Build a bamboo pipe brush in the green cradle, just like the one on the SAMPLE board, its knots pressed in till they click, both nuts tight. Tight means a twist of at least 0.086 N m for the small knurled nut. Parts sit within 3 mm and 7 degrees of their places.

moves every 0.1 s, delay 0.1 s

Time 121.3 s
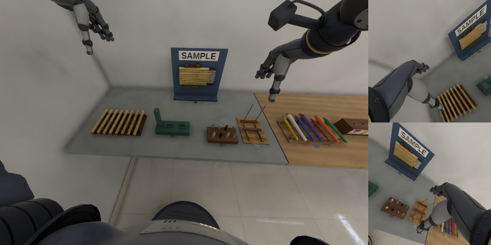C550 R562552329501600500512500599096t515488623i521606624m504606625r487607622l472604602e627534271 L436534361500600500488500401096t515512623i521394624m504394625r487393622l472396602e384533294

hold
R500498500 L500498500
R500492500e500492500 L500492500e500492500
R500485500e500484500 L500485500e500484500
R500479499e500479500 L500479499e500479500
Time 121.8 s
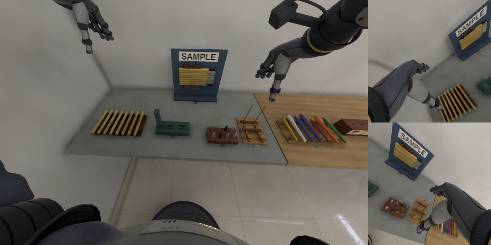C550 R562551329500600500512500599096t515488623i521606624m504606625r487607622l472604602e627535271 L436534361500600500488500401096t515512623i521394624m504394625r487393622l472396602e384533293

R500475499e499478500 L500475499e501477501
R500475500e499478501 L500475500e502478501
R500478500e500480500 L500479500e501480501
R500480500e500481500 L500480500e500481500
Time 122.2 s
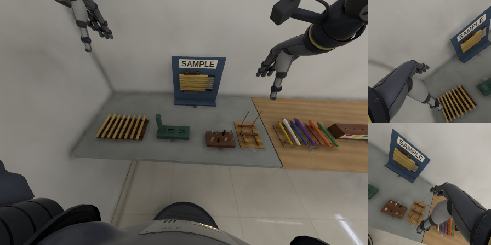C550 R562550329500600500512500599096t515488623i521606624m504606625r487607622l472604602e626534271 L436532361500600500488500401096t515512623i521394624m504394625r487393622l472396602e385533294

R500481500e500481500 L500481500e500481500
R500482500e500481500 L500481499e500481500
R500482500e501481500 L500482500e499481500
R500480499e500480500 L500480500e500480500
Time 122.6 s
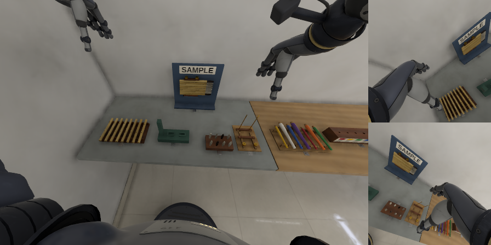C550 R562550329501600500512500599096t515488623i521606624m504606625r487607622l472604602e626534271 L436532361500600500488500401096t515512623i521394624m504394625r487393622l472396602e385533294

R500480500e500480500 L500480500e500480500
R500483500e501482499 L500483499e499481499
R500489500e502485499 L500489500e498485498
L500495500
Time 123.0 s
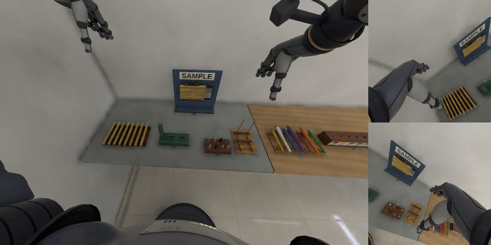C550 R562551329500600500512500599096t515488623i521606624m504606625r487607622l472604602e627534271 L436533361500600500488500401096t515512623i521394624m504394625r487393622l472396602e385533294

R500499500
hold
hold
hold
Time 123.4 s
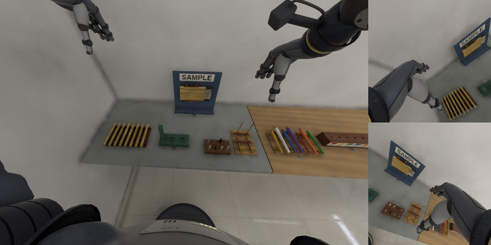C550 R562552329500600500512500599096t515488623i521606624m504606625r487607622l472604602e627534271 L436534361500600500488500401096t515512623i521394624m504394625r487393622l472396602e384532293

B499500498
B492500488
B481500471
R502499496 L502498497 B471501454
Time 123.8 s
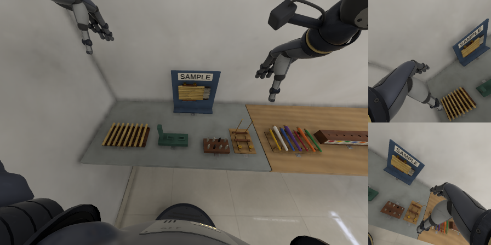C550 R562552329501600500512500599096t515488623i521606624m504606625r487607622l472604602e627533272 L436534361500600500488500401096t515512623i521394624m504394625r487393622l472396602e384532292

L504496494 B464502443
R503498494 B462502440
R501499498 L501499498 B465502446
B472501458
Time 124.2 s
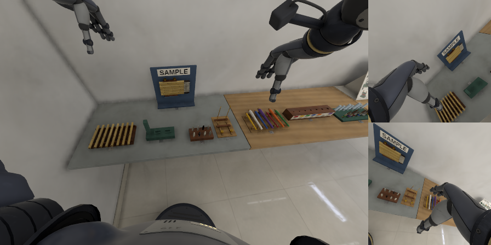C550 R563552329500600500512500599096t515488623i521606624m504606625r487607622l472604602e625534276 L437533361500600500488500401096t515512623i521394624m504394625r487393622l472396602e382532294

B483501475
L496502504 B496500491
R498501505 L497502504 B512500495
L499502504 B528500489
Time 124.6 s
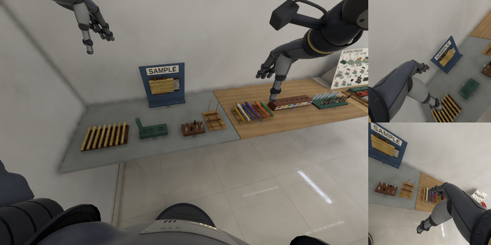C550 R563551329500600501512499599096t515488623i521606624m504606625r487607622l472604602e627534271 L436533361500600501488500401096t515512623i521394624m504394625r487393622l472396602e385532294

B542500481
B550499477
L503502505 B553499475
L502500501 B549499478
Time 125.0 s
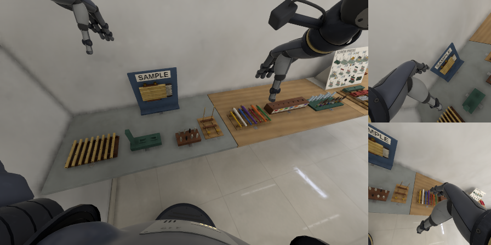C550 R563552329501600500512500599096t515488623i521606624m504606625r487607622l472604602e626534269 L436534361500600500488500401096t515512623i521394624m504394625r487393622l472396602e383532289

R500499497 B540499483
B526500489
L498497494
B500500509
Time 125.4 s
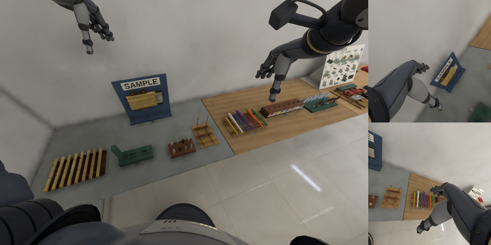C550 R562552329500600499512501599096t515488623i521606624m504606625r487607622l472604602e626534269 L436534361500600499488499401096t515512623i521394624m504394625r487393622l472396602e384532291

B497500524
R498499498 L498499497 B497500540
R497501503 L497502502 B497500552
R497501504 B497500562
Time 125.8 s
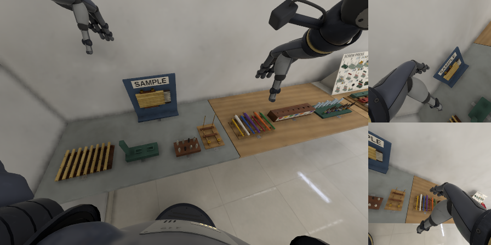C550 R562552329500600500512500599096t515488623i521606624m504606625r487607622l472604602e628534269 L436533361500600500488500401096t515512623i521394624m504394625r487393622l472396602e386532297

L498500500 B496500568
B495500571
B495500570
B496500565
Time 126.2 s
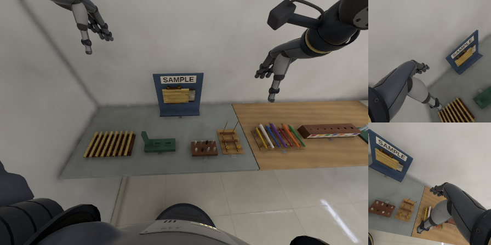C550 R562552329501600500512500599096t515488623i521606624m504606625r487607622l472604602e628534268 L436534361500600500488500401096t515512623i521394624m504394625r487393622l472396602e386532297

B496500556
B497500545
L502500500 B498500531
B499500516
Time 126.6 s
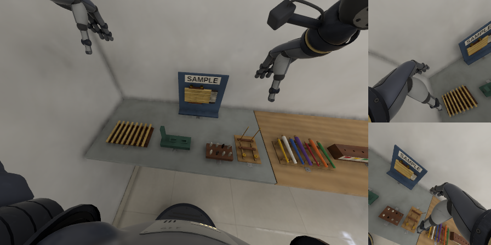C550 R562552329501600500512500599096t515488623i521606624m504606625r487607622l472604602e628534269 L436534361500600500488500401096t515512623i521394624m504394625r487393622l472396602e385532295

R503500499 L503500500
hold
L502500501
hold
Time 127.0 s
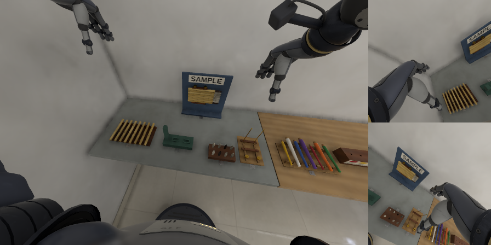C550 R562552329500600500512500599096t515488623i521606624m504606625r487607622l472604602e627534271 L436534361500600500488500401096t515512623i521394624m504394625r487393622l472396602e384532293

hold
hold
hold
hold
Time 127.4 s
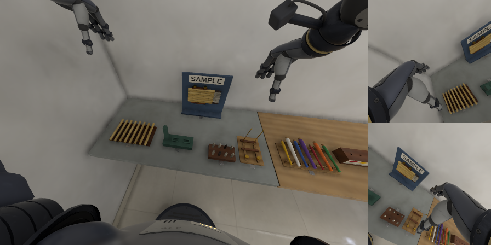C550 R563552329501600500512500599096t515488623i521606624m504606625r487607622l472604602e627534271 L436534361500600500488500401096t515512623i521394624m504394625r487393622l472396602e384532294

hold
E499501
E498502
hold
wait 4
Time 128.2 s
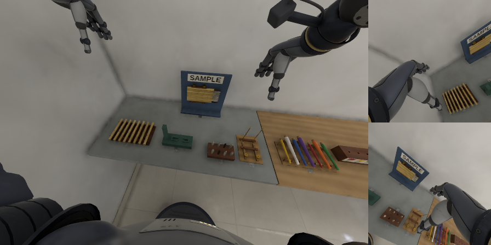C550 R562551330501600500511500599096t515488623i521606624m504606625r487607622l472604602e627534272 L435534361500600500489500401096t515512623i521394624m504394625r487393622l472396602e384532293

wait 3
L501503501499502501500
L502510502498505503500
L505520504496510506500
L507529505494515509500
L508538506493520511500
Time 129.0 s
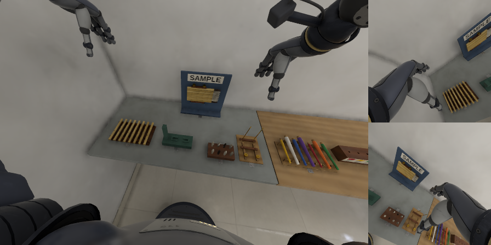C550 R562551330501600500511500599096t515488623i521606624m504606625r487607622l472604602e627534272 L436538362495600497481496402096t515512623i521394624m504394625r487393622l472396602e385533294

L510546506492525513500e507518513
L511552505491528513500e509522515
L511557504490531512500e510525515
L512561502489534511500
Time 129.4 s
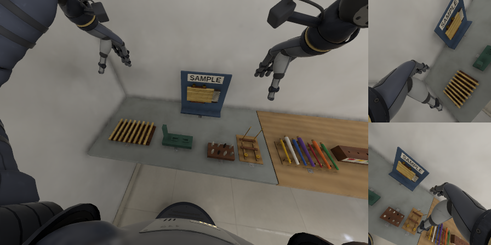C550 R562551330501600500511500599096t515488623i521606624m504606625r487607622l472604602e627534272 L440558364474596490449478417096t515512623i521394624m504394625r487393622l472396602e388541300

L512562498489535510500
L512561495490535508500
L512559493491534505500e508528507
L512555491491532503500e508531505
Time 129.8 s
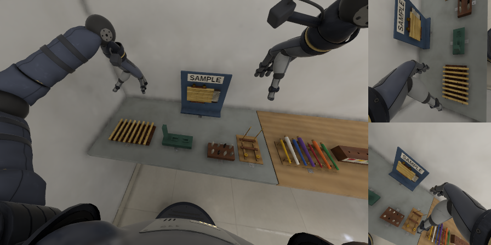C550 R562552330501600500511500599096t515488623i521606624m504606625r487607622l472604602e627534272 L444585363455589494420457457096t515512623i521394624m504394625r487393622l472396602e392551305

L511549490492528501500e508527504
L509542490494524500500e506520502
L507534490495519499500e504518500
L506523492496514499500
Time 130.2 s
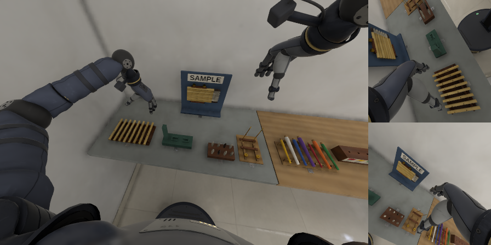C550 R562551330501600500511500599096t515488623i521606624m504606625r487607622l472604602e627534272 L449607360452588504412452500096t515512623i521394624m504394625r487393622l472396602e395563306

L504513496498508499500
L501505498
L500501499
L500500500500500500500
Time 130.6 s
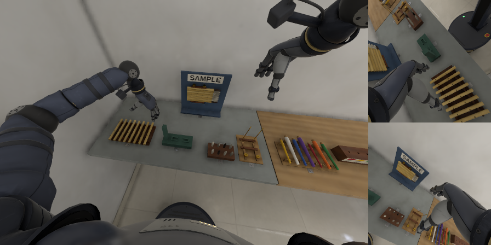C550 R562552330500600500511500599096t515488623i521606624m504606625r487607622l472604602e627534272 L450614358454588508413453514096t515512623i521394624m504394625r487393622l472396602e396567306

L500499500
hold
Lr500501500
Li501500500m501500500r500518501l500505503
Li502500500r500547490l503533506
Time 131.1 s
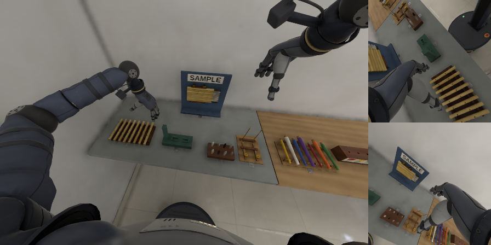C550 R562552330500600500511500599096t515488623i521606624m504606625r487607622l472604602e627534272 L450614358454588508413453514096t515512623i521394624m504394625r487394622l472396602e396567306

Li502500500m502500500r502563461l507560489
Lr503545449l507558460
Lr502519457l502530455
Lr501502480l501506469
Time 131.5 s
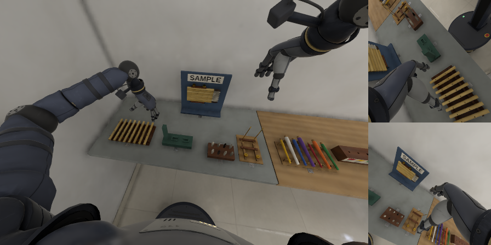C550 R562552330500600500511500599096t515488623i521606624m504606625r487607622l472604602e627534272 L450614358454588508413453514096t515512623i523394624m506394625r490460579l478462580e396567306

Lr500500494l501499491
Lr500500498l501500496
R499501500500500501500
R498502500499500502500 Lr500500499
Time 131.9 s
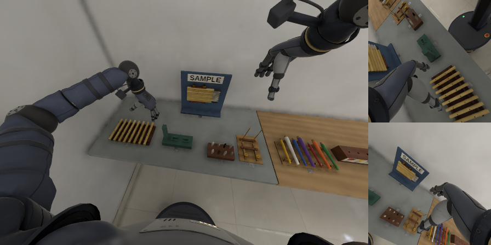C550 R562552330500600500511500599096t515488623i521606624m504606625r487607622l472604602e627534272 L450614358454588508413453514096t515512623i523394624m506394625r490460567l479461561e396567306

R496505500498501505500
R493507499497501508500
R490510499496502511500
R487512499495503514500e502515502
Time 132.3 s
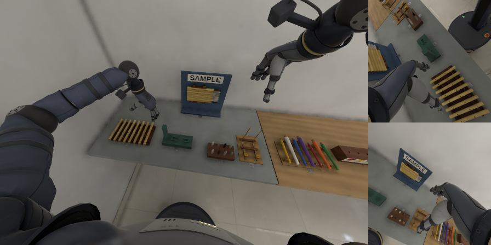C550 R559554329491600497512504599096t515488623i521606624m504606625r487607622l472604602e627535272 L450614358454588508413453514096t515512623i523394624m506394625r490460566l479461560e396567306

R485513498494504516500e503520502
R484513498492505519500e503519500
R483513498490506521500e504519498
R482513497489507523500e504522497
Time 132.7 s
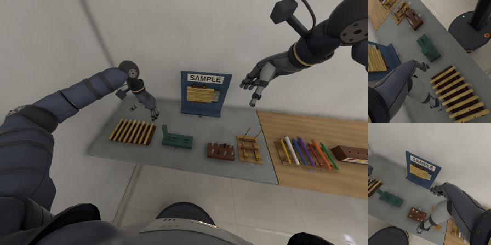C550 R551560329465593488516519597096t515488623i521606624m504606625r487607622l472604602e628542272 L450613358454588508413453514096t515512623i523394624m506394625r490460566l479461560e396566306

R481512496487509526500e505526495
R482510496485511527500e504527494 Le500500500
R484508497483512528500e504528492
R486506498482513529500e504526489
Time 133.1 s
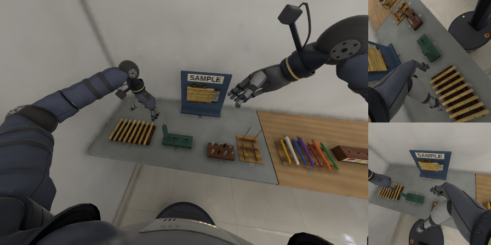C550 R541564327430568479517545588096t515488623i521606624m504606625r487607622l472604602e630553271 L450613358454588508413453514096t515512623i523394624m506394625r490460566l479461560e396567306

R489503500480515530500e504527487
R492501502477517531500e504526485
R497500505475518531500e504527482
R502499507474518531500e503525481
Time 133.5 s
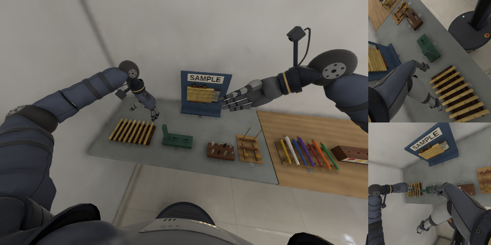C550 R536563327404522485507576564096t515488623i521606624m504606625r487607622l472604602e631565265 L450613358454588508413453514096t515512623i523394624m506394625r490460566l479461560e396567306

R508501509472519530500e503523479
R513502512471519530500e503519478
R517503514471520530500e503518476
R522506515470520529500e502517475
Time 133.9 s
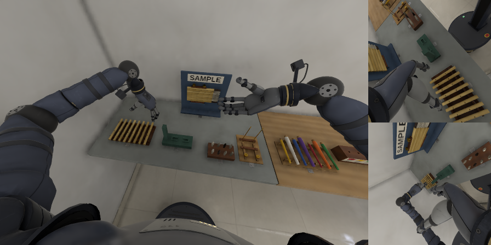C550 R540562333404475515480594528096t515488623i521606624m504606625r487607622l472604602e633575256 L450613358454588508413453514096t515512623i523394624m506394625r490460566l479461560e396567306

R526509515470519529500e502514474
R529512515471519528500e502511474
R532516514471519527500e502509475
R534519513472518527500e502506476
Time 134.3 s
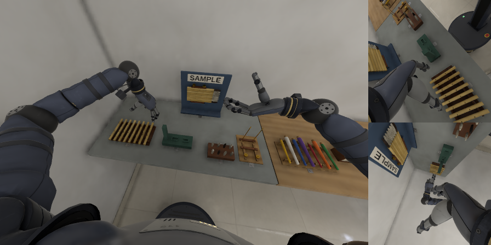C550 R553565342432455557444583498096t515488623i521606624m504606625r487607622l472604602e634581245 L450614358454588508413453514096t515512623i523394624m506394625r490460566l479461560e396567306

R535521512473518526500e502504477 L500500500
R535523509475517524500e501502478
R534524506477516523500e501500479
R533525505478516521500e501499481
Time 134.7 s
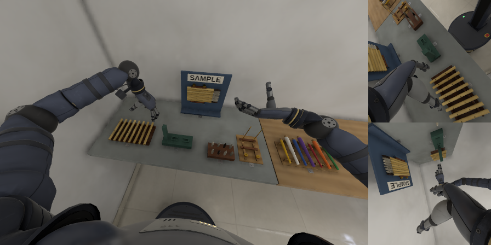C550 R570575347468465588415551490096t515488623i521606624m504606625r487607622l472604602e634583235 L450614358454588508413453514096t515512623i523394624m506394625r490460566l479461560e396567306

R531525503480515519500
R528523501483514518500
R525522499485513517500
R523520498486512515500
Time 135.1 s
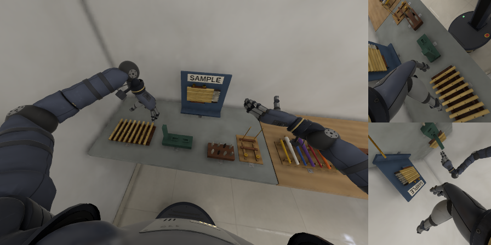C550 R585587349496487599402522499096t515488623i521606624m504606625r487607622l472604602e635582227 L450614358454588508413453514096t515512623i523394624m506394625r490460566l479461560e396567306

R520518497488510512500
R517515497490509510500
R513513497492507508500
R510509498494505506500
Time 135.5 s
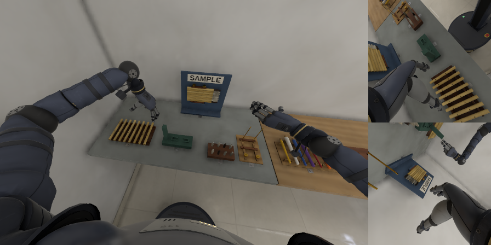C550 R594595348512505599401505512096t515488623i521606624m504606625r487607622l472604602e635580223 L450614358454588508413453514096t515512623i523394624m506394625r490460566l479461560e396567306

R507507498496504504500
R504503499
R501501500500501501500
hold
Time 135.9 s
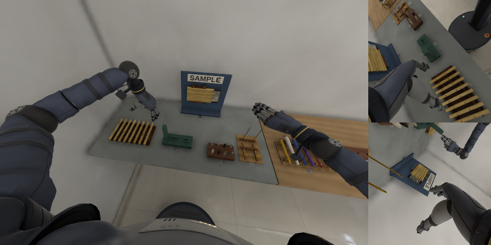C550 R597598347516511598401500516096t515488623i521606624m504606625r487607622l472604602e635579221 L450614358454588508413453514096t515512623i523394624m506394625r490460566l479461560e396567306

hold
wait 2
Ri501500500r500487501l500497502
Ri502500500m501500500r500460494l502476507
Ri502500500m502500500r502439468l506444494
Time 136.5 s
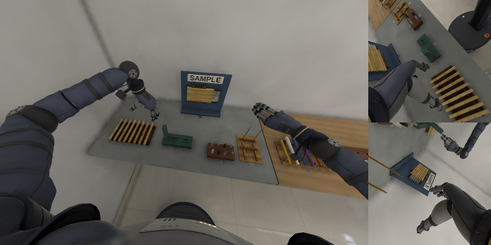C550 R597598347516510598401500516096t515488623i522606624m504606625r487599622l472602603e635580221 L450614358454588508413453514096t515512623i523394624m506394625r490460566l479461560e396567306

Rm502500500r503449451l507439465
Rr502475453l504462454
Rr501495474l501490464
Rl500500488
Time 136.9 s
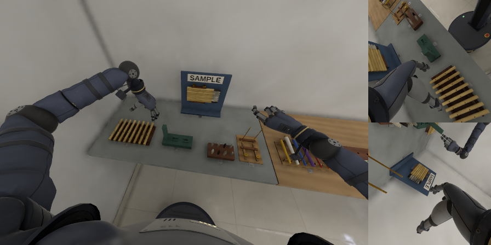C550 R597598347516510598401500516096t515488623i523606624m506606625r490540572l478538569e635580221 L450614358454588508413453514096t515512623i523394624m506394625r490460566l479461560e396567306

Rt500501501i501497501m500498500r500500497l501501495 Lt500498501i501503501m500502500
R499505500t500510501i501487501m500490500 L500499501t500490501i501513501m500510500
R499512500t500512501i500485501m500488500 L500498501t500489501i500515501m500512500
R500522500t500513501i500489500m500488500 Lt500487501i500512500m500512500
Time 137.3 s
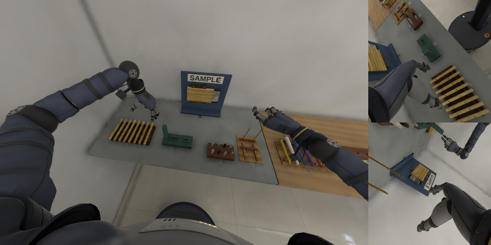C550 R596600347516510598401500516089t515494624i524597626m506600625r490540566l479539560e635581221 L450614358454588508413453514089t515506624i524403626m506400625r490460566l479461560e396567307

R500531500t500506500m500495500 L500499501t500488500i500510500m500512500
R499536500t500505500m500495500 Lt500488500i500511500m500512500
R499536500t500505500i500498500m500498500l500500499 L500500500t500488500i500511500m500512500
R499531500t500502500i500499500m500499500 Lt500488500i500511500m500512500
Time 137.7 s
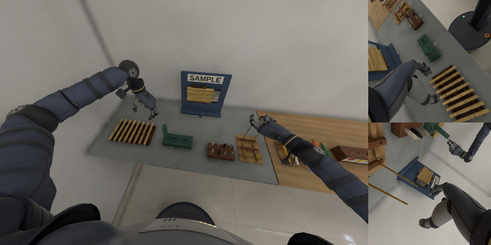C550 R596613347516510598401500516072t515503624i524590626m506591625r490540566l479539560e630591220 L450613358454588508413453514060t515491624i524418626m506415625r490460566l479461560e397566307

R500522500m500499500e488519499 Lt500490500i500512500m500512500
R500512500 Lt500491500i500512500m500512500
Lt500491500i500506500m500507500
Lt500491500i500504500m500505500
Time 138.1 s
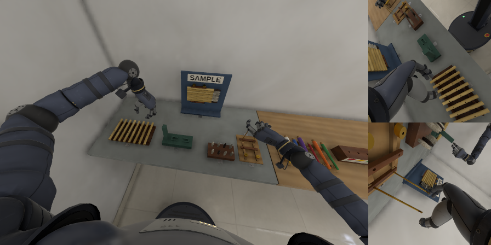C550 R596622347516510598401500516069t515505624i524589626m506590625r490540566l479539559e625599220 L450613358454588508413453514033t515479625i524432626m506430625r490460566l479461560e397566307

Lt500496500m500504500
Li500502500m500501500
Lt500499500m500501500
R500500500 Lm500501500
R500506500
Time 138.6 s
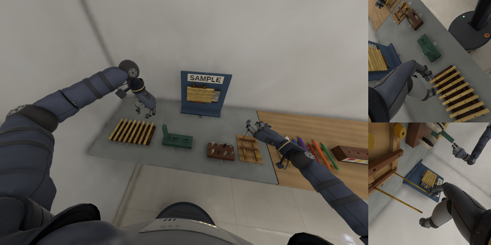C550 R596621347516510598401500516069t515505624i524589626m506590625r490540566l479539559e625599220 L450613358454588508413453514024t515473625i524435626m506434625r490460566l479461560e397566307

R500514500500499500500
R500518501
R500519501
R500513500
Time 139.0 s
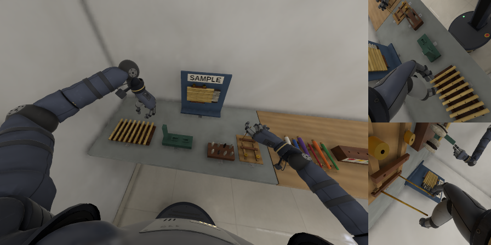C550 R596626348515510598401500515069t515505624i524589626m506590625r490540566l479539559e622603220 L450613358454588508413453514022t515472625i524435626m506435625r490460566l479461560e397566307

R500505499
hold
hold
R500500500t500503500i498498500m498497500
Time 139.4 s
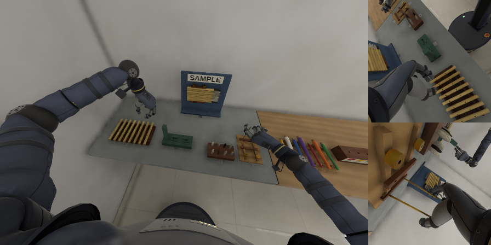C550 R596630347515510598401500515069t515505624i524589626m506590625r490540566l479539559e621605220 L450613358454588508413453514022t515472625i524435626m506435625r490460566l479461560e397566307

Rt501511500i498495500m498496500
Ri498495500m498496500
Rt501510500i499495500m499496500
Rt501506500i499495500m500496500
Ri500495500m500496500
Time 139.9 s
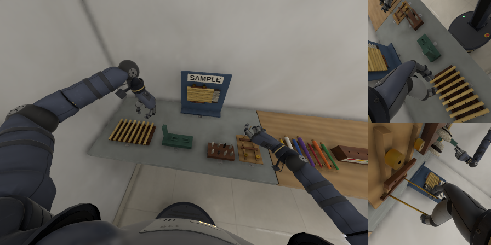C550 R596630347515510598401500515054t516515624i522584626m504585625r490540566l479539559e621605220 L450613358454588508413453514022t515472625i524435626m506435625r490460566l479461560e397566307

Rt501504500i500495500m500496500
Rt501507500i500494500
Rt501508499m500496500
Rt500509499
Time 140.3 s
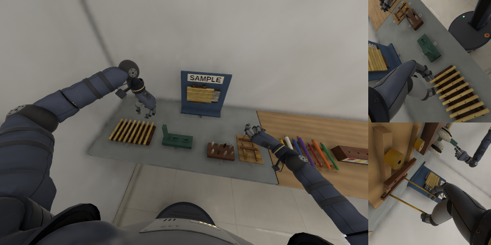C550 R596630347515510598401500515047t517518625i521580626m504581625r490540566l479539559e621605220 L450613358454588508413453514022t515472625i524435626m506435625r490460566l479461560e397566307

Rm500496500
Rt500508499i499494499m500496500
R499498500
R499490500
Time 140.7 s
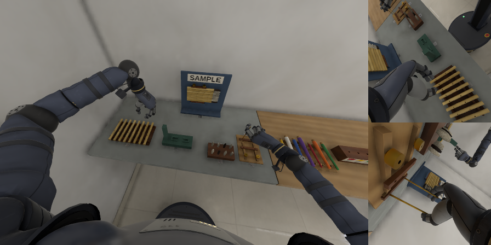C550 R596630347515510598401500515044t517520624i521581625m504576625r490540566l479539559e621605220 L450613358454588508413453514022t515472625i524435626m506435625r490460566l479461560e397566307

R500479500
R498467500
R492459500
R476461501499500500500
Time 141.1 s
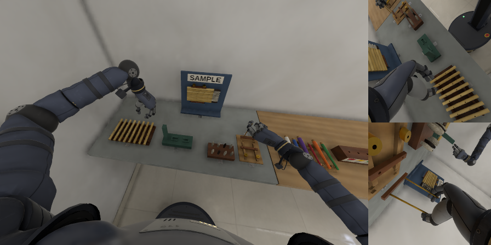C550 R595621348515511598401500515042t517520624i521580625m504575625r490540566l479539559e625599220 L450613358454588508413453514022t515472625i524435626m506435625r490460566l479461560e396566307

R459471501497500501500 L500500500
R448484501495500501500
R442494501495499501500
R438499501495499502500e498498542
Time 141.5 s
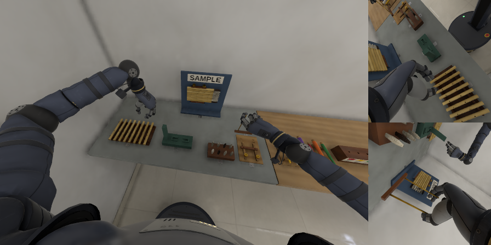C550 R579609348515515598401500516042t517520624i521580625m504574625r490540566l479539559e633586229 L450613358454588508413453514022t515472625i524435626m506435625r490460566l479461560e397566307

R435500501494499502500e489511545
R433500501494499502500e481518548
R432499501494499501500e473523549
R432499502493499501500e465526549
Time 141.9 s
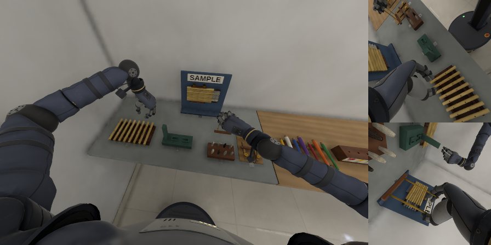C550 R551609349514523596401498515042t517520624i521580625m504574625r490540566l479539559e629589248 L450613358454588508413453514022t515472625i524435626m506435625r490460566l479461560e397566307

R432499502493499502500e458526548
R433499501494500502500e452524545
R434499501495500502500e448521541
R442503501495499502500
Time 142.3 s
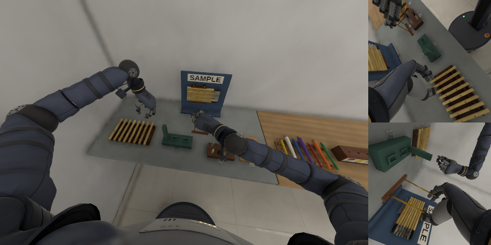C550 R521609350514533594401498515042t517520624i521580625m504574625r490540566l479539559e611601269 L450613358454588508413453514022t515472625i524435626m506435625r490460566l479461560e397566307

R454509501496499501500
R469515500497500501500
R482520499
R493520500
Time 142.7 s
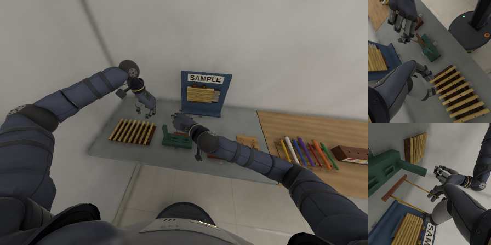C550 R501613350513538591401497515042t517520624i521580625m504574625r490540566l479539559e593608279 L451613358454588508413453514022t515472625i524435626m506435625r490460566l479461560e397566307

R498518500
R499513500
R499507500
R500502500
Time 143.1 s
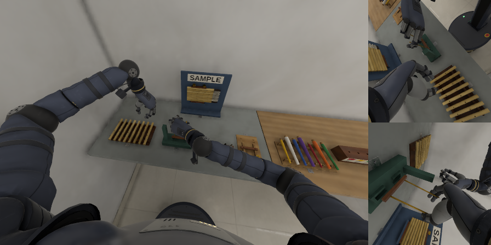C550 R498621351513539591401496515042t517520624i521580625m504574625r490540566l479539559e590612276 L450613358454588508413453514022t515472625i524435626m506435625r490460566l479461560e397566307

hold
hold
hold
hold
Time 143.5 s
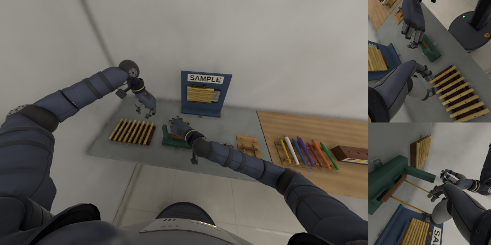C550 R498621351512539591401496515042t517520624i521580625m504574625r490540566l479539559e590612276 L450613358454588508413453514022t515472625i524435626m506435625r490460566l479461560e397566307

R501501500
hold
R501501499
R501501499
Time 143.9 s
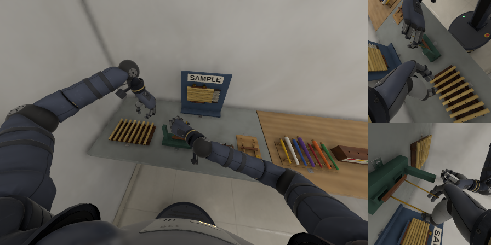C550 R498621351512539591401496515042t517520624i521580625m504574625r490540566l479539559e590612276 L450613358454588508413453514022t515472625i524435626m506435625r490460566l479461560e397566307

R501501500500499501500
R501502500
R501503500
R501503500
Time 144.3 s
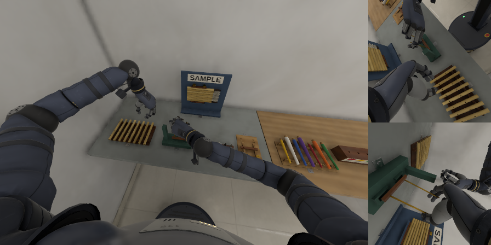C550 R499622351511539591401496514042t517520624i521580625m504574625r490540566l479539559e591612275 L450613358454588508413453514022t515472625i524435626m506435625r490460566l479461560e397566307

hold
R501500501
R502499503
R502499503
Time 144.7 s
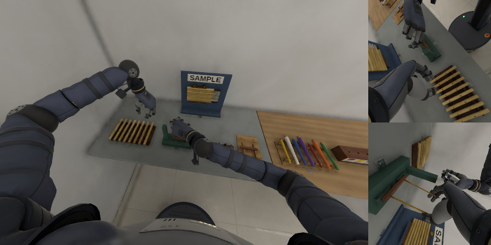C550 R499623351511539591401496514042t517520624i521580625m504574625r490540566l479539559e591612275 L450613358454588508413453514022t515472625i524435626m506435625r490460566l479461560e397566307

R500500502500500499500
R499501501500501498500
R498501500499501497500
R498501500
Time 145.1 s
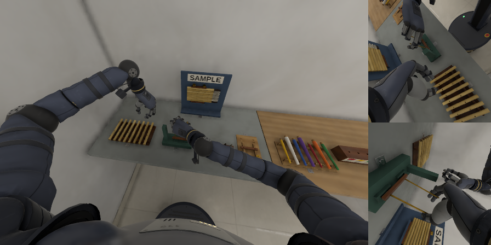C550 R499623352512539591401497515042t517520624i521581625m504574625r490540566l479539559e591612276 L450613358454588508413453514022t515472625i524435626m506435625r490460566l479461560e397566307

R499501500500500499500
R500502499501500499500
R499501496505500499500
R498501493510500498500
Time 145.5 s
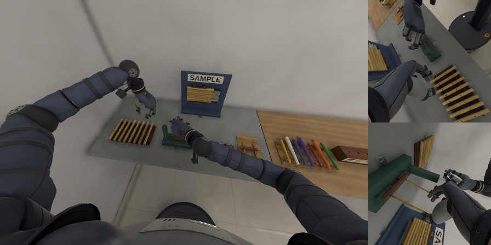C550 R499624352514538591401499515042t517520624i521581625m504574625r490540566l479539559e590612276 L450613358454588508413453514022t515472625i524435626m506435625r490460566l479461560e397566307

R498501490512500498500
R499500490513500498500
R499500491513501498500
R499501492512501498500
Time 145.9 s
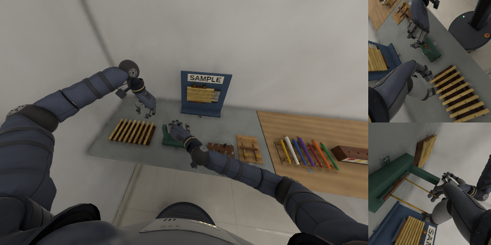C550 R498623348515522596401500515042t517520624i521581625m504574625r490540566l479539559e589617269 L450613358454588508413453514022t515472625i524435626m506435625r490460566l479461560e397566307

R499501495507500498500
hold
R500500500501500500500
hold
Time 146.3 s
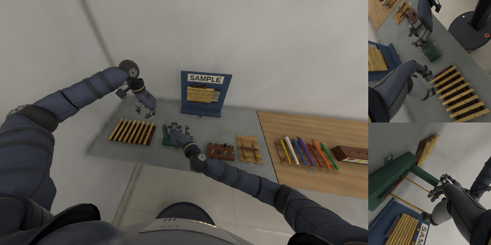C550 R498623346515511598401500515042t517520624i521581625m504574625r490540566l479539559e588620265 L450613358454588508413453514022t515472625i524435626m506435625r490460566l479461560e397566307

hold
hold
R500501499
R500502499501499499500
hold
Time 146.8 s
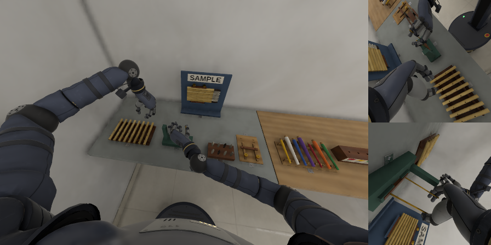C550 R498624346515510598401500516042t517520624i521581625m504574625r490540566l479539559e588621264 L450613358454588508413453514022t515472625i524435626m506435625r490460566l479461560e397566307

hold
Rt499499500i501498500m500498500
Rt499500500i500499500m500499500
Rt500499500i500501500m500501500
Rt501499500i499502500m500504500
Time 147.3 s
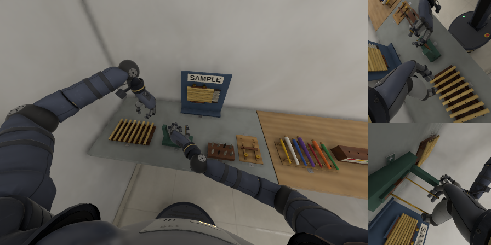C550 R498624346515510598401501515043t516519624i521581625m504573625r490540566l479539559e588621264 L450613358454588508413453514022t515472625i524435626m506435625r490460566l479461560e397566307

Rt501497500i500503500m500505500
Rt500496500i500504500m500505500
Rt499487500i501512500m501513500
Rt499488500i502510500
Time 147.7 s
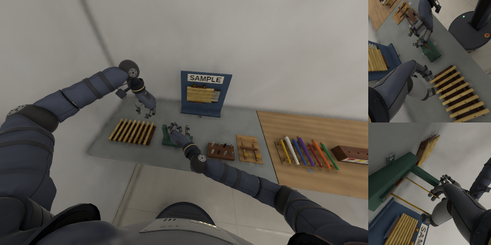C550 R498624346515510598401501515052t516515624i520586625m504579625r490540566l479539559e588621264 L450613358454588508413453514022t515472625i524435626m506435625r490460566l479461560e397566307

Rt499490500i503504500m502509500
Ri502497500
hold
hold
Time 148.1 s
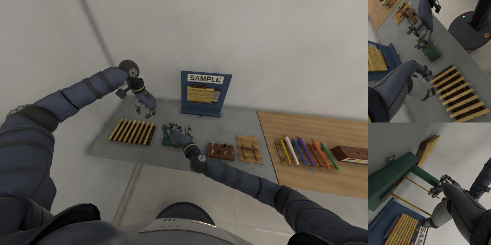C550 R498624346515510598401501515072t515504624i523591625m506590626r490540566l479539559e588621264 L450613358454588508413453514022t515472625i524435626m506435625r490460566l479461560e397566307

R500498500
R500490500i501500500
R500480500e503493511 L500501500
R502473500e505490515 L500509500
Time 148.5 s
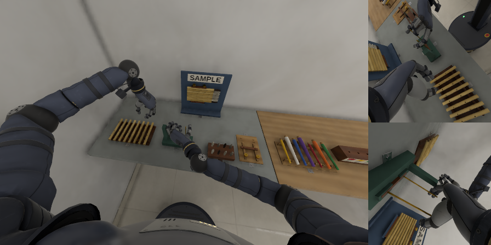C550 R498621346515510598401501515072t515503624i524590625m506590626r490540566l479539559e588620265 L450613358454588508413453514022t515472625i524435626m506435625r490460566l479461560e397566307

R506470499e508488513 L500518500
R520477497e520487504 L500525500
R536486496 L500529500
R548494494500501501500 L501531499
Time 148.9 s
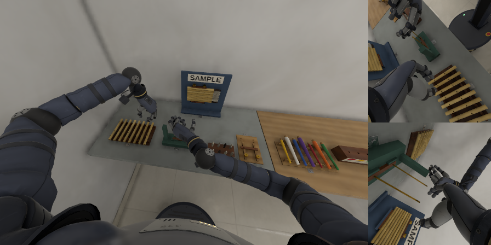C550 R504610345515510598401501515072t515503624i524590625m506590626r490540566l479539559e594615269 L451622358454588507413453514022t515472625i524435626m506435625r490460566l479461560e397569306

R554499493 L501530500
R554502493 L500531499
R550501494500501500500 L499531499
R539501495 L499527500
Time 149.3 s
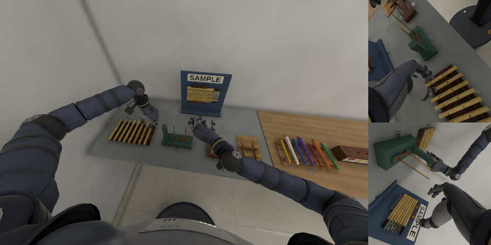C550 R527610342515510598401500515072t515503624i524590625m506590626r490540566l479539559e612607258 L450636358454588507413453514022t515472625i524435626m506435625r490460566l479461560e398575305

R526501497 L500521500
R513501499e510490493 L500512500
R504500500e504495500
hold
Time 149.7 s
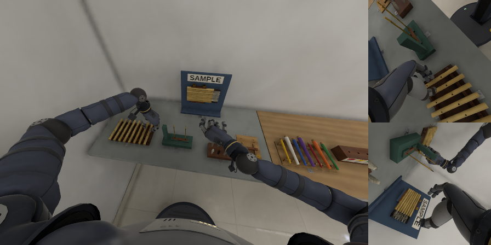C550 R537610341516510598401500516072t515503624i524590625m506590626r490540566l479539559e622601249 L450643358454588507413453514022t515472625i524435626m506435625r490460566l479461560e399579305

R500500500
hold
hold
L500507500
L500515500500500501500
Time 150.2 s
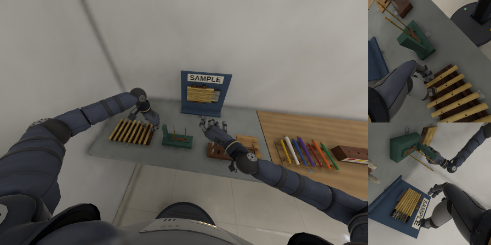C550 R537610341516510598401500516072t515503624i524590625m506590626r490540566l479539559e622600250 L450643358454588508413453514022t515472625i524435626m506435625r490460566l479461560e399579305

L500517499
L500514500
L500509500
hold
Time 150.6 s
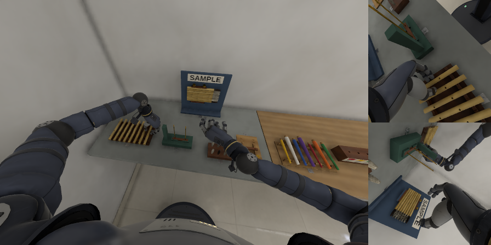C550 R537610341516510598401500516072t515503624i524590625m506590626r490540566l479539559e622600250 L450650358453588507413453514022t515472625i524435626m506435625r490460566l479461560e400581304

hold
hold
Lt500494500i498502500m499503500
hold
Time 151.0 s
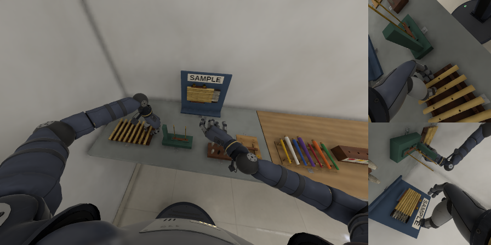C550 R537610341516510598401500516072t515503624i524590625m506590626r490540566l479539559e622600250 L450650358453588508413453514022t515472625i524435626m506435625r490460566l479461560e401582304

Lt500494500i498502500
Li499502500m499503500
Lt500498500i499502500
Li500502500m499503500
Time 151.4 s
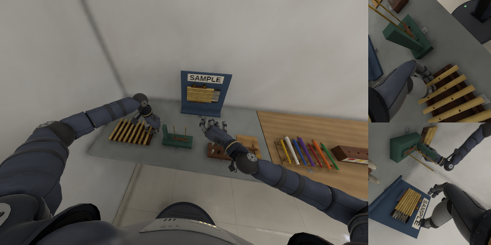C550 R537610341516510598401500516072t515503624i524590625m506590626r490540566l479539559e622600250 L450650358453588508413453514012t515466625i521438626m505439626r490460566l479461560e400582304

Li500503500m500503500
Lt500498499m499503500
Li500503499m500504499
Li500503499m500504498
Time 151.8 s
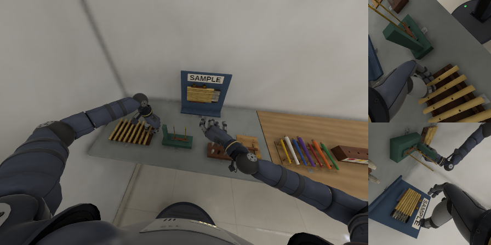C550 R537610341516510598401500516072t515503624i524590625m506590626r490540566l479539559e622600250 L450650358453588508413453514011t515466625i521440626m504440626r490460566l479461560e400582304

Lt500497499i499504499m500505498
Lt500495498m501504498
L500499499t500492498
L500491499
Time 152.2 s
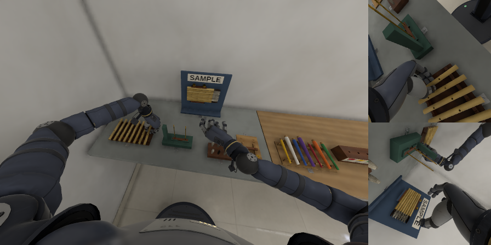C550 R537610341516510598401500516072t515503624i524590625m506590626r490540566l479539559e622600250 L450650358453588508413453514009t515467624i520442625m504443625r490460566l479461560e400582304

L501481500500498500500e496489502
L505471499500490499500
L509463497500480499500
L511459496500471500500
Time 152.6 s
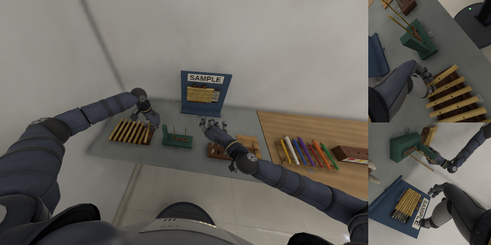C550 R537610341516510598401500516072t515503624i524590625m506590626r490540566l479539559e622600250 L452641357453588503412453505009t515466624i520441626m505442625r490460566l479461560e399578305

L513458495500466500500
L516459494501464499500
L518461494501463499500
L524467493500463499500
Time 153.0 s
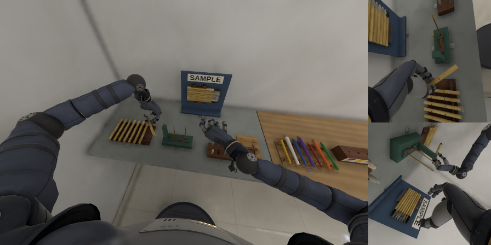C550 R537610341516510598401500516072t515503624i524590625m506590626r490540566l479539559e622600250 L458622354459589481421454460009t515466624i520441626m505442625r490460566l479461560e397573305

L533475491500463499500e513491512
L543484489500463500500
L548490488500464500500
L546495487500468499500
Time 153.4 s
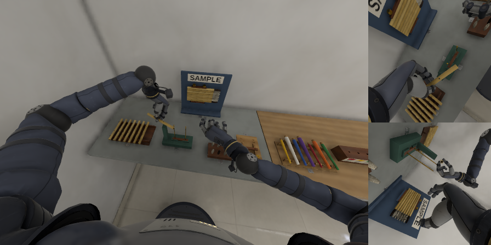C550 R537610341516510598401500516072t515503624i524590625m506590626r490540566l479539559e622600250 L475613349476589462454455424009t515466624i520441626m505442625r490460566l479461560e403570310

L540497489500473499500
L532500492500482500500
L524504495500490500500
L518506496500495500500
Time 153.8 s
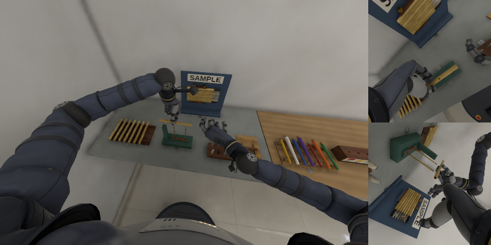C550 R537610341516510598401500516072t515503624i524590625m506590626r490540566l479539559e622600250 L491612345491590457482456412009t515466624i520441626m505442625r490460566l479461560e415572316

L513506497
L508504498
L504502499
L502501500500499499500
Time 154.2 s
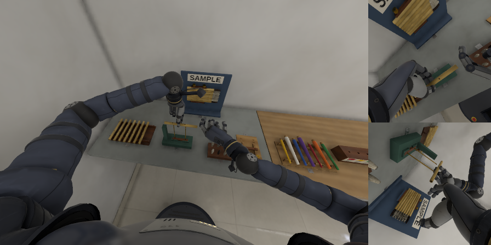C550 R537610341516510598401500516072t515503624i524590625m506590626r490540566l479539559e622600250 L496614344492590456484456412009t515466624i520441626m505442625r490460566l479461560e420573318

hold
hold
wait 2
L500500501500502499500
L500501501499503497500
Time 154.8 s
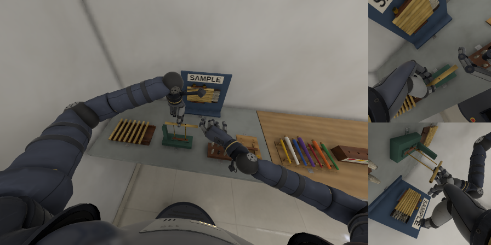C550 R537610341516510598401500516072t515503624i524590625m506590626r490540566l479539559e622600250 L497614344493590456485456412009t515466624i520441626m505442625r490460566l479461560e420574318

L500501501498503496500
L500500502498503496500
L500500501498502498500
L500501500
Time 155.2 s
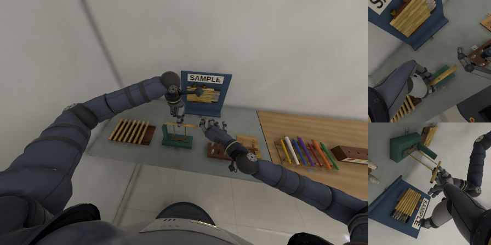C550 R537610341516510598401500516072t515503624i524590625m506590626r490540566l479539559e622600250 L497615344495589455479455413009t515466624i520441626m505442625r490460566l479461560e419574317

hold
L500502500
L500503500
L500503500
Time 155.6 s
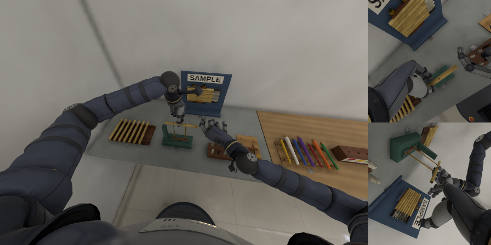C550 R537610341516510598401500516072t515503624i524590625m506590626r490540566l479539559e622600250 L497615344495589454478454414009t515466624i520441626m505442625r490460566l479461560e419575317

L500503500
L500503499
L500502499
hold
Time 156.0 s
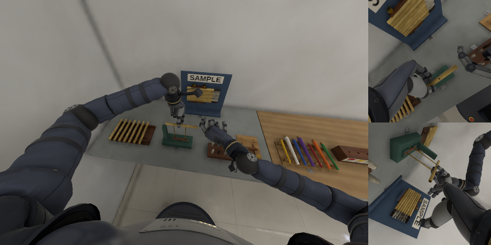C550 R537610341516510598401500516072t515503624i524590625m506590626r490540566l479539559e622600250 L497617344495588454478454414009t515466624i520441626m505442625r490460566l479461560e419575317

hold
L500502500
L500505500
L500505501498500503500
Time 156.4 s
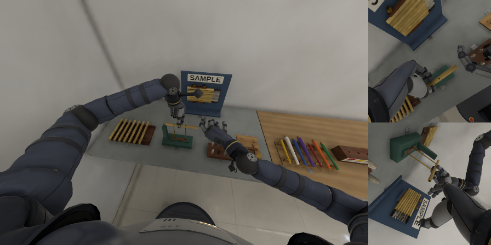C550 R537610341516510598401500516072t515503624i524590625m506590626r490540566l479539559e622600250 L497617344495589454478454414009t515466624i520441626m505442625r490460566l479461560e419576316

L501504501496500504500
L500502500502500498500
L499501499507500493500
L499500499501500498500
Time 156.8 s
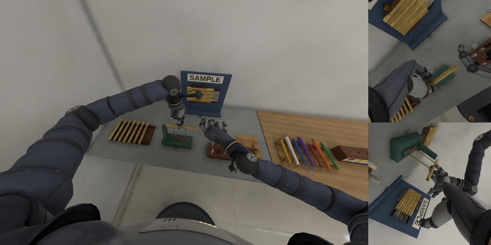C550 R536610341516510598401500516072t515503624i524590625m506590626r490540566l479539559e621600249 L497619344496589454478455414009t515466624i520441626m505442625r490460566l479461560e419576316

L500502500494500506500t499498500i501501500m499499501
L501502501498500503500t499497500m499498501e504495503
L500502500505500496500t499495499
L499506499504500496500t500493499
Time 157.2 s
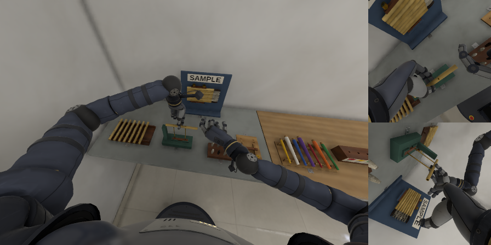C550 R536610341516510598401500516072t515503624i524590625m506590626r490540566l479539559e621600249 L497620344494588454478454414010t515466625i521441626m504441626r490460566l479461560e419576316

L499512498499500500500t500492498i500501500
L500521500t500492497m500501499
L501528501499500501500t500500499
L501530500t500504501
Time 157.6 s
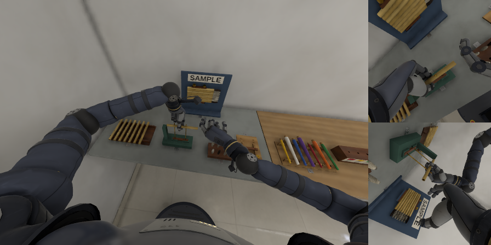C550 R537610341516510598401500516072t515503624i524590625m506590626r490540566l479539559e622600250 L497627344496589454478454414002t515459623i521441626m504441625r490460566l479461560e418579315

L499530499t499509502
L499529499t500505501
L500527500t500502500
L500522500
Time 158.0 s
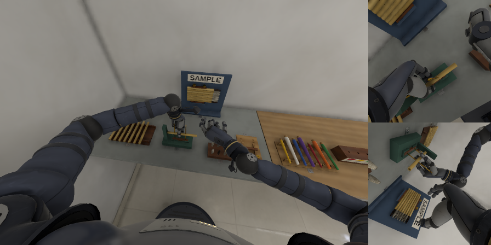C550 R537610341516510598401500516072t515503624i524590625m506590626r490540566l479539559e622600250 L497640344495588454478454414009t514466624i521441626m504441625r490460566l479461560e419585313

L500515500t500499500
L500507500
Lt501498500
Lt501496500i499498500
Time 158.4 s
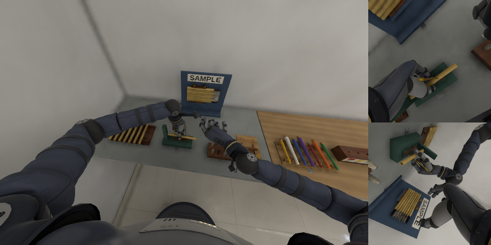C550 R537610341516510598401500516072t515503624i524590625m506590626r490540566l479539559e622600250 L497645344495589454478454414009t514466624i521441626m504442625r490460566l479461560e420588312

Lt501495500
Lt500504499i502496499m502496500
Lt500508499i503495499m502493500
L500499501t500509499
L500498500t500505500m501496500
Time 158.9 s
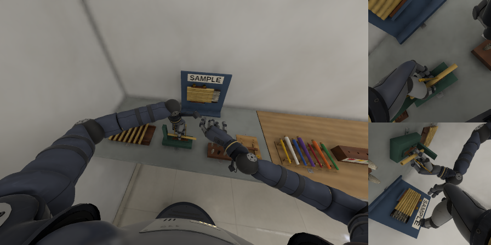C550 R537610341516510598401500516072t515503624i524590625m506590626r490540566l479539559e622600250 L497645344495589454478454414017t515470624i523437625m505437625r490460566l479461560e420588312

L500496500t500501500i501497500
L501489500
L500480500e498489505
L500468500t500499500i500500501e497483507
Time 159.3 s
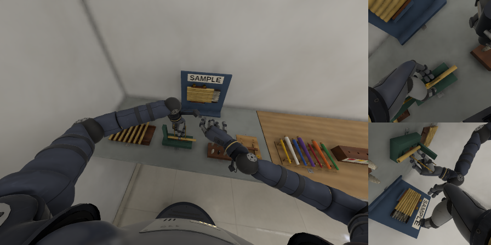C550 R537610341516510598401500516072t515503624i524590625m506590626r490540566l479539559e622600250 L497641344495589454478454414023t515473624i524434625m506435625r490460566l479461560e420587312

L500456500
L500447500i500501500
L496446500500503500500
L479458504500513501500
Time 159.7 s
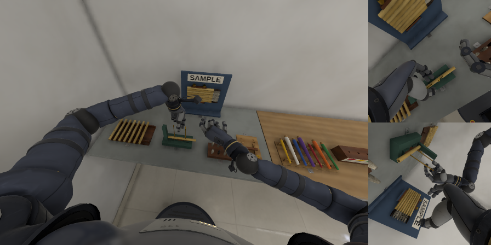C550 R537610341516510598401500516072t515503624i524590625m506590626r490540566l479539559e622600250 L497621344495589454478454414022t515472624i524434626m506435625r490460566l479461560e418578315

L461475509500525501500
L448491512500532501500
L444501513501535501500
L446509512501537501500
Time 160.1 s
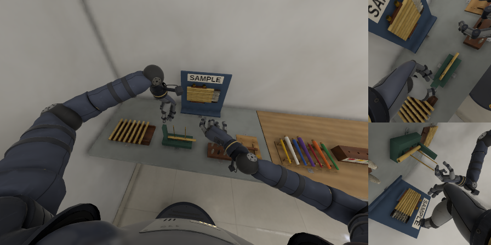C550 R537610341516510598401500516072t515503624i524590625m506590626r490540566l479539559e622600250 L478612349477589461447455428022t515472624i524435625m506435625r490460566l479461560e409571313

L451515511501537502500
L458523510501537502500e482500487
L463530509501537501500
L466534509501536501500
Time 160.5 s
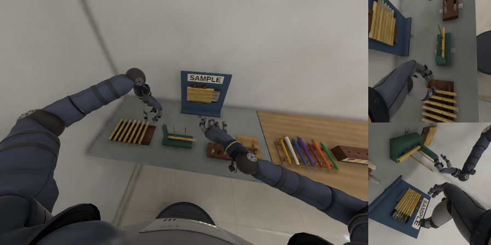C550 R537610341516510598401500516072t515503624i524590625m506590626r490540566l479539559e622600250 L457620354458589481418454466022t515472624i524435625m506435625r490460566l479461560e398571307

L470536508501534501500
L477533506501529501500
L483529504501522501500
L490524503501513501500
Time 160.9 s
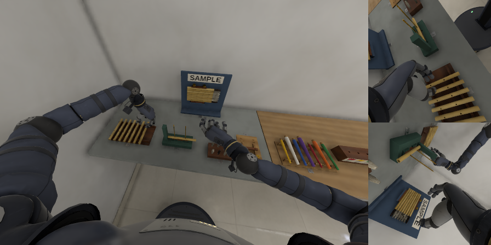C550 R537610341516510598401500516072t515503624i524590625m506590626r490540566l479539559e622600250 L445635358453588503412453507022t515472624i524435625m506435625r490460566l479461560e396575303

L495521501501506500500
L499520501
L499521500500501500500
L500519500
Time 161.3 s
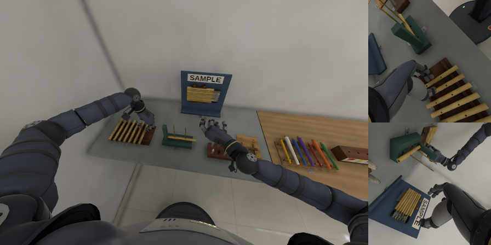C550 R537610341516510598401500516072t515503624i524590625m506590626r490540566l479539559e622600250 L443645359454588507413453514022t515472624i524435625m506435625r490460566l479461560e396578302

L500517500
L500510500
hold
hold
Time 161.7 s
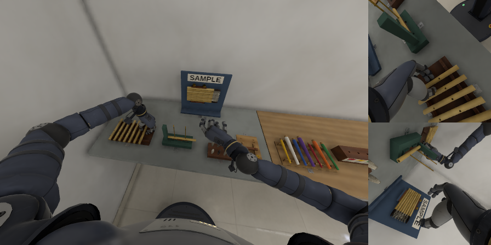C550 R537610341516510598401500516072t515503624i524590625m506590626r490540566l479539559e622600250 L443651359454588508413453514022t515472624i524435625m506435625r490460566l479461560e398581302

Lt500496500i498502500m499503500
hold
Lt501496500
Lt501496500i499502500m499503500
Lt501496500i499502500
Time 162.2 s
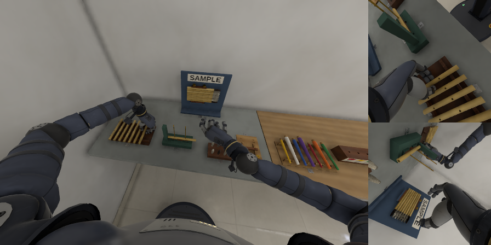C550 R537610341516510598401500516072t515503624i524590625m506590626r490540566l479539559e622600250 L443651359454588508413453514015t515468624i522437625m505437625r490460566l479461560e397581302

Li499502500m499503500
Lt500499500i500502500m500503500
Lt500498500i500502500m499503500
Lt500497500i500502500
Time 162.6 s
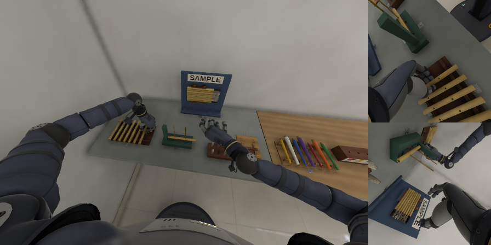C550 R537610341516510598401500516072t515503624i524590625m506590626r490540566l479539559e622600250 L443651359454588508413453514011t516466624i521439625m504440625r490460566l479461560e397581302

Lt500495500i500502500m499503500
Lt500494499i500502500m500503500
Li499502500m501503500
L500499500t499496499m501504499
L500492500
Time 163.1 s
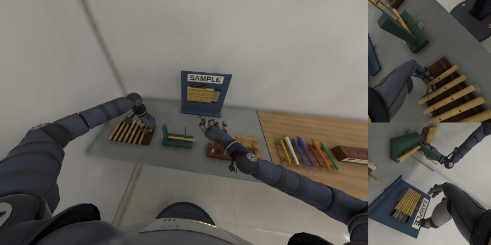C550 R537610341516510598401500516072t515503624i524590625m506590626r490540566l479539559e622600250 L443650359454588508413453514010t515465625i521440626m503440627r490460566l479461560e397581302

L501482499500498500500e496491501
L507470498500490500500e495486502
L514463496500480500500
L520459495500471500500
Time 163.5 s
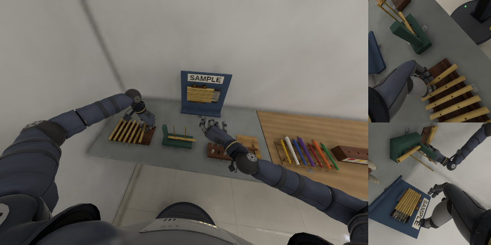C550 R537610341516510598401500516072t515503624i524590625m506590626r490540566l479539559e622600250 L444643359453588505412453509010t515465625i520440626m504441627r490460566l479461560e396578302

L523458494500466500500
L525458493500464500500
L527461492500463500500
L532468491500463500500
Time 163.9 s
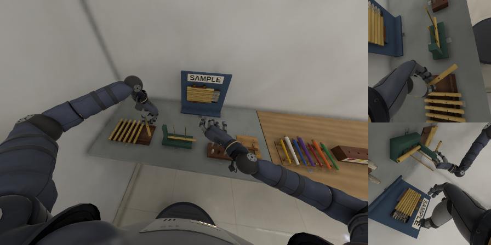C550 R537610341516510598401500516072t515503624i524590625m506590626r490540566l479539559e622600250 L454625355456588483418453467010t515465625i520440626m504441627r490460566l479461560e396573305

L538476490500463500500e516492514
L545484489500463499500
L549490488499463500500
L547495488499467500500
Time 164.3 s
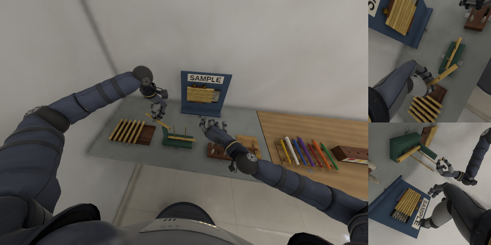C550 R537610341516510598401500516072t515503624i524590625m506590626r490540566l479539559e622600250 L471614350473589463448454428010t515465625i520440626m504441627r490460566l479461560e403570310

L541497489500473500500
L532501491500482500500
L524504494500490500500
L518506496500495500500
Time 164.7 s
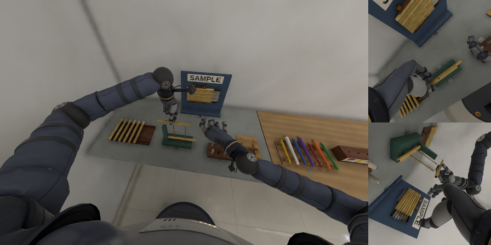C550 R537610341516510598401500516072t515503624i524590625m506590626r490540566l479539559e621600250 L489612345490588454481453414010t515465625i520440626m504441627r490460566l479461560e415572316

L513506497
L508504499
L504502500500500499500
hold
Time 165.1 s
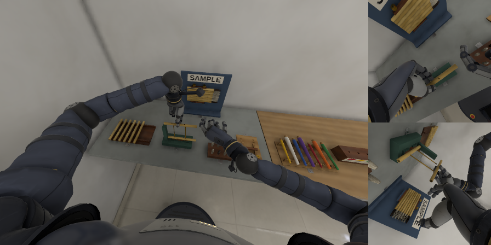C550 R537610341516510598401500516072t515503624i524590625m506590626r490540566l479539559e622600250 L496615344492588454485453413010t515465625i520440626m504441627r490460566l479461560e420574318

hold
hold
hold
hold
L502499500501503498500
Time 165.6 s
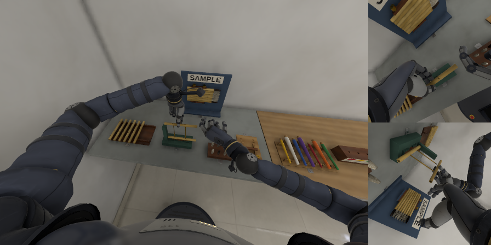C550 R537610341516510598401500516072t515503624i524590625m506590626r490540566l479539559e622600250 L496615344492588454485453413010t515465625i520440626m504441627r490460566l479461560e420574318

L503499500501506497500
L502500500501504498500
L500502500
L500503500
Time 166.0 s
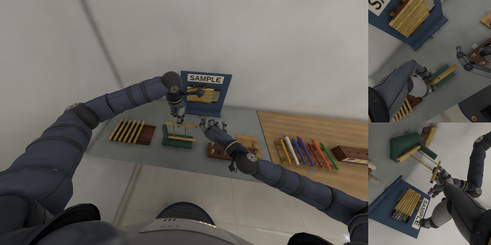C550 R537610341516510598401500516072t515503624i524590625m506590626r490540566l479539559e622600250 L497615344492589456479455413010t515465625i520440626m504441627r490460566l479461560e420575317

L500503500
L500503499
L500503499
L500502500
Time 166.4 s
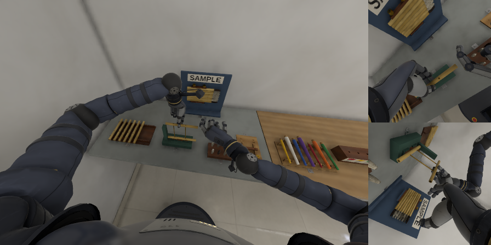C550 R537610341516510598401500516072t515503624i524590625m506590626r490540566l479539559e622600250 L497616344493589456478455413010t515465625i520440626m504441627r490460566l479461560e420575317

hold
hold
L500502500
L500505500499500500500
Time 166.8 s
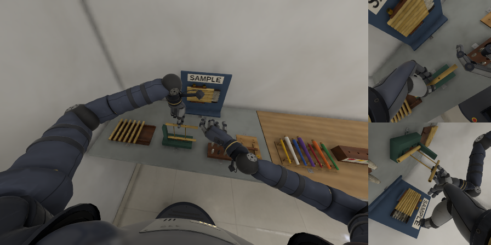C550 R537610341516510598401500516072t515503624i524590625m506590626r490540566l479539559e622600250 L497617344493589456479455413010t515465625i520440626m504441627r490460566l479461560e420575317

L500505500497500503500
L500504501497500504500
L500502500502500498500
L499501498506501493500
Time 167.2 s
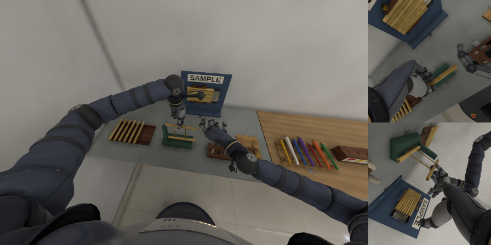C550 R537610341516510598401500516072t515503624i524590625m506590626r490540566l479539559e622600249 L497619344490588453480452414010t515465625i520440626m504441627r490460566l479461560e422576317

L499500499501500498500
L500501500495500506500
L502502501498500503500
L501503500505500495500
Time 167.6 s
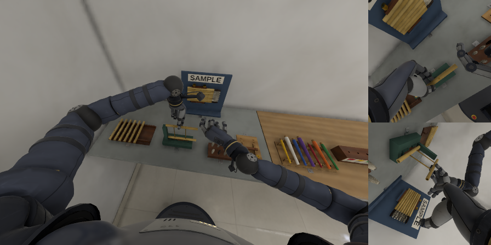C550 R537610341516510598401500516072t515503624i524590625m506590626r490540566l479539559e622600250 L497619344490588453479452415009t515465625i520440626m504441626r490460566l479461560e421576317

L498508499504500496500e489503495
L497515499499500501500
L500524500
L502532500
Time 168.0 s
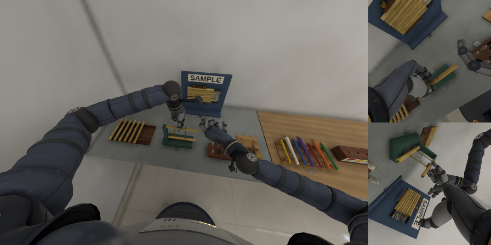C550 R537610341516510598401500516072t515503624i524590625m506590626r490540566l479539559e622600250 L497624344493589456478455413009t515465625i520440626m504441626r490460566l479461560e420578316

L501534500
L499533500
L499526499
L500518499
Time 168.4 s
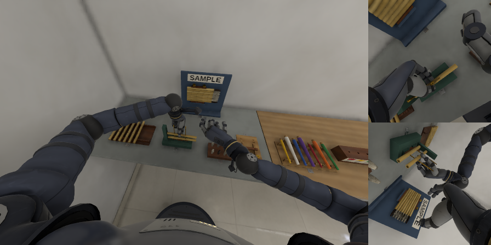C550 R537610341516510598401500516072t515503624i524590625m506590626r490540566l479539559e622600250 L497639344492589455478455414009t515465625i520440626m504441626r490460566l479461560e420584314

L500509501
hold
hold
L500499499
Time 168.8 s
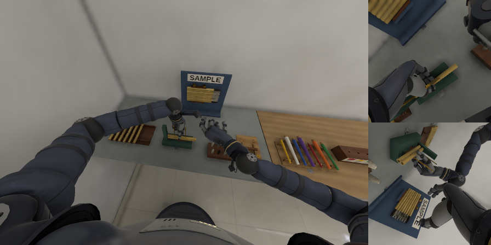C550 R537610341516510598401500516072t515503624i524590625m506590626r490540566l479539559e622600250 L497642344492589456478455413009t515465625i520440626m504441626r490460566l479461560e420586313

hold
hold
Lt500500499i500501500m500500499
L500499500t501500500i500501500m500501500
L500498500t500501500i500498500m500498500
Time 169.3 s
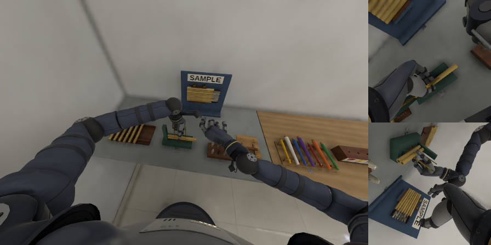C550 R537610341516510598401500516072t515503624i524590625m506590626r490540566l479539559e622600250 L497642344492589456478455413010t515466625i520440626m504441626r490460566l479461560e420586313

L500496500t500502500i500497500m500497500
L500488500t500504500i499495500m499496500
L500478500t500507500i500494500m500494500
L500464500t500505499i502497499m501496499e498482507
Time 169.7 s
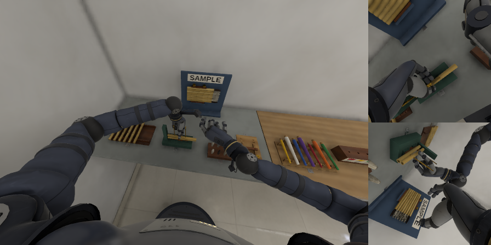C550 R537610341516510598401500516072t515503624i524590625m506590626r490540566l479539559e622600250 L497639344492589456478455413015t515468625i520437626m504438626r490460566l479461560e420585313

L499452500t500502499i503500499m502497499e498476509
L492445502500504500500m502499499e493474507
L482449504499511500500m502500500
L463469509499523501500i501500500
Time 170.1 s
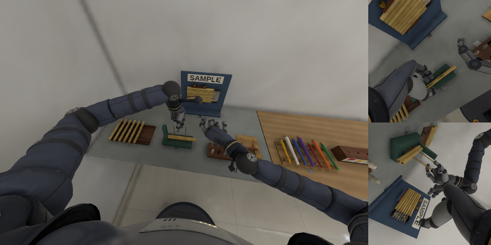C550 R537610341516510598401500516072t515503624i524590625m506590626r490540566l479539559e622600250 L495620344492590456476456414023t515472624i523434625m505434625r490460566l479461560e418576316

L445492513500533502500
L437505514500537501500
L438510514500539501500
L443517513500540501500
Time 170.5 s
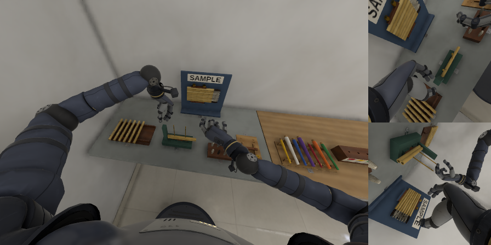C550 R537610341516510598401500516072t515503624i524590625m506590626r490540566l479539559e622600250 L474613349472589464442455432023t515472624i524434625m506434625r490460566l479461560e404571311

L448525512501540501500
L452534512501539501500
L456539511501538502500e489505489
L463537509500534502500
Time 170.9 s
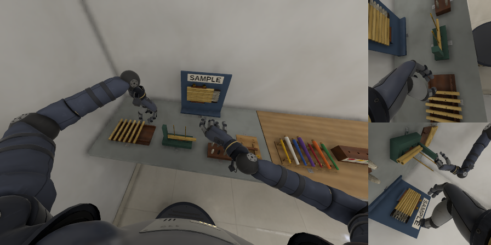C550 R537610341516510598401500516072t515503624i524590625m506590626r490540566l479539559e622600250 L450624356456589487415454476023t515472624i524434625m506434625r490460566l479461560e394572303

L472532507500527501500
L482527504501517500500
L490524502501509500500
L496522501500504500500
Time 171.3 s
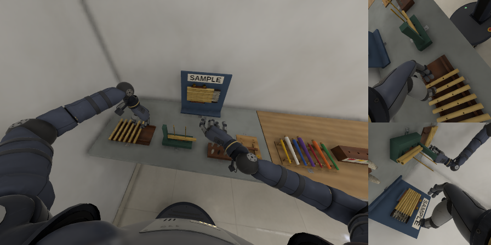C550 R537610341516510598401500516072t515503624i524590625m506590626r490540566l479539559e622600250 L437638360453588506412453511023t515472624i524434625m506434625r490460566l479461560e393575300

L500522500
L500521500
L500518500
L500510500
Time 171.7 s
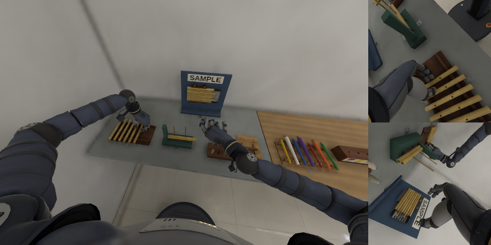C550 R537610341516510598401500516072t515503624i524590625m506590626r490540566l479539559e622600250 L436648360454588507413453514023t515472624i524434625m506434625r490460566l479461560e394579300

hold
hold
L500500499
hold
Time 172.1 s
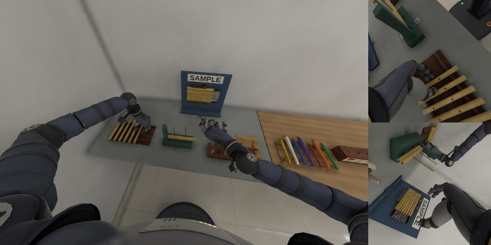C550 R537610341516510598401500516072t515503624i524590625m506590626r490540566l479539559e622600250 L436651360454588507413453514023t515472624i524434625m506434625r490460566l479461560e395580300

L500500500
Lt500496500i498502500m499503500
hold
Lt500496500
Lt501495500i499502500m499503500
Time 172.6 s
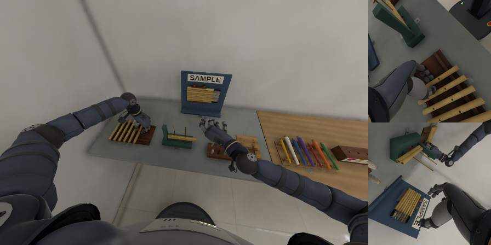C550 R537610341516510598401500516072t515503624i524590625m506590626r490540566l479539559e622600250 L436651360454588507413453514017t515469624i522436625m506437625r490460566l479461560e395580300

Li500502500
Lt500497500i500502500m499503500
Li500502500m499503500
Lt500498500i500502500m499503500
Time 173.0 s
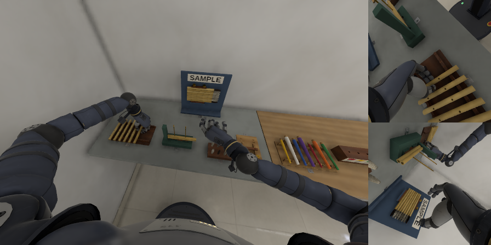C550 R537610341516510598401500516072t515503624i524590625m506590626r490540566l479539559e622600250 L436651360454588507413453514012t516466624i522438625m504439626r490460566l479461560e395580300

Lt500496500i500502500m499503500
Lt500495499i500502500m500504499
Lt500494499i499502500m500505498
Li499502500m501504498
Lt499496499
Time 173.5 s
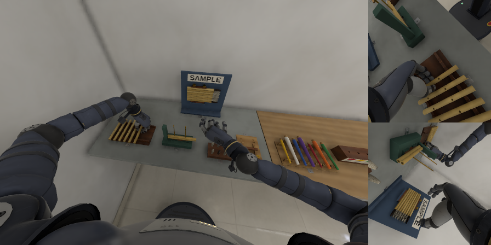C550 R537610341516510598401500516072t515503624i524590625m506590626r490540566l479539559e622600250 L436651360454588507413453514010t515465625i521440626m503441626r490460566l479461560e395580300

L500499500
L500491500
L502480500501498500500
L508469498501489500500
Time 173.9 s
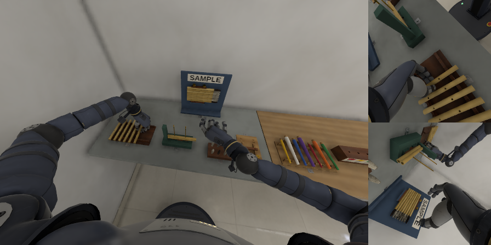C550 R537610341516510598401500516072t515503624i524590625m506590626r490540566l479539559e622600250 L436649360454588507413453514010t515466625i521440626m504441626r490460566l479461560e394580300

L515461496500478500500e495485502
L520457494500470499500
L524457493500464499500
L526458492500462499500
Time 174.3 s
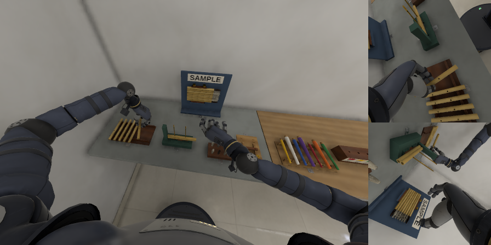C550 R537610341516510598401500516072t515503624i524590625m506590626r490540566l479539559e622600250 L441633358454589495412454487010t515466625i521440626m504441626r490460566l479461560e392574301

L530460492501462499500
L539468490501462499500
L549477488500462499500
L557486487500464499500e527498521
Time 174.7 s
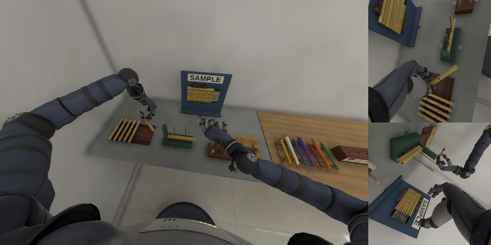C550 R537610341516510598401500516072t515503624i524590625m506590626r490540566l479539559e622600250 L456616354465590472433456441010t515466625i521440626m504441626r490460566l479461560e395570304

L560492486500466499500e533501522
L555495487500470499500
L548498488500475499500
L536501492501483499500
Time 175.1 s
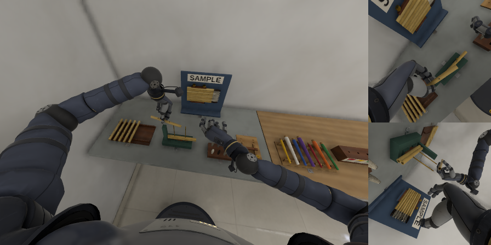C550 R537610341516510598401500516072t515503624i524590625m506590626r490540566l479539559e622600249 L481612347484590459469456415010t515466625i521440626m504441626r490460566l479461560e408571313

L526504494501490500500
L519506496500495500500
L514506498
L509504499
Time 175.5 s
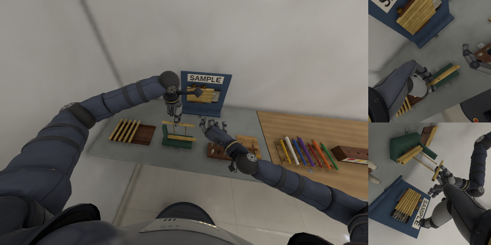C550 R537610341516510598401500516072t515503624i524590625m506590626r490540566l479539559e622600250 L494614344492590458485457411010t515466625i521440626m504441626r490460566l479461560e418574317

L505502499
hold
hold
hold
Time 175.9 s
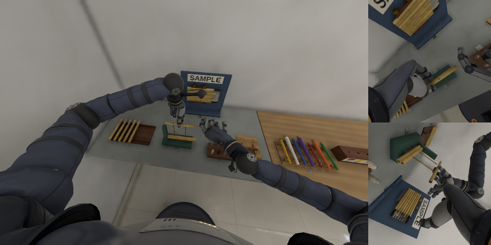C550 R537610341516510598401500516072t515503624i524590625m506590626r490540566l479539559e622600250 L497615344493590458485457411010t515466625i521440626m504441626r490460566l479461560e421574317

hold
L500500500500499500500
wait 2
L500500501498502497500
L500501501496504495500
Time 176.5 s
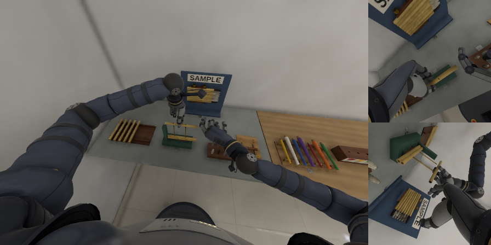C550 R537610341516510598401500516072t515503624i524590625m506590626r490540566l479539559e622600250 L497615344493590458486457411010t515466625i521440626m504441626r490460566l479461560e421575317

hold
L500502500
L501503500
L500503500
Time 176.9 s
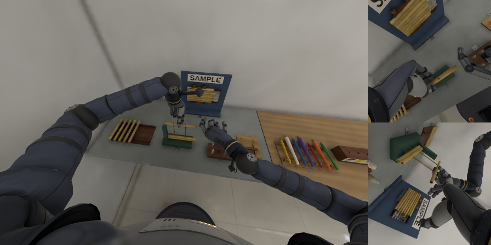C550 R537610341516510598401500516072t515503624i524590625m506590626r490540566l479539559e622600249 L497615344495589455481455413010t515466625i521440626m504441626r490460566l479461560e420575317

L500503500
L499503500
L500502500
hold
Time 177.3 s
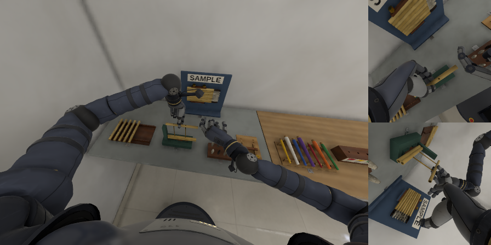C550 R537610341516510598401500516072t515503624i524590625m506590626r490540566l479539559e622600250 L497617344495589455481455413010t515466625i521440626m504441626r490460566l479461560e419576317

hold
hold
L500502500
L500504500499500500500
L500505500497500503500
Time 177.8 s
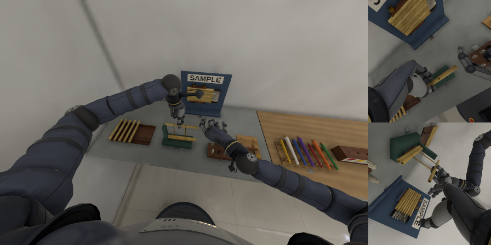C550 R537610341516510598401500516072t515503624i524590625m506590626r490540566l479539559e622600250 L497617344495589455481455413010t515466625i521440626m504441626r490460566l479461560e420576316

L500504500496500504500
L500502500502500498500
L499501499507500493500
L499501499501500499500
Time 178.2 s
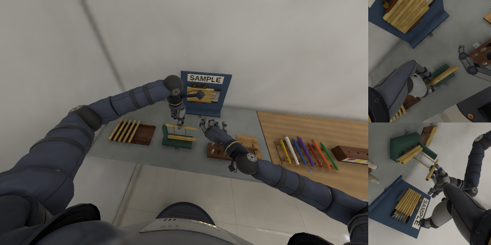C550 R537610341516510598401500516072t515503624i524590625m506590626r490540566l479539559e621600249 L497619344494588453481453414010t515466625i521440626m504441626r490460566l479461560e420577316

L500502500494500506500
L502501501498500502500
L501502500505500495500e487501495
L498506498504500496500
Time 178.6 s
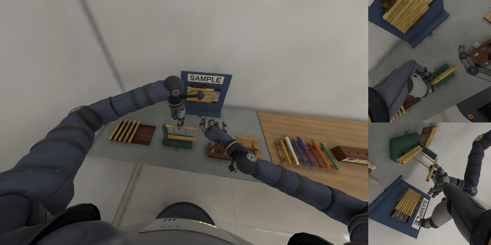C550 R537610341516510598401500516072t515503624i524590625m506590626r490540566l479539559e621600249 L497620344494588453482452414010t515466625i521440626m504441626r490460566l479461560e420577316

L497513498499500501500
L500523500
L502528501499500501500t500501500m500498501
L501530501
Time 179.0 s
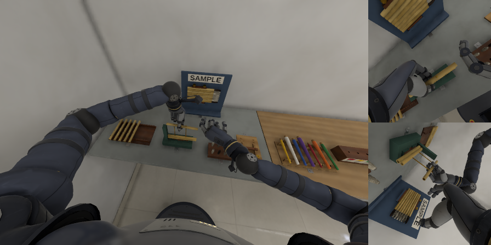C550 R537610341516510598401500516072t515503624i524590625m506590626r490540566l479539559e622600250 L497625344495589454481455413004t514462624i521441626m504444624r490460566l479461560e419579315

L500528500
L499522499
L499514500
L500508500
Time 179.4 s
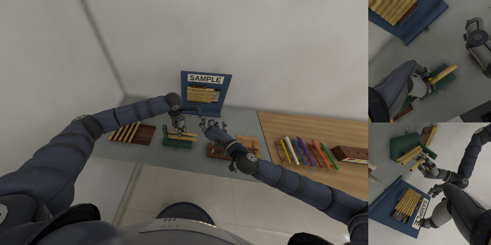C550 R537610341516510598401500516072t515503624i524590625m506590626r490540566l479539559e622600250 L497637344495589454481454413007t514464624i521441626m504442626r490460566l479461560e420585313

hold
Lm499497501
Lm499496501
hold
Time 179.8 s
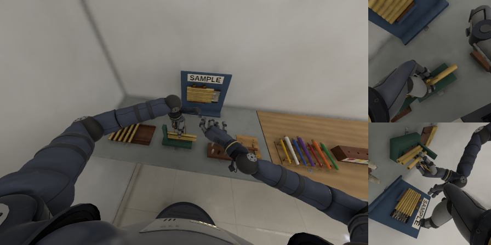C550 R537610341516510598401500516072t515503624i524590625m506590626r490540566l479539559e622600250 L497639344495589454481454413007t514465625i521442626m504444625r490460566l479461560e420586313

Lm500498501
Lt500501500m500501500
Lt500502500i500498500m500499500
Lt500503500i500497500m500497500
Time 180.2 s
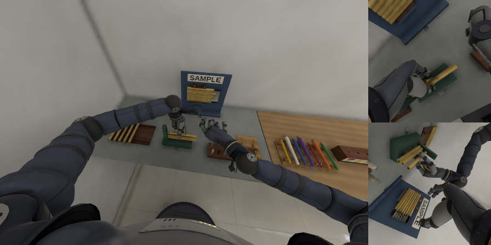C550 R537610341516510598401500516072t515503624i524590625m506590626r490540566l479539559e622600250 L497639344495589454481454413007t514465625i521441626m504443624r490460566l479461560e420586313

Lt500504500i499495500m500495501
Lt500506500i500495500m501492501
Lt501504500i502496500
Li503498500m502496500
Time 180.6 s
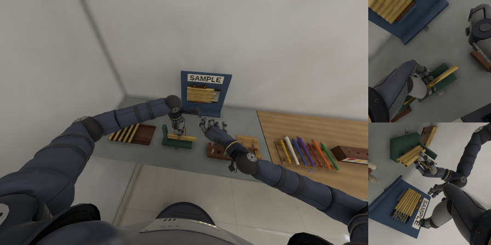C550 R537610341516510598401500516072t515503624i524590625m506590626r490540566l479539559e622600250 L497639344495589454481454413017t514469625i520437626m504439625r490460566l479461560e420586313

hold
hold
Li501500500
hold
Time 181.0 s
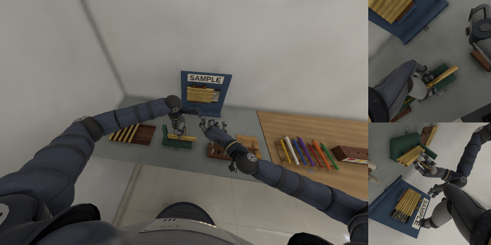C550 R537610341516510598401500516072t515503624i524590625m506590626r490540566l479539559e622600250 L497639344495589454481454413022t515472625i523435626m506435625r490460566l479461560e420586313

hold
L500499500
hold
L500498500
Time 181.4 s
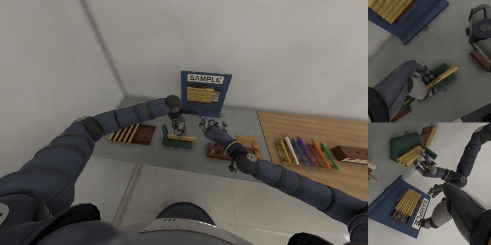C550 R537610341516510598401500516072t515503624i524590625m506590626r490540566l479539559e622600250 L497639344495589454481454413022t515472625i524435626m506435625r490460566l479461560e420586313

L500496500
L500488500
L500478500
L500463500e498482507
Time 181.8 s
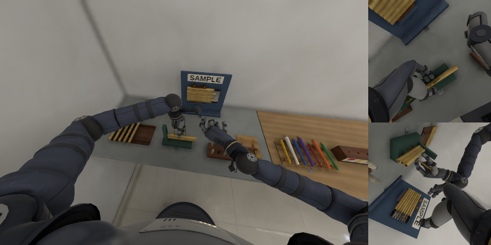C550 R537610341516510598401500516072t515503624i524590625m506590626r490540566l479539559e622600250 L497636344495589454481454413022t515472625i524435626m506435625r490460566l479461560e420585313

L498452500500501500500e497475509
L487451503500508500500e490475505
L472458506500517501500
L455477510500526501500
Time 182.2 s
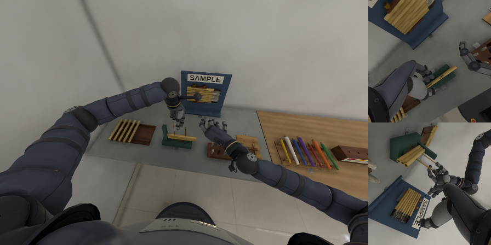C550 R537610341516510598401500516072t515503624i524590625m506590626r490540566l479539559e621600250 L495618344493589455477455414022t515472625i524435626m506435625r490460566l479461560e417575316

L442496513500533501500
L436507514500537501500
L437511514501538501500
L440518514501539501500
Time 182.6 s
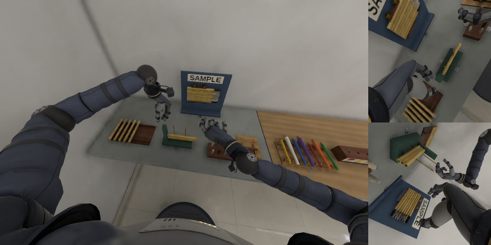C550 R537610341516510598401500516072t515503624i524590625m506590626r490540566l479539559e622600250 L471613350472589464441454433022t515472625i524435626m506435625r490460566l479461560e403571310

L442526513501540501500
L445534513501539501500
L449538512501538502500
L457536510501533502500
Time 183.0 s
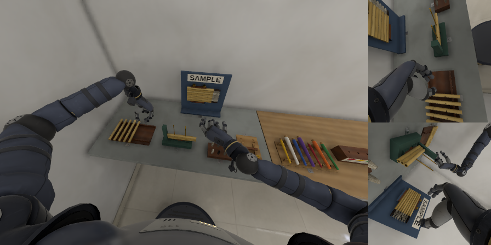C550 R537610341516510598401500516072t515503624i524590625m506590626r490540566l479539559e622600250 L444624357456589487414454476022t515472625i524435626m506435625r490460566l479461560e392572302

L467531507501526501500e495503494
L479526504501517500500
L489523503501509500500
L496523501500504500500
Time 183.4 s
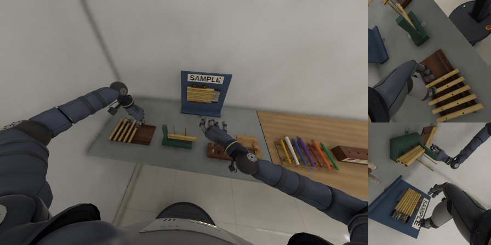C550 R537610341516510598401500516072t515503624i524590625m506590626r490540566l479539559e622600250 L429638361454588506412453511022t515472625i524435626m506435625r490460566l479461560e390575299

L498522500
L500520500
L500518500
L501510500
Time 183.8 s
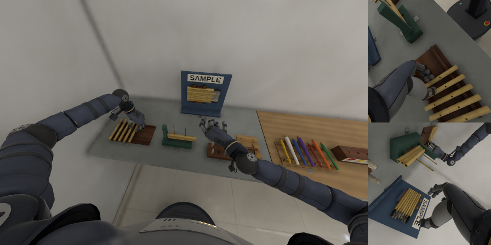C550 R537610341516510598401500516072t515503624i524590625m506590626r490540566l479539559e622600249 L428648362454588507413453514022t515472625i524435626m506435625r490460566l479461560e392578298

L500503499
hold
L500500500
hold
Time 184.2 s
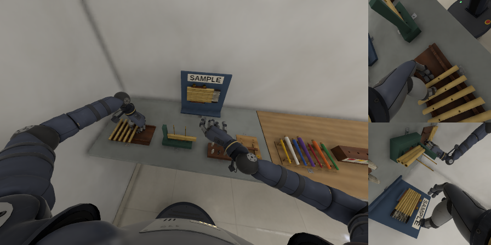C550 R537610341516510598401500516072t515503624i524590625m506590626r490540566l479539559e622600250 L428651362454588507413453514022t515472625i524435626m506435625r490460566l479461560e392579298

hold
Lt500495500i498502500m499503500
hold
Lt501494500
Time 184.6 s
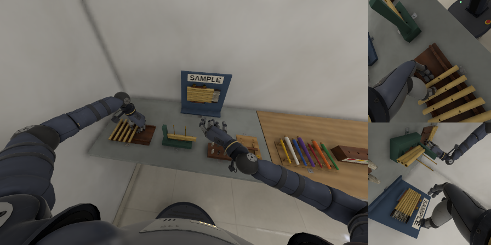C550 R537610341516510598401500516072t515503624i524590625m506590626r490540566l479539559e622600250 L428651362454588507413453514021t515471625i523435626m506435625r490460566l479461560e392580298

Li499502500m499503500
Li499502500
Lt500499500i500502500m499503500
Li500502500
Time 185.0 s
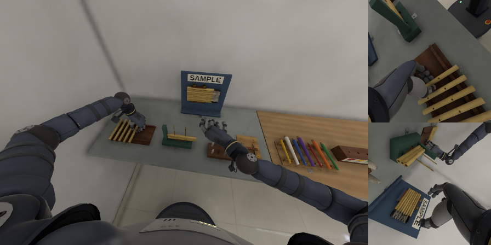C550 R537610341516510598401500516072t515503624i524590625m506590626r490540566l479539559e622600250 L428651362454588507413453514012t516466625i521438626m504439625r490460566l479461560e392580298

Lt500498499i500502500m499503500
Lt500497499i500503500
Lm500503500
Lt500495499i500503500m501503500
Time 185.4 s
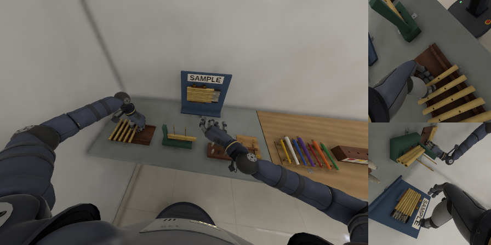C550 R537610341516510598401500516072t515503624i524590625m506590626r490540566l479539559e622600250 L428651362454588507413453514011t516466625i521440626m503440626r490460566l479461560e392580299

Lt500494499i499505499
L500498500t499493498m501504498
L500491500t499493498i499503499
L501482499500498500500
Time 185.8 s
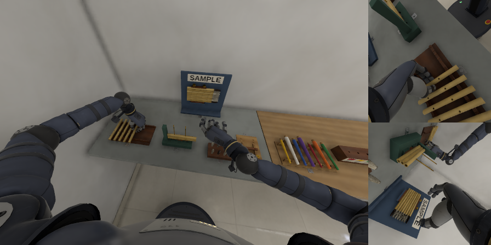C550 R537610341516510598401500516072t515503624i524590625m506590626r490540566l479539559e622600250 L428651362454588507413453514009t515466625i521441626m504441626r490460566l479461560e392579299

L506472498500491500500
L513464496500482500500
L519460495500473500500
L522459494500466499500e496486502
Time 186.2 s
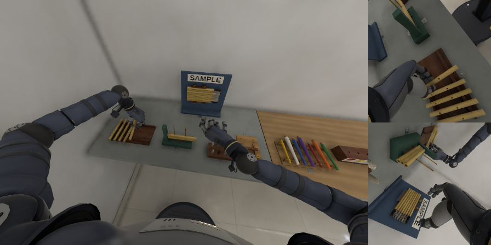C550 R537610341516510598401500516072t515503624i524590625m506590626r490540566l479539559e622600250 L431639361453588501412453501009t515465625i520441626m504441626r490460566l479461560e390576298

L524459493501464499500
L526461492500464499500
L535467491500464499500
L545474489500465499500
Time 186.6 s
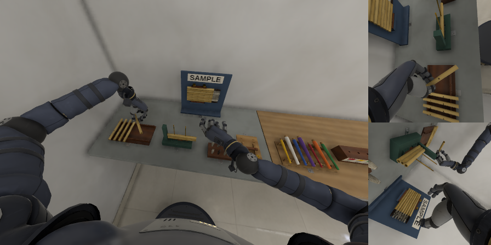C550 R537610341516510598401500516072t515503624i524590625m506590626r490540566l479539559e622600250 L442621357460589479422455456009t515465625i520441626m504441626r490460566l479461560e389570299

L553483488500468500500
L558491488500470500500
L559495488500472499500e532502523
L557496487500474499500
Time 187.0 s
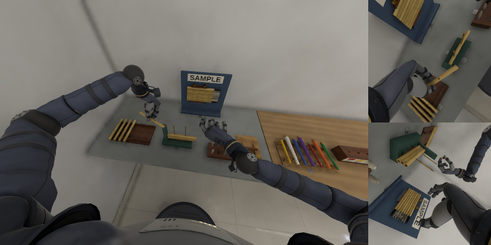C550 R537610341516510598401500516072t515503624i524590625m506590626r490540566l479539559e622600250 L464613351476590463452456424009t515465625i520441626m504441626r490460566l479461560e398571307

L551496488500478499500
L543498490500482499500
L532502493500488500500
L523505495500493500500
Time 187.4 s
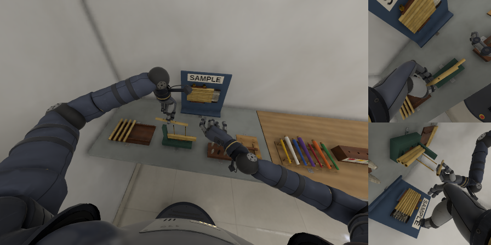C550 R537610341516510598401500516072t515503624i524590625m506590626r490540566l479539559e622600250 L487611345490590457479456412009t515465625i520441626m504441626r490460566l479461560e413572315

L517506497
L513506498500499500500
L508504499
L504502499
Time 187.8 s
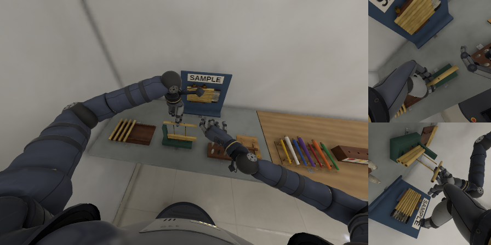C550 R537610341516510598401500516072t515503624i524590625m506590626r490540566l479539559e622600250 L496614344493590457485456411009t515465625i520441626m504441626r490460566l479461560e420574317

hold
hold
hold
hold
hold
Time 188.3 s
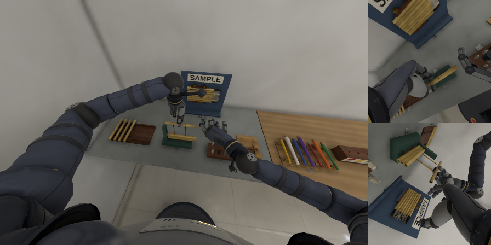C550 R537610341516510598401500516072t515503624i524590625m506590626r490540566l479539559e622600250 L497615344493590457486456411009t515465625i520441626m504441626r490460566l479461560e421574318

L500501500502501497500
L500501499503503495500
L499501499502502496500
L500502499
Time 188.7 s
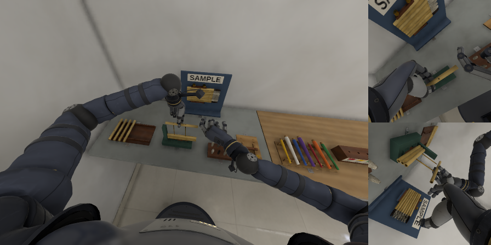C550 R537610341516510598401500516072t515503624i524590625m506590626r490540566l479539559e622600250 L497615344496591459481459411009t515465625i520441626m504441626r490460566l479461560e419575317

L500503500500500500500
L500503500
L500503500
L500503500
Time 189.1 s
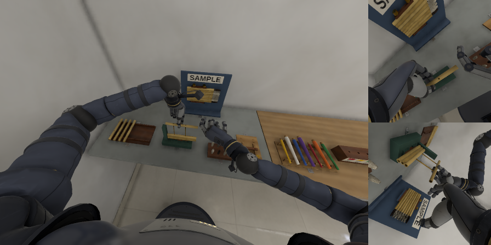C550 R537610341516510598401500516072t515503624i524590625m506590626r490540566l479539559e622600250 L497616343496591459481460411009t515465625i520441626m504441626r490460566l479461560e418576316

hold
hold
hold
L500502500
L500505500
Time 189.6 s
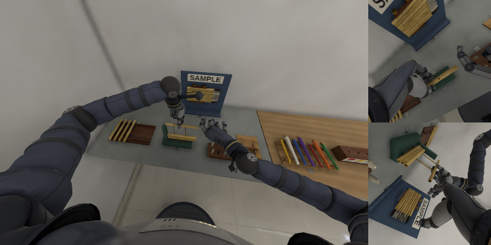C550 R537610341516510598401500516072t515503624i524590625m506590626r490540566l479539559e622600250 L497617344496591459481460411009t515465625i520441626m504441626r490460566l479461560e418576316

L500506500498500503500
L501504500496500504500
L501502500501500498500
L498501499507500493500
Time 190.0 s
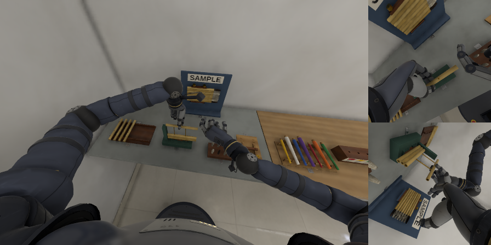C550 R537610341516510598401500516072t515503624i524590625m506590626r490540566l479539559e622600250 L497619344494590457482457412009t515465625i520441626m504441626r490460566l479461560e420577316

L498501499502500498500
L500502500495500506500
L502501501498500503500
L501502500504500496500
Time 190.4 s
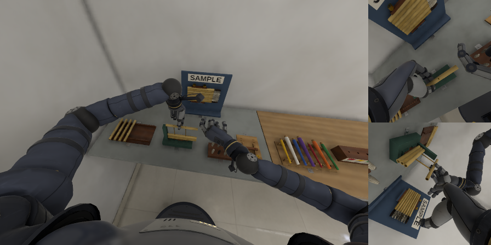C550 R537610341516510598401500516072t515503624i524590625m506590626r490540566l479539559e622600250 L497619344494590458482457411009t515465625i520441626m504441626r490460566l479461560e419577316

L499509499503500496500e490503495
L498517499499500500500
L500526500
L502532500
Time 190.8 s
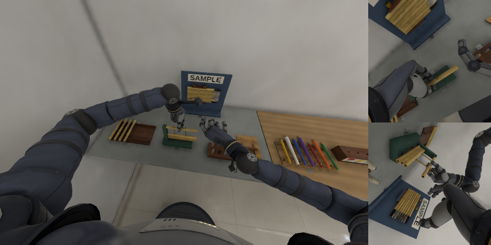C550 R537610341516510598401500516072t515503624i524590625m506590626r490540566l479539559e622600250 L497625344497591460481460410009t515465625i520441626m504441626r490460566l479461560e418579315

L500528500
L499519500
L499509499
L500503499
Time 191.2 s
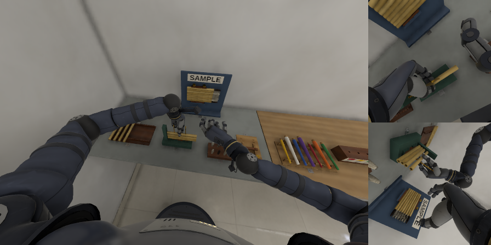C550 R537610341516510598401500516072t515503624i524590625m506590626r490540566l479539559e622600250 L497636344497591459481460411009t515465625i520441626m504441626r490460566l479461560e418584313

hold
hold
Lt499499500i501501500m500501500
Lm500501500
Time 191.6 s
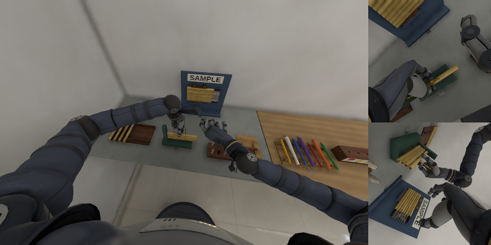C550 R537610341516510598401500516072t515503624i524590625m506590626r490540566l479539559e622600250 L497636343497591460481460410009t515465625i520441626m504441626r490460566l479461560e417584313

L500499500t500499500i499500500m500500499
L500498500t500501500i499498500m500499500
L500496500t500502500i499497500m500497500
L500489500t500504499i499496499m500496500
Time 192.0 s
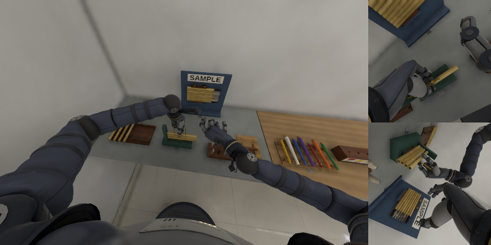C550 R537610341516510598401500516072t515503624i524590625m506590626r490540566l479539559e622600250 L497635343497591460481460410012t514467625i520439626m504440626r490460566l479461560e418584313

L500480500t500505500i501495500m500494500
L500467500t501504500i502496500m501496500
L497457501500501501500i503498500
L486457503500508501500m502500500e491475505
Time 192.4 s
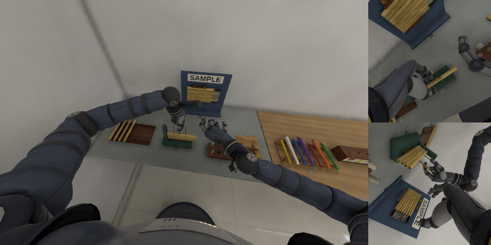C550 R537610341516510598401500516072t515503624i524590625m506590626r490540566l479539559e622600250 L497624344497592460481460410022t515472625i521434626m505434626r490460566l479461560e417581314

L472463507499516501500
L456480510499524501500i501500500
L445496513500530502500
L440504514500533502500
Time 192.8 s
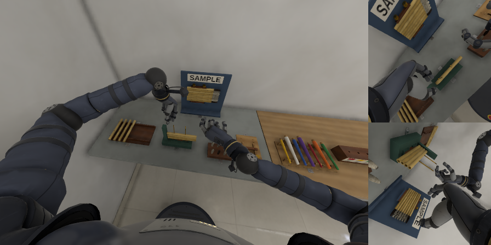C550 R537610341516510598401500516072t515503624i524590625m506590626r490540566l479539559e622600250 L482612347484591462457459419022t515472625i523434626m506435626r490460566l479461560e409572313

L441507514499534502500
L442513513500534502500
L444519512500534502500
L445525512500534503500
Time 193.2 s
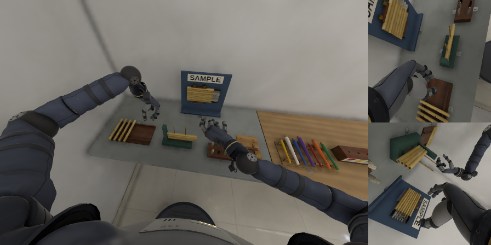C550 R537610341516510598401500516072t515503624i524590625m506590626r490540566l479539559e622600250 L455616354465590476425457450022t515472625i523434626m506435626r490460566l479461560e395570305

L447530512500533503500
L450532511500532502500e490502489
L453532510500531502500e493502492
L462528508500525502500
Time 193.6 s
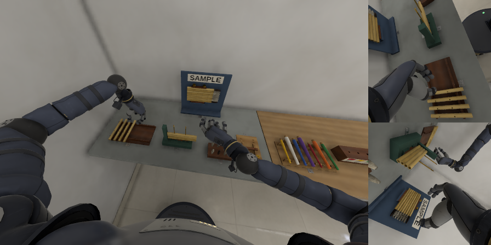C550 R537610341516510598401500516072t515503624i524590625m506590626r490540566l479539559e622600249 L432629360455589496411454491022t515472625i523434626m506435626r490460566l479461560e389572299

L472525506500518501500
L484522504501512501500
L492520502501506501500
L497520500
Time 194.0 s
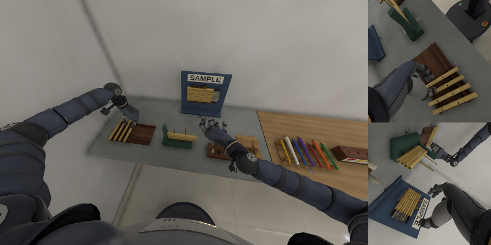C550 R537610341516510598401500516072t515503624i524590625m506590626r490540566l479539559e622600250 L421640363453588507413453513022t515472625i523434626m506435626r490460566l479461560e388574297

L499520500500501500500
L500519500
L501517500
L501510500
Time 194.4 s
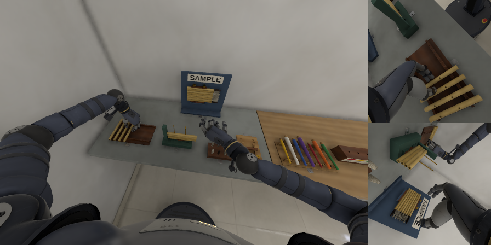C550 R537610341516510598401500516072t515503624i524590625m506590626r490540566l479539559e622600250 L421649363453588508413453514022t515472625i523434626m506435626r490460566l479461560e390577297

L500503499
hold
hold
hold
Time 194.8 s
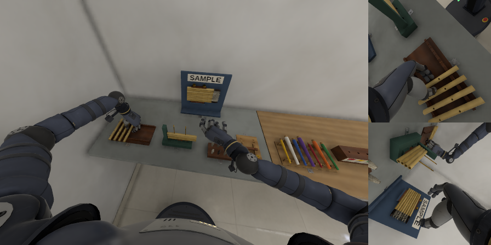C550 R537610341516510598401500516072t515503624i524590625m506590626r490540566l479539559e622600250 L421651363453588508413453514022t515472625i523434626m506435626r490460566l479461560e391579297

Lt500494500i498502500m499503500
hold
L500500500t500494499
Li499502500m499503500
Lt500498500i500502500m499503500
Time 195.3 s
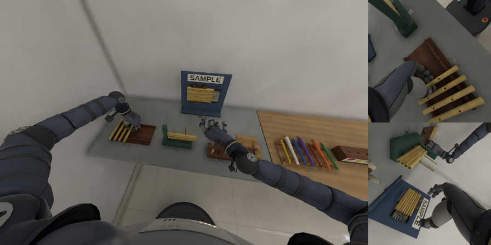C550 R537610341516510598401500516072t515503624i524590625m506590626r490540566l479539559e622600250 L421651363453588508413453514014t515466624i522436626m505438626r490460566l479461560e390579297

Li500502500m499503500
Li500502500m499504499
Lt500498500i500503500m499504499
Lt500496499m499504499
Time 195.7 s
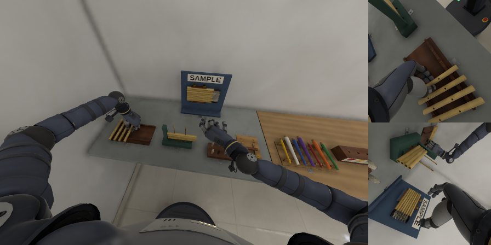C550 R537610341516510598401500516072t515503624i524590625m506590626r490540566l479539559e622600250 L421651363453588508413453514011t515466625i521439626m504440626r490460566l479461560e390579297

Lt500497499i500503499m500505498
hold
Lt500498499i499504499m501504498
L500498500t500497499
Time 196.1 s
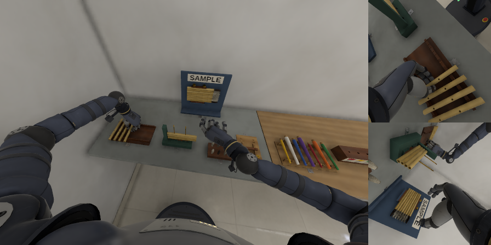C550 R537610341516510598401500516072t515503624i524590625m506590626r490540566l479539559e622600250 L421651363453588508413453514010t515467625i521441625m503442625r490460566l479461560e391579297

L500490500
L502480500500497500500
L508470498500489500500
L515462496500479499500
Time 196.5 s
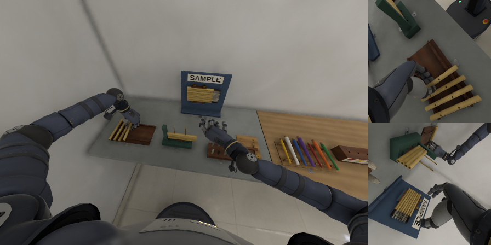C550 R537610341516510598401500516072t515503624i524590625m506590626r490540566l479539559e622600250 L422645363453588506413453511010t515467625i521442625m504443625r490460566l479461560e390577297

L520458494501470499500e493484499
L523457493501464499500
L526458492500462499500
L530461492500462499500
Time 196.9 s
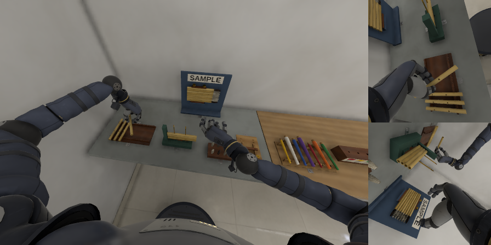C550 R537610341516510598401500516072t515503624i524590625m506590626r490540566l479539559e622600250 L431626359457589486417454469010t515467625i521442625m504443625r490460566l479461560e387571296

L542468490500464499500
L553478488500467499500
L560487487500471499500e521501520
L562493487500474499500e527503523
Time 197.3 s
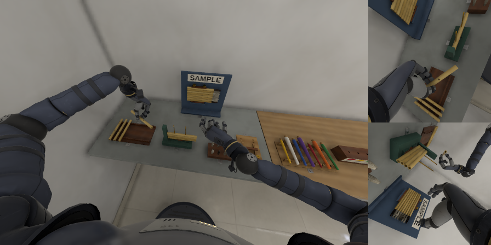C550 R537610341516510598401500516072t515503624i524590625m506590626r490540566l479539559e622600250 L451614354471590467442456431010t515467625i521442625m504443625r490460566l479461560e390569300

L562495487500475499500e531503524
L561496487500476499500e536505524
L556496488501478499500
L548499489501482500500
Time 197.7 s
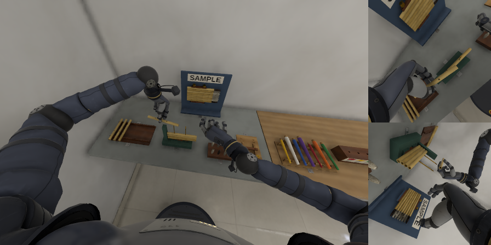C550 R537610341516510598401500516072t515503624i524590625m506590626r490540566l479539559e622600250 L479612347486590459470457415010t515467625i521442625m504443625r490460566l479461560e404570311

L536501492500488500500
L526504495500493499500
L518506497
L513506497500499500500
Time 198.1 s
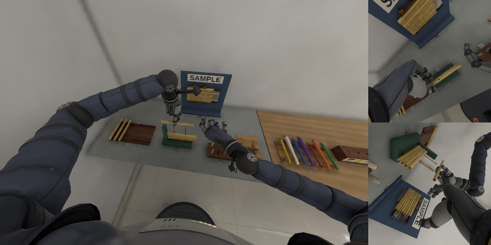C550 R537610341516510598401500516072t515503624i524590625m506590626r490540566l479539559e622600250 L493613344493590458484457411010t515467625i521442625m504443625r490460566l479461560e416572317

L508504498500499500500
L505502499
L502501500
hold
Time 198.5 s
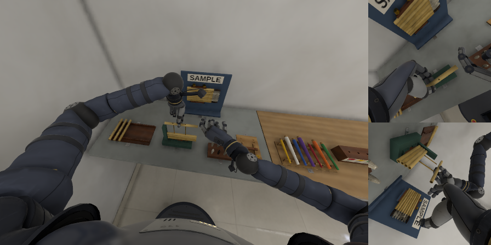C550 R537610341516510598401500516072t515503624i524590625m506590626r490540566l479539559e622600250 L497614344493590458485457411010t515467625i521442625m504443625r490460566l479461560e420574318

hold
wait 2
L500501501497501499500
L501501502494503498500
L501501502493504498500
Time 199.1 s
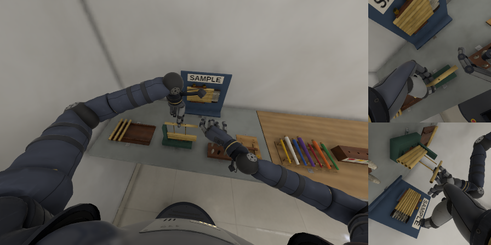C550 R537610341516510598401500516072t515503624i524590625m506590626r490540566l479539559e622600250 L497615344493590456485456412010t515467625i521442625m504443625r490460566l479461560e420574318

L501501502494503498500
L501502501
hold
L500501500
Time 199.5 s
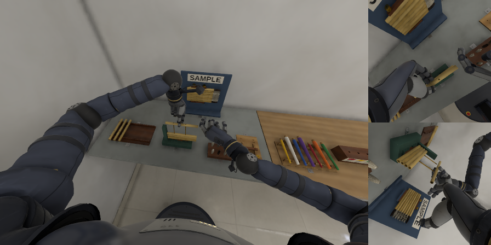C550 R537610341516510598401500516072t515503624i524590625m506590626r490540566l479539559e622600250 L497615344494586449480449416010t515467625i521442625m504443625r490460566l479461560e421575318

L500502500
L500503500
L500503500
L499503500
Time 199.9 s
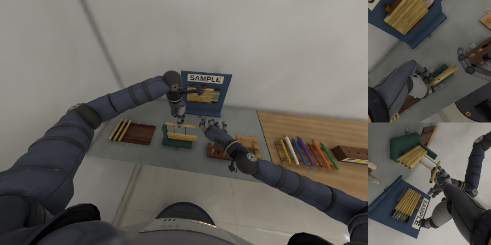C550 R537610341516510598401500516072t515503624i524590625m506590626r490540566l479539559e622600250 L497616344494586449480449416010t515467625i521442625m504443625r490460566l479461560e421575318

L499503499
L500502499
hold
hold
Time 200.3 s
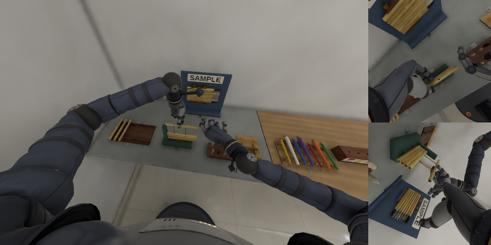C550 R537610341516510598401500516072t515503624i524590625m506590626r490540566l479539559e622600250 L497617344494586450480449416010t515467625i521442625m504443625r490460566l479461560e421576317

hold
L500502500
L500504500499501500500
L500505501497501503500
L501504501496500504500
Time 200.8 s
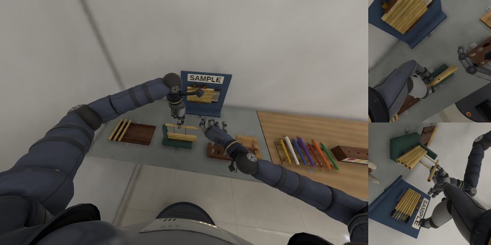C550 R537610341516510598401500516072t515503624i524590625m506590626r490540566l479539559e622600250 L497618344493586449479449417010t515467625i521442625m504443625r490460566l479461560e421576317

L500502500502500498500
L499501498507500493500
L498501499502500498500e495498499
L500502501494500506500
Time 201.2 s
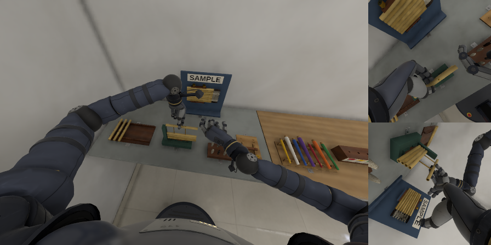C550 R537610341516510598401500516072t515503624i524590625m506590626r490540566l479539559e621600249 L497619344495587451478451416010t515468625i521442625m504443625r490460566l479461560e420577316

L501502501498500502500
L501502500505500495500
L498506499503499496500
L498512498499499501500
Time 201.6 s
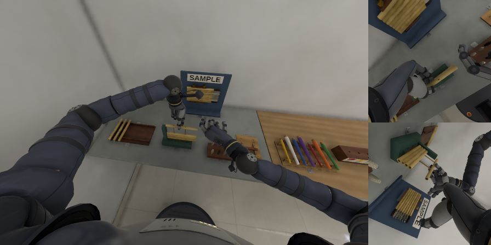C550 R536610341516510598401500516072t515503624i524590625m506590626r490540566l479539559e621600249 L497620344494587450478450416010t515468625i521442625m504443625r490460566l479461560e419576316

L501521500498500502500
L502527501
L501523500
L499515499
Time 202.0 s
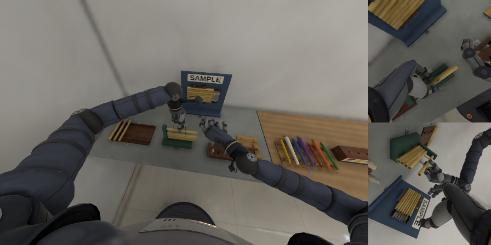C550 R537610341516510598401500516072t515503624i524590625m506590626r490540566l479539559e621600249 L497629344494586449479449417010t515468625i520442625m504443625r490460566l479461560e421580316

L499507499
hold
hold
Lt500497500i501500500m500499501
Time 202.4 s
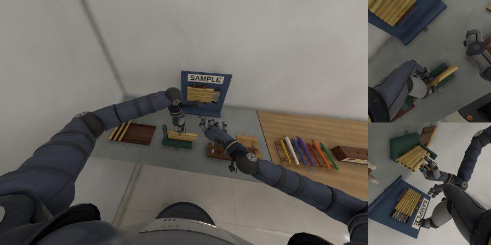C550 R537610341516510598401500516072t515503624i524590625m506590626r490540566l479539559e622600250 L497633344494586449479449417010t515468625i520442625m504443624r490460566l479461560e421582315

L500499500t500499500i501500500m500499500
L500498500t500501500i500499500
L500496500t500502500i499498500m500498500
L500489500t500504500i499497500m500497500
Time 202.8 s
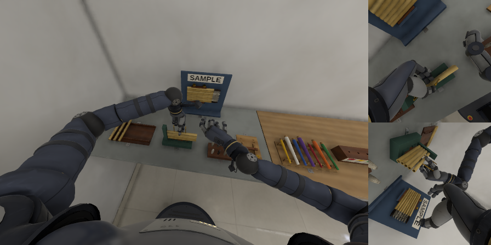C550 R537610341516510598401500516072t515503624i524590625m506590626r490540566l479539559e622600250 L498632344494586449479449417011t515468625i521441626m504442625r490460566l479461560e421582315

L499480500t500505500i499496500m499496500
L499466500t500503499i501495500m501495500
L496457501500502500500t500501499i502496500
L479463505501512500500i503498500m502497501e486478502
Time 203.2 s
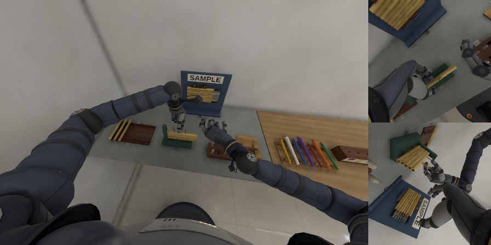C550 R537610341516510598401500516072t515503624i524590625m506590626r490540566l479539559e622600250 L497623344494586449479449416020t515473625i520437626m504438625r490460566l479461560e421578316

L459475509501522500500t500499500e471481494
L445489511501527500500m501499500e464488487
L439500512501530500500
L439505513501532500500
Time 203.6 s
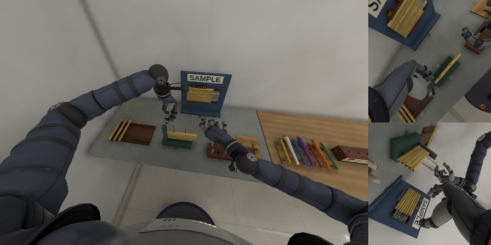C550 R537610341516510598401500516072t515503624i524590625m506590626r490540566l479539559e622600250 L481612348480587454457450425022t515472624i523435626m506435626r490460566l479461560e410571314

L440508512501532500500
L441513512501532500500
L441519512502532500500
L443525512502531500500
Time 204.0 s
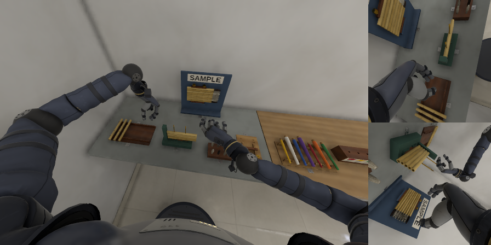C550 R537610341516510598401500516072t515503624i524590625m506590626r490540566l479539559e622600250 L454616354462587470427452452022t515472625i523435626m506435625r490460566l479461560e396570305

L445529512502530500500
L447531511501529500500e487502486
L449530510501528500500e490501489
L457527509502524500500
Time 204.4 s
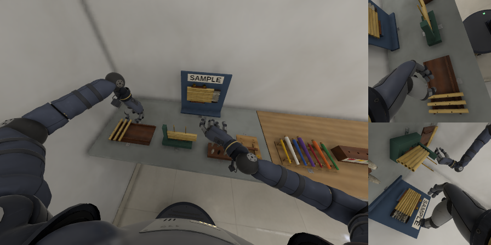C550 R537610341516510598401500516072t515503624i524590625m506590626r490540566l479539559e622600250 L429628360453588492413453488022t515472625i523435626m506435625r490460566l479461560e389572298

L467524507502518500500
L480522504501511500500
L490520502500506500500
L497520500
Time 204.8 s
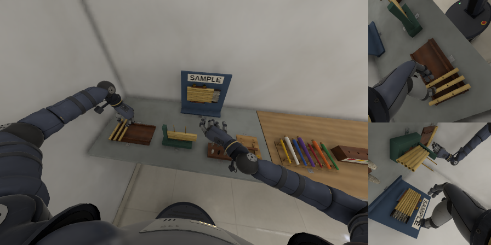C550 R537610341516510598401500516072t515503624i524590625m506590626r490540566l479539559e622600250 L414639364454588506412453512022t515472625i523435626m506435625r490460566l479461560e387574296

L500520500
L500520500
L500517500
L500510500
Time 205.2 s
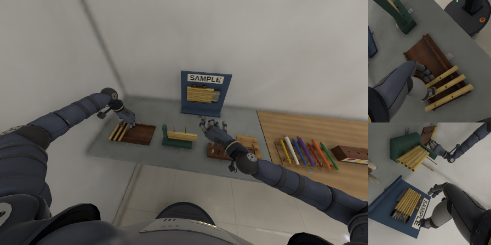C550 R537610341516510598401500516072t515503624i524590625m506590626r490540566l479539559e622600250 L413648364454588507413453514022t515472625i523435626m506435625r490460566l479461560e389577296

L500503500
hold
hold
hold
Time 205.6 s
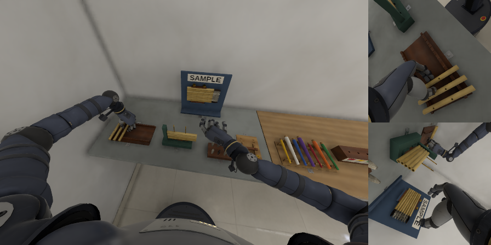C550 R537610341516510598401500516072t515503624i524590625m506590626r490540566l479539559e622600250 L413651364454588507413453514022t515472625i523435626m506435625r490460566l479461560e390578296

hold
Lt500495500i498502500m499503500
hold
Lt501495500
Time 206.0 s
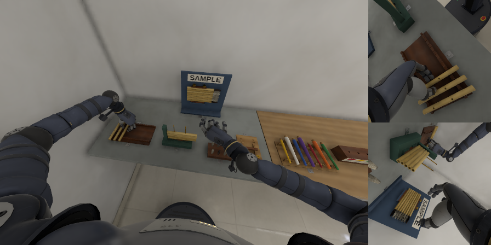C550 R537610341516510598401500516072t515503624i524590625m506590626r490540566l479539559e622600250 L413651364454588507413453514020t515471625i523435626m506435625r490460566l479461560e390578296

Lt501496500i500502500m499503500
Li500502500
Li500502500m499503500
Li500502500
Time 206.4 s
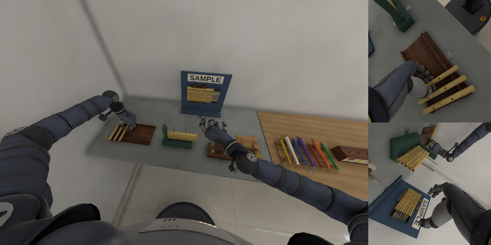C550 R537610341516510598401500516072t515503624i524590625m506590626r490540566l479539559e622600250 L413651364454588507413453514012t516466625i522438626m504439625r490460566l479461560e390578296

Lt500498499i500502500m499503500
Li500503500
Lt499498499
Lt499497499i499504499m500504499
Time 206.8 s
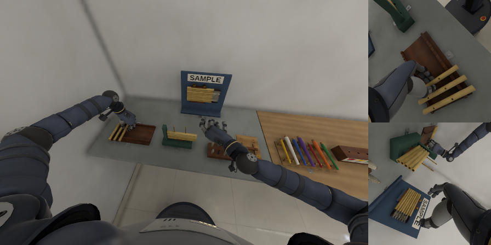C550 R537610341516510598401500516072t515503624i524590625m506590626r490540566l479539559e622600250 L413651364454588507413453514010t515466625i521440626m503440626r490460566l479461560e389578296

Lt500495499i499505499m501504499
L500499500t500493498i499505498
L501491500
L502482499500499500500
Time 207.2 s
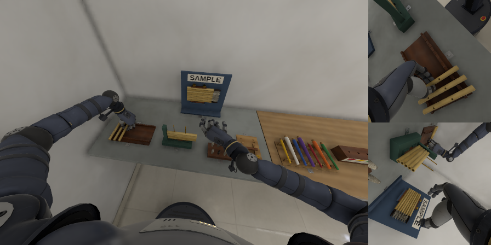C550 R537610341516510598401500516072t515503624i524590625m506590626r490540566l479539559e622600250 L413651364454588507413453514009t515466625i521442626m504442626r490460566l479461560e390578296

L506472498500491500500t499497500i501500500m500500499
L512464496500481500500t499496500m500499500
L519459495500472500500t500495499i501501500m500498499e492484497
L523459493500466500500t500493499i500502500m500500499
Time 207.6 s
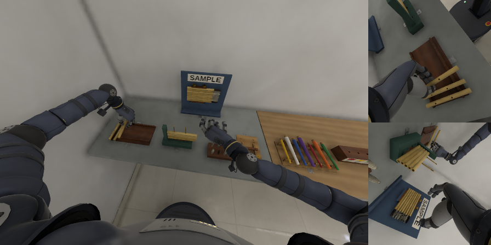C550 R537610341516510598401500516072t515503624i524590625m506590626r490540566l479539559e622600250 L416639363453588501412453501010t514466625i521441626m504440626r490460566l479461560e387574295

L524459493500464499500t501493498i500504499m500502499
L527461492500464499500t500495498i499505499m500504499
L536467491500465500500
L547474489500467500500
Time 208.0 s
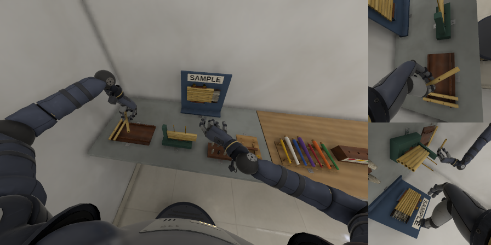C550 R537610341516510598401500516072t515503624i524590625m506590626r490540566l479539559e622600250 L427621359460589478423454456009t514464625i522440626m504439626r490460566l479461560e385569295

L556484488500472499500
L560493488500477499500e521503520
L560496488500479500500e525503522
L560496488500479500500e529504523
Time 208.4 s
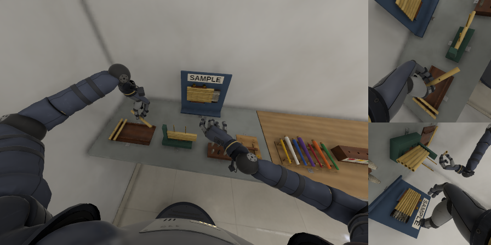C550 R537610341516510598401500516072t515503624i524590625m506590626r490540566l479539559e622600250 L451613353473589464448455428009t514465624i521441626m504440625r490460566l479461560e391569302

L560497487500480499500e534505524
L558497487500480499500
L552498489500482500500
L543499491500486500500
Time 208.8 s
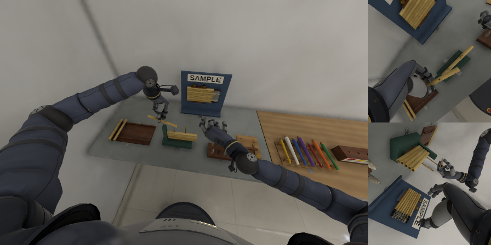C550 R537610341516510598401500516072t515503624i524590625m506590626r490540566l479539559e622600250 L477612347486589457472455415009t514465624i521441626m504440625r490460566l479461560e406571312

L532502493500491499500
L523505495500495499500
L517506497
L513506498500499500500
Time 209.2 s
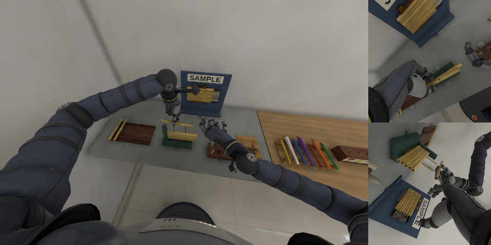C550 R537610341516510598401500516072t515503624i524590625m506590626r490540566l479539559e622600250 L493613344493589456485455412009t514465624i521441626m504440625r490460566l479461560e417573317

L508504499
L504502499
hold
hold
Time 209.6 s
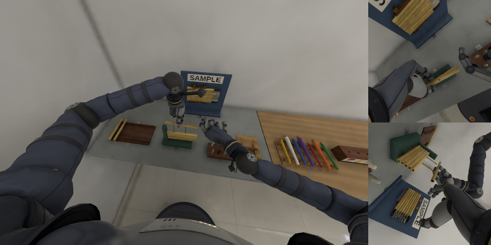C550 R537610341516510598401500516072t515503624i524590625m506590626r490540566l479539559e622600250 L497615343493589456486455412009t514465624i521441626m504440625r490460566l479461560e421574318

L500500500
hold
hold
L500500500502498498500
L500500500503496497500
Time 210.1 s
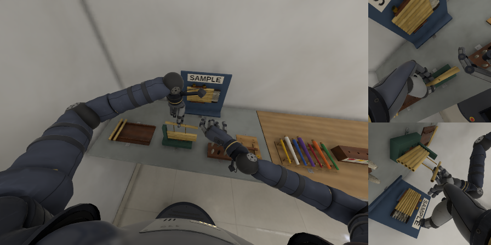C550 R537610341516510598401500516072t515503624i524590625m506590626r490540566l479539559e622600250 L497615343494590456486456412009t514465624i521441626m504440625r490460566l479461560e421574318

L500501500502496498500
L500502500
L500503500
L500503500
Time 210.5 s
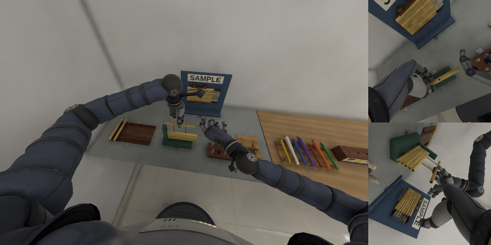C550 R537610341516510598401500516072t515503624i524590625m506590626r490540566l479539559e622600250 L497615344498591458489458410009t514465624i521441626m504440625r490460566l479461560e419575317

L500503500
L500503500
L500502500
hold
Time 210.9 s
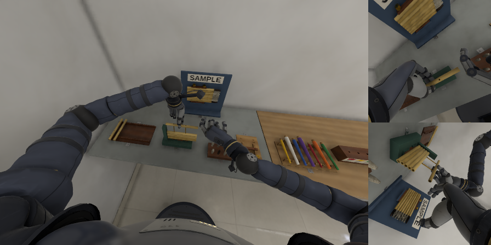C550 R537610341516510598401500516072t515503624i524590625m506590626r490540566l479539559e622600250 L497617344498591458489458410009t514466624i521441626m504440625r490460566l479461560e419576317

hold
L500502500
L500505500499500500500
L500505500497500502500
L501504500497500504500
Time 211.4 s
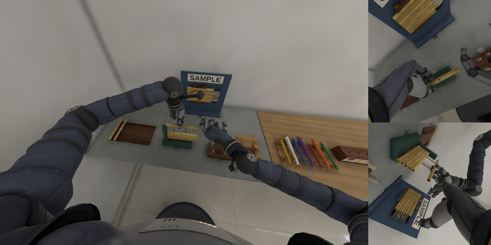C550 R537610341516510598401500516072t515503624i524590625m506590626r490540566l479539559e622600250 L497618344497590457489457410009t514466624i521441626m504440625r490460566l479461560e419577316

L500502500502500498500
L499501499507500493500
L499501499501500498500
L500502500494500506500
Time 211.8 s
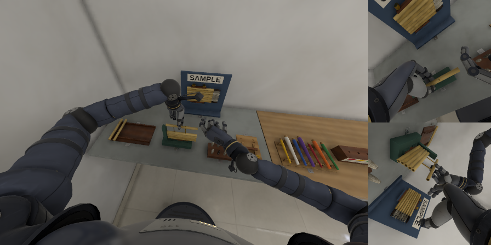C550 R537610341516510598401500516072t515503624i524590625m506590626r490540566l479539559e622600250 L497619344500592460487460409009t514466624i521442626m504441625r490460566l479461560e418578315

L501502501498500503500e504495503
L501502500505500496500
L499504499504500496500
L498509499499500500500
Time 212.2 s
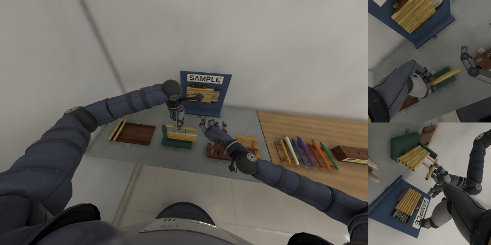C550 R536610341516510598401500516072t515503624i524590625m506590626r490540566l479539559e621600249 L497620344499592460488460409009t514466624i521442626m504441625r490460566l479461560e418577316

L500516500
L502520500
L501517500
L499512499
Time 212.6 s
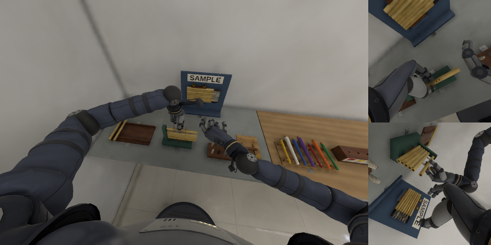C550 R537610341516510598401500516072t515503624i524590625m506590626r490540566l479539559e621600249 L497627343498591458488458410009t514466624i521442626m504441625r490460566l479461560e418580315

hold
L500501500
hold
hold
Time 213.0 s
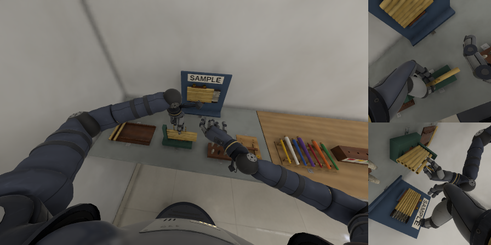C550 R537610341516510598401500516072t515503624i524590625m506590626r490540566l479539559e622600250 L497629344498591458488458410009t514466624i521442626m504441625r490460566l479461560e419581314

Lt500499500i500499500m500501500
L500499500i500499500
L500498500t500501500m500499500
L500496500t500502500i500499500m500498500
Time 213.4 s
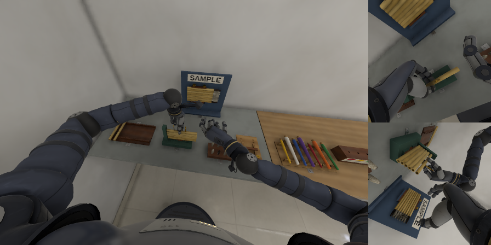C550 R537610341516510598401500516072t515503624i524590625m506590626r490540566l479539559e622600250 L497629344498591458488458410011t514466625i521440626m504440626r490460566l479461560e419581314

L500489500t500503500i499497500m500496500
L499479500t500504500i499496500m499495500
L496466501500502500500t501504500i501495500m501497500
L489459502500506501500i502497500m502498500
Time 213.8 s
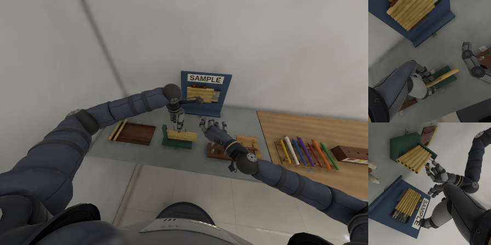C550 R537610341516510598401500516072t515503624i524590625m506590626r490540566l479539559e622600249 L497622344498591458488458410018t514470625i520437626m503436626r490460566l479461560e418579315

L469471507499517501500i503498500
L449488512499527501500i502500499e463485487
L439499514499532501500m501500499
L437503514500533501500
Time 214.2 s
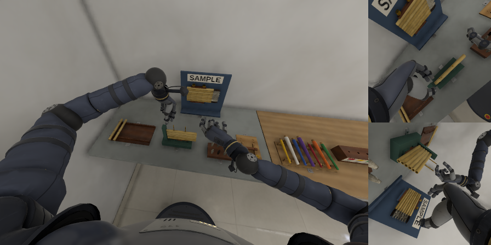C550 R537610341516510598401500516072t515503624i524590625m506590626r490540566l479539559e621600250 L480612348484590460462457418022t515472625i523435626m505435626r490460566l479461560e409572313

L438506513500533502500
L439509513500533502500
L440515513500532502500
L440521512500531502500
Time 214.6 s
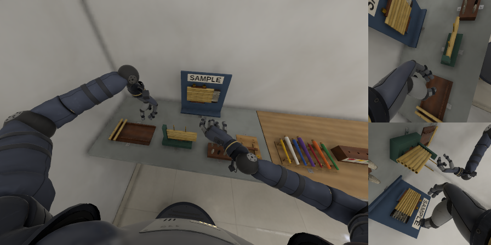C550 R537610341516510598401500516072t515503624i524590625m506590626r490540566l479539559e622600250 L452615354465590473429456445022t515472625i523435625m506435625r490460566l479461560e394570304

L441525512500530501500
L443528512500530501500e487500486
L444528512500530502500
L446527511500528502500
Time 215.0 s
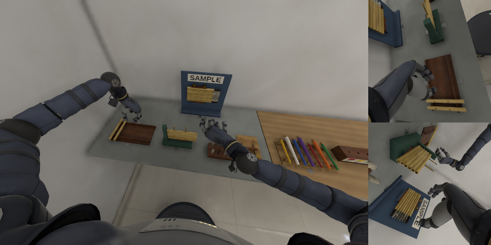C550 R537610341516510598401500516072t515503624i524590625m506590626r490540566l479539559e622600250 L427627360455589491413455482022t515472625i523435625m506435625r490460566l479461560e387570297

L455526509500524501500
L464523507500519501500
L477521504500512501500
L489520502501506501500
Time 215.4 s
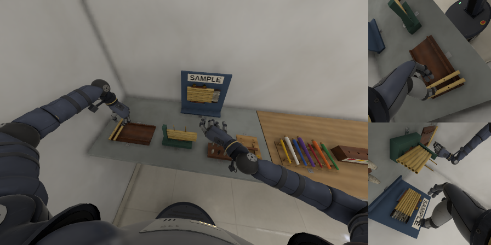C550 R537610341516510598401500516072t515503624i524590625m506590626r490540566l479539559e622600250 L408638365454588505412453511022t515472625i523435625m506435625r490460566l479461560e386572295

L497521501501503501500
L499521500
L500520500500500500500
L500518500
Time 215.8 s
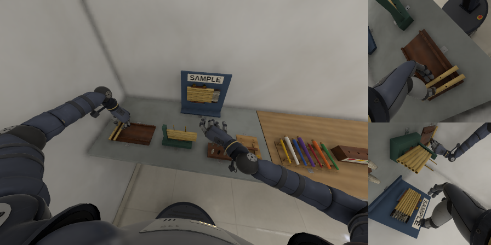C550 R537610341516510598401500516072t515503624i524590625m506590626r490540566l479539559e622600250 L406647365453588508413453514022t515472625i523435625m506435625r490460566l479461560e387575295

L501510500
L500503499
hold
hold
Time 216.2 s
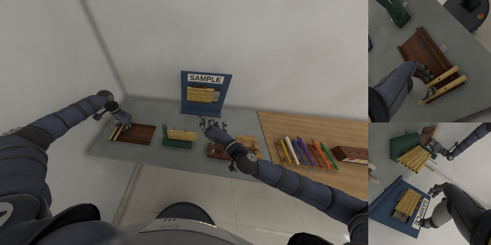C550 R537610341516510598401500516072t515503624i524590625m506590626r490540566l479539559e622600250 L406651365453588508413453514022t515472625i523435625m506435625r490460566l479461560e389578295

hold
Lt501494500i498502500m499503500
hold
Lt501494500
Li499502500m499503500
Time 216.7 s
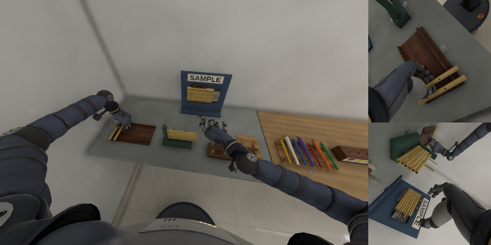C550 R537610341516510598401500516072t515503624i524590625m506590626r490540566l479539559e622600250 L406651365453588508413453514015t515467625i522437625m505437625r490460566l479461560e388578295

Li500502500
Li500502500m499503500
Lt500499499i500502500
Li500502500m499503500
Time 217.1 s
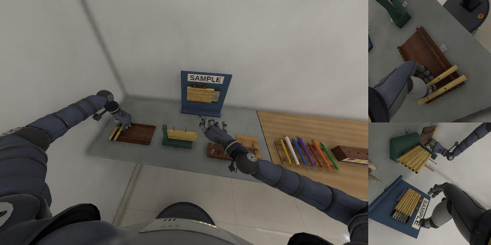C550 R537610341516510598401500516072t515503624i524590625m506590626r490540566l479539559e622600250 L406651365453588508413453514011t516466625i521439625m504440625r490460566l479461560e388578295

Lt499498499i500502500
Lt499496499i500502500
Lt500494499i499502500m500503500
Lt500492499m501503500
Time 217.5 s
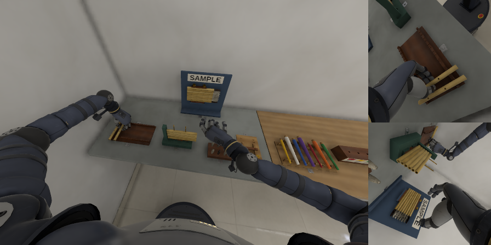C550 R537610341516510598401500516072t515503624i524590625m506590626r490540566l479539559e622600250 L406651365453588508413453514010t515466624i521440626m503441626r490460566l479461560e388578295

L500498500
L500490500
L502481500500498500500
L508470498500489500500e493486498
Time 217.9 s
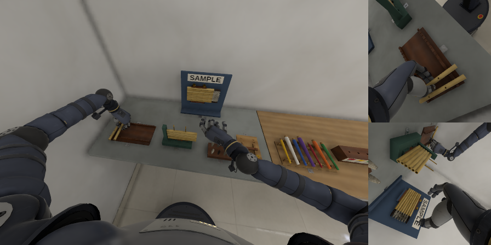C550 R537610341516510598401500516072t515503624i524590625m506590626r490540566l479539559e622600250 L406648365453588508413453514009t515464625i521439626m504440627r490460566l479461560e388577295

L515462496500479500500
L520458494500470500500
L524457493500464500500
L527457493499462500500
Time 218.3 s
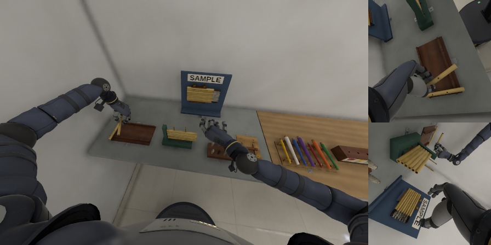C550 R537610341516510598401500516072t515503624i524590625m506590626r490540566l479539559e622600250 L413631363453588491414453482009t515464625i521439626m504440627r490460566l479461560e385571294

L531460492499462500500
L543469490500466500500
L554479488500470500500e509495512
L561489488499475500500
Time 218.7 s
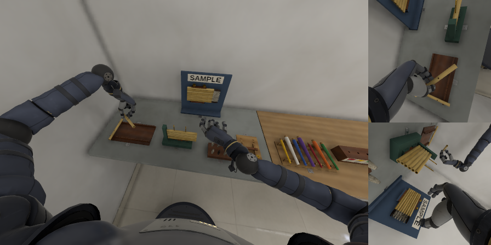C550 R537610341516510598401500516072t515503624i524590625m506590626r490540566l479539559e622600250 L430616358465588469435453441009t515464625i521439626m504440627r490460566l479461560e385567295

L563494488499478500500
L564497487500480500500
L563497488500481500500
L563496488500481499500
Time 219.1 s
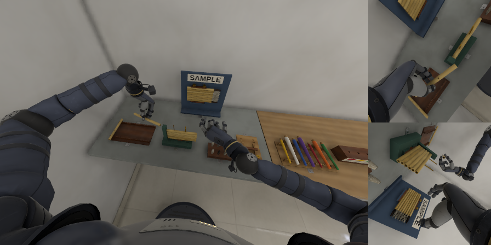C550 R537610341516510598401500516072t515503624i524590625m506590626r490540566l479539559e622600250 L458613351476588459457452423009t515464625i521439626m504440627r490460566l479461560e394568304

L562496487500481499500e537502524
L556497488500483500500
L547499490500486500500
L536502493500490500500
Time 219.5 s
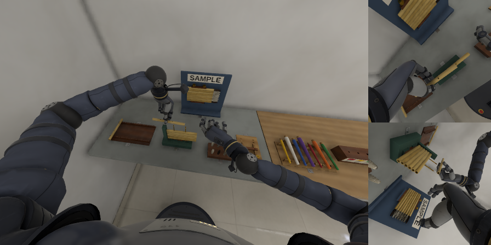C550 R537610341516510598401500516072t515503624i524590625m506590626r490540566l479539559e621600250 L484612346488588454479453415009t515464625i521439626m504440627r490460566l479461560e409570314

L526505495500494500500
L518506497
L513506498
L509504498
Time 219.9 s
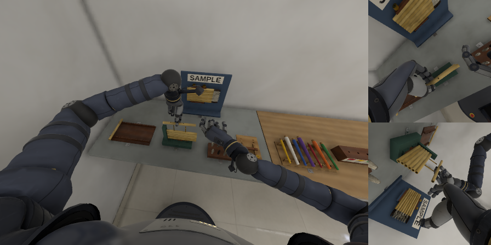C550 R537610341516510598401500516072t515503624i524590625m506590626r490540566l479539559e622600250 L495614344492588453485453413009t515464625i521439626m504440627r490460566l479461560e419572318

L505503499
hold
hold
hold
hold
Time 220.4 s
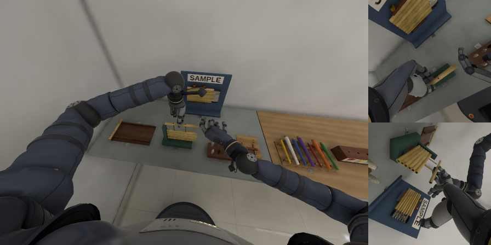C550 R537610341516510598401500516072t515503624i524590625m506590626r490540566l479539559e622600250 L497615344492588453485453413009t515464625i521439626m504440627r490460566l479461560e422573318

hold
L501499498505503498500
L501499497509506497500
L500500498506505498500
L499501499
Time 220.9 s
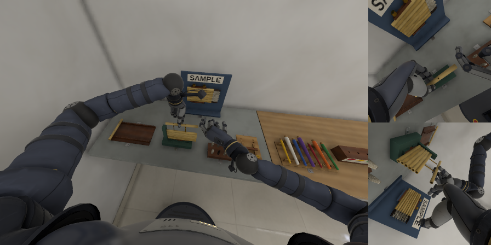C550 R537610341516510598401500516072t515503624i524590625m506590626r490540566l479539559e622600249 L497615343492591460480459411009t515464625i521439626m504440627r490460566l479461560e419573317

L500502500
L501503501
L500503500
L500503499
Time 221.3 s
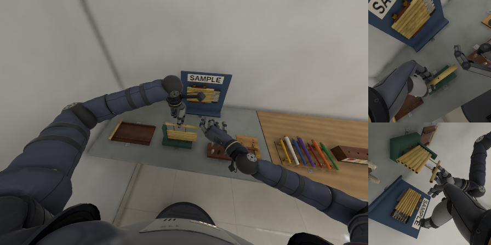C550 R537610341516510598401500516072t515503624i524590625m506590626r490540566l479539559e622600249 L497616343492592461479460411009t515464625i521439626m504440627r490460566l479461560e419574317

L500502500
hold
L500500500
hold
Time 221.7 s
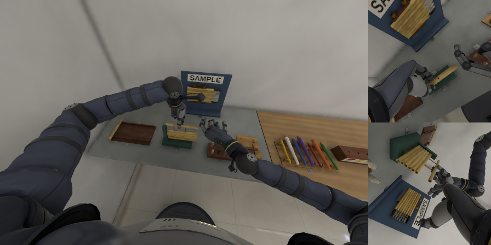C550 R537610341516510598401500516072t515503624i524590625m506590626r490540566l479539559e622600249 L497617343492592461479460411009t515464625i521439626m504440627r490460566l479461560e419574317

hold
L500502500
L500505500
L500505500498500503500
L500504500497500504500
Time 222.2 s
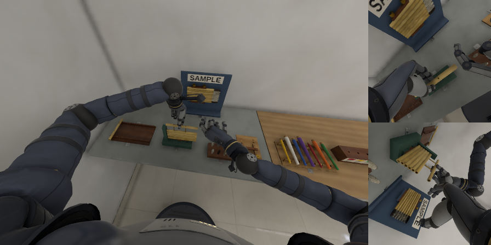C550 R537610341516510598401500516072t515503624i524590625m506590626r490540566l479539559e622600250 L497618343491592461479460411009t515464625i520439626m504440627r490460566l479461560e419575317

L500502500502500498500
L499501499506500493500
L499501499501500499500
L501502500495500506500
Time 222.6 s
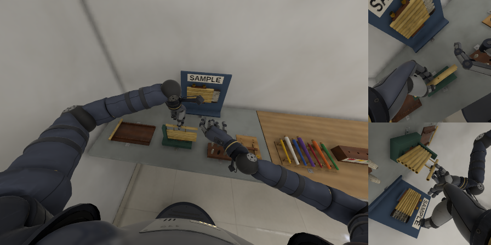C550 R537610341516510598401500516072t515503624i524590625m506590626r490540566l479539559e622600250 L497619343494593463478463410009t515464625i520439626m504440627r490460566l479461560e417576316

L502501501498500502500
L500502500504500495500e488500496
L498506499503500496500
L498511499499500501500
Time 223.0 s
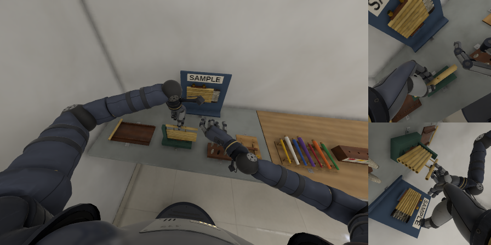C550 R536610341516510598401500516072t515503624i524590625m506590626r490540566l479539559e621600249 L497620343493593463478462410009t515464625i520439626m504440627r490460566l479461560e417575316

L501514500
L502514501
L501508500
hold
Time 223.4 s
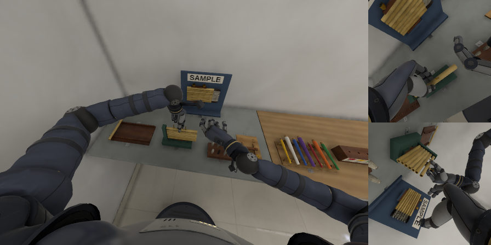C550 R537610341516510598401500516072t515503624i524590625m506590626r490540566l479539559e621600250 L497625343492592461479460411009t515464625i520439626m504440627r490460566l479461560e418577316

L499500499
hold
Lt499500499m500501499
Li500501500
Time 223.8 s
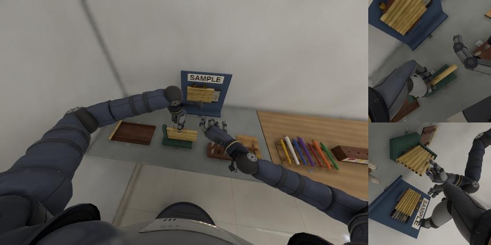C550 R537610341516510598401500516072t515503624i524590625m506590626r490540566l479539559e622600250 L497625343492592461479461411009t515464625i520439626m504440627r490460566l479461560e419577316

L500499500t500499500i500499500m500499500
L500498500t500501500i500498500m500498500
L500497500t500502500i500496500m500497500
L500491500t500504500i499496500m500496500
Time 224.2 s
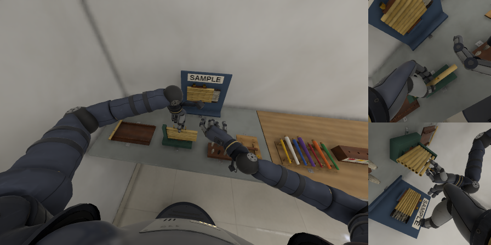C550 R537610341516510598401500516072t515503624i524590625m506590626r490540566l479539559e622600250 L497625343492592461479461411012t515466625i520438626m504439627r490460566l479461560e419577316

L499482500t500507500i500494500m500494500
L492473502500503500500t500505500i502498500m501496500
L481467504500509501500i503500499m502499499
L464475508499517501500
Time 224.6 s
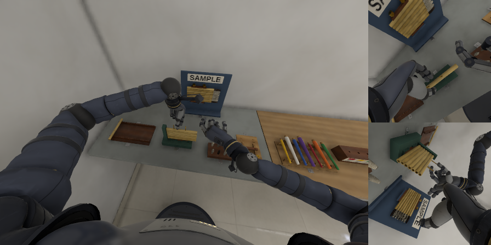C550 R537610341516510598401500516072t515503624i524590625m506590626r490540566l479539559e622600250 L495616344490592462475461411024t514472625i521433626m505433626r490460566l479461560e417574316

L447491512499525501500t501500500
L437502514499529501500i501500500
L435504514499530502500e461492476
L436506514499530502500e467492477
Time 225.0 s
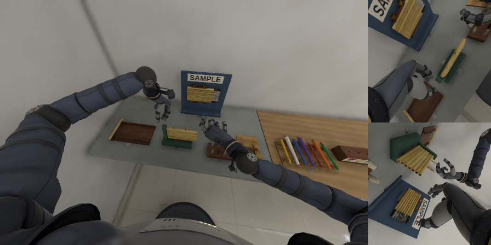C550 R537610341516510598401500516072t515503624i524590625m506590626r490540566l479539559e622600250 L471612349475591468445459427023t515472625i523434625m506434626r490460566l479461560e403570310

L437509514499529502500e472495478
L438515513499528502500e477498480
L439520513499527502500
L440524513499527501500
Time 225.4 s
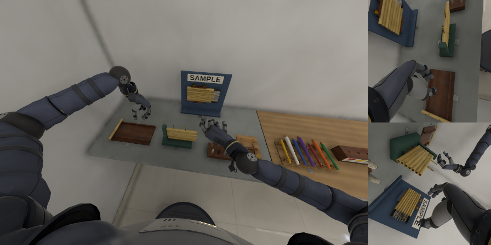C550 R537610341516510598401500516072t515503624i524590625m506590626r490540566l479539559e622600250 L443617356461590480421456457023t515472625i524434625m506434626r490460566l479461560e389567300

L441526512499526501500
L441526512500525502500
L442526511500525502500
L448524510500523502500
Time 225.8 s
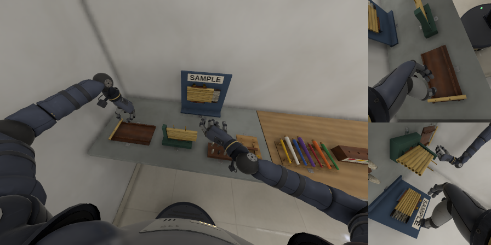C550 R537610341516510598401500516072t515503624i524590625m506590626r490540566l479539559e622600250 L416629362454589496412454491023t515472625i524434625m506434626r490460566l479461560e385569295

L457523509499519501500
L471521506500513501500
L484521503500507501500e503503501
L493520501500504501500
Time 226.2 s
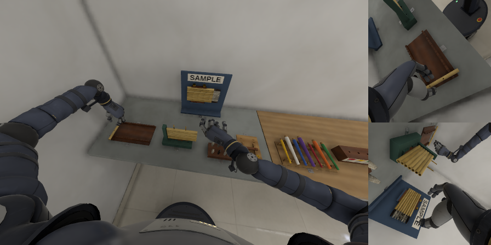C550 R537610341516510598401500516072t515503624i524590625m506590626r490540566l479539559e622600250 L400639366454588506412453512023t515472625i524434625m506434626r490460566l479461560e385572294

L498520501
L500521500
L500520500
L500513500
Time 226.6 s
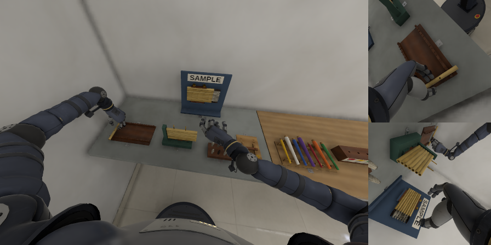C550 R537610341516510598401500516072t515503624i524590625m506590626r490540566l479539559e622600250 L398648366453588507413453515023t515472625i524434625m506434626r490460566l479461560e387574296

hold
hold
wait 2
Lt500494500i498502500m499503500
hold
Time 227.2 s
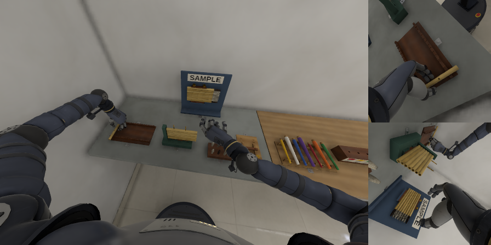C550 R537610341516510598401500516072t515503624i524590625m506590626r490540566l479539559e622600250 L399650366453588507413453515023t515472625i524434625m506434626r490460566l479461560e388576296

Lt500494499i498502500
Li499502500m499503500
Lt500498500i500502500m499503500
Li500502500m499503500
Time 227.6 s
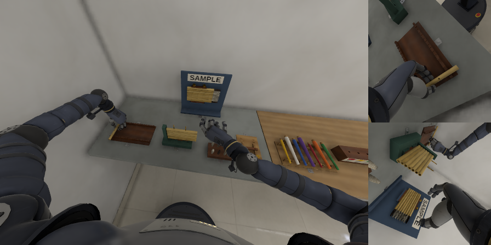C550 R537610341516510598401500516072t515503624i524590625m506590626r490540566l479539559e622600250 L399650366453588507413453515013t516466624i521437625m505438626r490460566l479461560e388576296

Li500502500m500503499
Lt500498500i500502500m500504499
Lt500497499i500502500
Lt500496499i500502500
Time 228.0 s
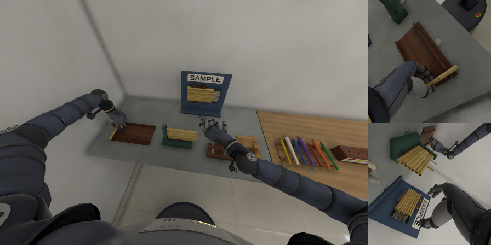C550 R537610341516510598401500516072t515503624i524590625m506590626r490540566l479539559e622600250 L399650366453588507413453515011t515466625i521439625m504440626r490460566l479461560e388576296

Li500502500m500504499
Lt499496499i499502500
L500498500i499502500
L500490500500499500500t499495499i499503500m500504498
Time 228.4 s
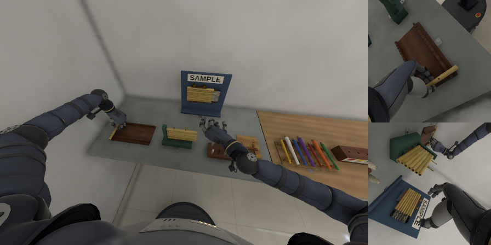C550 R537610341516510598401500516072t515503624i524590625m506590626r490540566l479539559e622600250 L399650366453588507413453515010t515466625i521440626m504441626r490460566l479461560e388576296

L502479500500497500500
L509468498500487500500
L517460495500476501500
L522456494499468501500
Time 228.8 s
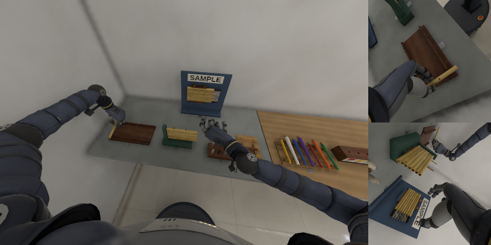C550 R537610341516510598401500516072t515503624i524590625m506590626r490540566l479539559e622600250 L400642366453588503412453507009t515466625i520441626m504442625r490460566l479461560e386573295

L526455493498463501500e494483498
L531457492498460501500
L537460491499461501500
L548471489499466501500
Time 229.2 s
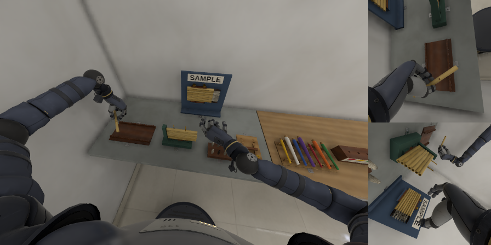C550 R537610341516510598401500516072t515503624i524590625m506590626r490540566l479539559e622600250 L412623362457587477422451462009t515466625i520441626m504442625r490460566l479461560e383566294

L560483487499473501500
L566492487499478500500
L567496488499480500500e521503521
L566497487499481500500e525503523
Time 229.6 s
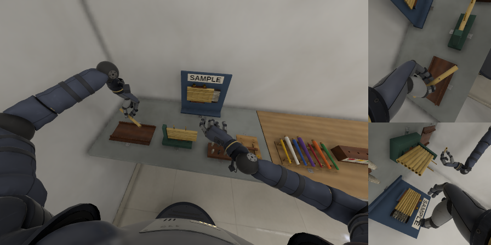C550 R537610341516510598401500516072t515503624i524590625m506590626r490540566l479539559e622600250 L437613356469587460445450433009t515466625i520441626m504442625r490460566l479461560e387566299

L566497487499482500500e530503525
L566497487499482500500
L565497487499482501500
L560497488500483500500
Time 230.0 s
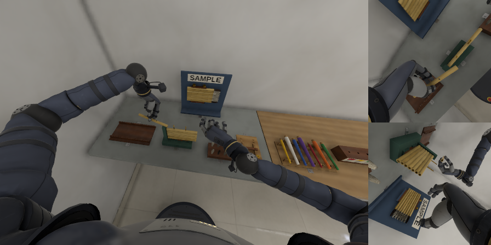C550 R537610341516510598401500516072t515503624i524590625m506590626r490540566l479539559e622600250 L466612350481586452466449421009t515466625i520441626m504442625r490460566l479461560e400567309

L553498489500486500500
L540501492500490500500
L529504494500494500500
L520506496
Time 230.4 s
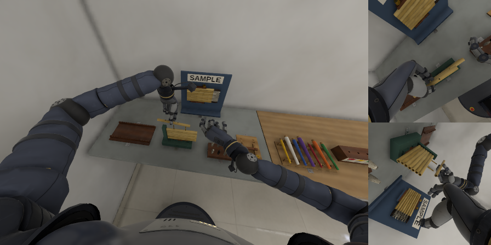C550 R537610341516510598401500516072t515503624i524590625m506590626r490540566l479539559e621600250 L490612345491586449483448416009t515466625i520441626m504442625r490460566l479461560e416569317

L514507498e511500504
L509505499
L505502499500499500500
hold
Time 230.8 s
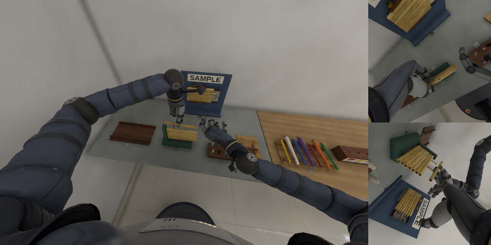C550 R537610341516510598401500516072t515503624i524590625m506590626r490540566l479539559e622600250 L497614343492586449485448416009t515466625i520441626m504442625r490460566l479461560e421570319

hold
hold
L500500500
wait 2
L500500500501501497500
L499500500503502493500
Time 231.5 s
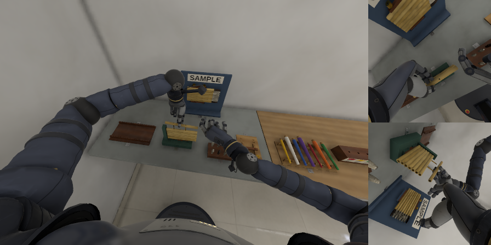C550 R537610341516510598401500516072t515503624i524590625m506590626r490540566l479539559e622600250 L497615343492586449486448416009t515466625i520441626m504442625r490460566l479461560e422570319

L499499500503502492500
L499499501503501493500
L499500501
L500501500
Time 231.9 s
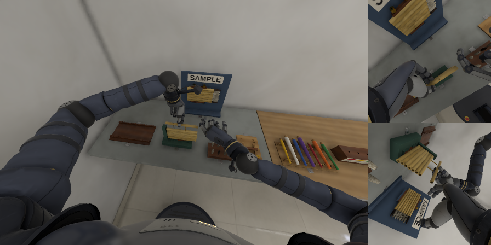C550 R537610341516510598401500516072t515503624i524590625m506590626r490540566l479539559e622600250 L498614344500588453479454414009t515466625i520441626m504442625r490460566l479461560e417572317

L501502500500500499500
hold
L499502500
L499503499
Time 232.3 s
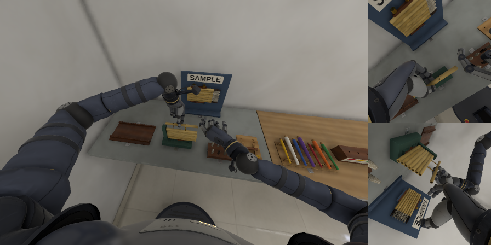C550 R537610341516510598401500516072t515503624i524590625m506590626r490540566l479539559e622600250 L497615344502588453478454414009t515466625i520441626m504442625r490460566l479461560e416573316

L500504499
L501503500
hold
L500500500
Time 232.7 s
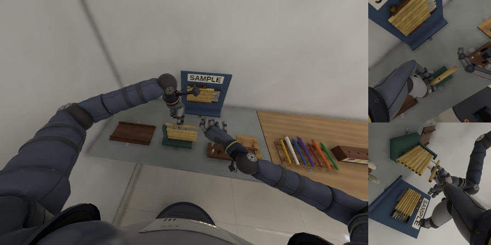C550 R537610341516510598401500516072t515503624i524590625m506590626r490540566l479539559e622600250 L497617344502588453478454414009t515466625i520441626m504442625r490460566l479461560e416573316

hold
hold
L500502500
L500505500500500501500
L500506500498500503500
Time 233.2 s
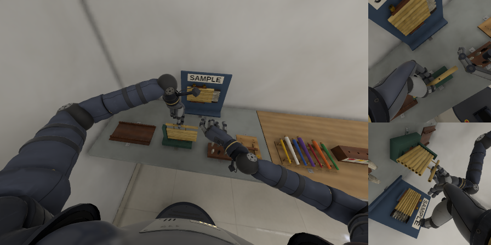C550 R537610341516510598401500516072t515503624i524590625m506590626r490540566l479539559e622600250 L497617344501588453478454414009t515466625i520441626m504442625r490460566l479461560e416574316

L501504500496500504500
L500502500501500498500
L499500499507500493500
L498501499502500499500
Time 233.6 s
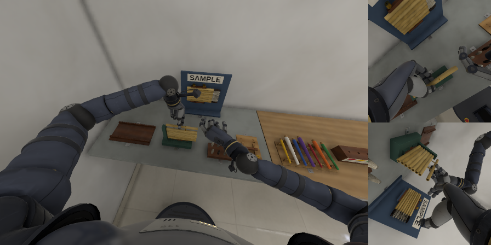C550 R537610341516510598401500516072t515503624i524590625m506590626r490540566l479539559e621600249 L497619344501588453478454414009t514466625i520441626m504442625r490460566l479461560e417574316

L500502500495500506500
L502502501498500502500
L501502500504500495500
L498503499503500496500
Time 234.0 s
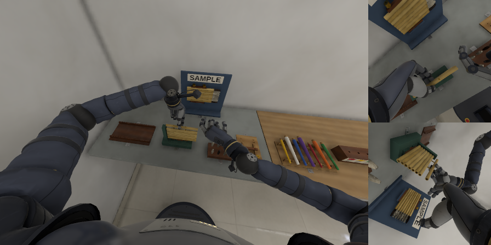C550 R536610341516510598401500516072t515503624i524590625m506590626r490540566l479539559e621600249 L497620344501588453478454414009t514466625i520441626m504442625r490460566l479461560e417575316

L498505498500500500500
L500506500499500502500
L502507501
hold
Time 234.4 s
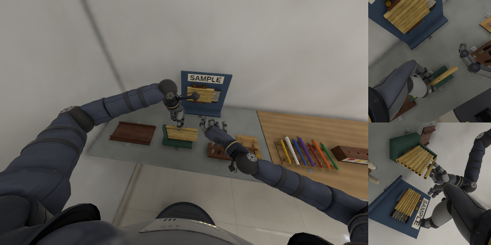C550 R537610341516510598401500516072t515503624i524590625m506590626r490540566l479539559e622600250 L497622344501589454478455413009t514466625i520441626m504442625r490460566l479461560e416576315

L499501500499500500500
L499500499
hold
L501500500
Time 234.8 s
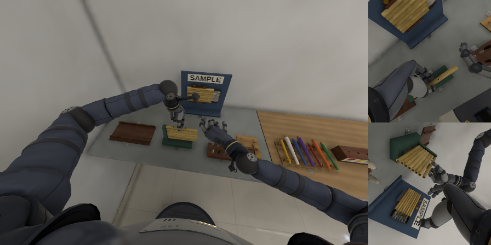C550 R537610341516510598401500516072t515503624i524590625m506590626r490540566l479539559e622600250 L497623344501588453478454414009t514466625i520441626m504442625r490460566l479461560e416576315

hold
R502500499498502502500t500509500i500490500m500492500 Lt500499500i501500500m500499500
R506501498496505505500t500512500i500487500m500488500 Lt501500500i500500501m500501500
R512502498492510510500t500512500i500487500m500488500 L500498500t500501500i500498500m500499500
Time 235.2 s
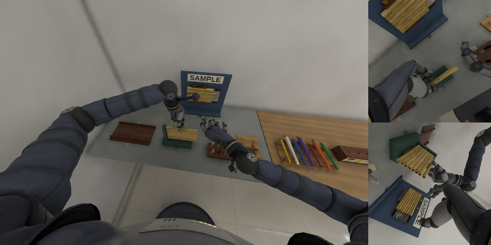C550 R538610341518513598402498518063t515507624i524585625m506586626r490540566l479539559e622600249 L497623344501588453478454414011t514467625i521440627m504441625r490460566l479461560e416576315

R519503497488516516500t500511500i500488500m501488500 L500497500t500503500i499498500m500498500
R525504496486520521500t500510500i500489500m501488500 L500493500t500504500i499496499m500496500
R528504495484523523500t500509500i500496500m500494500 L500486500t500507499i500493499m500492500
R530504495482524524500t500502500i500496500m500495500 L497481500501498494500t500505499i502495499m501494500
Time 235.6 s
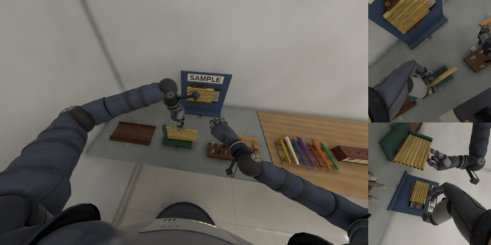C550 R547613339534537586413479544034t515521624i524570625m507571626r490540566l479539559e621603246 L497620344501588453478454414017t515470625i520437626m504439625r490460566l479461560e416576315

R531505496482524525500t500503500 L491481500502496485500t500502500i503497500m502497500
R531505497482525524500t500501499i499499500m500498499 L484486500503493476500e455507473
R531504496481525524500t500507499i499497500m500496499r500501498l500500499 L480493501504491469500t500499500i502500500
R532505497481525524500t500501500i500499500m500499500r500501500l501500500 L479499501504490465500m501500500
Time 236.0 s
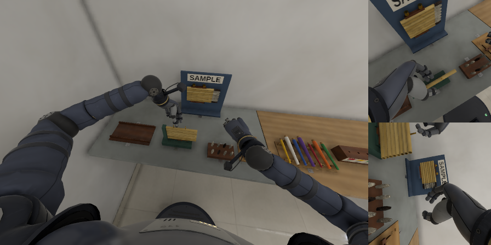C550 R561617336540572556446469578028t515525624i524568625m506567625r490540566l478539559e620604244 L494613344528586457474464410024t515473625i523433626m505434625r490460566l479461560e405576310

R534507497482525524500t500504499i500498499m500498499r500500499e506493501 L480502501504490464500
R535512497483523523500t500499500i500501500m500502500r500500501l500500501e508491496 L481502501504490465500
R534519497485520520500 L481502500504490465500
R530526497488516516500t500498501 L482502500503490466500
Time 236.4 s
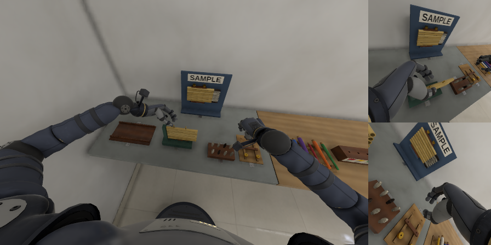C550 R576622333523595522488481597023t515528623i523567625m506566625r490540565l479539559e623601244 L487612345573561469473484405024t515473625i524433626m506434625r490460566l479461560e385583288

R526529497491512512500 L484503502503491468500
R524531498493510509500 L487508503503492474500
R523533498494508508500 L490516502502493481500
R520531498495507507500 L494522500501496488500
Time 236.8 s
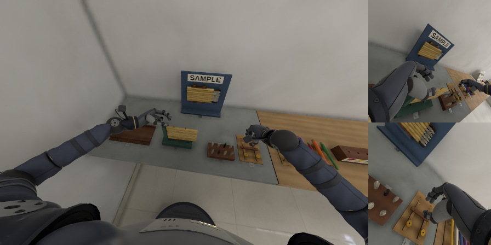C550 R587636332507600506508494599026t515526624i523567625m506568625r490540566l478539560e625600237 L482613346595525481481498402024t515473625i524433626m506434625r490460566l479461560e381594271

R515524498496505505500 L498525499501498494500
R509516499498503503500 L500526500
R505509500499502501500 L500526500
R503504500 L500525500
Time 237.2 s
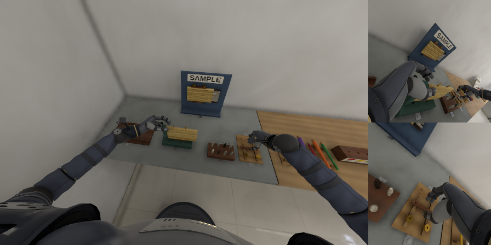C550 R592645331500600500515500599026t515526624i523567625m506568625r490540566l478539560e624601234 L480624346597518485484500401024t515473625i524433626m506434625r490460566l479461560e389608262

L500522500
R500499500500500500500 L501516499
R500499500 L501507500
L500502500
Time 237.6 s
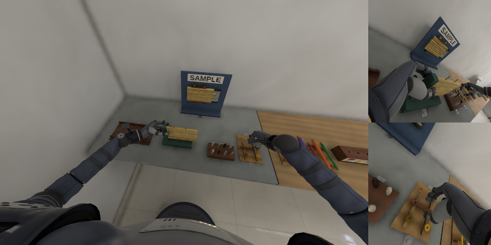C550 R592646331500600500516500599026t515526624i523567625m506568625r490540566l478539560e624601234 L481632346597518484484500401024t515473625i524433626m506434625r490460566l479461560e394613260

hold
hold
hold
R499508500
R498515500
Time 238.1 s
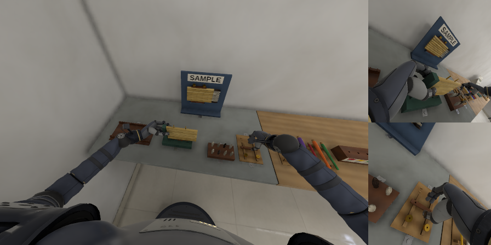C550 R593646331500600500516500599026t515526624i523567625m506568625r490540566l478539560e624601234 L481632346597518484484500401024t515473625i524433626m506434625r490460566l479461560e394614260

R498517499501500500500
R499515499
R499509500
R500503500
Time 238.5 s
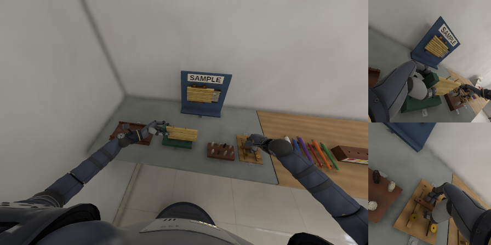C550 R592653331500600501516499599026t515526624i523567625m506568625r490540566l478539560e622603232 L481632346597518484484500401024t515473625i524433626m506434625r490460566l479461560e394613260

hold
hold
Rt500505500i498498500m499497500
hold
Rt500505500i499498500
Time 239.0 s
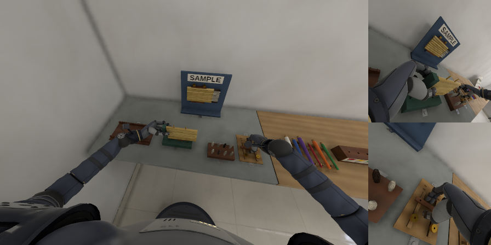C550 R592653331500600501516499599025t515527624i523567625m506567625r490540566l478539560e622604232 L481632346597518484484500401024t515473625i524433626m506434625r490460566l479461560e394613260

Rt500505500i500498500m499497500
Rt501505500i500498500
Ri500498500m499497500
Ri500498500m499497500
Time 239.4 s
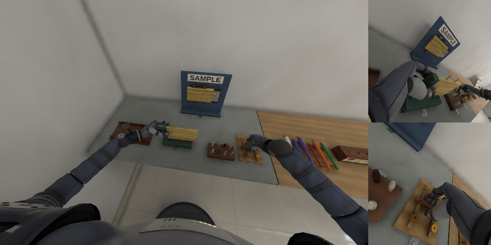C550 R592653331500600501516499599015t516534624i522564625m505563625r490540566l478539560e622604232 L481632346597518484484500401024t515473625i524433626m506434625r490460566l479461560e394613260

Ri500498500
Ri500498500m500497500
Rt499500500i499498500
Ri499498500m500497500
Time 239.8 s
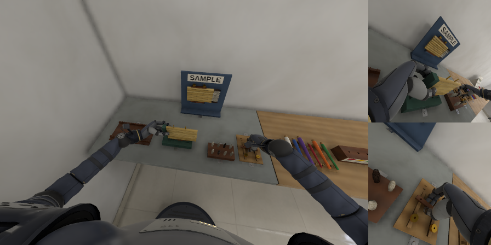C550 R592653331500600501516499599011t516535625i522562625m504561625r490540566l478539560e622604232 L481632346597518484484500401024t515473625i524433626m506434625r490460566l479461560e394613260

Rt499501499i499498500
R500498500t499502499i500498500m499497500
R500491500t499503499i500498500
R500481500t499505499i501497500
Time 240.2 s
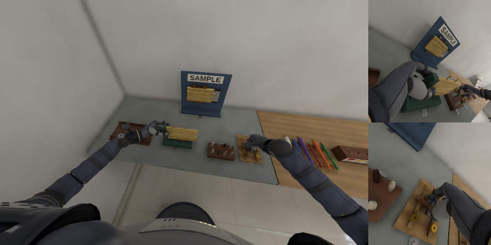C550 R592653330500600501516499599010t515534624i521561626m504559626r490540566l478539560e622604232 L481632346597518484484500401024t515473625i524433626m506434625r490460566l479461560e394613260

R499467501t499506499m501497499
R496457501t499508499
R486454501
R473457503
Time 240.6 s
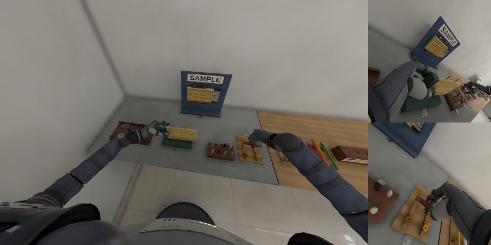C550 R591639331500600501516499599009t515535625i522560626m504559626r490540566l478539560e625600235 L481632346597518484484500401024t515473625i524433626m506434625r490460566l479461560e394613260

R457466505499500500500t499500499i499497499m500500499
R445476507t498498499i499496499
R439483508i499495499m500500499
R437486507t499500499i499496499m500499499
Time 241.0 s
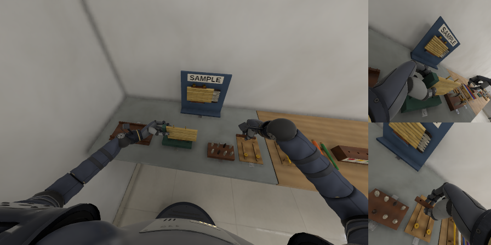C550 R574624333500600501516499599010t514533625i521559626m504559626r490540566l478539560e618605250 L481632346597518485484500401024t515473625i524433626m506434625r490460566l479461560e394613260

R437486506t501504498i499498499m500498499e457511548
R438486507t502508498i499501500
R438486507
R438487507
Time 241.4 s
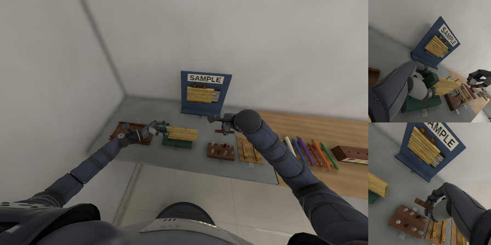C550 R546618336500600501516499599010t513533624i520558625m504559625r490540566l478539560e599610271 L481632346597518485484500401024t515473625i524433626m506434625r490460566l479461560e394613260

R439488507e449495535
R440490507t500501501i501498499m500498500e459484535
R444495508t500502501i501497499e471474535
R451499508t501502501m500497500e477471531
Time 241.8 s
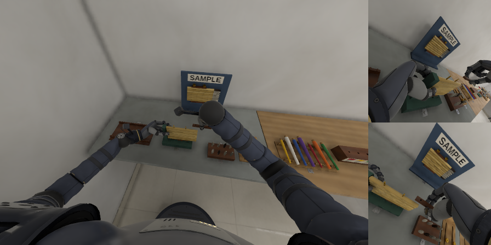C550 R519613339501600500516500599010t514535624i520560626m504559625r490540566l478539560e578607287 L481632346597518485484500401024t515473625i524433626m506434625r490460566l479461560e394613260

R461503506t501504500i501496499e483475523
R470505504t502506499i501495499m501497499e488478517
R479505503t501505498e493483512
R486505502e496487509
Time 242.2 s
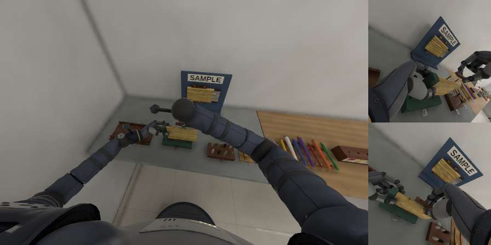C550 R501614342501600500516499599010t515533626i522558626m504558626r490540566l478539560e570596298 L481632346597518484484500401024t515473625i524433626m506434625r490460566l479461560e394613260

R491503501e499490506
R496501501e501492504
R499501500
hold
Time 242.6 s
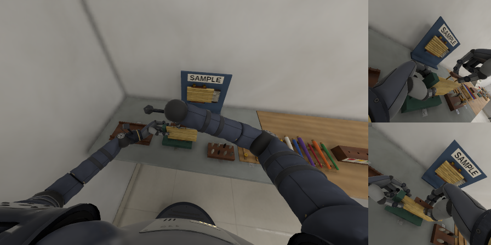C550 R496615343501600500516500599009t515533625i522558626m505558626r490540566l478539560e568591301 L481632346597518484484500401024t515473625i524433626m506434625r490460566l479461560e394613260

hold
hold
hold
R499500501499500500500e500495503
R499501502499500499500e500491505
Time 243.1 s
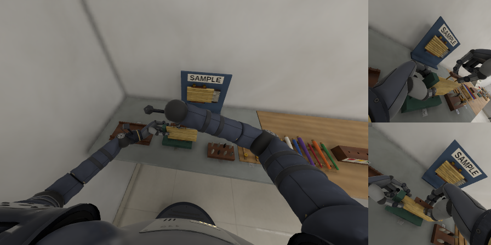C550 R496615343500600500516500599009t515533625i522558626m505558626r490540566l478539560e569591301 L481632346597518484484500401024t515473625i524433626m506434625r490460566l479461560e394613260

R500502502e501492504
R500502501e502493503
R500502500e501497501
R500502499
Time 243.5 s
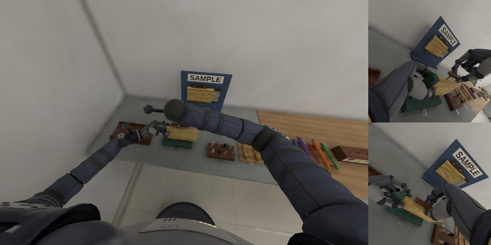C550 R496616344501600499516500599009t515533625i522558626m505558626r490540566l478539560e569587303 L481632346597518484484500401024t515473625i524433626m506434625r490460566l479461560e394613260

R500503499
R500503500
R500502500
hold
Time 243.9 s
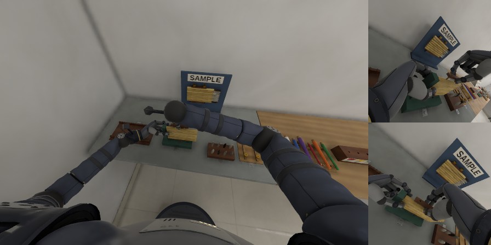C550 R496617344501600500516500599009t515533625i522558626m505558626r490540566l478539560e569588303 L481632346597518484484500401024t515473625i524433626m506434625r490460566l479461560e394613260

hold
hold
R500502500
R500505500499500500500
R501505501496500502500
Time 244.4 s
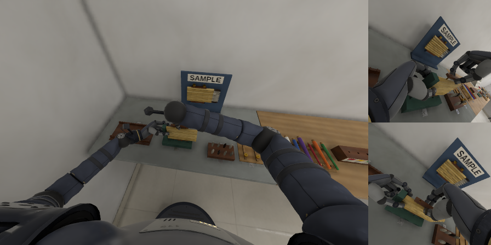C550 R496618344501600499516500599009t515533625i522558626m505558626r490540566l478539560e569588303 L481632346597518484484500401024t515473625i524433626m506434625r490460566l479461560e394613260

R501503501495500503500
R500502500503500498500
R499502498509500494500
R499500499502500499500
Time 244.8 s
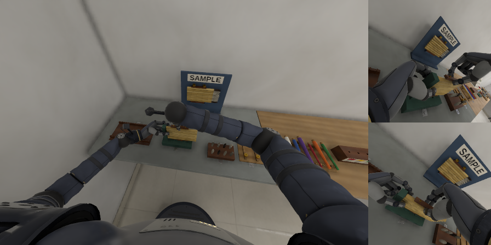C550 R496620343502600500515500599009t515533625i522557626m505558626r490540566l478539560e569589302 L481632346597518484484500401024t515473625i524433626m506434625r490460566l479461560e394613260

R501500501493500505500
R501501501497500502500
R500502499506500496500
R499502498505500497500
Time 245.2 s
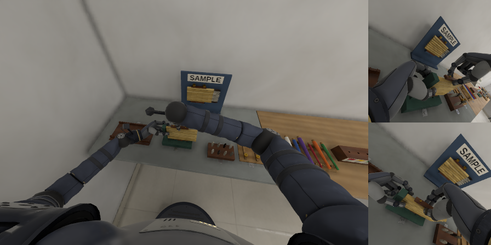C550 R496620344501600499515501599009t515533625i522557626m505558626r490540566l478539560e569590302 L480632346597518484484500401024t515473625i524433626m506434625r490460566l479461560e394613260

R500502499499500501500
R501501501
hold
hold
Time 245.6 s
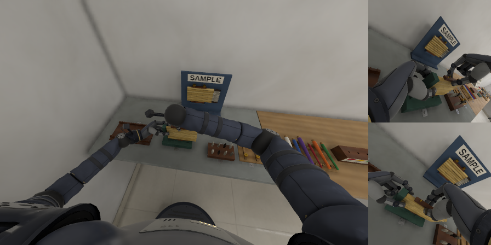C550 R496621344502600500516500599009t515533625i522557626m505558626r490540566l478539560e569590302 L481632346597518484484500401024t515473625i524433626m506434625r490460566l479461560e394613260

hold
hold
hold
Rt500501500i499500500m499500500
Rt499500500i500500501m500499500
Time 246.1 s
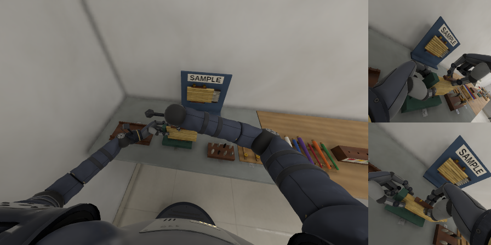C550 R496621344502600500515500599010t515533625i522558626m505558626r490540566l478539560e569590302 L481632346597518484484500401024t515473625i524433626m506434625r490460566l479461560e394613260

R500499500t500498500i500502500m500502500
R500497500499500500500t500497500i500503500m500503500
R500489500t500496500i500504499m500504500e501492504
R503481499t500493500i500508500m500508500e505482508
R515479497t500496500i501507500m501507500e519475508
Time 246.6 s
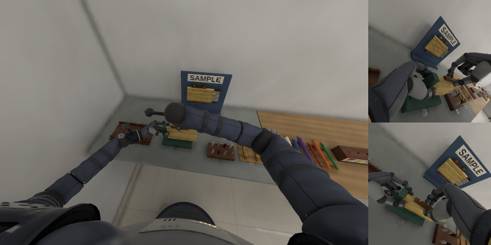C550 R496619344501600499515501599016t514530625i522561626m504561626r490540566l478539560e569588303 L481632346597518484484500401024t515473625i524433626m506434625r490460566l479461560e394613260

R527481496e531473505
R529486496t501500499e530482500
R523491496m501500499e523492497
R513495498i501500499
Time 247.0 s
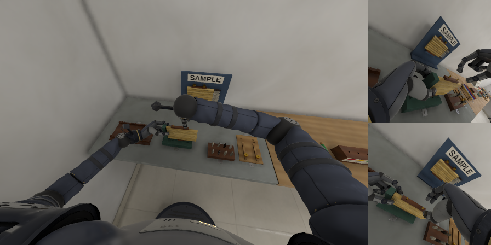C550 R505611342501600499515500599026t515526625i523568626m505568626r490540566l478539560e579578305 L481632346597518484484500401024t515473625i524433626m506434625r490460566l479461560e394613260

hold
Ri501500500
hold
hold
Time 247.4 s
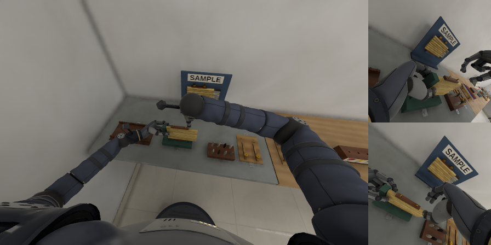C550 R509609342502600499515501599026t515526624i524567625m506567625r490540566l478539560e583578304 L481632346597518484484500401024t515473625i524433626m506434625r490460566l479461560e394613260

Rt499496501i499505501m500497498
Rt499485502i497518502m499484486
Rt500473501i494530500m499477469
Rt501469498i494528498m500481457
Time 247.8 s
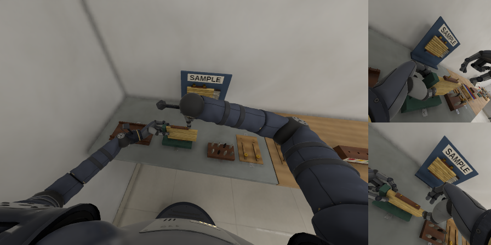C550 R508609342502600499515501599031t515521625i523574627m506562621r490540566l478539560e582578304 L481632346597518484484500401024t515473625i524433626m506434625r490460566l479461560e394613260

Rt501476497i494520496m501494469
Rm501499485
Rm501499494
Rm500499495
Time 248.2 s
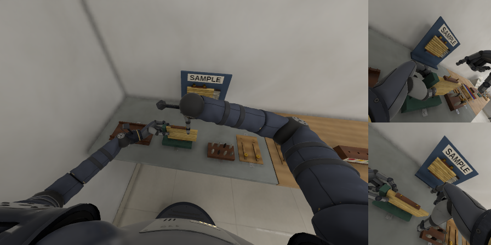C550 R508610342502600499515501599070t515489623i516604624m506544579r490540566l478539560e582578304 L481632346597518484484500401024t515473625i524433626m506434625r490460566l479461560e394613260

Ri500501500
hold
hold
Rt500501501i500498501
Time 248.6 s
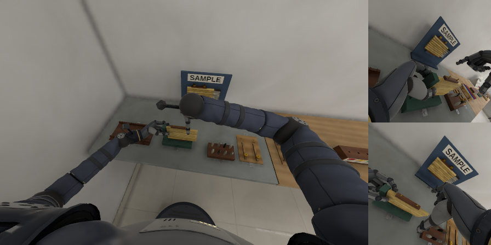C550 R508610342502600499515501599071t515488623i515606624m506543574r490540566l478539560e582578304 L481632346597518484484500401024t515473625i524433626m506434625r490460566l479461560e394613260

R501500499500499499500t500509501i500490502
R501500499500499498500t500511501i500489501
R501499500t500514501i500487501
R501499500500500499500i500488500
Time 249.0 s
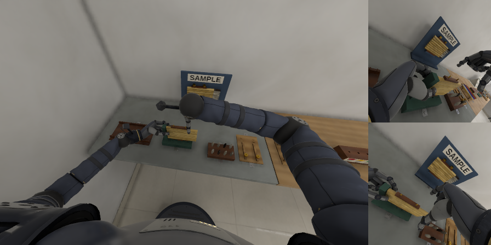C550 R509610341503600499515501599058t515496624i515595625m506543574r490540566l478539560e582577304 L481632346597518484484500401024t515473625i524433626m506434625r490460566l479461560e394613260

R501499500500500498500i500487500
Rt500503498i500489500
R501499499500499499500t500508499i500488500
R501500499500499498500t500510500i500488500
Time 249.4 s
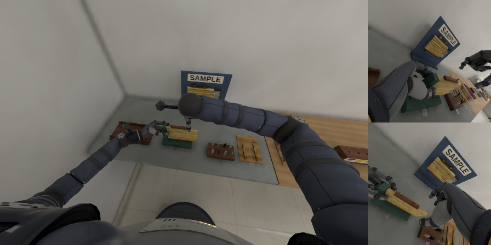C550 R509609341505600499514500599041t515505625i515580626m506543574r490540566l478539560e582577304 L481632346597518484484500401024t515473625i524433626m506434625r490460566l479461560e394613260

R501500500t500511500i500488500
R501499500500500499500t500511500i500494500
R502499500500500499500t500510500i500495500
R501500499500500498500t500510500
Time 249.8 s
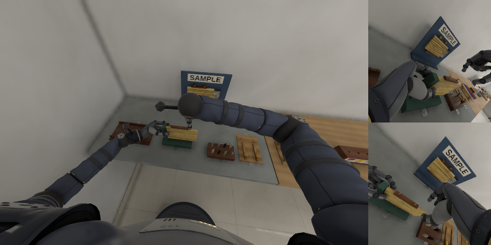C550 R510609341507600499514500599022t515519624i516568626m506543574r490540566l478539560e582576305 L481632346597518484484500401024t515473625i524433626m506434625r490460566l479461560e394613260

R501500499t500500499i500496499
R501499500500499499500t500504499i500492498m500500498r500500499l501500498
R503500499500499497500t500501500i499500500m500501500r500500501l501500500
R511506494500497488500t500505500i500498500r500500499e500482505
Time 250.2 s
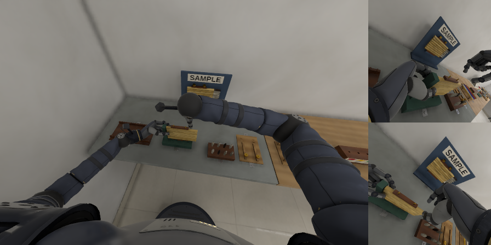C550 R510609341510599499513500599013t515524624i516562624m506543573r490540565l479539559e582576305 L481632346597518484484500401024t515473625i524433626m506434625r490460566l479461560e394613260

R520513488500495479500t500508499i501495499m500500498r500500498l500500498e499469508
R528521484500494474500t499500500i500501500m500500501r500500501l500500501e498466508
R531528480499494473500t500503500i500498500m500499500r500500501l501500500e494469507
R534531479499494473500t500498501i499505501m500500502l500500501e488478506
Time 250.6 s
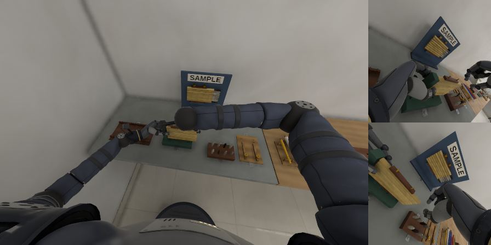C550 R521616335541591501505497600008t515529624i516562625m506543573r490540565l479539559e581565308 L481632346597518484484500401024t515473625i524433626m506434625r490460566l479461560e394613260

R534532479499494473500e487495504
R534532479499494473500e485508502
R532532480499494474500e478503504
R527530483500495479500e474498505
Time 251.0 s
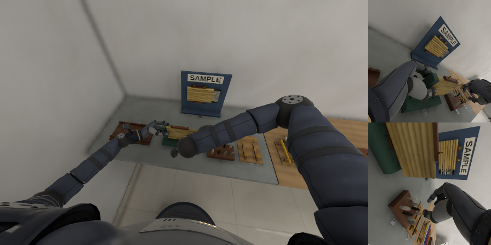C550 R538630326574567505494498600011t515528624i515565625m506544574r490540566l478539559e576562309 L481632346597518484484500401024t515473625i524433626m506434625r490460566l479461560e394614260

R520525488500497484500e475503503
R511522493500498491500e485511500
R505521496499499496500e494517498 L500500500
R502520499
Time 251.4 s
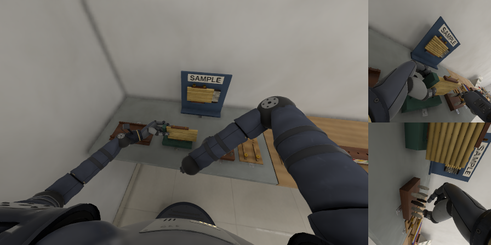C550 R546640322586551509490500599011t515528624i515565625m506544574r490540566l478539559e567563311 L481633346597518484484500401024t515473625i524433626m506434625r490460566l479461560e394614260

R500517500500500500500
R500509500
R500503499
hold
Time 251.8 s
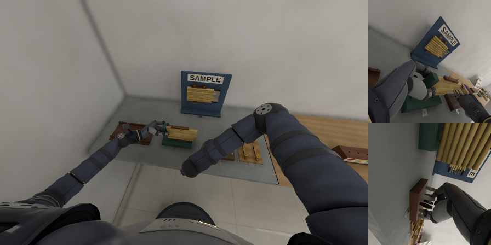C550 R546646322586550509490500599011t515528624i515565625m506544574r490540566l478539559e566569310 L481632346597518484484500401024t515473625i524433626m506434625r490460566l479461560e394613260

hold
hold
hold
Rt500506500i500496500
hold
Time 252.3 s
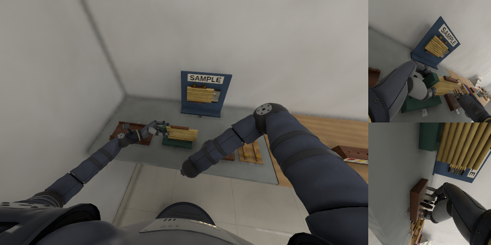C550 R546646322586550509490500599011t515528624i515565625m506544574r490540566l478539559e566569310 L481632346597518484484500401024t515473625i524433626m506434625r490460566l479461560e394613260

Ri500495500
Rt500505500i501495500
Rt500504500i501495500
Rt500505500i501495500
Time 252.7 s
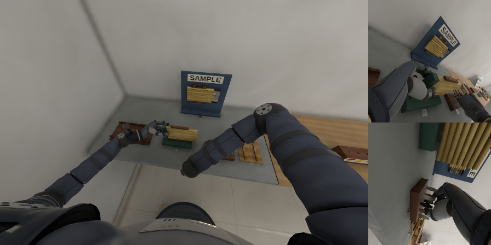C550 R546646322586550509490500599001t515535625i516559626m506544574r490540566l478539559e566569310 L481632346597518484484500401024t515473625i524433626m506434625r490460566l479461560e394613260

Rt500503499i500497499
R500500500t501507497i501493497m500500498r500500498l501500499
Rt501511495i502489495m500500497r500500497l501500497
Rt501511496m500500497
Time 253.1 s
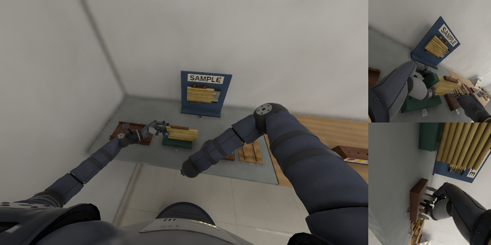C550 R546646322586550509490500599000t515536624i516558625m506544573r490540565l479539559e566569310 L481632346597518484484500401024t515473625i524433626m506434625r490460566l479461560e394613260

R500495500m500500497r500500497l501500497
R500485500i501490497m500500497r500500497l501500498
R499477502499502504500m500500497l500500498e509479503
R498473504497505512500m500500497r500500497l500500498
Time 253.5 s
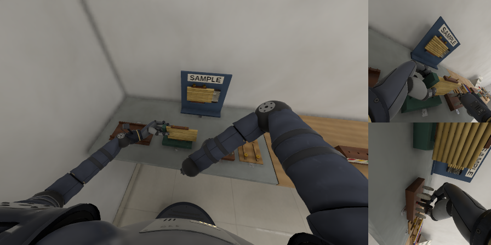C550 R546642322586551509490500599000t515536624i516557625m506544570r490540561l479539555e567567310 L481632346597518484484500401024t515473625i524433626m506434625r490460566l479461560e394613260

R497470507496508522500
R497468510494510530500t501511497m500500497r500501497l500501498
R498471513493512534500e558477483
R497479514493513536500e557486478
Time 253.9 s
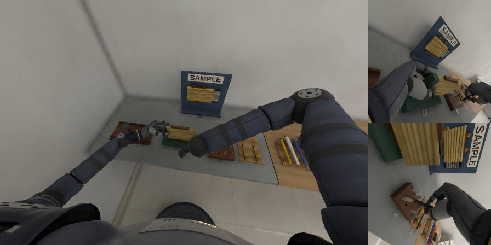C550 R543629325562578494502506600000t515536624i516557625m506544566r490540558l479540553e583555308 L481632346597518484484500401024t515473625i524433626m506434625r490460566l479461560e394613260

R495489514493513536500m500500497r500501499l500501499
R495498514493513536500
R496503515493513537500
R497506515493513537500m500501499r499501499l500501499
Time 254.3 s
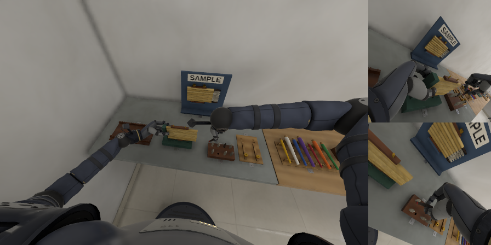C550 R539626331510597478514521597000t515537624i516557625m507544563r490541557l478541552e605554297 L481632346597518484484500401024t515473625i524433626m506434625r490460566l479461560e394613260

R496507513493512535500e531519470
R496507511494511533500e524517473
R496510510495510527500
R496516507497507519500
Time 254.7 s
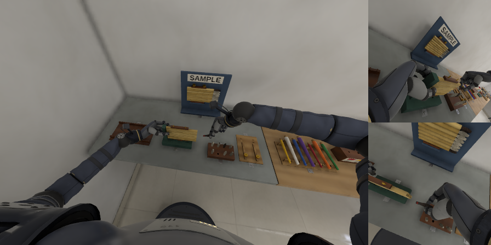C550 R535628336457586472515538591000t515537624i516557625m507545563r490542556l478542551e619562284 L480632346597518484484500401024t515473625i524433626m506434625r490460566l479461560e394613260

R495520504498504511500
R495522502
R495523500
R495523500500500500500
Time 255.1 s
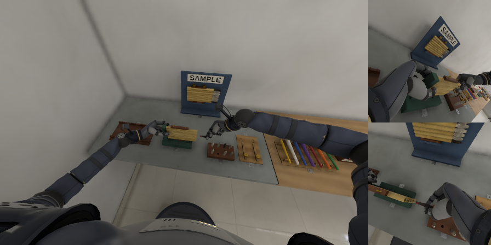C550 R533636338444578472514542589000t515537624i516557625m507545563r490542556l478542551e620569281 L480632346597518484484500401024t515473625i524433626m506434625r490460566l479461560e394613260

R495522500
R496520500
R498515500
hold
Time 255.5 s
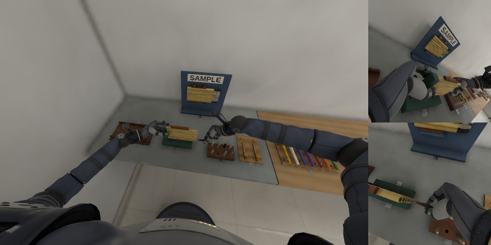C550 R531645338444578472514543589000t515537624i516557625m507545563r490542556l478542551e617574282 L480632346597518484484500401024t515473625i524433626m506434625r490460566l479461560e394613260

hold
hold
R500500500t503510497r500501499l501499501
hold
Rt502510497
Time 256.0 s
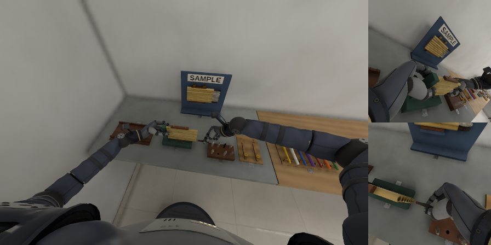C550 R531646338444578472514542590000t515537624i516557625m507545563r490542556l478542551e617575283 L480632346597518484484500401024t515473625i524433626m506434625r490460566l479461560e394613260

Rl501499501
hold
hold
hold
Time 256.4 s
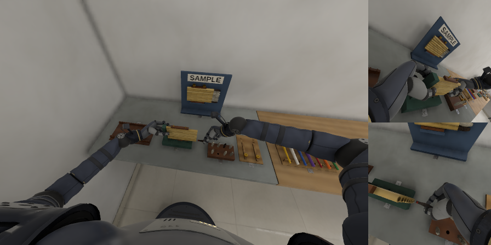C550 R531646338444578472514542589000t516537624i516557625m507545563r490543556l479540552e617575283 L481632346597518484484500401024t515473625i524433626m506434625r490460566l479461560e394613260

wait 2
R498501501500499499500
R497502501500498498500
R497501501
R497500501
R497500501
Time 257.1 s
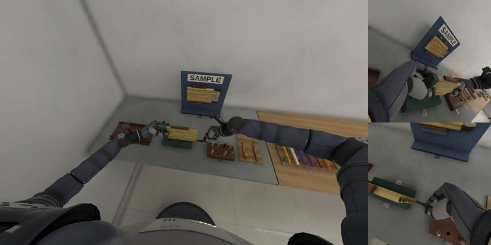C550 R530647338446579471513542590000t516537624i516557625m507545563r490543556l479540552e615576284 L481632346597518484484500401024t515473625i524433626m506434625r490460566l479461560e394613260

R497500500e498496504
R497500500e498496504
R497499500e498500502
R497500500
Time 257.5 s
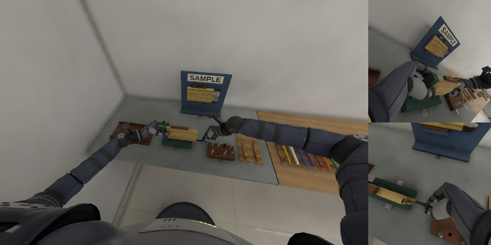C550 R528646339446579471513542590000t516537624i516557625m507545563r490543556l479540552e614574285 L481632346597518484484500401024t515473625i524433626m506434625r490460566l479461560e394613260

R497500500
hold
hold
hold
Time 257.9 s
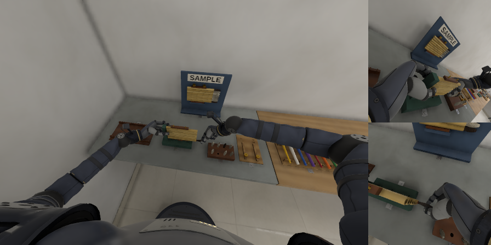C550 R527646339446579471513542590000t516537624i516557625m507545563r490543556l479540552e614575286 L480632346597518484484500401024t515473625i524433626m506434625r490460566l479461560e394613260

R498500500
R496500501
R495500501
R495500500
hold
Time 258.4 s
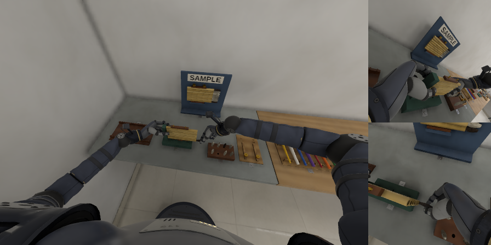C550 R526646339446579471513542590000t516537624i516557625m507545563r490543556l479540552e613575286 L481632346597518484484500401024t515473625i524433626m506434625r490460566l479461560e394613260

hold
R500499500
hold
hold
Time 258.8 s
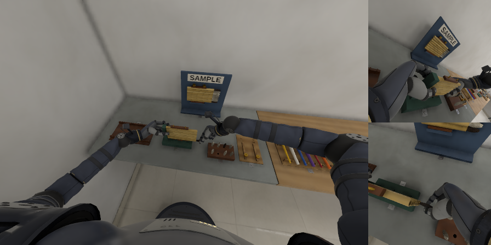C550 R525646339446579471513542590000t516537624i516557625m507545563r490543556l479540552e612576287 L480632346597518484484500401024t515473625i524433626m506434625r490460566l479461560e394613260

hold
Rt501505499i501495499l500500501
Rt500501500i500499500l500500501
Rt500498500i500501500l501500500
R500500500t500497500i499502500l501500500
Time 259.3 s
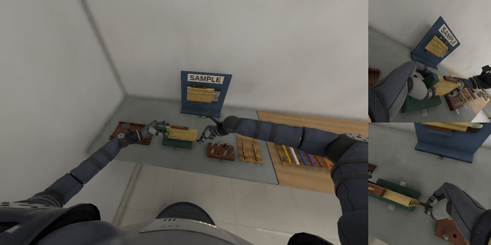C550 R525646339446579471513542590000t516536625i516558626m507545563r490543556l478540552e613576287 L480632346597518484484500401024t515473625i524433626m506434625r490460566l479461560e394613260

Rt500496499i499504499
Rt500494500i499506500m500500502r500499502l500500502
Rm500500504r500497503
Rm500500505r500498506l500499505
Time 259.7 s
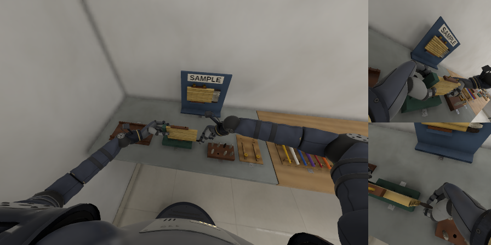C550 R525646339446579471513542590006t516531624i515561625m507545563r490543556l479540553e613576287 L481632346597518484484500401024t515473625i524433626m506434625r490460566l479461560e394613260

Rm500497506r500499504
Ri500501500m500499506l500500503
R501500500m500500505r500500502l501500502
Rm499501504r500500502
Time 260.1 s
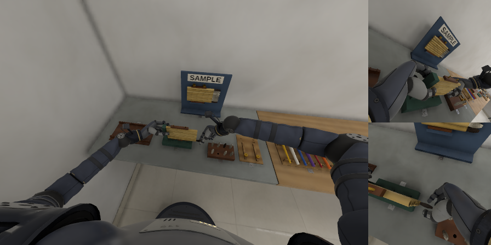C550 R525646339446579471513542590010t515528624i515565626m507543570r490541562l478539557e613576287 L481632346597518484484500401024t515473625i524433626m506434625r490460566l479461560e394613260

R502495500500500498500r500500502
R503486499500499494500r500500502l500500501
R504475498501497488500m500500501r500500502
R504467497502496481500r500500502
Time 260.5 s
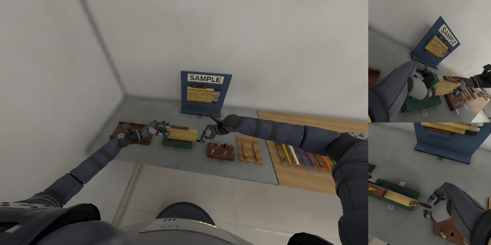C550 R526644339450581471514542590011t515528625i515566626m506544574r490540564l479539559e613574287 L480632346597518484484500401024t515473625i524433626m506434625r490460566l479461560e394613260

R504469494502494475500e483469522
R504480489502493469500e471469528
R504489486503493465500
R504495485503492463500
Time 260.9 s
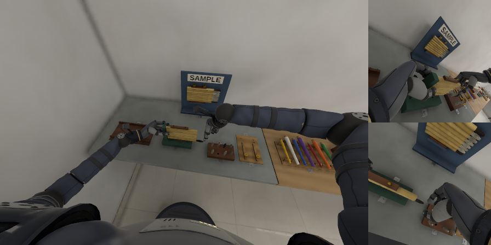C550 R530633336484594471521532592011t515528625i515566626m506543574r490540566l478539559e606561296 L480632346597518484484500401024t515473625i524433626m506434625r490460566l479461560e394613260

R504498484503492462500
R505499484503492462500e443488524
R505499484503492464500
R504500484503492465500
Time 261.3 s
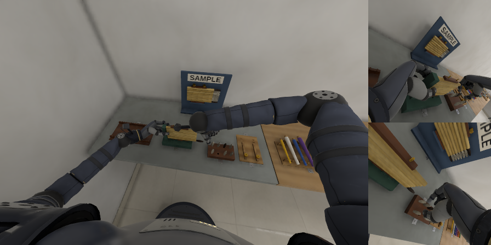C550 R534631330539589477523515596011t515528625i515566626m506543574r490540566l478539559e585555307 L481632346597518484484500401024t515473625i524433626m506434625r490460566l479461560e394613260

R504503486503493469500
R504506490502495475500e458506505
R503511493501497484500
R501517496501499492500
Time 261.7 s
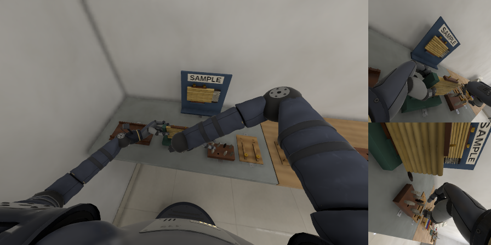C550 R538631324576563486517502599011t515528625i515566626m506543574r490540566l478539559e564556312 L481632346597518485484500401024t515473625i524433626m506434625r490460566l479461560e394613260

R500521498
R500522499e499521497
R500521500499499500500e503523496
R501520500e502521496
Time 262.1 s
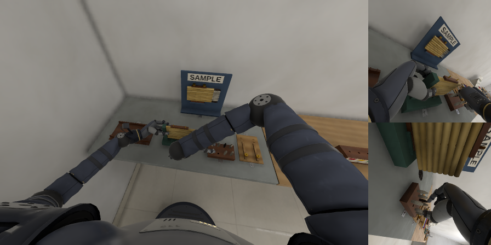C550 R538639323581558487516500599011t515528625i515566626m506543574r490540566l478539559e560564311 L481632346597518484484500401024t515473625i524433626m506434625r490460566l479461560e394613260

R501515500e501515497
R500506500
hold
hold
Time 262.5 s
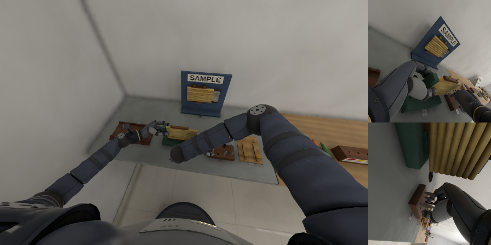C550 R538646323581557487516500599011t515528625i515566626m506543574r490540566l478539559e560570310 L481632346597518484484500401024t515473625i524433626m506434625r490460566l479461560e394613260

R500501500
R500502500
R500503500
R499502500
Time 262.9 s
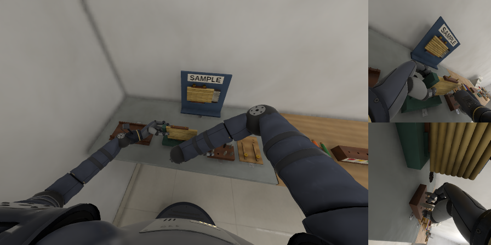C550 R538646323581557487516500599011t515528625i515566626m506543574r490540566l478539559e560571310 L481632346597518484484500401024t515473625i524433626m506434625r490460566l479461560e394613260

hold
R500500500
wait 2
Rt499505500i500494500
hold
Rt500505500i501494500
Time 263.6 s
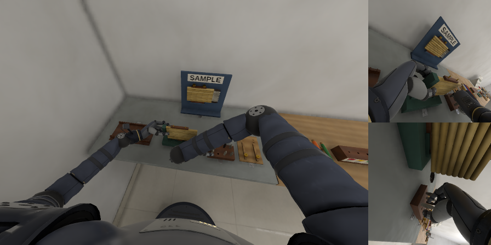C550 R538647323581557487516500599010t515529625i515565626m506543574r490540566l478539559e560571310 L481632346597518484484500401024t515473625i524433626m506434625r490460566l479461560e394613260

Rt500505500i501493500
Rt500505500i501494500
Rt500503500
Rt501505498i501495498m500500499
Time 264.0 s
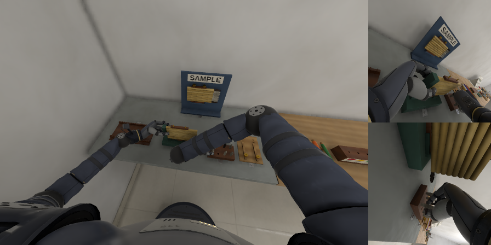C550 R538647323581557487516500599001t515534625i516558626m506544574r490540566l478539559e560571310 L481632346597518484484500401024t515473625i524433626m506434625r490460566l479461560e394613260

Rt501509497i501491496m500500497r500500498l501500498
Rt502512496i502488495r500500497
Rm500500497l501500497
R500495500t501512496m500500497r500500497
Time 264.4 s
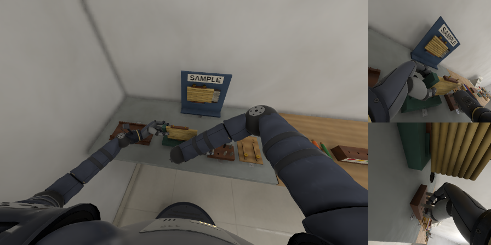C550 R538647323581557487516500599000t515535624i516556625m506544572r490540564l479539558e560571310 L481632346597518484484500401024t515473625i524433626m506434625r490460566l479461560e394613260

R500486500m500500497r500500497l501500498e501487503
R500480501501501505500m500500497l500500498e508480504
R500478503501502512500m500500497r500500497l500500498e521477503
R501479505500503521500
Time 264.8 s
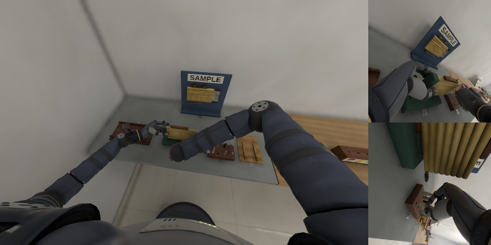C550 R538641324579560487516500599000t515536624i516556625m506544569r490540561l479539555e562566311 L481632346597518484484500401024t515473625i524433626m506434625r490460566l479461560e394613260

R502481508500504529500m500500497r500501497l500501498
R503484510501505534500
R503489510502506537500m500500497r500501498l500501498
R502496510502506538500e565499472
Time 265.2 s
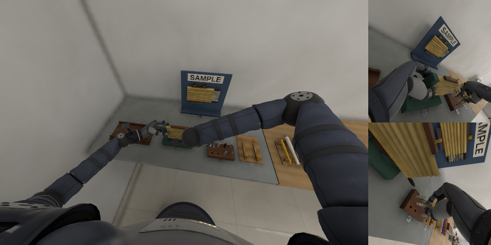C550 R537634327548586484520507598000t515536624i516556625m506544565r490541558l479540553e583558308 L481632346597518484484500401024t515473625i524433626m506434625r490460566l479461560e394613260

R502502511501505537500
R502505511501505537500t502511497m500501499r499501499l500501499
R503507511501506538500
R503508511501505536500e541519458
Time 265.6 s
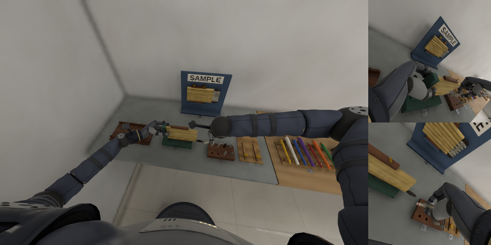C550 R535634332493599485522517596000t515536624i516556625m506544563r490541557l478541552e609561294 L481632346597518484484500401024t515473625i524433626m506434625r490460566l479461560e394613260

R503508510502505532500e530516464
R499510508501504526500
R496515506501503519500
R493518504500502511500
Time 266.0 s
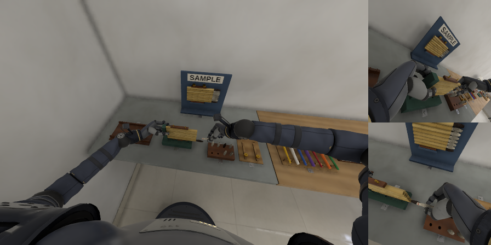C550 R534636336448584489519524595000t515536624i516556625m506545563r490542556l478542551e622568279 L480632346597518485484500401024t515473625i524433626m506434625r490460566l479461560e394613260

R492518502500501505500
R493513501
hold
hold
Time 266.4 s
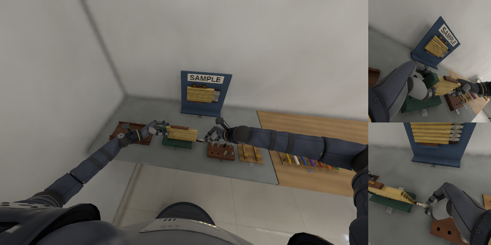C550 R531643337439578490517526595000t515536624i516556625m506545563r490542556l478542551e621574278 L481632346597518484484500401024t515473625i524433626m506434625r490460566l479461560e394613260

hold
Rt502511496r500501499l501499501
hold
hold
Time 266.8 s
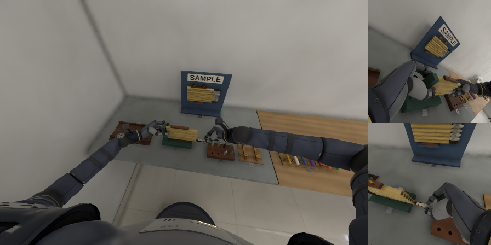C550 R531643338439578490518526595000t515536624i516556625m506545563r490542556l478541551e621574278 L480632346597518484484500401024t515473625i524433626m506434625r490460566l479461560e394613260

Rl501499501
hold
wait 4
R496499501500500498500
R493499502500500497500
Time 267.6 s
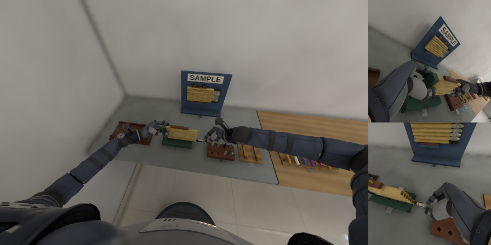C550 R531643338439579490518526595000t515536624i516556625m506545563r490543556l479540552e621574278 L481632346597518484484500401024t515473625i524433626m506434625r490460566l479461560e394613260

R493499502
R496500501
R497500500
R497500500
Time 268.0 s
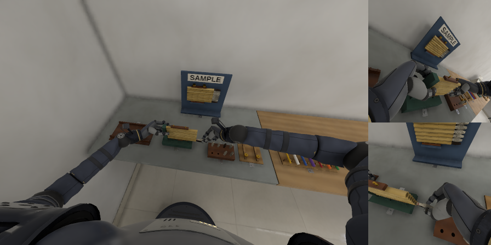C550 R528643338441580490518525595000t515536624i516556625m506545563r490543556l479540552e619575280 L481632346597518484484500401024t515473625i524433626m506434625r490460566l479461560e394613260

R497500501
R497500501
R497500500
R498500500
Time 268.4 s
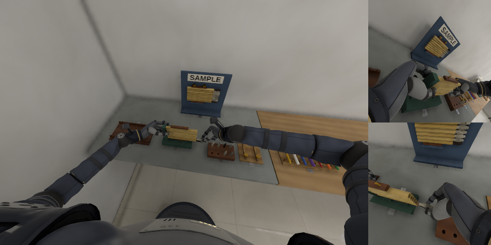C550 R527643339441580490518525595000t515536624i516556625m506545563r490543556l479540552e618575281 L481632346597518484484500401024t515473625i524433626m506434625r490460566l479461560e394613260

R499499500
hold
hold
hold
R498500500
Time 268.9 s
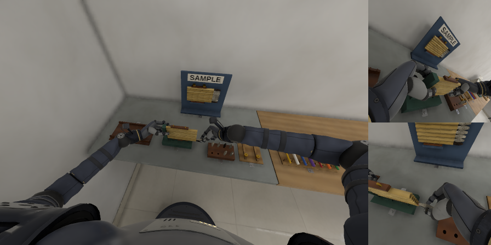C550 R526643339441580490518525595000t515536624i516556625m506545563r490543556l479540552e618576281 L481632346597518484484500401024t515473625i524433626m506434625r490460566l479461560e394613260

R496500500
R495500501
R495500501
hold
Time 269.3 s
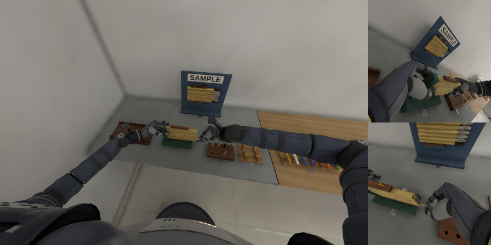C550 R525643339441580490518525595000t515536624i516556625m506545563r490543556l479540552e617576282 L481632346597518484484500401024t515473625i524433626m506434625r490460566l479461560e394613260

R499500500
hold
hold
Rt501506498i501494498l500500501
Rt501500500i500499500l500500501
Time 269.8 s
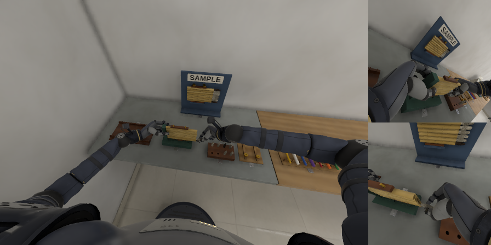C550 R524643339441580490518525595000t515536624i516556625m506545563r490543556l479540552e616576282 L480632346597518484484500401024t515473625i524433626m506434625r490460566l479461560e394613260

R500500500t500499500i500502500l501500500
Rt500497500i500503500l501500500
Rt500497500i499504500
Rt500494500i499507500m500500502r500499502l500500502
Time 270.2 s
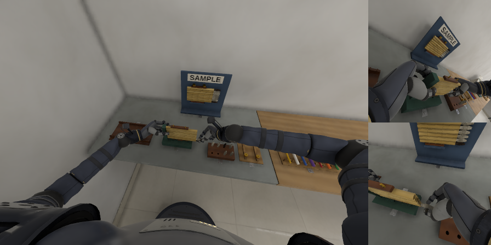C550 R524643339441580490518525595003t514533624i516559626m506545563r490543556l479540552e616576282 L480632346597518484484500401024t515473625i524433626m506434625r490460566l479461560e394613260

Rm500501504r500498506
Rm500500505r500498506l500499505
Rm500499508r500497504
Rr500500504l501499504
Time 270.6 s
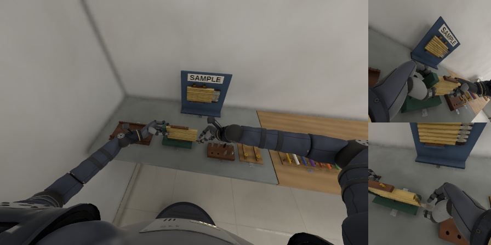C550 R524643339441580490518525595012t514528624i516566626m506545567r490541561l478539556e616576282 L480632346597518484484500401024t515473625i524433626m506434625r490460566l479461560e394613260

Rm500499504r500501503
R501500500m500500502r500501503
R503497499500499497500m500500502r500500502l500500501e500493503
R504493499501498493500e498487507
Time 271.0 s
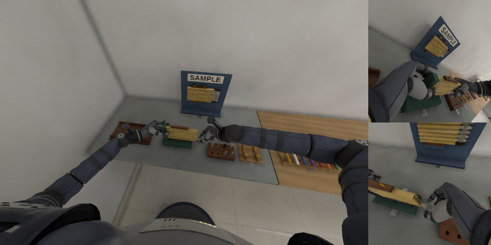C550 R525643339441580490518525595011t514528624i515566626m506544573r490540565l479539559e617576282 L481632346597518484484500401024t515473625i524433626m506434625r490460566l479461560e394613260

R505489498502495486500
R506487498502493479500
R507488497503491473500
R508492496504489468500
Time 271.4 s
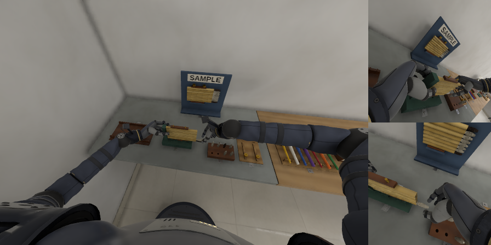C550 R528639338464593489516518597011t514528624i515566626m506544574r490540566l478539560e614570287 L480632346597518484484500401024t515473625i524433626m506434625r490460566l479461560e394613260

R509496495505489465500e470480528
R508497494505489464500e464481529
R508497494504488464500e460484527
R508498494504488465500e458487524
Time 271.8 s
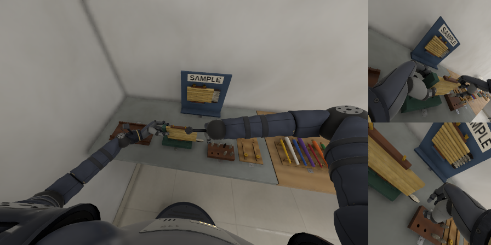C550 R534637336516599494505505600011t514528624i515566626m506544574r490540566l478539560e602561298 L481632346597518484484500401024t515473625i524433626m506434625r490460566l479461560e394613260

R508500495504490468500
R507501495504491473500
R505506496503493480500
R504514498502496487500
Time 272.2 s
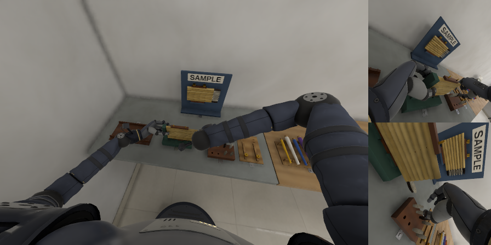C550 R539636334557582505492500600011t514528624i515566626m506544574r490540566l478539560e587557307 L481632346597518485484500401024t515473625i524433626m506434625r490460566l479461560e394613260

R502519499501498493500
R500519499
R500514499
hold
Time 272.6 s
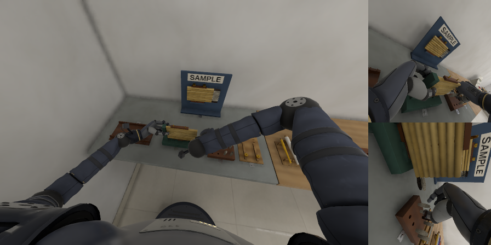C550 R540644334564576507489500599011t514528624i515566626m506544574r490540566l478539560e580562308 L481632346597518484484500401024t515473625i524433626m506434625r490460566l479461560e394613260

R500501500
R500500500
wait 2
Rt501505500i500494500
hold
Ri500494500
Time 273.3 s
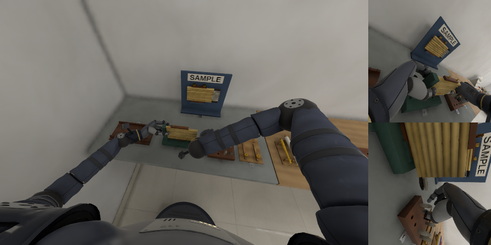C550 R540645334564577507489500599010t515529624i515565626m506544574r490540566l478539560e580563308 L481632346597518484484500401024t515473625i524433626m506434625r490460566l479461560e394613260

Rt500504500i501494500
Rt500503500i501494500
Rt500504500i501493499
Rt500502499i500496498
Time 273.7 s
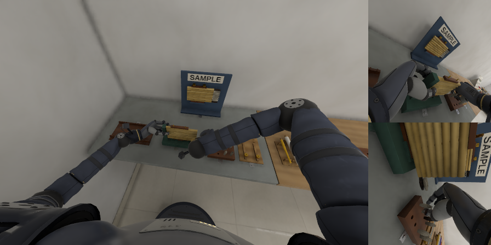C550 R540644334564577507489500599002t515534624i516558626m506544574r490540566l478539560e580563308 L481632346597518484484500401024t515473625i524433626m506434625r490460566l479461560e394613260

Rt501507498i501492497m500500498r500500498l501501499
Rt501512496i502489496m500500497r500500497l501500497
Rm500500497l501501497
R500495500t501512496i502489496m500500497r500500497
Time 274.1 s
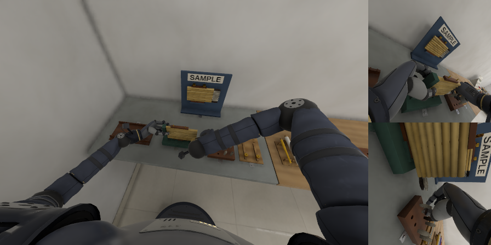C550 R540644334564577507489500599001t515534624i516555625m506544573r490540564l479539558e580563308 L481632346597518484484500401024t515473625i524433626m506434625r490460566l479461560e394613260

R500487500m500500497r500500497l501500497
R500481500499501504500m500500497l500500498
R500480501499502510500m500500497r500500497l500500498
R501481502499504518500m500500497r500501497l500500498
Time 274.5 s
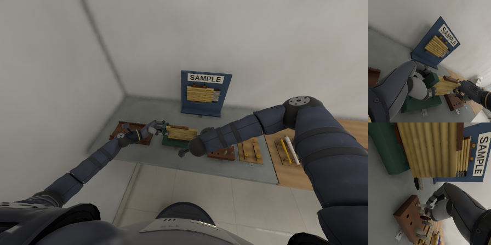C550 R540640334562578507489500599000t515535624i516555625m507544569r490540561l479539555e583561308 L481632346597518484484500401024t515473625i524433626m506434625r490460566l479461560e394613260

R502484502499506526500
R502488502499507532500t502510497m500500497r500501498l500501498
R502491502499507535500e551503468
R502496502498507535500e548507464
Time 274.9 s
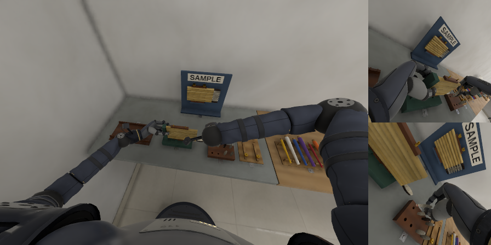C550 R539633335530595502498499600000t515535624i516555625m507544566r490541558l479540553e601558300 L481632346597518484484500401024t515473625i524433626m506434625r490460566l479461560e394613260

R501501502498507535500m500501498r499501499l500501499e542513462
R500504502499507535500
R500506502499507535500
R501507502498507535500r500501499l500501499
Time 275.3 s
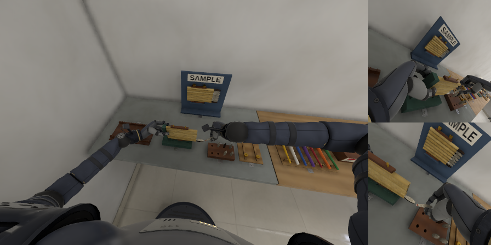C550 R537633336478598499508503600000t515535624i516555625m507545563r490542557l478541551e619564284 L480632346597518484484500401024t515473625i524433626m506434625r490460566l479461560e394613260

R501507502499507534500e519519466
R499508502499506530500
R497509501499505525500
R494510501499504517500
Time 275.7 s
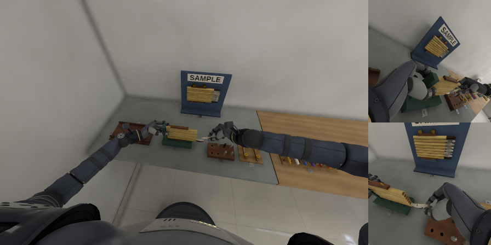C550 R535635337434575502515510598000t515535624i516555625m507545563r490543556l478542551e627572270 L480632346597518484484500401024t515473625i524433626m506434625r490460566l479461560e394613260

R490512502500502509500
R490509502500501504500
hold
R499501500
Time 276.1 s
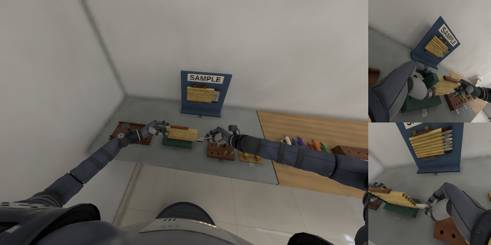C550 R531639337422563504516514598000t515535624i516555625m507545563r490543556l478542551e626580267 L480632346597518484484500401024t515473625i524433626m506434625r490460566l479461560e394613260

hold
hold
Rl501499501
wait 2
Rl501499501
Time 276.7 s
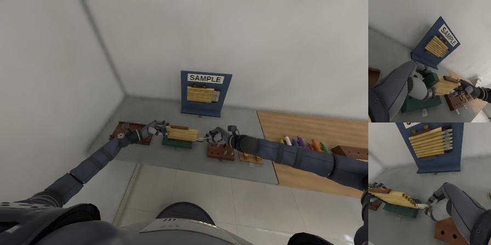C550 R531639337422563504516514598000t515535624i516555625m507545563r490543556l479541552e626580267 L480632346597518484484500401024t515473625i524433626m506434625r490460566l479461560e394613260

hold
Rl501499501
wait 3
R499501500500501499500
R499502500500502499500
R498502500500502499500
R498502501500502499500
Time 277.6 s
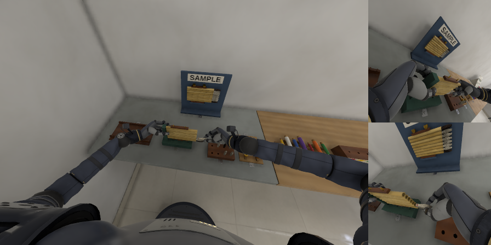C550 R531640337423564505518514597000t515535624i516555625m507545563r490543556l479540552e626581266 L481632346597518484484500401024t515473625i524433626m506434625r490460566l479461560e394613260

R498501500
R498501500
R497500501
R497500501
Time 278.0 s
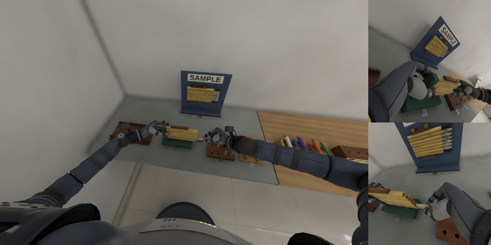C550 R530640338424564506520514597000t515535624i516555625m507545563r490543556l479540552e625583267 L481632346597518484484500401024t515473625i524433626m506434625r490460566l479461560e394613260

R497499501
R496500500
R497500500
R498500500
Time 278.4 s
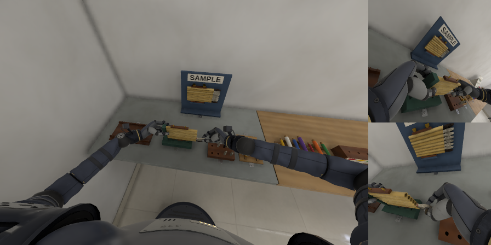C550 R528640338424564506519514597000t515535624i516555625m507545563r490543556l479540552e624583268 L481632346597518484484500401024t515473625i524433626m506434625r490460566l479461560e394613260

hold
R499500500
hold
hold
hold
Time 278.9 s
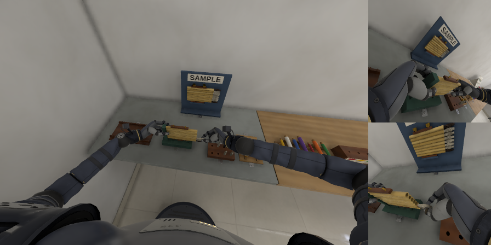C550 R528640338424564506520514597000t515535624i516555625m507545563r490543556l479540552e624584268 L481632346597518484484500401024t515473625i524433626m506434625r490460566l479461560e394613260

R498500500
R496500501
R495500501
R495500501
hold
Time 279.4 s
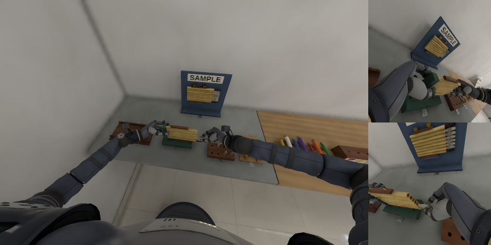C550 R526640338424564506520514597000t515535624i516555625m507545563r490543556l479540552e623584269 L481632346597518484484500401024t515473625i524433626m506434625r490460566l479461560e394613260

hold
hold
Rt501505498i501495498l500500501
Rt499500500i500499500l500500501
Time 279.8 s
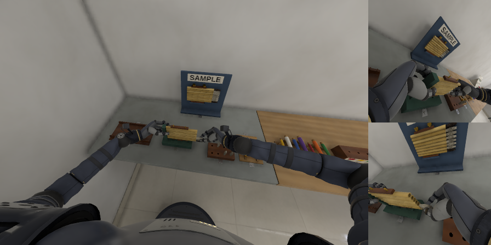C550 R526640339424564506520514597000t515535624i516555625m507545563r490543556l479540552e622585269 L480632346597518484484500401024t515473625i524433626m506434625r490460566l479461560e394613260

Rt500499500i500501500l501500500
Rt500497500i499503500l501500500
Rt501497500i500504500
Rt501494500i499508500m500500502r500499502l500500502
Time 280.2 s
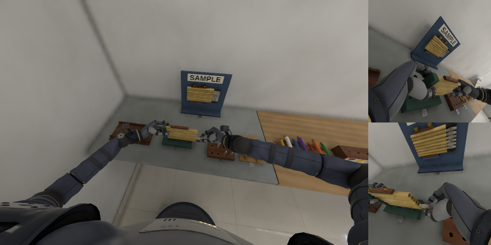C550 R526640339424564506520514597004t515533624i516558626m507545563r490543556l479540552e622585269 L480632346597518484484500401024t515473625i524433626m506434625r490460566l479461560e394613260

Rm500498506r500497503
Rt500498501m500499504r500498506l500499505
Rm500499507r500499504
Rt500501500l501499504
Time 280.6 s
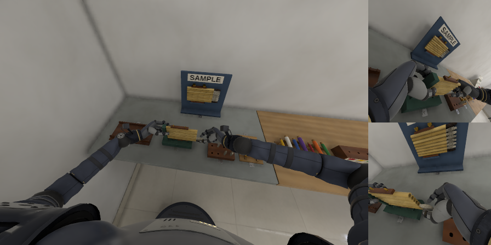C550 R526640339424564506520514597011t515528624i515565626m507544568r490540561l478539556e622585269 L480632346597518484484500401024t515473625i524433626m506434625r490460566l479461560e394613260

R501500499m500500505r500500502
Rr500500502
R503498500500500497500m499500502r500500502l500500501
R504496500499500493500r500500502
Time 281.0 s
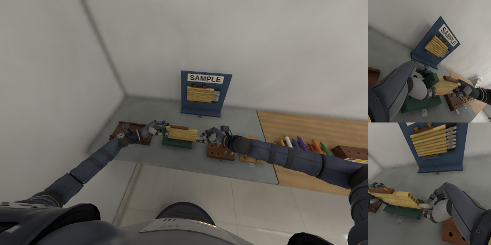C550 R526640338424565506520514597010t515529624i515565626m507544573r490540563l479539559e623585269 L481632346597518484484500401024t515473625i524433626m506434625r490460566l479461560e394613260

R506494499499499486500r500500502e500480514
R508492498498498479500r500500502
R512492497497497473500
R515494495497496468500
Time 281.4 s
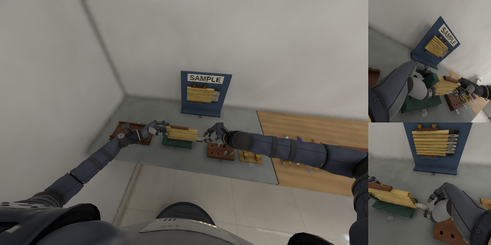C550 R530638338442582504521511597010t515529624i515565626m506543574r490540566l479539559e622577274 L480632346597518484484500401024t515473625i524433626m506434625r490460566l479461560e394613260

R516495494497496465500e482477530
R516496495496496464500e476479533
R516497495496496464500e471482533
R516498494497496464500e467485532
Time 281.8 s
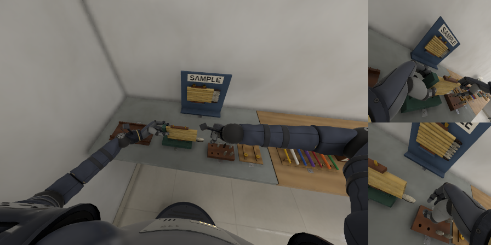C550 R539637335490599497520505598010t515529624i515565626m506543574r490540566l479539559e616568286 L480632346597518484484500401024t515473625i524433626m506434625r490460566l479461560e394613260

R514499495497497467500
R512500496497498473500
R509506497498498480500
R505514498499498488500
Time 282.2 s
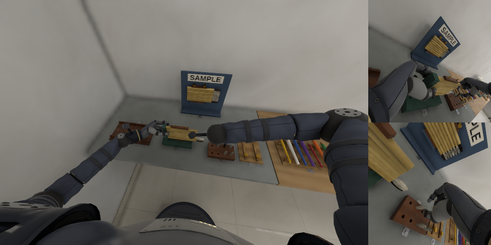C550 R547636333534594494517501599010t515529624i515565626m506543574r490540566l479539559e603563298 L481632346597518484484500401024t515473625i524433626m506434625r490460566l479461560e394613260

R502519499499499494500
R501519500
R500514499e496505501
hold
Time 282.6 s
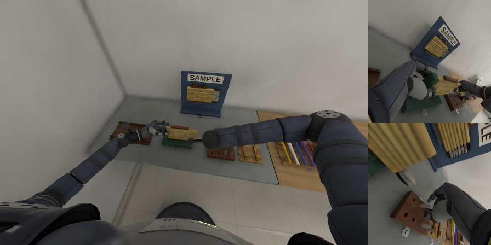C550 R548644333542591493516501599010t515529624i515565626m506543574r490540566l479539559e598567300 L481632346597518484484500401024t515473625i524433626m506434625r490460566l479461560e394613260

hold
hold
Rt499504500i500494500
hold
R500500500t500504500i501493499
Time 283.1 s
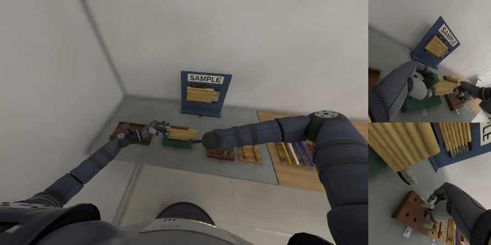C550 R548645333541591493516500599009t515529624i515564626m506543574r490540566l479539559e598567300 L480632346597518484484500401024t515473625i524433626m506434625r490460566l479461560e394613260

Rt500504500i501493499
Rt500504500
Rt501500500i499500500
Rt501504498i500497498r500500499
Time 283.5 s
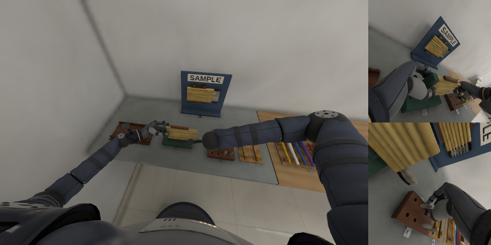C550 R548645333541591493516500599002t515533625i516557626m506543574r490540566l479539559e598567300 L481632346597518484484500401024t515473625i524433626m506434625r490460566l479461560e394613260

Rt501508497i501492497m501500497r500500497l501501498
Rt501511496i502490496
Rt501510497m500500497r500500497l501501497
R500495500m500500497r500500497
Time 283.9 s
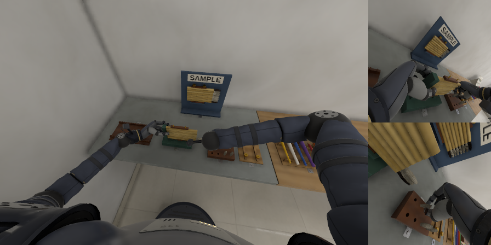C550 R548645333541591493516500599000t515535624i516556625m507544572r490540564l479539558e598567300 L481632346597518484484500401024t515473625i524433626m506434625r490460566l479461560e394613260

R500487500m500500497l500500498
R500481500501500503500m500500497r500500497l500500498
R499478501502500510500m500500497l500500498
R498478501503500518500m500500497r500501497l500501498
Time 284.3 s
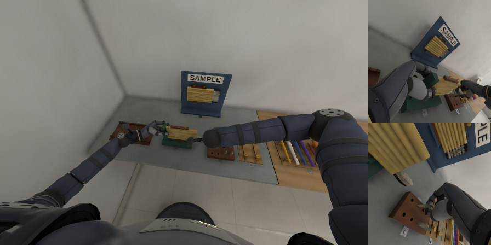C550 R548640333540592494516500599000t515535623i517556624m507544568r490540561l479540555e600565300 L481632346597518484484500401024t515473625i524433626m506434625r490460566l479461560e394613260

R498479501504500527500e539491472
R498483501505500532500m500500497r500501498l500501498
R497487501505500535500
R495493502505500536500m500501498r500501498l500501498
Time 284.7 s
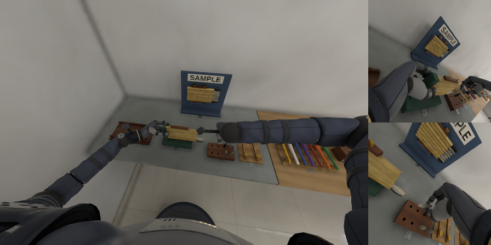C550 R545631334504600500516500599000t515535623i517556624m507544565r490541558l478541553e615562288 L481632346597518484484500401024t515473625i524433626m506434625r490460566l479461560e394613260

R494501502506500536500e530513456
R494507502506501536500
R494509503506501536500m500500499r499501499
R494510503506500535500
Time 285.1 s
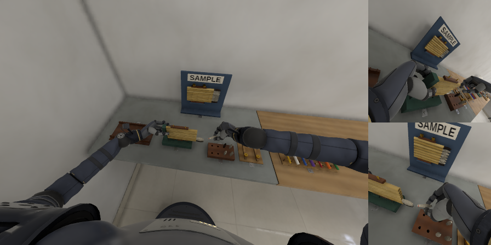C550 R541630335453588508516500599000t515535623i517556624m507545563r490542556l478542551e629567269 L480632346597518484484500401024t515473625i524433626m506434625r490460566l479461560e394613260

R493510502506500534500
R492511501505500530500
R492513500503500523500
R491514501502500516500
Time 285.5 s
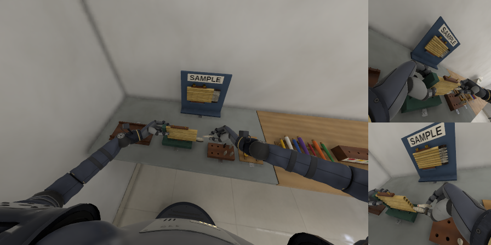C550 R536632336417554514516499599000t515535623i517556624m507545563r490542556l478542551e630584255 L480632346597518484484500401024t515473625i524433626m506434625r490460566l479461560e394613260

R490514501501500509500
R491511501
R495505501500501501500
hold
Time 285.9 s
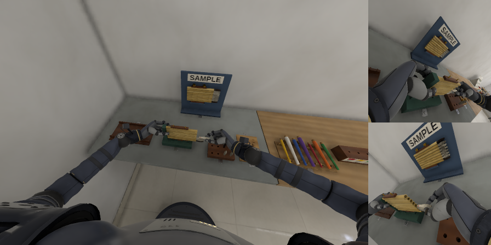C550 R532637337410541514515500599000t515535623i517556624m507545563r490542556l478542551e624596250 L480632346597518484484500401024t515473625i524433626m506434625r490460566l479461560e394613260

hold
Rr500501500l501499501
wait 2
Rl501499501
hold
Rl501499501
hold
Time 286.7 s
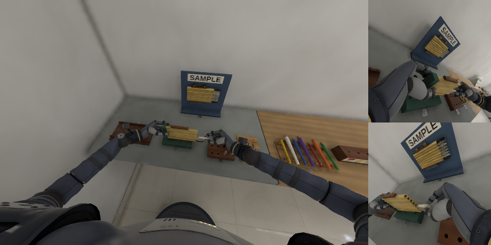C550 R532638337410540515516500599000t515535623i517556624m507545563r490543556l479540552e624597250 L481632346597518484484500401024t515473625i524433626m506434625r490460566l479461560e394613260

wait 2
R497500502501499500500
R494500503501498500500
R495500502
R496500501
R497500500
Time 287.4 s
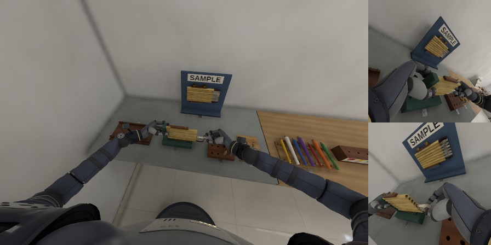C550 R530638338409540513514499599000t515535623i517556624m507545563r490543556l479540552e623598251 L481632346597518484484500401024t515473625i524433626m506434625r490460566l479461560e394613260

R497500500
R497500500
R497500501
R497500501
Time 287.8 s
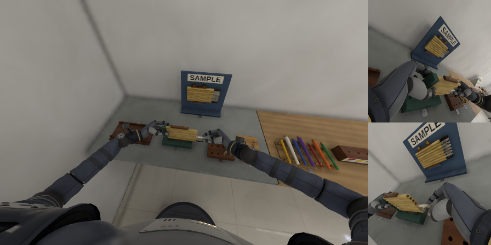C550 R529638338409540513514499599000t515535623i517556624m507545563r490543556l479540552e622598252 L480632346597518484484500401024t515473625i524433626m506434625r490460566l479461560e394613260

R497500500
hold
hold
R500500500
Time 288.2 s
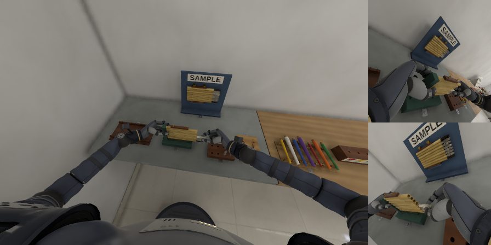C550 R528638338409540513514499599000t515535623i517556624m507545563r490543556l479540552e622599253 L480632346597518484484500401024t515473625i524433626m506434625r490460566l479461560e394613260

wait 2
R498500500
R496500501
R495500501
R495500501
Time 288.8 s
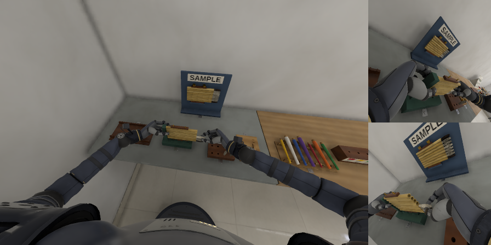C550 R527638338409540513514499599000t515535623i517556624m507545563r490543556l479540552e621599253 L480632346597518484484500401024t515473625i524433626m506434625r490460566l479461560e394613260

hold
hold
hold
Rt501507498i501494498l500499501
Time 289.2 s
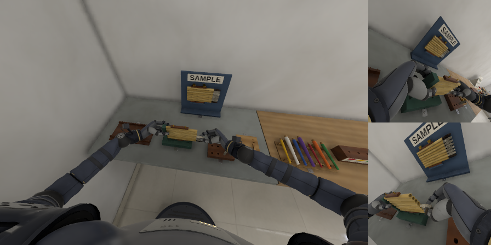C550 R526638339409540513514499599000t515535623i517556624m507545563r490543556l479540552e621600254 L480632346597518484484500401024t515473625i524433626m506434625r490460566l479461560e394613260

Rt500502499i500498499l500500501
Rt500499500i500501500l500501500
Rt500498500i500502500l500501500
Rt500497500i500503500
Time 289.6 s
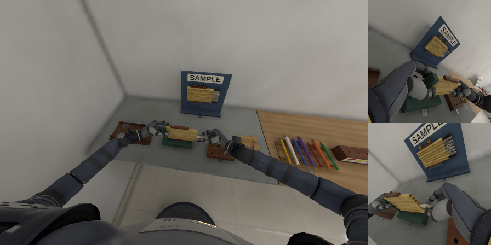C550 R526638339409540513514499599001t515534623i516557624m507545563r490543556l478540553e621600254 L480632346597518484484500401024t515473625i524433626m506434625r490460566l479461560e394613260

Rt500497500i499503500
hold
Rt500498500i499504500m500499505r500498503l501500502
Rt500498501i499504501m500499504r500499503l500500503
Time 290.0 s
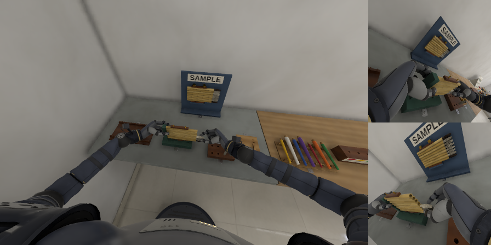C550 R526638339409540513514499599006t515531623i516560625m507545563r490543556l478540552e621600254 L481632346597518484484500401024t515473625i524433626m506434625r490460566l479461560e394613260

R501500500m500499508r500498506l500499503
R502499499i500502501r500499503l500500502
R503497499499499495500i500501500r500500502l501500502
R505494499498500488500t501499500m500500502r500500502e513468521
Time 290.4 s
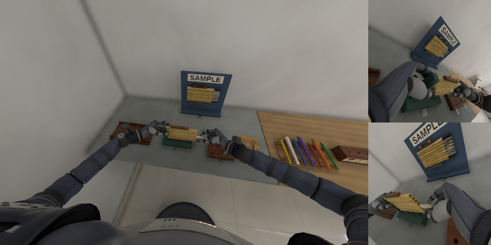C550 R526638338409540513514499599010t514529624i515565626m507543570r490541561l478540556e621599254 L481632346597518484484500401024t515473625i524433626m506434625r490460566l479461560e394613260

R510492497497501480500m500500502l500500502e515455527
R514492493496500472500m499500502r500500502l500500502e513450527
R518494488494500466500m499500502r500500502e508451526
R521496483494500462500e501459525
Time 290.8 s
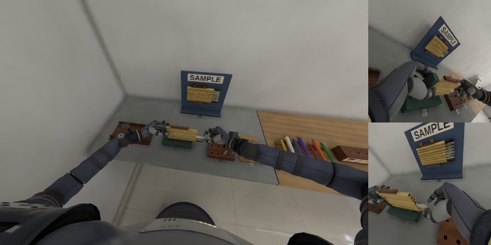C550 R530636337425565512515499599011t515528624i515565626m507543573r490541563l478540558e627582263 L481632346597518484484500401024t515473625i524433626m506434625r490460566l479461560e394613260

R523498481494500460500e495470525
R522499481493500460500m500501501r500499501l501499501e488479529
R521499482493500461500e481485533
R520499483493499462500r500499501e474488536
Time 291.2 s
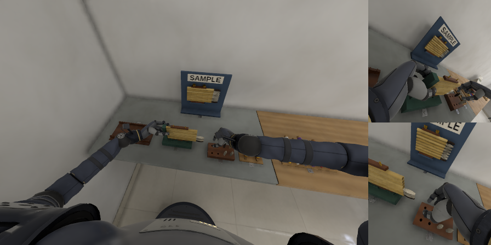C550 R542636329472596505516499599011t515528624i515566626m506543574r490541565l478540559e625569274 L480632346597518484484500401024t515473625i524433626m506434625r490460566l479461560e394614260

R518500485494499465500e472493534
R515503488496500470500e472498530
R510510492497500479500
R505517495498500488500
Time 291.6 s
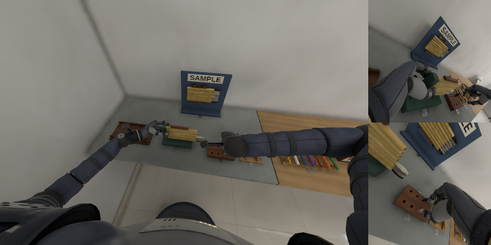C550 R553636322523597497516499599011t515528624i515565626m506544574r490540566l479539560e615565288 L481632346597518484484500401024t515473625i524433626m506434625r490460566l479461560e394613260

R501520497499500495500
R500519499
R500512500
R499504500500500500500
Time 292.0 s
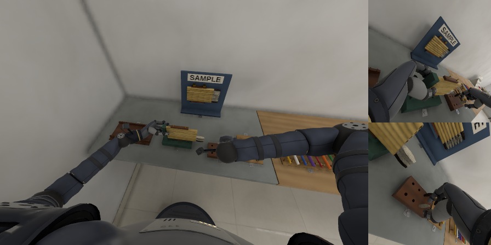C550 R555644321534594495516500599011t515528624i515565626m506544574r490540566l479539560e610569291 L481632346597518484484500401024t515473625i524433626m506434625r490460566l479461560e394613260

hold
hold
hold
Rt499505500i500495500
hold
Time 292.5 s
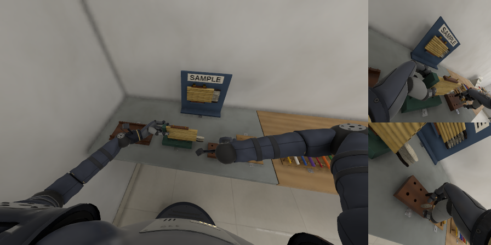C550 R554645321534594495516500599011t515528624i515565626m506544574r490540566l479539560e610570291 L481632346597518484484500401024t515473625i524433626m506434625r490460566l479461560e394613260

Rt500505500i501494500
Rt500505500i500494500
Rt500504500i500494500
Rt500504500i500496500
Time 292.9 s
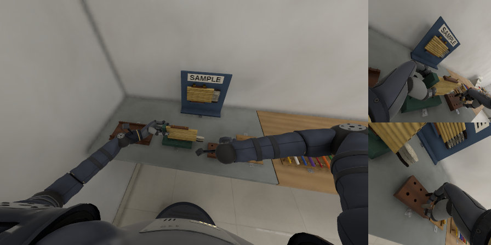C550 R554645321534594495516500599003t515534624i516559626m506544575r490540566l479539560e610570291 L481632346597518484484500401024t515473625i524433626m506434625r490460566l479461560e394613260

Rt501503499i501495498m500500499
Rt501508497i501491496m500500497r500501498l500501498
Rt501511496i502488495r500500497l501500497
Rt501512496i502490496m500500497r500500497l501500497
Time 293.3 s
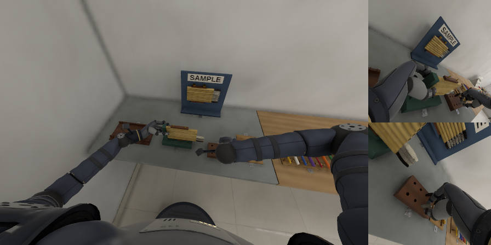C550 R554645321534594495516500599001t515534625i516557625m506544573r490540566l479539559e610570291 L481632346597518484484500401024t515473625i524433626m506434625r490460566l479461560e394613260

R500495500i502490496m500500497r500500497l501500497
R500485500i502490497m500500497r500500497
R499479501501500505500m500500497r500500497l500500498e509485496
R497479504502500513500m500500497r500500497l500500498
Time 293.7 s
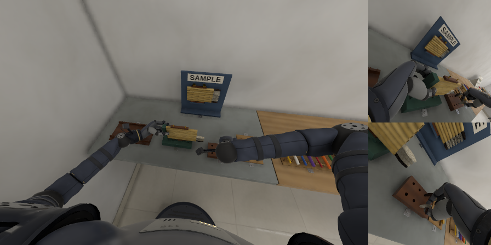C550 R554642321533594495516500599000t515536624i517556625m506544570r490540561l479539555e611569291 L481632346597518484484500401024t515473625i524433626m506434625r490460566l479461560e394613260

R495482507503500523500
R493486508505500532500t503511497i501490496m500500497r500501497l500501498
R492490510506501537500
R490494512506501539500m500500497l500501498e531503453
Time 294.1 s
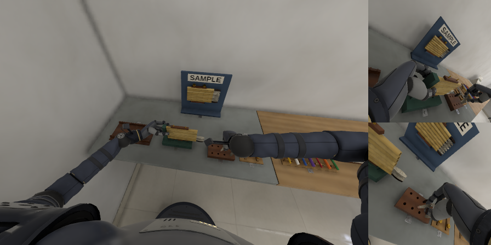C550 R551634324502600500516500599000t514536624i517556625m506544567r490540558l479540553e622565279 L481632346597518484484500401024t515473625i524433626m506434625r490460566l479461560e394613260

R488497513507500539500e521508459
R486500514507500539500m500501498r499501499l500501499e514516465
R488502513506501537500e507522472
R490503511506501533500e502527477
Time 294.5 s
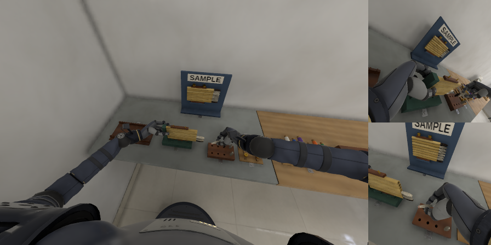C550 R543632330447584509516499599000t515536624i516556625m506545564r490541557l478541551e632569262 L481632346597518484484500401024t515473625i524433626m506434625r490460566l479461560e394613260

R490504510505500530500r500502499e497534480
R489504509504500527500
R488505508504500525500
R488507507503501519500
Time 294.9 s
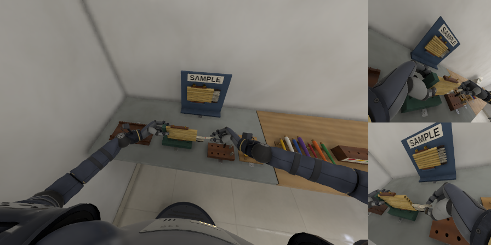C550 R537631335416552514517500599000t515536624i516556625m506545563r490543556l478541551e631583253 L480632346597518484484500401024t515473625i524433626m506434625r490460566l479461560e394613260

R487508505502501511500
R488505503501501506500
R494503501
hold
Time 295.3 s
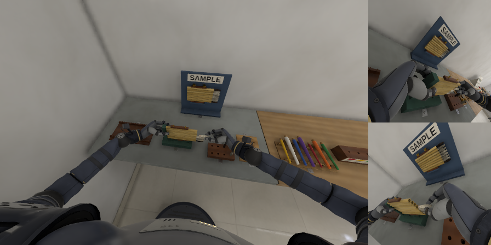C550 R532633337407534516517500599000t515536624i516556625m506545563r490543556l478541551e624598248 L480632346597518484484500401024t515473625i524433626m506434625r490460566l479461560e394613260

R500500500
Rl501499501
hold
hold
Rl501499501
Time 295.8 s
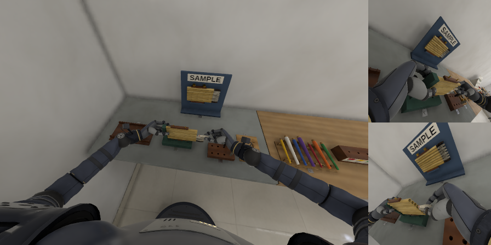C550 R531634337407533516517500598000t515536624i516556625m506545563r490543556l479540552e623599248 L481632346597518484484500401024t515473625i524433626m506434625r490460566l479461560e394613260

hold
Rl501499501
Rl501499501
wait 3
R498501501500501499500
R496502501500502498500
R495501501
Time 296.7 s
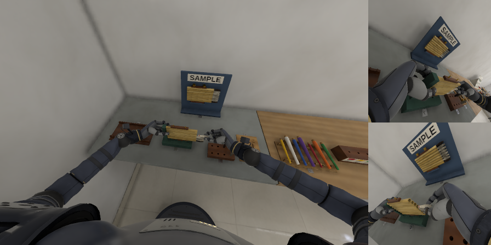C550 R531634337408534517518500598000t515536624i516556625m506545563r490543556l479539553e623599248 L480632346597518484484500401024t515473625i524433626m506434625r490460566l479461560e394613260

R496500501
R498500501
R498500500
R497500500
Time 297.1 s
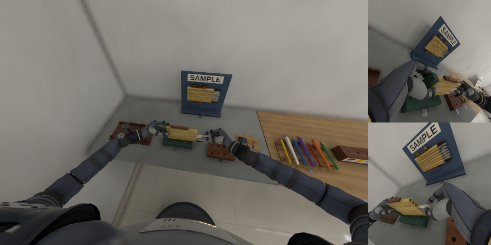C550 R529634338408535518519500598000t515536624i516556625m506545563r490543556l479539553e622600249 L481632346597518484484500401024t515473625i524433626m506434625r490460566l479461560e394613260

R496500500
R497500501
R498500501
R499500500
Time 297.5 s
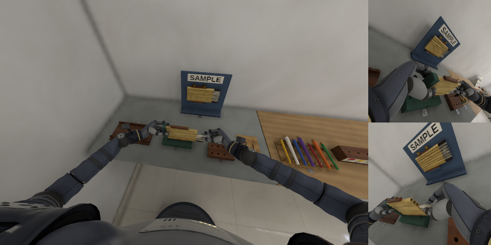C550 R528634338408535518519500598000t515536624i516556625m506545563r490543556l479539553e622601249 L481632346597518484484500401024t515473625i524433626m506434625r490460566l479461560e394613260

hold
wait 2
R497500500
R495500501
R495500501
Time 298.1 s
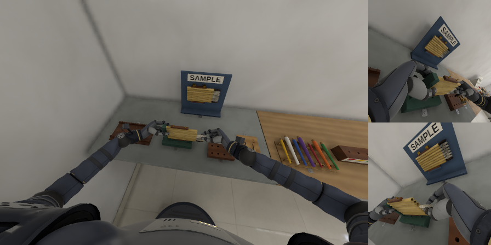C550 R527634338408535518519500598000t515536624i516556625m506545563r490543556l479539553e621601250 L480632346597518484484500401024t515473625i524433626m506434625r490460566l479461560e394613260

R496500501
hold
hold
hold
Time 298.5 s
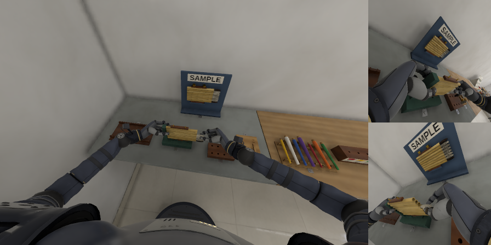C550 R526634338408535518519500598000t515536624i516556625m506545563r490543556l479539553e620601251 L480632346597518484484500401024t515473625i524433626m506434625r490460566l479461560e394613260

Rt502508498i501493498l500499501
Rt501503499i501497499l500500501
Rt500499500i500501500l500501500
Rt500498500i500502500l500501500
Rt500497500i499503500
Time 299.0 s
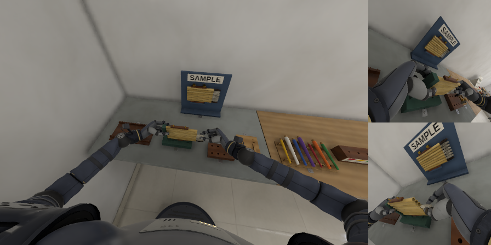C550 R526634338408535518519500598001t514535624i516557625m506545563r490543556l479539553e620601251 L480632346597518484484500401024t515473625i524433626m506434625r490460566l479461560e394613260

Rt500496500i499504500
Rt501494500i499507500m500498503r500498503l501500502
Rt500496500m500499504r500499503
Rt501498500m500499507r500498506l500501504
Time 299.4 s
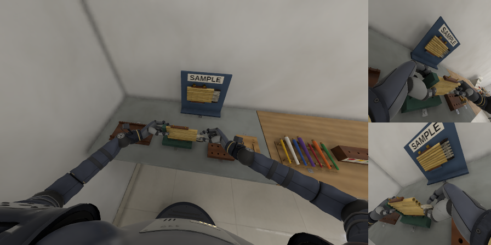C550 R525634338408535518519500598007t514530624i516561625m506545564r490543556l478539553e620602251 L481632346597518484484500401024t515473625i524433626m506434625r490460566l479461560e394613260

Rm500500504r500499503l500500503
Rl500500504
R501500499m500500502r500498503
R502499499500500499500
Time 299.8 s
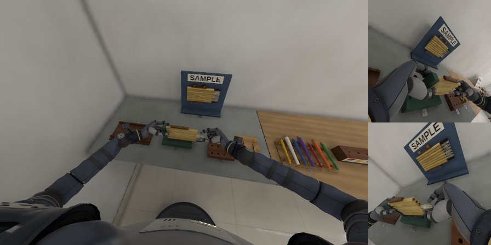C550 R525634338408535518519500598011t515528624i515566626m506544569r490541561l478539557e620602251 L481632346597518484484500401024t515473625i524433626m506434625r490460566l479461560e394613260

R503497500499500494500m500500502r500499503
R505495499498500488500m500500502r500500502
R511493497497500480500m500500502
R518493493495500473500m500500502r500501501
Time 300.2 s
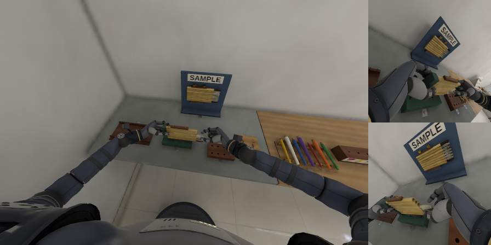C550 R527633338412543518519499598011t515528624i515566626m506543572r490539565l478539559e624595255 L480632346597518484484500401024t515473625i524433626m506434625r490460566l479461560e394613260

R525496487494499467500m500500502r500501501
R530500482493499463500
R532501480492499461500
R531502480492498461500
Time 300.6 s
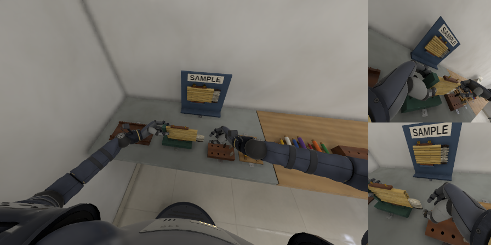C550 R538633333441580513519498598011t515528624i515566626m506543574r490540566l478539559e630574264 L481632346597518484484500401024t515473625i524433626m506434625r490460566l479461560e394613260

R530503481492498461500
R529503482493498462500
R526504484494499467500e485493525
R521506487495499472500
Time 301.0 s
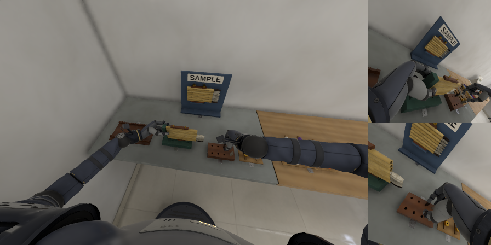C550 R554635324494600502516499599011t515528624i515566626m506543574r490540566l478539559e627567272 L481632346597518484484500401024t515473625i524433626m506434625r490460566l479461560e394613260

R514512491496499480500
R507518495498500489500
R503520499499500495500
R500518500
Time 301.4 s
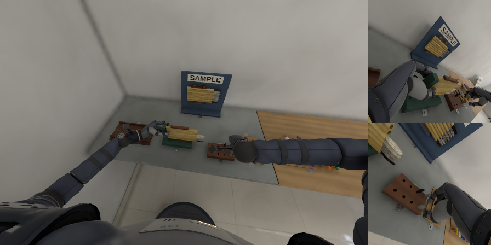C550 R562640319524597497516500599011t515528624i515566626m506543574r490540566l478539559e622568279 L481632346597518484484500401024t515473625i524433626m506434625r490460566l479461560e394613260

R500510500
R499503499
hold
hold
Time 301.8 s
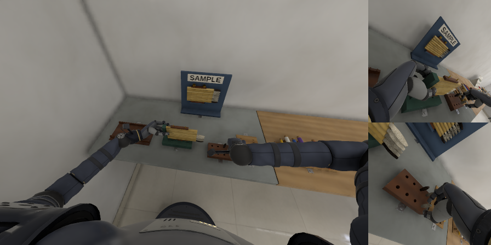C550 R562645319526597496516500599011t515528624i515566626m506543574r490540566l478539559e621571279 L481632346597518484484500401024t515473625i524433626m506434625r490460566l479461560e394613260

hold
Rt500505500i500495500
R500500500
Ri501494500
Rt500504500i501494500
Rt500504500i501494500
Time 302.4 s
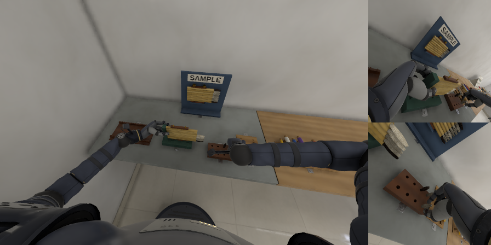C550 R562645319526597496515500599004t515533624i516561626m506543574r490540566l478539559e621571279 L480632346597518484484500401024t515473625i524433626m506434625r490460566l479461560e394613260

Ri500494500
Rt500503499i500496499
Rt500507498i501492497m500500498r500500498l501500499
Rt501512496i502489495m500500497r500500497l501500497
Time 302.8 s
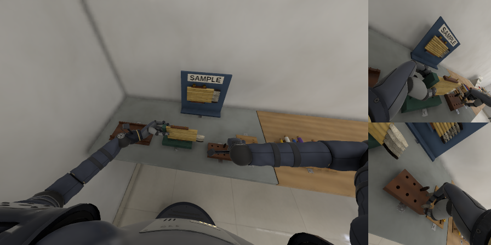C550 R562645319526597496515500599001t515534625i516557626m506543574r490540566l478539559e621571279 L481632346597518484484500401024t515473625i524433626m506434625r490460566l479461560e394613260

Rm500500497
R500495500t501513496i502489496m500500497r500500497
R500485500m500500497r500500497l501500498
R498479502501500505500m500500497l501500498e508486495
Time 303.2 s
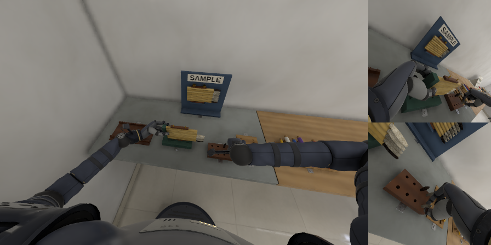C550 R562644319526597496515500599000t515536624i516556625m506544571r490540563l479539556e621570279 L480632346597518484484500401024t515473625i524433626m506434625r490460566l479461560e394613260

R495479504502500514500i502488496m500500497r500500497l500500498
R491481507503500523500m500500497l500500498
R488484509505500532500
R486488511506500537500m500500497r500501497l500501498
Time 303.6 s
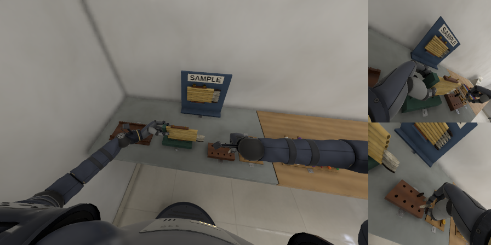C550 R560635321506600499515500599000t515536624i516556626m507544567r490540560l479540554e627565272 L481632346597518484484500401024t515473625i524433626m506434625r490460566l479461560e394613260

R484491513506500539500e517500463
R481495515506500540500e510506472
R479498516507501540500m500501498r499501499l500501499e504517479
R481500514506501536500
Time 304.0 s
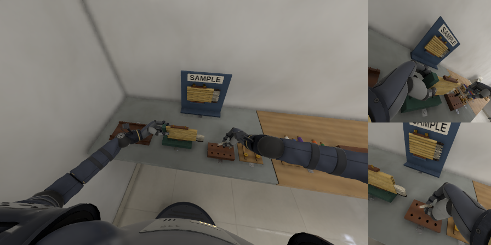C550 R550631328452587507515500599000t515536624i516556626m507544564r490541557l479540552e634566257 L480632346597518484484500401024t515473625i524433626m506434625r490460566l479461560e394613260

R484502511505500531500
R485502510504500527500t502511497r500502499
R484502509504500525500
R483503509504500525500
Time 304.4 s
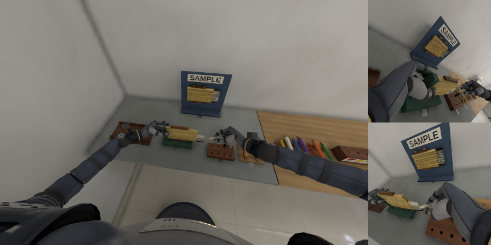C550 R541629333417554513515500599000t515536624i516556626m507545563r490542556l478541551e633579251 L480632346597518484484500401024t515473625i524433626m506434625r490460566l479461560e394613260

R484505508503500522500
R484506506502501513500
R486505504501501506500
R492503502
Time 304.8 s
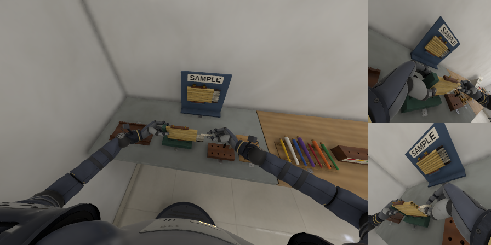C550 R533630337405527515515500599000t515536624i516556626m507545563r490543556l478541551e624599245 L480632346597518484484500401024t515473625i524433626m506434625r490460566l479461560e394613260

hold
hold
Rt502511496l501499501
hold
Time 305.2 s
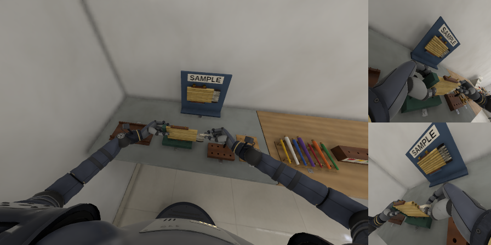C550 R531631337404525515516500599000t515536624i516556626m507545563r490543556l478541551e622602246 L480632346597518484484500401024t515473625i524433626m506434625r490460566l479461560e394613260

hold
Rl501499501
hold
Rl501499501
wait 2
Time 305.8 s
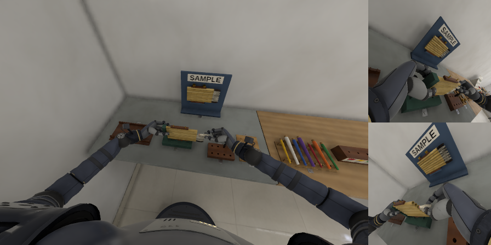C550 R531631337404525515516500599000t515536624i516556626m507545563r490543556l479539552e622602245 L481632346597518484484500401024t515473625i524433626m506434625r490460566l479461560e394613260

hold
R498501501500501500500
R497501502500502499500
R496501501
R496500500
R497500500
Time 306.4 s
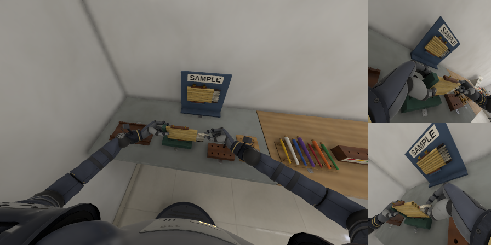C550 R530631338405526517517500598000t515536624i516556626m507545563r490543556l479539552e621603246 L481632346597518484484500401024t515473625i524433626m506434625r490460566l479461560e394613260

R498500501
R497500501
R497500500
R497500500
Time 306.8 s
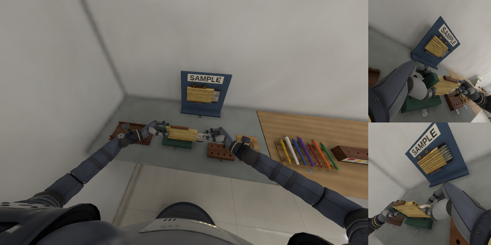C550 R529631338405526517517500598000t515536624i516556626m507545563r490543556l479539552e620603246 L480632346597518484484500401024t515473625i524433626m506434625r490460566l479461560e394613260

R497500500
hold
hold
hold
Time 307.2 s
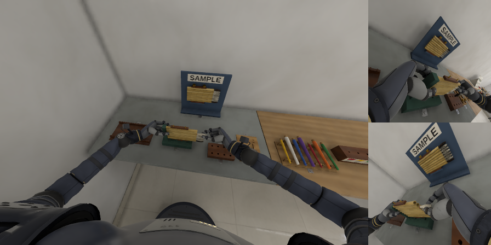C550 R528631338405526517517500598000t515536624i516556626m507545563r490543556l479539552e620604247 L481632346597518484484500401024t515473625i524433626m506434625r490460566l479461560e394613260

R498500500
R496500501
R495500501
R495500501
hold
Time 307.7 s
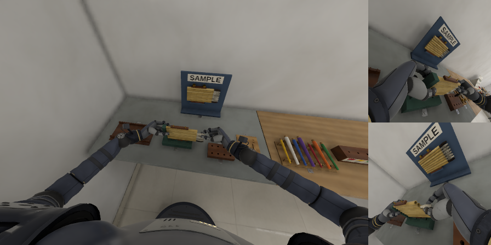C550 R526631338405526517517500598000t515536624i516556626m507545563r490543556l479539552e619604247 L481632346597518484484500401024t515473625i524433626m506434625r490460566l479461560e394613260

hold
hold
Rt501508497i501491497l500499501
Rt500503499i500497499l500500501
Rt500499500i500501500l500501500
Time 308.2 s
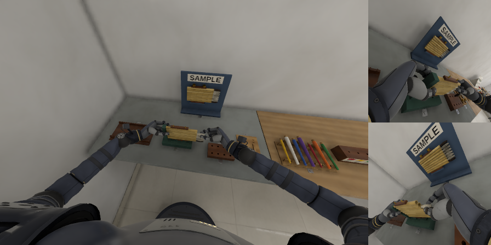C550 R526631339405526517517500598000t515536624i516556626m507545563r490543556l479539553e619605248 L480632346597518484484500401024t515473625i524433626m506434625r490460566l479461560e394613260

Rt500498500i500502500l500501500
Rt500497500i500503500
Rt501496500i500504500
Rt500494500i499508500m500499505r500498503l500500502
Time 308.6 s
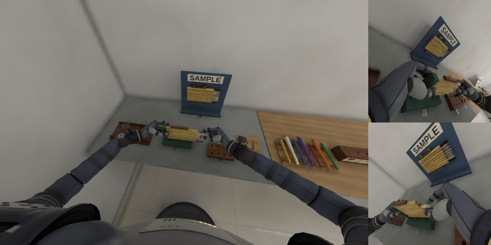C550 R526631339405526517517500598003t515533624i516558626m507545563r490543556l478540553e619605248 L480632346597518484484500401024t515473625i524433626m506434625r490460566l479461560e394613260

Rt500496500i499506500m500499504r500499503l500500503
Rm500499508r500498506
Rr500499503
Rm500501504l501500502
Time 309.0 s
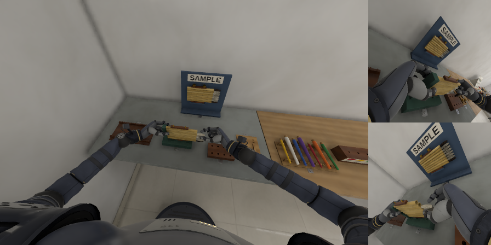C550 R526631339405526517517500598011t515528624i515565626m507544568r490542559l478540555e619605248 L480632346597518484484500401024t515473625i524433626m506434625r490460566l479461560e394613260

R501500499m500500502r500500502
R502499499500500499500m499500502
R503497500499500494500r500500502l500500502
R505494500498500488500m500500502r500500502
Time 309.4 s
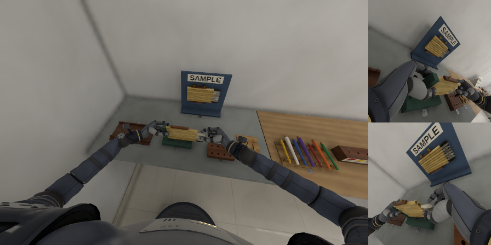C550 R526631338405527517517500598011t515528624i515566626m507543572r490541563l479540557e619604248 L481632346597518484484500401024t515473625i524433626m506434625r490460566l479461560e394613260

R511493498497500479500r500500502l500500502
R518494497495500472500m500500501r500500502e522445528
R525498495494500466500e517446524
R530502492493499462500r500499501
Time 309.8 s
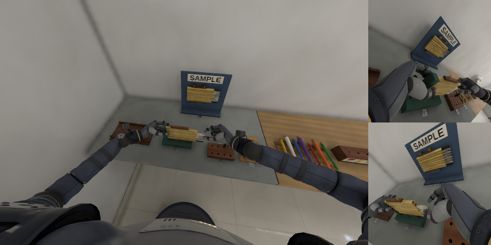C550 R531629338417554516518499598011t515528624i515566626m507543574r490541565l478539559e628587257 L480632346597518484484500401024t515473625i524433626m506434625r490460566l479461560e394614260

R533504491493499460500
R532505492493499460500
R530505492493499460500e492481526
R530506493493499460500
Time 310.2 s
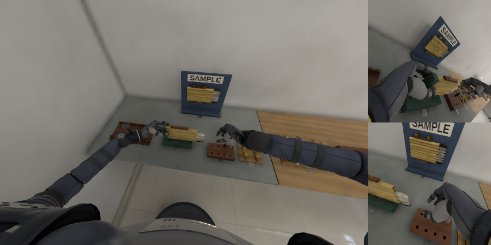C550 R547633334461592508517499599011t515528624i515566626m506543574r490540566l478539560e630571265 L480632346597518484484500401024t515473625i524433626m506434625r490460566l479461560e394614260

R527506495493499464500
R523507496494499469500
R516513497496500478500
R508518498498500487500
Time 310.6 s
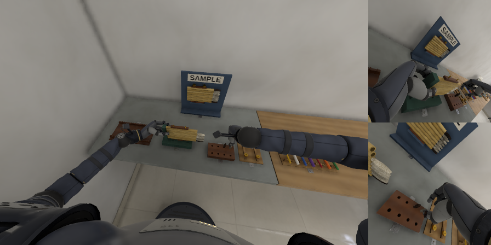C550 R562636331513599498516500599011t515528624i515566626m506543574r490540566l478539560e624567276 L481632346597518484484500401024t515473625i524433626m506434625r490460566l479461560e394613260

R503521499499500493500e491508509
R500519500e493507506
R499512500
hold
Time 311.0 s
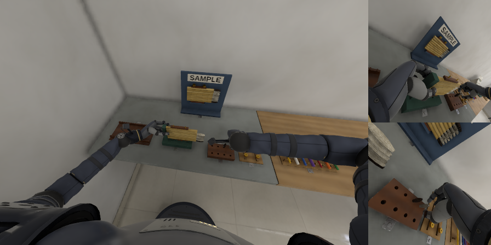C550 R564644330526597496516500599011t515528624i515566626m506543574r490540566l478539560e620570280 L480632346597518484484500401024t515473625i524433626m506434625r490460566l479461560e394613260

R500501500
hold
R500500500
hold
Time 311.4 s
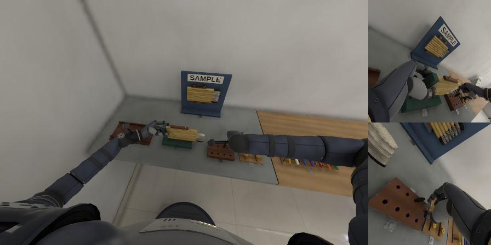C550 R564645330525597496516500599011t515528624i515566626m506543574r490540566l478539560e620571280 L481632346597518484484500401024t515473625i524433626m506434625r490460566l479461560e394613260

Rt500502501i500495500
Rt500504501i500494500
Rt500505500i501493500
Rt500506500i501493500
Rt500506500i501494500
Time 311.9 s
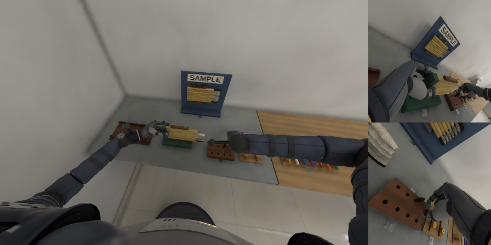C550 R564645330525597496516500599004t515532625i516559626m506543574r490540566l478539560e620571280 L481632346597518484484500401024t515473625i524433626m506434625r490460566l479461560e394613260

Rt500505500i501493500
Rt500504498i500494498
Rt501508497i502490496m500500498r500501498l501500498
R500499500t501512495i502488494m500500497r500500497
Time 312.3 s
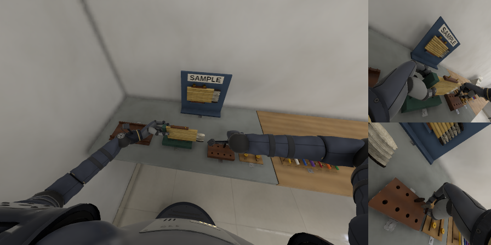C550 R564645330525597496516500599001t515534625i516556626m506543574r490540566l478539559e620571280 L481632346597518484484500401024t515473625i524433626m506434625r490460566l479461560e394613260

R500491500m500500497r500500497l501500497
R500481500500500501500t501513496i501488496m500500497r500500497
R497475501502500508500m500500497r500500497l500500498
R493473501503500517500m500500497r500500497l500500498
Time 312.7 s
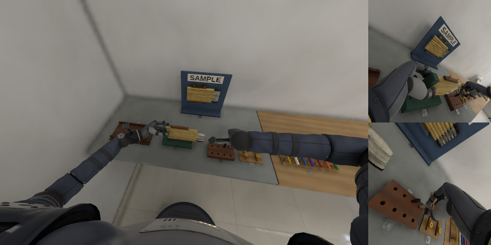C550 R564639330523597496516500599000t515536624i516556625m506543570r490540562l479540556e621569280 L481632346597518484484500401024t515473625i524433626m506434625r490460566l479461560e394613260

R489472502504500527500
R486472503505500535500t502511497m500500497r500500497l500501498e524489462
R483479504506500538500e522494461
R480487505506500539500m500500497r500501497l500501498e516503465
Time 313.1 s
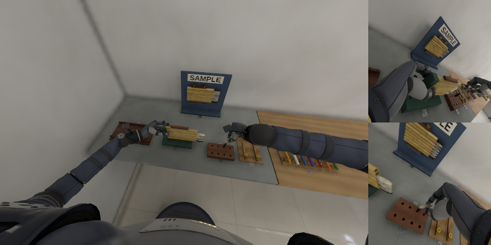C550 R557628332481598503516500599000t514536624i516555626m506544567r490540559l479540554e630565267 L480632346597518484484500401024t515473625i524433626m506434625r490460566l479461560e394613260

R479496505506500540500e509512471
R478502506507500540500t503512496m500500497l500501498e504521477
R480505505506500536500m500501498r499501499e499528483
R482505504505500532500e495534486
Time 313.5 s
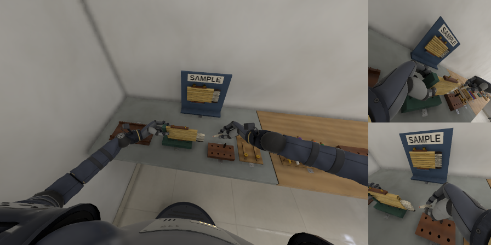C550 R545625335430571511516500599000t515536624i516555626m506544564r490541557l478541552e635569255 L480632346597518484484500401024t515473625i524433626m506434625r490460566l479461560e394613260

R481505503505500529500e489544485
R481506502504500527500m500501499r500502499
R483507502503500523500
R484508503502501515500
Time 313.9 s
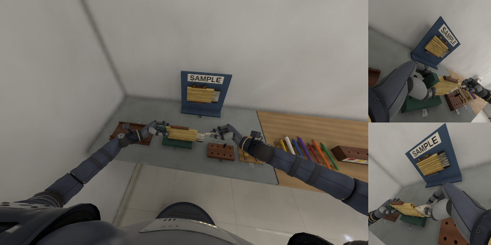C550 R537626336407535514515500599000t515536624i516555626m506545563r490542556l478542551e630587249 L480632346597518484484500401024t515473625i524433626m506434625r490460566l479461560e394613260

R484507503501501508500
R490504502
hold
R500500499
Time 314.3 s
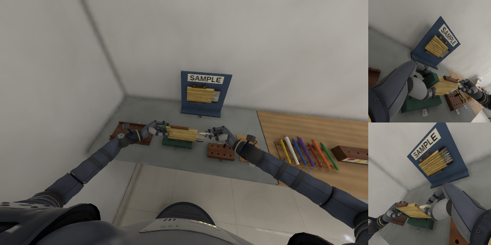C550 R532627337404525515516500599000t515536624i516555626m506546563r490543556l478542551e623600246 L481632346597518484484500401024t515473625i524433626m506434625r490460566l479461560e394614260

hold
Rl501499501
hold
hold
Rl501499501
R500500500
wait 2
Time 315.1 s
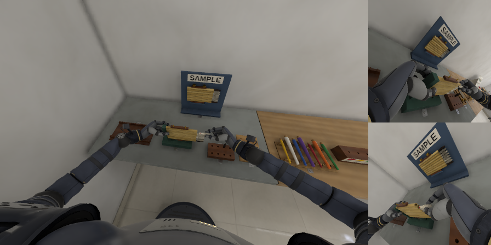C550 R531627337404525515516500599000t515536624i516555626m506546563r490543556l479540552e623600246 L481632346597518484484500401024t515473625i524433626m506434625r490460566l479461560e394614260

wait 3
R498501501500501500500
R496502503500502500500
R496501502
R497500501
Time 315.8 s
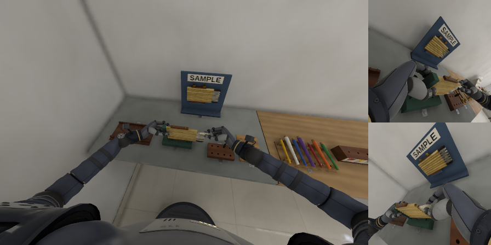C550 R530628338404525517517500599000t515536624i516555626m506546563r490543556l479540552e622601246 L480632346597518484484500401024t515473625i524433626m506434625r490460566l479461560e394614260

R497500500
R497500501
R497500501
R497500500
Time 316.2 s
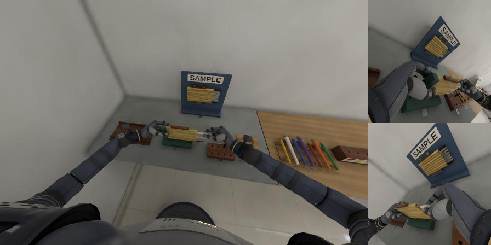C550 R529628338405525517517500598000t515536624i516555626m506546563r490543556l479540552e621602246 L480632346597518484484500401024t515473625i524433626m506434625r490460566l479461560e394614260

R497500500
R497500500
hold
hold
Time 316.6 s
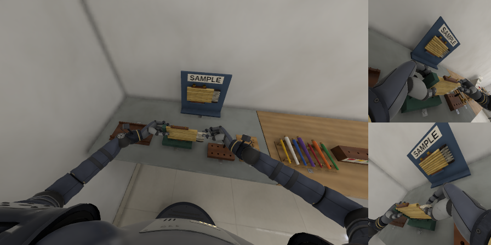C550 R528628338405525517517500598000t515536624i516555626m506546563r490543556l479540552e621603247 L481632346597518484484500401024t515473625i524433626m506434625r490460566l479461560e394614260

hold
R498499500
R496499501
R495500501
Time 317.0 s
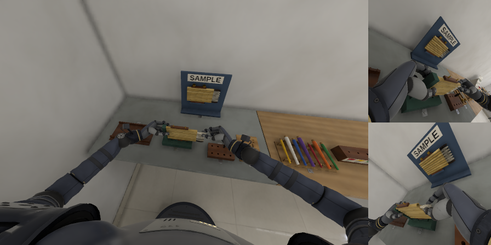C550 R527628338405525517517500598000t515536624i516555626m506546563r490543556l479540552e620603247 L480632346597518484484500401024t515473625i524433626m506434625r490460566l479461560e394614260

R495501501
hold
hold
hold
Rt502511496i502489496l500499501
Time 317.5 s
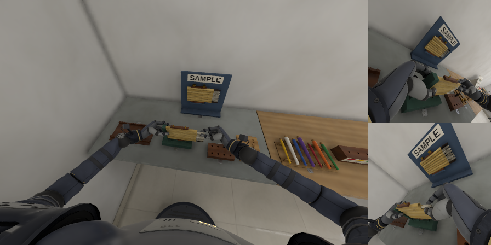C550 R526628339405525517517500598000t515536624i516555626m506546563r490543556l479540552e619604248 L480632346597518484484500401024t515473625i524433626m506434625r490460566l479461560e394614260

Rt501505499i501495499l500500501
Rt500499500i500501500l500501500
Rt500498500i500502500l500501500
Rt500497500i499503500
Rt500497500i499503500
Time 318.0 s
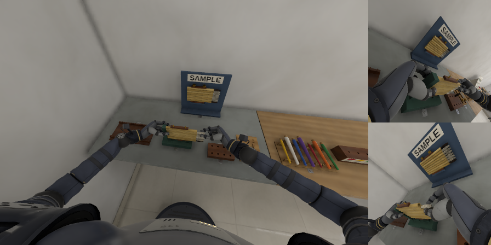C550 R526628339405525517517500598003t515533624i516558626m506546563r490543556l478540552e619604248 L480632346597518484484500401024t515473625i524433626m506434625r490460566l479461560e394614260

Rt501493500i499509499m500500502r500499502l501499502
Rt500495500i499507499m500498506r500498506l501498503
Rt500498500m500497506r500499504l501499505
Ri500501500m500500505r500497504
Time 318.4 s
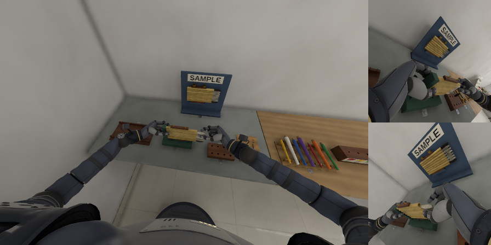C550 R526628339405525517517500598012t515528624i515565625m506544566r490542559l479539555e619604248 L480632346597518484484500401024t515473625i524433626m506434625r490460566l479461560e394614260

Rm500501504r500498504l500500503
R501499500m500501504
R502499500m500500502l500500502
R503498499500500496500m500500502r500500502
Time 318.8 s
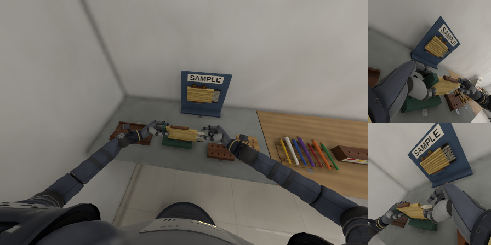C550 R526628339405525517517500598011t515528624i515566625m507544572r490539564l478539559e619604248 L481632346597518484484500401024t515473625i524433626m506434625r490460566l479461560e394614260

R504496499499500491500m500500502
R506495499498500485500r500501501
R509494498496500478500r500501501
R515496497495500472500
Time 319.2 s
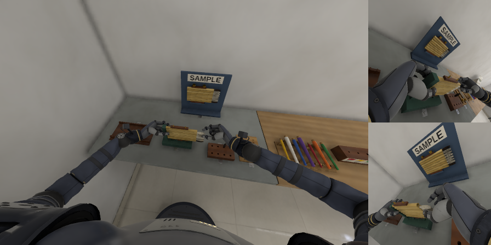C550 R528627338410541516518499598011t515528624i515566625m507544574r490540565l478539560e624596252 L480632346597518484484500401024t515473625i524433626m506434625r490460566l479461560e394614260

R521501496495500467500
R522505494494499465500
R521506494493499464500e500469525
R521507494493499464500e493477528
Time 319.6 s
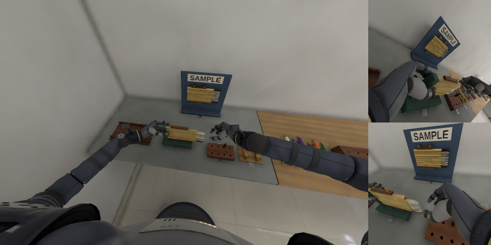C550 R538629336441580511518499598011t515528624i515566625m507544574r490540566l478539560e629577262 L480632346597518484484500401024t515473625i524433626m506434625r490460566l479461560e394614260

R520507495494499464500e488485529
R519508495494499465500e483490531
R518509495494499465500e479494533
R516509496495499469500e477496531
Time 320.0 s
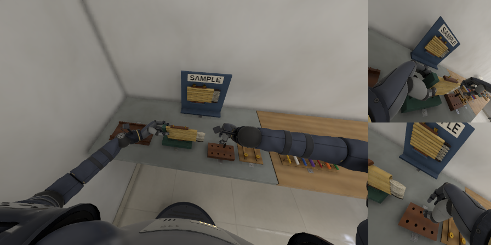C550 R550633333489599503516499599011t515528624i515566625m507544574r490540566l478539560e625569274 L481632346597518484484500401024t515473625i524433626m506434625r490460566l479461560e394613260

R512509497495499474500e478500526
R508513498497500482500e482506518
R504518499498500490500e488509510
R502520500499500496500e492509505
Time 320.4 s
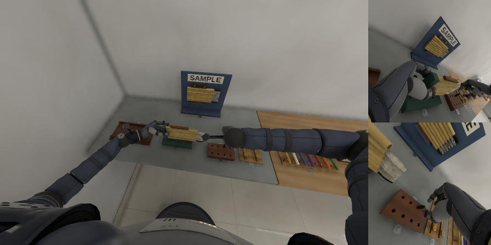C550 R556638331523597497516500599011t515528624i515565625m507544574r490540566l478539560e617569285 L481632346597518484484500401024t515473625i524433626m506434625r490460566l479461560e394613260

R500518500
R499512500
hold
hold
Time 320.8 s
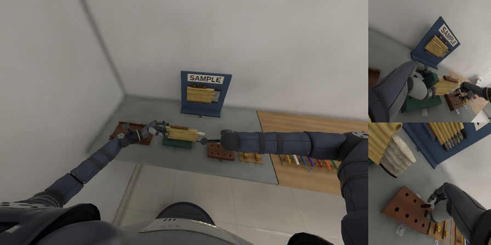C550 R556645331525597496516500599011t515528624i515565625m507544574r490540566l478539560e615572286 L480632346597518484484500401024t515473625i524433626m506434625r490460566l479461560e394613260

R499500500
R499501500
R498502500
hold
hold
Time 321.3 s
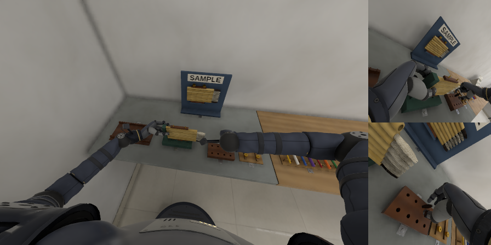C550 R556645332525597496516500599011t515528624i515565625m507544574r490540566l478539560e614573286 L480632346597518484484500401024t515473625i524433626m506434625r490460566l479461560e394613260

hold
Rt500505500i500495500
hold
Rt500505500i500495500
Rt500504500i500495500
Rt500504500i500495500
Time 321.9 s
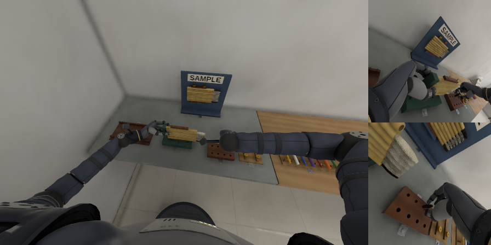C550 R556645332525597496516500599004t515533624i515561625m507544574r490540566l478539560e614573286 L481632346597518484484500401024t515473625i524433626m506434625r490460566l479461560e394614260

Rt500504500i501495500
Rt500502499i500497499
R500500500500500499500t501506498i501494498m500499499r500500499l500500499
Rt501510496i501490496m500500497r500500497l501500497
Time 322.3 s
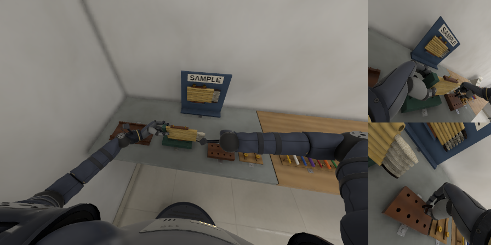C550 R556645332525597496516500599001t515535625i516558626m507544574r490540566l478539560e614573286 L481632346597518484484500401024t515473625i524433626m506434625r490460566l479461560e394614260

hold
R500495499t501510497i502490497m500500497r500500497l501501497
R500485499t501510497i502490497m500500497r500500497l501501497
R499477500501500505500m500500497
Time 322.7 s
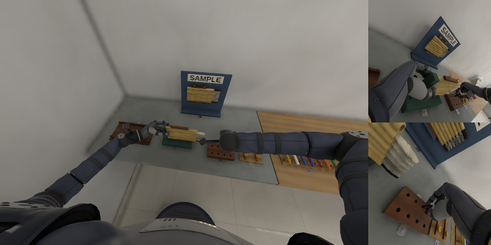C550 R556645331526597496515500599000t515536624i516556625m507544571r490540563l479539557e614573287 L481632346597518484484500401024t515473625i524433626m506434625r490460566l479461560e394613260

R496473501502500514500t501510497m500500497r500500497l500500498
R495471502503500524500i501489496m500500497r500500497l500500498e527486473
R493470502505500533500m500500497l500500498e533487461
R491474503506500538500m500500497r500501498l500501498
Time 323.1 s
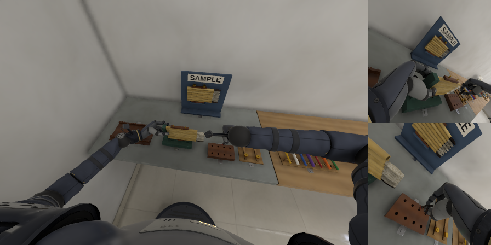C550 R553633332506600499515500599000t515537624i516556626m507544567r490540559l479540554e622568280 L481632346597518484484500401024t515473625i524433626m506434625r490460566l479461560e394613260

R489483503506500539500
R487490504506500540500t502511497m500501498r499501498l500501499
R486497505506500541500
R486501504506500538500
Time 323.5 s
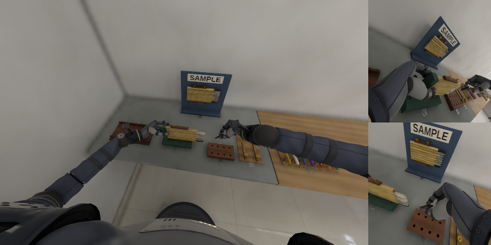C550 R546624334451587508515500599000t515537624i516556625m507544564r490541557l479541552e632568262 L480632346597518484484500401024t515473625i524433626m506434625r490460566l479461560e394613260

R487502503505500534500m500500499r500502499l500501499e500526480
R488502503505499532500e494535482
R487503502504499529500e488546480
R487504501503500526500
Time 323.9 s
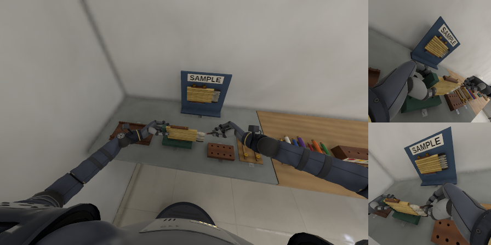C550 R539623336414549513514500599000t515537624i516556625m507545563r490543556l478542551e632579252 L480632346597518484484500401024t515473625i524433626m506434625r490460566l479461560e394613260

R487506502503501519500
R486508503502501511500
R489505502
R495502501
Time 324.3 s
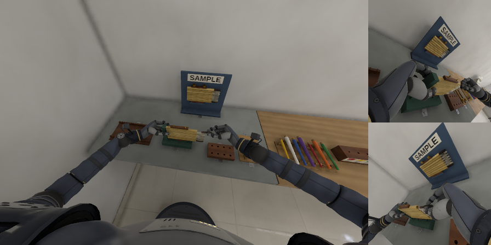C550 R533624337404522514514500599000t515537624i516556625m507545563r490543556l478542551e625598246 L480632346597518484484500401024t515473625i524433626m506434625r490460566l479461560e394613260

hold
hold
Rl501499501
hold
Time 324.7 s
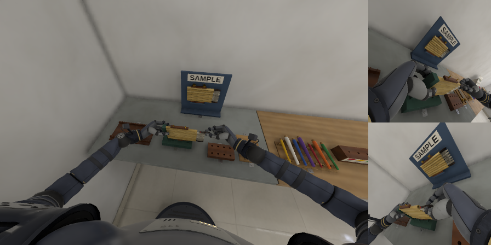C550 R531625337403522514514500599000t515537624i516556625m507545563r490543556l478542551e624599246 L480632346597518484484500401024t515473625i524433626m506434625r490460566l479461560e394613260

hold
Rl501499501
hold
Rl501499501
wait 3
R497500501500501502500
R495500502
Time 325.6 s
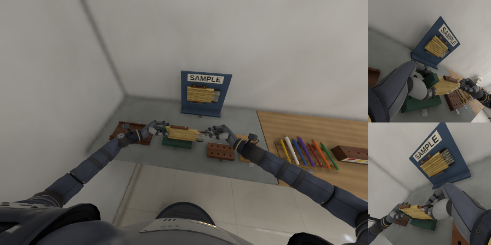C550 R531624337403521514515500599000t515537624i516556625m507545563r490543556l479540552e624599246 L481632346597518484484500401024t515473625i524433626m506434625r490460566l479461560e394613260

R495500502501501502500
R496499502
R497500500500500500500
R497499500
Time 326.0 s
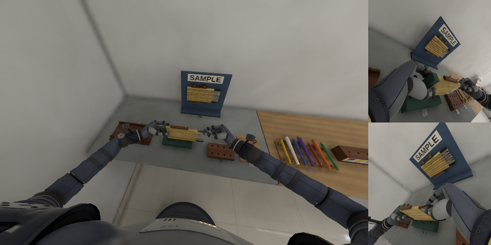C550 R529624338403519516516499599000t515537624i516556625m507545563r490543556l479540552e621602246 L481632346597518484484500401024t515473625i524433626m506434625r490460566l479461560e394613260

R497500500
R497500500
R497500501
R497500501
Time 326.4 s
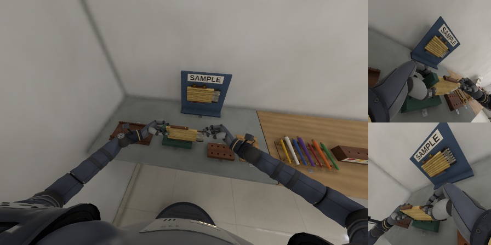C550 R528624338403519516516500599000t515537624i516556625m507545563r490543556l479540552e621603246 L481632346597518484484500401024t515473625i524433626m506434625r490460566l479461560e394613260

R498500500
hold
hold
hold
R498500500
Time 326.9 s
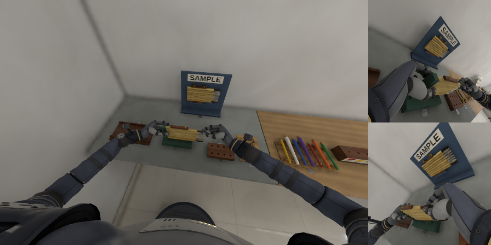C550 R527624338403519516516499599000t515537624i516556625m507545563r490543556l479540552e620603247 L480632346597518484484500401024t515473625i524433626m506434625r490460566l479461560e394613260

R496500501
R495500501
R496500501
R497500500
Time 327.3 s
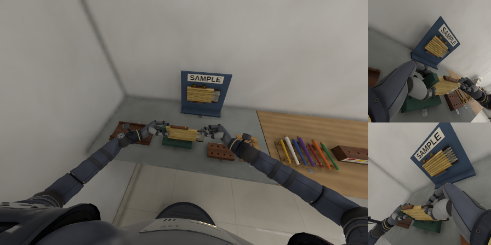C550 R526624339403519516516500599000t515537624i516556625m507545563r490543556l479540552e620604247 L481632346597518484484500401024t515473625i524433626m506434625r490460566l479461560e394613260

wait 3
Rt501505498i501495498l500500501
R500500500t500499500i500499500l500500501
Rt500498500i500502500l501500500
Rt500498500i500503500l501500500
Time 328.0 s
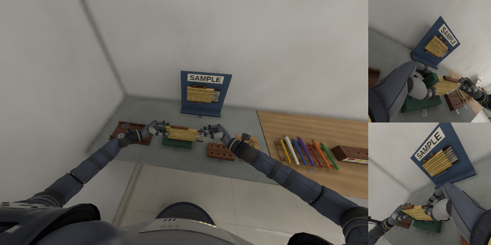C550 R525624339403519516516500599001t515535624i516557626m507545563r490543556l479540553e619604247 L480632346597518484484500401024t515473625i524433626m506434625r490460566l479461560e394613260

Rt500497500i499504500
Rt500493500i499507500m500500502r500499502l500500502
Rt500494500m500497504r500500504l500498502
Rt500497500m500500505r500499504l500499505
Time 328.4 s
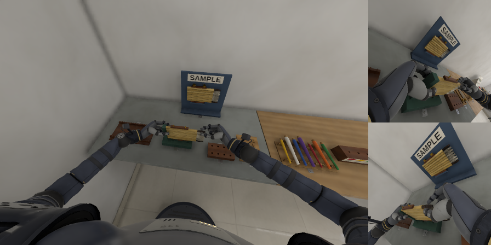C550 R525625339403519516516500599008t515530624i515563626m507545564r490542557l479540553e619604247 L481632346597518484484500401024t515473625i524433626m506434625r490460566l479461560e394613260

Rt500499500m500498505r500497504l500499503
Rm499500507r500498504
Rr500499505l501500502
R501499500m500501504l501500502
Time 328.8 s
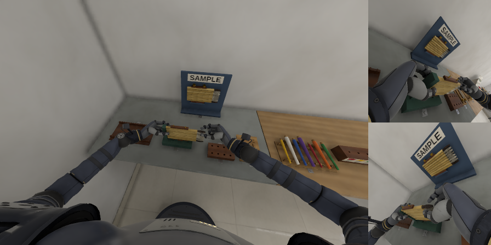C550 R525624339403519516516500599011t515528624i515565626m506543571r490540563l478538557e619604247 L481632346597518484484500401024t515473625i524433626m506434625r490460566l479461560e394613260

R506498499r500500502
R515496497499500500500r500500501
R518496496492502501500l500501501
R515498497481504503500
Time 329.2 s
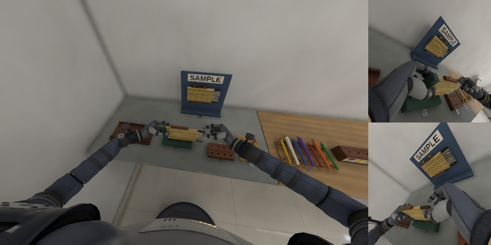C550 R530623338403519516516502599011t515528624i515565626m507544574r490540566l479538559e622602246 L481632346597518484484500401024t515473625i524433626m506434625r490460566l479461560e394613260

R511500498473506504500
R510501498468507504500e519451525
R509502497466507504500e515446529
R511502498466508503500e510449526
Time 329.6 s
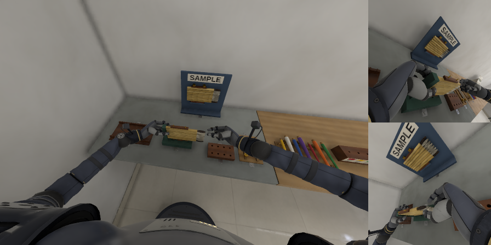C550 R534623337403520516523543587011t515528624i515565626m507544574r490540566l479539560e630586252 L481632346597518485484500401024t515473625i524433626m506434625r490460566l479461560e394613260

R510502497466507503500e505455523
R509502497467506503500e501462521
R508501498468506503500e499477514
R507501498469506504500e498491508
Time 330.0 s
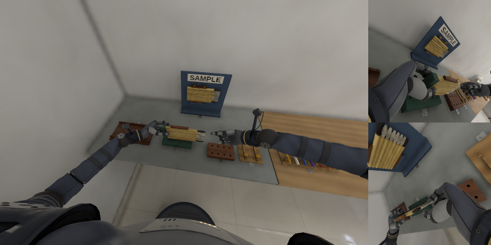C550 R539625336404523517528581552011t515528624i515565626m507544574r490540566l479539560e632567262 L481632346597518485484500401024t515473625i524433626m506434625r490460566l479461560e394613260

R507500497469506504500
R506500498474505503500
R503499499481503503500
R501500500489502502500
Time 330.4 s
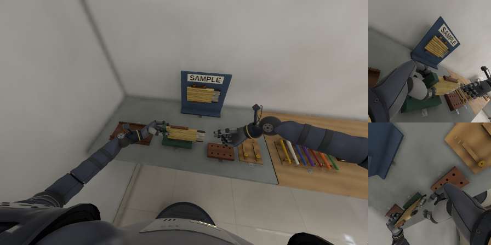C550 R542625335404524516526596511011t515528624i515565626m507544574r490540566l479539560e631564265 L480632346597518484484500401024t515473625i524433626m506434625r490460566l479461560e394614260

hold
hold
hold
Rt506503500i500506501m499500502
Rt530515497i499522500m499502518r500499508l500500501
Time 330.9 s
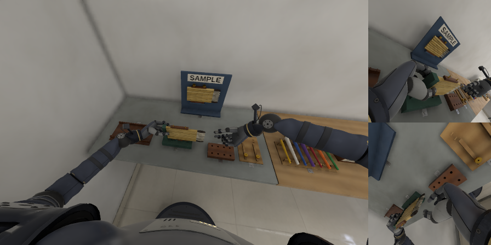C550 R542625335404524516525597505011t515528624i515566626m507544574r490540566l479539560e631564267 L480632346597518484484500401024t515473625i524433626m506434625r490460566l479461560e394614260

Rt547534484i502552491m496533548r498512538l499501519
Rt545550468i508562479m496586541r493557553l491524541
Rt518557457i510550474m498604508r493599525l481568534
Rt493546463i509528480m502577481r494591494l480580506
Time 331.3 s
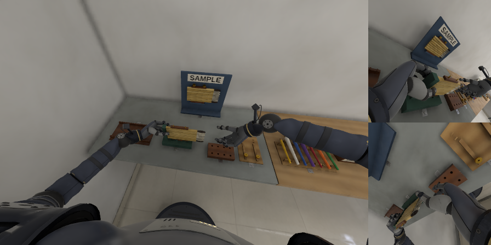C550 R542625335404524516525597505029t568567603i519624614m502599627r486570617l476549592e631564266 L481632346597518484484500401024t515473625i524433626m506434625r490460566l479461560e394614260

Rt492524479i505509492m503524487r499542485l489551492
Rt496507493i501497503m501501498r500509493l499514492
Rt501490507i494475520m499476514r501489508l501500500
Rt492477514i490443527m499427511r502451515l503477510
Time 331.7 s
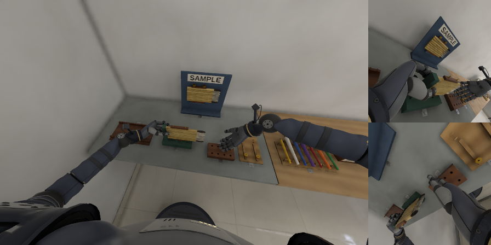C550 R542625335404524516525597505025t561601575i525637604m504645610r483636605l460614594e631564266 L480632346597518484484500401024t515473625i524433626m506434625r490460566l479461560e394614260

Rt480464512i493420519m501407481r506412492l511440502
Rt467457500i497438507m503425456r506419459l516428475
Rt471465493r503455448l513451458
Rt480478492m501493482r501489467l508483467
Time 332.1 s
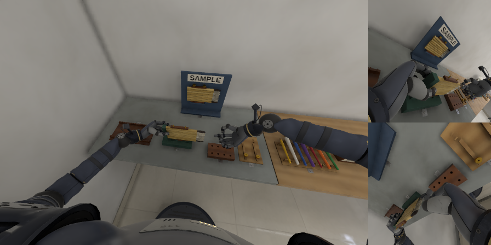C550 R542625335404524516525597505000t536560587i516558627m505547588r489544588l472544585e631564266 L480632346597518484484500401024t515473625i524433626m506434625r490460566l479461560e394614260

Rt492491496i500497499m500498493l503499485
Ri500497499m500500495r500500496l501500495
R495500501t498498499i501494498
R487500502r500500499l500500499
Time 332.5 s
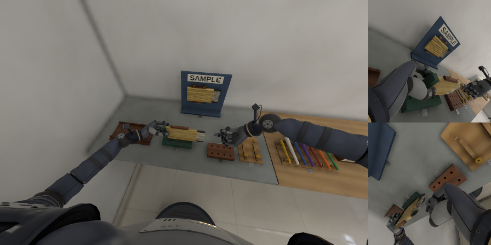C550 R542625335404524516525597505000t523546581i517552626m506544576r490540566l478539560e631564266 L480632346597518484484500401024t515473625i524433626m506434625r490460566l479461560e394614260

R482500503i501496499
R481500502i500499500
R486500502i500499500
R492500501
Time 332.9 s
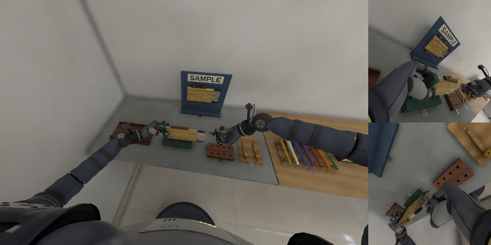C550 R535625336404524515525597505000t521544580i517548625m506544575r490540566l478539560e628565271 L481632346597518484484500401024t515473625i524433626m506434625r490460566l479461560e394614260

R497500500
hold
hold
R496499501i500501500
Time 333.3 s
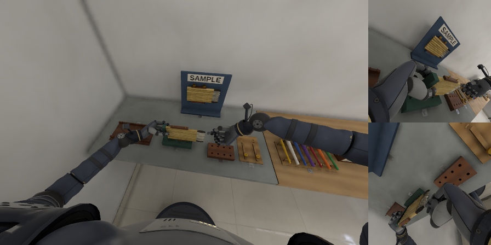C550 R533625336404524516525597505000t521544580i517547624m506544575r490540566l478539560e627565273 L480632346597518484484500401024t515473625i524433626m506434625r490460566l479461560e394614260

R493499502
R491499503
R491499502i499502501
R490498501i499502501
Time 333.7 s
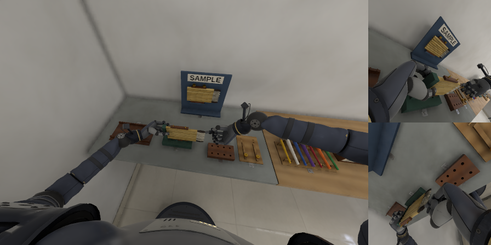C550 R531625337404524516525597505000t521544580i518546624m506544575r490540566l478539560e626566274 L480632346597518484484500401024t515473625i524433626m506434625r490460566l479461560e394614260

R487498501
R486498501i500502501
R488498501500499501500
R494498499
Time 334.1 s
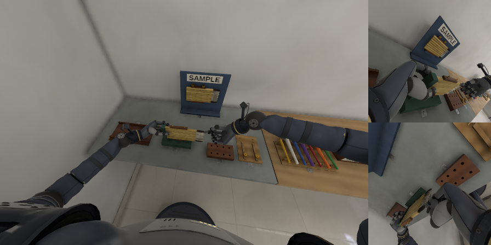C550 R530625338404524516526597505000t521544580i517547624m506544575r490540566l478539560e624566276 L480632346597518484484500401024t515473625i524433626m506434625r490460566l479461560e393614260

R500499498e502497498 L496500500
R504500498i499501500 L497500500
R507502499
R507508499 L502500500
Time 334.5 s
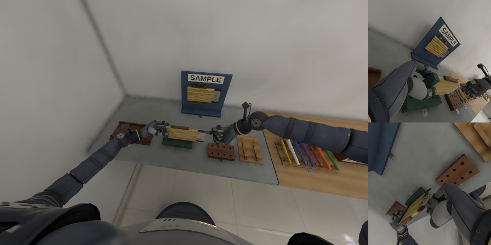C550 R532624337404524515525597505000t521544580i517548625m506544575r490540566l478539560e627564274 L480632346597518484484500401024t515473625i524433626m506434625r490460566l479461560e394613260

R503512500i500499500
R498508500i500498500 L501500500
R494502500i500499500
R491499501
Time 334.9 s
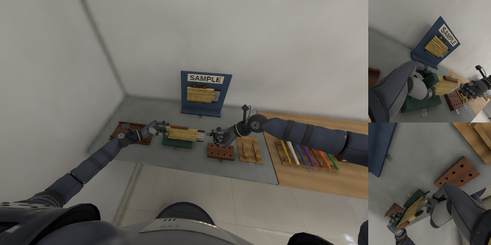C550 R532628337404523515524597505000t521544580i517548624m506544575r490540566l478539560e626566274 L481632346597518485484500401024t515473625i524433626m506434625r490460566l479461560e394613260

R490499502 L499500500
R490499502
R488498501
R488498501
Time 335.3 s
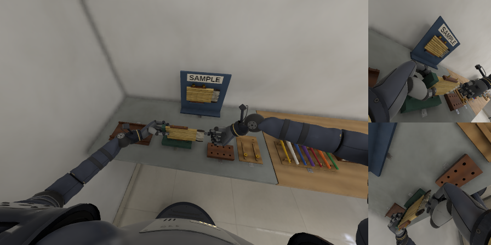C550 R529628337404524516525597505000t521544580i517547624m506544575r490540566l478539560e624567276 L480632346597518484484500401024t515473625i524433626m506434625r490460566l479461560e393613260

R490498500
R496498499500499500500i500502501 L497500500
R503499499
R506500499i500502501
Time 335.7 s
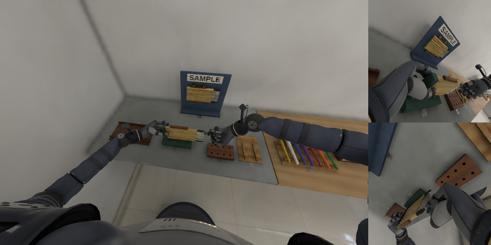C550 R530628337404524515525597505000t521544580i517547624m506544575r490540566l478539560e624566276 L480632346597518484484500401024t515473625i524433626m506434625r490460566l479461560e394613260

R508502498 L500500500
R506507499
R502512500i499500500
R497509500i500499500 L501500500
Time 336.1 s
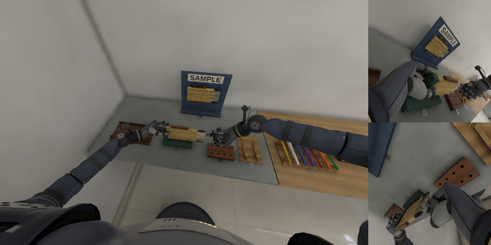C550 R533630337404524515525597505000t521544580i517549625m506544575r490540566l478539560e626567274 L480632346597518484484500401024t515473625i524433626m506434625r490460566l479461560e394613260

R494503501
R492499502
R491498502
R490498501
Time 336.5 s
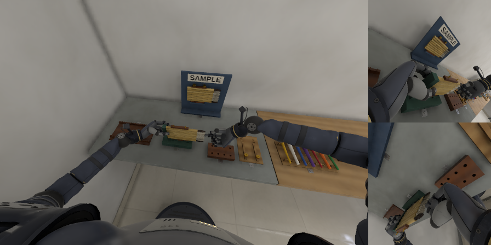C550 R531631337404524515525597505000t521544580i518547624m506544575r490540566l478539560e625568275 L481632346597518484484500401024t515473625i524433626m506434625r490460566l479461560e394613260

R488498501
R488498501
L496500500
R496498499
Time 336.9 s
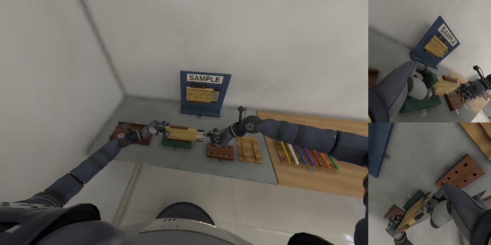C550 R529631338404524516525597504000t521544580i518546624m506544575r490540566l478539560e623568277 L480632346597518484484500401024t515473625i524433626m506434625r490460566l479461560e393613260

R502499498i499502501
R506500498e504498495
R508501499i499502501e504498495 L500501500
R506507499i500501500e501501498
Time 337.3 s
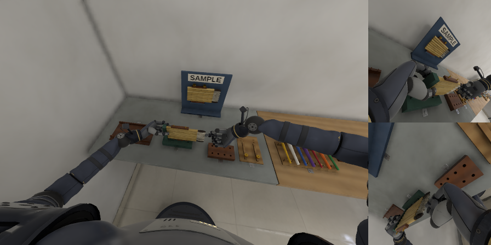C550 R532631337404524515525597505000t521544580i517547624m506544575r490540566l478539560e625568275 L480632346597518484484500401024t515473625i524433626m506434625r490460566l479461560e394613260

R502512499 L502500500
R498509500
R494503500
R492499501
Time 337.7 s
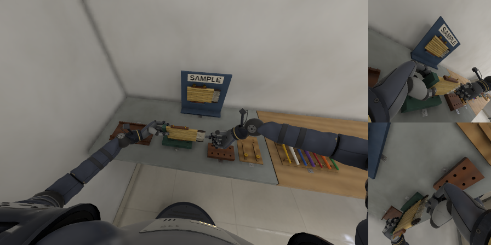C550 R532635337404524515525597505000t521544580i517548624m506544575r490540566l478539560e625569275 L481632346597518484484500401024t515473625i524433626m506434625r490460566l479461560e394614260

R490498502
R490499502i499503501
R488498501
R488498501
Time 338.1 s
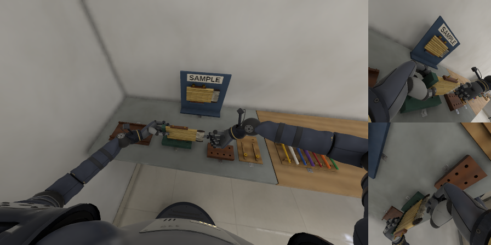C550 R529635337404524515525597505000t521544580i517548624m506544575r490540566l478539560e623570277 L480632346597518484484500401024t515473625i524433626m506434625r490460566l479461560e393614260

L496500500
R496498500
R502499499
R506500498
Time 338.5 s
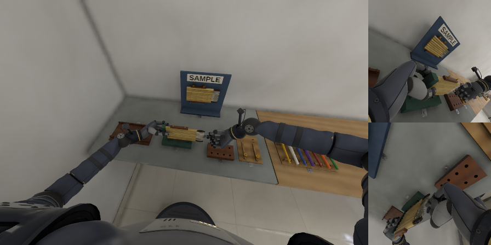C550 R530634337404524515525597505000t521544580i517549625m506544575r490540566l478539560e623570276 L480632346597518484484500401024t515473625i524433626m506434625r490460566l479461560e394613260

R508500498
R507500499i500497499 L502500500
Ri501496499
R501500500
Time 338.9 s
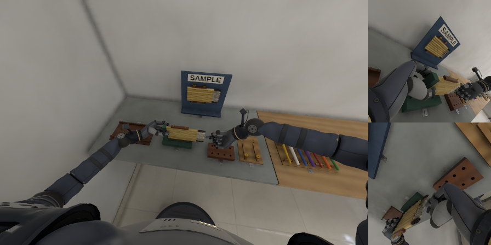C550 R533634337404524515525597505000t521544580i517549625m506544575r490540566l478539560e625570274 L480632346597518484484500401024t515473625i524433626m506434625r490460566l479461560e394614260

Ri500499500
Ri500501500
hold
R500501500
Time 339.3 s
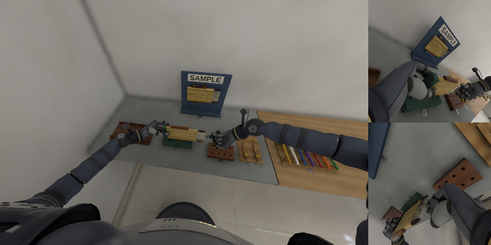C550 R533634337404524515525597505000t521544580i518546624m506544575r490540566l478539560e625570274 L481632346597518484484500401024t515473625i524433626m506434625r490460566l479461560e394614260

R499507500i500502501
R498512500i499502501
R496508500
R494502501
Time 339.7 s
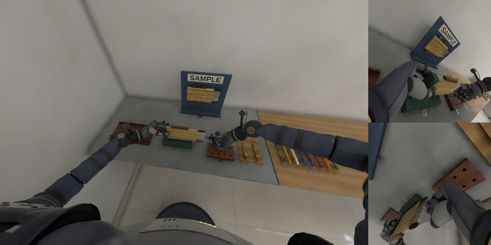C550 R533638337404524515525597505000t521544580i517547624m506544575r490540566l478539560e625571274 L481632346597518484484500401024t515473625i524433626m506434625r490460566l479461560e394614260

R492499501
R491499501
R490499501
R488498501e495497508
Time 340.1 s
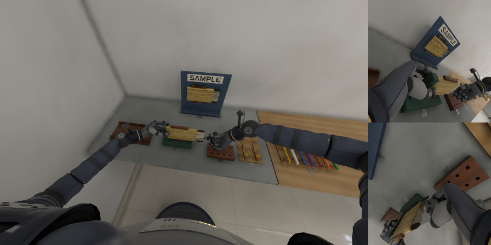C550 R530638337404524515525597505000t521544580i517547624m506544575r490540566l478539560e623572276 L480632346597518484484500401024t515473625i524433626m506434625r490460566l479461560e394614260

hold
L497500500
R496498500
R503499499
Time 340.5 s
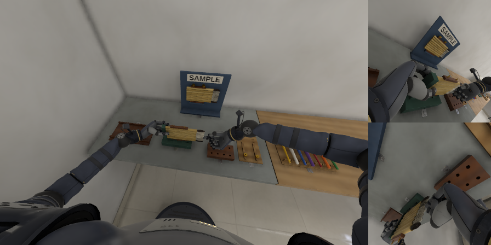C550 R529638337404524515525597505000t521544580i517546624m506544575r490540566l478539560e622571277 L480632346597518485484500401024t515473625i524433626m506434625r490460566l479461560e393614260

R506500498i500502501
R508501498
R506507498 L501500500
R502512499
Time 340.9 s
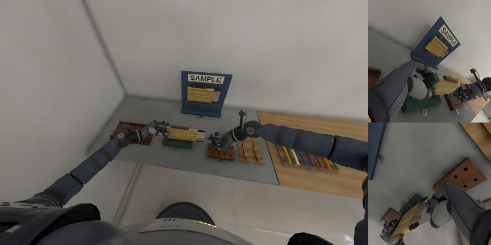C550 R533638337404524515525597505000t521544580i517548625m506544575r490540566l478539560e624571275 L480632346597518484484500401024t515473625i524433626m506434625r490460566l479461560e394613260

R498509500i499500500
R494502501
R491499502
R490499502
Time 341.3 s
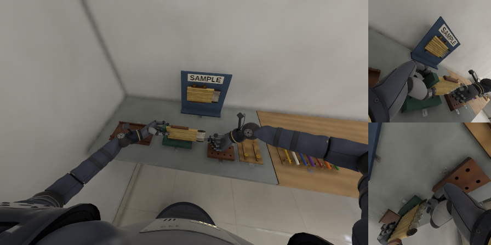C550 R531641337404524515525597505000t521544580i517548625m506544575r490540566l478539560e623573275 L481632346597518484484500401024t515473625i524433626m506434625r490460566l479461560e394614260

R490499502
R488498501i500501500
hold
hold
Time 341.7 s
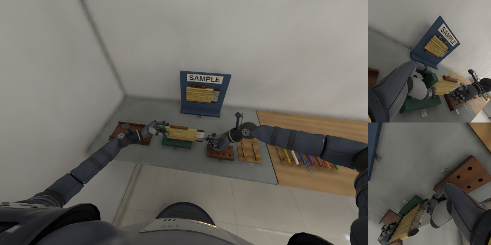C550 R529641337404524515525597504000t521544580i518545624m506544575r490540566l478539560e621573277 L480632346597518484484500401024t515473625i524433626m506434625r490460566l479461560e393614260

R496498500i500502501 L497500500
R503499499i499505502
R506500498i499503501
R508501498500500499500i499503501
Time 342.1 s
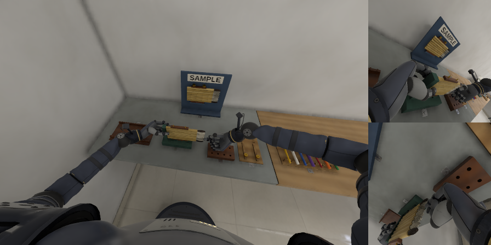C550 R531641337404524515525597505000t521544580i517547624m506544575r490540566l478539560e623573276 L480632346597518484484500401024t515473625i524433626m506434625r490460566l479461560e394613260

R506505499499500495500i500501500 L501500500
R501509500498500490500e494489513
R497507501499500492500i500499500 L501501501
R494502502i500499500
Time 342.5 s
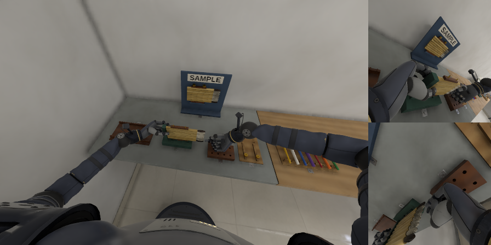C550 R532644337407533515534594503000t521544580i517548624m506544575r490540566l478539560e622571278 L480632346597518484484500401024t515473625i524433626m506434625r490460566l479461560e394613260

R492499501
R491498501 L500499499
R490499501
R488499502
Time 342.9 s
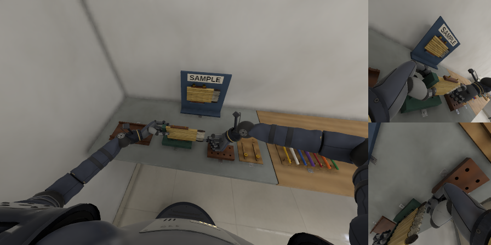C550 R530644337407534515535594503000t521544580i517548624m506544575r490540566l478539560e620570280 L480632346597518484484500401024t515473625i524433626m506434625r490460566l479461560e394614260

R488498502
R490498501i500501500
R496498500 L497500500
R502499499
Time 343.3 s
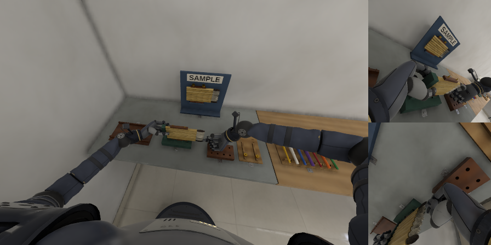C550 R529644337407534515535594503000t521544580i517547624m506544575r490540566l478539560e619570281 L480632346597518484484500401024t515473625i524433626m506434625r490460566l479461560e393614260

R506500498
R508501498500500499500 L500500500
R506503499499500494500 L502500500
R502505501498500489500i500502501
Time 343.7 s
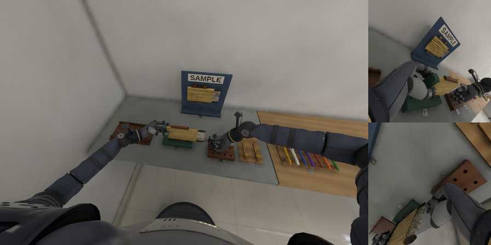C550 R533644337408536515536593503000t521544580i518546624m506544575r490540566l478539560e622570279 L480632346597518484484500401024t515473625i524433626m506434625r490460566l479461560e394613260

R499505502498500487500
R498505502498500487500
R496502501499500492500e490492513
R494500501
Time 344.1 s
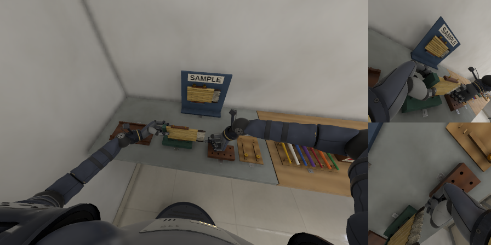C550 R533647337416552513552585501000t521544580i518548625m506544575r490540566l478539560e618567285 L481632346597518484484500401024t515473625i524433626m506434625r490460566l479461560e394614260

R492499501
R490500501
R489499501
R486499502i499499500
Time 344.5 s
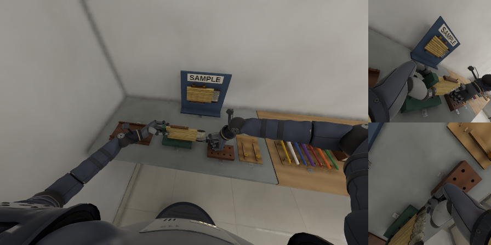C550 R530647338416553514554584500000t521544580i518549625m506544575r490540566l478539560e614566288 L480632346597518484484500401024t515473625i524433626m506434625r490460566l479461560e394614260

hold
Ri500497499 L497500500
R495499499500499501500
R503499498i500497499 L497501500
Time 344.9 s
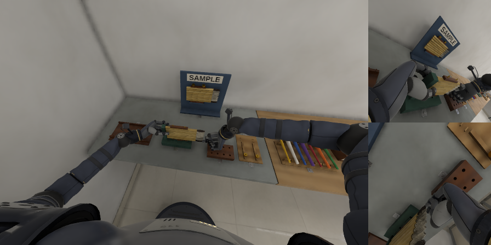C550 R529646338416553514554584500000t521544580i517550625m506544575r490540566l478539560e613566288 L480632346597518484484500401024t515473625i524433626m506434625r490460566l479461560e393613260

R507501498i500496499
R508501499 L500500500
R506500499i500499500
Ri500501500
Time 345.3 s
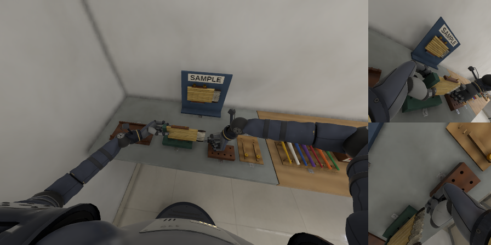C550 R533647337416553513553585500000t521544580i517546624m506544575r490540566l478539560e617566286 L480632346597518484484500401024t515473625i524433626m506434625r490460566l479461560e394613260

R502500500 L501500500
R501500500
Ri500501501
R499500500
R500499500
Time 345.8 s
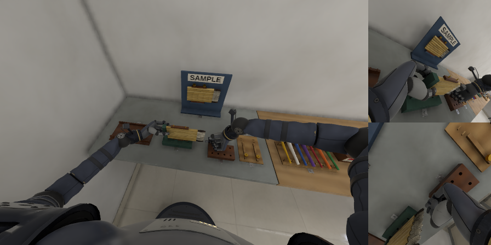C550 R533647337416553513553585500000t521544580i517548624m506544575r490540566l478539560e617566285 L481632346597518484484500401024t515473625i524433626m506434625r490460566l479461560e394614260

R506493499
R514486498
R521480495503496497500
R527477493507491492500e516478485
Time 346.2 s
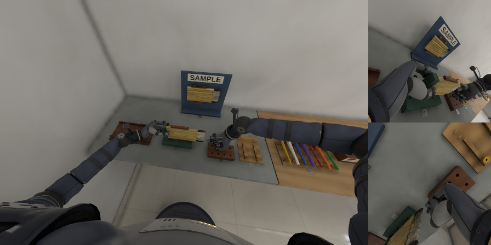C550 R536643337416553513553585500000t521544580i517548625m506544575r490540566l478539560e620565283 L481632346597518484484500401024t515473625i524433626m506434625r490460566l479461560e394614260

R528478492513485487500
R527482491518479482500 L499500500
R527484490519477480500
R527483490519477480500
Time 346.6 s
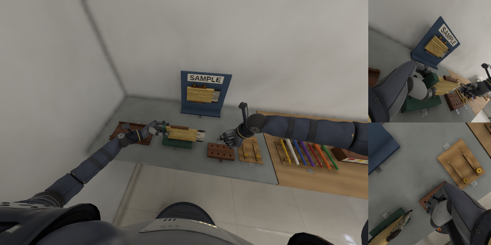C550 R548635333425566507565571528000t521544580i517548625m506544575r490540566l478539560e626556276 L481632346597518484484500401024t515473625i524433626m506434625r490460566l479461560e394614260

R524484491518479481500
R520487492516482484500
R515491493512486488500
R510494495508491492500
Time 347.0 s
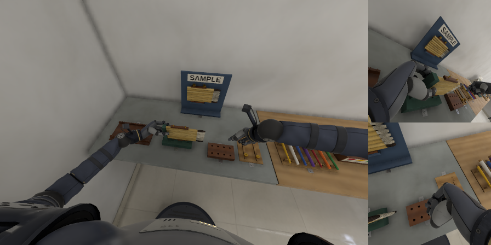C550 R560629329445583506566539565000t521544580i517548625m506544575r490540566l478539560e632552266 L480632346597518484484500401024t515473625i524433626m506434625r490460566l479461560e394614260

R505497498504496496500
hold
R500500500
hold
hold
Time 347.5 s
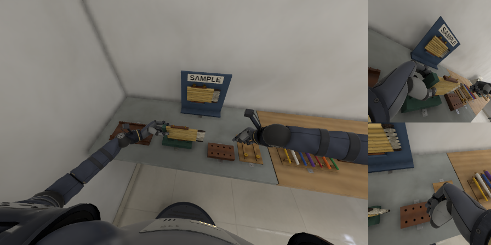C550 R563627328451587508563529573000t521544580i517548625m506544575r490540566l478539560e634552262 L480632346597518484484500401024t515473625i524433626m506434625r490460566l479461560e394614260

Rt500500508i499509503m500500504
Rt498493528i500528505m499505522
Rt496470542i501540503m499528543
Rt495451535i504542499m500551544l501500500
Rt496452516i505527497m501552527
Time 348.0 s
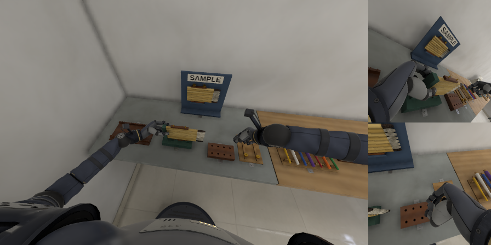C550 R563627328451587508563529573009t519537608i517573629m505549599r490540566l478539560e634552262 L480632346597518484484500401024t515473625i524433626m506434625r490460566l479461560e394614260

Rt498471501i503519496m501531508
Rt499487497i503509497m501518500
hold
R500500500500499500500t500501500i502501500m500501500
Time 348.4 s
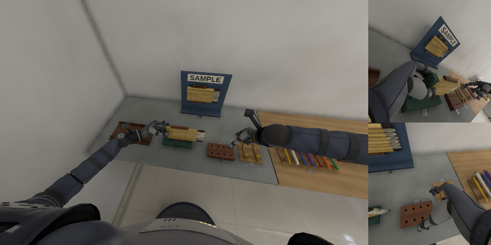C550 R563627328451587508563529573096t515490624i522602625m506600626r490540566l478538560e634552262 L480632346597518484484500401024t515473625i524433626m506434625r490460566l479461560e394614260

R505502499500497498500t500510501i501493500m500489500
R514506496501493494500t500512501i501491500e503498492
R524511494502488490500t500514500i500490499m500489499e506497485 Le498498502
R533515492503484486500t500512500i500491499m500488500e508499479
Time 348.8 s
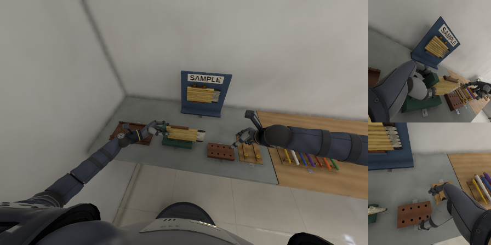C550 R566629327454589506560526576083t515497624i523595626m506596626r490540566l478538560e635552260 L481632346597518484484500401024t515473625i524433626m506434625r490460566l479461560e394614260

R538517490503481484500t500513500i500489500m500488500e509505475
R538518490502481483500t500514500i500487500m500488500e508508472
R538519490502481483500t500512500i500488500m500488500e506510473
R538518490503481483500t500510500i500488500m500488500e506508472
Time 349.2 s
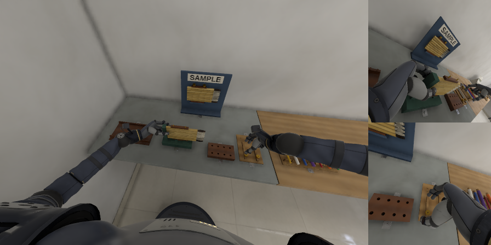C550 R582636323475597500541511590054t515513624i524582625m506582625r490540566l478538560e638552250 L480632346597518485484500401024t515473625i524433626m506434625r490460566l479461560e393613260

R533515491503484486500t500499500i500499500m500499500
R523511493502488490500t500504499i500497499m500498499r500500499l501501499
R514507496501492493500t500502500i500496500m500497500r501500500l501501500
R507504498500496496500i500496500
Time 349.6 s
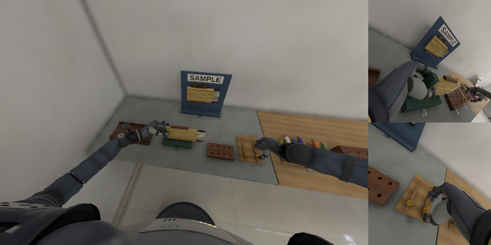C550 R597643319495600500519501598040t515519624i524574625m506574625r490540566l479539560e640555241 L480632346597518484484500401024t515473625i524433626m506434625r490460566l479461560e393613260

R503501499t500500501i500500501m500500501r500500501
Rt500505500i500499500m500498500r499500500l500500499
Rt500502500m500499500l500499500
Rt500504499i500497499m500496499l500500499
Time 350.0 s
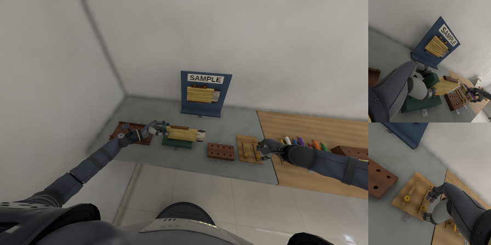C550 R599644318499600500516500599033t515522625i524571626m506571626r490540566l479539560e640555239 L480632346597518484484500401024t515473625i524433626m506434625r490460566l479461560e394613260

Rt500499500i500499500m500499500l500500501
Rt500499500
Rt500499500m500501500
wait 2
R500508501
R500516501501500499500
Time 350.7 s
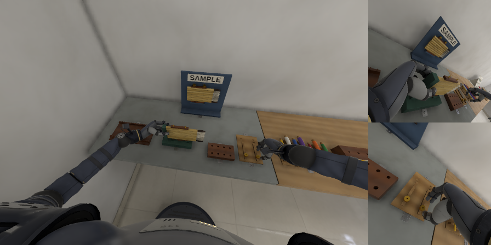C550 R599644318499600500516500599029t515524624i524569625m506569625r490540566l479539560e640555239 L480632346597518484484500401024t515473625i524433626m506434625r490460566l479461560e394613260

R500519500
R500516500
R500509500
hold
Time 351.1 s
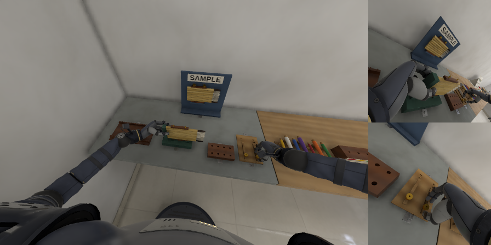C550 R599651319500600500516500599029t515524624i524569625m506569625r490540566l479539560e639558243 L480632346597518485484500401024t515473625i524433626m506434625r490460566l479461560e394613260

Rl500500499
Ri500501500
Rt500503500i500496500m500496500
Rt500504500
Ri500496500m500495500
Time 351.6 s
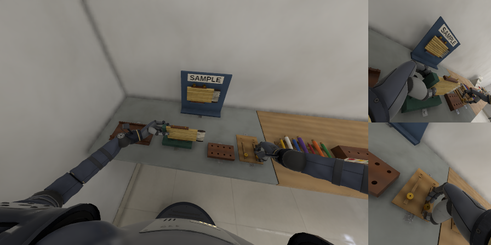C550 R599652319500600501516499599028t515525624i523569625m506568625r490540566l478539559e639558243 L480632346597518484484500401024t515473625i524433626m506434625r490460566l479461560e394613260

Rt500504500i500495500m500495500
Rt500504500i500495500m500495500
R501502500t500505500i500495500m500495500
Rt500506500i500494500m500495500
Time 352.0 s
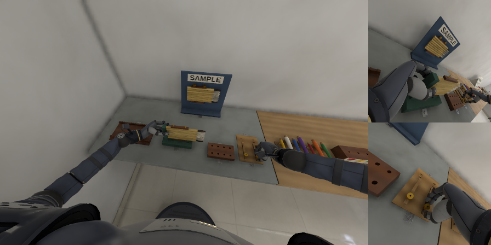C550 R599652319500600501516499599020t515527625i524564626m506562625r490540566l478539559e639558244 L481632346597518484484500401024t515473625i524433626m506434625r490460566l479461560e394613260

R501502500i500494500m500495500
Rt500507500i500494500m500495500
Rt500504499i500494500m500499500
Rt500506498i500498499m500499499
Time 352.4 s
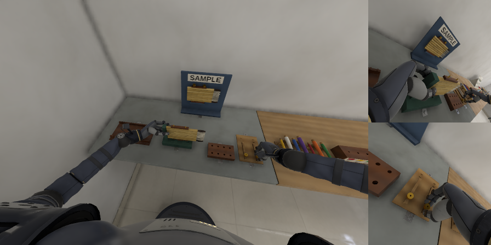C550 R599651319500600500516500599013t515529625i524557626m506557626r490540566l478539559e639558244 L481632346597518485484500401024t515473625i524433626m506434625r490460566l479461560e394613260

Rt501510497i499497498m500497498r500500499
Rt501515496i499496498m500495498r500500497l501500497
Rt501516496i499495498m500495498
R501500501500499500500r500500497
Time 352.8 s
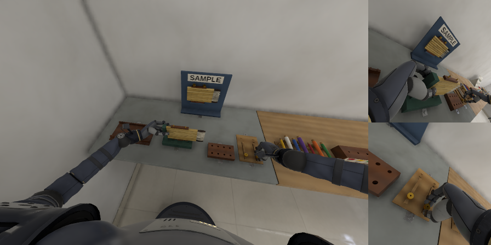C550 R599652319500600500516500599012t515529625i524556625m506556625r490540565l478539559e639558244 L481632346597518485484500401024t515473625i524433626m506434625r490460566l479461560e394613260

R501492502500495500500r500500497l501501498
R501480502500491500500i498494498l501501498
R500465500500485500500t501510497i498494498m500497498r500500497l500501498
R497454499500478500500r500501497l500500498
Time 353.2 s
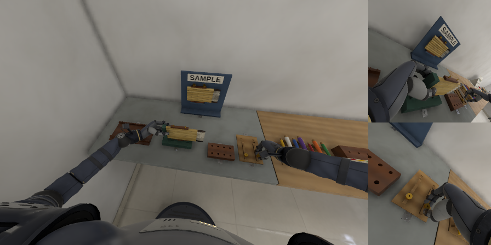C550 R599648318500600500509500600010t515531625i524557626m506556625r490540561l479540555e640556240 L480632346597518484484500401024t515473625i524433626m506434625r490460566l479461560e393613260

R491455501500473500500m499496498l500500498
R484461504500469500500t501512497m499495498r500501498l500501498
R477466507500466501500i499493497r500501498l500501498
R466473509500460501500t501513496i499492497m500495498
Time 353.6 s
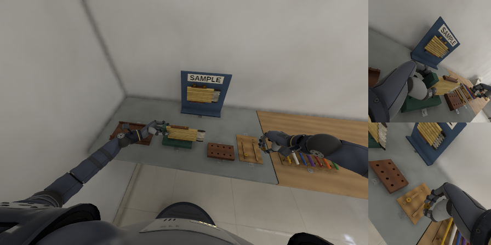C550 R595629320500600500471500596010t515531625i524557626m506556625r490541558l478541553e641553232 L480632346597518484484500401024t515473625i524433626m506434625r490460566l479461560e394613261

R456480510500455500500r500501499
R451483512500452500500r500501499e490486555
R448484513499449501500
R447484513500448501500
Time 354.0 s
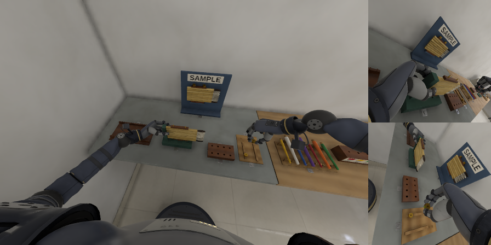C550 R578619324500600500419500558010t515531624i524557625m506556625r490542557l478541552e639548247 L480632346597518485484500401024t515473625i524433626m506434625r490460566l479461560e393613260

R446485512500448501500
R449487512500449500500e460499569
R452491512500449500500e451499567
R455496511500449501500e445501560
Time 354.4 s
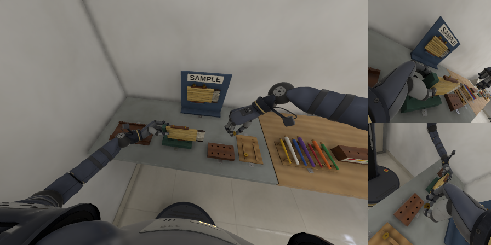C550 R555612329500600500401500483010t515531624i524557625m506556625r490542556l478541551e625547277 L480632346597518485484500401024t515473625i524433626m506434625r490460566l479461560e394613260

R458500510500449501500e440504553
R459501510500449500500e434507547
R459502509500449500500e428504540
R460503509501449500500e427505531
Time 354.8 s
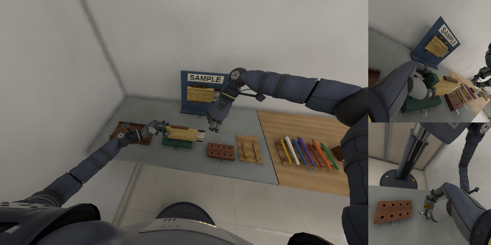C550 R536611334499600500442499419010t515531624i524557625m506556625r490542556l478541551e600548301 L480632346597518485484500401024t515473625i524433626m506434625r490460566l479461560e394613260

R460501509501449500500e425503523
R461501509501451499500e426502515
R464503508501454499500e434507507
R469502507501460500500e446510501 Le498500500
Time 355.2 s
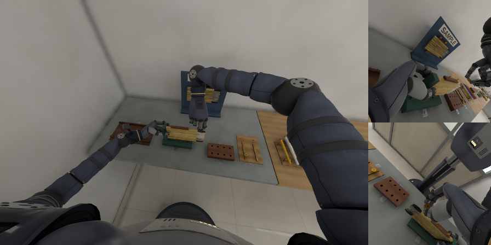C550 R518612338500600499515500401010t515531624i524557625m506556625r490542556l478541551e567550311 L481632346597518484484500401024t515473625i524433626m506434625r490460566l479461560e394613260

R475502507501467500500e457503499
R480502506501477500500e467498497
R483503504501485500500e472498497
R489503503501493500500
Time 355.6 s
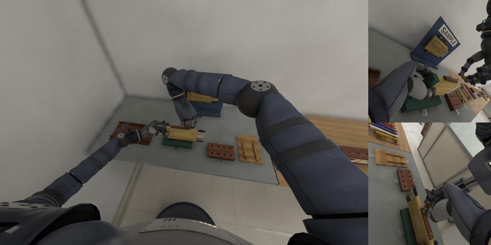C550 R506613341500600499560500420010t515531624i524557625m506556625r490542556l478541551e547552311 L481632346597518484484500401024t515473625i524433626m506434625r490460566l479461560e394613260

R496501502501498500500
hold
hold
hold
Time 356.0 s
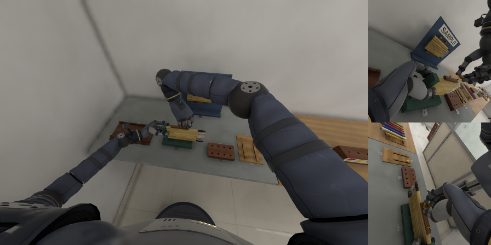C550 R503614342500600500566500425010t515531624i524557625m506556625r490542556l478541551e543552311 L481632346597518484484500401024t515473625i524433626m506434625r490460566l479461560e394613260

hold
Rt502513497i498493498r500501499l501499501
hold
hold
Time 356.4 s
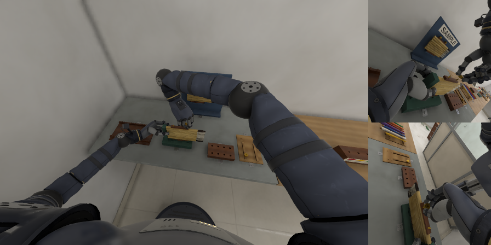C550 R504614342500600500566500424010t515531624i524557626m506556625r490542556l478541552e543552311 L481632346597518484484500401024t515473625i524433626m506434625r490460566l479461560e394613260

Rl501499501
hold
Ri499493498
hold
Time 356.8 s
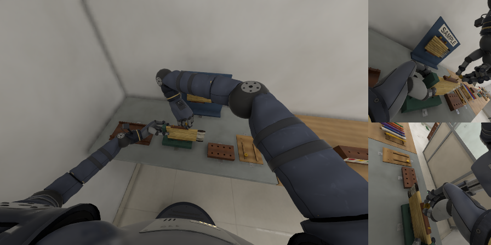C550 R504614342500600500565500424010t516531625i524558626m506556625r490543556l479540552e543552311 L480632346597518484484500401024t515473625i524433626m506434625r490460566l479461560e394613260

hold
hold
R500501499500500498500
R500502499501500497500
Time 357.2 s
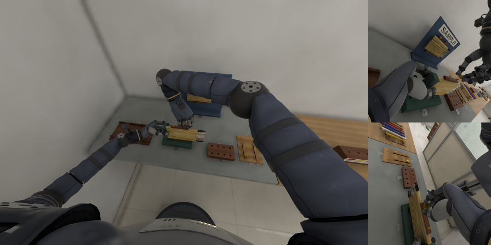C550 R504614342500600500565500424010t516532625i525558626m506556625r490543556l479540553e543552311 L480632346597518484484500401024t515473625i524433626m506434625r490460566l479461560e394613260

R500503499
R500502499
R500502499
R500503500
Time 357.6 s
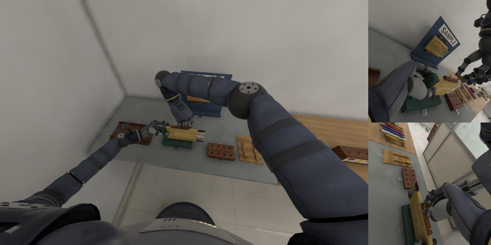C550 R504615342502600501565499424010t516532625i525558626m506556625r490543556l479540553e542552310 L481632346597518484484500401024t515473625i524433626m506434625r490460566l479461560e394613260

R500503500
R500503500
hold
hold
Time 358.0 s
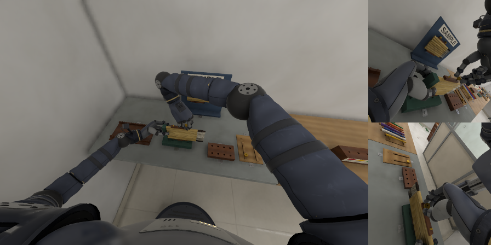C550 R504616342502600501565499424010t516532625i525558626m506556625r490543556l479540553e542553310 L481632346597518484484500401024t515473625i524433626m506434625r490460566l479461560e394613260

hold
R500501500500500501500
R500502500499500502500
R501502500499500502500
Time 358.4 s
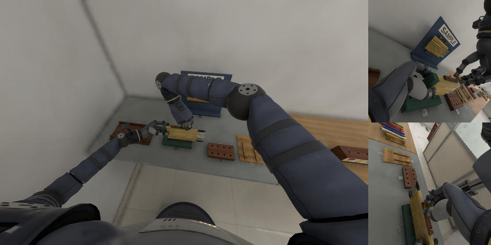C550 R504617342501600501565500424009t516532625i525558626m506556625r490543556l479540553e542553310 L481632346597518484484500401024t515473625i524433626m506434625r490460566l479461560e394613260

hold
R500500500500503500500
R500500500500507500500
R500500500500512500500
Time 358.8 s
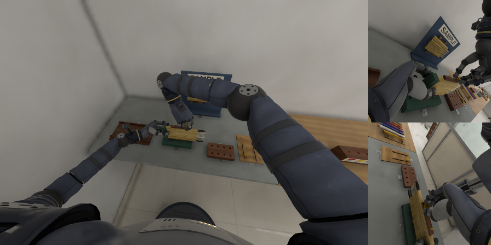C550 R504617342500600500563500422009t516532625i525558626m506556625r490543556l479540553e543554311 L480632346597518484484500401024t515473625i524433626m506434625r490460566l479461560e394613260

R500500500500520500500e505511501
R500501500500535500500
R500501500500549500500
R500501500500555500500e539507503
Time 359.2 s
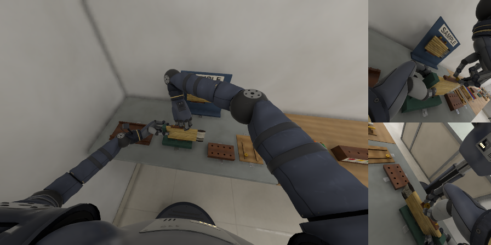C550 R504617342500600500526500403009t516532625i525558626m506556625r490543556l479540553e546558311 L481632346597518485484500401024t515473625i524433626m506434625r490460566l479461560e394613260

R501501501500556500500
R501501501500556501500e558505498
R500501500500556501500
R501501500500556500500e559500490
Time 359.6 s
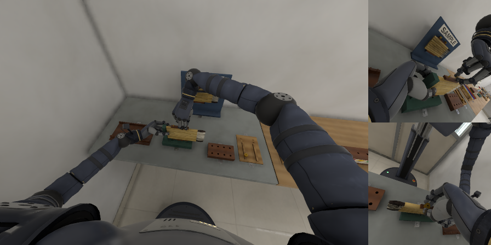C550 R503617342500600500444500417009t516532625i525557626m506556625r490543556l479540553e566561311 L480632346597518484484500401024t515473625i524433626m506434625r490460566l479461560e394613260

R501501500500556500500
R501501500501554500500
R500500500501551500500e536471488
R500501499500542501500e521458492
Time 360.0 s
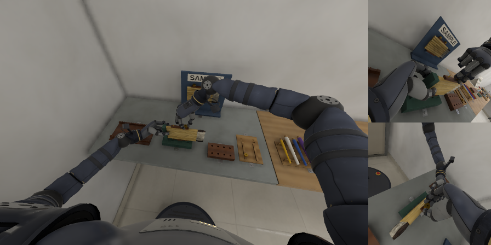C550 R503617343501600500401501485009t516532625i525557626m506556625r490543556l479540553e589559306 L480632346597518484484500401024t515473625i524433626m506434625r490460566l479461560e393613260

R500501499501532501500e507454495
R500501500501526500500e496453497
R500501500500525500500
R500501500500524500500
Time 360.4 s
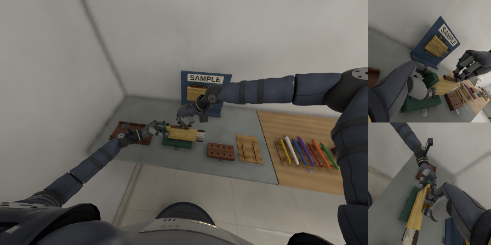C550 R503617343500600500406500533009t516532625i525557626m506556625r490543556l479540553e593540304 L480632346597518484484500401024t515473625i524433626m506434625r490460566l479461560e393613260

R501500500500522500500
R501500500500521500500e483475498
R500501500499520500500
R501501500500520500500
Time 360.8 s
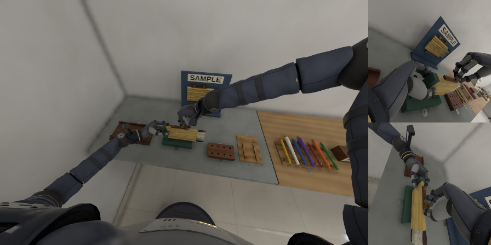C550 R504617342500600500421500562009t516532625i525557626m506556625r490543556l479540553e585524303 L481632346597518484484500401024t515473625i524433626m506434625r490460566l479461560e394613260

R501500501500521500500
R501501501500529499500e498512505
R500501500500543499500
R499500500500552500500e472511512
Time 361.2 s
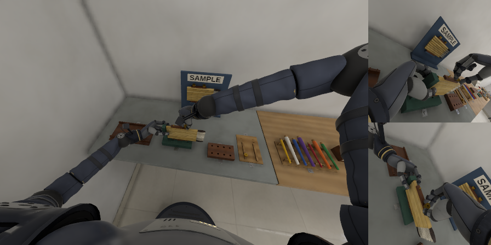C550 R504617342500600500451500587009t516532625i525557626m506556625r490543556l479540553e585529304 L480632346597518484484500401024t515473625i524433626m506434625r490460566l479461560e393613260

R500500500500556500500
R500501500500557499500e455507511
R500500499500556499500
R500500498500556499500e456514507
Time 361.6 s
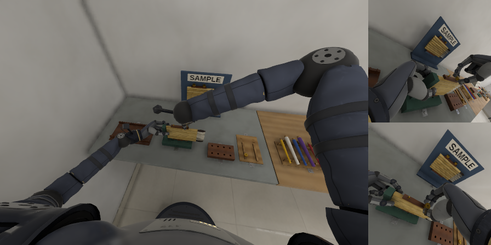C550 R504617343499600501532500595009t516532625i525557626m506556625r490543556l479540553e571533309 L480632346597518484484500401024t515473625i524433626m506434625r490460566l479461560e393613260

R500501498499557499500
R500500498499557499500e463520503
R500500498499557500500
R499500498499547500500
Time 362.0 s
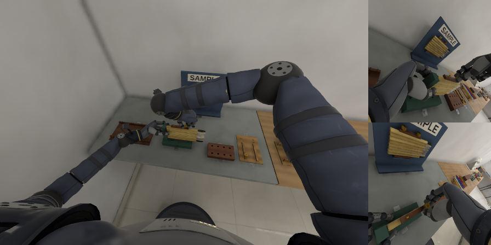C550 R504617342500600501593500538009t516532625i525557626m506556625r490543556l479540553e554540311 L481632346597518484484500401024t515473625i524433626m506434625r490460566l479461560e394613260

R499500498499529500500
R500500499499517500500
R500500499500513500500
R500500500500513500500e494501499
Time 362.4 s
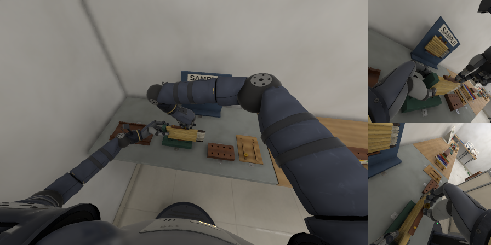C550 R504617342500600500600500495009t516532625i525557626m506556625r490543556l479540553e548547311 L480632346597518485484500401024t515473625i524433626m506434625r490460566l479461560e394613260

R500500500500513500500
R500500500500513500500
R499501498499513500500e490493498
R500500499499511500500e481472494
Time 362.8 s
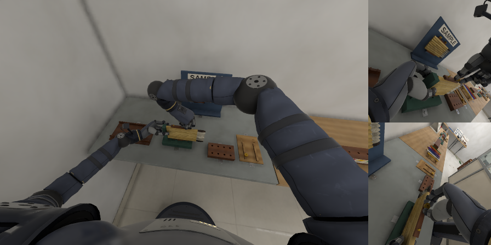C550 R504617342500600500597500476009t516532625i525557626m506556625r490543556l479540553e545548311 L480632346597518484484500401024t515473625i524433626m506434625r490460566l479461560e393613260

R500499501500507500500
hold
Re499497499
hold
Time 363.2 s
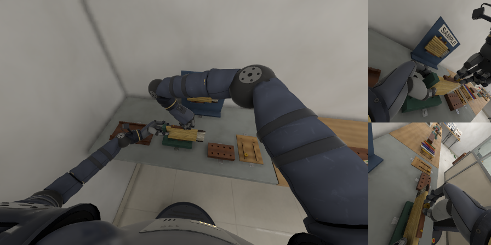C550 R504617342500600500594500467009t516532625i525557626m506556625r490543556l479540553e541541309 L481632346597518484484500401024t515473625i524433626m506434625r490460566l479461560e394613260

hold
R499499500500499500500t500510497i499495498m500496498l500499501
R499498501500497500500t500504499i499498499m500498499e502503501
R499498501500495500500t500499500i500501500m500501500l500501500e503503501
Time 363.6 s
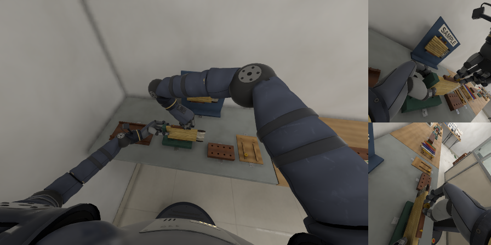C550 R504617342500600500595500468009t516532625i525557626m506556625r490543556l479539553e540540309 L481632346597518484484500401024t515473625i524433626m506434625r490460566l479461560e394613260

R500499500500489500500t500498500i500502500m500502500l500501500e506503502
R500500499500472500500t500497500i500503500m500503500e516506504
R500501499500456500500t500496500i500503500m500504500e529513506
R501500499501449501500t499494500i500510499m500509500r500499502l500500502e536519507
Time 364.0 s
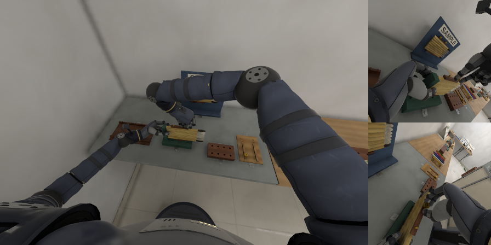C550 R504617342500600499600500499015t517529625i525561626m506559625r490543556l478540553e544542310 L481632346597518484484500401024t515473625i524433626m506434625r490460566l479461560e394613260

R501500500501447501500t499497500i499509499r500498506e542524505
R501500500501447501500i498506499r500498505l501499505e542512501
R500500500501448500500i499500500r500497505
R500499500500447500500r500498503l501500504e542495496
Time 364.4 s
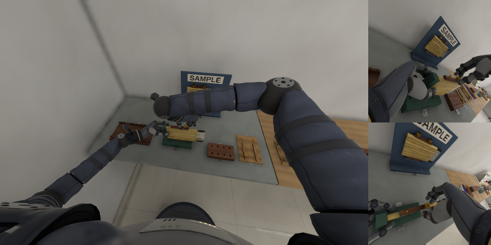C550 R503617342499600500570500572028t516525625i524570625m506567625r490541561l479539556e561549312 L480632346597518485484500401024t515473625i524433626m506434625r490460566l479461560e394612260

R501499500500447500500i500498500r500499503l500500502 Le502498500
R502501499500447501500e547491489
R502501500500447501500r500500502
R501500501500447500500r500501501e542492485
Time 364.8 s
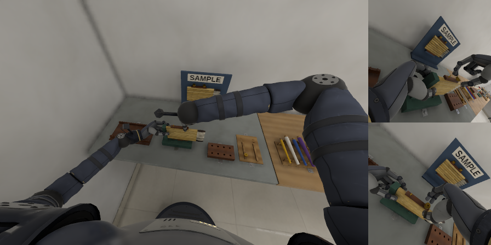C550 R503616342500600500496500600027t516526625i524568625m506567625r490539564l479539559e580546309 L480632346597518485484500401024t515473625i524433626m506434625r490460566l479461560e393613260

R501501500500449500500r500501501
R501500500499457501500r500501501
R501500501499466501500e510489494
R501501502499470501500
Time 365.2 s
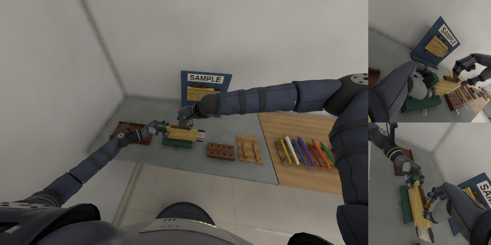C550 R504616341501600500432500573027t516526625i524568625m506567625r490540566l479539559e594543303 L480632346597518484484500401024t515473625i524433626m506434625r490460566l479461560e393613260

R500500502499471501500
R500500502500471501500
R500500501500471501500e506531500
R501500500500470500500e503545500
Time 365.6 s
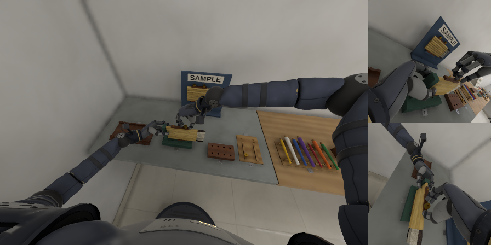C550 R504617342500600500407500537027t516526625i524568625m506567625r490540566l479539559e596542303 L481632346597518485484500401024t515473625i524433626m506434625r490460566l479461560e394613260

R502500500500465500500e494545503
R501500501500459500500
R499500501500455501500
R498500501500450501500
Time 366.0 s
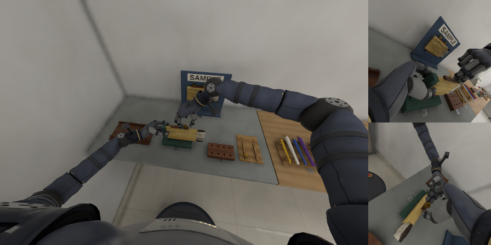C550 R504616342500600500402500482027t516526625i524568625m506567625r490540566l479539559e593559304 L480632346597518485484500401024t515473625i524433626m506434625r490460566l479461560e393613260

R499501500501447500500e450503516
R499500500501446500500
R499499501501447499500
R499500501501447499500e440493507
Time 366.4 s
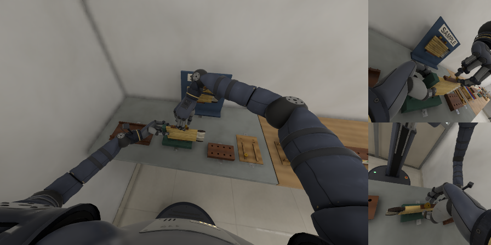C550 R504617342498600500444499417027t516526625i524568625m506567625r490540566l479539559e573563310 L480632346597518485484500401024t515473625i524433626m506434625r490460566l479461560e394613260

R500500501501446499500
R500500500501446499500e451488499
R499500500501447498500
R500499501502447498500e472482496
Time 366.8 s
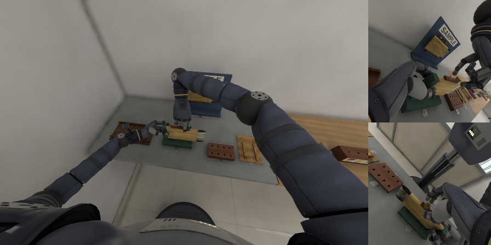C550 R504617342498600499521499402027t516526625i524568625m506567625r490540566l479539559e551560311 L481632346597518484484500401024t515473625i524433626m506434625r490460566l479461560e394613260

R500499501502456499500
R501499501501477499500
hold
hold
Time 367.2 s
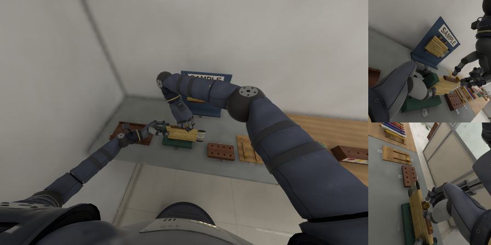C550 R503617342499600499566500425027t516526625i524568625m506567625r490540566l479539559e543555311 L481632346597518484484500401024t515473625i524433626m506434625r490460566l479461560e394613260

hold
Rt499507499i500495500m500495500
R501499500
Ri500495500m500495500
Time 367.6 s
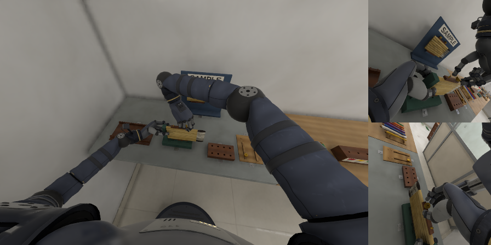C550 R503617342500600500566500425021t515529625i524565625m506565625r490540566l479539559e543555311 L481632346597518484484500401024t515473625i524433626m506434625r490460566l479461560e394613260

R501500500t500504500i500495500m500495500
Ri500495500m500495500
Rt500498500i500495500m500499500
Ri500494500m500501500
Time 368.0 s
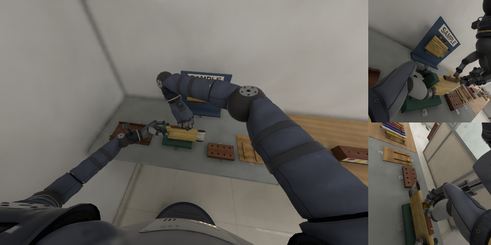C550 R504617342500600500566500424012t515532625i524559626m506560626r490540566l479539559e543555311 L480632346597518484484500401024t515473625i524433626m506434625r490460566l479461560e394613260

Rt500502499i499499499m500498499
Rt501510498i499496498m500495498r500500499l500500499
Rt501513497i498495498m500493498r500500497l501500497
Rt501511497l502499498
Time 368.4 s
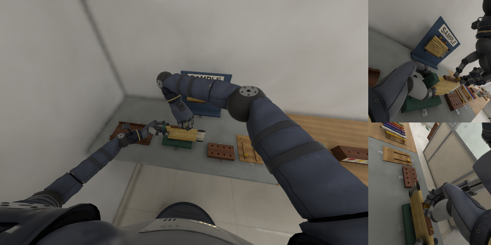C550 R504617342500600500566500424011t515533624i524558625m506559625r490540565l478539559e543555311 L480632346597518484484500401024t515473625i524433626m506434625r490460566l479461560e394613260

Ri499495498l501500497
Rl501499497
Rm499495498
Rt500509498
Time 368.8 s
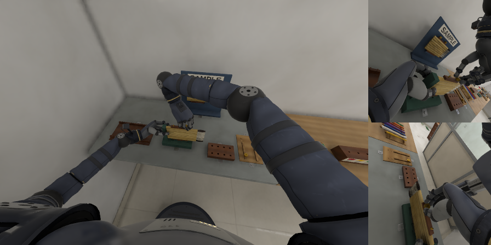C550 R504617342500600500566500424010t515533624i524558625m507559626r491540563l480538555e543555311 L480632346597518484484500401024t515473625i524433626m506434625r490460566l479461560e394613260

hold
Rm500496498
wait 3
R500500500501510500500
R500500500501522500500e504501501
R501500500500535500500
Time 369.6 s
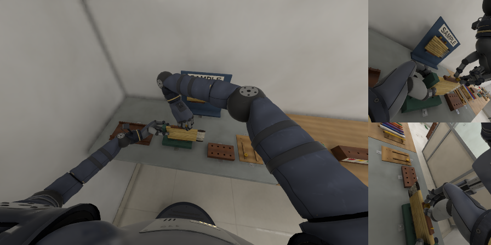C550 R504617342500600500561500421010t514533624i524558625m506559625r491540563l480538554e543555311 L481632346597518484484500401024t515473625i524433626m506434625r490460566l479461560e394613260

R501500500500546500500
R501500500500551500500e533507504
R501500500500552501500
R501500500500552501500e552504500
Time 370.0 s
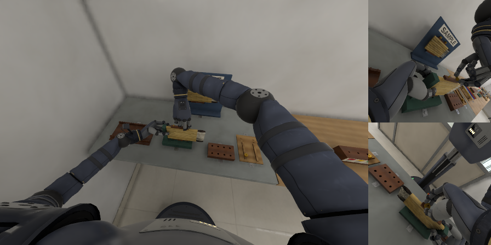C550 R504617342501600501501501400010t514534624i524558625m506559625r491540563l480538554e552558312 L481632346597518484484500401024t515473625i524433626m506434625r490460566l479461560e394613260

R501500500500552501500
R501500499500553500500e557501492
R501500499500553500500e557495487
R501500499500552501500
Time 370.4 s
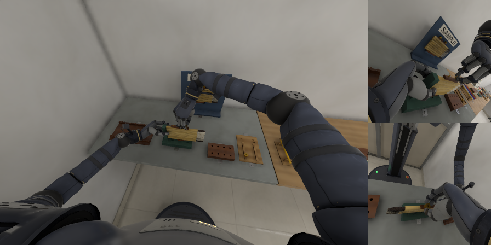C550 R504617342501600500429501429009t513534624i524558625m506559625r491540563l480538554e575559310 L480632346597518484484500401024t515473625i524433626m506434625r490460566l479461560e394613260

R501500499501551501500e544485485
R501500499501545501500e530473488 Le499500500
R500500499501538500500
R500501499500535500500e505462495
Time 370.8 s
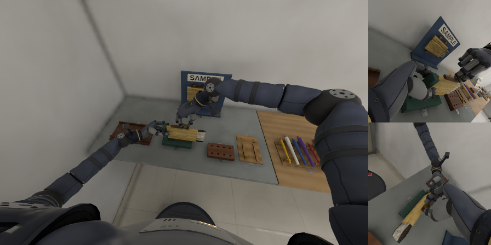C550 R504617342500600500400500497009t513534624i524557625m506559625r491540563l480538554e593552304 L480632346597518484484500401024t515473625i524433626m506434625r490460566l479461560e393613260

R500500499500531500500
R500500499500526500500
R500501499500524500500e491474499
R500501499500524500500e498494500
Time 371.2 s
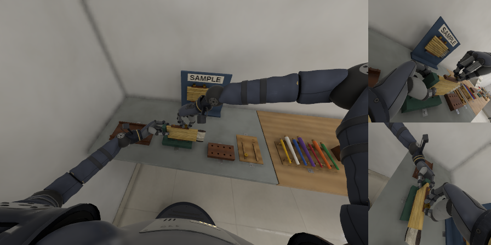C550 R504616342500600500409500542009t513534624i524557625m506559625r491540563l480538554e592535303 L480632346597518484484500401024t515473625i524433626m506434625r490460566l479461560e393613260

R500501499500528500500e507518501
R501501500500535500500e508536503
R501500501501541500500
R500500501501546500500
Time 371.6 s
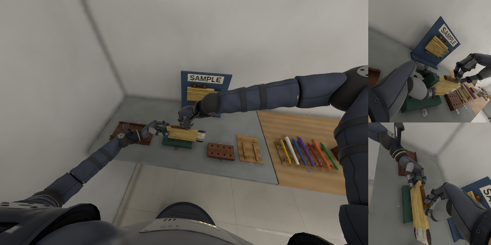C550 R504617341500600500435500576009t513534624i524557625m506559625r491540563l480538554e594541303 L480632346597518484484500401024t515473625i524433626m506434625r490460566l479461560e394613260

R498500501500551500500
R498500500500553499500
R499500500500553499500e455508513
R500500500500553499500e452506511 Le500501500
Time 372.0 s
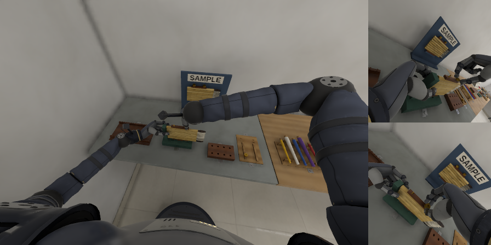C550 R504617342499600500503500600009t513534624i524557625m506559625r491540563l480538554e582548308 L481632346597518484484500401024t515473625i524433626m506434625r490460566l479461560e394613260

R500500500500553499500e452507508
R500500499499553499500
R500500499499553499500
R500500499499553499500
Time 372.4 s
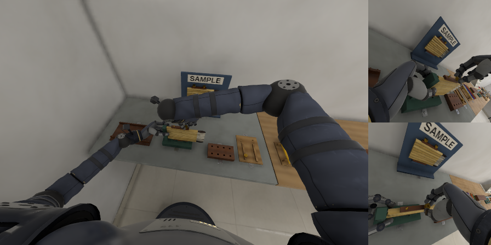C550 R504618342499600501574500567009t513534624i524557625m506559625r491540563l480538554e563553312 L481633346597518484484500401024t515473625i524433626m506434625r490460566l479461560e394614260

R499500500500549499500e470505498
R499500500500533500500e480494499
R500499500500517500500e491493499
R501499500500510500500
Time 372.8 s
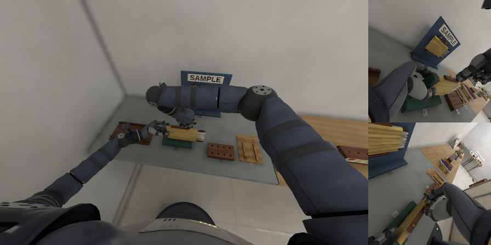C550 R504616342500600501600500506009t513534624i524557625m506559625r491540563l480538554e550555312 L481632346597518485484500401024t515473625i524433626m506434625r490460566l479461560e394613260

R501500500500509500500e496496499
R500500499500508500500
R500499500500508500500
R500500500500509500500e495499500
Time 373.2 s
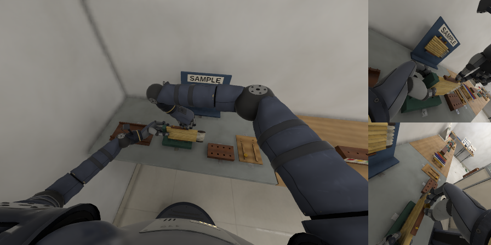C550 R504618342500600501600500491010t513534624i524557625m506559625r491540563l480538554e548555311 L480633346597518484484500401024t515473625i524433626m506434625r490460566l479461560e394613260

R500500500500509500500
R500499500500508500500e495498500
R499500499499508500500e494492499
R497501497499507500500e485469496
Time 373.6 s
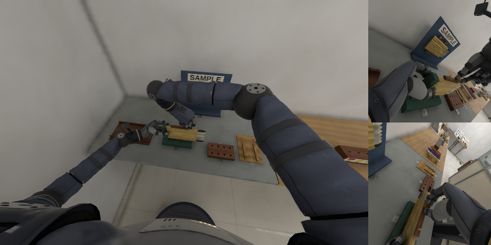C550 R504616342500600500598500478009t513534624i524557625m506559625r491540563l480538554e546553311 L480632346597518485484500401024t515473625i524433626m506434625r490460566l479461560e393613260

R500500499500507500500e475450492
R502498502501506500500e482464492
hold
hold
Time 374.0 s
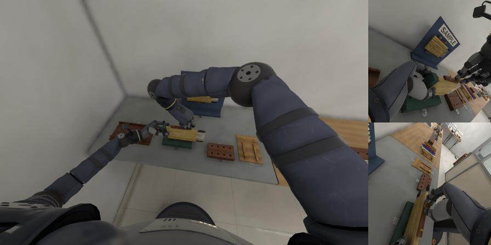C550 R504617342501600501595500468009t513534624i524558625m506560625r491540563l480538554e539539309 L481632346597518484484500401024t515473625i524433626m506434625r490460566l479461560e394613260

hold
hold
hold
R499499499
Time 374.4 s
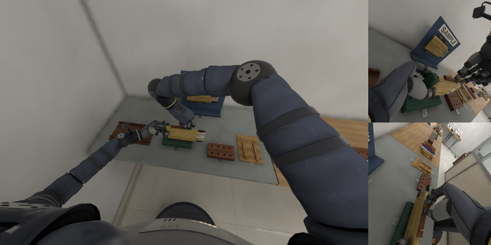C550 R504617342500600500595500468009t513534624i524558625m506560625r491540563l480538554e538539309 L480632346597518484484500401024t515473625i524433626m506434625r490460566l479461560e393613260

hold
R500499500
hold
hold
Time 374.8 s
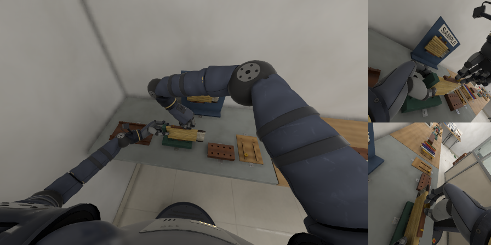C550 R503616342500600500595500468009t513534624i524558625m506560625r491540563l480538554e538539309 L480632346597518484484500401024t515473625i524433626m506434625r490460566l479461560e394613260

Rt501506499i499496499m500497499l499500500
R500500499500498500500t500502500i500499500m500499500l499500500
R500500499500495500500t500499500i500501500m500501500l501500500e505502501
R500500499500489500500t500498500i500502500m500502500l501500500e508505503
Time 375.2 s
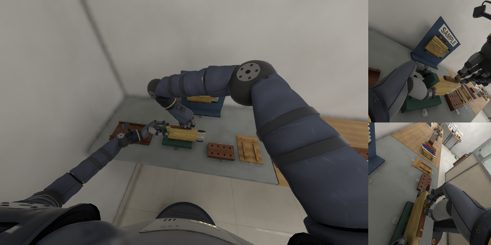C550 R503617342501600500595500470011t513533625i524558625m506560626r491540563l479538554e538539309 L480632346597518484484500401024t515473625i524433626m506434625r490460566l479461560e394613260

R500500499500472500500t500497500i500503500m500503500e518507505
R500500499500456500500t500496500i500504500m500504500e530509506
R501500499500449500500t501495500i500508500m500506500r500500502l500501502e537517507
R501500499500447500500i500506500l500501503e541524506
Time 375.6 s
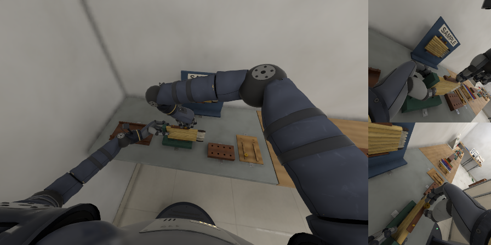C550 R504616342500600500598500519018t513529625i524562625m506564626r491540563l480538554e547541311 L481632346597518484484500401024t515473625i524433626m506434625r490460566l479461560e394613260

R501500500500447501500t502498500l500500502e543512502
R500500500500447501500r499500502l500500502
R500500500501447500500e543494496
R501499500501448500500
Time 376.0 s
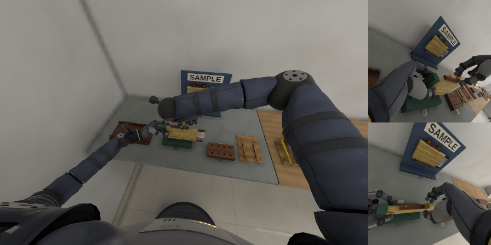C550 R503616342500600500554500584026t515527625i524567625m506568626r490540566l479538557e565545311 L480632346597518484484500401024t515473625i524433626m506434625r490460566l479461560e393613260

R502501499500448500500l500501501e546492490
R502501500499447500500
R501501500499447500500e542491485
R501500501500449501500l500500501
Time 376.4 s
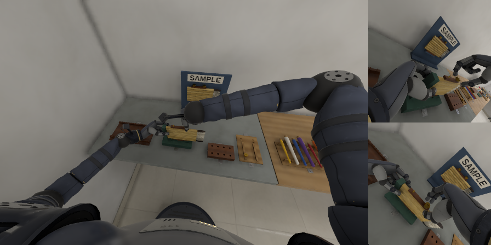C550 R504617341501600500476500597026t515527625i524567625m506568626r490540566l479539559e584543307 L480632346597518484484500401024t515473625i524433626m506434625r490460566l479461560e394613260

R501500501500457501500
R501500501499467501500e510489494
R500500501499471501500
R500500502499472501500
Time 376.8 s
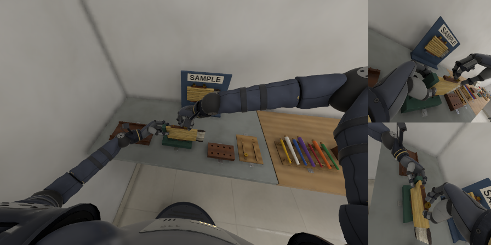C550 R504617341501600500425500566026t515527625i524567625m506568626r490540566l479539559e593539303 L480632346597518484484500401024t515473625i524433626m506434625r490460566l479461560e393613260

R501500502500473500500
R500499502500473500500e508527500
R500500501500472500500e507542501
R501501500500469500500e503549500
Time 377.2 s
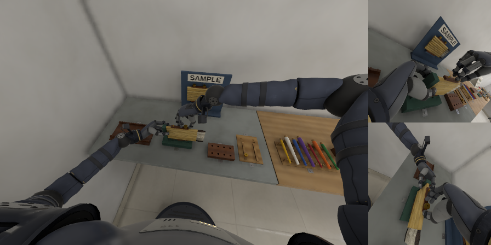C550 R504617342500600500405500530026t515527625i524567625m506568626r490540566l479539559e595543303 L481632346597518485484500401024t515473625i524433626m506434625r490460566l479461560e394613260

R501500500500462500500e490553503
R500501500500456500500
R499501500500452500500
R499499501500448500500
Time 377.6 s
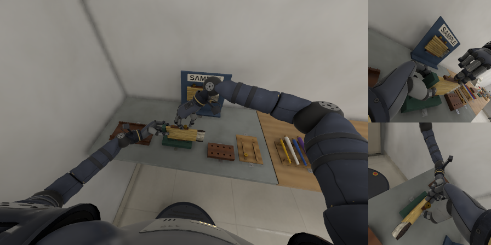C550 R504617342500600500404500472026t515527625i524567625m506568626r490540566l479539559e591563304 L480632346597518485484500401024t515473625i524433626m506434625r490460566l479461560e393613260

R499500501500446500500
R499500500500446500500e443490513
R499500500501447499500
R499499501501447499500
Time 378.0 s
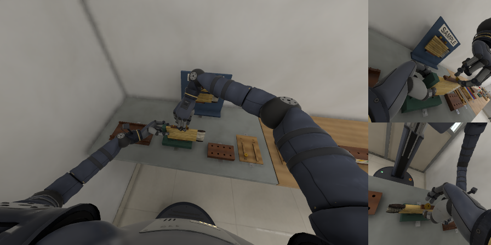C550 R504617342498600500454499411026t515527625i524567625m506568626r490540566l479539559e570564310 L480632346597518484484500401024t515473625i524433626m506434625r490460566l479461560e394613260

R499499501501446498500e446487500
R499499501502446498500
R499499501502447499500e467482497
R500499500501450499500
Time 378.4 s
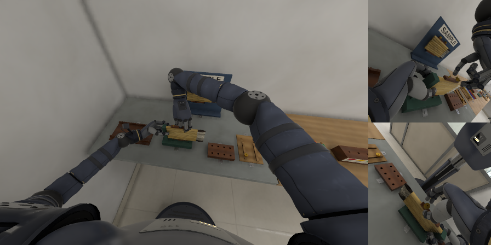C550 R503617342498600500533500405026t515527625i524567625m506568626r490540566l479539559e549559311 L481632346597518484484500401024t515473625i524433626m506434625r490460566l479461560e394613260

R501498501501469498500
R501500501501489499500
R501500501
hold
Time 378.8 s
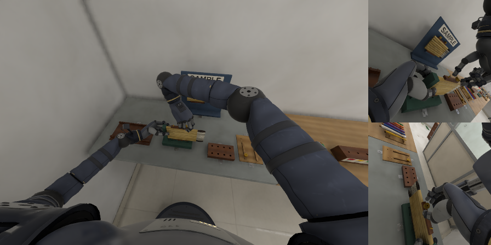C550 R503617342499600500566500424026t515527625i524567625m506568626r490540566l479539559e543555311 L481632346597518484484500401024t515473625i524433626m506434625r490460566l479461560e394613260

hold
hold
R500500500t500506500i499495500m500494500
hold
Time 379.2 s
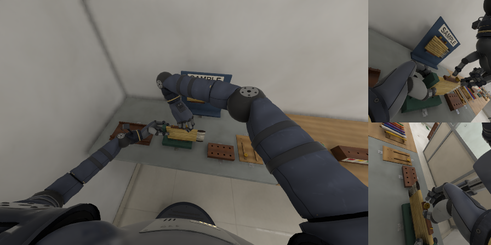C550 R503617342500600500565500424026t515527625i524567625m506568626r490540566l479539559e543555311 L481632346597518484484500401024t515473625i524433626m506434625r490460566l479461560e394613260

Rt500506500i500495500m500494499
Rt500505500i500495500m500494499
R500500500t500505500i500495500m500494500
Rt500500499i500495500m500499500
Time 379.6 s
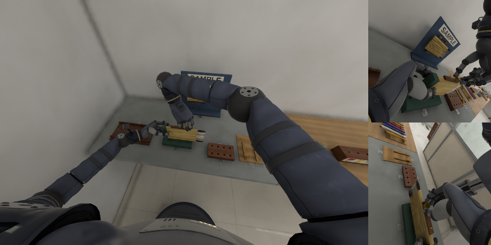C550 R503617342500600500565500424013t515533625i524561626m506561626r490540566l479539559e543555311 L480632346597518484484500401024t515473625i524433626m506434625r490460566l479461560e394613260

Rt500505498i500498499m500498499
Rt501513496i499495498m500495497r500500498l500501499
Rt501520494i498493497m500492496r500500497l501500497
Rt501516495i498494498m500493497l501501497
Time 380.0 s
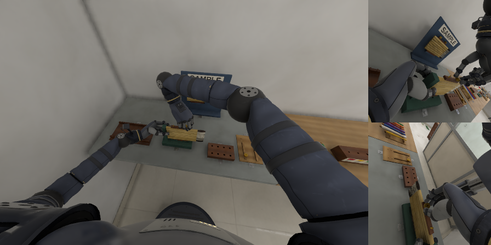C550 R503617342500600500565500424010t516534624i524560625m506560625r490540565l478539559e543555311 L480632346597518484484500401024t515473625i524433626m506434625r490460566l479461560e394613260

Rt501514496i499493498r500500497
Rr500500497l501501498
R501500500l500500498
Rt501514495r500500497l500500498
R501501500
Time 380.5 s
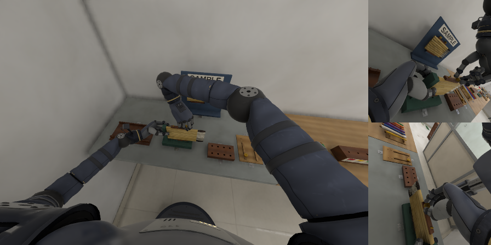C550 R504617342500600500565500424009t515535625i524559626m506560625r490540561l479540555e543556311 L480632346597518484484500401024t515473625i524433626m506434625r490460566l479461560e394613260

Rr500501497l500501498
hold
Rt501516494i498492497m499492496r500501497l500501498
Rl501498501
Rt501516495r500500499l501499501
Rm500493497l501499501
Rl501499501
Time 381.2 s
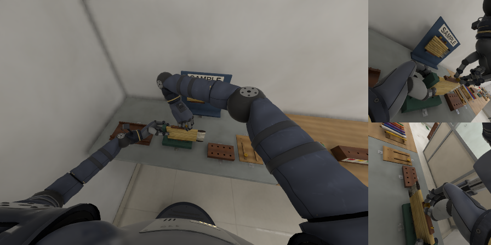C550 R504617342500600500565500424009t515535624i524559625m506559625r490541557l479540553e543556311 L480632346597518484484500401024t515473625i524433626m506434625r490460566l479461560e394613260

hold
hold
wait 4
R501500500500510500500e500499501
R501500500500522500500
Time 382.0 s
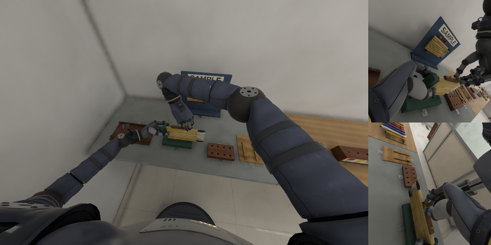C550 R504617342500600500565500424009t515535624i524559625m506559625r490541557l479539554e543556311 L481632346597518484484500401024t515473625i524433626m506434625r490460566l479461560e394613260

R501500501500535500500
R501501500500546500500e520507504
R501501500500551500500
R501500500500552500500
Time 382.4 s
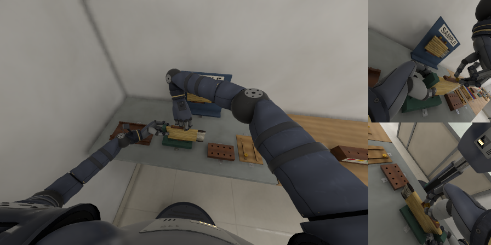C550 R504617342500600501521500402008t514535624i524559625m506559625r490541557l479539554e548557311 L481632346597518485484500401024t515473625i524433626m506434625r490460566l479461560e394613260

R502500500500553501500e554504500
R501500500500553501500
R501500499500553501500
R501500499500553501500e556497488
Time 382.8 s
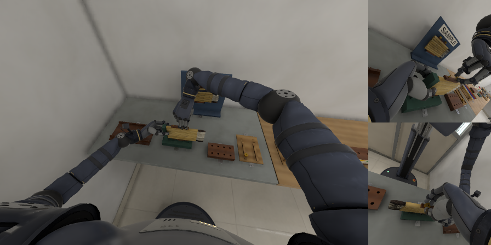C550 R504617343501600500444501417008t514536624i524559625m506560625r490541557l479539554e569559311 L480632346597518484484500401024t515473625i524433626m506434625r490460566l479461560e394613260

R501501499500552500500
R500501498500551500500e543485485
R500500498501545501500e532475489
R500500499501539501500e519466491
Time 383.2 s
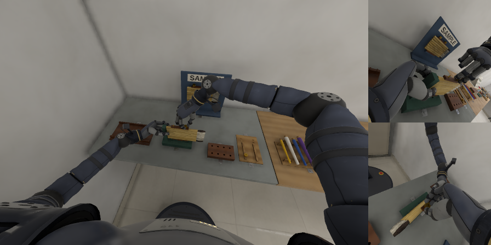C550 R504617342501600500402501481008t513536624i524559625m506560625r490541557l479539554e590556305 L480632346597518484484500401024t515473625i524433626m506434625r490460566l479461560e394613260

R500501500501535500500
R500500500501531500500
R500500499500527500500
R500501498500525501500e492476499
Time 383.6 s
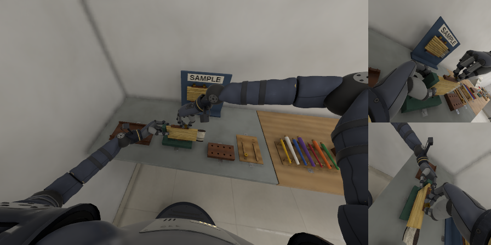C550 R504617342501600501406500534008t513536624i524559625m506560625r490541557l479539554e594540303 L480632346597518484484500401024t515473625i524433626m506434625r490460566l479461560e394613260

R500501499500525500500e499497500
R500501499499530500500e506523502
R500501500500537500500e505538504
R500500501501542500500
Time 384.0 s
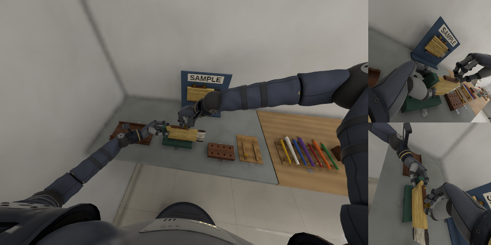C550 R504617342500600500427500568008t513536624i524559625m506560625r490541557l479539554e594539303 L481632346597518484484500401024t515473625i524433626m506434625r490460566l479461560e394613260

R500501501501547500500
R499501501500551500500
R499500500500553499500e456509515
R499500500500554499500
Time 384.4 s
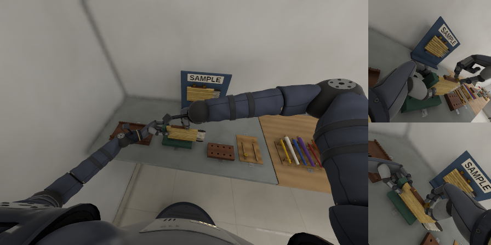C550 R504617342499600500487500599008t513536624i524559625m506560625r490541557l479539554e586548307 L480632346597518484484500401024t515473625i524433626m506434625r490460566l479461560e394613260

R499501500500553499500e451505510 Le499500500
R500500500499553499500
R500500500499553499500
R499500499499553499500
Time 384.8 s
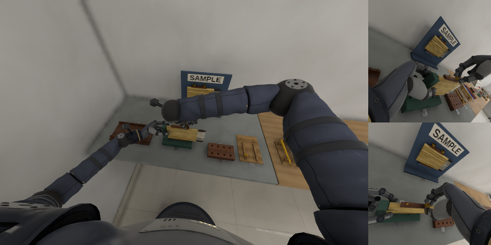C550 R504617342499600501563500578008t513536624i524559625m506560625r490541557l479539554e567552312 L481632346597518485484500401024t515473625i524433626m506434625r490460566l479461560e394613260

R500500499499553499500e464511499
R500500499500547499500e468494499
R500500500500530499500
R500500500500514500500e493496499
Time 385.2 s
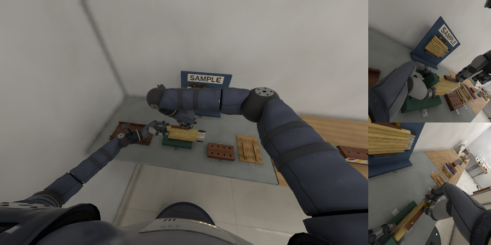C550 R504617342500600501599500512008t513536624i524559625m506560625r490541557l479539554e551556312 L480632346597518485484500401024t515473625i524433626m506434625r490460566l479461560e394613260

R501500500500508501500
R501500500500508500500e497496499
R500500499500508500500
R499500500500508500500e497497499
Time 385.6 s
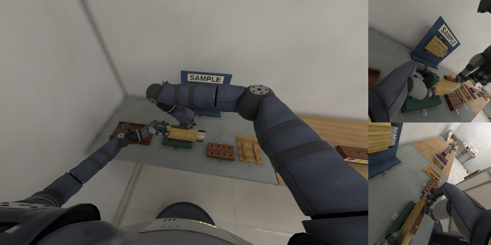C550 R504617342500600500600500494008t513536624i524559625m506560625r490541557l479539554e548554311 L480632346597518484484500401024t515473625i524433626m506434625r490460566l479461560e393613260

R500500501500508500500
R501500501500508500500
R501500500500508500500e498498499
R500500499500508500500
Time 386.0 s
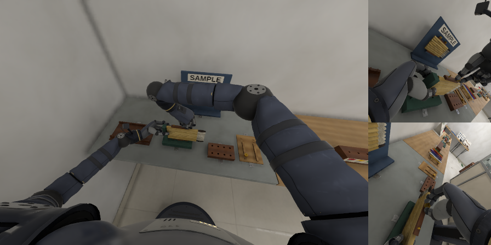C550 R504617342500600500598500482008t513536624i524559625m506560625r490541557l479539554e547554311 L481632346597518484484500401024t515473625i524433626m506434625r490460566l479461560e394613260

R497501497499506500500e490483498 Le500500501
R497502496498505500500e479456494
R501500501500507500500e476451490
R502499504501506501500e485473493
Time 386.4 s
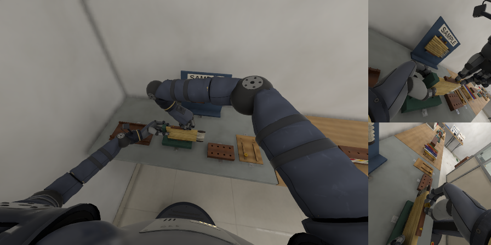C550 R503617341501600499596499472008t513536624i524559625m506560625r490541557l479539554e541545310 L480632346597518484484500401024t515473625i524433626m506434625r490460566l479461560e393613260

hold
hold
R501499500500500500500
hold
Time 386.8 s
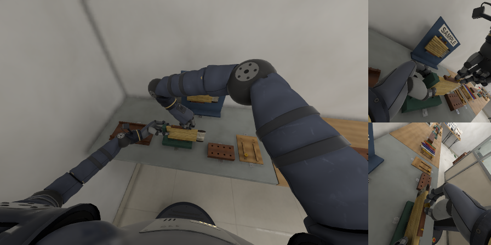C550 R503617342500600500594500467008t513536624i524559625m506560625r490541557l479539554e538538308 L480632346597518484484500401024t515473625i524433626m506434625r490460566l479461560e393613260

R500500499t503514496i498493498m500493497l500499501
Rt501506498i499497499m500497499
R501500500500498500500t500499500i500501500m500501500l500501500
R501500500500495500500t500498500i500502500m500502500l500501500e503503502
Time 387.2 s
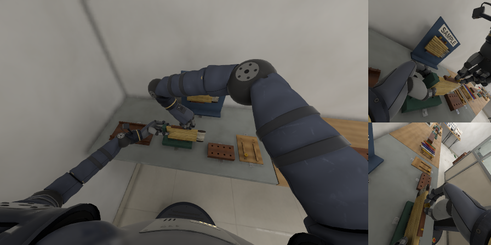C550 R504617342500600500594500467009t513535624i524559625m506560625r490541557l479538554e538538308 L481632346597518484484500401024t515473625i524433626m506434625r490460566l479461560e394613260

R500500500500492500500t500498500i500503500m500503500e505503502
R500501499500478500500t500497500i500504500m500504500e515505504
R501501499500460500500t501493500i500506500m500507500r500500502l501500502e526509507
R501500499500450500500m500505500r500500504l501501503e537513507
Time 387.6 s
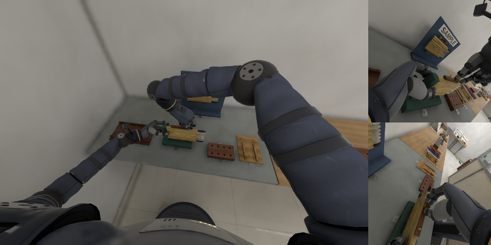C550 R504617342500600500599500485015t513532625i524562625m506563625r490541557l478539554e541539309 L481632346597518484484500401024t515473625i524433626m506434625r490460566l479461560e394613260

R501500499500447500500m500502500r500499503l501500503e542519506
R500500500501447500500t501499500r500499506l500500503e545522504
R500500500501448501500
R500500500500448500500r500500504l500500502
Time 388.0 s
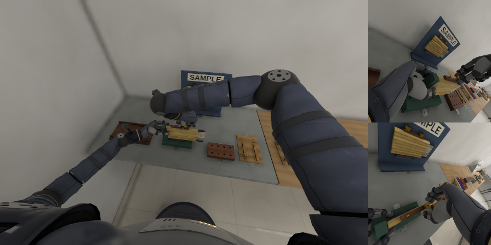C550 R504617342500600500580500559026t514526625i524567625m506567625r490540562l479539557e559546312 L480632346597518484484500401024t515473625i524433626m506434625r490460566l479461560e393613260

R501500500500447500500
R501500500500447500500e544489491
R501500500500447501500r500500501
R501500500500447501500e542492486
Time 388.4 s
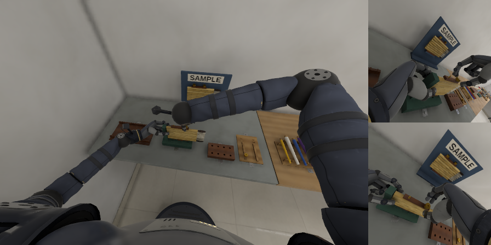C550 R504617342501600500513500599025t515526625i524567625m506567625r490540565l479539559e577543309 L480632346597518484484500401024t515473625i524433626m506434625r490460566l479461560e394613260

R502501500500448500500
R501500501500455501500e525488488
R501500501499465501500
R501499501499471500500
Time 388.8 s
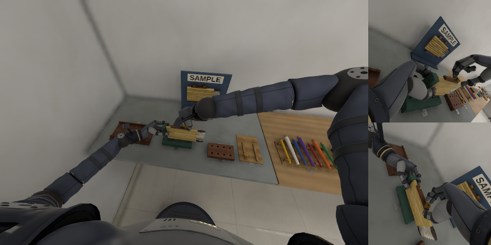C550 R504617341501600501441500580025t515526625i524567625m506567625r490540566l479539559e591539304 L480632346597518484484500401024t515473625i524433626m506434625r490460566l479461560e393613260

R500500502499472500500
R500500502500473501500
R500499502500474501500e509523500
R501500501500474500500e512541500
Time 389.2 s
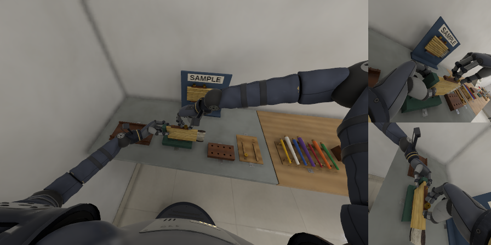C550 R504617342500600500412500548025t515526625i524567625m506567625r490540566l479539559e593536303 L481632346597518484484500401024t515473625i524433626m506434625r490460566l479461560e394613260

R502501500500473500500e507547501
R500500500500467500500e497550502
R500500501500460500500e485544505
R500501500500455500500
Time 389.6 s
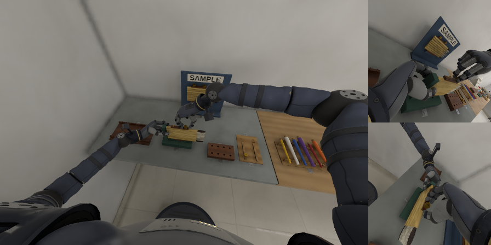C550 R504617342500600500400500507025t515526625i524567625m506567625r490540566l479539559e595556303 L480632346597518485484500401024t515473625i524433626m506434625r490460566l479461560e393613260

R499500501500450500500
R499500501500447500500e451503515
R499500500500446500500
R499499500500447499500e442490511
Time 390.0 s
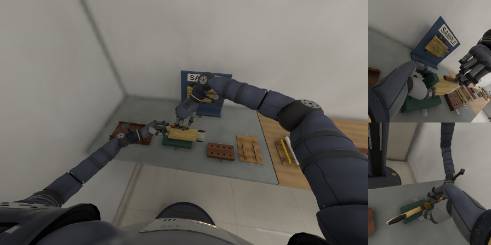C550 R504617342499600500421500438025t515526625i524567625m506567625r490540566l479539559e580564308 L480632346597518485484500401024t515473625i524433626m506434625r490460566l479461560e393613260

R499500501501447499500
R499499501501446499500e444487502
R499500500501446499500
R500499501502447498500
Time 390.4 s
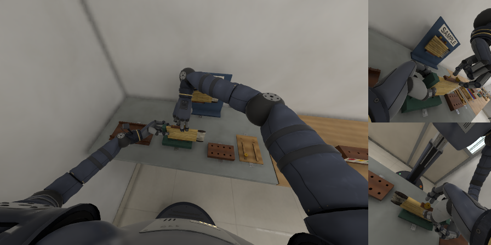C550 R504617342498600499490499400025t515526625i524567625m506567625r490540566l479539559e556560311 L481632346597518484484500401024t515473625i524433626m506434625r490460566l479461560e394613260

R500499501502447498500e470485497
R500499501501456498500
R501499501501477499500
hold
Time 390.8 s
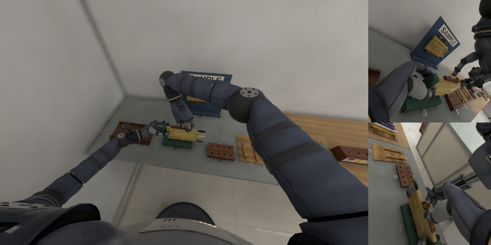C550 R504617342500600499561500421025t515526625i524567625m506567625r490540566l479539559e543556311 L481632346597518484484500401024t515473625i524433626m506434625r490460566l479461560e394613260

hold
hold
hold
hold
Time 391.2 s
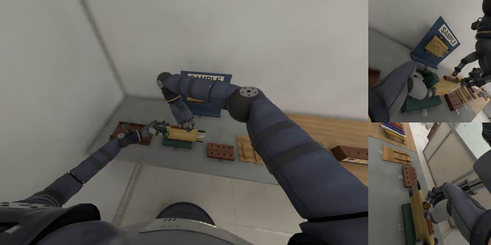C550 R504617342500600500565500424025t515526625i524567625m506567625r490540566l479539559e543555310 L480632346597518484484500401024t515473625i524433626m506434625r490460566l479461560e393613260

R499500500
hold
hold
R500500499t500504500i500497500m500497500
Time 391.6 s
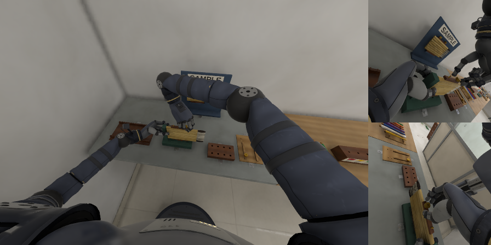C550 R503617342500600500565500424025t515526625i524567625m506567625r490540566l479539559e543555310 L480632346597518484484500401024t515473625i524433626m506434625r490460566l479461560e394613260

Rt500506500i500495500m500495500
R500500499m500495500
Rt500505500i500495500m500495500
Rt500505500i500495500m500495500
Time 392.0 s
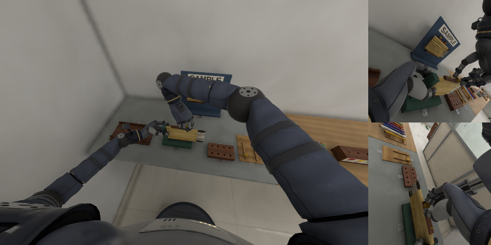C550 R503617342500600500565500424015t515532625i524562625m506562625r490540566l479539559e543555311 L480632346597518484484500401024t515473625i524433626m506434625r490460566l479461560e394613260

Rt500505500i499495500m500495500
Rt500502500i499498500m500499500
Rt501509497i499496498m500497498r500500499
R500500500t502517494i498492497m500494497r500500497l501501498
Rt502522492i498489496m500491496
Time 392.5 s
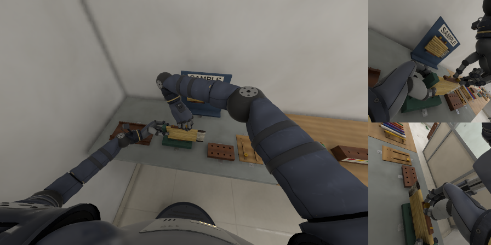C550 R503617342500600500565500424011t515533625i524561626m506559626r490540566l479539559e543555311 L480632346597518484484500401024t515473625i524433626m506434625r490460566l479461560e394613260

Rt502520492r500500497l502499498
Rl501499498
Rl501499498
Ri498490496l500499498
Rm499493496
Rt502518493
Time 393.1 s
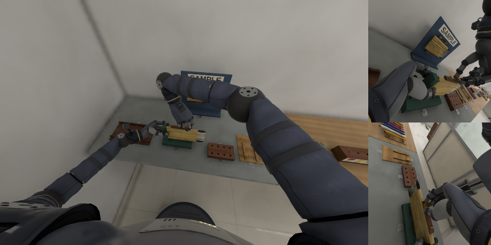C550 R503617342500600500565500424009t515536624i524561626m506558625r490540562l480538555e543555311 L480632346597518484484500401024t515473625i524433626m506434625r490460566l479461560e394613260

hold
hold
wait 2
R500499500500509500500
R500499500500521500500e504502500
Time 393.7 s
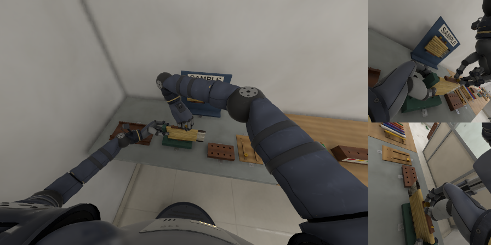C550 R503617342500600500565500424008t515536624i524561625m505558624r490540562l479538555e543556310 L480632346597518484484500401024t515473625i524433626m506434625r490460566l479461560e394613260

R501500500500535500500
R501499500500546500500
R502500500500551500500e534505504
R502500500500552500500
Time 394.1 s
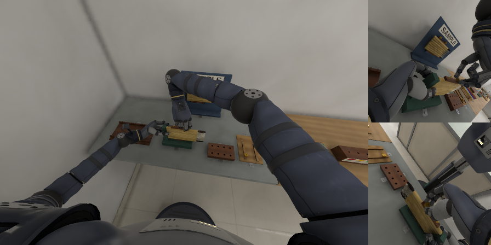C550 R503617342500600500521500402008t514537624i524561625m505559625r490540562l479538555e548558311 L481632346597518484484500401024t515473625i524433626m506434625r490460566l479461560e394613260

R502499500500553500500
R501499499500553501500e557503497
R501499499501553501500
R501500499501553501500e557497488
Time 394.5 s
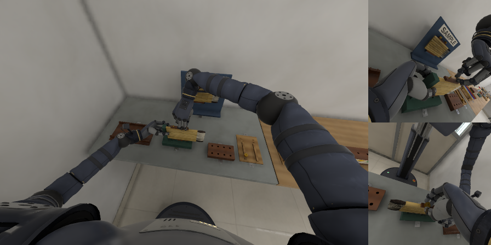C550 R504617342501600500444500417008t514537624i524561625m505559624r490540562l479538555e569560311 L480632346597518484484500401024t515473625i524433626m506434625r490460566l479461560e394613260

R500500499500552501500
R500500499500551501500e542484486
R499499498501545501500e530472489
R499499498501538500500e514458493
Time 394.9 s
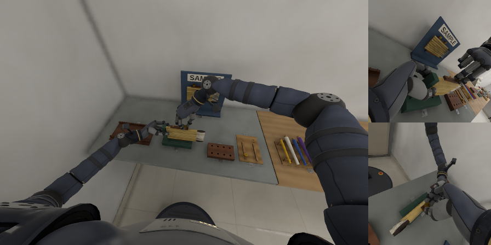C550 R504617342501600500402501481008t514536624i524561625m505558624r490540562l479538555e590556305 L480632346597518484484500401024t515473625i524433626m506434625r490460566l479461560e393613260

R499500499500534500500e500449496
R499500500500527501500e492454497
R498500500500518501500e485460498
R499500500500514500500
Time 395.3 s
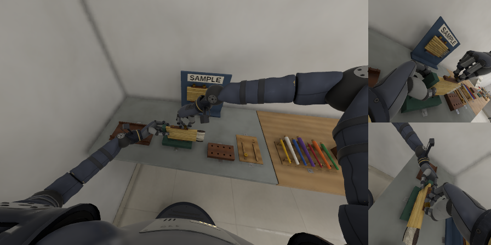C550 R504617342500600500405500531008t514536624i524560625m505558624r490540562l479538555e592537303 L480632346597518484484500401024t515473625i524433626m506434625r490460566l479461560e394613260

R499500500500514500500
R499499500500514500500e474466497
R499499500500514500500e473470496
R499500499500514500500
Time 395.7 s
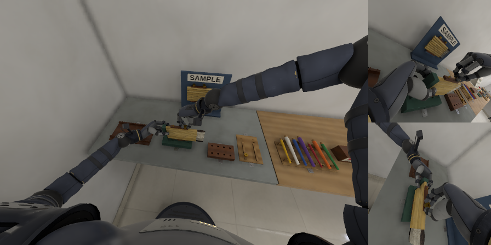C550 R504617342500600500414500551008t513536624i524560625m505558624r490540562l479538555e583521302 L480632346597518484484500401024t515473625i524433626m506434625r490460566l479461560e393613260

R499500499499519500500
R499500500499530500500
R500500501500539500500
R499499501501545500500e489517510
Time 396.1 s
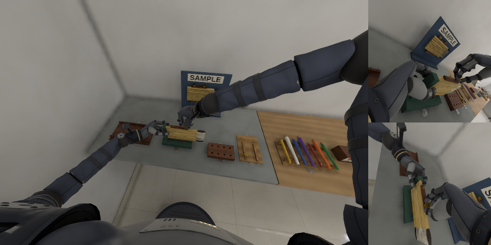C550 R504617341500600499433501574008t513536624i524560625m505558624r490540562l479538555e583523303 L480632346597518484484500401024t515473625i524433626m506434625r490460566l479461560e393613260

R498499501501550500500
R498499500501553499500e462509512
R499500500500554499500e456507510
R499500500500553499500
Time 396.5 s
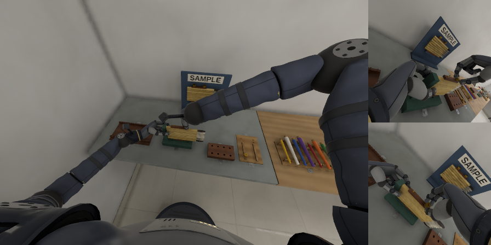C550 R504617342499600501499499600008t513536624i524560625m505558624r490540562l479538555e574529307 L481632346597518484484500401024t515473625i524433626m506434625r490460566l479461560e394613260

R499500499499553499500e459512506
R500500499499554500500
R500499499499554500500
R500499499499553499500e469522502
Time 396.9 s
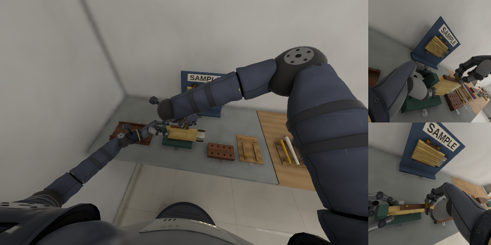C550 R503617342499600501571500570008t513536624i524560625m505558624r490540562l479538555e557534310 L481632346597518485484500401024t515473625i524433626m506434625r490460566l479461560e394613260

R500500499499552499500
R500500499499542500500
R500500499499529500500
R501499499500522500500e493506499
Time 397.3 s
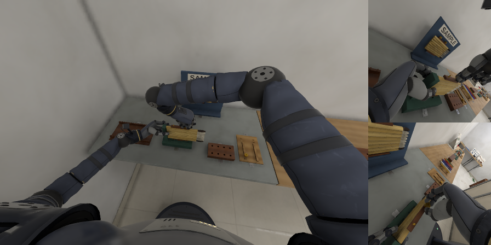C550 R503617342500600501600500503008t513536624i524560625m505558624r490540562l479538555e546543311 L481632346597518485484500401024t515473625i524433626m506434625r490460566l479461560e394613260

R501499499500521500500
R500499499500520500500e486488496
R500500500500513500500e485481495
hold
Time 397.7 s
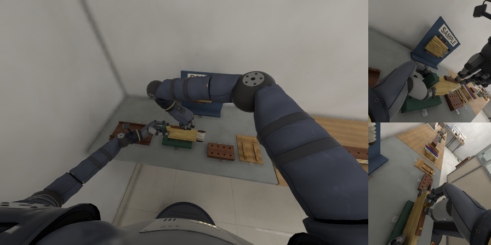C550 R503617341500600500596500471008t513536624i524560625m505559624r490540562l479538555e541544310 L480632346597518484484500401024t515473625i524433626m506434625r490460566l479461560e393613260

hold
hold
hold
hold
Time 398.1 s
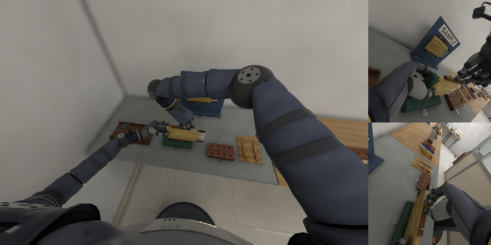C550 R503617342500600501594500467008t513536624i524560625m505558624r490540562l479538555e540541309 L480632346597518484484500401024t515473625i524433626m506434625r490460566l479461560e394613260

Rt503513496i498493498m500495498
Rt501505498i499498499m500498499
Rt500499500i500501500m500501500
Rt500498500i500502500m500502500
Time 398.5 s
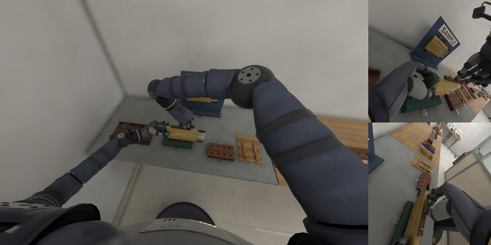C550 R503617342500600501594500467009t513536624i524560625m505559624r490540562l479538555e540541309 L481632346597518484484500401024t515473625i524433626m506434625r490460566l479461560e394613260

Rt500497500i500503500m500503500
Rt500496500i500504500m500504500
Rt501492500i500507500m500508500r500500502l500500501
Ri500505500m501507500
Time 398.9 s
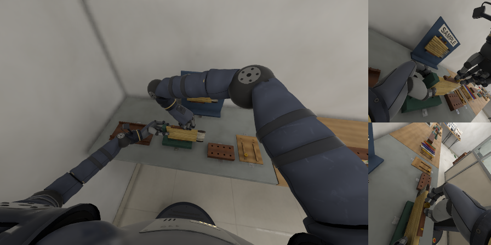C550 R503617342500600501594500467016t513532624i524564625m505562625r490540562l479538555e540541309 L480632346597518484484500401024t515473625i524433626m506434625r490460566l479461560e394613260

Rt502495500r500500502l500501504
Rr500500502
hold
R500499500r500500502
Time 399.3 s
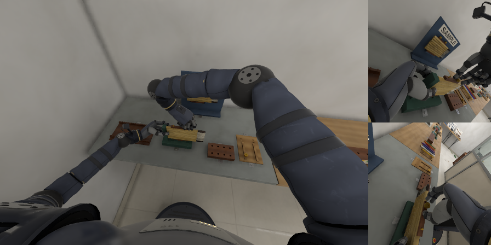C550 R503617342500600501594500467028t515525624i524569625m506569625r490540564l479538558e540541309 L480632346597518484484500401024t515473625i524433626m506434625r490460566l479461560e394613260

R501497500m500500501
R504491498500496500500e510498502
R512486496499489500500e523496504
R531488493499480500500e545496506
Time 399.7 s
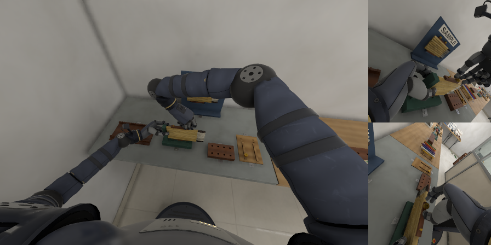C550 R504615342500600501595500469029t515525624i524569625m506569625r490540566l479539559e542541310 L481632346597518484484500401024t515473625i524433626m506434625r490460566l479461560e394613260

R548492489500472501500
R560495486500466501500l500500501
R565496483500462500500e573472485
R566500481500461499500
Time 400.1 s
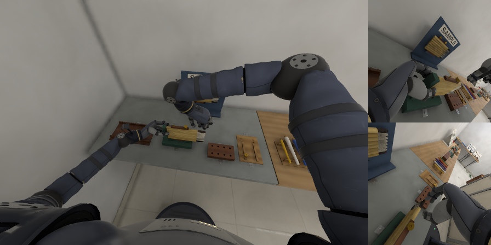C550 R523611337499600500600501509029t515525624i524569625m506569626r490540566l479539559e567535310 L480632346597518484484500401024t515473625i524433626m506434625r490460566l479461560e394613260

R565504481500462499500e580490469
R564511482499464500500e579501461
R564518483499465500500e577504450
R563523483500466500500e573509439
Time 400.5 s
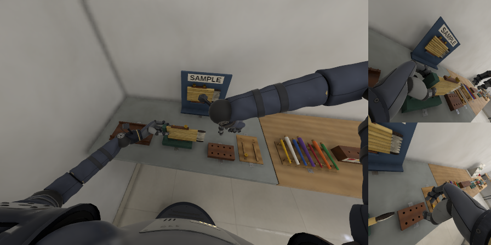C550 R551613330500600500578500562029t515525624i524569625m506569626r490540566l479539560e602529296 L481632346597518484484500401024t515473625i524433626m506434625r490460566l479461560e394613260

R559525483500468500500
R547530485500472500500e555533432
R535534490501477500500e540542441
R525539494501482499500e523542459
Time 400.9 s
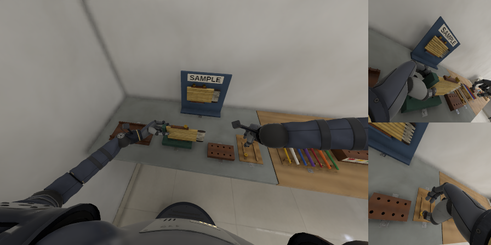C550 R576625323499600500540501592029t515525624i524569625m506569626r490540566l479539560e630538268 L480632346597518484484500401024t515473625i524433626m506434625r490460566l479461560e393613261

R516540497501487499500e512535476
R508533499500492500500e505526488 Le501501500
R504522500500495500500e501519494
R502513500501497500500e501511496
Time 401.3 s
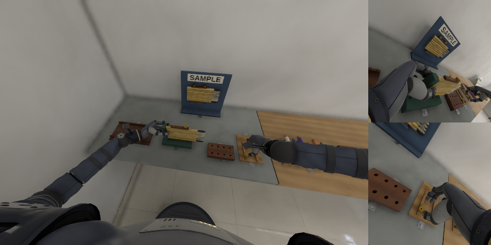C550 R583641320500600500519500598029t515525624i524569625m506569626r490540566l479539560e636552255 L480632346597518484484500401024t515473625i524433626m506434625r490460566l479461560e393613260

R501507500e500507498
R501503500500500500500
hold
R500500500
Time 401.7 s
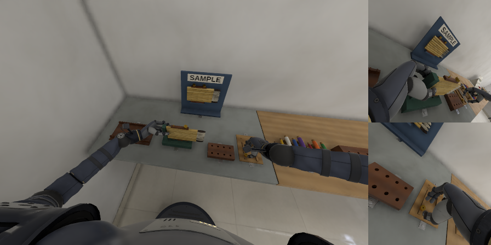C550 R584644321500600500516500599029t515525624i524569625m506569626r490540566l479539560e637556254 L480632346597518484484500401024t515473625i524433626m506434625r490460566l479461560e394613260

hold
hold
R500507501
R500515501e499511502
R500517501e498514502
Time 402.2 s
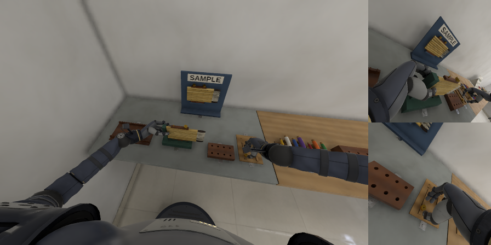C550 R584647321500600500516500599029t515525624i524569625m506569626r490540566l479539560e637556255 L480632346597518484484500401024t515473625i524433626m506434625r490460566l479461560e394613260

R500515500e498510503
R500508500e498505503
Re500501500
hold
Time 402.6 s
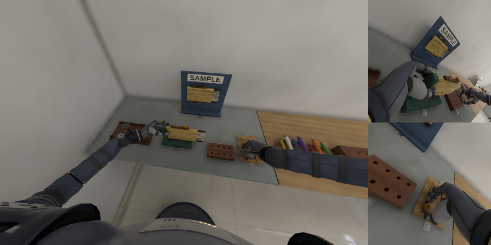C550 R584652321500600500516500599028t515525624i524568625m506569626r490540566l479539560e636561255 L480632346597518484484500401024t515473625i524433626m506434625r490460566l479461560e394613260

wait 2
Rt500503501i499497501m500495500
Ri500496501
R500501500t500504500i500495500m500494500
Rt500505500i500493500m500494500
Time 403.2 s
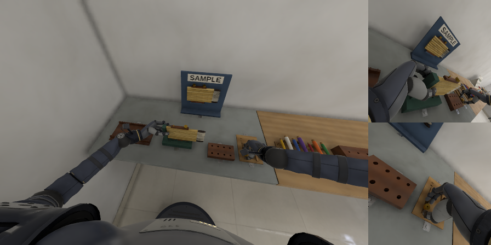C550 R584652321500600501516499599023t515527625i524567626m506565626r490540566l479539560e636561255 L480632346597518484484500401024t515473625i524433626m506434625r490460566l479461560e394613260

Rt500506500i500492500m500494500
Ri500493500m500494500
Rt500507499i500492499m500494499
Rt500508499i499492499m500494499
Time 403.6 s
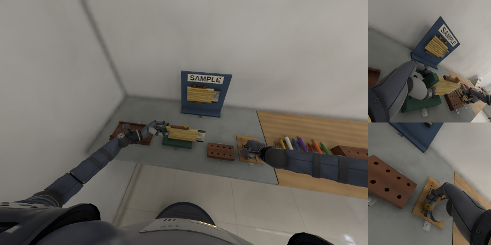C550 R584651321500600500516500599014t515529625i524558626m506558626r490540566l479539560e636561256 L481632346597518485484500401024t515473625i524433626m506434625r490460566l479461560e394613260

Rt500506498i499497499m500499499
Rt501510497i499497498m500498498r500501498l500501499
Rt501515496i499495498m500496498r500500497l501500497
Rt502516496i499494498m500495498
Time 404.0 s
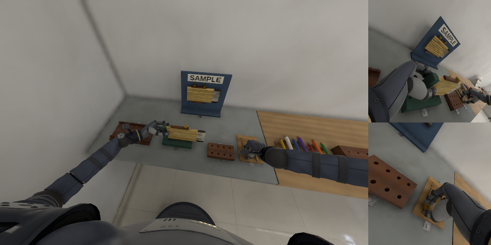C550 R584652321500600500516500599012t515529625i524556626m506557625r490540565l479539559e636561256 L481632346597518484484500401024t515473625i524433626m506434625r490460566l479461560e394613260

R501500501r500500497l501500497
R501492501500497500500r500500497l501500497
R500480501500493500500i498493498
R499464500500487500500t501510498i498494498m500497499r499500497l500500498
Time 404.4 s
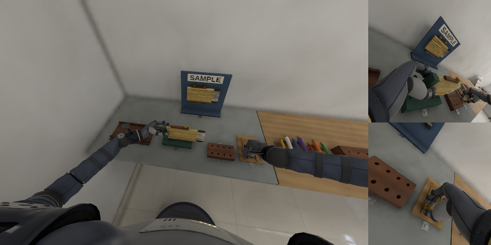C550 R584649321500600500513500599010t515531625i525557626m507556625r491540562l480539555e636560254 L480632346597518484484500401024t515473625i524433626m506434625r490460566l479461560e394613260

R495452500500482500500t501510497l500500498
R483447504500473501500t501511497i498493497m499496498r500500497e504478484 Le500500501
R468449508500464501500r500501498l500501498
R454461512500459500500t501512497r500501498
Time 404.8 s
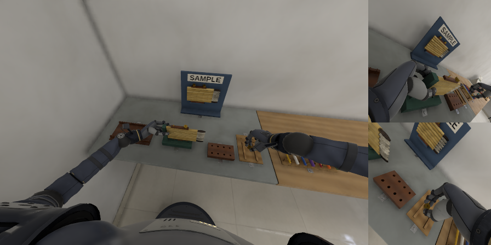C550 R579628322500600500479500598010t515531625i524557626m506556625r490540559l479539553e639552246 L480632347597518484484500401024t515473625i524433626m506434625r490460566l479461560e394613261

R443473514500456500500t501513496i499492497m500495498e487483542
R438479516500455500500t501514496r500501499l500501499
R438482516500455500500
R438483516500454500500r500501499l500501499e468503558
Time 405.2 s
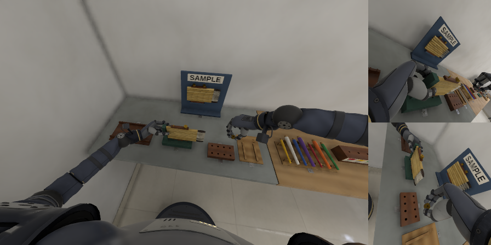C550 R555616328501600500424500564010t515532625i525557626m506556625r490541557l479540552e633543262 L480632346597518485484500401024t515473625i524433626m506434625r490460566l479461560e393613260

R437486515499452501500r499501499l500501499
R438493514499450501500
R441498514500449501500
R443501513500448501500r500502499e431520552
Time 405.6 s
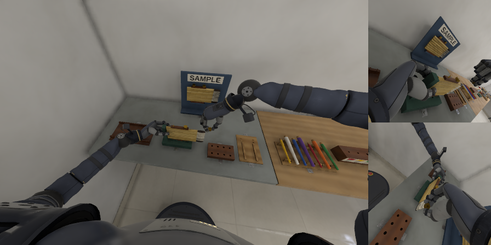C550 R528612335501600500400501497010t515532625i525557626m506556625r490542556l478542551e616548288 L480632346597518485484500401024t515473625i524433626m506434625r490460566l479461560e394613260

R444502513500449501500e418515547
R447502513501451501500e412511537
R451503511501454501500e408508526
R459502509500462500500
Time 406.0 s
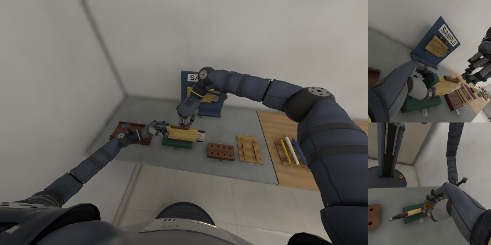C550 R504612341500600500430500429010t515532625i525557626m506556625r490543555l478542551e582555308 L481632346597518485484500401024t515473625i524433626m506434625r490460566l479461560e394613260

R467502508501470500500
R475503506501479500500
R482504505501488499500
R491503503501495499500
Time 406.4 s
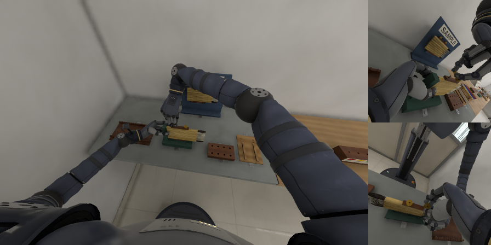C550 R490614344499600499464499407010t515532625i525557626m506556625r490543555l478542551e549557311 L481632346597518484484500401024t515473625i524433626m506434625r490460566l479461560e394613260

hold
R501500501501500500500
hold
Ri497492497l501499502
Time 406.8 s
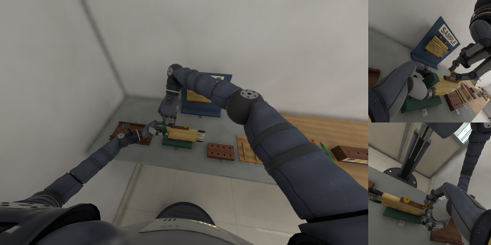C550 R488614344500600500467500406010t515532625i525557626m506556625r490543555l478542551e543558310 L480632346597518484484500401024t515473625i524433626m506434625r490460566l479461560e394613260

Ri498493498
hold
Rl501499501
hold
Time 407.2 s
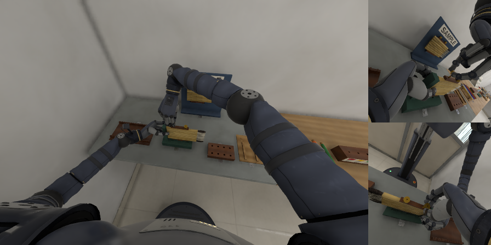C550 R489614344500600500467500406010t515532625i525558626m506556625r490544556l479541552e543558310 L481632346597518484484500401024t515473625i524433626m506434625r490460566l479461560e394613260

Rl501499501
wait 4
R501501500499500499500
R501501500498500499500
R500502499498500499500
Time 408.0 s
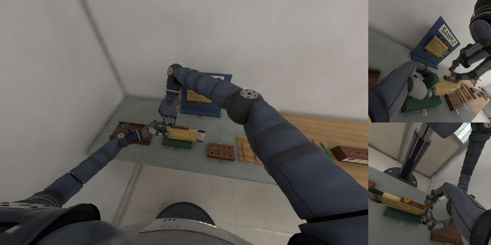C550 R489614345500600500467500406010t515532625i525557626m506556625r490544556l479540553e542558310 L480632346597518484484500401024t515473625i524433626m506434625r490460566l479461560e394613260

R499502499
R500502500
R501502500
R500503500
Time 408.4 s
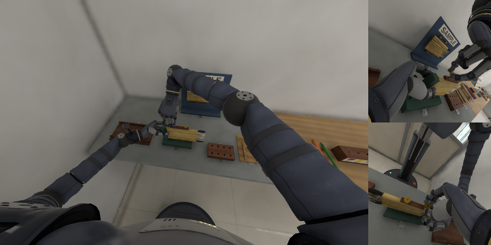C550 R489615344501600498467498406010t515532625i525557626m506556625r490544556l479540553e541559310 L481632346597518484484500401024t515473625i524433626m506434625r490460566l479461560e394613260

R500503500
R500502500
hold
hold
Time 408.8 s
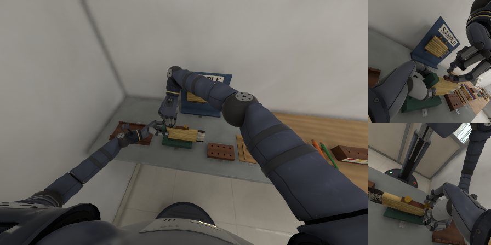C550 R489616344501600498467498406010t515532625i525557626m506556625r490544556l479540553e540559310 L481632346597518484484500401024t515473625i524433626m506434625r490460566l479461560e394613260

R500501499501500501500
R499502498502499501500
hold
R500501500501500500500
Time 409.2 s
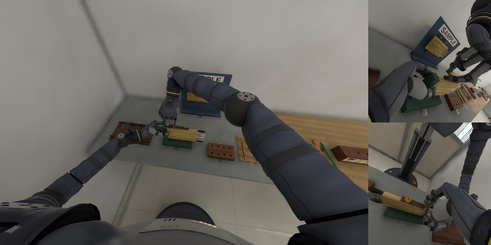C550 R489617344500600499467500406010t515532625i525558626m506556625r490544556l479540553e542559310 L480632346597518484484500401024t515473625i524433626m506434625r490460566l479461560e394613260

R500500500500503500500
R500500500500507500500
R500500500500513500500
R501500500500520500500
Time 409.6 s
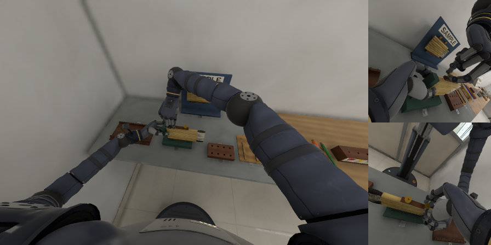C550 R489617344501600500463500407010t515532625i525557626m506556625r490544556l479540553e544559311 L481632346597518484484500401024t515473625i524433626m506434625r490460566l479461560e394613260

R501501500500533501500
R501501501500546500500
R501500501500552500500
R501500500501552500500e554489494
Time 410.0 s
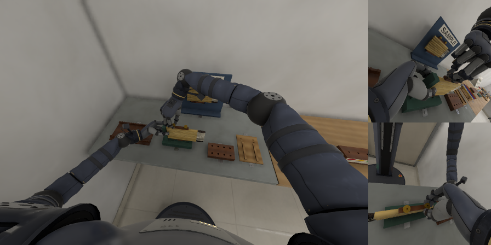C550 R489617344501600500424501435010t514532625i525557626m506556625r490544556l479540553e562561311 L481632346597518484484500401024t515473625i524433626m506434625r490460566l479461560e394613260

R501500500501547501500
R501501500500542501500
R500501500500538500500e516470496
R500501500501533500500
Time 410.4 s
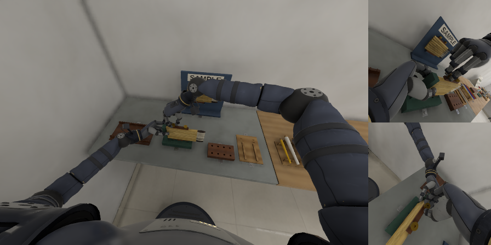C550 R489617345500600500400500502009t513532625i525557626m506557625r490544556l479540553e580554309 L480632346597518484484500401024t515473625i524433626m506434625r490460566l479461560e394613260

R501501500500529500500e497462498
R501500500500527500500e496473498
R501501500500528500500e499492499
R500501500500531500500e502512501
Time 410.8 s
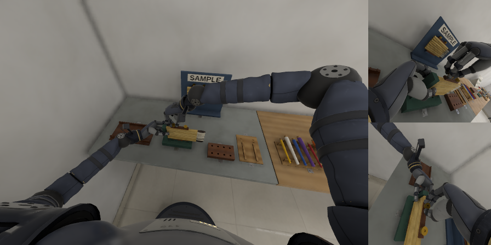C550 R489617345500600500411500545009t513532625i525557626m506557625r490544556l479540553e581540308 L481632346597518484484500401024t515473625i524433626m506434625r490460566l479461560e394613260

R501501500500533500500e500529503
R501501501500537500500e494531504
R501501501500545500500
R500501500500551499500
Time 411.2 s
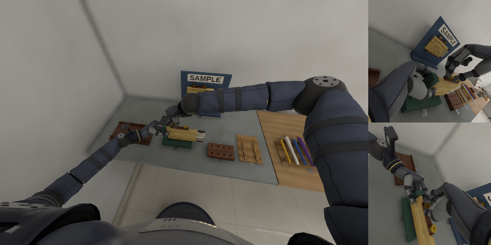C550 R489617344500600500443500582009t513532625i525557626m506557625r490544556l479540553e580549309 L480632346597518484484500401024t515473625i524433626m506434625r490460566l479461560e393613260

R500500500500553499500
R500500500500553499500e454507506
R500500499500553499500e455520502
R500500498500553499500
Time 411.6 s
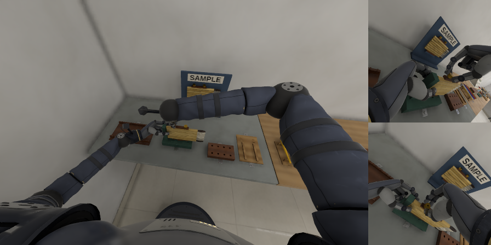C550 R489616345499600500517500599009t513532625i525557626m506557625r490544556l479540553e565553312 L480632346597518485484500401024t515473625i524433626m506434625r490460566l479461560e393613260

R501501498499553499500e455518496
R500501497499553499500e454510495
R500500498499553499500e456497494
R500500499499544499500e464488494
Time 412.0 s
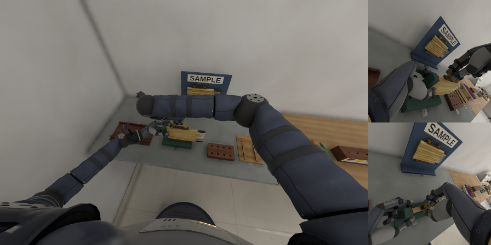C550 R489617344499600501583500556009t513532625i525557626m506556625r490544556l479540553e546561311 L480632346597518485484500401024t515473625i524433626m506434625r490460566l479461560e394613260

R500500499500523500500
R501499499500507500500
hold
R500500500
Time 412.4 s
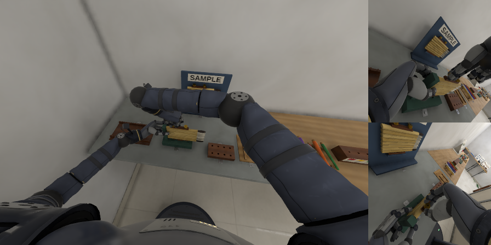C550 R489617344500600501598500518009t513532625i525557626m506557626r490544556l479540553e537558309 L481632346597518484484500401024t515473625i524433626m506434625r490460566l479461560e394613260

hold
hold
hold
R500499500500499500500t503511497i498494498m500495498l500499501
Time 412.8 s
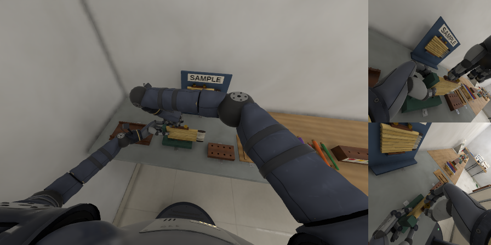C550 R489617344500600500598500518009t513532625i525557626m506557626r490544556l479540553e537558309 L481632346597518484484500401024t515473625i524433626m506434625r490460566l479461560e394613260

R498498500500497500500t501505499i499498499m500498499
R498498500500494500500t500499500i500501500m500501500l500501500
R499498500500489500500t500498500i500502500m500502500l500501500
R501499500500473500500t500497500i500502500m500503500
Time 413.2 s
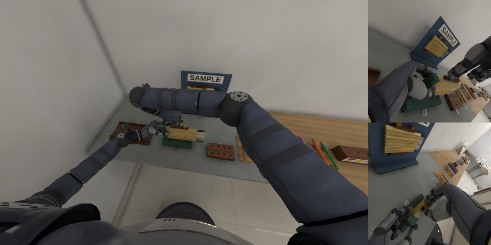C550 R489617344500600500597500523011t513532625i525559626m506558626r490544556l478539553e537558309 L480632346597518484484500401024t515473625i524433626m506434625r490460566l479461560e394613260

R501500500500455500500t500496500i500503500m500503500l501500500e535496507
R501500499499447501500t501493500i500510499m500509499r500500503l501500502e542503507
R501500499499447501500t501496500i499508499r500498506l501499503e547510504
R501500500500447500500i499504499m500505499r500496505l500499505
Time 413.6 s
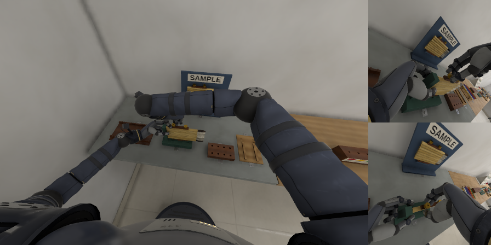C550 R489616344500600500568500573020t513527625i525563626m506563626r490544556l479540553e550556312 L480632346597518485484500401024t515473625i524433626m506434625r490460566l479461560e393613260

R501500500500447500500t501501500m500501500r500498504
R501500499500446501500r500501503l500501503
R501500500500447501500r500501503l501500502
R502500500499450501500r500500502l501500501e538494492
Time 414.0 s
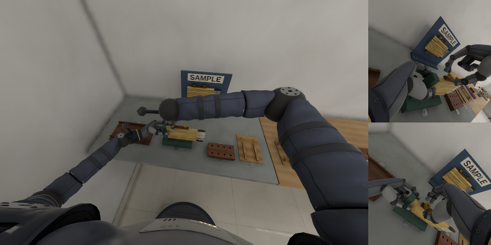C550 R489616344500600500493500600026t514526625i524568625m506568625r490541562l478539558e571556311 L481631346597518484484500401024t515473625i524433626m506434625r490460566l479461560e393613260

R501501501499452501500
R501500501499457501500r500499501
R501501501499462501500r500499501e513496496
R500500502500465501500r500499501
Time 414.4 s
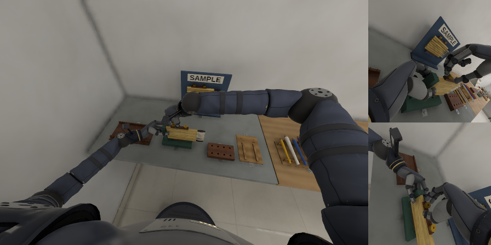C550 R489616344501600500428501570026t514526625i524568625m506567625r490541564l479539559e584555308 L480632346597518484484500401024t515473625i524433626m506434625r490460566l479461560e394613260

R500500502500466501500r500500501
R500500501499466500500r500500501
R500500501499465500500e490514502
R500500501500462501500
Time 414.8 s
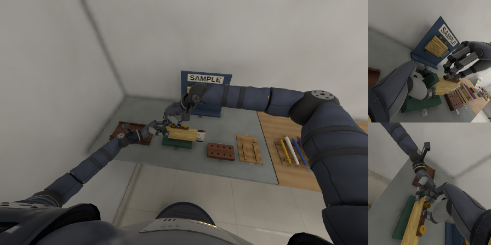C550 R489617344501600500403501524026t514526625i524567625m506567625r490540566l479539559e584557308 L480632346597518485484500401024t515473625i524433626m506434625r490460566l479461560e394613260

R500500501500457501500
R500500500500453500500e462511507
R499500500500449500500
R499500501500447500500
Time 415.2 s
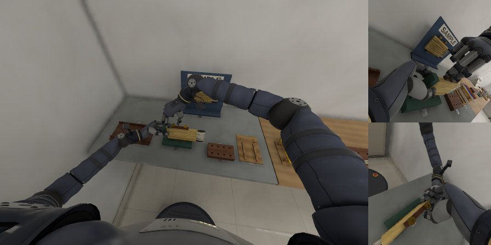C550 R489617344500600500407500462026t514526625i524567625m506567625r490540566l479539559e573564310 L480632346597518485484500401024t515473625i524433626m506434625r490460566l479461560e394613260

R499500500500446500500
R499499500500452499500
R500499499501473499500
R501500500501492499500
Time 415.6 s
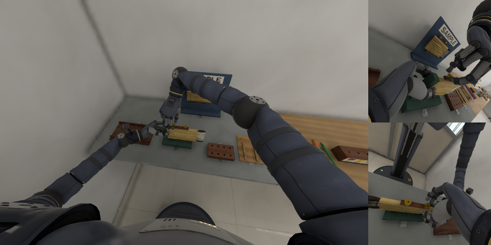C550 R489617344499600499460499408026t514526625i524567625m506567625r490540566l479539559e546563310 L481632346597518484484500401024t515473625i524433626m506434625r490460566l479461560e394613260

R503500501
hold
Rt501506500i500496500m500495500
R500500500501499499500
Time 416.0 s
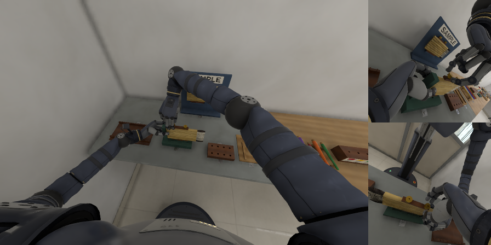C550 R489616344499600500467499406026t514526625i524567625m506567625r490540566l479539559e543562310 L480632346597518484484500401024t515473625i524433626m506434625r490460566l479461560e393613260

Rt500506500i500496500m500495500
R501500501t500505500i500495500m500495500
Rt500505500m500495500
R500500500t500501500i500495500m500499500
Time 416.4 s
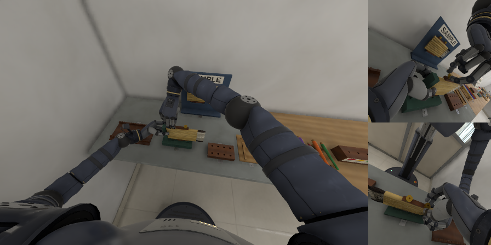C550 R489617345500600500468500405014t515533625i524563625m506562625r490540566l479539559e543562310 L480632346597518484484500401024t515473625i524433626m506434625r490460566l479461560e394613260

Rt500500499i500495500m500501499
Rt501508497i499498499m500496498
Rt501516495i498496498m500493497r500500497l500501498
Rm500493498l501500497
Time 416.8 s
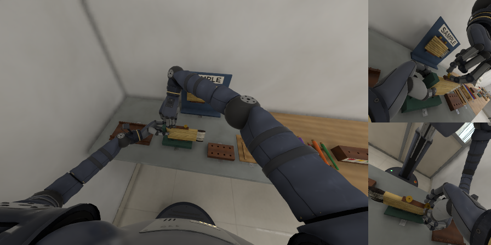C550 R489617345500600501468501405012t515532625i524559626m506561625r490540566l479539559e543562310 L480632346597518484484500401024t515473625i524433626m506434625r490460566l479461560e394613260

Rt501515496i499494498m500493498r500500497l501500497
Rm499492497r500500498l501499498
Ri499493498l501499498
hold
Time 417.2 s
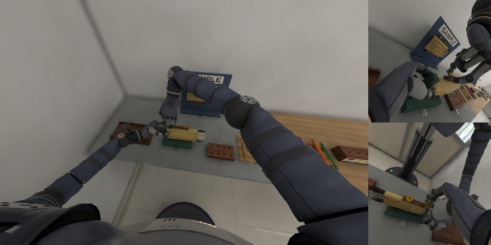C550 R489617345500600500468500405010t515535624i524560625m506561626r490540563l479539556e543562310 L480632346597518484484500401024t515473625i524433626m506434625r490460566l479461560e394613260

hold
hold
Rt501514495i499495498
hold
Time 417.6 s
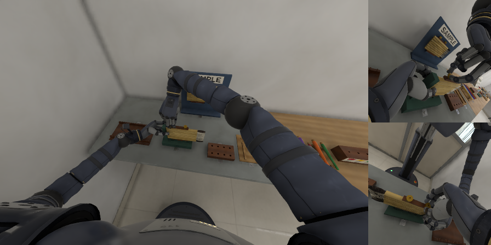C550 R489617345500600500468500405010t515535625i524559625m506560625r490540562l480538555e543562310 L480632346597518484484500401024t515473625i524433626m506434625r490460566l479461560e394613260

hold
hold
hold
R500500500500510500500e512498504
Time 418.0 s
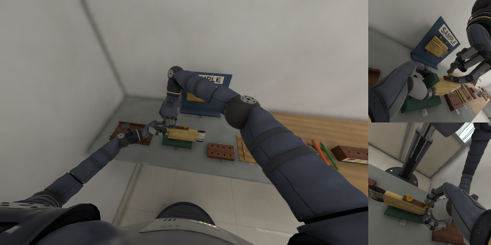C550 R489617345500600500468500405009t515536624i524560625m506560625r490540562l480538555e543562310 L480632346597518484484500401024t515473625i524433626m506434625r490460566l479461560e394613260

R500500500500521500500
R502500500500535500500
R502500499500547500500e562506501
R501500499500552500500
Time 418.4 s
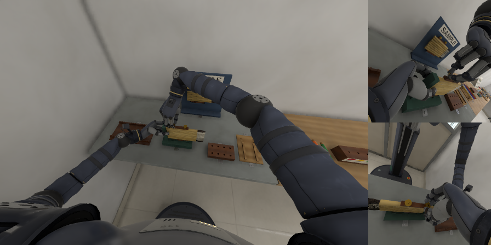C550 R489617345501600501440501420009t516536624i524560625m506560625r490540562l480538555e555563311 L481632346597518484484500401024t515473625i524433626m506434625r490460566l479461560e394613260

R500500499501552501500e557496493
R500500499501548501500
R500500499500543501500e533477494
R500500500500540500500
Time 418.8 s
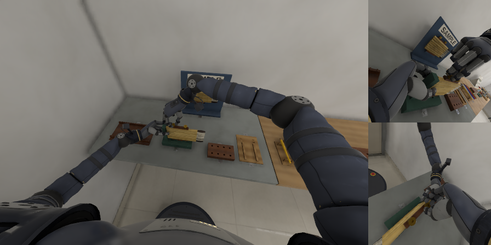C550 R489617345501600501401501483009t516536624i524560625m505560625r490540562l480538555e578561309 L480632346597518484484500401024t515473625i524433626m506434625r490460566l479461560e394613260

R500500500500537500500
R500500499500534501500e507482498
R500501498500533500500e506503499
R500501499500536500500e501522499 Le499500500
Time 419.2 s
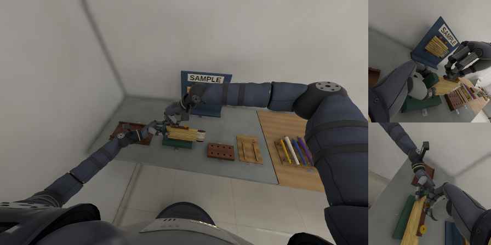C550 R490616344501600500408500538009t516536624i524560625m505560625r490540562l480538555e585550308 L481632346597518484484500401024t515473625i524433626m506434625r490460566l479461560e394613260

R500501500501539500500e495534500
R500500501501543500500e487534501
R500500501500549500500
R499501500500552499500
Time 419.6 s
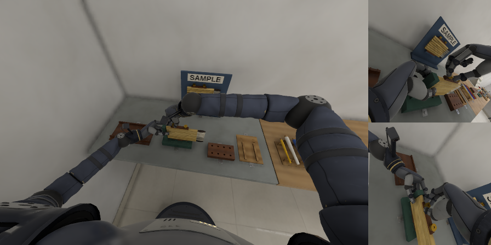C550 R489616344500600500444500583009t516536624i524560625m505560625r490540562l480538555e583562308 L480632346597518484484500401024t515473625i524433626m506434625r490460566l479461560e393613260

R499501500500553499500e455506508
R499501500500554499500e450500507
R500500500500554499500
R500500500500553499500e450502500
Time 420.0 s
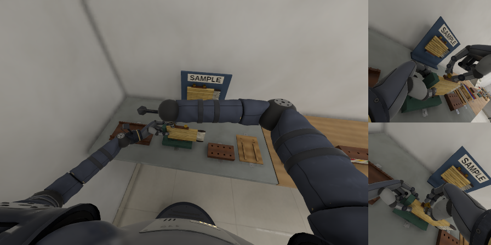C550 R489616344499600500519500598009t516536624i524560625m505560625r490540562l480538555e566565311 L481632346597518484484500401024t515473625i524433626m506434625r490460566l479461560e394613260

R500500499499553499500e451489499
R500500499499553498500e452484497
R500500500500553499500e454480495
R500500500500541500500e467482495
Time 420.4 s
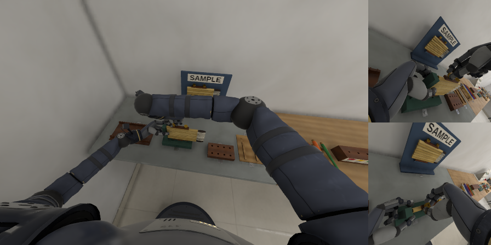C550 R489616344500600500584500554009t516536624i524560625m505560625r490540562l480538555e545562310 L481632346597518484484500401024t515473625i524433626m506434625r490460566l479461560e394613260

R501499500500520500500
hold
hold
hold
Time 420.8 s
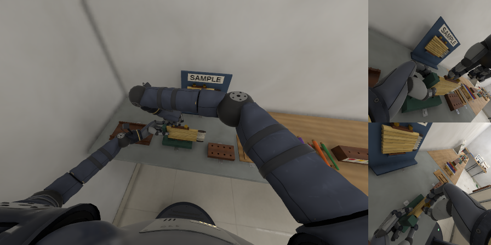C550 R489616344500600501598500519009t516536624i524560625m505560625r490540562l480538555e536558309 L481632346597518484484500401024t515473625i524433626m506434625r490460566l479461560e394613260

hold
R500501500500499500500t500507498i499497499m500496499l500500499
R500501500500497500500t500499500i500499500m500499500l500500499
R500500500500494500500t500499500i500502500m500502500l500500501
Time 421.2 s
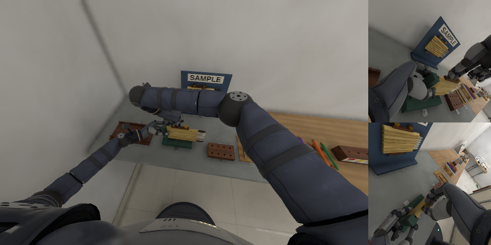C550 R489616344500600500598500520009t516535624i524560625m505560625r490540562l480538555e536558309 L481632346597518484484500401024t515473625i524433626m506434625r490460566l479461560e394613260

R501500500500489500500t500498500i500503500m500503500l500500501
R501500500500473500500t500497500i500504500m500505500
R501500500500456500500t499493500i500506500m500506500r500500501l500500501e534497507
R501500499499448500500i500504500r500500502l500500502e543507506
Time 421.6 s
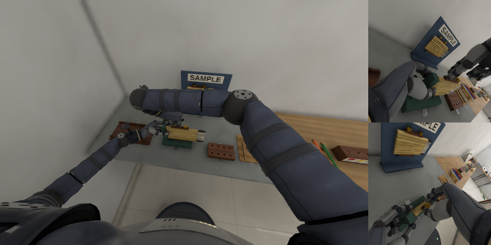C550 R489617344500600501591499541015t516532624i524563625m505563625r490540562l479538555e541556310 L481632346597518484484500401024t515473625i524433626m506434625r490460566l479461560e394613260

R501500499499446500500m501502500e549515503
R501500500500446501500r500500502e551513500
R501500500500447501500r500500502l500500501
R501500500500447500500i499500500
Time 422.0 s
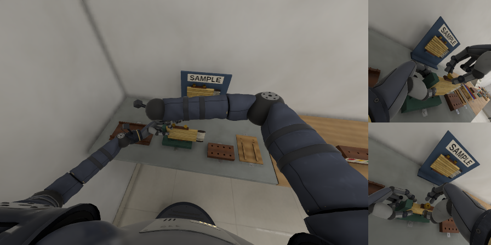C550 R489617344500600500533500594025t515527624i524567625m506567625r490540564l479538557e561561311 L480632346597518484484500401024t515473625i524433626m506434625r490460566l479461560e394613260

R501500500500447500500l500501501
R501500500499448501500
R501500500499450501500r500500501l501501501e532494492
R501500501499456501500l500500501
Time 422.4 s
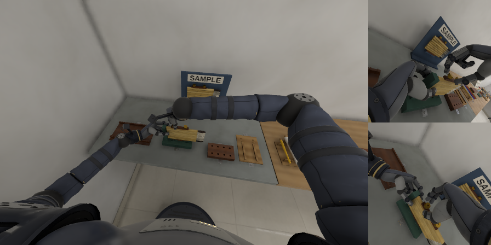C550 R489617344501600500454500589025t515526624i523567625m506567625r490540565l478539558e580560309 L480633346597518484484500401024t515473625i524433626m506434625r490460566l479461560e394613260

R500500501499461501500l500500501
R500499502499464501500
R500499502499465501500
R500500501500464501500
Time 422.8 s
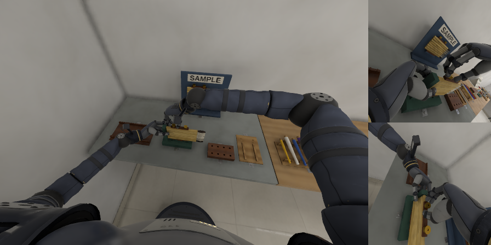C550 R489617344501600500411501546025t515526624i523567625m506567625r490540566l478539559e586558307 L480633346597518485484500401024t515473625i524433626m506434625r490460566l479461560e394613260

R500500500500463501500e488510503
R500500501500460500500
R499499501500456500500
R499500500499452500500
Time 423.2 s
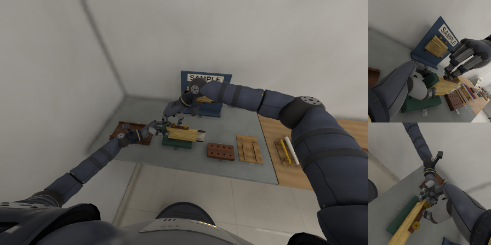C550 R489616345501600501400501491025t515526624i523567625m506567625r490540566l478539559e580562308 L480632346597518485484500401024t515473625i524433626m506434625r490460566l479461560e393613260

R499500501500448500500e446499507
R499500501500446500500
R499500501500446499500
R499500499500458499500
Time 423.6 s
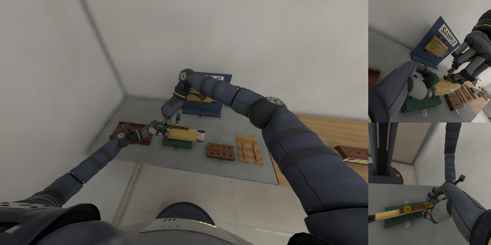C550 R489617345499600500435500424025t515526624i523567625m506567625r490540566l478539559e558564311 L480632346597518484484500401024t515473625i524433626m506434625r490460566l479461560e394613260

R500499499500480499500
hold
hold
hold
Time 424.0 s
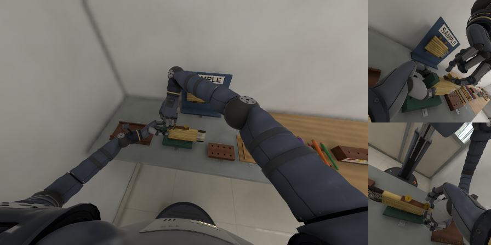C550 R489617345500600500467500405025t515526624i523567625m506567625r490540566l478539559e543563310 L481632346597518484484500401024t515473625i524433626m506434625r490460566l479461560e394613260

hold
hold
R499500500
hold
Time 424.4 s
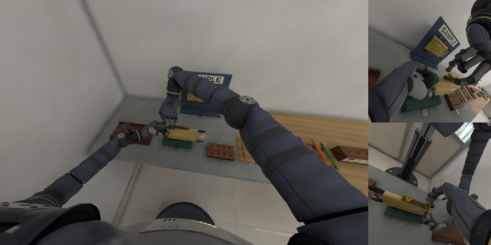C550 R489617345500600500467500406025t515526624i523567625m506567625r490540566l478539559e542562310 L481632346597518484484500401024t515473625i524433626m506434625r490460566l479461560e394613260

hold
hold
Rt500505500i500497500m500496500
Ri500496500m500495500
Rt500505500i500496500m500495500
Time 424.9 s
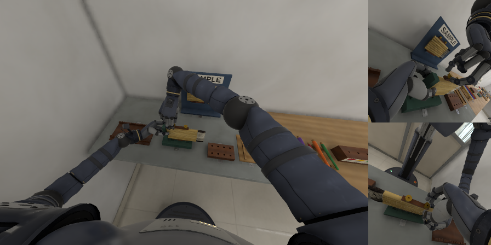C550 R489617345500600500467500406024t515527625i523566625m506566625r490540566l478539559e542562310 L481632346597518484484500401024t515473625i524433626m506434625r490460566l479461560e394613260

Rt500505500i500496500m500495500
Rt500505500i500496500m500495500
Rt500505500i500496500m500495500
Rt500503499i500499500m500498499
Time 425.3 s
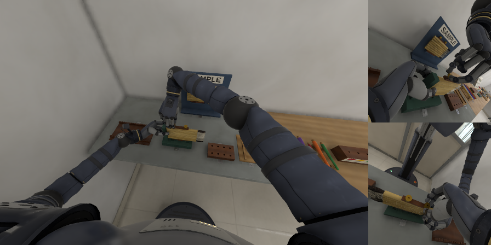C550 R489617345500600500467500406013t515533625i523562625m506560626r490540566l478539559e542562310 L480632346597518484484500401024t515473625i524433626m506434625r490460566l479461560e394613260

Rt500511496i499496498m500496497r500500498l501501499
R500501500t501518493i499492497m499493496r500500497l501500497
Rt502520493i499491497m499491496
Rr500500498l501499497
Rt501517494i498490497m500492497
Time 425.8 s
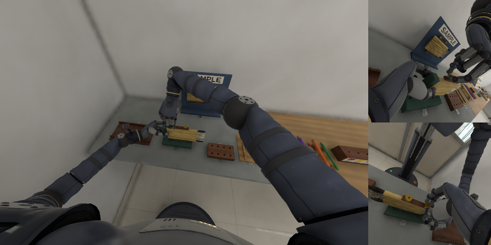C550 R489617345500600500467500406009t516536624i524561625m506558625r490540564l479539557e542562310 L480632346597518484484500401024t515473625i524433626m506434625r490460566l479461560e394613260

Rm500493497l501499498
hold
hold
Rm500494497
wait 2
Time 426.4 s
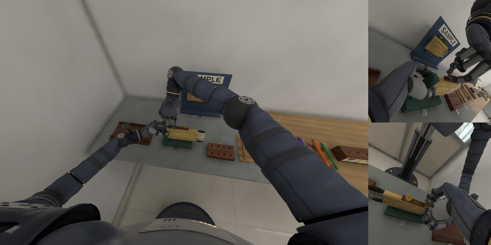C550 R489617345500600500467500406008t516536624i524561625m506558625r491540563l480538555e542562310 L480632346597518484484500401024t515473625i524433626m506434625r490460566l479461560e394613260

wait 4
R501500500
R502500500
hold
hold
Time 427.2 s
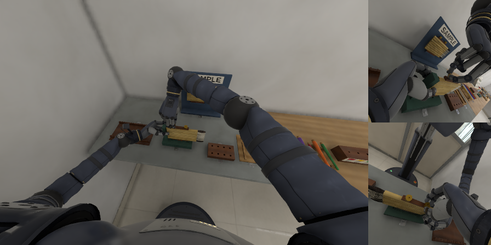C550 R489617345500600500467500406008t516536624i524561625m506558625r491540563l480538555e542563310 L481632346597518484484500401024t515473625i524433626m506434625r490460566l479461560e394613260

hold
R500500500501509500500
R501500500501521500500e533502505
R502500500500535500500
R502500499500547500500
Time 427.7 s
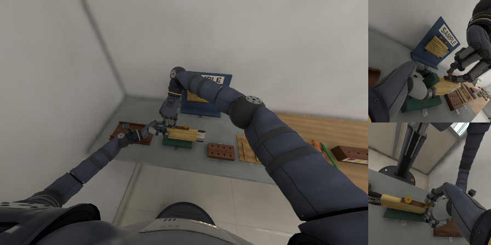C550 R489617345501600501453501412008t515536624i524561625m506559625r491540563l480538555e549563311 L481632346597518484484500401024t515473625i524433626m506434625r490460566l479461560e394613260

R501500499500552501500e564504496
R501500499501552501500
R500500499501548501500e546488493
R500500499500544501500
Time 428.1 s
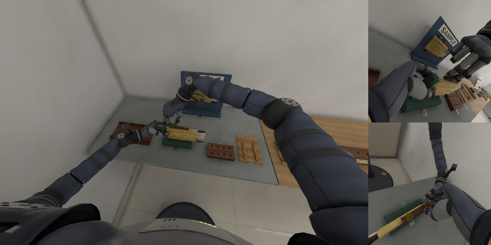C550 R489617345501600501406501466008t514536624i524561625m506559625r491540563l480538555e574564310 L480632346597518484484500401024t515473625i524433626m506434625r490460566l479461560e394613260

R500500499500540501500e522475496
R499500499500537501500
R499500499500535500500e507486498
R500501499500535500500e505507498
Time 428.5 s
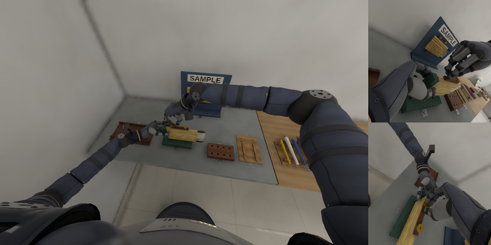C550 R489618344500600500404500527008t514536624i524560625m506559625r491540563l480538555e584555308 L480633346597518484484500401024t515473625i524433626m506434625r490460566l479461560e394613260

R500501499500538500500e499523499
R499500500500541500500
R499500501500545500500
R499501501500550499500
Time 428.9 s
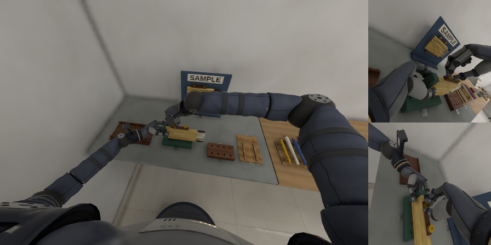C550 R489617344500600500433500574008t514536624i524560625m506559625r491540563l480538555e584559307 L480632346597518484484500401024t515473625i524433626m506434625r490460566l479461560e393613260

R499500500500553499500
R499500500500554499500
R499500500500553499500e450509505
R499500500500553499500
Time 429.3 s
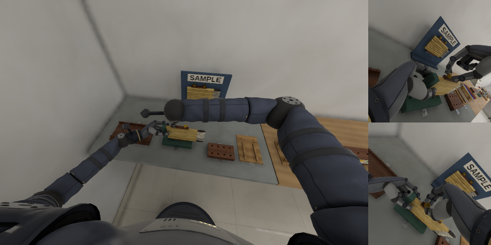C550 R489617344499600500504500600008t514536624i524560625m506559625r491540563l480538555e570564310 L480632346597518484484500401024t515473625i524433626m506434625r490460566l479461560e394613260

R499500499500554499500e449505499
R499500498499554499500e449492498
R500500499499553499500e452484497
R500500499499552499500e455478495
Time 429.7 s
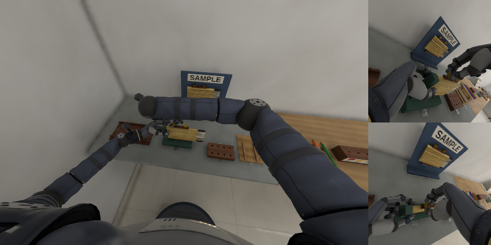C550 R489617345499600501575500567008t514536624i524560625m506559625r491540563l480538555e549565311 L481632346597518484484500401024t515473625i524433626m506434625r490460566l479461560e394613260

R500499499499537499500e468483495
R501499500500516499500
hold
hold
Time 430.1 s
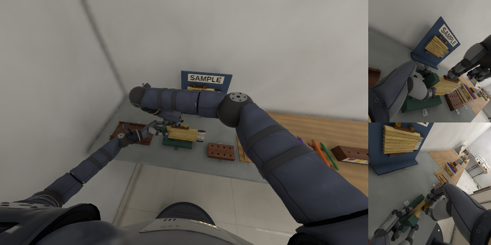C550 R489617344501600501598499519008t514536624i524560625m506559625r491540563l480538555e537559309 L481632346597518484484500401024t515473625i524433626m506434625r490460566l479461560e394613260

hold
R500500500499499501500t502515495i498491497m500494497l499500500
R501501500499498501500t501507498i499496499m500497499l499500500
R501501499500495500500t500499500i500501500m500501500l501500500
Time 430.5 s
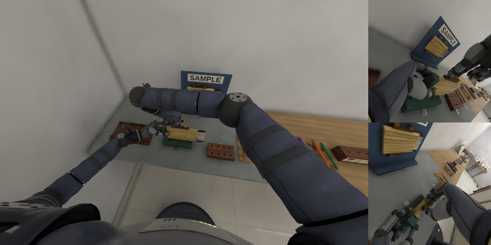C550 R489617344500600501598500520008t514536624i524560625m506559625r491540563l479538555e537559309 L481632346597518484484500401024t515473625i524433626m506434625r490460566l479461560e394613260

R501500499500489500500t500499500i500502500m500502500l501500500
R501500500500472500500t500498500i500503500m500503500
R502500500500455500500t500497500i500504500m500504500e535495507
R502500499500448500500t500493500i500506500m500507500r500500501l500500501e544503506
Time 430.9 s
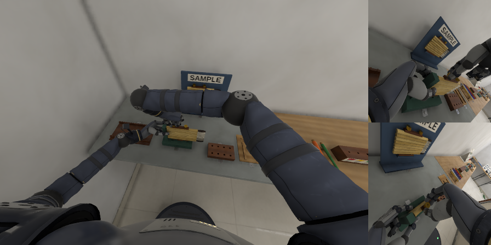C550 R489617344500600501591500541013t514533624i524563625m506561625r491540563l480538555e541557310 L481632346597518484484500401024t515473625i524433626m506434625r490460566l479461560e394613260

R501501499500447500500r500500502e548512503
R500500500500447500500t501496500i500502500m500503500l500500502
R500499500500446500500r500500502l500501503
R501500500500446500500l500501503
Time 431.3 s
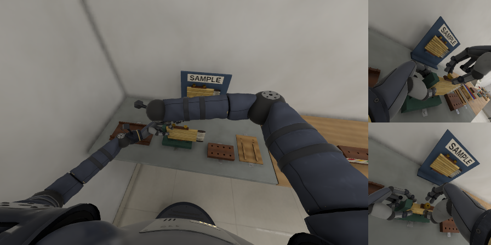C550 R489617344500600500533499594026t514527624i524568625m506568625r491540564l479538556e561559312 L480632346597518485484500401024t515473625i524433626m506434625r490460566l479461560e394613260

R501500500499447500500e547493493
R501500500499450501500e539492492
R501500500499452501500l500500501
R501500501499457501500
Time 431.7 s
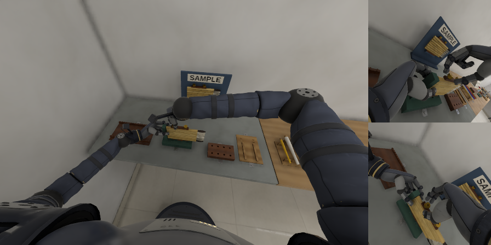C550 R489617344501600500455500589025t515527624i524568625m506567625r491540566l479539559e579556309 L480632346597518485484500401024t515473625i524433626m506434625r490460566l479461560e394613260

R500499502499462501500
R500499502500465501500
R500499502500466501500
R500500501499466500500
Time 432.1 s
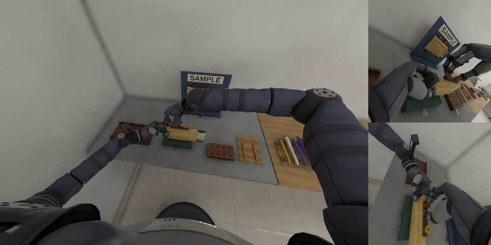C550 R490617344501600501412500548025t515527624i524568625m506567625r491540566l479539559e586555307 L480633346597518485484500401024t515473625i524433626m506434625r490460566l479461560e394613260

R500500501499465500500e489511503
R500500500500462501500
R500499501500458501500
R500500500500455500500
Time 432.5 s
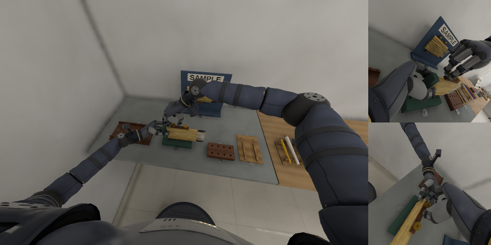C550 R490616344500600501400500496025t515527624i524568625m506567625r491540566l479539559e581560308 L480632346597518485484500401024t515473625i524433626m506434625r490460566l479461560e393613260

R499500500500451500500e452504507
R499500501500447500500
R499500501500446499500
R499500500500451499500
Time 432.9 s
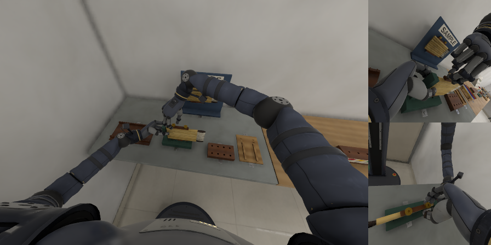C550 R489617345499600500428500430025t515527624i524568625m506567625r491540566l479539559e561564311 L480632346597518484484500401024t515473625i524433626m506434625r490460566l479461560e394613260

R499499499500471499500
R500499499501490499500
hold
R503500501
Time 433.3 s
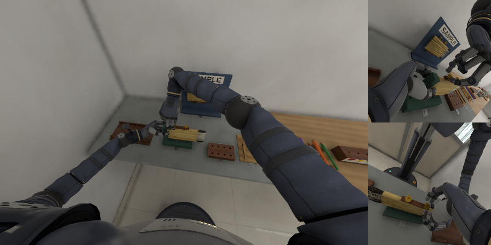C550 R489617344499600500467500405025t515527624i524568625m506567625r491540566l479539559e544562310 L481632346597518484484500401024t515473625i524433626m506434625r490460566l479461560e394613260

Rt500505500i499495500m500496500
hold
R499499499i500494500m500496500
Rt500504500i500494500m500496500
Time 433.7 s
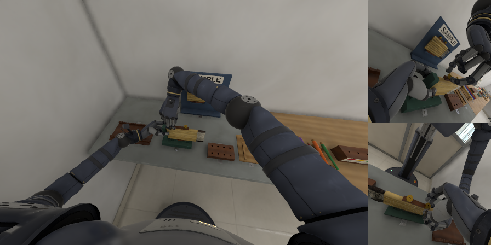C550 R489617345500600500467500405019t515530624i524564626m506564625r491540566l479539559e544562310 L481632346597518484484500401024t515473625i524433626m506434625r490460566l479461560e394613260

Rt500504500i500495500m500496500
Rt500504500i500494500m500496500
Rt500501500i500499500m500499500
Rt501508497i499496498m500497498r499500499l500501499
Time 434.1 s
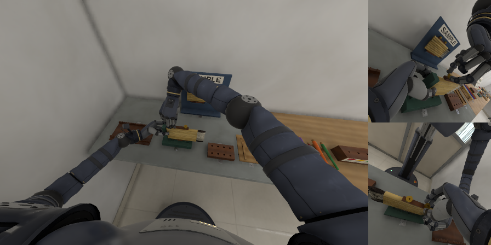C550 R489617344500600500467500405012t515532625i524559626m506561625r491540566l479539559e543562310 L480632346597518484484500401024t515473625i524433626m506434625r490460566l479461560e394613260

Rt502516494i498493497m500494497r499500497l501500498
Rt502521492i498490496m499491496l501500497
Rt502519493r500500497l501500497
Rl501499497
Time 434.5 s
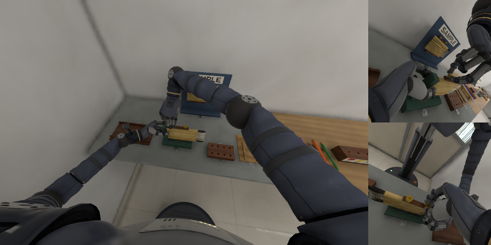C550 R489617344500600500467500405009t516535624i524558625m506560625r490540563l479539557e544562310 L480632346597518484484500401024t515473625i524433626m506434625r490460566l479461560e394613260

Rt501518494
hold
hold
Rm500492497
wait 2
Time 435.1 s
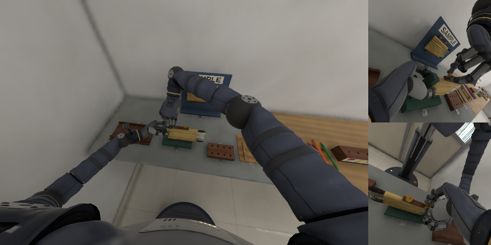C550 R489617344500600500467500405009t515535624i524558625m506560625r490540561l480538555e544562310 L480632346597518484484500401024t515473625i524433626m506434625r490460566l479461560e394613260

hold
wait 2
R501500500500509500500e514500502
R501500500500521500500
R502500500500535500500e549503503
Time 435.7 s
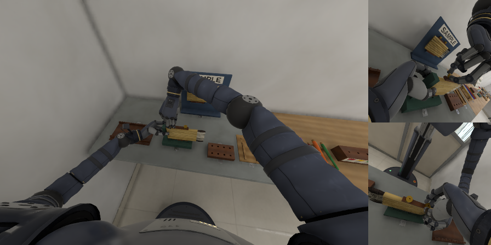C550 R489617344500600501462501407009t515535624i524558625m506560625r490540561l480538555e546562310 L481632346597518484484500401024t515473625i524433626m506434625r490460566l479461560e394613260

R501501499500547500500
R501500499500552500500
R501500499500552501500e556496493
R500500499500547501500
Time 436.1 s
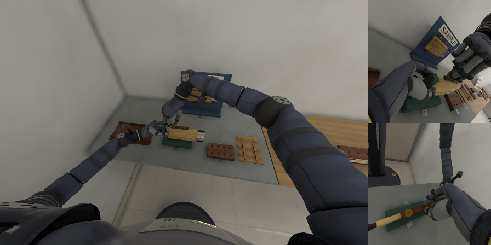C550 R489617344501600501414501449008t513535624i524558625m506561625r490540561l479538555e569564310 L480632346597518484484500401024t515473625i524433626m506434625r490460566l479461560e393613260

R500500499501542501500e531477495
R500501500501539500500
R501501500500536500500
R501501499500533501500
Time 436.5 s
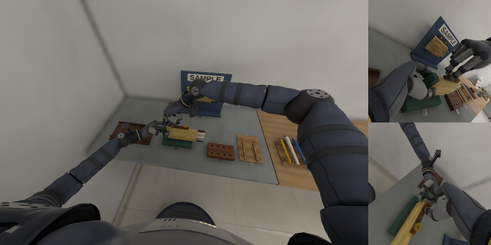C550 R489616344501600501401501512008t513536624i524558625m506561625r490540561l479538555e583554308 L480632346597518484484500401024t515473625i524433626m506434625r490460566l479461560e393613260

R501501499500532500500e503489499
R501501499499534500500e502513500
R500501500500537500500e498526501 Le498501500
R500501501501541500500
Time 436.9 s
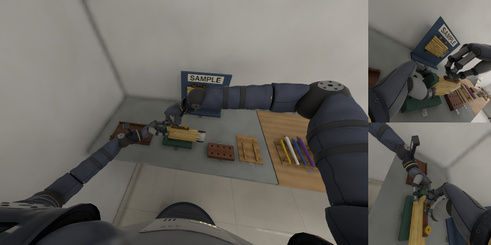C550 R490617344500600500419500558008t513536624i524558625m506561625r490540561l480538555e585551308 L481632346597518484484500401024t515473625i524433626m506434625r490460566l479461560e394613260

R500501501500547500500
R500501500500551500500
R500501500500553499500
R500501500500554499500e453509506
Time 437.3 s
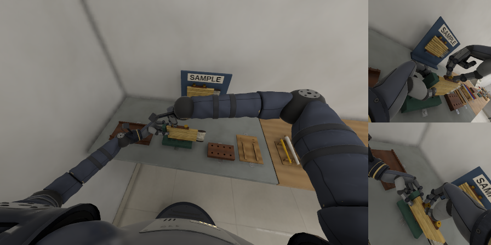C550 R489616344499600501473499596008t513536624i524558625m506561625r490540561l479538555e577557310 L480632346597518484484500401024t515473625i524433626m506434625r490460566l479461560e393613260

R500501500500554499500
R500501499499553499500e451512500
R500501499499553499500e452511497
R500501499499553499500e452501496
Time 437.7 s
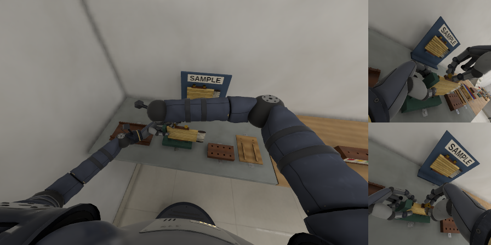C550 R489617344499600501551500586008t513536624i524558625m506561625r490540561l479538555e557563311 L481633346597518484484500401024t515473625i524433626m506434625r490460566l479461560e394613260

R500501499499553499500e455487495
R500500500500546499500e464481494
R501500500500526500500
hold
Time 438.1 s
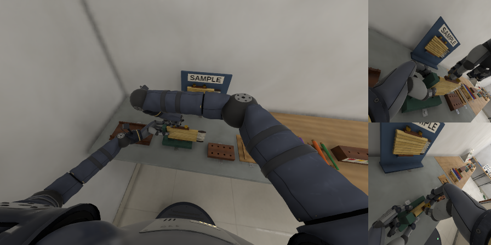C550 R489617344500600501596499526008t513536624i524558625m506560625r490540561l480538555e539559309 L481632346597518484484500401024t515473625i524433626m506434625r490460566l479461560e394613260

R501500499499501500500
hold
R500500500500500500500
hold
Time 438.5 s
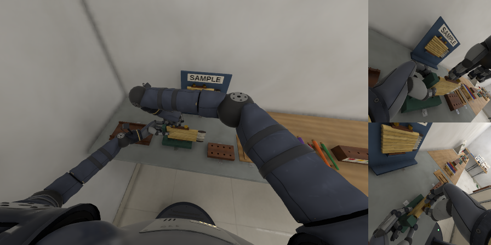C550 R489616344500600501598500519008t513536624i524558625m506560625r490540561l480538555e537559309 L480632346597518484484500401024t515473625i524433626m506434625r490460566l479461560e393613260

hold
R500501500500499500500t503515495i498492497m500493497
R500501500500497500500t501506498i499497499m500497499e502497500
R500501500500495500500t500499500i500501500m500501500e503495501
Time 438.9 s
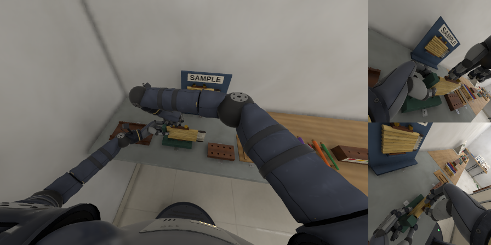C550 R489616344500600501598500520008t513536624i524558625m506560625r490540561l479538555e537559309 L480632346597518484484500401024t515473625i524433626m506434625r490460566l479461560e394613260

R500501500500489500500t500498500i500502500m500502500
R501500500500472500500t500498500i500503500m500503500
R502500500500456500500t500497500i500504500m500504500e534499507
R502500499499448500500t501494500i500507500m500506500r500500502l500500501e543508506
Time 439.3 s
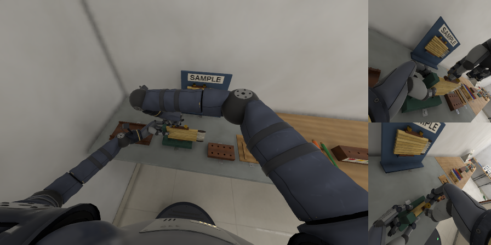C550 R489617344500600501591499542014t513533624i524560625m506563625r490540561l480538555e541556310 L481632346597518484484500401024t515473625i524433626m506434625r490460566l479461560e394613260

R501500499499446500500t502494500m500504500l500500503e548515503
R500500499500446501500m501502500r500500502e550513500
R500500500500447501500t501498500r500500502l500501503
R501500500500447500500r500500502l500501502
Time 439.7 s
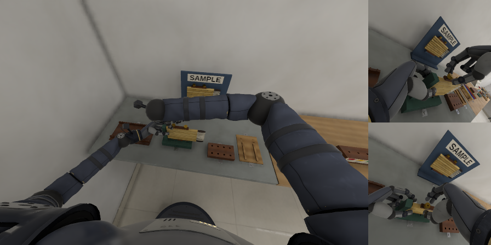C550 R489617344500600500533500595025t515526624i524567625m506568625r490540563l479538557e561561311 L480632346597518484484500401024t515473625i524433626m506434625r490460566l479461560e394613260

R501500500500447500500
R501500500500448501500r500500501
R501500500499450501500
R501500501499455501500e522491494
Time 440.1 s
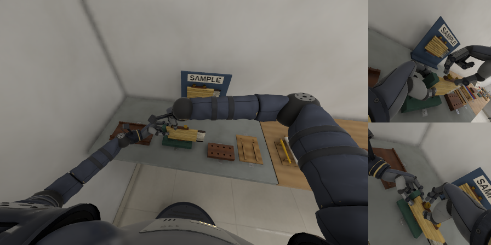C550 R489617344501600501454500589026t515526624i524567625m507568625r490540565l479539559e580559309 L480632346597518484484500401024t515473625i524433626m506434625r490460566l479461560e394613260

R500499502499461501500
R500499502499464501500
R500499501500465501500
R500500501500466500500
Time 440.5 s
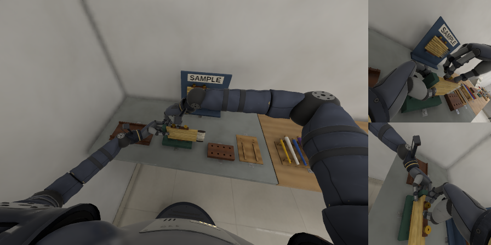C550 R489617344501600500411500545026t515526624i524567625m507568625r490540566l479539559e586557307 L480632346597518485484500401024t515473625i524433626m506434625r490460566l479461560e394613260

R500500501499465500500e487512503
R500500501499461501500
R499500501500456501500
R499500500500452500500e458508508
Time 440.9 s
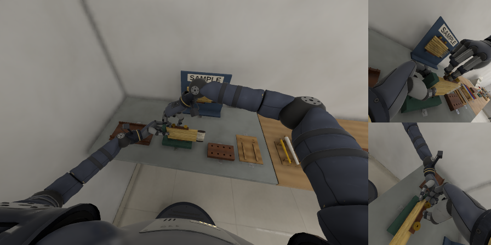C550 R489617344500600500400500492026t515526624i524567625m507568625r490540566l479539559e581563308 L480632346597518485484500401024t515473625i524433626m506434625r490460566l479461560e394613260

R499500501501449500500
R499499501501447500500
R499500500500446499500
R499499500500456499500
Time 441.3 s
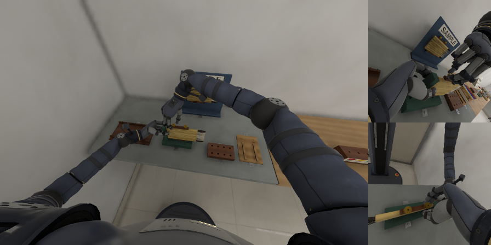C550 R489617344499600501433500426026t515526624i524567625m507568625r490540566l479539559e559565311 L480632346597518485484500401024t515473625i524433626m506434625r490460566l479461560e393613260

R500499499500477499500
hold
hold
hold
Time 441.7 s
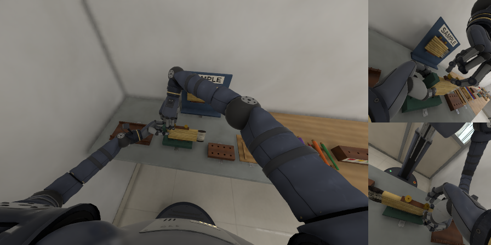C550 R489617344499600500468499405026t515526624i524567625m507568625r490540566l479539559e544563310 L481632346597518484484500401024t515473625i524433626m506434625r490460566l479461560e394613260

hold
hold
R499500501
hold
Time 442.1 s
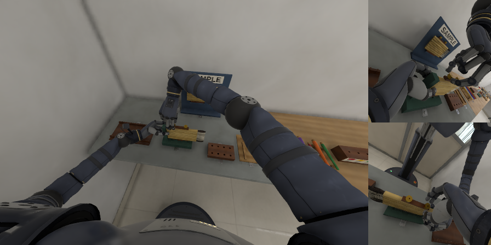C550 R489617344500600500468500405026t515526624i524567625m507568625r490540566l479539559e543563310 L481632346597518484484500401024t515473625i524433626m506434625r490460566l479461560e394613260

hold
hold
R500500500t500502500i500497500m500497500
R500501501t500504500i500495500m500495500
Rm500495500
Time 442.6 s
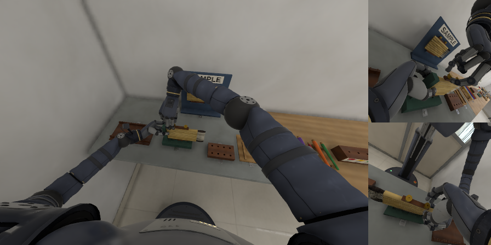C550 R489617345500600500468500405025t515526624i524567625m507567625r490540566l479539559e542563310 L481632346597518484484500401024t515473625i524433626m506434625r490460566l479461560e394613260

Rt500504500i500495500m500495500
Rt500503500i500495500m500495500
Rt500503500i500495500m500495500
Rt500503500i500495500m500495500
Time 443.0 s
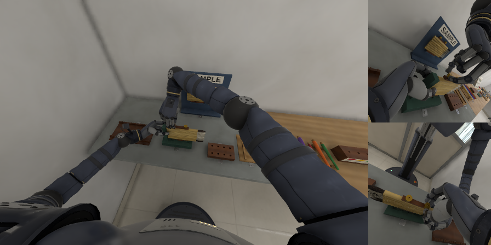C550 R489617345500600500468500405014t515531624i524561625m507561625r490540566l479539559e542563310 L480632346597518484484500401024t515473625i524433626m506434625r490460566l479461560e394613260

Rt500502499i499498499m500498499
Rt501510497i499496498m499496497r500501499l500501499
Rt502518494i498493497m499493496r500500497l501500497
Rt502520493i498491497m499492496
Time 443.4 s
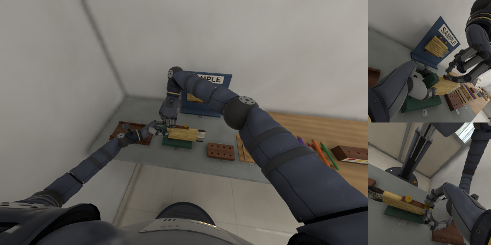C550 R489617345500600500468500405012t515531624i524558625m506558625r490540565l479539559e542563310 L480632346597518484484500401024t515473625i524433626m506434625r490460566l479461560e394613260

Rt502518494r500500497l501500497
R500499499t501517494i498489496m500492497r500500497
R501499499l500500498
Rr500500497l500500498
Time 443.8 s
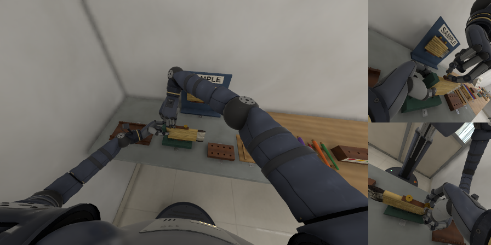C550 R489617345500600500468500405009t515534623i524558625m506557624r490540562l479539555e542563310 L480632346597518484484500401024t515473625i524433626m506434625r490460566l479461560e394613260

hold
Rr500501497l500501498
hold
Rl501499501
hold
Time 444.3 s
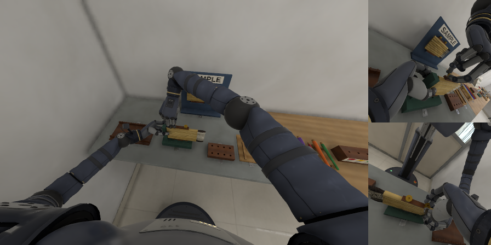C550 R489617345500600500468500405009t515534623i524558625m506557625r491541558l479539553e543563310 L480632346597518484484500401024t515473625i524433626m506434625r490460566l479461560e394613260

hold
Rl501499501
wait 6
R500499500501510500500e515498504
R500499500501522500500
R502499500500536500500
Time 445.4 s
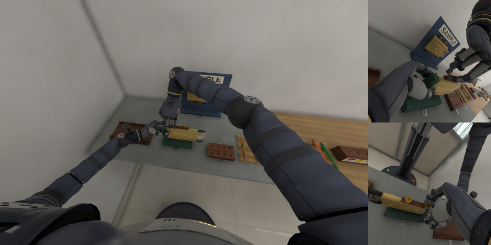C550 R489617345500600501458501409008t514534623i524558625m506557625r491541558l480538554e546563310 L481632346597518484484500401024t515473625i524433626m506434625r490460566l479461560e394613260

R502500499500547500500e561506500
R501500499500552501500
R501500499500552501500e557496493
R501500499500547501500
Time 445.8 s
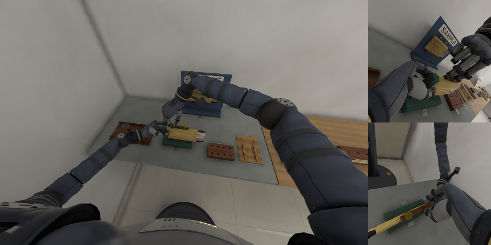C550 R489617345501600501409501458008t513534623i524557625m506557625r491541558l480538554e568565310 L480632346597518484484500401024t515473625i524433626m506434625r490460566l479461560e394613260

R500500499500542501500e533480494
R500500499501540500500
R501500499501537500500
R500500499500534501500e508484498 Le500500501
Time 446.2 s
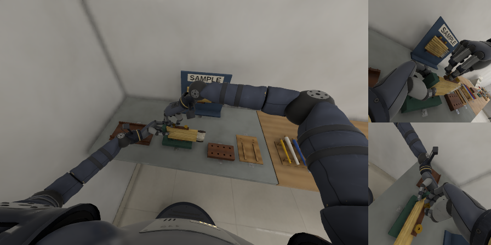C550 R489617344501600501402501520008t513534623i524557625m506557625r491541558l480538554e583557308 L480632346597518484484500401024t515473625i524433626m506434625r490460566l479461560e394613260

R500500499500535501500e505504498 Le500500501
R500501499500538500500e500522499
R500500500500540500500e493522501
R500500500500544500500
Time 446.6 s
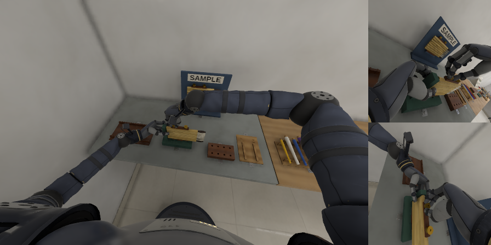C550 R489617344500600500427500568008t513534623i524557625m506557625r491541558l480538554e585557307 L480632346597518484484500401024t515473625i524433626m506434625r490460566l479461560e394613260

R499500500501549500500
R499500500501553499500
R499500500500554499500e456509507
R499500500500553500500
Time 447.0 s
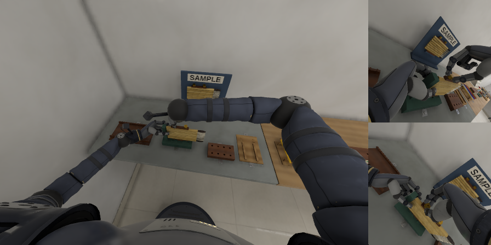C550 R489617344499600501492499600008t513534623i524557625m506557625r491541558l480538554e575562310 L480632346597518484484500401024t515473625i524433626m506434625r490460566l479461560e393613260

R499499500500553499500e449508502
R499500499499553499500e449502500
R499500499499553499500e451494498
R499499499499553499500e454488496
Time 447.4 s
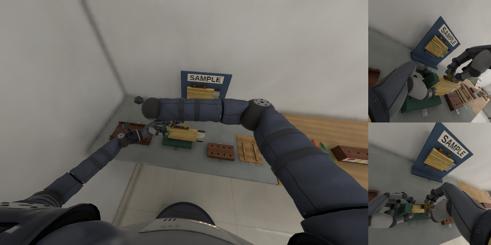C550 R489617344499600501566500575008t513534623i524557625m506557625r491541558l480538554e554566311 L480632346597518484484500401024t515473625i524433626m506434625r490460566l479461560e394613260

R499499499500553499500e457479494
R499498500500539499500e469480494
R500498500500518500500
hold
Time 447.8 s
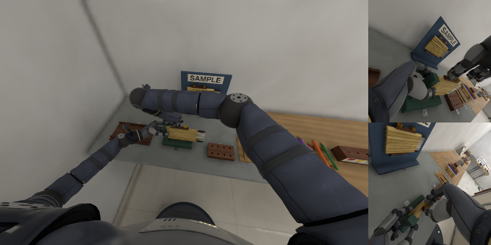C550 R489618344500600501598499520008t513534623i524557625m506557625r491541558l480538554e537559309 L481633346597518484484500401024t515473625i524433626m506434625r490460566l479461560e394613260

hold
hold
hold
R499500500500499500500t502512496i498493497m500494497l499500500
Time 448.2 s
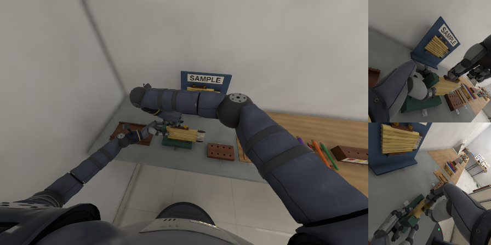C550 R489618344500600501598500518008t513534623i524557625m506557625r491541558l480538554e536559309 L480633346597518484484500401024t515473625i524433626m506434625r490460566l479461560e394613260

R500500500500497500500t501503499i499498499m500498499l499500500
R500500499500494500500t500499500i500501500m500501500l501500500
R500499499500489500500t500498500i500502500m500502500l501500500
R500499500500473500500t500497500i500503500m500503500
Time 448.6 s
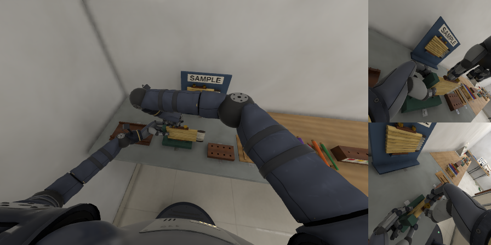C550 R489618344500600501597500525011t513532624i525559625m506559625r491541557l479538554e537559309 L480633346597518484484500401024t515473625i524433626m506434625r490460566l479461560e394613260

R501500500500456500500t500496500i500505500m500505500r500500501e535495507
R501500499500448500500t501495501i500508500m500509500r500499504l500500502e544502506
R501500499499446500500t502497501i499506500l500501504e549515503
R501500500500446500500m500504500r500498503e551517500
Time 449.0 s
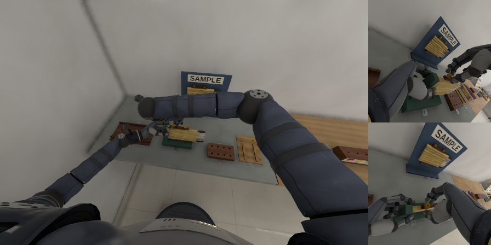C550 R489618344500600500560500580023t513528624i525566625m506566625r491540560l479538555e550559311 L480633346597518484484500401024t515473625i524433626m506434625r490460566l479461560e394613260

R501501500500447500500m501500500r499501504l500501503
R501500500500447500500m500499500r499501504
R501500500500447500500
R502500500500448501500r500500502l500500501
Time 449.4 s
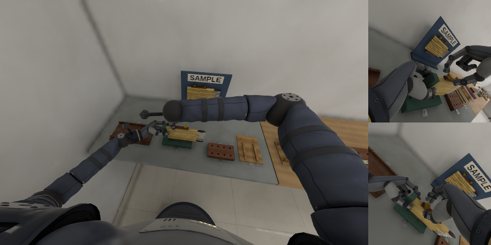C550 R489617344501600501483500599026t515527624i524568625m507568625r490540565l479539559e571561310 L480632346597518485484500401024t515473625i524433626m506434625r490460566l479461560e394613260

R501500500499450501500e533491492
R501500501499456500500
R500499502499461501500
R500500502499464501500
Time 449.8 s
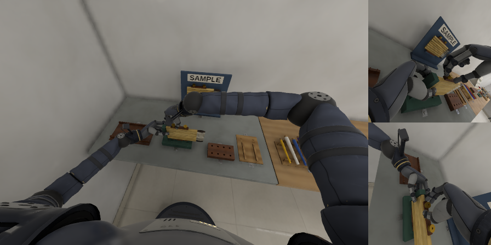C550 R489617344501600501422500563025t515527624i523568625m506568625r490540566l478539560e584558308 L480632346597518485484500401024t515473625i524433626m506434625r490460566l479461560e393613260

R500500502499465501500
R501500501499465500500
R500499501500465500500e488510503
R499500500500461501500
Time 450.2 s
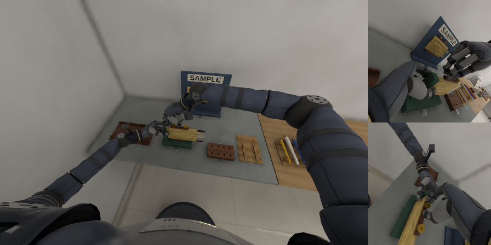C550 R489617344501600500401501515025t515527624i524568625m506568625r490540566l478539560e584560307 L480632346597518485484500401024t515473625i524433626m506434625r490460566l479461560e393613260

R499500501500456500500
R500500501500452500500e459509507
R500500501500449500500
R499500500500447500500
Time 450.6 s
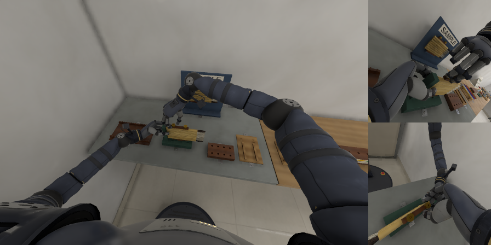C550 R489617345500600501414500450025t515527624i524568625m506568625r490540566l478539560e572565310 L480632346597518485484500401024t515473625i524433626m506434625r490460566l479461560e393613260

R499500500500446499500
R499498500500456499500
R500498499500477499500
hold
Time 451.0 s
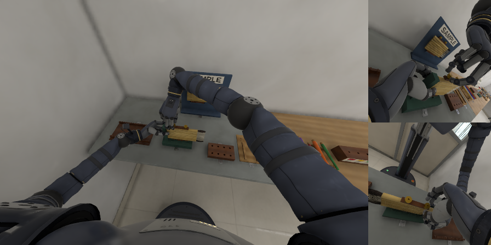C550 R489617344499600500466499406025t515527624i524568625m506568625r490540566l478539560e546563310 L481632346597518484484500401024t515473625i524433626m506434625r490460566l479461560e394613260

hold
hold
hold
hold
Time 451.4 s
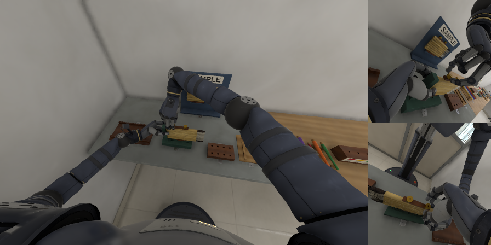C550 R489617344499600500467500405025t515527624i524568625m506568625r490540566l478539560e543563310 L480632346597518484484500401024t515473625i524433626m506434625r490460566l479461560e393613260

R499501501
hold
hold
hold
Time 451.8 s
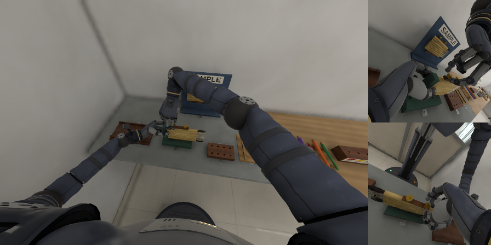C550 R489617345500600500467500406025t515527624i524568625m506568625r490540566l478539560e542563310 L480632346597518484484500401024t515473625i524433626m506434625r490460566l479461560e394613260

R499501500t500504500i500497500m500497500
Rt500505500i500496500m500495500
Rt500505500i500496500m500495500
Rt500505500i500496500m500495500
Rt500505500i500496500m500495500
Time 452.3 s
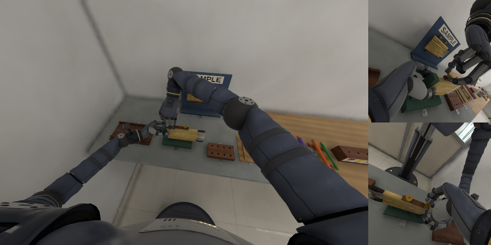C550 R489618345500600500467500406017t515531624i524564625m506563625r490540566l478539560e542563310 L481632346597518484484500401024t515473625i524433626m506434625r490460566l479461560e394613260

Rt500505500i500495500m500495500
Rt500500499i500497500m500500499
Rt501508497i499497499m500497498r500500499l501500499
Rt502516495i499495498m500494497r500500497l501500497
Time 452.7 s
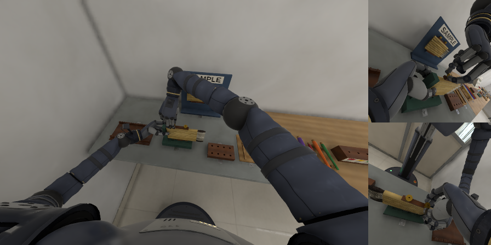C550 R489617345500600500467500406012t515533625i524561626m506560626r490540566l478539560e542563310 L480632346597518484484500401024t515473625i524433626m506434625r490460566l479461560e394613260

Rt502519494i499493497m500492497
Rt501514496i499494498m500494498r500500497
Rt501512496i499492498r500500497l501501497
R501499499
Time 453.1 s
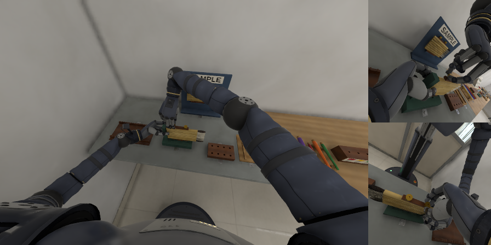C550 R489618345500600500467500406009t515536624i524562625m507559625r490540563l479539557e542563310 L481632346597518484484500401024t515473625i524433626m506434625r490460566l479461560e394613260

Rt501513495i498492497r500500497
Ri498492497m499494497r500501497l500500498
Rt501514495l500500498
Rr500501498l500500498
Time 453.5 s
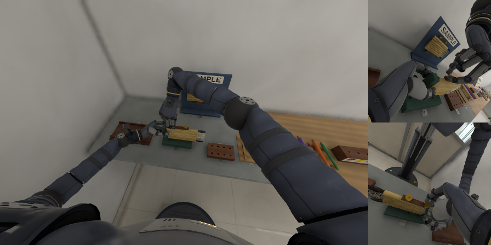C550 R489617345500600500467500406009t515535624i524561625m506559625r490540559l479540554e542563310 L480632346597518484484500401024t515473625i524433626m506434625r490460566l479461560e394613260

Ri498491497r500501498l500501498
Rm500495498l501499501
hold
hold
Rl501499501
Rl501499501
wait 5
R501499500501510500500e517498504
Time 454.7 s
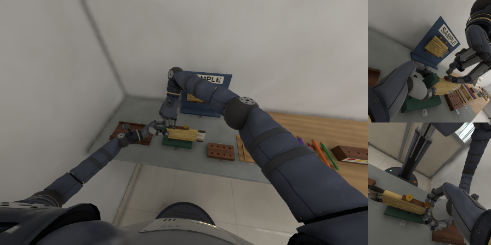C550 R489617345500600500467500406009t515535624i524561625m506558624r491541557l480538554e542563310 L480632346597518484484500401024t515473625i524433626m506434625r490460566l479461560e394613260

R501499500501521500500
R502500500500534500500
R501500500500545500500e558506500
R501499499500550501500
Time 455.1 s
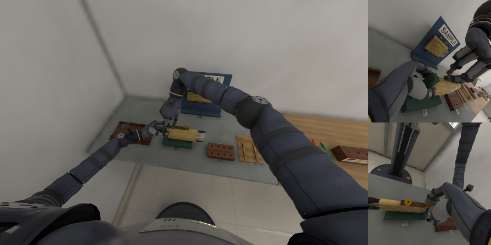C550 R489618345501600501441501420009t514536624i523561625m506559625r491541557l480538554e555564311 L481632346597518484484500401024t515473625i524433626m506434625r490460566l479461560e394613260

R501499499500551501500
R500499499500548501500e545493493
R500499499500544501500e534478495
R500499499501540501500
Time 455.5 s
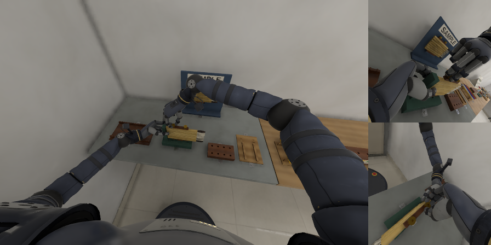C550 R489617345501600500402501481009t514536624i523561625m506559625r491541557l480538554e577564309 L480632346597518484484500401024t515473625i524433626m506434625r490460566l479461560e393613260

R500499499501536501500
R499499499500533501500
R500500499499533500500e502490499 Le500500499
R500500499500534500500e501514499
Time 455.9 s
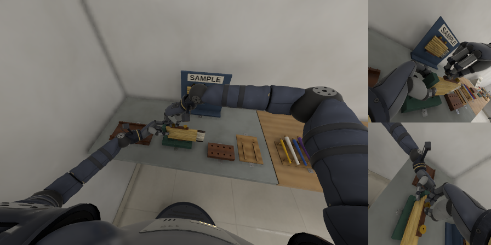C550 R489617344500600501407500536009t514536624i523561625m506559625r491541557l480538554e585553308 L480632346597518484484500401024t515473625i524433626m506434625r490460566l479461560e393613260

R499500500500535500500e498530499
R500499501500527500500e496527499
R500499501501513500500
hold
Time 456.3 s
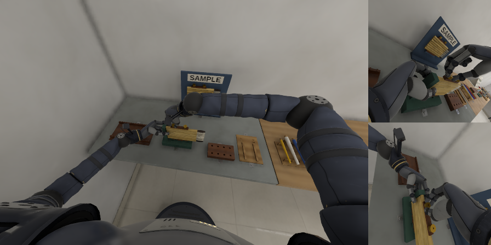C550 R489617344500600500433500574009t514536624i523561625m506559625r491541557l480538554e584561307 L480632346597518484484500401024t515473625i524433626m506434625r490460566l479461560e394613260

hold
hold
Rt502508498i499495499m500497499l500500501
Rt500501500i500499500m500499500l500500501
Rt500499500i500501500m500501500l501500500
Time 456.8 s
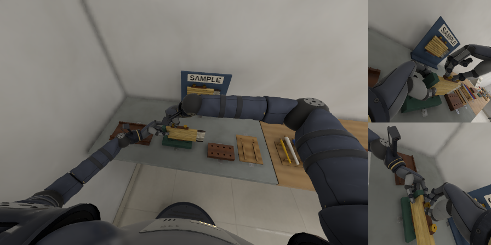C550 R489618344500600501435499576009t514535624i523561625m506559625r491541557l480538554e584562307 L480632346597518484484500401024t515473625i524433626m506434625r490460566l479461560e394613260

Rt500498500i500503500m500503500l501500500
Rt500497500i500504500m500504500
Rt501495500i500506500m500506500r500500501l500500501
Rt501494500i500503500m500505500r500499504l500500502
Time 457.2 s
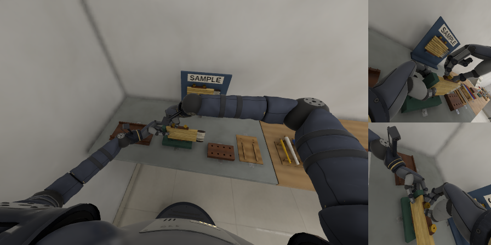C550 R489617344500600501435499576016t513532624i524564625m506563625r491541557l480538554e584562307 L480632346597518484484500401024t515473625i524433626m506434625r490460566l479461560e394613260

Rt501496500i500502500l500501504
Rt501498500r500499507
Rl500501503
R500500500500498500500
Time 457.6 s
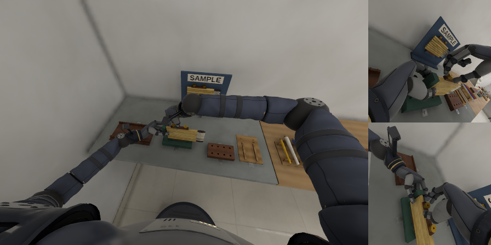C550 R489617344500600501435499576025t514527624i524567625m506567625r491540563l479539558e584562307 L480632346597518484484500401024t515473625i524433626m506434625r490460566l479461560e394613260

R500500500499496500500r499500502
R500500500499489500500
R501500500500477500500e506492499
R501500500500468500500
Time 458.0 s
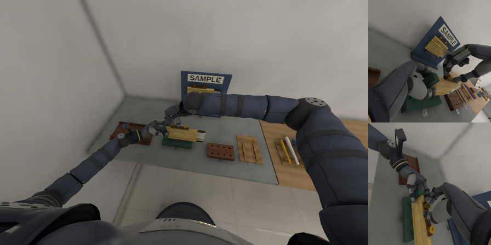C550 R489618344500600500425500567025t515527624i524567625m506567625r490540566l479539559e585562307 L481632346597518484484500401024t515473625i524433626m506434625r490460566l479461560e394613260

R500499500500465500500
R500500500500464500500
R500500500500463501500
R500500500500461500500e483509504
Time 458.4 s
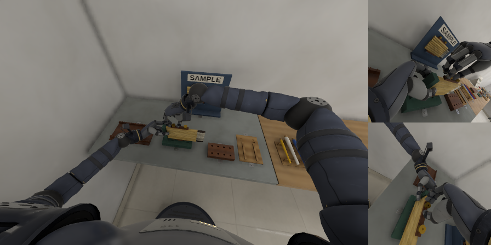C550 R489617344501600501402501520025t515527624i524567625m506567625r490540566l479539559e585561307 L480632346597518485484500401024t515473625i524433626m506434625r490460566l479461560e394613260

R500500500500459500500
R499499500500456500500
R499500500500453500500
R500500501500452500500e447496507
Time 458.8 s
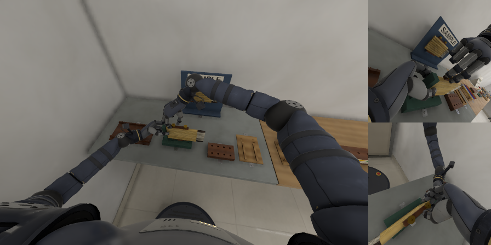C550 R489617344500600501409500457025t515527624i524567625m506567625r490540566l479539559e574566309 L480632346597518485484500401024t515473625i524433626m506434625r490460566l479461560e394613260

R500500500500451500500
R500499500500451499500
R499499500501452499500
R499499500501464499500
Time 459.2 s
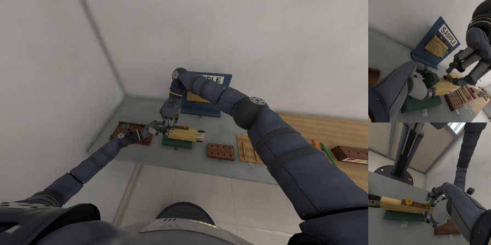C550 R489617344499600500461500408025t515527624i524567625m506567625r490540566l479539559e549564311 L480632346597518484484500401024t515473625i524433626m506434625r490460566l479461560e394613260

hold
R502500500501496499500
hold
R501500501500500499500 Lt500499500i500502500m500501500
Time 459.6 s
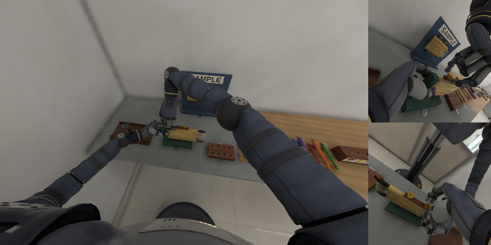C550 R489617344499600500484500401025t515527624i524567625m506567625r490540566l479539559e536562309 L480632346597518484484500401024t515473625i524433626m506434625r490460566l479461560e394613260

Lt500494500i500506500m500505500
L499500501i500506500
Lt500495500i500507500m500505500
Lt500500499i500507500m500505500
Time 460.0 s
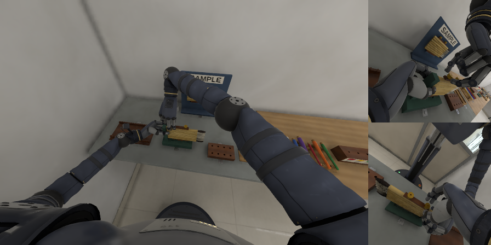C550 R489617345500600500484500401025t515527624i524567625m506567625r490540566l479539559e535562308 L481632347597518484484500401016t515470625i524439626m506438625r490460566l479461560e394613260

Li500507500m500505500
L500500501i500507500m500505500
R500500500 Li500506499m500505500
Li499502499m500505500
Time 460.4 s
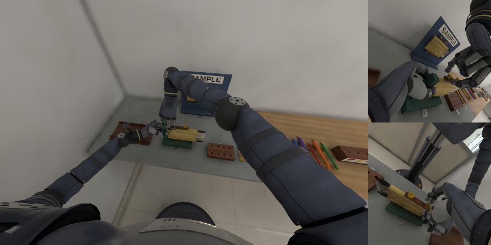C550 R489617345500600500484500401025t515527624i524567625m506567625r490540566l479539559e535562308 L481632347597518485484500401012t515472624i525445627m506444626r490460566l479461560e394613260

Lt501492498i498508497m500503498l500500499
Lt502479494i497512496m499507496r500500497l500500498
Lt504468488i496517493m499511493l501500497
Lt504467487i495519492m499512493r500500497
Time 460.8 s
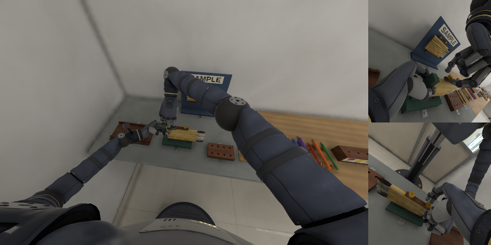C550 R489617345500600500484500401025t515527624i524567625m506567625r490540566l479539559e535562308 L481632347597518485484500401008t515470624i525446626m506448624r490460565l479461559e394613261

Lr500500498l501501496
Li493518492m498510494
Lt504469487
Li499517493l501500499
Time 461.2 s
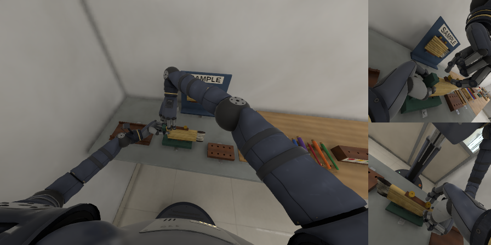C550 R489617345500600500484500401025t515527624i524567625m506567625r490540566l479539559e535562308 L481632347597518485484500401006t515469624i524447626m506449624r490460562l479462555e394613261

Li494515493
Lt501469487i491515494m501509495
hold
hold
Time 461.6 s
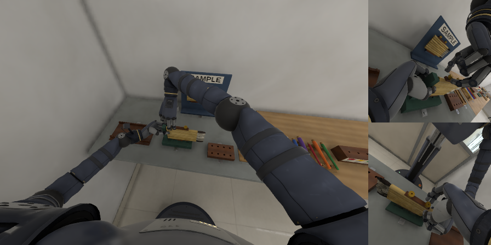C550 R489617345500600500484500401025t515527624i524567625m506567625r490540566l479539559e535562308 L481632347597518484484500401006t516468624i522445627m504449624r490460562l480462555e394613261

Ll499500500
Li500518493
hold
Lt501471488m500511494
Ll501500500
R500500499t500505500i500495500m501496500 Lt500471488
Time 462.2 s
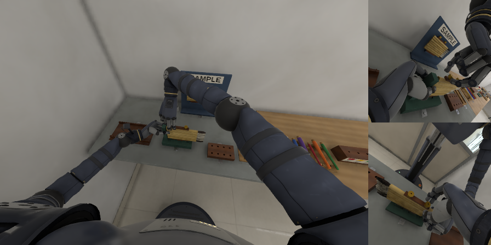C550 R489617345500600500484500401025t515527624i524567625m506567625r490540566l479539559e535562308 L481632347597518484484500401006t516468624i519445627m505448624r490460562l478462555e394613261

R501498498
R502497496i500495500m500495500
Rt500504500i500495500m500495500
Rt500504500i500495500m500495500
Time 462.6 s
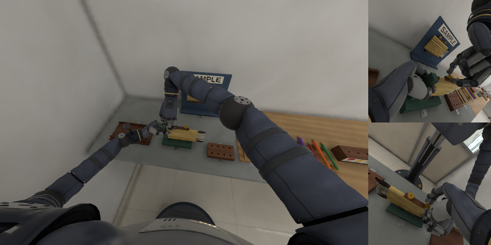C550 R490617343500600501484501401015t515531624i524562625m506562625r490540566l479539559e538562309 L481632347597518484484500401006t516468624i519445627m505448624r490460562l479462555e394613261

Rt500499500i500494500m500500501
Ri500494500m500501500
Ri500494500
Rt501509498i499498499m500495498
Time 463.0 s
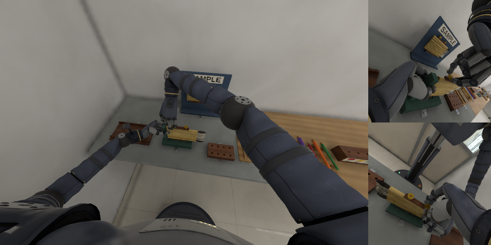C550 R490617343500600500484500401013t515530625i524556626m506562626r490540566l479539559e539562309 L481632347597518484484500401006t516468624i519445627m505448624r490460562l479462555e394613261

Rt502515496i498495497m499492497r500500497l500500498
Rt501513497m499493498l501500497
Rt501513496i499493497r500500497
Rt501514496i499492497m500493497r500500497l501501497
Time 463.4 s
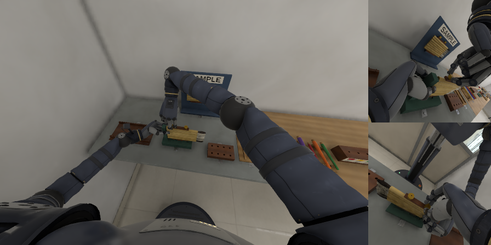C550 R490617343500600500484500401009t515533624i524556625m506560625r490540563l479539557e539562309 L481632346597518484484500401006t516468624i519445627m505448624r490460562l479462555e394613261

R498500500t501515495i498492497m500492497r500500497
Rl500500498
Rt501515495r500501497l500500498
Rl500500498
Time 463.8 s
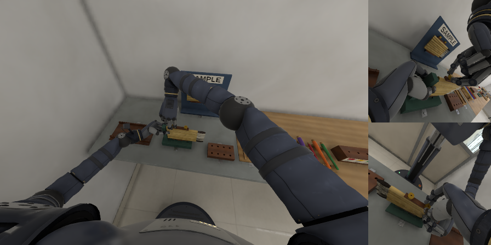C550 R489617343500600500484500401009t515534624i524556625m506559625r490540560l479540554e538562309 L481632347597518484484500401006t516468624i519445627m505448624r490460562l479462555e394613261

Rt501517494i498491496m500491496r500501497l500501498
Rt502519493i498490496m500490495r500501498l501499500
Rl501498501
hold
Rl501499501
Rt501519493
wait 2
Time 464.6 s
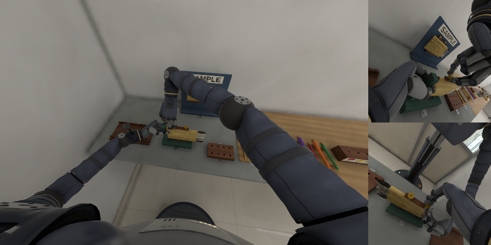C550 R489617343500600500484500401008t515534624i524556625m506559625r490541557l479538554e538562309 L481632347597518484484500401006t516468624i519445627m505448624r490460562l479462555e394613261

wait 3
R499499500500512500500
R499500500500523500500e531503506
R500500500500527500500
R500500500500527500500
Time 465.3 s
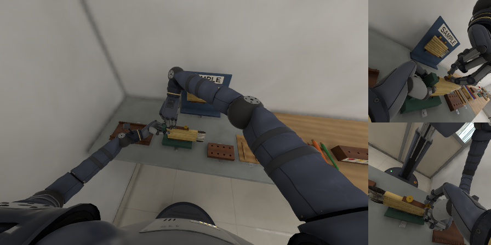C550 R489617343500600501463501407008t514534624i524556625m506559625r490541557l479538554e545563310 L481632347597518484484500401006t516468624i519445627m505449624r490460562l479462555e394613261

R499500500500527500500e536504501
R499500500500526500500
R499499500500516501500
hold
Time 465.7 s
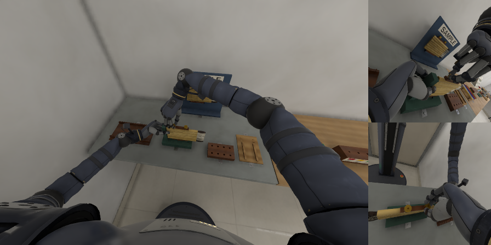C550 R489616343500600500430501428008t514534624i524556625m506559625r490541557l479538554e560565311 L481632347597518484484500401006t516468624i519445627m505448624r490460562l479462555e394613261

R499500500500501500500
hold
hold
R499500500500515500500
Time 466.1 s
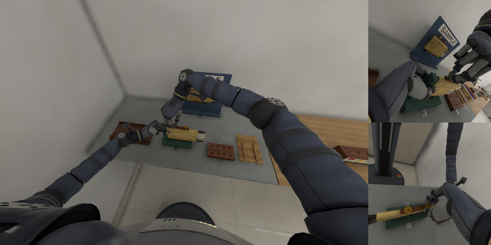C550 R489616343500600500429500430008t514534624i524556625m506559625r490541557l479538554e562565311 L481632346597518484484500401006t516468624i519445627m505448624r490460562l479462555e394613261

R499500500500531500500e534499497
R500500500500536500500
R500500500500536500500
R499500500500537500500
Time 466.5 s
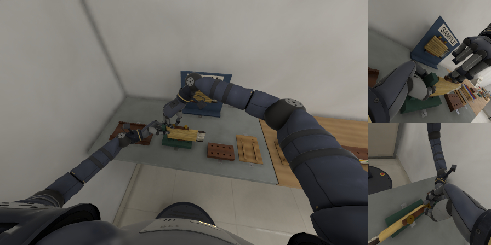C550 R489617343500600500406500466008t514534624i524556625m506559625r490541557l479538554e573565310 L481632347597518484484500401006t516468624i519445627m505448624r490460562l479462555e393613261

R499500500500535500500
R500500500500521500500
R500500500500507500500
hold
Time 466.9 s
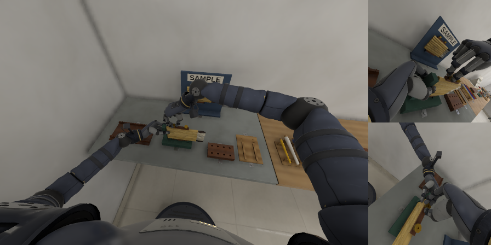C550 R489616343500600501400500505008t513534624i524555625m506560625r490541557l479538554e583562308 L481632347597518484484500401006t516468624i519445627m505448624r490460562l479462555e394613261

hold
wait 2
R499500501500515500500e504489500
R499501500500530500500
R500500499500535500500e508491498
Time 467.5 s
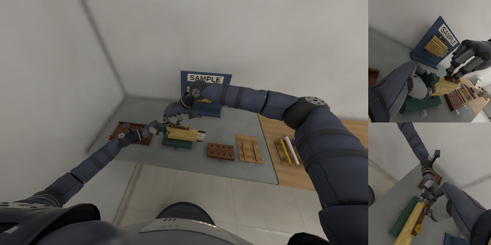C550 R489617343500600500401500514008t513534624i524555625m506559625r490541557l479538554e584560307 L481632346597518484484500401006t516468624i519445627m505448624r490460562l479462555e394613260

R500500500500536500500
R500501500500537500500
R499501500500536500500
R499500501500524500500
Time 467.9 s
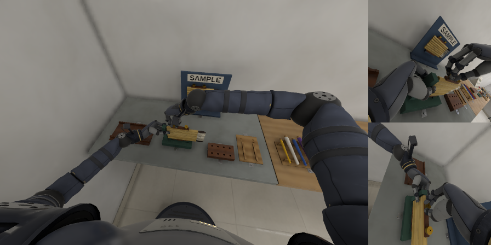C550 R489617343500600500422500563008t513534624i524555625m506560625r490541557l479538554e586557307 L481632346597518484484500401006t516468624i519445627m505449624r490460562l479462555e394613261

R500500500
hold
hold
R500500500500516499500
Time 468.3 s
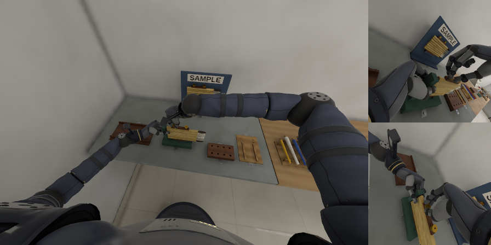C550 R489617343499600501437499578008t513534624i524555625m506560625r490541557l479538554e584558308 L481632346597518484484500401006t516468624i519445627m505449624r490460562l479462555e394613261

R500500500500531499500
R499500500500536500500
R500500500500537500500
R500500500500537500500e468502506
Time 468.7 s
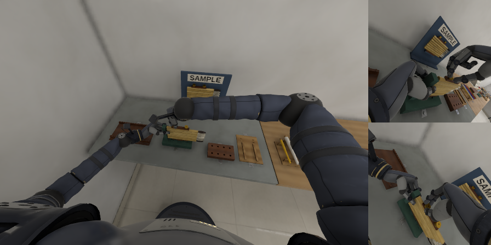C550 R489617343500600500469500595008t513534624i524555625m506560625r490541557l479538554e578560309 L481632346597518484484500401006t516468624i519445626m505449624r490460562l479462555e394613261

R500500500500534499500
R500500500500521499500
hold
hold
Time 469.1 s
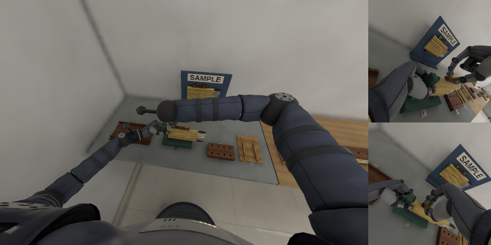C550 R489616343499600500515500599008t513534624i524555625m506560625r490541557l479538554e567561311 L481632346597518484484500401006t516468624i519445627m505449624r490460562l479462555e394613261

R500500500500516500500
R500500500500531500500
R499500499500536499500
R500500499500536499500e467506498
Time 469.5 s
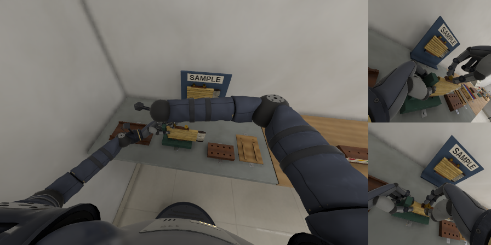C550 R489616343499600501538500592008t513534624i524555625m506560625r490541557l479538554e560563311 L481632346597518484484500401006t516468624i518445626m505449624r490460562l479462555e394613261

R500500499500536500500e469498498
R500500500500534500500e471496498
R500500499500521499500
hold
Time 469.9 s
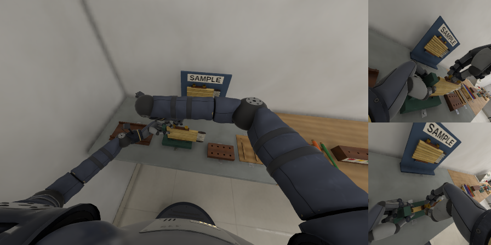C550 R489616343500600501581500559008t513534624i524555625m506560625r490541557l479538554e547564310 L481632346597518484484500401006t516468624i518445626m505449624r490460562l479462555e394613261

R500500499
hold
R500500499499500500500
R500500500499502500500
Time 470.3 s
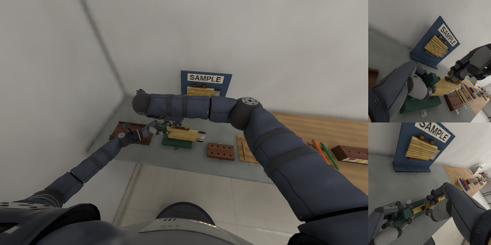C550 R489616343500600501584499554008t513534624i524555625m506560625r490541557l479538554e545564310 L481632346597518484484500401006t516468624i518445626m505449624r490460562l479462555e394613261

R500500500500503500500e498497500
Re500497500
hold
hold
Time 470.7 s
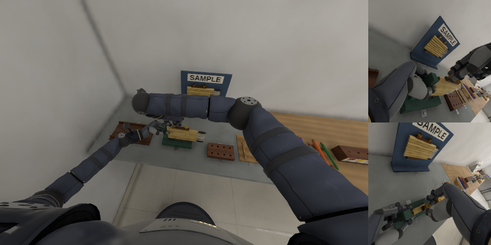C550 R489616343500600501586499551008t513534624i524555625m506560625r490541557l479538554e544564310 L481632346597518484484500401006t516468624i518445626m505449624r490460562l479462555e394613261

hold
Rt501510497i499495498m500495498
Rt500501500i500499500m500499500
Rt500499500i500502500m500501500
R499500499t500498500i500503500m500503500
Rt500497500i500504500m500504500
Rt501493500i500509500m500507500r500500502l500500501
Rt501495500i500510500m500504500r500500504l500500503
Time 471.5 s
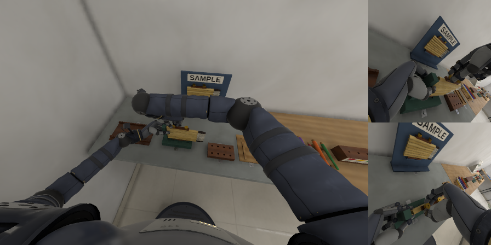C550 R489616343500600501586499551014t513531624i524559625m507563626r490541557l479538554e544564310 L481632346597518484484500401006t516468624i518445626m505449624r490460562l479462555e394613261

Rt501497500i499508500r500499503
Rt501499500i499503500r500499506
Rt501500500i500499500l500500502
R499500500500498500500
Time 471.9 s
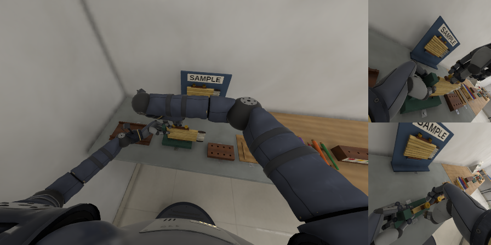C550 R489616343500600501586499551026t514526624i524569625m507567626r490540562l479538556e544564310 L481632347597518484484500401006t516468624i518445626m505449624r490460562l479462555e394613261

R499500500500495500500i500499500
R499500501500483500500r500500501l500501501
R499500501500465500500e527487505
R500500500500452500500l500501501
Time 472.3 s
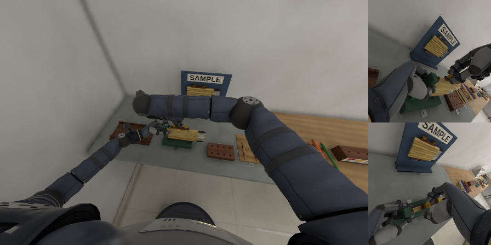C550 R489616343500600501579499561025t515526624i524567625m507567626r490540565l479538558e547563311 L481632346597518484484500401006t516468624i518445626m505449624r490460562l479462555e394613261

R501500499499449500500e546494502
R500500499499448500500
R499500500500448501500
R500499500500448501500
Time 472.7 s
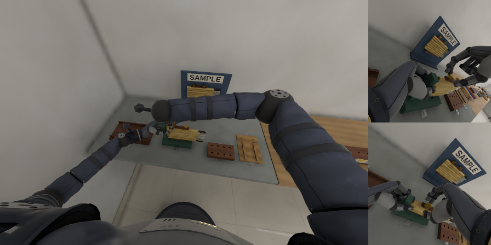C550 R489616343501600500515500599025t515526624i524567625m507567626r490540566l478539559e565558312 L481631347597518484484500401006t516468624i518445626m505449624r490460562l479462555e393613261

R500500500500448500500
R500500501500451500500
R500500501499457501500e521492494
R500500500499460501500
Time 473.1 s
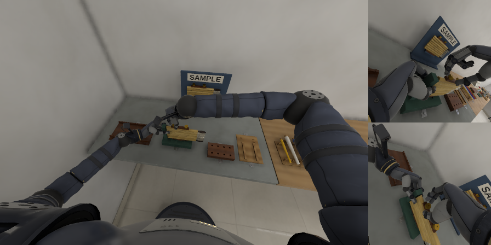C550 R489616343501600501442500581025t515526624i524567625m507567626r490540566l478539559e582557308 L481631347597518484484500401006t516468624i518445626m505449624r490460562l479462555e393613261

R499499501500463501500
R499500501499465501500
R499500501499465501500
R499500501500463501500
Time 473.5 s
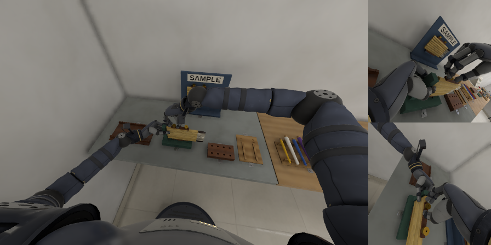C550 R489617343501600500407500537025t515526624i524567625m507567626r490540566l478539559e586556307 L481632347597518484484500401006t516468624i518445626m505449624r490460562l479462555e394613261

R499500501500461500500e482515504
R499500500500459500500
R499500500500454500500
R499500500500449500500e452503508
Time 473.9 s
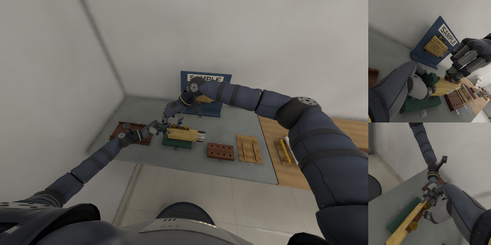C550 R489617343500600501402500480025t515526624i524567625m507567626r490540566l478539559e578563309 L481632347597518484484500401006t516468624i518445626m505449624r490460562l479462555e394613261

R498500501500447500500
R498500501501448499500
R499500500501448499500
R499499500500454499500
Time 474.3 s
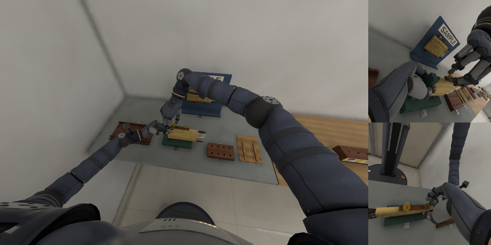C550 R489617343499600500444500417025t515526624i524567625m507567626r490540566l478539559e555564311 L481632346597518484484500401006t516468624i518446626m505449624r490460562l479462555e394613260

R499499500500474498500
R500499500501492498500
hold
hold
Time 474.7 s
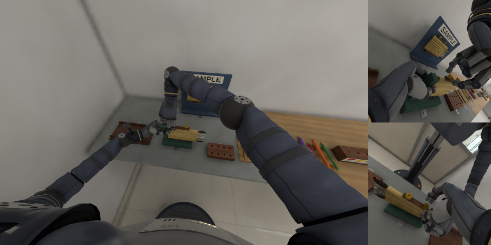C550 R489616343499600500484500401025t515526624i524567625m507567626r490540566l478539559e539562309 L481632347597518484484500401006t516468624i518446626m505449624r490460562l479462555e394613261

hold
hold
R499501501
R499501501
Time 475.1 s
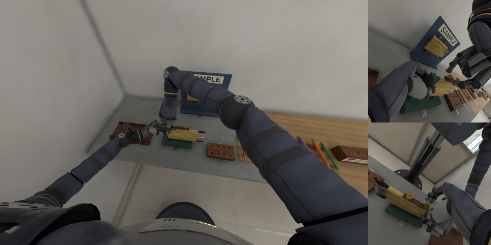C550 R489616343500600500484500401025t515526624i524567625m507567626r490540566l478539559e538562309 L481632346597518484484500401006t516468624i518445626m505449624r490460562l479462555e394613261

hold
hold
Rt500504500i500495500m500494500
hold
Rt500504500i500495500m500494500
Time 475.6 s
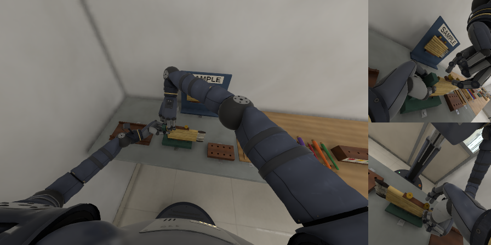C550 R489617343500600501484501401024t515527624i524567625m507566626r490540566l478539559e538562309 L481632347597518484484500401006t516468624i518445626m505449624r490460562l479462555e394613261

Rt500504500i500495500m500494500
Rt500504500i500495500m500494500
Rt500504500i500495500m500494500
Rt500499500i500500499m500494500
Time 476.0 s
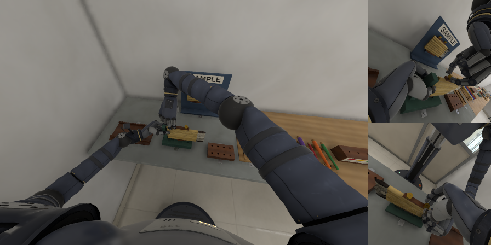C550 R489617344500600501484501401012t515531624i524561626m507558626r490540566l478539559e538562309 L481632347597518484484500401006t516468624i518445626m505449624r490460562l479462555e394613261

Rt501506498i499496498m499497498
Rt502515495i499493497m499494496r500501498l501500498
Rt502518494i499491497m499494495r500500497
Rl501501497
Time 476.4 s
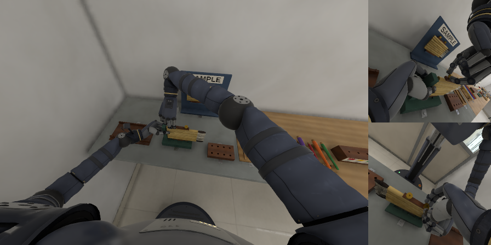C550 R489617344500600501484501401010t515532624i524559625m506555625r490540565l479539559e538562309 L481632347597518484484500401006t516468624i518446626m505449624r490460562l479462555e394613261

R499500500m500494497r500500497
Rl501499497
hold
hold
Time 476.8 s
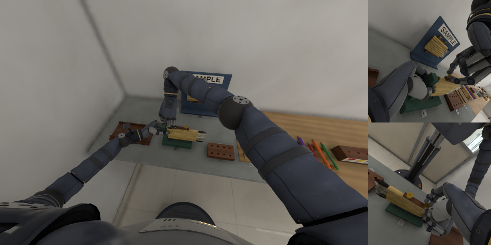C550 R489617344500600501484501401009t515533624i525559625m506555625r491540562l479540555e537562309 L481632346597518484484500401006t516468624i518445626m505449624r490460562l479462555e394613261

Rm499493497
hold
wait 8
R500499499
hold
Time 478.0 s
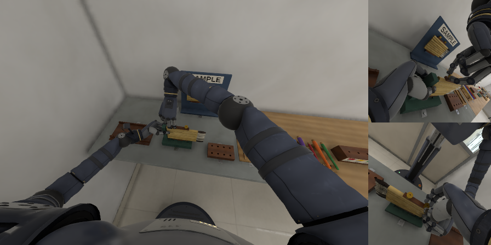C550 R489617343500600501484501401008t515533624i525559625m506555625r491540561l480538554e537562309 L481632346597518484484500401006t516468624i518446626m505449624r490460562l479462555e394613261

hold
hold
R499500500500511500500
R500500500500523500500e530502507
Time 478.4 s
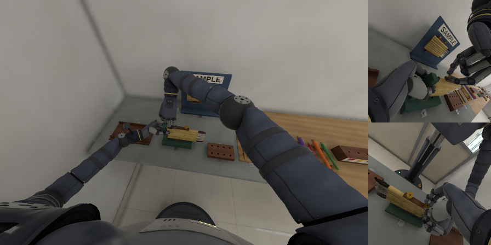C550 R489617343500600501482501402008t515533624i525559625m506555625r491540561l480538554e538562309 L481632346597518484484500401006t516468624i518445626m505449624r490460562l479462555e394613261

R501499500500527500500
R500499500500528500500
R499500500500528501500
R500500499500526501500e535502501
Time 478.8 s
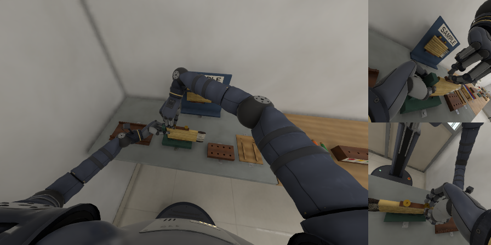C550 R489617343501600501444501417008t514533624i525559625m506555625r491540561l480538554e552563311 L481632346597518484484500401006t516468624i518446626m505449624r490460562l479462555e394613260

R500499499499516500500
hold
hold
hold
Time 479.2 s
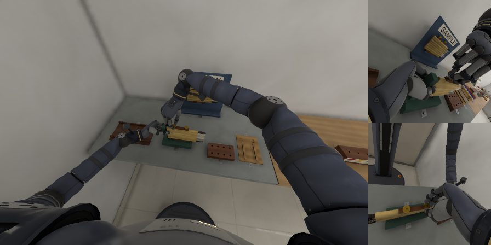C550 R489617343500600500429500430008t512534623i525558625m505555625r491540561l480538554e561564311 L481632346597518484484500401006t516468624i518446626m505449624r490460562l479462555e394613260

Rt503511497i499494498m500495498l500499500
Rt501504499i499498499m500499499l500499500
Rt500499500i500501500m500501500l500501500
Rt500498500i500502500m500503500l500501500
Rt500497500i500503500m500503500
Rt500496500i500505500m500504500
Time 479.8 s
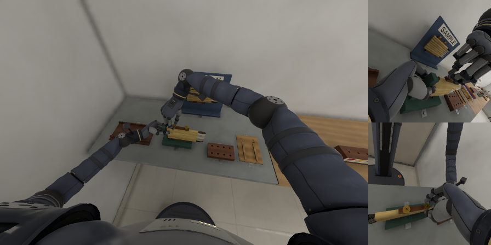C550 R489617343500600500429500429012t512531624i525560625m505557625r491540561l479539554e561564311 L481632346597518484484500401006t516468624i518446626m505449624r490460562l479462555e394613261

Rt502494500i500506500m500511500r500500502l500500502
Rt503495500i499505500m500509500
Rt503499500m501506500
Rr499500502l500500502
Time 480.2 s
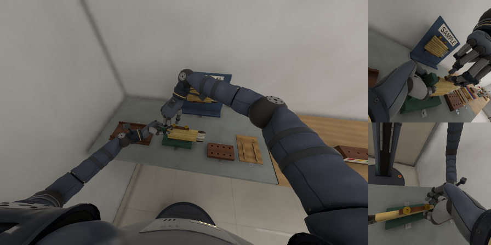C550 R489616343500600500429500429026t514525624i524566625m505567625r491540563l479539556e561564311 L481632347597518484484500401006t516468624i518446626m505449624r490460562l479462555e394613261

hold
R500500500500497500500t500500501r500500502
R500500500500492500500r500500502l500500502
R500501500501480500500
R499501500501468500500
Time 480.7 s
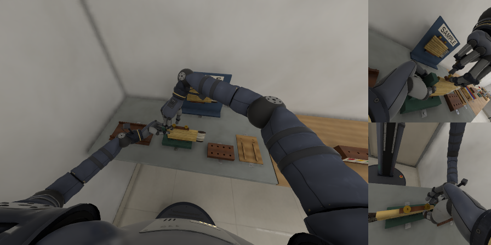C550 R489616343500600500433500425026t515526625i524567625m506567625r490540565l478538558e559564311 L481632347597518484484500401006t516468624i518446626m505449624r490460562l479462555e394613261

R498501500500463500500
R498501500500465499500
R499500500500479499500
R500499500500493499500
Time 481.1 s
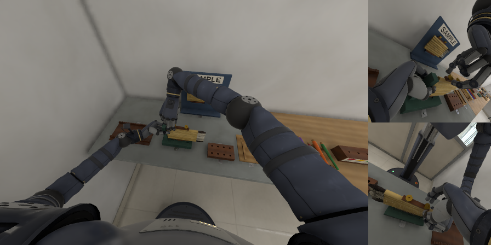C550 R489617343499600500478500403026t515526625i524567625m506567625r490540566l478538559e541562310 L481632346597518484484500401006t516468624i518446626m505449624r490460562l479462555e394613261

hold
hold
R499500500500500500500t500506500i500497501m500496500
Rm500495500
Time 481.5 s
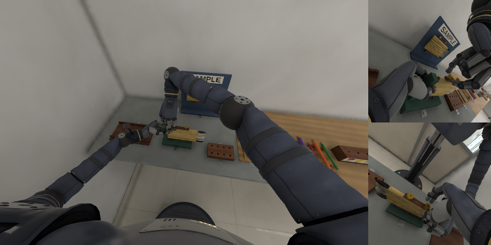C550 R489617343500600500484500401026t515526625i524567625m506567625r490540566l478538559e538562309 L481632347597518484484500401006t516468624i518446626m505449624r490460562l479462555e394613261

Rt500506499i500496500m500495500
Rt500506500i500494500m500495500
Rt500501500i500494500m500495500
Ri500494500m500495500
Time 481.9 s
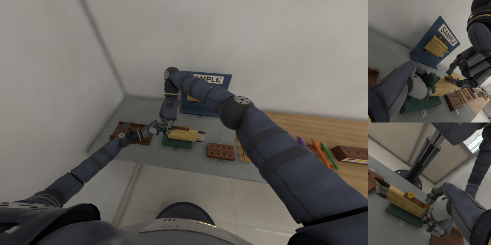C550 R489617343500600500484500401015t515532625i524562626m506562625r490540566l478538559e538562309 L481632346597518484484500401006t516468624i518446626m505449624r490460562l479462555e394613261

Ri500493500m500500499
Ri500493499
Rt501514496i499495498m500495498r500500499l501501500
Rt503524492i497492496m499489497r500500497l501501498
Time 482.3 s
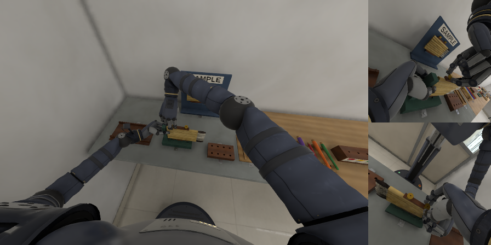C550 R489617343500600500484500401013t515530625i525557626m506560625r490540566l478538559e538562309 L481632347597518484484500401006t516468624i518446626m505449624r490460562l479462555e394613261

Rt502521493i497493496m499491497
Rt502520493i497491496m499491496r500500497l501500497
Rt502521493i498489496r500500497
Rm500491496l501500498
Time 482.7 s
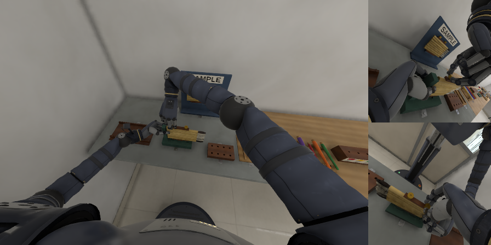C550 R489617343500600500484500401009t515533624i523558625m506558625r490540563l479539556e538562309 L481632346597518484484500401006t516468624i518446626m505449624r490460562l479462555e394613261

Rr500500497l500500498
Rt501521492l500500498
R499500500
Rt501522491i497489495m500490495r500501497l500501498
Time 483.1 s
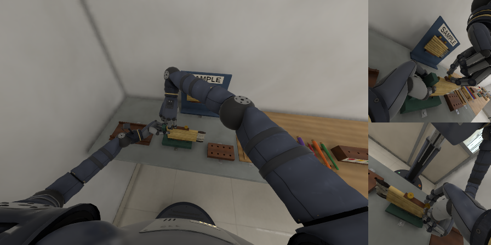C550 R489617343500600500484500401009t515533624i524557626m506558625r490540560l479539554e538562309 L481632346597518484484500401006t516468624i518446626m505449624r490460562l479462555e394613261

Rt501523491i497488495
Rm499489495l501498501
hold
hold
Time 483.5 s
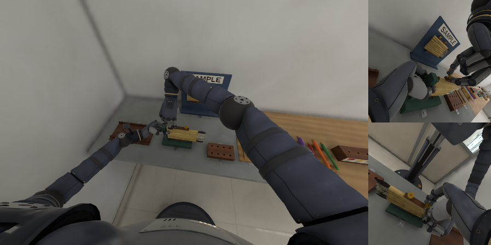C550 R489617343500600500484500401008t515534624i524557625m506557625r490541557l479539553e538562309 L481632346597518484484500401006t516468624i518446626m505449624r490460562l479462555e394613261

Rm500490495
hold
hold
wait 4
R499500500500511500500
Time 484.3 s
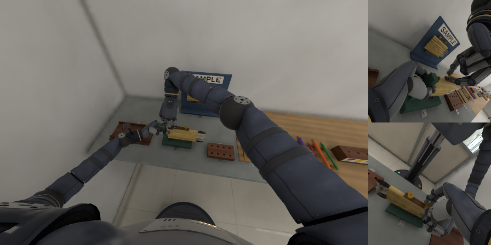C550 R489617343500600500484500401008t514534624i524557625m505557625r490541557l479538554e538562309 L481632346597518484484500401006t516468624i518446626m505449624r490460562l479462555e394613261

R499500500500523500500e531503506
R500500500500527500500
R499500499500527500500
R499500499500528500500e538503502
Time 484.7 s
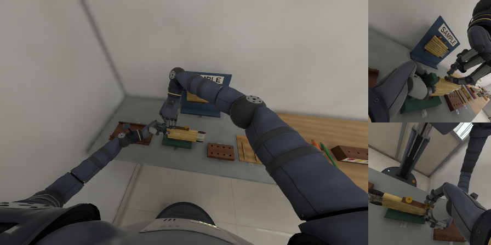C550 R489617343500600500458500409007t512534624i524556625m506557625r490541557l479538554e548563311 L481632346597518484484500401006t516468624i518446626m505449624r490460562l479462555e394613261

R499500500500526500500
R499499500500516501500
hold
hold
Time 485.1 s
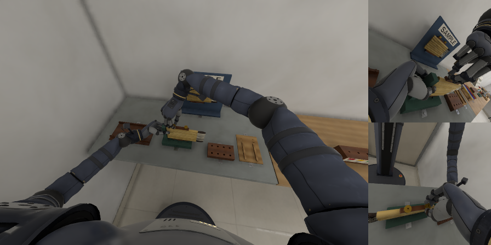C550 R489617343500600500429500429007t511534624i524556625m506558625r490541557l479538554e561564311 L481632347597518484484500401006t516468624i518446626m505449624r490460562l479462555e393613261

R499500500500511500500
R499500500500523499500
R500499500500527500500e529498497
R499499500500526500500
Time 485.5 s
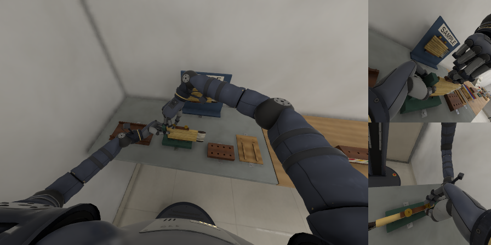C550 R490617343500600500418500443007t511534624i524556625m506558625r490541557l479538554e567565310 L481632346597518484484500401006t516468624i518446626m505449624r490460562l479462555e394613261

R499500500500516500500
hold
hold
R499499500500500500500
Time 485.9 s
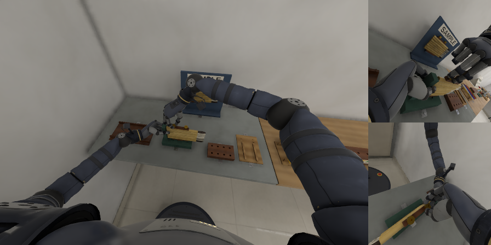C550 R489617343500600500407500464007t510534624i524555625m506558625r490541557l479538554e575564309 L481632347597518484484500401006t516468624i518446626m505449624r490460562l479462555e394613261

Rt504517494i498492497m500492496
Rt501506499i499497499m500497499
Rt500499500i500501500m500501500
Rt500498500i500502500m500502500
Rt501497500i500504500m500503500
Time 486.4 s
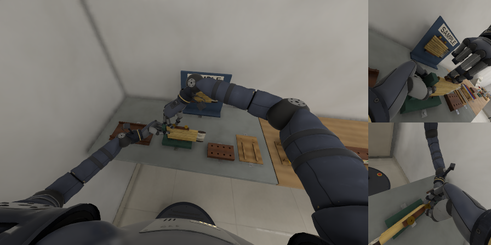C550 R490617343500600500407500464009t510533624i524556625m506559625r490541557l479538554e575564309 L481632346597518484484500401006t516468624i518446626m505449624r490460562l479462555e394613261

Rt501497500i500504500m500504500
Rt503494500i500510500m500507500r500500502l500501503
Rt503496500i500508500r500501504l500500503
Rt503497500r500499506
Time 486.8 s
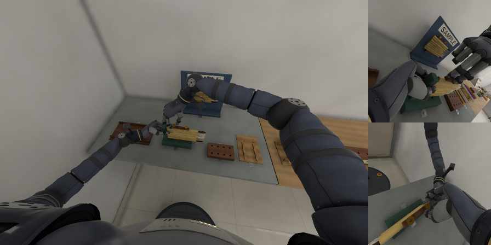C550 R489617343500600500407500464019t511529624i524562625m506564625r490541558l479538555e575564309 L481632346597518484484500401006t516468624i518446626m505449624r490460562l479462555e394613261

Rt502500500m501501500r500499503l500500502
Rr500500502
R499500500500497500500t501500500r500500502
R499500500500491500500l500501501
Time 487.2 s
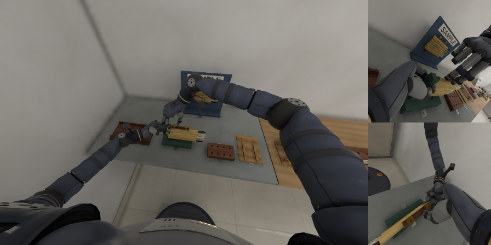C550 R489617343500600500407500464025t514526624i524567625m506567625r490540563l479538558e575564309 L481632346597518484484500401006t516468624i518446626m505449624r490460562l479462555e394613261

R499500500500477500500r500500502
R499500500500464500500l500501501
R498499500500458500500r500500501e450494505
R498499501500457499500
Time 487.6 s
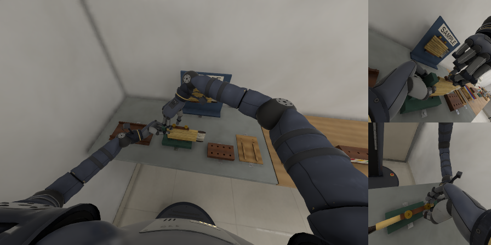C550 R489617343499600500423500436026t515526624i524567625m507567625r491540565l478539559e565565311 L481632347597518484484500401006t516468624i518446626m505449624r490460562l479462555e393613261

R499500501500457499500
R499501500500459499500
R499500499500474499500
hold
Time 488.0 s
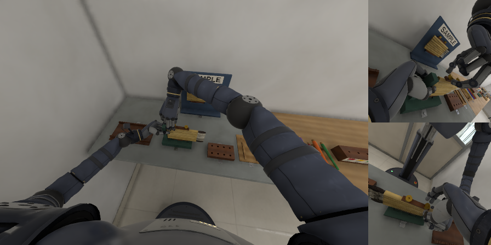C550 R489617343499600500476500403026t515526624i524567625m507567625r491540566l478539559e541562310 L481632346597518484484500401006t516468624i518446626m505449624r490460562l479462555e394613261

hold
R500500501
R499500500500500500500
Rt500503500i500497500m500496500
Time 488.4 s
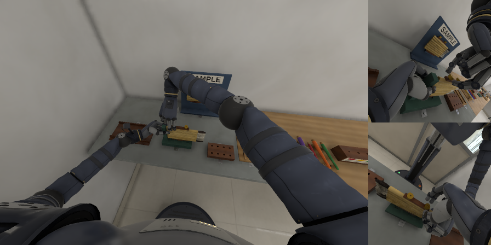C550 R489617343500600500484500401026t515526624i524567625m507567625r491540566l478539559e537562309 L481632347597518484484500401006t516468624i518446626m505449624r490460562l479462555e393613261

Rt500504500i500496500 L497500501
Rt500504500m500495500
Rt500504500i500496500m500495500
Rt500504500i500496500m500495500
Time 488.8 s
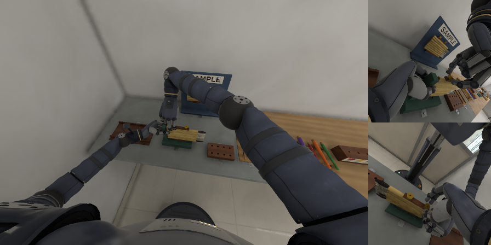C550 R489617343500600500484500401019t515529624i524564625m507563625r491540566l478539559e538562309 L481632347597518484484500401006t516468624i518446626m505449624r490460562l479462555e394613261

Rt500501500i500496500m500495500
Rt500498500i499496500m500495500
Ri499496500m499500500
Ri500495500m500501500
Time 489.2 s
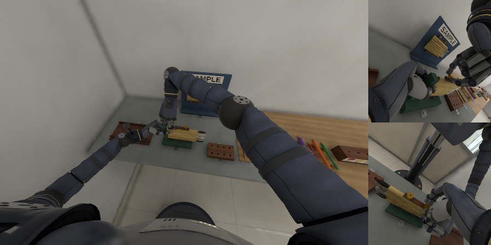C550 R489617343500600500484500401013t515530624i524559625m507558626r491540566l478539559e538562309 L481632346597518484484500401006t516468624i518446626m505449624r490460562l479462555e394613261

Rt500501500i500499500m500499500
Rt501511497i499496498m500494497r499500499
Rt502518495i498494497m499491496r500500497l501500497
Rt501515496m499493497
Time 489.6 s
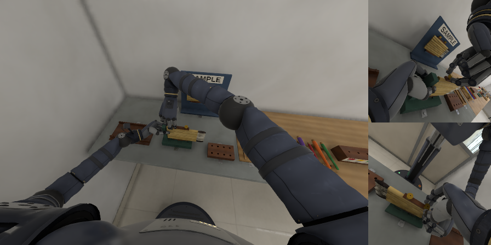C550 R489617343500600500484500401012t515530624i524557625m506557625r490540566l478539559e538562309 L481632347597518484484500401006t516468624i518446626m505449624r490460562l479462555e394613261

Rt501516495i499492497m499493497r500500497
Rt501518494i498490496m500491496r500500497l501501498
Rl501501498
Rt502519493i498490496m500491496r500500497l500500498
Rr500500497l500500498
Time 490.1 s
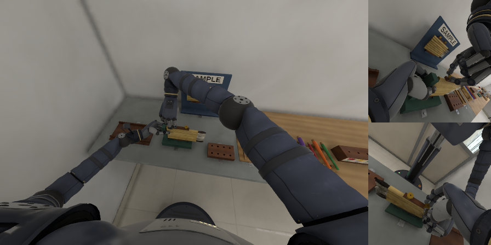C550 R489617343500600500484500401009t515532624i524557625m506555625r490540561l479540555e538562309 L481632346597518484484500401006t516468624i518446626m505449624r490460562l479462555e394613261

hold
Rr500501498l500501498
hold
Rt501519493l501498501
Rt501519494r499500499
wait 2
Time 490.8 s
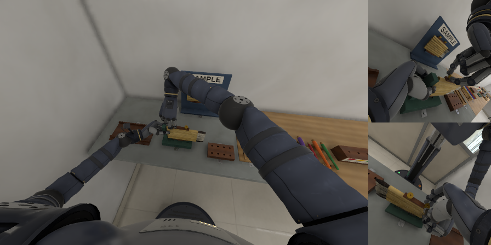C550 R489617343500600500484500401008t515533624i524557625m506555625r490541558l479538553e538562309 L481632346597518484484500401006t516468624i518446626m505449624r490460562l479462555e394613261

Rl501500501
Rt501519493
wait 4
R499500500500512500500
R500500500500523500500e533502506
R501500500500527500500
R500500500500527500500
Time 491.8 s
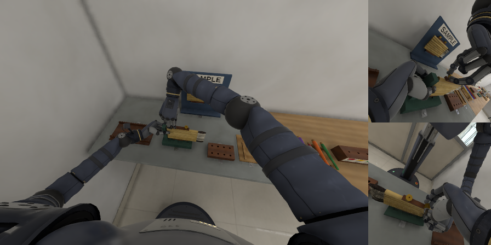C550 R489617343500600500467500405008t514533624i524557625m506556625r490541557l479538554e545562310 L481632346597518484484500401006t516468624i518446626m505449624r490460562l479462555e394613261

R499500500500528500500
R499500500500526500500
R500499500500516500500e520501500
hold
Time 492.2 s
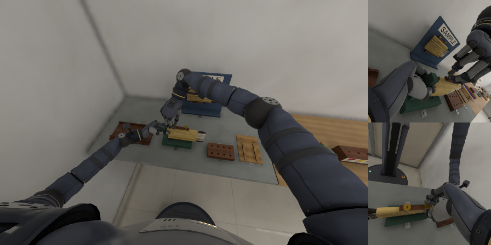C550 R489617343500600500433500426008t512533624i524556625m506556625r490541557l479538554e560565311 L481632346597518484484500401006t516468624i518446626m505449624r490460562l479462555e394613261

R499500500
hold
hold
R499500500500508500500
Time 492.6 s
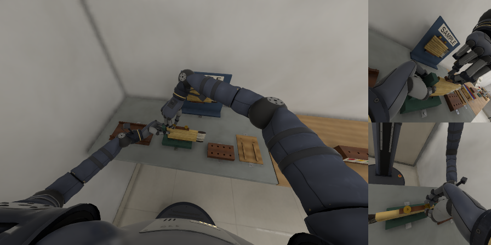C550 R489617343500600500429500429008t512533624i524556625m506556625r490541557l479538554e562564311 L481632346597518484484500401006t516468624i518446626m505449624r490460562l479462555e394613261

R499500500500520500500
R500499500500526500500e530498497
R500499500500527500500
R499499499500519500500
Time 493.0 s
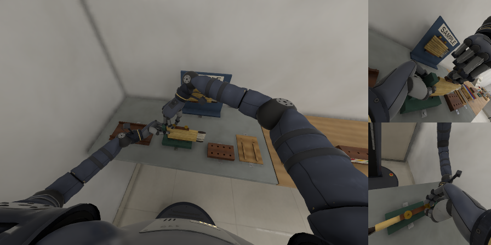C550 R489617343500600500414500449008t512533624i524556625m506556625r490541557l479538554e569564310 L481632347597518484484500401006t516468624i518446626m505449624r490460562l479462555e394613261

R499500499500508500500
hold
hold
R500499500t503512496i498494498m500493497l500500501
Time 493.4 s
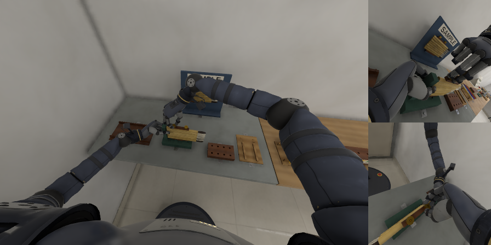C550 R489617343500600500407500464008t511533624i524556624m506556625r490541557l479538554e574564309 L481632346597518484484500401006t516468624i518446626m505449624r490460562l479462555e394613261

Rt501503499i500499499m500498499l500500501
Rt500499500i500501500m500501500l501500500
Rt500498500i500503500m500502500l501500500
Rt500497500i500503500m500503500
Rt501495500i500506500m500507500r500500501
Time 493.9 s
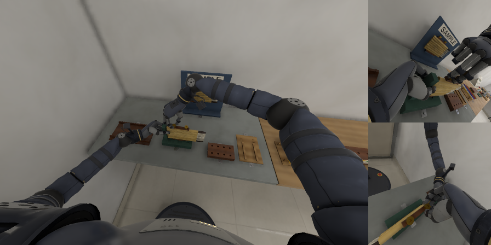C550 R489616343500600500407500464012t511531624i524558625m506558626r490541557l479538554e574564309 L481632346597518484484500401006t516468624i518446626m505449624r490460562l479462555e394613261

Rt502495500i500508500m500510499r500499504l500500502
Rt503498501i500507501m500507500
Rm500503500r500500506l500501504
Rr500501504
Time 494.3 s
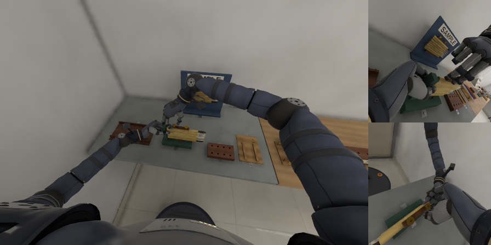C550 R489616343500600500407500464025t513526624i524566625m506567625r490540560l479538556e574564309 L481632347597518484484500401006t516468624i518446626m505449624r490460562l479462555e394613261

R499500500500499500500t501500500i499500500r500501503l500501503
R499500500500496500500r500500502
R499500500500489500500
R499500500500475500500
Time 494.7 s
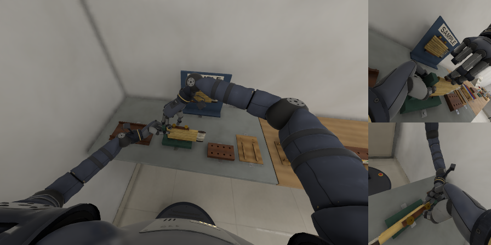C550 R489616343500600500408500462026t514526624i524567625m506568625r490541565l478539559e574564310 L481632347597518484484500401006t516468624i518446626m505449624r490460562l479462555e394613261

R499499500500463500500r500500501e459498505
R498499500500457500500
R498500501500456500500
R499501500500457500500
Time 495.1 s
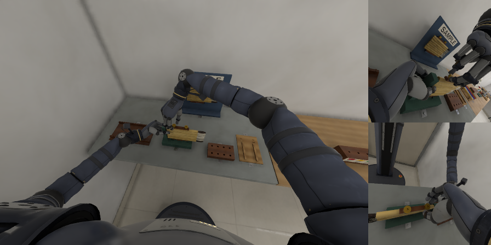C550 R489617343500600500437500422026t515526624i523567625m506568625r490540566l478539559e558564311 L481632346597518484484500401006t516468624i518446626m505449624r490460562l479462555e394613261

R499501500500462499500
R499500500500478499500
hold
hold
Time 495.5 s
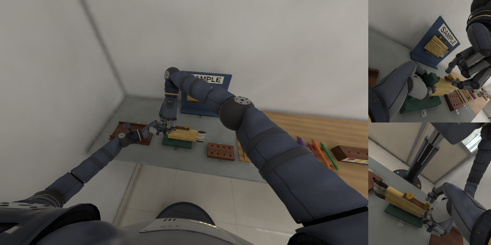C550 R489617343499600499483499401026t515526624i523567625m506568625r490540566l478539559e538562309 L481632346597518484484500401006t516468624i518445626m505449624r490460562l479462555e394613261

hold
hold
Rt500502500i500499500m500498500
Rt500505500i500495500m500495500
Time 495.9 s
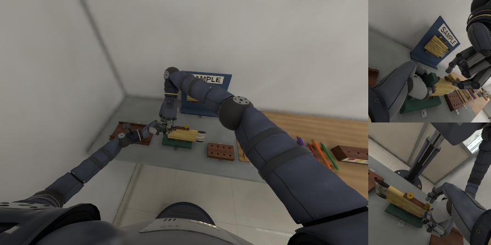C550 R489617343500600500484500401026t515526624i523567625m506568625r490540566l478539559e538562309 L481632347597518484484500401006t516468624i518446626m505449624r490460562l479462555e394613261

hold
Rt500505500i500495500m500495500
Rt500505500i500495500m500495500
Rt500505500i500495500m500495500
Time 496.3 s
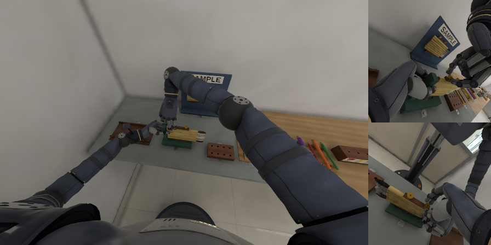C550 R489617343500600500484500401016t515531624i523562625m506563625r490540566l478539559e537562309 L481632346597518484484500401006t516468624i518446626m505449624r490460562l479462555e394613261

Rt500499500i500495500m500495500
Rt500503499i500498499m500499499
Rt502515496i499494498m499495498r500500499l501500499
Rt503526491i498490496m499492496r500500497l501500497
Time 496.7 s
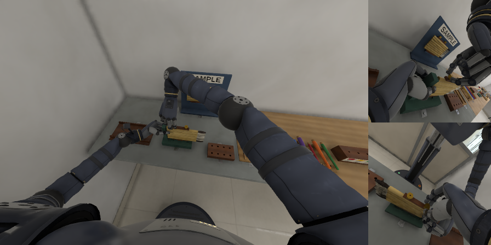C550 R489617343500600500484500401012t514531625i524558626m507558626r490540566l478539559e537562309 L481632347597518484484500401006t516468624i518446626m505449624r490460562l479462555e394613261

Rt504530487i497486494m499488494
Rt503528488r500500497
Ri497484494m500488494r500500497l500500498
Rl501500498
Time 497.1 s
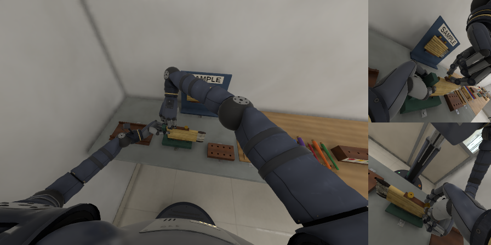C550 R489617343500600500484500401007t515535624i524559625m506557625r490540563l479539557e538562309 L481632346597518484484500401006t516468624i518446626m505449624r490460562l479462555e394613261

Rr500500497l501501498
Rt503528488r500500497l500501498
hold
Ri496485494r500501497l500500498
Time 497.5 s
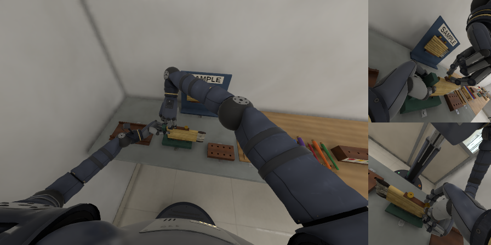C550 R489617343500600500484500401008t515535624i525558626m507557625r490540560l479540554e537562309 L481632346597518484484500401006t516468624i518446626m505449624r490460562l479462555e394613261

hold
Rl501498501
Ri498487495m499490495
Rl501498502
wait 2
Ri496488495
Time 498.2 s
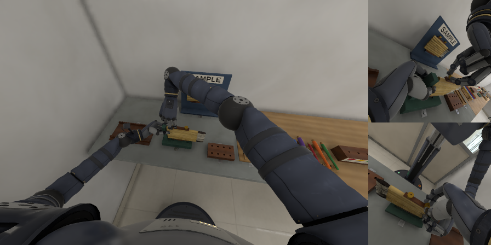C550 R489617343500600500484500401007t515535624i525558626m506558625r490541557l479538554e538562309 L481632346597518484484500401006t516468624i518446626m505449624r490460562l479462555e394613261

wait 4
R499500499500511500500e518499503
R500500499500523500500
R500500499500527500500
R499500499500528500500
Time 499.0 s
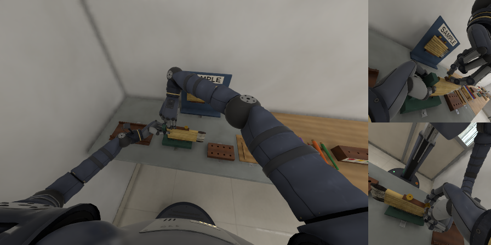C550 R490617343500600500467500405007t513535624i524558625m506558625r490541557l479538554e545562310 L481632346597518484484500401006t516468624i518446626m505449624r490460562l479462555e394613261

R499500499500528500500e536503503
R499500499500525501500
R499499499500516501500
hold
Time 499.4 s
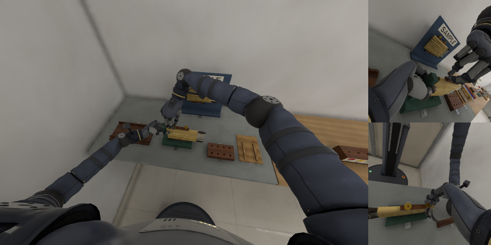C550 R490617343500600500433500426007t511536624i524558625m506559625r490541557l479538554e560564311 L481632346597518484484500401006t516468624i518446626m505449624r490460562l479462555e394613261

R498500500
hold
R498499500500502500500
R498500500500511500500
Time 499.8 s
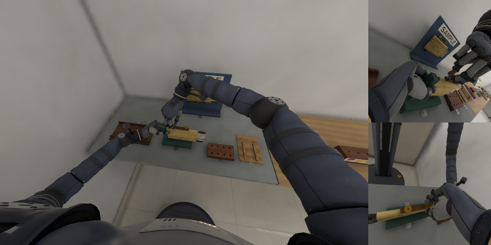C550 R490617343500600500429500430007t511536624i524557625m506559625r490541557l479538554e562564311 L481632346597518484484500401006t516468624i518446626m505449624r490460562l479462555e394613261

R499500500500521499500
R499499499500527499500
R499500499500526500500e528497496
R499500500500516501500
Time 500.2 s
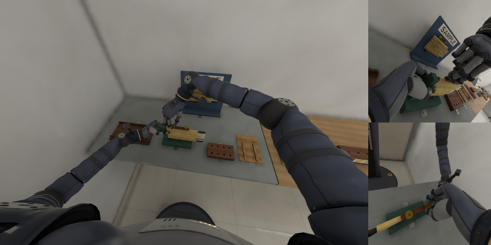C550 R489617343500600500412500452007t510536624i524557625m506559625r490541557l479538554e570565310 L481632346597518484484500401006t516468624i518446626m505449624r490460562l479462555e394613261

hold
hold
Rt506521492i498492497m499491496
Rt502507498i499497499m500497499
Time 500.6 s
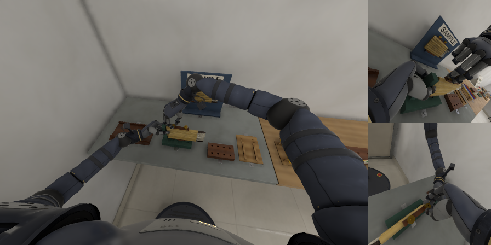C550 R490617343499600500407499464007t510536624i524557625m506559625r490541557l479538554e575564309 L481632347597518484484500401006t516468624i518446626m505449624r490460562l479462555e393613261

Rt500499500i500501500m500501500
Rt500498500i500502500m500502500
Rt501498500i500504500m500503500
Rt501497500i500504500m500505500
Rt503493500i500508500m500506500r500499502l500500503
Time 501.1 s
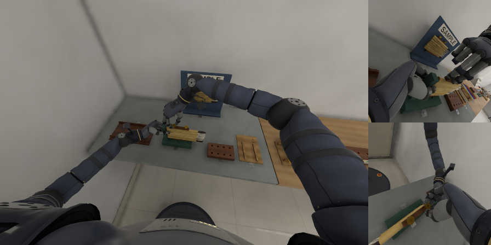C550 R489617343499600500407499464014t509532624i524560625m506562625r490541557l479538554e575564309 L481632346597518484484500401006t516468624i518446626m505449624r490460562l479462555e394613261

Rt505493500i500506500r500499506
Rt504496500
hold
Rt501501500r500500502l500500501
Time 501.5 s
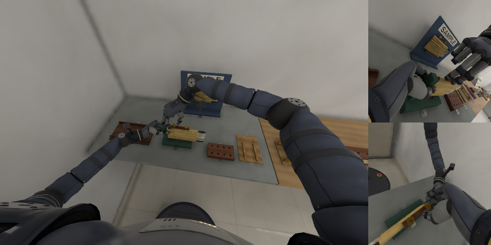C550 R489617343499600500407499464026t514525624i524567625m506567625r491540563l479538557e575564309 L481632346597518484484500401006t516468624i518446626m505449624r490460562l479462555e394613261

R499499500500497499500r500500502
R499499500500491499500l500501501
R499499500500477500500r500500502
R499500500500464500500l500501501
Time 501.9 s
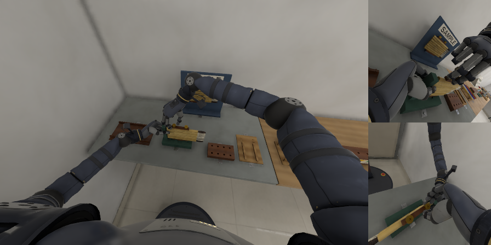C550 R490616343500600500411500454026t515526624i524567625m506567625r491540565l479538558e573564310 L481632347597518484484500401006t516468624i518446626m505449624r490460562l479462555e394613261

R499500500500458500500e451495504
R499500500500457500500l500500501
R499500500500456500500
R498500500500459499500
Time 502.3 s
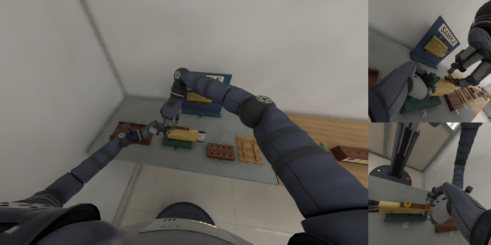C550 R490617343499600500455500411026t515526624i524567625m506567625r491540566l479539559e554563311 L481632346597518484484500401006t516468624i518446626m505449624r490460562l479462555e394613261

R498500500500475499500
hold
R501500500
hold
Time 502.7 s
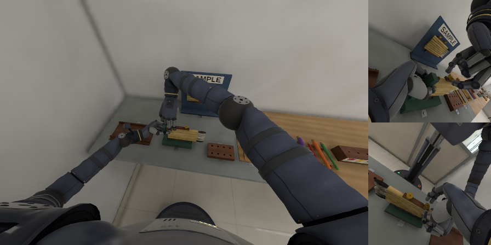C550 R489617343500600500484500401026t515526624i524567625m506567625r491540566l478539559e538562309 L481632346597518484484500401006t516468624i518446626m505449624r490460562l479462555e394613261

hold
Rt500503500i500497500m500496500
Rt500504500i500496500m500495500
Rt500504500i500496500m500495500
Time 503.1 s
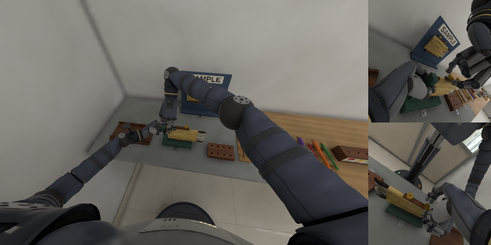C550 R489617343500600500484500401023t515528624i524566625m506566625r491540566l478539559e538562309 L481632346597518484484500401006t516468624i518446626m505449624r490460562l479462555e394613261

Rt500504500i500496500m500495500
Rt500504500i500496500m500495500
R499500500500499500500i500496500m500495500
Rt500499500i500496500m500495500
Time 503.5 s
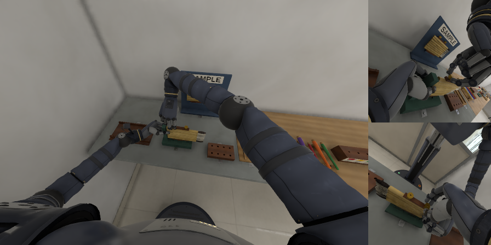C550 R489617343500600500484500401013t515532624i524561625m506559626r491540566l478539559e538562309 L481632346597518484484500401006t516468624i518446626m505449624r490460562l479462555e394613261

Rm500494500
R500500500t501511497i499496499m500496498r499501499l500501499
Rt502523492i498493497m500493495r500500497l501501498
Rt502524492i498493497l501501497
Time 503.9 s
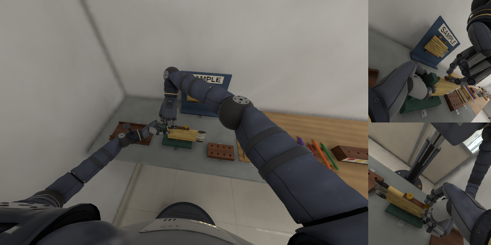C550 R489617343500600500484500401010t515532624i524558625m506556626r490540565l478539559e537562309 L481632347597518484484500401006t516468624i518446626m505449624r490460562l479462555e394613261

Rt502519493m499492495r500500497
Rt502519494i498490497m499490496r500500497l500500498
Rm499490495r500500497l500500498
Rt502519493i498490496r500500497l500500498
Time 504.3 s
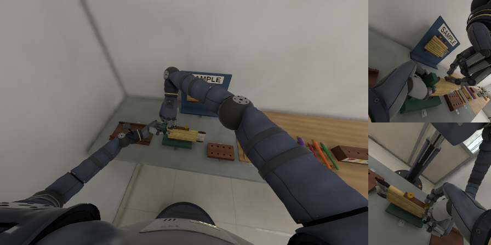C550 R489617343500600500484500401008t515534624i524559625m506557625r490540561l479540556e537562309 L481632346597518484484500401006t516468624i518446626m505449624r490460562l479462555e394613261

hold
Rt503521492i498490496m500490495r500501497l500501498
Rl500501498
Rt503522492m499489495l500501498
Ri498489496r499501499l502498501
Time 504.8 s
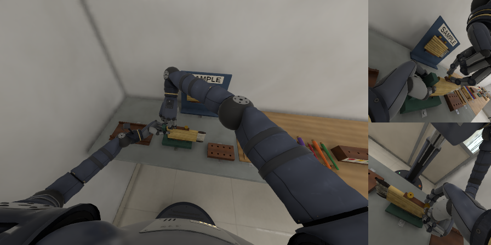C550 R489617343500600500484500401008t515534624i524558625m507557625r491541558l479541553e538562309 L481632346597518484484500401006t516468624i518446626m505449624r490460562l479462555e394613261

hold
hold
Ri497490496l501499501
Rm501490495
hold
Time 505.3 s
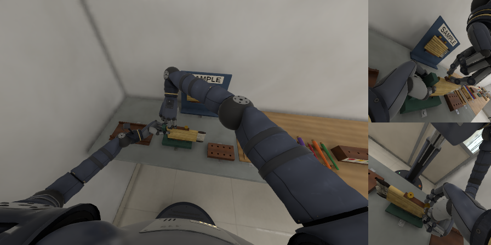C550 R489617343500600500484500401008t515534624i524558625m505556625r490541557l480539554e538562309 L481632346597518484484500401006t516468624i518446626m505449624r490460562l479462555e394613261

hold
Rl500499501
Rm499492496
hold
Rm499491496
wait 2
R499500500500512500500
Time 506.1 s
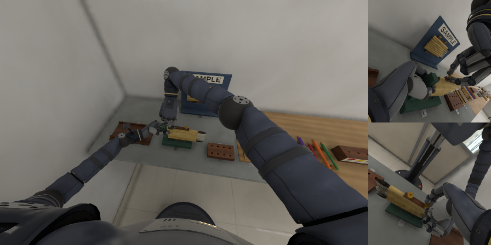C550 R489617343500600500484500401008t515534624i524559625m506557625r490541557l479537554e538562309 L481632346597518484484500401006t516468624i518446626m505449624r490460562l479462555e394613261

R500500500500524500500e534501507
R500500500500527500500
R500500499500527500500
R499500499500528500500
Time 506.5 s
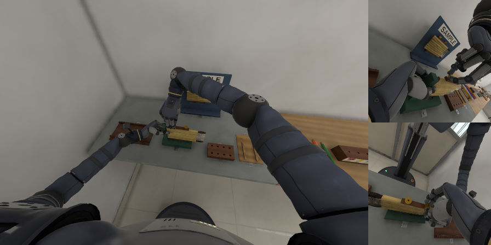C550 R489617343500600500453500411008t513534624i524558625m506558626r490541557l479537554e548562311 L481632346597518484484500401006t516468624i518446626m505449624r490460562l479462555e393613261

R499500500500526500500
R499499499500516501500
hold
R499500500500501500500
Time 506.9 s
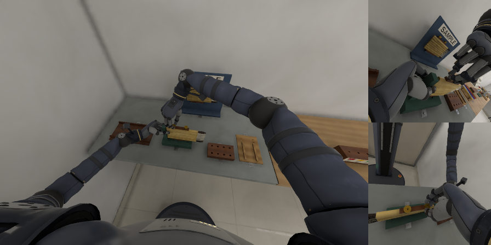C550 R489617343500600500429500429008t512534624i524558625m507558626r490541557l479537554e561564311 L481632346597518484484500401006t516468624i518446626m505449624r490460562l479462555e393613261

hold
R499500500500502500500
R499500500500511500500
R499499500500522500500e525498498
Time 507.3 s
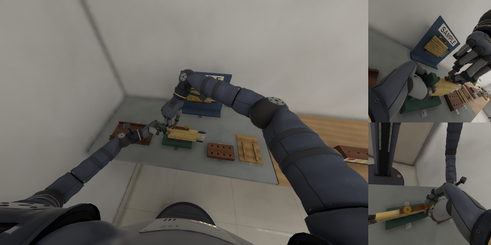C550 R489617343500600500427500432008t512534624i524558625m507558626r490541557l479537554e562564311 L481632346597518484484500401006t516468624i518446626m505449624r490460562l479462555e394613261

R500499499500527500500
R500500499500526500500
R499500499500516500500
hold
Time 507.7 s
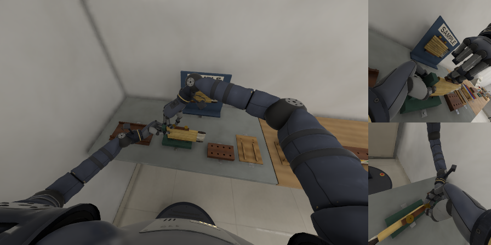C550 R489617343500600500407500463008t511534624i523558625m507558626r490541557l479537554e573564310 L481632346597518484484500401006t516468624i518446626m505449624r490460562l479462555e394613261

hold
Rt506517495i498493498m499492497
Rt502506499i499497499m500497499
Rt500499500i500501500m500501500l500500501
Rt500498500i500502500m500502500l500500501
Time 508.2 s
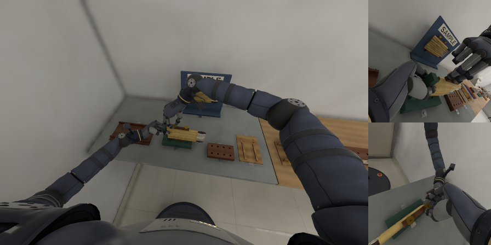C550 R489617343499600500407500464009t510533624i523558625m507558626r490541557l479537554e575564309 L481632346597518484484500401006t516468624i518446626m505449624r490460562l479462555e394613261

Rt501497500i500504500m500503500l501500500
Rt501497500i500504500m500504500l501500500
Rt503494500i501506500m500508499r500500502l501500501
Rt504496500i501505500m500506499r500499506
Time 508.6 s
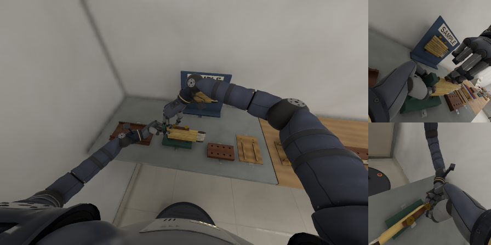C550 R489617343500600500407500464016t510530624i523562625m507562626r490541557l479537555e575564309 L481632346597518484484500401006t516468624i518446626m505449624r490460562l479462555e394613261

Rl500501504
Rt502500500
Rt501500500r500500502
R499500501500497500500t501500500i500501500r500500502
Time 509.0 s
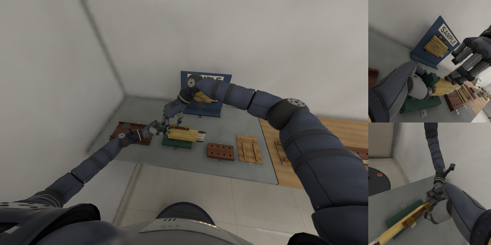C550 R489617343500600500407500464026t514526624i524566625m507568625r490541563l479538558e575564309 L481632347597518484484500401006t516468624i518446626m505449624r490460562l479462555e394613261

R499500501500491500500r500500502l500501501
R499500500500478500500r500500502
R499499500500464500500
R498499500500458500500e450494505
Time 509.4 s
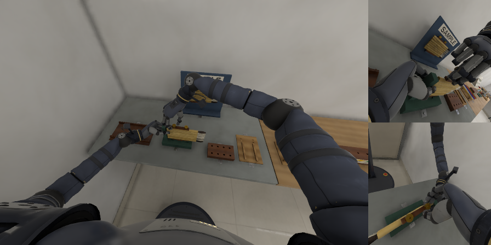C550 R489617343500600500414500449026t515526624i524567625m507568625r490541565l478539559e570565310 L481632347597518484484500401006t516468624i518446626m505449624r490460562l479462555e394613261

R498500500500457499500
R499500501501457499500
R499500500500459500500
R499500500500475499500
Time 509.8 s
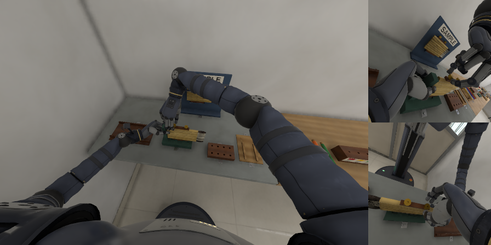C550 R489617343499600500462500407026t515526624i524567625m507568625r490541566l478539560e547563311 L481632346597518484484500401006t516468624i518446626m505449624r490460562l479462555e394613261

R499500500500491499500
hold
hold
hold
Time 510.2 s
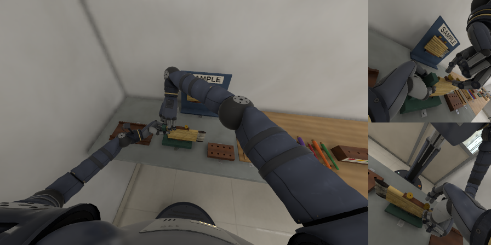C550 R489617343499600500484500401026t515526624i524567625m507568625r490541566l478539560e538562309 L481632346597518484484500401006t516468624i518446626m505449624r490460562l479462555e394613261

hold
Rt500505500i500496500m500495500
hold
Rm500495500
Rt500504500i500496500m500495500
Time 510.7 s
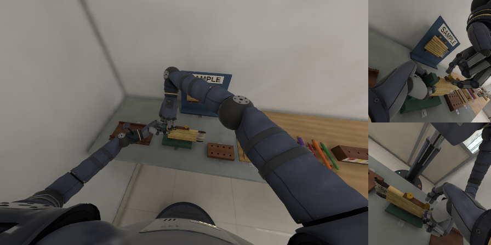C550 R489617343500600500484500401020t515529624i524565625m507564625r490541566l478539560e538562309 L481632346597518484484500401006t516468624i518446626m505449624r490460562l479462555e394613261

Rm500495500
R499500500t500504500i500496500m500495500
Rt500499500i500496500m500495500
Ri500496500m500499500
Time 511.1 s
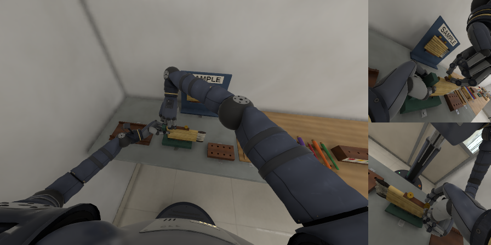C550 R489617343500600500484500401013t515532625i524561625m507559626r490541566l478539560e537562309 L481632346597518484484500401006t516468624i518446626m505449624r490460562l479462555e394613261

Rt501511497i499497499m499496498r500500499l501500499
Rt502523492i498493497m499492495r500500497l501500497
Rt503527490i498491496m499489494l501499496
Rt503524491i498490496l501499496
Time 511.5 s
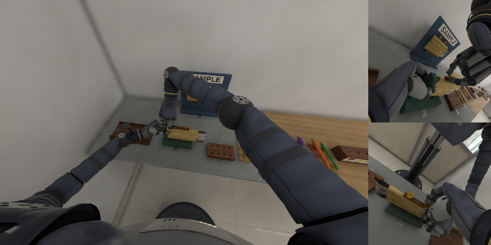C550 R489617343500600500484500401010t515533624i524560625m506557625r490541565l479539559e537562309 L481632347597518484484500401006t516468624i518446626m505449624r490460562l479462555e394613261

Rm499490495
hold
hold
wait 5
R499499500501512499500
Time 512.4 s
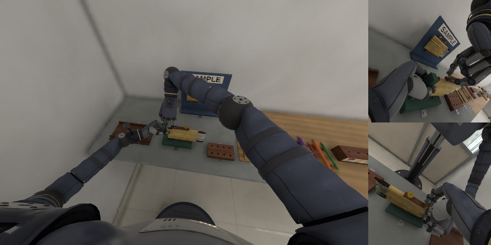C550 R489617343500600500484500401008t514535624i524559625m506557625r490540563l479538555e537562309 L481632346597518484484500401006t516468624i518446626m505449624r490460562l479462555e394613261

R499500500501524499500e533501507
R500500499500527500500
R501499499500527501500
R500499499500528501500
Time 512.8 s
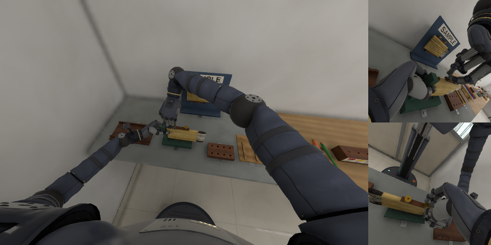C550 R489617344501600501458501409006t513536624i524560625m505555624r490540563l479538555e548562311 L481632346597518484484500401006t516468624i518446626m505449624r490460562l479462555e394613261

R500499499499526500500
R500499499499516500500
R499499499500506500500
hold
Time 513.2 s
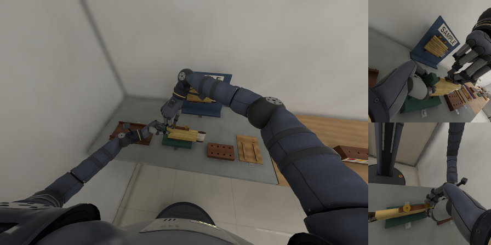C550 R489617343500600500430500429005t509536623i524559625m505556624r490540563l479538555e561564311 L481632346597518484484500401006t516468624i518446626m505449624r490460562l479462555e393613261

hold
R500499499500512500500e516497499
R500499499500521500500
R500499499500515500500
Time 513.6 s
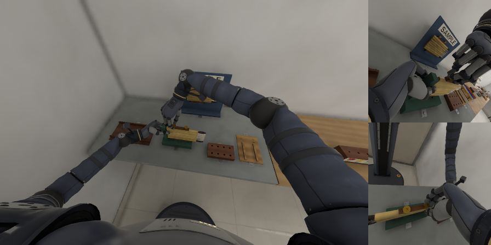C550 R489617343500600500424500435005t509537623i524559625m505555624r490540563l479538555e564564311 L481632346597518484484500401006t516468624i518446626m505449624r490460562l479462555e394613260

R499499499500506500500
hold
hold
R499499499500512500500
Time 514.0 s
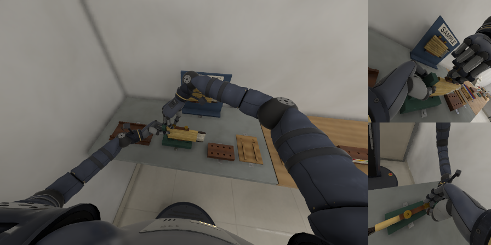C550 R489617343500600500416500446005t508537623i524559625m505556624r490540563l479538555e568564310 L481632346597518484484500401006t516468624i518446626m505449624r490460562l479462555e394613260

R499499499500522500500
R500499498500516500500
hold
hold
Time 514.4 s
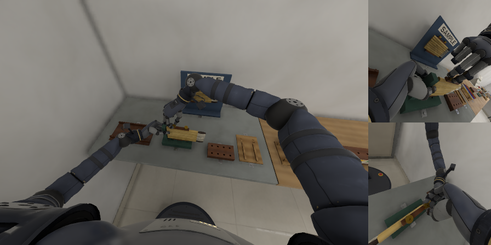C550 R489617343500600500407500464005t508537623i524559625m505556624r490540563l479538555e574564309 L481632346597518484484500401006t516468624i518446626m505449624r490460562l479462555e394613261

Rt508515495i498493498m500493497
Rt503505499i499498499m500498499
Rt500499500i500501500m500501500
Rt500498500i500502500m500502500
Rt501497500i500504500m500503500
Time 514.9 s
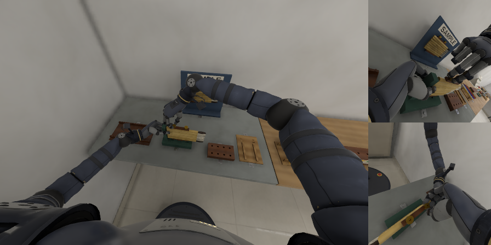C550 R489617343500600500407500464007t507535623i524559625m505557625r490540563l479538555e574564309 L481632346597518484484500401006t516468624i518446626m505449624r490460562l479462555e394613261

Rt501497500i500505500m500504500
Rt505493500i500506500m500509500r500500502l500500501
Rt508492501l500500503
Rt509494501m501505501r500500502
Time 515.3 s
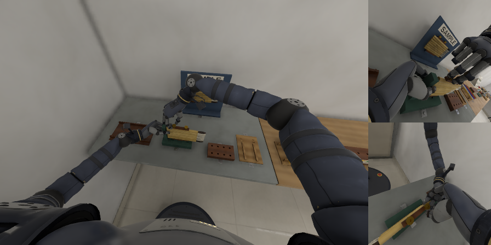C550 R489617343500600500407500464017t508531623i524564625m505562625r490540563l479538555e574564309 L481632346597518484484500401006t516468624i518446626m505449624r490460562l479462555e394613261

Rt504498501m501502501r500500502l500501503
Ri499501501l500501502
R499500501500497500500t500501500
R500500501500491500500t500501500
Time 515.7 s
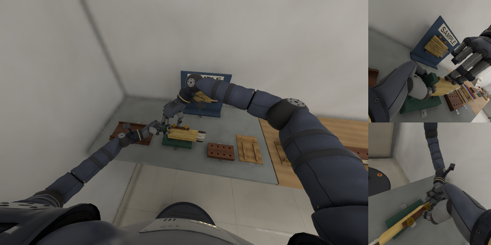C550 R489617343500600500407500464026t515525624i524567625m506567625r490540566l479539559e574564309 L481632347597518484484500401006t516468624i518446626m505449624r490460562l479462555e394613261

R499500500500478500500e478498504
R499500500501464500500
R498500501501458500500
R498500501500457499500
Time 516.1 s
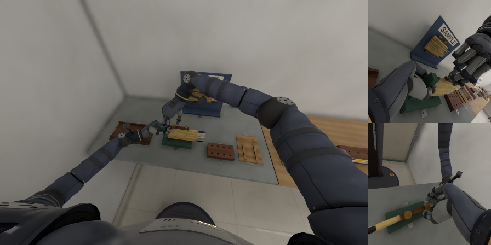C550 R489616343500600501423500436026t515526624i523568626m506567625r490540566l479539559e565564311 L481632347597518484484500401006t516468624i518446626m505449624r490460562l479462555e393613261

R499500500500456499500
R499500499500459499500
R499500499500475499500
hold
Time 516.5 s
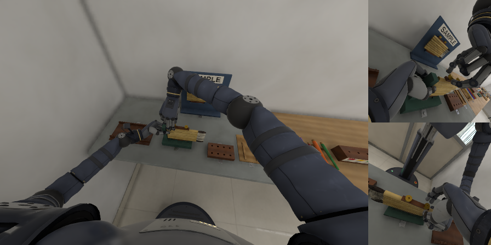C550 R489617343499600500477500403026t515526624i523568626m506567625r490540566l479539559e542562310 L481632346597518484484500401006t516468624i518446626m505449624r490460562l479462555e394613261

R501500501500499499500
hold
hold
Rt500504500i500495500m500495500
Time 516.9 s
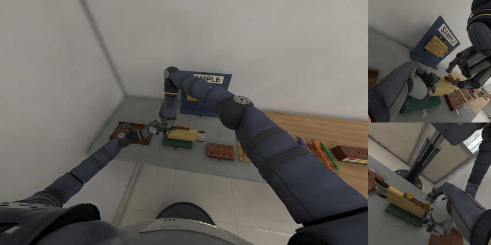C550 R489617343500600500484500401026t515526624i523568626m506567625r490540566l479539559e538562309 L481632346597518484484500401006t516468624i518446626m505449624r490460562l479462555e393613261

R499501500t500505500i500494500
Ri500494500m500494500
Rt500504500i500493500m500494500
Rt500504500i500494500m500494500
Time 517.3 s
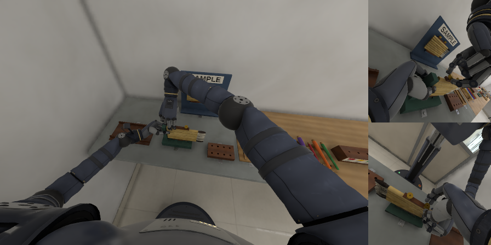C550 R489617343500600500484500401017t515530624i523562626m506562626r490540566l479539559e538562309 L481632346597518484484500401006t516468624i518446626m505449624r490460562l479462555e394613261

Rt500499500i500493500m500494500
Ri500499499m500497500
Rt501512496i499493497m500496497r500500499
Rt502524492i498489495m499492495r500500497l501500498
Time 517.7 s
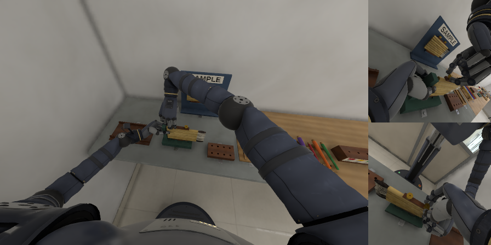C550 R489617343500600500484500401012t515529625i524558627m506557626r490540566l479539559e538562309 L481632347597518484484500401006t516468624i518446626m505449624r490460562l479462555e394613261

Rt502527490i497487495m499490494
Rt502524491i497487495l501499496
Rr500500499
Ri497486495m500491496
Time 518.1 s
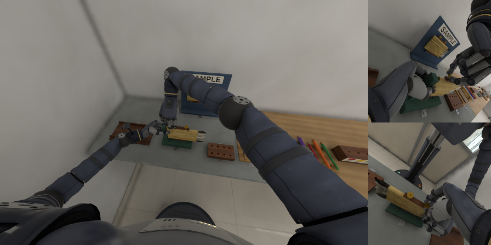C550 R489617343500600500484500401008t516533624i524558626m506556625r490540563l479539557e538562309 L481632346597518484484500401006t516468624i518446626m505449624r490460562l479462555e394613261

Rm500492496
hold
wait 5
R499499500500511500500e516498503
R499500500500523500500
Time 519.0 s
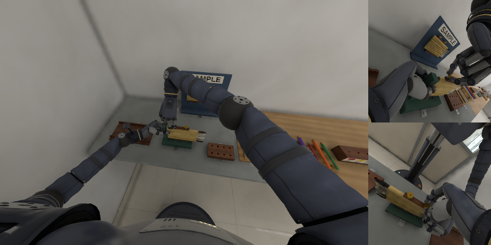C550 R489617343500600500482500402008t516534624i524558626m506556625r490540563l479538555e538562309 L481632346597518484484500401006t516468624i518446626m505449624r490460562l479462555e394613261

R500500500500527500500
R499499499500527500500
R499499500500527500500e538502501
R499499500500526501500
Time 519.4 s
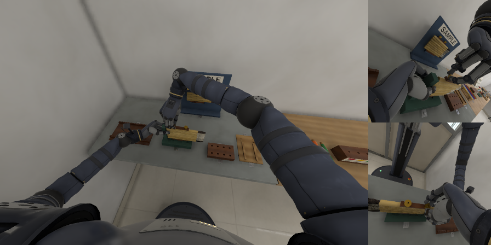C550 R489617343501600500444501417008t511534623i524556626m507558625r490540563l479538555e552563311 L481632347597518484484500401006t516468624i518446626m505449624r490460562l479462555e394613261

R499499500500516501500
hold
R498499500500501500500
hold
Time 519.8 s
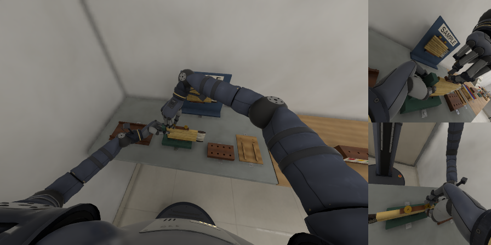C550 R489617343500600500429500429007t509534623i524556626m507558625r490540563l479538555e561564311 L481632347597518484484500401006t516468624i518446626m505449624r490460562l479462555e393613261

hold
R498499500501512500500
R498499500501521500500
R500499500500516500500
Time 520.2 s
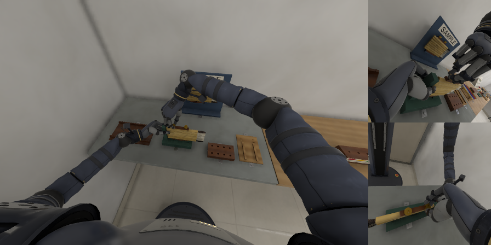C550 R489617343500600500421501438007t509534623i524555626m507558625r490540563l479538555e564564311 L481632346597518484484500401006t516468624i518446626m505449624r490460562l479462555e394613261

hold
hold
hold
R499499501500512500500
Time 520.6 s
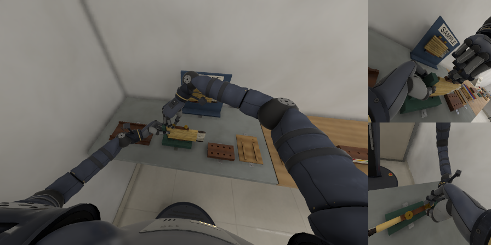C550 R489617343500600500416500446007t508534623i524555625m507558625r490540563l479538555e568565310 L481632346597518484484500401006t516468624i518446626m505449624r490460562l479462555e394613261

R499500501500521500500e521495497
R499499500501515500500
R499499500501506500500
hold
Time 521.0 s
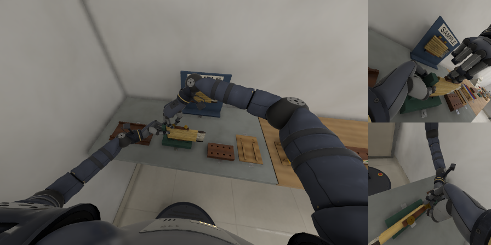C550 R489617343500600500407500464007t508534623i524555625m507559625r490540563l479538555e574564310 L481632347597518484484500401006t516468624i518446626m505449624r490460562l479462555e393613261

hold
R499499500500500500500t509520493i498490496m499490496
Rt504509497i499496498m500496498
Rt500499500i500501500m500501500
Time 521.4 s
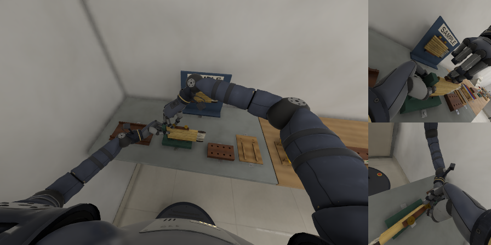C550 R489617343500600500407500464007t508534623i524555625m507559626r490540563l479538555e575564309 L481632347597518484484500401006t516468624i518446626m505449624r490460562l479462555e394613261

Rt500498500i499502500m500502500
Rt500497500i500503500m500503500
Rt501497500i500503500m500504500
Rt503493501i500511500m500507500r500500501l500500501
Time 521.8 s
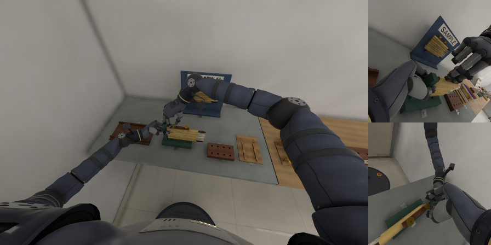C550 R489617343500600500407500464013t507531623i524558625m507561626r490540563l479538555e575563309 L481632346597518484484500401006t516468624i518446626m505449624r490460562l479462555e394613261

Rt505495501i500510500r500500502l500501503
Rt505497501i500507500
Rt504500501r500500502l500501503
Rt503501500
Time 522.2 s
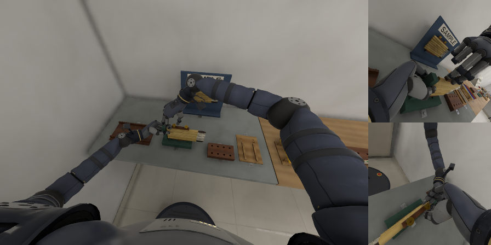C550 R489617343500600500407500464027t512526624i524568625m507567626r490540565l479539558e575563309 L481632346597518484484500401006t516468624i518446626m505449624r490460562l479462555e394613261

R499500500500498500500r500500501
R499500500500494500500t501500500
R499500500500482499500
R500501500500467499500
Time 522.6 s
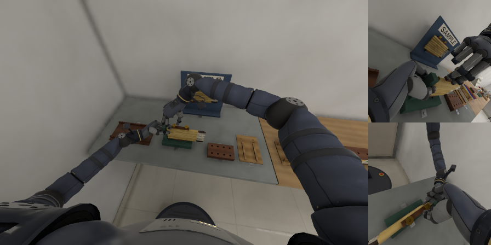C550 R489617343500600501410500457026t515526624i524568625m507568626r490540566l479539559e573564310 L481632347597518484484500401006t516468624i518446626m505449624r490460562l479462555e394613261

R499501500500459500500
R498500500500457500500
R498500500500456499500e442490498
R499500500500457499500
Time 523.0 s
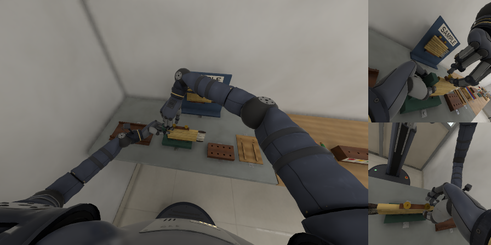C550 R489617343499600501451500413026t515526624i524568625m507568626r490540566l479539559e555564311 L481632346597518484484500401006t516468624i518446626m505449624r490460562l479462555e394613261

R499499500500470499500
R499499500500487499500
hold
hold
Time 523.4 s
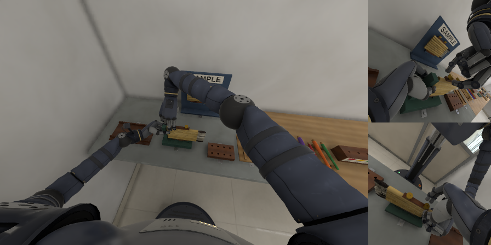C550 R489617343500600500484500401026t515526624i524568625m507568626r490540566l479539559e538561309 L481632346597518484484500401006t516468624i518446626m505449624r490460562l479462555e394613261

hold
hold
Rt500505500i500495500m499494500
R499501500
Rt500505500i500494500m500494500
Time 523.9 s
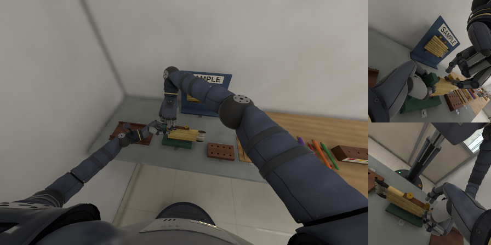C550 R489617344500600501484501401022t515528625i524565626m506565626r490540566l479539559e538561309 L481632346597518484484500401006t516468624i518446626m505449624r490460562l479462555e394613261

R499500500499500500500t500505500i500494500m500494500
Rt500505500i500494500m500494500
R499500499t500503500i500494500m500494500
Rt500500499i499499499m500494499
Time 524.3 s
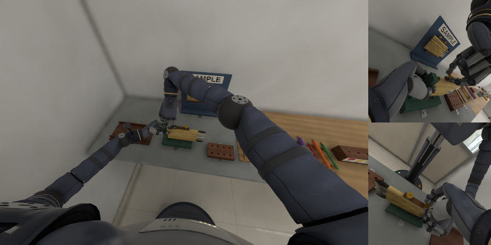C550 R489617344500600500484500401012t515532625i524560626m506558626r490540566l479539559e537561309 L481632346597518484484500401006t516468624i518446626m505449624r490460562l479462555e394613261

Rt501509497i499496498m500497498
Rt502521493i498492497m499494496r500500498l500500498
Rt503525492i498489497m499492496r500500497
Rt503522492i498489496m499491495l502499498
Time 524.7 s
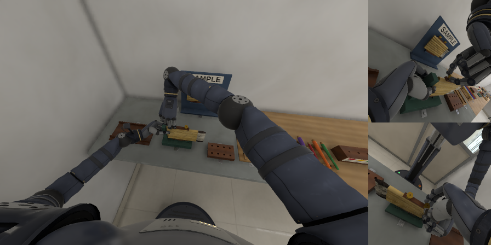C550 R489617343500600500484500401009t514533624i524559626m506556625r490540565l479539558e537561309 L481632346597518484484500401006t516468624i518446626m505449624r490460562l479462555e394613261

Rt503521493l502499497
Rt503520493l501499497
Rm500492496
hold
hold
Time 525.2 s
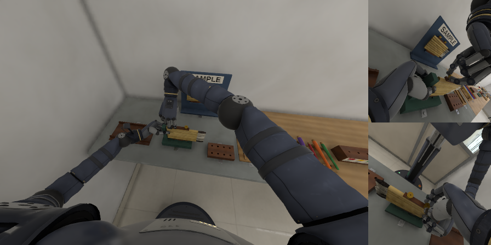C550 R489617343500600500484500401008t514534624i525559625m505556625r490540563l479538554e537561309 L481632346597518484484500401006t516468624i518446626m505449624r490460562l479462555e394613261

Rm500493497
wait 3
R500500500500512500500
R500500500500524500500
R500500500500527500500e538504505
R500500499500527500500
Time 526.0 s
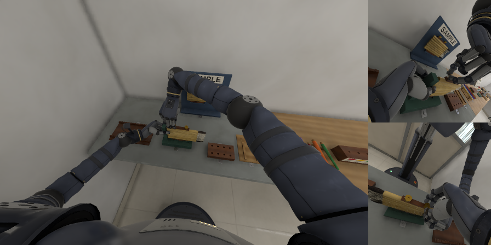C550 R489617343500600500462500407007t513535624i525559626m505555625r490540563l479538554e544562310 L481632346597518484484500401006t516468624i518446626m505449624r490460562l479462555e394613261

R500500499500528500500
R500499499500526500500e534502501
R500499499500516500500
R499499499500506500500
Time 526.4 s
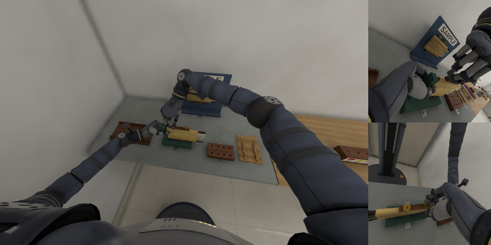C550 R489617343500600500431500428005t509536623i525558625m505555625r490540563l479538554e559564311 L481632346597518484484500401006t516468624i518446626m505449624r490460562l479462555e394613261

hold
hold
R499499499500512500500
R499499499500522500500
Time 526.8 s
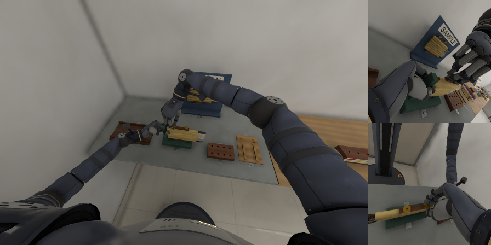C550 R489617343500600500428500431005t508536623i525557625m505555625r490540563l479538554e561564311 L481632346597518484484500401006t516468624i518446626m505449624r490460562l479462555e394613260

R500499499500516501500
hold
hold
Rt508514496i498493498m500495498
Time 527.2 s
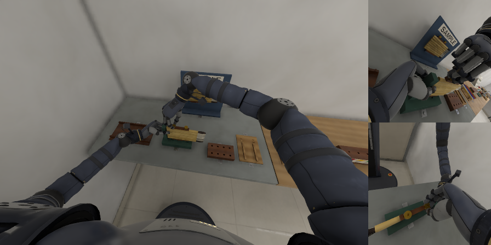C550 R489617343500600500416500446005t507536623i525557625m505555625r490540563l479538554e568565310 L481632346597518484484500401006t516468624i518446626m505449624r490460562l479462555e394613260

Rt503505499i499498499m500498499
Rt500499500i500501500m500501500
Rt500498500i500502500m500502500
Rt501497500i500504500m500503500
Rt501497500i500504500m500504500
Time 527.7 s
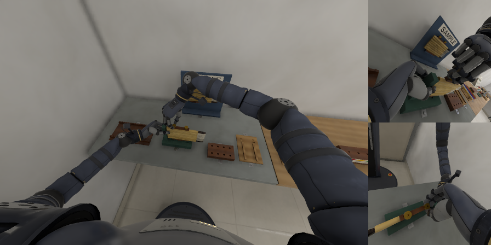C550 R489617343499600500416499446009t506534623i525558625m505557625r490540563l479538554e568565310 L481632346597518484484500401006t516468624i518446626m505449624r490460562l479462555e394613261

Rt506492500i500508500m500509500r500500502l500500501
Rt509492501i499506500l500500502
Rt507495501m501506500l500501504
Rt504499500i499502500r500500502
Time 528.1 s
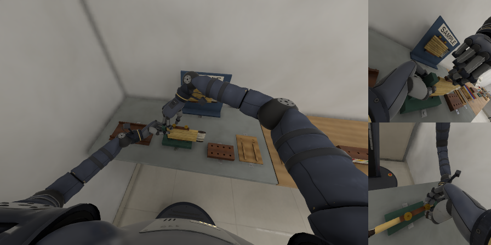C550 R489617343499600500416500446023t511527624i525565625m505565625r491540564l479538555e569565310 L481632346597518484484500401006t516468624i518446626m505449624r490460562l479462555e394613261

R500499500t501501500
R500492500
R500485500500498499500l500500501
R503487500500491499500
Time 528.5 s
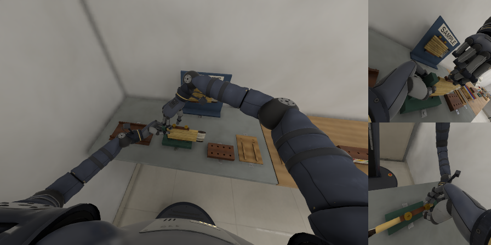C550 R489615343500600500416500446026t514526624i524567625m506567625r491540566l479539559e569564310 L481632346597518484484500401006t516468624i518446626m505449624r490460562l479462555e394613261

R506492499500482500500e490492501
R511496498500473500500e482493503
R514498498500466500500e477494502
R517500497500460500500
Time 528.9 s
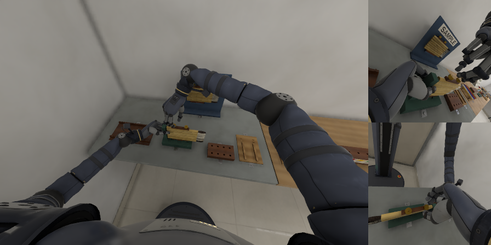C550 R493611343500600500432500426026t514526624i524567625m506567625r491540566l479539559e564561311 L481632347597518484484500401006t516468624i518446626m505449624r490460562l479462555e394613261

R518500497500457500500
R516500498500460499500
R514501498500466499500
R510505498500475499500e491496499
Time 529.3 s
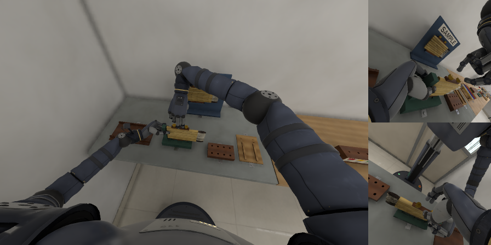C550 R500611342499600501487500401026t514526624i524567625m506567625r491540566l479539559e554559312 L481632346597518484484500401006t516468624i518446626m505449624r490460562l479462555e394613261

R507509498500483499500
R503513499500491499500
R500515500
R499510500500499499500
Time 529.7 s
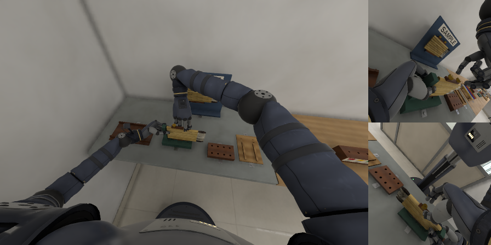C550 R504615341500600500515500401026t514526624i524567625m506567625r491540566l479539559e551559312 L481632347597518484484500401006t516468624i518446626m505449624r490460562l479462555e394613261

hold
R500500500
R500500500
Rt501504500i500497500m500496500
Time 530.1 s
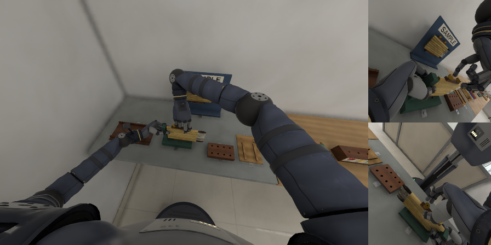C550 R504617341500600500516500401026t514526624i524567625m506567625r491540566l479539559e550561311 L481632346597518484484500401006t516468624i518446626m505449624r490460562l479462555e394613261

R500500500i500496500m500495500
R501501501t500504500m500495500
Rt500504500i500496500m500495500
R500500500i500496500m500495500
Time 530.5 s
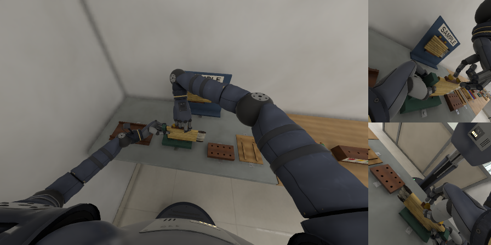C550 R504618341500600500515500401018t515530624i524564625m506563625r491540566l479539559e551561311 L481632346597518484484500401006t516468624i518446626m505449624r490460562l479462555e394613261

Rt500503500i500496500m500495500
Rt500499500i500496500m500499500
Ri500496500
Rt500501500i500501500m500498499
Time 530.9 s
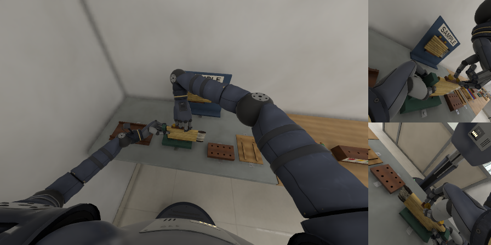C550 R504618341500600500515500401013t515531625i524560625m506559626r491540566l479539559e551561311 L481632346597518484484500401006t516468624i518446626m505449624r490460562l479462555e394613261

Rt501513497i499497499m500493498r499500499l500501499
Rt502521493i498493497m499490496r500500497l501500497
Rt502517494m499492496l501499496
Rt502515495r500500498
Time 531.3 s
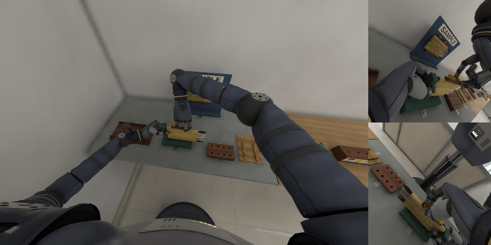C550 R504618341500600500515500401010t515533624i523559625m506558626r490540564l479539557e551561311 L481632346597518484484500401006t516468624i518446626m505449624r490460562l479462555e394613261

Rl501499498
hold
Rt500514495i499494498m500493497
hold
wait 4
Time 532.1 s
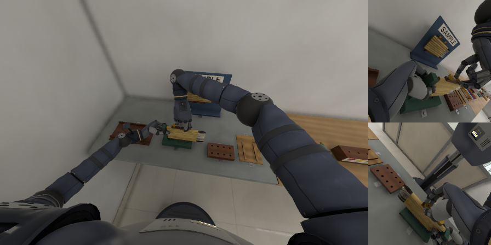C550 R504618341500600500515500401009t516534624i523559625m506558625r490540563l480538555e551561311 L481632346597518484484500401006t516468624i518446626m505449624r490460562l479462555e394613261

R499499500500512500500
R500499500500524500500
R500500500500527500500e524502500
R500500500500527500500
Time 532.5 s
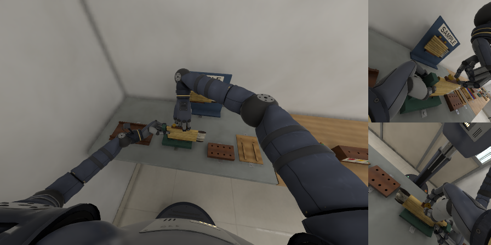C550 R505618341500600500493500400009t515534624i523559625m506558625r490540563l480538555e555562311 L481632346597518484484500401006t516468624i518446626m505449624r490460562l479462555e394613261

R500499500500528500500
R500499500500526501500
R499500500500516501500
R499500500l500500499
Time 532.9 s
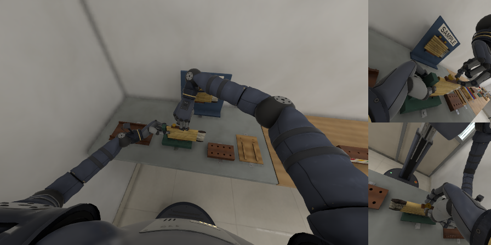C550 R505617341500600500456500410010t514534624i523559625m506559626r490540563l480538555e566563311 L481632347597518484484500401006t516468624i518446626m505449624r490460562l479462555e393613261

hold
hold
R499500499500512500500m500493497
R499500499500523499500e524500496
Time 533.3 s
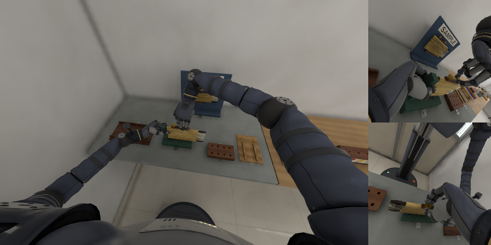C550 R505617341500600500452500412010t514533624i523559625m506558625r490540563l479538554e568564311 L481632346597518484484500401006t516468624i518446626m505449624r490460562l479462555e394613261

R500499500500527500500
R500499500500525500500
R500499500500516500500
hold
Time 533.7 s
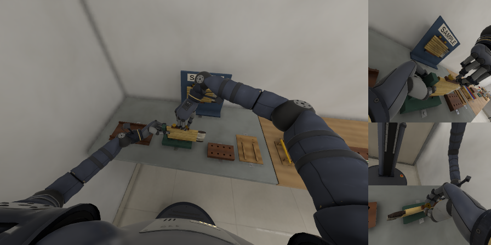C550 R505617341500600500423500436010t514533624i523559625m506558625r490540563l479538554e578565308 L481632346597518484484500401006t516468624i518446626m505449624r490460562l479462555e394613261

hold
R499499500500500500500
Rt501511497i499496499m500495498
Rt500504499i500499499m500498499
Rt500499500i500501500m500501500
Rt500498500i500502500m500502500
Rt500497500i500503500m500503500
Rt500496500i500504500m500504500
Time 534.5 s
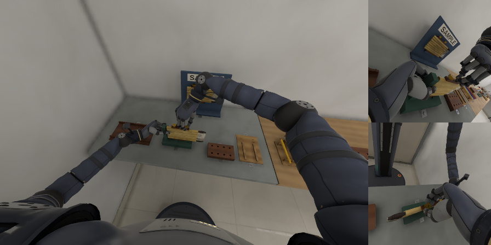C550 R505617341500600500422500437013t514532624i523561625m506560626r490540563l479538554e580565308 L481632346597518484484500401006t516468624i518446626m505449624r490460562l479462555e394613261

Rt500495500i500505500m500507500r500500502l500501502
Rt501497500i500504500l500500503
Ri500503500r500500502
Rr500500502
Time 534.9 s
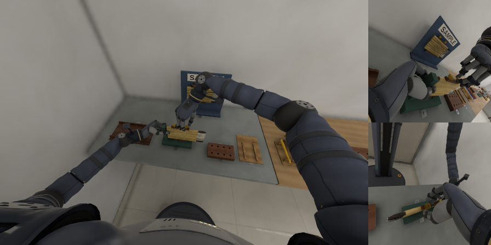C550 R505617341500600500422500437024t514527624i523566625m506566626r490540564l479538556e580565308 L481632346597518484484500401006t516468624i518446626m505449624r490460562l479462555e394613261

Rl500501501
R500500500500497500500
R500500500500491500500l500501501
R499500500500478500500l500500501
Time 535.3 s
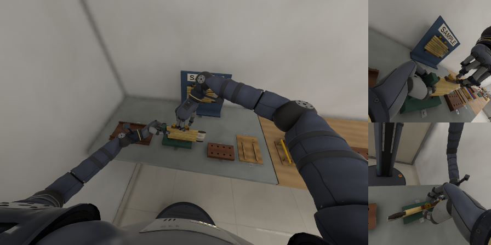C550 R505617341500600500424500435025t515527624i523567625m506568626r490540566l479538558e579565308 L481632347597518484484500401006t516468624i518446626m505449624r490460562l479462555e394613261

R499500500500464500500l500500501e461494509
R498500500500458500500l500500501
R498499500500457500500
R499500500501456499500
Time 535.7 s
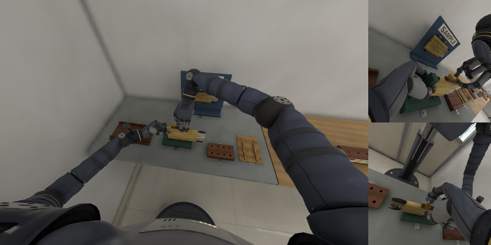C550 R505618341499600500468499405025t515527624i523567625m506568626r490540566l478539559e566564311 L481632346597518484484500401006t516468624i518446626m505449624r490460562l479462555e394613261

R499500500501459499500e463490501
R499500500500475499500
R499500500500491499500
hold
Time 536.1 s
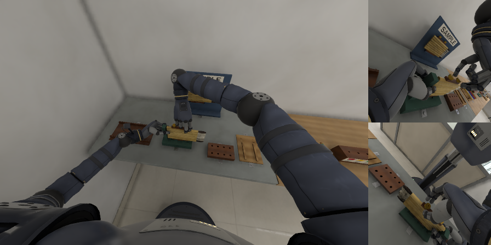C550 R505618341500600500515500401025t515527624i523567625m506568626r490540566l478539559e552561311 L481632347597518484484500401006t516468624i518446626m505449624r490460562l479462555e394613261

R500500500500500500500
Rt500503500i500497500m500495499
Ri500496500
Rt500503500i500496500m500495500
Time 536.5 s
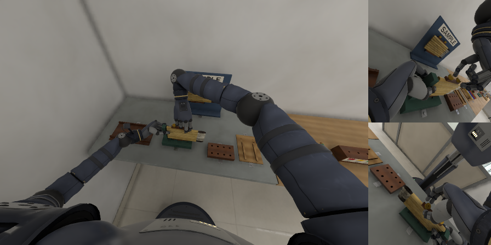C550 R505618341500600500515500401022t515528624i523566625m506565625r490540566l478539559e551561311 L481632346597518484484500401006t516468624i518446626m505449624r490460562l479462555e394613261

Rt500503500i500496500m500496500
Ri500496500m500496500
Rt500503500i500496500m500495500
Rt500503500i500496500m500495500
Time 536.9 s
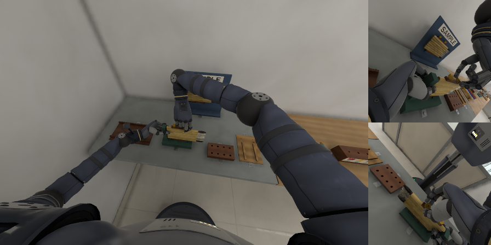C550 R505618341500600500515500401014t515531624i523561625m506560625r490540566l478539559e551561311 L481632346597518484484500401006t516468624i518446626m505449624r490460562l479462555e394613261

Rt500499500i500496500m500501500
Ri500495500
Rt500505499i500498499m500496498
Rt501515496i499494497m500491497r500501498l501501498
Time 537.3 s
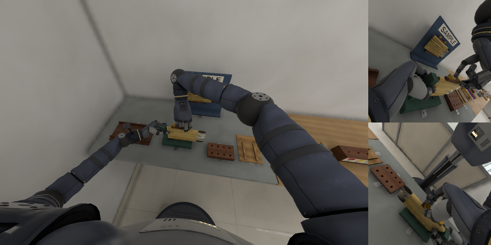C550 R505618341500600500515500401013t515530624i524557626m506560625r490540566l478539559e551561311 L481632347597518484484500401006t516468624i518446626m505449624r490460562l479462555e394613261

Rt502519494i498493496m500489496r500500497l501500496
hold
Rt501516495m500492497l501499497
hold
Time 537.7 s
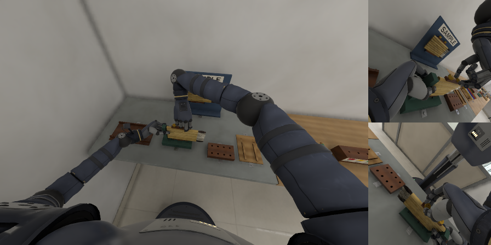C550 R505618341500600500515500401009t516533624i523557625m506558625r490540563l479539555e551561311 L481632346597518484484500401006t516468624i518446626m505449624r490460562l479462555e394613261

hold
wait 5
R500499500500512500500
R500499500500523500500
R500500500500527500500
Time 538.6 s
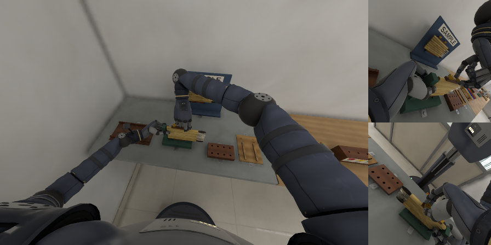C550 R505618341500600500503500400009t515533624i523557625m507558626r490540563l479538554e553561311 L481632346597518484484500401006t516468624i518446626m505449624r490460562l479462555e394613261

R500500500500527500500
R500500500500527500500e527502499
R500500500500526500500
R500499500500516500500
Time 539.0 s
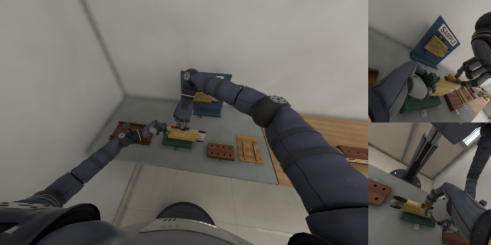C550 R505618341500600500463500407009t515533624i523557624m507559626r490540563l479538554e563563311 L481632346597518484484500401006t516468624i518446626m505449624r490460562l479462555e394613261

R499499500500506500500
R499500500
hold
R499500500500502500500
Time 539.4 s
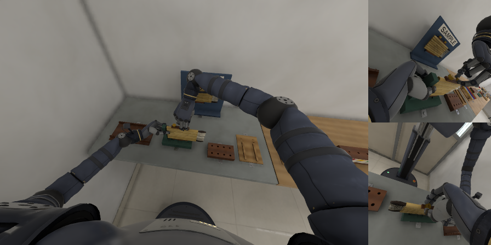C550 R505617341500600500454500411009t514533624i523557624m507559626r490540563l479538554e568564311 L481632346597518484484500401006t516468624i518446626m505449624r490460562l479462555e394613261

R499500500500511500500
R499500500500522500500
R500500500500527500500
R500499500500526500500i499495498e528498494
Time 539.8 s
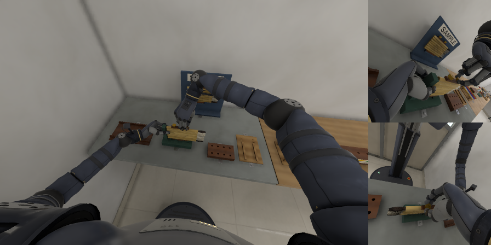C550 R505617341500600500436499424010t512533624i523556624m508561626r490540563l479538554e573565310 L481632347597518484484500401006t516468624i518446626m505449624r490460562l479462555e394613261

R499499501500516500500m498488495
Ri499497499
Rt504515495
Ri500498499
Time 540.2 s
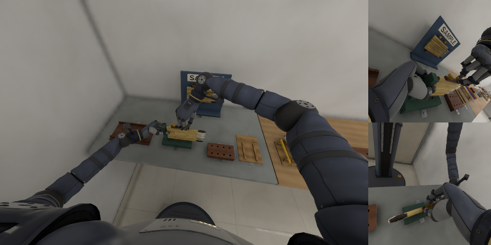C550 R505617341500600499422499437009t514534624i522554623m508562627r490540563l479538554e580565308 L481632347597518485484500401006t516468624i518446626m505448624r490460562l479462555e394613261

Rt501510497i500499500m499490496
Rt500503499i500499500m500496499
Rt499499500i500501500m500501500
Rt499498500i500502500m500502500
R498500501t499497500i500504500m500504500
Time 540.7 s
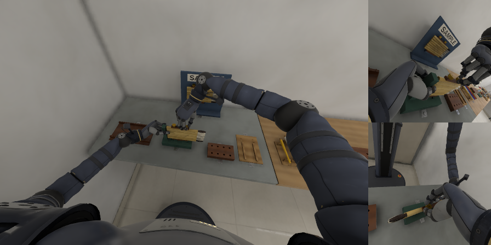C550 R505617341499600499422499437010t515533624i523554624m508563628r490540563l479538554e580565308 L481632347597518485484500401006t516468624i518446626m505449624r490460562l479462555e394613261

Rt499496500i500505500m500504499
Rt500494500i500510501m499506499r500500501l500500502
Rt500496500i500511501m499503498r500500502
Ri501508501m499501499l500501504
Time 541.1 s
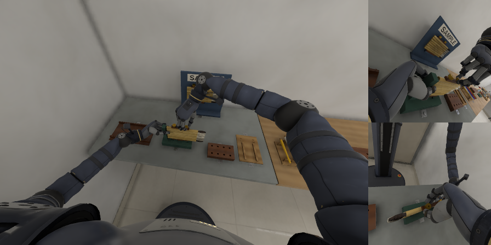C550 R505617341499600499422499437020t515529624i523561624m508568627r490540563l479538555e580565308 L481632347597518484484500401006t516468624i518446626m505449624r490460562l479462555e394613261

Ri501502501m499499499
Rm499499500r500501501l500501503
R499500500500497500500
R498500500500492500500m500499500
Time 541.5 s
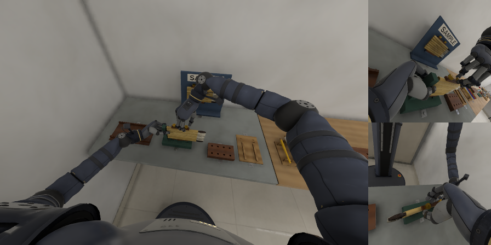C550 R505617341499600499422499437026t515526624i524568625m506568625r490540565l479539559e580565308 L481632346597518484484500401006t516468624i518446626m505449624r490460562l479462555e394613261

R498500500501478500500
R499500500501464500500
R498499500500457499500
R498500500500456499500e453491505
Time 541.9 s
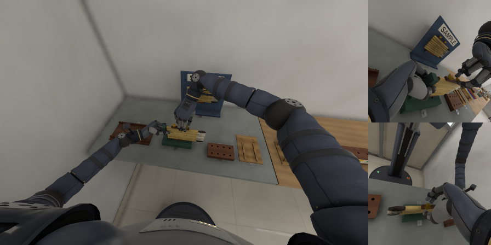C550 R505617341499600500446500416026t515526624i524567625m506568626r490541566l479539560e571565310 L481632347597518484484500401006t516468624i518446626m505449624r490460562l479462555e394613261

R499501500500456500500
R500501500500460499500
R499501500500475499500
hold
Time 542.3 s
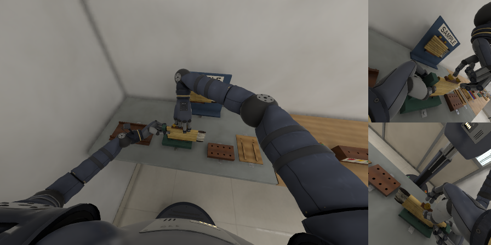C550 R504618341499600500507500400026t515526624i524567625m506568626r490541566l479539560e553562311 L481632346597518484484500401006t516468624i518446626m505449624r490460562l479462555e394613261

R500500500
hold
Rt500503500i500496500m500495500
Rt500504500i500495500
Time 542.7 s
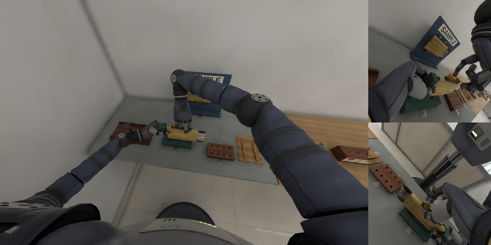C550 R504618341500600500515500401026t515526624i524567625m506568626r490541566l479539560e551562311 L481632346597518484484500401006t516468624i518446626m505449624r490460562l479462555e394613261

R499500500500499499500i500495500m500494500
Rt500504501i500494500m500494500
Ri500494500m500494500
Rt500504500i500494500m500494500
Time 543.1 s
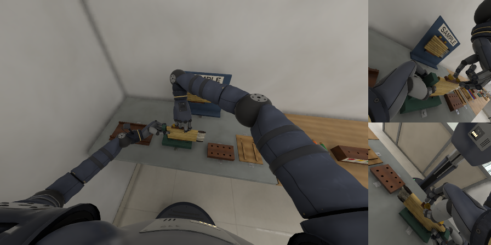C550 R504618341500600500516500401015t515530624i524561626m506561626r490541566l479539560e550562311 L481632346597518484484500401006t516468624i518446626m505449624r490460562l479462555e394613261

Rt500501500i500499500m500494500
Rt501509497i499496498m500497498
Rt502519493i498492496m499493495r500500498l500500498
Rt502523492i498490496m499491494r500500497
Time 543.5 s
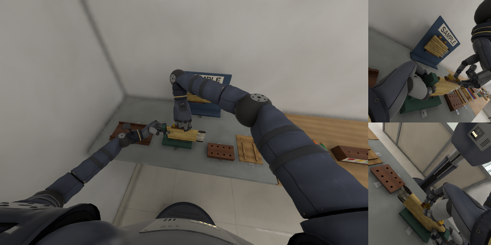C550 R504618341500600500516500401010t515532625i524558625m507557626r490541566l479539560e550562311 L481632347597518484484500401006t516468624i518446626m505449624r490460562l479462555e394613261

Rt502521493l501500497
Rr499500498l501499497
Ri497490496l501499497
hold
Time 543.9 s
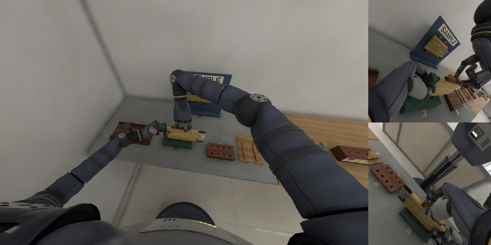C550 R504618341500600500516500401008t515534624i524558625m506557625r490540563l479539556e550562311 L481632346597518484484500401006t516468624i518446626m505449624r490460562l479462555e394613261

hold
hold
hold
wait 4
R500499500500512500500
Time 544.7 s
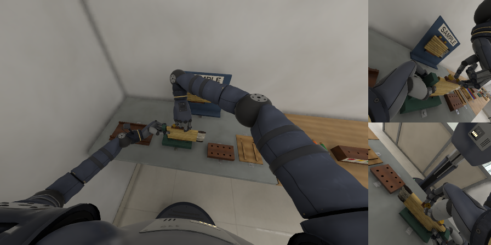C550 R504618341500600500516500401008t515534624i523558625m506557625r490540562l479538555e550562311 L481632346597518484484500401006t516468624i518446626m505449624r490460562l479462555e394613261

R500499500500523500500e519502501
R500500500500527500500
R500499500500528500500
R500499500500528500500
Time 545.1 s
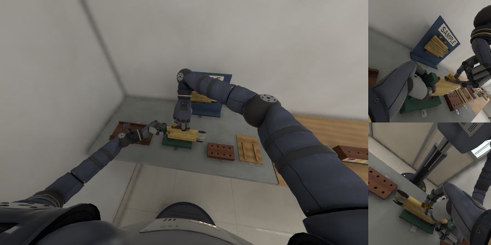C550 R504618341501600500483500401008t514534624i523558625m506557625r490540562l479538555e556562311 L481632346597518484484500401006t516468624i518446626m505449624r490460562l479462555e394613261

R500499500500526500500e529502497
R499500500500516501500
R499500500
hold
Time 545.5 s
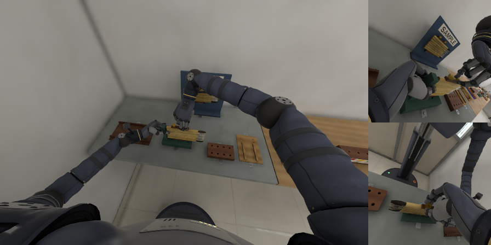C550 R504618341500600499455499411009t512534624i523557625m506559626r490540562l479538555e566564311 L481632347597518484484500401006t516468624i518446626m505449624r490460562l479462555e393613261

hold
R499500500501512499500
R499500500501524499500
R499499500500528500500e530500494
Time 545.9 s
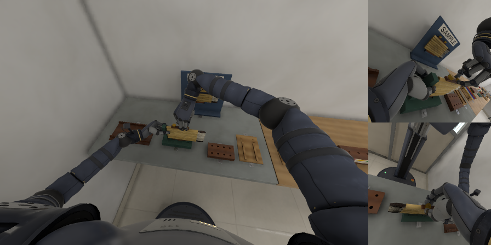C550 R505618341500600500444500417010t512533624i523556625m507560626r490540562l479538555e569564310 L481632347597518484484500401006t516468624i518446626m505449624r490460562l479462555e394613261

R499499501500526500500
R498500501500516500500i499494498
R498500501i499496498m498485493
Ri499497499
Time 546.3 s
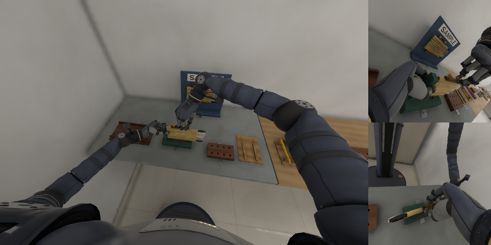C550 R505617341500600499423499437009t513533624i522553624m507562627r490540562l479538555e579565308 L481632347597518485484500401006t516468624i518446626m505449624r490460562l479462555e393613261

R497500502501501500500t502519494i500499500
Rt499517494i500501501m499484493
hold
Rt496511495m499487494
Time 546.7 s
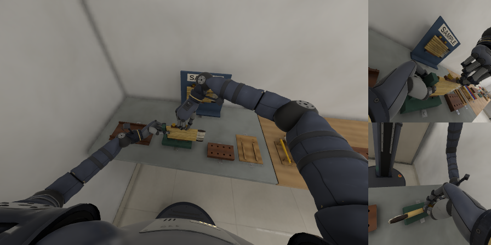C550 R505617341500600499422499437003t519539624i522553624m506561627r490540562l479538555e580565308 L481632347597518485485500401006t516468624i518446626m504448624r490460562l479462555e393613261

Rt498505499m500494498
Rt500499500m500501500
Rt500498501i500501500m500502500
Rt499497500i500503500m499504500
Rt498496500i500504500m499504500
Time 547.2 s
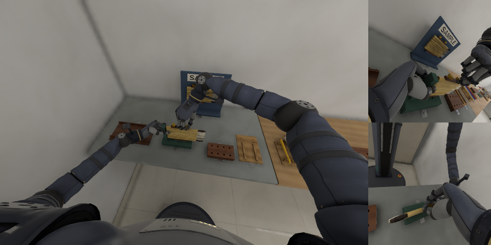C550 R505617341500600499422499438005t521538624i522554624m507563627r490540562l479538555e580565308 L481632347597518485485500401006t516468624i518446626m504448624r490460562l479462555e393613261

Rt496490500i501510501m500507499r500500501l500500501
Rt494489500i501512501m500504499r500500502l500500503
Rt493490500i501511501
Rt497496500i501504500m500499499r500500502l500501503
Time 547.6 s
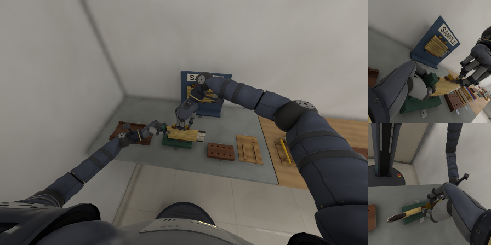C550 R504617341500600500422500438022t518529624i523563625m506569626r490540563l479538556e580565308 L481632346597518484484500401006t516468624i518446626m505449624r490460562l479462555e394613261

Rt499500500i501500500r500500502l500500501
R500500500500497500500t501502500l500500501
R500499500500493500500m500499500l500500501
R499499500500482500500
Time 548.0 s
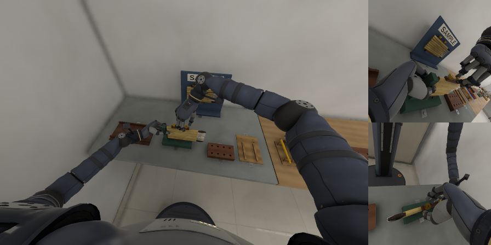C550 R505617341500600500423500436027t514525624i524567625m506568625r490540566l478538559e579565308 L481632346597518484484500401006t516468624i518446626m505449624r490460562l479462555e394613261

R499500500500467500500
R498500500500459500500
R498500500500457499500e455489505
R499500500500457499500
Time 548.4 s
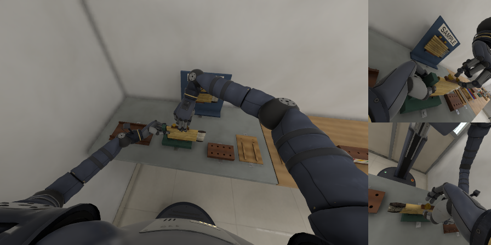C550 R505617341499600500457500410026t515526624i524567625m506567625r490540566l478539559e567564311 L481632346597518484484500401006t516468624i518446626m505449624r490460562l479462555e394613261

R499500500500457500500
R499500500500469500500
R499500500
hold
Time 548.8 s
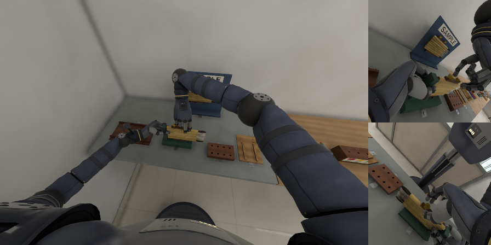C550 R504617341499600500513500401026t515526624i524567625m506567625r490540566l478539559e552561311 L481632346597518484484500401006t516468624i518446626m505449624r490460562l479462555e394613261

R500500500500500499500
hold
Rm500498500
Rt500504500i500496500m500495500
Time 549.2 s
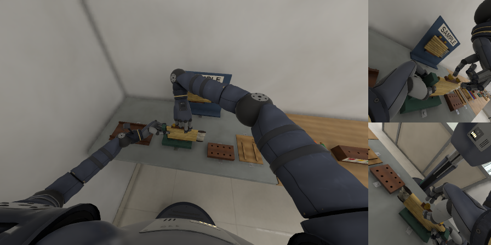C550 R504617341500600500515500401026t515526624i524567625m506567625r490540566l478539559e550561311 L481632346597518484484500401006t516468624i518446626m505449624r490460562l479462555e394613261

R499500500501500500500
Rt500504500i500496500m500495500
Rt500504500i500496500m500495500
Ri500496500m500495500
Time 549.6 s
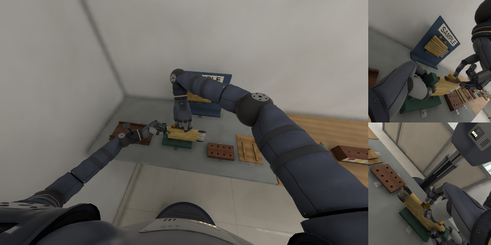C550 R504617341500600500515500401018t515530624i524563625m506562625r490540566l478539559e551561311 L481632346597518484484500401006t516468624i518446626m505449624r490460562l479462555e394613261

Rt500503500i500496500m500495500
Rt500499500i500496500m501500500
Rt500501500i499500500m500499499
Rt501513496i499495498m500494497r500500499l501501499
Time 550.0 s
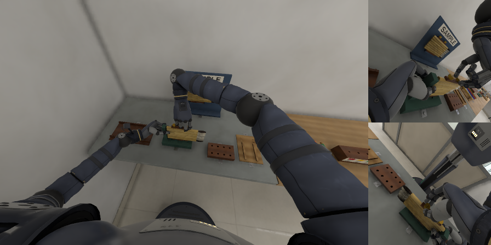C550 R504617341500600500515500401013t515530624i524559626m506559626r490540566l478539559e551561311 L481632346597518484484500401006t516468624i518446626m505449624r490460562l479462555e394613261

Rt502522493i498492497m499490496r500500497l501501497
Rt502520493m499490496
Ri498491497l501499497
Rt502517494l501498497
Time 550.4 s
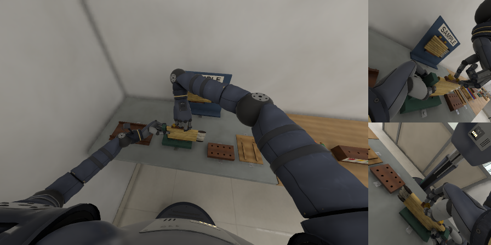C550 R504617341500600500515500401009t515534624i524559625m505557625r490540563l479540557e551561311 L481632346597518484484500401006t516468624i518446626m505449624r490460562l479462555e394613261

hold
hold
Rm500492496
Rt501517494
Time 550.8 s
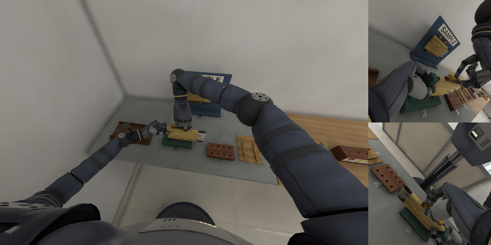C550 R504617341500600500515500401009t516534624i524559625m505557625r490540563l479538554e551561311 L481632346597518484484500401006t516468624i518446626m505449624r490460562l479462555e394613261

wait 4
R499500499500511500500
R500500499500523500500
R500500500500527500500e522502501
R500500500500527500500
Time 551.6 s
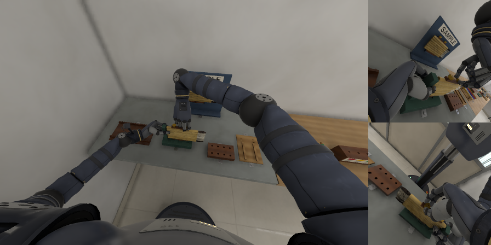C550 R504617341500600500498500400009t516534624i524559625m505557625r490540563l479538554e555562311 L481632346597518484484500401006t516468624i518446626m505448624r490460562l479462555e394613261

R500500500500528500500
R500500500500526500500
R500500500500516500500
hold
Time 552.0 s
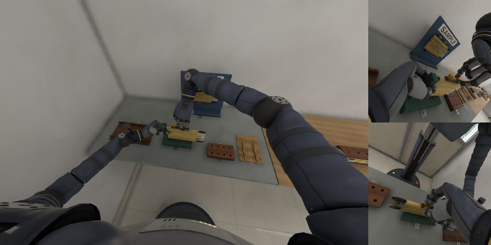C550 R504618341500600500459501409009t516534624i524559625m505557625r490540563l479538554e565564311 L481632346597518484484500401006t516468624i518446626m505449624r490460562l479462555e394613261

hold
R499500499500512500500
R499500499500523500500e525501496
R500499500500527500500
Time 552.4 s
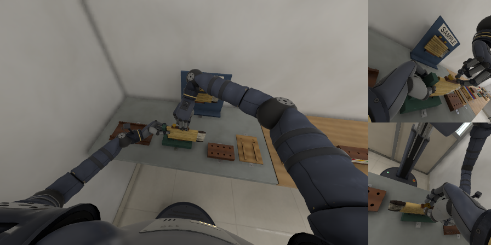C550 R505618341501600500448500414009t516534624i524559625m505557625r490540563l479538554e569565310 L481632346597518484484500401006t516468624i518446626m505448624r490460562l479462555e394613261

R500499500500526500500
R500499500500516500500
hold
R499500500
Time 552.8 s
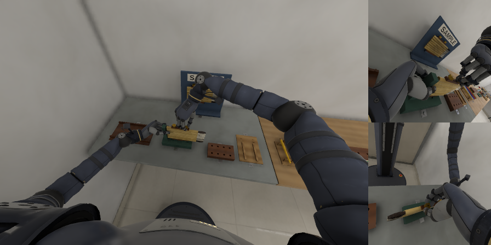C550 R504617341500600500423500437009t515534624i524559625m505557625r490540563l479538554e579565308 L481632346597518484484500401006t516468624i518446626m505448624r490460562l479462555e394613261

hold
Rt501513496i499493498m500494497
Rt500504499i500498499m500498499
Rt500499500i500501500m500501500
Rt500498500i500502500m500502500
Rt500497500i500503500m500503500
Rt500496500i500504500m500504500
Rt500495500i500506500m500508500r500500502l500500503
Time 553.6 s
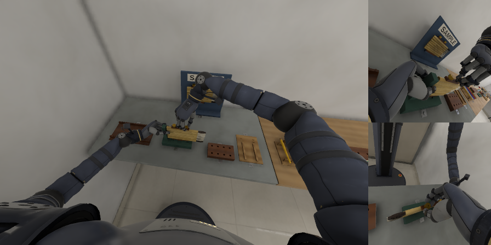C550 R504617341500600500422500437015t515531624i524562625m505560625r490540563l479538554e579565308 L481632346597518484484500401006t516468624i518446626m505449624r490460562l479462555e394613261

Rm501506500
Rt500498500m501504500r500500502
Rr500500502
Rl500501501
R500499500500497500500
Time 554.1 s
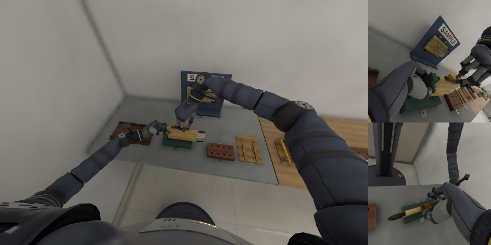C550 R504617341500600500422500437025t515526624i524567625m506567625r490540565l479538557e579565308 L481632346597518484484500401006t516468624i518446626m505449624r490460562l479462555e394613261

R500499500500491500500l500501501
R499500500500477500500l500500501
R499500501500464500500l500500501e462494508
R498500501500458500500l500500501
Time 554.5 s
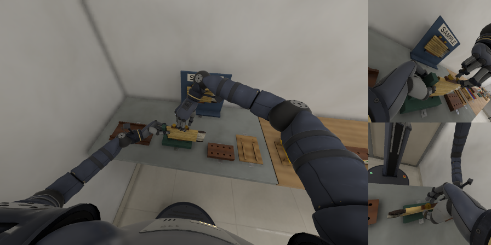C550 R505617341500600500435500424025t515526624i524567625m506567625r490540566l479539558e574565309 L481632347597518484484500401006t516468624i518446626m505449624r490460562l479462555e393613261

R498500500500457500500
R498500499500457499500e459491501
R499500500500459499500
R499500500500474499500
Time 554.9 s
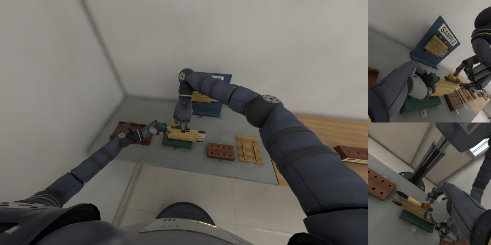C550 R504618341500600500493500400025t515526624i524567625m506567625r490540566l478538559e556562311 L481632346597518484484500401006t516468624i518446626m505449624r490460562l479462555e394613261

hold
hold
hold
Rt500504500i500496500m500496500
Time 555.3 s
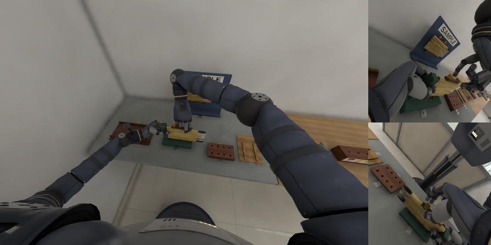C550 R504617341500600500516500401025t515526624i524567625m506567625r490540566l478538559e551561311 L481632346597518484484500401006t516468624i518446626m505449624r490460562l479462555e394613261

Rm500495500
Rt500504500i500495500
Rt500504500i500495500m500495500
Ri500495500m500495500
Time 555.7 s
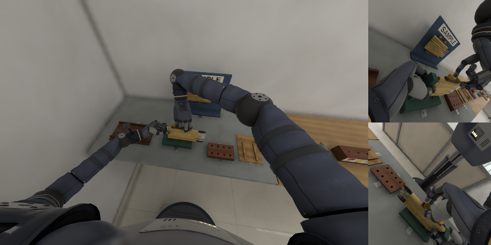C550 R504617341500600500515500401018t515530624i524563625m506563625r490540566l478538559e551561311 L481632346597518484484500401006t516468624i518446626m505449624r490460562l479462555e394613261

Rt500504500i500495500m500495500
Rt500499500i500495500m501500500
Rm500501500
Rt501511497i499496498m500495497r500500499l501501500
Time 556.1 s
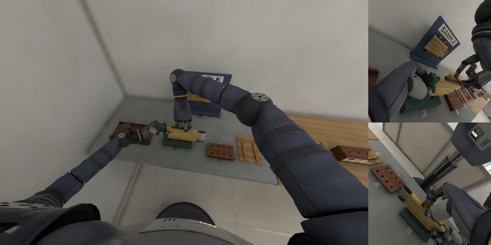C550 R504617341500600500515500401012t515531625i524558626m506559626r490540566l478538559e551561311 L481632346597518484484500401006t516468624i518446626m505448624r490460562l479462555e394613261

Rt502522492i498492496m499489495r500500497l501501498
Rl501500496
Ri498491496
Rt501518494l501499497
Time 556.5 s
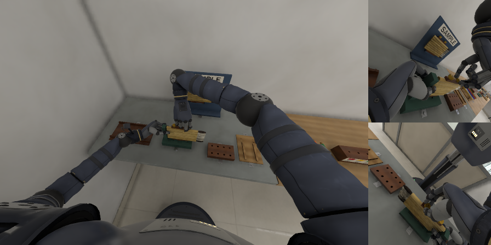C550 R504618341500600500515500401008t516534624i524557625m506558625r490540564l479539557e551561311 L481632346597518484484500401006t516468624i518446626m505449624r490460562l479462555e394613261

Rm500492497
Ri497491497
Rm500493497
hold
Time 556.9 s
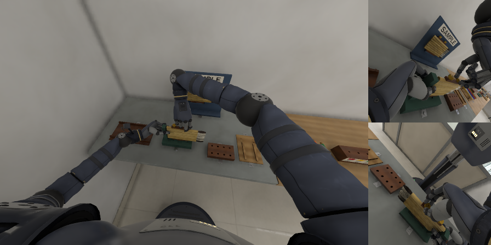C550 R504618341500600500515500401009t516534624i524557625m506558625r490540563l479538554e551561311 L481632346597518484484500401006t516468624i518446626m505448624r490460562l479462555e394613261

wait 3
R500500500500511500500
R500500500500523500500
R500500500500527501500e524503501
R500500500500528500500
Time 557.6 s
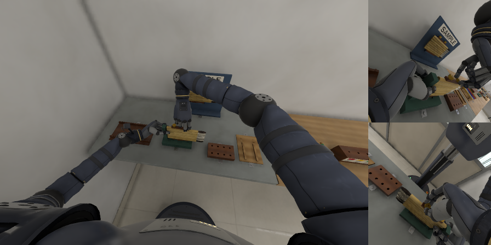C550 R505618341501600500498500400009t514534624i523557625m506559625r490540563l479538554e555562311 L481632346597518484484500401006t516468624i518446626m505448624r490460562l479462555e394613261

R499500500500528500500
R499500500500525500500
R499499500500515500500
hold
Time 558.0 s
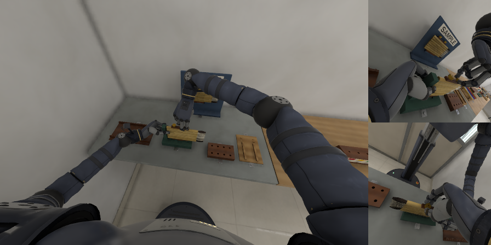C550 R505617341500600500459500409009t513534624i523557625m507560625r490540563l479538554e566564311 L481632346597518484484500401006t516468624i518446626m505448624r490460562l479462555e394613261

R499500500500501501500
R499500500
R499500500501502500500
R499500500501512499500
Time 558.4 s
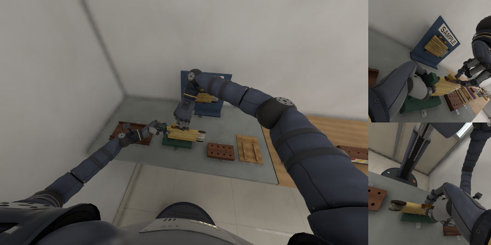C550 R505617341500600500454500411009t512534624i523557625m507560625r490540563l479538554e567564311 L481632346597518484484500401006t516468624i518446626m505448624r490460562l479462555e394613261

R499500500500522500500e524499496
R499500500500526500500
R499499500500525500500
R499499499500516500500
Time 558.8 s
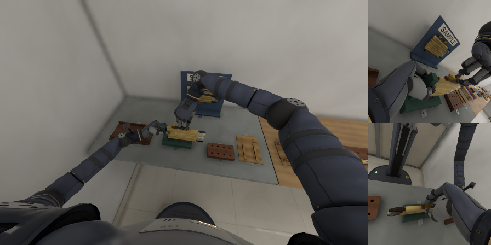C550 R505617341500600501432501427009t512534624i523557625m507560625r490540563l479538554e575564309 L481632347597518484484500401006t516468624i518446626m505448624r490460562l479462555e393613261

R499499500500506500500
hold
hold
Rt504514496i499494498m500493498
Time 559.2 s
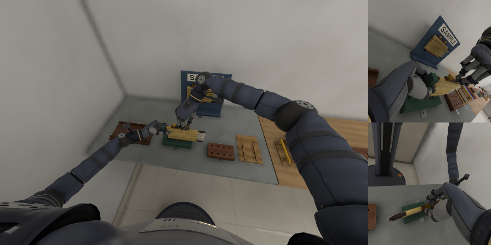C550 R505617341500600500422500437009t512534624i523556625m507560625r490540563l479538554e580565308 L481632346597518484484500401006t516468624i518446626m505448624r490460562l479462555e394613261

Rt501505499i500498499m500498499
Rt500499500i500501500m500501500
Rt500498500i500502500m500502500
Rt500497500i500503500m500503500
Rt500496500i500504500m500504500
Rt502494500i500509500m500506500r500500501l500500502
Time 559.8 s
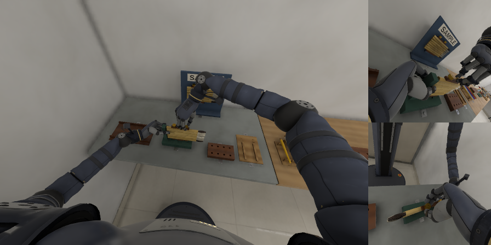C550 R505617341500600500422500437015t511531624i524559625m507563626r490540563l479538554e580565308 L481632346597518484484500401006t516468624i518446626m505449624r490460562l479462555e394613261

Rt503496500r500500502
Ri500505500l500501504
Rt502500500r500500502
Rl500501503
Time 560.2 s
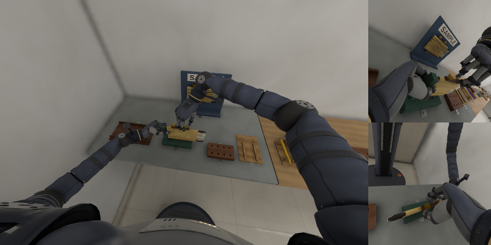C550 R505617341500600500422500437026t514526624i524567625m507568626r490540565l479539557e580565308 L481632346597518484484500401006t516468624i518446626m505449624r490460562l479462555e394613261

R499500500500497500500
R499500500500491500500l500500501
R499500500500477500500
R499500500500464500500
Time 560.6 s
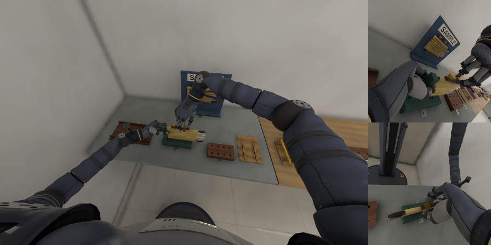C550 R505617341500600500429500429026t515526624i524567625m507568626r490540566l479539560e578565308 L481632347597518484484500401006t516468624i518446626m505449624r490460562l479462555e394613261

R498500500500458500500e456492507
R498500500500456499500
R499500500500456499500
R499500500500460499500
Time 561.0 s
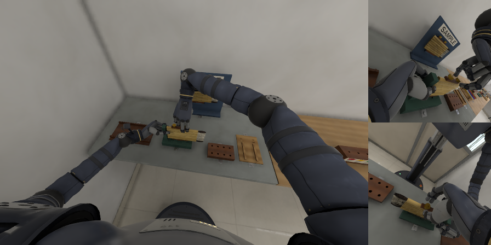C550 R504618341500600500485500401026t515526624i524567625m507568626r490540566l479539560e560563311 L481632346597518484484500401006t516468624i518446626m505449624r490460562l479462555e394613261

R499500500500475499500
R499500500
hold
hold
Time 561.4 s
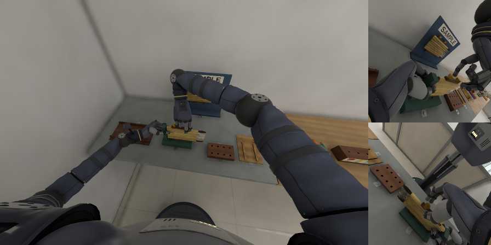C550 R504618341500600500515500401026t515526624i524567625m507568626r490540566l479539560e551562311 L481632346597518484484500401006t516468624i518446626m505449624r490460562l479462555e394613261

R499500500500500500500t500503500i500497500m499495499
Rt500504500i500496500m499494499
Ri500496500
Rt500504500i500496500m500496500
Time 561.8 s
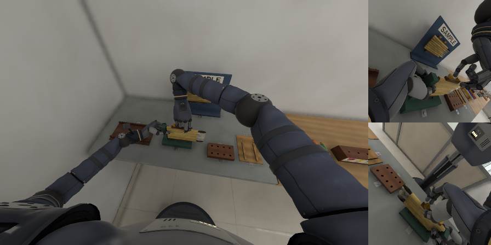C550 R504618341500600500515500401019t515529624i524564625m506563625r490540566l479539560e550562311 L481632346597518484484500401006t516468624i518446626m505449624r490460562l479462555e394613261

Ri500496500m500496500
Rt500503500i500496500m500496500
Rt500504500i500496500m500496500
Rt500499500i500495500m500498500
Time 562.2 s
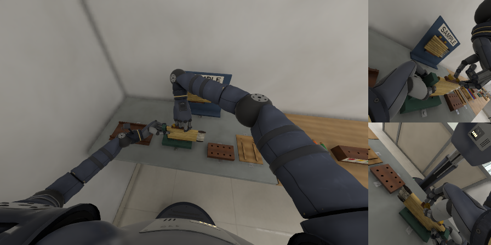C550 R504618341500600500515500401013t515532624i524560625m506559625r490540566l479539560e550562311 L481632346597518484484500401006t516468624i518446626m505449624r490460562l479462555e394613261

Rt500504499i499498499
Rt502516495i498494498m500494497r500501498l500500498
Rt502521493i498493497m500492496r500500497l501499496
Ri499491497
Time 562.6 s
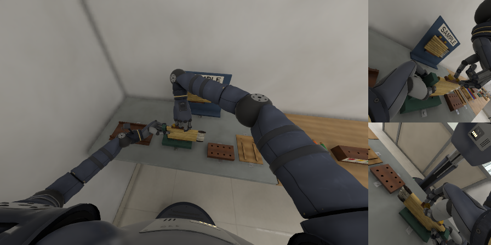C550 R504618341500600500515500401010t515534624i523559625m506558625r490540565l479539559e550562311 L481632346597518484484500401006t516468624i518446626m505448624r490460562l479462555e394613261

Rl501499497
hold
Rt501517494
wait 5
R500500500500511500500e510498500
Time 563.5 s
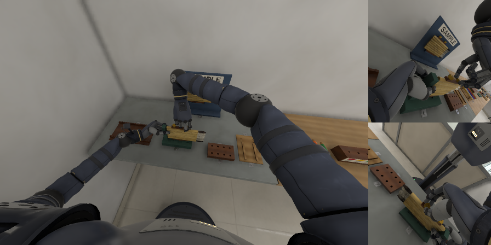C550 R504618341500600500515500401009t515534624i524558625m506558625r490540563l479538555e550562311 L481632346597518484484500401006t516468624i518446626m505448624r490460562l479462555e394613261

R500500500500523500500
R500500500500527500500
R500500499500528500500
R500500499500528500500
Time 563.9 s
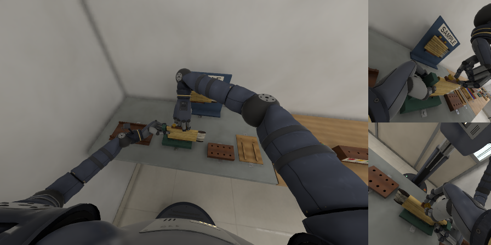C550 R504618341500600500488500401008t513535624i525558625m507559625r490540563l479538555e557562311 L481632346597518484484500401006t516468624i518446626m505448624r490460562l479462555e394613261

R499499500500525501500e527502498
R499499500500515501500
R499500500500506500500
hold
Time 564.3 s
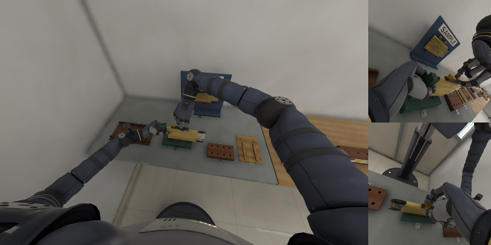C550 R504618341500600500455500411008t511535623i525557625m507559625r490540563l479538555e567564311 L481632346597518484484500401006t516468624i518446626m505448624r490460562l479462555e394613261

hold
R499499500500511500500
R499499500500523500500
R500500500500527500500
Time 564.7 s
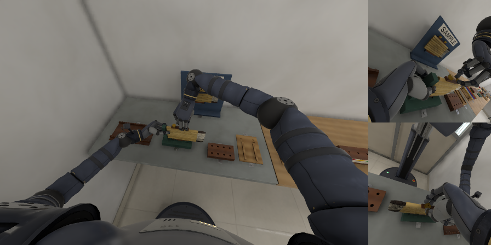C550 R504618341500600500448500414008t511535623i525557625m507559625r490540563l479538555e569564310 L481632346597518484484500401006t516468624i518446626m505448624r490460562l479462555e394613261

R500499500500526500500
R499499500500516500500e517499496
hold
hold
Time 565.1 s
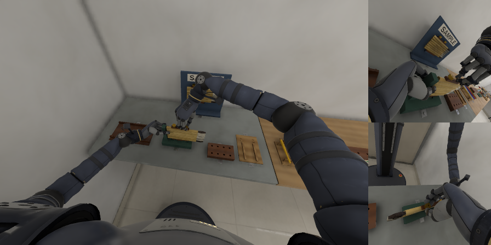C550 R504618341500600500423500437008t511535623i524557625m507560625r490540563l479538555e579566308 L481632347597518484484500401006t516468624i518446626m505448624r490460562l479462555e394613261

hold
Rt504513496i498495498m499493497
Rt501504499i499498499m500498499
Rt500499500i500501500m500501500
Rt501498500i500502500m500502500
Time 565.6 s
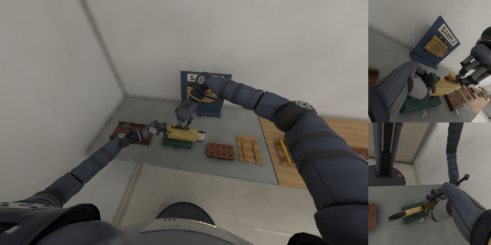C550 R505618341500600500423500437009t510534624i524557625m506560625r490540563l479538555e579565308 L481632346597518484484500401006t516468624i518446626m505448624r490460562l479462555e394613261

Rt501497500i500504500m500503500
Rt501497500i500504500m500504500
Rt503494500i500508500m500506500r500500501l500500501
Rt503496501r500500502l500500502
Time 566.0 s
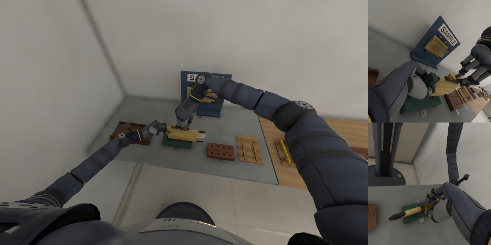C550 R504617341500600500422500437016t510531624i524561625m507563625r490540563l479538555e579565308 L481632346597518484484500401006t516468624i518446626m505448624r490460562l479462555e394613261

Rt503497501
Ri499501500
Rt502500500r500500501l500500501
R499500500500497500500
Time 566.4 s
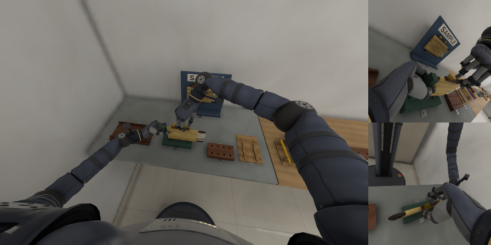C550 R504617341500600500422500437026t514526625i524567625m507568625r491540565l479538557e579565308 L481632346597518484484500401006t516468624i518446626m505448624r490460562l479462555e394613261

R499500500500491500500l500500501
R499500500501477500500l500501501
R499500500501464500500
R498499500500458500500l500501501e455491508
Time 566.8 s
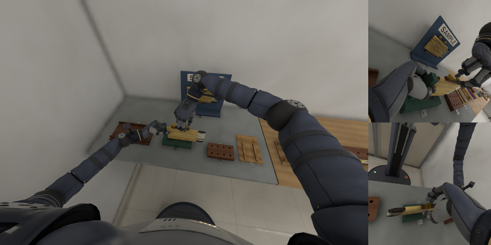C550 R504618341499600501440500420025t515527624i523567625m507568625r491540566l479538558e574565309 L481632347597518484484500401006t516468624i518446626m505449624r490460562l479462555e394613261

R498499500500457499500
R498500500500457499500l500500501
R499502500500460499500
R499501500500475499500
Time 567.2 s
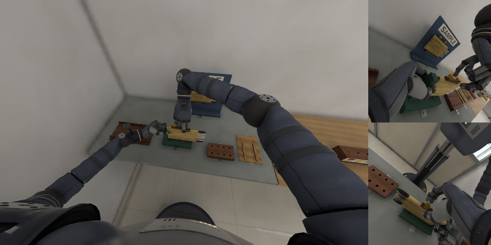C550 R504618341499600500500500400025t515527624i523567625m507568625r491540566l478539559e556562311 L481632346597518484484500401006t516468624i518446626m505448624r490460562l479462555e394613261

R499500500500491499500
hold
hold
R499501499500500500500t500504500i500497500m500495500
Rt500505500i500496500
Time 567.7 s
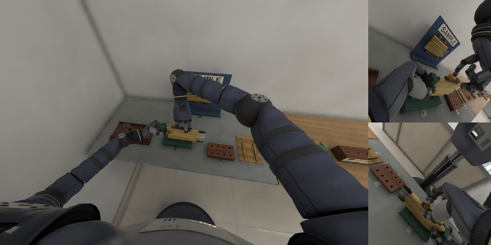C550 R504618341500600500515500401025t515527624i523567625m507568625r491540566l478539560e550562311 L481632346597518484484500401006t516468624i518446626m505449624r490460562l479462555e394613261

R500500500t500505500m500495500
Rt500504500i500496500m500494500
Rt500504500i500496500m500495500
Rt500505500m500494500
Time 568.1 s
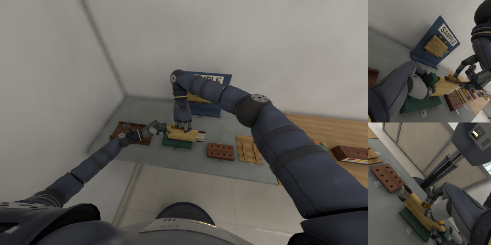C550 R504618341500600500515500401015t515532625i523563625m507562626r491540566l478539560e551562311 L481632346597518484484500401006t516468624i518446626m505448624r490460562l479462555e394613261

Rt500500499i500496500m500499499
Rt500506498i500499499m499497498
Rt502517494i499494498m499492496r499501498l501501498
Rt503527490i498490496m499488494r500500497
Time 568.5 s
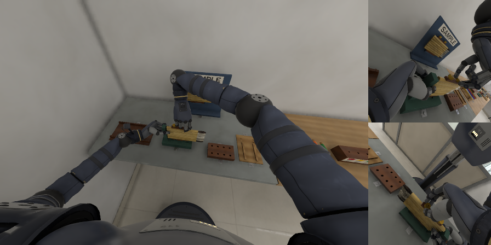C550 R504618341500600500515500401011t515533624i524560625m506559625r491540566l478539559e551562311 L481632346597518484484500401006t516468624i518446626m505448624r490460562l479462555e394613261

Rt503525491l502497498
Rt503523491l501499497
Rl501499497
hold
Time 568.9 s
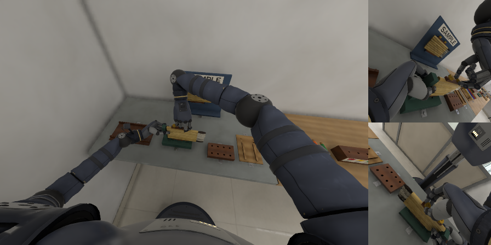C550 R504618341500600500515500401008t515535624i524560625m506558625r491540563l480538556e551562311 L481632346597518484484500401006t516468624i518446626m505448624r490460562l479462555e394613261

hold
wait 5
R499500500500512500500
R500500500500523500500e517501502
R500500499500527500500
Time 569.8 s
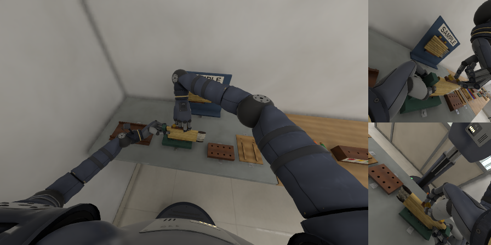C550 R504618341500600500503500400008t514536624i524560625m506559625r491540562l480538555e552562311 L481632346597518484484500401006t516468624i518446626m505448624r490460562l479462555e394613261

R499500499500528500500
R499500500500528500500
R499500500500525500500
R499500499500516500500
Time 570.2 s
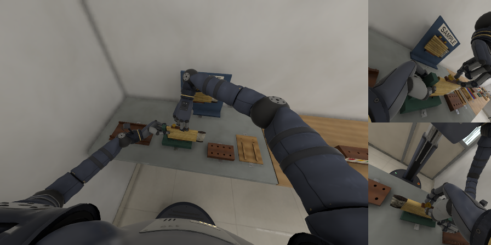C550 R504618341500600500463500407009t512536624i524559625m506560625r491540562l480538555e563564311 L481632346597518484484500401006t516468624i518446626m505448624r490460562l479462555e394613261

hold
hold
R499500500500512500500e513498499
R499500500500522500500
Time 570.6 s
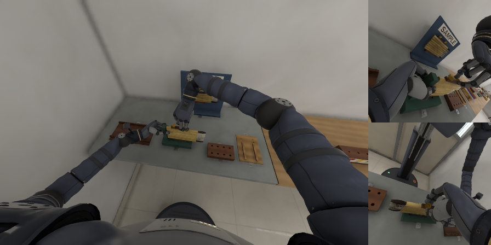C550 R504618341500600500453500412009t510535624i524558624m507561626r491540562l480538555e567565310 L481632346597518484484500401006t516468624i518446626m505448624r490460562l479462555e394613261

R499500501500516500500
Rl499500500
hold
Ri499493497
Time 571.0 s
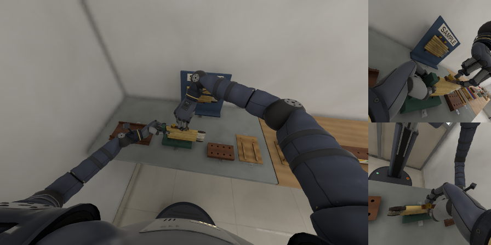C550 R504618341500600499437499422009t507536623i523557624m507562626r491540563l479538555e573565310 L481632347597518484484500401006t516468624i518446626m505448624r490460562l479462555e393613261

Rt510519493i499494498m498486494
Rt505509498i499497499m499494498
R498500501501501500500t500499500i500501500m500501500
Rt500498500i500502500m500502500
Rt500498500i500503500m500503500
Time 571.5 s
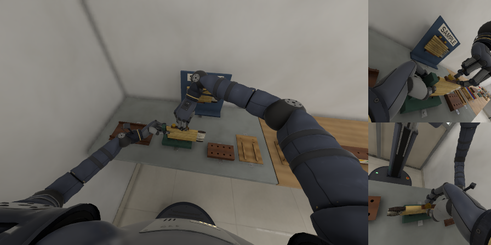C550 R504618341500600499437499422011t507534624i524558624m507563626r491540563l479538555e573565310 L481632347597518484484500401006t516468624i518446626m505448624r490460562l479462555e393613261

Rt500497500i500504500m500505500
Rt503493500i500508500m500505499r500500501l500500501
Rt505494501i500506501m499503500r500500502l500501503
Rt506496501m499501500
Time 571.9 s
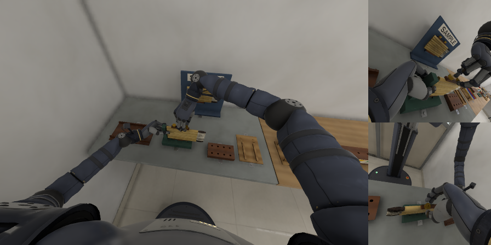C550 R504618341500600500437500423022t509529624i524565624m507568626r491540563l479538555e573565310 L481632346597518484484500401006t516468624i518446626m505448624r490460562l479462555e394613261

Rm499499500r500500502l500501503
Rt503500500
R500499499500497500500r499501501
R500498499500493500500
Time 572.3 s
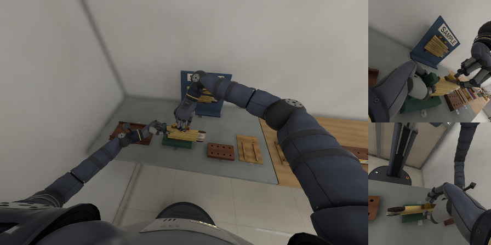C550 R504618341500600500437500422025t514526624i524567625m506568626r491540565l478539559e573565309 L481632346597518484484500401006t516468624i518446626m505449624r490460562l479462555e394613261

R499498500500479500500
R498499501501462500500
R497501500501452500500e451491505
R498502500500450499500
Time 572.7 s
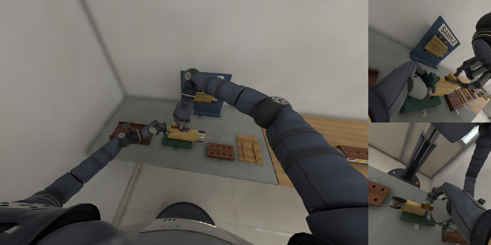C550 R504617341499600501474500404025t514527624i524567625m506567626r490540566l478539559e564564311 L481632346597518484484500401006t516468624i518446626m505449624r490460562l479462555e393613261

R499501500500464499500
R499500499500484499500
R500500500
hold
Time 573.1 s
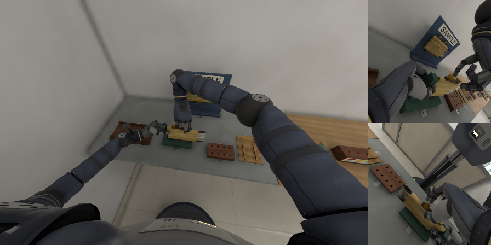C550 R504618341500600501516501401025t514527624i524567625m506567626r490540566l478539559e551562311 L481632346597518484484500401006t516468624i518446626m505449624r490460562l479462555e394613261

Rt501501500i500499500m500497499
Rt501505500i500495500m500494499
R499501500499501500500
Rt500504500i500495500m500495500
R499500500500500500500t500504500i500495500m500496500
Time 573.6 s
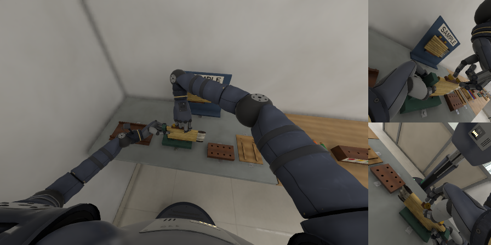C550 R504618341500600500515500401017t515530624i524563625m506562625r490540566l478539559e550562311 L481632346597518484484500401006t516468624i518446626m505448624r490460562l479462555e394613261

Rt500504500i500495500m500496500
Rt500499500i500495500m500495500
Rt500506498i499497499m500498499
Rt501518494i498493497m500494497r500500498l501500498
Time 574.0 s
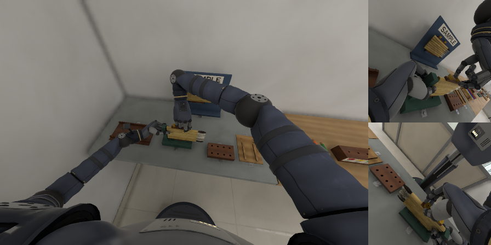C550 R504618341500600500515500401012t515531625i524559626m506559625r490540566l478539559e550562311 L481632346597518484484500401006t516468624i518446626m505448624r490460562l479462555e394613261

Rt503528489i498489495m499490494r500500497
Rt503528489i498487495m499489494l501501497
Ri497485494m499488494r500500497
Rl501499497
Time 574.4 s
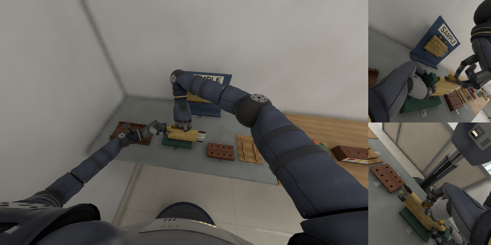C550 R504618341500600500515500401008t516535624i524559625m506557624r490540563l479539557e550562311 L481632346597518484484500401006t516468624i518446626m505448624r490460562l479462555e394613261

Rt502525489m500490495
hold
Rm500490496
hold
Rm500490496
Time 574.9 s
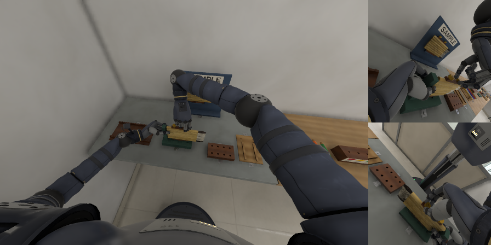C550 R504618341500600500515500401008t516535624i523559626m506557625r490540561l479538554e550562311 L481632346597518484484500401006t516468624i518446626m505448624r490460562l479462555e394613261

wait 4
R499500499500512500500
R500500499500523500500e518502502
R500500500500527500500
R499500500500527500500
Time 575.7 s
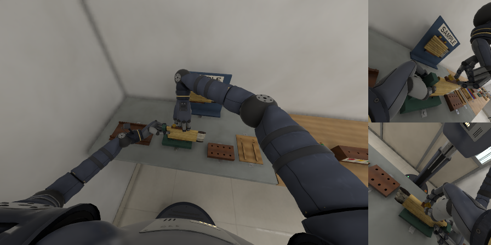C550 R504618341500600500493500400008t514535624i523558625m506558625r490540561l479538554e554563311 L481632346597518484484500401006t516468624i518446626m505448624r490460562l479462555e394613261

R499500500500527500500
R499500500500526500500e527503498
R499500500500516500500
R498500500500506500500
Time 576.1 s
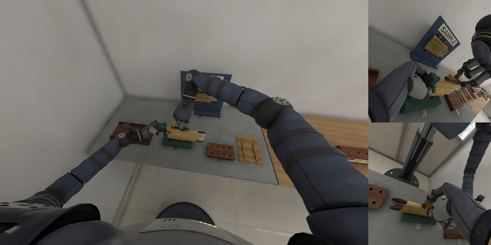C550 R504618341500600500456500410007t509536623i523557625m506560626r490540561l479538554e565564311 L481632347597518484484500401006t516468624i518446626m505448624r490460562l479462555e393613261

hold
hold
R498500500501511500500
R498500500501521500500
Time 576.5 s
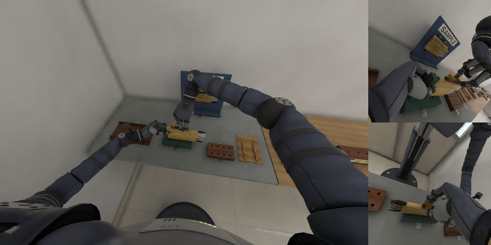C550 R504618341500600499452499412007t508536623i523556625m507560626r490540561l479538554e567564311 L481632347597518484484500401006t516468624i518446626m505448624r490460562l479462555e394613261

R499500501500516500500
Rl500499500
Ri498490496
Rt513524491
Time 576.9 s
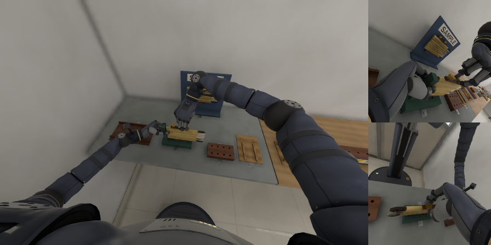C550 R504618341500600499437499422007t506536622i523554624m507561626r490540561l479538554e573566310 L481632347597518484484500401006t516468624i518446626m505448624r490460562l479462555e393613261

Rt510518494i498493497m499489496
Rt503506499i499498499m499496499
Rt500499500i500501500m500501500
Rt500498500i500502500m500503500
Rt501498500i500503500m500504500
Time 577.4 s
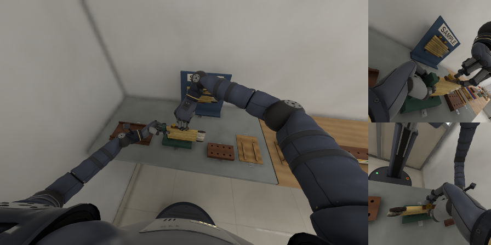C550 R504618341500600499437499422009t505534623i523555625m507561626r490540561l479537554e573566309 L481632347597518484484500401006t516468624i518446626m505448624r490460562l479462555e394613261

R498500500t501497500i500503500m500505500
Rt505493500i500509500m500505499r500500502l500500501
Rt507494501i500509500m500503499r500500503l501500502
Rt507496501r500501503l500501504
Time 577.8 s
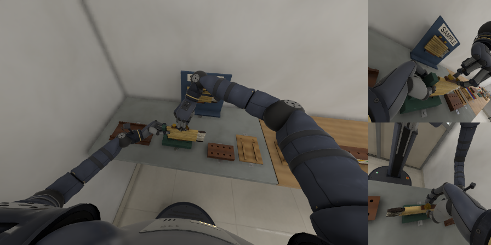C550 R504618341500600499437499422018t507530623i523560625m507567626r490540561l479537554e573566309 L481632346597518484484500401006t516468624i518446626m505449624r490460562l479462555e394613261

Rt505499501i500503501m499500500r500500502
Rr500500502
R500499500500497500500
R500498500500491500500t501500500l501501501
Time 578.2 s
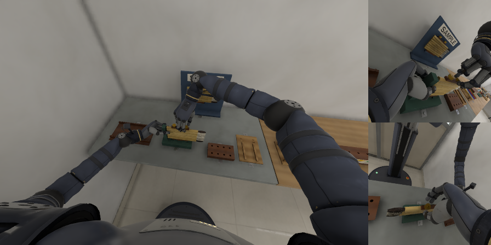C550 R504618341500600499437500422026t514526624i523568625m506568625r490540565l478538558e573566309 L481632346597518484484500401006t516468624i518446626m505449624r490460562l479462555e394613261

R499498500501474500500r500500501e474493505
R498500501501458500500
R498501501500450500500l500500501
R498502500500452499500e456492500
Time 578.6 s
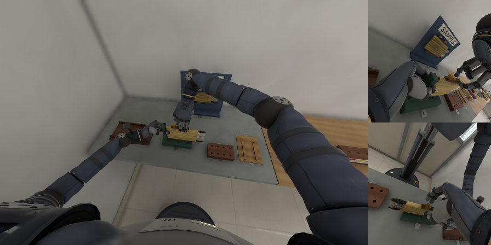C550 R504618341499600501469500405026t515526624i523568626m506568625r490540566l479539559e562564311 L481632346597518484484500401006t516468624i518446626m505449624r490460562l479462555e393613261

R499501499500470499500
hold
R500500500
hold
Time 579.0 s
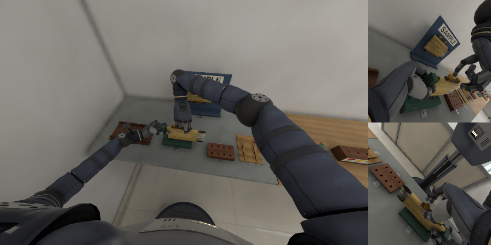C550 R504618341500600500515500401026t515526624i523568626m506568625r490540566l479539560e551562311 L481632347597518484484500401006t516468624i518446626m505449624r490460562l479462555e394613261

Rt500504500i500495500m500496500
R499500500500499500500i500494500m500495500
Rt500504500i500494500m500495500
Rt500504500i500494500m500495500
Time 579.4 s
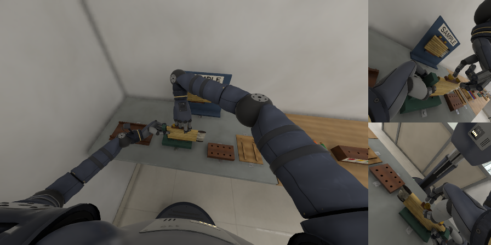C550 R504618341500600500515500401020t515529624i523564626m506565626r490540566l479539560e550562311 L481632346597518484484500401006t516468624i518446626m505449624r490460562l479462555e394613261

Ri500494500m500495500
Rt500504500i500494500m500495500
Rt500499500i500499499m500494500
Rm500494500
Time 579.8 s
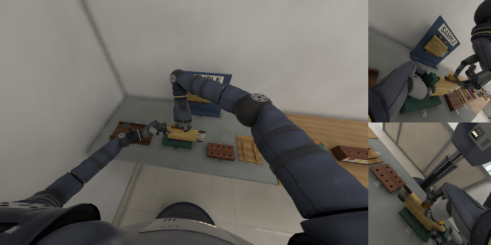C550 R504618341500600500516500401013t515531625i524559626m506559626r490540566l479539560e550562311 L481632346597518484484500401006t516468624i518446626m505449624r490460562l479462555e394613261

Rt501508498i499494498m500497498l500500499
Rt502519494i498489497m500495496r500500497l500500498
Rt502523492i498487496m500493495l501500497
Rl501499496
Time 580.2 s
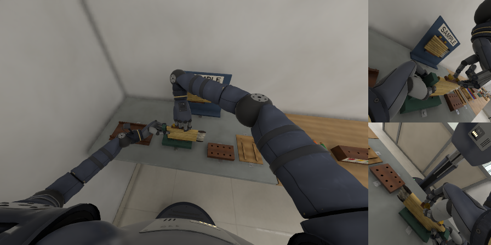C550 R504618341500600500516500401010t515531624i524558626m506557625r490540565l478539559e550562311 L481632347597518484484500401006t516468624i518446626m505449624r490460562l479462555e394613261

hold
Rt502520493
Rl501500499
hold
Rm499494497
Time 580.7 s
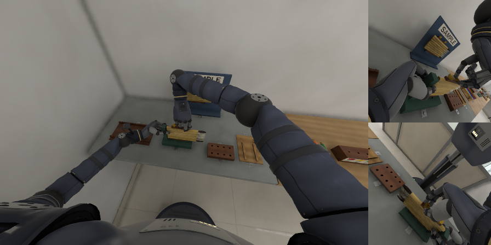C550 R504618341500600500515500401009t515533624i525557626m506556625r490540563l480538555e550562311 L481632346597518484484500401006t516468624i518446626m505449624r490460562l479462555e394613261

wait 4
R500500500500512500500
R500500500500523499500
R500500500500527500500e521503502
R500500500500527500500
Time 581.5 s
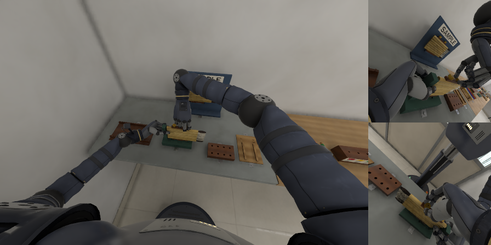C550 R504618341501600500498500400008t514533624i525557626m506556625r490540563l480538555e554563311 L481632346597518484484500401006t516468624i518446626m505449624r490460562l479462555e394613261

R500500500500527500500
R499500499500526500500
R499500500500516501500
R499500500500506501500
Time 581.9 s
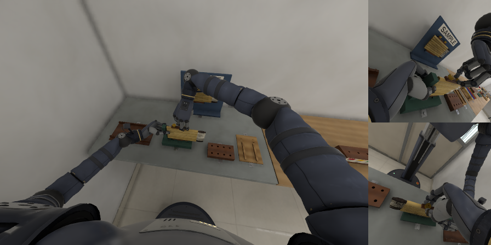C550 R504618341501600500459500409008t510534623i524555625m506559625r490540563l480538555e565565311 L481632347597518484484500401006t516468624i518446626m505448624r490460562l479462555e394613261

R498500501
hold
hold
R498500500501511500500e512498499
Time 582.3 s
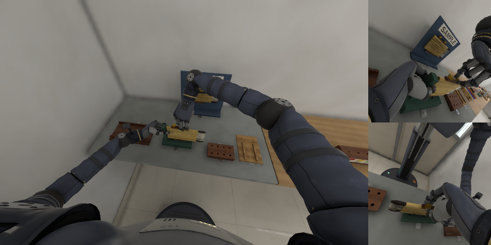C550 R504618341500600499454499411007t509534623i524555625m506559626r490540563l480538555e567565311 L481632347597518484484500401006t516468624i518446626m505448624r490460562l479462555e394613261

R498500500501521499500
R499499500500516500500l500500499
Ri498493497m499489495
R498500502501502500500t511517495m499488495
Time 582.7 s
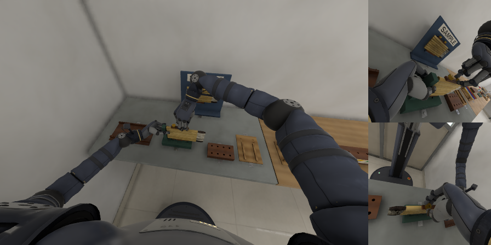C550 R504618341500600499438499421007t507535623i524553625m507561626r490540563l479538555e572565310 L481632347597518485484500401006t516468624i518446626m505448624r490460562l479462555e393613261

hold
R498500501i498494498
Rt509513496i498496498m499491496
Rt503504499i499499499m500497499
Rt500499500i500501500m500501500
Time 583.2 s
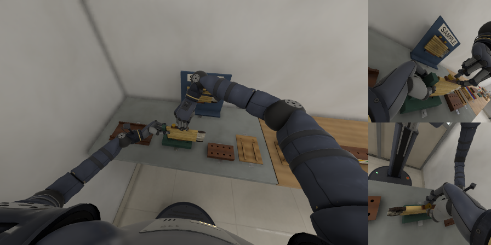C550 R504618341500600500437499422008t507535623i524554625m507561626r490540563l479538554e573565310 L481632347597518484484500401006t516468624i518446626m505448624r490460562l479462555e394613261

Rt500498500i500502500m500502500
Rt501497500i500503500m500504500
Rt501496500i500503500m500505500
Rt504493501i501511500m500505500r500500501l500500502
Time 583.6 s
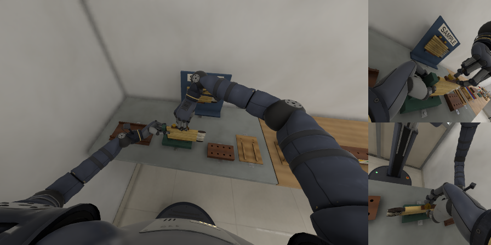C550 R504618341500600500437500422013t506532623i524557625m507563626r490540563l479538554e573565309 L481632346597518484484500401006t516468624i518446626m505449624r490460562l479462555e394613261

Rt506495501i500510500m499503499r500500502
Rt506498501i499507500l500501504
Rr500500502
R500499500t503500500l500501503
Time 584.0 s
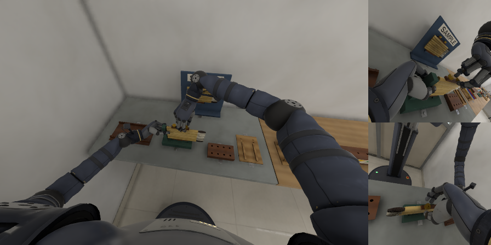C550 R504618341500600500437500422026t512526624i524567625m506568626r490540565l479538557e573565309 L481632346597518484484500401006t516468624i518446626m505449624r490460562l479462555e394613261

R499492500
R497484500500498500500t501500500
R490485501500491500500
R481490503500482500500
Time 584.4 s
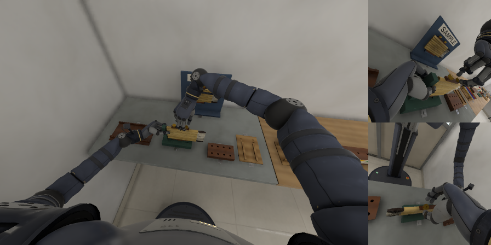C550 R504615341500600500438500422026t515526624i524567625m506568625r490540566l479539559e573564310 L481632346597518484484500401006t516468624i518446626m505449624r490460562l479462555e394613261

R473495504500475500500
R470498505500472499500
R475502504500476499500
R482507502500483500500
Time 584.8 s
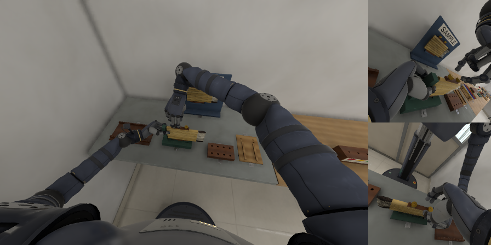C550 R494612343500600500468500405026t515526624i524567625m506568625r490540566l479539559e551561311 L481632346597518484484500401006t516468624i518446626m505449624r490460562l479462555e394613260

R491512501500491500500
R497515500501496499500
R499510500
hold
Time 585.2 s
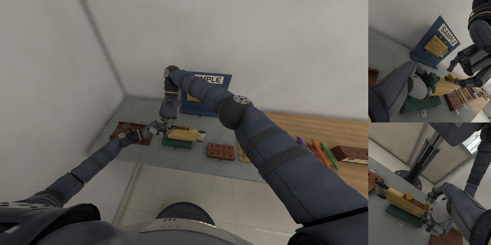C550 R489616344500600500484500401026t515526624i524567625m506568625r490540566l479539559e537562309 L481632346597518484484500401006t516468624i518446626m505449624r490460562l479462555e394613261

R499500500
hold
Rt500503500i500497500m500496500
Rt500504500i500496500m500495500
R500500501500501501500i500496500m500495500
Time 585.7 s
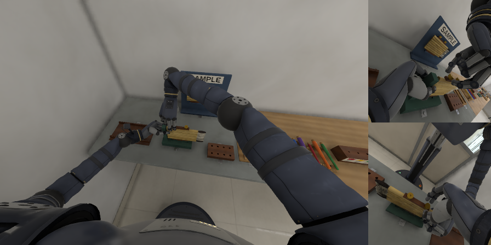C550 R489617344500600500485500401023t515528624i524566625m506566625r490540566l479539559e537562309 L481632346597518484484500401006t516468624i518446626m505449624r490460562l479462555e394613261

Rt500504500i500496500m500495500
Ri500496500m500495500
Rt500503500i500496500m500495500
Rt500504500i500495500m500495500
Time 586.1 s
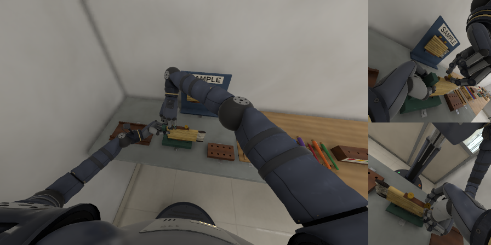C550 R490617344499600500484500401013t515532624i524561625m506560626r490540566l479539559e538562309 L481632346597518484484500401006t516468624i518446626m505448624r490460562l479462555e394613261

Rt500501500i500499500m500499499
Rt501511497i499496498m500495497r500500499l500500499
R499501500t502521492i498491496m499490495r500500497l501500497
Rt503527489i497487495m499487494
Rr500500497
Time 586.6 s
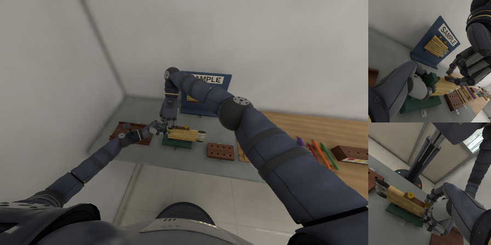C550 R489617344500600500484500401009t515535624i524559625m506558625r490540564l479539558e538562309 L481632346597518484484500401006t516468624i518446626m505448624r490460562l479462555e394613261

Ri497486495m500486493r500500497l501500498
Rl501499498
hold
Ri498487495
Rt504526489m499489495
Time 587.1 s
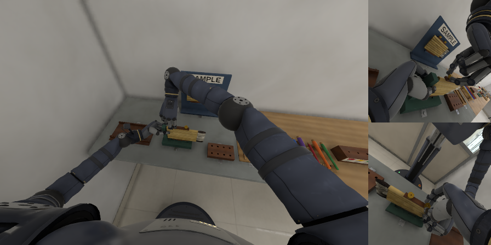C550 R489617344499600500484500401008t515534624i523559625m507558625r491540561l480539555e538562309 L481632346597518484484500401006t516468624i518446626m505448624r490460562l479462555e394613261

hold
Rm499488495
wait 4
R499500500500511499500e514499503
R500500500500523499500
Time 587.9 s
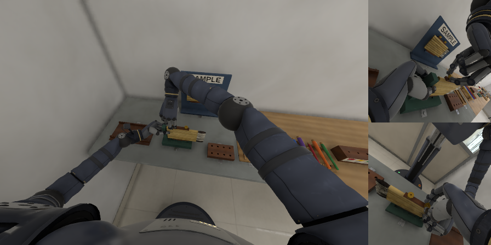C550 R489617344499600500484500401008t515535624i524559625m507558625r491540561l480538555e537562309 L481632346597518484484500401006t516468624i518446626m505448624r490460562l479462555e394613261

R500500500500527500500
R500500500500528501500
R499500500500528500500e537504502
R499500500500526500500
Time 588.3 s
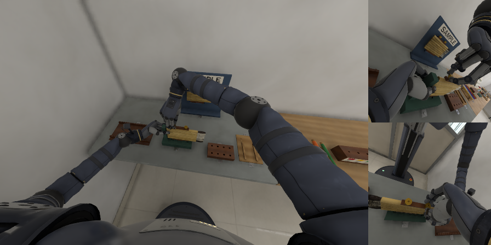C550 R490617344500600500449500414009t511535623i524558625m508561626r491540561l480538555e552564311 L481632347597518484484500401006t516468624i518446626m505448624r490460562l479462555e394613261

R498500501500517500500l500499500
Rt511525490i498490496
Rm498488495
Rt512524491
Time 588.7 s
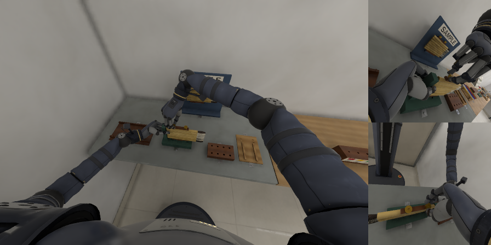C550 R490617343500600499429499429008t507536623i524556625m509562627r491540561l479538555e561565311 L481632347597518484484500401006t516468624i518446626m505448624r490460562l479462555e393613261

Rt510518494i498493497m498491496
Rt503506498i499498499m499497499
Rt500499500i500501500m499500500
Rt499498500i500502500m500502500
Rt500497500i500503500m500503500
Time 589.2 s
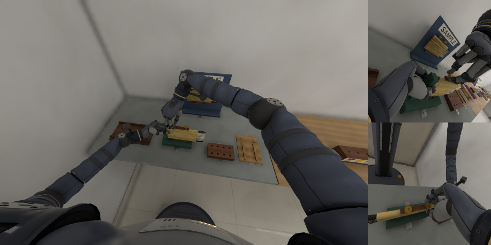C550 R490617344500600499429499430011t507534623i524558625m509563627r491540561l479537555e561565311 L481632347597518484484500401006t516468624i518446626m505448624r490460562l479462555e394613261

R499500500t500496500i500504500m500505500
Rt504493501i500508500m499506499r500500502l500500501
Rt506494501i500506500m498503498r500501503
Rt506496501m498500499r500501503l500501504
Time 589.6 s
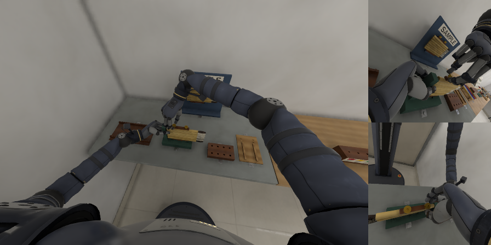C550 R490617344500600500429500430023t509529624i524565625m509569627r491540562l479537555e561565311 L481632346597518484484500401006t516468624i518446626m505448624r490460562l479462555e394613261

Rm498499499r499500503
R499500500500499500500t502500501m499499500
R499499500500497500500r500500502
R499499500500492500500t501500500i499501501r500500501l500501501
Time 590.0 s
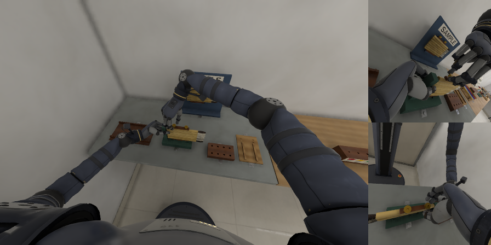C550 R490617344500600500430500429026t514526625i524567625m507568625r490540565l479538559e561565311 L481632346597518484484500401006t516468624i518446626m505448624r490460562l479462555e394613261

R499499500500480500500
R498500500500468500500
R498501500500463500500
R498501500500465500500
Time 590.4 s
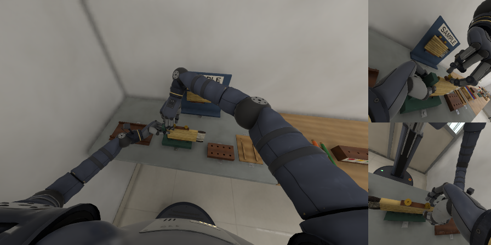C550 R489617344499600500459500409026t514526624i523568626m507568626r490540566l478539560e550564311 L481632346597518484484500401006t516468624i518446626m505448624r490460562l479462555e394613261

R499500499500478500500
hold
hold
hold
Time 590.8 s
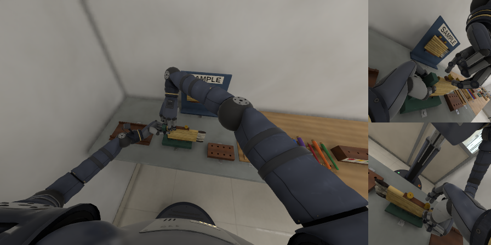C550 R489617344499600500484499401026t514526624i523568626m507568626r490540566l478539560e537562309 L481632346597518484484500401006t516468624i518446626m505449624r490460562l479462555e394613261

R499500500501500499500t501504500i500494500m500495500
Rt501505500m500494500
R499500501500500499500t500505500i500493500m500494500
Rt500504500i500493499m500494499
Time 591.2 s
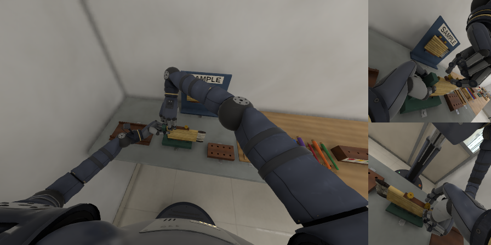C550 R489617344500600500484500401018t515530624i523562626m507563626r490540566l478539560e538562309 L481632346597518484484500401006t516468624i518446626m505448624r490460562l479462555e394613261

Rt500504500i500493500m500494500
Rt500504500i500499499m500494500
Rt500501500i500497499m500499500
Rt501511496i499493497m499496497r500500499l500500499
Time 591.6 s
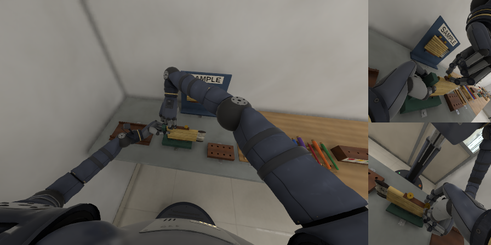C550 R489617344500600500484500401012t515532625i524560626m507558626r490540566l478539560e536562309 L481632347597518484484500401006t516468624i518446626m505448624r490460562l479462555e394613261

Rt502520493i498488496m499492495r500500497l501500497
Rt502520493m499491495
Ri497488496m500491496r500500497l502498497
Rl501499497
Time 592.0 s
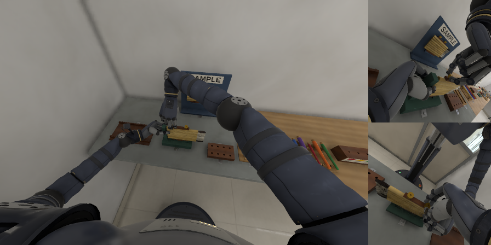C550 R489617344501600500484500401008t515534624i524558626m506558625r490540563l479539557e536562309 L481632346597518484484500401006t516468624i518446626m505449624r490460562l479462555e394613261

hold
hold
Rm499491496
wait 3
R499500500
hold
hold
R499500500500512500500e517498505
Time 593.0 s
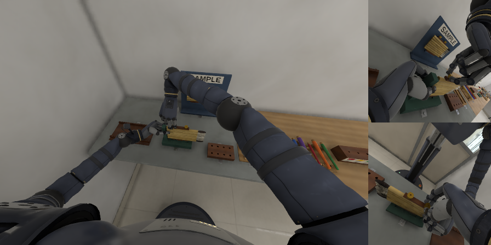C550 R489617344501600500484500401008t515534624i524558626m506557625r490540562l479538555e536562309 L481632346597518484484500401006t516468624i518446626m505448624r490460562l479462555e394613261

R499500500500523500500
R501500500500527500500
R500500500500528500500
R499500500500528500500
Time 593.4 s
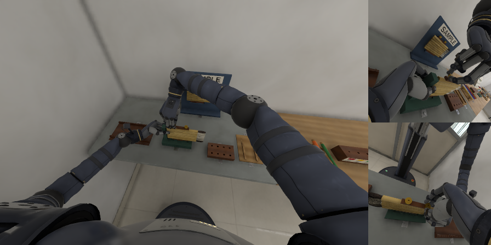C550 R489617344501600500453500412008t513534624i524557626m506558625r490540562l479538555e547563311 L481632347597518484484500401006t516468624i518446626m505448624r490460562l479462555e393613261

R499500500500526501500
R499500500500516501500
hold
hold
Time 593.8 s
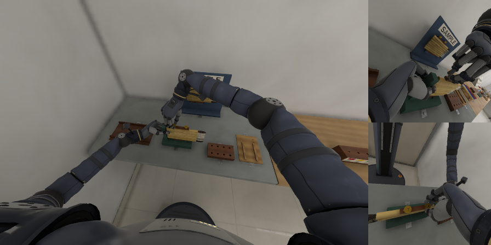C550 R489617344500600500429500429008t510534624i524557625m506559625r490540562l479538555e560565311 L481632347597518484484500401006t516468624i518446626m505448624r490460562l479462555e393613261

hold
R499500500500512500500
R499499500500522500500e525498499
R500499500500516500500
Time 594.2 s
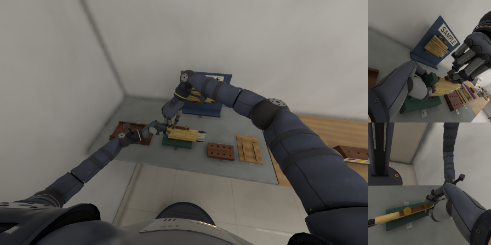C550 R489617344500600500421500438007t510534624i524557626m506557625r490540562l479538555e564565311 L481632346597518484484500401006t516468624i518446626m505448624r490460562l479462555e394613261

hold
hold
hold
R500500500501512500500
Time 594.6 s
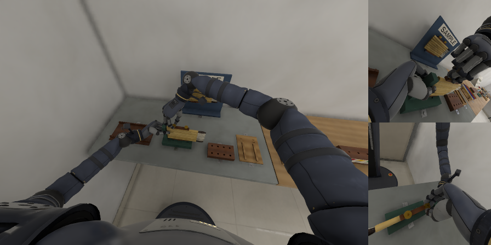C550 R489617344500600500416500446007t510535624i524557626m506556625r490540562l479538555e568565310 L481632346597518484484500401006t516468624i518446626m505448624r490460562l479462555e394613261

R500500500500521499500
R500499500500515500500
R499500500500506500500
hold
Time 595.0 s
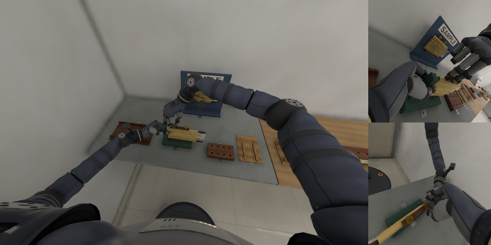C550 R489617344500600500407500464006t509535623i524557626m506556624r490540562l479538555e573565310 L481632346597518484484500401006t516468624i518446626m505448624r490460562l479462555e394613261

hold
Rt507513496i498492497m500494497
Rt502505499i499497499m500498499
Rt500499500i500501500m500501500
Rt500498500i500502500m500502500
Rt501497500i500503500m500503500
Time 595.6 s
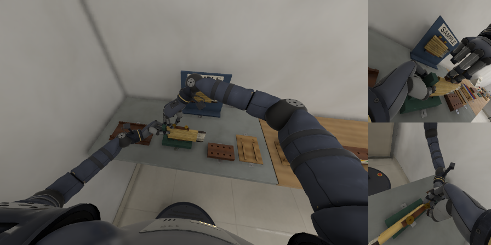C550 R489617344500600500407500464009t508533624i524558626m506558625r490540562l479538555e574565309 L481632346597518484484500401006t516468624i518446626m505448624r490460562l479462555e394613261

Rt501496500i500504500m500504500
Rt504492500i500509499m500509500r500500502l500500502
Rt505494501i499507500l500500503
Rt505497501r500500502
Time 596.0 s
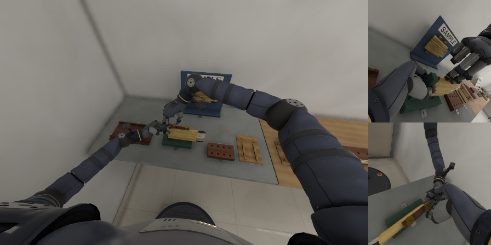C550 R489617344500600500407500465022t510528624i524565625m506564625r490540563l479538556e574565309 L481632346597518484484500401006t516468624i518446626m505448624r490460562l479462555e394613261

Rr500500502l500501503
Rt502501500r500500502l500500501
R500499500500497500500i500499500r500500502l500500501
R500499500500491500500l500500501
R499500500500477500500l500501501
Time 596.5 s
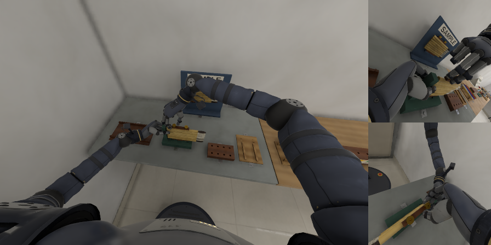C550 R490617344500600500407500463026t514526624i523568626m506568625r490540565l479538559e574565309 L481632346597518484484500401006t516468624i518446626m505448624r490460562l479462555e394613261

R498501500500464500500
R498500500500458500500m500500501e450494504
R498500500500456500500
R498500500500456499500
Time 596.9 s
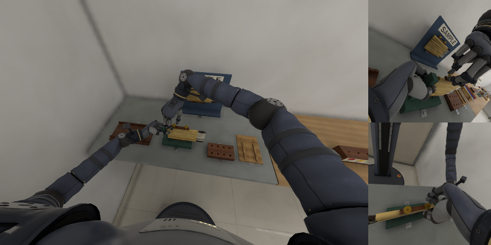C550 R490617344500600500434500425026t515527624i523567626m506568625r490540566l478539560e559565311 L481632346597518484484500401006t516468624i518446626m505449624r490460562l479462555e394613260

R499501500500460499500
R499499500500475499500
hold
hold
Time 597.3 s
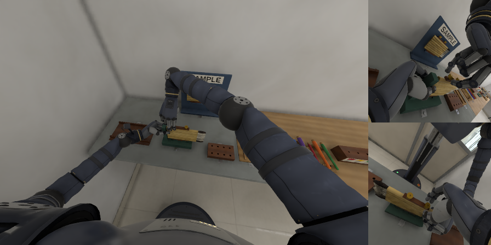C550 R489617344500600499483499402025t515527624i523567626m506568626r490540566l478539560e537562309 L481632346597518484484500401006t516468624i518446626m505448624r490460562l479462555e394613261

hold
R499501500501499500500t500504500i500495500m500495500
Ri500494500m500494500
Rt500504500i500494499m500494499
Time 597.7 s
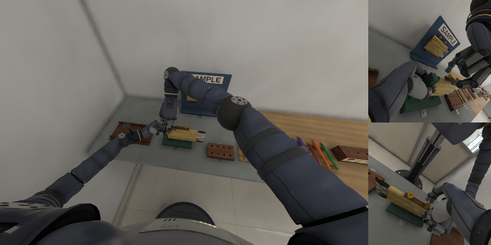C550 R489617344500600500484500401024t515527624i523566626m506567626r490540566l478539560e536562309 L481632346597518484484500401006t516468624i518446626m505448624r490460562l479462555e394613261

Rt500504500i500494499m500494499
Rt500504500i500494500m500494500
Rt500504500i500501500
Rt501505499i499498499m500499499
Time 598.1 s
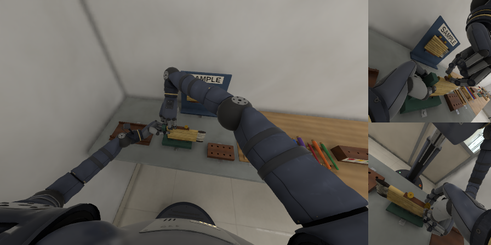C550 R489618344500600501485501401013t515531625i524560626m506560625r490540566l478539560e537562309 L481632346597518484484500401006t516468624i518446626m505448624r490460562l479462555e394613261

Rt502516495i498493497m500494496r500500498l501500498
Rt502519493i498490497m499492495r500500497
Ri499490496l501500497
Rt501519493i499488496m499490496r500500498l501499496
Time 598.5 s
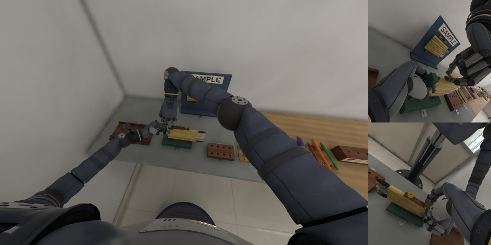C550 R489618344500600501484501401010t515534624i523560625m506559625r490540564l479539558e537562309 L481632346597518484484500401006t516468624i518446626m505449624r490460562l479462555e394613261

Rt501518494m500491497
Rm500493497
Ri497489496
Ri497490496m500495497
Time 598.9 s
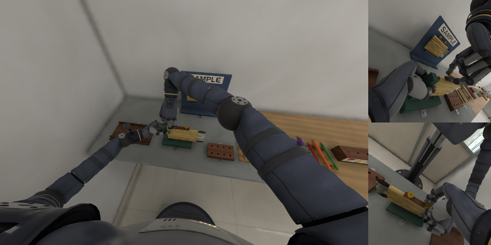C550 R489618344500600501484501401009t515534624i524559625m505557624r490540562l479538554e537562309 L481632346597518484484500401006t516468624i518446626m505449624r490460562l479462555e394613261

hold
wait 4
R499500499500512500500
R500500499500523500500e535503507
R501499500500527501500
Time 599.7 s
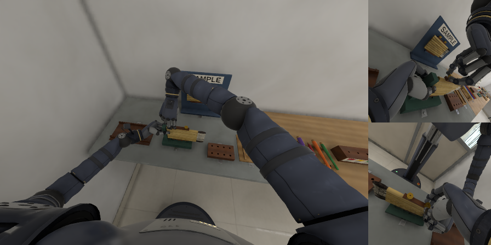C550 R490618344501600501472501404008t515535624i524559625m506558624r490540562l479538554e540563309 L481632346597518484484500401006t516468624i518446626m505448624r490460562l479462555e394613261

R500499500500528500500
R499500500500528500500
R498499500500525501500e533503500
R499499500500516501500
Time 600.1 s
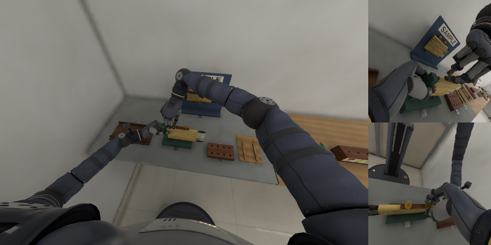C550 R490617344501600501436501423008t510535623i524557625m506559625r490540562l479538554e556564311 L481632346597518484484500401006t516468624i518446626m505448624r490460562l479462555e394613261

hold
R498500500
hold
hold
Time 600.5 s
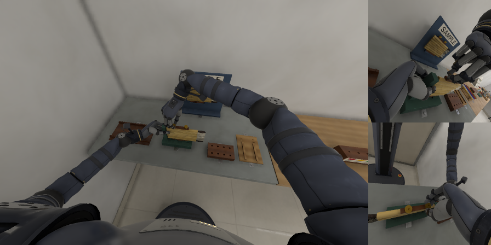C550 R490617344500600501429500429008t509536623i524557625m506560625r490540562l479538554e562565311 L481632346597518484484500401006t516468624i518446626m505448624r490460562l479462555e394613261

R498499500500508500500
R498499500500519500500
R499499500500518500500
hold
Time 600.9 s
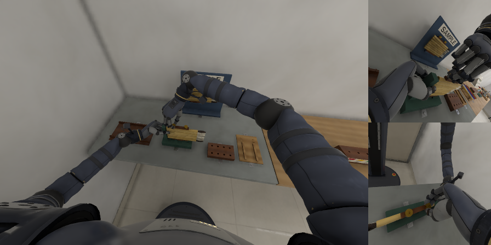C550 R490617344500600500418500442007t508536623i524556624m506560625r490540562l479538554e566565311 L481632347597518484484500401006t516468624i518446626m505448624r490460562l479462555e394613261

R498500501500502500500
hold
hold
R499499500500512500500e512497499
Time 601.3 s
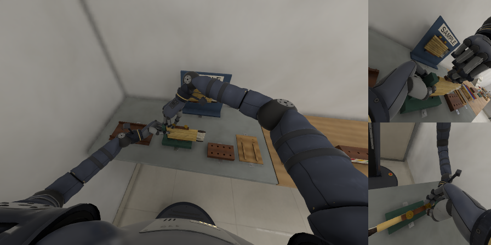C550 R490617344500600500416500445007t508536623i524556624m506560625r490540562l479538554e568566310 L481632347597518484484500401006t516468624i518446626m505448624r490460562l479462555e393613261

R499499500500522500500
R499499500500516500500
hold
R498500501
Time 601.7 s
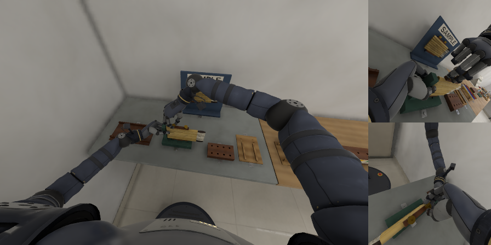C550 R489617344500600500407500464007t507536623i524556624m506560625r490540562l479538554e574565309 L481632347597518485484500401006t516468624i518446626m505448624r490460562l479462555e393613261

hold
Rt507513497i498495498m500494498
Rt502504499i499498499m500498499
Rt500499500i500501500m500501500
Rt500498500i500502500m500502500
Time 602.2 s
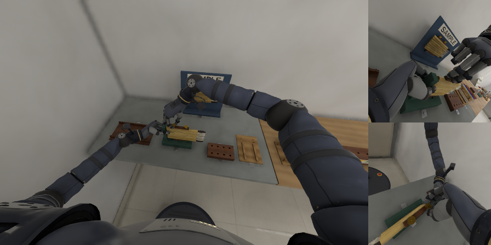C550 R489617344500600500407500464009t507534623i523557624m506560625r490540562l479538554e574565309 L481632347597518485484500401006t516468624i518446626m505448624r490460562l479462555e394613261

Rt501498500i500503500m500504500
Rt501497500i500504500m500505500
Rt504494500i500507500m500505500r500500502l500500502
Rt506495501i500506501
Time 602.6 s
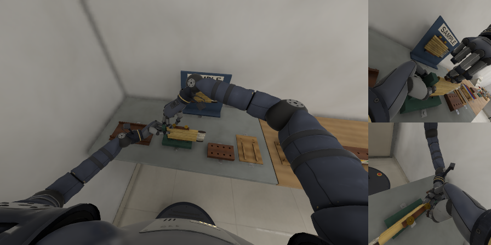C550 R489617344500600500407500464016t508531624i524561624m506565625r490540562l479538554e574565309 L481632346597518484484500401006t516468624i518446626m505449624r490460562l479462555e394613261

Ri500505501r500500502l500501504
Rt504498500r500500502
Rl500501503
R500500500500497500500
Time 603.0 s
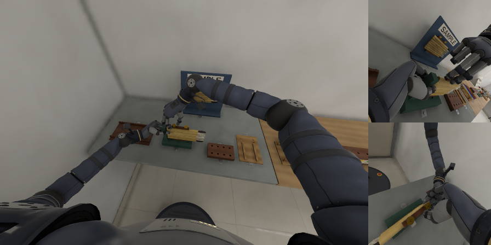C550 R489617344500600500407500464025t514526624i524567625m506567625r490540565l479539558e574565309 L481632346597518484484500401006t516468624i518446626m505449624r490460562l479462555e394613261

R500499500500491500500t501500500
R499499500500477499500
R499500501500464499500e460496505
R498501500500458500500
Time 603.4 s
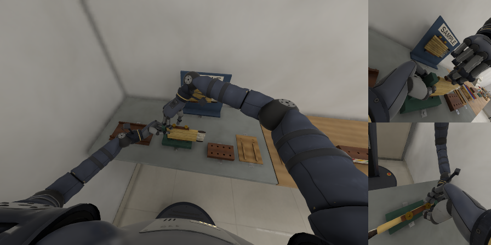C550 R490617344500600500418500442025t515526624i524567625m506567625r490540566l479539560e569565310 L481632347597518484484500401006t516468624i518446626m505449624r490460562l479462555e393613261

R498500500500457500500
R499500500500456499500
R499501500500459499500
R498500499500475499500
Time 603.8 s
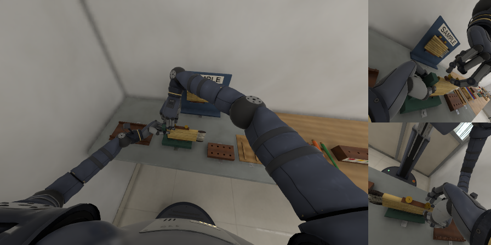C550 R490617344500600500470500405025t515526624i524567625m506567625r490540566l479539560e546563310 L481632346597518484484500401006t516468624i518446626m505449624r490460562l479462555e394613261

hold
hold
hold
Rt500503500i500496500m500497500
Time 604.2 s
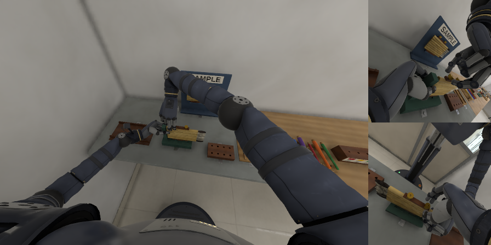C550 R489617344500600500484500401025t515526624i524567625m506567625r490540566l479539560e537562309 L481632346597518484484500401006t516468624i518446626m505449624r490460562l479462555e394613261

R500501501500499500500t500504500i500495500m500496500
Ri500495500m500496500
Rt500504500i500494500m500496500
Ri500495500m500496500
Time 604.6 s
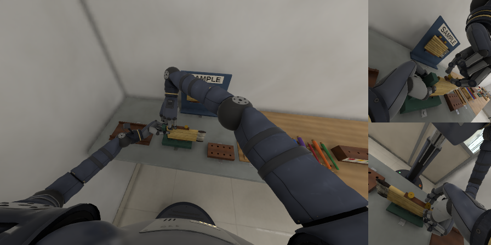C550 R490617344500600500485500401017t515530624i524562626m506563625r490540566l479539560e537562309 L481632346597518484484500401006t516468624i518446626m505449624r490460562l479462555e394613261

Rt500503500i500494499m500496500
Rt500503500i500500499m500496500
R499500500t500499500m500495500
Rt501509497i499494498m500497498r500501499l500500499
Rt502517494i498489497m500493496r500500497l500500497
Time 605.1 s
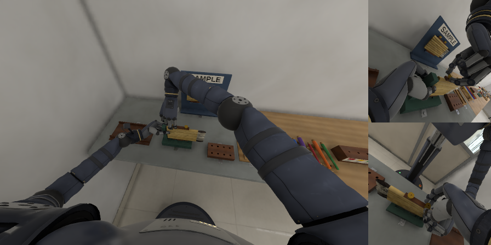C550 R490617344500600500485500401013t515532624i524560625m506559626r490540566l479539560e537562309 L481632347597518484484500401006t516468624i518446626m505448624r490460562l479462555e394613261

Rt501515495m500495496l501499496
Rt502514496i498492498
Rl501499497
Rm500494498
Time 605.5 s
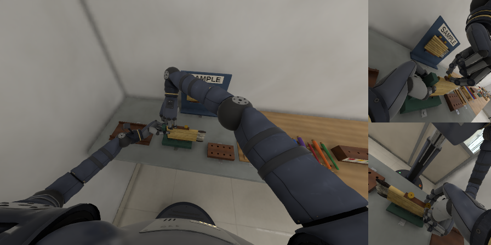C550 R490617344500600500485500401009t515534624i524558625m506559624r491540563l479539556e537562309 L481632346597518484484500401006t516468624i518446626m505448624r490460562l479462555e394613261

Rt502513496
hold
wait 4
R499500500500512500500e517499504
R499500500500524500500
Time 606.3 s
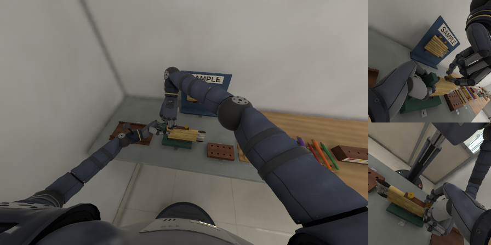C550 R490617344500600500485500401009t515534624i524558626m507559625r491540563l479538554e537562309 L481632346597518484484500401006t516468624i518446626m505448624r490460562l479462555e394613261

R500500500500528500500
R500500500500527500500
R499500500500527500500
R498500500500526501500e535503500
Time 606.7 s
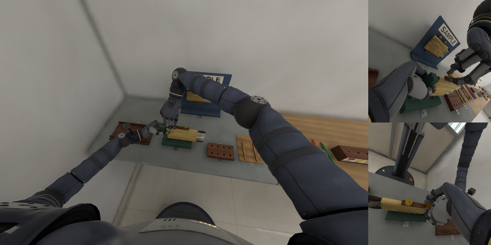C550 R490617344501600500449501414010t514534624i524557625m507561626r491540563l479538554e552564311 L481632347597518484484500401006t516468624i518446626m505448624r490460562l479462555e393613261

R499500501500516501500
R499500501500506500500i499496498
hold
R498500502501500500500t505513496i499497499
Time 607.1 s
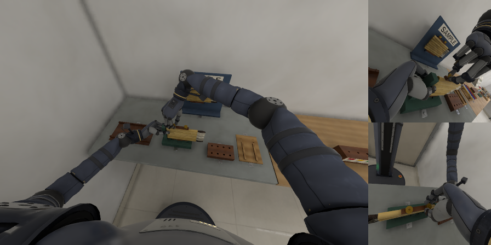C550 R490617343500600499429500429010t513534624i523555625m508563626r491540563l479538554e561565311 L481632347597518485484500401006t516468624i518446626m505448624r490460562l479462555e393613261

R498500502501502500500
R498500502501512500500
R498500501501520500500
R499500502501515500500
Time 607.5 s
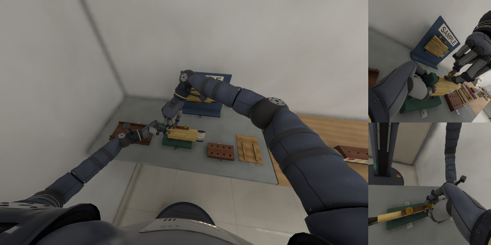C550 R490617343500600500424500435010t512534624i523555625m508563627r491540563l479538554e564565311 L481632347597518485484500401006t516468624i518446626m505448624r490460562l479462555e394613261

hold
R497501503501502500500t499509497i500499500
hold
Rt498508497
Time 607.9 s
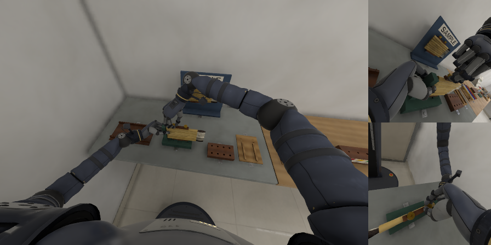C550 R490617343500600500416500445007t517536623i523553624m508564627r491540563l479538554e568566310 L481632347597518485485500401006t517468624i518446626m504448624r490460562l479462555e394613261

Rt499506498m499491497
Rt500502499m499497499
Rt501500500i500501500m500501500
Rt500498500i500503500m500503500
Rt500497500i500504500m500504500
R499500502t499496500i500504500m500504500
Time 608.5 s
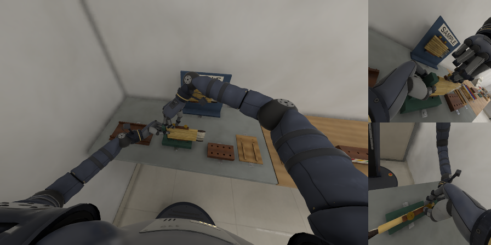C550 R490617343500600500416500446010t517534623i523555625m508565627r491540563l479538554e568565310 L481632347597518485484500401006t517468624i518446626m505448624r490460562l479462555e394613261

Rt498490500i501513500m499505499r500500502l500500502
Rt498490501i500515500m499503499
Rt499495501i500513500m498501499l500501504
Ri500504500r499500502
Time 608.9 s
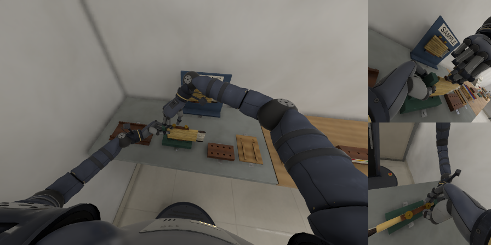C550 R490617344500600500416500446028t516525624i524567625m508570626r491540564l479538556e568565310 L481632346597518484484500401006t516468624i518446626m505448624r490460562l479462555e394613260

Ri500498500r499501501l500501503
Ri500497501m500499500
hold
hold
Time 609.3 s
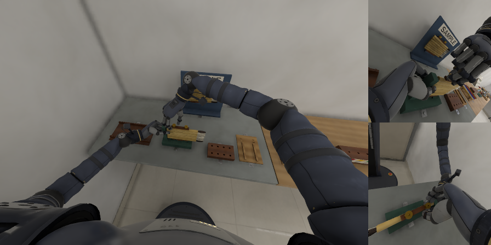C550 R490617344500600500416500446030t516525625i523570625m506570626r490540566l479539559e568565310 L481632346597518484484500401006t516468624i518446626m505449624r490460562l479462555e394613261

hold
R499492500 Lt499478492i501513495m500508496
R500482500 Lt500492498i500505499m500503499
R502475499t499500500 Lt500501500i500499500m500499500
R505472497e508484501 Lt500502500i499498500m500498500
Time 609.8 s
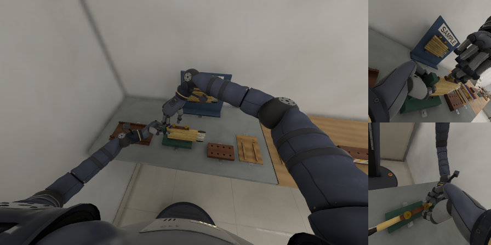C550 R490613344500600501416500446029t516525625i523569626m506569626r490540566l479539559e569564310 L481632346597518484484500401007t516468624i519445627m504448624r490460562l479462555e394613260

R517473493e521484498 Lt500502500i499498500m500497500
R529477488e532488495 Lt500503499i499498499m500496500
R536480485e537491492 Lt499507500i500487499m501488501r500500502l500500501
R538483485e539493488 Li503490496m501489501l500499503
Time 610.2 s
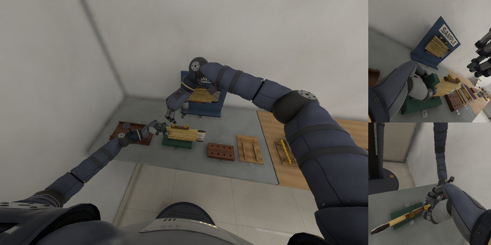C550 R498602341500600501416501446029t515525625i523569626m506569626r490540566l479539559e578557309 L481632347597518485484500401014t517473624i518442627m504445624r490460562l479462555e394613260

R531488487 Lt499504500i505487497m502491501r500500502l500500503
R520492491 Lt499498500i503496498r500500502
R510496496 Lt499495500i503500501l500500502
Li502503501
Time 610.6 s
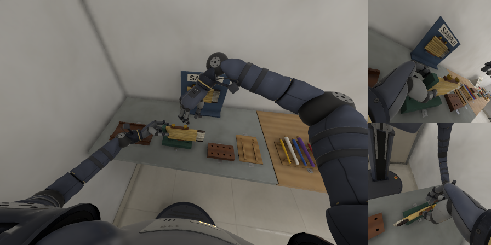C550 R510597336500600501416500446029t515525625i523569626m506569626r490540566l479539559e591556305 L480632347597518484484500401031t516478624i521429625m506434625r490460565l479462558e394613261

hold
Lr500500501l500499501
L500498500
L500490500
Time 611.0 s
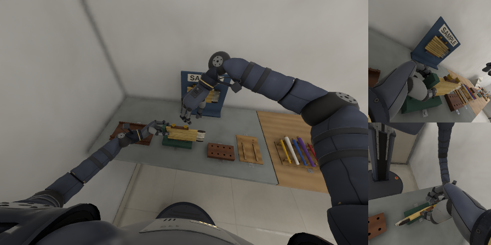C550 R511596335500600501416500446029t515525625i523569626m506569626r490540566l479539559e592555304 L481632347597518484484500401026t515474624i523432626m506433625r490460566l478462559e394613260

L500479500
L500468500
L499459500
L496456500e477472510
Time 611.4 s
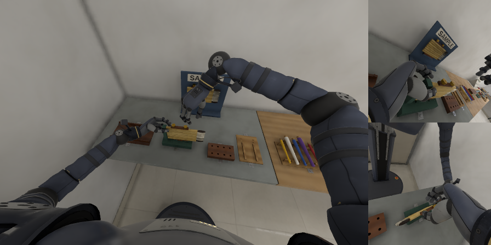C550 R511596335500600500416500446029t515525625i523569626m506569626r490540566l479539559e592555305 L481624347597518484484500401026t515474624i523432626m506433625r490460566l478461560e390609262

L490458501e478471508
L475467504e482477499
L462477506e486484491
L464487505e491490491
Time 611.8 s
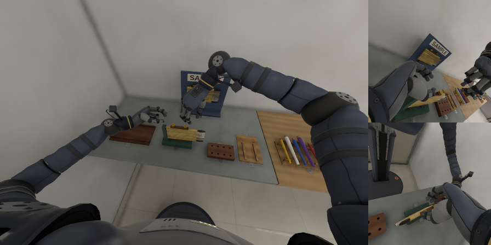C550 R511596335500600500416500446029t515525625i523569626m506569626r490540566l479539559e592555304 L475606348597518485484500401026t515474624i523432626m506433625r490460566l478461560e380597264

L475492504
L488496502
L497499500
hold
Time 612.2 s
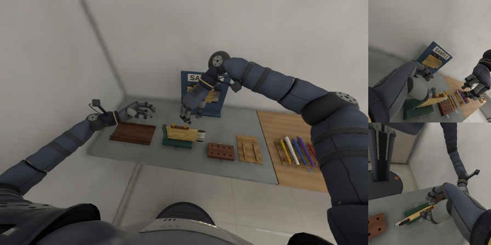C550 R511596335500600500416500446029t515525625i523569626m506569626r490540566l479539559e592555305 L463602349597518485484500401026t515474624i523432626m506433625r490460566l478461560e378594261

hold
L500500500
hold
R500500500
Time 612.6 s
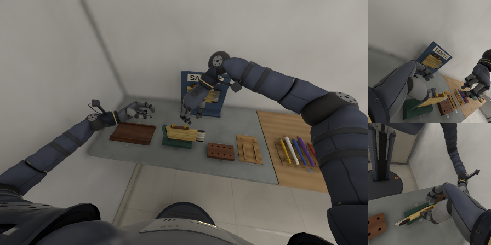C550 R511596335500600500416500446029t515525625i523569626m506569626r490540566l479539559e592555305 L463602349597518484484500401026t515474624i523432626m506433625r490460566l478461560e378594261

hold
hold
hold
hold
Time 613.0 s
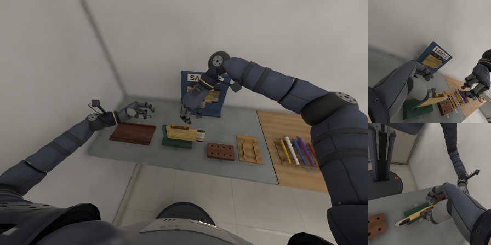C550 R511596335500600500416500446029t515525625i523569626m506569626r490540566l479539559e592555305 L463602349597518484484500401026t515474624i523432626m506433625r490460566l478461560e378594261

done
